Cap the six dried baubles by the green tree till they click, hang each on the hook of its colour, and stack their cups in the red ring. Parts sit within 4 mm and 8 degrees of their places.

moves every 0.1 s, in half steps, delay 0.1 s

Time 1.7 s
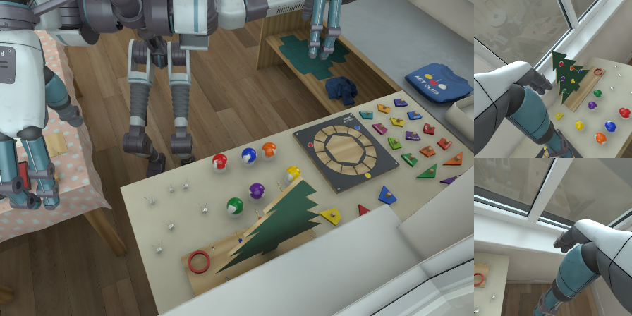C554 R443596315500600500501500400119t521486652i530630654m506630655e343585381 L549595403500600500499500600119t521514652i530370654m506370654e599610504

hold
R500496500 L500496500
R500488502e506510491 L500488502e499486506
R500476502e512514486 L500478502e498474511
R500468502e514504487 L500470502e498464511
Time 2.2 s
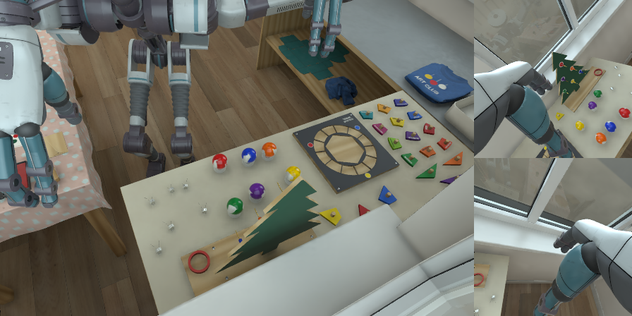C554 R443592316500600500501500400119t521486652i530630654m506630655e344586379 L549591403500600500499500600119t521514652i530370654m506370654e599607506

R498462502e515494491 L500462502e500458508
R500452502e515486493 L500452500498500500500e499450506
R500446500e519480494 L498446500e497444507
R500448500498500500500e516476497 L500450500e497446505
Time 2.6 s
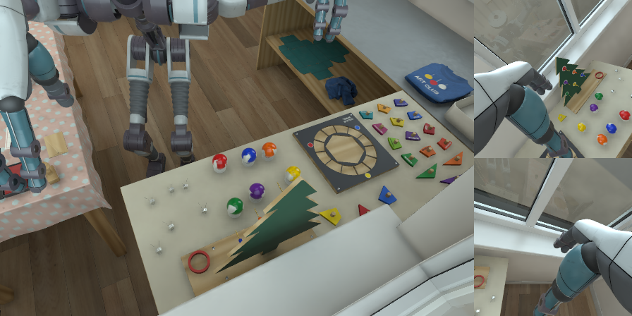C554 R443580316500600500501500400119t521486652i530630654m506630655e348583378 L549580403500600500499500600119t521514652i530370654m506370654e598596507

R500456500e512476498 L500456500e499454504
R500462500e510474500 L500460500e499458504
R500462500e510474500 L500462500e499460504
R500464500e510476500 L500462500e500462502
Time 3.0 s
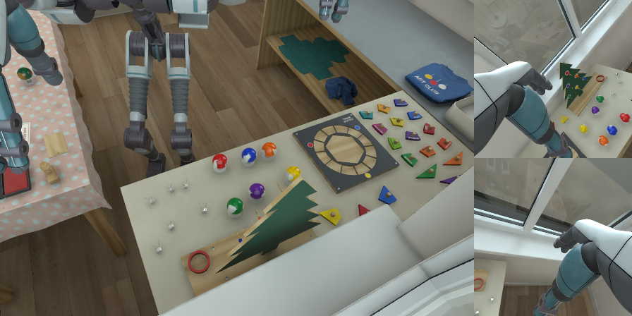C554 R443573316500600500501500400119t521486652i530630654m506630655e350578378 L549572403500600500499500600119t521514652i530370654m506370654e598586508

R500462500e510474500 L500462500e500462502
R500464500e508474500 L500464500e501460504
R500456500e511468502 L500456500e499454506
R500456500e511468502 L500456502e499454504
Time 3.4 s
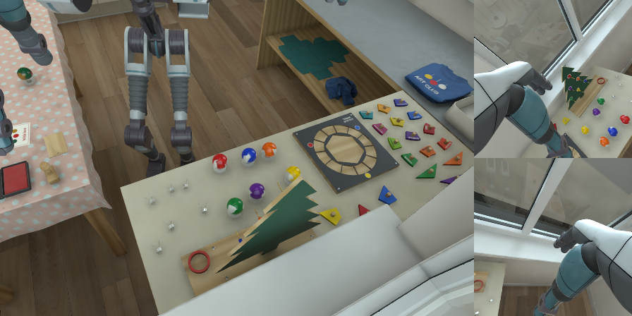C554 R443564316500600499501499400119t521486652i530630654m506630655e352572378 L549564403500600500499500600119t521514652i530370654m506370654e598576509

R500460502e509470502 L500460502e501460504
R500460500e509470502 L500460500e501458504
R500458500e511468502 L500458500e499454506
R500458500e511468502 L498458500e499454506
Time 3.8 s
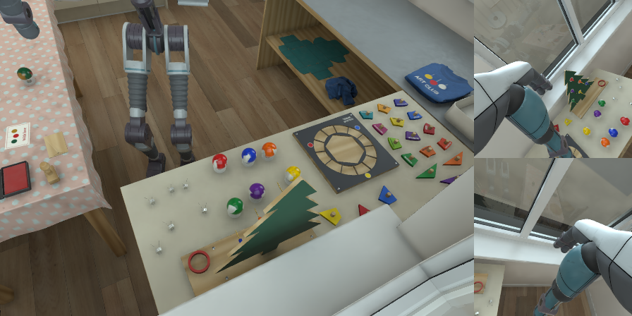C554 R443553316500600499501499400119t521486652i530630654m506630655e354565378 L550553404500600500499500600119t521514652i530370654m506370654e597566510

R500460500e509470504 L498460500e501458504
R500458500e511468504 L500458500e499456506
R500462502e509472504 L500464500e501460506
R500462500e511472504 L500462500e501456508
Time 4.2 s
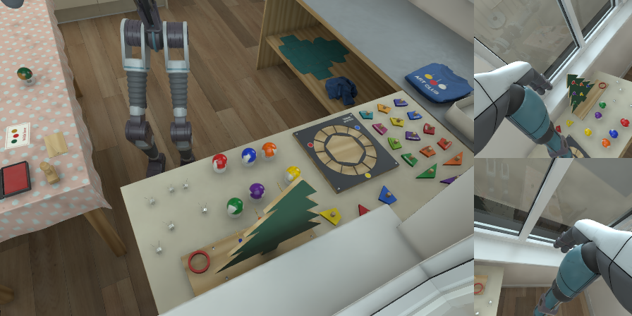C554 R443546316500600500501500400119t521486652i530630654m506630655e356558379 L549546404500600500499500600119t521514652i530370654m506370654e597556511

R500460500e511468506 L500458500e500452508
R500466498e513474506 L500462498e500454508
R500474498e513482506 L500470498e501460506
R501482496e510486508 L501480496e505466505
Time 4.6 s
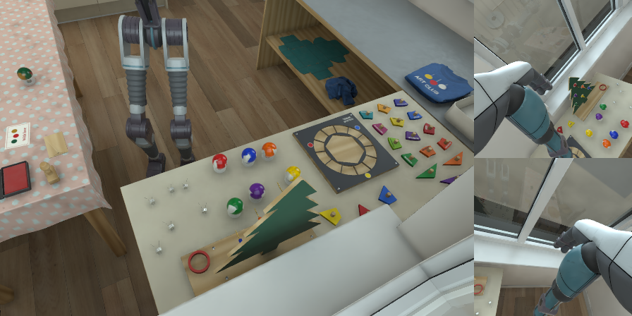C554 R443538316500600500501500400119t521486652i530630654m506630655e359553380 L549538404500600500499500600119t521514652i530370654m506370654e597546513

R501496496502500500500e513500504 L501492494500500500500e504480501
R501506496e512512498 L501500496e502494498
Re507514495 L501506496502500500500e499502496
hold
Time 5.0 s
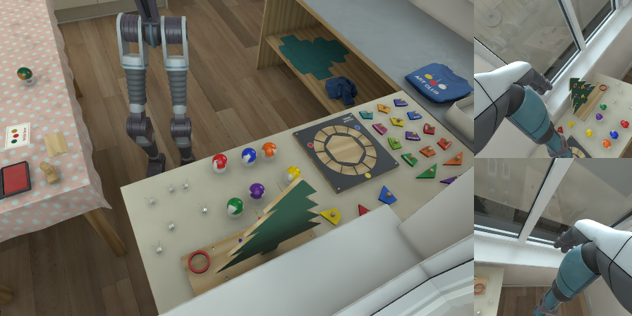C554 R443539315500600501501501400119t521486652i530630654m506630655e360554381 L550538402500600501499499600119t521514652i530370654m506370654e598543513

R498492502 L498494502
hold
B500500502
B498500511
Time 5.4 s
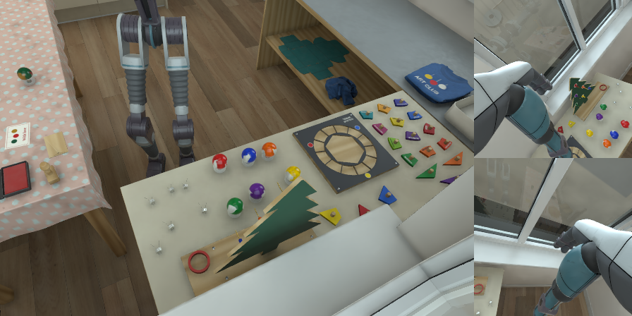C554 R443538315500600500501500400119t521486652i530630654m506630655e361554380 L549537403500600501499499600119t521514652i530370654m506370654e597543513

B495500526
B493501542
B491501555
B489501564
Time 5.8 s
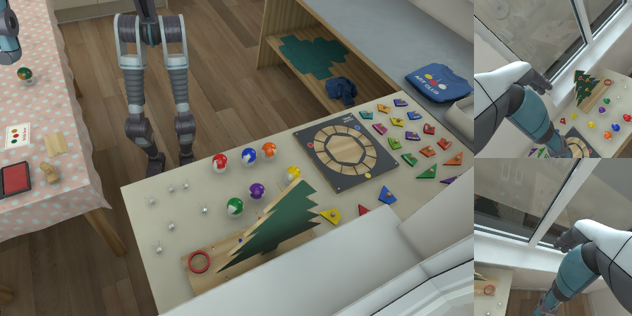C554 R471538322500600501515501401119t521486652i530630654m506630655e376554376 L564537423500600501485499599119t521514652i530370654m506370654e596543535

B488500568
B488500568
B489500564
B491500555
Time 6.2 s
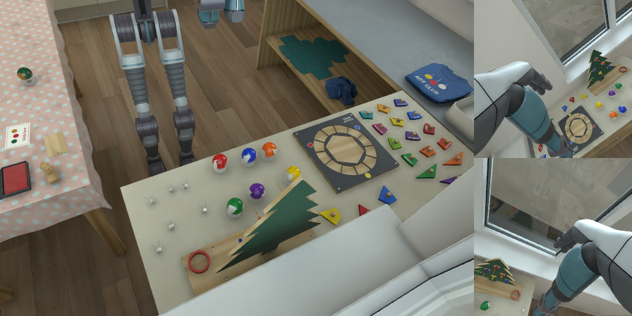C554 R504538338500600500533500406119t521486652i530630654m506630655e405554373 L577537454499600500468500595119t521514652i530370654m506370654e588543574

B493500543
B495501528
L499500496 B498501513
hold
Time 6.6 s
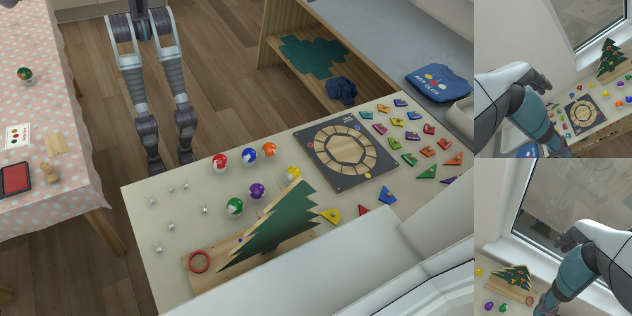C554 R520538348500600500542500409119t521486652i530630654m506630655e418554374 L582537471499600500459500591119t521514652i530370654m506370654e581543591

hold
hold
hold
hold
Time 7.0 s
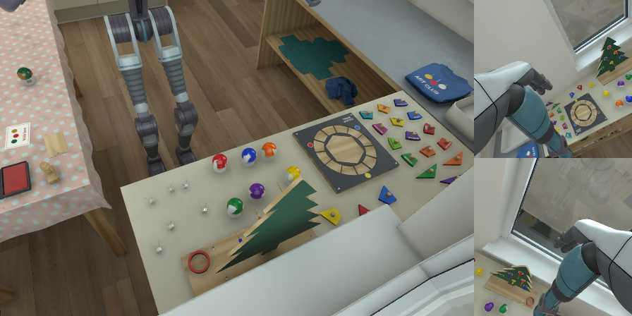C554 R519538346500600501541501409119t521486652i530630654m506630655e418554374 L582537469500600501459499591119t521514652i530370654m506370654e581543590

hold
hold
hold
hold
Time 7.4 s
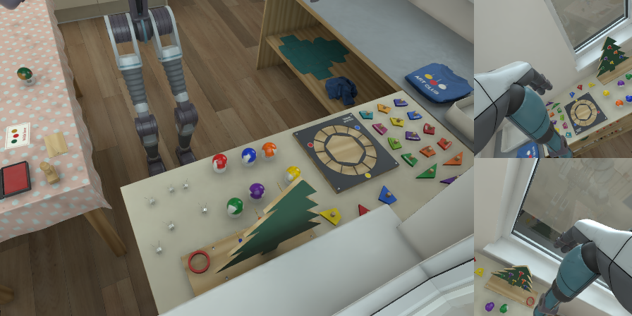C554 R520538347500600500541500409119t521486652i530630654m506630655e418554374 L582537470500600500459500591119t521514652i530370654m506370654e581543590

R500508498497494496500t500501500i500499500m500499500e479502494 L499502496t500499500i500501500m500501500
R502520500496486491500t500504501i500496501m500495500e457508488 L501506494498502498500t500496501i500504501m500505500
R500542498494478487500t500508501i500492501m500492500e448540481 L499518482494506499500t500492501i500507501m500508500
R499562496493470485500t500510501i500490501m500490500e443574478 L494528471492508500500t500490501i500510501m500510500
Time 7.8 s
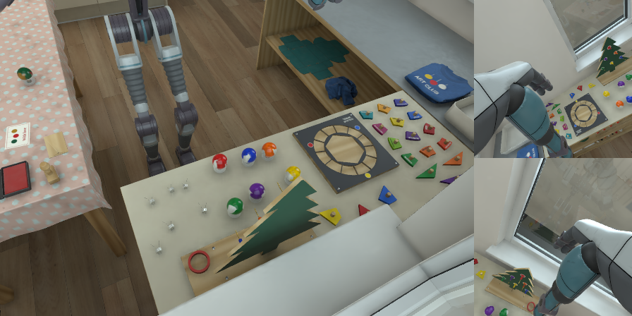C554 R520542347506600497550495413114t522491653i530625655m506626654e410557371 L582538468500600498461502592114t522509653i530375655m506374654e583546589

R503590493493468483500t500511500i500490500m500489500e441600478 L492544459494508499500t500489500i500511500m500511500
R503598493493468483500t500510500i500490500m500489500e440606485 L493550452494508499500t500490500i500510500m500511500
R499604496494468487500t500510500i500490500m500489500e442606493 L488556449492508501500t500490500i500510500m500511500
R498608498496470489500t500511500i500490500m500489500e447608500 L484558448492510501500t500489500i500510500m500511500e515532483
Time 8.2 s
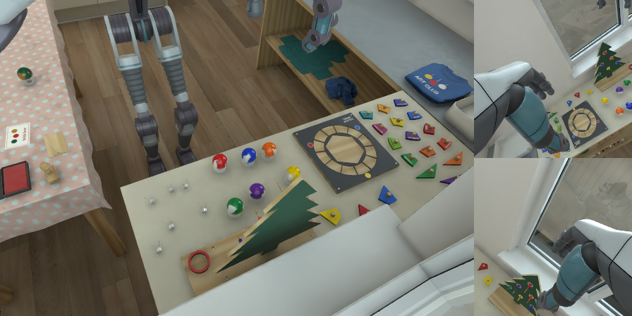C554 R521565346518598494570483430084t522505653i530610655m506610654e398579368 L579551456499600492468508594084t522495653i530390655m506390654e589557583

R498610500496472489500t500511500i500489500m500489500e456614506 L482562446492510501500t500489500i500511500m500511500e502504498
R496610501496474491500t500506500i500496500m500494500 L482564446492508501500t500494500i500504500m500505500
R496610501497478493500t500508500i500496500 L481566444492508501500t500492500i500504500m500503500e519542472
R498608498497480494500t500499500i500499500m500499500 L483566442494508501500t500501500i500501500m500501500e525552459
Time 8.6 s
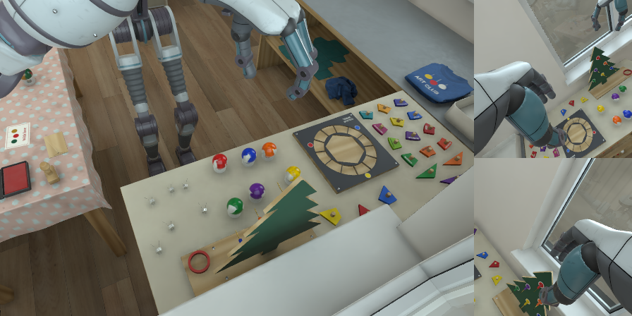C554 R520586346525597494579476443068t522514653i530603655m506602654e388601370 L576563446498599487473512596068t522486653i530397655m506397654e591562580

R500612500499480496500t500502500i500496500m500496500 L483570440494508501500t500498500i500504500m500504500e523550459
R496610499500482498500t500504500m500498500 L481572441494508501500t500496500m500502500
R494608501498482498500t501518498i500489499m500494499 L476570439494510501500t501482498i500511499m500506499
R494606501498484498500t500501500i500499500m500498500 L476570439494510501500t500499500i500501500m500502500
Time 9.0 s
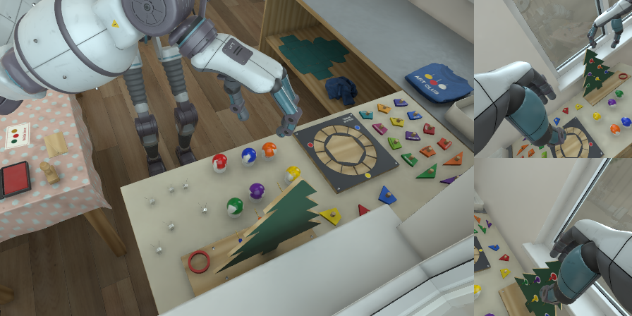C554 R520610346528596497586474456057t522521653i530597655m506599654e380616374 L571579433496599484480515597057t522479653i530403655m506401654e596576568

R496608503498486500500t499497500m500499500 L476574439494508501500t499503500m500501500
R496608503498488502500t499492501 L476576439494508501500
R494606503498490502500e477540520 L476576437494508501500t500503500
R494606503501490504500e479536520 L476576435494508501500
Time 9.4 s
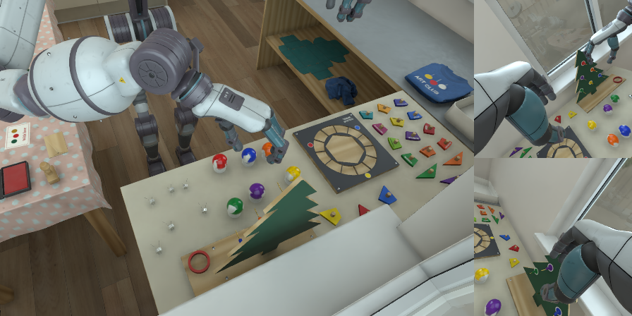C554 R519633347527596498590474464060t521518653i530598655m506598654e375627379 L566595419494598480486519597059t521482653i530402655m506402654e598593556

R493606503501492504500e485536519 L474578436494508503500
R495604505499494506500 L472582436496508503500
R495600505500496508500 L472582436496508503500
R495596505500498510500 L474578436496508501500
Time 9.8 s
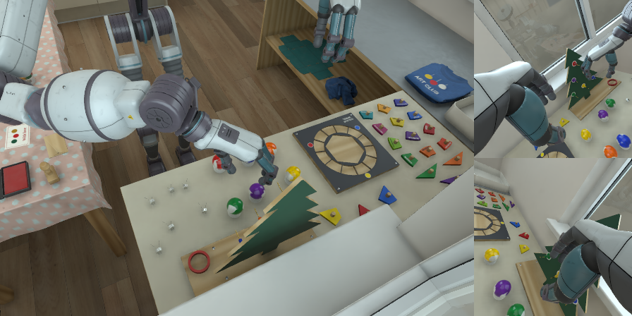C554 R517656348522597499593479469060t521518653i530598655m506598654e373634383 L560613405490597478491521597060t521482653i530402655m506402654e597609543

R493594505500502512500 L472580436496506501500
R493590505500504512500 L470580436496506503500
R493582505501508514500 L468580437498506502500
R493578507501512518500e514514508 L468578439498506502500
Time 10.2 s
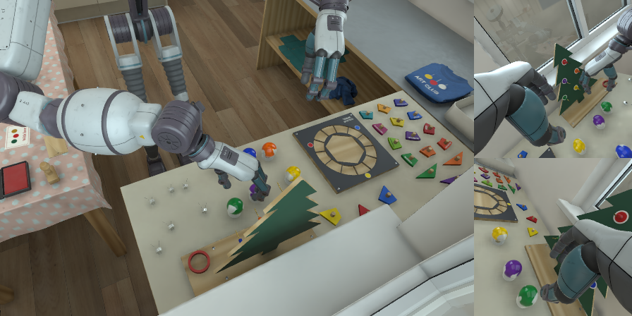C554 R515678349511599499593489465060t521518653i530598655m506598654e374640387 L552632389487597477497523597060t521482653i530402655m506402654e592623531

R493564507501514518500 L470572447501504504500
R495548507501514516500 L474562456
R497532505502512512500 L480542469502502502500
R498518502501506506500 L487524484
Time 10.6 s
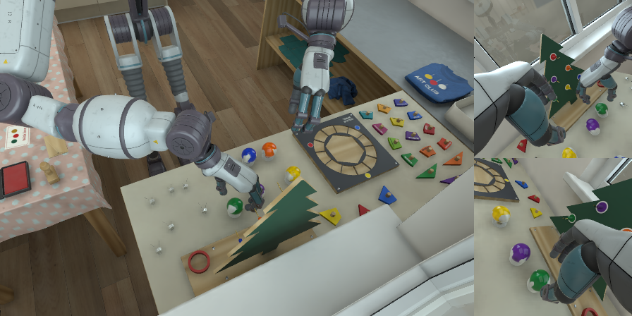C554 R514688350501600500590499457060t521518653i530598655m506598654e378642388 L547644381485597479498521598060t521482653i530402655m506402654e587633522

L495508495
R500502502 L498504500500498500500
hold
L500500500
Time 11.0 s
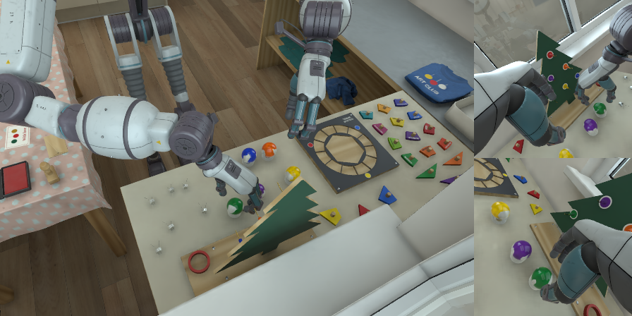C554 R513688351500600500590500456060t521518653i530598655m506598654e378642388 L546645380485597479497521598060t521482653i530402655m506402654e587633521

R500504500t500503500i500498500m500499500
R500518502t500504500
R499536506t501508499i500495499m500498500
R499544506t500501500i500499500m499500500
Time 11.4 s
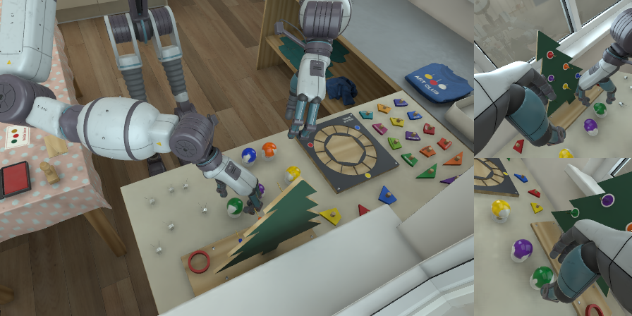C554 R513694351500600500590500456052t522523653i530595654m506597654e378644389 L546645380485597479497521598060t521482653i530402655m506402654e587634521

R500542502m500499500
R500530500
R500522500t500498500
hold
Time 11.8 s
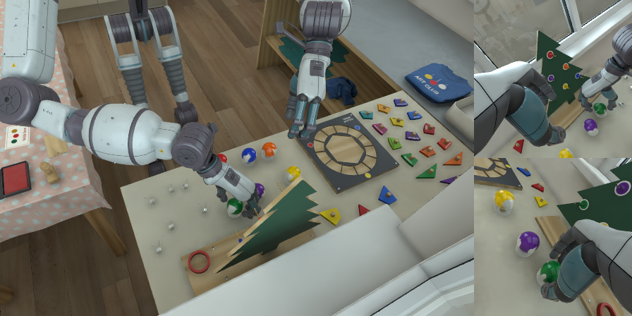C554 R514700352500600500590500456055t521521653i530596655m506596654e379647391 L546645380485597479497521598060t521482653i530402655m506402654e587634521

R500502500
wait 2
Rt500502500i500497500m500499500
Rt500505500i500494500m500495500
Rt500505500
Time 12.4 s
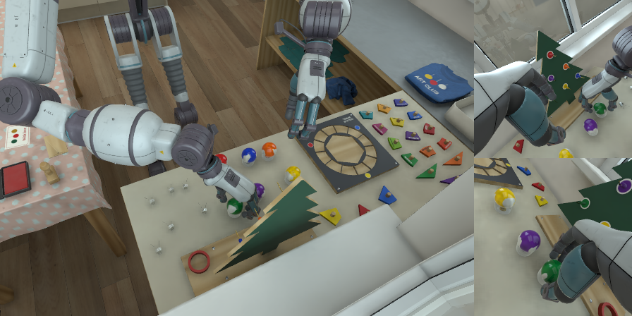C554 R514700352500600500590500456054t521521653i530594655m506596654e379647391 L546645380485597479497521598060t521482653i530402655m506402654e587634521

Rt500505500i500494500m500495500
Rt500504500i500494500m500495500
Rt500499500i500499500m500495500
Rt500501499i500498499m500501500
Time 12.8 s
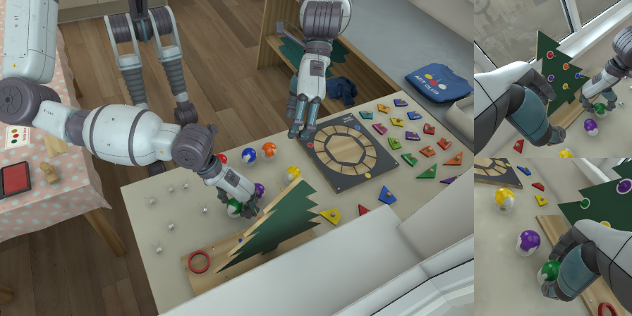C554 R514700352500600500590500456045t521524654i530589655m506589655e379647391 L546645380485597479497521598060t521482653i530402655m506402654e587634521

Rt501511498i500492498m500499499
Rt502522496i500486497m500496498
Rt502528494i500482496m500492498
Rt502526494m500492498
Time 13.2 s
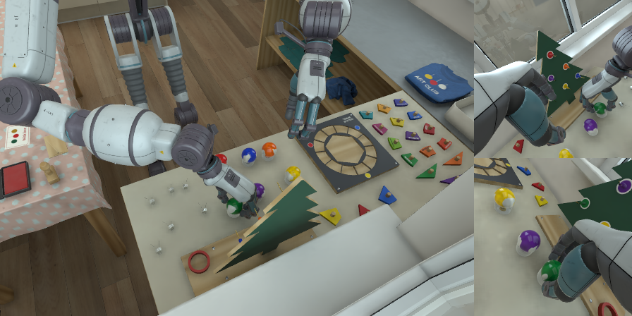C554 R513700352500600500590500456042t521526653i530588655m506589654e379647391 L546645380485597479497521598060t521482653i530402655m506402654e587634521

Ri499481496m500491498
hold
Ri499482495
hold
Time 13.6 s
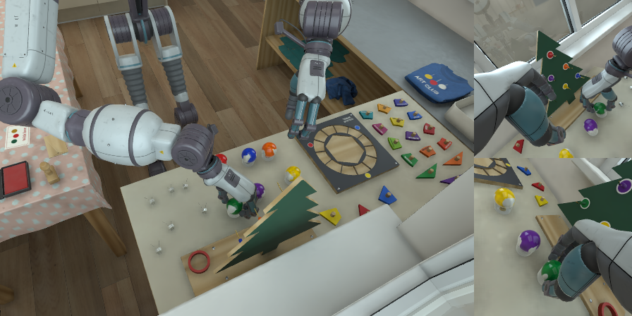C554 R513700352500600500590500456041t521526653i530587655m505588654e379647391 L546645380485597479497521598060t521482653i530402655m506402654e587634521

R500498500
R500484500500502500500
R498464498 L498504498500502500500
R486438492502506502500e488472482 L488514490496504499500
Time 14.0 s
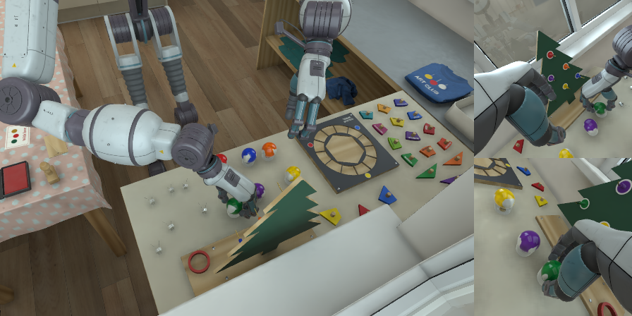C554 R513697351500600500590500456041t521526653i530587655m505588654e378646391 L546645380485597479498521598060t521482653i530402655m506402654e587634521

R475418484506508499500e480464477 L474526482493508495500
R457412477507510497500e464464480 L454536472491516494500
R440420473507510497500 L438544461492524491500
R431430470507508497500 L426550455494526491500
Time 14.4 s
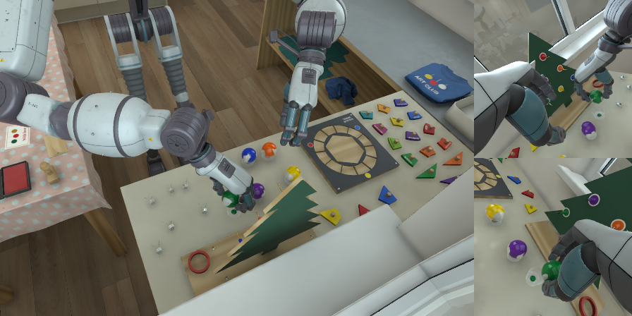C554 R505678347502600504586500449041t521526653i530587655m505588654e370639387 L537653374486596476510526596060t521482653i530402655m506402654e583639516

R427436471507506497500 L422550452497528493500
R428446473506506497500 L418550452499530492500
R428452473505504495500 L418548452498530490500
R428456475505502495500 L420548454498530490500
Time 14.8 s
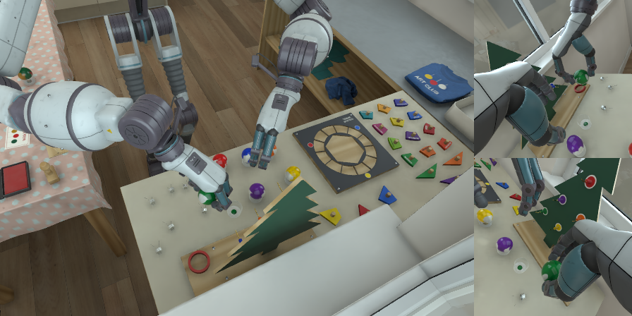C554 R491667342505600507584500446041t521526653i530587655m505588654e357633386 L522662365487596477530526592060t521482653i530402655m506402654e576645502

R428458475505502495500 L418548454500530492500
R430462476505500495500e438472505 L418546454502528491500
R433466478503500495500e440472507 L416546453504528491500
R433468480503498495500e443476513 L416548455504530491500
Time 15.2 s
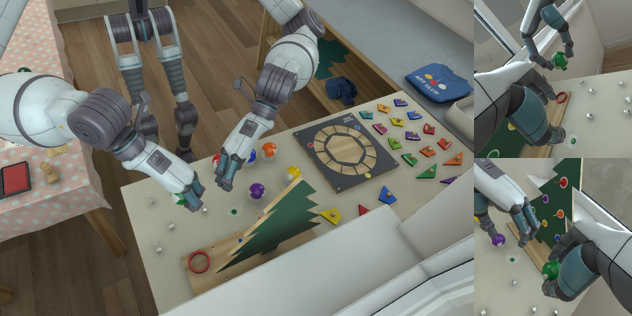C554 R474658336510599511584498445041t521526653i530587655m505588654e343628388 L501674354489598481554521581060t521482653i530402655m506402654e567648486

R435468480503498495500e448478514 L416546455504530491500
R437472481501498496500e450478515 L416548455506530491500
R440476485501496494500 L417550457508530490500
R447478488499494494500 L417548457508530490500
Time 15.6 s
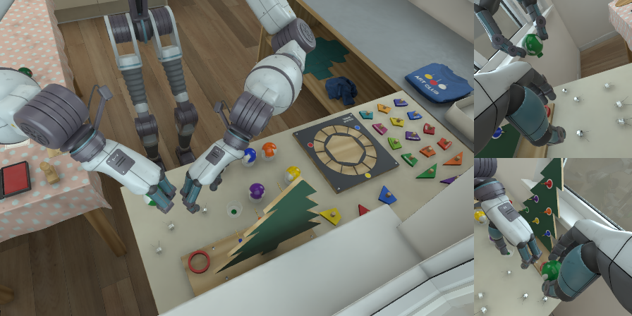C554 R460651332514598512585494447041t521526653i530587655m505588654e332623391 L483685344493599488573513567060t521482653i530402655m506402654e555647467

R453482490499492496500 L419554460510528490500
R467486496499492496500 L431556468512522490500
R480492500500494498500 L449552475512516490500
R492498501500496500500 L471542487507510495500
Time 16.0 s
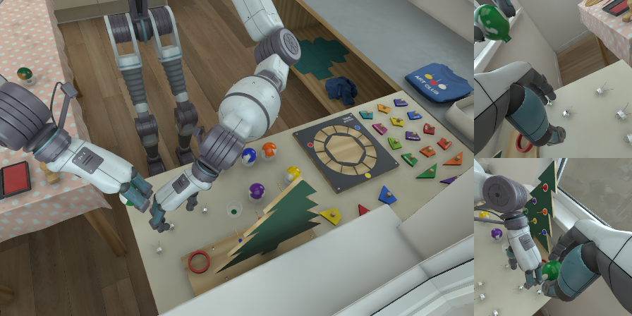C554 R453648331516598511587492451041t521526653i530587655m505588654e326621394 L469696338498600497584503555060t521482653i530402655m506402654e539645451

R500498500 L491526496504504497500
L500514502
hold
L500500500
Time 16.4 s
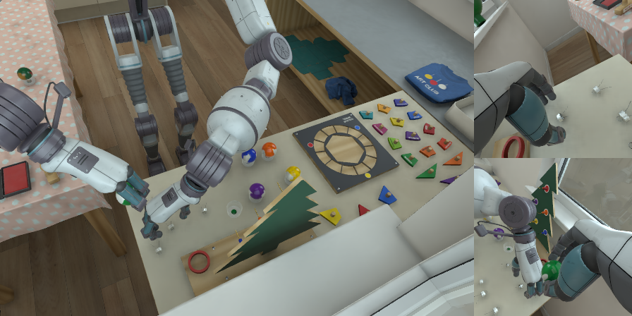C554 R453648331516598512588492452041t521526653i530587655m505588654e326621394 L467701337500600500585499552060t521482653i530402655m506402654e537645450

hold
hold
hold
Rt503526494 L500508500500502500500t500496500i500504500m500503500
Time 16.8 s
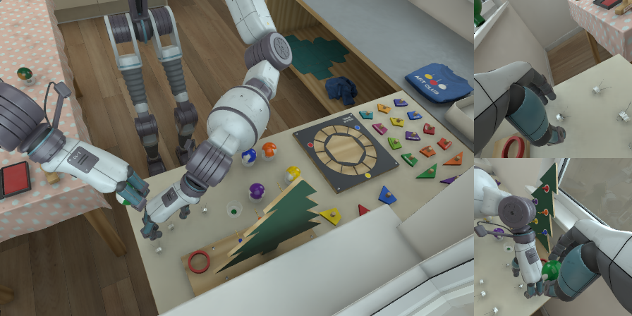C554 R452648331516598512587492452041t521526653i530587655m505588654e326621394 L467701337500600500585500552060t521482653i530402655m506402654e536645450

L500516502500506500500t500493500i500508500m500507500
L498520502t500490500i500510500m500510500
L500516500500502500500t500489500i500506499m500511500
L500512498t500496500i500506500m500505500
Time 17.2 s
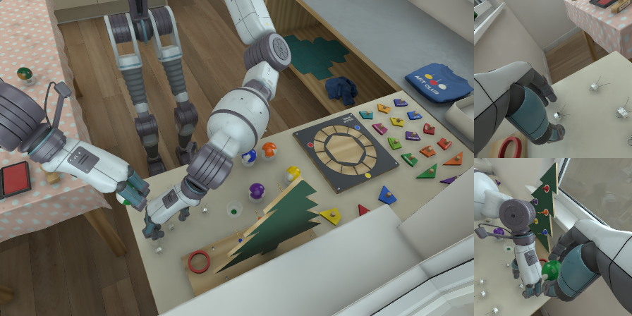C554 R452648331516598512587492452041t521526653i530587655m505588654e326621394 L467705337500600500587500550041t522473653i530411655m506412654e535646450

L500506498t500498500i500505500m500504500
Lt500502500i500501500m499500500
L500502500t500494499i500503499m500503499
Lt499500500i500501500m500501500
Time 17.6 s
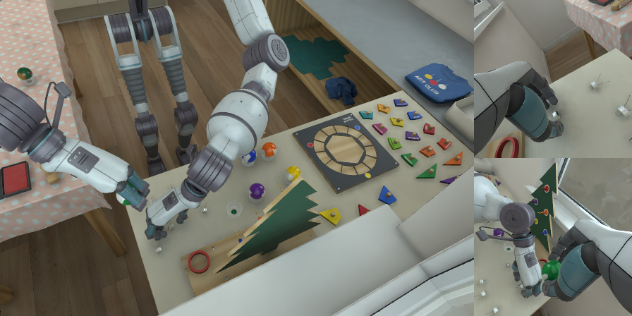C554 R453648331516598512587492452041t521526653i530587655m505588654e326621394 L467706337500600500587500550036t522471653i530415655m506415654e535647450

Lt500499500i500501500m501500500
Lt501493499i500505499m500502500
L500504502t500501500i501500500m500499500
L500508502t500495499i500503499m500502499
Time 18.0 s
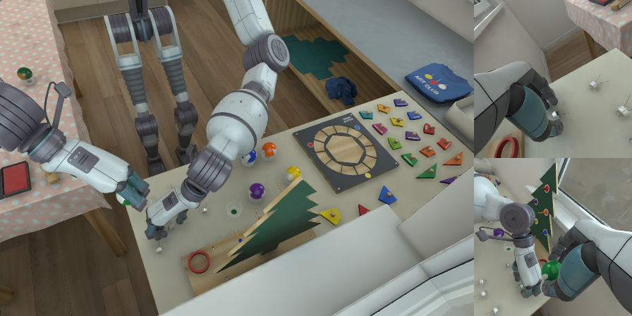C554 R453648331516598512587492452041t521526653i530587655m505588654e326621394 L467706337500600500587500550028t522466652i530418654m506417654e535647450

L500510502t499503501i500497501m500499501
L500508500
L500510500m500499501
L500510500e504500499
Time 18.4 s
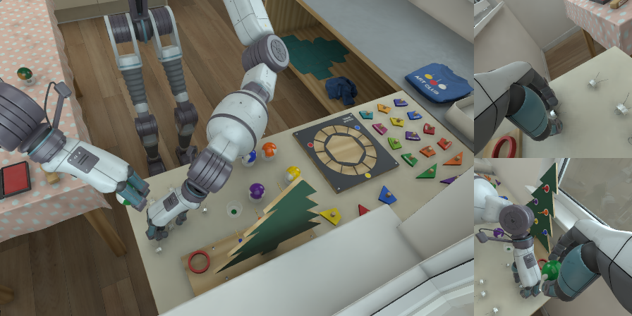C554 R453648331516598512587492452041t521526653i530587655m505588654e326621394 L467708337500600500587500550031t521468653i530416655m506416655e534647450

L500500500
hold
hold
hold
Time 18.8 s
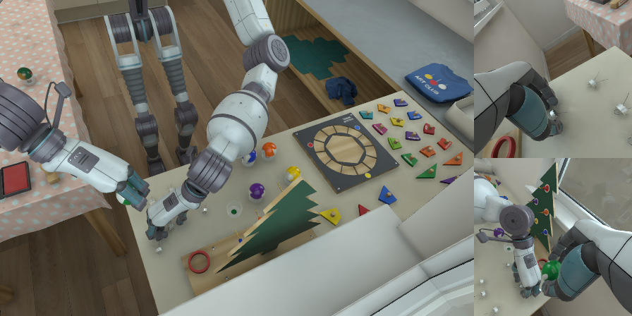C554 R453648331516598512587492452041t521526653i530587655m505588654e326621394 L467708337500600500587500550032t521469653i530416655m506416655e535647450

hold
hold
Lt500496500i500503500m500503500
L500502502t500494500i500505500m500506500
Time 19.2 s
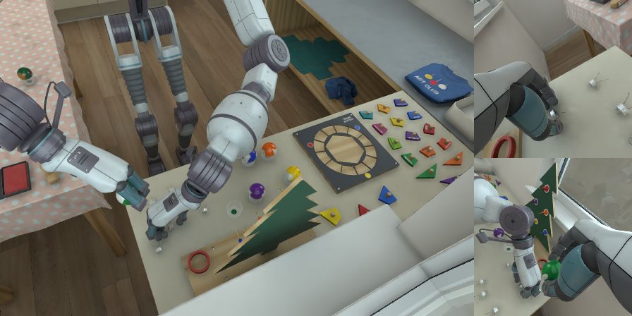C554 R452648331516598512587492452041t521526653i530587655m505588654e326621394 L467708337500600500587500550031t521468653i530416655m506416655e535647450

Li500506500
Lt500495500i500506500m500506500
Lt500495500i500506500m500506500
Lt500495500i500506500m500506500
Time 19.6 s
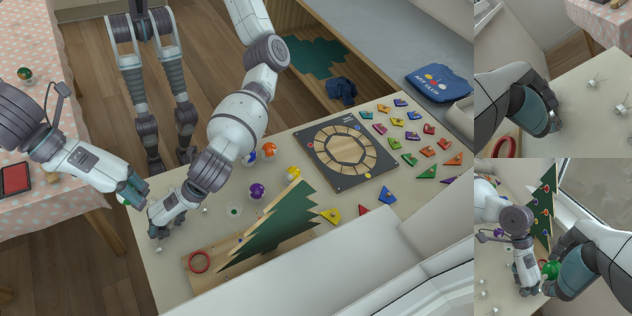C554 R452648331516598512587492452041t521526653i530587655m505588654e326621394 L467708338500600500587500550017t521461653i530423655m506424655e535647450

Lt500495500i500507500m500506500
Lt500495500i500507500m500506500
Lt500500499i500503499m500506499
Lm500506500
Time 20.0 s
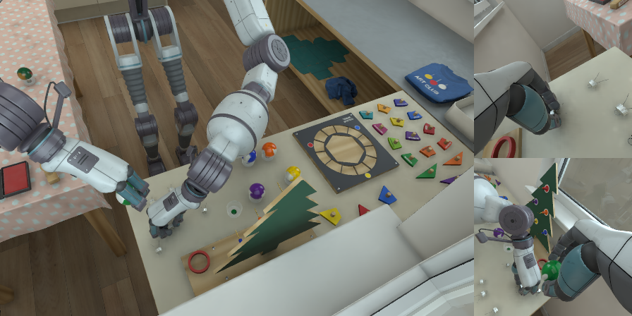C554 R452648331516598512587492452041t521526653i530587655m505588654e326621394 L467707338500600500587500550009t521459653i530428655m506432655e535647450

Lt501495498i500505498m500501499
Lt501491499i500506499
hold
Lt500493499i500504499
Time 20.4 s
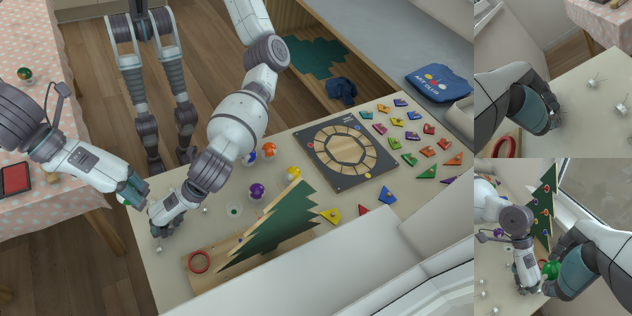C554 R453648331516598512587492452041t521526653i530587655m505588654e326621394 L467708338500600500587500550006t522457653i530430655m506431655e535647450

Lm500502499
hold
hold
L500486500
R500500500500498498500 L500468502504498501500
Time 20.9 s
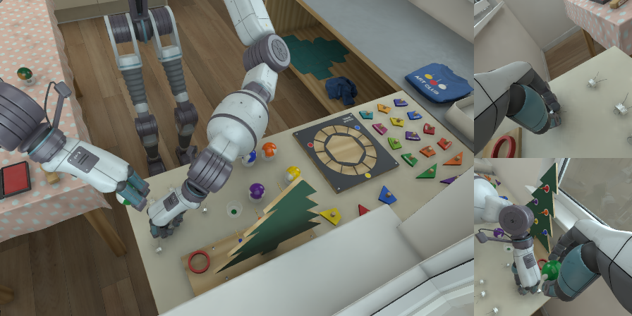C554 R453648331516598512587492452041t521526653i530587655m505588654e326621394 L467707338500600500587500550005t521456653i530430655m506431655e536647450

R504494501499494494500 L508446509513490502500
R509492502498488488500 L515434515521480502500
R511492504497484482500 L523438516521472502500
R513494506496484480500 L527450515517468503500
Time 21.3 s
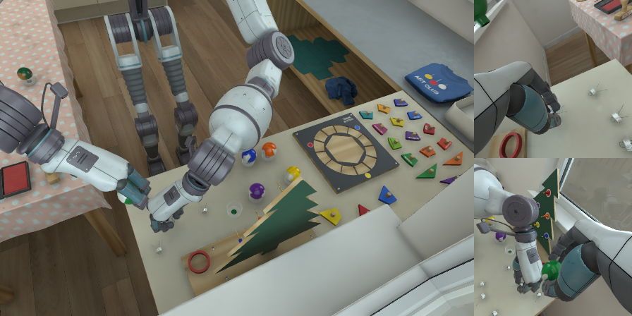C554 R454647331521597512590485458041t521526653i530587655m505588654e326623395 L469695340498599510581495558005t521456653i530430655m506431655e540642450

R516494507496484478500 L530458517515466503500
R518494507494484477500 L531460515515466503500
R518496507494484477500 L533462514513466502500
R518498507496486476500 L533466514511466502500
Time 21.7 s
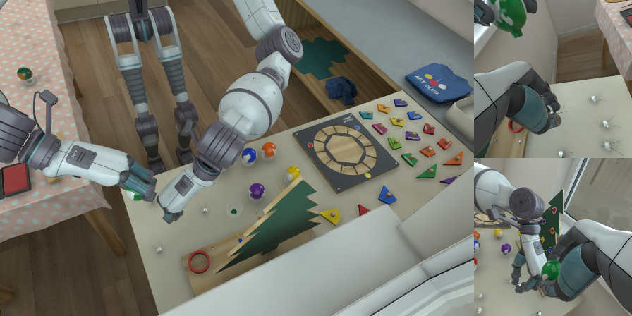C554 R458645333536593511590469470041t521526653i530587655m505588654e326628398 L475686344492598520564489576005t521456653i530430655m506431655e547641453

R520498508498486476500 L533468512511466502500
R520498508495486474500 L533468512510464500500
R520498507495486474500 L533468512508464500500
R521502506495486474500 L535470512506464501500
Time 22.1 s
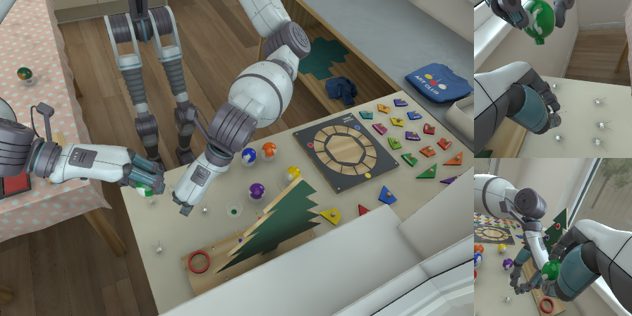C554 R463644335553584513585450482041t521526653i530587655m505588654e330637401 L483678347484596524538483591005t521456653i530430655m506431655e553640458

R522500508495486474500 L535468512506464501500
R522502510498486476500 L535468512508464499500
R524502510498486476500 L534470510506464499500
R524504508497488474500 L534470510506464499500
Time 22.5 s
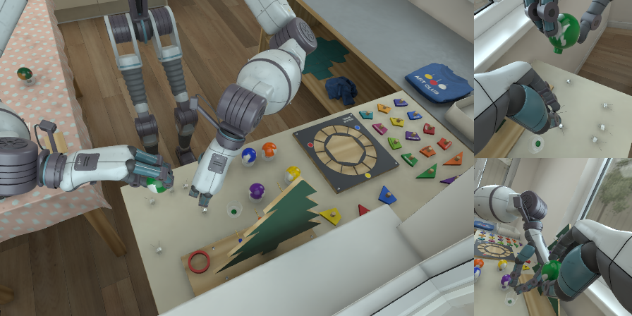C554 R469643337566573516575434493041t521526653i530587655m505588654e338647404 L491671350477595523512479597005t521456653i530430655m506431655e557639462

R524504510497488474500e544540516 L535472512506464499500
R524502510495488474500 L534470510504464499500
R524502510495488474500 L534470510504464497500
R526508509497490474500 L535474512504464497500
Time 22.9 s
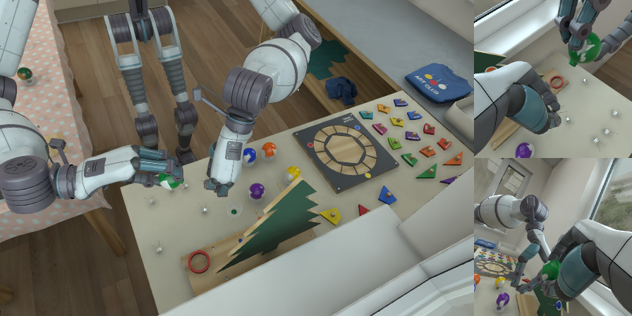C554 R474643339578559521560420501041t521526653i530587655m505588654e348656407 L498664352472594519484476596005t521456653i530430655m506431655e561638465

R528506509497490474500 L534470508504466497500
R528506509498490476500 L536470508504466497500
R530506509498490476500 L534470508501464496500
R530506511498490476500 L534472508501464494500
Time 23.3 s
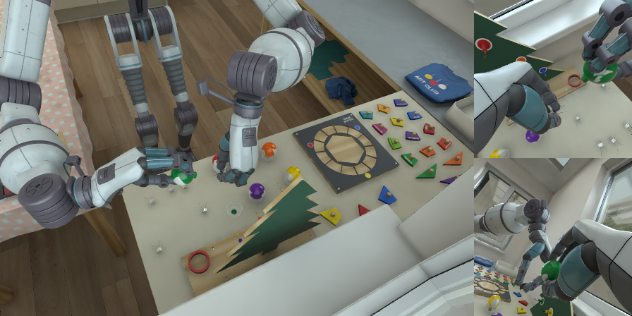C554 R481644341586544526544410507041t521526653i530587655m505588654e361664410 L506658354469594513458475587005t521456653i530430655m506431655e563636467

R533508514498492476500 L534472506501464494500
R535510512500494476500 L533472504499464492500e507484495
R537514513500494478500 L529472501496468491500
R539512515501496482500e547516512 L526476499496472491500
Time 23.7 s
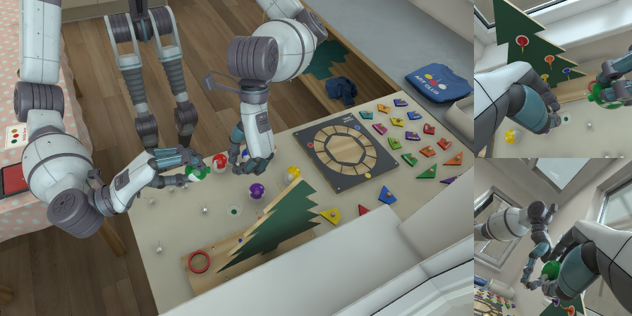C554 R489645344591528530526404509041t521526653i530587655m505588654e375669414 L513651354472596503436479573005t521456653i530430655m506431655e565634467

R533512512500500490500 L516486499497482493500
R524508508 L506492499499492494500
R513504504
R502502502502500500500
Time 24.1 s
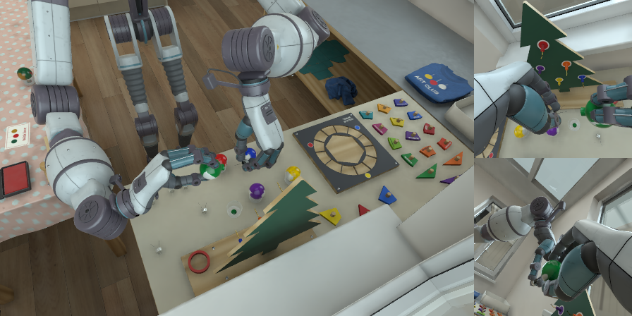C554 R494646346592523530521403509041t521526653i530587655m505588654e379670415 L516649354476597499428483568005t521456653i530430655m506431655e565633465

hold
R500500500500500500500
R504498501
R517500505498500502500
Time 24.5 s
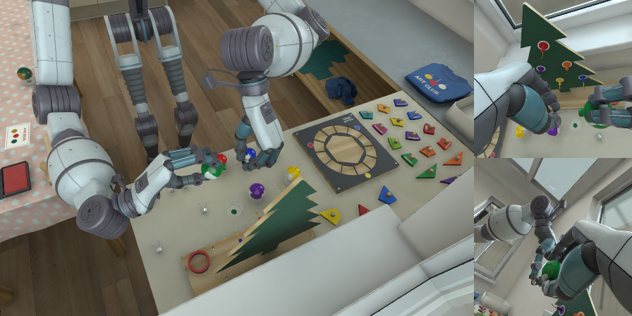C554 R494647346593523530521403509041t521526653i530587655m505588654e380671415 L516649354476597500429482568005t521456653i530430655m506431655e565633465

R530500509499502504500
R530502509
R521504506
R513504502
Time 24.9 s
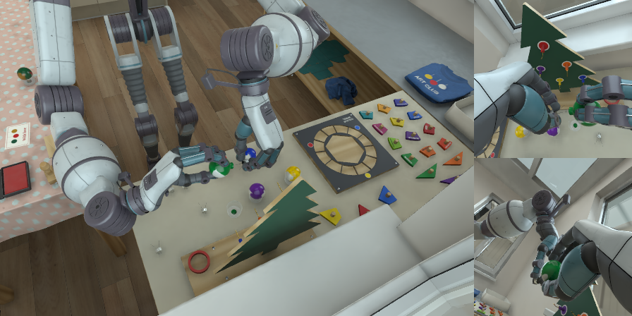C554 R500647348592525529523403509041t521526653i530587655m505588654e382671415 L516649354476597500429482568005t521456653i530430655m506431655e565633465

R506502501
R504502497
R503502493
R505500493
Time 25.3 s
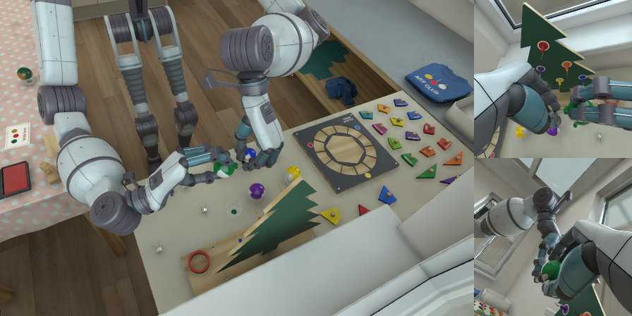C554 R501648347592525529523403509041t521526653i530587655m505588654e384671415 L516649354476597500429482568005t521456653i530430655m506431655e565633465

R505502495
R507502495
R507502497500498500500t504527493m502492497
R508502499502492500500
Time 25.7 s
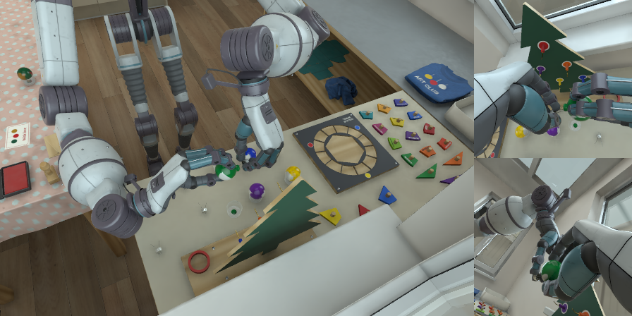C554 R503648346592525530523403509041t521526653i530587655m505588654e385670414 L516649354476597500429482568005t521456653i530430655m506431655e565633465

R510502498502488500500
R511504496504486499500
R512504498504484501500e522476474
Re512482479
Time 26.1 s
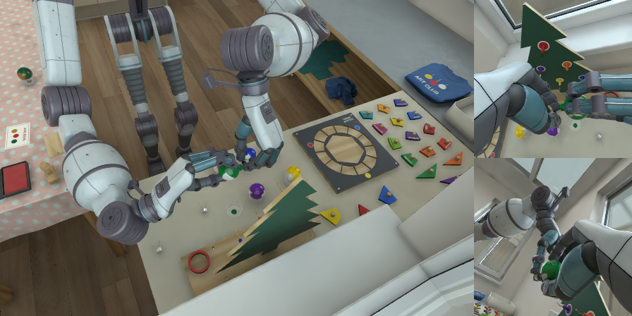C554 R504649346589523538522403509041t523526653i530587655m507588654e391666409 L516649354476597500429483568005t521456653i530430655m506431655e565633465

hold
R500502502500500500500
hold
R500500500
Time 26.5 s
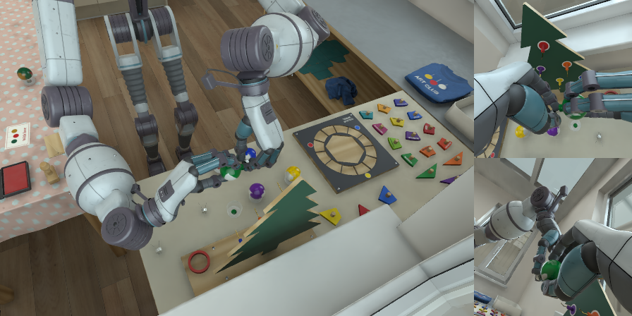C554 R505649347588523541522403509041t523526653i530587655m507588654e391665409 L516649354476597500429482568005t521456653i530430655m506431655e565633465

Lt499496498i500502499
Lt500499500i500501500m500501500
Rt501526494i498482496 Lt500501500i500499500m500499500
hold
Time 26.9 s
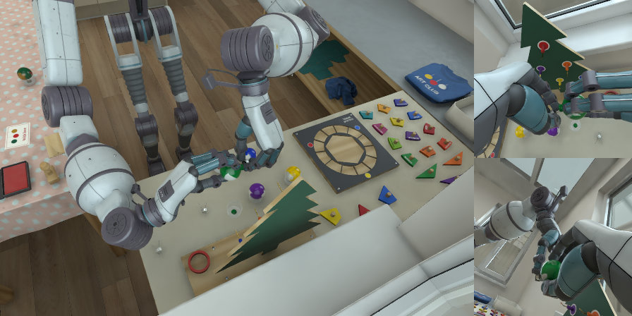C554 R505649346588523541522403509041t523526653i530587655m507588654e391665409 L516649354476597500429482568006t521457653i530429655m506431655e565633465

Lt500501500i500499500m500499500
Lt500501500i500499500m500499500
Lt500503500i500497500m500496500
Lt500506500i500492500m500491500
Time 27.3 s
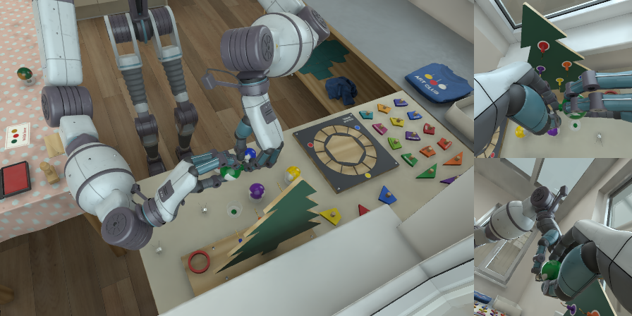C554 R505649346588524541522403509041t522526653i529588655m507588654e391665409 L516649354476597500429482568009t521458653i530428655m506429655e565633465

Lt500508500i499488499m500487499
Lt500505500i499489499m501488499
Li499495499m500496500
Li500501501m500501501
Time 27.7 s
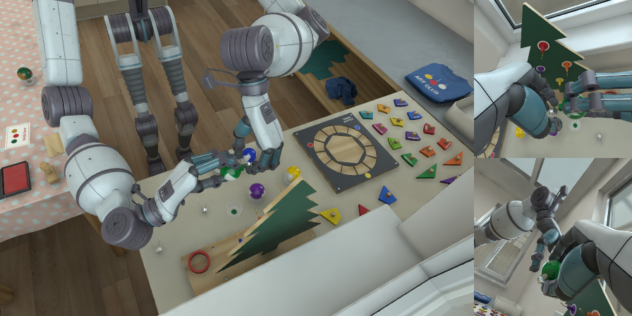C554 R505649346588524541522403509041t522526653i529588655m507588654e391665409 L516649354476597500429482568029t521465653i529415654m506415654e565633465

Li500503501m500503501
Lm500502500
hold
hold
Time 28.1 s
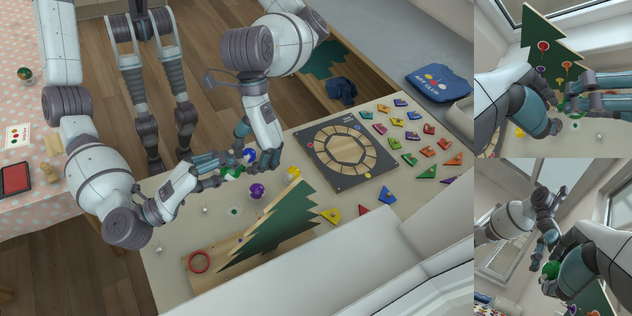C554 R505649346588523541522403509041t522526653i529588655m507588654e391665409 L516649354476597500429482568027t521465653i530418655m506418655e565633465

L504506497492504510500
L507512495484510521500
R502500502 L511514496482512526500
L511512496482512526500
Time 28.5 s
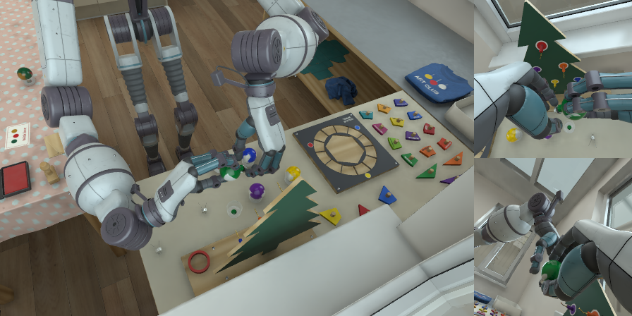C554 R505649347588524541522403509041t522526653i529588655m507588654e391665409 L517651352462592492436480574027t521465653i530418655m506418655e567637473

L507512497484510523500
L504512497485508519500
L502508498485506517500
L502508500487506517500e506516533
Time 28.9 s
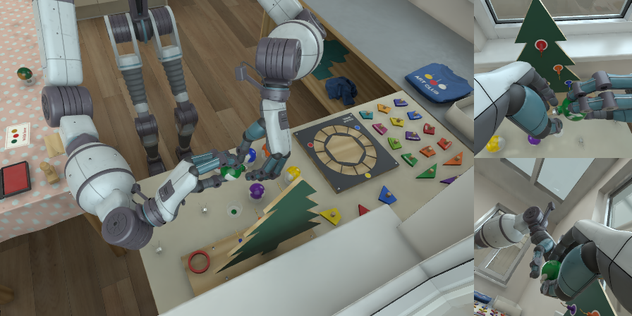C554 R505649346588524541522403509041t522526653i529588655m507588654e391665409 L516653351450586486443480580027t521465653i530418655m506418655e568643481

hold
hold
L498502500500500502500
hold
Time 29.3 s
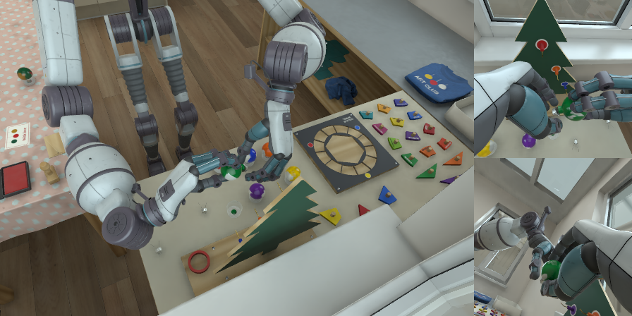C554 R505649347588524541522403509041t522526653i529588655m507588654e391665409 L517653351446583485446479581027t521465653i530418655m506418655e569644484

Rt501527493i500482495m500493498
Lt500498500i500503500m500502500
L500500502500498500500t500495500i500507500m500505500
L500500502502496500500t500495500m500508500
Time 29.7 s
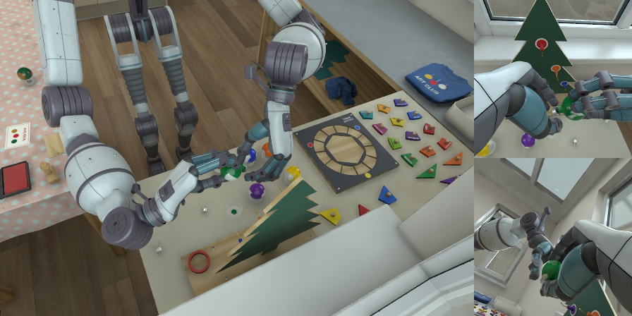C554 R505649347588524541522403509041t521526653i530587655m506588654e391665409 L517654352446583484445479581020t521463653i529423655m506421655e568644484

Lt500495500i500507500m500505500
Lt500495500i500505500m500505500
Lt500495500m500504500
Lt501497499i500504499m500501500
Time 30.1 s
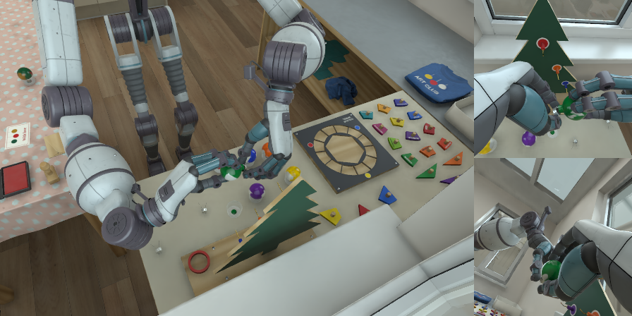C554 R505649347588524541522403509041t521526653i530587655m506588654e391665409 L517653352446583484444479580011t521459654i530426656m506428655e568644484

Lt501494498i500506498m500500499
Lt501494497i500507497m500500499
L496498501502496500500t501492497
L494496499504494499500i500507498
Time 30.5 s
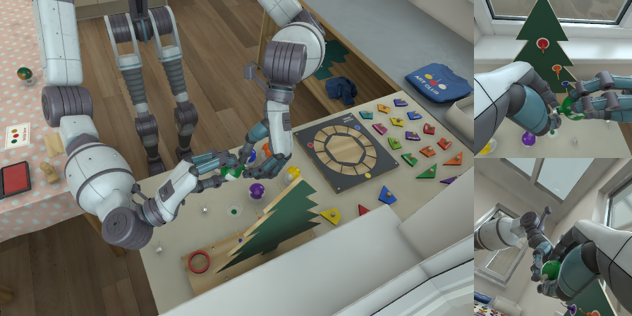C554 R505649347588524541522403509041t521526653i530587655m506588654e391665409 L517653352446583484443478579010t521458652i530427655m506428654e568644483

L496494499504496497500i500507498m500501500
L498492498504500491500t502493499
L498488498508502480500i499508497
L497486496513504471500
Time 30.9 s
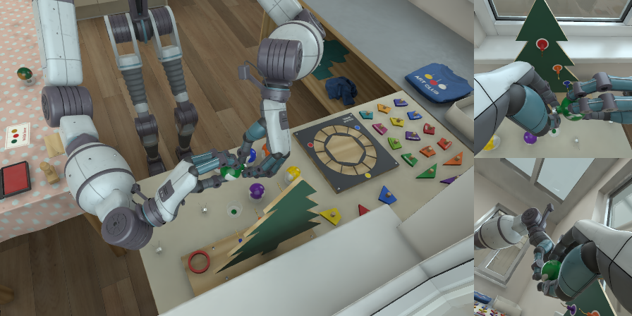C554 R505649347588523541522403509041t521526653i530588655m506588654e391665409 L516652352455589488440480578008t521457653i530427655m506429654e568641479

L495492495516504466500
L495494493516504466500t502493498i500508497m500502499
L493494495516504466500
L490494500515502471500
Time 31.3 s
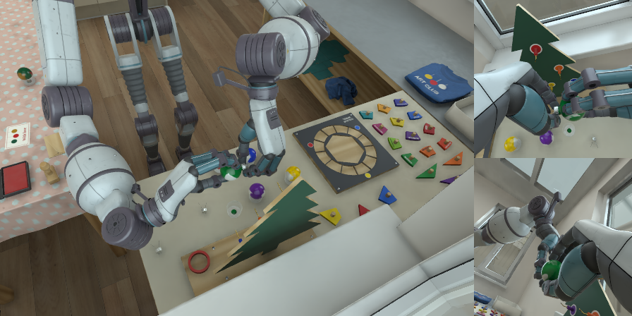C554 R505649346588523541521403509041t521526653i530588655m506588654e391665409 L516651351475597499439485577007t521456653i530428654m506430653e566633468

L490496500509502482500
L494498499
L496498499
L495496497500500500500
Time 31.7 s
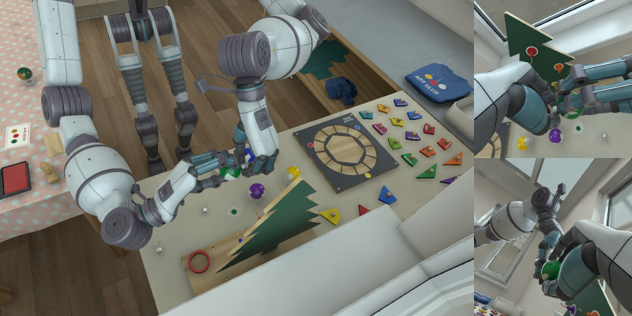C554 R505649346588523541521403509041t521526653i530588655m506588654e391665409 L515651351484599503438487577006t520456652i530428654m506430653e565631464

hold
hold
hold
hold
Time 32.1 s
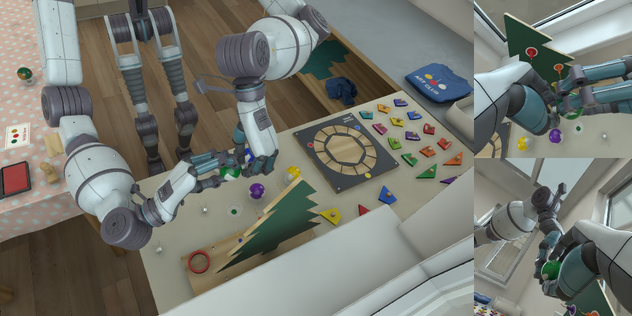C554 R505648346588523541521403509041t521526653i530588655m506589654e391665408 L515651351484599503438487577006t520456652i530428654m506430653e564631463

L496500499
L493502497
L493500495t504494499i500509498
L491498496
hold
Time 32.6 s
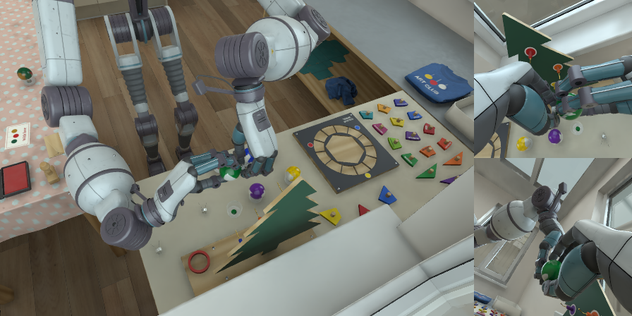C554 R504649346588523541522403509041t521526653i530588655m506588654e391665408 L514651350484599503438487577006t519456653i530428655m506430653e564631463

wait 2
Lt506495499i499507498m500499501
L495500497
L493498495t506496499
Lt505496499i500506498
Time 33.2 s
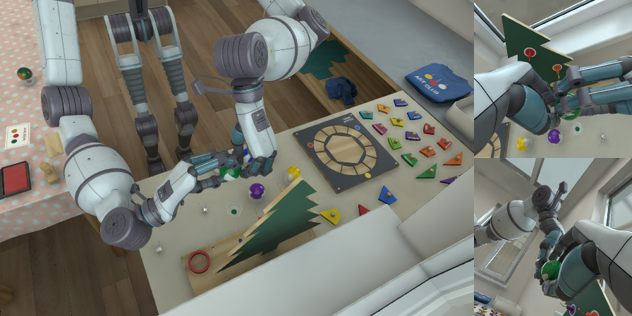C554 R504649346588523541522403509041t521526653i530588655m506588654e391665408 L514651350484599503438487577007t520456653i530428655m506430654e563631462

Rt503526494m500492498 Lt504497499
hold
hold
L495500497t504494499i500507498
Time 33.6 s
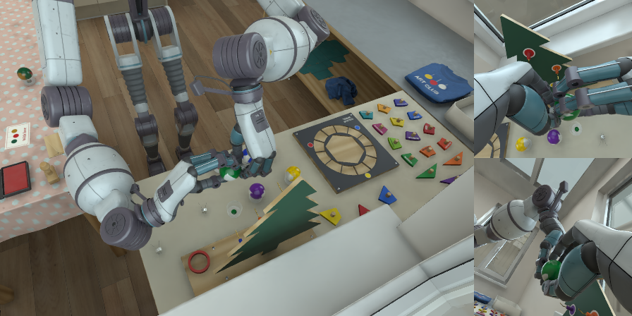C554 R505648346588523541522403509041t521526653i530588655m506588654e391665408 L514651350484599503438487577008t521457653i530428655m506430654e563631462

L493500497t504492498
L493498497i500508497m500501499
L493498497t504492498i499509497
L493498497i499508497
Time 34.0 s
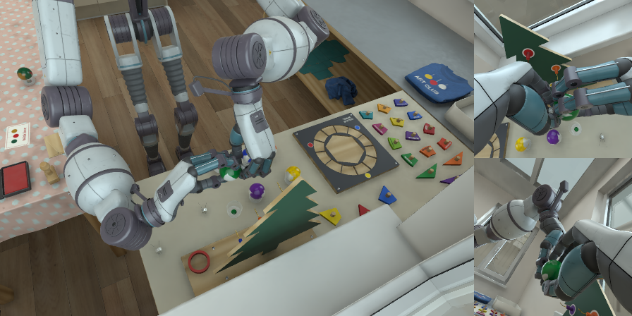C554 R504648346588523541522403509041t521526653i530588655m506588654e391665408 L513651349484599503438487577007t520457653i530428655m506430653e563631462

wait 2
Lt505491498i500509497m500501500
L494498499
L493498497
L493498497t505492498
Lt506493498i500508497
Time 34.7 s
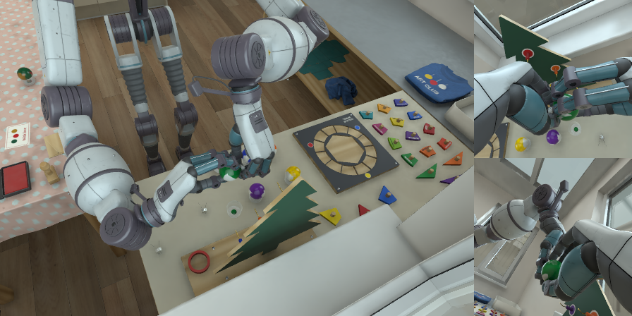C554 R504648346588523541522403509041t521526653i530588655m506588654e391665408 L513651349484599503438487577006t520456653i529428655m506431653e563631462

Lt505494499i500508498m500499501
hold
Lt505495499
R505502503500498500500 Lt504496499i500505498
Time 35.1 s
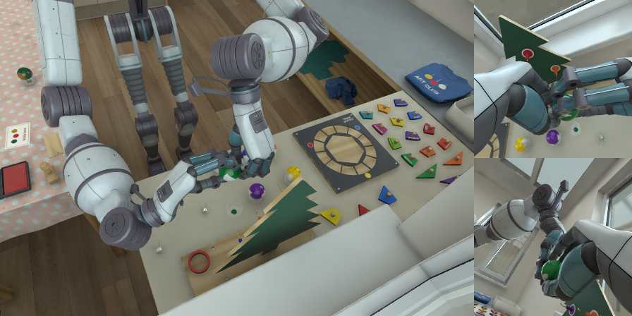C554 R504648346588523541522403509041t521526653i530588655m506588654e391665408 L513651349484599503438487577007t520457653i529428655m506430654e563631462

L498500500t501498500i500502500
L502500502t500500499i500499500e507496505
L505502503t500501500m500499500e509496504
R505500503 L505500503i500499500
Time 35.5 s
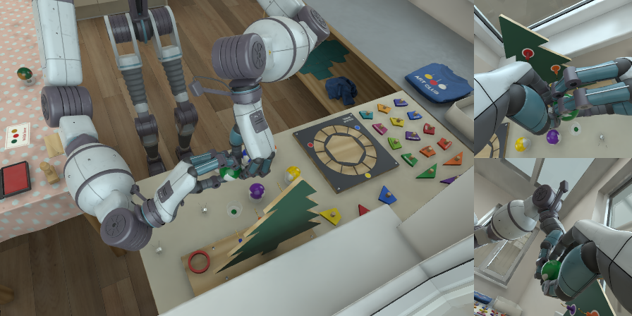C554 R505649346588523542521403509041t521526653i530588655m506588654e391665408 L513651350484599503438487577009t519458653i529427656m506430654e564630462

Lt500501500i500499500m500498500
R500498500502500502500 L502498500498500502500t501503500i500497500m500496500
R500500500513504506500 L507502505494500511500t501507500i500492499m500492500
R500500500525508512500 L514502510492500520500t502509500i500491499m500491501
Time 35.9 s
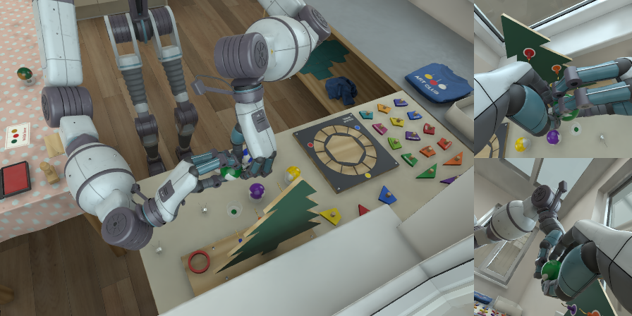C554 R505649346588523542524403505041t521526653i530588655m506588654e390666409 L514651350480598501438487578016t520461653i529423655m506426654e565632464

R500500502532510516500 L519502513488500525500t501505500i500495499
R500496500534510516500e461512518 L516500511488498525500t501501500
R500498500533508514500 L509502506493498516500
R500498498531508515500 Lm500499500
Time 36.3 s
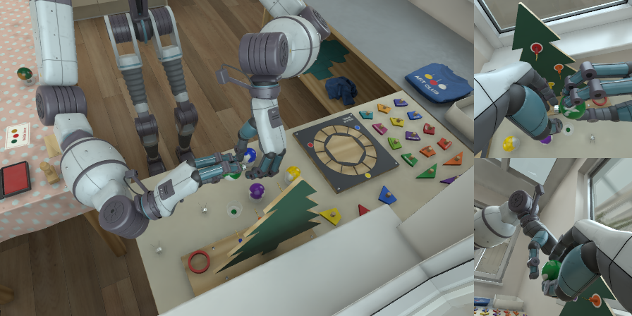C554 R505648347587524542535408480041t521526653i530588655m506588654e383669413 L517651352465594494440483578026t521466653i529418654m506419655e568636473

R500502498531510515500
R498500500529510513500
R498500502518506509500
hold
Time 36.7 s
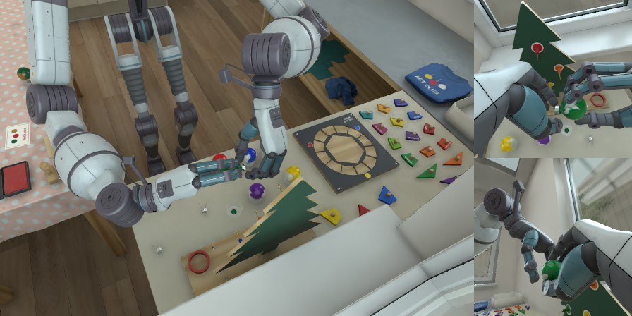C554 R505648347587524542542418461041t521526653i530588655m506588654e376670415 L516651352465594494440483578026t521465653i529418654m506419655e568637473

hold
hold
R500500498
hold
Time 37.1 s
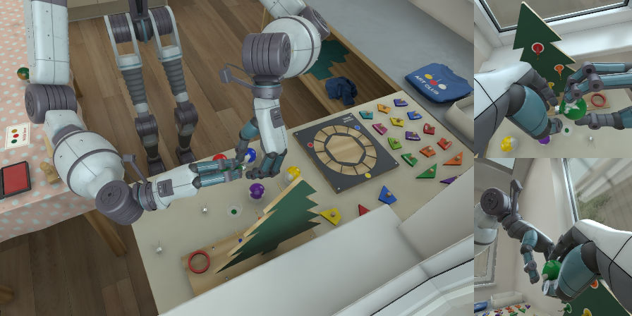C554 R505648346587524542542418460041t521526653i530588655m506588654e376670415 L516651352465594494440483578026t521465653i529418654m506419655e568637473

R500498500493498495500
R500500500480496490500e521498494
R500502500471492487500
R500502500469490485500
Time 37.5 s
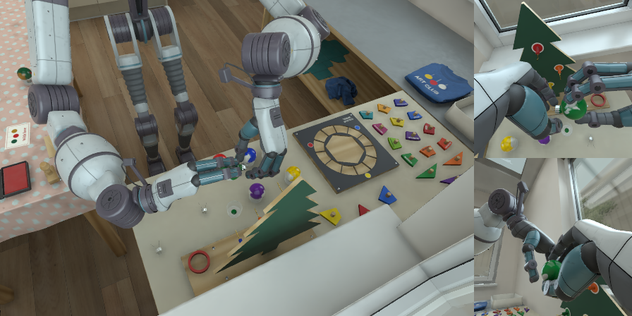C554 R505648346588524541536410476041t521526653i530588655m506588654e380670414 L516651352465594494440483578026t521465653i529418654m506419655e568637473

R500500500468490484500
R500502502468492484500
R500500500469492485500
R500500500469490485500
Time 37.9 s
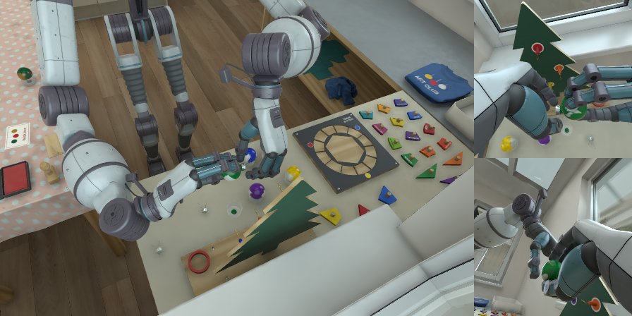C554 R505649347588523541525403500041t521526653i530588655m506588654e388668412 L516651352465594494440483578026t521465653i529418654m506419655e568637473

R500500500475492488500
R502500500487496494500
hold
R500498500500498502500
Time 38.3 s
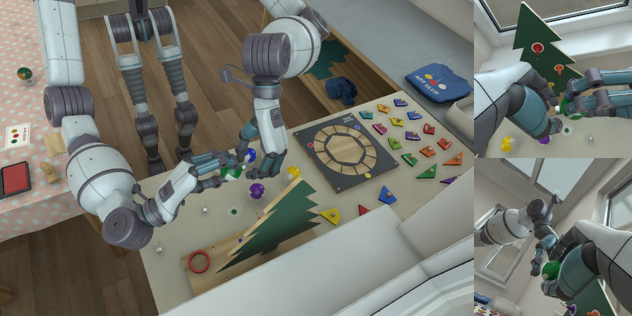C554 R505649347588523541521403509041t521526653i530588655m506588654e392666409 L517651352465594494440483578026t521465653i529418654m506419655e568637473

hold
hold
L498498498503502493500
L495496497506504489500
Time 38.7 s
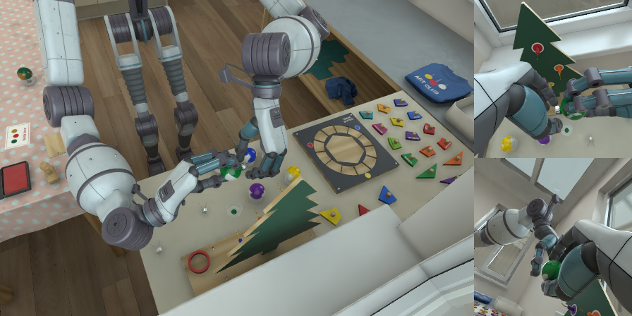C554 R505649347588524542522403509041t521526653i530588655m506588654e392665409 L516651352468595495440484579026t521465653i529418654m506419655e568636473

L495494495506504487500
L495496497504502489500
L498494498
L500498500502500498500
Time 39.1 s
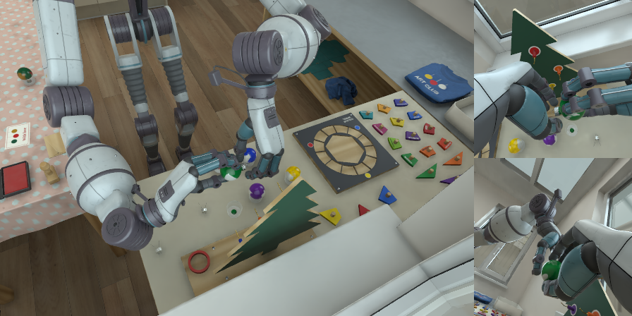C554 R505649346588523542522403509041t521526653i530588655m506588654e392665409 L516650351474596498440485579026t521465653i529418654m506419655e567633469

L500500500
hold
hold
hold
L500500500500504500500t500497500i500503500m500504500
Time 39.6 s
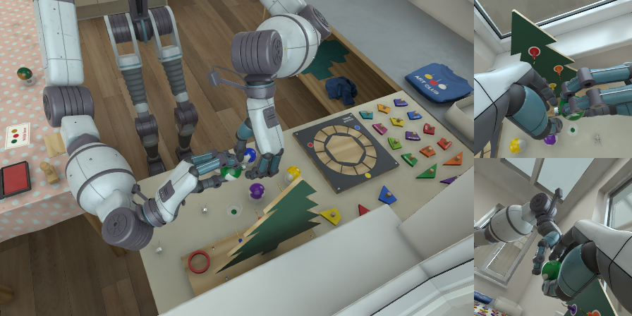C554 R505649347588523542522403509041t521526653i530588655m506588654e392665409 L516650351474597499440485579026t521465653i529418654m506419655e567633468

L500500500500506500500t500493500i500506500m500505500
Lt500490500i500509500m500505500
Lt500496500i500505500m500506500
Lt500496500m500505500
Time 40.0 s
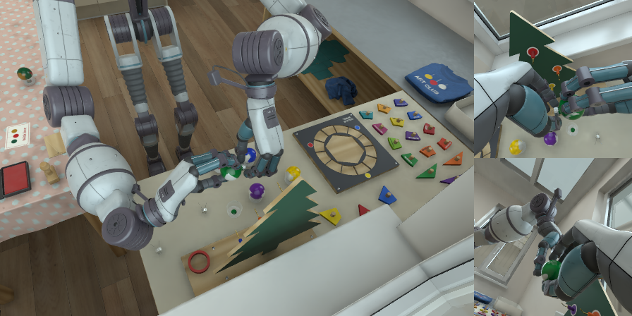C554 R505649347588524542522403509041t521526653i530588655m506588654e392665409 L516650351474597499442485580014t521459653i529424655m506424655e567633469

Lt500498499m500500499
Lt501494498i500504499m500500499
Lt501492497i500506498m500500499
hold
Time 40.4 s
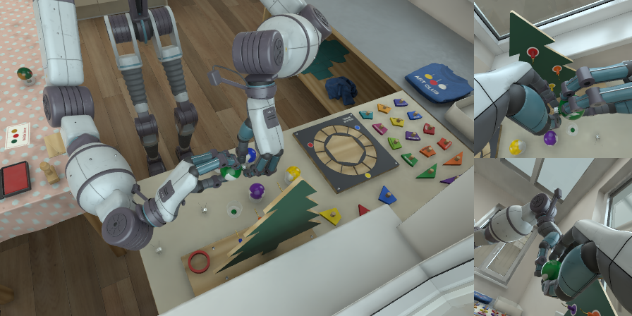C554 R505649347588523542522403509041t521526653i530588655m506588654e392665409 L516650351474597499442485580011t521457653i530425655m506426654e567633469

Lt501493498i500508497m500502499
hold
Li500507498m500501500
hold
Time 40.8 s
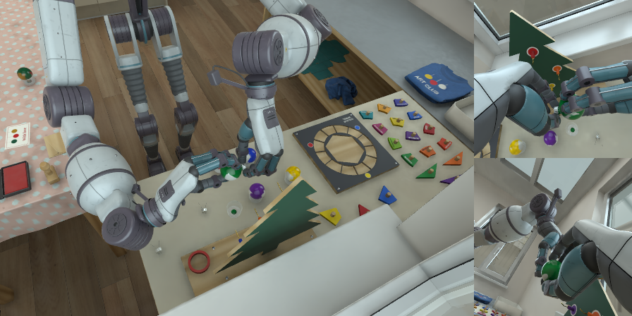C554 R505649347588523542522403509041t521526653i530588655m506588654e392665409 L516650351474597499442485580009t521457652i530425654m506428653e567633469

L500500500498500502500
L500500502496496511500
L501502504492492520500
L503504504490490524500
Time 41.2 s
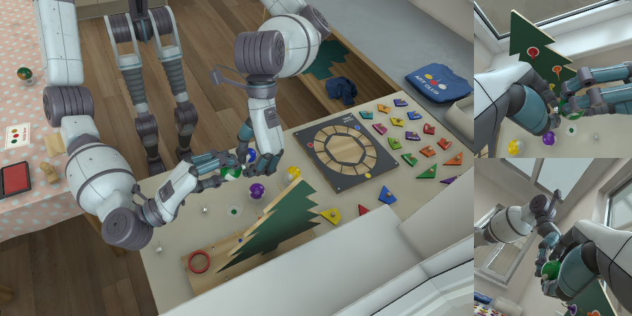C554 R505649346588523542522403509041t521526653i530588655m506588654e392665409 L516650351467594495441483579009t521457652i530425655m506428653e567636472

L503504504491488526500
L502504502493488526500e502524532
L500504502492490522500t503496499i499505498m500499500
L498502500494494513500t503498500i500504499
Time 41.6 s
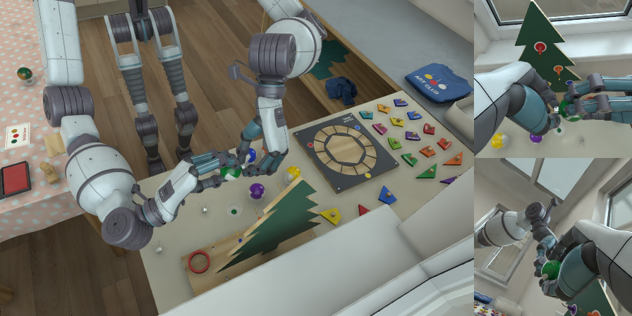C554 R505649347588523542522403509041t521526653i530588655m506588654e392665409 L515651351453587487438478576009t520456652i530425655m506428653e567641478

hold
L498498498i500504499
hold
hold
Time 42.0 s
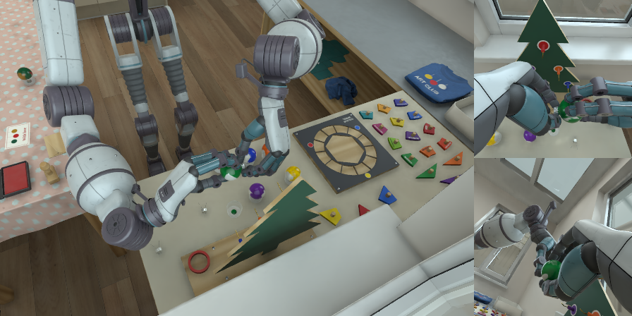C554 R505649346588523542522403509041t521526653i530588655m506588654e392665409 L515651351450585485438476575011t521458653i530425655m506427653e567642479

hold
L498498500
L496498499
L493498497t502496499
L493498497t502495499i500505499
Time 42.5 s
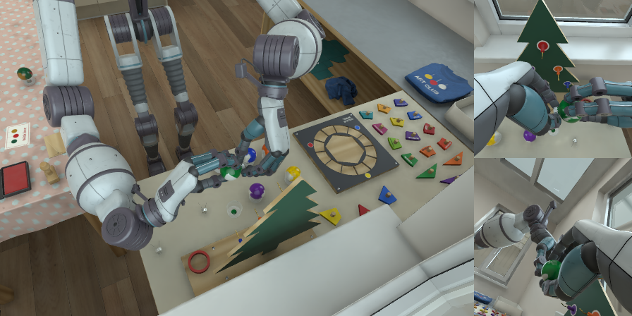C554 R505649347588523542522403509041t521526653i530588655m506588654e392665409 L515651351450585485438476575011t521458653i530425655m506427653e567642478

hold
Lt502494498i500507498m500501500
Lt503493498
Li499508497
Lt502495499i500506498
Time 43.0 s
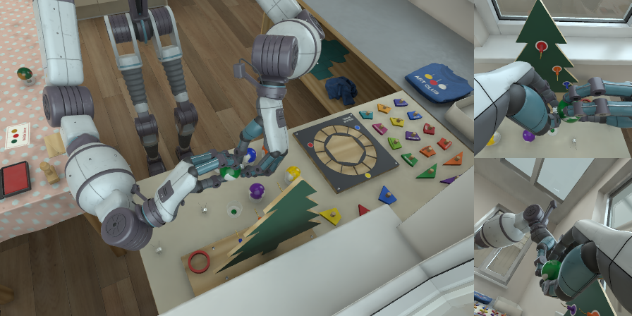C554 R505649346588523542522403509041t521526653i530588655m506588654e392665409 L514650351450585485438476575010t521457653i530424655m506428653e567642478

Lt501498500i500502500
R504502501 L500500500t500501500i501500500m500499500
Li500499500
Lt501501500m500498500
R502500502 L500500500t501502500i500499500m500498500
L502502502500498500500t501504500i500497500m500496500
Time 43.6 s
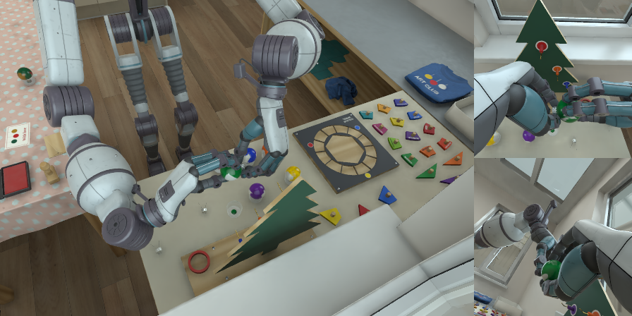C554 R505649347588523542522403509041t521526653i530588655m506588654e392665409 L514650351450585485438476575013t520458653i530422655m506426653e567642478

R506500497503500506500e491498494 L509506504498494502500t501509500i500493499m500493500
R507500493508502511500e488494492 L512508508497488507500t501514500i500491499m500490500
R506496487517504513500e487496494 L507506507496482513500t501514500i500491500m500488501
R507490482527504515500e485496497 L501500506493476518500t500511500i500491500m500488501
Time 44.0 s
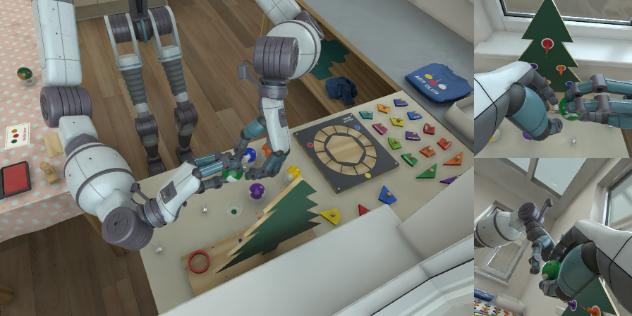C554 R506648345587526543528404502041t521526653i530588655m506588654e390664407 L516651352447582479433475570036t521471653i530414654m506416654e566645482

R503492483532504516500 L493504505493474520500t500510501i500490501m500488501
R501490484533506514500 L490494502493474520500t500508500i500491500m500490500
R499490484535506512500 L490492502493476518500t500506500
R499490484534506510500 L492494501491476518500m500497500
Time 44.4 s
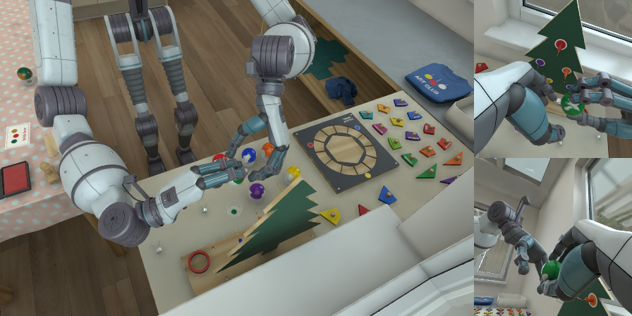C554 R507646341585524547539412474041t521526653i530588655m506588654e386665408 L514650352441571462424467556059t521482653i530402655m506402654e563652485

R497488484534506508500 L494492501492476520500
R497488486536506508500e474504505 L492490501492476520500
R495488487536506506500e472504505 L490488500492478520500
R494488487536506506500 L490488500493478520500
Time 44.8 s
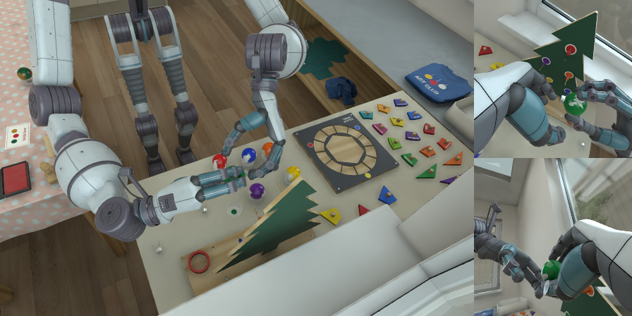C554 R506643338585517549542422453041t521526653i530588655m506588654e381665409 L512647352439560449421459546060t521482653i530402655m506402654e557659488

R494490489535506504500 L492488500493478520500e476522504
R496488489535506502500 L491486498492478520500
R494488489535506502500 L492486500492478520500
R492488489537506501500 L492486500492478520500
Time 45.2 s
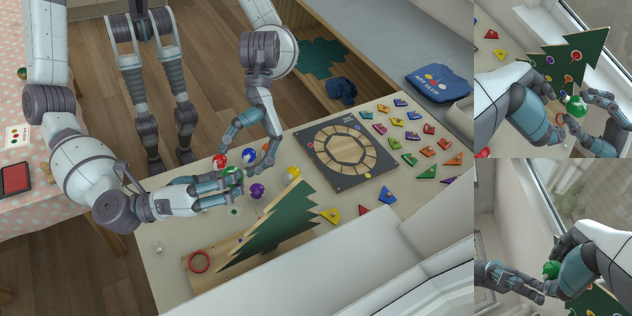C554 R505640335587505549542442430041t521526653i530588655m506588654e376666410 L511643351441546434422448534060t521482653i530402655m506402654e551664489

R492488489536508499500 L491484498493480518500
R492488491536508499500e467502508 L491482498493480520500
R490488492536508497500e469504510 L491480496492478520500
R488488492536508497500e481514520 L491482496492478520500
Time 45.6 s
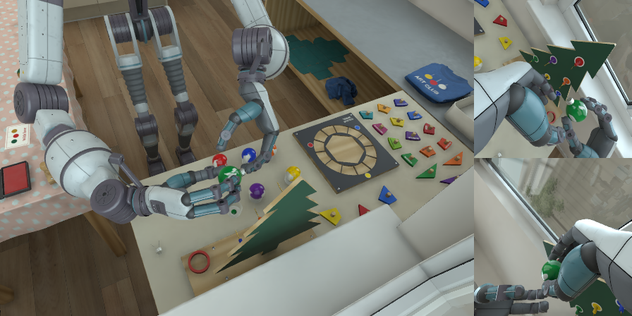C554 R503637333590491543537463415041t521526653i530588655m506588654e370667412 L509639350446534423425438525060t521482653i530402655m506402654e543670489

R489488494536508495500 L493478495492478520500
R489482494533510494500 L493474495492480520500
R487486496531510492500 L495476495492482520500
R486486499527510491500 L499474492491484518500e468512490
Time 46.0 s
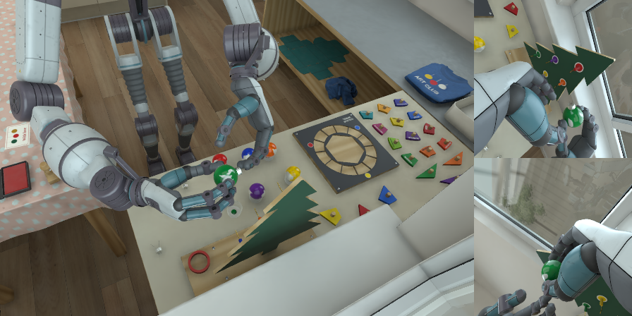C554 R500633331591477533530484406041t521526653i530588655m506588654e365669416 L508633348454521414432429519060t521482653i530402655m506402654e533674487

R490492502519508492500e492514522 L500476490490490512500e480506490
R494494501509504496500e504516520 L504482489493494507500e488502492
L503492493
L501496496498500500500
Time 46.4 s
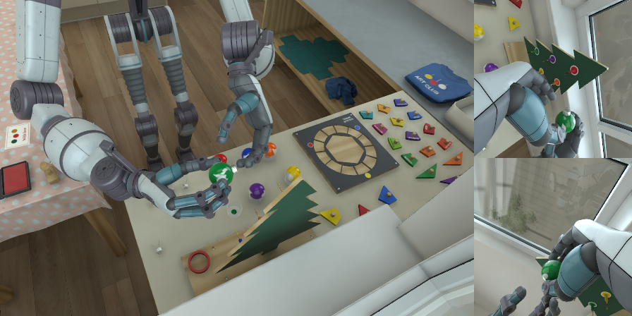C554 R499632331592472529527490404041t521526653i530588655m506588654e364672420 L509629346456515411435426519060t521482653i530402655m506402654e530675485

R500502500
hold
L498500498t500497500i500502500m500502500
L488506482494500499500m500501500
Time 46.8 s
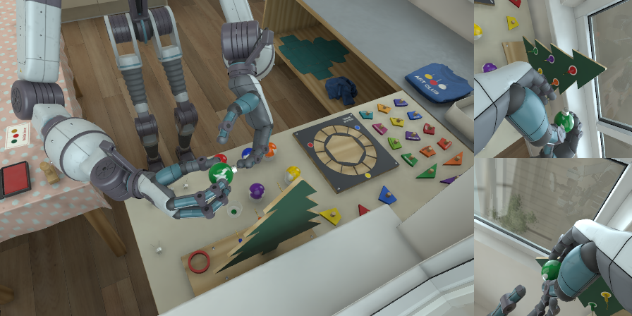C554 R499632331592472529527490404041t521526653i530588655m506588654e364672420 L508629346456515411435427520059t521482653i530402655m506402654e530675485

L479512463490500500500t500493500i500504500m500502500
L475514456492498500500t500499500i500501500m500501500
L475508456494498499500e480498477
L481504463
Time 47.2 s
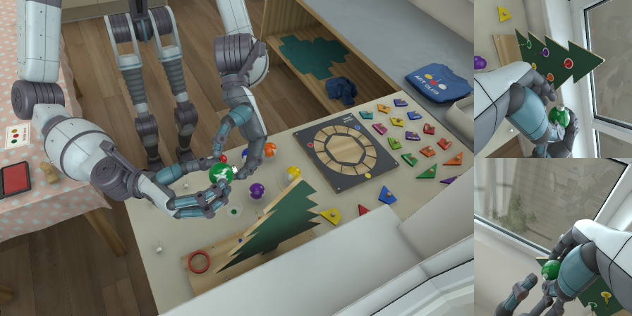C554 R499632331592472529527489404041t521526653i530588655m506588654e364672420 L503632336457510410434428524054t521479653i530405655m506404654e525676481

L489502474
R500500502 L494502489
L498502498
hold
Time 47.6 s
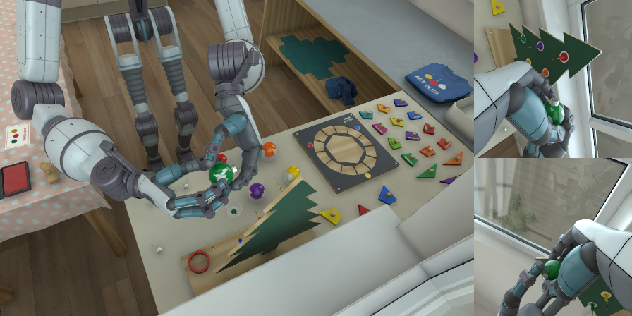C554 R499632331592472529527489404041t521526653i530588655m506588654e364672420 L502632334457509410434428524055t521479653i530404655m506404654e524675479

hold
Lt500499500i500502500m500502500
Lt500496500i500505500m500505500
Lm500505500
Lt500496500i500505500m500505500
Lt500497500i500505500m500505500
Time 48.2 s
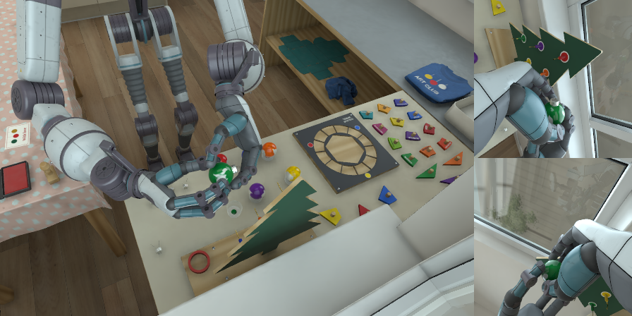C554 R499632331592472529527489404041t521526653i530588655m506588654e364672420 L502632334457509410434428524046t521476653i530410655m506410654e524675479

Lt500502500i500501500m500505500
Lt501500500i500501500m500500499
Lt501493499i500504499m500501499
Lt501486498i500508498m500502499
Lt501483497i499511498m500505499
hold
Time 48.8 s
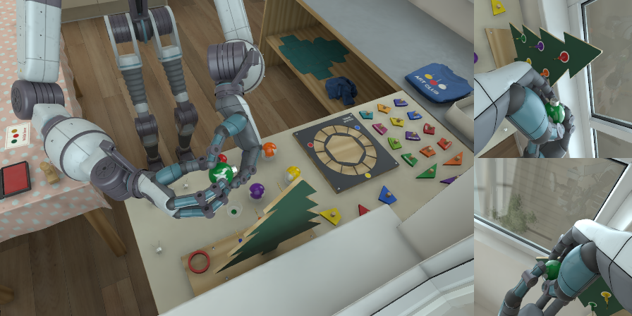C554 R499632331592472529527489404041t521526653i530588655m506588654e364672420 L502632334457509410434428524043t522475653i530411654m506411654e524675479

Lt501484497i499511498m500506499
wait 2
Rt501514498i500491499m500496499
R498500498t500499500i500499500m500499500 L498500500
Ri500501500m500501500
hold
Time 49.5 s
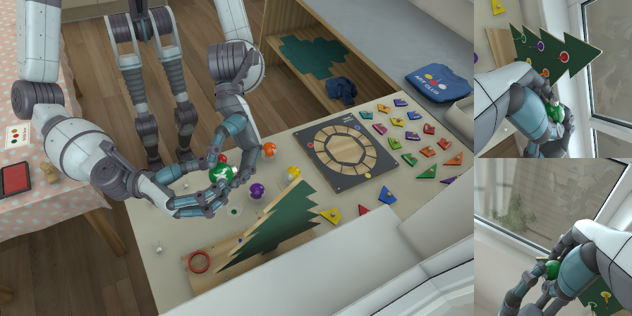C554 R499632331592472529527489404044t521524653i530588655m506588654e364672420 L502632334457509410434428524042t522474653i530412655m505412654e523675479

Rt500501500i500501500m500502500
Rt500500499i500501500
R498500500t500496500i500505500m500505500
R496502499t500493500i500509500m500508500
R489504496 L505502505
R478506492498500500500t500497500 L512504512502500498500
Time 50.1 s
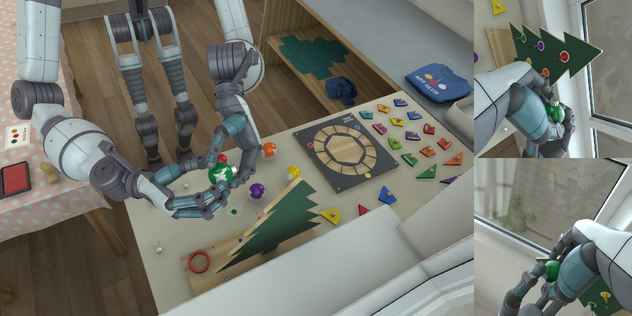C554 R498632331592472529527489404057t521519653i530596655m505596654e363672420 L502632334457509410434428524042t522474653i530412655m505412654e524675479

R459512487491496508500 L526516518506500491500t500484498i500511498
R444516484483492515500e449468477 L537528522511500484500
R446516484477490520500e447458467 L539536521514502479500
R457512488476488523500 L538538517516502477500
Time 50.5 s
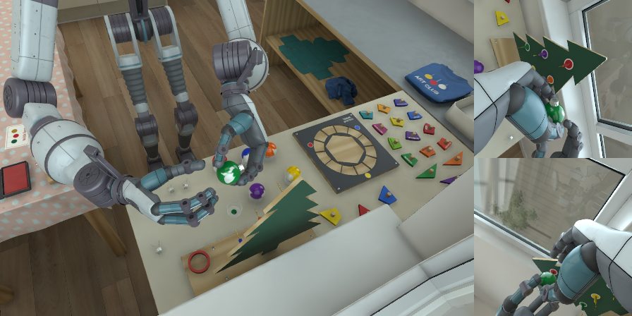C554 R487636328592485535533482407061t521517653i530598655m505598654e355667417 L509638338458521412427434519042t521475653i530412655m505412654e530674483

R466510494476488523500 L537540515516502475500e546486516
R469508496476488523500 L537542515516502475500e546484516
R471508499474488523500 L535542516516502475500
R474504503473488521500 L535538516516502475500
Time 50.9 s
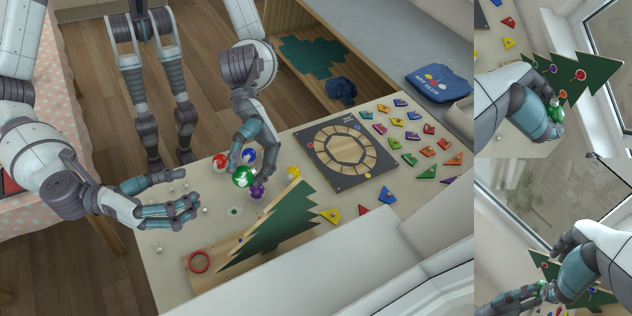C554 R481639328590505544543473414061t521517653i530598655m505598654e347658410 L516647342462536415417446514042t521475653i530412655m505412654e539671487

R476506504476488523500 L531540515517502472500
R476506504474488523500 L533542514517502472500
R478504504473488521500 L531542513518500474500e529482505
R479504506473488521500 L533542512518500474500
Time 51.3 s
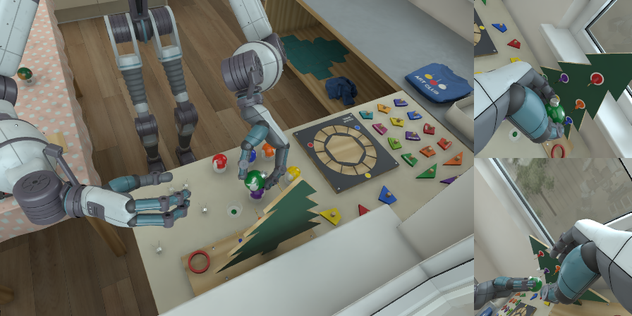C554 R476641329583528548555465424061t521517653i530598655m505598654e341650405 L524656345470553421408462510042t521475653i530412655m505412654e546668489

R479502510476488523500 L531540513518500474500
R479502510474490523500e472458479 L533544512519498472500
R480504512473490521500e472460483 L530542511519498472500
R482504512473490521500e477462484 L528542511519498472500
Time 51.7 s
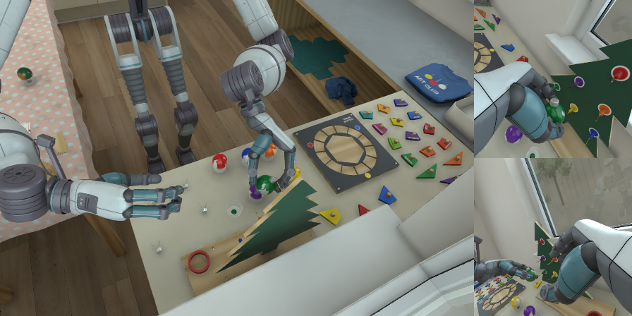C554 R471643331573551546567461437061t521517653i530598655m505598654e336642401 L531666348483569429402481505042t521475653i530412655m505412654e550665489

R482504513473488521500e477464486 L530544511519498472500
R481504516473488521500e477466488 L530546509519496472500
R481504520475490521500e476468492 L532544506519496472500
R479502518475490519500e475468497 L531542502519496472500
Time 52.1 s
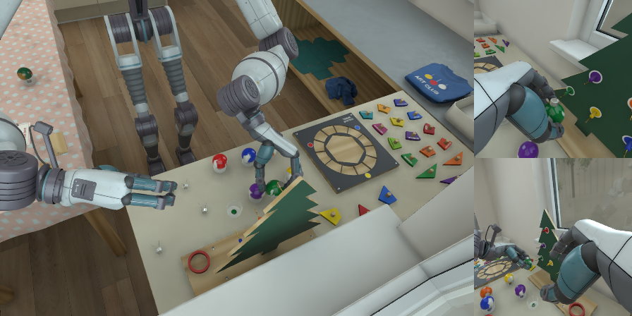C554 R466645334560570540578461451061t521517653i530598655m505598654e330634399 L539677351500580440400501502042t521475653i530412655m505412654e552663487

R478506522477492517500 L532540496517496472500
R480504522482494512500 L528534489516498477500
R487502517491496506500 L519522484512500486500
R492500510 L513508481505500493500
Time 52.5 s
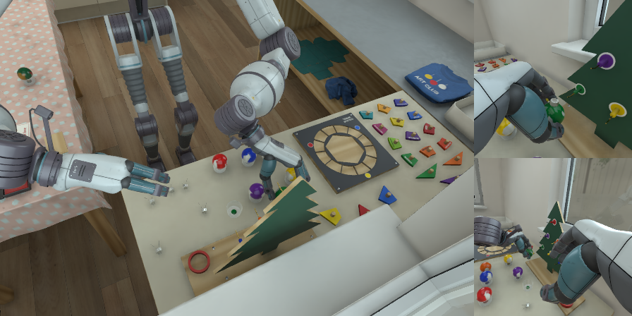C554 R461646338550581530584463461061t521517653i530598655m505598654e325630400 L546685350517586451402520502042t521475653i530412655m505412654e552661483

R497500505500500500500
L502500498
hold
hold
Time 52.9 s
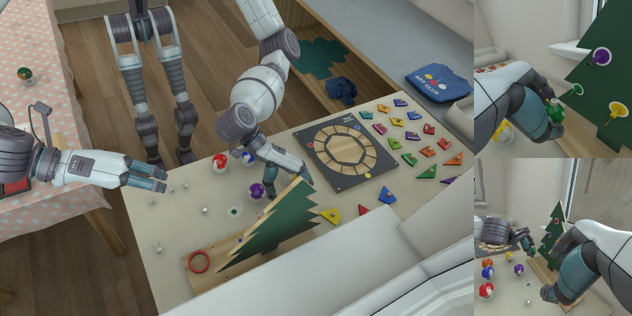C554 R461646339550581530584463461061t521517653i530598655m505598654e324630400 L547685348518586451402521502042t521475653i530412655m505412654e551660482

L499504492498500502500e501496494
L497506482497498505500
L501506482497498505500
L505504483
L506504487
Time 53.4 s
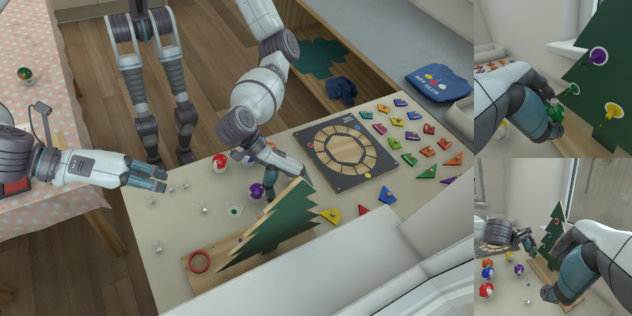C554 R461646339550581530584463461061t521517653i530598655m505598654e324630400 L547687345516585450402519500042t521475653i530412655m505412654e550660480

L504502487498502498500
L506504489489500494500
L508508486480500492500
L506510487473500489500t502483497m501505499e499512516
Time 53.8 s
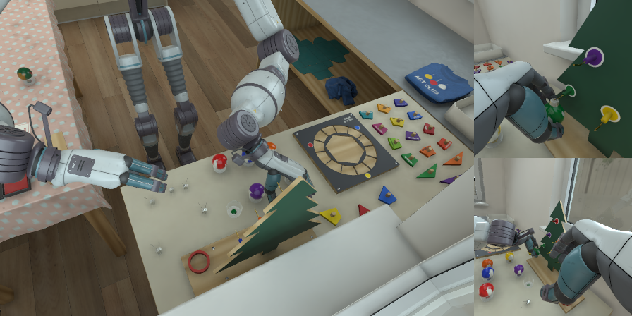C554 R461646339550581530584463461061t521517653i530598655m505598654e324630400 L549687342518582446402521500042t520475653i530412655m505412654e549661480

L506510489471500487500e499510516
L503510493478500490500
L501506496487500494500
L500504498
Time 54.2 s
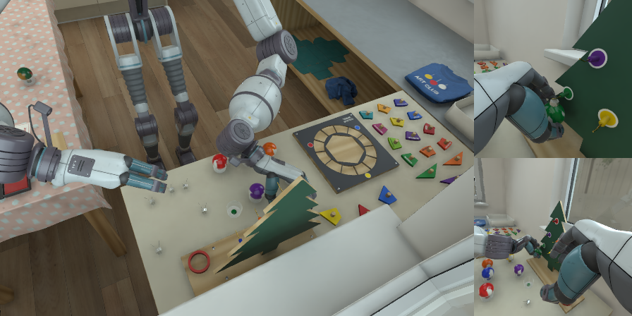C554 R461646339550581530584463461061t521517653i530598655m505598654e324630400 L550689339524570433404529495042t521475653i530412655m506412655e549663483

hold
hold
L500502500
hold
L500502500
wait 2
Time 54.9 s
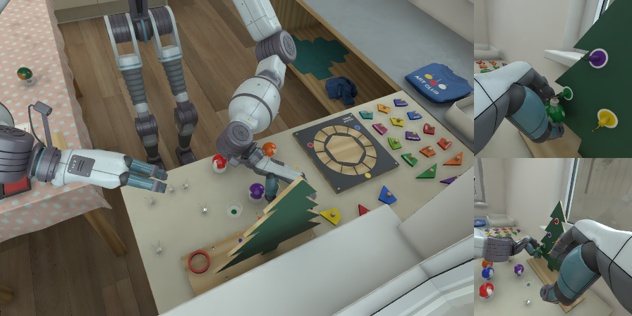C554 R461646339550581530584463461061t521517653i530598655m505598654e324630400 L550689339524569432404529495042t521475653i530412655m506412655e548663483

Lt501492498i500505499m500503499
R500498500 Lt499500500i500501500m500501500
Lt500501500i500499500m500499500
hold
Lt500501500i500499500m500498500
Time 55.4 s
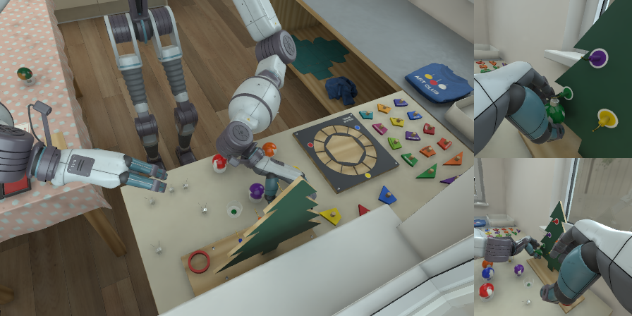C554 R461646339550581530584463461061t521517653i530598655m505598654e324630400 L550689339524569432404529495046t521477654i530410655m506410655e549663483

Li500499500
L498498502t500505500i500495500m500495500
L497494505t500507500i499491500m500492500
L494486511502500500500t500505500
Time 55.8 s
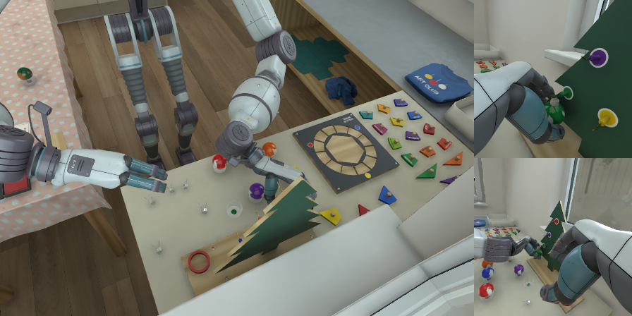C554 R461646339550581531584463461061t521517653i530598655m505598654e324630400 L550689339524569432404529495055t521481654i530405655m506405655e549663483

R498500500 L488478521506502501500i500496500
R494502499498500500500 L475470527517508503500
R490504500496502503500 L462466527527512503500t501500500e522482498
R488504500 L457468518531518502500
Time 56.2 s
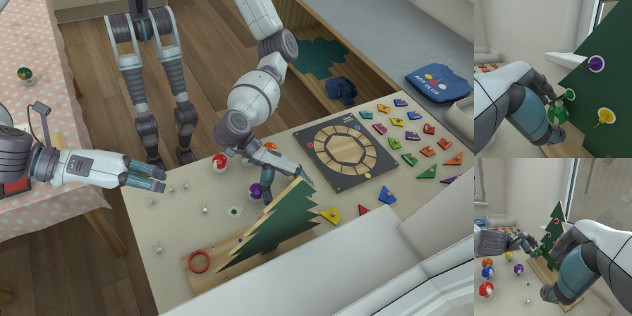C554 R459646339549582529584463461061t521517653i530598655m505598654e323630401 L543682346519578441404527505061t521483653i530401655m506402655e552661484

R487504498497502505500 L457478508531522500500
R489506498497502505500 L456486502529524501500
R489504498497504505500 L455490498529526501500i500502500
R487506498497504505500 L452494495526530499500i500508500e512476477
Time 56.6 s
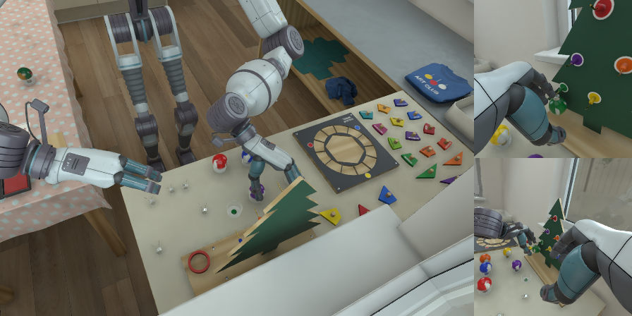C554 R457648338547584526585465460061t521517653i530598655m505598654e321628401 L534680347511588454406525525061t522483653i530400655m506402655e554657481

R486504499497502505500 L456492492524530498500i500502500e514472477
R487504498497502507500 L458494492524530498500
R489504498497504507500 L457496490522530500500
R489504498497504507500 L457498488520530500500
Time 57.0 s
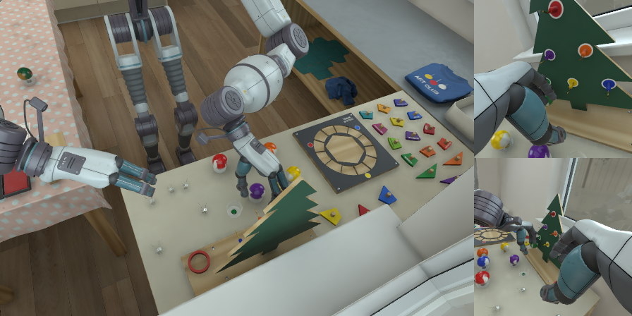C554 R454648338544587523585468459061t521517653i530598655m505598654e318626402 L524679346504595469415520550060t522483653i530402655m506402655e556652476

R487504498497504507500 L457500488520532498500
R487502498497504507500 L457500488520532496500e505474473
R487504498497504507500 L457500488520532496500
R489506498497504507500 L457500486518532499500
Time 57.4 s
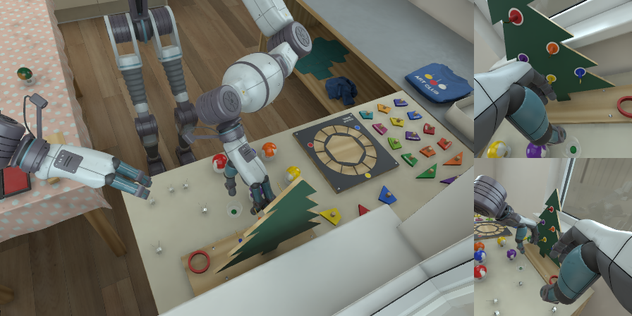C554 R451650337540589520586471457061t521517653i530598655m505598654e316623402 L514680344501599483431513571060t522483653i530402655m506402655e556647469

R489506498497504507500 L459502485516532499500
R489504498497504507500 L459504485516534497500
R487502498497504507500 L457504486516534497500
R487502498497504507500 L456504484516534499500e492476469
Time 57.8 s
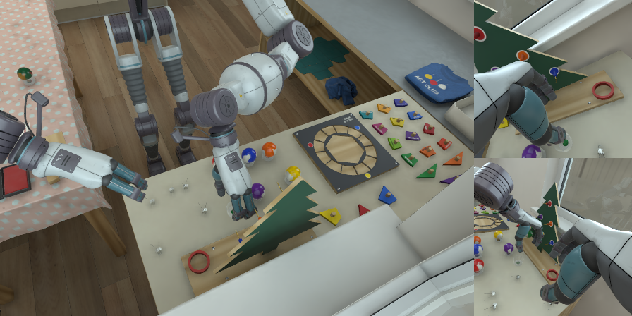C554 R448651337536592517586475455061t521517653i530598655m505598654e314621403 L504681341501600497454503589060t522483653i530402655m506402655e554643463

R489506498497504507500 L458504483514534499500e492476469
R491506498497504507500 L458504483512534498500e490478469
R489506498499504506500 L458508483512534498500
R489502498497504507500 L460506483512534498500
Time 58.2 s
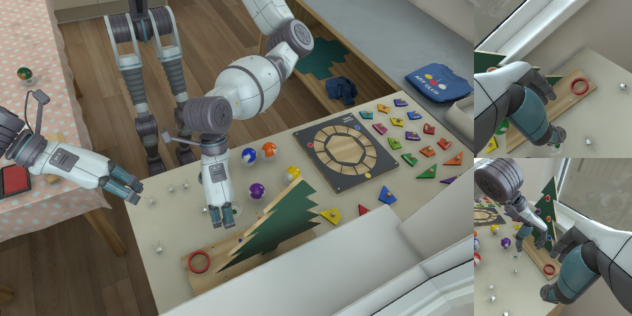C554 R446652336532594515585478453061t521517653i530598655m505598654e313619403 L496682338503600506475495597060t522483653i530402655m506402655e552638456

R489504498497504507500 L458506483512534500500
R489506498497504507500 L458508483510534500500
R489506498499504506500 L460508483510536500500
R491504498499504506500 L460508483508536499500
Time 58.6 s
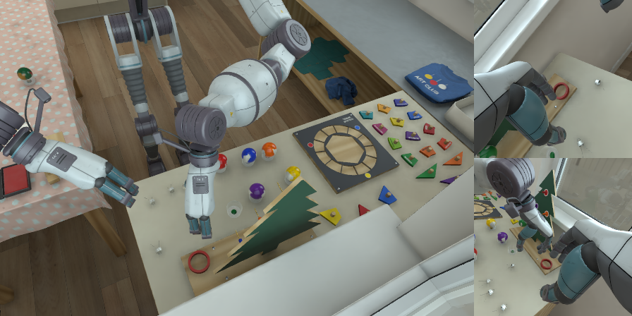C554 R443653336527595512585482450061t521517653i530598655m505598654e312618403 L486684334507599514505486599060t522483653i530402655m506402655e547635449

R491504498497504507500e496486499 L460508483508536500500
R491504498497504507500 L460510483508536500500
R491502498497504507500 L462508481506536501500
R491506498499504506500 L463514485504536501500
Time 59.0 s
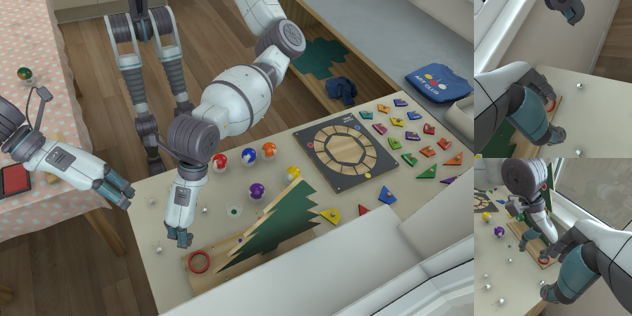C554 R442654335523597510584485448061t521517653i530598655m505598654e311616403 L479686331511598517528480594060t522483653i530402655m506402655e541632443

R491506498499504506500 L463512485505536503500
R491504498497504507500 L465510484503536504500
R491504498497504507500 L465512484501536504500e471490475
R494504499499504506500 L466514484501536504500e471492477
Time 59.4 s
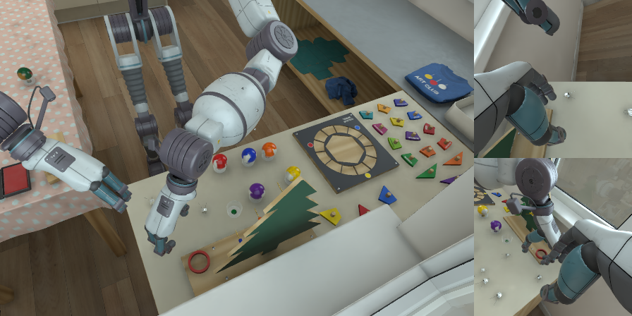C554 R439655334518598508583489445061t521517653i530598655m505598654e310615403 L470689327514598515556479580060t522483653i530402655m506402655e534630437

R494504499499504506500 L468514484499536506500e468496480
R495504497499504506500 L471516485498536509500
R495502497499504506500 L473516485498534509500
R498504498499504506500 L475522486496534511500
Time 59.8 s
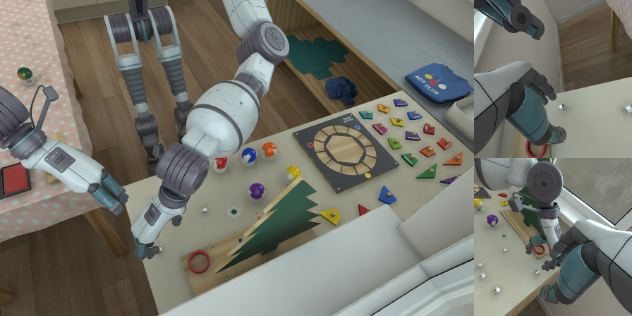C554 R438656334515599507582492443061t521517653i530598655m505598654e311614402 L464692324513599511575483564060t522483653i530402655m506402655e527629433

R498504498499504506500 L481522487492534514500
R498504498499504504500 L488526490489528516500
R500502498499502504500 L493530493489522516500
L497528496490516512500
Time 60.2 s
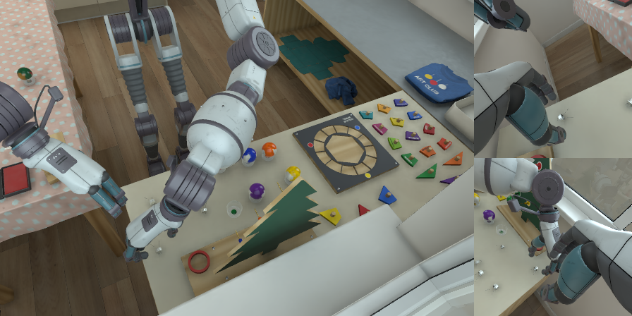C554 R437657333511599506581494441061t521517653i530598655m505598654e311614402 L460698321503600502588496547060t522483653i530402655m506402655e521633434

L500524498493508507500
L502514500
hold
hold
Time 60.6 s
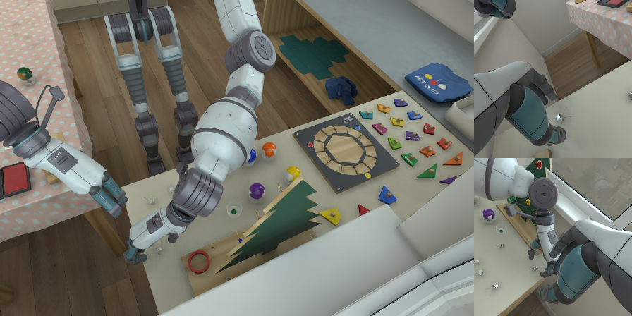C554 R438657333511599506581495441061t521517653i530598655m505598654e312614402 L460701321500600499590501544060t522483653i530402655m506402655e521636435

hold
L500510500t500498500i500502500m500502500
L500516500t500495500i500506500m500506500
R500502500 L500520500t500492500i500509500m500509500
L500516500t500490500i500511500m500511500
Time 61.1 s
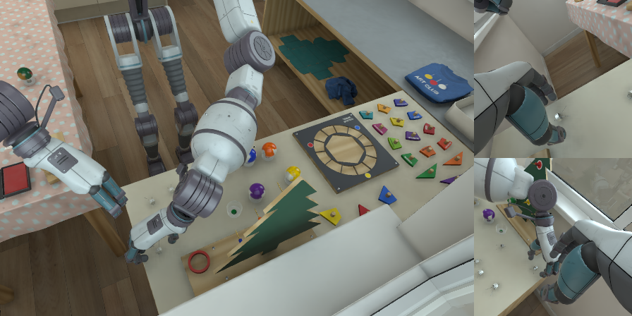C554 R438657333511599506581495441061t521517653i530598655m505598654e312614402 L460703321500600500590500544054t522480654i530406655m506405655e520636435

L500512500t500490500i500506500m500506500
L502508500t500496500i500505500m500505500
Lt500496500
Lt500498499i500504499m500502499
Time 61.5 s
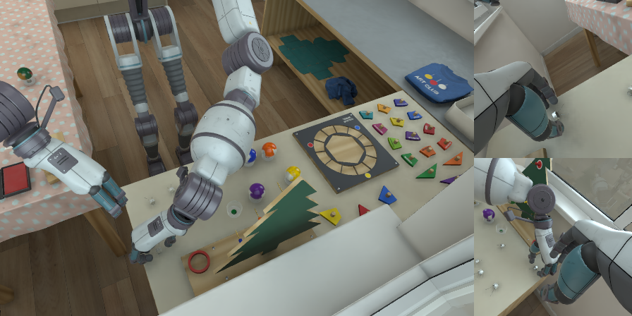C554 R438657333511599506581495441061t521517653i530598655m505598654e312614402 L460706321500600500590500544036t522471654i530415655m506414655e519637435

Lt500493499i500505499m500503499
Lt500499500i500499500m500501500
Li500498500
L500504500500502500500m500499500
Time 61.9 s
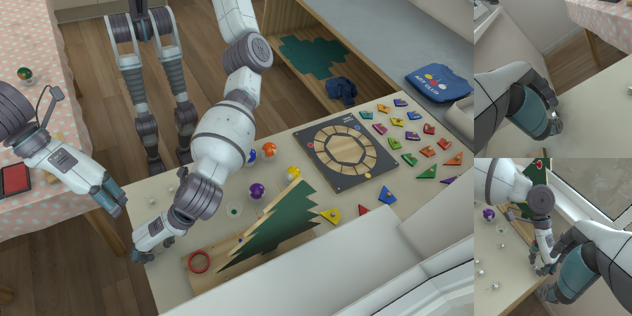C554 R438657333511599506581495441061t521517653i530598655m505598654e312614402 L460706321500600499590500544029t522467653i530418654m506417654e519637435

L500508500
L500510498500502500500
L500510498500502500500
L500510500
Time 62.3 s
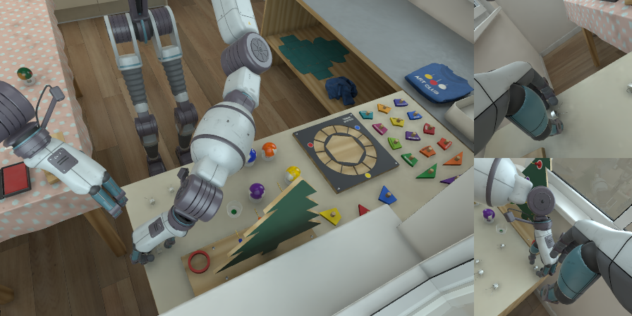C554 R438657333511599506581495441061t521517653i530598655m505598654e312614402 L460707321500600500590500543032t522468653i530416654m506416654e517637434

L498510500
L500500500
hold
hold
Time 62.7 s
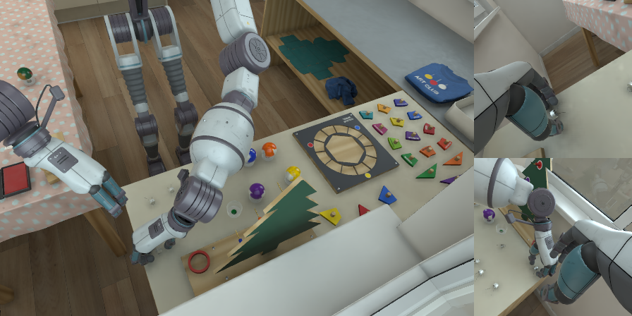C554 R438657334511599506581495441061t521517653i530598655m505598654e312614402 L461708321500600500590500543032t522468653i530416654m506416654e517637434

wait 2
Lt499500499
L498500500t499496500i500502500m500502500
Lt500495500i500504500m500504500
L498500500502498500500
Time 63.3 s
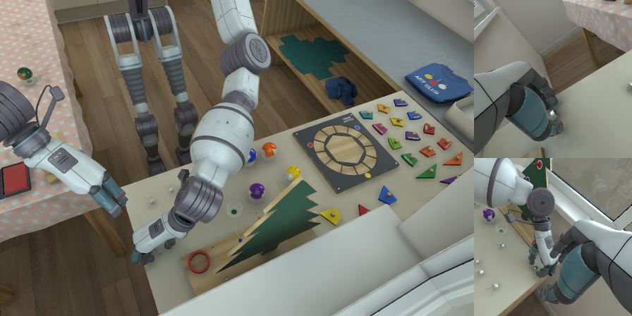C554 R438657333511599506581495441061t521517653i530598655m505598654e312614402 L460708321500600500590500543028t521466653i530418654m506418654e517637434

Lt500496500i500504500m500504500
Lt500496500i500504500m500504500
L500502500t500496500i500504500m500504500
Lt500496500i500504500m500504500
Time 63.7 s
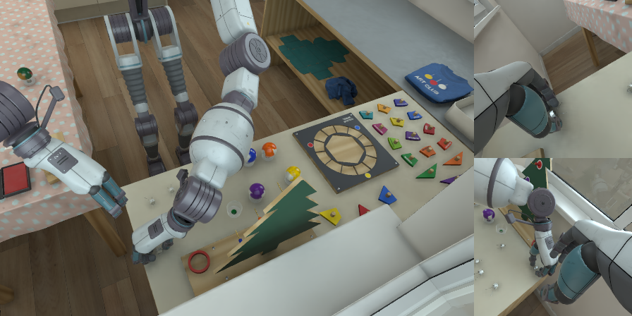C554 R438657333511599506581495441061t521517653i530598655m505598654e312614402 L460708321500600500590500543019t522462653i530422654m506422654e517637434

Lt500496500i500504500m500504500
Lt500495500i500504500m500504500
Lt500495500i500504500m500504500
Lt500499500i499500500m500504500
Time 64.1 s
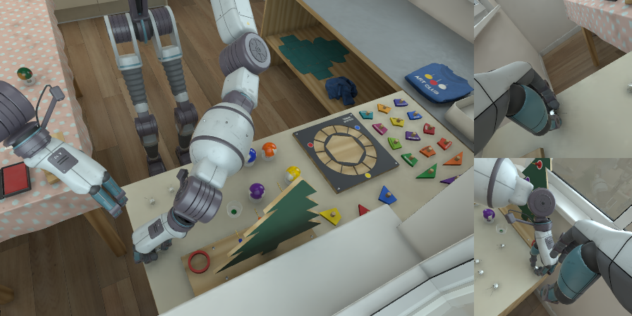C554 R438657334511599506581495441061t521517653i530598655m505598654e312614402 L460708321500600500590500543011t522458654i530427655m506428654e517637434

Li500499500m500504500
Lm500505500
Lm500505500
Lt500495498i500503499m500500499
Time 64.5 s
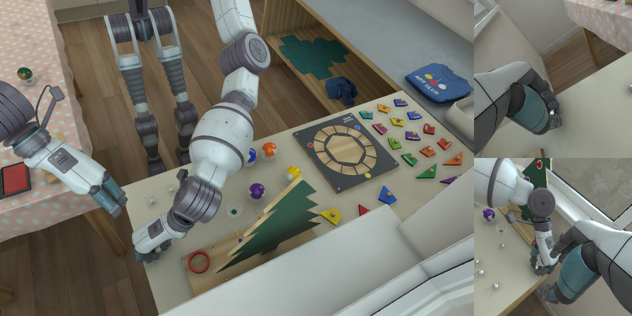C554 R438657333511599506581495441061t521517653i530598655m505598654e312614402 L460708321500600500590500543009t522459654i530426655m506432655e517637434

Lt500492498i500504499
Lt500493498i500503499
Lt500495499m500501500
Lt500497500
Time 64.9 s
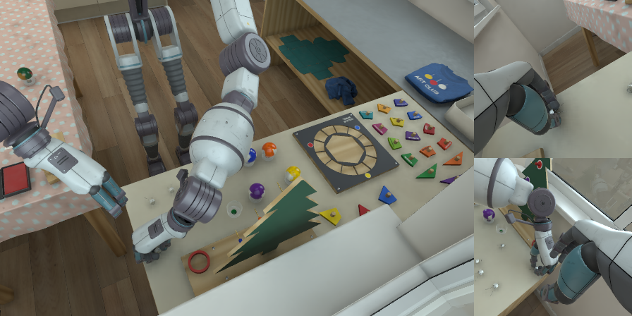C554 R438657333511599506581495441061t521517653i530598655m505598654e312614402 L460708321500600500590500543007t522456653i530427654m506430654e517637434

hold
Lm500502499
L502498502t500496499
L504484501498500502500
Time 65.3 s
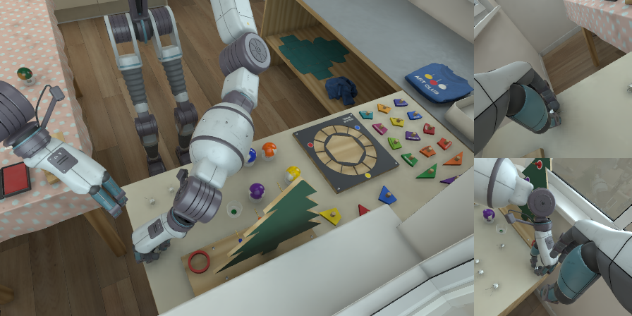C554 R438657333511599506581495441061t521517653i530598655m505598654e312614402 L460708321500600500590500543007t522456654i530427654m506430654e517637434

R502502502 L511464506499498504500t500495498i500503499m500502499
R511504504498500500500 L537446522498492509500
R522508508496502501500 L562440535496486513500
R539512513496504503500 L578446548496482513500
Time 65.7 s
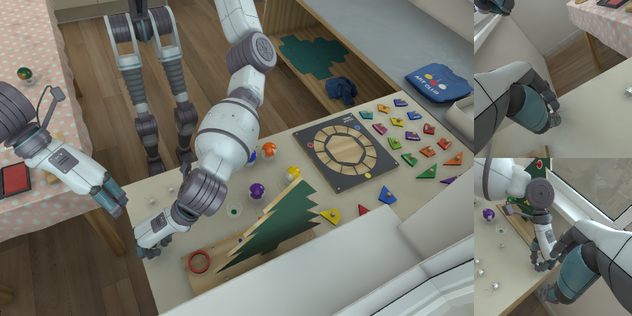C554 R439658334511599505580494441061t521517653i530598655m505598654e313616401 L467697325495600498587506549005t522455653i530428654m505431654e530639441

R554514516496504503500 L583454554498480513500e600518577
R563518521496504503500 L586460555500476510500e594512580
R569520522496504503500 L584464556500474508500e584512582
R573520523496504503500 L584464556500476508500e579508583
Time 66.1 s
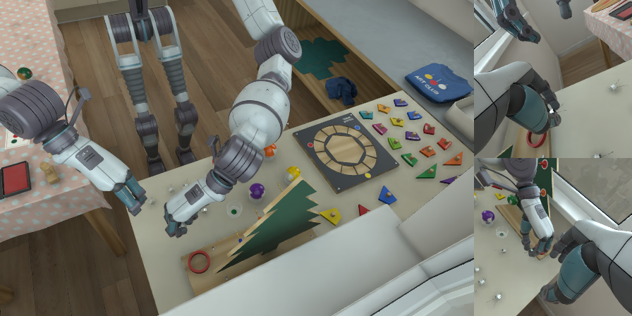C554 R451661338509600502579494439061t521517653i530598655m505598654e322622397 L483688335489599495578512561005t522455653i530428654m505431654e550643459

R578520526496506503500 L584468558501476508500
R582522527496506503500 L584464556501474506500
R587524529496506503500 L582468558501474504500
R589524528497506505500 L582466558501474504500
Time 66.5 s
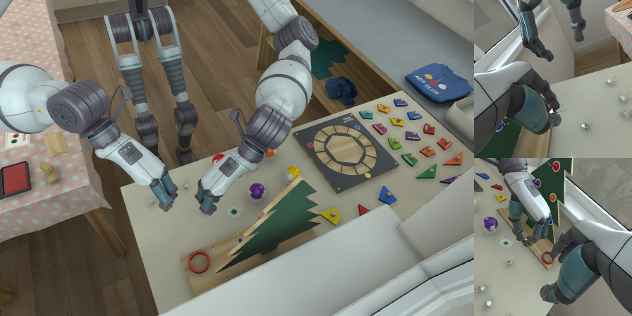C554 R468666343507600500576495436061t521517653i530598655m505598654e337631393 L501681347486599492565516575005t522455653i530428654m505431654e565643477

R591524530497506505500e586534482 L582466558503472504500
R593524531498508502500e589532485 L582466556502472502500
R596526533498508502500e594534489 L582468556502474500500
R598526533498506502500e598534492 L578468557504474499500
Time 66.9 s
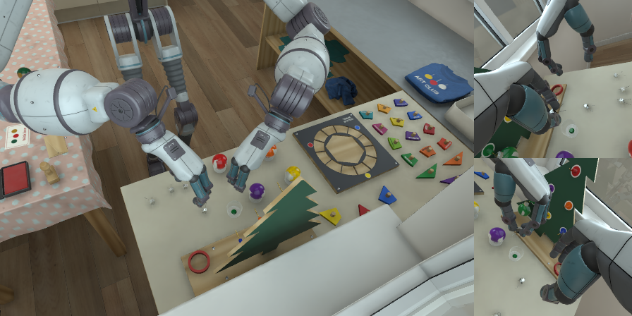C554 R488671350505600499573496431061t521517653i530598655m505598654e357639390 L519673359486598489547516587005t522455653i530428654m505431654e577640495

R598526533498506502500e601530497 L575466555504474499500t499497499m501503499
R597528531499506504500e600526502 L573466552504474499500
R596530533499506504500e601524506 L568468550506474497500
R596534533500508502500e600522510 L564468547507474497500
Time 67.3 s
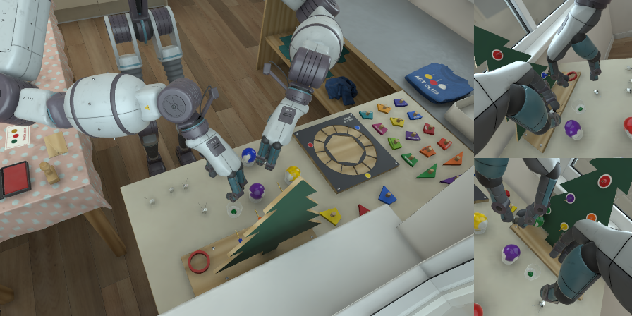C554 R509677357502600498570498428061t521517653i530598655m505598654e379644390 L535666371489599490529513595006t522456653i530428654m506431654e585634509

R591532530500508502500e594520513 L557466542507476495500
R578534526500506502500e580516516 L545470534507480493500
R561536521502504500500 L529478525507486493500
R534530510 L512486512505492495500
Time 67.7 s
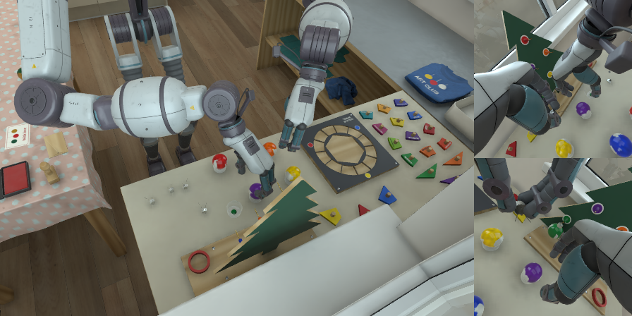C554 R528685363500600500566500425061t521517653i530598655m505598654e397648393 L547659380495600493513508599006t521456653i530428654m506431654e589628516

R511524504 L502496502504498497500
R500512500500500500500
hold
hold
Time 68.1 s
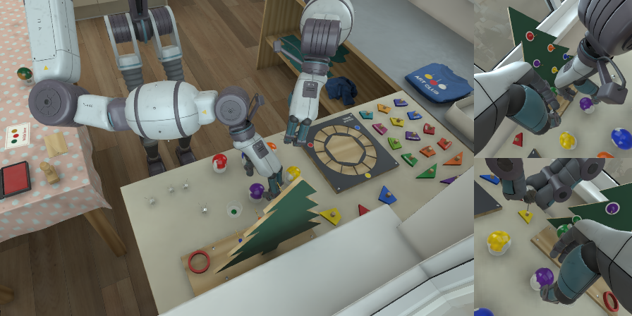C554 R531689364500600500565500424061t521517653i530598655m505598654e399649394 L548658381496600495511506599006t522456653i530428654m506431654e589627516

R500518502t500502500i500499500
R500538500t500503500
R498546500t500507500i500496500m500499500
R498540498t500501500i500498500
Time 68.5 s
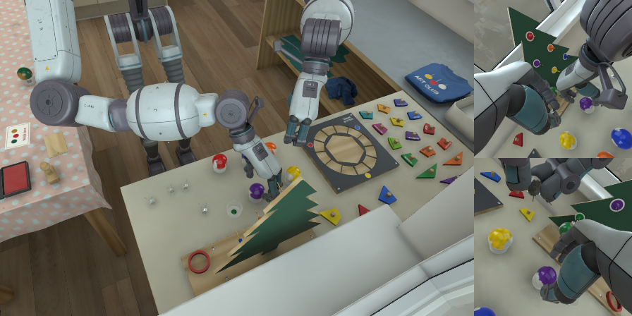C554 R531694364500600500565501424058t521519653i530598655m505598654e398652396 L548658381496600495511506599006t522456653i530428654m506431654e589627516

R500530500t500502500i500498500
R500522500t500498500m500498500e498504502
R500510500e498498498
R500502500
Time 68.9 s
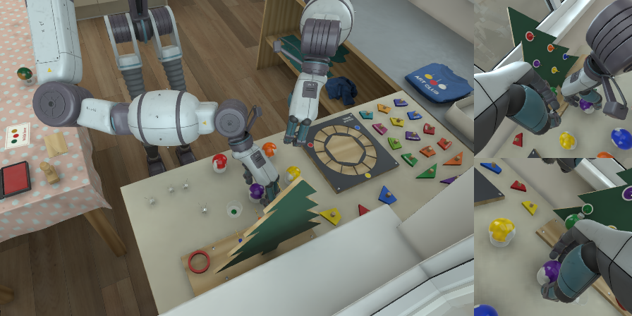C554 R531700364500600500565500424054t521521653i530595655m506597654e398653397 L548658381496600495511506599006t521456653i530428654m506431654e589627516

hold
hold
Rt500502500i500497499m500499500
Rt500505500i500494500m500495500
hold
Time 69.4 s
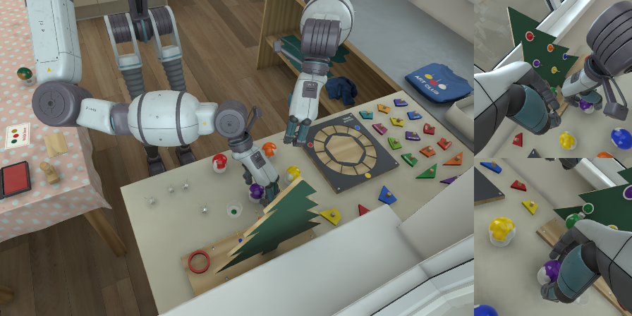C554 R531700364500600500565500424053t521521653i530594654m506595654e398653397 L548658381496600495511506599006t522456653i530428654m506431654e589627516

Rt500504500i500495500m500495500
Rt500504500i500494500m500495500
Rt500499500i500499500
Rt500501500i500498500m500501500
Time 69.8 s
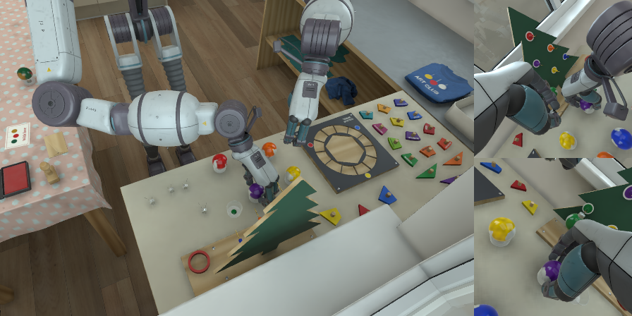C554 R531700364500600500565500424045t521523654i530589655m506589654e398653397 L548658381496600495511506599006t521456653i530428654m506431654e589627516

Rt501511498i500493498m500499499
Rt502521496i500487497m500495499
Rt502528494i500483496m501492498
Rt502526494
Rt502526494i499481496m501491498
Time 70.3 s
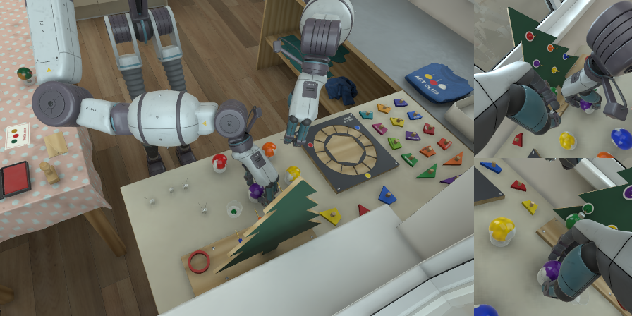C554 R531700364500600500565500424041t521526653i531588655m506589654e398653397 L548658381496600495511506599006t522456653i530428654m506431654e589627516

Ri499481495m500491497
hold
hold
R500484500
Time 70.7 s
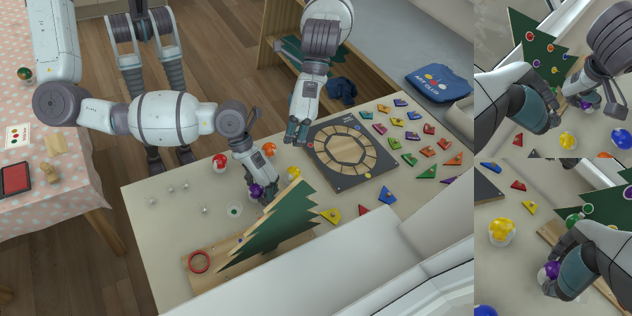C554 R531700364500600500565500424041t521526653i530587655m506588654e398653397 L548658381496600495511506599006t522456653i530428654m506431654e589627516

R498464502497502496500 L498500498
R491442506488504490500 L491496494502498500500
R480434512481506483500 L483496487504498499500
R472438513475506476500e440514505 L478494482504498499500
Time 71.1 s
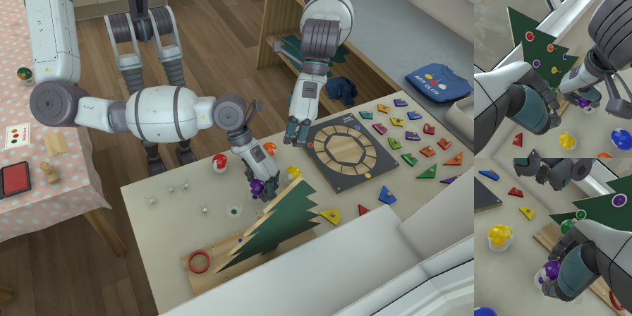C554 R530691365505600494564492423041t521526653i530587655m506588654e393653397 L547658380496600496510505599006t521456653i530428654m506431654e588628513

R466450514473504475500 L478494478504498499500
R464460513471500475500 L477492476504500501500
R466462513471498473500 L475492474504500501500
R464468513473498473500 L473494475506500501500
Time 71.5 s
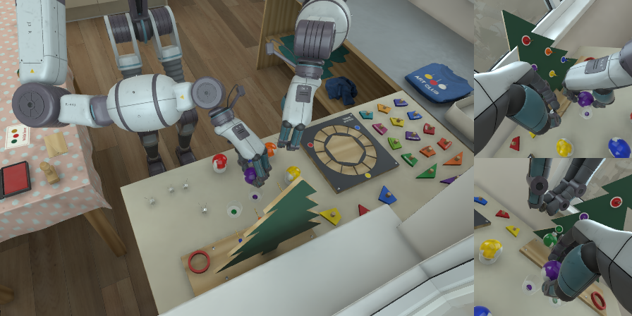C554 R522678367526592472557462428041t521526653i530587655m506588654e378658401 L541656374496600499510501600006t521456653i530428654m506431654e586630505

R462470513473498473500e427522534 L473492475506500501500
R460468514471496475500 L473492475505500503500
R462470513471496475500t503527493 L473490475505500503500
R461470511473496473500 L473494475505500503500
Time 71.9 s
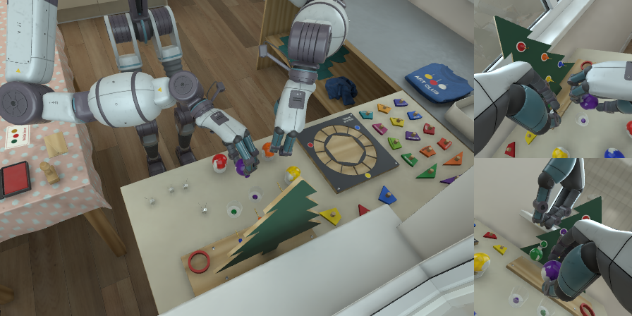C554 R515671370544578455549437439041t521526653i530587655m506588654e363662408 L535654369494600504510497599006t521456653i530428654m506431654e583630495

R461470509473494473500e435520547 L473492473505500503500e486494458
R461468509471494473500e440518548 L473492473505502505500
R461470509471494473500 L470490471505502505500t501496499i499502500
R463470507471492475500 L471492473507500505500
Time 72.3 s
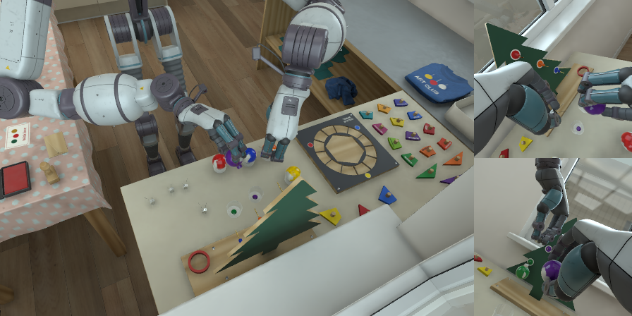C554 R508663371558560444538420454041t521526653i530587655m506588654e350667419 L529653364491599507511494599006t522456653i530428654m506431654e579629486

R464466505471492475500 L473492473505500505500
R466466502473490477500e463514543 L473492473505502505500
R469466500474490478500e469504528 L473492475505502505500
R478462492476488482500 L473492475505502507500
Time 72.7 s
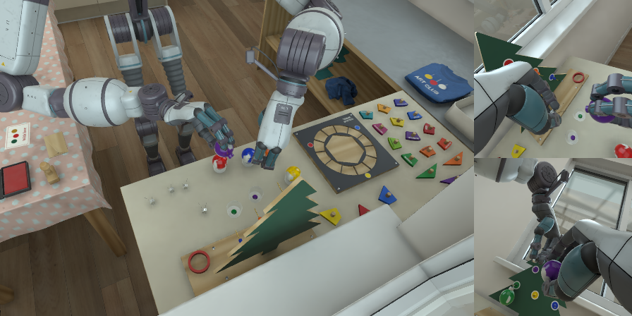C554 R500653372571534438524406476041t521526653i530587655m506588654e341669428 L522651358486598512512489599006t522456653i530428655m506432654e575629477

R487462486479486486500 L478492478503502507500
R499476484486488492500 L485496486
R509488484493494497500 L495498495500502502500
R510496490 L500500498t499495499
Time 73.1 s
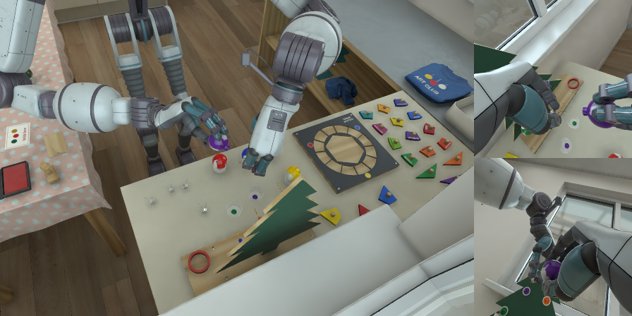C554 R500647369578522441519403487041t521526653i530587655m506588654e340666425 L518649354483598514514488598006t522456653i530428655m506432654e573629473

hold
R500500500
hold
R502500498500498500500
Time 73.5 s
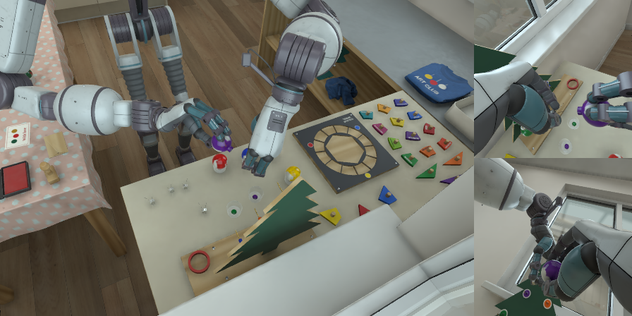C554 R500647368578522441519403488041t521526653i530587655m506588654e341666424 L519649354483598514514488598006t522456653i530428655m506432654e572629473

R510500486502492502500
R518502476507486503500
R518504478505488503500
R514504487
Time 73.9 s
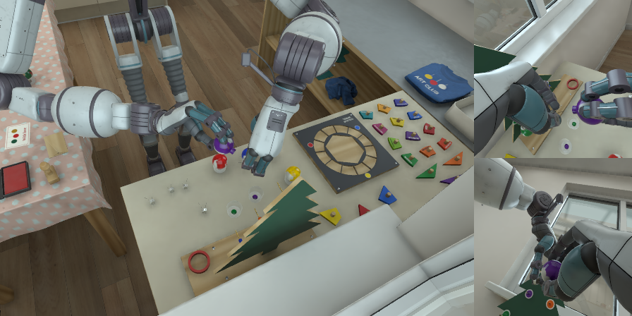C554 R503647365581525447521403486041t521526653i530587655m506588654e342663420 L519649354483598514514488598006t522456653i530428655m506432654e573629473

R509504492
R505502495t504527493i499482495
R500500490
R497500486
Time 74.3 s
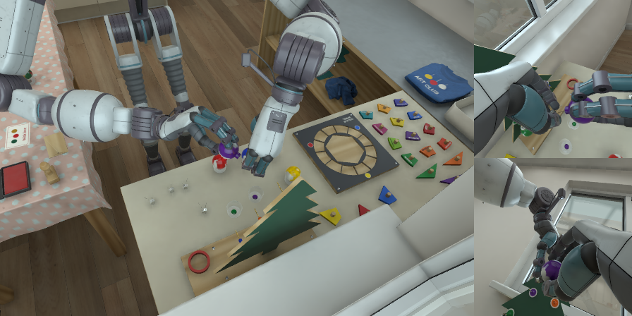C554 R505648363582525448521403486041t522526653i530587655m506588654e343663419 L519649354483598514514488598006t522456653i530428655m506432654e573629473

R497502486
R498502490
R500502492
R501502494502498500500
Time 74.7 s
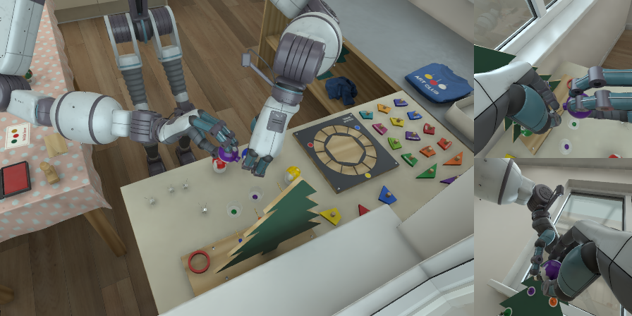C554 R504649361582525448521403486041t522526653i530587655m506588654e343663417 L519650354483598514514488598005t522456653i530427655m506432654e573629473

R503502493502492498500
R504502491502488498500
R506504489502486498500 L500500500
R506504491504484497500
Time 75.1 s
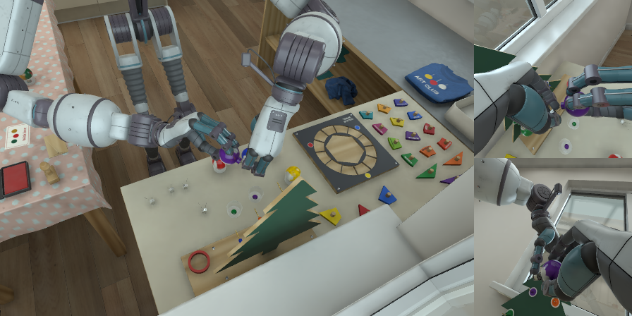C554 R505649360585525454521403487041t522526653i530587655m506588654e343658413 L519649354483598514514488598005t522455653i530428655m506432654e573629473

hold
R502500498500496500500
Rt502526493m501492498
hold
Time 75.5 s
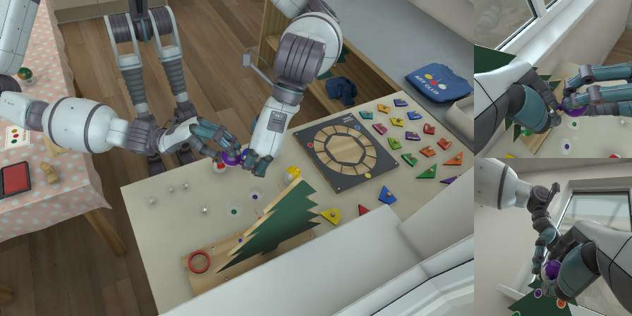C554 R506649359588524459520403487041t522526653i530587655m506588654e342655409 L519649354483598514514488598005t522455653i530427655m506432654e573629473

Lt499497499m500501499
Lt500499500i500501500m500501500
Lt500501500i500499500m500499500
hold
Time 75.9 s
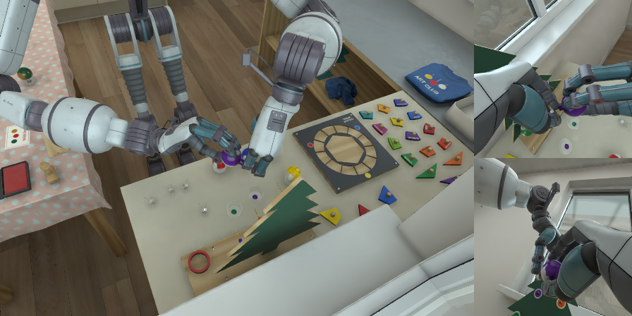C554 R506649359588524459521403487041t522526653i530587655m506588654e342655409 L519649354483598514514488598006t522456653i530427655m506431654e573629473

Lt500501500i500499500m500499500
Lt500501500i500499500m500499500
Lt500503500i500497500m500496500
Lt500507500i500493500m500490500
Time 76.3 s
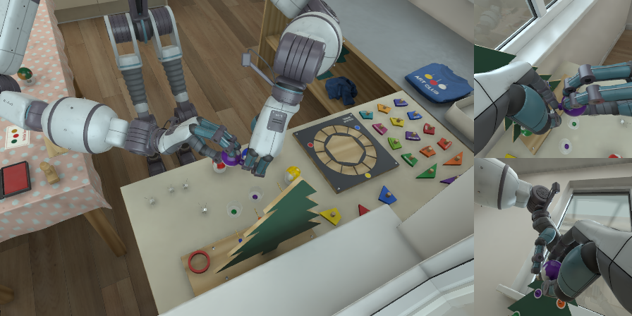C554 R506649359588524459521403487041t522526653i530587655m506588654e342655409 L519649354483598514514488598010t522457653i530425655m506429654e573629473

Lt500508500i500490499m500487500
Rt501526494 Li500491499m500488500
Li500496500m500496500
Li500502500m500501500
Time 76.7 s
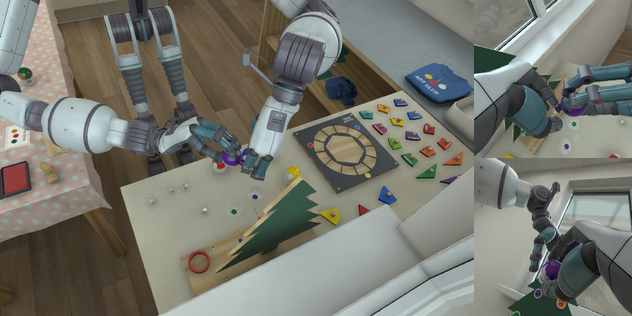C554 R506650359588524459521403487041t522526653i530587655m506588654e342655409 L518649354483598514514488598029t522465653i530415654m506416654e573629473

Li500504500
hold
hold
hold
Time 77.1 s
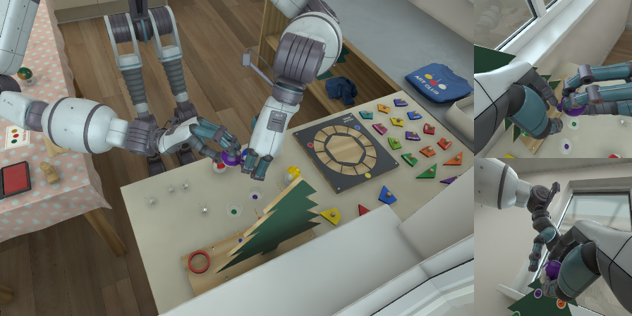C554 R506649359588524459521403487041t521526653i530587655m506588654e342655409 L519649354483598514514488598027t522465653i530418654m506418654e573629473

L499506496504502509500
L500510490508504519500
L500514488511504524500
L502512489509504525500
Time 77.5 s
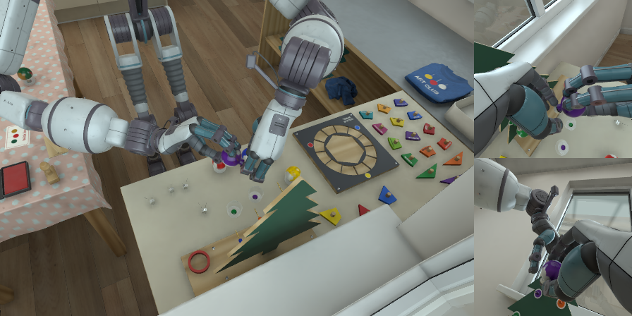C554 R506650359588524459521403487041t521526653i530587655m506588654e342655409 L518651353472594519518485597027t522465653i530418654m506418654e571630471

L500514492509506527500
L501512496509506527500
L502508498507504517500
L502504500
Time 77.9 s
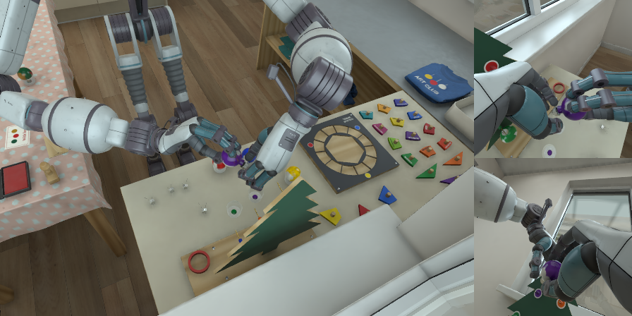C554 R506650359588524459521403487041t521526653i530587655m506588654e342655409 L518653352457586527524483595027t522465653i530418654m506418654e568633470

hold
hold
L500502500503498506500t500499500m500501500
L500504500506496513500t500495500i500504500m500504500
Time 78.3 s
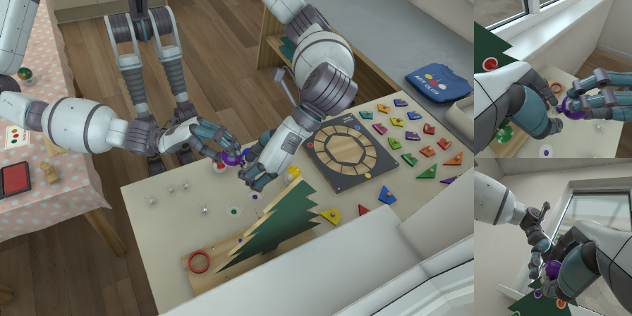C554 R506649359588524459521403487041t521526653i530587655m506588654e342655409 L518653352456585527524482595026t522465653i530418654m506418654e567633470

Lt500492500i500507500m500508500
R500500500 Lt499495500i500510500m500509500
L500498500500500500500t499496500i500504500m500504500
Lt500500499i500499500m500499500
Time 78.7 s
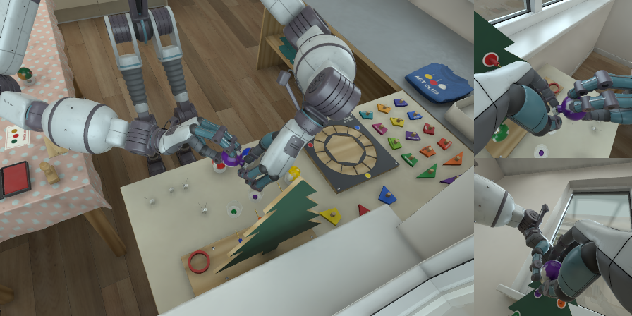C554 R506649359588524459521403487041t521526653i530587655m506588654e342655409 L517654352452583528524481595013t521460653i530425655m506427654e567634470

Lt501496499i500500499m500499500
Lt501493498i500504499m500501500
Lt501491498i500506498m500502499
Lt501493498
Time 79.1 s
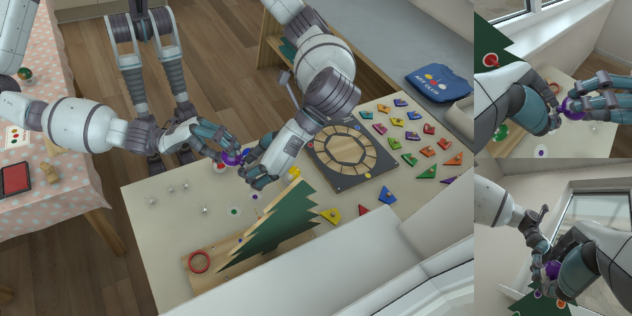C554 R506650359588524459521403487041t521526653i530587655m506588654e342655409 L517654352452583529524481595011t522457653i530424654m506427654e567634470

Lt501493498i500507498m500502499
hold
hold
L500498502
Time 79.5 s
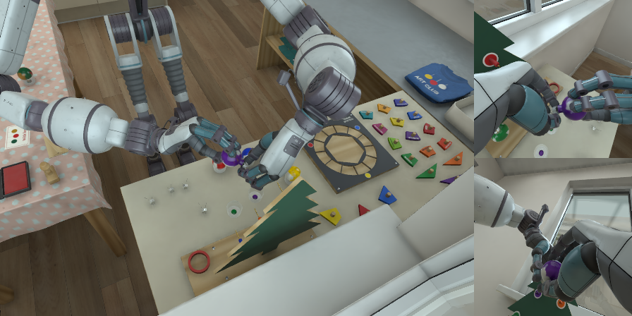C554 R506649359588524459521403487041t521526653i530587655m506588654e342655409 L517654352452583529524481595009t521456652i530425654m506428653e567634470

L498496502500498498500
L498494502499498496500
L498492500497500493500
L498492500494502487500
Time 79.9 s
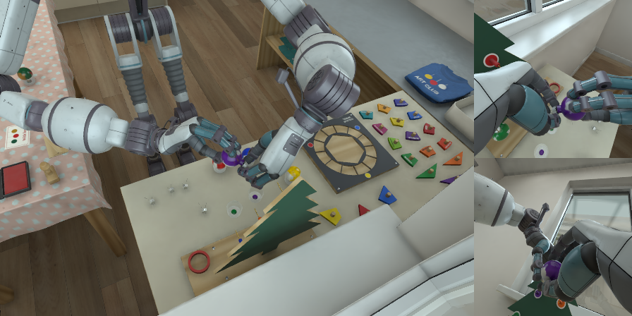C554 R506649359588524459521403487041t521526653i530587655m506588654e342655409 L517653353453584528523481596009t521456652i530425654m506429653e568634470

L496494501493502485500
L496494501493502483500
L498494500490500481500
L496494501487500476500
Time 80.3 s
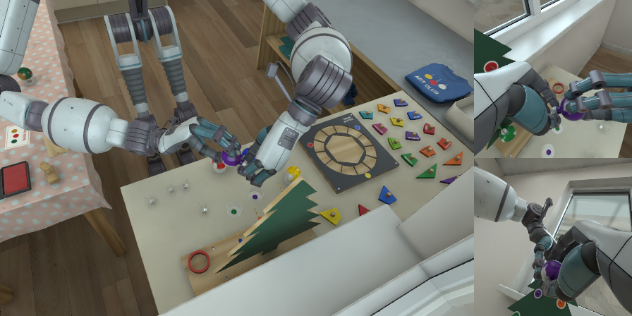C554 R506649359588524459520403487041t521526653i530587655m506588654e342655409 L517652352466591522521485596009t521456652i530424654m506429653e569632471

L494494499486502470500
L492492501484502468500
L493494505486502470500
L495498507492502481500e511488506
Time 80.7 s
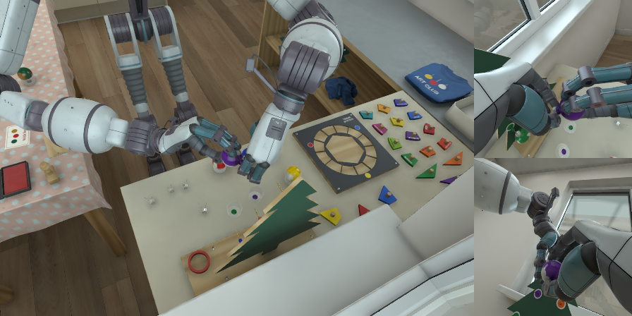C554 R506649359588524459520403487041t521526653i530587655m506588654e342655409 L517651353488598512520490598009t521456652i530425654m506429653e571629471

L497500505
Rt503527494 L496502503
L496500501
L496498501
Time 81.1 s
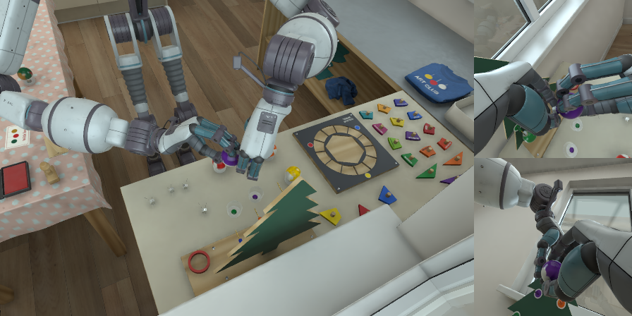C554 R506650359588524459521403487041t521526653i530587655m506588654e342655409 L516651353491599511520491598009t521456652i530425654m506429653e572628472

Lt503494499i499507498
hold
hold
L498500500
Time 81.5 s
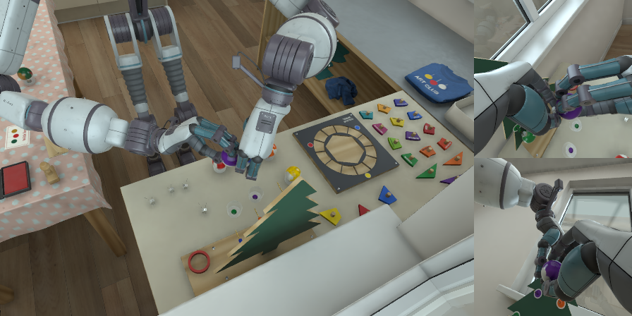C554 R506649359588524459520403487041t521526653i530587655m506588654e342655409 L516651353491599511520491598009t522457653i530425654m506429653e572628471

hold
L494500503
L494498503
hold
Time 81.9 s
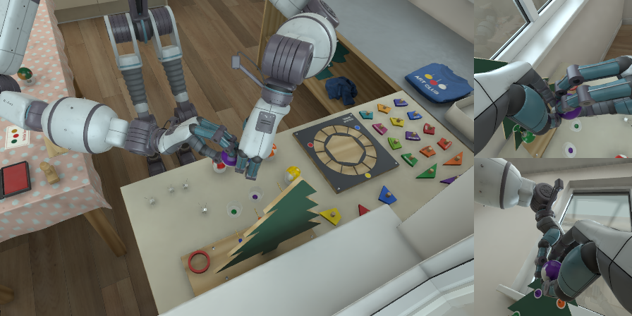C554 R506649359588524459521403487041t521526653i530587655m506588654e342655409 L515651353491599511520491598009t522456653i529425654m506429653e572628471

hold
L498500500
hold
Lt501495498i500506498
Lt501498499i500502499
R504500497 L500500500t500501500i500499500
Lm500499500
Lt501501500i500499500m500498500
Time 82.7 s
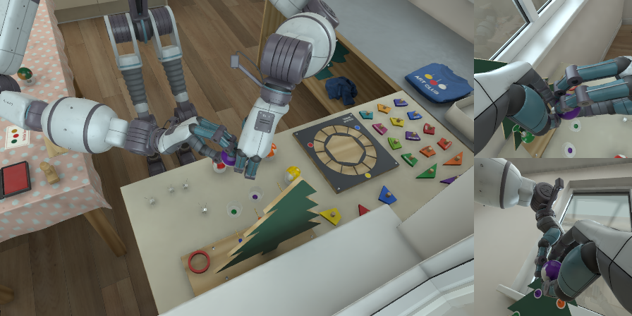C554 R506649359588524459521403487041t521526653i530587655m506588654e343655409 L515651353491599511520491598011t521457653i529423655m506429653e572628471

L500500498t501501500
R500500500 L504500497t501504500i500497500m500496500
R500498500506504497500 L509500494499496504500t501509500i500494500m500493501
R498494498511506496500 L515498491500492510500t500513500i500491500m500489501
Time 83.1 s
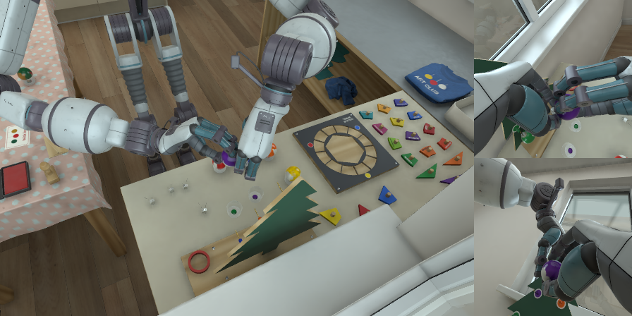C554 R506649358588524459520403486041t521526653i530587655m506588654e343656410 L515651353490599511520491598016t522460653i529421655m506425653e572629472

R495490495517506495500 L515494495505486517500t500512500i500489500m500487501
R494484491521508492500 L511490496508480523500t500511500i500489500m500487500
R492486491522508490500 L506488499509478527500t500510500i500489500m500488500
R492486491524506489500 L504490499509478529500t500509500i500491500m500490500
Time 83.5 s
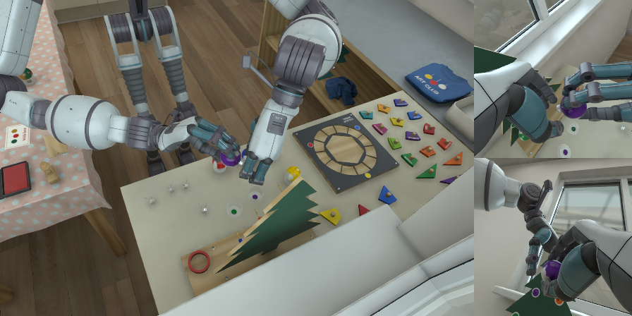C554 R505647357587526458514405472041t521526653i530587655m506588654e344661416 L517649352475596513509489599045t522474653i530408655m506410654e571631473

R494484491524506489500 L506488499509478529500i500495500
R494486491522506490500 L504490499509478529500i500499500
R494488491522506490500 L504492501509478527500
R494486489522504488500 L504490499509480527500
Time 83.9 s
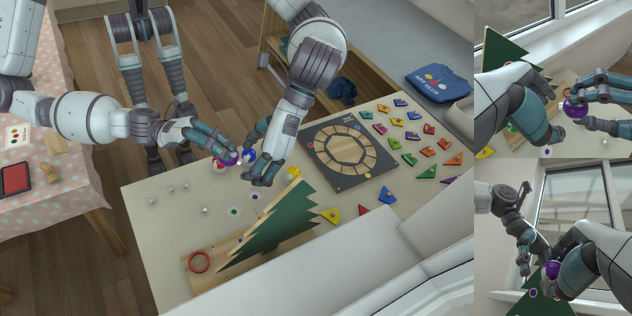C554 R503643355588526460505412453041t521526653i530587655m506588654e345664419 L517646352450586513494481598059t522482653i530402655m506402654e571634475

R494488491520504488500t504527493m500491497 L502490500511480528500
R494488491521504490500 L500492500511480528500
R494488489521504490500 L502492500511480528500
R494488489522504488500 L502492502511480528500
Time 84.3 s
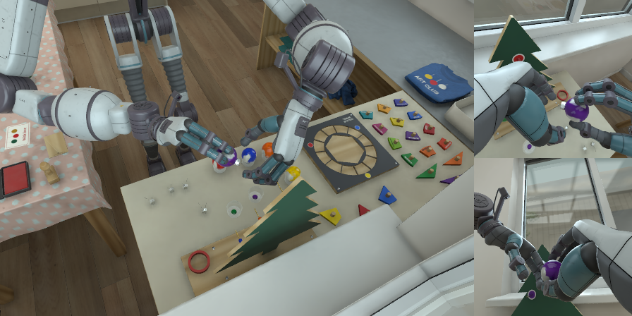C554 R502641353589526461497420441041t523526653i530587655m506588654e346665419 L517643352433574511485472595059t522482653i530402655m506402654e569638477

R494490491522504488500 L500492502511478528500
R494488491520504488500e503498495 L500492500511478526500
R494488491520504488500 L500494500511480528500
R494488489520504488500 L500494500511480528500
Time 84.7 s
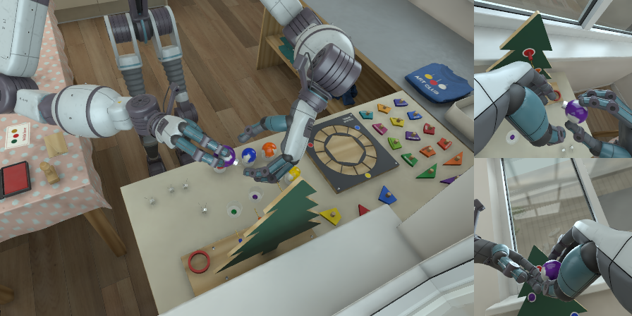C554 R501638351590523463488433427041t523526653i530587655m506588654e347665419 L517640351416555504477459588059t522482653i530402655m506402654e568642480

R494490491520504488500 L498496502511480528500
R494488491518504488500 L498492502511480528500
R494488491518504488500 L498494502511480528500
R494490491520504488500t502527494e505500495 L498492500511480526500
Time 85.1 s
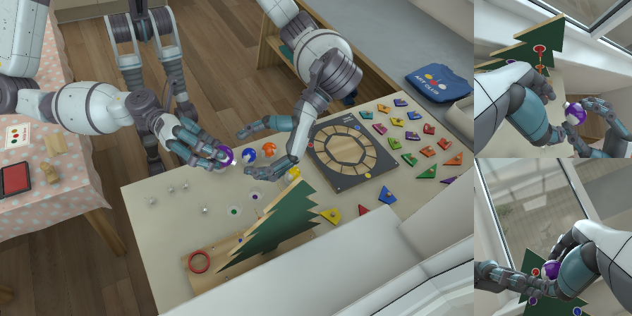C554 R500635348591520464480445419041t523526653i530587655m506588654e349666419 L516638351407536494474446580059t522482653i530402655m506402654e566647484

R494490491520502488500e505500495 L496494501511480526500e493520520
R494488491518502487500e508502499 L496494501511480528500
R494490491518504487500 L496496501511480528500
R496492491518504488500 L496494501511480528500
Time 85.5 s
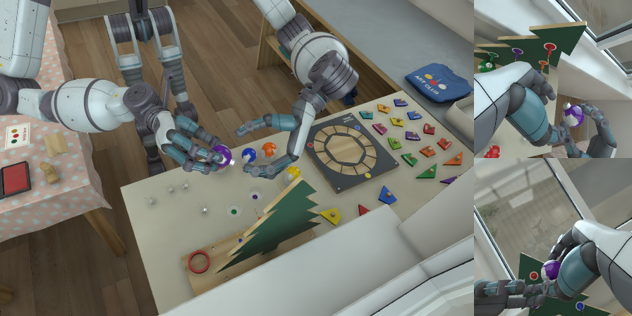C554 R499633347592517465475459413041t523526653i530587655m506587654e350667419 L515636351403519483475435572059t522482653i530402655m506402654e564652488

R496490491518504487500 L496494501511480528500
R494490491518502487500 L496496501513480528500
R495492493516502487500 L496494499513480528500
R495490493516502487500e508502500 L495494497511482528500
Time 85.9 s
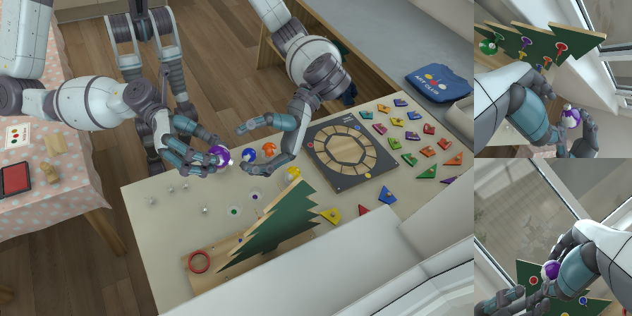C554 R498631344593512465469475408041t523526653i530587655m506587654e352668420 L514634350405499467480423560059t522482653i530402655m506402654e560657492

R495494493514502489500t501527494m501492498e506500499 L495496497511484528500
R496494491512502490500e504502501 L493498495511484524500
R497498494509500492500 L493500493508488519500
R497498496505500495500 L495500493504494511500
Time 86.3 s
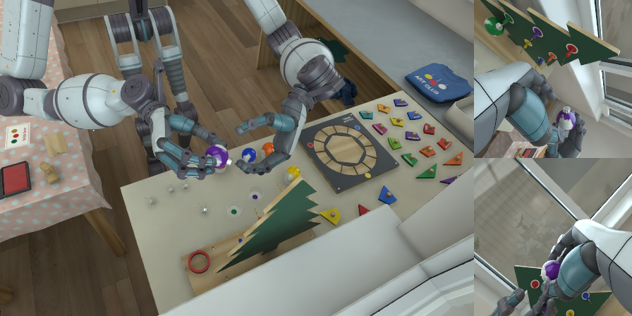C554 R497630343594508466467486407041t522526653i530587655m506588654e353669420 L513633349411486457488416553059t522482653i530402655m506402654e557662494

R500500498 L497500494503498506500
hold
hold
hold
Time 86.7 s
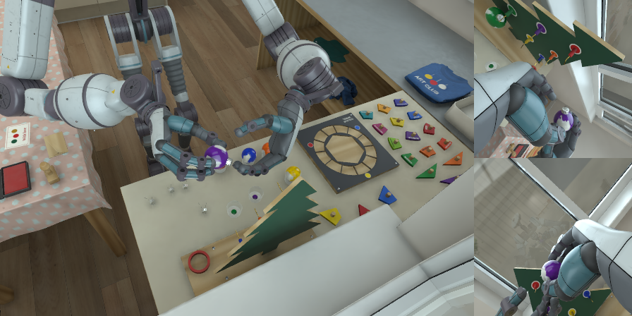C554 R497629343594507466467488407041t521526653i530587655m506588654e354669420 L513633348412483455490415551059t522482653i530402655m506402654e556662494

L480498492498500500500t500499500
L460496481498498500500t500495500i500503500m500501500
L451494477t500498500i500501500
L455494478t500499500i500501500
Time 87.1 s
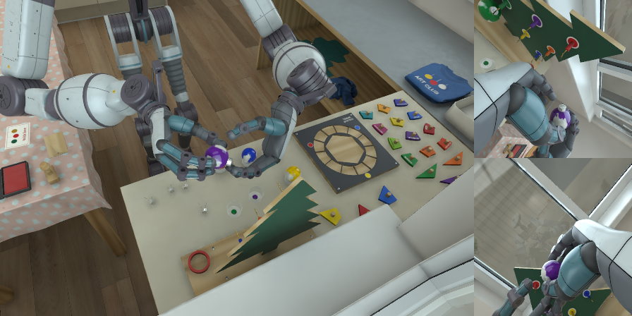C554 R497629343594507466467488407041t521526653i530587655m506588654e354669420 L505632344412483455490415552055t522479653i530404655m506403654e553663490

L464494482t500496500i500503500m500502500
L475496488t500501500i500501500
L487498494
hold
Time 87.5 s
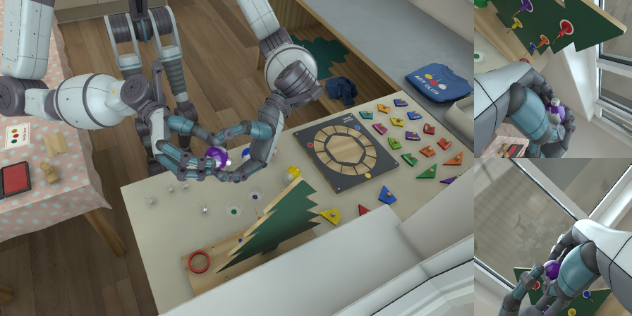C554 R497629343594507466467488407041t521526653i530587655m506588654e354669420 L500631342413483455490415552054t522479653i529405655m506404654e550663487

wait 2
Lt500497500i500504500m500503500
Lt500496500i500505500m500504500
Li500505500m500504500
Lt500496500i500505500m500504500
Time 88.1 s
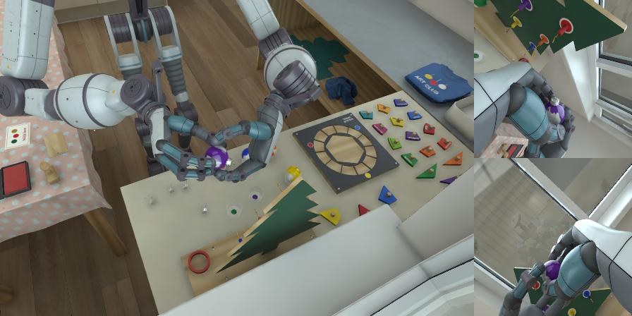C554 R497629343594507466467488407041t521526653i530587655m506588654e354669420 L500631342413483455490415552047t522476653i529409655m506408654e550663487

Li501500500m500504500
Lt500502501m500504501
Lt500502500m500504500
Lt500495499i500505499m500500499
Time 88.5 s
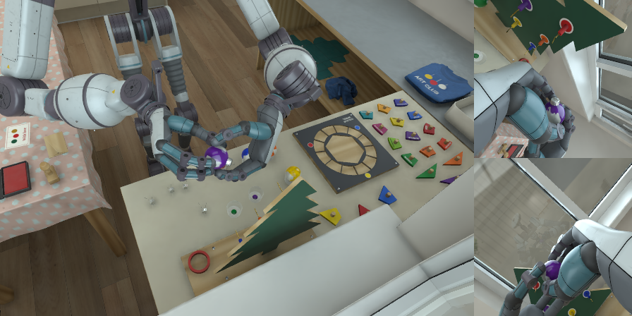C554 R497629343594507466467488407041t521526653i530587655m506588654e354669420 L500631342413483455490415552047t522477653i530409655m506411655e550663487

Lt500487498i499509499m500502499
Lt501482497i499512498m500504498
Lt501484498m500505499
Li500512498m500506499
hold
Lt501484497
hold
Rt501514498i499491498m500496499
R498500500t501500500i500499500m500499500
Rt500499500i500501500m500501500 L498500500
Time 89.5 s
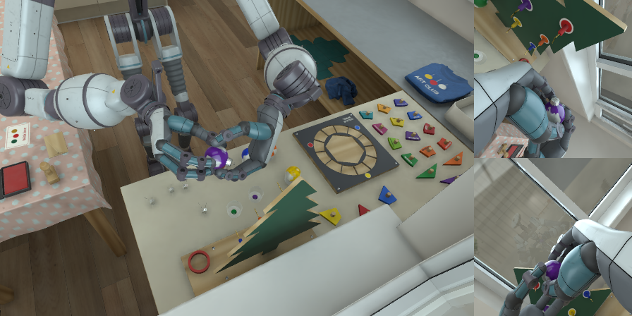C554 R497629343594507466467488407042t521525654i530587655m506588654e354669420 L500631342413483455490415552042t521474653i530411655m506412654e550663487

hold
Rt500500499i500501500m500501500
Ri500501500m500501500
R498500500t500496500i500505500m500505500
Rt500493500i500510500m500510500
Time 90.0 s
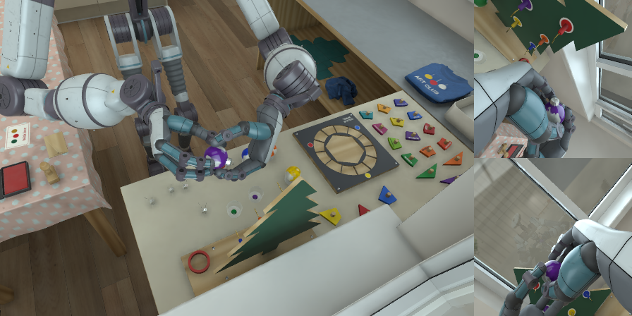C554 R496629343594507466467488407046t521523653i530590655m506590654e353669420 L500631342413483455490415552042t521474653i530412655m506412654e550663487

R491500506m500508500 L504502501498498498500
R482498512500502502500t500497500i499505500m500504500 L511506504495498497500
R473498517502508510500 L520514508490496490500
R472496526502512522500t500501500e479482484 L528524509486492480500
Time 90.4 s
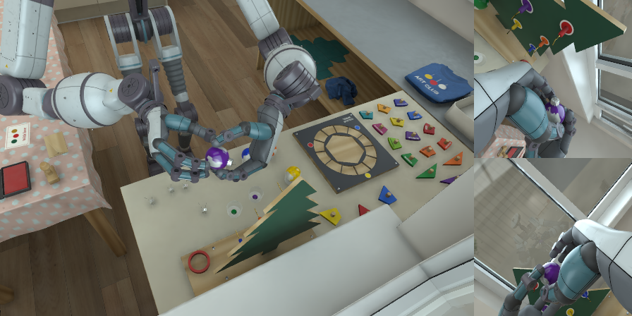C554 R493629344593509464465487407061t521517653i530599655m506599654e350669421 L502632342413483454487417554042t521474653i530411655m506412654e551664489

R477500527504512532500i500499500e484472470 L534530510487488472500
R486502521505508536500e491470465 L532530508489488465500
R493504516503504536500e497468464 L528526507491490465500
R494508513505502536500e499466462 L528528507495490464500
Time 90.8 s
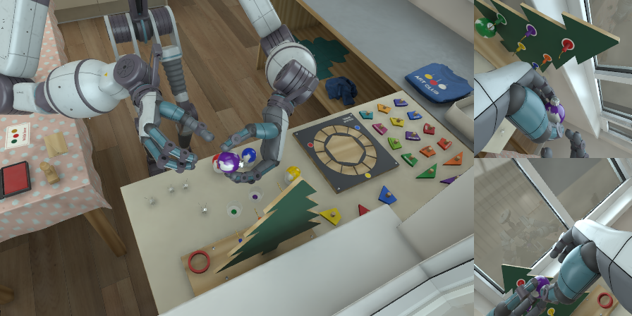C554 R488631350584533458463480410060t521518653i530598655m506599654e348663415 L509640344415501448463429560042t521474653i530411655m506412654e555664496

R494506511504498534500e499464460 L523526506497490464500
R496506509504496534500e501466461 L521524506499490464500
R498510509504496534500e505466460 L521522506499488464500
R497506507506494533500e507462462 L521520506499488464500
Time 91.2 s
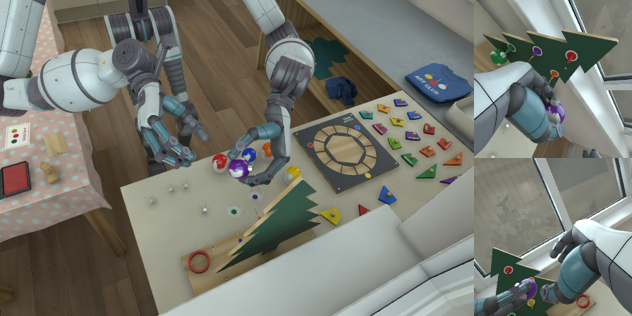C554 R487633352574554460470474408060t521518653i530598655m506599654e348655407 L515646345422523441440444557042t521474653i530411655m506412654e558662498

R497508505507492535500 L521522506504488465500
R499506504506492533500 L520520507504488465500
R498510502508490531500 L517522505504486465500
R498510502508488531500 L517522505506484464500
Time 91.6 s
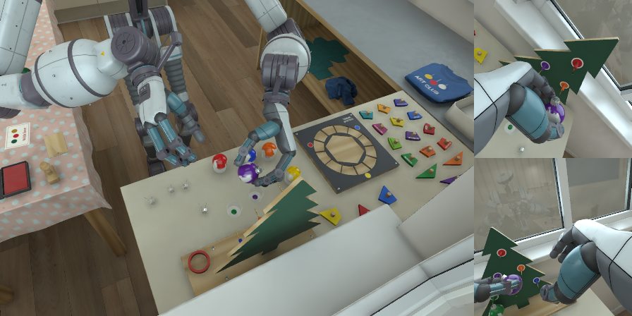C554 R486636353562571466481472406060t521518653i530598655m506599654e350648400 L520651347435541436424459551042t521474653i530412655m506412654e559661499

R498508502508488533500e511460463 L517518503508484466500
R498508500508488533500e514460465 L515518503508484466500
R498510500508488531500e513464469 L515518503508484468500
R498510498509486529500 L516520501508482468500
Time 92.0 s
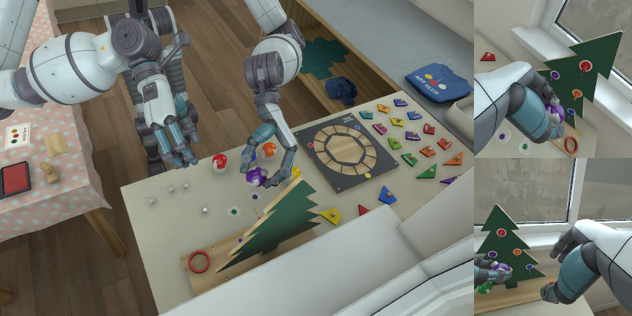C554 R485639354546585475496474403060t521518653i530598655m506599654e353640393 L524656348456559432411478539042t521474653i530412655m506412654e558661496

R498510498512484530500 L516518501510482468500e493496471
R498510498512482530500 L514518499513480469500e492494467
R497510496511480528500 L514516497513480469500e487494462
R495510495513480526500 L514516497515480471500e482494459
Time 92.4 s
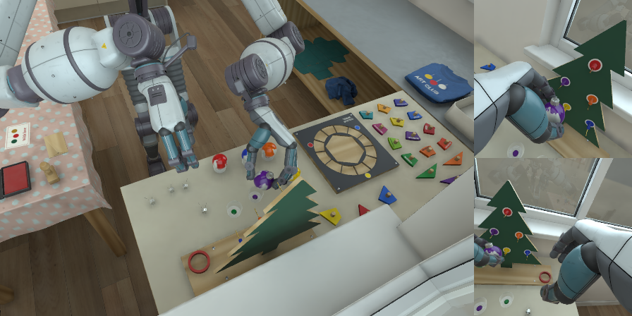C554 R483642354526596488515484403060t521518653i530598655m506599654e356633387 L529661348484573433403501523042t521474653i530412655m506412654e556660490

R495512495515478524500 L515516495515478473500t503484497e481492453
R493510493517476523500 L515514491516478475500
R490512492518474519500 L514512489518478478500
R490508490519474513500 L513504483519480482500
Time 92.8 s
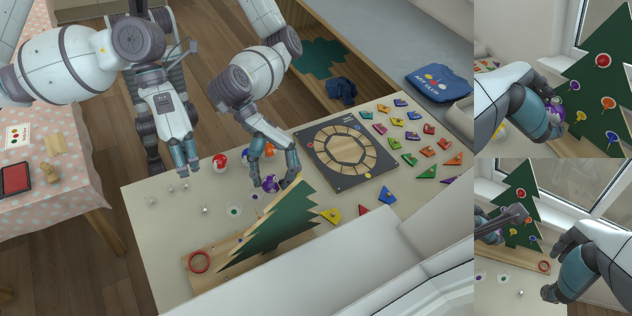C554 R481645353511599501532498405060t521518653i530598655m506599654e357628384 L534664347506580440402516511042t522474653i530411655m506412654e551659480

R490506492516480507500 L511502482516486489500
R493500493511486502500 L509500482511492494500
R496500499506492499500 L508500486
hold
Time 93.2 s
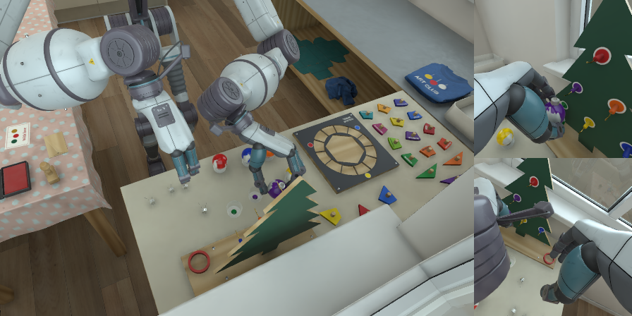C554 R479646352505599512545509411060t521518653i530598655m506599654e355626383 L537664343518584450403523503042t522474653i530411655m506412654e548656472

hold
L500498500
Lt500484497i499512497
L501502496
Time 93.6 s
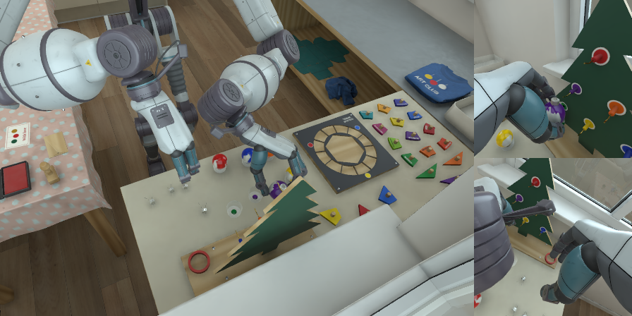C554 R479646352505599513545509411060t521518653i530598655m506599654e355626383 L537664343518584449403523504042t522474653i530411655m506412654e548656472

L502506491498504500500
L504506487
L505506485498502502500e504494497
L505504485
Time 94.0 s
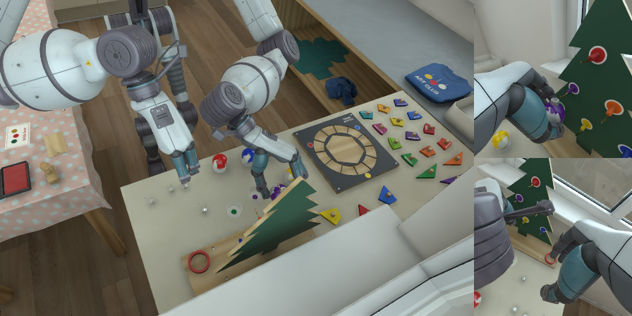C554 R479646353506599512545509411060t521518653i530598655m506599654e355626383 L537665341516584448403522505042t521475653i530412655m505412654e548656471

L506504489
L506506489493500497500
L508506486484500491500
L508510486475500488500
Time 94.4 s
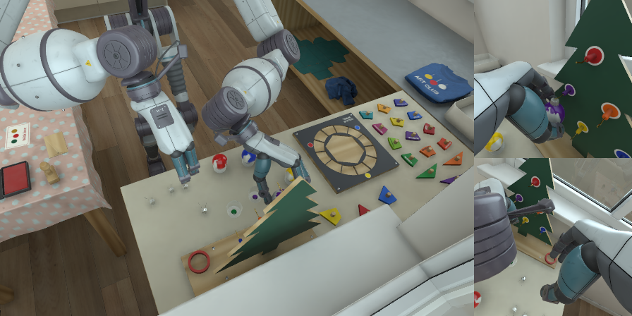C554 R479646352506599513545509411060t521518653i530598655m506599654e355626383 L539666338518581444403525504042t521475653i530412655m505412654e548656472

L506510487471500487500
L504510491475500488500e504510520
L503510493484500493500
L503504495491500496500
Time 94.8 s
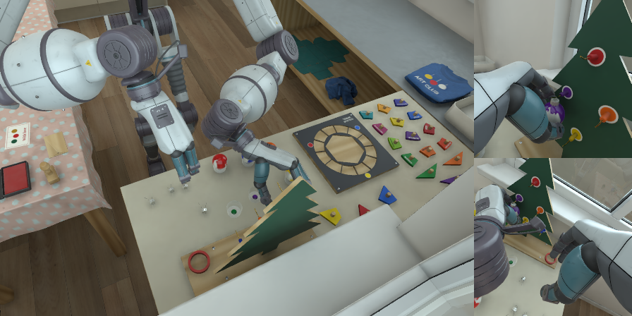C554 R479646352506599512545509411060t521518653i530598655m506599654e355626383 L540668335524568431405533499042t521475653i530412655m505412654e548658475

L498504498496502499500
hold
hold
hold
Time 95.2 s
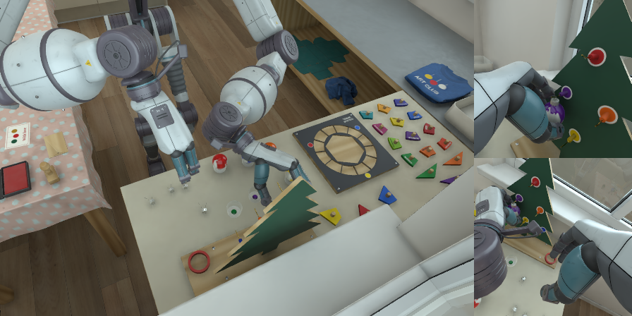C554 R479646352506599512545509411060t521518653i530598655m506599654e355626383 L540668334524567430406533499042t521475653i530412655m505412654e548659476

hold
L502502500
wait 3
R500498498 Lt501492499i500506499m500502500
Lt500501500i500501500m500501500
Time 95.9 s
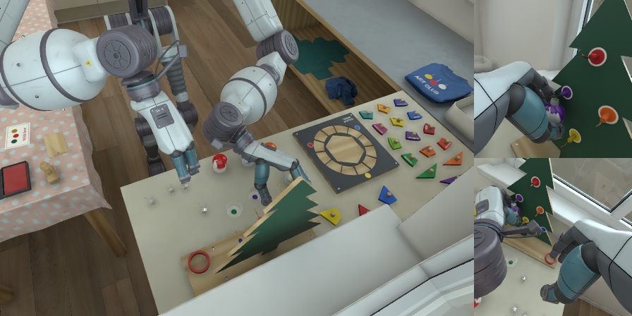C554 R479645352506599512545509411060t521518653i530598655m506599654e355626383 L540668335524567430406533499043t522475653i530411655m505412655e548659476

Li500499500m500499500
L500502500
Lt499500500i500499500m500498500
Lt500501500i500499500
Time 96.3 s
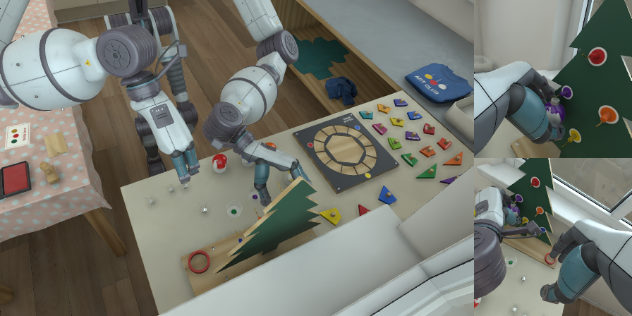C554 R479645352506599513545509411060t521518653i530598655m506599654e355626383 L540668335524567430406533499046t522477653i530410655m505411655e548659476

L498498502t500505500i500495500m500495500
L497494505t500508500i500491500m500492500
R500502500502500500500 L496488513t500505500i500493500
R502504500504496501500 L492480522502500500500
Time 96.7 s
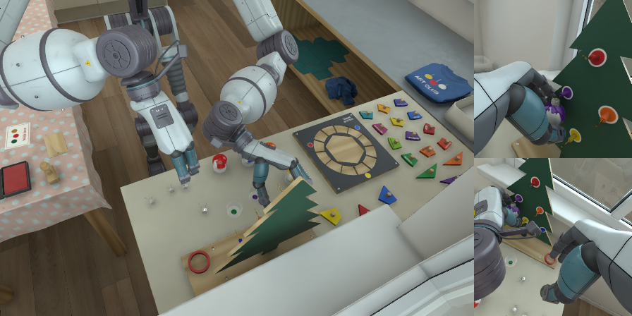C554 R479646352506599513545509411060t521518653i530598655m506599654e355626383 L540667336524567430406533499060t521483653i530402655m505403655e549659477

R506514497509486502500 L487474541508504500500
R507524495511476502500 L484472554517508503500e529492523
R509534494510470500500 L484482558521512502500e533488526
R511538494508466500500 L485492552522514500500e533486526
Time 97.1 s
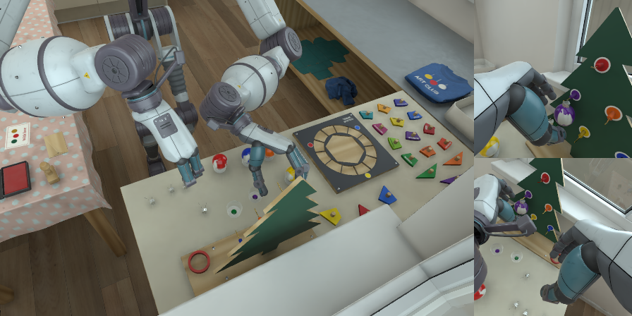C554 R481651352501598521561516422060t521518653i530598655m506599654e355626383 L536662348519575437406532510061t521483653i530401655m505402655e554658482

R511538496504466499500 L488504547524516500500
R509538496504466497500 L492510544525518501500
R509538496502464498500 L492514544525520501500
R510538498502464498500 L492514542524520500500
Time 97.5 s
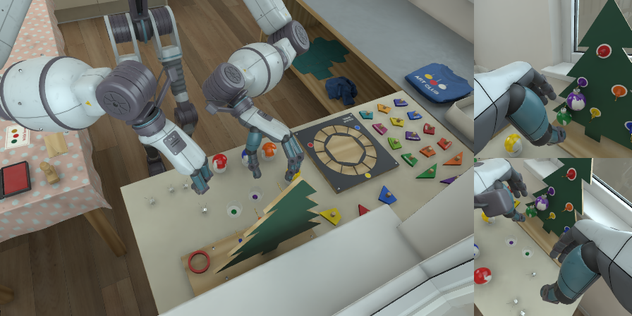C554 R483659351496597523578517439060t521518653i530598655m506599654e357628384 L534664357512584447408529525061t521483653i530401655m505402655e560656488

R512540500500466498500 L492514542524520500500e533480524
R512542500500466498500 L490518543524520500500
R512542500499464496500 L492520542524522500500
R510540500499464496500e512506500 L491522540523522502500
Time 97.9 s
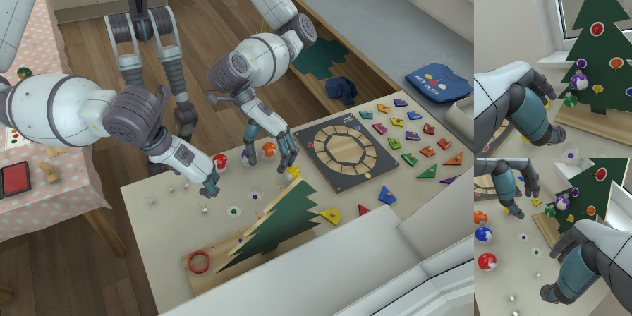C554 R485668351492597521591516463060t521518653i530598655m506599654e359631384 L531669367506592462413524544061t521483653i530401655m505402655e567652494

R510540500497466496500 L491520540522520500500
R510540498495466495500 L492522542524522500500
R511546502495466495500 L490524543524522500500e526478522
R511544502495466495500 L492526542522522500500
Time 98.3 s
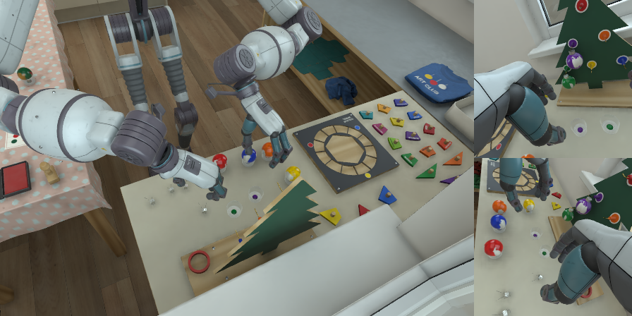C554 R488678351490598515599511491060t521518653i530598655m506599654e363633385 L529675378501598480423514563061t521483653i530401655m505402655e572648499

R511544502495466493500 L490526543520522500500
R510548500493466493500 L490528545522522500500
R509552502492468491500 L488530547520524500500
R507556505490468490500 L488532547518524499500
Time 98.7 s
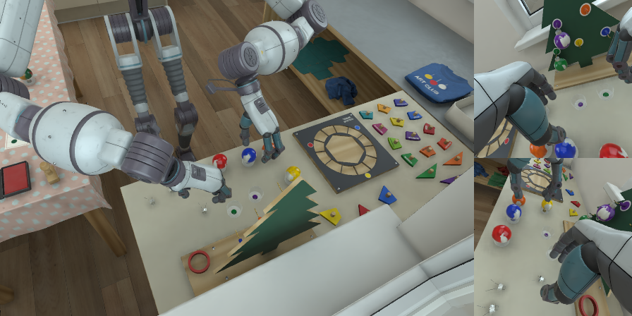C554 R490687351493599508599506513060t521518653i530598655m506599654e366637387 L527680388500600493434505575061t521483653i530401655m505402655e576645505

R505562505488474490500 L490534545514522499500i500501500e518486531
R505560505490482488500 L491532538508520500500e516486532
R503546504492490491500 L494528523504512501500
R500528502 L498520511
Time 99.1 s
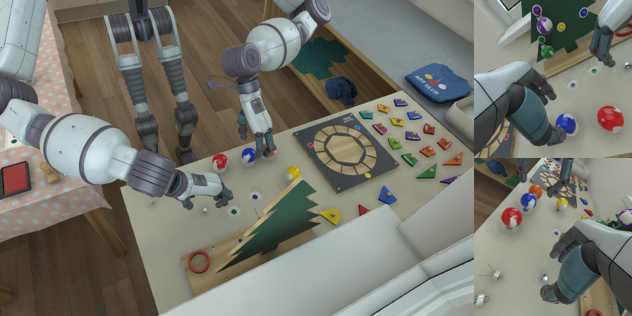C554 R491700352500600500596500527060t521518653i530598655m506599654e366643390 L524687396500600500445500584060t521483653i530402655m505402655e579644511

L500508500t500499500
R500504500 L500504500500500500500
hold
hold
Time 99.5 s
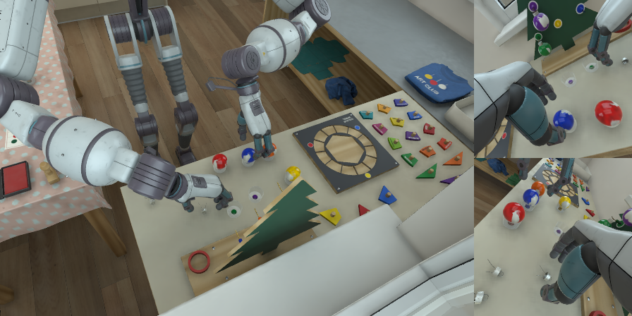C554 R491701351500600500596500527060t521518653i530598655m506599654e367643391 L524688396500600500445500584060t521482653i530402655m505402655e579644512

hold
hold
hold
hold
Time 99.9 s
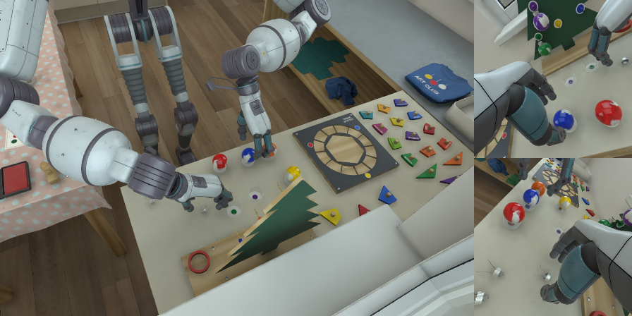C554 R491701351500600500596500527060t521518653i530598655m506599654e367643391 L524688396500600500445500584060t521482653i530402655m505402655e579644512

R499508496t500503500i500497500m500497500 L498518500t500497500i500502500m500502500
R499516494500502500500t500506500i500493500m500494500 L498538500t500495500i500503500
R499520496t500509500i500490500m500491500 L498548500t500499500i500501500
R500516498500502500500t500511500i500493500m500489500 L498542500t500499500i500501500
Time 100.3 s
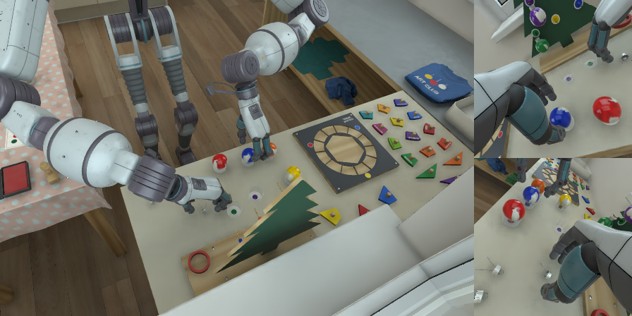C554 R491704351500600500597500526049t521523653i530591655m506593655e367644391 L524695396500600501445499584055t522479653i530404655m505404655e577646513

R500512500t500509500i500494500m500495500 L500532500t500501500
R500508500t500503500i500495500m500495500 L500522500e501500504
R500504500t500502500 L500512500
Rt500504499i500495499m500497499
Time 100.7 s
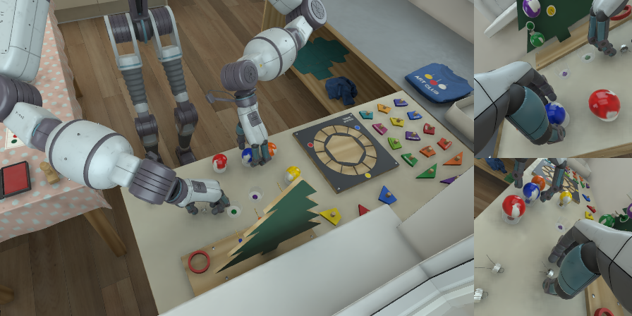C554 R491705351500600500597500525034t521530653i530584655m506585655e367645392 L524700396500600500445500584055t521480653i530404655m505404655e577647514

Rt500499500i500500499m500499500
Rt500501500i500501500
hold
hold
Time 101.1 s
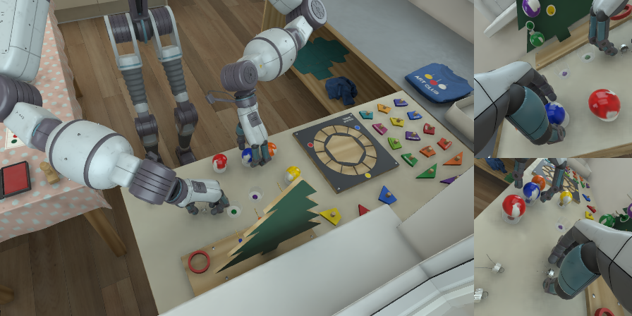C554 R491706351500600500597500526032t521532653i530584655m506584654e367645392 L524700396500600500445500584055t521480653i530404655m505404655e577647514

hold
hold
R500502500 Lt500497500i500503500m500503500
R500506500 Lt500495500i500506500m500505500
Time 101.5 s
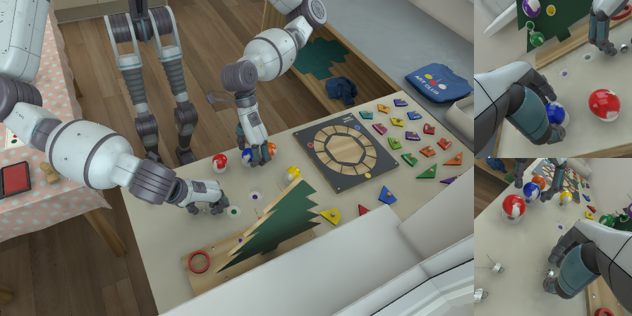C554 R491706351500600500597500525032t521532653i530584655m506584655e367645392 L524700396500600500445500584053t521479653i530406655m505405655e576647514

R500508500 Lt500495500m500505500
R500510500 Lt500495500i500506500m500505500
R500510500 Lt500501500i500502500m500505500
R500500500 Lt500501500i500501500m500505500
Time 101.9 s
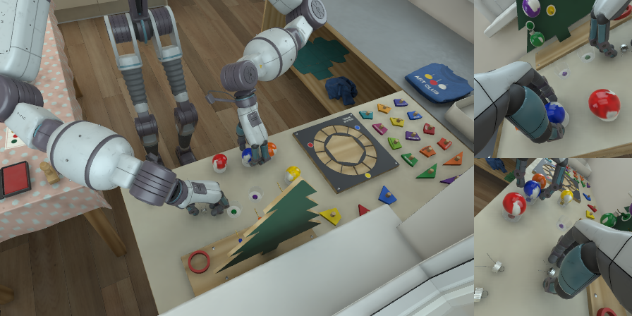C554 R491707351500600500597500526031t521532653i530584655m506584655e368645392 L524700396500600500445500584045t521477654i530411655m505411655e576647514

Rt500499500 Lt500498500i500502500m501500500
Lt500493499i500504499m500500499
hold
hold
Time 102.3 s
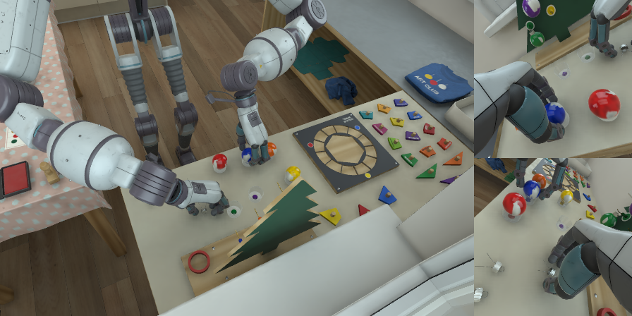C554 R491707351500600500597500526032t521531653i530584655m506584655e368645392 L524700396500600500445500584044t521476653i530411655m506411654e577647514

Lm500502500
Li499505499
Lt501485497i499511498m501505499
Ri501500500 Lt502475494i499517496m501508497
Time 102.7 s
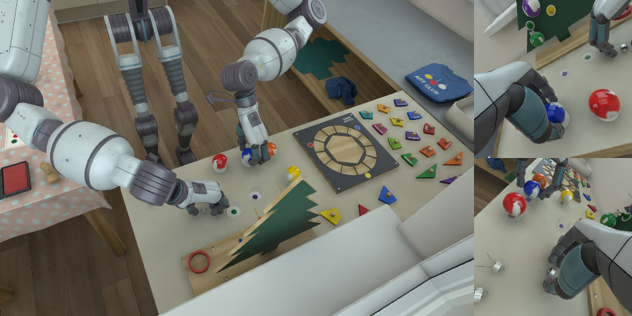C554 R491707351500600500597500526032t521531653i530584655m506584655e368645392 L524700396500600500445500584043t521475653i530412654m506412655e576647514

Lt503472493i500518495m501509497
Li500518496
hold
hold
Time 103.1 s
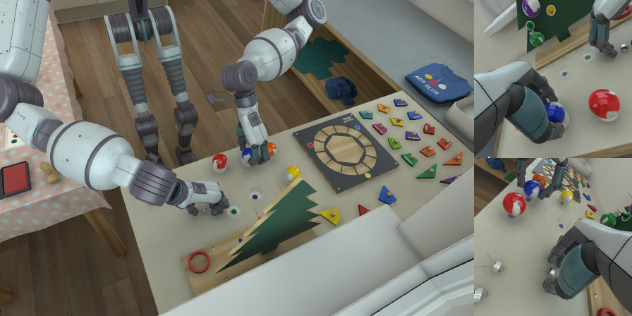C554 R491707351500600500597500525032t521531653i530584655m506584655e368645392 L524700396500600500445500584041t521474653i531412655m506412654e576647514

Ri499500500
Rt500502500i499498500m500498500
R498500502t500504500i499495500m500495500
Rt500504500i500495500m500495500
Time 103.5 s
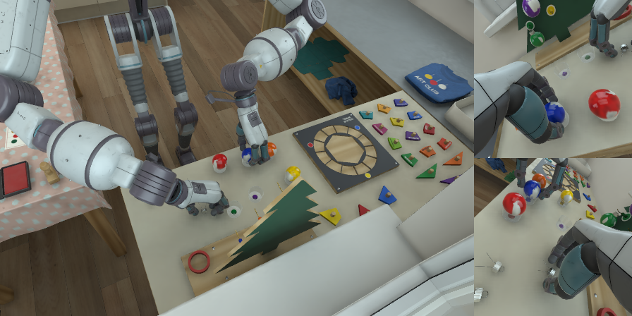C554 R491707351500600500597500526029t521533653i530582655m506582655e367645392 L524700396500600500445500584041t521474653i531412655m506412654e576647514

R498502500t500504500i500494500m500495500
Rt500503500i500494500m500495500
Rt500503500i500494500m500495500
Rt500504500i500494500m500495500
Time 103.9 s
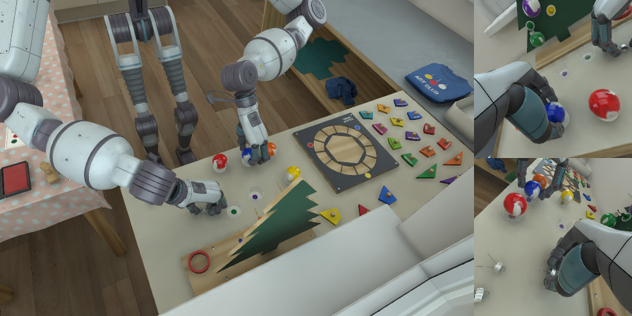C554 R491707351500600500597500525018t522537653i530576655m506576655e367645392 L524700396500600500445500584041t521474653i531412655m506412654e576647514

Rt500504500i500493500m500495500
Rt500504500i500493499m500495500
Rt500504500m500495500
Rt500499500i500499499m500495500
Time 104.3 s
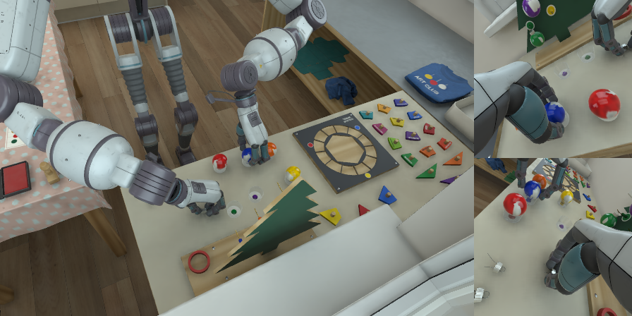C554 R491707351500600500597500525009t521540653i530570655m506570655e367645392 L524700396500600500445500584041t521474653i531412655m506412654e576647514

Rt500501500i500498500m500497500
Rt500505499i500496499m500500499
Rt501507499i500495499
Rt501507498i500495498m500499499
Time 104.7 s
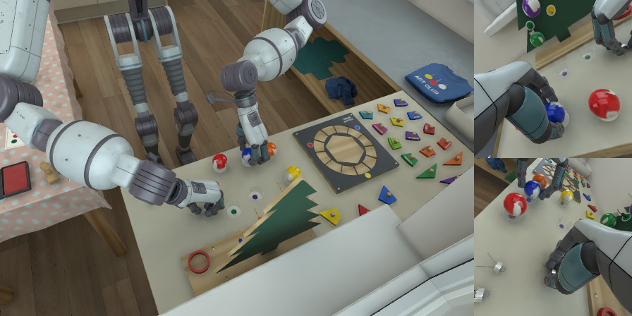C554 R491707351500600500597500525007t521542653i530569655m506569654e367645392 L524700396500600500445500584041t521474653i531412655m506412654e576647514

hold
Rt500505499m500497499
hold
hold
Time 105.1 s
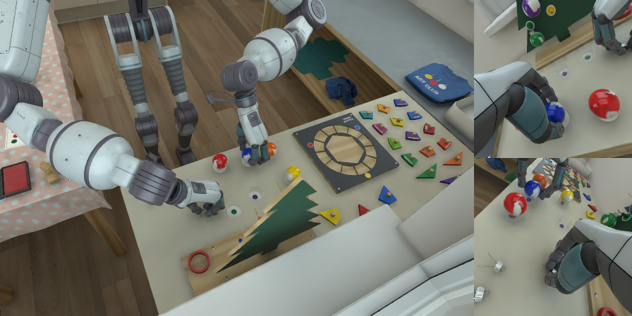C554 R491707351500600500597500526006t521542653i530568654m506568654e367645392 L524700396500600500445500584041t521474653i531412655m506412654e576647514

L500484500
R502498500 L497464496498502498500
R504474501504502497500 L492442489491506498500
R511446504505506493500i500498500 L485430485483510495500
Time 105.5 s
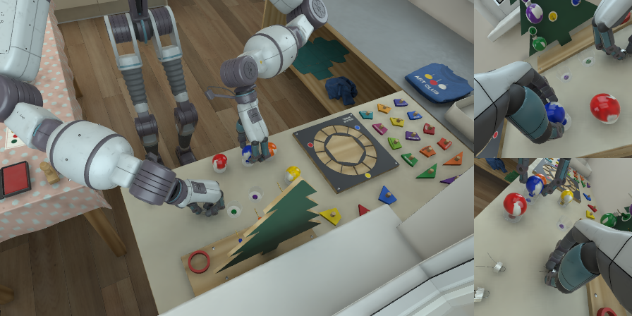C554 R491703351501600502597499524006t521542653i530568654m505568654e367645392 L523691394501600496448504585041t521474653i531412655m506412654e577646513

R515430503506512491500t500504499 L479432484474516493500e513484506
R517434505508516490500 L474446482470518491500e511488516
R517440503511520492500 L474458482468518494500e506496523
R516444499511522492500 L474464482466518494500e503502526
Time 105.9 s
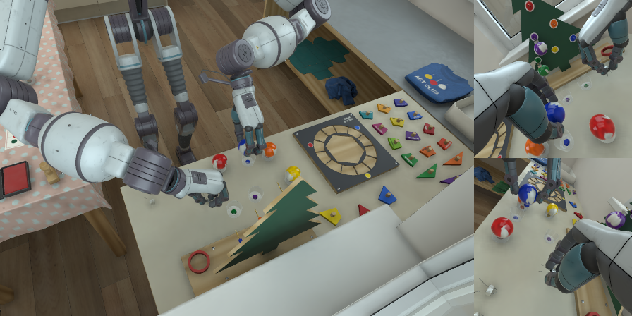C554 R495689352508599507599491511006t521542653i530568655m506568654e365643391 L518679390505596473460527588041t521474653i531412655m506412654e579643516

R514452499511522494500 L474470482466516492500e501506528
R512452500511522494500m500499500 L477472484466516492500
R509450496509522494500 L477472484464516492500
R508460499509524496500 L475478484464516494500
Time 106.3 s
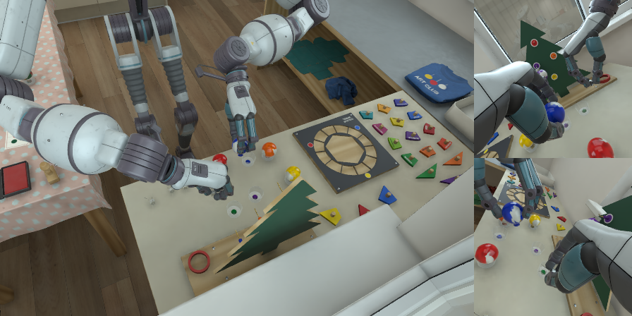C554 R498679352514598513599487493006t521542653i530568655m505569655e363642391 L512672385506586449473551582041t521474653i531412655m506412654e579645521

R509458494508524499500 L477478484464516494500
R507458493508524499500 L479478484464514494500t504474494m500508498
R507460493508524499500 L478480482464514494500e484524523
R505462493508524500500 L476480482464514492500e479528520
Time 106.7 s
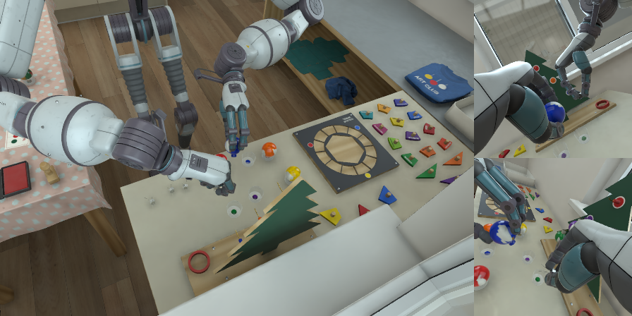C554 R500670351517597517596487474006t521542653i530568655m505569655e362641390 L507666380503569428484571568041t523474653i531412655m506412654e576650527

R502462491509524502500 L476480482462514493500e471534522
R500462490509524504500 L478480482462514495500
R498464490507524505500m501498499 L480480481465512496500
R498468488507522507500 L480482481467512496500
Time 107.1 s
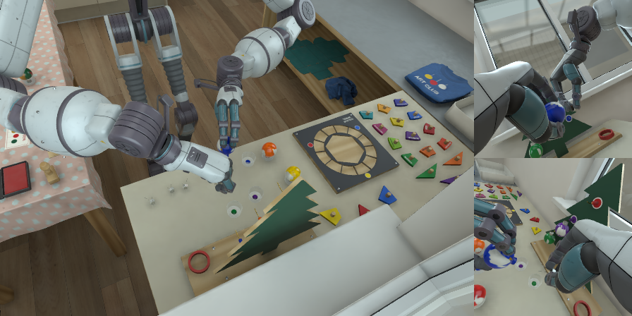C554 R500662349518597519591492458006t521542653i530568655m506569655e362638388 L503660376499551414492586551041t523474653i531412655m506412654e569658530

R494472487505520507500 L480484481467510496500e458544502
R491474485506520509500e503476483 L484484479469508496500
R487482484505518513500 L483484475471508497500
R482482481503514518500 L484482470473508499500
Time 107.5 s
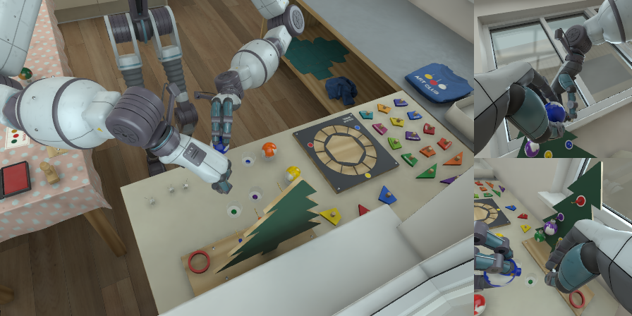C554 R498657346514597521584500445006t521542653i530568655m506569655e363633385 L498655371494530405498595530041t523474653i531412655m506412654e561665529

R485494485503506516500 L489490472484506499500
R490498490500500508500 L493496475
R495502497499500504500 L499498484498500500500
hold
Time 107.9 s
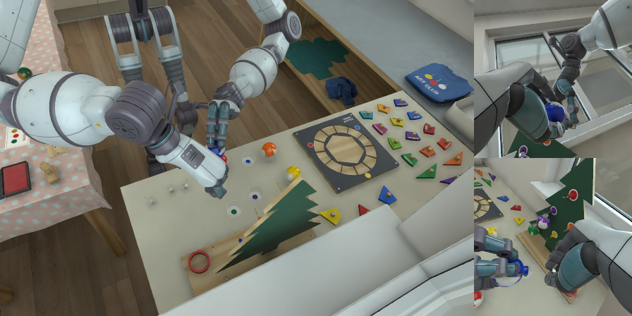C554 R495656343506597522582507443006t521542653i530568655m506569655e365630383 L497654366491522403499597522041t523474653i531412655m506412654e560666523

R500498502
Lt501474494i499518495
L500502498
L494508487502496500500
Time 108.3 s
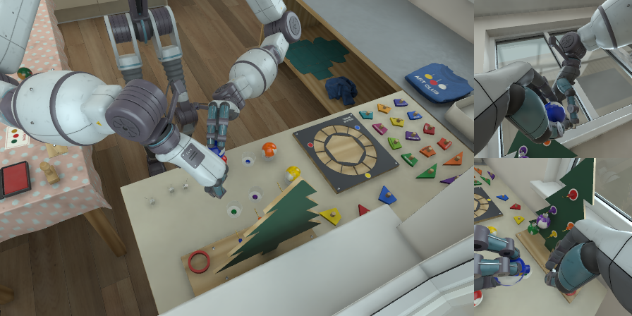C554 R495656344506597521582507443006t521542653i530568655m506569655e365630383 L497654366492522403499597523041t522474653i530412655m506412654e559666523

L489514476504494499500
L491512475
L499506482
L504502489
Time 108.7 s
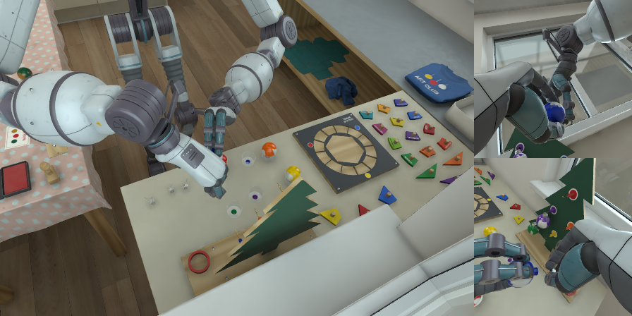C554 R495656343506597521582507443006t521542653i530568655m506569655e365630383 L495656361494524403499597524041t522474653i530412655m506412654e556669519

L503500493
Rt501504499 L505500495
L507502497
L509500496500498498500
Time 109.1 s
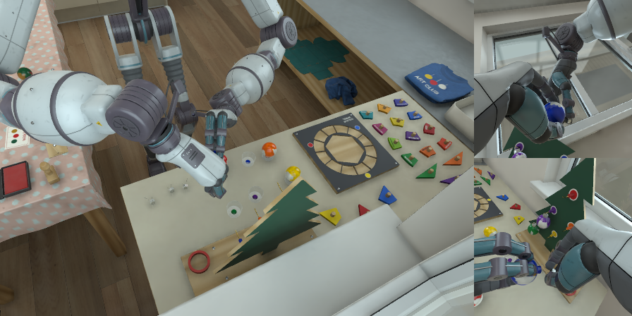C554 R495656344506597521582507443006t522542653i530568655m506569655e365630383 L496656360494524403499597524041t522474653i530412655m506412654e556669518

L507500497
L507500495500500500500
L505502493500504502500
L505502493500508502500
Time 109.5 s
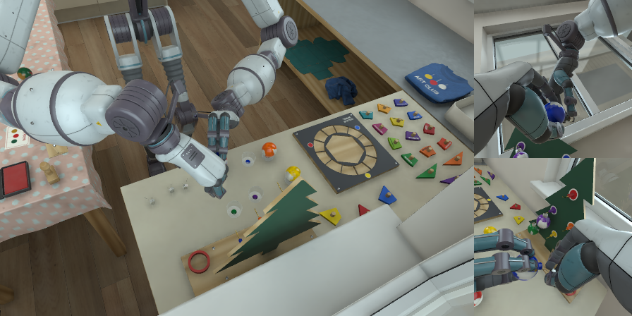C554 R495656344506597521582507443006t522542653i530568655m506569655e365630383 L498656359494524403499597524041t522474653i530412655m506412654e557668518

L504502491500512502500
L504502489501514504500
L504502489501516504500
L503502493
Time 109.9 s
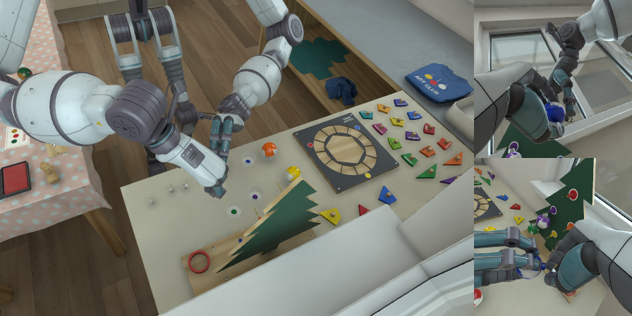C554 R495656343506597521582507443006t522542653i530568655m506569655e365630383 L498657357483524404499597524041t522474653i530412654m506412654e562663515

hold
hold
hold
hold
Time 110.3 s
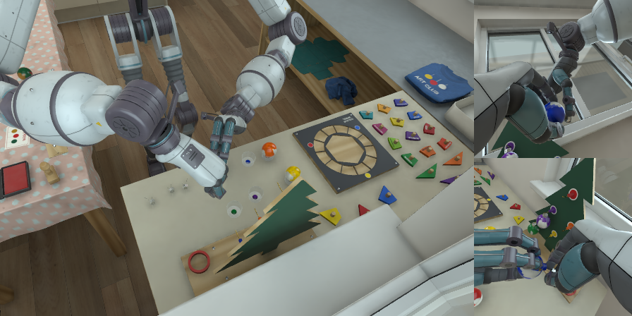C554 R495656343506597521582507443006t522542653i530568655m506569655e365630383 L498657357482524405499597524041t522474653i530412654m506412654e563663514

Rt500503499
Rt500501500i500499500m500499500
Rt500499500i500501500m500501500
hold
Rt500499500i500501500m500501500
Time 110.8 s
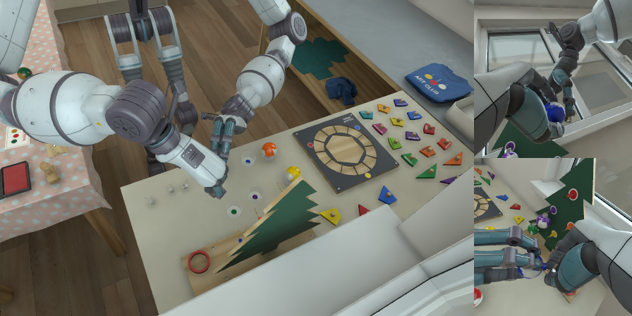C554 R495656343506597521582507443008t522541654i530569655m506569655e365630383 L498657357482524405499597524041t522474653i530412654m506412654e563663514

Rt500499500i500501500m500502500
Rt500497500i500503500m500504500
Rt500494500i500509499m500510500
Rt500492500i499515499m500513499
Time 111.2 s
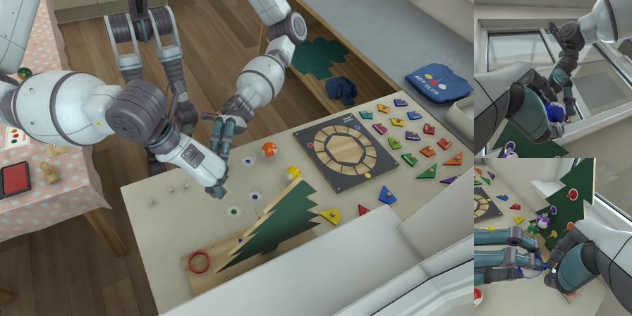C554 R495656343506597521582507443012t522539653i530572655m506572655e365630383 L498657357482524405499597524041t522474653i530412654m506412654e563663514

Rt500495500i499513498m500512499
Rt500498500i500505500m500504500
Rt500501500i500498501m500499501
Ri500496501
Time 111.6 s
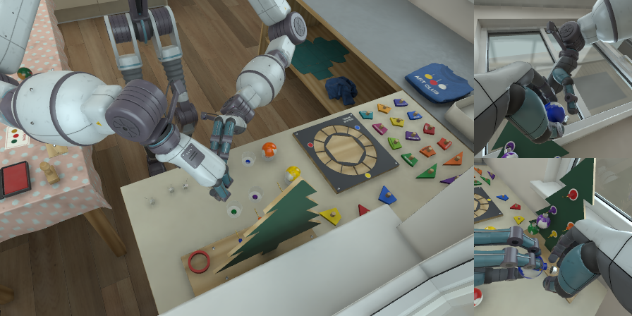C554 R495656344506597521582507443030t522533653i530585654m506584654e365630383 L498657357482524405499597524041t522474653i530412654m506412654e563663514

Rm500498500
hold
hold
R499504494502502500500
R500508488502504502500
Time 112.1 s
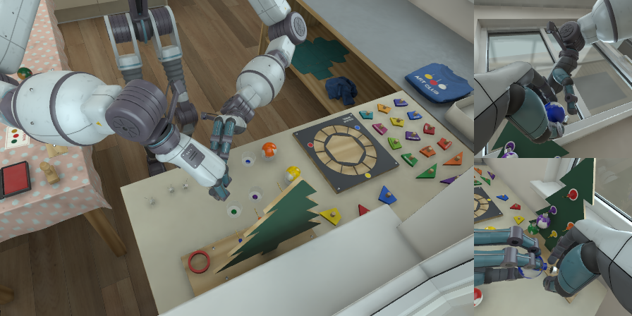C554 R495656343506597522582507443027t522534653i530581655m506582655e365630383 L498657357482524405499597524041t522474653i530412654m506412654e563663514

R498510488502506502500
R496508491502506500500
hold
hold
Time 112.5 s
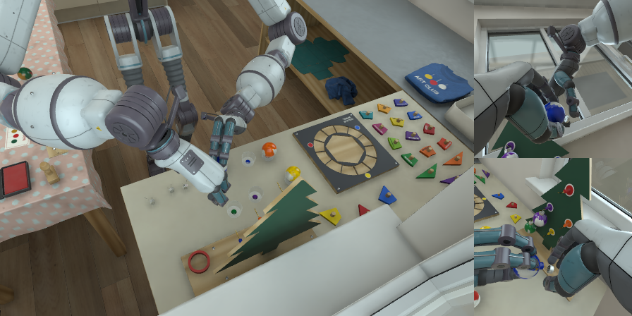C554 R494658341507597523579509440027t522534653i530581655m506582655e365631383 L498657356482524405499597524041t522474653i530412654m506412654e563663514

hold
hold
Rt500502500i500497500m500498500
R500500500500498500500t500505500i500494500m500494500
Ri500494500
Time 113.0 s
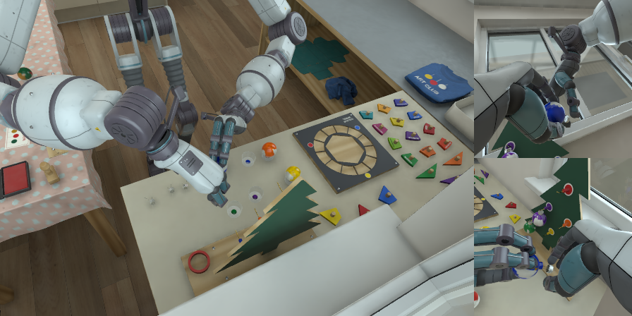C554 R494658341507597523579509440024t522535653i530580655m506581655e365631383 L498657357482524405499597524041t522474653i530412654m506412654e563663514

Rt500505500i500494500m500494500
Rt499505500i500494500m500494500
Rt499505500i500498500
Rt500502499i500497499m500500499
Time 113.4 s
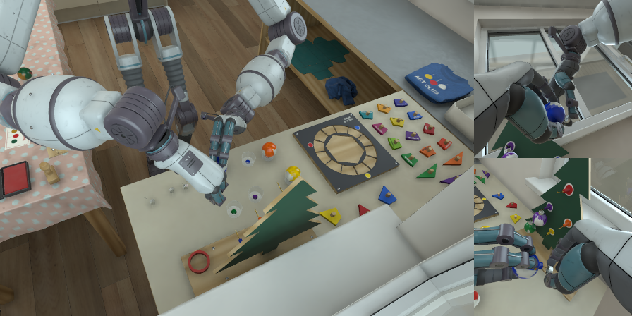C554 R494658341507597523580509440012t521541654i530574656m506573655e365631383 L498657357482524405499597524041t522474653i530412654m506412654e563663514

Rt501505498i500495498m500500499
Rt501507497i500492497m500500499
Rt501508497
Rt501508498i500492497m500498499
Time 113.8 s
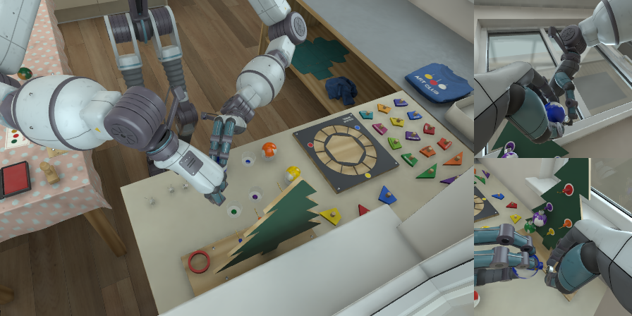C554 R494658341507597523580509440010t521542653i530574655m506572654e365631383 L498657357482524405499597524041t522474653i530412654m506412654e563663514

hold
hold
Rt502507498
R502500500504498499500
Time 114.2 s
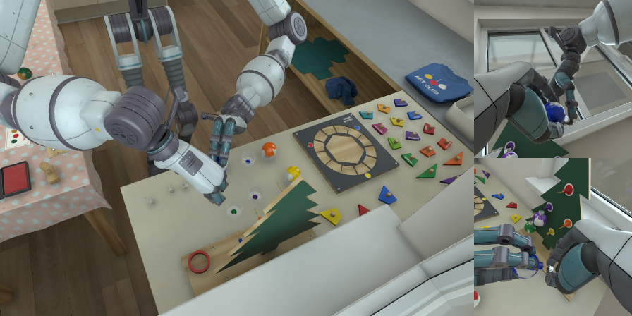C554 R494658341507597523580509440009t521543653i530574655m506571653e365631383 L498657357482524405499597524041t522474653i530412654m506412654e563663514

R504502501513494495500
R505504503519490492500
R504508501522488490500
R504506501522488490500
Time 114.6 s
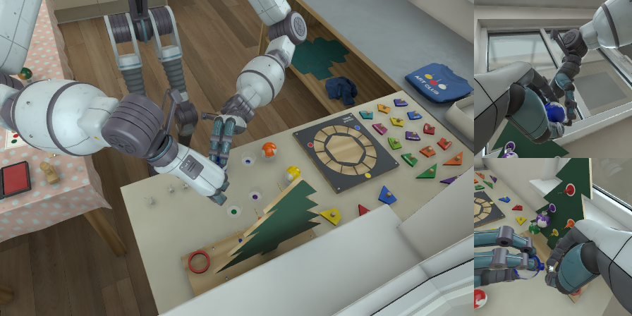C554 R495658342509594533583511446009t521543652i530574655m506571653e367632384 L498657357482524405499597524041t522474653i530412654m506412654e563663514

R505506503521490492500
R507506503517490493500
R507504503517490493500
R503502504515494493500t503507498
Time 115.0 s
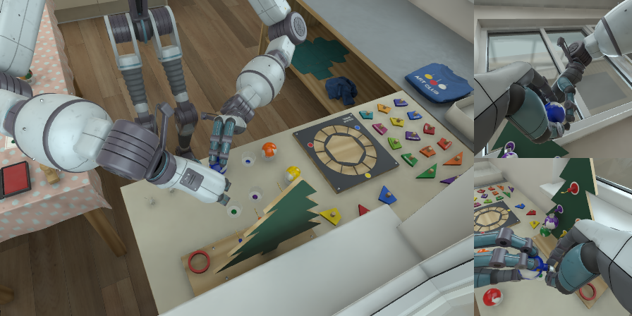C554 R496659343512587548588513455009t521543652i530574655m506571653e371634384 L498657357482524405499597524041t522474653i530412654m506412654e563663514

hold
R499498504500498500500
R501492504494498501500
R501490504488500502500
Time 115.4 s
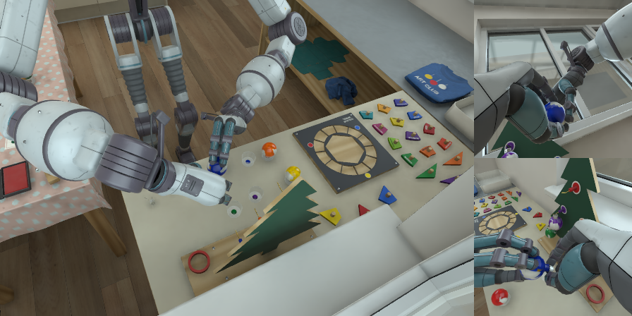C554 R497659344512585551590513457009t522543652i530574655m506571653e372634384 L498657357482524405499597524041t522474653i530412654m506412654e563663514

R500490502482502503500
R503490504478502504500
R505492503476500504500
R503494504476500504500
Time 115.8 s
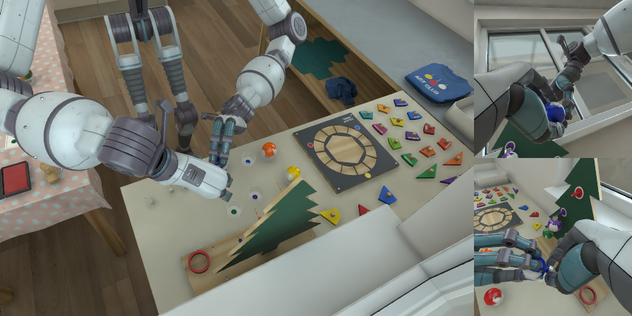C554 R497657344510591539589509455009t522543652i530574655m506571653e369633384 L498657357482524405499597524041t522474653i530412654m506412654e563663514

R499496506477500506500
R497498507480500504500
R499498506490500502500
R499500506
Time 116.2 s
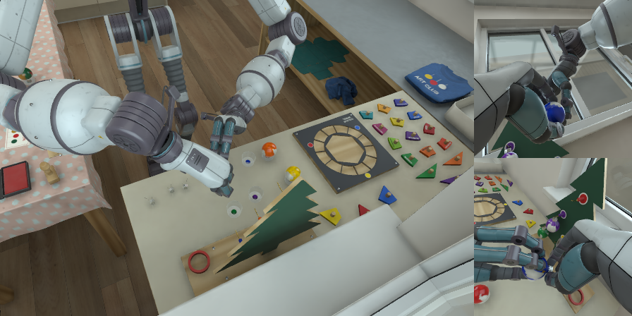C554 R497657345507597525589505454009t522543652i530574655m506571653e367632384 L498657357482524405499597524041t522474653i530412654m506412654e563663514

hold
R500500502500500500500
Ri499491497
hold
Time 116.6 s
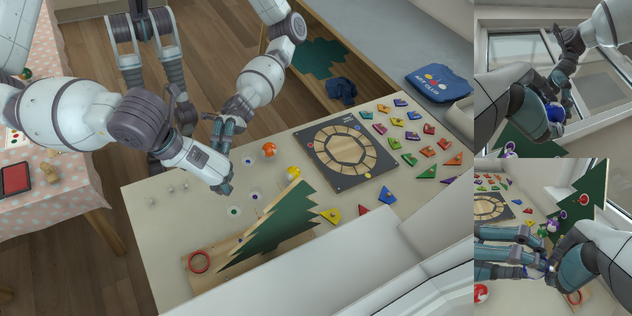C554 R497657345507597524589505454009t522543652i530574655m506571653e367632384 L498657357482524405499597524041t522474653i530412654m506412654e563663514

hold
R500500502
R501500504
R501498506
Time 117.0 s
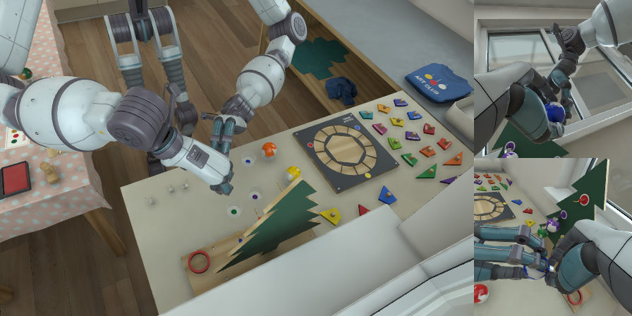C554 R497657346507597524588505454009t521543652i530574655m506571653e367632384 L498657357482524405499597524041t522474653i530412654m506412654e563662514

R501498508t504507498
hold
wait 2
Rt502503500i500495499
R500500502t500499500i500499500 L499502496
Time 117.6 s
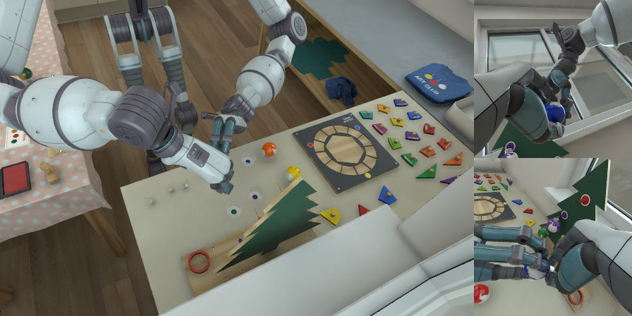C554 R497657346507597524588505454009t521543652i530574655m506571653e367632384 L498657357482524405499597524041t522474653i530413654m506412654e563662515

Ri500501500m500501500
hold
R502500500t501499500i500500499m500502500
R501500496t501498500i500501499m500502500 L502500498
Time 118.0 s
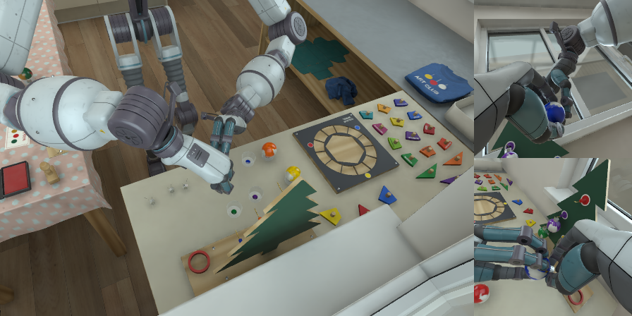C554 R497657346507597524589505454012t520542652i530576655m506572653e367632384 L498657357482524405499597524041t521474653i530413654m506412654e563663514

R501500486502504500500t501494500i500505499m500506500 L504500501503496504500t503473494
R503498473504508499500t501488501i500510500m500511501 L509500506507490507500
R505494462509516496500t501487501i500512500m500513501 L516498509511486514500
R509488460515524495500t500488500i500511500m500514501e513494495 L520494510514486522500
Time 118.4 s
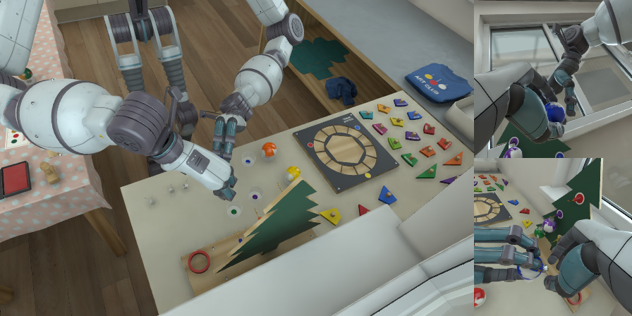C554 R498656340511595529584507446036t521530653i530587654m506584654e369632383 L502657358487529405490595530041t522474653i530413654m506412654e559666518

R508488464521528492500t500489500i500509500m500512501e509496496 L520492508515488524500
R507488472522528490500t500489500i500509500m500512500 L519490505513490524500
R504490479524526489500t500493500m500508500 L519490503511492524500
R503486481524524489500t500496500 L516488501508494523500
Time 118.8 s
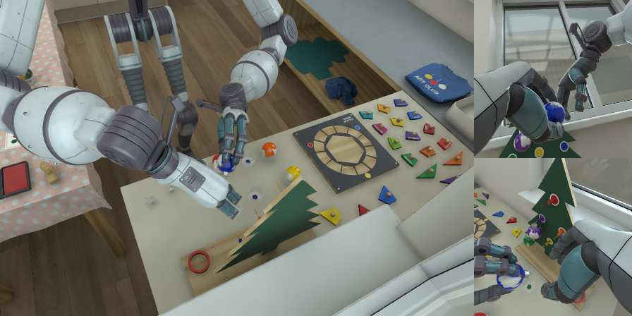C554 R500653335524587542572512432058t521519653i530597654m506598654e371632383 L506655359487535407470588537041t522474653i530413654m506412654e556669521

R501488484524524489500 L516486501508494523500
R502490487524524489500 L516486499508494523500
R502490489524524489500 L514486497506496523500
R502488489524524487500 L514486497506498523500
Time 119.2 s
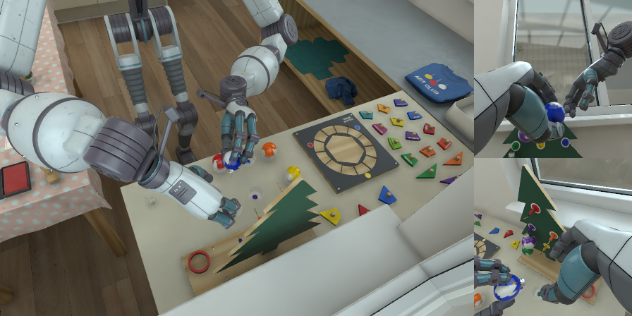C554 R501650332538577551562520424060t521518653i530598654m506598654e371635384 L508652359484538409456580541041t522474653i530413654m506412654e557669521

R500490492526524487500 L514486497506498523500
R499490494526522487500 L514486497504498524500e507492495
R499488496526522487500 L513486495504498522500
R500490498526522487500 L513484495504498522500
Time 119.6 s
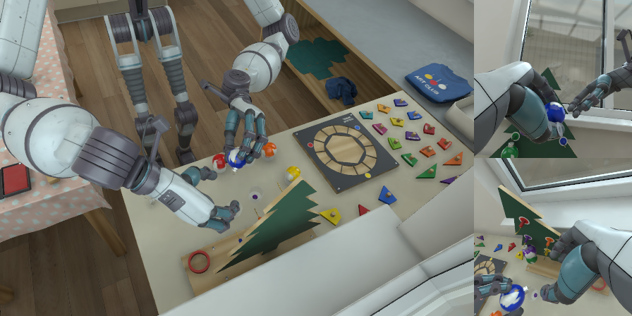C554 R502646331556560557549532419060t521518653i530598654m506598654e370638387 L512649358478538410441568543041t522474653i530413654m506412654e558667519

R500492500526522487500 L513484495504500522500
R498490500526522487500 L511484496502500522500
R498490500526522487500 L511484494502500524500
R498492502526520485500 L511486494502500524500
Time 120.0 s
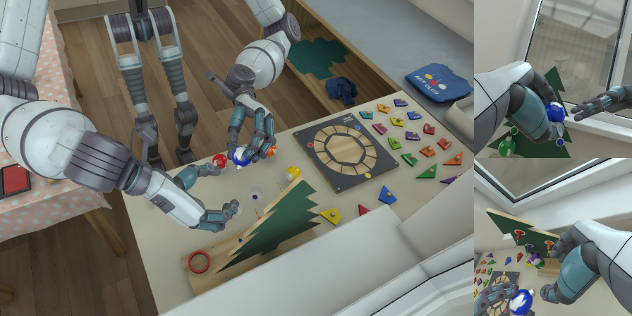C554 R502644331569545557540542419060t521518653i530598654m506598654e367643391 L514646357472536411431557545041t522474653i530413654m506412654e559666518

R497490505526520485500 L511484494500500522500e505496493
R497492507528522487500 L509484494500500522500
R497490507528522485500 L509484492500502522500
R500492508526520485500 L509484492500502522500
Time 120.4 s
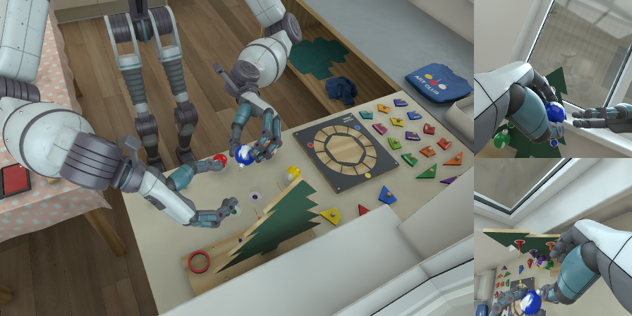C554 R502641332582525552533554423060t521518653i530598654m506598654e365649396 L516642355465530411423544545041t522474653i530413654m506412654e559666517

R498492511526520485500 L509484492498502523500
R498492513528520485500e485526527 L509482492498502523500
R497494515528520485500 L508482490496502523500
R497492517525520483500 L506482489496502521500
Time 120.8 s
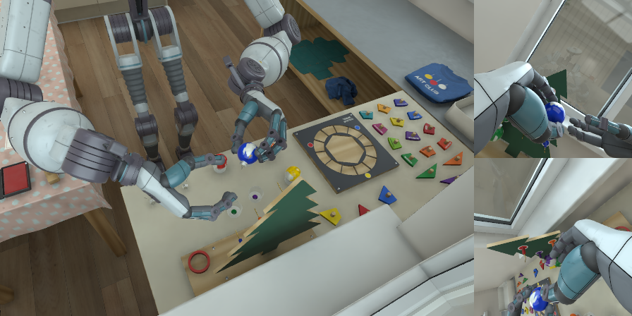C554 R502638334591506542528566430060t521518653i530598654m506598654e362655402 L517638354459522412417531546041t522474653i530413654m506412654e558667516

R495492519525518483500 L504484489496504521500e492504491
R496492521527518483500 L504480487492506524500e492504491
R497494525525518483500 L501480486490506522500
R497498527521514484500 L499484484489506518500
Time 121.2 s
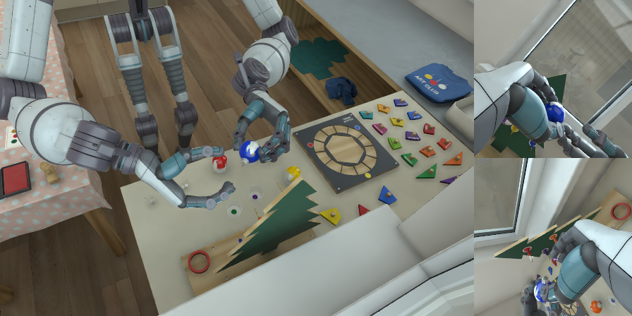C554 R501636338595487528528575440060t521518653i530598654m506598654e360663410 L518634351453510413415519548041t522474653i530413654m506412654e555668514

R496496523514510485500 L497484486490506514500
R499496518508504488500 L496492491491506508500
R502500512 L497496494
hold
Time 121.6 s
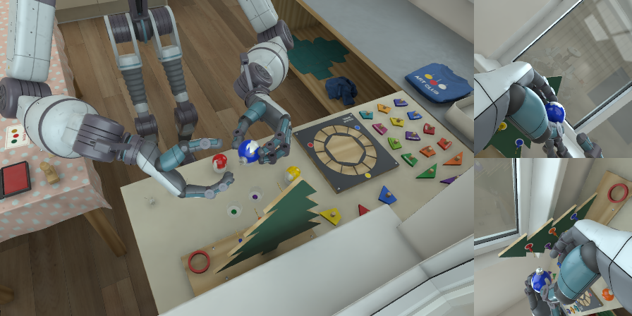C554 R501635342595478523531577445060t521518653i530598654m506598654e359667415 L517631348449502414415516551041t522474653i530413654m506412654e552671512

R500500500500500500500
hold
hold
R507494503503500507500t500502500i500499500m500499500 L500500500500500502500
R515488505509500515500t500504500
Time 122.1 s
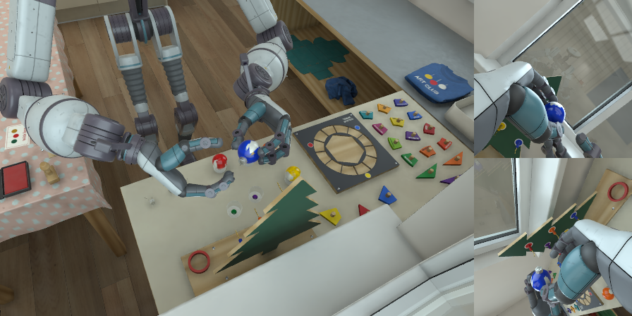C554 R502635342595479522530578445059t521518653i530598654m506598654e359666415 L517631348449502414415516551041t522474653i530413654m506412654e551671512

R526482507514500522500t500507500i500497500
R532480510517500527500t500500501i500500501
R538480509512500522500t500503500i500498500m500499500
R538488509507500515500t500498500i500499500m500498500
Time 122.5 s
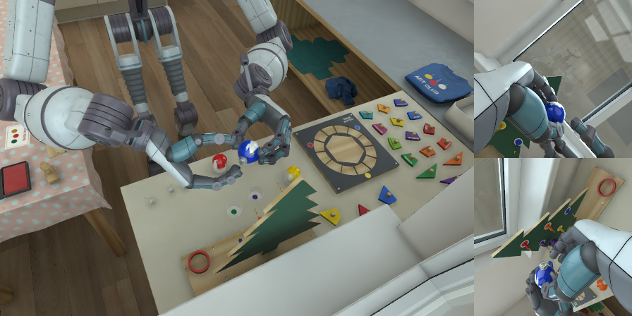C554 R508631344598493521516587454055t521521654i530596655m506597654e365660405 L517631348449501414415515551041t522474653i530413654m506412654e551671512

R534496508i500499500
R525496505
R513500504
hold
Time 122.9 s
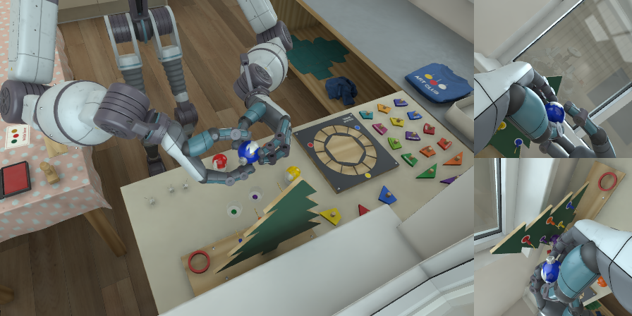C554 R514631346598496521513588455054t521521653i530595655m506596654e370659403 L517631348449502414415515551041t522474653i530413654m506412654e551671512

R500500498
hold
Rt500502500i500498500m500499500
Rt500505500i500494500m500496500
Rm500496500
Rt500504500i500494500m500496500
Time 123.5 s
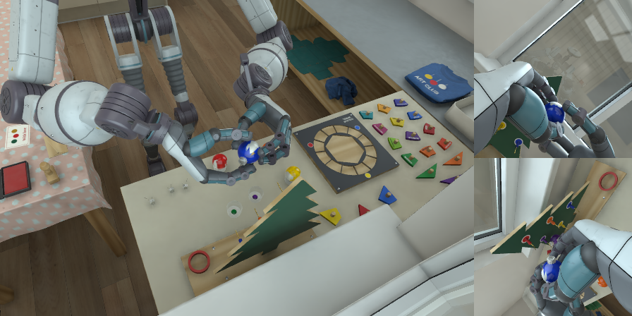C554 R514631345598496521513588455047t521524653i530591655m506592654e370659403 L517631348449502414415515551041t522474653i530413654m506412654e551671512

Rt500504500i500499500m500496500
Rt500499500m500496500
Rt500501500i500498499m500501500
Rt500507499i500493499m500499500
Rt501514498i500490498m500497499
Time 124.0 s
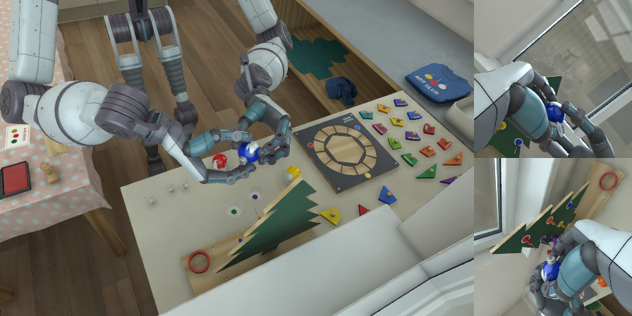C554 R514631345598496521513588455046t521524653i530590655m506591654e370659403 L517631348449502414415515551041t522474653i530413654m506412654e551671512

Rt501517497i500488498m500495499
hold
Rt501517497i499487498m500494499
hold
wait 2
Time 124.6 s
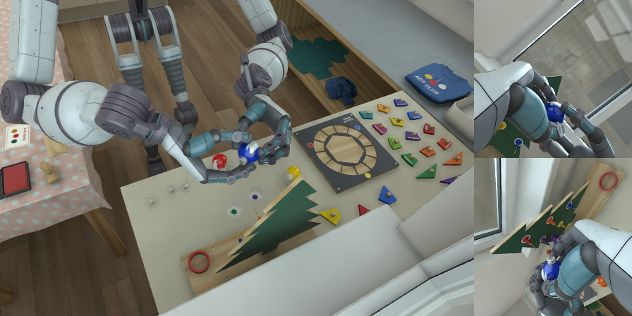C554 R514631345598496521513588455042t521526653i530588655m506589655e370659403 L517631348449502414415515551041t522474653i530413654m506412654e551671512

R500500502 L500500500t503480496i500513497m500506498
L500500502t501493499i500504499m500502499
Lt500501500i500499500m500499500
hold
Lm500499500
Lt500501500i500499500m500499500
L502500500t500502500i500497500m500497500
L503500504t500506500i499493500m500493500
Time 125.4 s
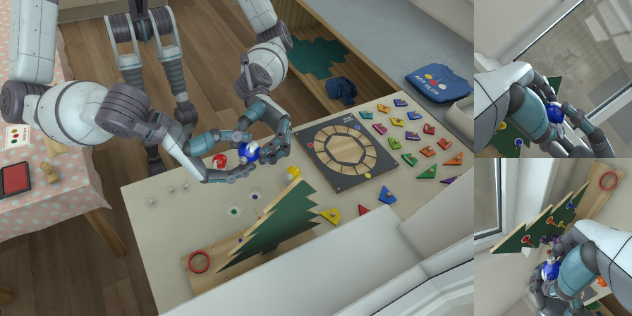C554 R514631346598496521513588455042t521526653i530588655m506589655e370659403 L517631349449502414415515551047t522477653i531410655m506410654e552671512

R496504499498502500500 L508498513t500508500i499492500m500492500
R489508498494502499500 L515498524500498498500t500505500
R485522497484504503500 L530498543502494491500t500501500e530484543
R485534495475506507500 L545498557507490484500
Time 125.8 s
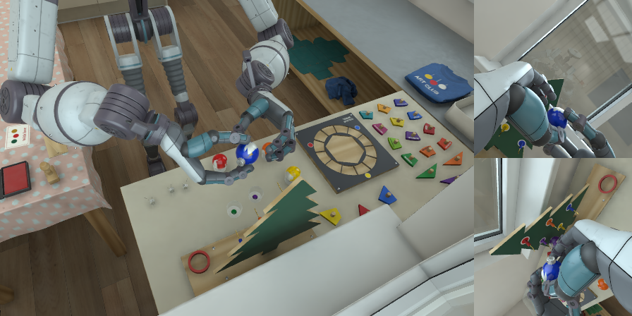C554 R512633345598498519512586450042t521526653i530588655m506589655e368660405 L521631354451504413415517549061t522484653i530402655m505402654e555670518

R489540496470504512500 L547498554510490478500
R493546495471504518500 L541502543512492475500
R495546493471506522500 L534508532513494473500e561446533
R495544495472506524500e489496498 L529510525515496473500
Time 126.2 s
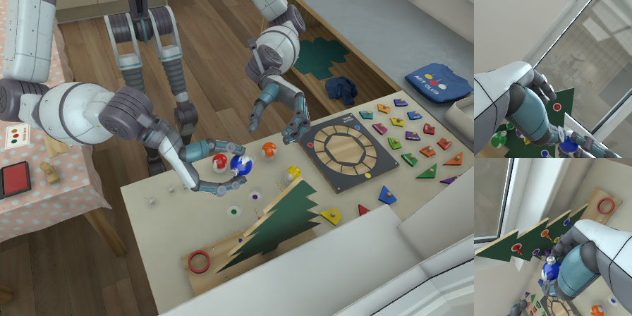C554 R510644343598514514500573432042t521526653i530588655m506589655e364661406 L530632364459520411416529545060t522483653i530402655m505402654e567660528

R497542496472506524500e493494497 L525508524515496473500
R497540496472506526500 L522508522517496472500
R497544496475506527500 L522514520517498472500
R497540494475508527500 L522512518517498472500
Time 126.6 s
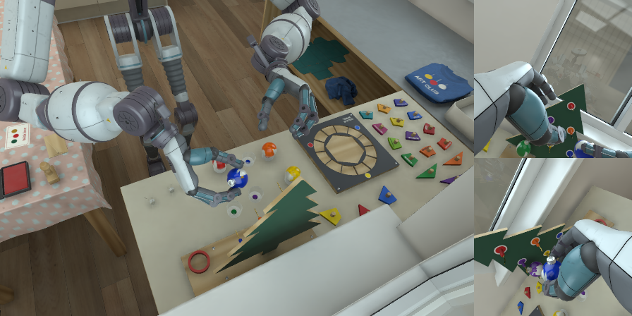C554 R509654342594534506485556418042t521526653i530588655m506589655e363660406 L536635369467538413422540547060t522483653i530402655m505402654e577648532

R499540496477508527500 L519514515517498472500
R500540498477508527500 L517512513517500472500e535448502
R500540498477510529500 L515514514519500470500e535448500
R502538498479512530500 L513516514519500472500e528456497
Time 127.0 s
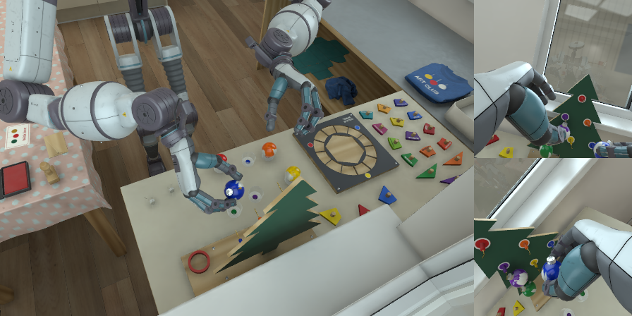C554 R508664341583555490468532411042t521526653i530588655m506589655e367661406 L540640373480557420432551553060t522483653i530402655m505402654e584638533

R501538496481512530500 L512516512519500472500e522462496
R501538494481512530500 L514516512519500472500e519464492
R503536493481512530500 L510516510519500472500e517468491
R503540495481514530500 L508520509522500474500
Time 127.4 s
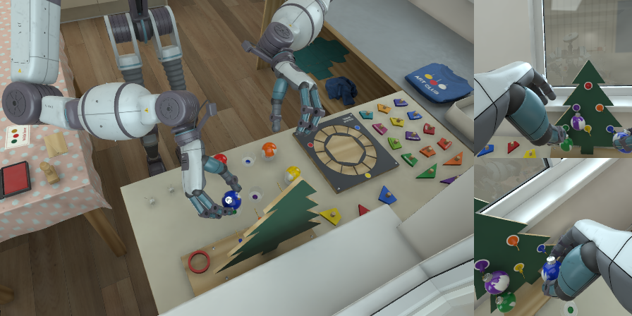C554 R508672339570568476457514411042t521526653i530588655m506589655e374661405 L543644376492569428442556560060t522483653i530402655m505402654e589631532

R503536493483516530500 L507518507522502474500
R505536493485516531500e551496490 L505520507522502474500
R506532491488516533500e557492487 L503520507522504474500
R506532487490518532500e561492491 L501522506522506476500
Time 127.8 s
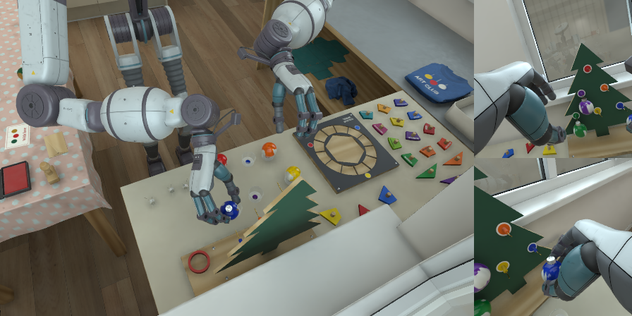C554 R508681336546579459445489417042t521526653i530588655m506589655e385661403 L545649378507581441456556571060t522483653i530402655m505402654e591626528

R508528480493518530500e566490492 L499522504523506480500
R510520476497516527500e566486492 L496520503521508484500
R510510476499512518500e551484490 L496514501517508491500
R508504480502506510500 L496508501510506498500
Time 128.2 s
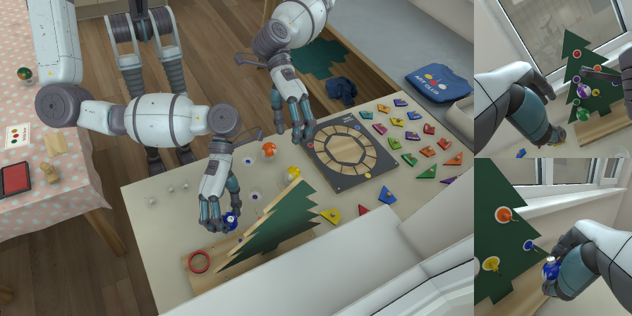C554 R509685331528584453439478424042t521526653i530588655m506589655e397658402 L545653379513587452466549580060t522483653i530402655m505402654e592623524

R504500489
L498500500
R500498500500500500500
hold
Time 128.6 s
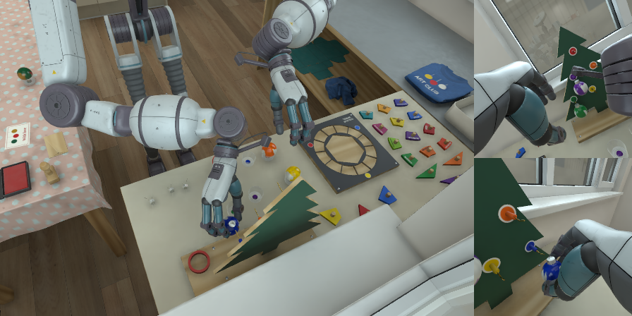C554 R509685330527585454439478424042t521526653i530588655m506589655e399657401 L545653379512587453466548581060t522483653i530402655m505402654e592623524

R502500498500502500500
R503502495500506498500
R507502493497510496500
R508502488
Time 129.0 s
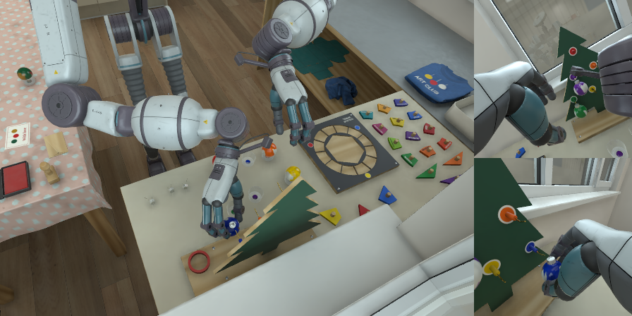C554 R510685329526584452435478427042t521526653i530588655m506589655e402657402 L545653379512587453466548581060t522483653i530402655m505402654e592623524

R507504484500502498500
R505504485
R506504489498500498500
R506506489489500496500
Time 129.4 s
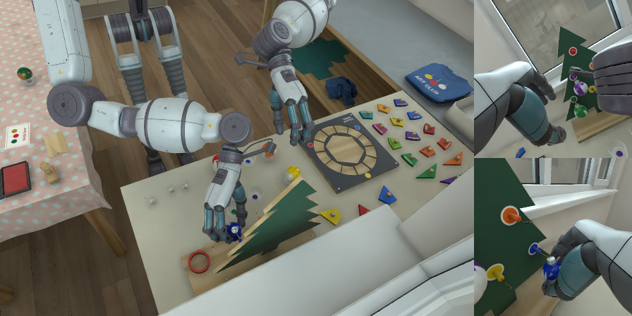C554 R511686325527583450435478428042t521526653i530588655m506589655e404657402 L545653379512587453466548581060t522483653i530402655m505402654e592623524

R506508489480500492500
R506510489473500489500e491508508
R506508487473500487500e491508506
R504510491480500490500e493508507
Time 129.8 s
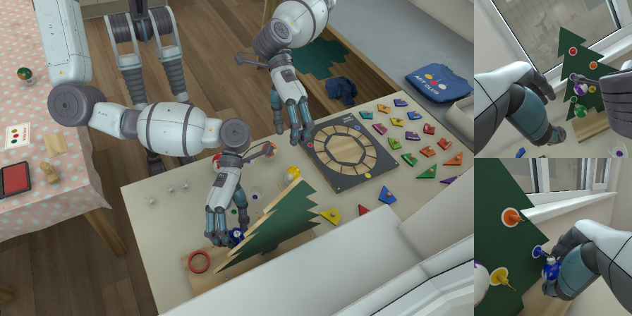C554 R513688322533570437432471432042t521526653i530588655m506589655e403658403 L545653379512587453466548581060t522483653i530402655m505402654e592623524

R501510496487500494500
hold
hold
hold
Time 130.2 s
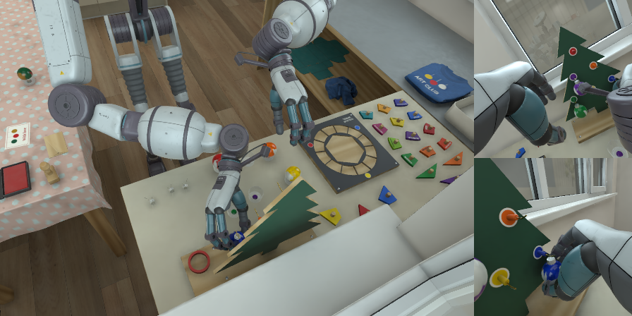C554 R513688322534567434432469434042t521526653i530588655m506589655e402659404 L545653379512587453466548581060t522483653i530402655m505402654e592623524

R500502500
hold
R500502500
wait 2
Rt501509499i500494499m500497499
Rt499500500i500499500m500499500 L500498500
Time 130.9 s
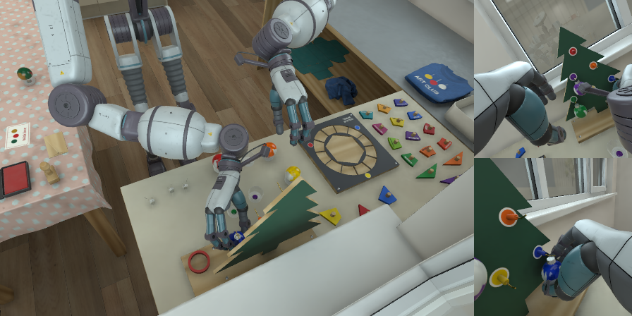C554 R513688322534567434432469434042t521526653i530588655m506589655e402659404 L545653379512587453466548581060t522483653i530402655m505402654e592623524

Rt500499500i500501500m500501500
hold
Rt500499500i500501500m500501500
Ri500501500m500502500
R500498500t500495500i500505500m500505500
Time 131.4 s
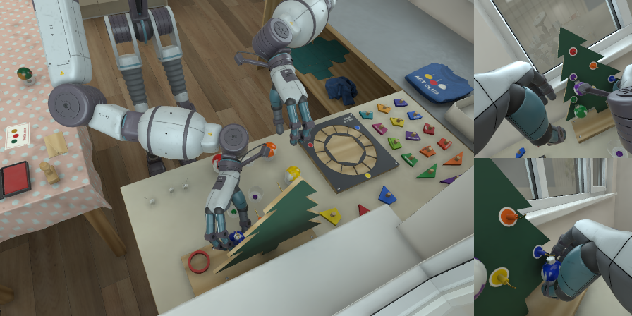C554 R513689322534567434432469434047t521523654i530591655m506592655e402660404 L545653379512587453466548581060t522483653i530402655m505402654e592623524

R497494505t500492499i500510499m500508500
R494486513t500494500i500508499
R490474522504500499500i500504500m500503500 L500502500502500500500
R480450536514496499500e466496490 L500508498510504500500
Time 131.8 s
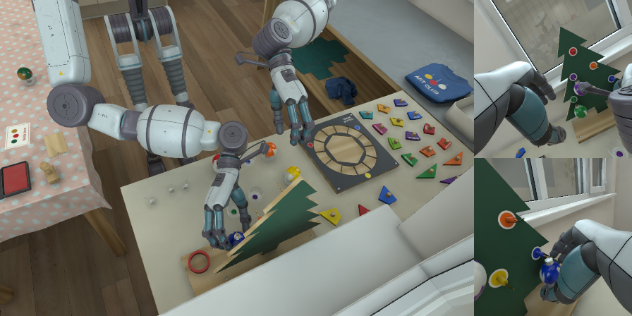C554 R512686325534568435432470433062t521517653i530599655m506599655e400660404 L545653379512588453466548581060t522483653i530402655m505402654e592623524

R470432548523490502500t500501500i500499500e452490483 L495514495516508501500
R464428545525484505500e445484480 L482518491520512500500
R460434538528480509500e443480478 L467524488524518500500
R459442530528476511500e440474475 L456526484524522500500
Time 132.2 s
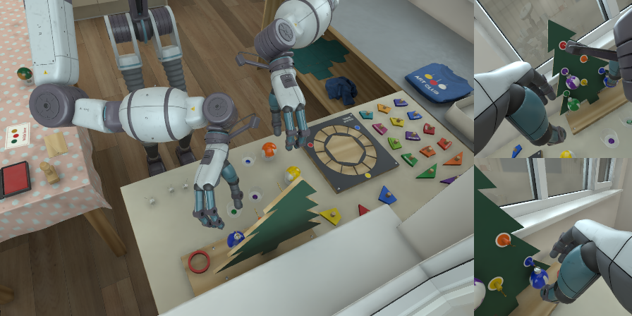C554 R505671335538579452440481422060t521518653i530598655m505598655e389657400 L541658378509594466474535590060t522483653i530402655m505402654e593620518

R458450524527472511500e440472475 L450526483522524500500
R457456518523470512500e440470475 L442528484520526500500
R454460517521470514500e441466476 L440526483520528498500
R456464514521470514500e443464478 L436526482518530499500
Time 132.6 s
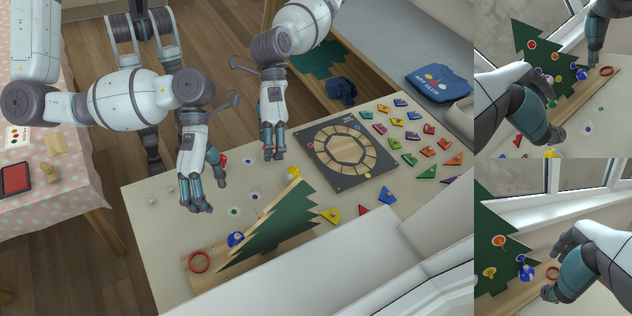C554 R495662341537589474460490409060t521518653i530598655m505598655e376651395 L528664375504598480493520598060t522483653i530402655m505402654e591619507

R455464510521468512500 L434528482518530499500
R455472508519468513500 L432532482516530499500
R454472506517468513500 L429528479514530499500
R456474506517468513500 L425528479514532499500e478498435
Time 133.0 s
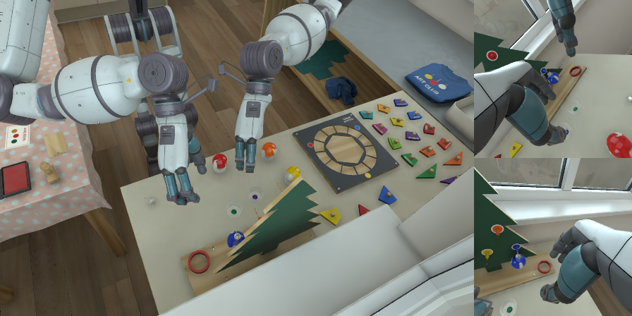C554 R485656344532595494483500402060t521518653i530598655m506598655e365643391 L513671371502600491516508598060t522483653i530402655m505402654e587620493

R456476504517466513500 L423528480514532499500e475498433
R454478503515466514500 L423530480512532500500e469502434
R454480503513466514500 L421532482510532500500e466506435
R456482502510466512500 L421528480508532500500
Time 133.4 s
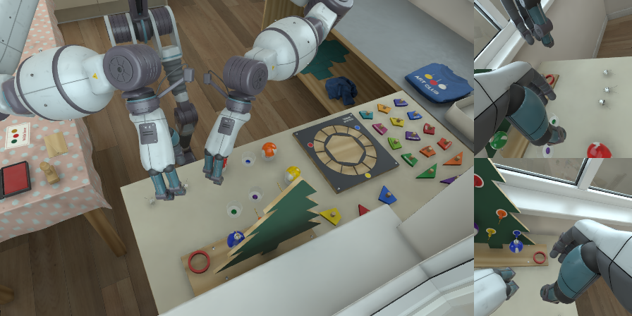C554 R475651345521597511507510401060t521518653i530598655m506598655e354635389 L496677367502600500540499592060t522483653i530402655m505402654e580620478

R456486502510466512500 L419532481508532500500
R455486500508466513500 L417532481506532501500
R453488499508464513500 L417532481506532501500
R453492499506464511500 L415534481504532501500
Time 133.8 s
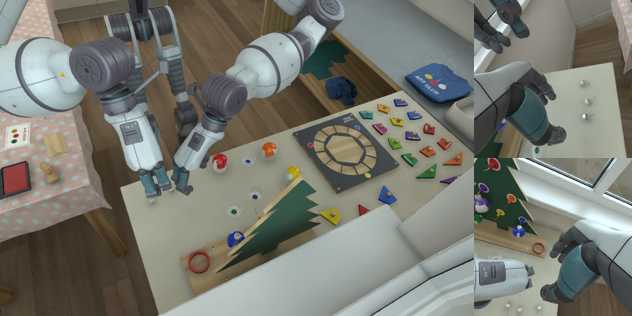C554 R463648346505598522535518408060t521518653i530598655m506598655e346629388 L476685363503600506563494577060t522483653i530402655m505402654e570623465

R455494496504464509500 L415534481502532502500e447510443
R455498496500464508500 L415538483500532502500
R457498496497464505500e453474509 L419538482496530503500
R461504497492468501500 L428544487493526505500
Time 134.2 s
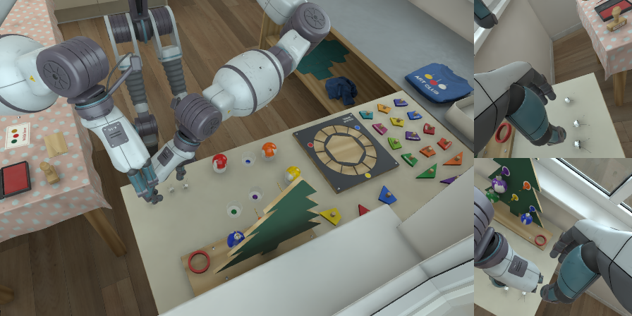C554 R454648346495598521555520419060t521518653i530598655m506598655e337623389 L460692359503600505578494562060t522483653i530402655m505402654e557627453

R467506496490472500500 L443542488491520506500
R481506497494482499500 L466536494493512505500
R493502497496492499500 L486526499
L500516500
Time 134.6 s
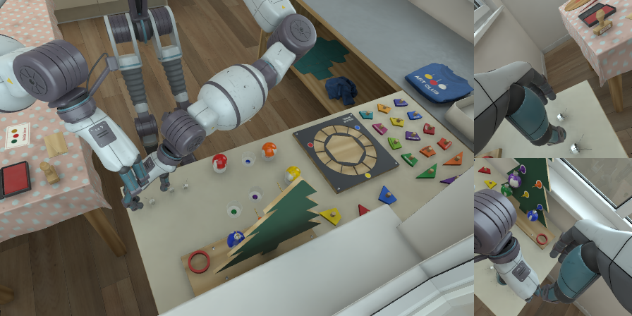C554 R449649345493599514566515427060t521518653i530598655m506598655e331621392 L451700358500600501584500554060t522483653i530402655m505402654e551632451

R500502500 L500504500498500500500
L500500500
hold
L500502500t500497500i500502500m500502500
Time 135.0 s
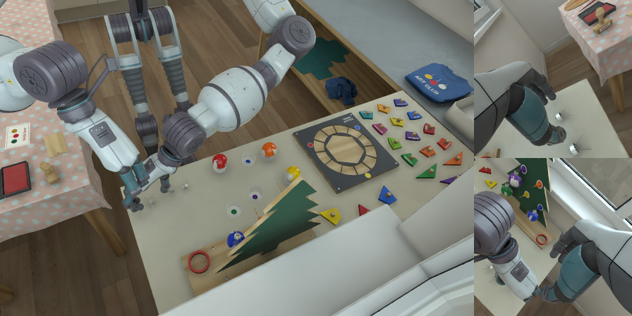C554 R449649345493599514566515427060t521518653i530598655m506598655e330621392 L451701357500600500584500554060t522483653i530402655m505402654e551633451

L498508498t500494500i500505500m500505500
L496516499t500491500i500508500m500508500
L496520499t500489500i500510500m500510500
L498518498t500499500i500501500m500501500
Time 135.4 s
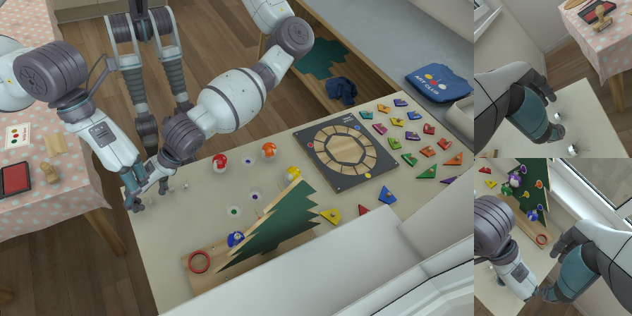C554 R449649345493599514566515427060t521518653i530598655m506598655e330622392 L450704357500600500584500554044t522474654i530410655m506410654e550634451

L500512500t500491498i500506499m500503499
L500506500t499499500i500502500m500502500
L500502500t500497500i500504500m500505500
Lt500499501i500503501
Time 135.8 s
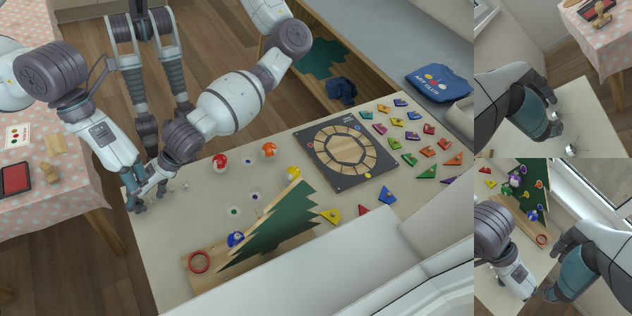C554 R449649345493599514566515427060t521518653i530598655m506598655e330621392 L450706357500600500584500554036t521470653i530414654m506414654e550635452

Lt501491498i500506499m500502499
Lt500499500i500501500m500501500
hold
L500504500t499503501
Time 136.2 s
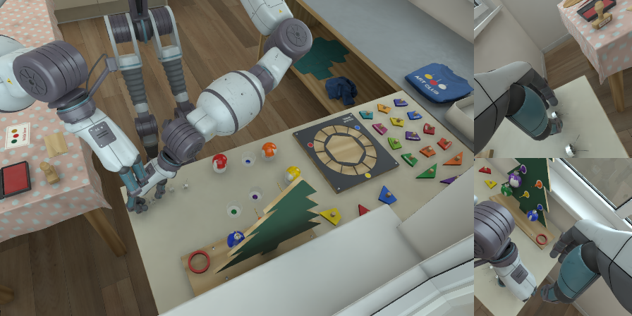C554 R449649345493599514566515427060t521518653i530598655m506598655e330621392 L450706357500600500584500554031t522468653i530416655m506415654e550635452

L500508500e500496498
L500510500
L502508498
L500512500
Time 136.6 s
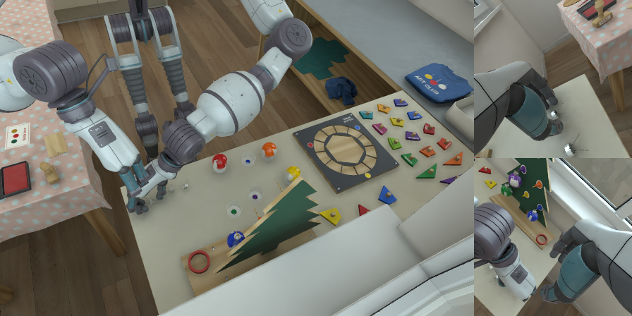C554 R449649345493599514566515427060t521518653i530598655m506598655e330621392 L450707357500600500584500554032t521468653i530416655m506415654e549635451

L500510500
L500500500
hold
hold
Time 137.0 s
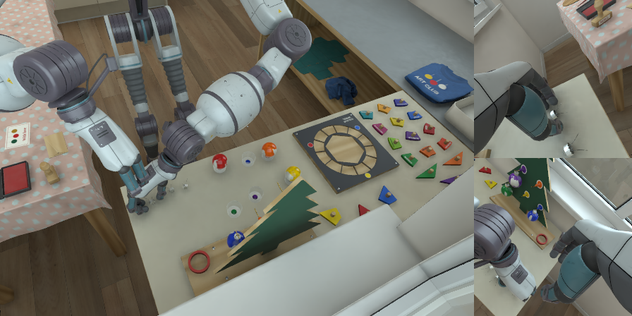C554 R449649345493599514566515427060t521518653i530598655m506598655e330621392 L450707357500600500584500554032t521468653i530416655m506415654e549635451

hold
hold
hold
L502500502t500496500i500504500m500503500
L503500504t500494500i500505500m500504500
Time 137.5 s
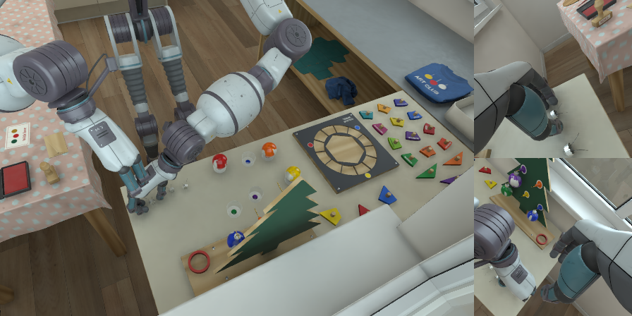C554 R449649344493599514566515427060t521518653i530598655m506598655e330621392 L451707357500600500584500554029t521466653i530417655m506417654e549635452

Li500505500m500505500
L498502500t500495500i500505500m500505500
Lt500495500i500505500m500505500
L500502500t500495500i500505500m500505500
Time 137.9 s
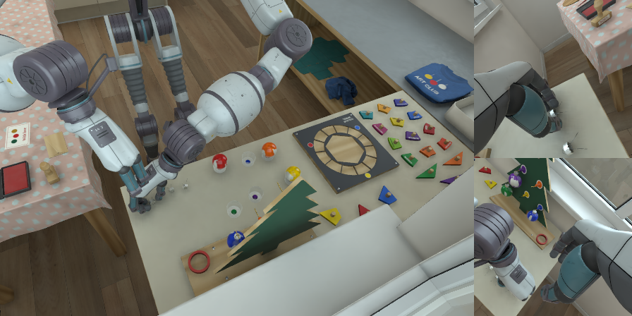C554 R449649345493599514566515427060t521518653i530598655m506598655e330621392 L451707357500600500584500554017t521461654i530424655m506423654e549635452

Lt500495500i500506500m500505500
Lt500494500i500506500m500505500
Lt500494499i500506499m500505500
Lt500498499i500500499m500505500
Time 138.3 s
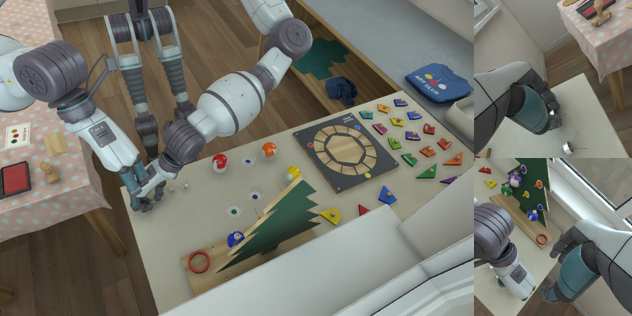C554 R449649345493599514566515427060t521518653i530598655m506598655e330621392 L451707357500600500584500554009t521458654i530428655m506428654e550635452

Lm500505500
Li500499500m500505500
Lt500496499i500501500m500500499
Lt500493498i500504499m500500499
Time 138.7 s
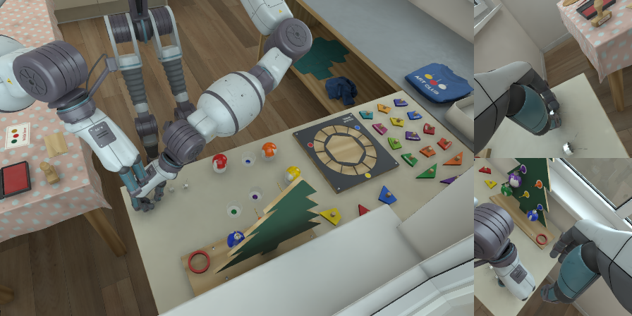C554 R449649345493599514566515427060t521518653i530598655m506598655e330621392 L451707357500600500584500554008t521459653i530427655m505432655e549635452

hold
Lt500494499
hold
hold
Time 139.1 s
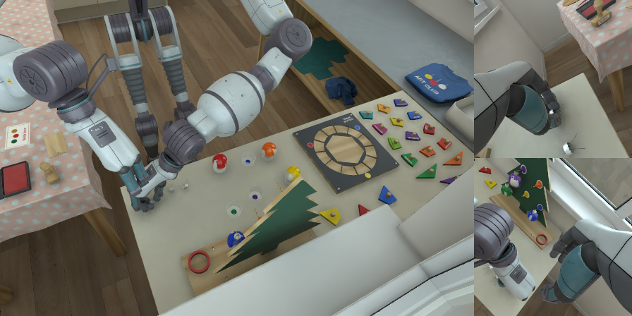C554 R449649345493599514566515427060t521518653i530598655m506598655e330621392 L451707357500600500584500554006t521456653i530428654m505430654e550635452

hold
R500502498 L502488502500500502500
R497504496502498498500 L507470505
R499508494503494493500 L525446514497496507500
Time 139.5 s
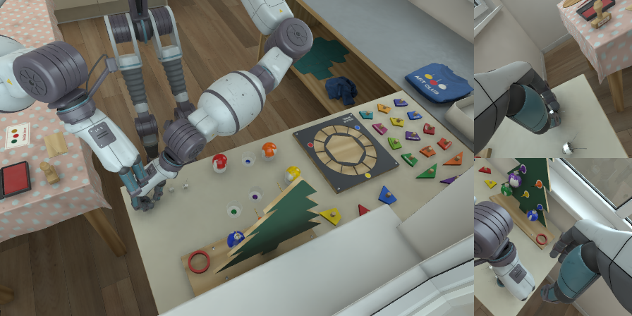C554 R449650344494599515567515428060t521518653i530598655m506598655e330622392 L452703358499600499584501554006t521456653i530428654m505430655e551634452

R501514496504488491500 L543430524494490511500
R513522506506482489500 L562430535494484513500e575482563
R523528514504478489500 L572436537494480513500t500496499m501503499e577482573
R531530523502474491500 L578442536494476511500e572484580
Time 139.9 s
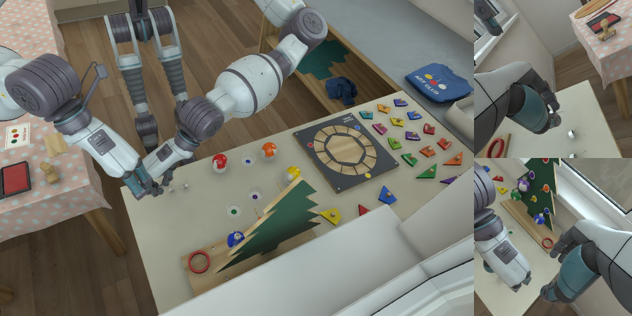C554 R452654345499598517576512437060t521518653i530598655m506598655e329624394 L463690364491599494577510562006t521456653i530428654m505430655e566631465

R535530526502472491500 L580444536496474511500
R540532531500472492500 L580446536496474511500
R543534537500472492500 L580450534496474511500
R548534542499470492500 L582450534498472509500
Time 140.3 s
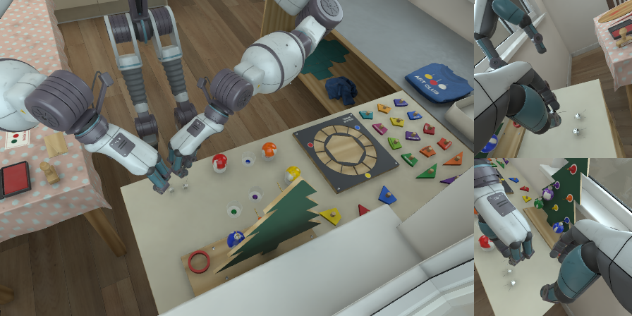C554 R460661352501598518589507455060t521518653i530598655m506598655e333629395 L480677371485598488562519576006t521456653i530428654m506431655e579628484

R551534543497470493500 L584450533498472509500
R556536549497468493500 L583450531497470507500
R557536553497468494500 L585450529499470506500e539472576
R561538556495468495500 L583452529499468506500e534468571
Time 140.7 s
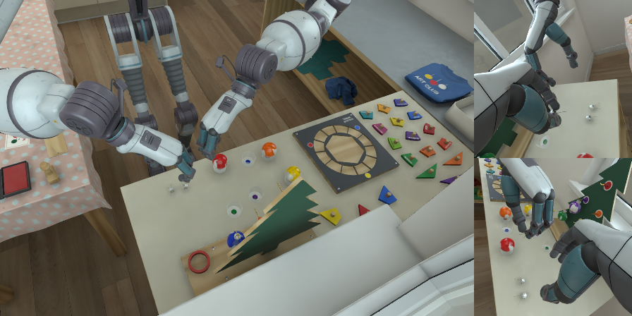C554 R474669364502599515598501480060t521518653i530598655m505598655e340636395 L501665379483597482540524589006t521456653i530428654m506431655e588623502

R566538559493466495500 L582452527499468504500
R567540563493466497500 L578454524500470502500
R567540565491468498500 L573456521502470502500
R567540567489472498500 L564458515504472501500
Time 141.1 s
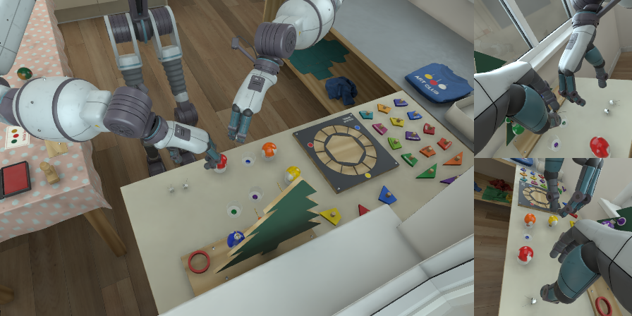C554 R487677376501599510600498502060t521518653i530598655m505598655e352642394 L516656384485596479520524595006t521456653i530428654m506431655e594617515

R565540565488474500500 L555462510504474499500
R558538558488478500500e551518499 L541470502506478497500
R546536548490486500500 L526480497506484497500
R528530531494492501500 L511488496504492497500
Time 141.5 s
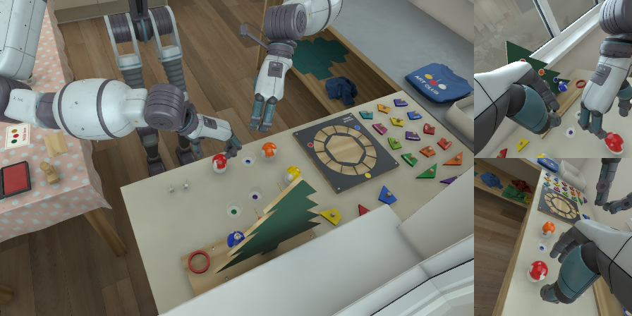C554 R499685388500600502598500518060t521518653i530598655m505598655e363647394 L525649385489597480504521598006t521456653i530428654m506431655e595614518

R513522516496496501500 L502498498504498497500
R505510505 L498500498502500498500
L498500498
hold
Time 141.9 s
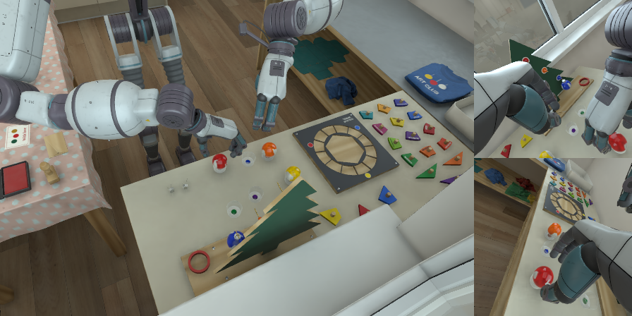C554 R501688390500600500598500520060t521518653i530598655m506598655e365649395 L526649384490598481504519598006t521456653i530428654m506431655e595614517

hold
R500520500t500502500i500498500m500498500
R502538502m500499500
R503544504t501508499i500495499m500497499
R500538502t500501500i500499500m500499500
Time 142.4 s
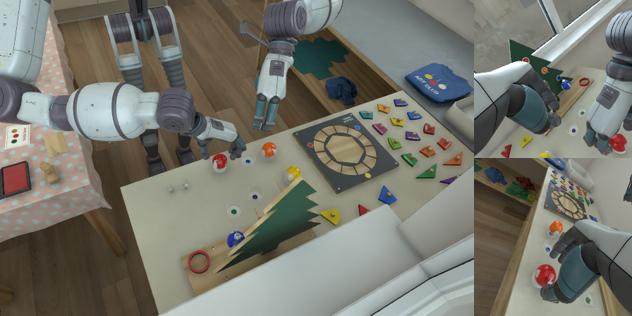C554 R501695391500600500598500520056t521520653i530596654m506597655e365651397 L526649384490598481504519598006t521456653i530428654m506431655e595614517

R500532500t500506500i500496500m500497500
R500522500t500498500i500501500m501500500
R500510500t500498500i500501500m501500500
Rm500501500
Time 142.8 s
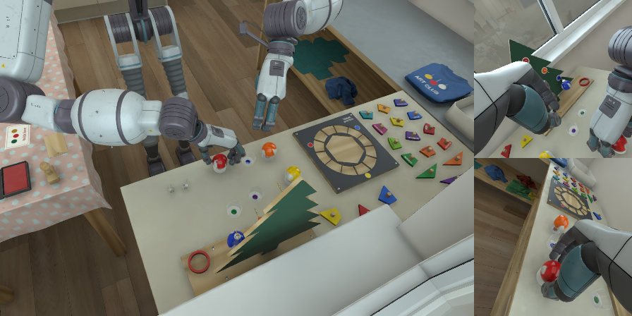C554 R501700391500600500598500520051t521523653i530594654m506595654e365653398 L526649384490598481504519598006t521456653i530428654m506431655e595614517

hold
hold
Rt500504500i500497500m500496500
Rt500505500i500496500m500495500
Rt500505500i500496500m500495500
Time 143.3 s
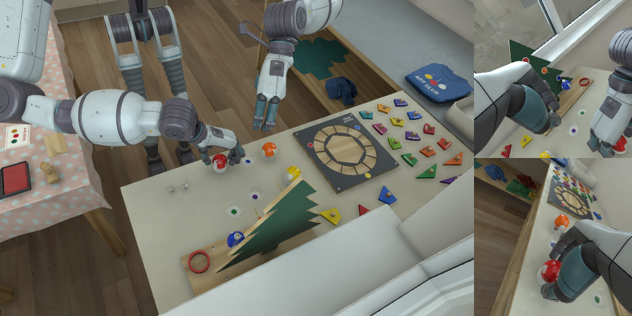C554 R501700391500600500598500520048t521524653i530593654m506592654e365653398 L526649384490598481504519598006t521456653i530428654m506431655e595614517

Rt500504500i500496500m500495500
Rt500504500i500496500m500495500
Rt500499500i500501500m500499500
Rt501509498i500496499m500498499
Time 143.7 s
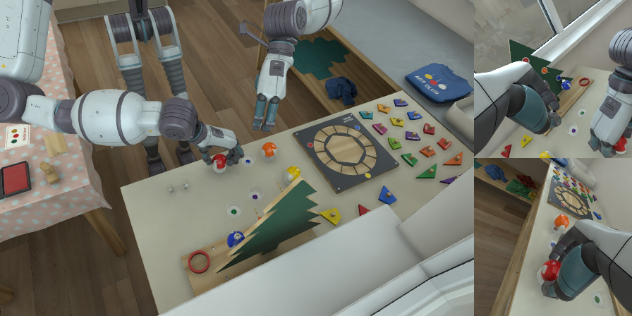C554 R501700391500600500598500520045t521525654i530591655m506589655e365653398 L526649384490598481504519598006t521456653i530428654m506431655e595614517

Rt501520496i500489498m500495498
Rt502527493i500484496m500492497
Rt502524494m500491497
Rt502525494i499483496m501490497
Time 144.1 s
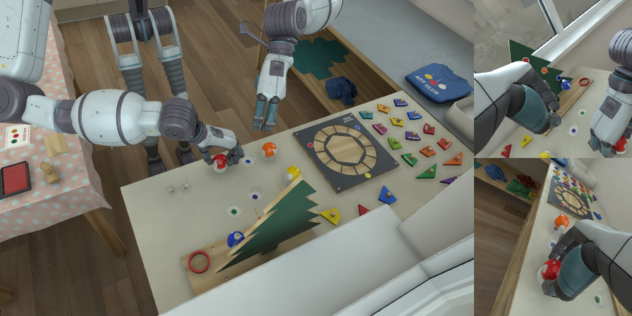C554 R501700391500600500598500520041t522528653i530590654m505589654e365653398 L526649384490598481504519598006t521456653i530428654m506431655e595614517

Ri499484497
hold
hold
R500484500
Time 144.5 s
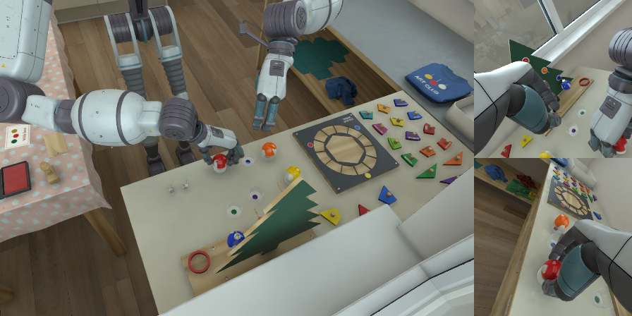C554 R501700391500600500598500520041t522527653i530589654m506589654e365653398 L526649384490598481504519598006t521456653i530428654m506431655e595614517

R502464498502500498500 L500500498500498500500
R502438487506500491500 L499498492502492502500
R500422476511498482500 L495500487506486501500
R493422463513498473500 L494500481509482502500
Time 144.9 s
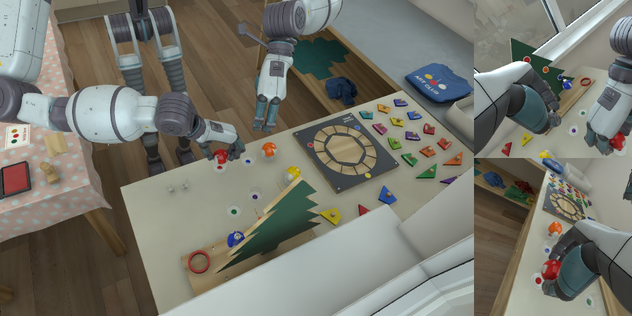C554 R502685388509599505597490521041t522527653i530589654m506589654e363650396 L525649382490598483496516599006t521456653i530428654m506431655e594615514

R490436457516498468500 L493502475509478502500
R488452456516498466500 L493502473509476504500
R488458457514498465500 L491500475507476505500e485510452
R486462458512498465500 L493500475507476505500
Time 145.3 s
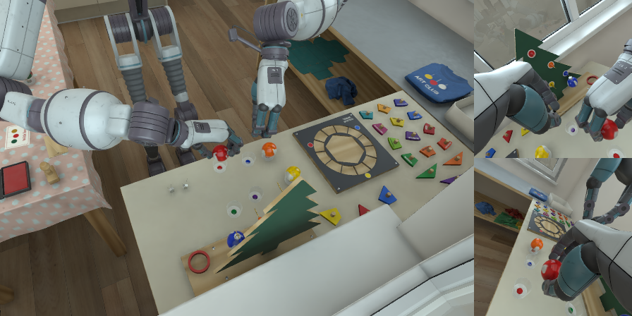C554 R500674379534593516591464519041t522527653i530589654m506589654e356650399 L524649377489599488478510597006t521456653i530428654m506431655e591618504

R484464456511496463500 L493500475509476504500
R486468456511496463500 L493502473509476504500
R486470456511498463500 L493502473507476505500
R486472456511498463500 L493502475507476505500
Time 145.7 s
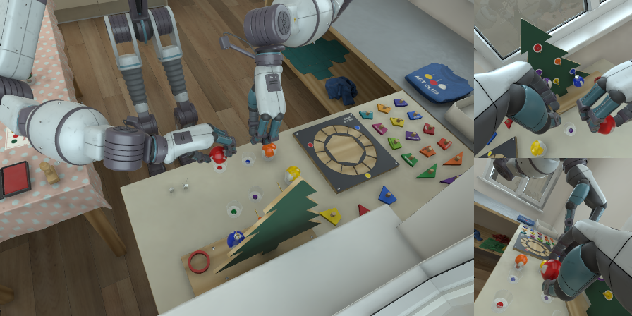C554 R498666371554581523579442518041t522527653i530589654m506589654e354656405 L522649372487599491463503593006t521456653i530428654m506431655e587621494

R486472458511498463500 L493502475509476504500
R486472460510498466500 L493502473509476504500
R486474460510498466500 L493500473507476505500
R486476458509498464500 L493500473507476505500
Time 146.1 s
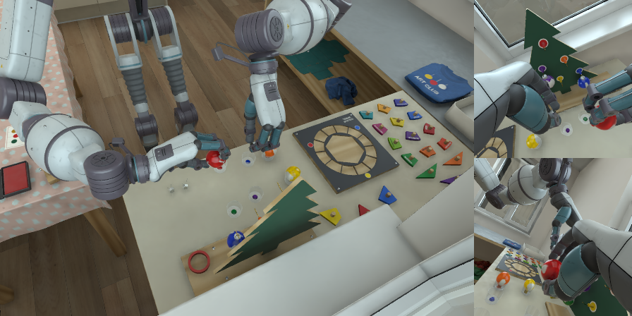C554 R495658361575559531558420513041t522527653i530589654m506589654e359664411 L520649366483598495445495583006t521456653i530428654m506431655e582623483

R488476459507498462500e544524516 L493504475507476505500e478500457
R489474461508498464500e549520511 L493502475507476507500
R491474463508498464500e555518510 L493502475507476507500
R496476468506500466500 L493504475505478505500
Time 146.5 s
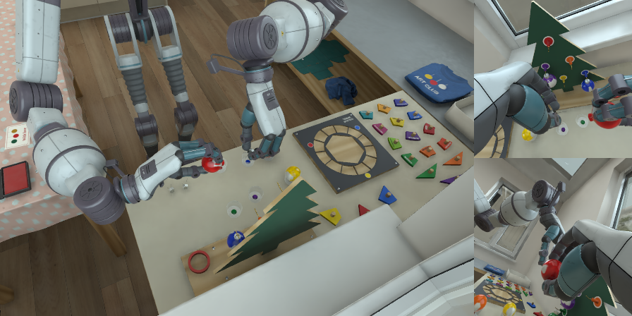C554 R493651352587535534534406509041t522527653i530589654m506589654e370668414 L519650360479598497431487571006t521456653i530428654m506431655e576623474

R503476473502500469500 L494502477505480505500
R512486488500500480500 L495502487503488504500
R520494500500500492500 L499502494500494502500
R515498505 L498500500
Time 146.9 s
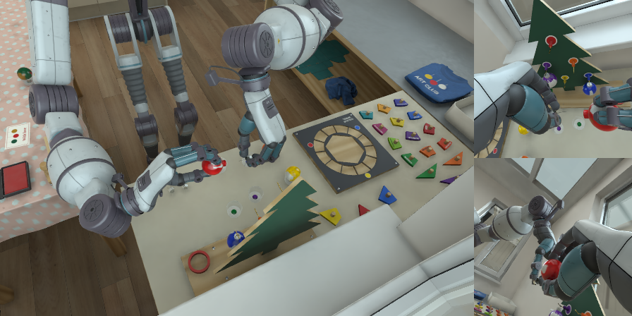C554 R496648350591523534522403508041t522527653i530589654m506589654e379670415 L518651357477597497426484565006t521456653i530428654m506431655e573624470

R505498503
R498500502500502500500
hold
hold
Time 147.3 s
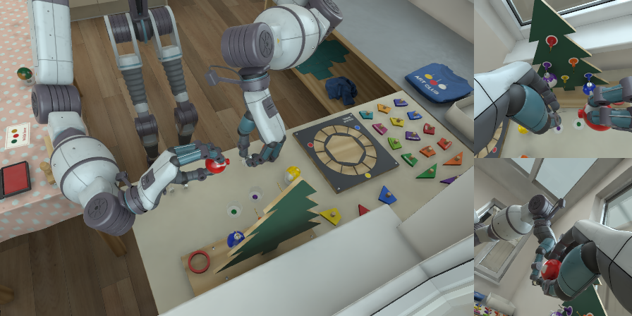C554 R496648350591523533522403508041t522527653i530589654m506589654e379671416 L518650358477597497426485565006t521456653i530428654m506431655e573624470

R520500498500494502500
R536502499501490506500
R535502504
R523506504
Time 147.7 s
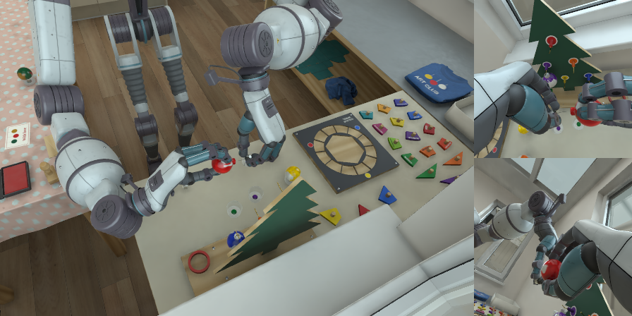C554 R502649351589525538524403509041t522527653i530589654m506589654e384669413 L518651358477597497426485565006t521456653i530428654m506431655e573624470

R513502502
R506500501
R507502497
R508504490
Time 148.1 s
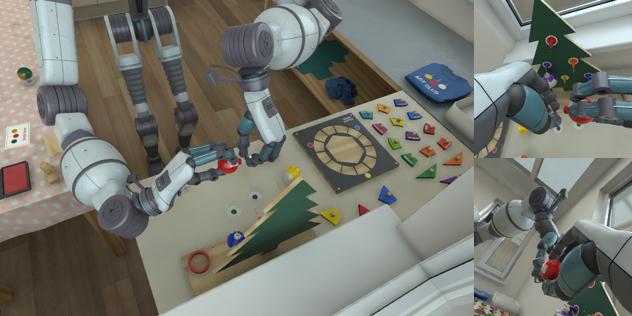C554 R504649350589525537524403509041t522527653i530589654m506589654e386669413 L518650358477597497426485565006t522456653i530428654m506431655e573624470

R508502490
R507502495e502492491
R506502497e502492491
R506502497500498500500e508494490
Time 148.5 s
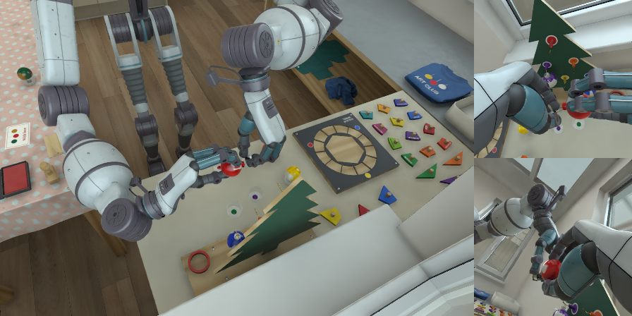C554 R505649349589525538524403509041t522527653i530589654m506589654e387667411 L518650358477597496426485565006t522456653i530428654m506431655e573624470

R510502498502492500500
R512502498502488500500
R512502498504486501500
R510504500504484501500
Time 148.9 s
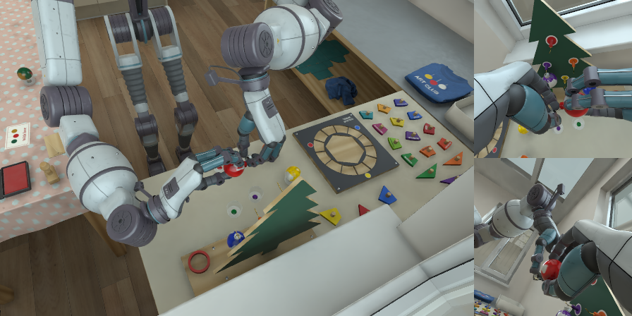C554 R508650349585524546523403508041t522527653i530589654m506589654e392664407 L518650358477597497426485565006t522456653i530428654m506431655e573624470

hold
R504500501
hold
Lt499496499
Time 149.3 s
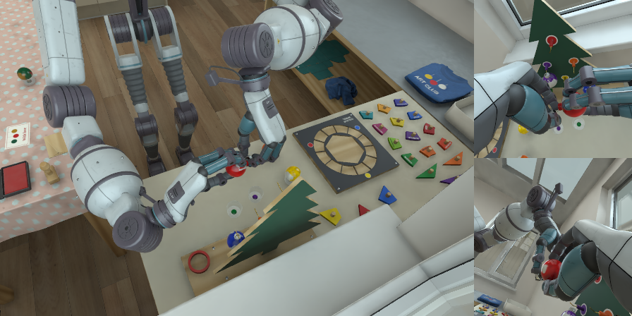C554 R508650349584524549523403509041t522527653i530589654m506589654e395662406 L518650358477597497426485565006t522456653i530428654m506431655e573624470

R500500500 Lm500503499
hold
Lt499497499i500502500
Lt500499500i500501500m500501500
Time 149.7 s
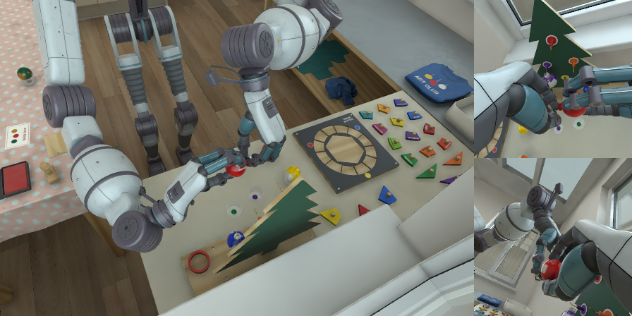C554 R508650349584524549523403509041t522527653i530589654m506589654e394662406 L518650358477597497426485565006t522456653i530428654m506431655e573624470

Lt500501500i500500499m500499500
Li500499500
Lt500501500i500499500m500498500
Lt500501500i500499500
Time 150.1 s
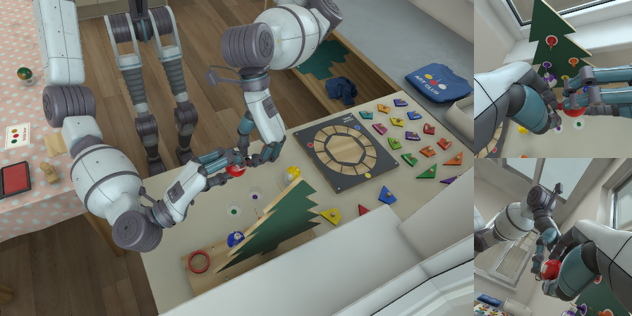C554 R508650349584524549523403509041t522527653i530589654m506589654e394662406 L518650358477597497426485565009t522457654i530426655m506430655e573624470

Lt500503500i500498500m500497500
Lt500506500i500493500m501491500
Lt500507500i500489500m501487499
Li500490500m501488499
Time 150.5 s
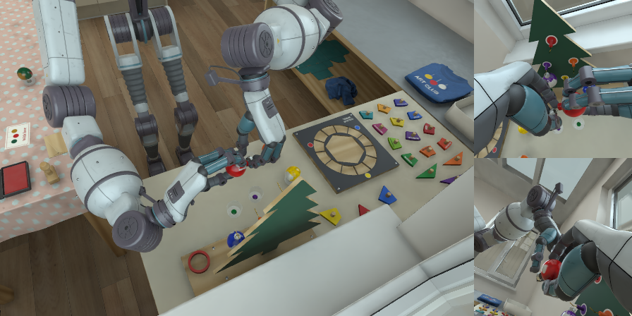C554 R508650349584524549523403509041t522527653i530589654m506589654e394662406 L518650358477597497426485565025t522463654i530418655m506419654e573624470

Li500492500m500495500
Li500501500m499501500
Li500504500m499503500
Li500505500
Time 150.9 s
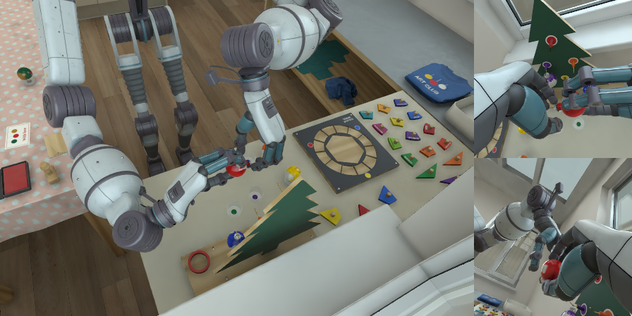C554 R508650349584524549523403509041t522527653i530589654m506589654e394662406 L518650358477597497426485565027t521465654i530417655m506418654e573624470

hold
Li500502500
hold
hold
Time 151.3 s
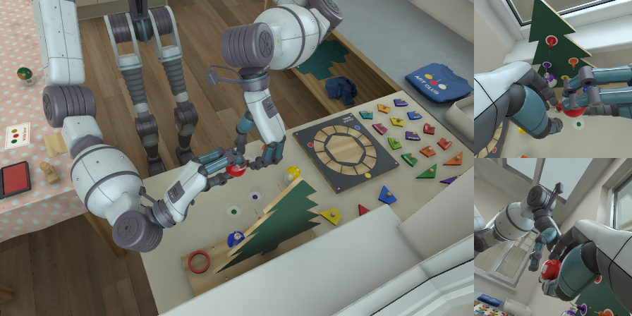C554 R508650349584524549523403509041t522527653i530589654m506589654e394662406 L518650358477597497426485565026t521465654i530418655m506418654e573624470

L504506497494502509500
L507510497487504519500
L510512498484504523500
L510512498482504526500
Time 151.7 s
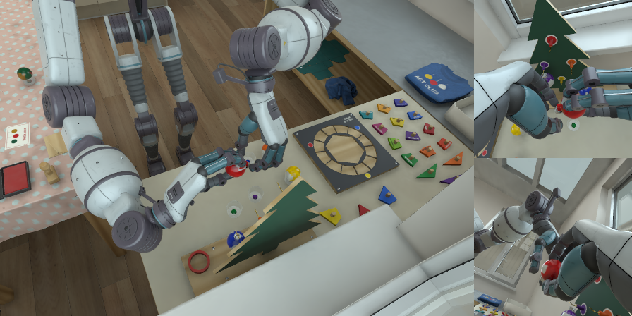C554 R508650349584524549523403509041t522527653i530589654m506589654e394662406 L518652357466594490429482568026t521465654i530419655m506418654e575628476

L506512499484504523500
L506508499487502519500
L502506500487502517500
L502510500489502516500e509514535
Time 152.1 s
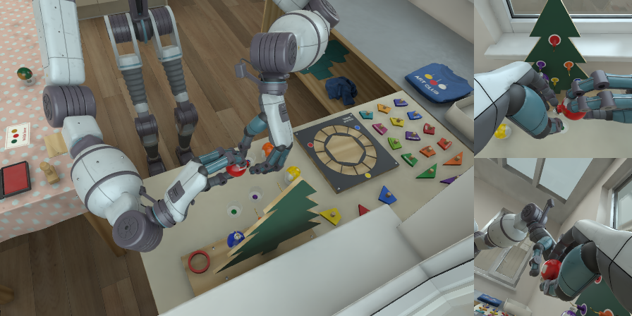C554 R508650349584524549523403509041t522527653i530589654m506589654e394662406 L519654356452586482434478572026t521465654i530419655m506418654e576634485

L502506500492500512500
L502500500497500505500
L500500500
hold
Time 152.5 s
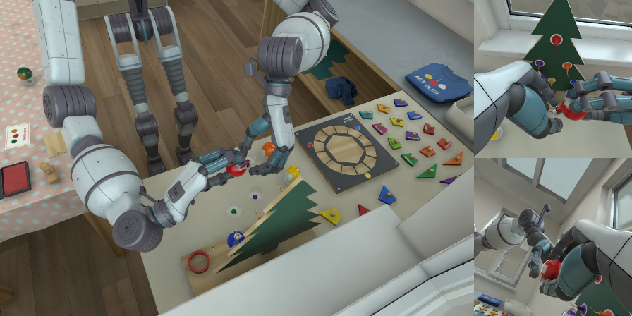C554 R508650349584524549523403509041t522527653i530589654m506589654e394662406 L519654356448583479435478573026t521465654i530419655m506418654e577635488

hold
hold
L500500500504492501500t500496500i500504500m500502501
L498500500507486503500t500494500i500505500m500506501
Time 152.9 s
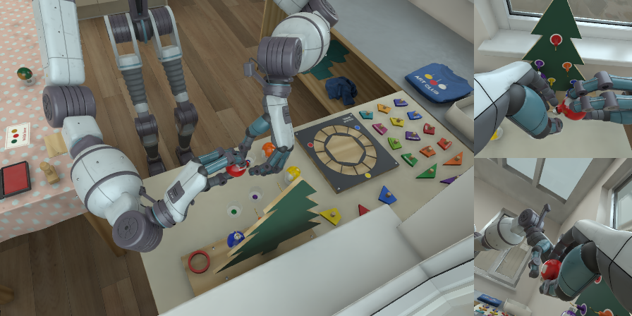C554 R508650349584524549523403509041t522527653i530589654m506589654e394662406 L519654356448583479434476571025t522465654i530420655m506418654e577635488

Li500505500m500509500
L498500498502498500500t500494500i500506500m500506500
Lt500499500i500501500m500501500
Lt500495498i500503499m500501499
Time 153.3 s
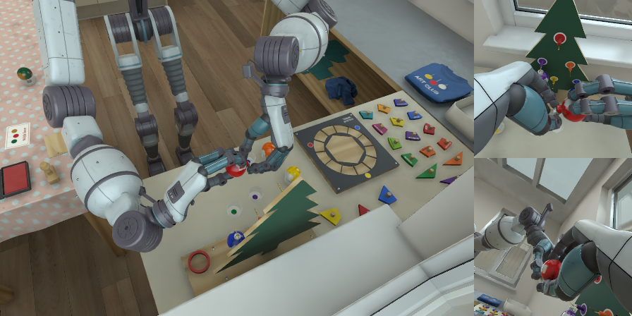C554 R508650349584524549523403509041t522527653i530589654m506589654e394662406 L518654356448583479431475568013t521459654i530425655m506426655e576635486

L500500500500502498500t501492497i500505498m500502498
L498496498502510489500t501491497i500507498
L497494494503516481500
L499492494503512483500m500501500
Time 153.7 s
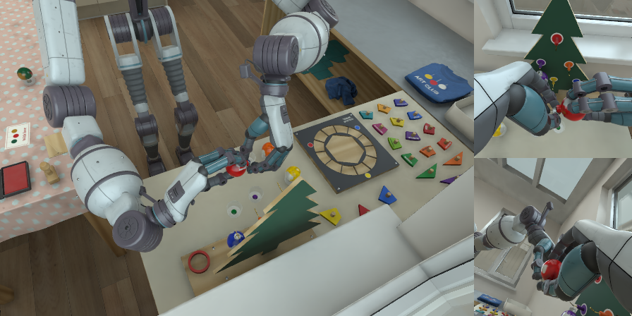C554 R508650349584524549523403509041t522527653i530589654m506589654e394662406 L518654355455588483434480573009t521456652i530425655m506428653e576633484

L500492498504506487500
L500490500506502487500
L498492498510502486500
L497494496509502484500
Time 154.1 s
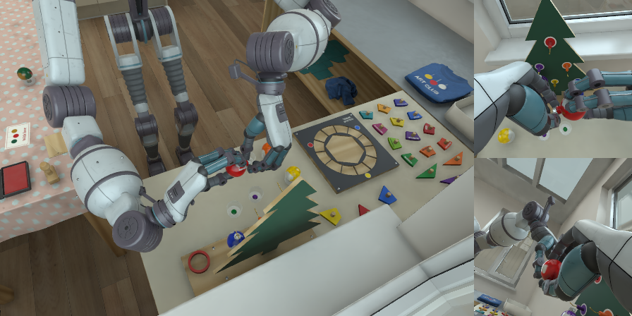C554 R508650349584524549523403509041t522527653i530589654m506589654e394662406 L519652355463592489434482573009t521456652i530425655m506428653e576629479

L495496497511502482500
L497494494514502477500
L497496493517502470500
L493496495516504468500e481462444
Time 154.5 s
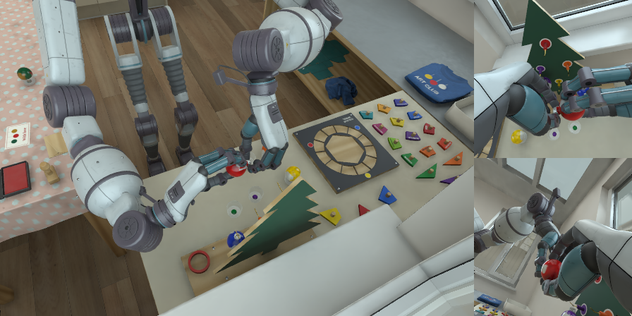C554 R508650349584524549523403509041t522527653i530589654m506589654e394662406 L519652355478598498433487573009t521456652i530425655m506428653e573624470

L490494500517504470500
L492496500511502482500
L493500497
L498500498
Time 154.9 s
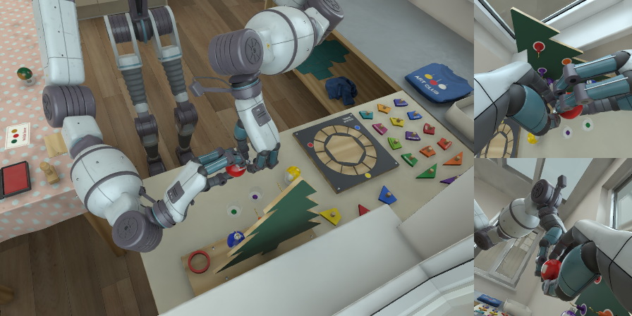C554 R508650349584524549523403509041t522527653i530589654m506589654e394662406 L517651355492600506432490573009t521456652i530425655m506428653e570620463

L498498498t503494499i499508497
hold
hold
hold
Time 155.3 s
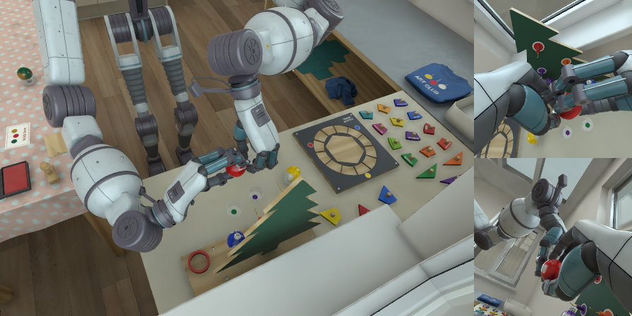C554 R508650349584524549523403509041t522527653i530589654m506589654e394662406 L517651354492600506432490573009t521457653i529426654m506428653e570620462

hold
hold
L498498498
L495498497
L493496495
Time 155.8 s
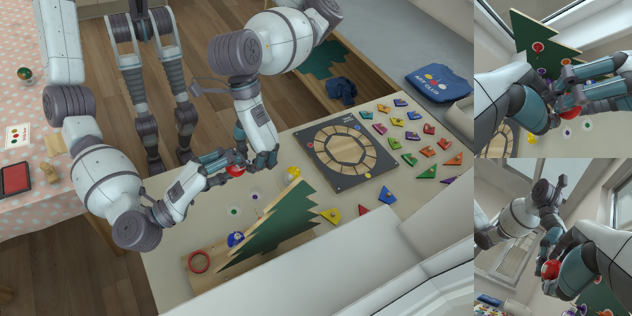C554 R508650349584524549523403509041t522527653i530589654m506589654e394662406 L517651354492600506432490573009t521457653i529426654m506428653e570620462

hold
L496498499
hold
hold
R505502503 Lt503495499i500506499
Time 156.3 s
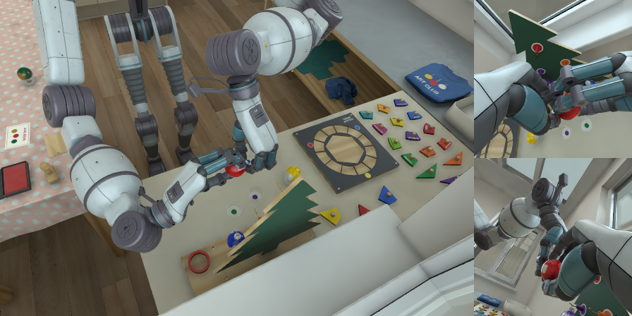C554 R508650349584524549523403509041t522527653i530589654m506589654e394662406 L517651354492600506432490573009t521456653i529425654m506428653e569620462

L500500500t501498500i500502500
Lt500501500i500500499
R504500501 Li500500499m500499500
Lt500501500i500499500m500498500
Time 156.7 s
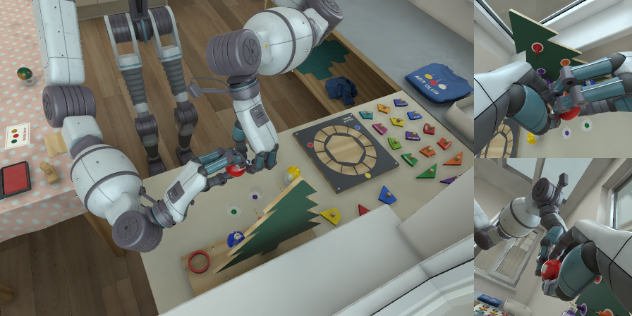C554 R508650349584524549523403509041t522527653i530589654m506589654e395662406 L517651354492600506432490573011t520458653i529424654m506428653e569620462

L502500502t501501500i500499500
R502498502503504504500 L511500504498498502500t501504500i500497500m500496500
R502496500505510507500 L517502505495494505500t501508500i500493500m500493501
R502490498512516512500 L515498503488490512500t500511500i500490500m500489501
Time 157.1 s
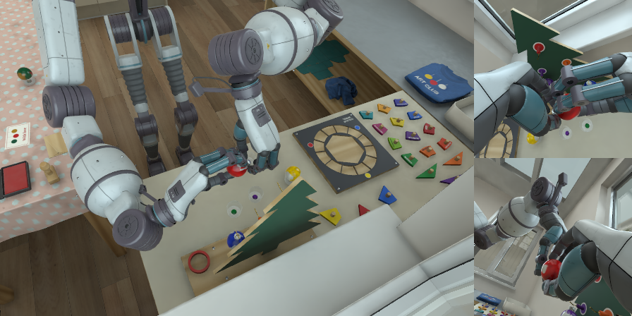C554 R509650349585526546526404506041t522527653i530589654m506589654e392664407 L518651354490599504431490572019t521461653i529420655m506424653e571621464

R501484494519518515500 L509492502481486520500t500512500i500489500m500488501
R498484490523518514500 L504488499480486524500t500512500i500490500m500488500e515522538
R496482489525518512500 L500490498480486526500t501511500i500490500m500488500
R498484488526516509500e460512516 L499490496480486526500t501510500i500491500m500490500
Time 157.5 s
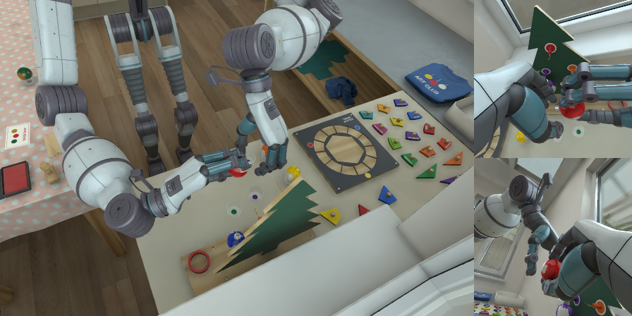C554 R509647347587528540536408487041t522527653i530589654m506589654e384667411 L519649354474596488426488566047t521476653i530407655m506408654e573626471

R497486486528516507500e463508511 L499490496480486526500i500495500
R495486487528514507500 L499490496480486526500m500497500
R495486487527512505500 L497490496478484526500
R495486487527510505500 L495490497478484526500
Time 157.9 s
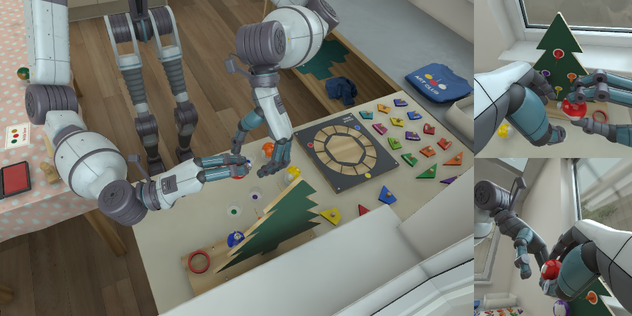C554 R508643343590525536539416462041t522527653i530589654m506589654e377668413 L517645352456584468421481559059t522482653i530402655m506402654e574633479

R495488487529510503500 L497490496480486526500
R495486485529510503500 L497490494480486526500e496530531
R495488485529510501500 L495492495480484526500e493532530
R493486483529510501500 L495490495480484526500
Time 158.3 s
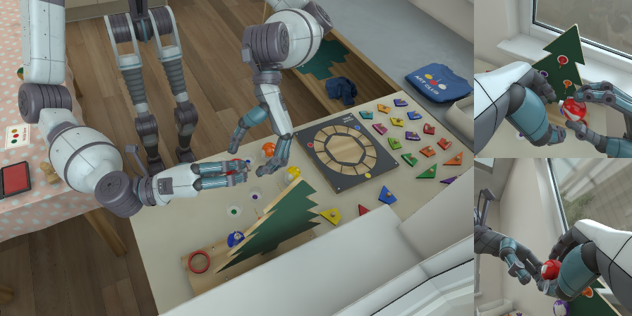C554 R507640340592520535537426444041t522527653i530589654m506589654e372668413 L516643350447571454419475554060t522482653i530402655m506402654e573640486

R494488487529508501500 L493490495480484526500
R493486485528508499500 L493488495480484526500
R493488483528508497500 L495492495482484526500
R493490485528506497500i499483496m500491498e481492495 L493492493482484526500
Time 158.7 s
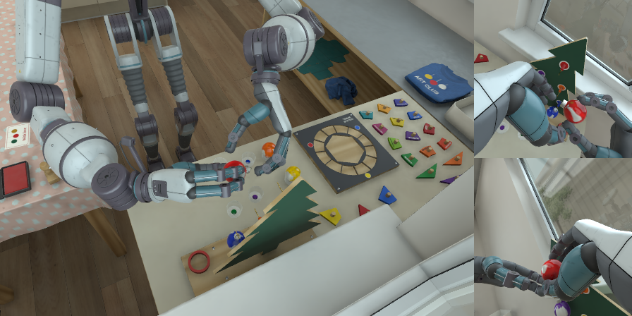C554 R506637337594512533533440427041t522527653i530589654m506589654e367667413 L515640348441552438419466548060t522482653i530402655m506402654e568649491

R493490485528506495500e479490494 L491492494482484526500
R493488483528506495500e483492497 L493490493482482526500
R493490485528504495500e487496498 L492492491482482526500
R493488485527504493500e490498500 L490490492483482528500
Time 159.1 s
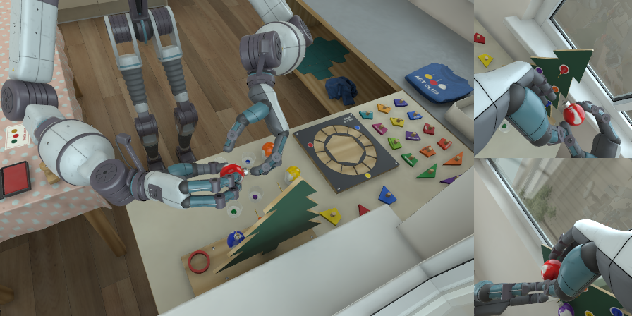C554 R504634333595500531528458414041t522527653i530589654m505589655e363665412 L513636346442529424421455542060t522482653i530402655m506402654e561658494

R491492483527504491500e497506507 L490492492483482528500
R489490484524504489500e506512513 L490488492482482526500
R489492484524502487500e509514515 L490490492482482526500
R491496485522502486500 L492490491482484526500
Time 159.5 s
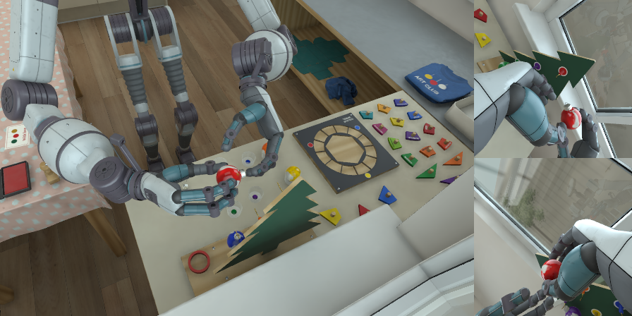C554 R502631329595486528524473407041t522527653i530589654m505589655e363667414 L511633344449508414426444539060t522482653i530402655m506402654e549668496

R492496487519500484500 L492492489484486523500e445536500
R494498491514500487500e529522523 L496492489489490516500e461524497
R495500493506500491500e529522523 L496496489492494510500
Re519514515
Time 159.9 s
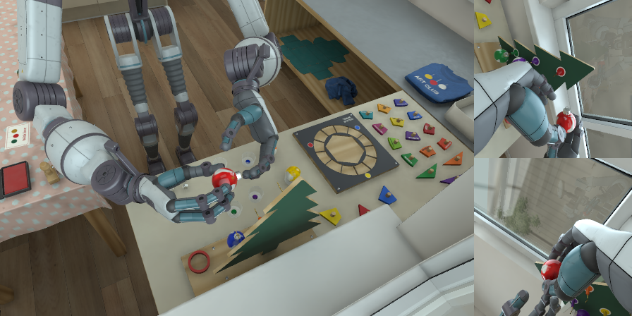C554 R500631327593476527522479405041t522527653i530589654m505589655e368671418 L510631341454496411430440539060t522482653i530402655m506402654e540674495

L500500498
hold
hold
Rt501524494 L495498493509498502500t500498500i500502500m500501500
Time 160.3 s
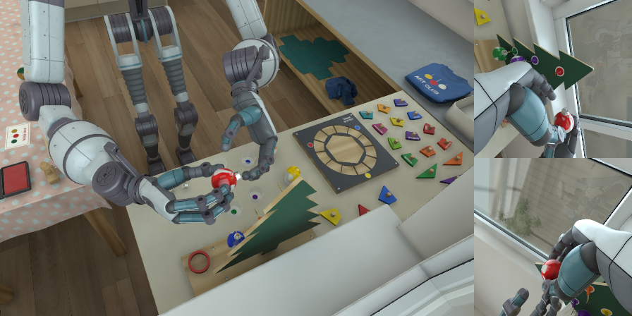C554 R500631327593476527522479405041t522527653i530589654m505589655e369672419 L511631341454496411430439538059t522482653i530402655m506402654e539674495

L489494486518494507500t500497500
L485492483520492508500t500493500i500504500m500502500
L485494485521494506500t499500500i500501500m501500500
L485492485521494506500t500501500m500501500e490480447
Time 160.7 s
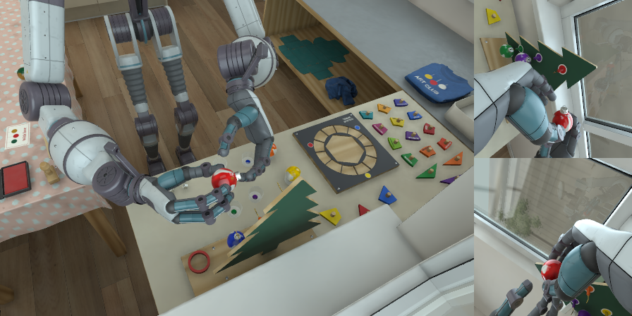C554 R500631327593476527522479405041t521527653i530589654m505589655e369672419 L508630338458506409432432527053t522477653i529405655m506403654e536672486

L488492482520494507500t500502500e490478445
L485496472515494505500e484480446
L481502465513496504500
L482502469
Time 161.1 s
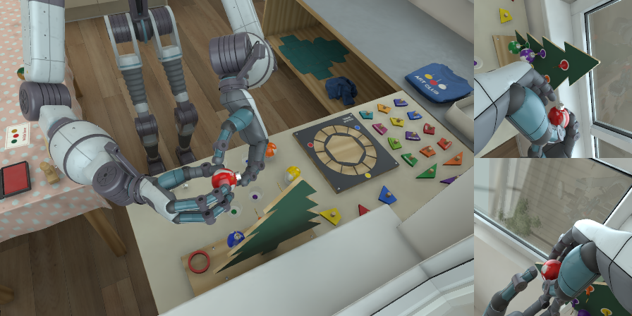C554 R501631327593476527522479405041t521527653i530589654m505589655e369672419 L505630332461515409434426516055t522479653i529404655m506404654e532668474

L489504476
L496502489
hold
hold
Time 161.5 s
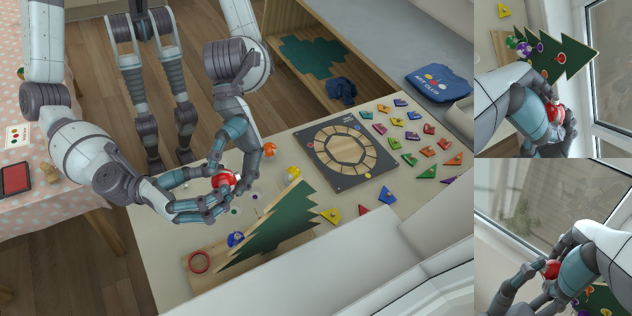C554 R500631327593476527522479405041t521527653i530589654m505589655e369672419 L503630329462516409434426515055t522479653i529404655m506404654e531667472

L500500500
Lt500499500i500502500m500501500
Lt500495500i500505500m500505500
Li500505500
Lt500496500i500505500m500505500
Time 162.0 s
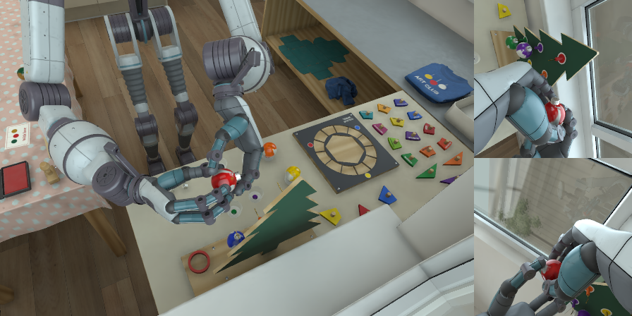C554 R500631327593476527522479405041t521527653i530589654m505589655e369672419 L503630329462516409434426515048t522476653i529408655m506408654e531667471

Lt500501500i500505500m500505500
Li500501500
Lm500505500
Lt500496500i500503500m501500500
Lt500490499i500508499m500502499
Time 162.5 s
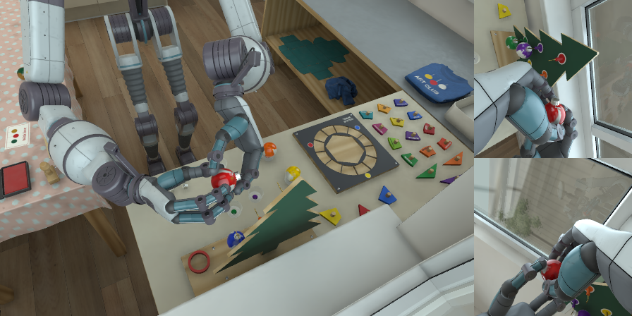C554 R500631327593476527522479405041t521527653i530589654m505589655e369672419 L503630329462516409434426515044t521476653i530411655m506411654e531667472

Lt501484497i500512497m500504498
Lt501484497m500505498
Lt501483497i500513497m500506498
Lm500506499
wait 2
Rt501512498i500491498m501495499
Rt501500500i500499500m500499500 L498500500
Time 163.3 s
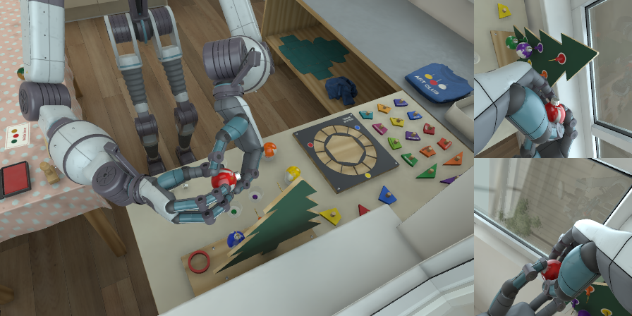C554 R500631327593476527522479405044t522525653i530590654m506590655e369672419 L503630329462516409434426515042t521475653i530412654m505413654e531667472

Rt500499500i500501500m500501500
R500500500
Rt499500500i500501500m500501500 L500500498
R500500500i500501500m500502500
R498502500t500495500i500505500m500506500
R496502499t500492500i500509500m500509500
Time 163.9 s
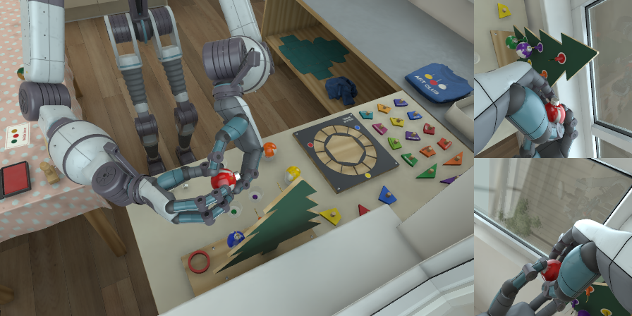C554 R500631327593476527522479405047t521524653i530592655m505592655e369672419 L503630329462516409434426515042t521475653i530412654m505413654e530667471

R485504495500498500500m500506500 L503502504500498498500
R470506491498496502500t500497500i500503500 L505504507499498492500
R451510487490490510500i500499500 L510510508496498480500
R440510485481484516500 L514514508494498471500
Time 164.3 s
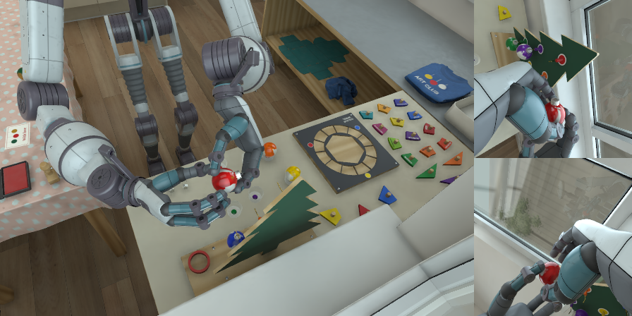C554 R494632326593480531526477406061t521518653i530599655m505599655e365670418 L505631330464517408429431515042t521475653i530412654m505413654e532668473

R447510488477482519500e450454459 L515516505496498466500e530494517
R460512493475482521500e455452457 L517516505500500465500
R467512498474484523500e464454462 L518514507502500467500
R472514501472484524500 L518514507504500469500
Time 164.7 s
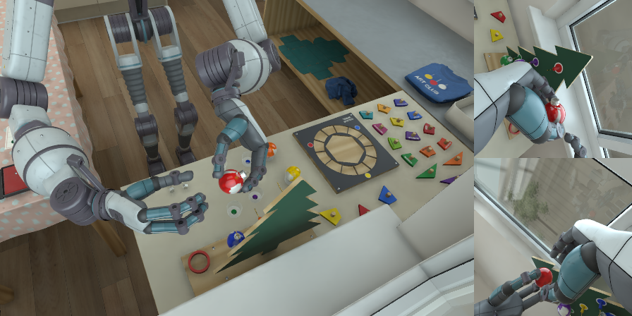C554 R485635324590497543540467414060t521518653i530598655m505599655e355661410 L508635331469524408415449516042t521475653i530412654m505413654e538666476

R472512505472484524500 L514512508506500468500
R475514507472484524500 L514512508506500468500
R479514508472486524500 L514512508508500468500e527484501
R481516510471486522500 L514512508511500470500e528480497
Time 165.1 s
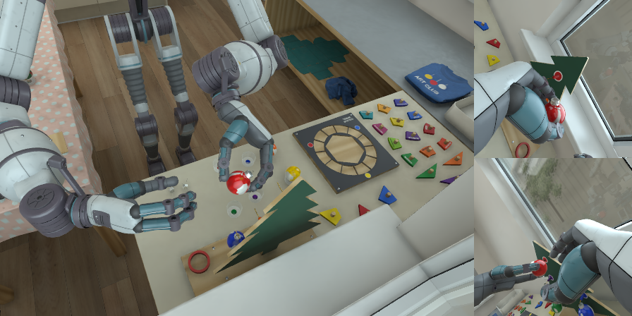C554 R479639326583522551555458428060t521518653i530598655m505599655e350653404 L511638333476535409405471514042t521475653i530412654m505413654e543663477

R482516512471486522500 L516510509511498470500e526480495
R482518513471488522500 L516508509513498469500
R485518515470488522500 L516508509515498471500
R485520517470488522500 L514508510515498471500t503483497i499512498
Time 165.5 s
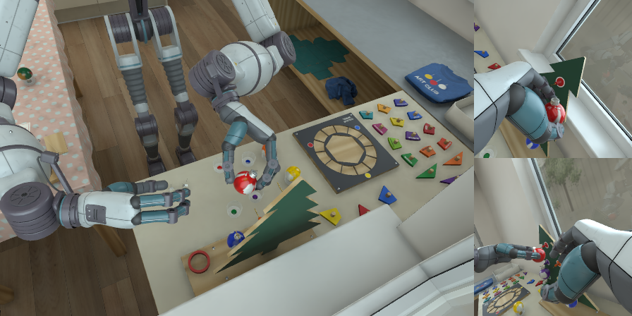C554 R475645329573546551568454444060t521518653i530598655m505599655e346646400 L515640335487547413401493511042t521475653i530412654m505413654e548659476

R485520519470490522500e473468489 L514510510517498470500
R486524521469490520500e470470493 L516510509519498472500
R486522523469492520500 L516504509521498472500
R486528525469494520500 L516506509523496473500e516472479
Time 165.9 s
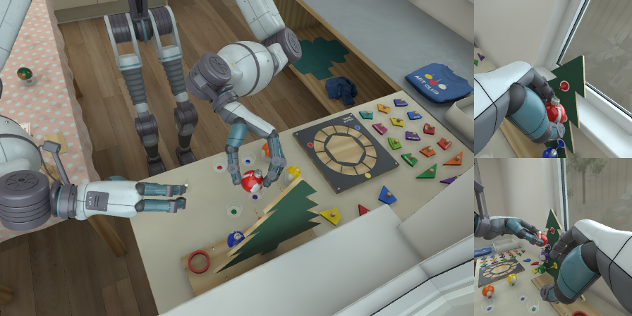C554 R471650333560568542579454460060t521518653i530598655m505599655e339640398 L519643338500560420401513510042t522475653i529412655m505413654e551654474

R487530529468494516500 L518502509526496475500e513468473
R487532529470496514500 L518500507529496478500e509468470
R489530528475502509500 L517496503532496486500e504468465
R490528524482506503500 L516494499531496494500t500483497e497470464
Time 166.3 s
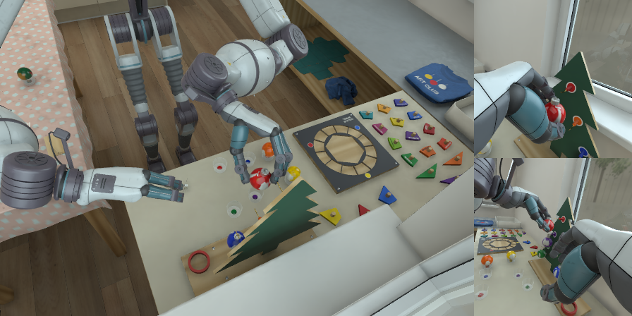C554 R468658338550582526586456473060t521518653i530598655m505599655e332638401 L524644340514573433405528512042t523475653i529412655m505413654e554647467

R493524518490506500500 L513492494522496500500e494478471
R496512509497504496500 L510494490514498501500e496484478
L507498493
L503498495
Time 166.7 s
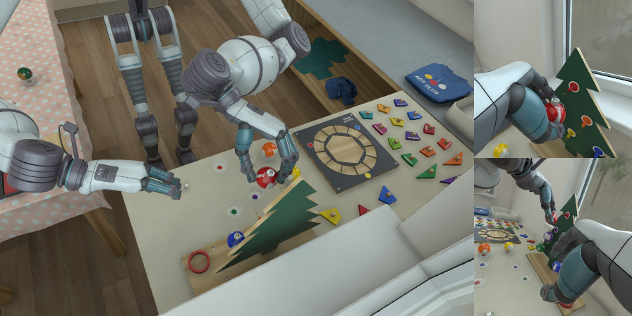C554 R466662341552583519584454472060t521518653i530598655m505599655e328639404 L527643339516582446405527514042t522475653i529412655m505413654e553644463

L500500500500500502500
hold
hold
L505502493498508502500
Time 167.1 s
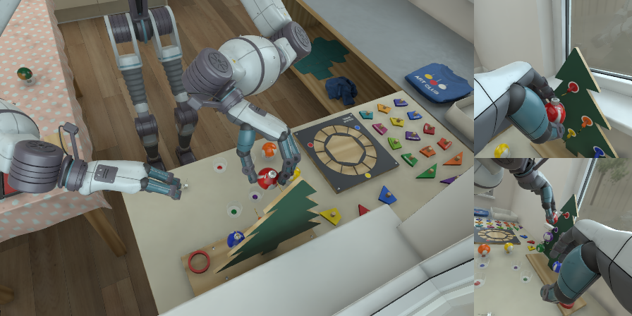C554 R466662341552583519584454472060t521518653i530598655m505599655e328639404 L527643339515583446405526514042t522475653i529412655m505413654e553644463

L510504488499514504500
L512504486499510504500
L509504484
L506504487
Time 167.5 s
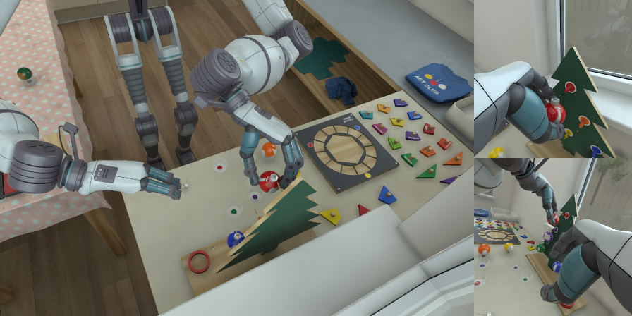C554 R467662341552583519584454472060t521518653i530598655m505599655e328639404 L528644336509583444405524520042t522475653i529412655m505413654e555644464

L504504487498500498500
L506506487489500494500
L508508486480500490500e507508517
L508510488473500489500e508512523
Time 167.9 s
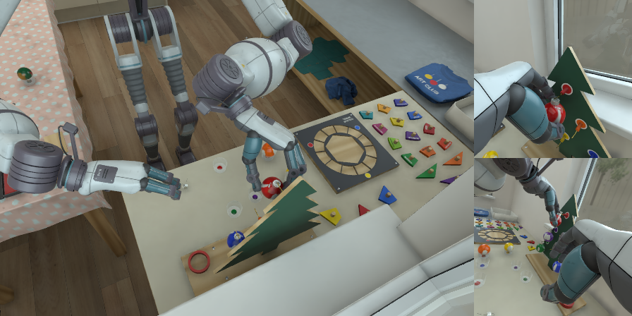C554 R466662341552583519584454472060t521518653i530598655m505599655e328639404 L529645333511579440406528519042t522475653i529412655m505413654e555645466

L506508489472500489500e504516524
L502510491480500490500
L501508496487500494500
L500504498493502497500
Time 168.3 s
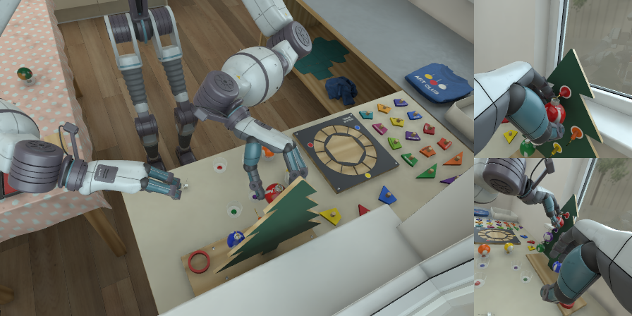C554 R467662341552583519584454472060t521518653i530598655m505599655e328639404 L531646331517567428408538513042t521475653i529412655m505413654e555648469

hold
L500500500500500500500
hold
hold
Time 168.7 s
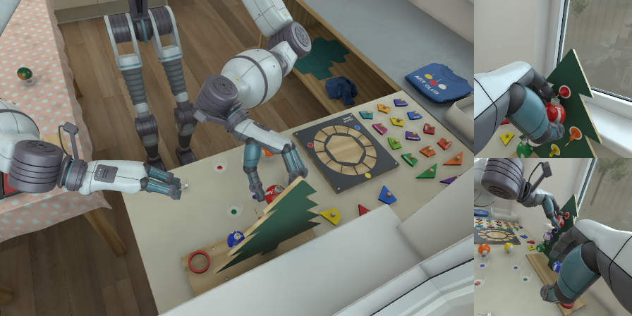C554 R466662341552583519584454472060t521518653i530598655m505599655e328639404 L531647330517566427409539513042t521475653i529412655m505413654e555648470

L500502500
L502502500
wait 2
L500502500
hold
Lt501487498i500509498m501503499
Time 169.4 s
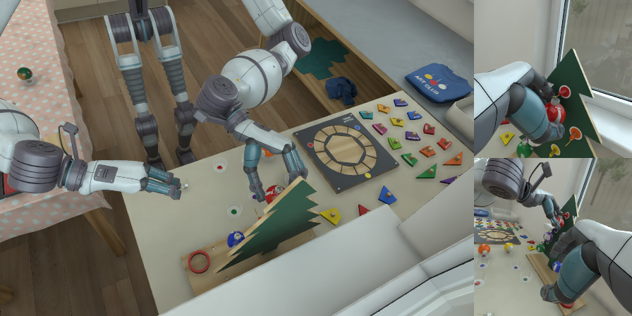C554 R466662341552583519584454472060t521518653i530598655m505599655e328639404 L531647330517566427409539513042t521475653i529412655m505413654e555648470

Lt500496500i500503500m500501500
Lt500501500i500499500m500499500
hold
Lt500501500i500499500m500499500
Lm500499500
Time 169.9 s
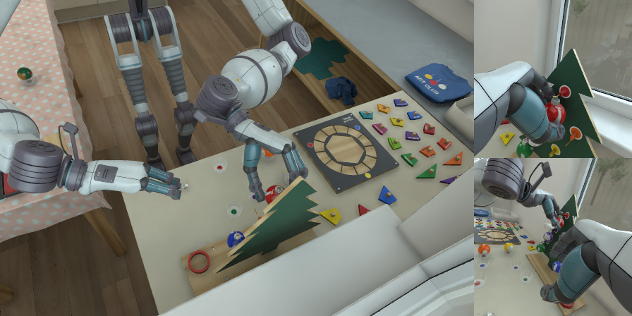C554 R466662341552583519584454472060t521518653i530598655m505599655e328639404 L531647330517566427409539513046t522477653i530410655m505412654e555648470

Lt500503500i500497500m500497500
L500498502t500506500i500492500m500493500
L499494504t500507500i500491499m500491500
R502500500498500500500 L496488513t500503500i500495500
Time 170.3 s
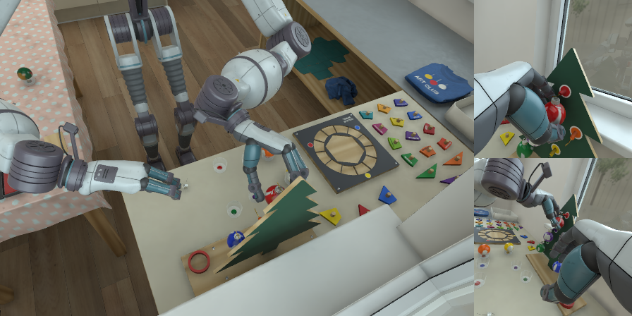C554 R466662341552583519584454472060t521518653i530598655m505599655e328639404 L531647331517566427409539513055t521481653i530405655m505407654e555648470

R506504501496500501500 L495480525502500500500i500499500
R524514508492498501500 L497468547508504500500e526488520
R546522516487496505500 L503460569514508501500e544480530
R571524523485494509500 L515466579522514500500e557474544
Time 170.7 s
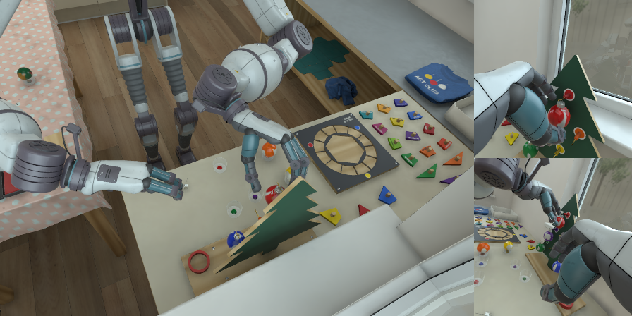C554 R470664342551585516585454475060t521518653i530598655m505599655e331641403 L530641338516569429409538516061t521483653i530402655m505401654e561646474

R587526531484492511500 L525480581528518499500e563468555
R596524535484492513500 L532486575528522499500e565462563
R594524535486494513500 L534494571528524499500e563460566
R592522536488494514500 L535498567528524497500e559458566
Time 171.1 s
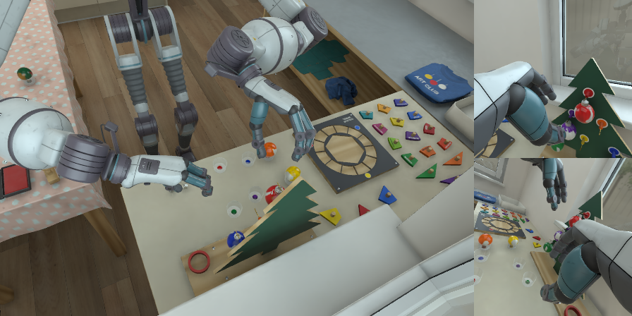C554 R489670348542590509590459485060t521518653i530598655m505599655e345643397 L535638356508581442413534536061t521483653i530402655m505401654e574639487

R592522538488494514500 L534500563526524495500e555456565
R594518537488494514500 L536504560526524495500e551454566
R595520539490494514500 L538508560526524495500e547454567
R594516537490496514500 L537506558526526495500e543452567
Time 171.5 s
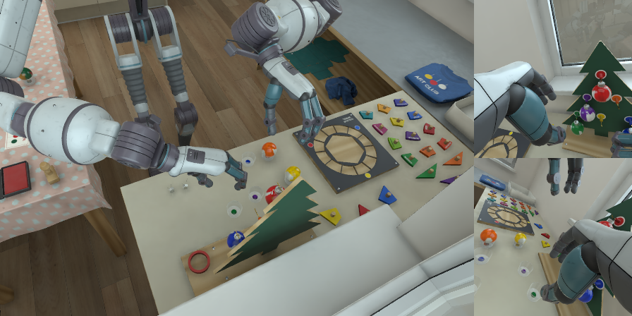C554 R509675356532595503595468493060t521518653i530598655m505599655e363644392 L542639370502590457423529556061t521483653i530402655m505401654e585629502

R593520540493496516500 L535510557526526495500e539452566
R593518542493494516500 L537510556524524496500e534452565
R593516540493496516500 L537512554524526496500e530452564
R593518542495496515500 L535514555522526496500e526454562
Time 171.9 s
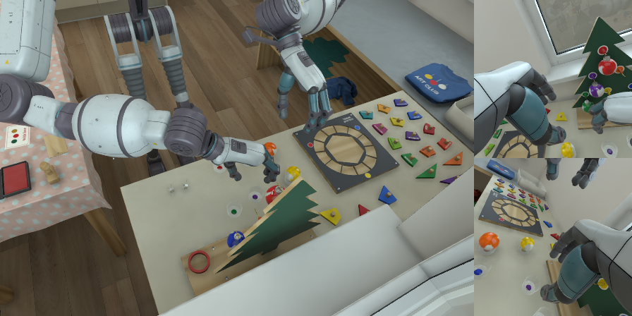C554 R531680366519598499598481499060t521518653i530598655m505599655e385643389 L551642385500597476438518576061t521483653i530402655m505401654e593619516

R593516542497496515500 L534514553521526494500
R594518544497498517500 L534516553519528494500
R591516542497498517500 L533514549517528495500
R581518540501498514500 L528514544513524494500
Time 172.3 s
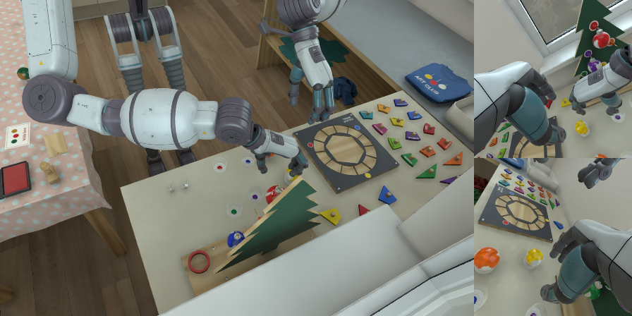C554 R548683374508600498600492501060t521518653i530598655m505599655e410641390 L557645395501599489454510588061t521483653i530402655m505401654e597610529

R563522533502500512500 L523512536507522495500
R536520520503502507500 L512506522502514498500
R516516509503502504500 L503500507500506500500
R502512502 L498500500
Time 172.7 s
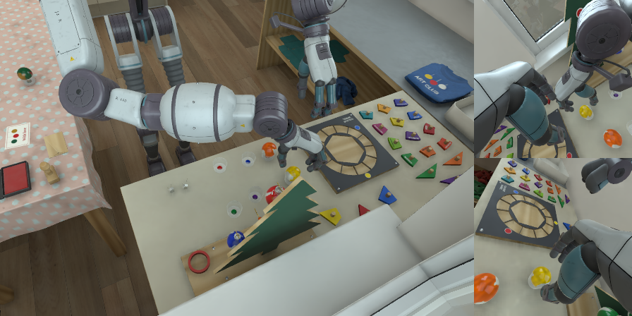C554 R560687380500600500600500501060t521518653i530598655m505599655e422640393 L561647402504600493466508594061t521483653i530402655m505401654e598606536

L500500498500502500500
hold
R500500502
hold
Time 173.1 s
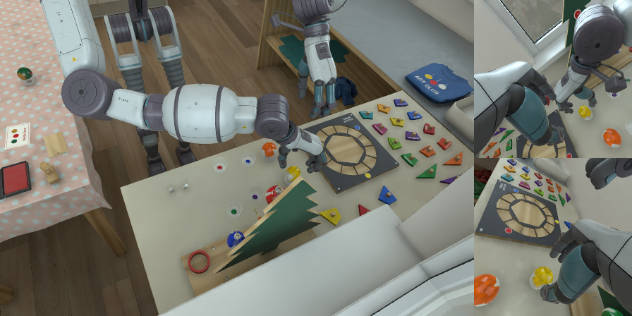C554 R560689380500600500600500501060t521518653i530598655m505599655e422640394 L561647402503600493467508594061t521483653i530402655m505401654e598606536

hold
hold
R500520500t500501500m500499500
R500538500t501506500i500496500m500497499
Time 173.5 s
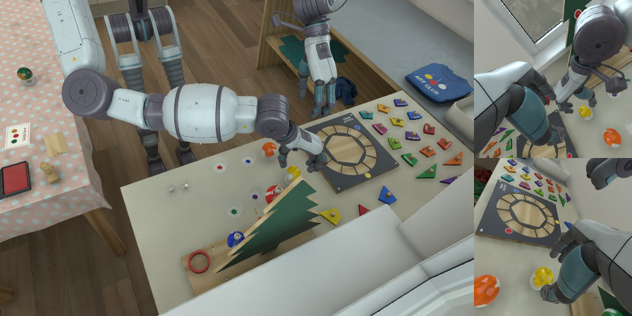C554 R560689380500600500600500501060t521518653i530598655m505599655e422641394 L561647402503600493467508594061t521483653i530402655m505401654e598606536

R498546502t500501500i500499500m500498500
R500540500t500504500i500498500m500498500 L500500500
R500532500t500499500
R500522500
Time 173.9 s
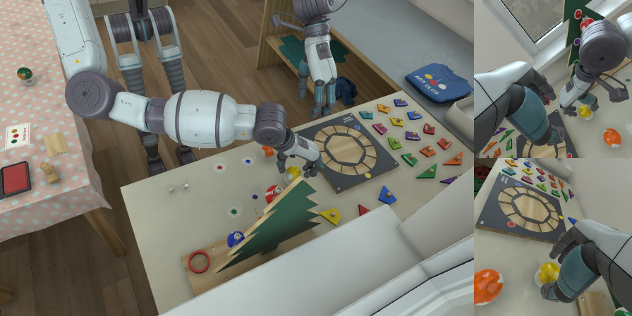C554 R560698381500600500600500501054t521521653i530596655m505596655e422644397 L561647402503600493467508594061t521483653i530402655m505401654e598606536

hold
hold
hold
hold
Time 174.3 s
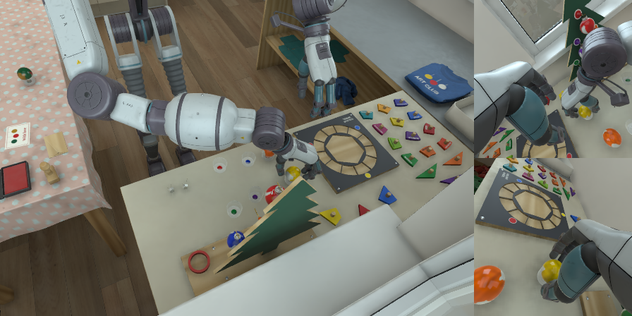C554 R560700381500600500600500501055t521520653i530596655m505596655e422645397 L561647402503600493467508594061t521483653i530402655m505401654e598606536

Rt500502500i500498500m500498500
Rt500505500i500495500m500495500
Ri500495500m500495500
Rt500504500i500495500m500495500
Rt500504500i500495500m500495500
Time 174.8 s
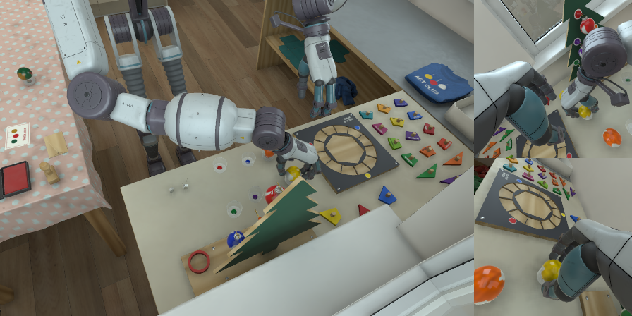C554 R560700381500600500600500501046t521524653i530590655m506590655e422645397 L561647402503600493467508594061t521483653i530402655m505401654e598606536

Rt500499500i499500500m500495500
Rt500504499i500497499m500499499
Rt501515497i500492498m500497498
Rt502525495i500486497m501494498
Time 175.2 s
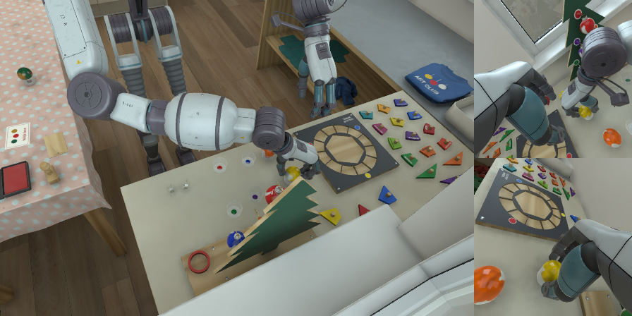C554 R560700381500600500600500501043t521526653i530589654m505589654e422644397 L561647402503600493467508594061t521483653i530402655m505401654e598606536

Rt502526494i500484497m501492498
Rt502525494i499483496m501491498
Rt502525494m500490497
hold
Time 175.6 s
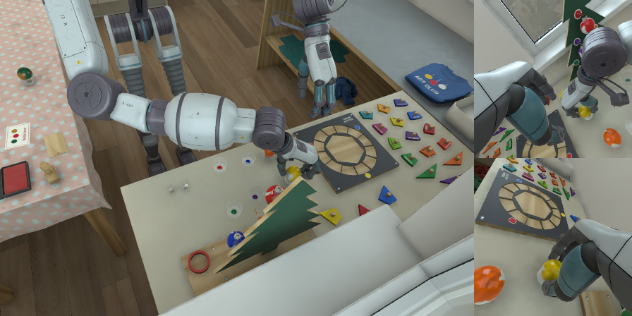C554 R560700381500600500600500501041t521527653i530589654m506588654e422645397 L561647402503600493467508594061t521483653i530402655m505401654e598606536

hold
R500486498e498488490
R497466494502500500500 L494504501500502500500
R484442479508502499500 L475514499500508500500
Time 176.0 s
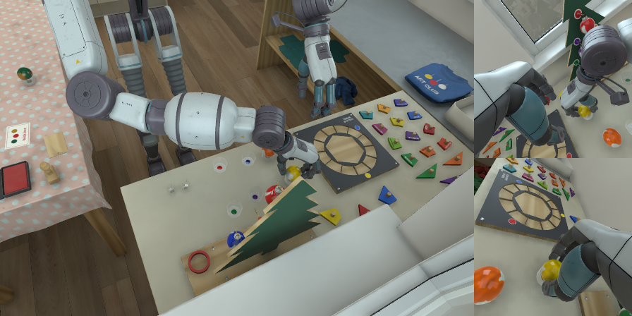C554 R560696380500600500600500501041t521526653i530589654m505588654e422642395 L561647402503600493468508594061t521483653i530402655m505401654e598606536

R467434463514504497500 L454526494502518500500
R450436450517506495500 L432536486504528499500
R435446447517506493500 L417540479504532501500e492528459
R427458448515506493500 L412544474504534501500
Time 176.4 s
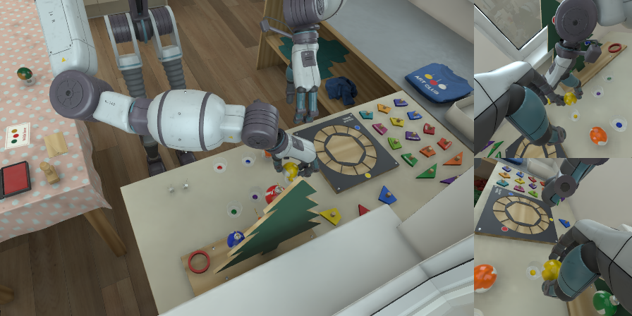C554 R550683371504599511600496497041t521526653i530589654m505588654e412640390 L547654400502600495486505599061t521483653i530402655m505401654e597611531

R427464448511506494500 L411540472502536500500
R426468453509508494500 L411540472502536500500
R425470457509508494500e426496487 L411540472502536502500
R423472457509506492500e427496489 L411538470502536502500
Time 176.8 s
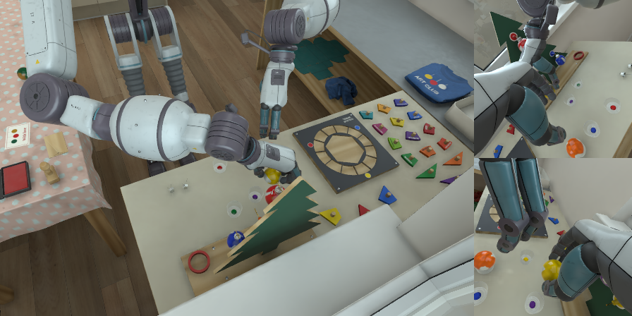C554 R534675361510598518599492491041t521526653i530589654m505588654e396640387 L528663394501600496513504599061t521483653i530402655m505401654e593620518

R423474457509506492500e428498495 L411540470502534500500
R421476460507508493500 L411540470502534500500
R422474462505506493500 L411540470502534502500e471528432
R420476462505506493500 L411540468502536502500e469526431
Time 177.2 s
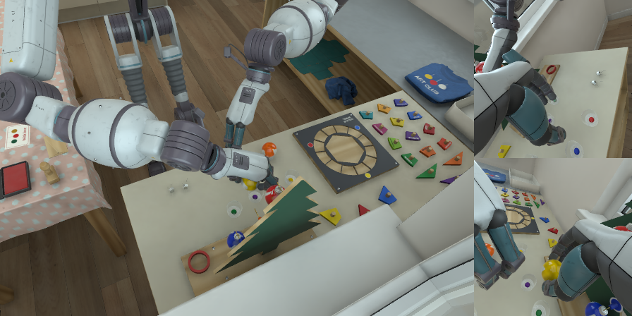C554 R515669351517596522598486485041t521526653i530589654m505588654e380639387 L506673386500600498542501591061t521483653i530402655m505401654e587627503

R420476462505508493500 L412540466500536500500e464526429
R420474464503508493500 L412542466500534500500
R419476468501506494500 L414542465502532502500
R419474470501506494500 L414540465502532502500
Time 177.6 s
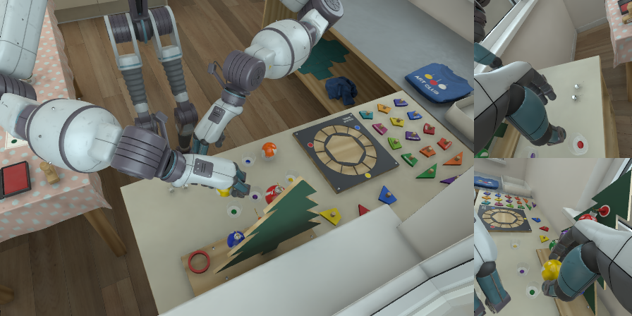C554 R500664345523595522596481479041t521526653i530589654m505588654e364639388 L489681380500600499561500579061t521483653i530402655m505401654e578633487

R417474471499506494500 L416542465500534500500
R416474475497508494500 L416548463500532500500
R419470479495508495500e422482517 L420550464500530500500
R429472489493506495500 L435550467500524500500
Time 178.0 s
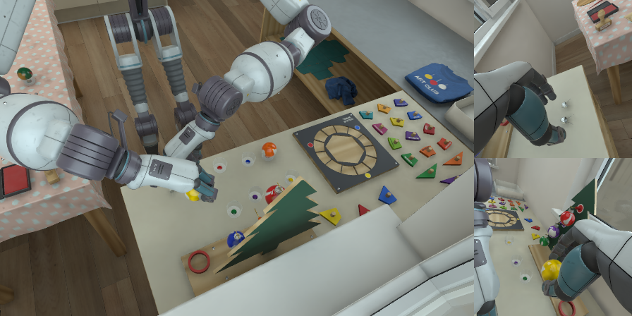C554 R480657338529594517593476474041t521526653i530589654m505588654e348636392 L469693371500600500580500560061t521483653i530402655m505401654e566638472

R444474496491504498500 L454550474500518500500e460514461
R468484502494502499500 L479542484e476510480
R489492504496502501500 L495526493
L502512498498500502500
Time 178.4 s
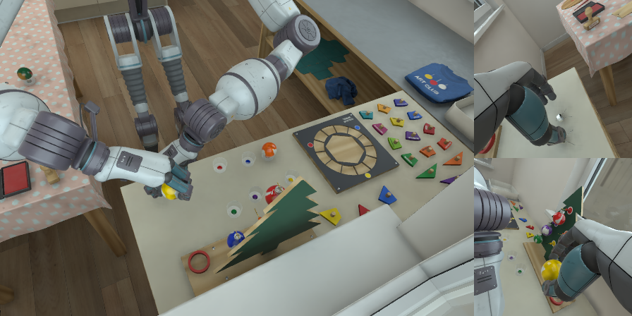C554 R474654338530595512593474473041t521526653i530589654m505588654e339634394 L464701368500600500584500555061t521483653i530402655m505401654e559640466

hold
R500500500
hold
L500502500t500497500i500502500m500502500
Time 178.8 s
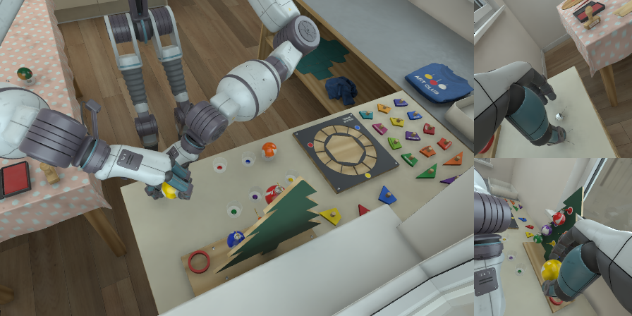C554 R474654338530595512593474473041t521526653i530589654m505588654e339634394 L464701368500600500584500555061t521483653i530402655m505401654e559641467

L498508500500502500500t500494500i500506500m500505500
L498516498500504500500t500491500i500509500m500509500
L498518498t500489500i500511500m500510500
L498518498t500491500i500506500m500505500
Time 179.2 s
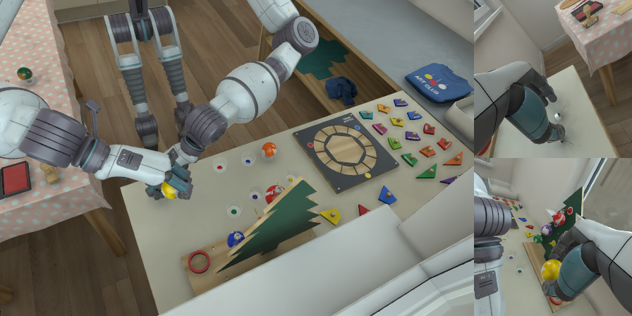C554 R474654338530595512593474473041t521526653i530589654m505588654e339634394 L464704367500600500585500553040t522472654i530412655m505411655e558642466

L498514500t500497500i500505500m500505500
L500508500t500501500m500501500
Lt500497499i500505499m500503500
L500500500t500499500i500501500
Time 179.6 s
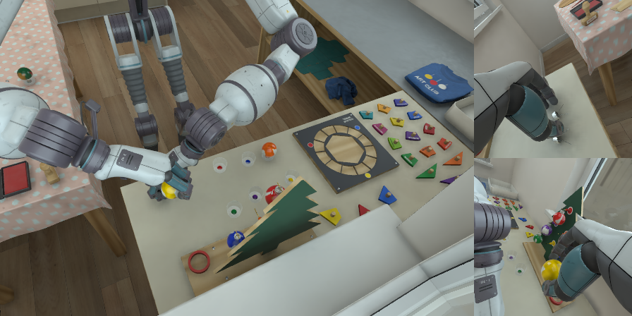C554 R474654338530595512593474473041t521526653i530589654m505588654e339634394 L464706367500600500585500553035t522471653i530416655m505414654e558643467

Lt500497499i500502499
Lt500499500i500498500
Li500499500
L500504500
L500508500500498500500
L500510500
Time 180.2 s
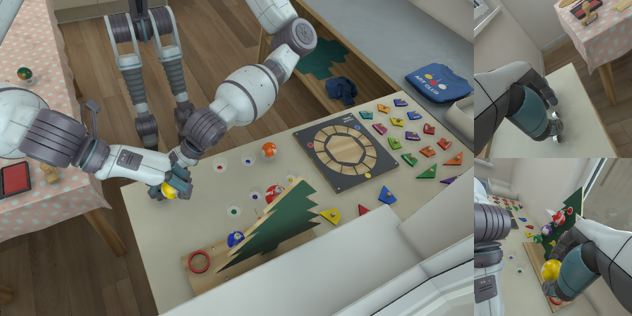C554 R474654338530595512593474473041t521526653i530589654m505588654e339634394 L464706367500600500584500554032t522468653i530416655m505415654e558643467

L502510500500498500500
L502510500
L500510502
L500500500
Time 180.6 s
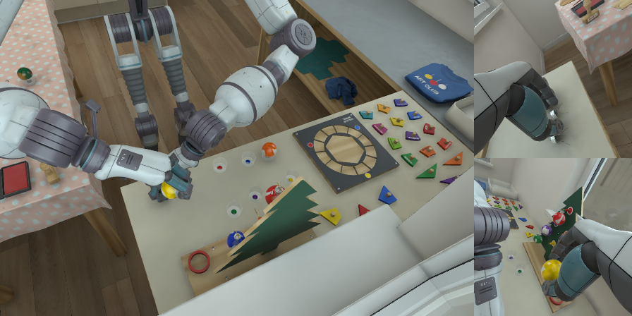C554 R474654338530595512593474473041t521526653i530589654m505588654e339634394 L464707367499600500584500555032t522468653i530416655m505415654e557644467

hold
hold
hold
hold
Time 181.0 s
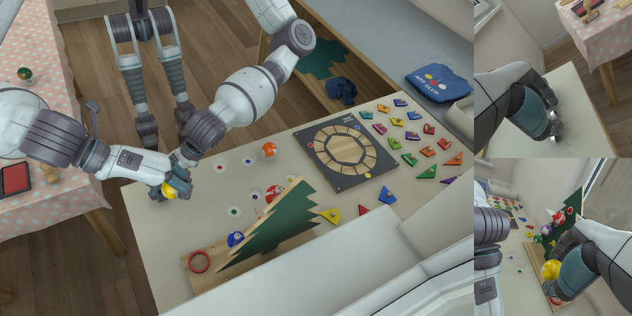C554 R474654338530595512593474473041t521526653i530589654m505588654e339634394 L464707367500600500584500555032t522468653i530416655m505415654e557644467

hold
L502500502500500498500t500497500i500503500m500504500
L503500504t500496500i500505500m500505500
Lt500496500i500505500m500505500
L498502502t499496500i500505500m500505500
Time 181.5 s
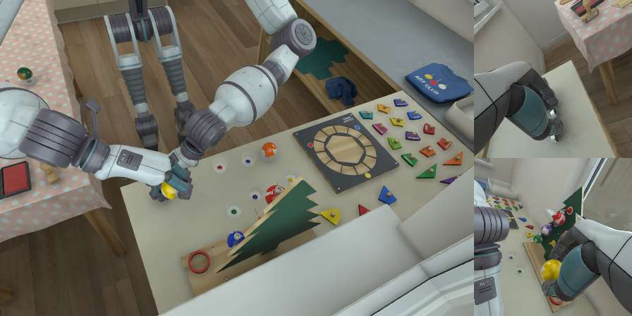C554 R474654338530595512593474473041t521526653i530589654m505588654e339634394 L464707368500600500584500555024t522465653i530420655m505420654e558643467

Lt499497500i500505500m500505500
Lt500497500i500505500m500505500
Lt500496500i500506500m500505500
Lt500496500i500506500m500505500
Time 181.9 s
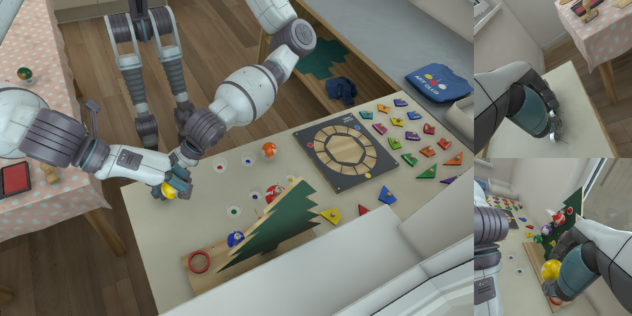C554 R474654338530595512593474473041t521526653i530589654m505588654e339634394 L464707368500600500584500555016t521461653i530424655m506425655e558644467

Lt500496500i500506500m500505500
Lt500499500m500505500
Lt500501500i500502499m500505500
Lt500499500i500503499m500503500
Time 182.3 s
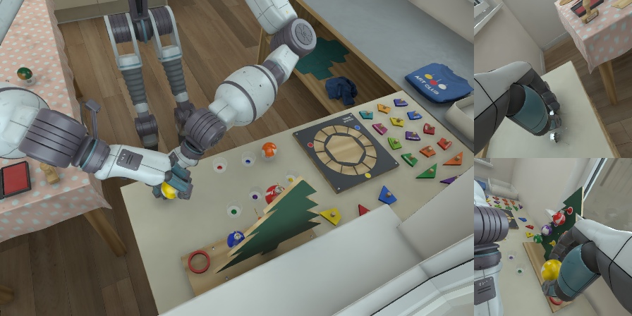C554 R474654338530595512593474473041t521526653i530589654m505588654e339634394 L464707368500600500584500555009t521460653i530429655m505431655e558644467

Lt500494498i500505498m500500499
Lt501493498
Lt500493498i500505499m500500499
Lt500495499m501502499
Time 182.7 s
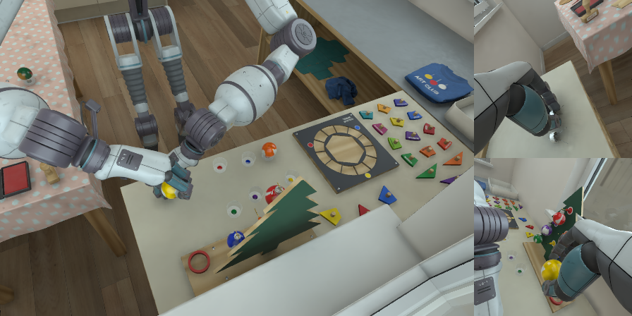C554 R474654338530595512593474473041t521526653i530589654m505588654e339634394 L464707368500600500584500555006t522458653i530431654m505431654e558644468

hold
Rt501525494i500483496m501491498
L502500500
L504486499
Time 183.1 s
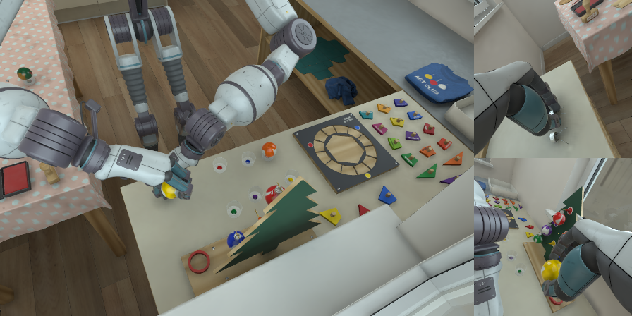C554 R474654338530595512593474473041t521526653i530588654m506588655e339634394 L464707368500600500584500555006t521458653i530432655m506431654e558643468

L508470500502496502500
R502496498497496496500 L520448500507486503500
R501492496492490491500 L536438497511476506500
R502490498492488487500 L544440494511470506500
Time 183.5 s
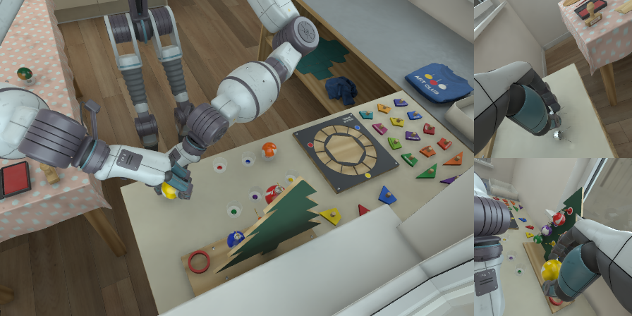C554 R474653338532594512593472476041t521526653i530588654m506588655e339634395 L467699368499600503580499560006t521458653i530432655m506431654e561640469

R502492498493488483500 L544452494511466506500
R502496498492490481500 L541458492509466504500
R502494498492490481500 L541460490509466504500
R502494500494488481500 L539462489507466505500e520484510
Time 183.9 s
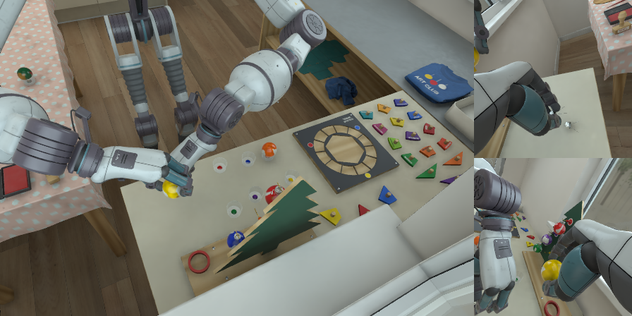C554 R475651337543590509590459485041t521526653i530588654m506588655e339639398 L476689367493599510562497578006t521458653i530432655m506431654e566637472

R502492500494488481500 L538464487507464503500e518484509
R502496500494490479500 L536466487507464503500e514488510
R502494500494490479500 L534466487505464503500
R502496502494490479500 L535468489505464503500
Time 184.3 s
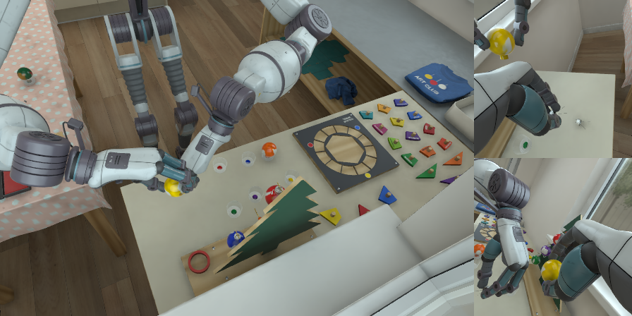C554 R476649337557582509582443496041t521526653i530588654m506588655e341645401 L485680364486598512536494593006t521458653i530432655m506431654e570634474

R504496501494490479500 L534468487505466503500
R504498501496490478500 L534468486504466501500
R504496499496490476500 L532468486504464501500
R504498501496490476500t503525494 L530468486504464501500
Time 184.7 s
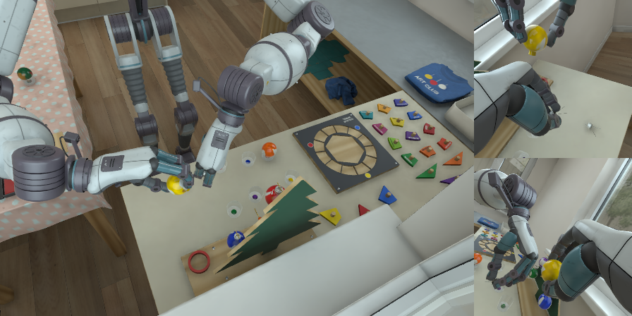C554 R477648337568573510573432504041t521526653i530588654m506588655e346653405 L492673361481598511513491599006t521458653i530432655m506431654e571633475

R504498501496490476500 L532468486504464501500
R505496503496490476500 L530468486504464501500
R507498503496492476500 L530466484502466502500e502486489
R507500503496492476500 L528466485502466502500t501495499i500502499e502484487
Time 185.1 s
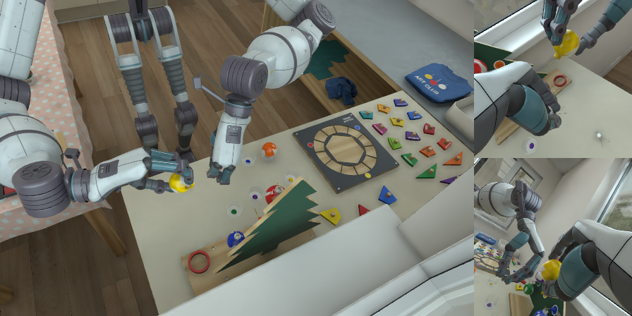C554 R478646338580558513557419512041t521526653i530588654m506588655e354660409 L499665357476597508483488598006t521458653i530432655m506431654e571631474

R507500503498490476500 L528466485502464500500
R509498502498490478500 L525468483502464500500
R511500504498492478500 L523468481502464500500
R511502506500492476500 L523466481502464498500
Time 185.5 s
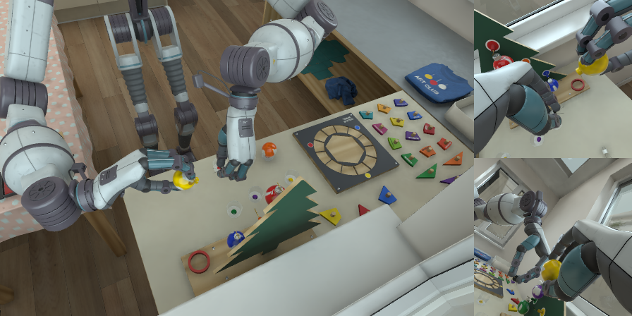C554 R480645339588545517543411517041t521526653i530588654m506588655e363665412 L504659354473596503460486591006t522458653i530431655m506431654e570629470

R511504506500492476500 L521464482501464496500
R514504508500494478500e540516509 L514464479501468496500
R518506509502496479500e536514509 L508466480501472496500
R520508510503496485500 L501476486499480494500
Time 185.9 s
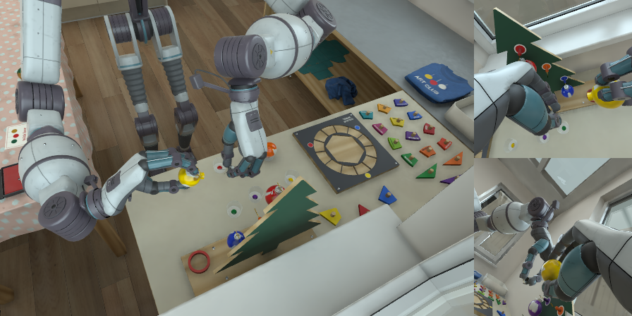C554 R484646341594527521523404518041t521526653i530588654m506588655e372669414 L508650349475597497436486576006t522458653i530431655m506431654e567627464

R518506509503498493500 L498484490497490494500
R511504506502500498500 L497496496499496496500
L500498498
hold
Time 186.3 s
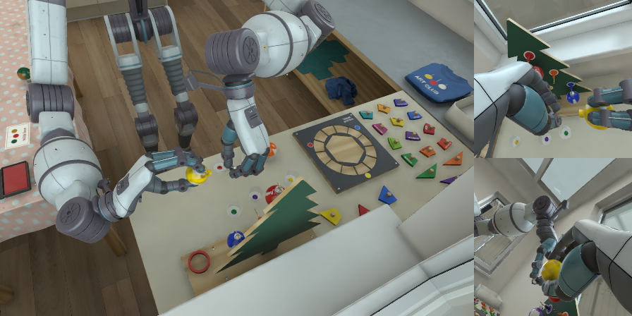C554 R486646342595523523520403517041t521526653i530588654m506588655e375670416 L508648348478597495432489572006t522458653i530431655m506431654e566626461

hold
R517500503500504502500
R532502508498506502500
R530502509
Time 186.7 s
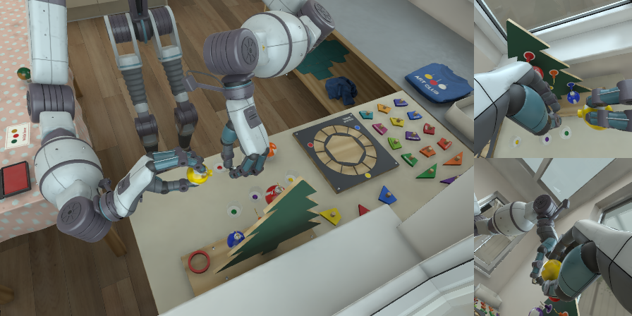C554 R490647343595524521521404517041t521526653i530588654m506588655e377671416 L508648347479598495432489572006t522458653i530431655m506431654e565626461

R521502504498502500500
R512504500
R506504499
R503500495
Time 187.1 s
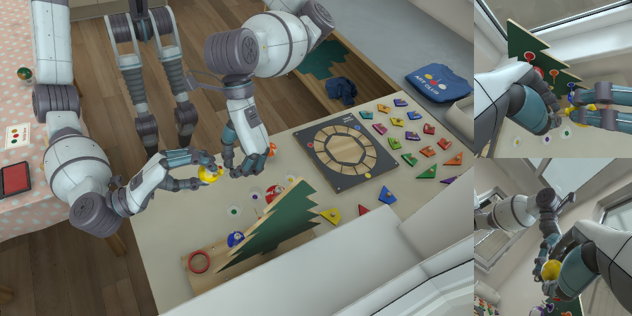C554 R493647343595525519521404517041t521526653i530588654m506588655e379671417 L508648348479598495432489572006t522458653i530431655m506431654e566626461

R503500493
R505500493
R505502495
R505502495
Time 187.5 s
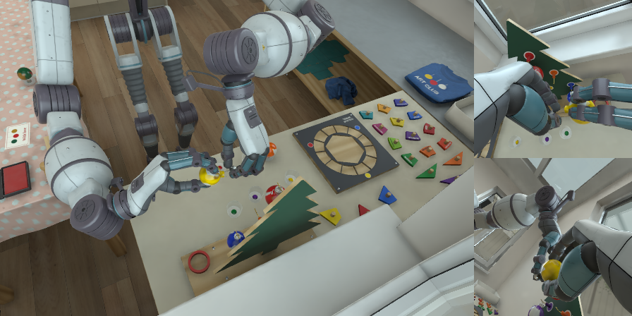C554 R494647342595525520521404517041t521526653i530588654m506588655e380671416 L508648348479598495432489572006t522458653i530431655m506431654e566626461

R507502495502498500500t504526494i499483496
R509500496502494502500
R509502496502490502500
R509504496504486501500
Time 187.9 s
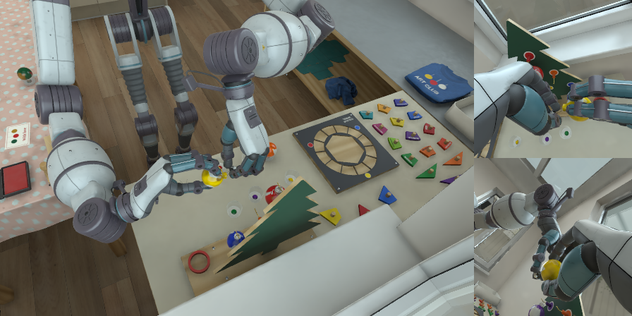C554 R495648341594525523521404517041t523526653i530588654m506588655e383669413 L508648348479598495432489572006t522457653i530431655m506431654e566626461

R512504498504484501500
R508500499502490500500
R504500499500496500500
R500500502t501526494
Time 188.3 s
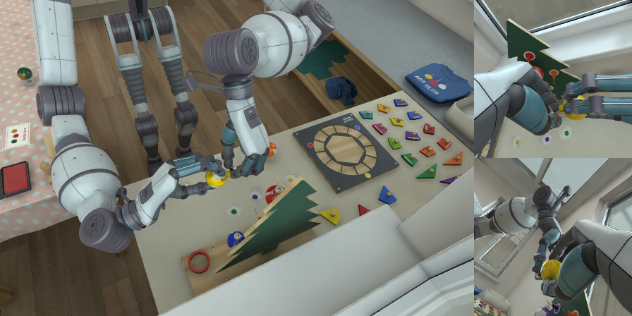C554 R497648341592524532519403517041t523526653i530588654m506588655e387666409 L508649347479598495432489572006t522457653i530431655m506431654e566626461

hold
Lt500496499m500502499
Lt500497499i500502499
Lt500499500i500501500m500501500
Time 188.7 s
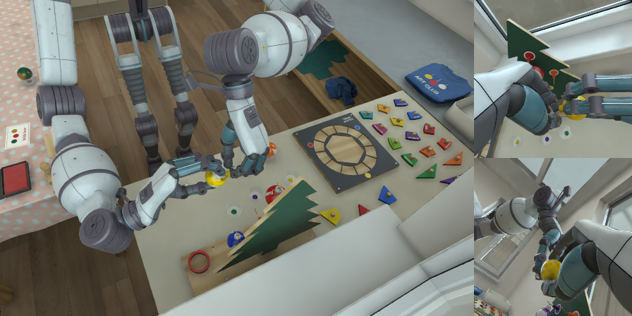C554 R497648341592524532520403517041t523526653i530588654m506588655e386666409 L508648348479598495432489572006t522457653i530431655m506431654e566626461

Lt500501500i500499500m500499500
hold
Lt500501500i500499500m500499500
Lt500501500i500499500m500498500
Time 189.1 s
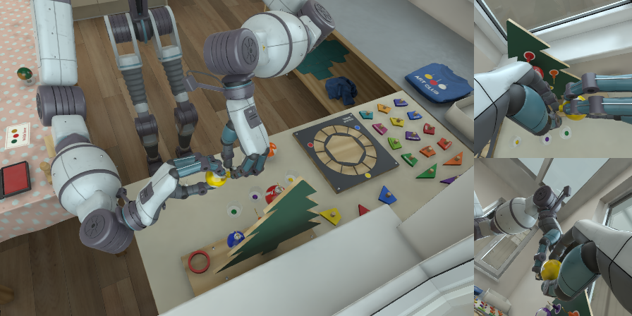C554 R497648341592524532520403517041t523526653i530588654m506588655e386666409 L508648348479598495432489572009t522459653i530429655m506430654e566626461

Lt500503500i500497500m500496500
Lt500506500i500491500m500490500
Lt500507500i499487499m500487500
Li499488499
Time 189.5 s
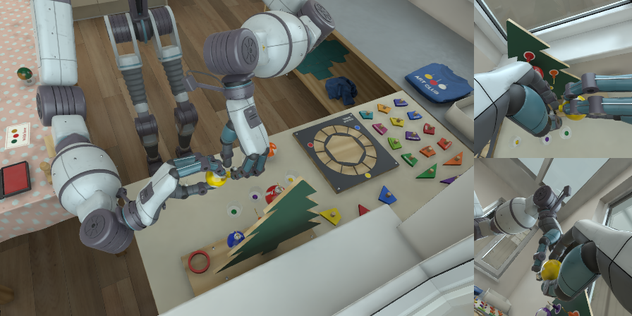C554 R497648341592524532520403517041t523526653i530588654m506588655e387666409 L508648348479598495432489572019t522463653i530424655m506423654e566626461

Lt499501500i500496500m500497500
Li500501500m500502500
Rt500526494
Li500502500
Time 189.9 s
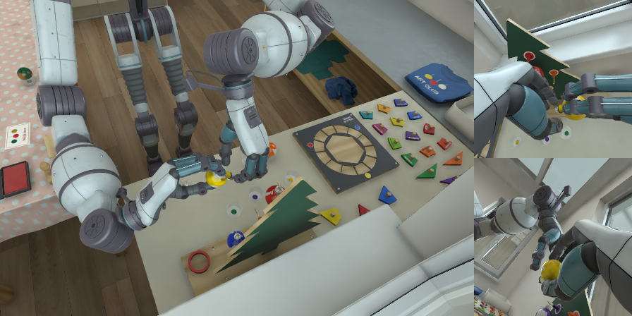C554 R497648341592524532520403517041t522526653i530588654m506588655e387666409 L508648348479598495432489572027t521465653i530417654m506418654e566626461

hold
hold
L504506497494508509500
L507512495487518519500e525518544
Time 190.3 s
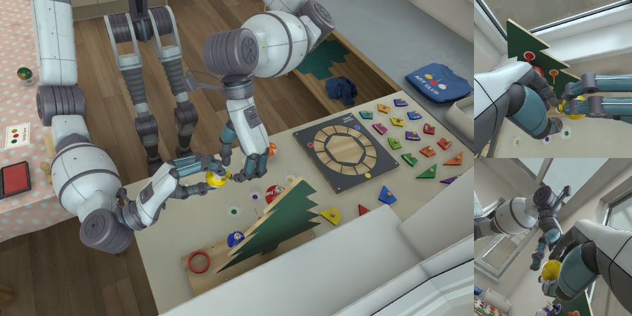C554 R497648341592524532520403517041t521526653i530588654m506588655e387666409 L508648347478597494433489573026t521465653i530419654m506419654e566627463

L509514494484522523500e526524554
L509512494482520524500e522526553
L507512495484516521500
L504510497487516517500
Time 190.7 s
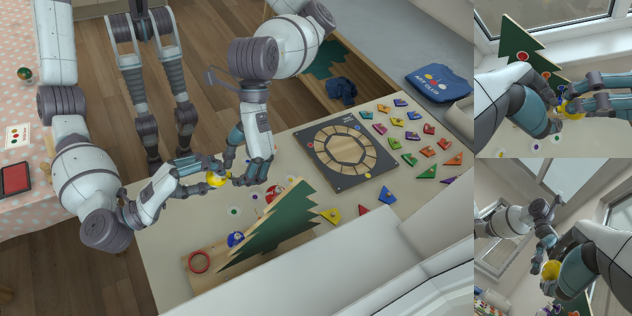C554 R497648341592524532520403517041t521526653i530588654m506588655e387666409 L509651346461591488446488583026t521465653i530419654m506419654e571632473

L502508498488514514500
L502508498488512514500
L502506500492508512500
hold
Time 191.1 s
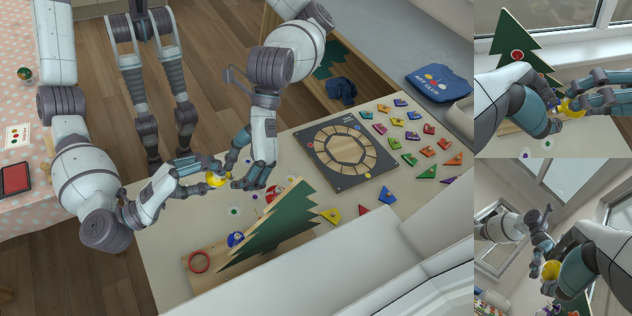C554 R497648341592524532520403517041t521526653i530588654m506588655e386666409 L509653345450585485456490589026t521465653i530419654m506419654e572635479

hold
hold
L500500498502500498500t500498500i500501500m500502500
L500498498501500496500t500495500i500505500m500505500
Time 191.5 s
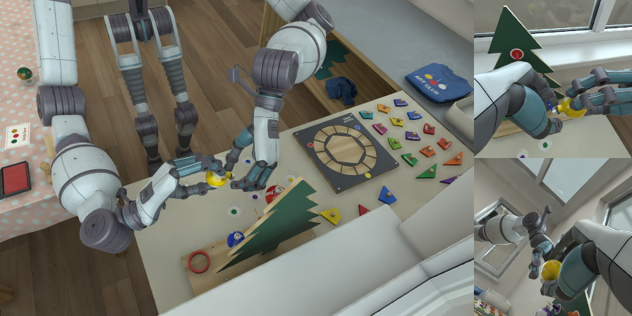C554 R497648341592524532520403517041t521526653i530588654m506588655e386666409 L509653345450585485457490590026t521465653i530419654m506419654e572635479

Li500508500
Rt503526494m501491497 L500500500t500495500i500505500m500505500
Lt500495500i500505500m500505500
Li500504500m500505500
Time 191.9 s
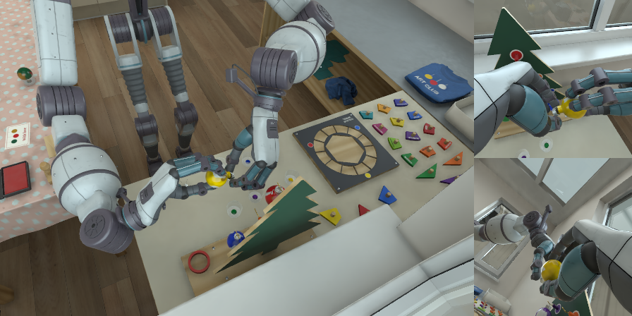C554 R497648341592524532520403517041t522526653i530588654m506588655e387666409 L509652345451586485456490590013t521459653i530425655m506425654e572635478

Lt500499500i500501500m500499500
Lt501496498i500503498m500499499
Lt501492497i500505498m500500499
Li500506498
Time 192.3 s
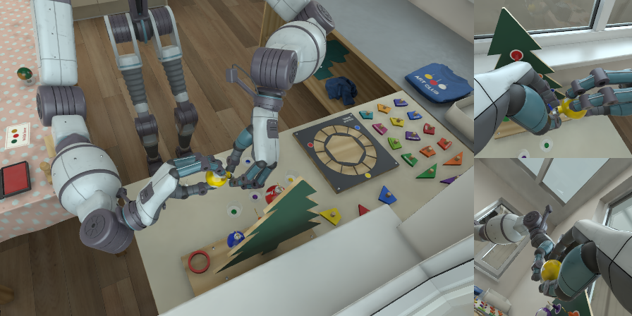C554 R497648341592524532520403517041t522526653i530588654m506588655e386666409 L509652345451586485456490590012t521458653i530426654m506426654e572635478

Lt501492498
Li499507498m500501500
hold
Lm500501500
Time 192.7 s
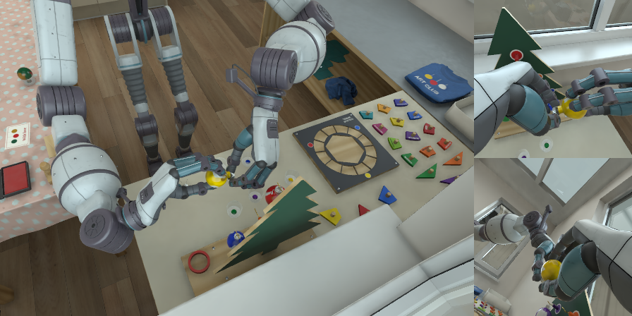C554 R497648341592524532520403517041t522526653i530588654m506588655e386666409 L509652345451586485456490590009t521457652i530426655m506428654e572635478

hold
L500500500502498500500
L498500502504492499500
L496498503506484501500
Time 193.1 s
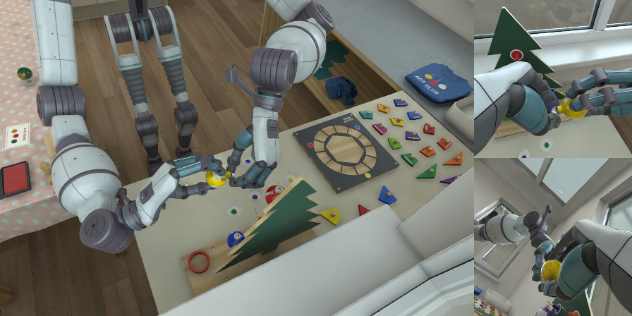C554 R497648341592524532520403517041t522526653i530588654m506588655e387666409 L509652345451586486455490589009t520457653i530426655m506428653e572635477

L494498503509482502500
L494496503508482500500
L494494501507490497500
L496492499506496491500
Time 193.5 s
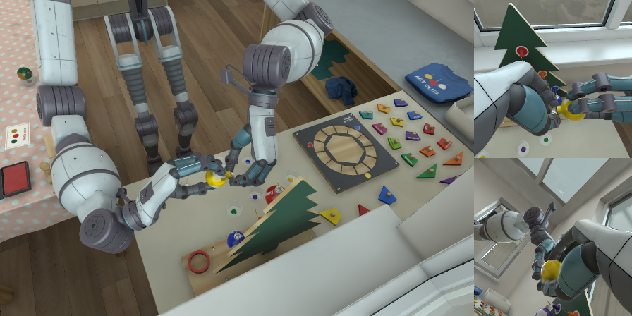C554 R497648341592524532520403517041t522526653i530588654m506588655e387666409 L508652346453587484444484582009t520457653i530426655m506428653e570635474

L498490498507500480500
L496490499509502474500
L495490495511502470500e492460455
L495492493511500470500
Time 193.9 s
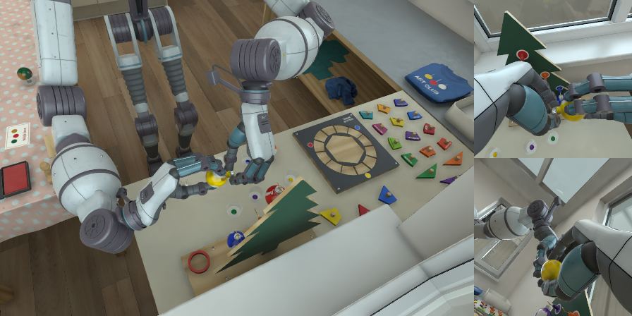C554 R497648341592524532520403517041t522526653i530588654m506588655e387666409 L508650346466594490442488581009t520457653i530426655m506428653e569629467

L493494497511500470500t503493499i500508498m500501500
L492498501511500472500
L494498501507500482500
L494498499
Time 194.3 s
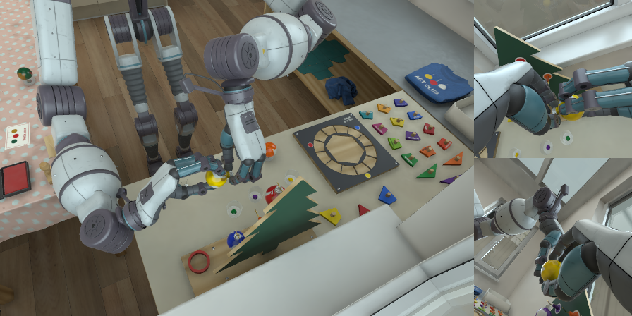C554 R497648341592524532520403517041t522526653i530588654m506588655e387666409 L507649345487599497440495580009t521457653i530426655m506429653e565623459

L496500499
L496498499
L498500498
hold
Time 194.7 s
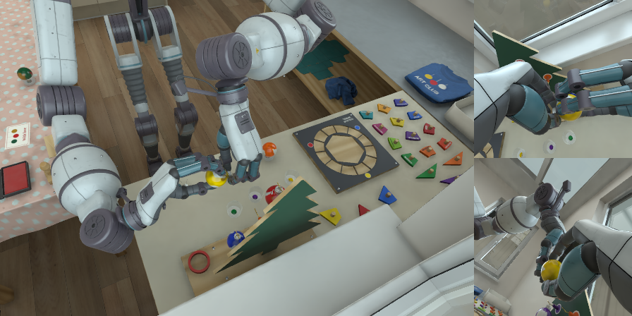C554 R497648341592524532520403517041t522526653i530588654m506588655e387666409 L507649345487599497441495580009t521457653i530426655m506429653e565623458

hold
hold
L500498500
L498498498
L495498497
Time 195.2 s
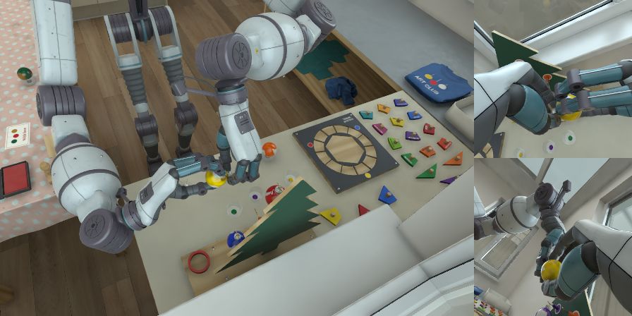C554 R497648341592524532520403517041t522526653i530588654m506588655e386666409 L507649345487599497441495580009t521457653i530426655m506429653e565623458

L493498497
hold
hold
hold
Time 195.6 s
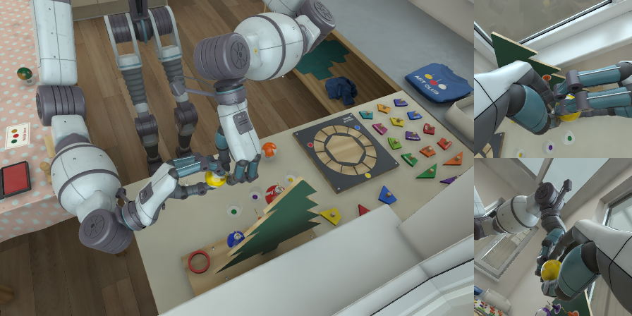C554 R497648341592524532520403517041t522526653i530588654m506588654e386666409 L506649345487599497440495580009t520456653i530426655m506429653e564623458

Lt502496499i500504499
R504502501 L500500500t501500500i500501500
Lt500501500i500499500m500499500
Lt500501500
L500500500t500501500i500499500m500498500
L502500502t501501500i500499500m500498500
R502500498503502504500 L509500504498496502500t501506500i500495499m500495500
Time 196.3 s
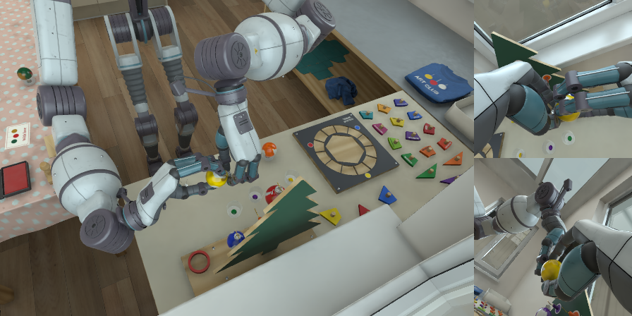C554 R497648341592524532520403517041t522526653i530588654m506588654e387666409 L506649345487599497441495580012t519458653i530424655m506428653e564623458

R501498496507504507500e483500497 L514500510497490507500t502510500i500493500m500491501
R500496492516504509500 L512496512494482513500t501511500i500490499m500488501
R502492489522504510500 L508492511490478520500t501511500i500490500m500487501e509518525
R503490485524504510500 L503490507486478523500t500510500i500490500m500488500
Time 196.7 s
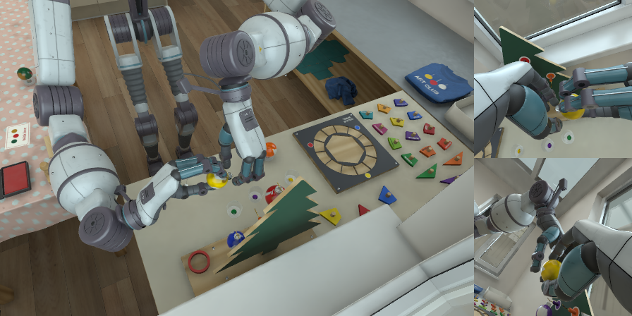C554 R498648340591527532526404506041t522526653i530588654m506588654e384666409 L508648346479597490432492573035t521470653i530413655m506415654e566626462

R503490485526504509500 L503488506486478525500t500511500i500490500m500489500
R504492487526504509500 L503492504487478527500t500509500i500492500m500491500
R504490487526504507500 L501490504486478525500t500506500
R503490485525504505500 L501490504486478525500
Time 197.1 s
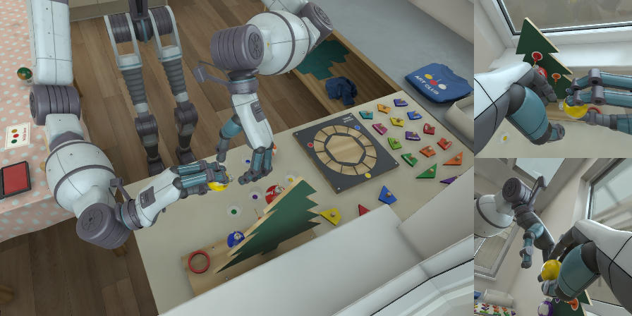C554 R498645337590526536533407486041t522526653i530588654m506588654e382666409 L508645347464590476423485562058t521481653i530403655m506403655e566633468

R501492486525504503500 L500490502487480527500m500499500
R501490486525504503500e488500500 L502492502487480527500e499530525
R504490487527502503500e487500498 L502492502486478525500e497528525
R504490487527502503500 L500490500486478525500
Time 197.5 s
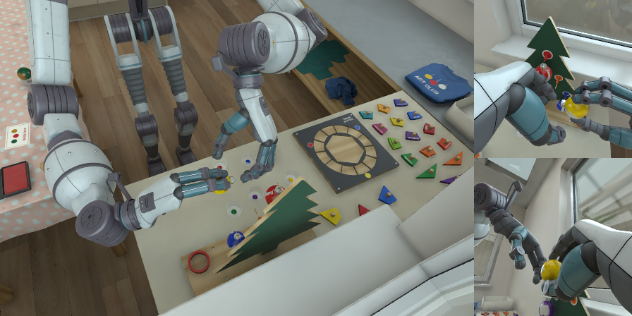C554 R499644334590523538535411470041t522526653i530588654m506588654e379666409 L508643347453580462418476552059t521482653i530402655m506402655e566640474

R504490487527502501500 L498492500486480525500
R503490485527504501500 L498492498486480525500
R504492487527504501500 L500492498487478527500
R502490487524502500500 L500492498487478527500
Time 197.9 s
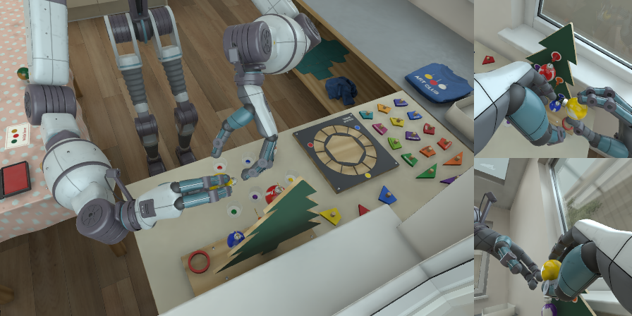C554 R500641331590516541536420452041t522526653i530588654m506588654e378666410 L507640346446565447416465542059t521482653i530402655m506402655e562648478

R502490487524502500500 L500492500486478525500
R504490487526504499500 L500492498486478525500e479532518
R502492487526504499500 L499492496487478527500
R502492487526502497500e490500502 L499492496487478527500
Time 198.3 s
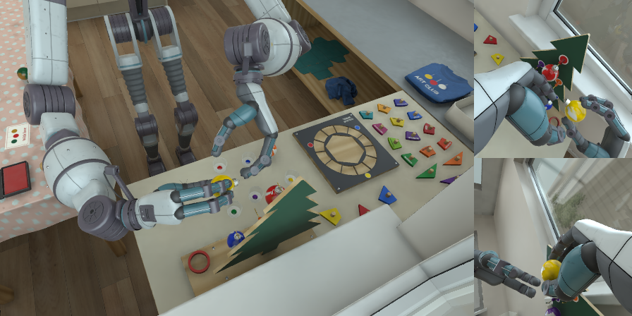C554 R500638328591507542535433435041t522526653i530588654m506588654e377666410 L508637345445546430419450531059t521482653i530402655m506402655e557655482

R502490487526502495500 L499492496486478525500
R502490487526502495500 L497492494486478525500
R504490489526502495500e504510511 L499492494487478527500
R504490489524504496500e511514516 L499494494489478527500
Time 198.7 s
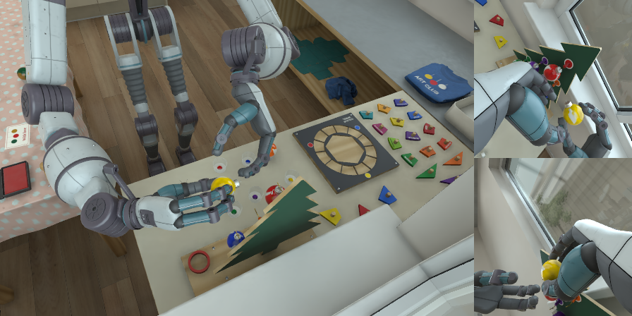C554 R501636325591495541532446422041t522526653i530588654m506588654e377667411 L508635343450528418426437524059t521482653i530402655m506402655e548664484

R504490489524504496500e509514515 L500494492488478525500
R502488489523504494500 L500490490486478525500
R500492490523502494500 L498494490487478527500
R500492490521502492500 L500492488486480525500e433536498
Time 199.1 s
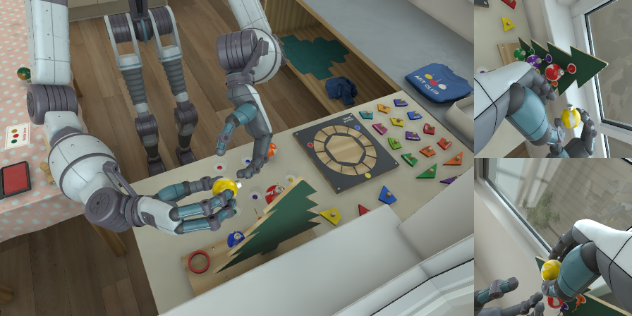C554 R501633323592485537528459413041t522526653i530588654m506588654e378669413 L508632341461511409436426518059t521482653i530402655m506402655e537671484

R502490491519504490500e515514517 L501494486488482521500e436530498
R503494495513504492500e522516522 L505498483491488516500
R502496500505502495500e519514517 L505500485492494510500
R500498500502502498500 L504500491495496505500
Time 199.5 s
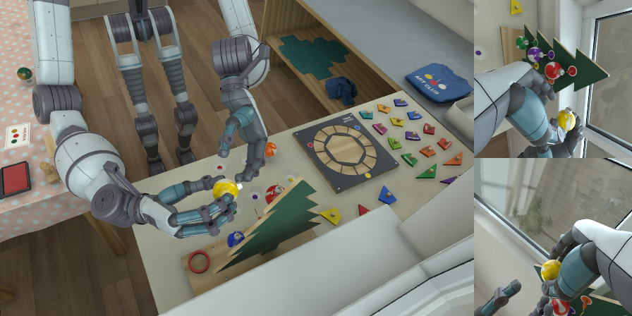C554 R501631321591476534525466409041t522526653i530588654m506588654e381672417 L509631338468501405443420518059t521482653i530402655m506402655e528675484

R500502500
hold
hold
L497504493493502497500t500498500i500502500m500502500
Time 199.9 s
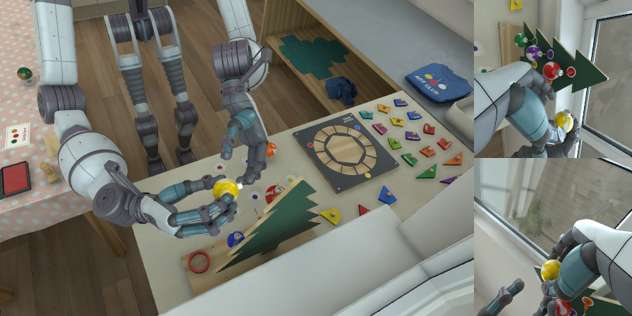C554 R502631321591476533524466409041t522526653i530588654m506588654e382672417 L509631337469499405444419519059t521482653i530402655m506402655e527676483

L494506481485506495500t500497500m500501500
L493512471474508493500t501493500i500504500m500502500
L489514465470508491500t500499500i500501500
Rt501526493i499484496 L487510462477506494500e491506506
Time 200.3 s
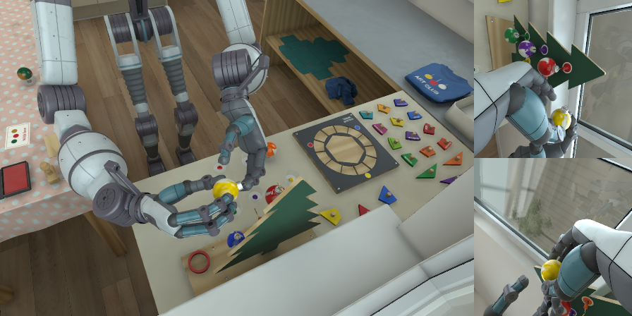C554 R502631321591476533524466409041t522526653i530588654m506588654e382672417 L508632332465488407442425532053t522478653i530405655m506404654e525678487

L487500462485504497500
L488496468
L489496476
L494496487
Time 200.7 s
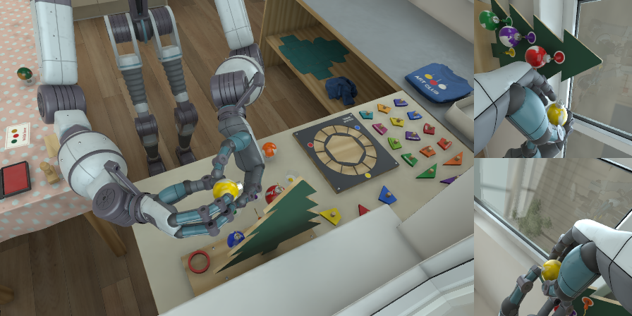C554 R502631321591476533524466409041t521526653i530588654m506588655e382672417 L504632324462480410441430540054t521479653i530405655m506404654e523677483

hold
L500500502
hold
Lt500499500i500502500m500502500
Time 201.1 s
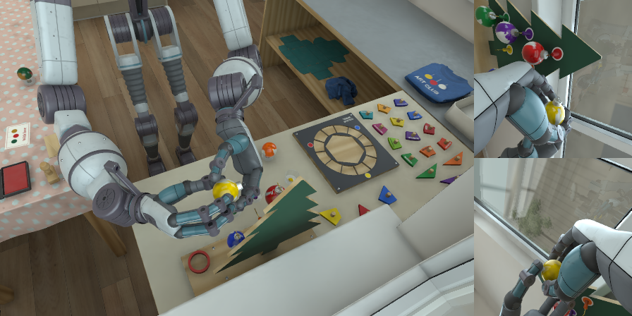C554 R502631321591476533524466409041t521526653i530588654m506588655e382672417 L504632324462480410441430540054t521479653i530405655m506404654e523677482

Lt500495500i500505500m500505500
Li500505500m500505500
Lt500496500i500506500m500505500
Lt500496500i500501500m500505500
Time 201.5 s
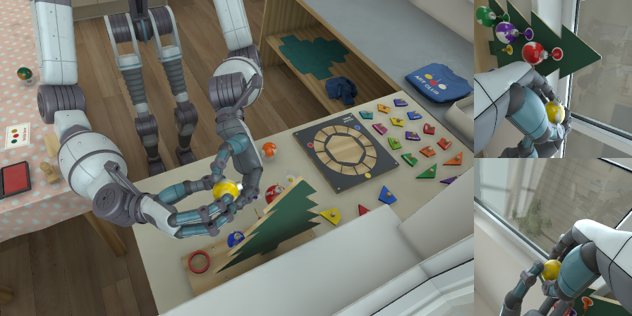C554 R502631321591476533524466409041t522526653i530588654m506588655e382672417 L504632324462480410441430540045t522475654i530409655m506411655e523677482

Lt500501500m500505500
Lt500497499i500504499m500501499
Lt500490498i500508498m500502499
Lt501483497i499512498m500504498
hold
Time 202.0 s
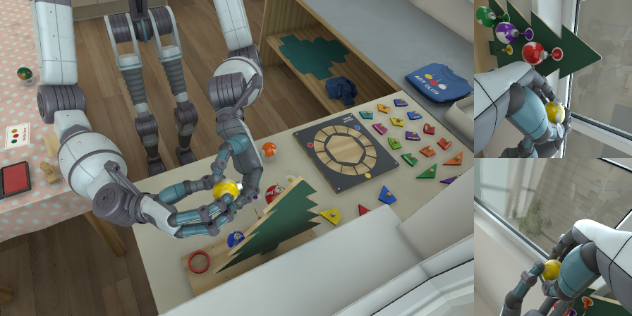C554 R502631321591476533524466409041t521526653i530588654m506588655e382672417 L504632324462480410441430540043t521474653i530411655m506411654e523677482

Lt501484497i499512498m500506499
L500500500
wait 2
Rt501513498i500492499m500495499
R498500500t499500500i500499500m500499500 L498500500
Rt500499500i500501500m500501500
R500500500
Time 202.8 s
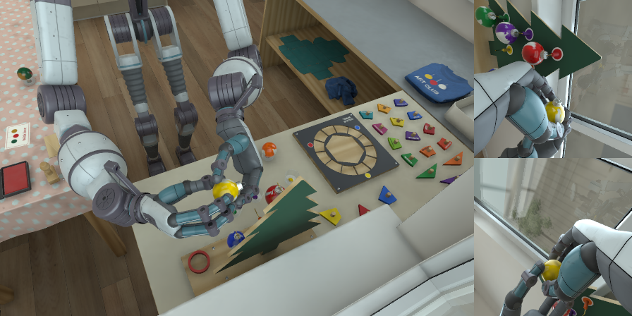C554 R501631321591476533524466409044t521524653i530589655m506588655e382672417 L504632324462480410441430540042t521474653i530411655m505411655e523677482

Rt500500499i500501500m500501500 L500500498
Ri500501500m500501500
R500500498t500496500i500505500m500506500
R495502497500498500500t500492501i500510500m500511500
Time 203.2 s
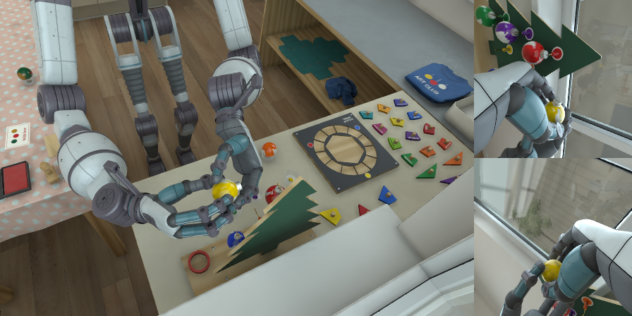C554 R501631321591476533524466409048t521523653i530592655m506591655e382672417 L504632323462480410441430540042t521474653i530411655m505411655e523677482

R482504493i500508500m500508500
R469506487498496502500t500497500i500503500m500503500 L501502504500500498500
R449510479491490508500 L502504512499500486500
R436512473482484513500t500501500 L503508518501502475500
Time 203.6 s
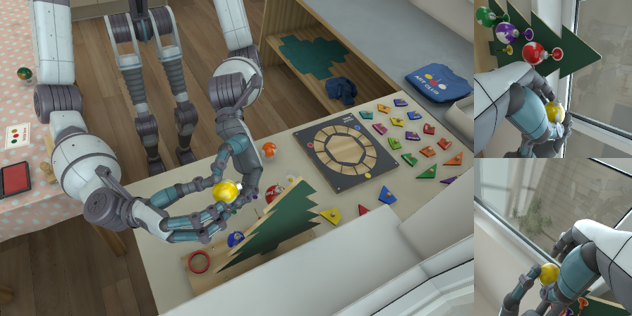C554 R495633319590479537528465411061t521517653i530598655m506599655e378670415 L504632325461481410438433540042t521474653i530411655m505411655e523677483

R439512477479484516500 L502512520506502468500e540490517
R451508487479484518500 L502518520508500464500e541488515
R460508493479484520500 L501520518509500464500
R460506495479484520500 L503520516511498463500
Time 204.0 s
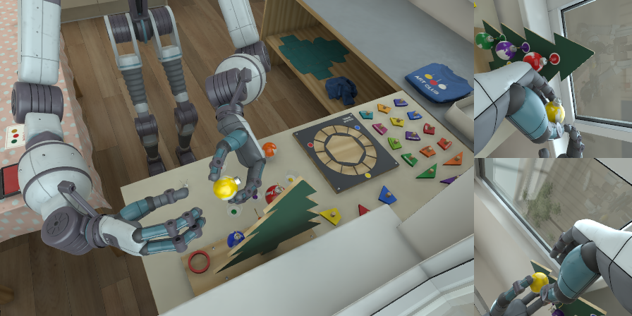C554 R483636316587497550544456421060t521517653i530598655m506598655e370661406 L504636329458497409423449537042t521474653i530411655m505411655e531675487

R461506499481486520500 L503520516512498465500
R464508501481488520500 L501526516512496465500e525488505
R464508503479488520500 L501526516514494465500
R466506504479488520500e467460474 L505526515516494466500
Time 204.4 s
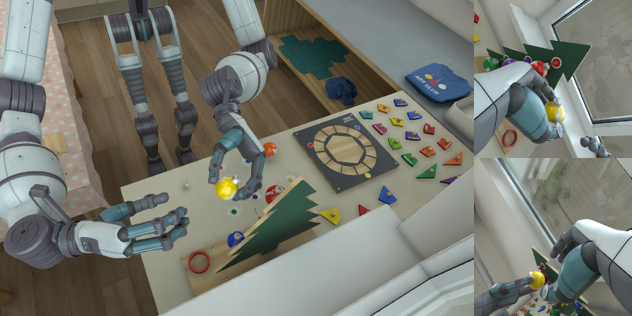C554 R475638316580517557557453433060t521517653i530598655m506598655e363653400 L505642333463517409410468531042t521474653i530411655m505411655e536673488

R467508506479488520500e465462476 L505530515516494468500
R467508506479488520500 L505530515516492468500
R465508509479490520500 L505532515518488468500
R465508511479490520500 L505532513519488470500e498494488
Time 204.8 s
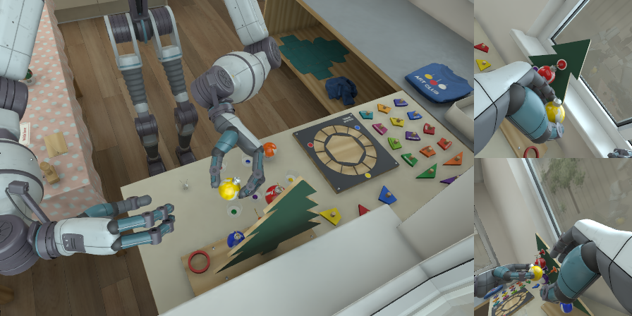C554 R466642318570540558571453447060t521517653i530598655m506598655e356646396 L507651337477539411403490520042t521474653i530411655m505411655e538672487

R466510513480490522500 L506536513519486470500e497494486
R466508514480492522500 L508538513519484472500e495496483
R466512516480492522500 L507542515522484474500
R464510517479494520500 L508542513522482474500
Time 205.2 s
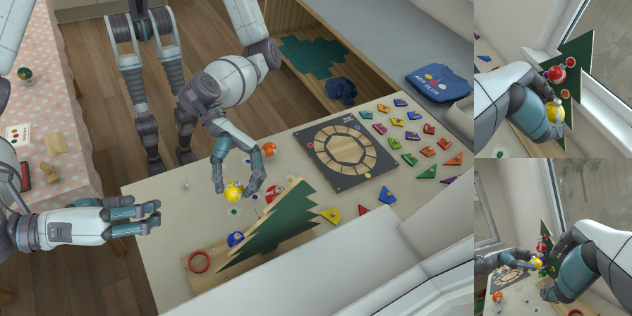C554 R458645321559560555581458459060t521517653i530598655m506598655e348640394 L510660340497554416401509509042t521474653i530411655m505411655e537671484

R463510519479494520500 L512544512522480476500
R463514521480496522500 L512546512522478478500e477498476
R464514523480498522500 L516548509523476481500e476496472
R460516526477498520500 L522552508523474483500e472498471
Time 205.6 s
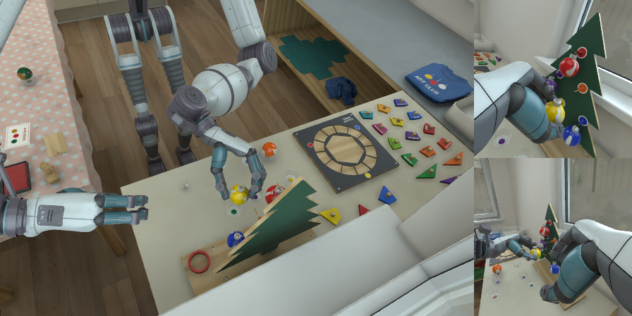C554 R450648325548574546587465466060t521517653i530598655m506598655e337635396 L514669343517565426403522497042t521474653i530411655m505411655e532671479

R457522530477502520500 L527560505524472489500e466500470
R455520533479506518500 L533558500522472496500e466498468
R459518530484510511500 L541548490516476507500
R468518526491514506500 L543540482512480518500
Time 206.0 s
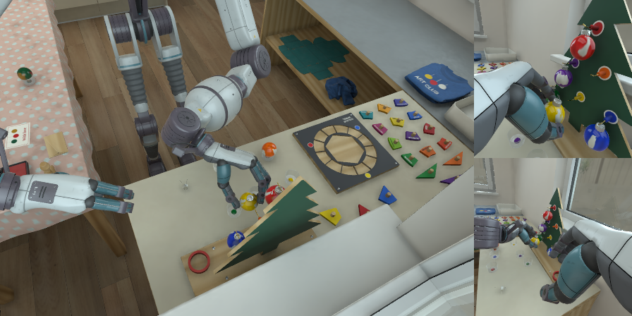C554 R441653331539586532590471467060t521517653i530598655m506598655e322631403 L521682343532574441405527482042t521474653i530411655m505411655e525671473

R483510515496510501500 L535522479507488517500
R493504505 L521506480502496510500
L510502488
hold
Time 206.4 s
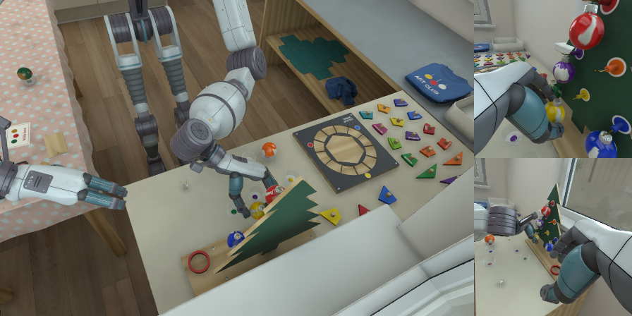C554 R438655333540587529589471464060t521517653i530598655m506598655e317630406 L527685340528579445404519478042t521474653i530411655m505411655e523670469

hold
L498500500
hold
L498504490500494500500
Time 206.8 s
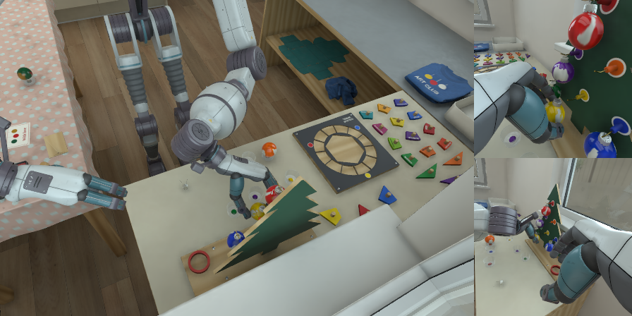C554 R438655333540587529589471464060t521517653i530598655m506598655e317630406 L527685340528578445404519478042t521474653i530411655m505411655e523670469

L500506480500488498500
L502506479
L505506483
L508504486
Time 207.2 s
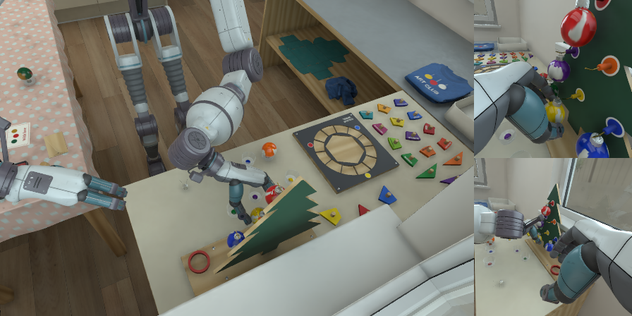C554 R438655333540587529589471464060t521517653i530598655m506598655e317630406 L527687335532578446406520473042t521474653i530411655m505411655e519668465

L506504489498500498500e504492491
L504506489489500494500
L506510487480500490500
L508510486473500489500
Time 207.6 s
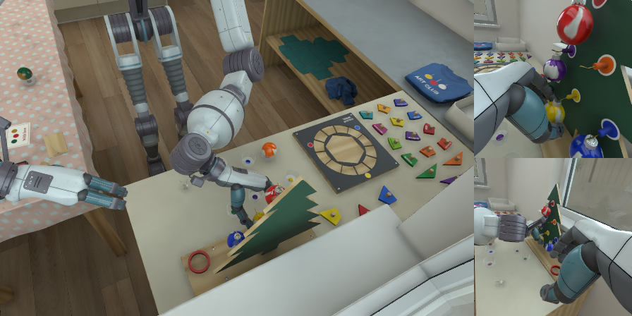C554 R438655333540587529589471464060t521517653i530598655m506598655e317631406 L529688333535572441407522471042t521474653i530411655m505411655e519668465

L506508489473500487500
L505510493480500490500
L503508495487500494500
L502504498
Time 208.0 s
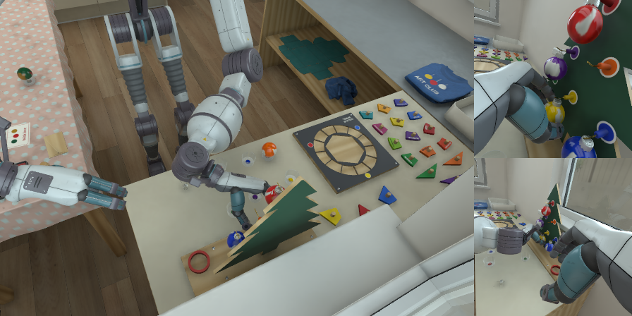C554 R438655333540587529589471464060t521517653i530598655m506598655e317630406 L530689330540559430408523467042t521474653i530411655m505411655e519669467

hold
hold
R500500500 Lt500492499i500506499m500503499
R500498500 Lt499500500i500501500m500501500
Lt500501500i500499500m500499500
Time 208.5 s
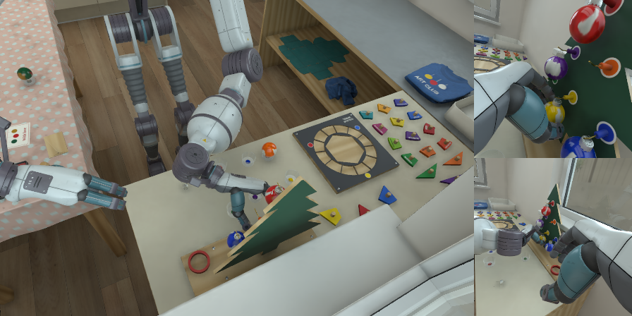C554 R438655333540587529589471464060t521517653i530598655m506598655e317630406 L530689330540559430408523467043t521474653i530411655m505411655e519669467

hold
Lt500501500i500499500m500499500
Li500499500m500498500
L498498500t500505500i500495500m500494500
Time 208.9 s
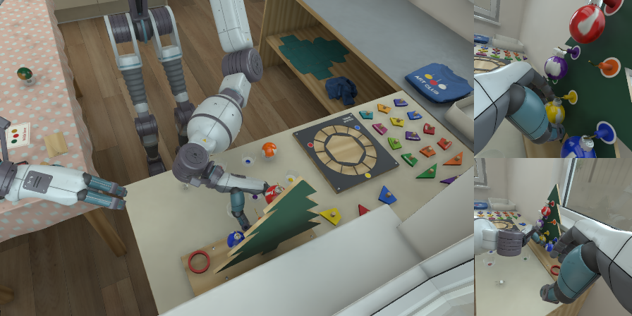C554 R438654333540587529589471464060t521517653i530598655m506598655e317630406 L530689330540559430408523467047t521477653i530409655m505409655e519669467

L497494505t500507500i500491500m500492500
L494488513t500506500i500493500
R502504502 L491482526502502500500t500502500i500497500e515506517
R510514510496494501500 L486474554509506502500e531512537
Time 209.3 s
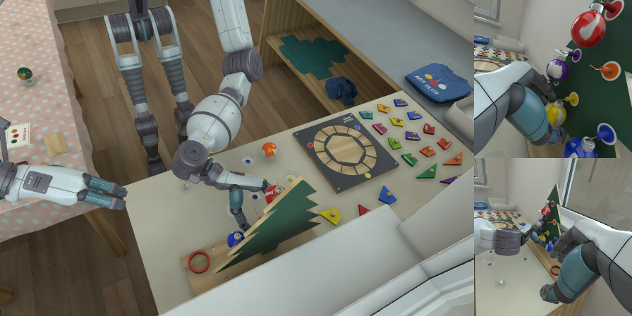C554 R439655333540587529589471464060t521517653i530598655m506598655e317631406 L528686335539560431408524469060t521482653i530401655m505402655e520670469

R518524521494486503500 L486472576515510505500e541516555
R528530531491482506500 L497478582523516506500e551514564
R535534536489480506500e519508490 L506484578527520505500e558506562
R540538539489478506500 L511492571529524505500e562500560
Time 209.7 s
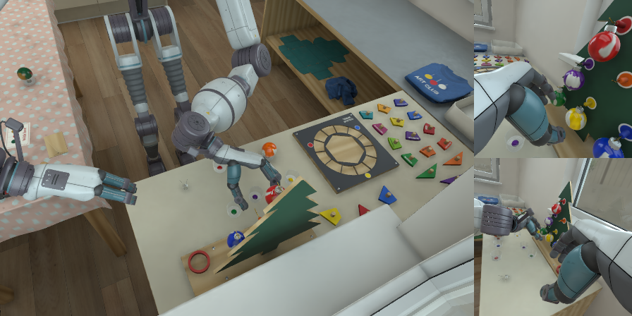C554 R444661339534590528593472477060t521517653i530598655m506598655e321633405 L527682350530571437405524482060t521482653i530401655m505402655e531673482

R538536540487478508500 L514494566529524505500e559494556
R538534540487478508500 L516498564529524505500e559488554
R540534539487480508500 L518498562527524505500e558484550
R540536541487480508500 L519500559527524503500
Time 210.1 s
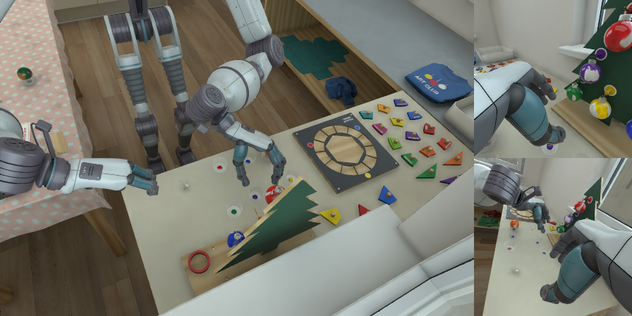C554 R452669348524594524597476495060t521517653i530598655m506598655e326636403 L529682365517584449403523505060t521482653i530401655m505402655e544671494

R540536541487480508500 L521500557529524503500
R540534539487480508500 L520500555529524503500
R540536539487480508500 L520500555529524503500
R540538539487480508500 L520502555529524503500e552470537
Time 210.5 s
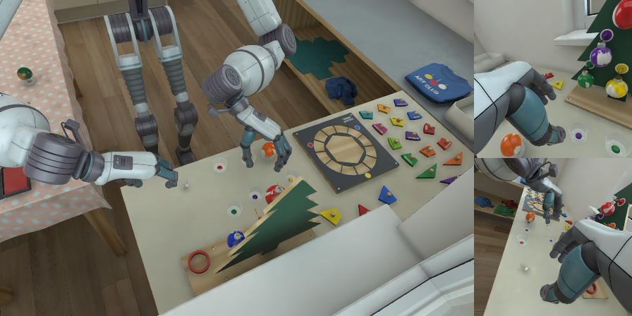C554 R460677357515597517598483512060t521517653i530598655m506598655e333639401 L533683378508593465405518527060t521482653i530401655m505402655e555666503

R540538539488482510500 L520502555527524503500e554466537
R540538539488482510500 L522502553527524503500e549466536
R540540539487482508500 L522502553527524503500e545466534
R538542538485484509500 L522504553527524503500
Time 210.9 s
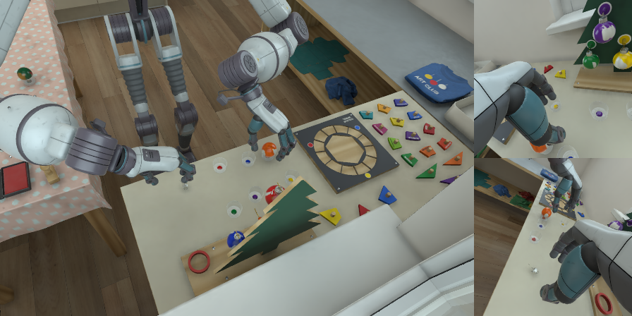C554 R469687366505600508596493528060t521517653i530598655m506598655e341642399 L538684392501599486413508548060t521482653i530401655m505402655e566659511

R535548536487484508500 L520508553527526501500
R530554529489488508500 L517512548520524500500
R524556522491492506500 L515514538514520499500
R512542512 L508516521508512499500
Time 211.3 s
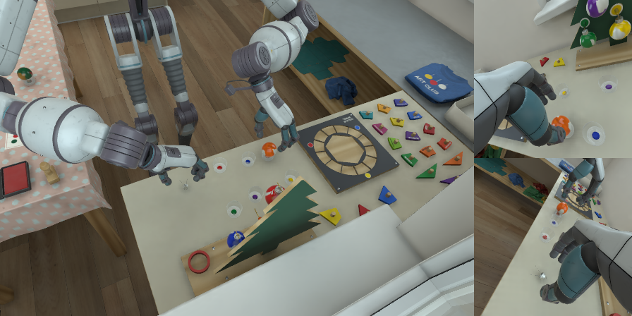C554 R475697371500600501593500536060t521517653i530598655m506598655e348647399 L541686402500600499421501562060t521482653i530401655m505402655e573653520

R503524504 L501514508502506500500
L498510502
L500504500
hold
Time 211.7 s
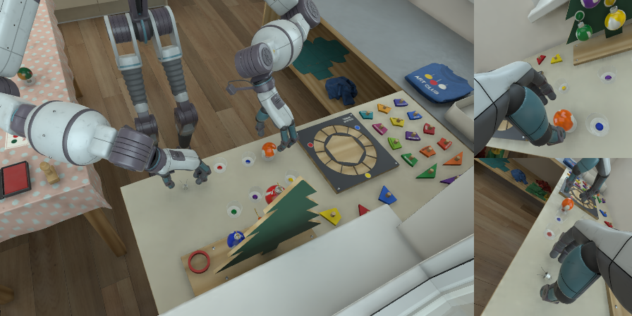C554 R475701371500600500593500536060t521517653i530598655m506598655e349648400 L541688403501600500423500564060t521482653i530401655m505402655e574652522

hold
hold
R500508500500502500500t500502500i500498500m500498500 L500520500t500498500i500502500m501502500
R500516498500504500500t500505500i500495500m500494500 L498538500t500497500m501501500
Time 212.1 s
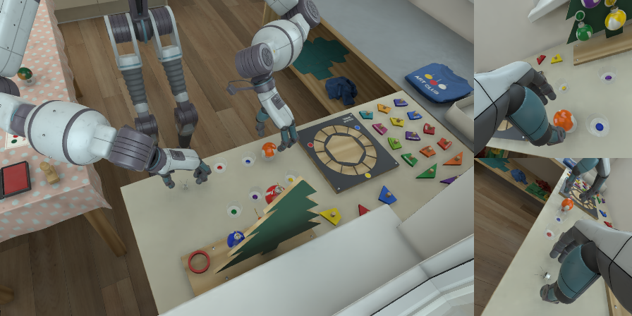C554 R475701371500600500593500536060t521518653i530598655m506598655e348648400 L542689403501600500423500564059t521482653i530402655m506402655e573653522

R502520500t500508500i500491500m500491500 L498548500t501492499i500505499m500503499e494508511
R502516498t500511500i500490500m500489500 L500542500t500499500i500501500m500501500e496504509
R500514500t500510500i500495500m500494500 L502534500m500501500
R498510500t500503500i500495500m500495500 L500524500i500499500
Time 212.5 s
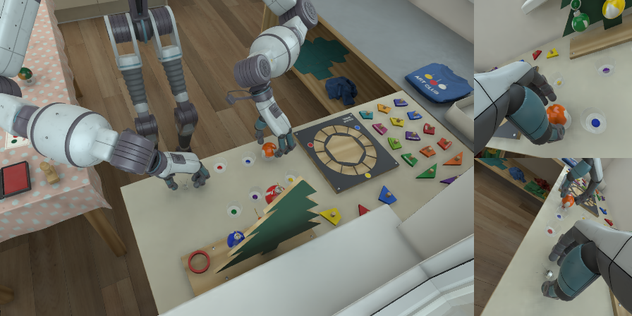C554 R475705371500600500594500535037t521529654i530588655m506587655e349649401 L541699403501600500423500564054t521479653i530404655m506404655e572654524

Rt500503500 L500510500
Rt500504499i500495499m500496499
Rt500501500i500499500m500499500 L500500500
Rt500501500
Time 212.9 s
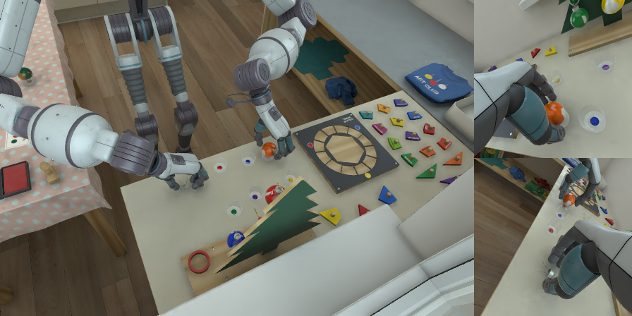C554 R475705371500600500594500535032t522532653i530584654m506584655e349649401 L541700403501600500423500564055t521479653i530404654m506404655e571655524

Rm500501500
R500502500 Lt500498500i500501500m500502500
R500504500 Lt500495500i500505500m500505500
R500508500 Lm500505500
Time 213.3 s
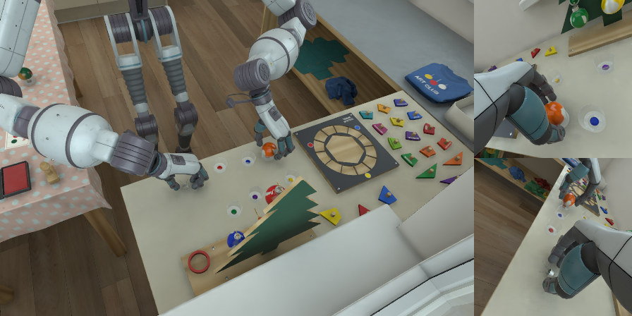C554 R475706371500600500594500535032t521532653i530585655m506584654e349649401 L541700403501600500423500564051t521478653i530406654m506406655e571655524

R500510500 Lt500495500i500505500m500505500
R500510500 Lt500496500i500504500m500505500
R500508500 Lt500501500i500499500m500505500
R500500500 Lt500492498i500505499m500502499
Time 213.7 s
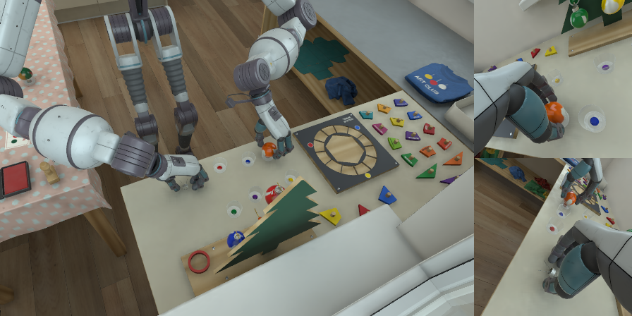C554 R475707371500600500594500535032t521532653i530584655m506584654e349650401 L541700403501600500423500564045t521476654i530409655m506411655e571655524

Lt501481496i500511498m500504498
Lt502473493i500516496m500507497
Lt502475494
Lt502475494i499516496m500510497
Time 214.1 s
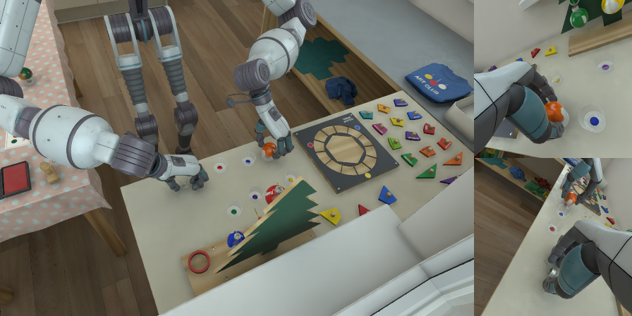C554 R475707371500600500594500535032t521532653i530584655m506584654e349650401 L541700403501600500423500564041t521473653i530411654m506411654e571655524

hold
Rt500503500i500498500m500498500 Li499516497
Rt500506500i500495500m500495500 Lm501509498
R500502500i500495500
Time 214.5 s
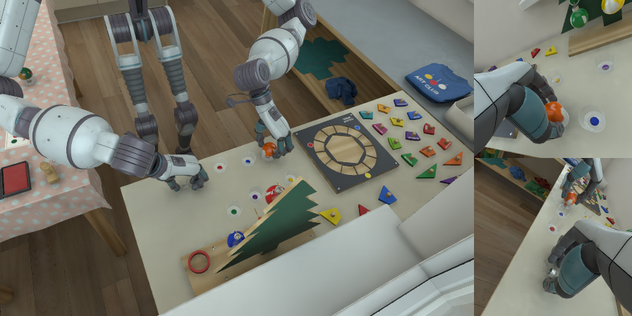C554 R475707371500600500594500535026t522535653i530582655m506581654e349650401 L541700403501600500423500564041t521473653i530411654m506411654e571655524

Rt500505500i500495500m500495500
Rt500505500i500494500m500495500
Rt500505500i500494500m500495500
Rt500505500i500494500m500495500
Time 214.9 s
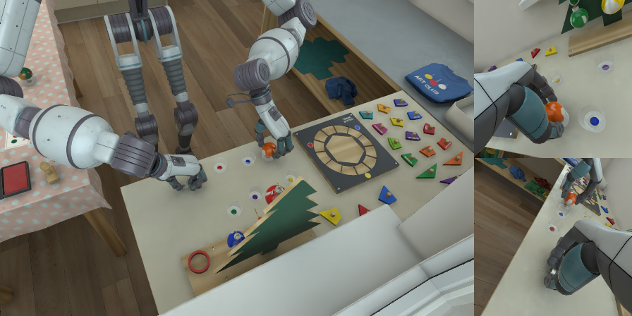C554 R475707371500600500594500535014t522541654i530576655m506575655e349650401 L541700403501600500423500564041t521473653i530411654m506411655e571655524

Rt500505500i500494500m500495500
Rt500505500i500493500m500495500
Rt500500499i500498499m500495500
Rm500495500
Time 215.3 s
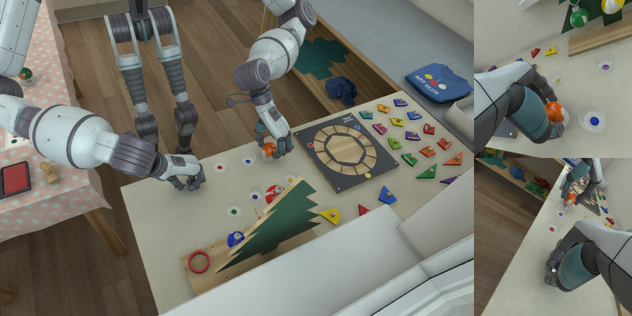C554 R475707371500600500594500535008t521543654i530572656m506570655e349650401 L541700403501600500423500564041t521473653i530411654m506411655e571655524

Rt500503499i500498499m500499500
Rt500508499i500493499m500500499
hold
Rm500499499
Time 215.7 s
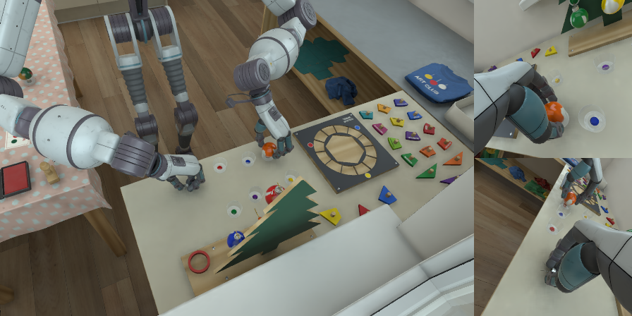C554 R475707371500600500594500535006t521544654i530570655m506570654e349650401 L541700403501600500423500564041t521473653i530411654m506411655e571655524

hold
Rm500498499
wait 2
Rt500504499i500497499
Rt500501500i500499500m500499500
Rt500499500i500501500m500501500
hold
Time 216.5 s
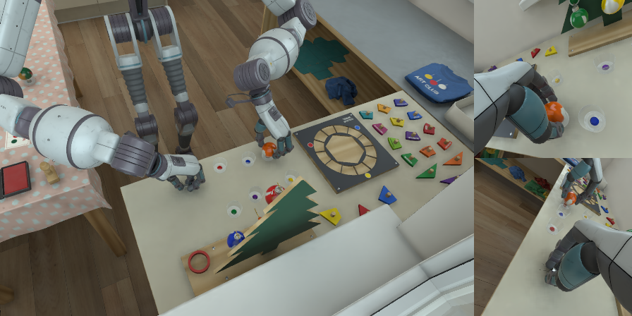C554 R475707371500600500594500535007t521543654i531571655m505570654e349650401 L541700403501600500423500564041t521473653i530411654m506411655e571655524

Rt500499500i500501500m500502500
Rt500499500i500501500m500502500
Rt500496500i500504500m500504500
Rt500493499i500509499m500507500
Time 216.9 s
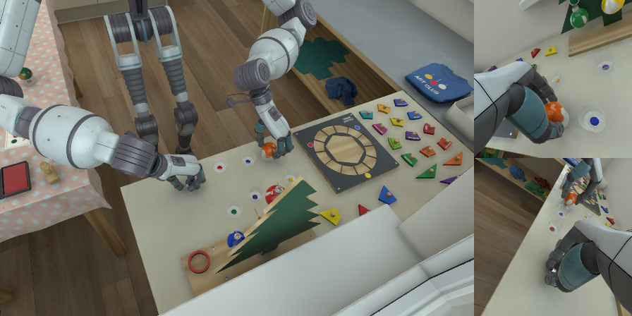C554 R475707371500600500594500535012t521541654i531573655m505573654e349650401 L541700403501600500423500564041t521473653i530411654m506411655e571655524

Rt501489499i499513499m500509500
Rt501487499i499516499m500510500
Rt501488499i499513499
Rt500496500
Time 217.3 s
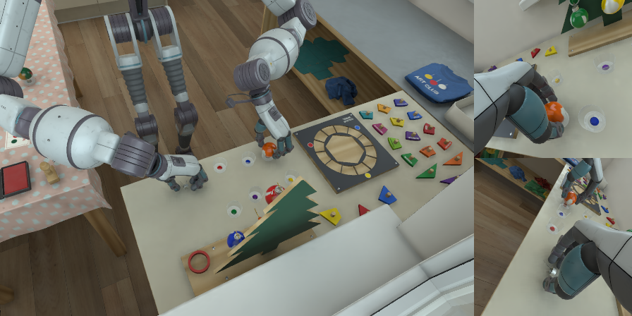C554 R475707371500600500594500535039t522527652i529590653m505584654e349650402 L541700403501600500423500564041t521473653i530411654m506411655e571655524

Rt500502501
Rt500505501i500496501
Rt500505500i500501501m501499500
Rt501514497i500494500m501495499
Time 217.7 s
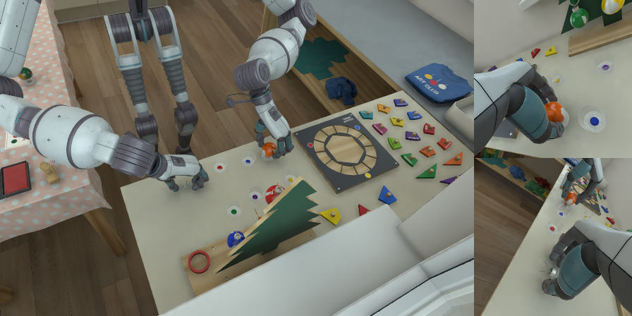C554 R475707371500600500594500535036t522530653i529589654m506584654e349650401 L541700403501600500423500564041t521473653i530411654m506411655e571655524

Rt501523494i500488498m500492498
R500500500t501521494i500487497 L500496500
R500492500t500504499i500497499m500502500 L500482500
R500482500t499480504i500512502m500514502 L500464500500504500500
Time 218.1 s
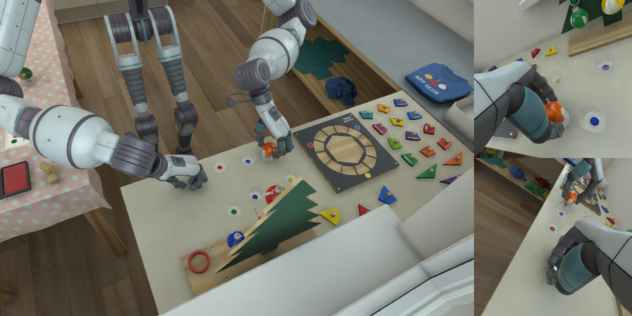C554 R475707371500600500594500535008t523550648i529579652m506578653e349650401 L541699403501600500423500564041t521473653i530411654m506411655e572655524

R500470500500500502500t498468505i500519503m500517502 L498440498500514498500
R500466500502498502500t499473503m500516501 L495426497497522496500
R500468500502496502500 L493432495497530494500e533460504
R500476500500494502500 L493450495497534494500e534458510
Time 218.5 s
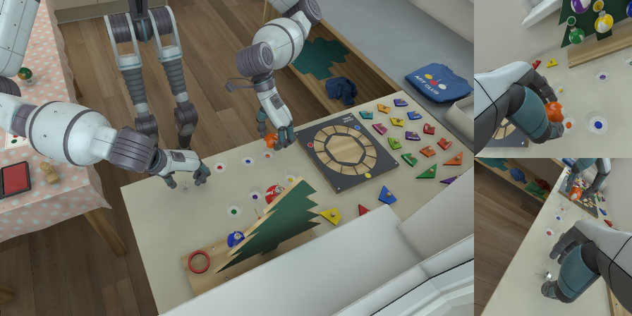C554 R475699371499600501593501537059t521519653i529598655m506598654e349648399 L540683402504600498437504577041t521473653i530411654m506411655e577648524

R502482498500494500500 L493462495497536494500
R502486500500496500500 L493466495495536497500
R500490500500496500500 L493470495495536497500
R500494500500494500500 L493472495495536495500
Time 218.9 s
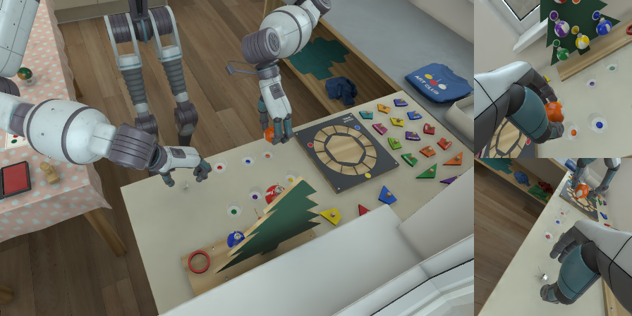C554 R475697371499600501592501540060t521518653i529598655m506599654e350646398 L539677401507600494457508590041t521473653i530411654m506411655e583641527

R500504500500494500500 L493476495495534495500
R500512500500496498500 L495480495497528496500
R500520500500498498500 L497488496498516500500
R500520500 L498494498498508502500
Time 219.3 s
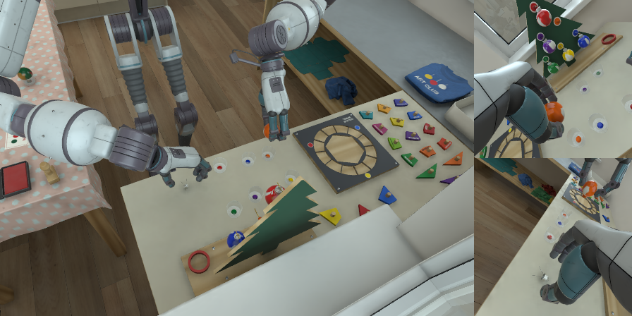C554 R475699371500600500590500543060t521518653i529598655m506599654e350647398 L538672399508599490476512596041t521473653i530411654m506411655e586635530

R498514500
R498504500498500500500 L502500500500500500500
R500500500
hold
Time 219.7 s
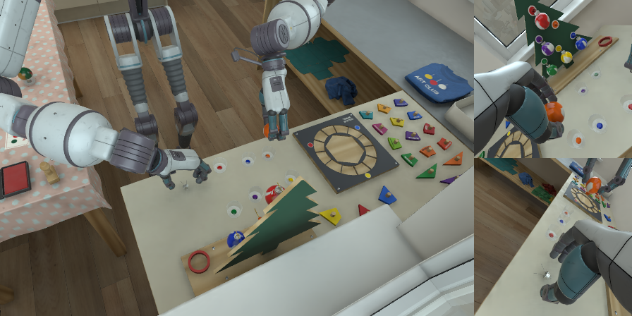C554 R475700371499600499590501543060t521518653i529598655m506599654e350648399 L538672400508599490477512597041t521473653i530411654m506411655e586635530

R500498500
R500488500
R500480500500504500500
R502488500500510500500
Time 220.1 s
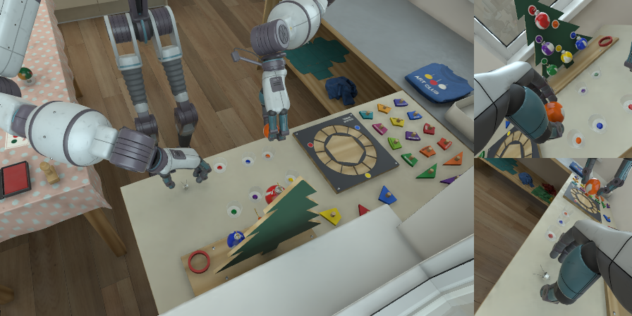C554 R475698371499600499591501541060t521518653i529598655m506599654e350647398 L538672399508599490477512597041t521473653i530411654m506411655e586635530

R502504500500512500500
R500514500500508500500
R500516500500504500500
R500510500
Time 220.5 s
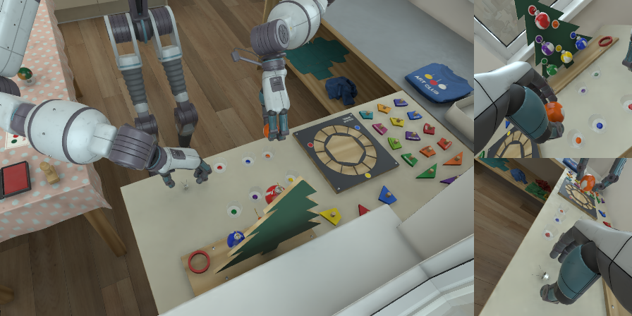C554 R475700371499600500593501536060t521518653i529598655m506599654e349648400 L538672400508599490477512597041t521473653i530411654m506411655e586635530

hold
hold
hold
R513498504t500504500i500497500m500498500
R525498505t500507500i500494500m500494500
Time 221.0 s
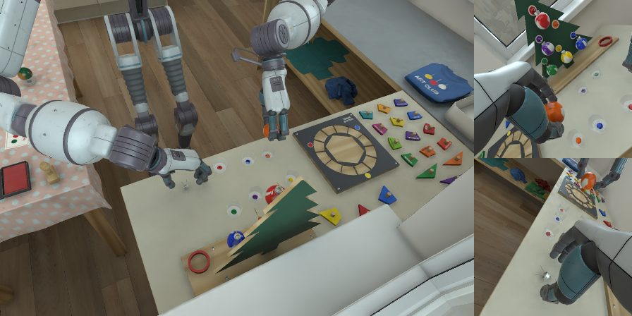C554 R476700371499600500593501536059t521518653i529597655m506598654e350648400 L538672399508599490477512597041t521473653i530411654m506411655e586635530

R528502507t500510500i500491499m500491500 L500500500
R521504506t500511500m500490500
R511508502i500494500m500495500
R504510499t500502500m500495500
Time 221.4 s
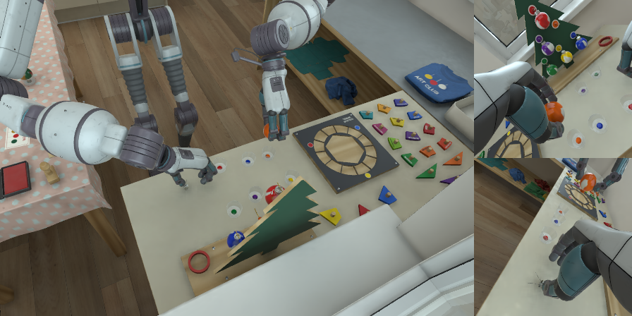C554 R481701372499600500593501536037t522531653i529588655m506588654e354650399 L538672400508599490477512597041t521473653i530411654m506411655e586635530

R500508500t500502500i500496500
Ri500498500m500498500
Rt501510498i500494499m500497499
Rt500501500i500499500m500499500
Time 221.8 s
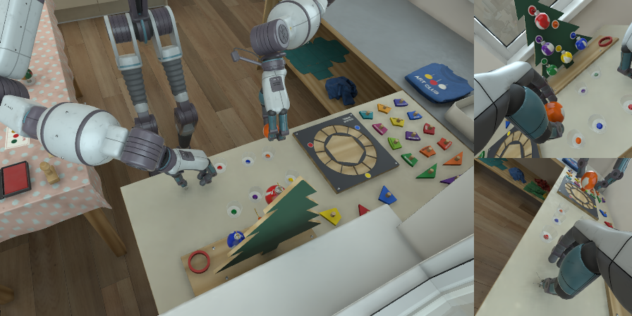C554 R481702372499600500593501536031t522533653i529584654m506585654e354650399 L538672399508599490477512597041t521473653i530411654m506411655e586635530

Rt500504499i500497499m500498499
R500502500t499496501i501502500m500501500
R500504500
R500504500i500502501m500501501
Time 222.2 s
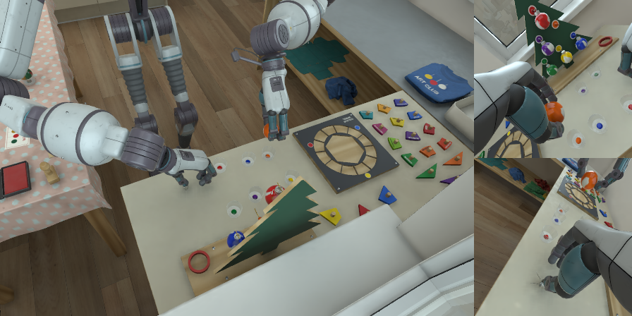C554 R481702372499600500593501536030t521533653i530583654m506584654e354650400 L538672399508599490477512597041t521473653i530411654m506411655e586635530

R500504500
R500504500t500499500
R500504500
R500504500
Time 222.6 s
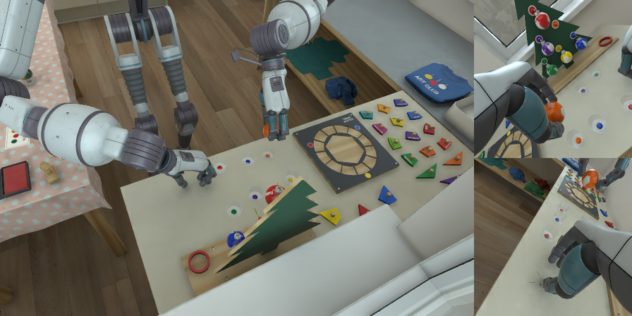C554 R481703372499600500593501536032t521532653i530584655m506585655e354650400 L538672400508599490477512597041t521473653i530411654m506411655e586635530

R500504500 Lt501476495m501509497
R500504500
R500504500
R500500500
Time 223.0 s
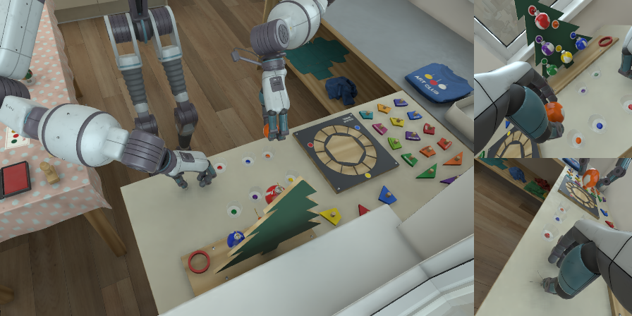C554 R481704372499600500593501536032t521532653i530584655m506585655e354651400 L538672400508599490477512597041t521473653i530411654m506411654e586635530

hold
hold
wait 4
R502502502502500498500
R505502503
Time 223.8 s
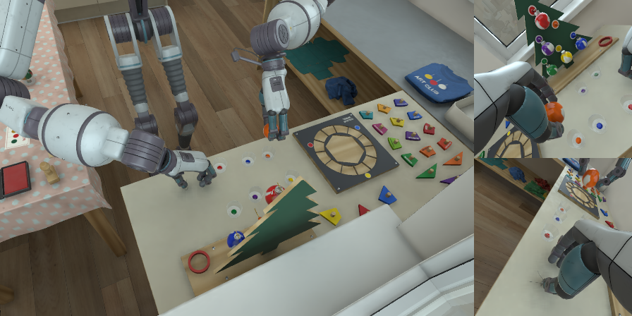C554 R481704372499600500593501536032t521532653i530584655m506585655e354651400 L538672400508599490477512597041t521473653i530411654m506411654e586635530

R507502503t500499501
R509502502
R509502502 Lt503475494i499516496m500509497
R509504502t501502500
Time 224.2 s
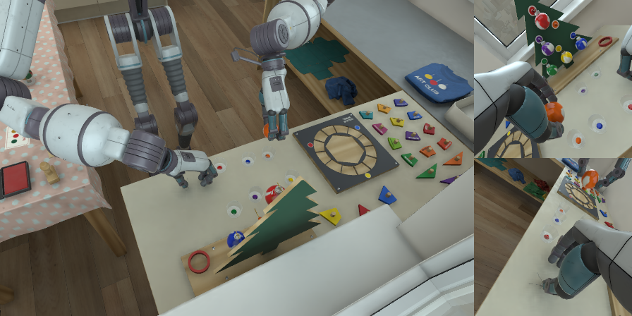C554 R482703373500600500593500536035t521529654i530584655m506585655e355651400 L538672400508599490477512597041t521473653i530411654m506411654e586635530

R509504502
R507502503t501504499
R502498502t501505499
R500490500
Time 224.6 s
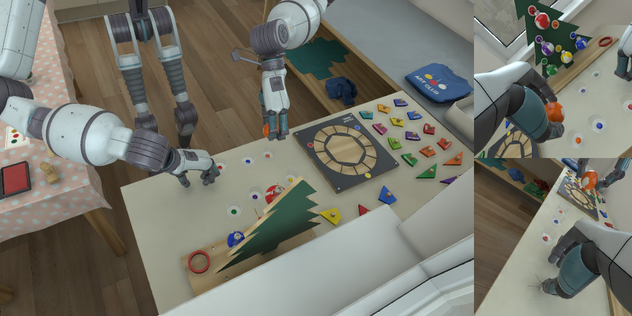C554 R484703373500600500593500536033t521531654i530584655m506585655e356651400 L538672400508599490477512597041t521473653i529411654m506412654e586635530

R498482498t500501500
R483486497t500499500
R470492493
R468498492
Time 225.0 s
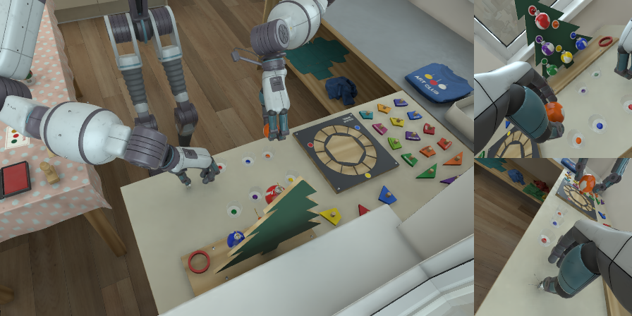C554 R481700373500600500593500536032t522532653i530584655m506585655e353650400 L538672400508599490477512597041t522473653i529411654m506412654e586635530

R474500493500498500500
R485502497
hold
hold
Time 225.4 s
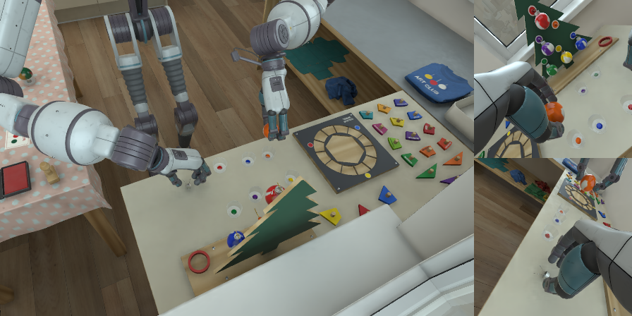C554 R477700372500600500593500537032t522532653i530584655m506585655e350649400 L538672399508599490477512597041t522473653i529411654m506412654e586635530

hold
R500508500500504500500
R500516500500508500500
R500520502500506500500
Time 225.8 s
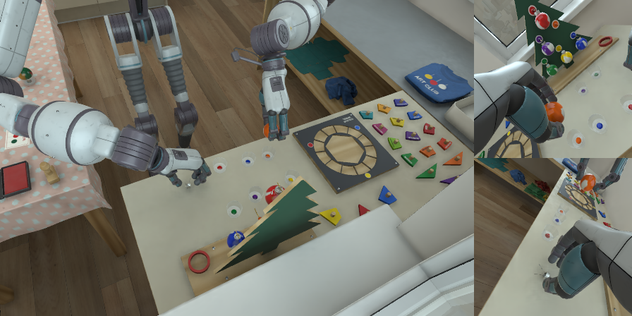C554 R477701372500600500594500535032t522532653i530584655m506585655e350650401 L538672399508599490477512597041t522473653i529411654m506412654e586635530

R502518500500504500500
R500514500
R500508500
R500504500
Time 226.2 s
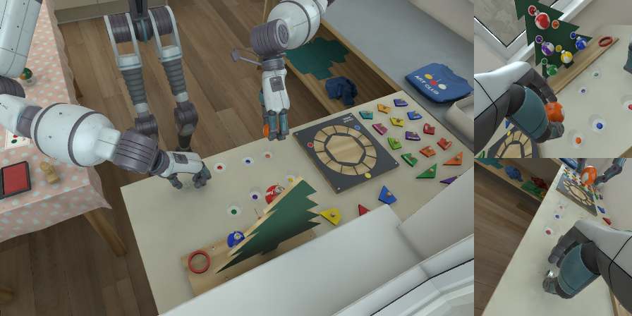C554 R477705372500600500595500532032t522532653i530584655m506585655e350651402 L538672399508599490477512597041t522473653i529411654m506412654e586635530

hold
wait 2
R500502500
R500506500500498500500 Lt501475494i500516496m501508498
R500508500
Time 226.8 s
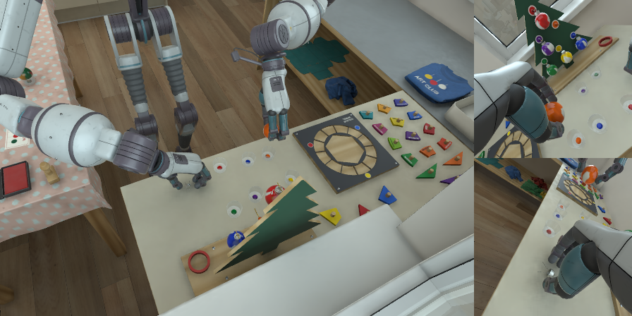C554 R477706372500600500594500533032t522532653i530584655m506585655e350651402 L538672400508599490477512597041t521473653i530411654m506411654e586635530

R500510500500498500500
R500510500500498500500
R500510500
R500500500
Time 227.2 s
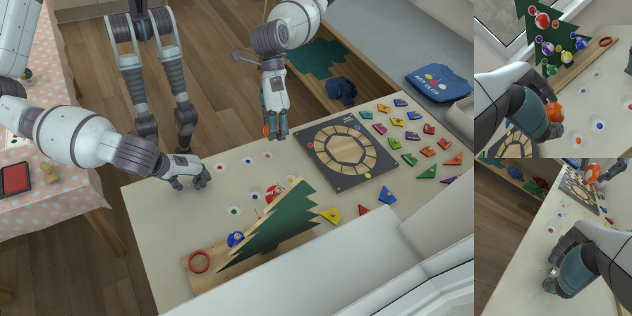C554 R477707372500600500594500534032t522532653i530584655m506585655e351651402 L538672400508599490477512597041t521473653i530411654m506411654e586635530

hold
hold
hold
hold
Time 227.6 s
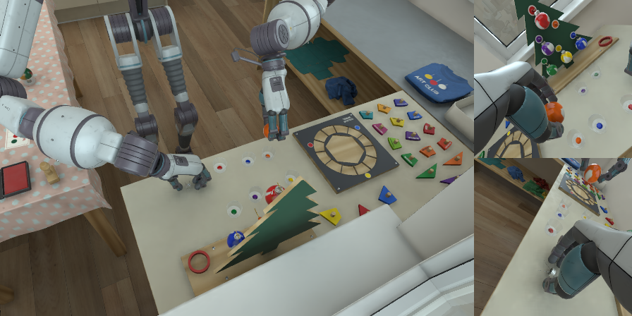C554 R477707372500600500594500534032t522532653i530584655m506585655e351651402 L538672400508599490477512597041t521473653i530411654m506411654e586635530

hold
Rt500502500i500497500m500497500
Rt500505500i500494500m500495500
R500502500m500495500
Rt500505500i500494500m500494500
Rt500504500i500494500m500495500
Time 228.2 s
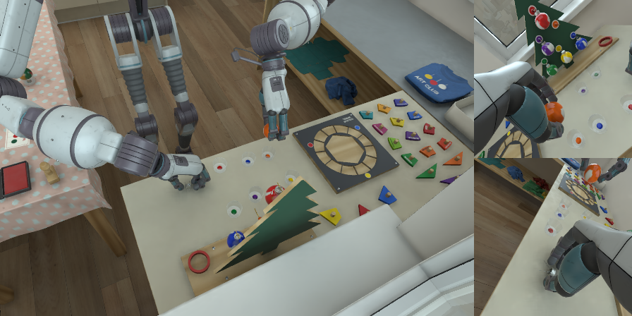C554 R477707372500600500594500534022t522536653i529579655m506579655e351651402 L538672400508599490477512597041t521473653i530411654m506411654e586635530

Rt500504500i500494500m500494500 Lt503475494
Rt499504500i500493500m500494500
Rt499504500i500493500m500494500
Rt500505500i500492499m500494500
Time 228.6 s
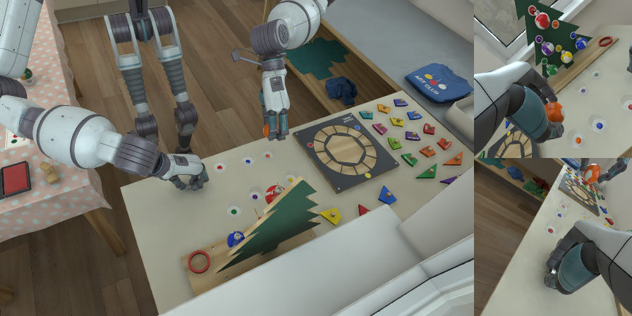C554 R477707372500600500594499534010t521541654i530572656m506571655e351651402 L538672400508599490477512597041t521473653i530411654m506411654e586635530

Rt500500499i500497499m500494500
Rt500502499i500496498m500499499
Rt501506498i500495498
Rt501508499
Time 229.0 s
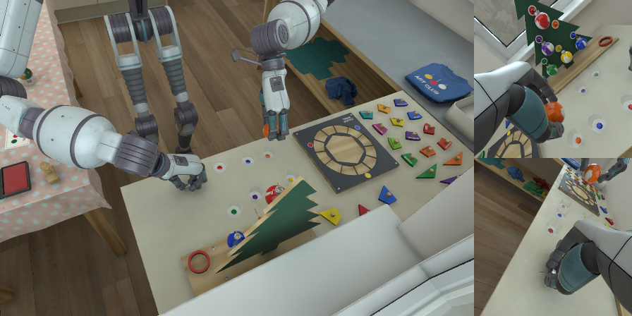C554 R477707372500600500594500534008t521540653i530569655m506568654e351651402 L538672400508599490477512597041t521473653i530411654m506411654e586635530

Rm500499500
Rt500506499
Rm500498499
hold
hold
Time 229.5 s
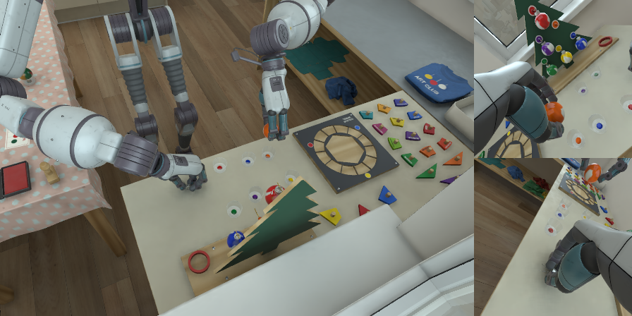C554 R477707372500600500594500534006t521542653i530568655m506569654e350651402 L538672400508599490477512597041t521473653i530411654m506411654e586635530

R502486500498502500500 L499502496498498500500
R504468499496504499500 L496504491496496499500
R511448496491514498500 L484506479487494496500
R517436493489526498500 L471504467477492494500
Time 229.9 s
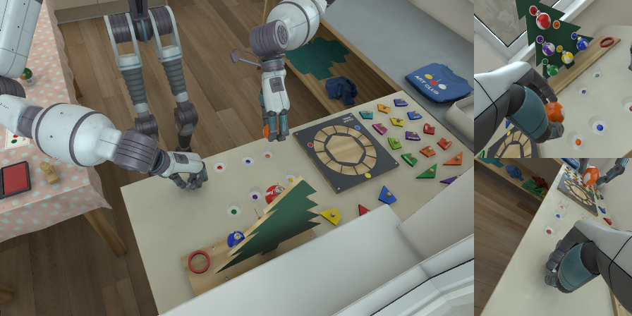C554 R478701371501600497596500529006t521542653i530568654m506569654e349650401 L537673397509599486474516595041t521473653i530411654m506411654e584638529

R522434488489530498500 L463498464468492494500
R523438483491530498500 L459490467466496494500
R525446481496530499500 L460486469466500492500
R525448479498528500500 L460482471464502491500t504475494e466542504
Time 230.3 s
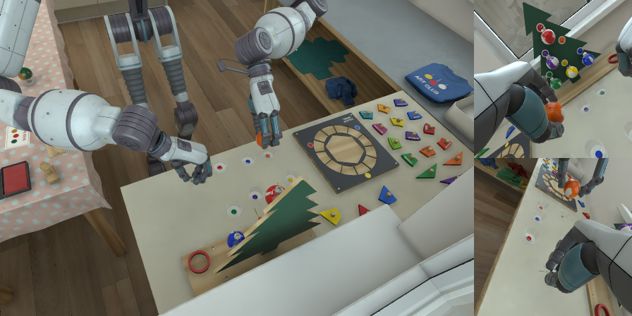C554 R483689368500600491600500509006t521542653i530568654m506569654e351649400 L530671389513593466472536589041t521473653i530411654m506411654e577649528

R525450479498526500500 L460480473464502492500
R524450477500526498500 L461476475464504492500
R524452475502526500500 L461476475464506492500
R526450475502524500500 L461474477466506490500
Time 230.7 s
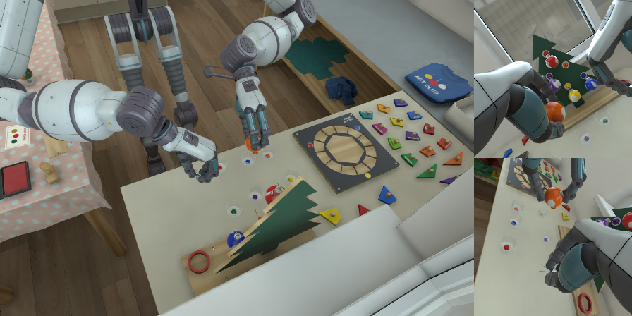C554 R488678363499600492599500489006t521542653i530568654m506569654e357648397 L521665382517580443477560577041t522473653i530411654m506412654e569658529

R524450475504524499500 L463472478466508490500e465536509
R523450473506522499500 L464470480466510492500e465532509
R523450471506522499500 L464468480466510492500e461534507
R523450471508522499500 L464466480466510490500e458536506
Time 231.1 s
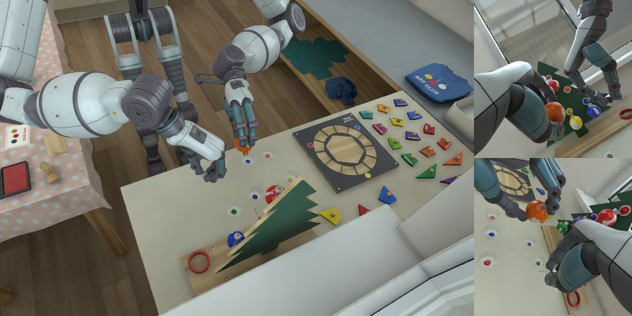C554 R493666357498600496596501472006t521542653i530568654m506569654e365645393 L513658377518562424485578561041t522473653i530411654m506412654e561666531

R523450471510520500500 L466466482466510490500e458534504
R521448470510518500500 L468462482466512490500
R520444468512516498500 L468460482468514490500
R520446466516514497500 L470460483470516489500
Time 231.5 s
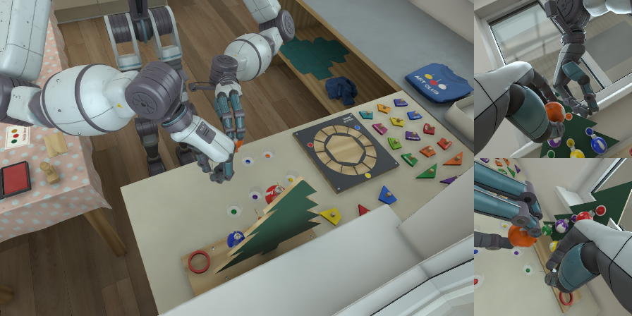C554 R498655351498600504591503458006t521542653i530568654m506569654e374641388 L506649372515540410496591540041t522473653i530411654m506412654e552672531

R518444466520510496500 L477460484473518489500e488508490
R513448469522504496500 L485466483482518489500e505496483
R508464478518500497500 L494476481488514492500
R502482487512496498500 L499490484
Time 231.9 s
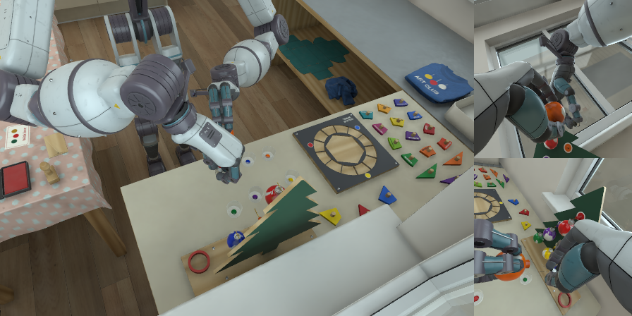C554 R502644345502598519588508453006t521542653i530568654m506569654e382635384 L501640368507524403508597524041t523473653i530411654m506412654e551673528

L500496492500502498500t501475494
hold
L500500500
R500500500
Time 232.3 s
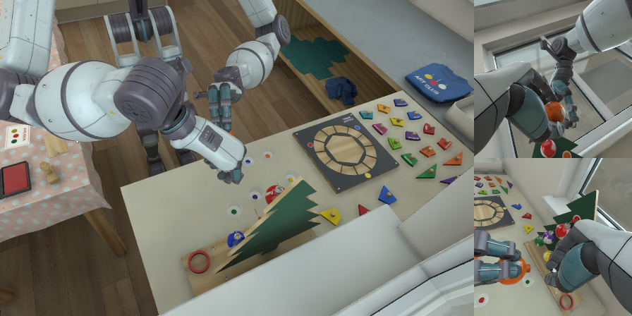C554 R502642344502597522589509455006t521542653i530568654m506569654e382635384 L501640367505523403509597523041t522473653i530412654m506412654e551673526

L500502498498500500500
L494510487498496498500
L489516476498492498500
L491514475498492498500
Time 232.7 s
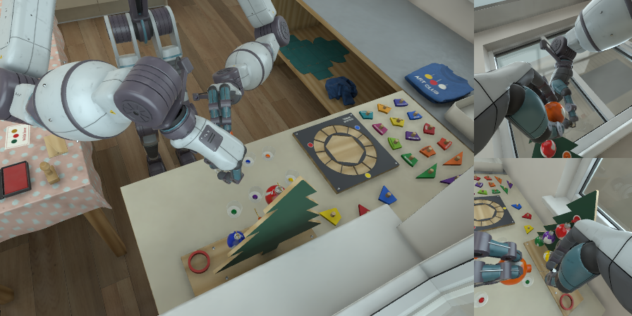C554 R502642344502597522589509455006t521542653i530568654m506569654e382635384 L500641364508522403509597522041t522473653i530412654m506412654e548675524

L499508482
L504504487
L505500493
L506500497
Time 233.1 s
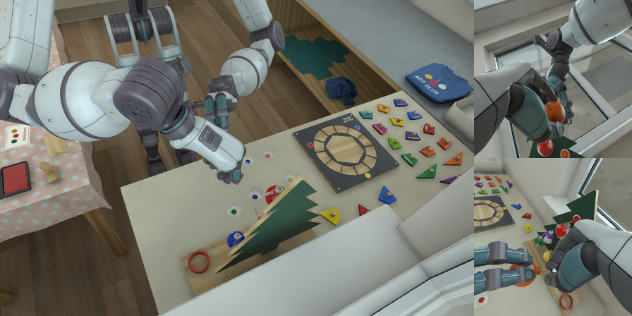C554 R502642344502597522589509455006t521542653i530568654m506569654e382635384 L500643361510521403509597522041t522473653i530412654m506412654e546676522

L508500499
L508498499
L508498499
L507500497500502500500
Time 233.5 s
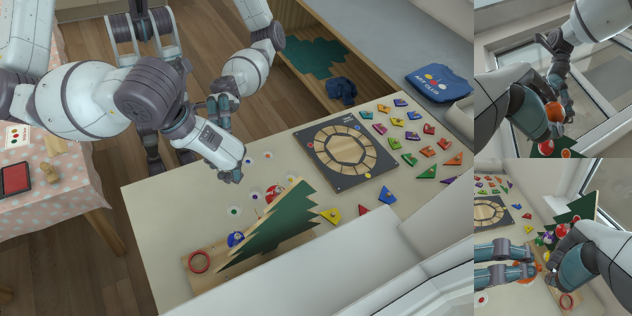C554 R502642344502597522589509455006t521542653i530568654m506569654e382635384 L501642361510521403509597522041t522473653i530412654m506412654e547676522

L507502495
L507502493500506502500
Ri500497500m500498499 L505502493501512504500
Rt500504499i500498500 L506500491501516504500
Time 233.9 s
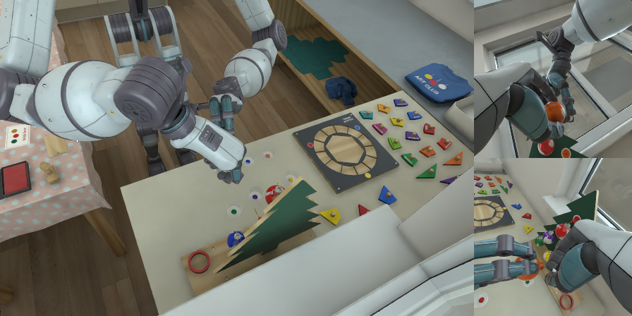C554 R502642344502597522589508455006t521543653i530568655m506569654e382635384 L502643359504521402509597522041t522473653i530412654m506412654e550674521

L506502491501516504500
L505502493500510502500
hold
hold
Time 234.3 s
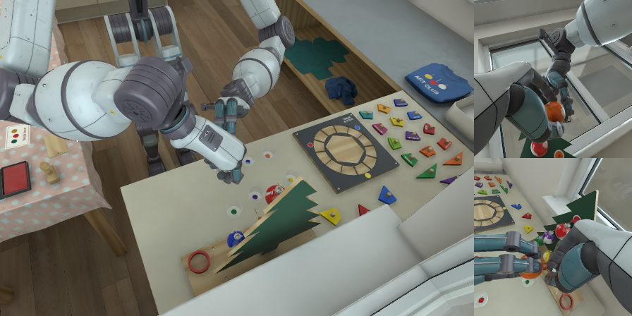C554 R502642344502597522589509455006t521543653i530568655m505569654e382635384 L503643358497522402509597521041t522473653i530412654m506412654e554670520

L498498500
Rt500503499
Rt500501500i500499500m500499500
Rt500499500i500501500m500501500
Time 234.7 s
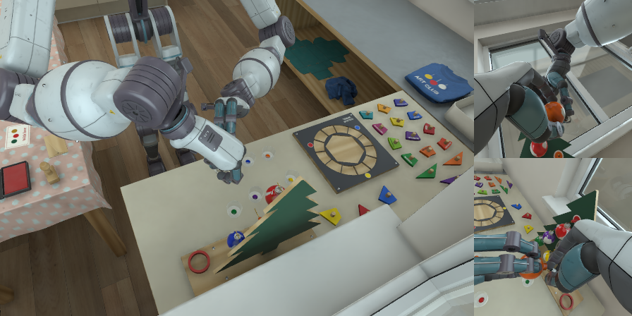C554 R502642344502597522589509455006t521542653i530569655m505569654e382635384 L503643358497522402509597521041t522473653i530412654m506412654e554670520

hold
Rt500499500i500501500m500501500
Rt500499500i500501500m500501500
Rt500497500i500504500m500504500
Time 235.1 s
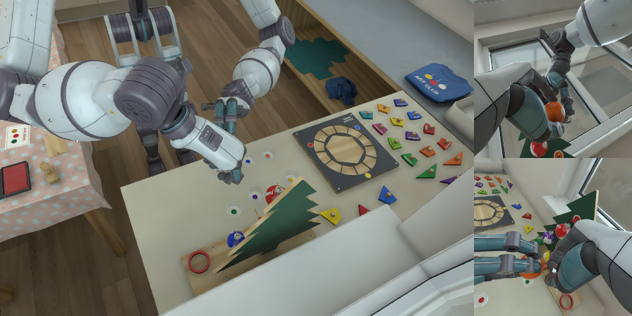C554 R502642344502597522589509455009t521541654i530570655m505570654e382635384 L503643358497522402509597521041t522473653i530412654m506412654e554670520

Rt500494500i500510500m500509500
Rt500492500i500515499m501513500
Rt500495500m501509500
Rt501499500i500504499m500503500
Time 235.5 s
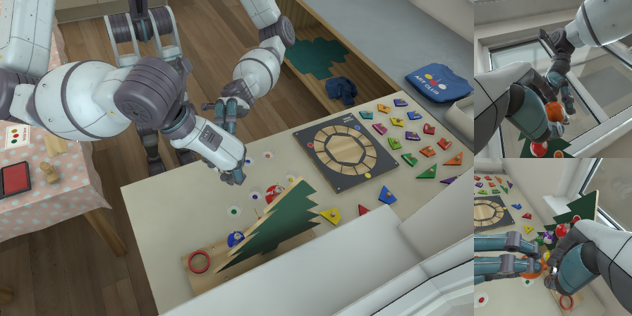C554 R502642344502597522589509455026t521535654i530582655m506581654e382635384 L503643358497522402509597521041t522473653i530412654m506412654e554670520

Ri500498500
hold
Rm500499500
hold
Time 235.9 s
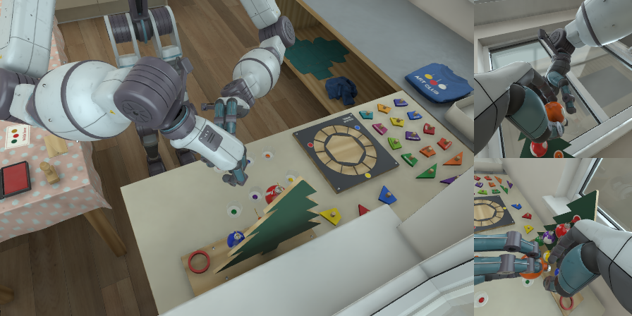C554 R502642344502597522589509455026t522535653i530582655m506582654e382635384 L503643358497522402509597521041t522473653i530412654m506412654e554670520

hold
R504506499511494496500
R506510497521486494500
R507514495525484493500
R507512495525484491500
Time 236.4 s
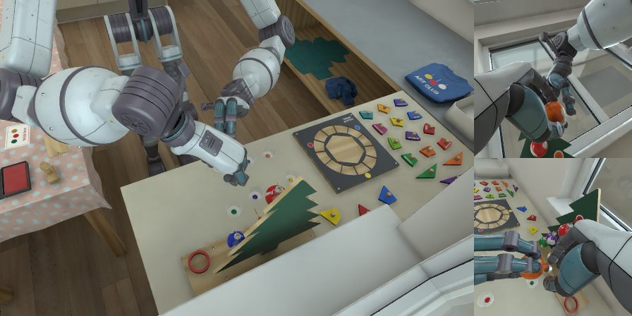C554 R503644344503594535593510464026t522535653i530582655m506581654e386635384 L503643358497522402509597521041t522473653i530412654m506412654e554670520

R506510497521486494500
R502508500517490495500 L500500500500502500500
R502506500517490495500
R502508500515490495500
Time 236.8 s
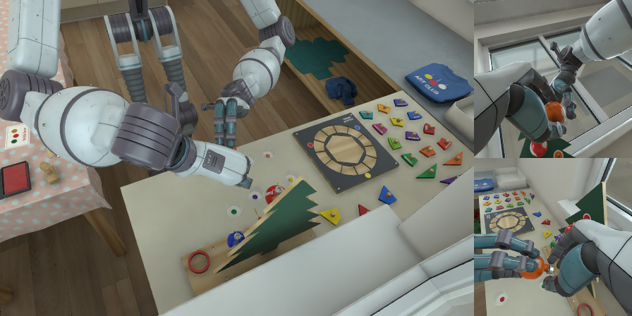C554 R503645344504588547596511473026t522535653i530582655m506581654e390636384 L503643358496522402510597521041t522473653i530412654m506412654e555670519

R502506500510494498500
hold
hold
hold
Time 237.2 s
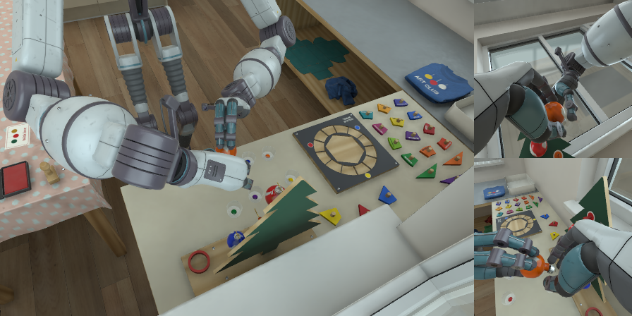C554 R504646345503585553597511477026t522535653i530582655m506581654e392636384 L503643358496522402509597521041t522473653i530412654m506412654e555670519

R498498498490506502500t500504500i500497500m500497500
R498496498483510505500t500506500i500493500m500493500
Ri500490500m500495500
R500498500496502501500t500505500i500495500m500495500
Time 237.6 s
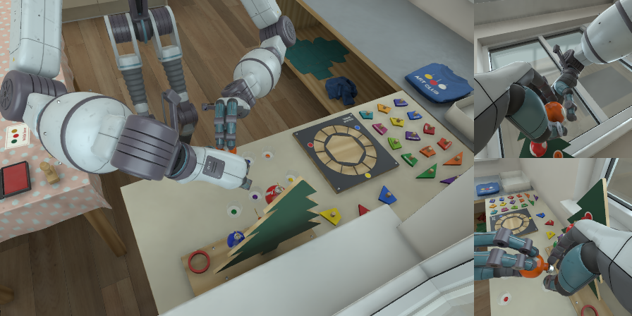C554 R503646344503589546595511472018t522539654i530577655m506577654e389636384 L503643358496522402509597521041t522473653i530412654m506412654e555670519

Rt500505500i500496500m500495500
Rt500503499i500498499m500499500
Rt500506498i499496498m500500499
R500500502t501508497i499493497m500500499
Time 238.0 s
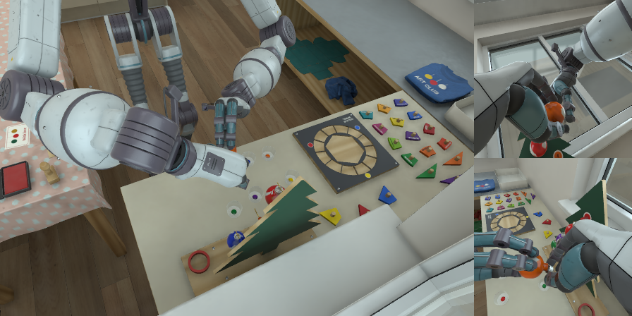C554 R503646344503589545595511472012t521541654i530574655m506573654e389636384 L503643358496522402509597521041t522473653i530412654m506412654e555670519

R503500504500496498500
R503498506499490496500t501508498i500492498m500498500
R503496504495492497500
R500492502492498500500t502507498
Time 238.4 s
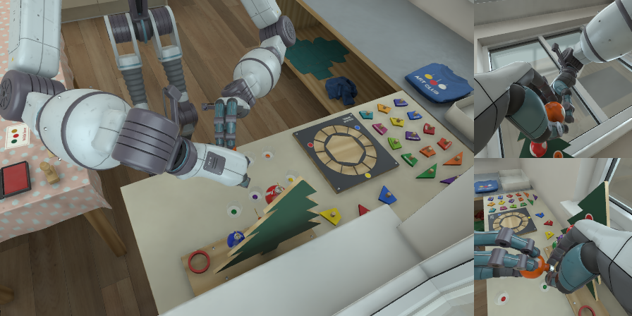C554 R504645345503590544597509476009t520543653i530574655m506572654e390636384 L503643358496522402509597521041t522473653i530412654m506412654e555670519

R499490504484500501500
R501490504476500500500
R503492506472500501500
R503494506472500501500
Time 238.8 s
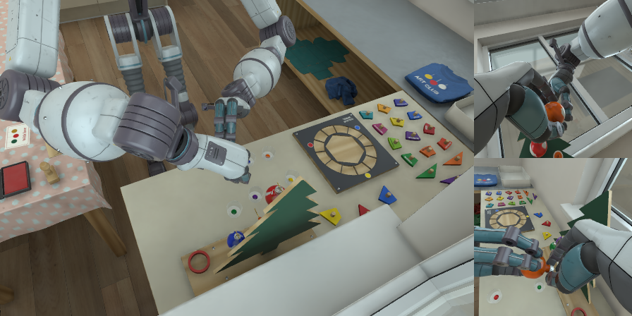C554 R504644345503595531597506475009t520543653i530574655m506571654e387635384 L503643358496522402509597521041t522473653i530412654m506412654e555670520

R499496506472500501500
R497498507473500499500
R497500507484500499500
R499500506
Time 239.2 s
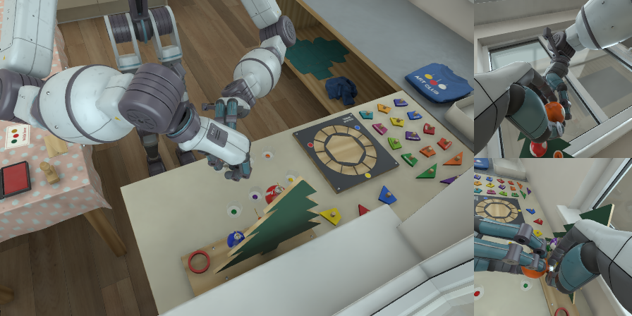C554 R504643345502599512597501474009t520543653i530574655m506571654e383636384 L503643358496522402509597521041t522473653i530412654m506411654e555670519

R501498506
R501500504
hold
hold
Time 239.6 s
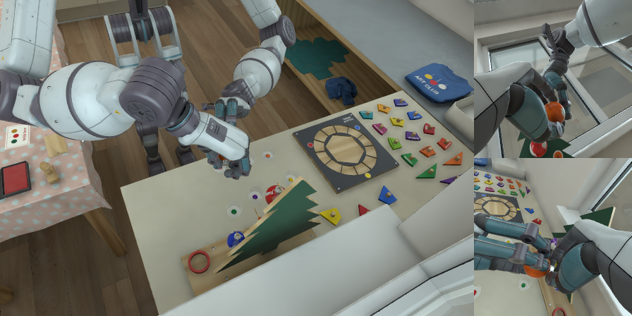C554 R504643346502599511597501474009t520543653i530574655m506571654e382636384 L503643358496522402509597521041t522473653i530412654m506412654e555670520

R500498502
R501498504
R501500506
R501500506t504507498
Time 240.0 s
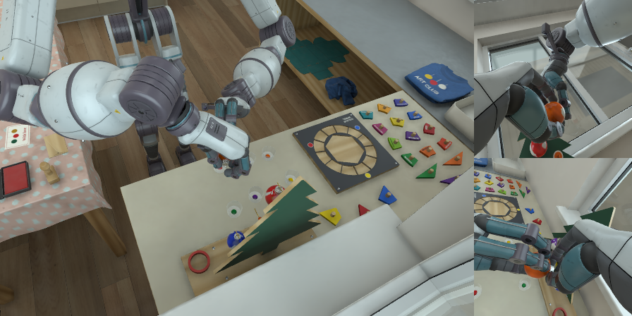C554 R504643347502599511597501474009t520543652i530574655m506571654e382636385 L503643358496522402509597521041t522473653i530412654m506412654e555670520

hold
hold
R501500504
hold
R500500502t503505499i500494498
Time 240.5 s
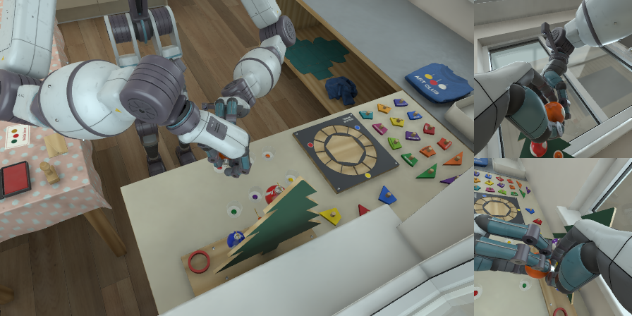C554 R504643347502599511597501474009t521543652i530574655m506571654e382637385 L503643358496522402509597521041t522473653i530412654m506412654e555670520

Rt501502500i500498500
R500500500t500499500i500501500 L501500494
Rm500501500
Rt500499500m500502500
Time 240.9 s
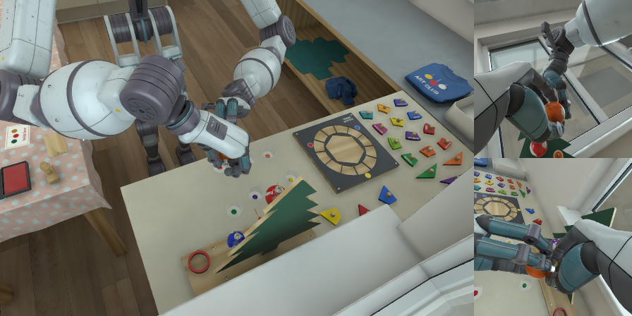C554 R504643347502599511597501474011t520542653i530576655m506572654e382637385 L503643358496522402509597521041t522473653i530412654m506412654e555670519

R500500500t501499500i500501500
R501500496500502500500t501497500i500503500m500504500 L500500500500498500500
R504498487500504498500t501492500i500507499m500508500 L500500498502496502500
R505498481502510498500t501489500i500510499m500511500 L501502496505494507500
R508492476507518495500t500488501i500510500m500512501e502498498 L507502493510492512500
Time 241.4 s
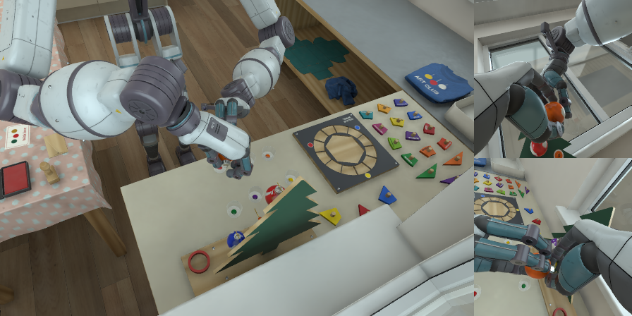C554 R505643345504599512596500470026t521535653i530582654m506580654e383636384 L503643357498524403507597523041t522473653i530412654m506412654e552672519

R510488476512524490500t500488501i500510501m500512501e502502502 L510500490513492518500
R510486480516528489500t500488500i500510500m500512500 L512498490514492522500
R509490484518530488500t501490500i500509500m500510500 L514496489512494522500
R508490486520530488500 L514498489512496522500
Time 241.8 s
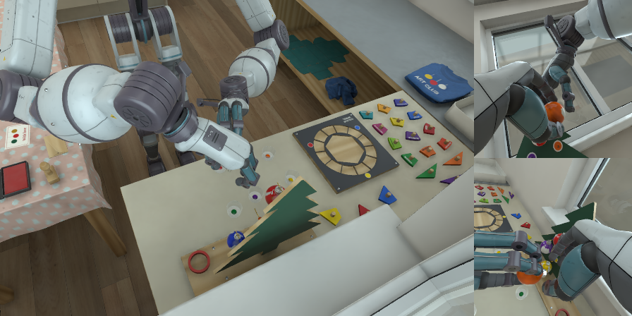C554 R507640341513597520589498454051t521522653i530594655m506593654e384638385 L506643355499532405493595532041t522473653i530412654m506412654e550673518

R506490487522528488500t500497500i500503500m500503500 L514496489512496522500
R506490487522526488500 L514494489512496522500
R504492489522526490500 L515496491511498524500
R504492491522528490500 L517494491509500525500
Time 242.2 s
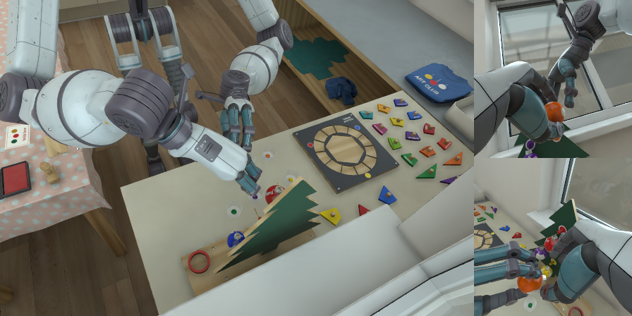C554 R509637338528590533576501435059t521518653i530598655m506598654e385641387 L509643353494540409473588540041t522473653i530412654m506412654e553670514

R503492493524528489500 L517494491508500523500e520484486
R503492493524526489500 L517494491508500523500
R502492491524524487500 L516492489508500523500
R503494493524524487500 L516492489506500523500
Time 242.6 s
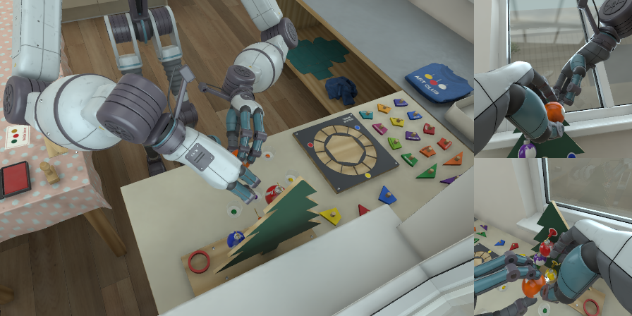C554 R510635337541581541563507423059t521518653i530598655m506598654e386645390 L512642351487544411460580545041t522473653i530412654m506412654e557667512

R501496496524526489500 L517494491506500523500
R501494496524526489500 L515492491506500523500
R501494496524524489500 L515490491506500523500
R502496498524524489500 L517494491505502526500
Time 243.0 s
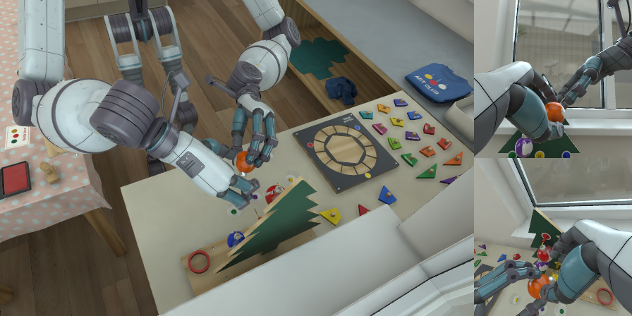C554 R511633336556568546548518414059t521518653i530598655m505598654e387650394 L515640349479545413447569549041t522473653i530412654m506412654e558666510

R502496498524524489500 L517494491505502526500e511488496
R502498498526524489500 L517494493504500524500e511488496
R502494498526524489500 L517492493502500524500
R502498500526524489500 L517494493502502524500
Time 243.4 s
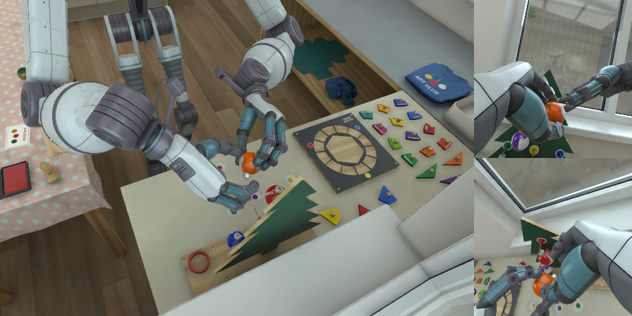C554 R512632336570554547534532412060t521518653i530598655m506598654e389655398 L518639347469543415435556551041t522473653i530412654m506412654e560664509

R502496500526524487500 L515492491502502524500
R500498500526522487500 L517490491502502524500
R500500500526522489500 L517492493500502524500
R500496502526522489500 L517492493500502524500
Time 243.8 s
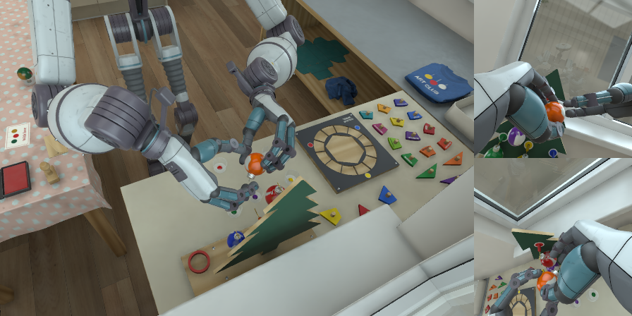C554 R513630335582538543523547415060t521518653i530598655m505598654e391660403 L521637345460537416427542553041t522473653i530412654m506412654e560663508

R501498504526522489500 L515494493499504527500
R500498502526524487500 L515490493499504527500e504498499
R501500504526522487500 L515492493499502525500e504498499
R499500504526522487500 L517490493497502525500
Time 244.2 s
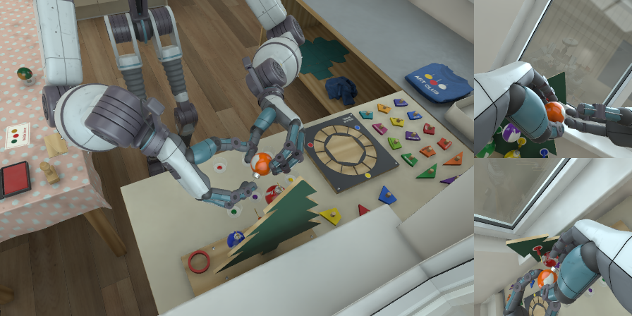C554 R513629336592522534513562423060t521518653i530598655m505598654e394666409 L524635344452528417421528555041t522473653i530412654m506412654e561663508

R499502504528522487500e493514518 L517490493497502525500
R499502506528520487500e479510510 L515490493495504527500
R497502505528518487500e489512516 L513490494493504528500
R497506507526516487500e489516518 L513490495491504526500
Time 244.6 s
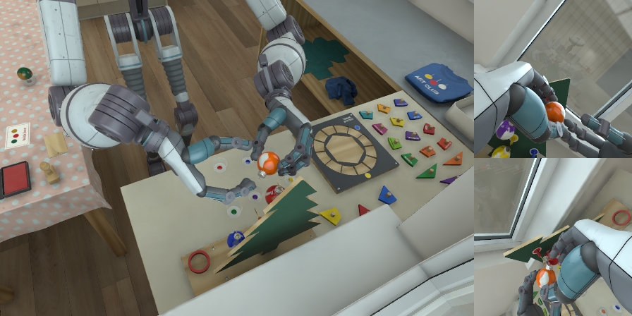C554 R513629336597507522509576436060t521518653i530598655m505598654e392669413 L527632342445515418419513557041t522473653i530412654m506412654e559664508

R500504508524514485500e480512512 L514486497488506523500
R500508508516508489500e484510511 L510490500487506517500
R501506504509502494500 L504492501490504510500
R500502502504500497500 L500496500494502503500
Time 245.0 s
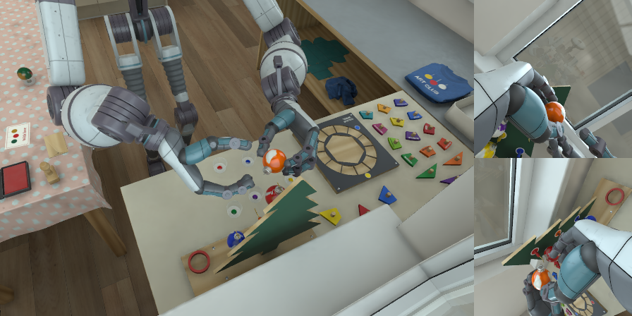C554 R513629337599495513511585448060t521518653i530598655m505598654e390671416 L530629342440499420420506559041t522473653i530412654m506412654e556667508

hold
L500500500498500500500
hold
hold
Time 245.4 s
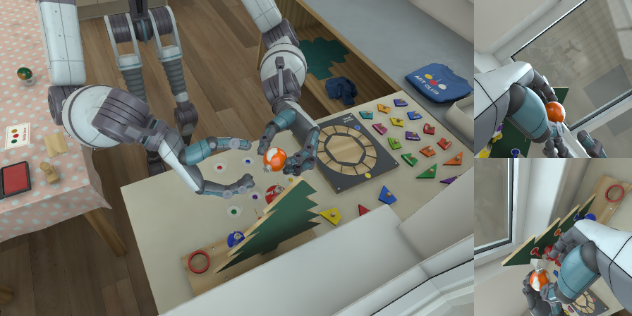C554 R513630337599494513512585448060t521518653i530598655m505598654e390671416 L530628342440497420420507560041t522473653i530412654m506412654e555667508

R508496500506502509500t500502500i500498500m500499500
R517490503513502516500t500504500
R521486502516502519500t500507500i500496500m500498500
R521490502516502521500t500501500i500499500m501500500
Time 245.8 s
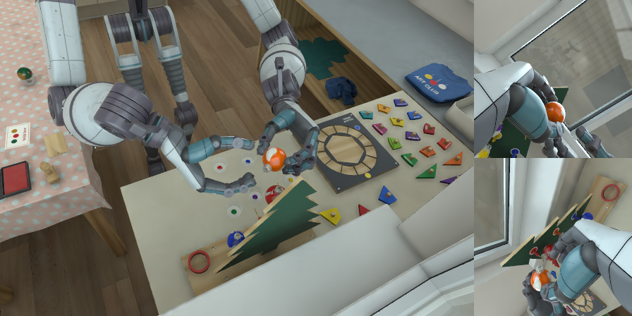C554 R516628338599503512503589455054t521522653i530596655m506597654e394667411 L530628342440497420420507560041t522473653i530412654m506412654e555667508

R521488502514502520500m500499500
R521488502513500518500 L500500500
R529492505513500516500e517458458
R538496505508500513500t500499500e506456458
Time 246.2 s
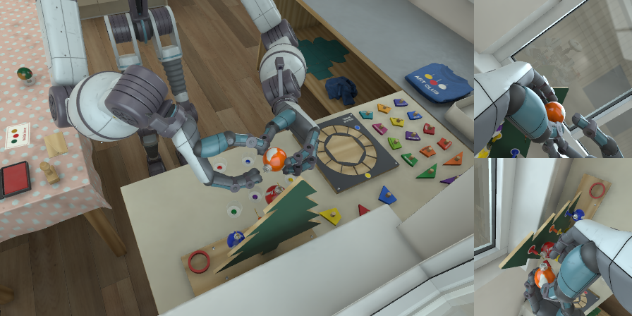C554 R521627339598515512490593465055t521521653i530596655m506596654e399659403 L530629342440497420420507560041t522473653i530412654m506412654e555667508

R533502502503500507500e507472474
R525504503e511488492
R515504503
hold
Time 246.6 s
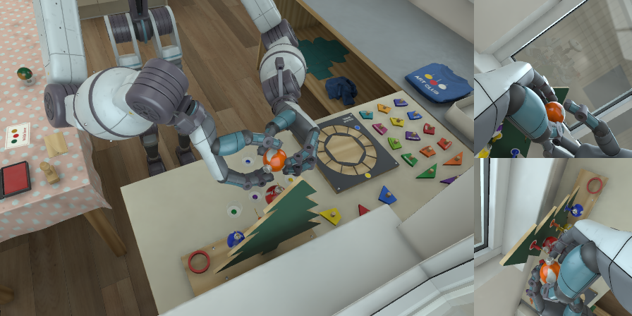C554 R527628339598518512487593466055t521520653i530596655m506596654e401655400 L530629342440497420420507560041t522473653i530412654m506412654e555667508

hold
hold
Rt500502500i500498500m500499500
Rt500505500i500495500m500495500
Ri500495500
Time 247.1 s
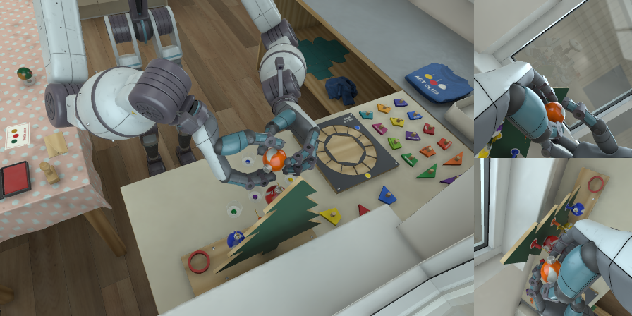C554 R527628339598518512487593466052t521522653i530594655m506595654e401655400 L530628342440497420420507560041t522473653i530412654m506412654e555667508

Rt500504500i500495500m500495500
Rt500504500i500494500m500496500
Rt500499500i500499500m500496500
Rm500495501
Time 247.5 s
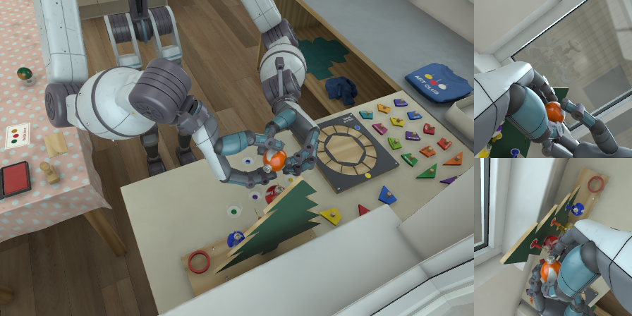C554 R527628339598518512487593466045t521524654i530590655m506589654e401655400 L530628342440497420420507560041t522473653i530412654m506412654e555667508

Rt500504499i500496499m501500500
Rt501512498i500492498m500499499
Rt501517497i499488498m500497498
Rt501518497i499488498m500495499
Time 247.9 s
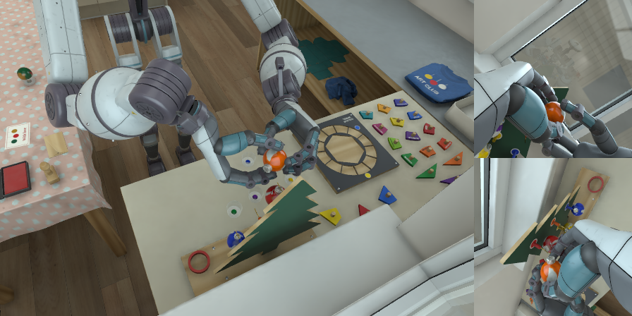C554 R527628339598518512487593466043t521525653i530589655m506589654e401655400 L530628342440497420420507560041t522473653i530412654m506412654e555667508

Rm500495499
hold
Ri500487497
hold
Lt501481496i499512497m500506498
Lt500493499i500504499m500502499
Lt500501500i500499500m500499500
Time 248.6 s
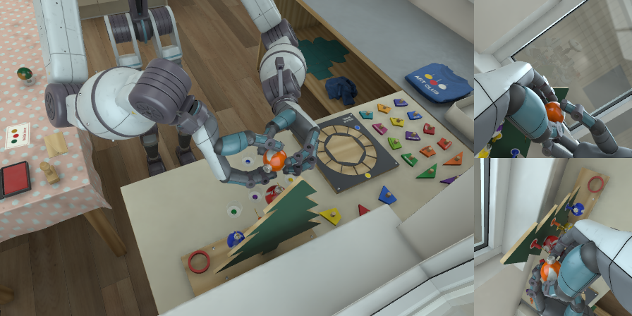C554 R527628339598518512487593466042t521526653i530589655m505588654e401655400 L530628342440497420420507560043t521474653i530411654m506411654e555667508

hold
Lt500501500i500499500m500499500
L500500500m500499500
R502500502 Lt500502500i500497500m500497500
L502500502t500507500i500493500m500493500
R500500500 L505500505t500508500i500491500m500493500
R496500499 L509502517502498500500t500505500i500495500
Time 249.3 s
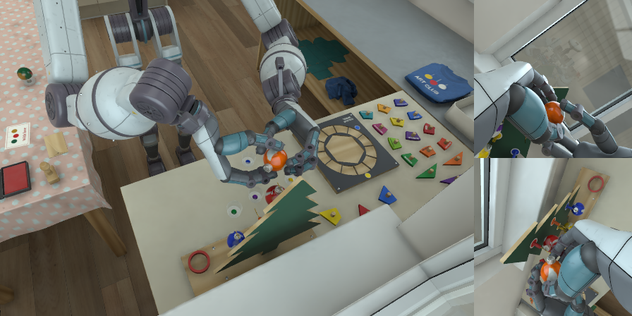C554 R527628339598518512487593466042t521526653i530588655m505588654e401655400 L530628342440497420420507560054t521480653i530405654m506405655e556667509

R491500498498502498500 L516506530504494499500
R489506498488502500500 L525514546507486493500
R487512496478502502500 L529526556514480485500
R487516496472500505500 L524534552518480478500
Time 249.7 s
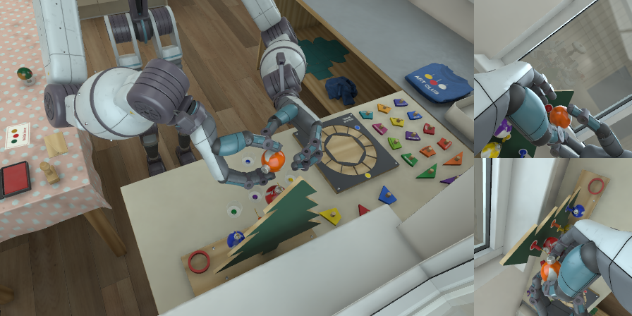C554 R525629338598519510487590458042t521526653i530588655m505588654e398657401 L535632351448506415415508552061t521483653i530401654m506402655e555670518

R489522498470500512500 L520540541522482476500e516494540
R492528500470500514500 L516544532523486473500e528480531
R494530499470498516500 L515544528525490473500e537472526
R494526499469498518500 L515544526525494473500e542466521
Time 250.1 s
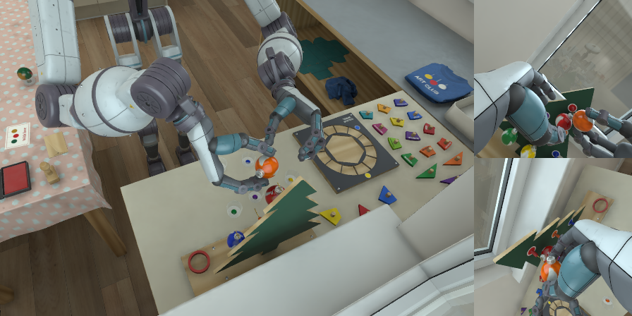C554 R523634338596529505480578441042t521526653i530588655m505588654e392658401 L539641358460526412412515545061t521483653i530401654m506402655e559666525

R492526501469500520500 L515546524527496473500
R493526503471500522500 L516544521527498473500
R497526505474500523500 L514544520528500474500
R496528503474502523500e490490490 L512546518528502474500
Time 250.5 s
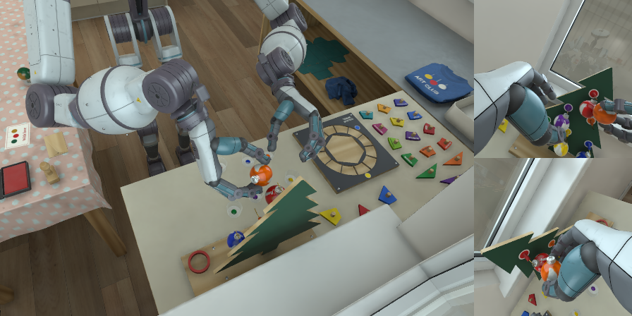C554 R521641338590544498470559425042t521526653i530588655m505588654e388657400 L543652364470550419415524546061t521483653i530401654m506402655e568659528

R496530503474502523500 L513546518530504474500
R494528503476502525500 L513546518530506474500e540456495
R497524505476502525500 L513542516528506476500e535458491
R499526504477504527500 L513544514530506476500e528462487
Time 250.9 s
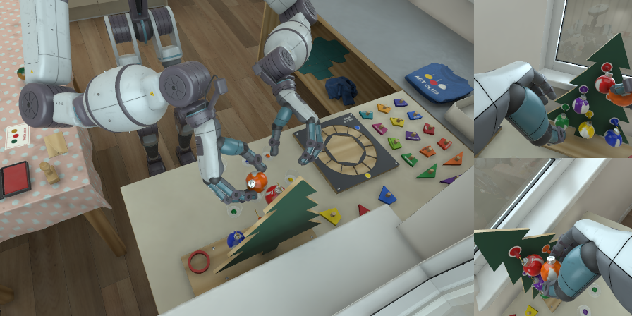C554 R519648338579559486459534415042t521526653i530588655m505588654e387655398 L547664369481573434422530556061t521483653i530401654m506402655e575651527

R499526504478504526500 L515544514530508476500e525466483
R498526502480504526500 L514542512530510478500e523468483
R498528502480506526500t503516497i499488498m501495498 L514544512531512480500e521472482
R498522502482508526500 L514540512529512482500e518472478
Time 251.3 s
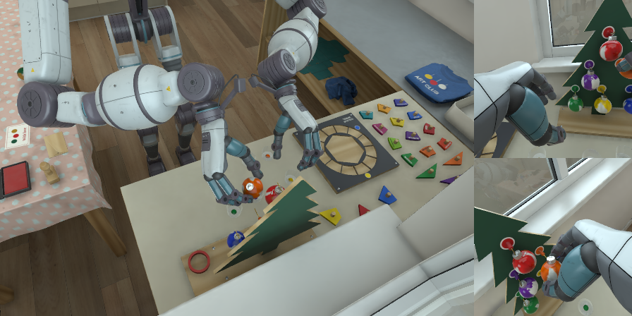C554 R518654338565570472451511413042t521526653i530588655m506588654e390653396 L550674372491588453432529568061t521483653i530401654m506402655e580644523

R499528504485508527500 L515544514531514482500e516474479
R502522502485506527500 L516540511531516482500e514474477
R502520500487508527500 L516540509530516486500e514474475
R502522500491508526500 L516542509530518488500
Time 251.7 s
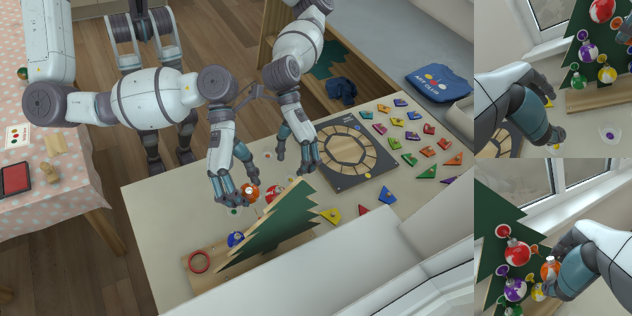C554 R517660338548578460446491416042t522526653i530589655m506588654e396650395 L554684376499597475443520580061t521483653i530401654m506402655e583639519

R504518497495508525500 L516540509531520490500
R505512493498508523500 L516534507528522495500
R507510493500508520500 L514532508524520500500
R506504489501506514500 L511526506516516501500
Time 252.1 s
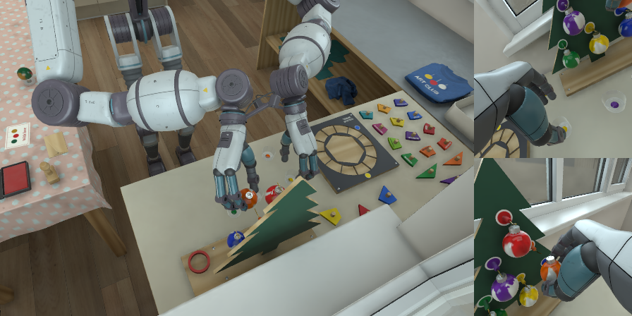C554 R518663337533583456444480419042t522526653i530589655m506588654e404648394 L557692378501600494456506590061t521483653i530401654m506402655e585634514

R506502487503502507500 L506518501509510502500
R502502491e507488495 L502512502
hold
Rt500517497 L500500500
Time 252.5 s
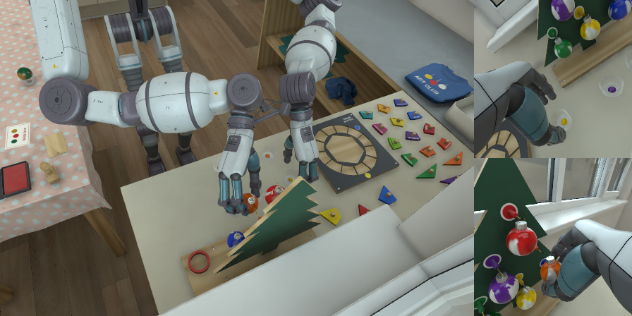C554 R518664335528586457444478420042t522526653i530589655m506588654e406645393 L558695379500600500462500592061t521483653i530401654m506402655e585633513

hold
R502500498500502500500 Lt500496500i500502500m500502500
R503502493498504498500 L502506500t500498500i499500500m500501500
R502504491495506497500 L504514501t500492499i499504500m500502499
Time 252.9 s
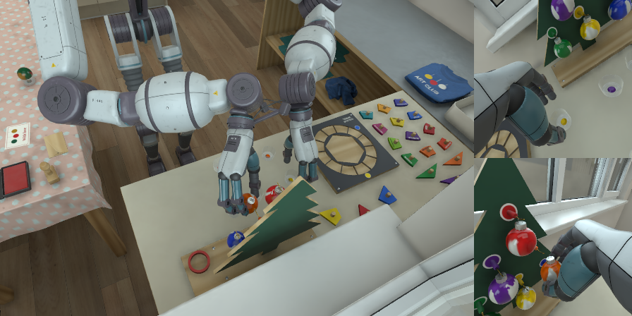C554 R519664334528585456443478421042t521526653i530588655m506588654e407646393 L558696379500600500462500592057t521481653i530402654m506403655e585634513

R504506487 L504520501t500499500i500501500m500501500
R507504484498502500500 L506518499t500499500
R508504486 L504516497t500492499i500505500m500504500
R506504489498500498500 L502516500t500501500i500501500m500501500
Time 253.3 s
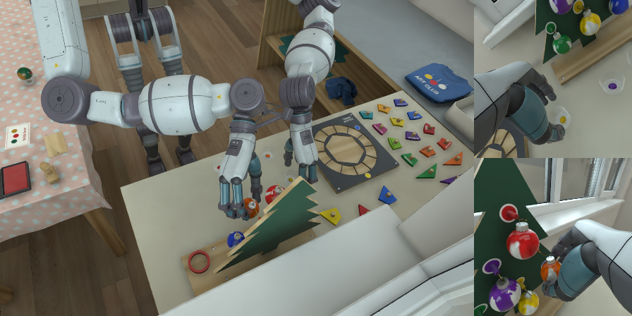C554 R520665331528584454441477423042t521526653i530588655m506588654e409646393 L559700379500600500462500592052t521477653i530404654m506405654e585635514

R506506489489500494500 L500516502t500497500i500502500m500501500
R506508487480500490500 L500516500t500504500i500499500
R506510487473500489500 L500512500
R506510487473500487500e487510505 L502508500t500503500
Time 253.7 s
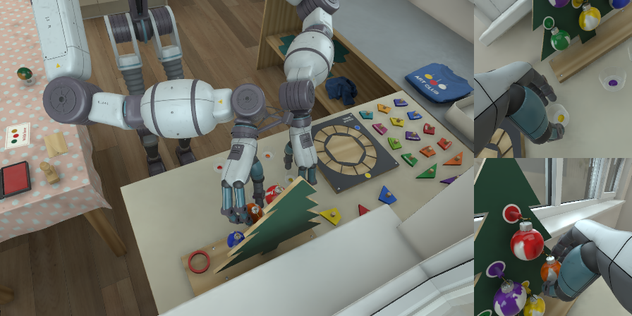C554 R521666328532576443439471426042t521526653i530588655m506588654e407648395 L559703379500600500462500592051t521477653i530406654m506406654e584636514

R505512493480500490500 L502506500
R501508496487500494500 L500508500
hold
Rt503517497m500495499
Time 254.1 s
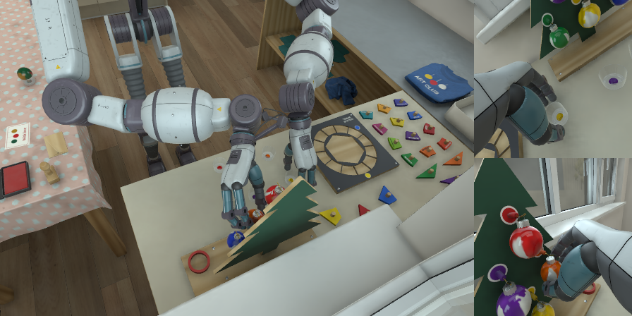C554 R522667327536568436438466429042t521526653i530588655m506588654e406649395 L560704379500600500462500592052t521478653i530406654m506406654e584637514

hold
hold
Rt501509499i500494499m500498499 Lt500497500i500503500m500503500
Rt499500500i500499500m500501500 Lt500495500i500505500m500505500
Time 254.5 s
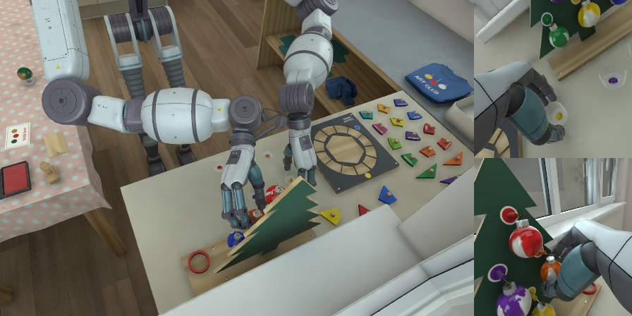C554 R522667327536568436438466429042t522526653i530588655m506588654e406649395 L560704379500600500462500592052t521478653i530406654m506406654e583637514

Rt499500500i500501500
Rt499500500m500501500 Lt500496500i500505500m500505500
Rt500499500i500501500m500501500 Lt500501500i500499500m500505500
Ri500501500m500502500 Li500499500m500505500
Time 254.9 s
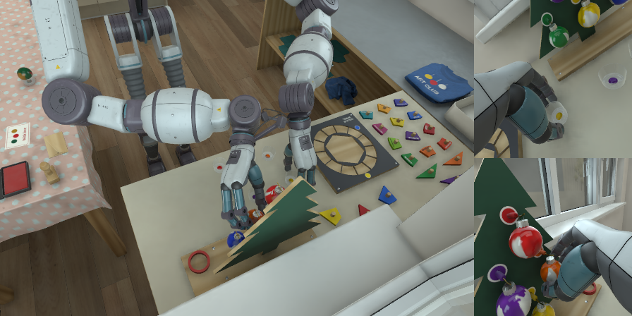C554 R522667327536568436438466429046t521524654i530590655m506590654e406649395 L559704379500600500462500592043t521475653i530410655m506413654e584637514

Rt500495500i500505500m500505500 Lm500505500
Rt500492499i500510499m500508500 Lt500498500i500502500m500499500
Rt500494499i500508499 Lt500493499i500504499m500499499
Rt500498500i500503500 Li500504499
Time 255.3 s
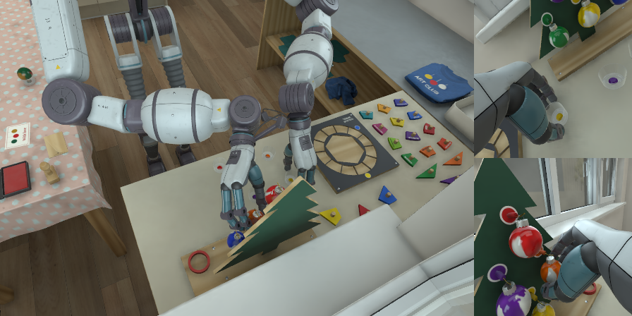C554 R522667327536568436438466429058t521518653i530597655m506596654e406649395 L559704379500600500462500592043t521476653i530410655m506414655e584637514

Lm500502499
Li500504500
hold
Lm500502500
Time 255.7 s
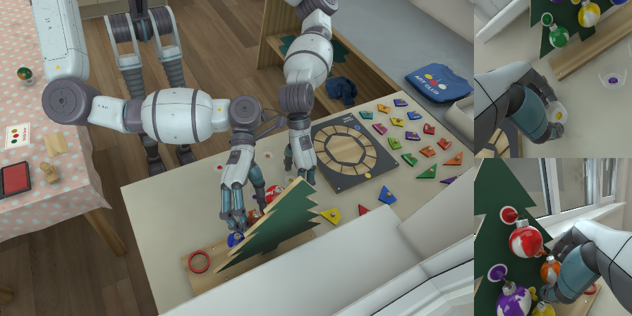C554 R522667327536568436438466429060t521517653i530598655m506598654e406649395 L560704379500600500462500592041t521474653i530411655m506414654e584637514

Lt501495500
hold
hold
R494490509
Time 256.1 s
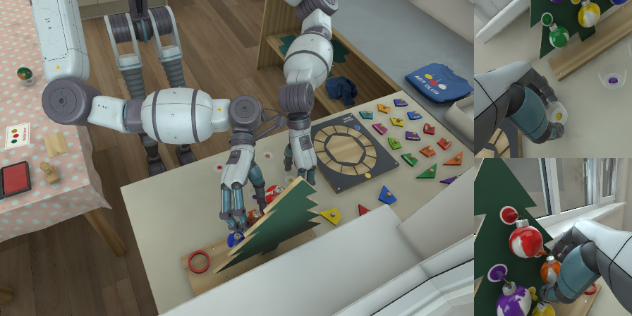C554 R522667327536568436438466429060t521518653i530598655m506598654e406649395 L560704379500600500462500592041t521474653i530411655m506414654e584637514

R488480521502498502500 L500494500
R478474537507494507500 L498470502500502502500e512482498
R474474548515490514500e469490487 L498444502e518470499
R476486545518484519500e469486485 L496436503500504502500
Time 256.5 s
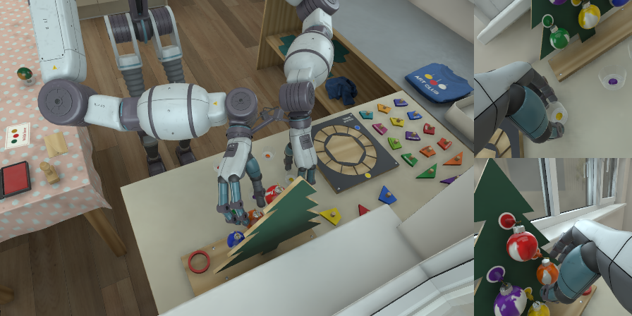C554 R519663333536571440441467426060t521518653i530598655m506598654e401649394 L559700379499600500462500593041t521474653i530411655m506414654e586634514

R483500538518480521500e469486487 L494444501502506502500
R487516531520480521500e473492489 L490458502502508502500
R490518524520478521500e477488488 L489456498500510502500
R494522521520476523500 L486460499501510504500
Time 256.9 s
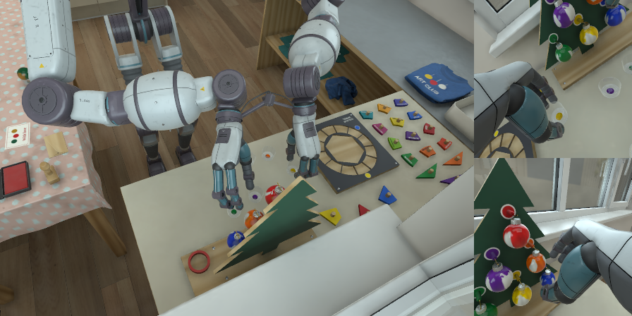C554 R515664341531584455457470415060t521518653i530598655m506598654e395646391 L558688380499600500467499594041t521474653i530411655m506414654e588629514

R495524517518478521500 L486460499501512504500
R497528517518478521500 L482462499502512502500
R497530515518476521500 L481462497500512502500
R498532513518476519500 L479462498501512504500
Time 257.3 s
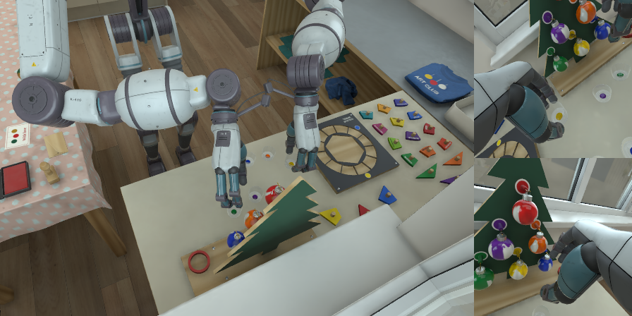C554 R513672347522594474480478404060t521518653i530598655m506598654e392644390 L553679379497600501476498597041t521474653i530411655m506414654e589626513

R500536512518476519500e492486489 L477462498501514504500
R500536512518476519500e496484489 L475462497500514502500
R502538510516476519500e498488490 L475460497500514502500
R503544507516474519500e501492494 L473458495499516504500
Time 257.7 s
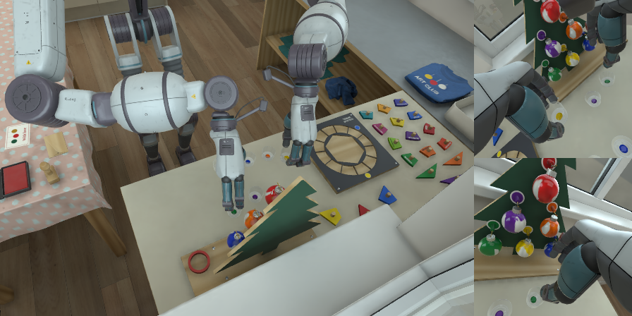C554 R513679350512598487498488401060t521518653i530598655m506598654e391641388 L549671379495600502485498599041t521474653i530411655m506414654e590623511

R505548505515474517500e503492495 L471458495499516504500
R507550505513474514500 L468456494498516502500
R507554503510476510500 L466460494498516502500
R502544500505484505500 L475472495500510502500
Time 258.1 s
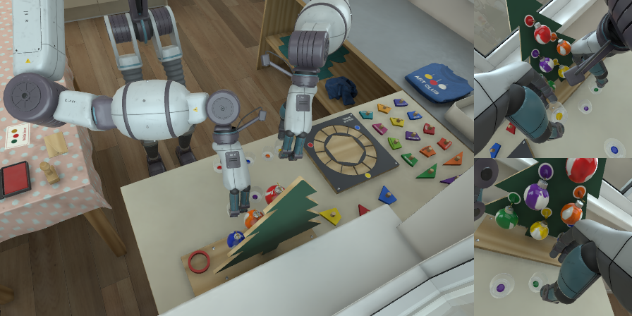C554 R513690351501600499519499402060t521518653i530598655m506598654e392640387 L542662378494600501498499600041t521474653i530411655m506414654e591620508

R502526498 L487482496500504500500
R500512498500498498500 L496494499500502500500
hold
R500500500
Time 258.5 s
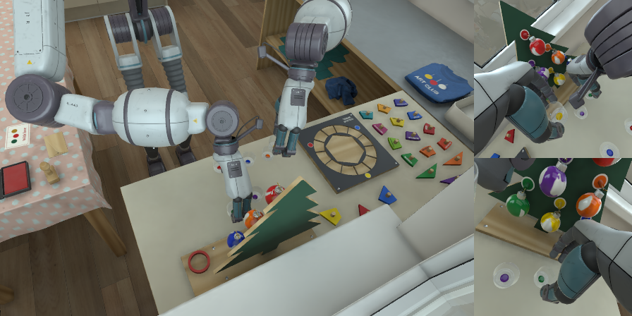C554 R514695351500600500524500403060t521518653i530598655m506598654e391642388 L539659377494600501501499600041t521474653i530411655m506414654e591620506

hold
R500502500t500503500i500498500m500499500
R500512500t500502500i500499500m500500501
R498524498t500505500i500497500m500499500
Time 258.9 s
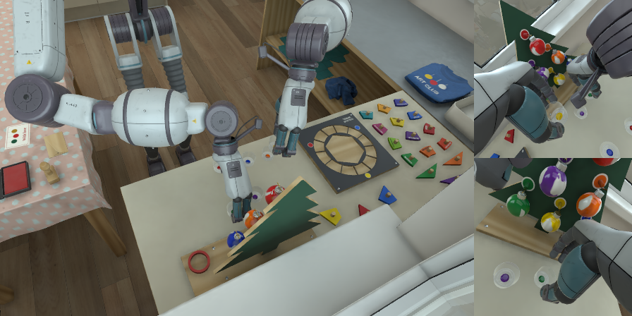C554 R514696351500600500524500403058t521519653i530597655m506598654e391642388 L539659377493600501501499600041t521474653i530411655m506414654e591620506

R498530498t500501500m500499500e499506504
R500528498i500499500e499504504
R500522500t500504499i500497499m500498499e501506504
R500518502t500501500i500499500m500499500e501506504
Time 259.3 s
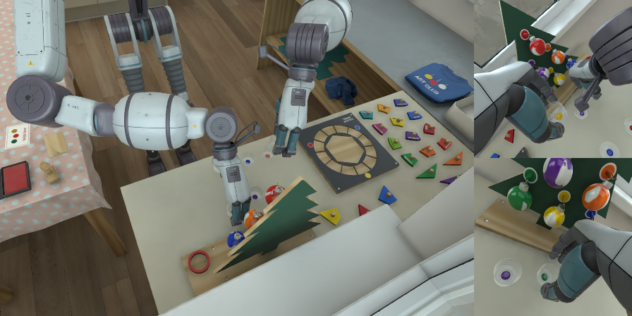C554 R513702351500600500524500403054t521521653i530595655m506597654e391643389 L540659377493600501501499600041t521474653i530411655m506414654e591620506

Rt500501500i500498500
Rt500499500i500501500m500498500
Rm500498500
hold
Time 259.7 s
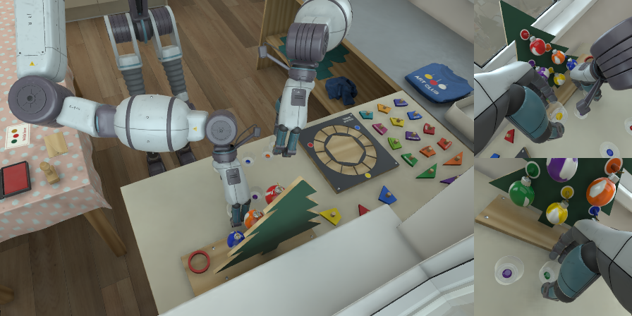C554 R514703351500600500524500403052t521522653i530594655m506595654e391644390 L540659377493600501501499600041t521474653i530411655m506414654e591620506

Rt500501500i500498500 Lt499495499m500501500
Rt500504500i500495500m500496500
Rm500495500
Rt500504500i500495500
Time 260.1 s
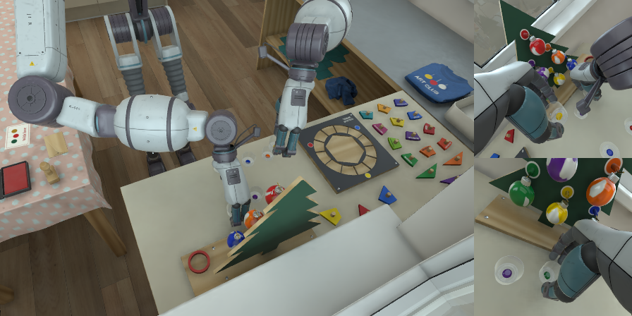C554 R514703351500600500524500403046t521525653i530591655m506591654e391644389 L539659377493600501501499600041t520474653i530411655m506414655e591620506

Rt500504500i500495500m500495500
Rt500499500i500501500m500495500
Ri500501500m500499500
Rt500504500i500497500
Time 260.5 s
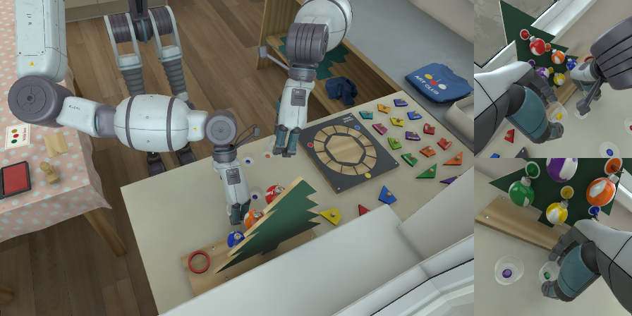C554 R514703351500600500524500403044t521524653i530590655m506588655e391644389 L539659377493600501501499600041t520474653i530411655m506414655e591620506

Rt500508499i500495499
hold
Ri500495499m500498499 Lt501495499
Rm500497499
hold
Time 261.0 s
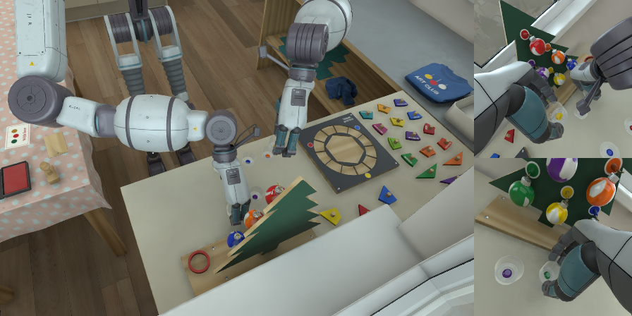C554 R514703351500600500524500403042t521526653i530588655m506588654e391644389 L539659377493600501501499600041t521474653i530411655m506414655e591620506

R500498500
R498486500 L498500500
R496468499502500500500 L496502499498502500500
R481444495506494497500 L484506489496504501500
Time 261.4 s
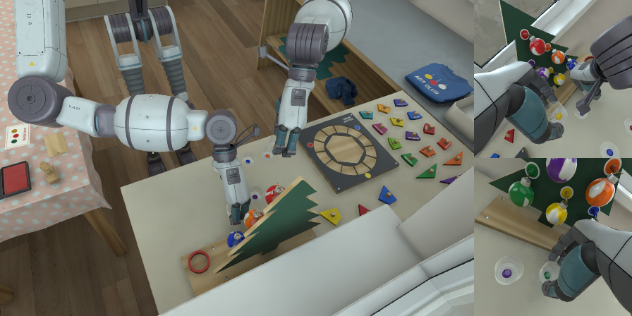C554 R513701351500600500524500403042t521526653i530588655m506588654e391643389 L539659377493600501501499600041t521474653i530411655m506414655e591620506

R462428493507490497500e449466477 L471512477496506503500
R443424488510486498500 L453520458496508503500
R430432487510480498500 L442526440494508501500
R422444486510478498500 L436530431494508499500e465528431
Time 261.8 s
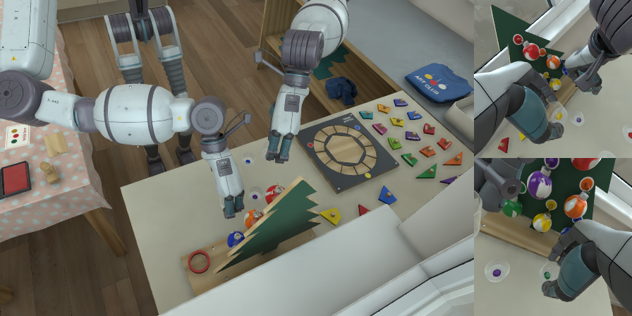C554 R504686350502600505532504405042t521525653i530588655m506588654e377636384 L532662370492600499507502600041t521474653i530411655m506414655e586625498

R420448484508480499500 L438528428496506499500e462524426
R424452486506480497500 L440528428498504498500e455524425
R424458488506480497500 L440530428498504498500e452524426
R424458486506480499500 L439530426497504496500e450520426
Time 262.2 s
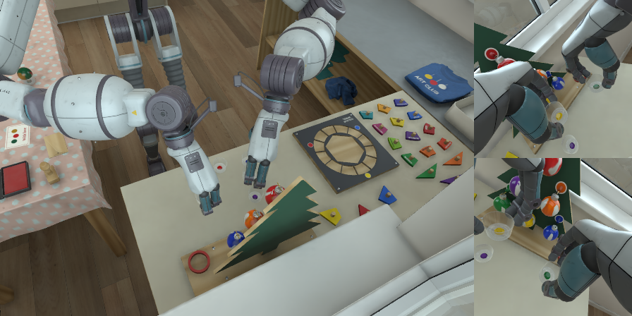C554 R488675347502600510547507412042t521525653i530588655m506588654e357628384 L518669354492600497511504599041t521474653i530411655m506414655e577630481

R426462485504480499500 L441530425t502495499e446518427
R428464487502480500500 L443530423497502496500e442514429
R428466487502482500500 L443532423e438512430
R431466489500482498500 L443534425499500496500
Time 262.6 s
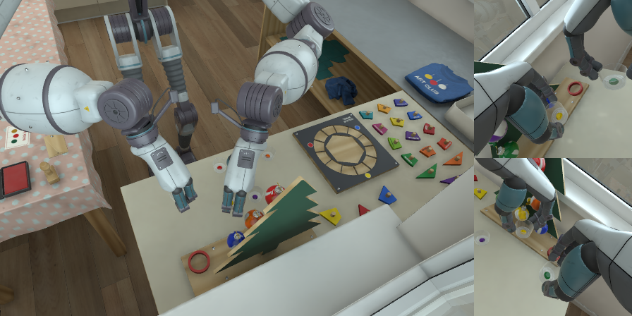C554 R472667344501599511559509420042t521525653i530588655m506588654e341620386 L506676338494600497513504599041t522474653i530411655m506414655e564633465

R433468488500482498500 L445536425
R435468490498484498500 L447536422499498496500
R437470491496484501500 L451538424501498494500
R448474491494488501500t501507499 L459542434503496493500
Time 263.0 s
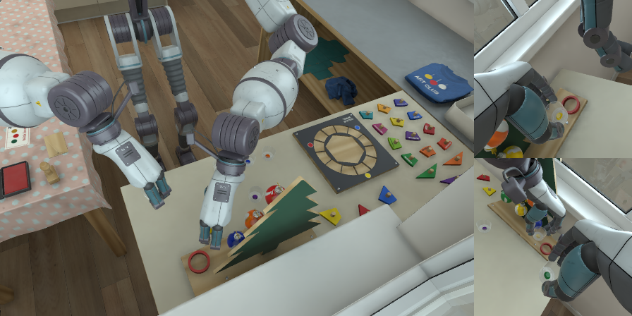C554 R458660342501600510569506428042t521525653i530588655m506588654e327614390 L494684321496600498513502599041t522474653i530411655m506414654e548634450

R462478493494490499500e462474513 L470542449503496493500
R481488497496494499500 L484536468501496496500
R494494499496498501500 L497524486
L503512495
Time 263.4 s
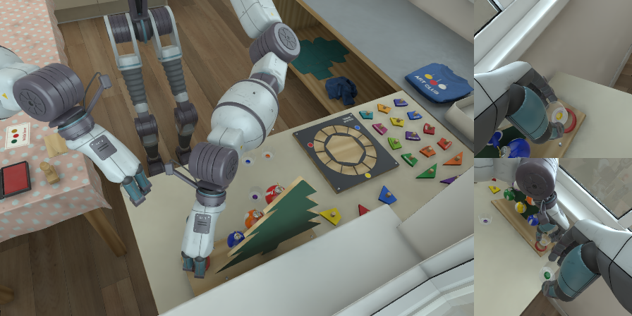C554 R450656340501600505574503432042t521526653i530588655m506588654e322610392 L488692312500600501511499599041t522474653i530411655m506414654e538635443

Lt499495500
hold
hold
hold
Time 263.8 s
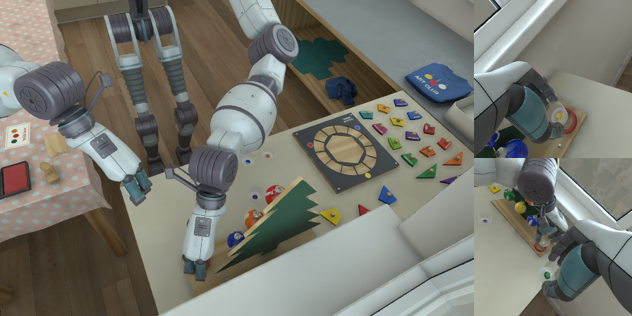C554 R450656340500600505574503432042t521526653i530588655m506588654e322610392 L488693312500600500511500599041t521474653i530411655m506414655e538635443

hold
L502508502e502496500
L502516502
L502520500
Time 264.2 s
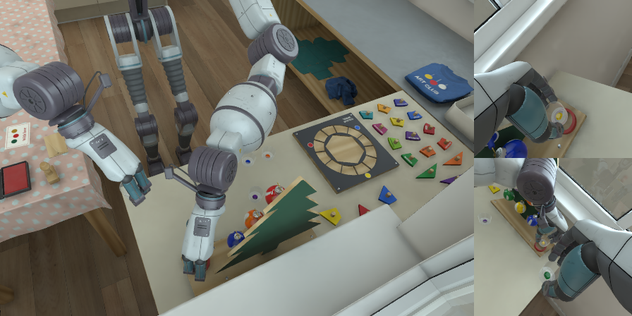C554 R450656340500600505574503432042t521526653i530588655m506588654e322610392 L489694312500600500510500599041t521474653i530411655m506414655e538635443

L500524500
L500524500
L500524500
L500518500
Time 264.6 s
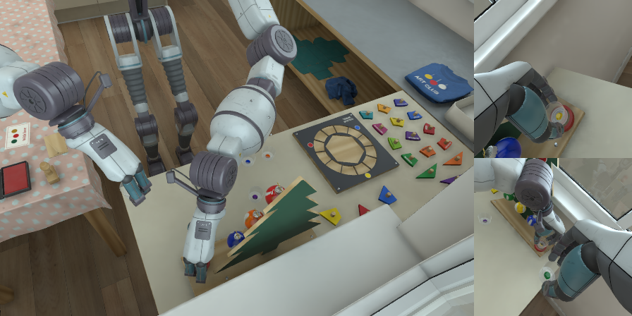C554 R450656340500600505574503432042t521526653i530588655m506588654e322610392 L488699312500600500511500599041t521474653i530411655m506414655e536637443

L502512500
L502506500
hold
hold
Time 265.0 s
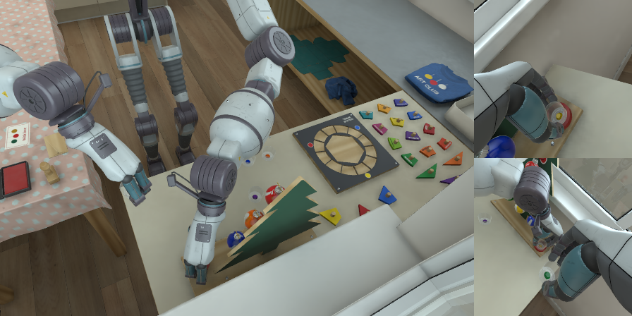C554 R450656340500600505574503432042t521526653i530588655m506588654e322610392 L489701312500600500511500599041t521474653i530411655m506414655e536637443

Lt501496499i499503499
L500502500t500499500i500501500m500501500
Lt500501500i500499500m500499500
hold
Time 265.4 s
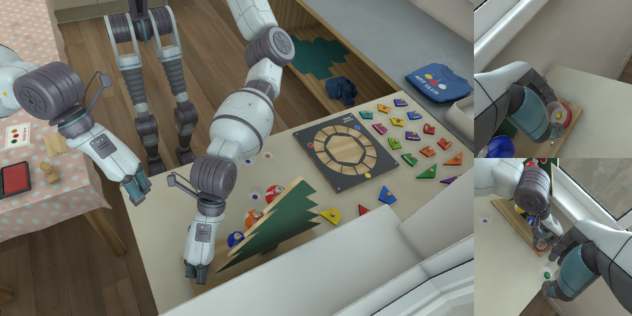C554 R450656340500600505574503432042t521526653i530588655m506588654e322610392 L489702312500600500510500599043t521475653i530410655m506413655e536637443

Lt500501500i500499500m500498500
Lt500501500i500499500
Lt500503500i500497500m500497500
Lt500502500
L500498500t500501500i500499500m500497500
L502484500t500503500i500497500m500494500
R502502498498500498500 L505468505500500502500t501505500i500495500m500492500
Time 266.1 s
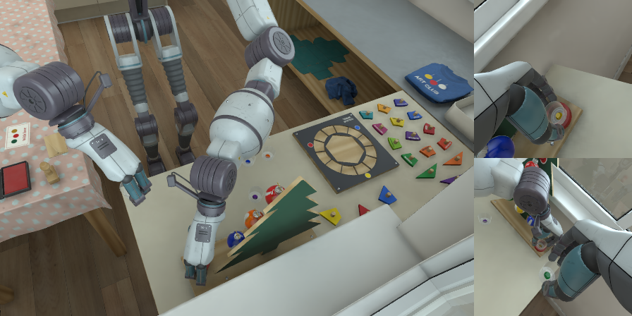C554 R450656340500600505574503432042t521526653i530588655m506588654e322610392 L489701312500600500511500599049t521477653i530407655m506409655e536637443

R513512492493504497500 L513454526501500506500
R524522485491508496500 L522450553501502508500e565496541
R537530479489510496500 L534458573500502508500e578502559
R542532474489512498500 L540472586501500508500e579508573
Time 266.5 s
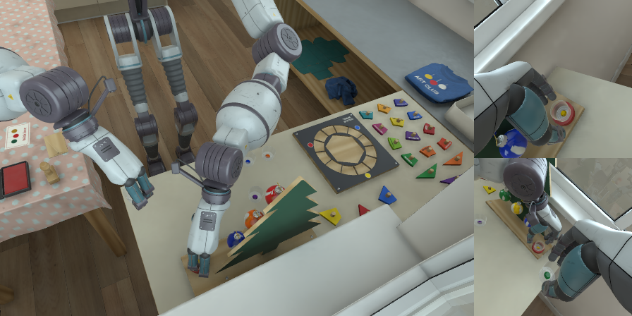C554 R454659337503600500571498429042t521526653i530588655m506588654e325614391 L492691319496600500511501599059t522482653i530402655m506402655e548636452

R544534472491514498500 L542488592
R543534470493516497500 L540494594503500506500
R543534470496516499500 L538498593501498504500
R543532470496516501500 L538500593
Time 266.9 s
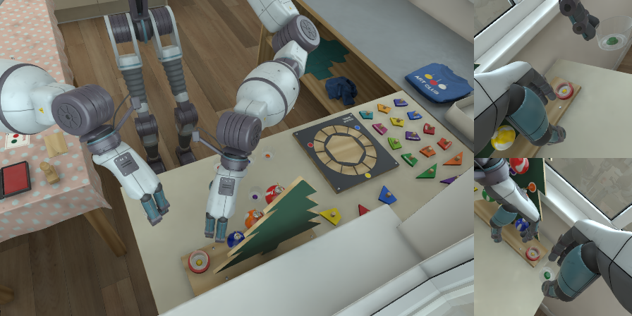C554 R465667330504600494562493421042t521526653i530588655m506588654e336621389 L502688341493600499510502599059t522482653i530402655m506402655e563639469

R545532471496516501500 L538502595502498502500
R545532471496518499500 L540504594e554494583
R545532469498518500500 L538508595504496501500e550490584
R543532470500518500500 L538506595
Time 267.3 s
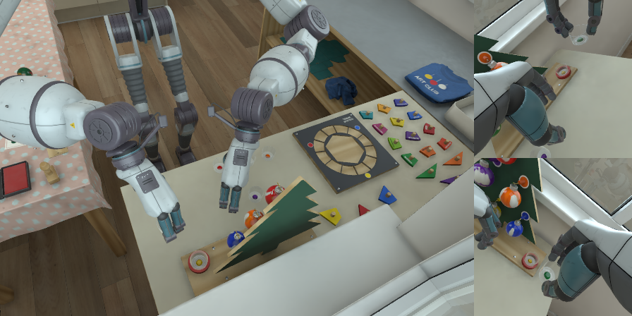C554 R474674323503600493551492414042t521526653i530588655m506588654e349628386 L510688362492600499508501600059t522482653i530402655m506402655e574639488

R545532469500518500500e563518488 L536508595502496500500
R544536472500518502500 L536510595502496498500
R543534470502518502500 L536512593501496496500
R544536472504518501500 L535512591501494494500
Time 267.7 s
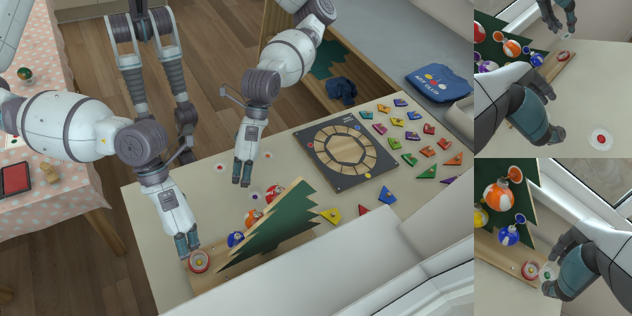C554 R483681318502600494540494409042t521526653i530588655m506588654e363632384 L517690380493600499505501600059t522482653i530402655m506402655e582637508

R536540475506516501500 L529520580503494493500
R529540480507514503500 L524522563503496493500
R516534487504510501500 L513522538501496494500e508490531
R507522493502504500500 L505518515501498496500e502496512
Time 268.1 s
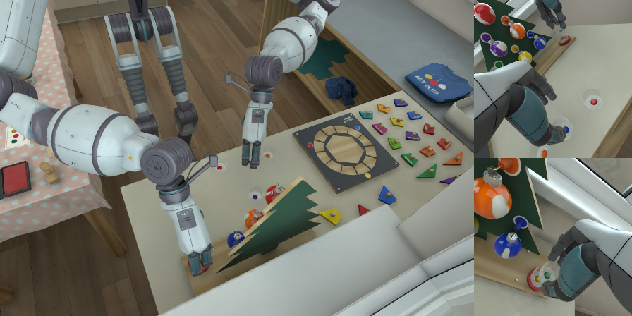C554 R490689313500600499530499405042t521526653i530588655m506588654e375635384 L523694396499600500501500600059t522482653i530402655m506402655e586635521

R499512496 L499512504
R500506500500500500500
hold
hold
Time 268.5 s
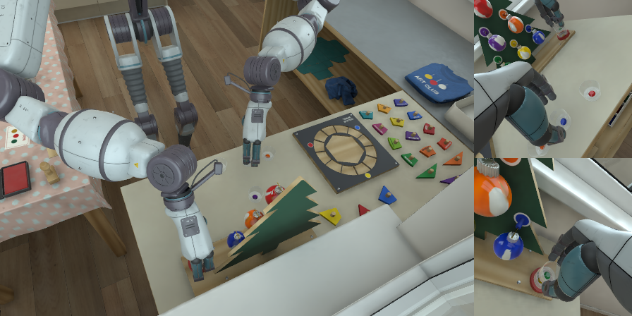C554 R490691312500600500529500404042t521526653i530588655m506588654e376635384 L523696397500600500501500600059t522482653i530402655m506402655e586635521

R498506502500492500500 L504510497t500496500i500502500m500502500
R498512500500484500500 L506520497i500501500m500501500
R498516500500486500500 L504524499t500493500i500503500m500502500
R498514500500490500500 L504522499t500499500m500503500
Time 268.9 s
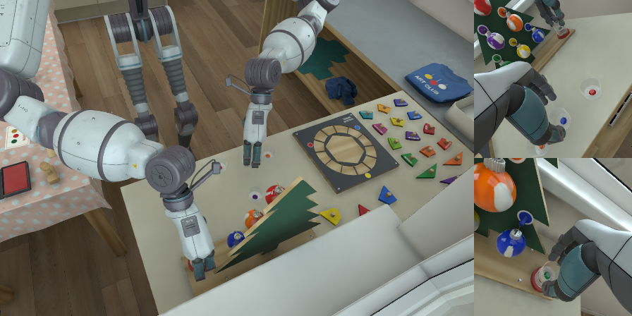C554 R490693312500600500536500407042t521526653i530588655m506588654e374635385 L524699396500600500501500600055t522479653i530403655m506403655e585636521

R498516500 L504520499t500498500m500502500
R500514500 L502518500t500502500i500501500m500502500
R500512500 L500514500
R500508500 L500510500
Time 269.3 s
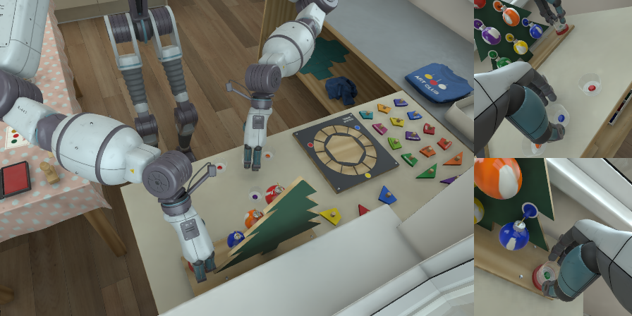C554 R490697312500600500538500408042t521526653i530588655m506588654e374636385 L525703396500600500501500600052t522478653i530405655m506406655e584637521

R500504500 L500506500
hold
hold
hold
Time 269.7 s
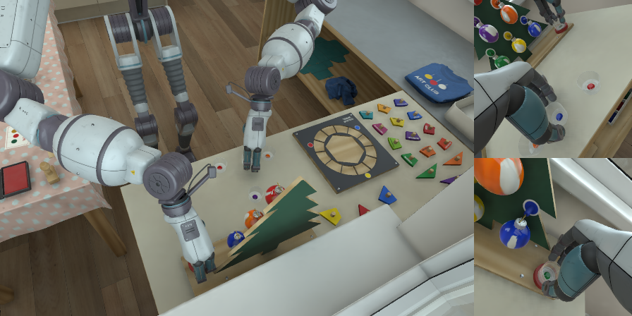C554 R490697312500600500538500408042t521526653i530588655m506588654e374637385 L525704396500600500501500600052t522478653i530406655m506406655e584638521

Rt501503500i499498500m500499500 Lt500497500i500504500m500504500
Rt499500500i500499500m500499500 Lt500495500i500505500m500505500
Rt500499500i500501500m500501500 Li500505500m500505500
Lt500496500i500505500m500505500
Rt500499500i500501500m500502500 Lt500501500i500501500m500505500
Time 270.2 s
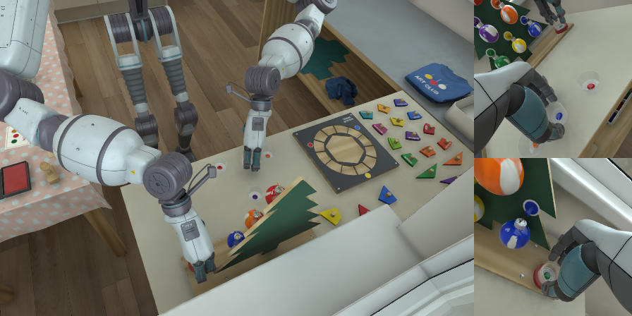C554 R490697312500600500538500408045t521524653i530590655m506589654e374637385 L525704396500600500501500600043t522475653i530410655m506412655e584638521

Rt500499500i500502500m500502500 Lm500505500
Lm500502500
Rm500502500 Lt500494499i500504499m500500499
Ri500501500 Lt500491499i500506499m500500499
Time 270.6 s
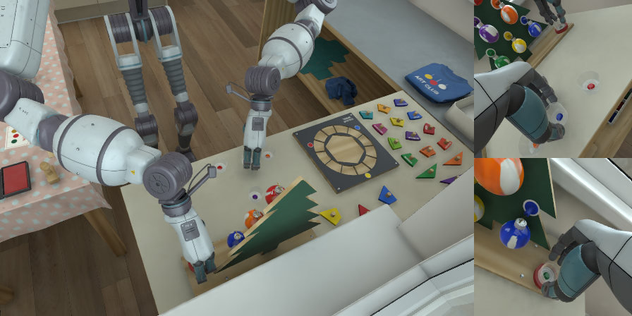C554 R490697312500600500538500408047t521523653i530591655m505591654e374637385 L525704396500600500501500600043t522477653i530411655m506415655e584638521

Li500505499
Rt500501500 Lt500494499
hold
Lt501494499
hold
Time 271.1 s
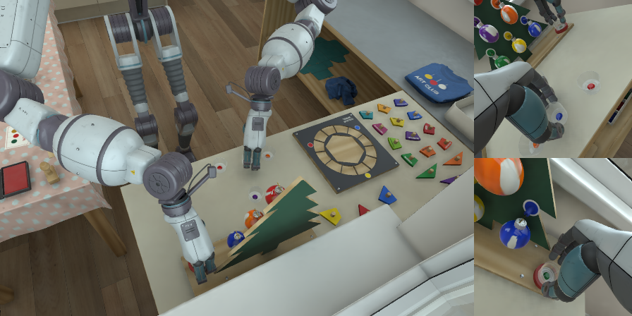C554 R490697312500600500538500408047t521524653i530592655m505592654e374637385 L525704396500600500501500600041t521474653i530412655m506414654e584638521

hold
R500490500t500497500i500503500m500503500e499490492 L500486498
R498474500502500500500t500494500i499506500m500506500 L497470494500498498500
R490446502506498501500t500494500 L490450478499498496500
R479430508511496502500 L477442455499498492500e494500444
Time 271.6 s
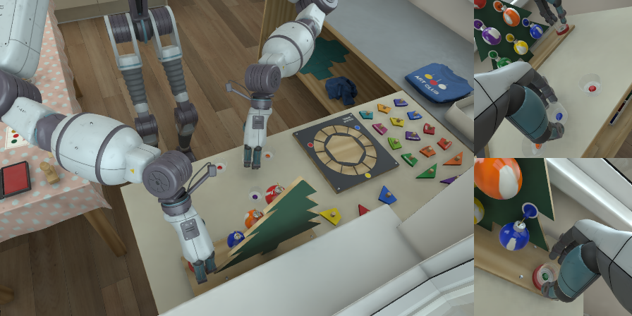C554 R490693313500600501539501408055t521520653i530596655m505596654e372634384 L524700395501600500500500600041t521474653i530412655m506414654e584637519

R468428512510494500500 L467448433499498492500e481508420
R458442516512492500500 L460464418499498494500e468518406
R453452519511488502500 L459474410499498494500e461518401
R451456521509488502500 L458480408e457516402
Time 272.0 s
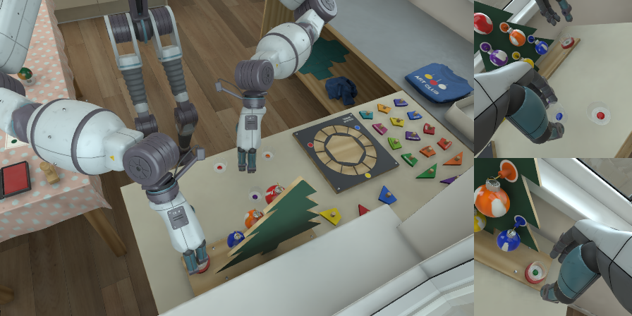C554 R482679316499600508543507410059t521518653i529598655m505598654e363627382 L517690380505600499499501600041t521474653i530412655m506414654e578640500

R451462521508488500500 L458482408497498496500e454512407
R449466524508486499500 L459486410
R448466524506486499500 L458488408
R448470524504486501500 L458492408500500498500
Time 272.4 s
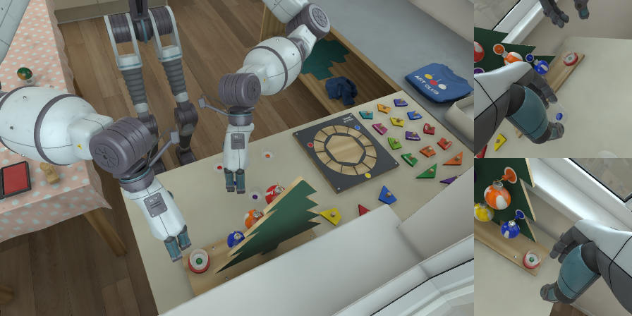C554 R470669322498599512553512416059t521518653i529598655m505598654e351623383 L508686357507600498497502600041t521474653i530412655m506414654e568642480

R447474522504486499500 L458494406
R447474522504486499500 L460494406498500500500e444490419
R446474524502486500500 L460496408498500502500e445486423
R446474526500484498500 L462496407498500502500
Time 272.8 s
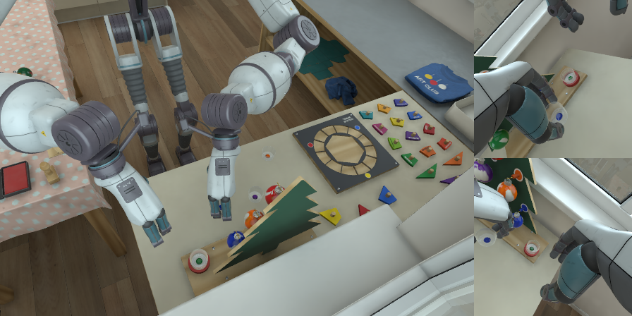C554 R460664326497599513561513422059t521518653i529598655m505598654e339619386 L500685339507600499497501600041t521474653i530412655m506414654e555640461

R446476526498484498500 L460502408499502504500
R446476524496484499500e437472524 L463504409499502504500
R449478524495484497500e440472525 L468508418499502506500
R457482520493486497500e446478524 L475516433500500508500
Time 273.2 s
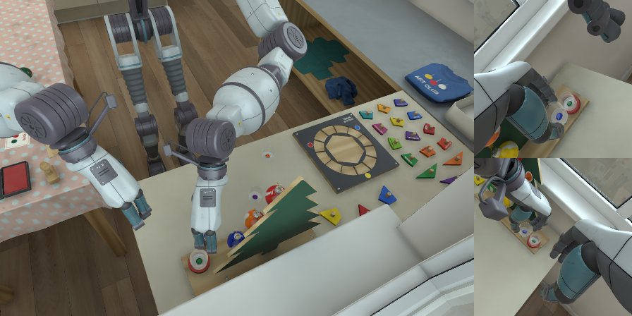C554 R448659332497599509570509429059t521518653i529598655m505598654e325614392 L491685319504600500499500600041t521474653i530412655m506414654e541636446

R474490515493492497500 L486522460499500506500
R491496506498496498500 L497520482
R498498502500498500500 L503512495
L504508499498500502500
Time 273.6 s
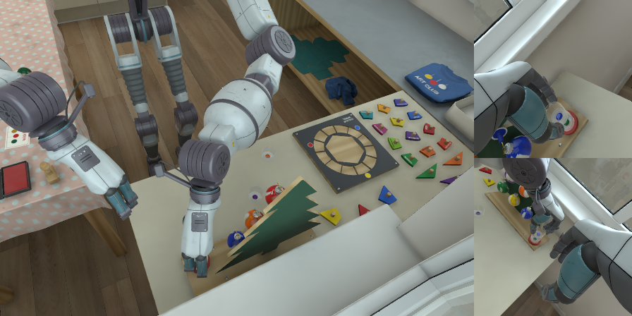C554 R443657334498600506574505433059t521518653i529598655m505598654e320612394 L488689311501600500499500600041t521474653i530412655m506414654e536636442

R500500500
hold
L500502502500502500500
L500508502500508500500
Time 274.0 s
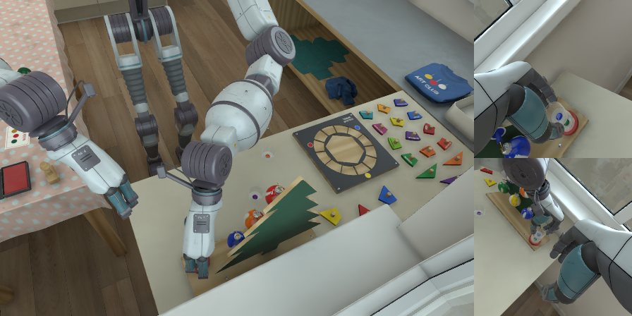C554 R443657334498600506574505433059t521518653i529598655m505598654e320612394 L488689312500600500500500600041t521474653i530412655m506414654e536637443

L502514500500516500500
L502518500500516500500
L502518500500510500500
L502520500
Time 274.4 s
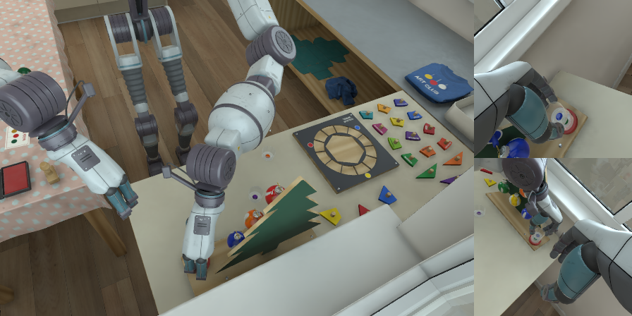C554 R443657334498600506574505433059t521518653i529598655m505598654e320612394 L488692312500600500509500600041t521474653i530412655m506414654e536637443

L500520500500502500500
L500516500
L500510500
hold
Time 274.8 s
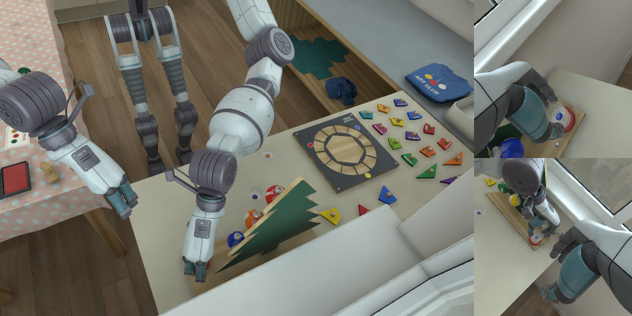C554 R443657334498600506574505433059t521518653i529598655m505598654e320612394 L489696312500600500511500599041t521474653i530412655m506414654e535638444

L500502500
hold
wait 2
Lt501496500i500504500
Lt500499500i500501500
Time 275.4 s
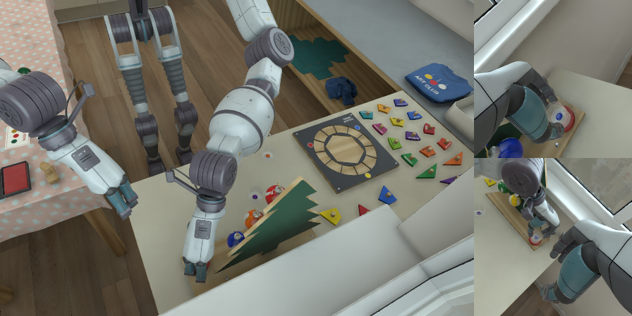C554 R443657334498600506574505433059t521518653i529598655m505598654e320612394 L488696312500600500510500599041t521474653i530412655m506414654e535638444

Lt500501500i500499500m500499500
L500502500
Lt500501500i500499500m500498500
Li500499500
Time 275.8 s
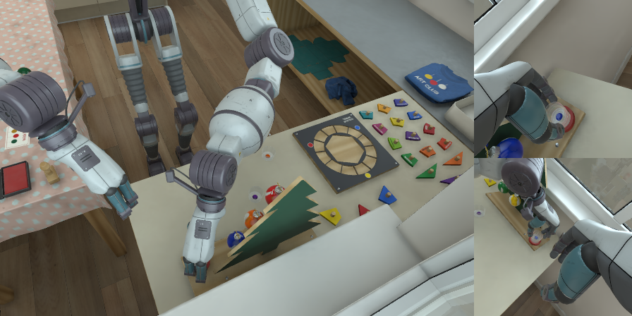C554 R443657334498600506574505433059t521518653i529598655m505598654e320612394 L488697312500600500510500599044t521476653i530410655m506413654e535638444

Lt500502500i500498500m500498500
hold
Lt500501500m500497500
Lt500499500m500497500
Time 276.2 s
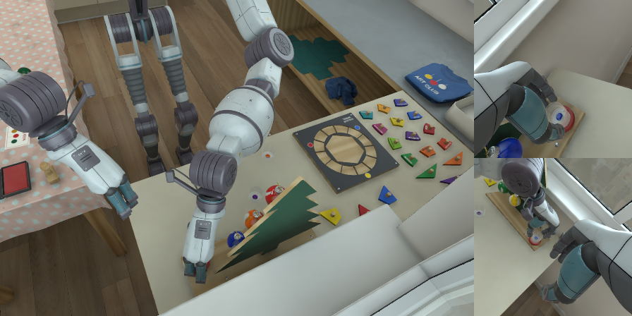C554 R443657334498600506574505433059t521518653i529598655m505598654e320612394 L488697312500600500510500599048t521477653i530408655m506410654e535638444

hold
hold
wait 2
L500484502t500503500i500497500m500496500e508490500
R504504501498500498500 L503466507500500502500t500506500i500494500m500493500e519486503
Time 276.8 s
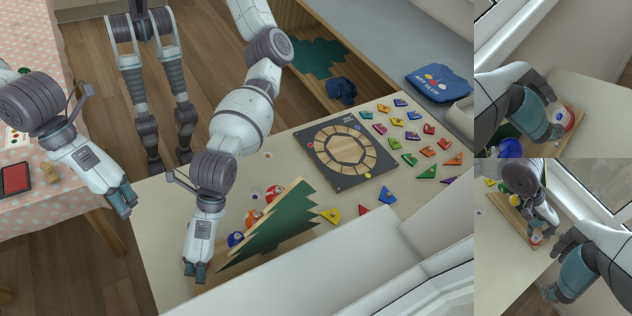C554 R443657334498600505574505433059t521518653i529598655m505598654e320612394 L489694312500600500510500599051t521478653i530407655m506406654e536638444

R524512508495498497500 L513450528501502506500m500494500e540488519
R546522516493496497500 L524450554503502507500
R565526522491496498500 L540458574503500507500
R578530528491496498500 L549474587503500507500
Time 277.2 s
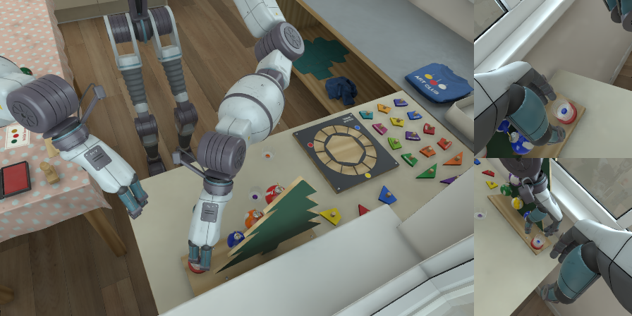C554 R454662337500600501576500435059t521518653i529598655m505598654e325616393 L495685324495600501511499599059t521482653i530402655m506401654e547637451

R583532529493496497500 L552490592503500507500
R582530527495498497500 L551494590503498506500
R582532527495500497500e562536484 L551500590e566504581
R583532529496500499500 L551502590502498502500e564500584
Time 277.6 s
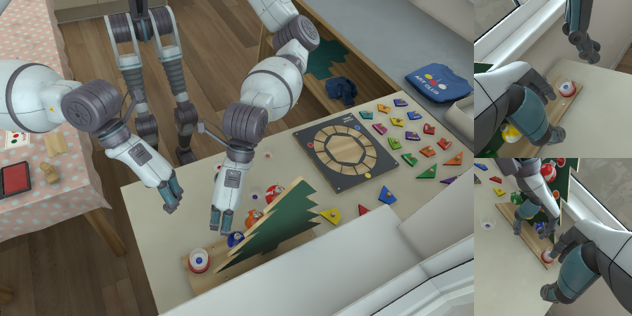C554 R470668343502600498577497436059t521518653i529598655m505598654e337625390 L504684342493600502510499600060t521482653i530402655m506401654e562640469

R585528529496498499500 L552506592e559500587
R585530531 L554508592502498502500e553498588
R585530529498500498500 L554510592502496502500e549494590
R585532529 L551510590
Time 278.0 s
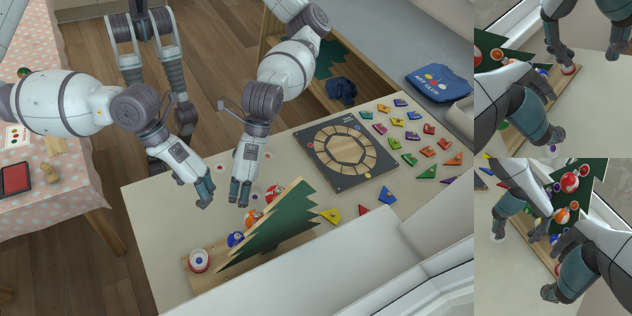C554 R489674349503600496577495436059t521518653i529598655m505598654e353633387 L516685361492600502508499600060t521482653i530402655m506401654e574639489

R585532531 L551512590502498500500
R585532531500502500500 L553514590502496500500
R587534531 L555514587502496498500
R587534531500502500500e584526503 L555516587501496496500
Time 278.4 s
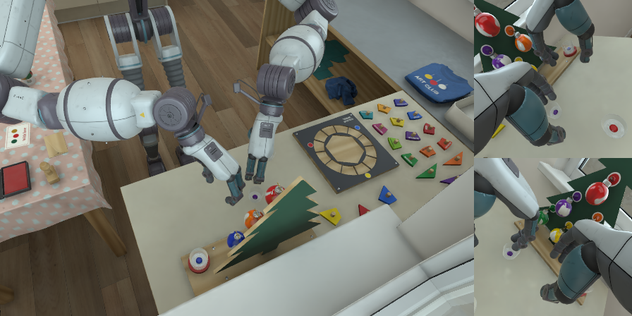C554 R510683357503600496576495436059t521518653i529598655m505598654e371640388 L529688383494600502505499600060t521482653i530402655m506401654e583636510

R587536531500502502500e586520504 L553518586499494496500
R585538529502504502500e587520510 L552522584499494496500
R576538525502504502500 L546524571499496494500
R561538521502504502500 L537528556499496492500
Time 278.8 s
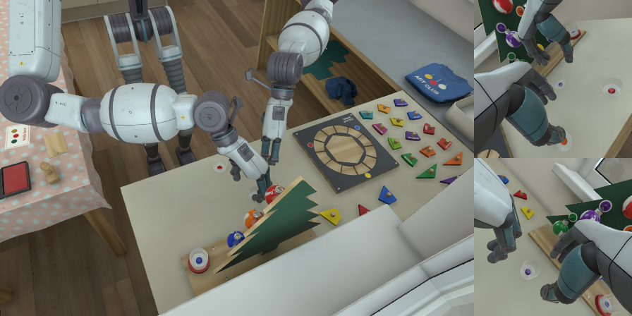C554 R526690362501600498575498434059t521518653i529598655m505598654e390644390 L539692399497600500501500600060t521482653i530402655m506401654e589630529

R537534513504504501500 L522526532
R515524503 L508520511502498498500
R502514500 L502512500502498498500
hold
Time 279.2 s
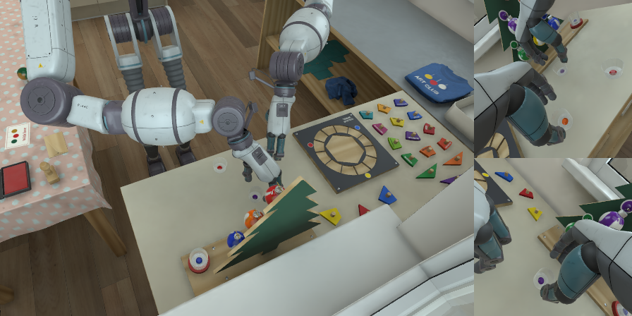C554 R531695364500600500574500432059t521518653i529598655m505598654e396647392 L542696403500600500499500600060t521482653i530402655m506401654e589630534

hold
L500500502
hold
hold
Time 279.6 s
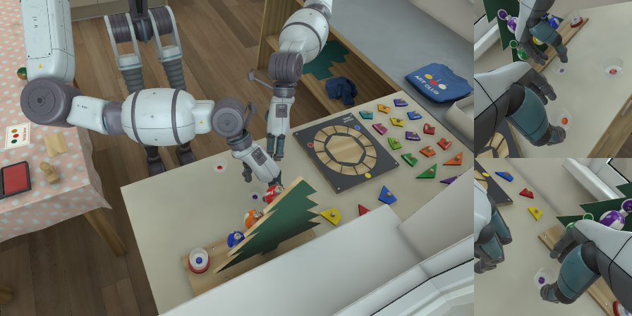C554 R531695364500600500574500432059t521518653i529598655m505598654e396647392 L542696403500600500499500600060t521482653i530402655m506401654e589630534

R496512499t500504500i500496500m500497500 L502512500t500496500i500503500m500503500
R494524499t500505500i500498500m500499500 L502524500i500502500m500501500e498502500
R496530501t500508500i500496500m500498500 L502532500t501492500i500504500m500502500e498506498
R498526498t500501500i501499500m500498500 L502528498t500499500i500502500m500502500
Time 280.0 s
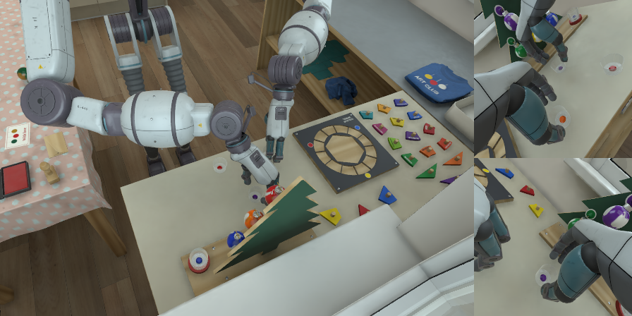C554 R530699364500600500574500432052t521523653i529595655m505596654e395648393 L542700403500600500499500600053t521478653i530405655m506403654e588631533

R498524500 L500524500t500498500i500502500m500501500
R500512500 L500512500t500502500i499500500m500502500
R500506500 L500506500
hold
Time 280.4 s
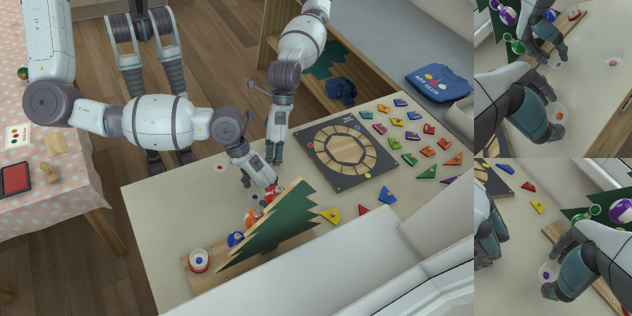C554 R530703364500600500574500432052t521522653i530594655m506594654e395650394 L542704403500600500499500600051t522478653i529406655m506406654e588632534

hold
Li501500500
Rt500501500i500498500m500498500 Lt500498500i501502500m500501500
Rt500504500i500494500m500495500 Lt500495500i500506500m500505500
hold
Rt500505500i500494500m500495500 Lt500496500i500506500m500505500
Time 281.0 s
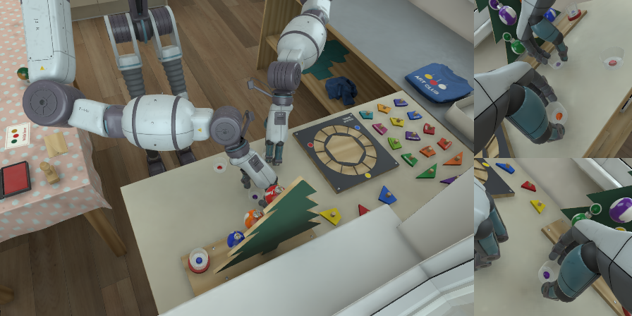C554 R530703364500600500574500432045t521524653i530590655m506590654e395650394 L542704403500600500499500600044t522475653i530410655m506410654e588632534

Rt500499500i500499500m500495500 Lt500501500i500501500m500505500
Rm500495500 Lm500505500
Rm500495500 Lm500505500
Rt501506499i499496499m500501500 Lm500505500
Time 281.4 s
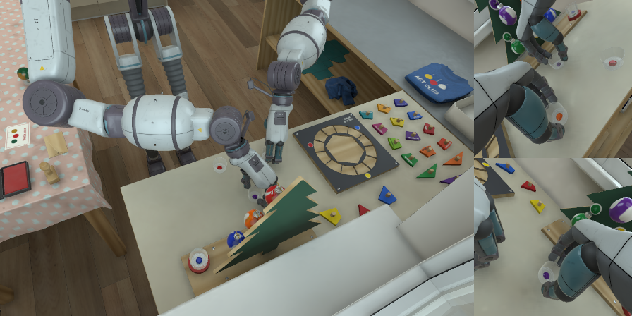C554 R530703364500600500574500432044t521523653i530589655m506586655e395650394 L542704403500600500499500600043t521476653i530411655m506415654e588632534

Rt501510499i499494499m500501500 Lt500496500i500503500m500499500
Ri500495499 Lt500492499i500505499m500500499
Rt500507499m500499499 Li500505499
Rm500498499 Lt500494499m500502499
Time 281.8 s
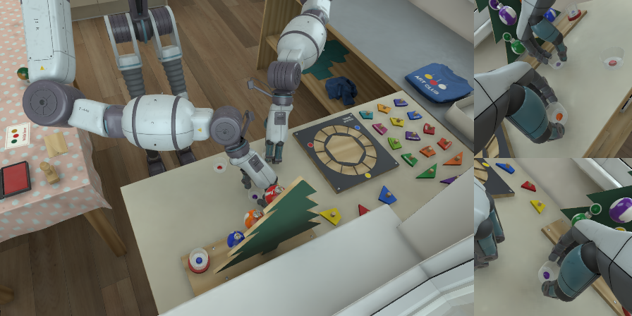C554 R530703364500600500574500432042t521525653i530588655m505587654e395650394 L542704403500600500499500600041t521475653i530412655m506415654e588632534

Lm500502500
hold
hold
R500484500 L498484500
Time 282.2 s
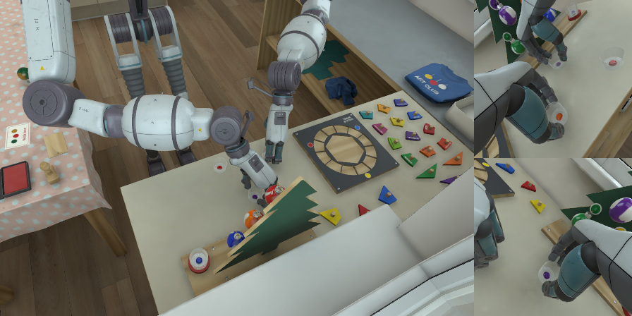C554 R530703364500600500574500432042t521525653i530588655m505587654e395650394 L542704403500600500499500600041t521475653i530412655m506415654e588632534

R496466499502502502500e495482487 L495468495498500500500
R476442492504504501500 L486450478498500498500
R455430486506504501500 L470442461497500496500
R435430478506506501500 L456448437
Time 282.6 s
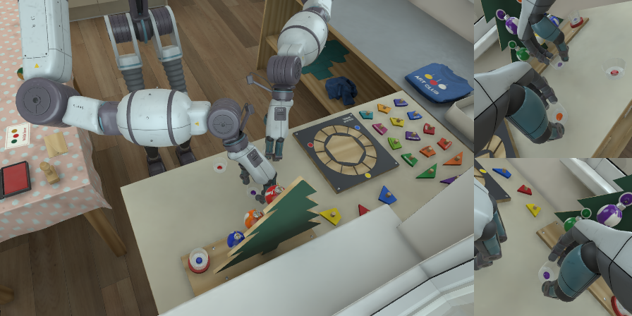C554 R523690362500600503572502430042t521525653i530588655m505587654e391646391 L538693397501600498499502600041t521475653i530412655m506415654e588632529

R422440476507506503500 L451460422498500498500
R418452475507504503500e430472483 L447472414498502498500e473530407
R418456475506504501500e428470485 L447478412497502496500e468526404
R418460475504504501500e427472489 L447482412e464524403
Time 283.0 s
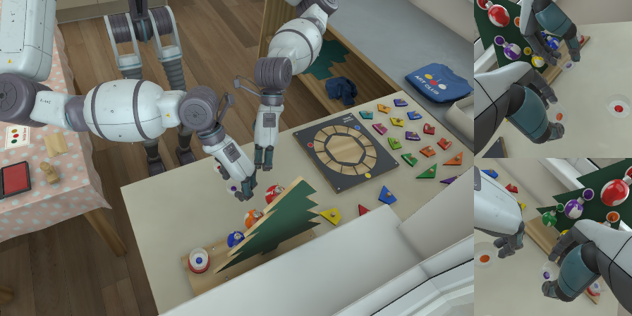C554 R508680357499600506569505428042t521525653i530588655m505587654e376640387 L528688380502600497500503600041t521475653i530412655m506415654e582638510

R418464475504504501500 L445484413498502498500
R418466475 L445486413
R420466474 L447488412498502500500t501494499
R420468476502500502500 L447490412500502500500t501493499i500505499m500502499
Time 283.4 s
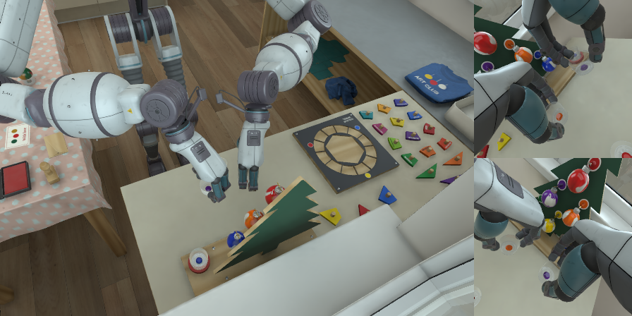C554 R488672351499600508568506427042t521525653i530588655m505587654e360635387 L515684358502600497501503600041t521475653i530412655m506415654e572643489

R422470476 L447492410500502500500
R422472476502502500500e432468505 L447494410498504500500e449496412
R423472478e430466507 L447496410e448490416
R425470477500500500500 L449494410500502500500
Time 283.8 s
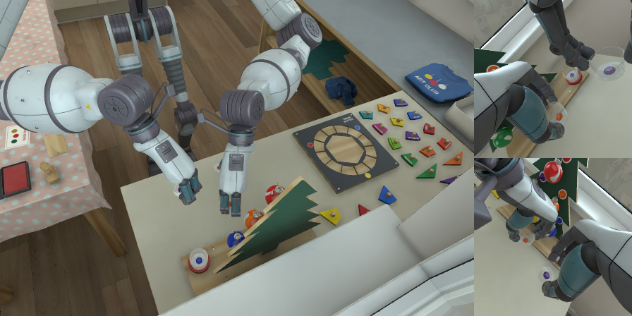C554 R473666347499600508567507426042t521525653i530588655m505587654e344629388 L505683341502600497503503600040t521475653i530413655m505415654e560642469

R427472477 L449496410500502500500
R427476477498498500500 L449500410500504500500
R429476479498496500500 L451506411500504502500
R440476483496496499500 L459508420500504502500
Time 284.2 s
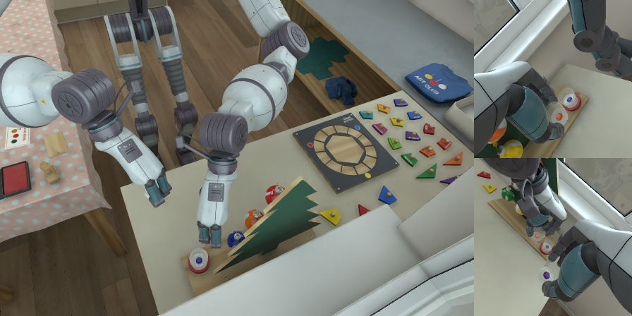C554 R455660341499600506569505428042t521525653i530588655m505587654e331622392 L492684319501600499506501600040t521475653i530413655m505415654e545639451

R455480486496496499500 L466516435500502502500
R474488493 L481520461500502502500
R491494498498498500500 L495520483
L503514495
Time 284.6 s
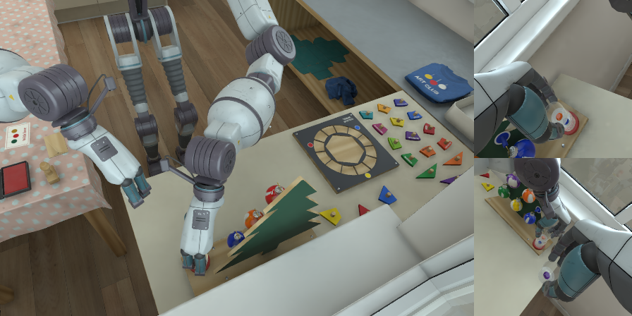C554 R450657340500600504570503429042t521525653i530588655m505587654e325619394 L488687312500600500508500600040t521475653i530413655m505415654e536637443

Lt500495499i500504499
hold
hold
L502506498500502500500t501494500
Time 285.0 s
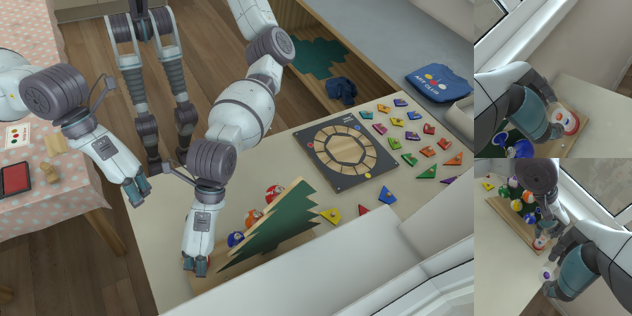C554 R450657340500600504570503429042t521525653i530588655m505587654e325619394 L488687312500600500508500600041t521475653i530413654m506416654e536637443

L502514498500504500500t501493500
L502518498t501492499i500505499
L502518500500502500500t500493499i500504500e500498500
L502518500t500495499e500498500
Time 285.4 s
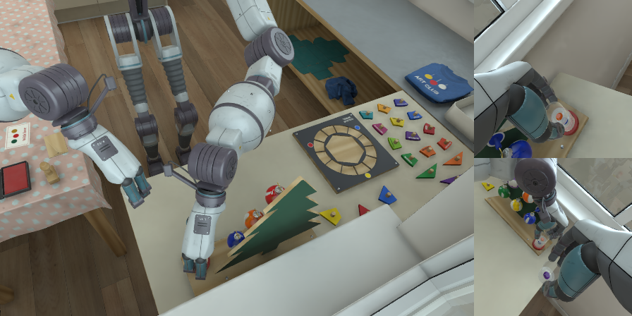C554 R450657340499600504570503429042t521525653i530588655m505587654e325619394 L488691311500600500510500600040t522475653i530412655m505415654e535637443

L502516500e498504500
L498516500
L500510500
L500504500
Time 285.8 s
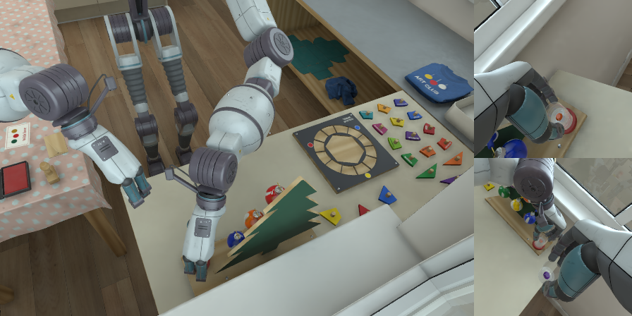C554 R450657340500600504570503429042t521525653i530588655m505587654e325619394 L489694311500600500510500599041t521475653i530413655m505415654e535638444

hold
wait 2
Lt500497500i500502500m500501500
Lt501500500i500501500m500501500
Lt500501500i500499500m500499500
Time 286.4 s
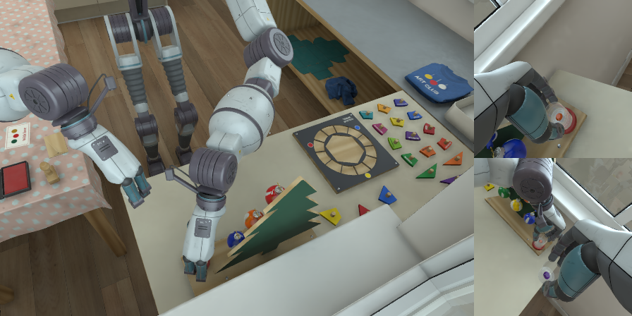C554 R450657340499600504570503429042t521525653i530588655m505587654e325619394 L489694311500600500510500599041t521476653i530412655m505415654e535638444

hold
Lt500501500i500499500m500498500
Lt500501500i500498500m500498500
Lt500503500i500497500m500497500
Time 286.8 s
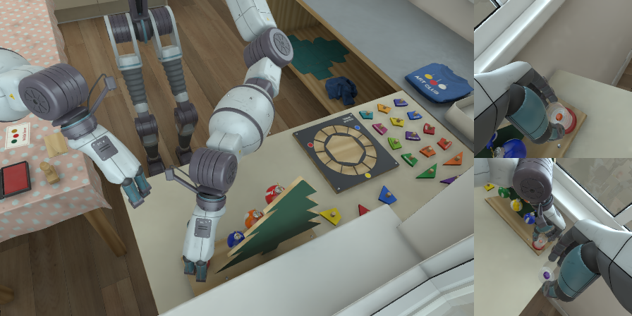C554 R450657340499600504570503429042t521525653i530588655m505587654e325619394 L489694311500600500510500599045t521477653i530411655m505414654e535638444

Lm500497500
Lt500501500i500497500m500495500
Lt500498500i500499499
hold
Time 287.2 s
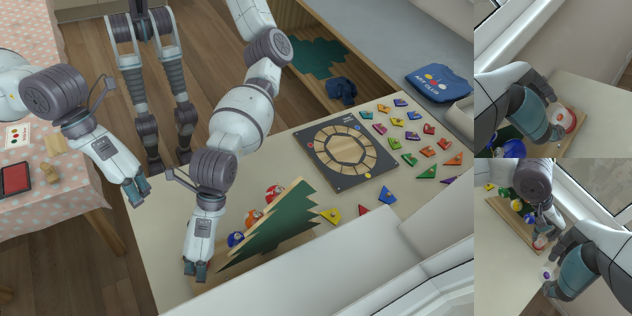C554 R450657340499600504570503429042t521525653i530588655m505587654e325619394 L489694311500600500510500599050t521479653i530407655m505409654e535638444

Lt500498500
hold
Lt500499500
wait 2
R500500500500500498500 L500484502t500503500i499496500m500496500
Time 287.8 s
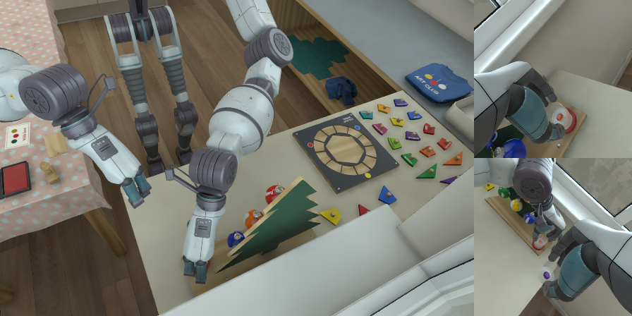C554 R450657340499600504570503429042t521525653i530588655m505587654e325619394 L489694311500600500510500599048t522477653i530408654m505408654e535638444

R504504497498500498500 L501468508500502502500t500506500i499494500m500494500
R520516486491502498500 L509460539497504507500i500495500
R538530475485506495500t502506499i499495499 L518468576496504511500
R551536468485510495500e539532491 L523488600498502513500
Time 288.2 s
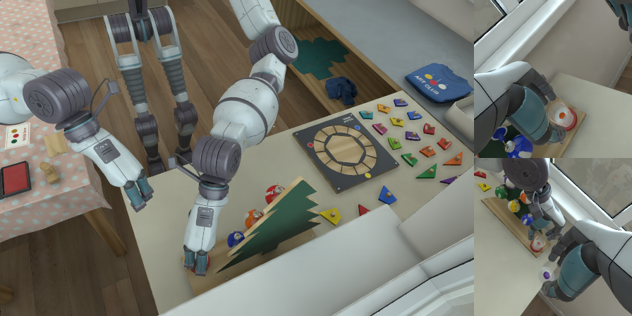C554 R454661336502600498569497428042t521525653i530588655m505587654e327623394 L490687320496600498512503599059t521482653i530402654m505402654e543640451

R557534465489514496500 L522500606498500511500e572530590
R556532463491516498500 L520510608499498506500
R554532461494516499500 L518512609501498504500
R554532463496516499500 L514516609503498504500
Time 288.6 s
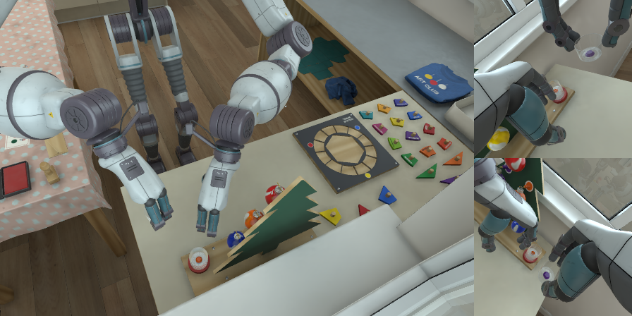C554 R466668328503600492560492421042t522525653i530588655m505586654e340630391 L494688343491599496511505599060t521482653i530402654m505402654e557647471

R556530463498516498500 L516516609502496502500
R556530463498518500500 L516514609504494499500e542510586
R554530463500518500500 L516514609504494497500e540504584
R554530463502518502500t500507499 L514514607503494495500e536504583
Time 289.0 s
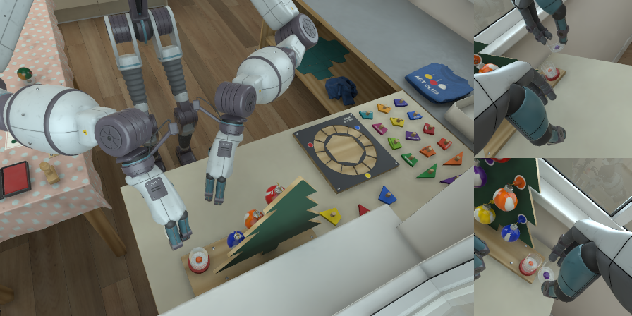C554 R479675319503600492548492413042t522525653i530588655m505586654e356635388 L498691369492600496506505600060t521482653i530402654m505402654e567650491

R552532464504520501500 L514516607505492495500e531504580
R547532469509518502500 L512516595507492493500e522502565
R538532475509516502500 L508516578506492491500e513500548
R523528483506512501500 L503516548504492491500
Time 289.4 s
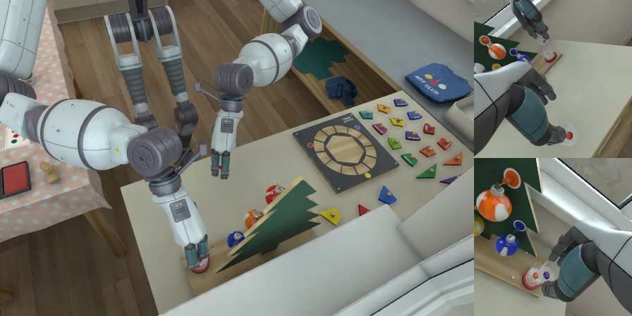C554 R488681313500600498538498408042t521525653i530588655m505586654e372638386 L501693387497600498501502600060t521482653i530402654m505402654e572651506

R509524494504506501500 L500518522505496493500
R500514498
L498504500502500500500
hold
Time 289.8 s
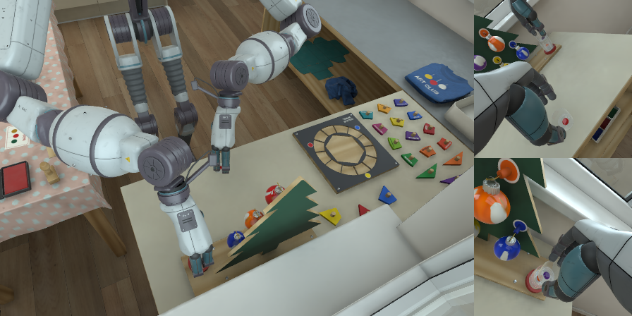C554 R489684312500600500535500406042t521525653i530588655m505586654e375639386 L501696389500600500499500600060t521482653i530402654m505402654e571652507

hold
hold
Rt499506499
R502504498500502500500 L500506500t500496500i500503500m500503500
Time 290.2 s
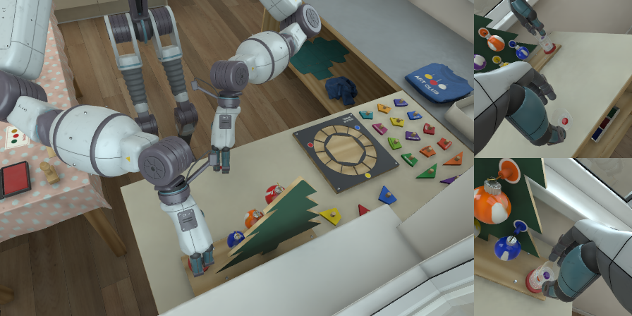C554 R489684313500600500536500407042t521525653i530588655m505586654e375639386 L501696390500600500499500600060t521482653i530402654m505402654e571652507

R502510498500504500500 L502516500i500501500m500501500
R504514497500506500500 L502522500t500492499i500503500m500501500
R504516497 L502524498t500499500m500502500
R502516498500502500500 L502522498t500498500m500501500
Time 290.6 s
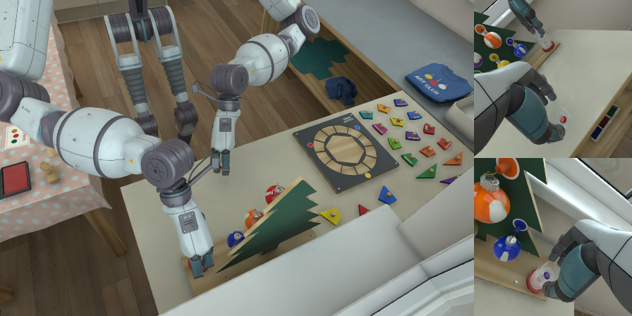C554 R490687312500600500532500405042t520525653i530588655m505587654e376640387 L501701389500600500499500600052t522477653i530405654m505404654e570653508

R500518498500502500500 L502520500t500496500i500503500m500502500
R500516500 L500516500t500501500i500501500
R500512500 L500512500
R500508500 L500508500
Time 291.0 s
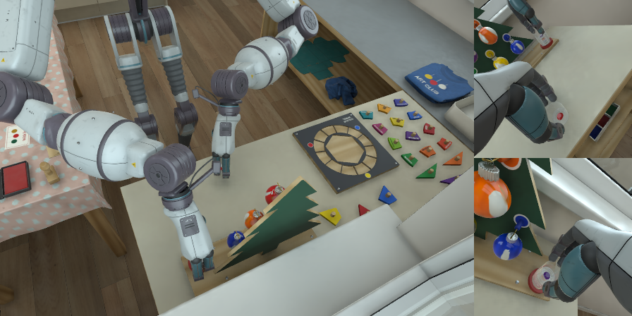C554 R490690312500600500532500405042t520525653i530588655m505587654e377641388 L501704389500600500499500600051t521477653i530406654m505406654e570654509

Rt502506500m501499500
hold
hold
hold
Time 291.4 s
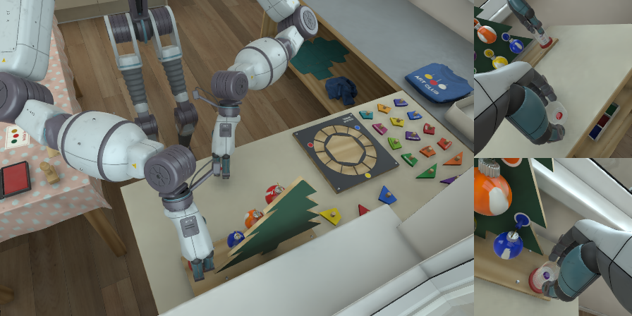C554 R490691312500600500532500405042t521525654i530588655m506587654e377641388 L501704389500600500499500600051t521478653i530406654m505406654e570654509

hold
Rt500503500i500498500 Lt500497500i500503500m500503500
Rt499500500i500499500m499500500 Lt500495500i500504500m500505500
Rt500499500i500501500m500501500 Li500504500
Lt500496500i500504500m500504500
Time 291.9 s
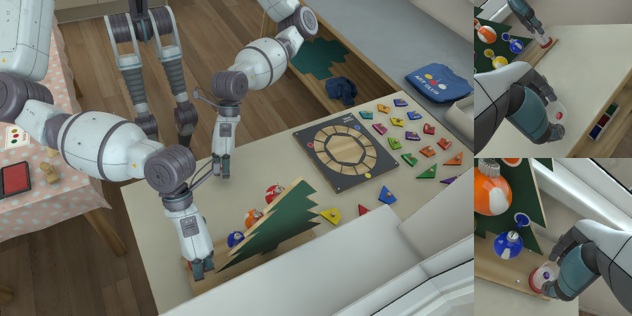C554 R490691312500600500532500405044t520523654i530589655m506587654e377641388 L501704389500600500499500600044t521474653i530409654m505410654e570654509

Rt500499500i500501500m501502500 Lt500501500i500499500m500504500
Rt500499500i500502500m500502500 Lm500504500
Rt500498500i500503500m500503500 Lm500504500
Lt500499500m500499500
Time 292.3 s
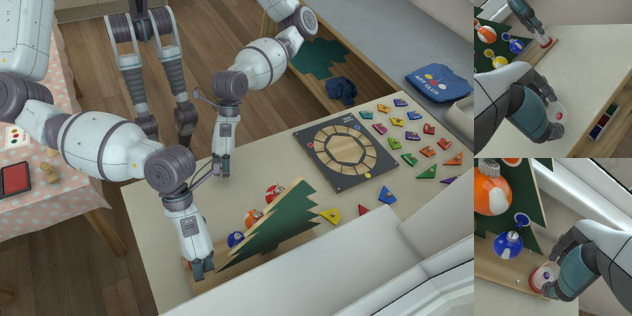C554 R490691312500600500532500405047t521523654i530590655m506589654e377641388 L501704389500600500499500600044t521475653i530409654m505414654e570654509

Rt501500500m500503500 Lt500494499i500503500m500499500
Rt501501500 Lt500492499i500504500m501500500
Rt501502500 Lt500494499
Li500504499m500503499
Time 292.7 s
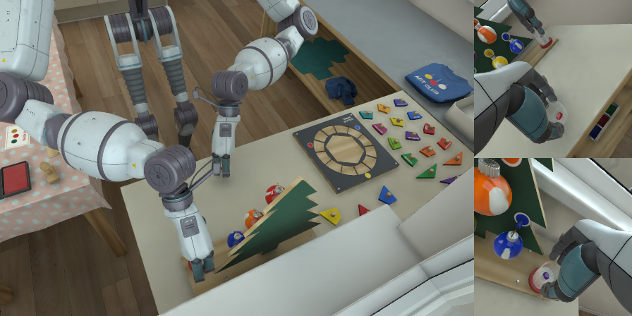C554 R490691312500600500532500405049t521523654i530592655m506592655e377641388 L501704389500600500499500600041t521473653i530409655m506413655e570654509

Lm500504499
hold
Lt501495500
R500494500t500497500i500503500m500503500 L500492500
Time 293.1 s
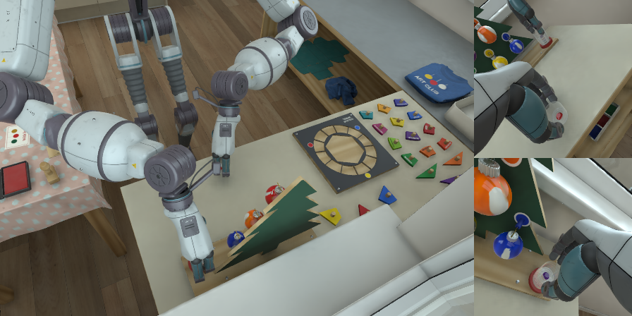C554 R490691312500600500532500405048t521523654i530592655m506592655e377641388 L501704389500600500499500600041t521474653i530410654m506414654e570654509

R500482500t500494500i500506500m500506500e497488493 L500478498
R494460503504498499500 L497458486500498498500
R485440507508496500500 L491438465499496494500e497488450
R473434509513494502500 L487434441499496494500
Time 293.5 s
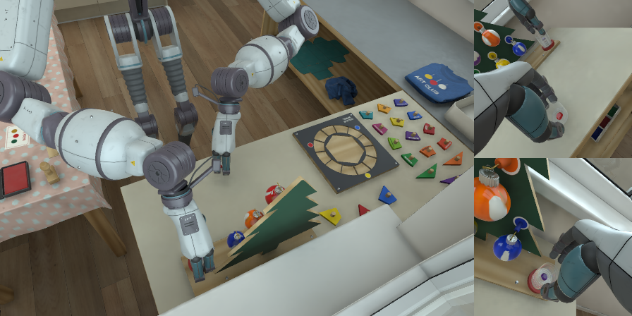C554 R489685313500600502533502405059t521518654i530598655m506598655e375638386 L501698387501600500498500600041t522474654i530411654m506414654e570653504

R462442515514492501500 L485444421499494494500
R455456519514488501500 L483458412499494494500
R451462521512486500500 L482466406499494496500
R449464522510486500500 L484472403499494496500e461488410
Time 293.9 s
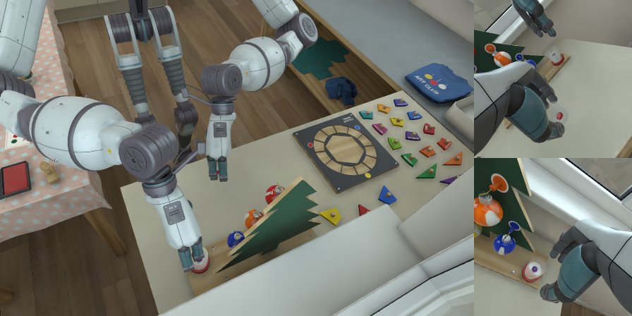C554 R481673316499599511539510409060t521518654i530598655m506598655e366633384 L498686370505600499494501600041t522474654i530410654m506414654e562651485

R447468522510484500500 L484476403500494498500e460482414
R447470522510484498500 L484478401498496498500
R445470522510484498500 L484480401498496498500
R444474525508482499500e442480507 L484486401498496500500
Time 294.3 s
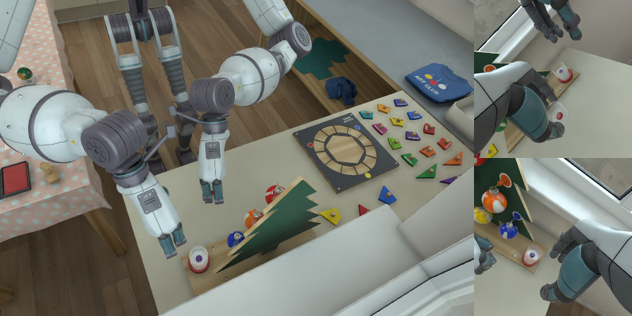C554 R468665322497598517551516415060t521518654i530598655m506598655e354630386 L494681346506600500489501599041t522474654i530410654m506414654e552647466

R444474525506482499500e441478509 L486488401498496500500
R444474527506482497500e439480513 L488490401498496502500
R444474527506480497500 L487492399499496504500
R446474524501480496500 L487502407497498505500
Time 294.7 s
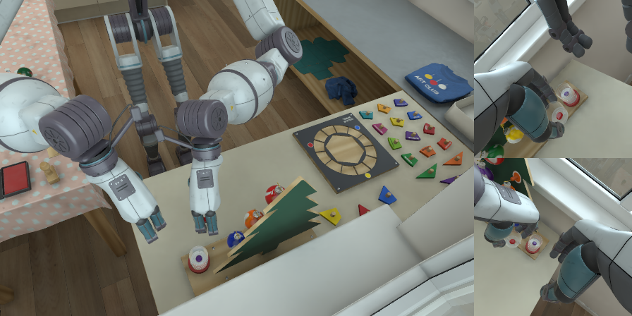C554 R457660327497598520561518423060t521518654i530598655m506598655e341625388 L491679327504600501487500599041t522474654i530410654m506414654e540642450

R451474521499482494500 L489510421497498505500
R464482517497488496500 L496518444497498507500
R481488510498494498500 L501520471497500505500e488494488
L502520491
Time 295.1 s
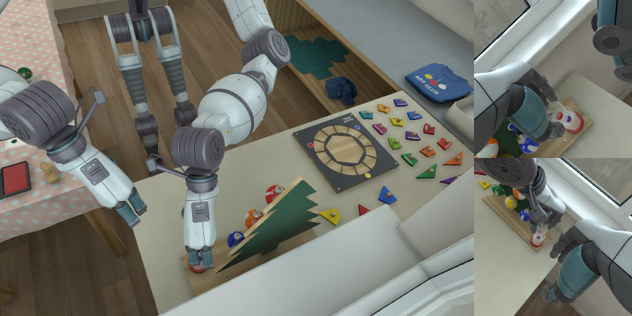C554 R448655331498598517570514430060t521518654i530598655m506598655e331623392 L488681311500600501486499599041t522474654i530410654m506414654e532638442

R500498500500498500500
L502504502
hold
R500500500
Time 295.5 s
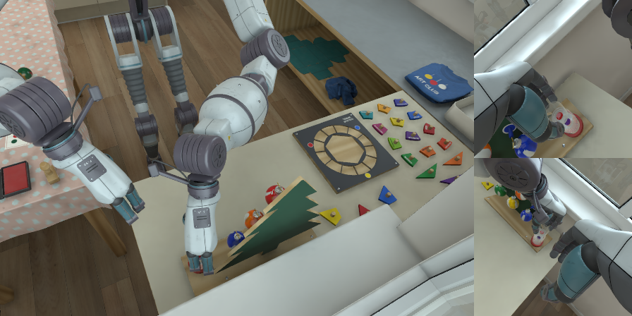C554 R448655331497598517571514430060t521518654i530598655m506598655e331623392 L489683311500600500486500599041t522474654i530410654m506414654e532639443

L500504500500498500500
L500510502500496500500
L500516502500494500500
L498518502500494500500t500494499m500501500
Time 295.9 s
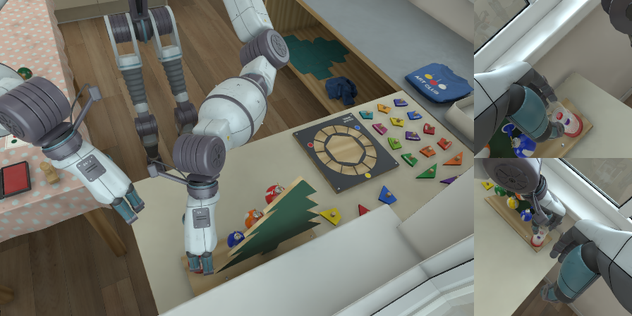C554 R448655331497598517570514430060t521518654i530598655m506598655e331623392 L489685312500600500483500599041t522474654i530410654m506414654e532640443

L498518502
L498520502
L500518500
L500514500
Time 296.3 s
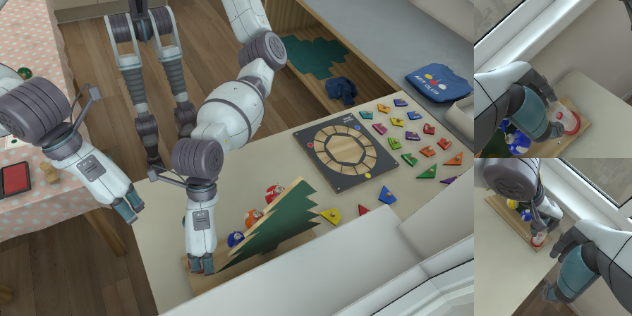C554 R448655331497598517570514430060t521518654i530598655m506598655e331623392 L489689312500600500482500598041t522473653i530410654m506414655e531641444

L500508500
hold
hold
hold
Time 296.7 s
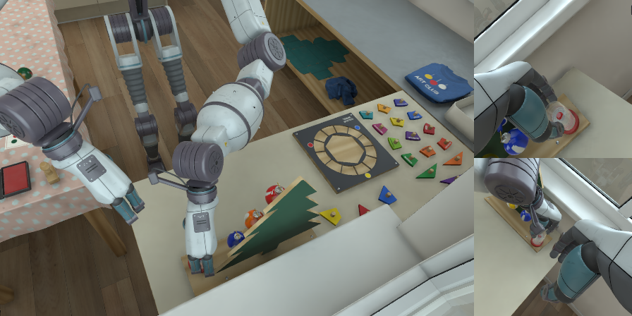C554 R448655331497598517570514430060t521518654i530598655m506598655e331623392 L489690312500600500482500598041t522474654i530410654m506413655e530642444

Lt500497500i500501500m500501500
Lt500499500i500501500m500501500
Lt500501500i500499500m500499500
hold
Lt500501500i500499500m500498500
Lt500501500i500498500m500498500
Lt500502500i500498500m500498500
Lt500502500m500498500
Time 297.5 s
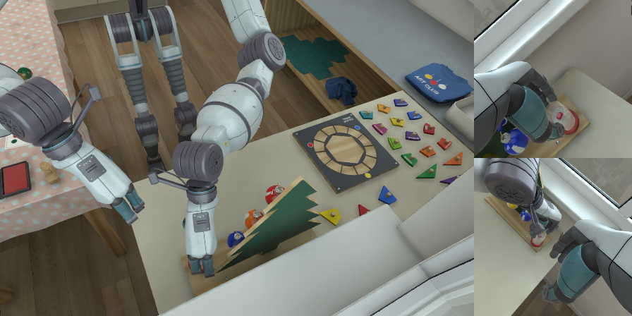C554 R448655331497598517570514430060t521518654i530598655m506598655e331623392 L489690312500600500482500598046t521476654i530407654m506411655e530642444

Lm500497500
hold
Li500501500
Lt500499500
hold
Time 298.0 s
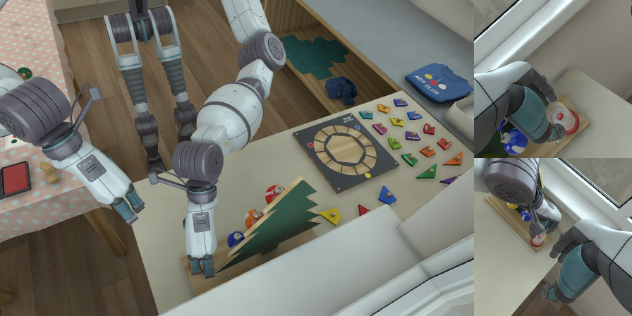C554 R448655331497598517570514430060t521518654i530598655m506598655e331623392 L489690312500600500482500598048t521476654i530408654m506408655e530642444

hold
L500484500t500503500i500497501m500497500
R498500502 L503466506502500502500t500506500i500494501m500494500
R498496509500498498500 L517444527505502503500i500495500
R495492517500496498500 L530434551505504505500
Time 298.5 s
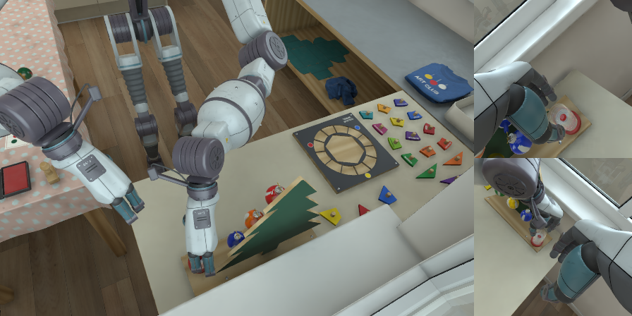C554 R447655332498598517571513431060t521518654i530598655m506598655e331623392 L491681316499600502482498598058t521481654i530403655m506402655e533640444

R494488523498494498500 L543436569505506505500e573492541
R493488526496494499500 L550446582507508505500
R493488526498494498500 L551456588507508505500
R491488526498494500500 L549462589505510503500
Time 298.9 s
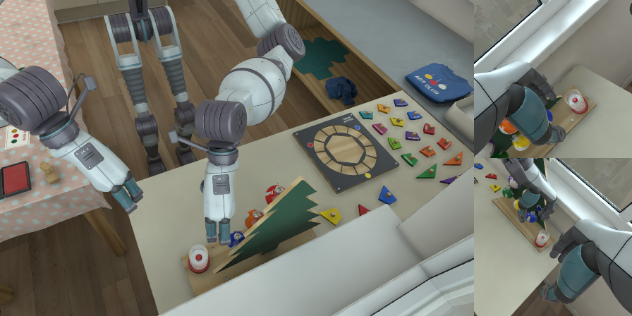C554 R446652337498599515574511434060t521518654i530598655m506598655e326622394 L500671331496600504487495599059t521482654i530402655m506402655e549640456

R491488526498494500500 L551464590505510503500
R491488528498494498500 L554464592507510503500
R491486528496492499500 L554466592505508503500e568486571
R491488528496492501500 L554468592504508501500
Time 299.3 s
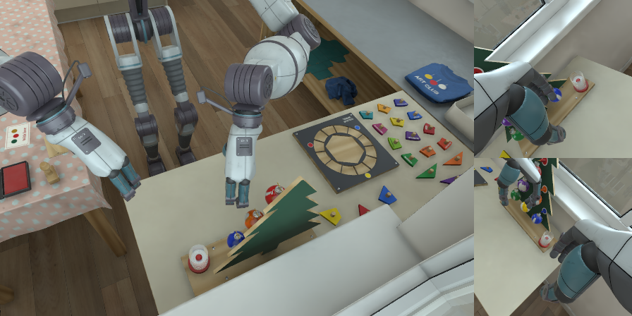C554 R444649343498599512577509437060t521518654i530598655m506598655e322620397 L511663351495600506494494600059t521482654i530402655m506402655e564639471

R491488528498494500500 L552468592504510501500
R491488528498494498500 L552470592504510501500
R491486528496492499500 L554468592502510502500
R491486528496492501500 L552468594502510502500
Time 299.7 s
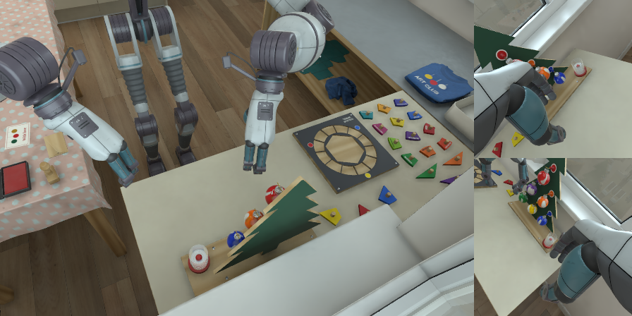C554 R442646350498600508581506442060t521518654i530598655m506598655e317618399 L524655373495600507502493600059t521482654i530402655m506402655e577636489

R491488528496494501500 L552470594502510500500
R491488528496494499500 L552468592502510500500
R491488530498494498500 L552468592502510500500
R489488528496494501500 L551468590500510498500e545450601
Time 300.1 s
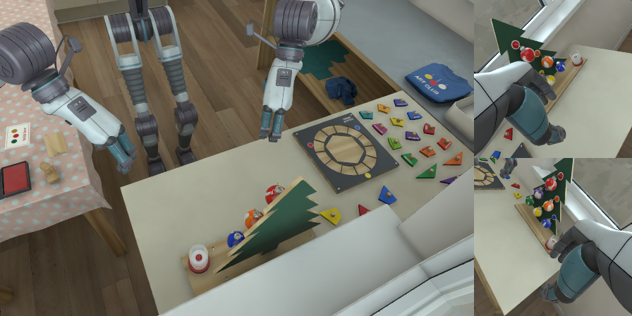C554 R440644356499600505583504445060t521518654i530598655m506598655e313616401 L533648390496600507508493599059t521482654i530402655m506402655e587629509

R490488524496494501500 L546470583498508498500
R494490521496494501500 L538472572498508498500
R497494515498496500500 L526480550498506498500
R498498509 L515486528500504498500
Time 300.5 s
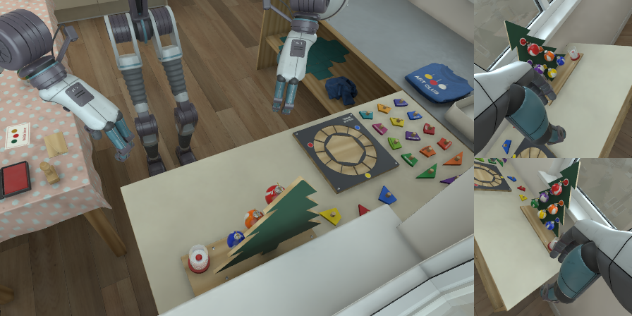C554 R438641360498600502586502448060t521518654i530598655m506598655e310614403 L542642406499600504514496599059t521482654i530402655m506402655e593620528

L506494509500502498500
R500500498 L502498500
hold
hold
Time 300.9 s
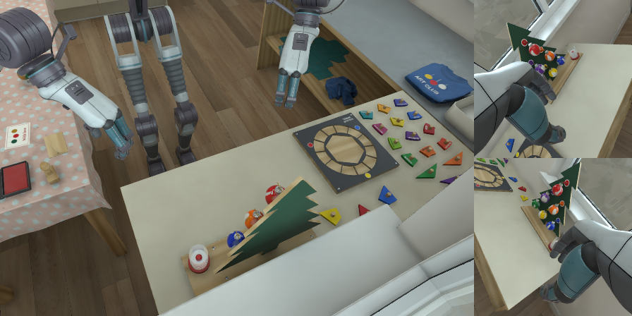C554 R438641360498600502586503448060t521518654i530598655m506598655e310614403 L543642407499600504515496599059t521482654i530402655m506402655e594618530

hold
hold
hold
hold
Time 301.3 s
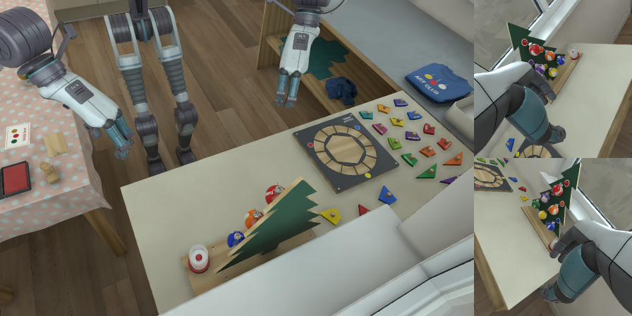C554 R438641360498600502586503448060t521518654i530598655m506598655e310614403 L543642407499600504515496599059t521482654i530402655m506402655e594618530

hold
hold
hold
hold
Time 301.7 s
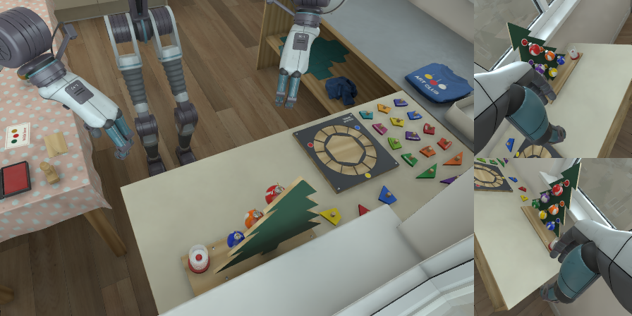C554 R438641360498600502586503448060t521518654i530598655m506598655e310614403 L543642407499600504515496599059t521482654i530402655m506402655e594619529

hold
hold
hold
hold
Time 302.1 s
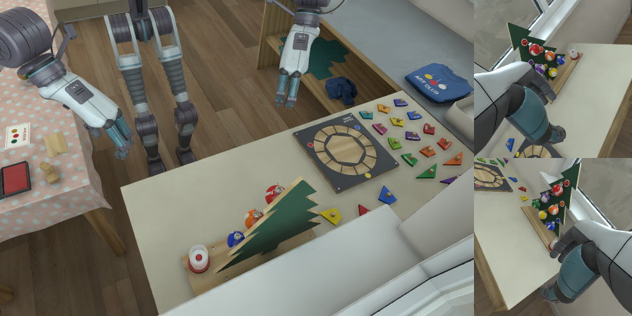C554 R438641360498600502586503448060t521518654i530598655m506598655e310614403 L543642407499600504515496599059t521482654i530402655m506402655e594619529

done
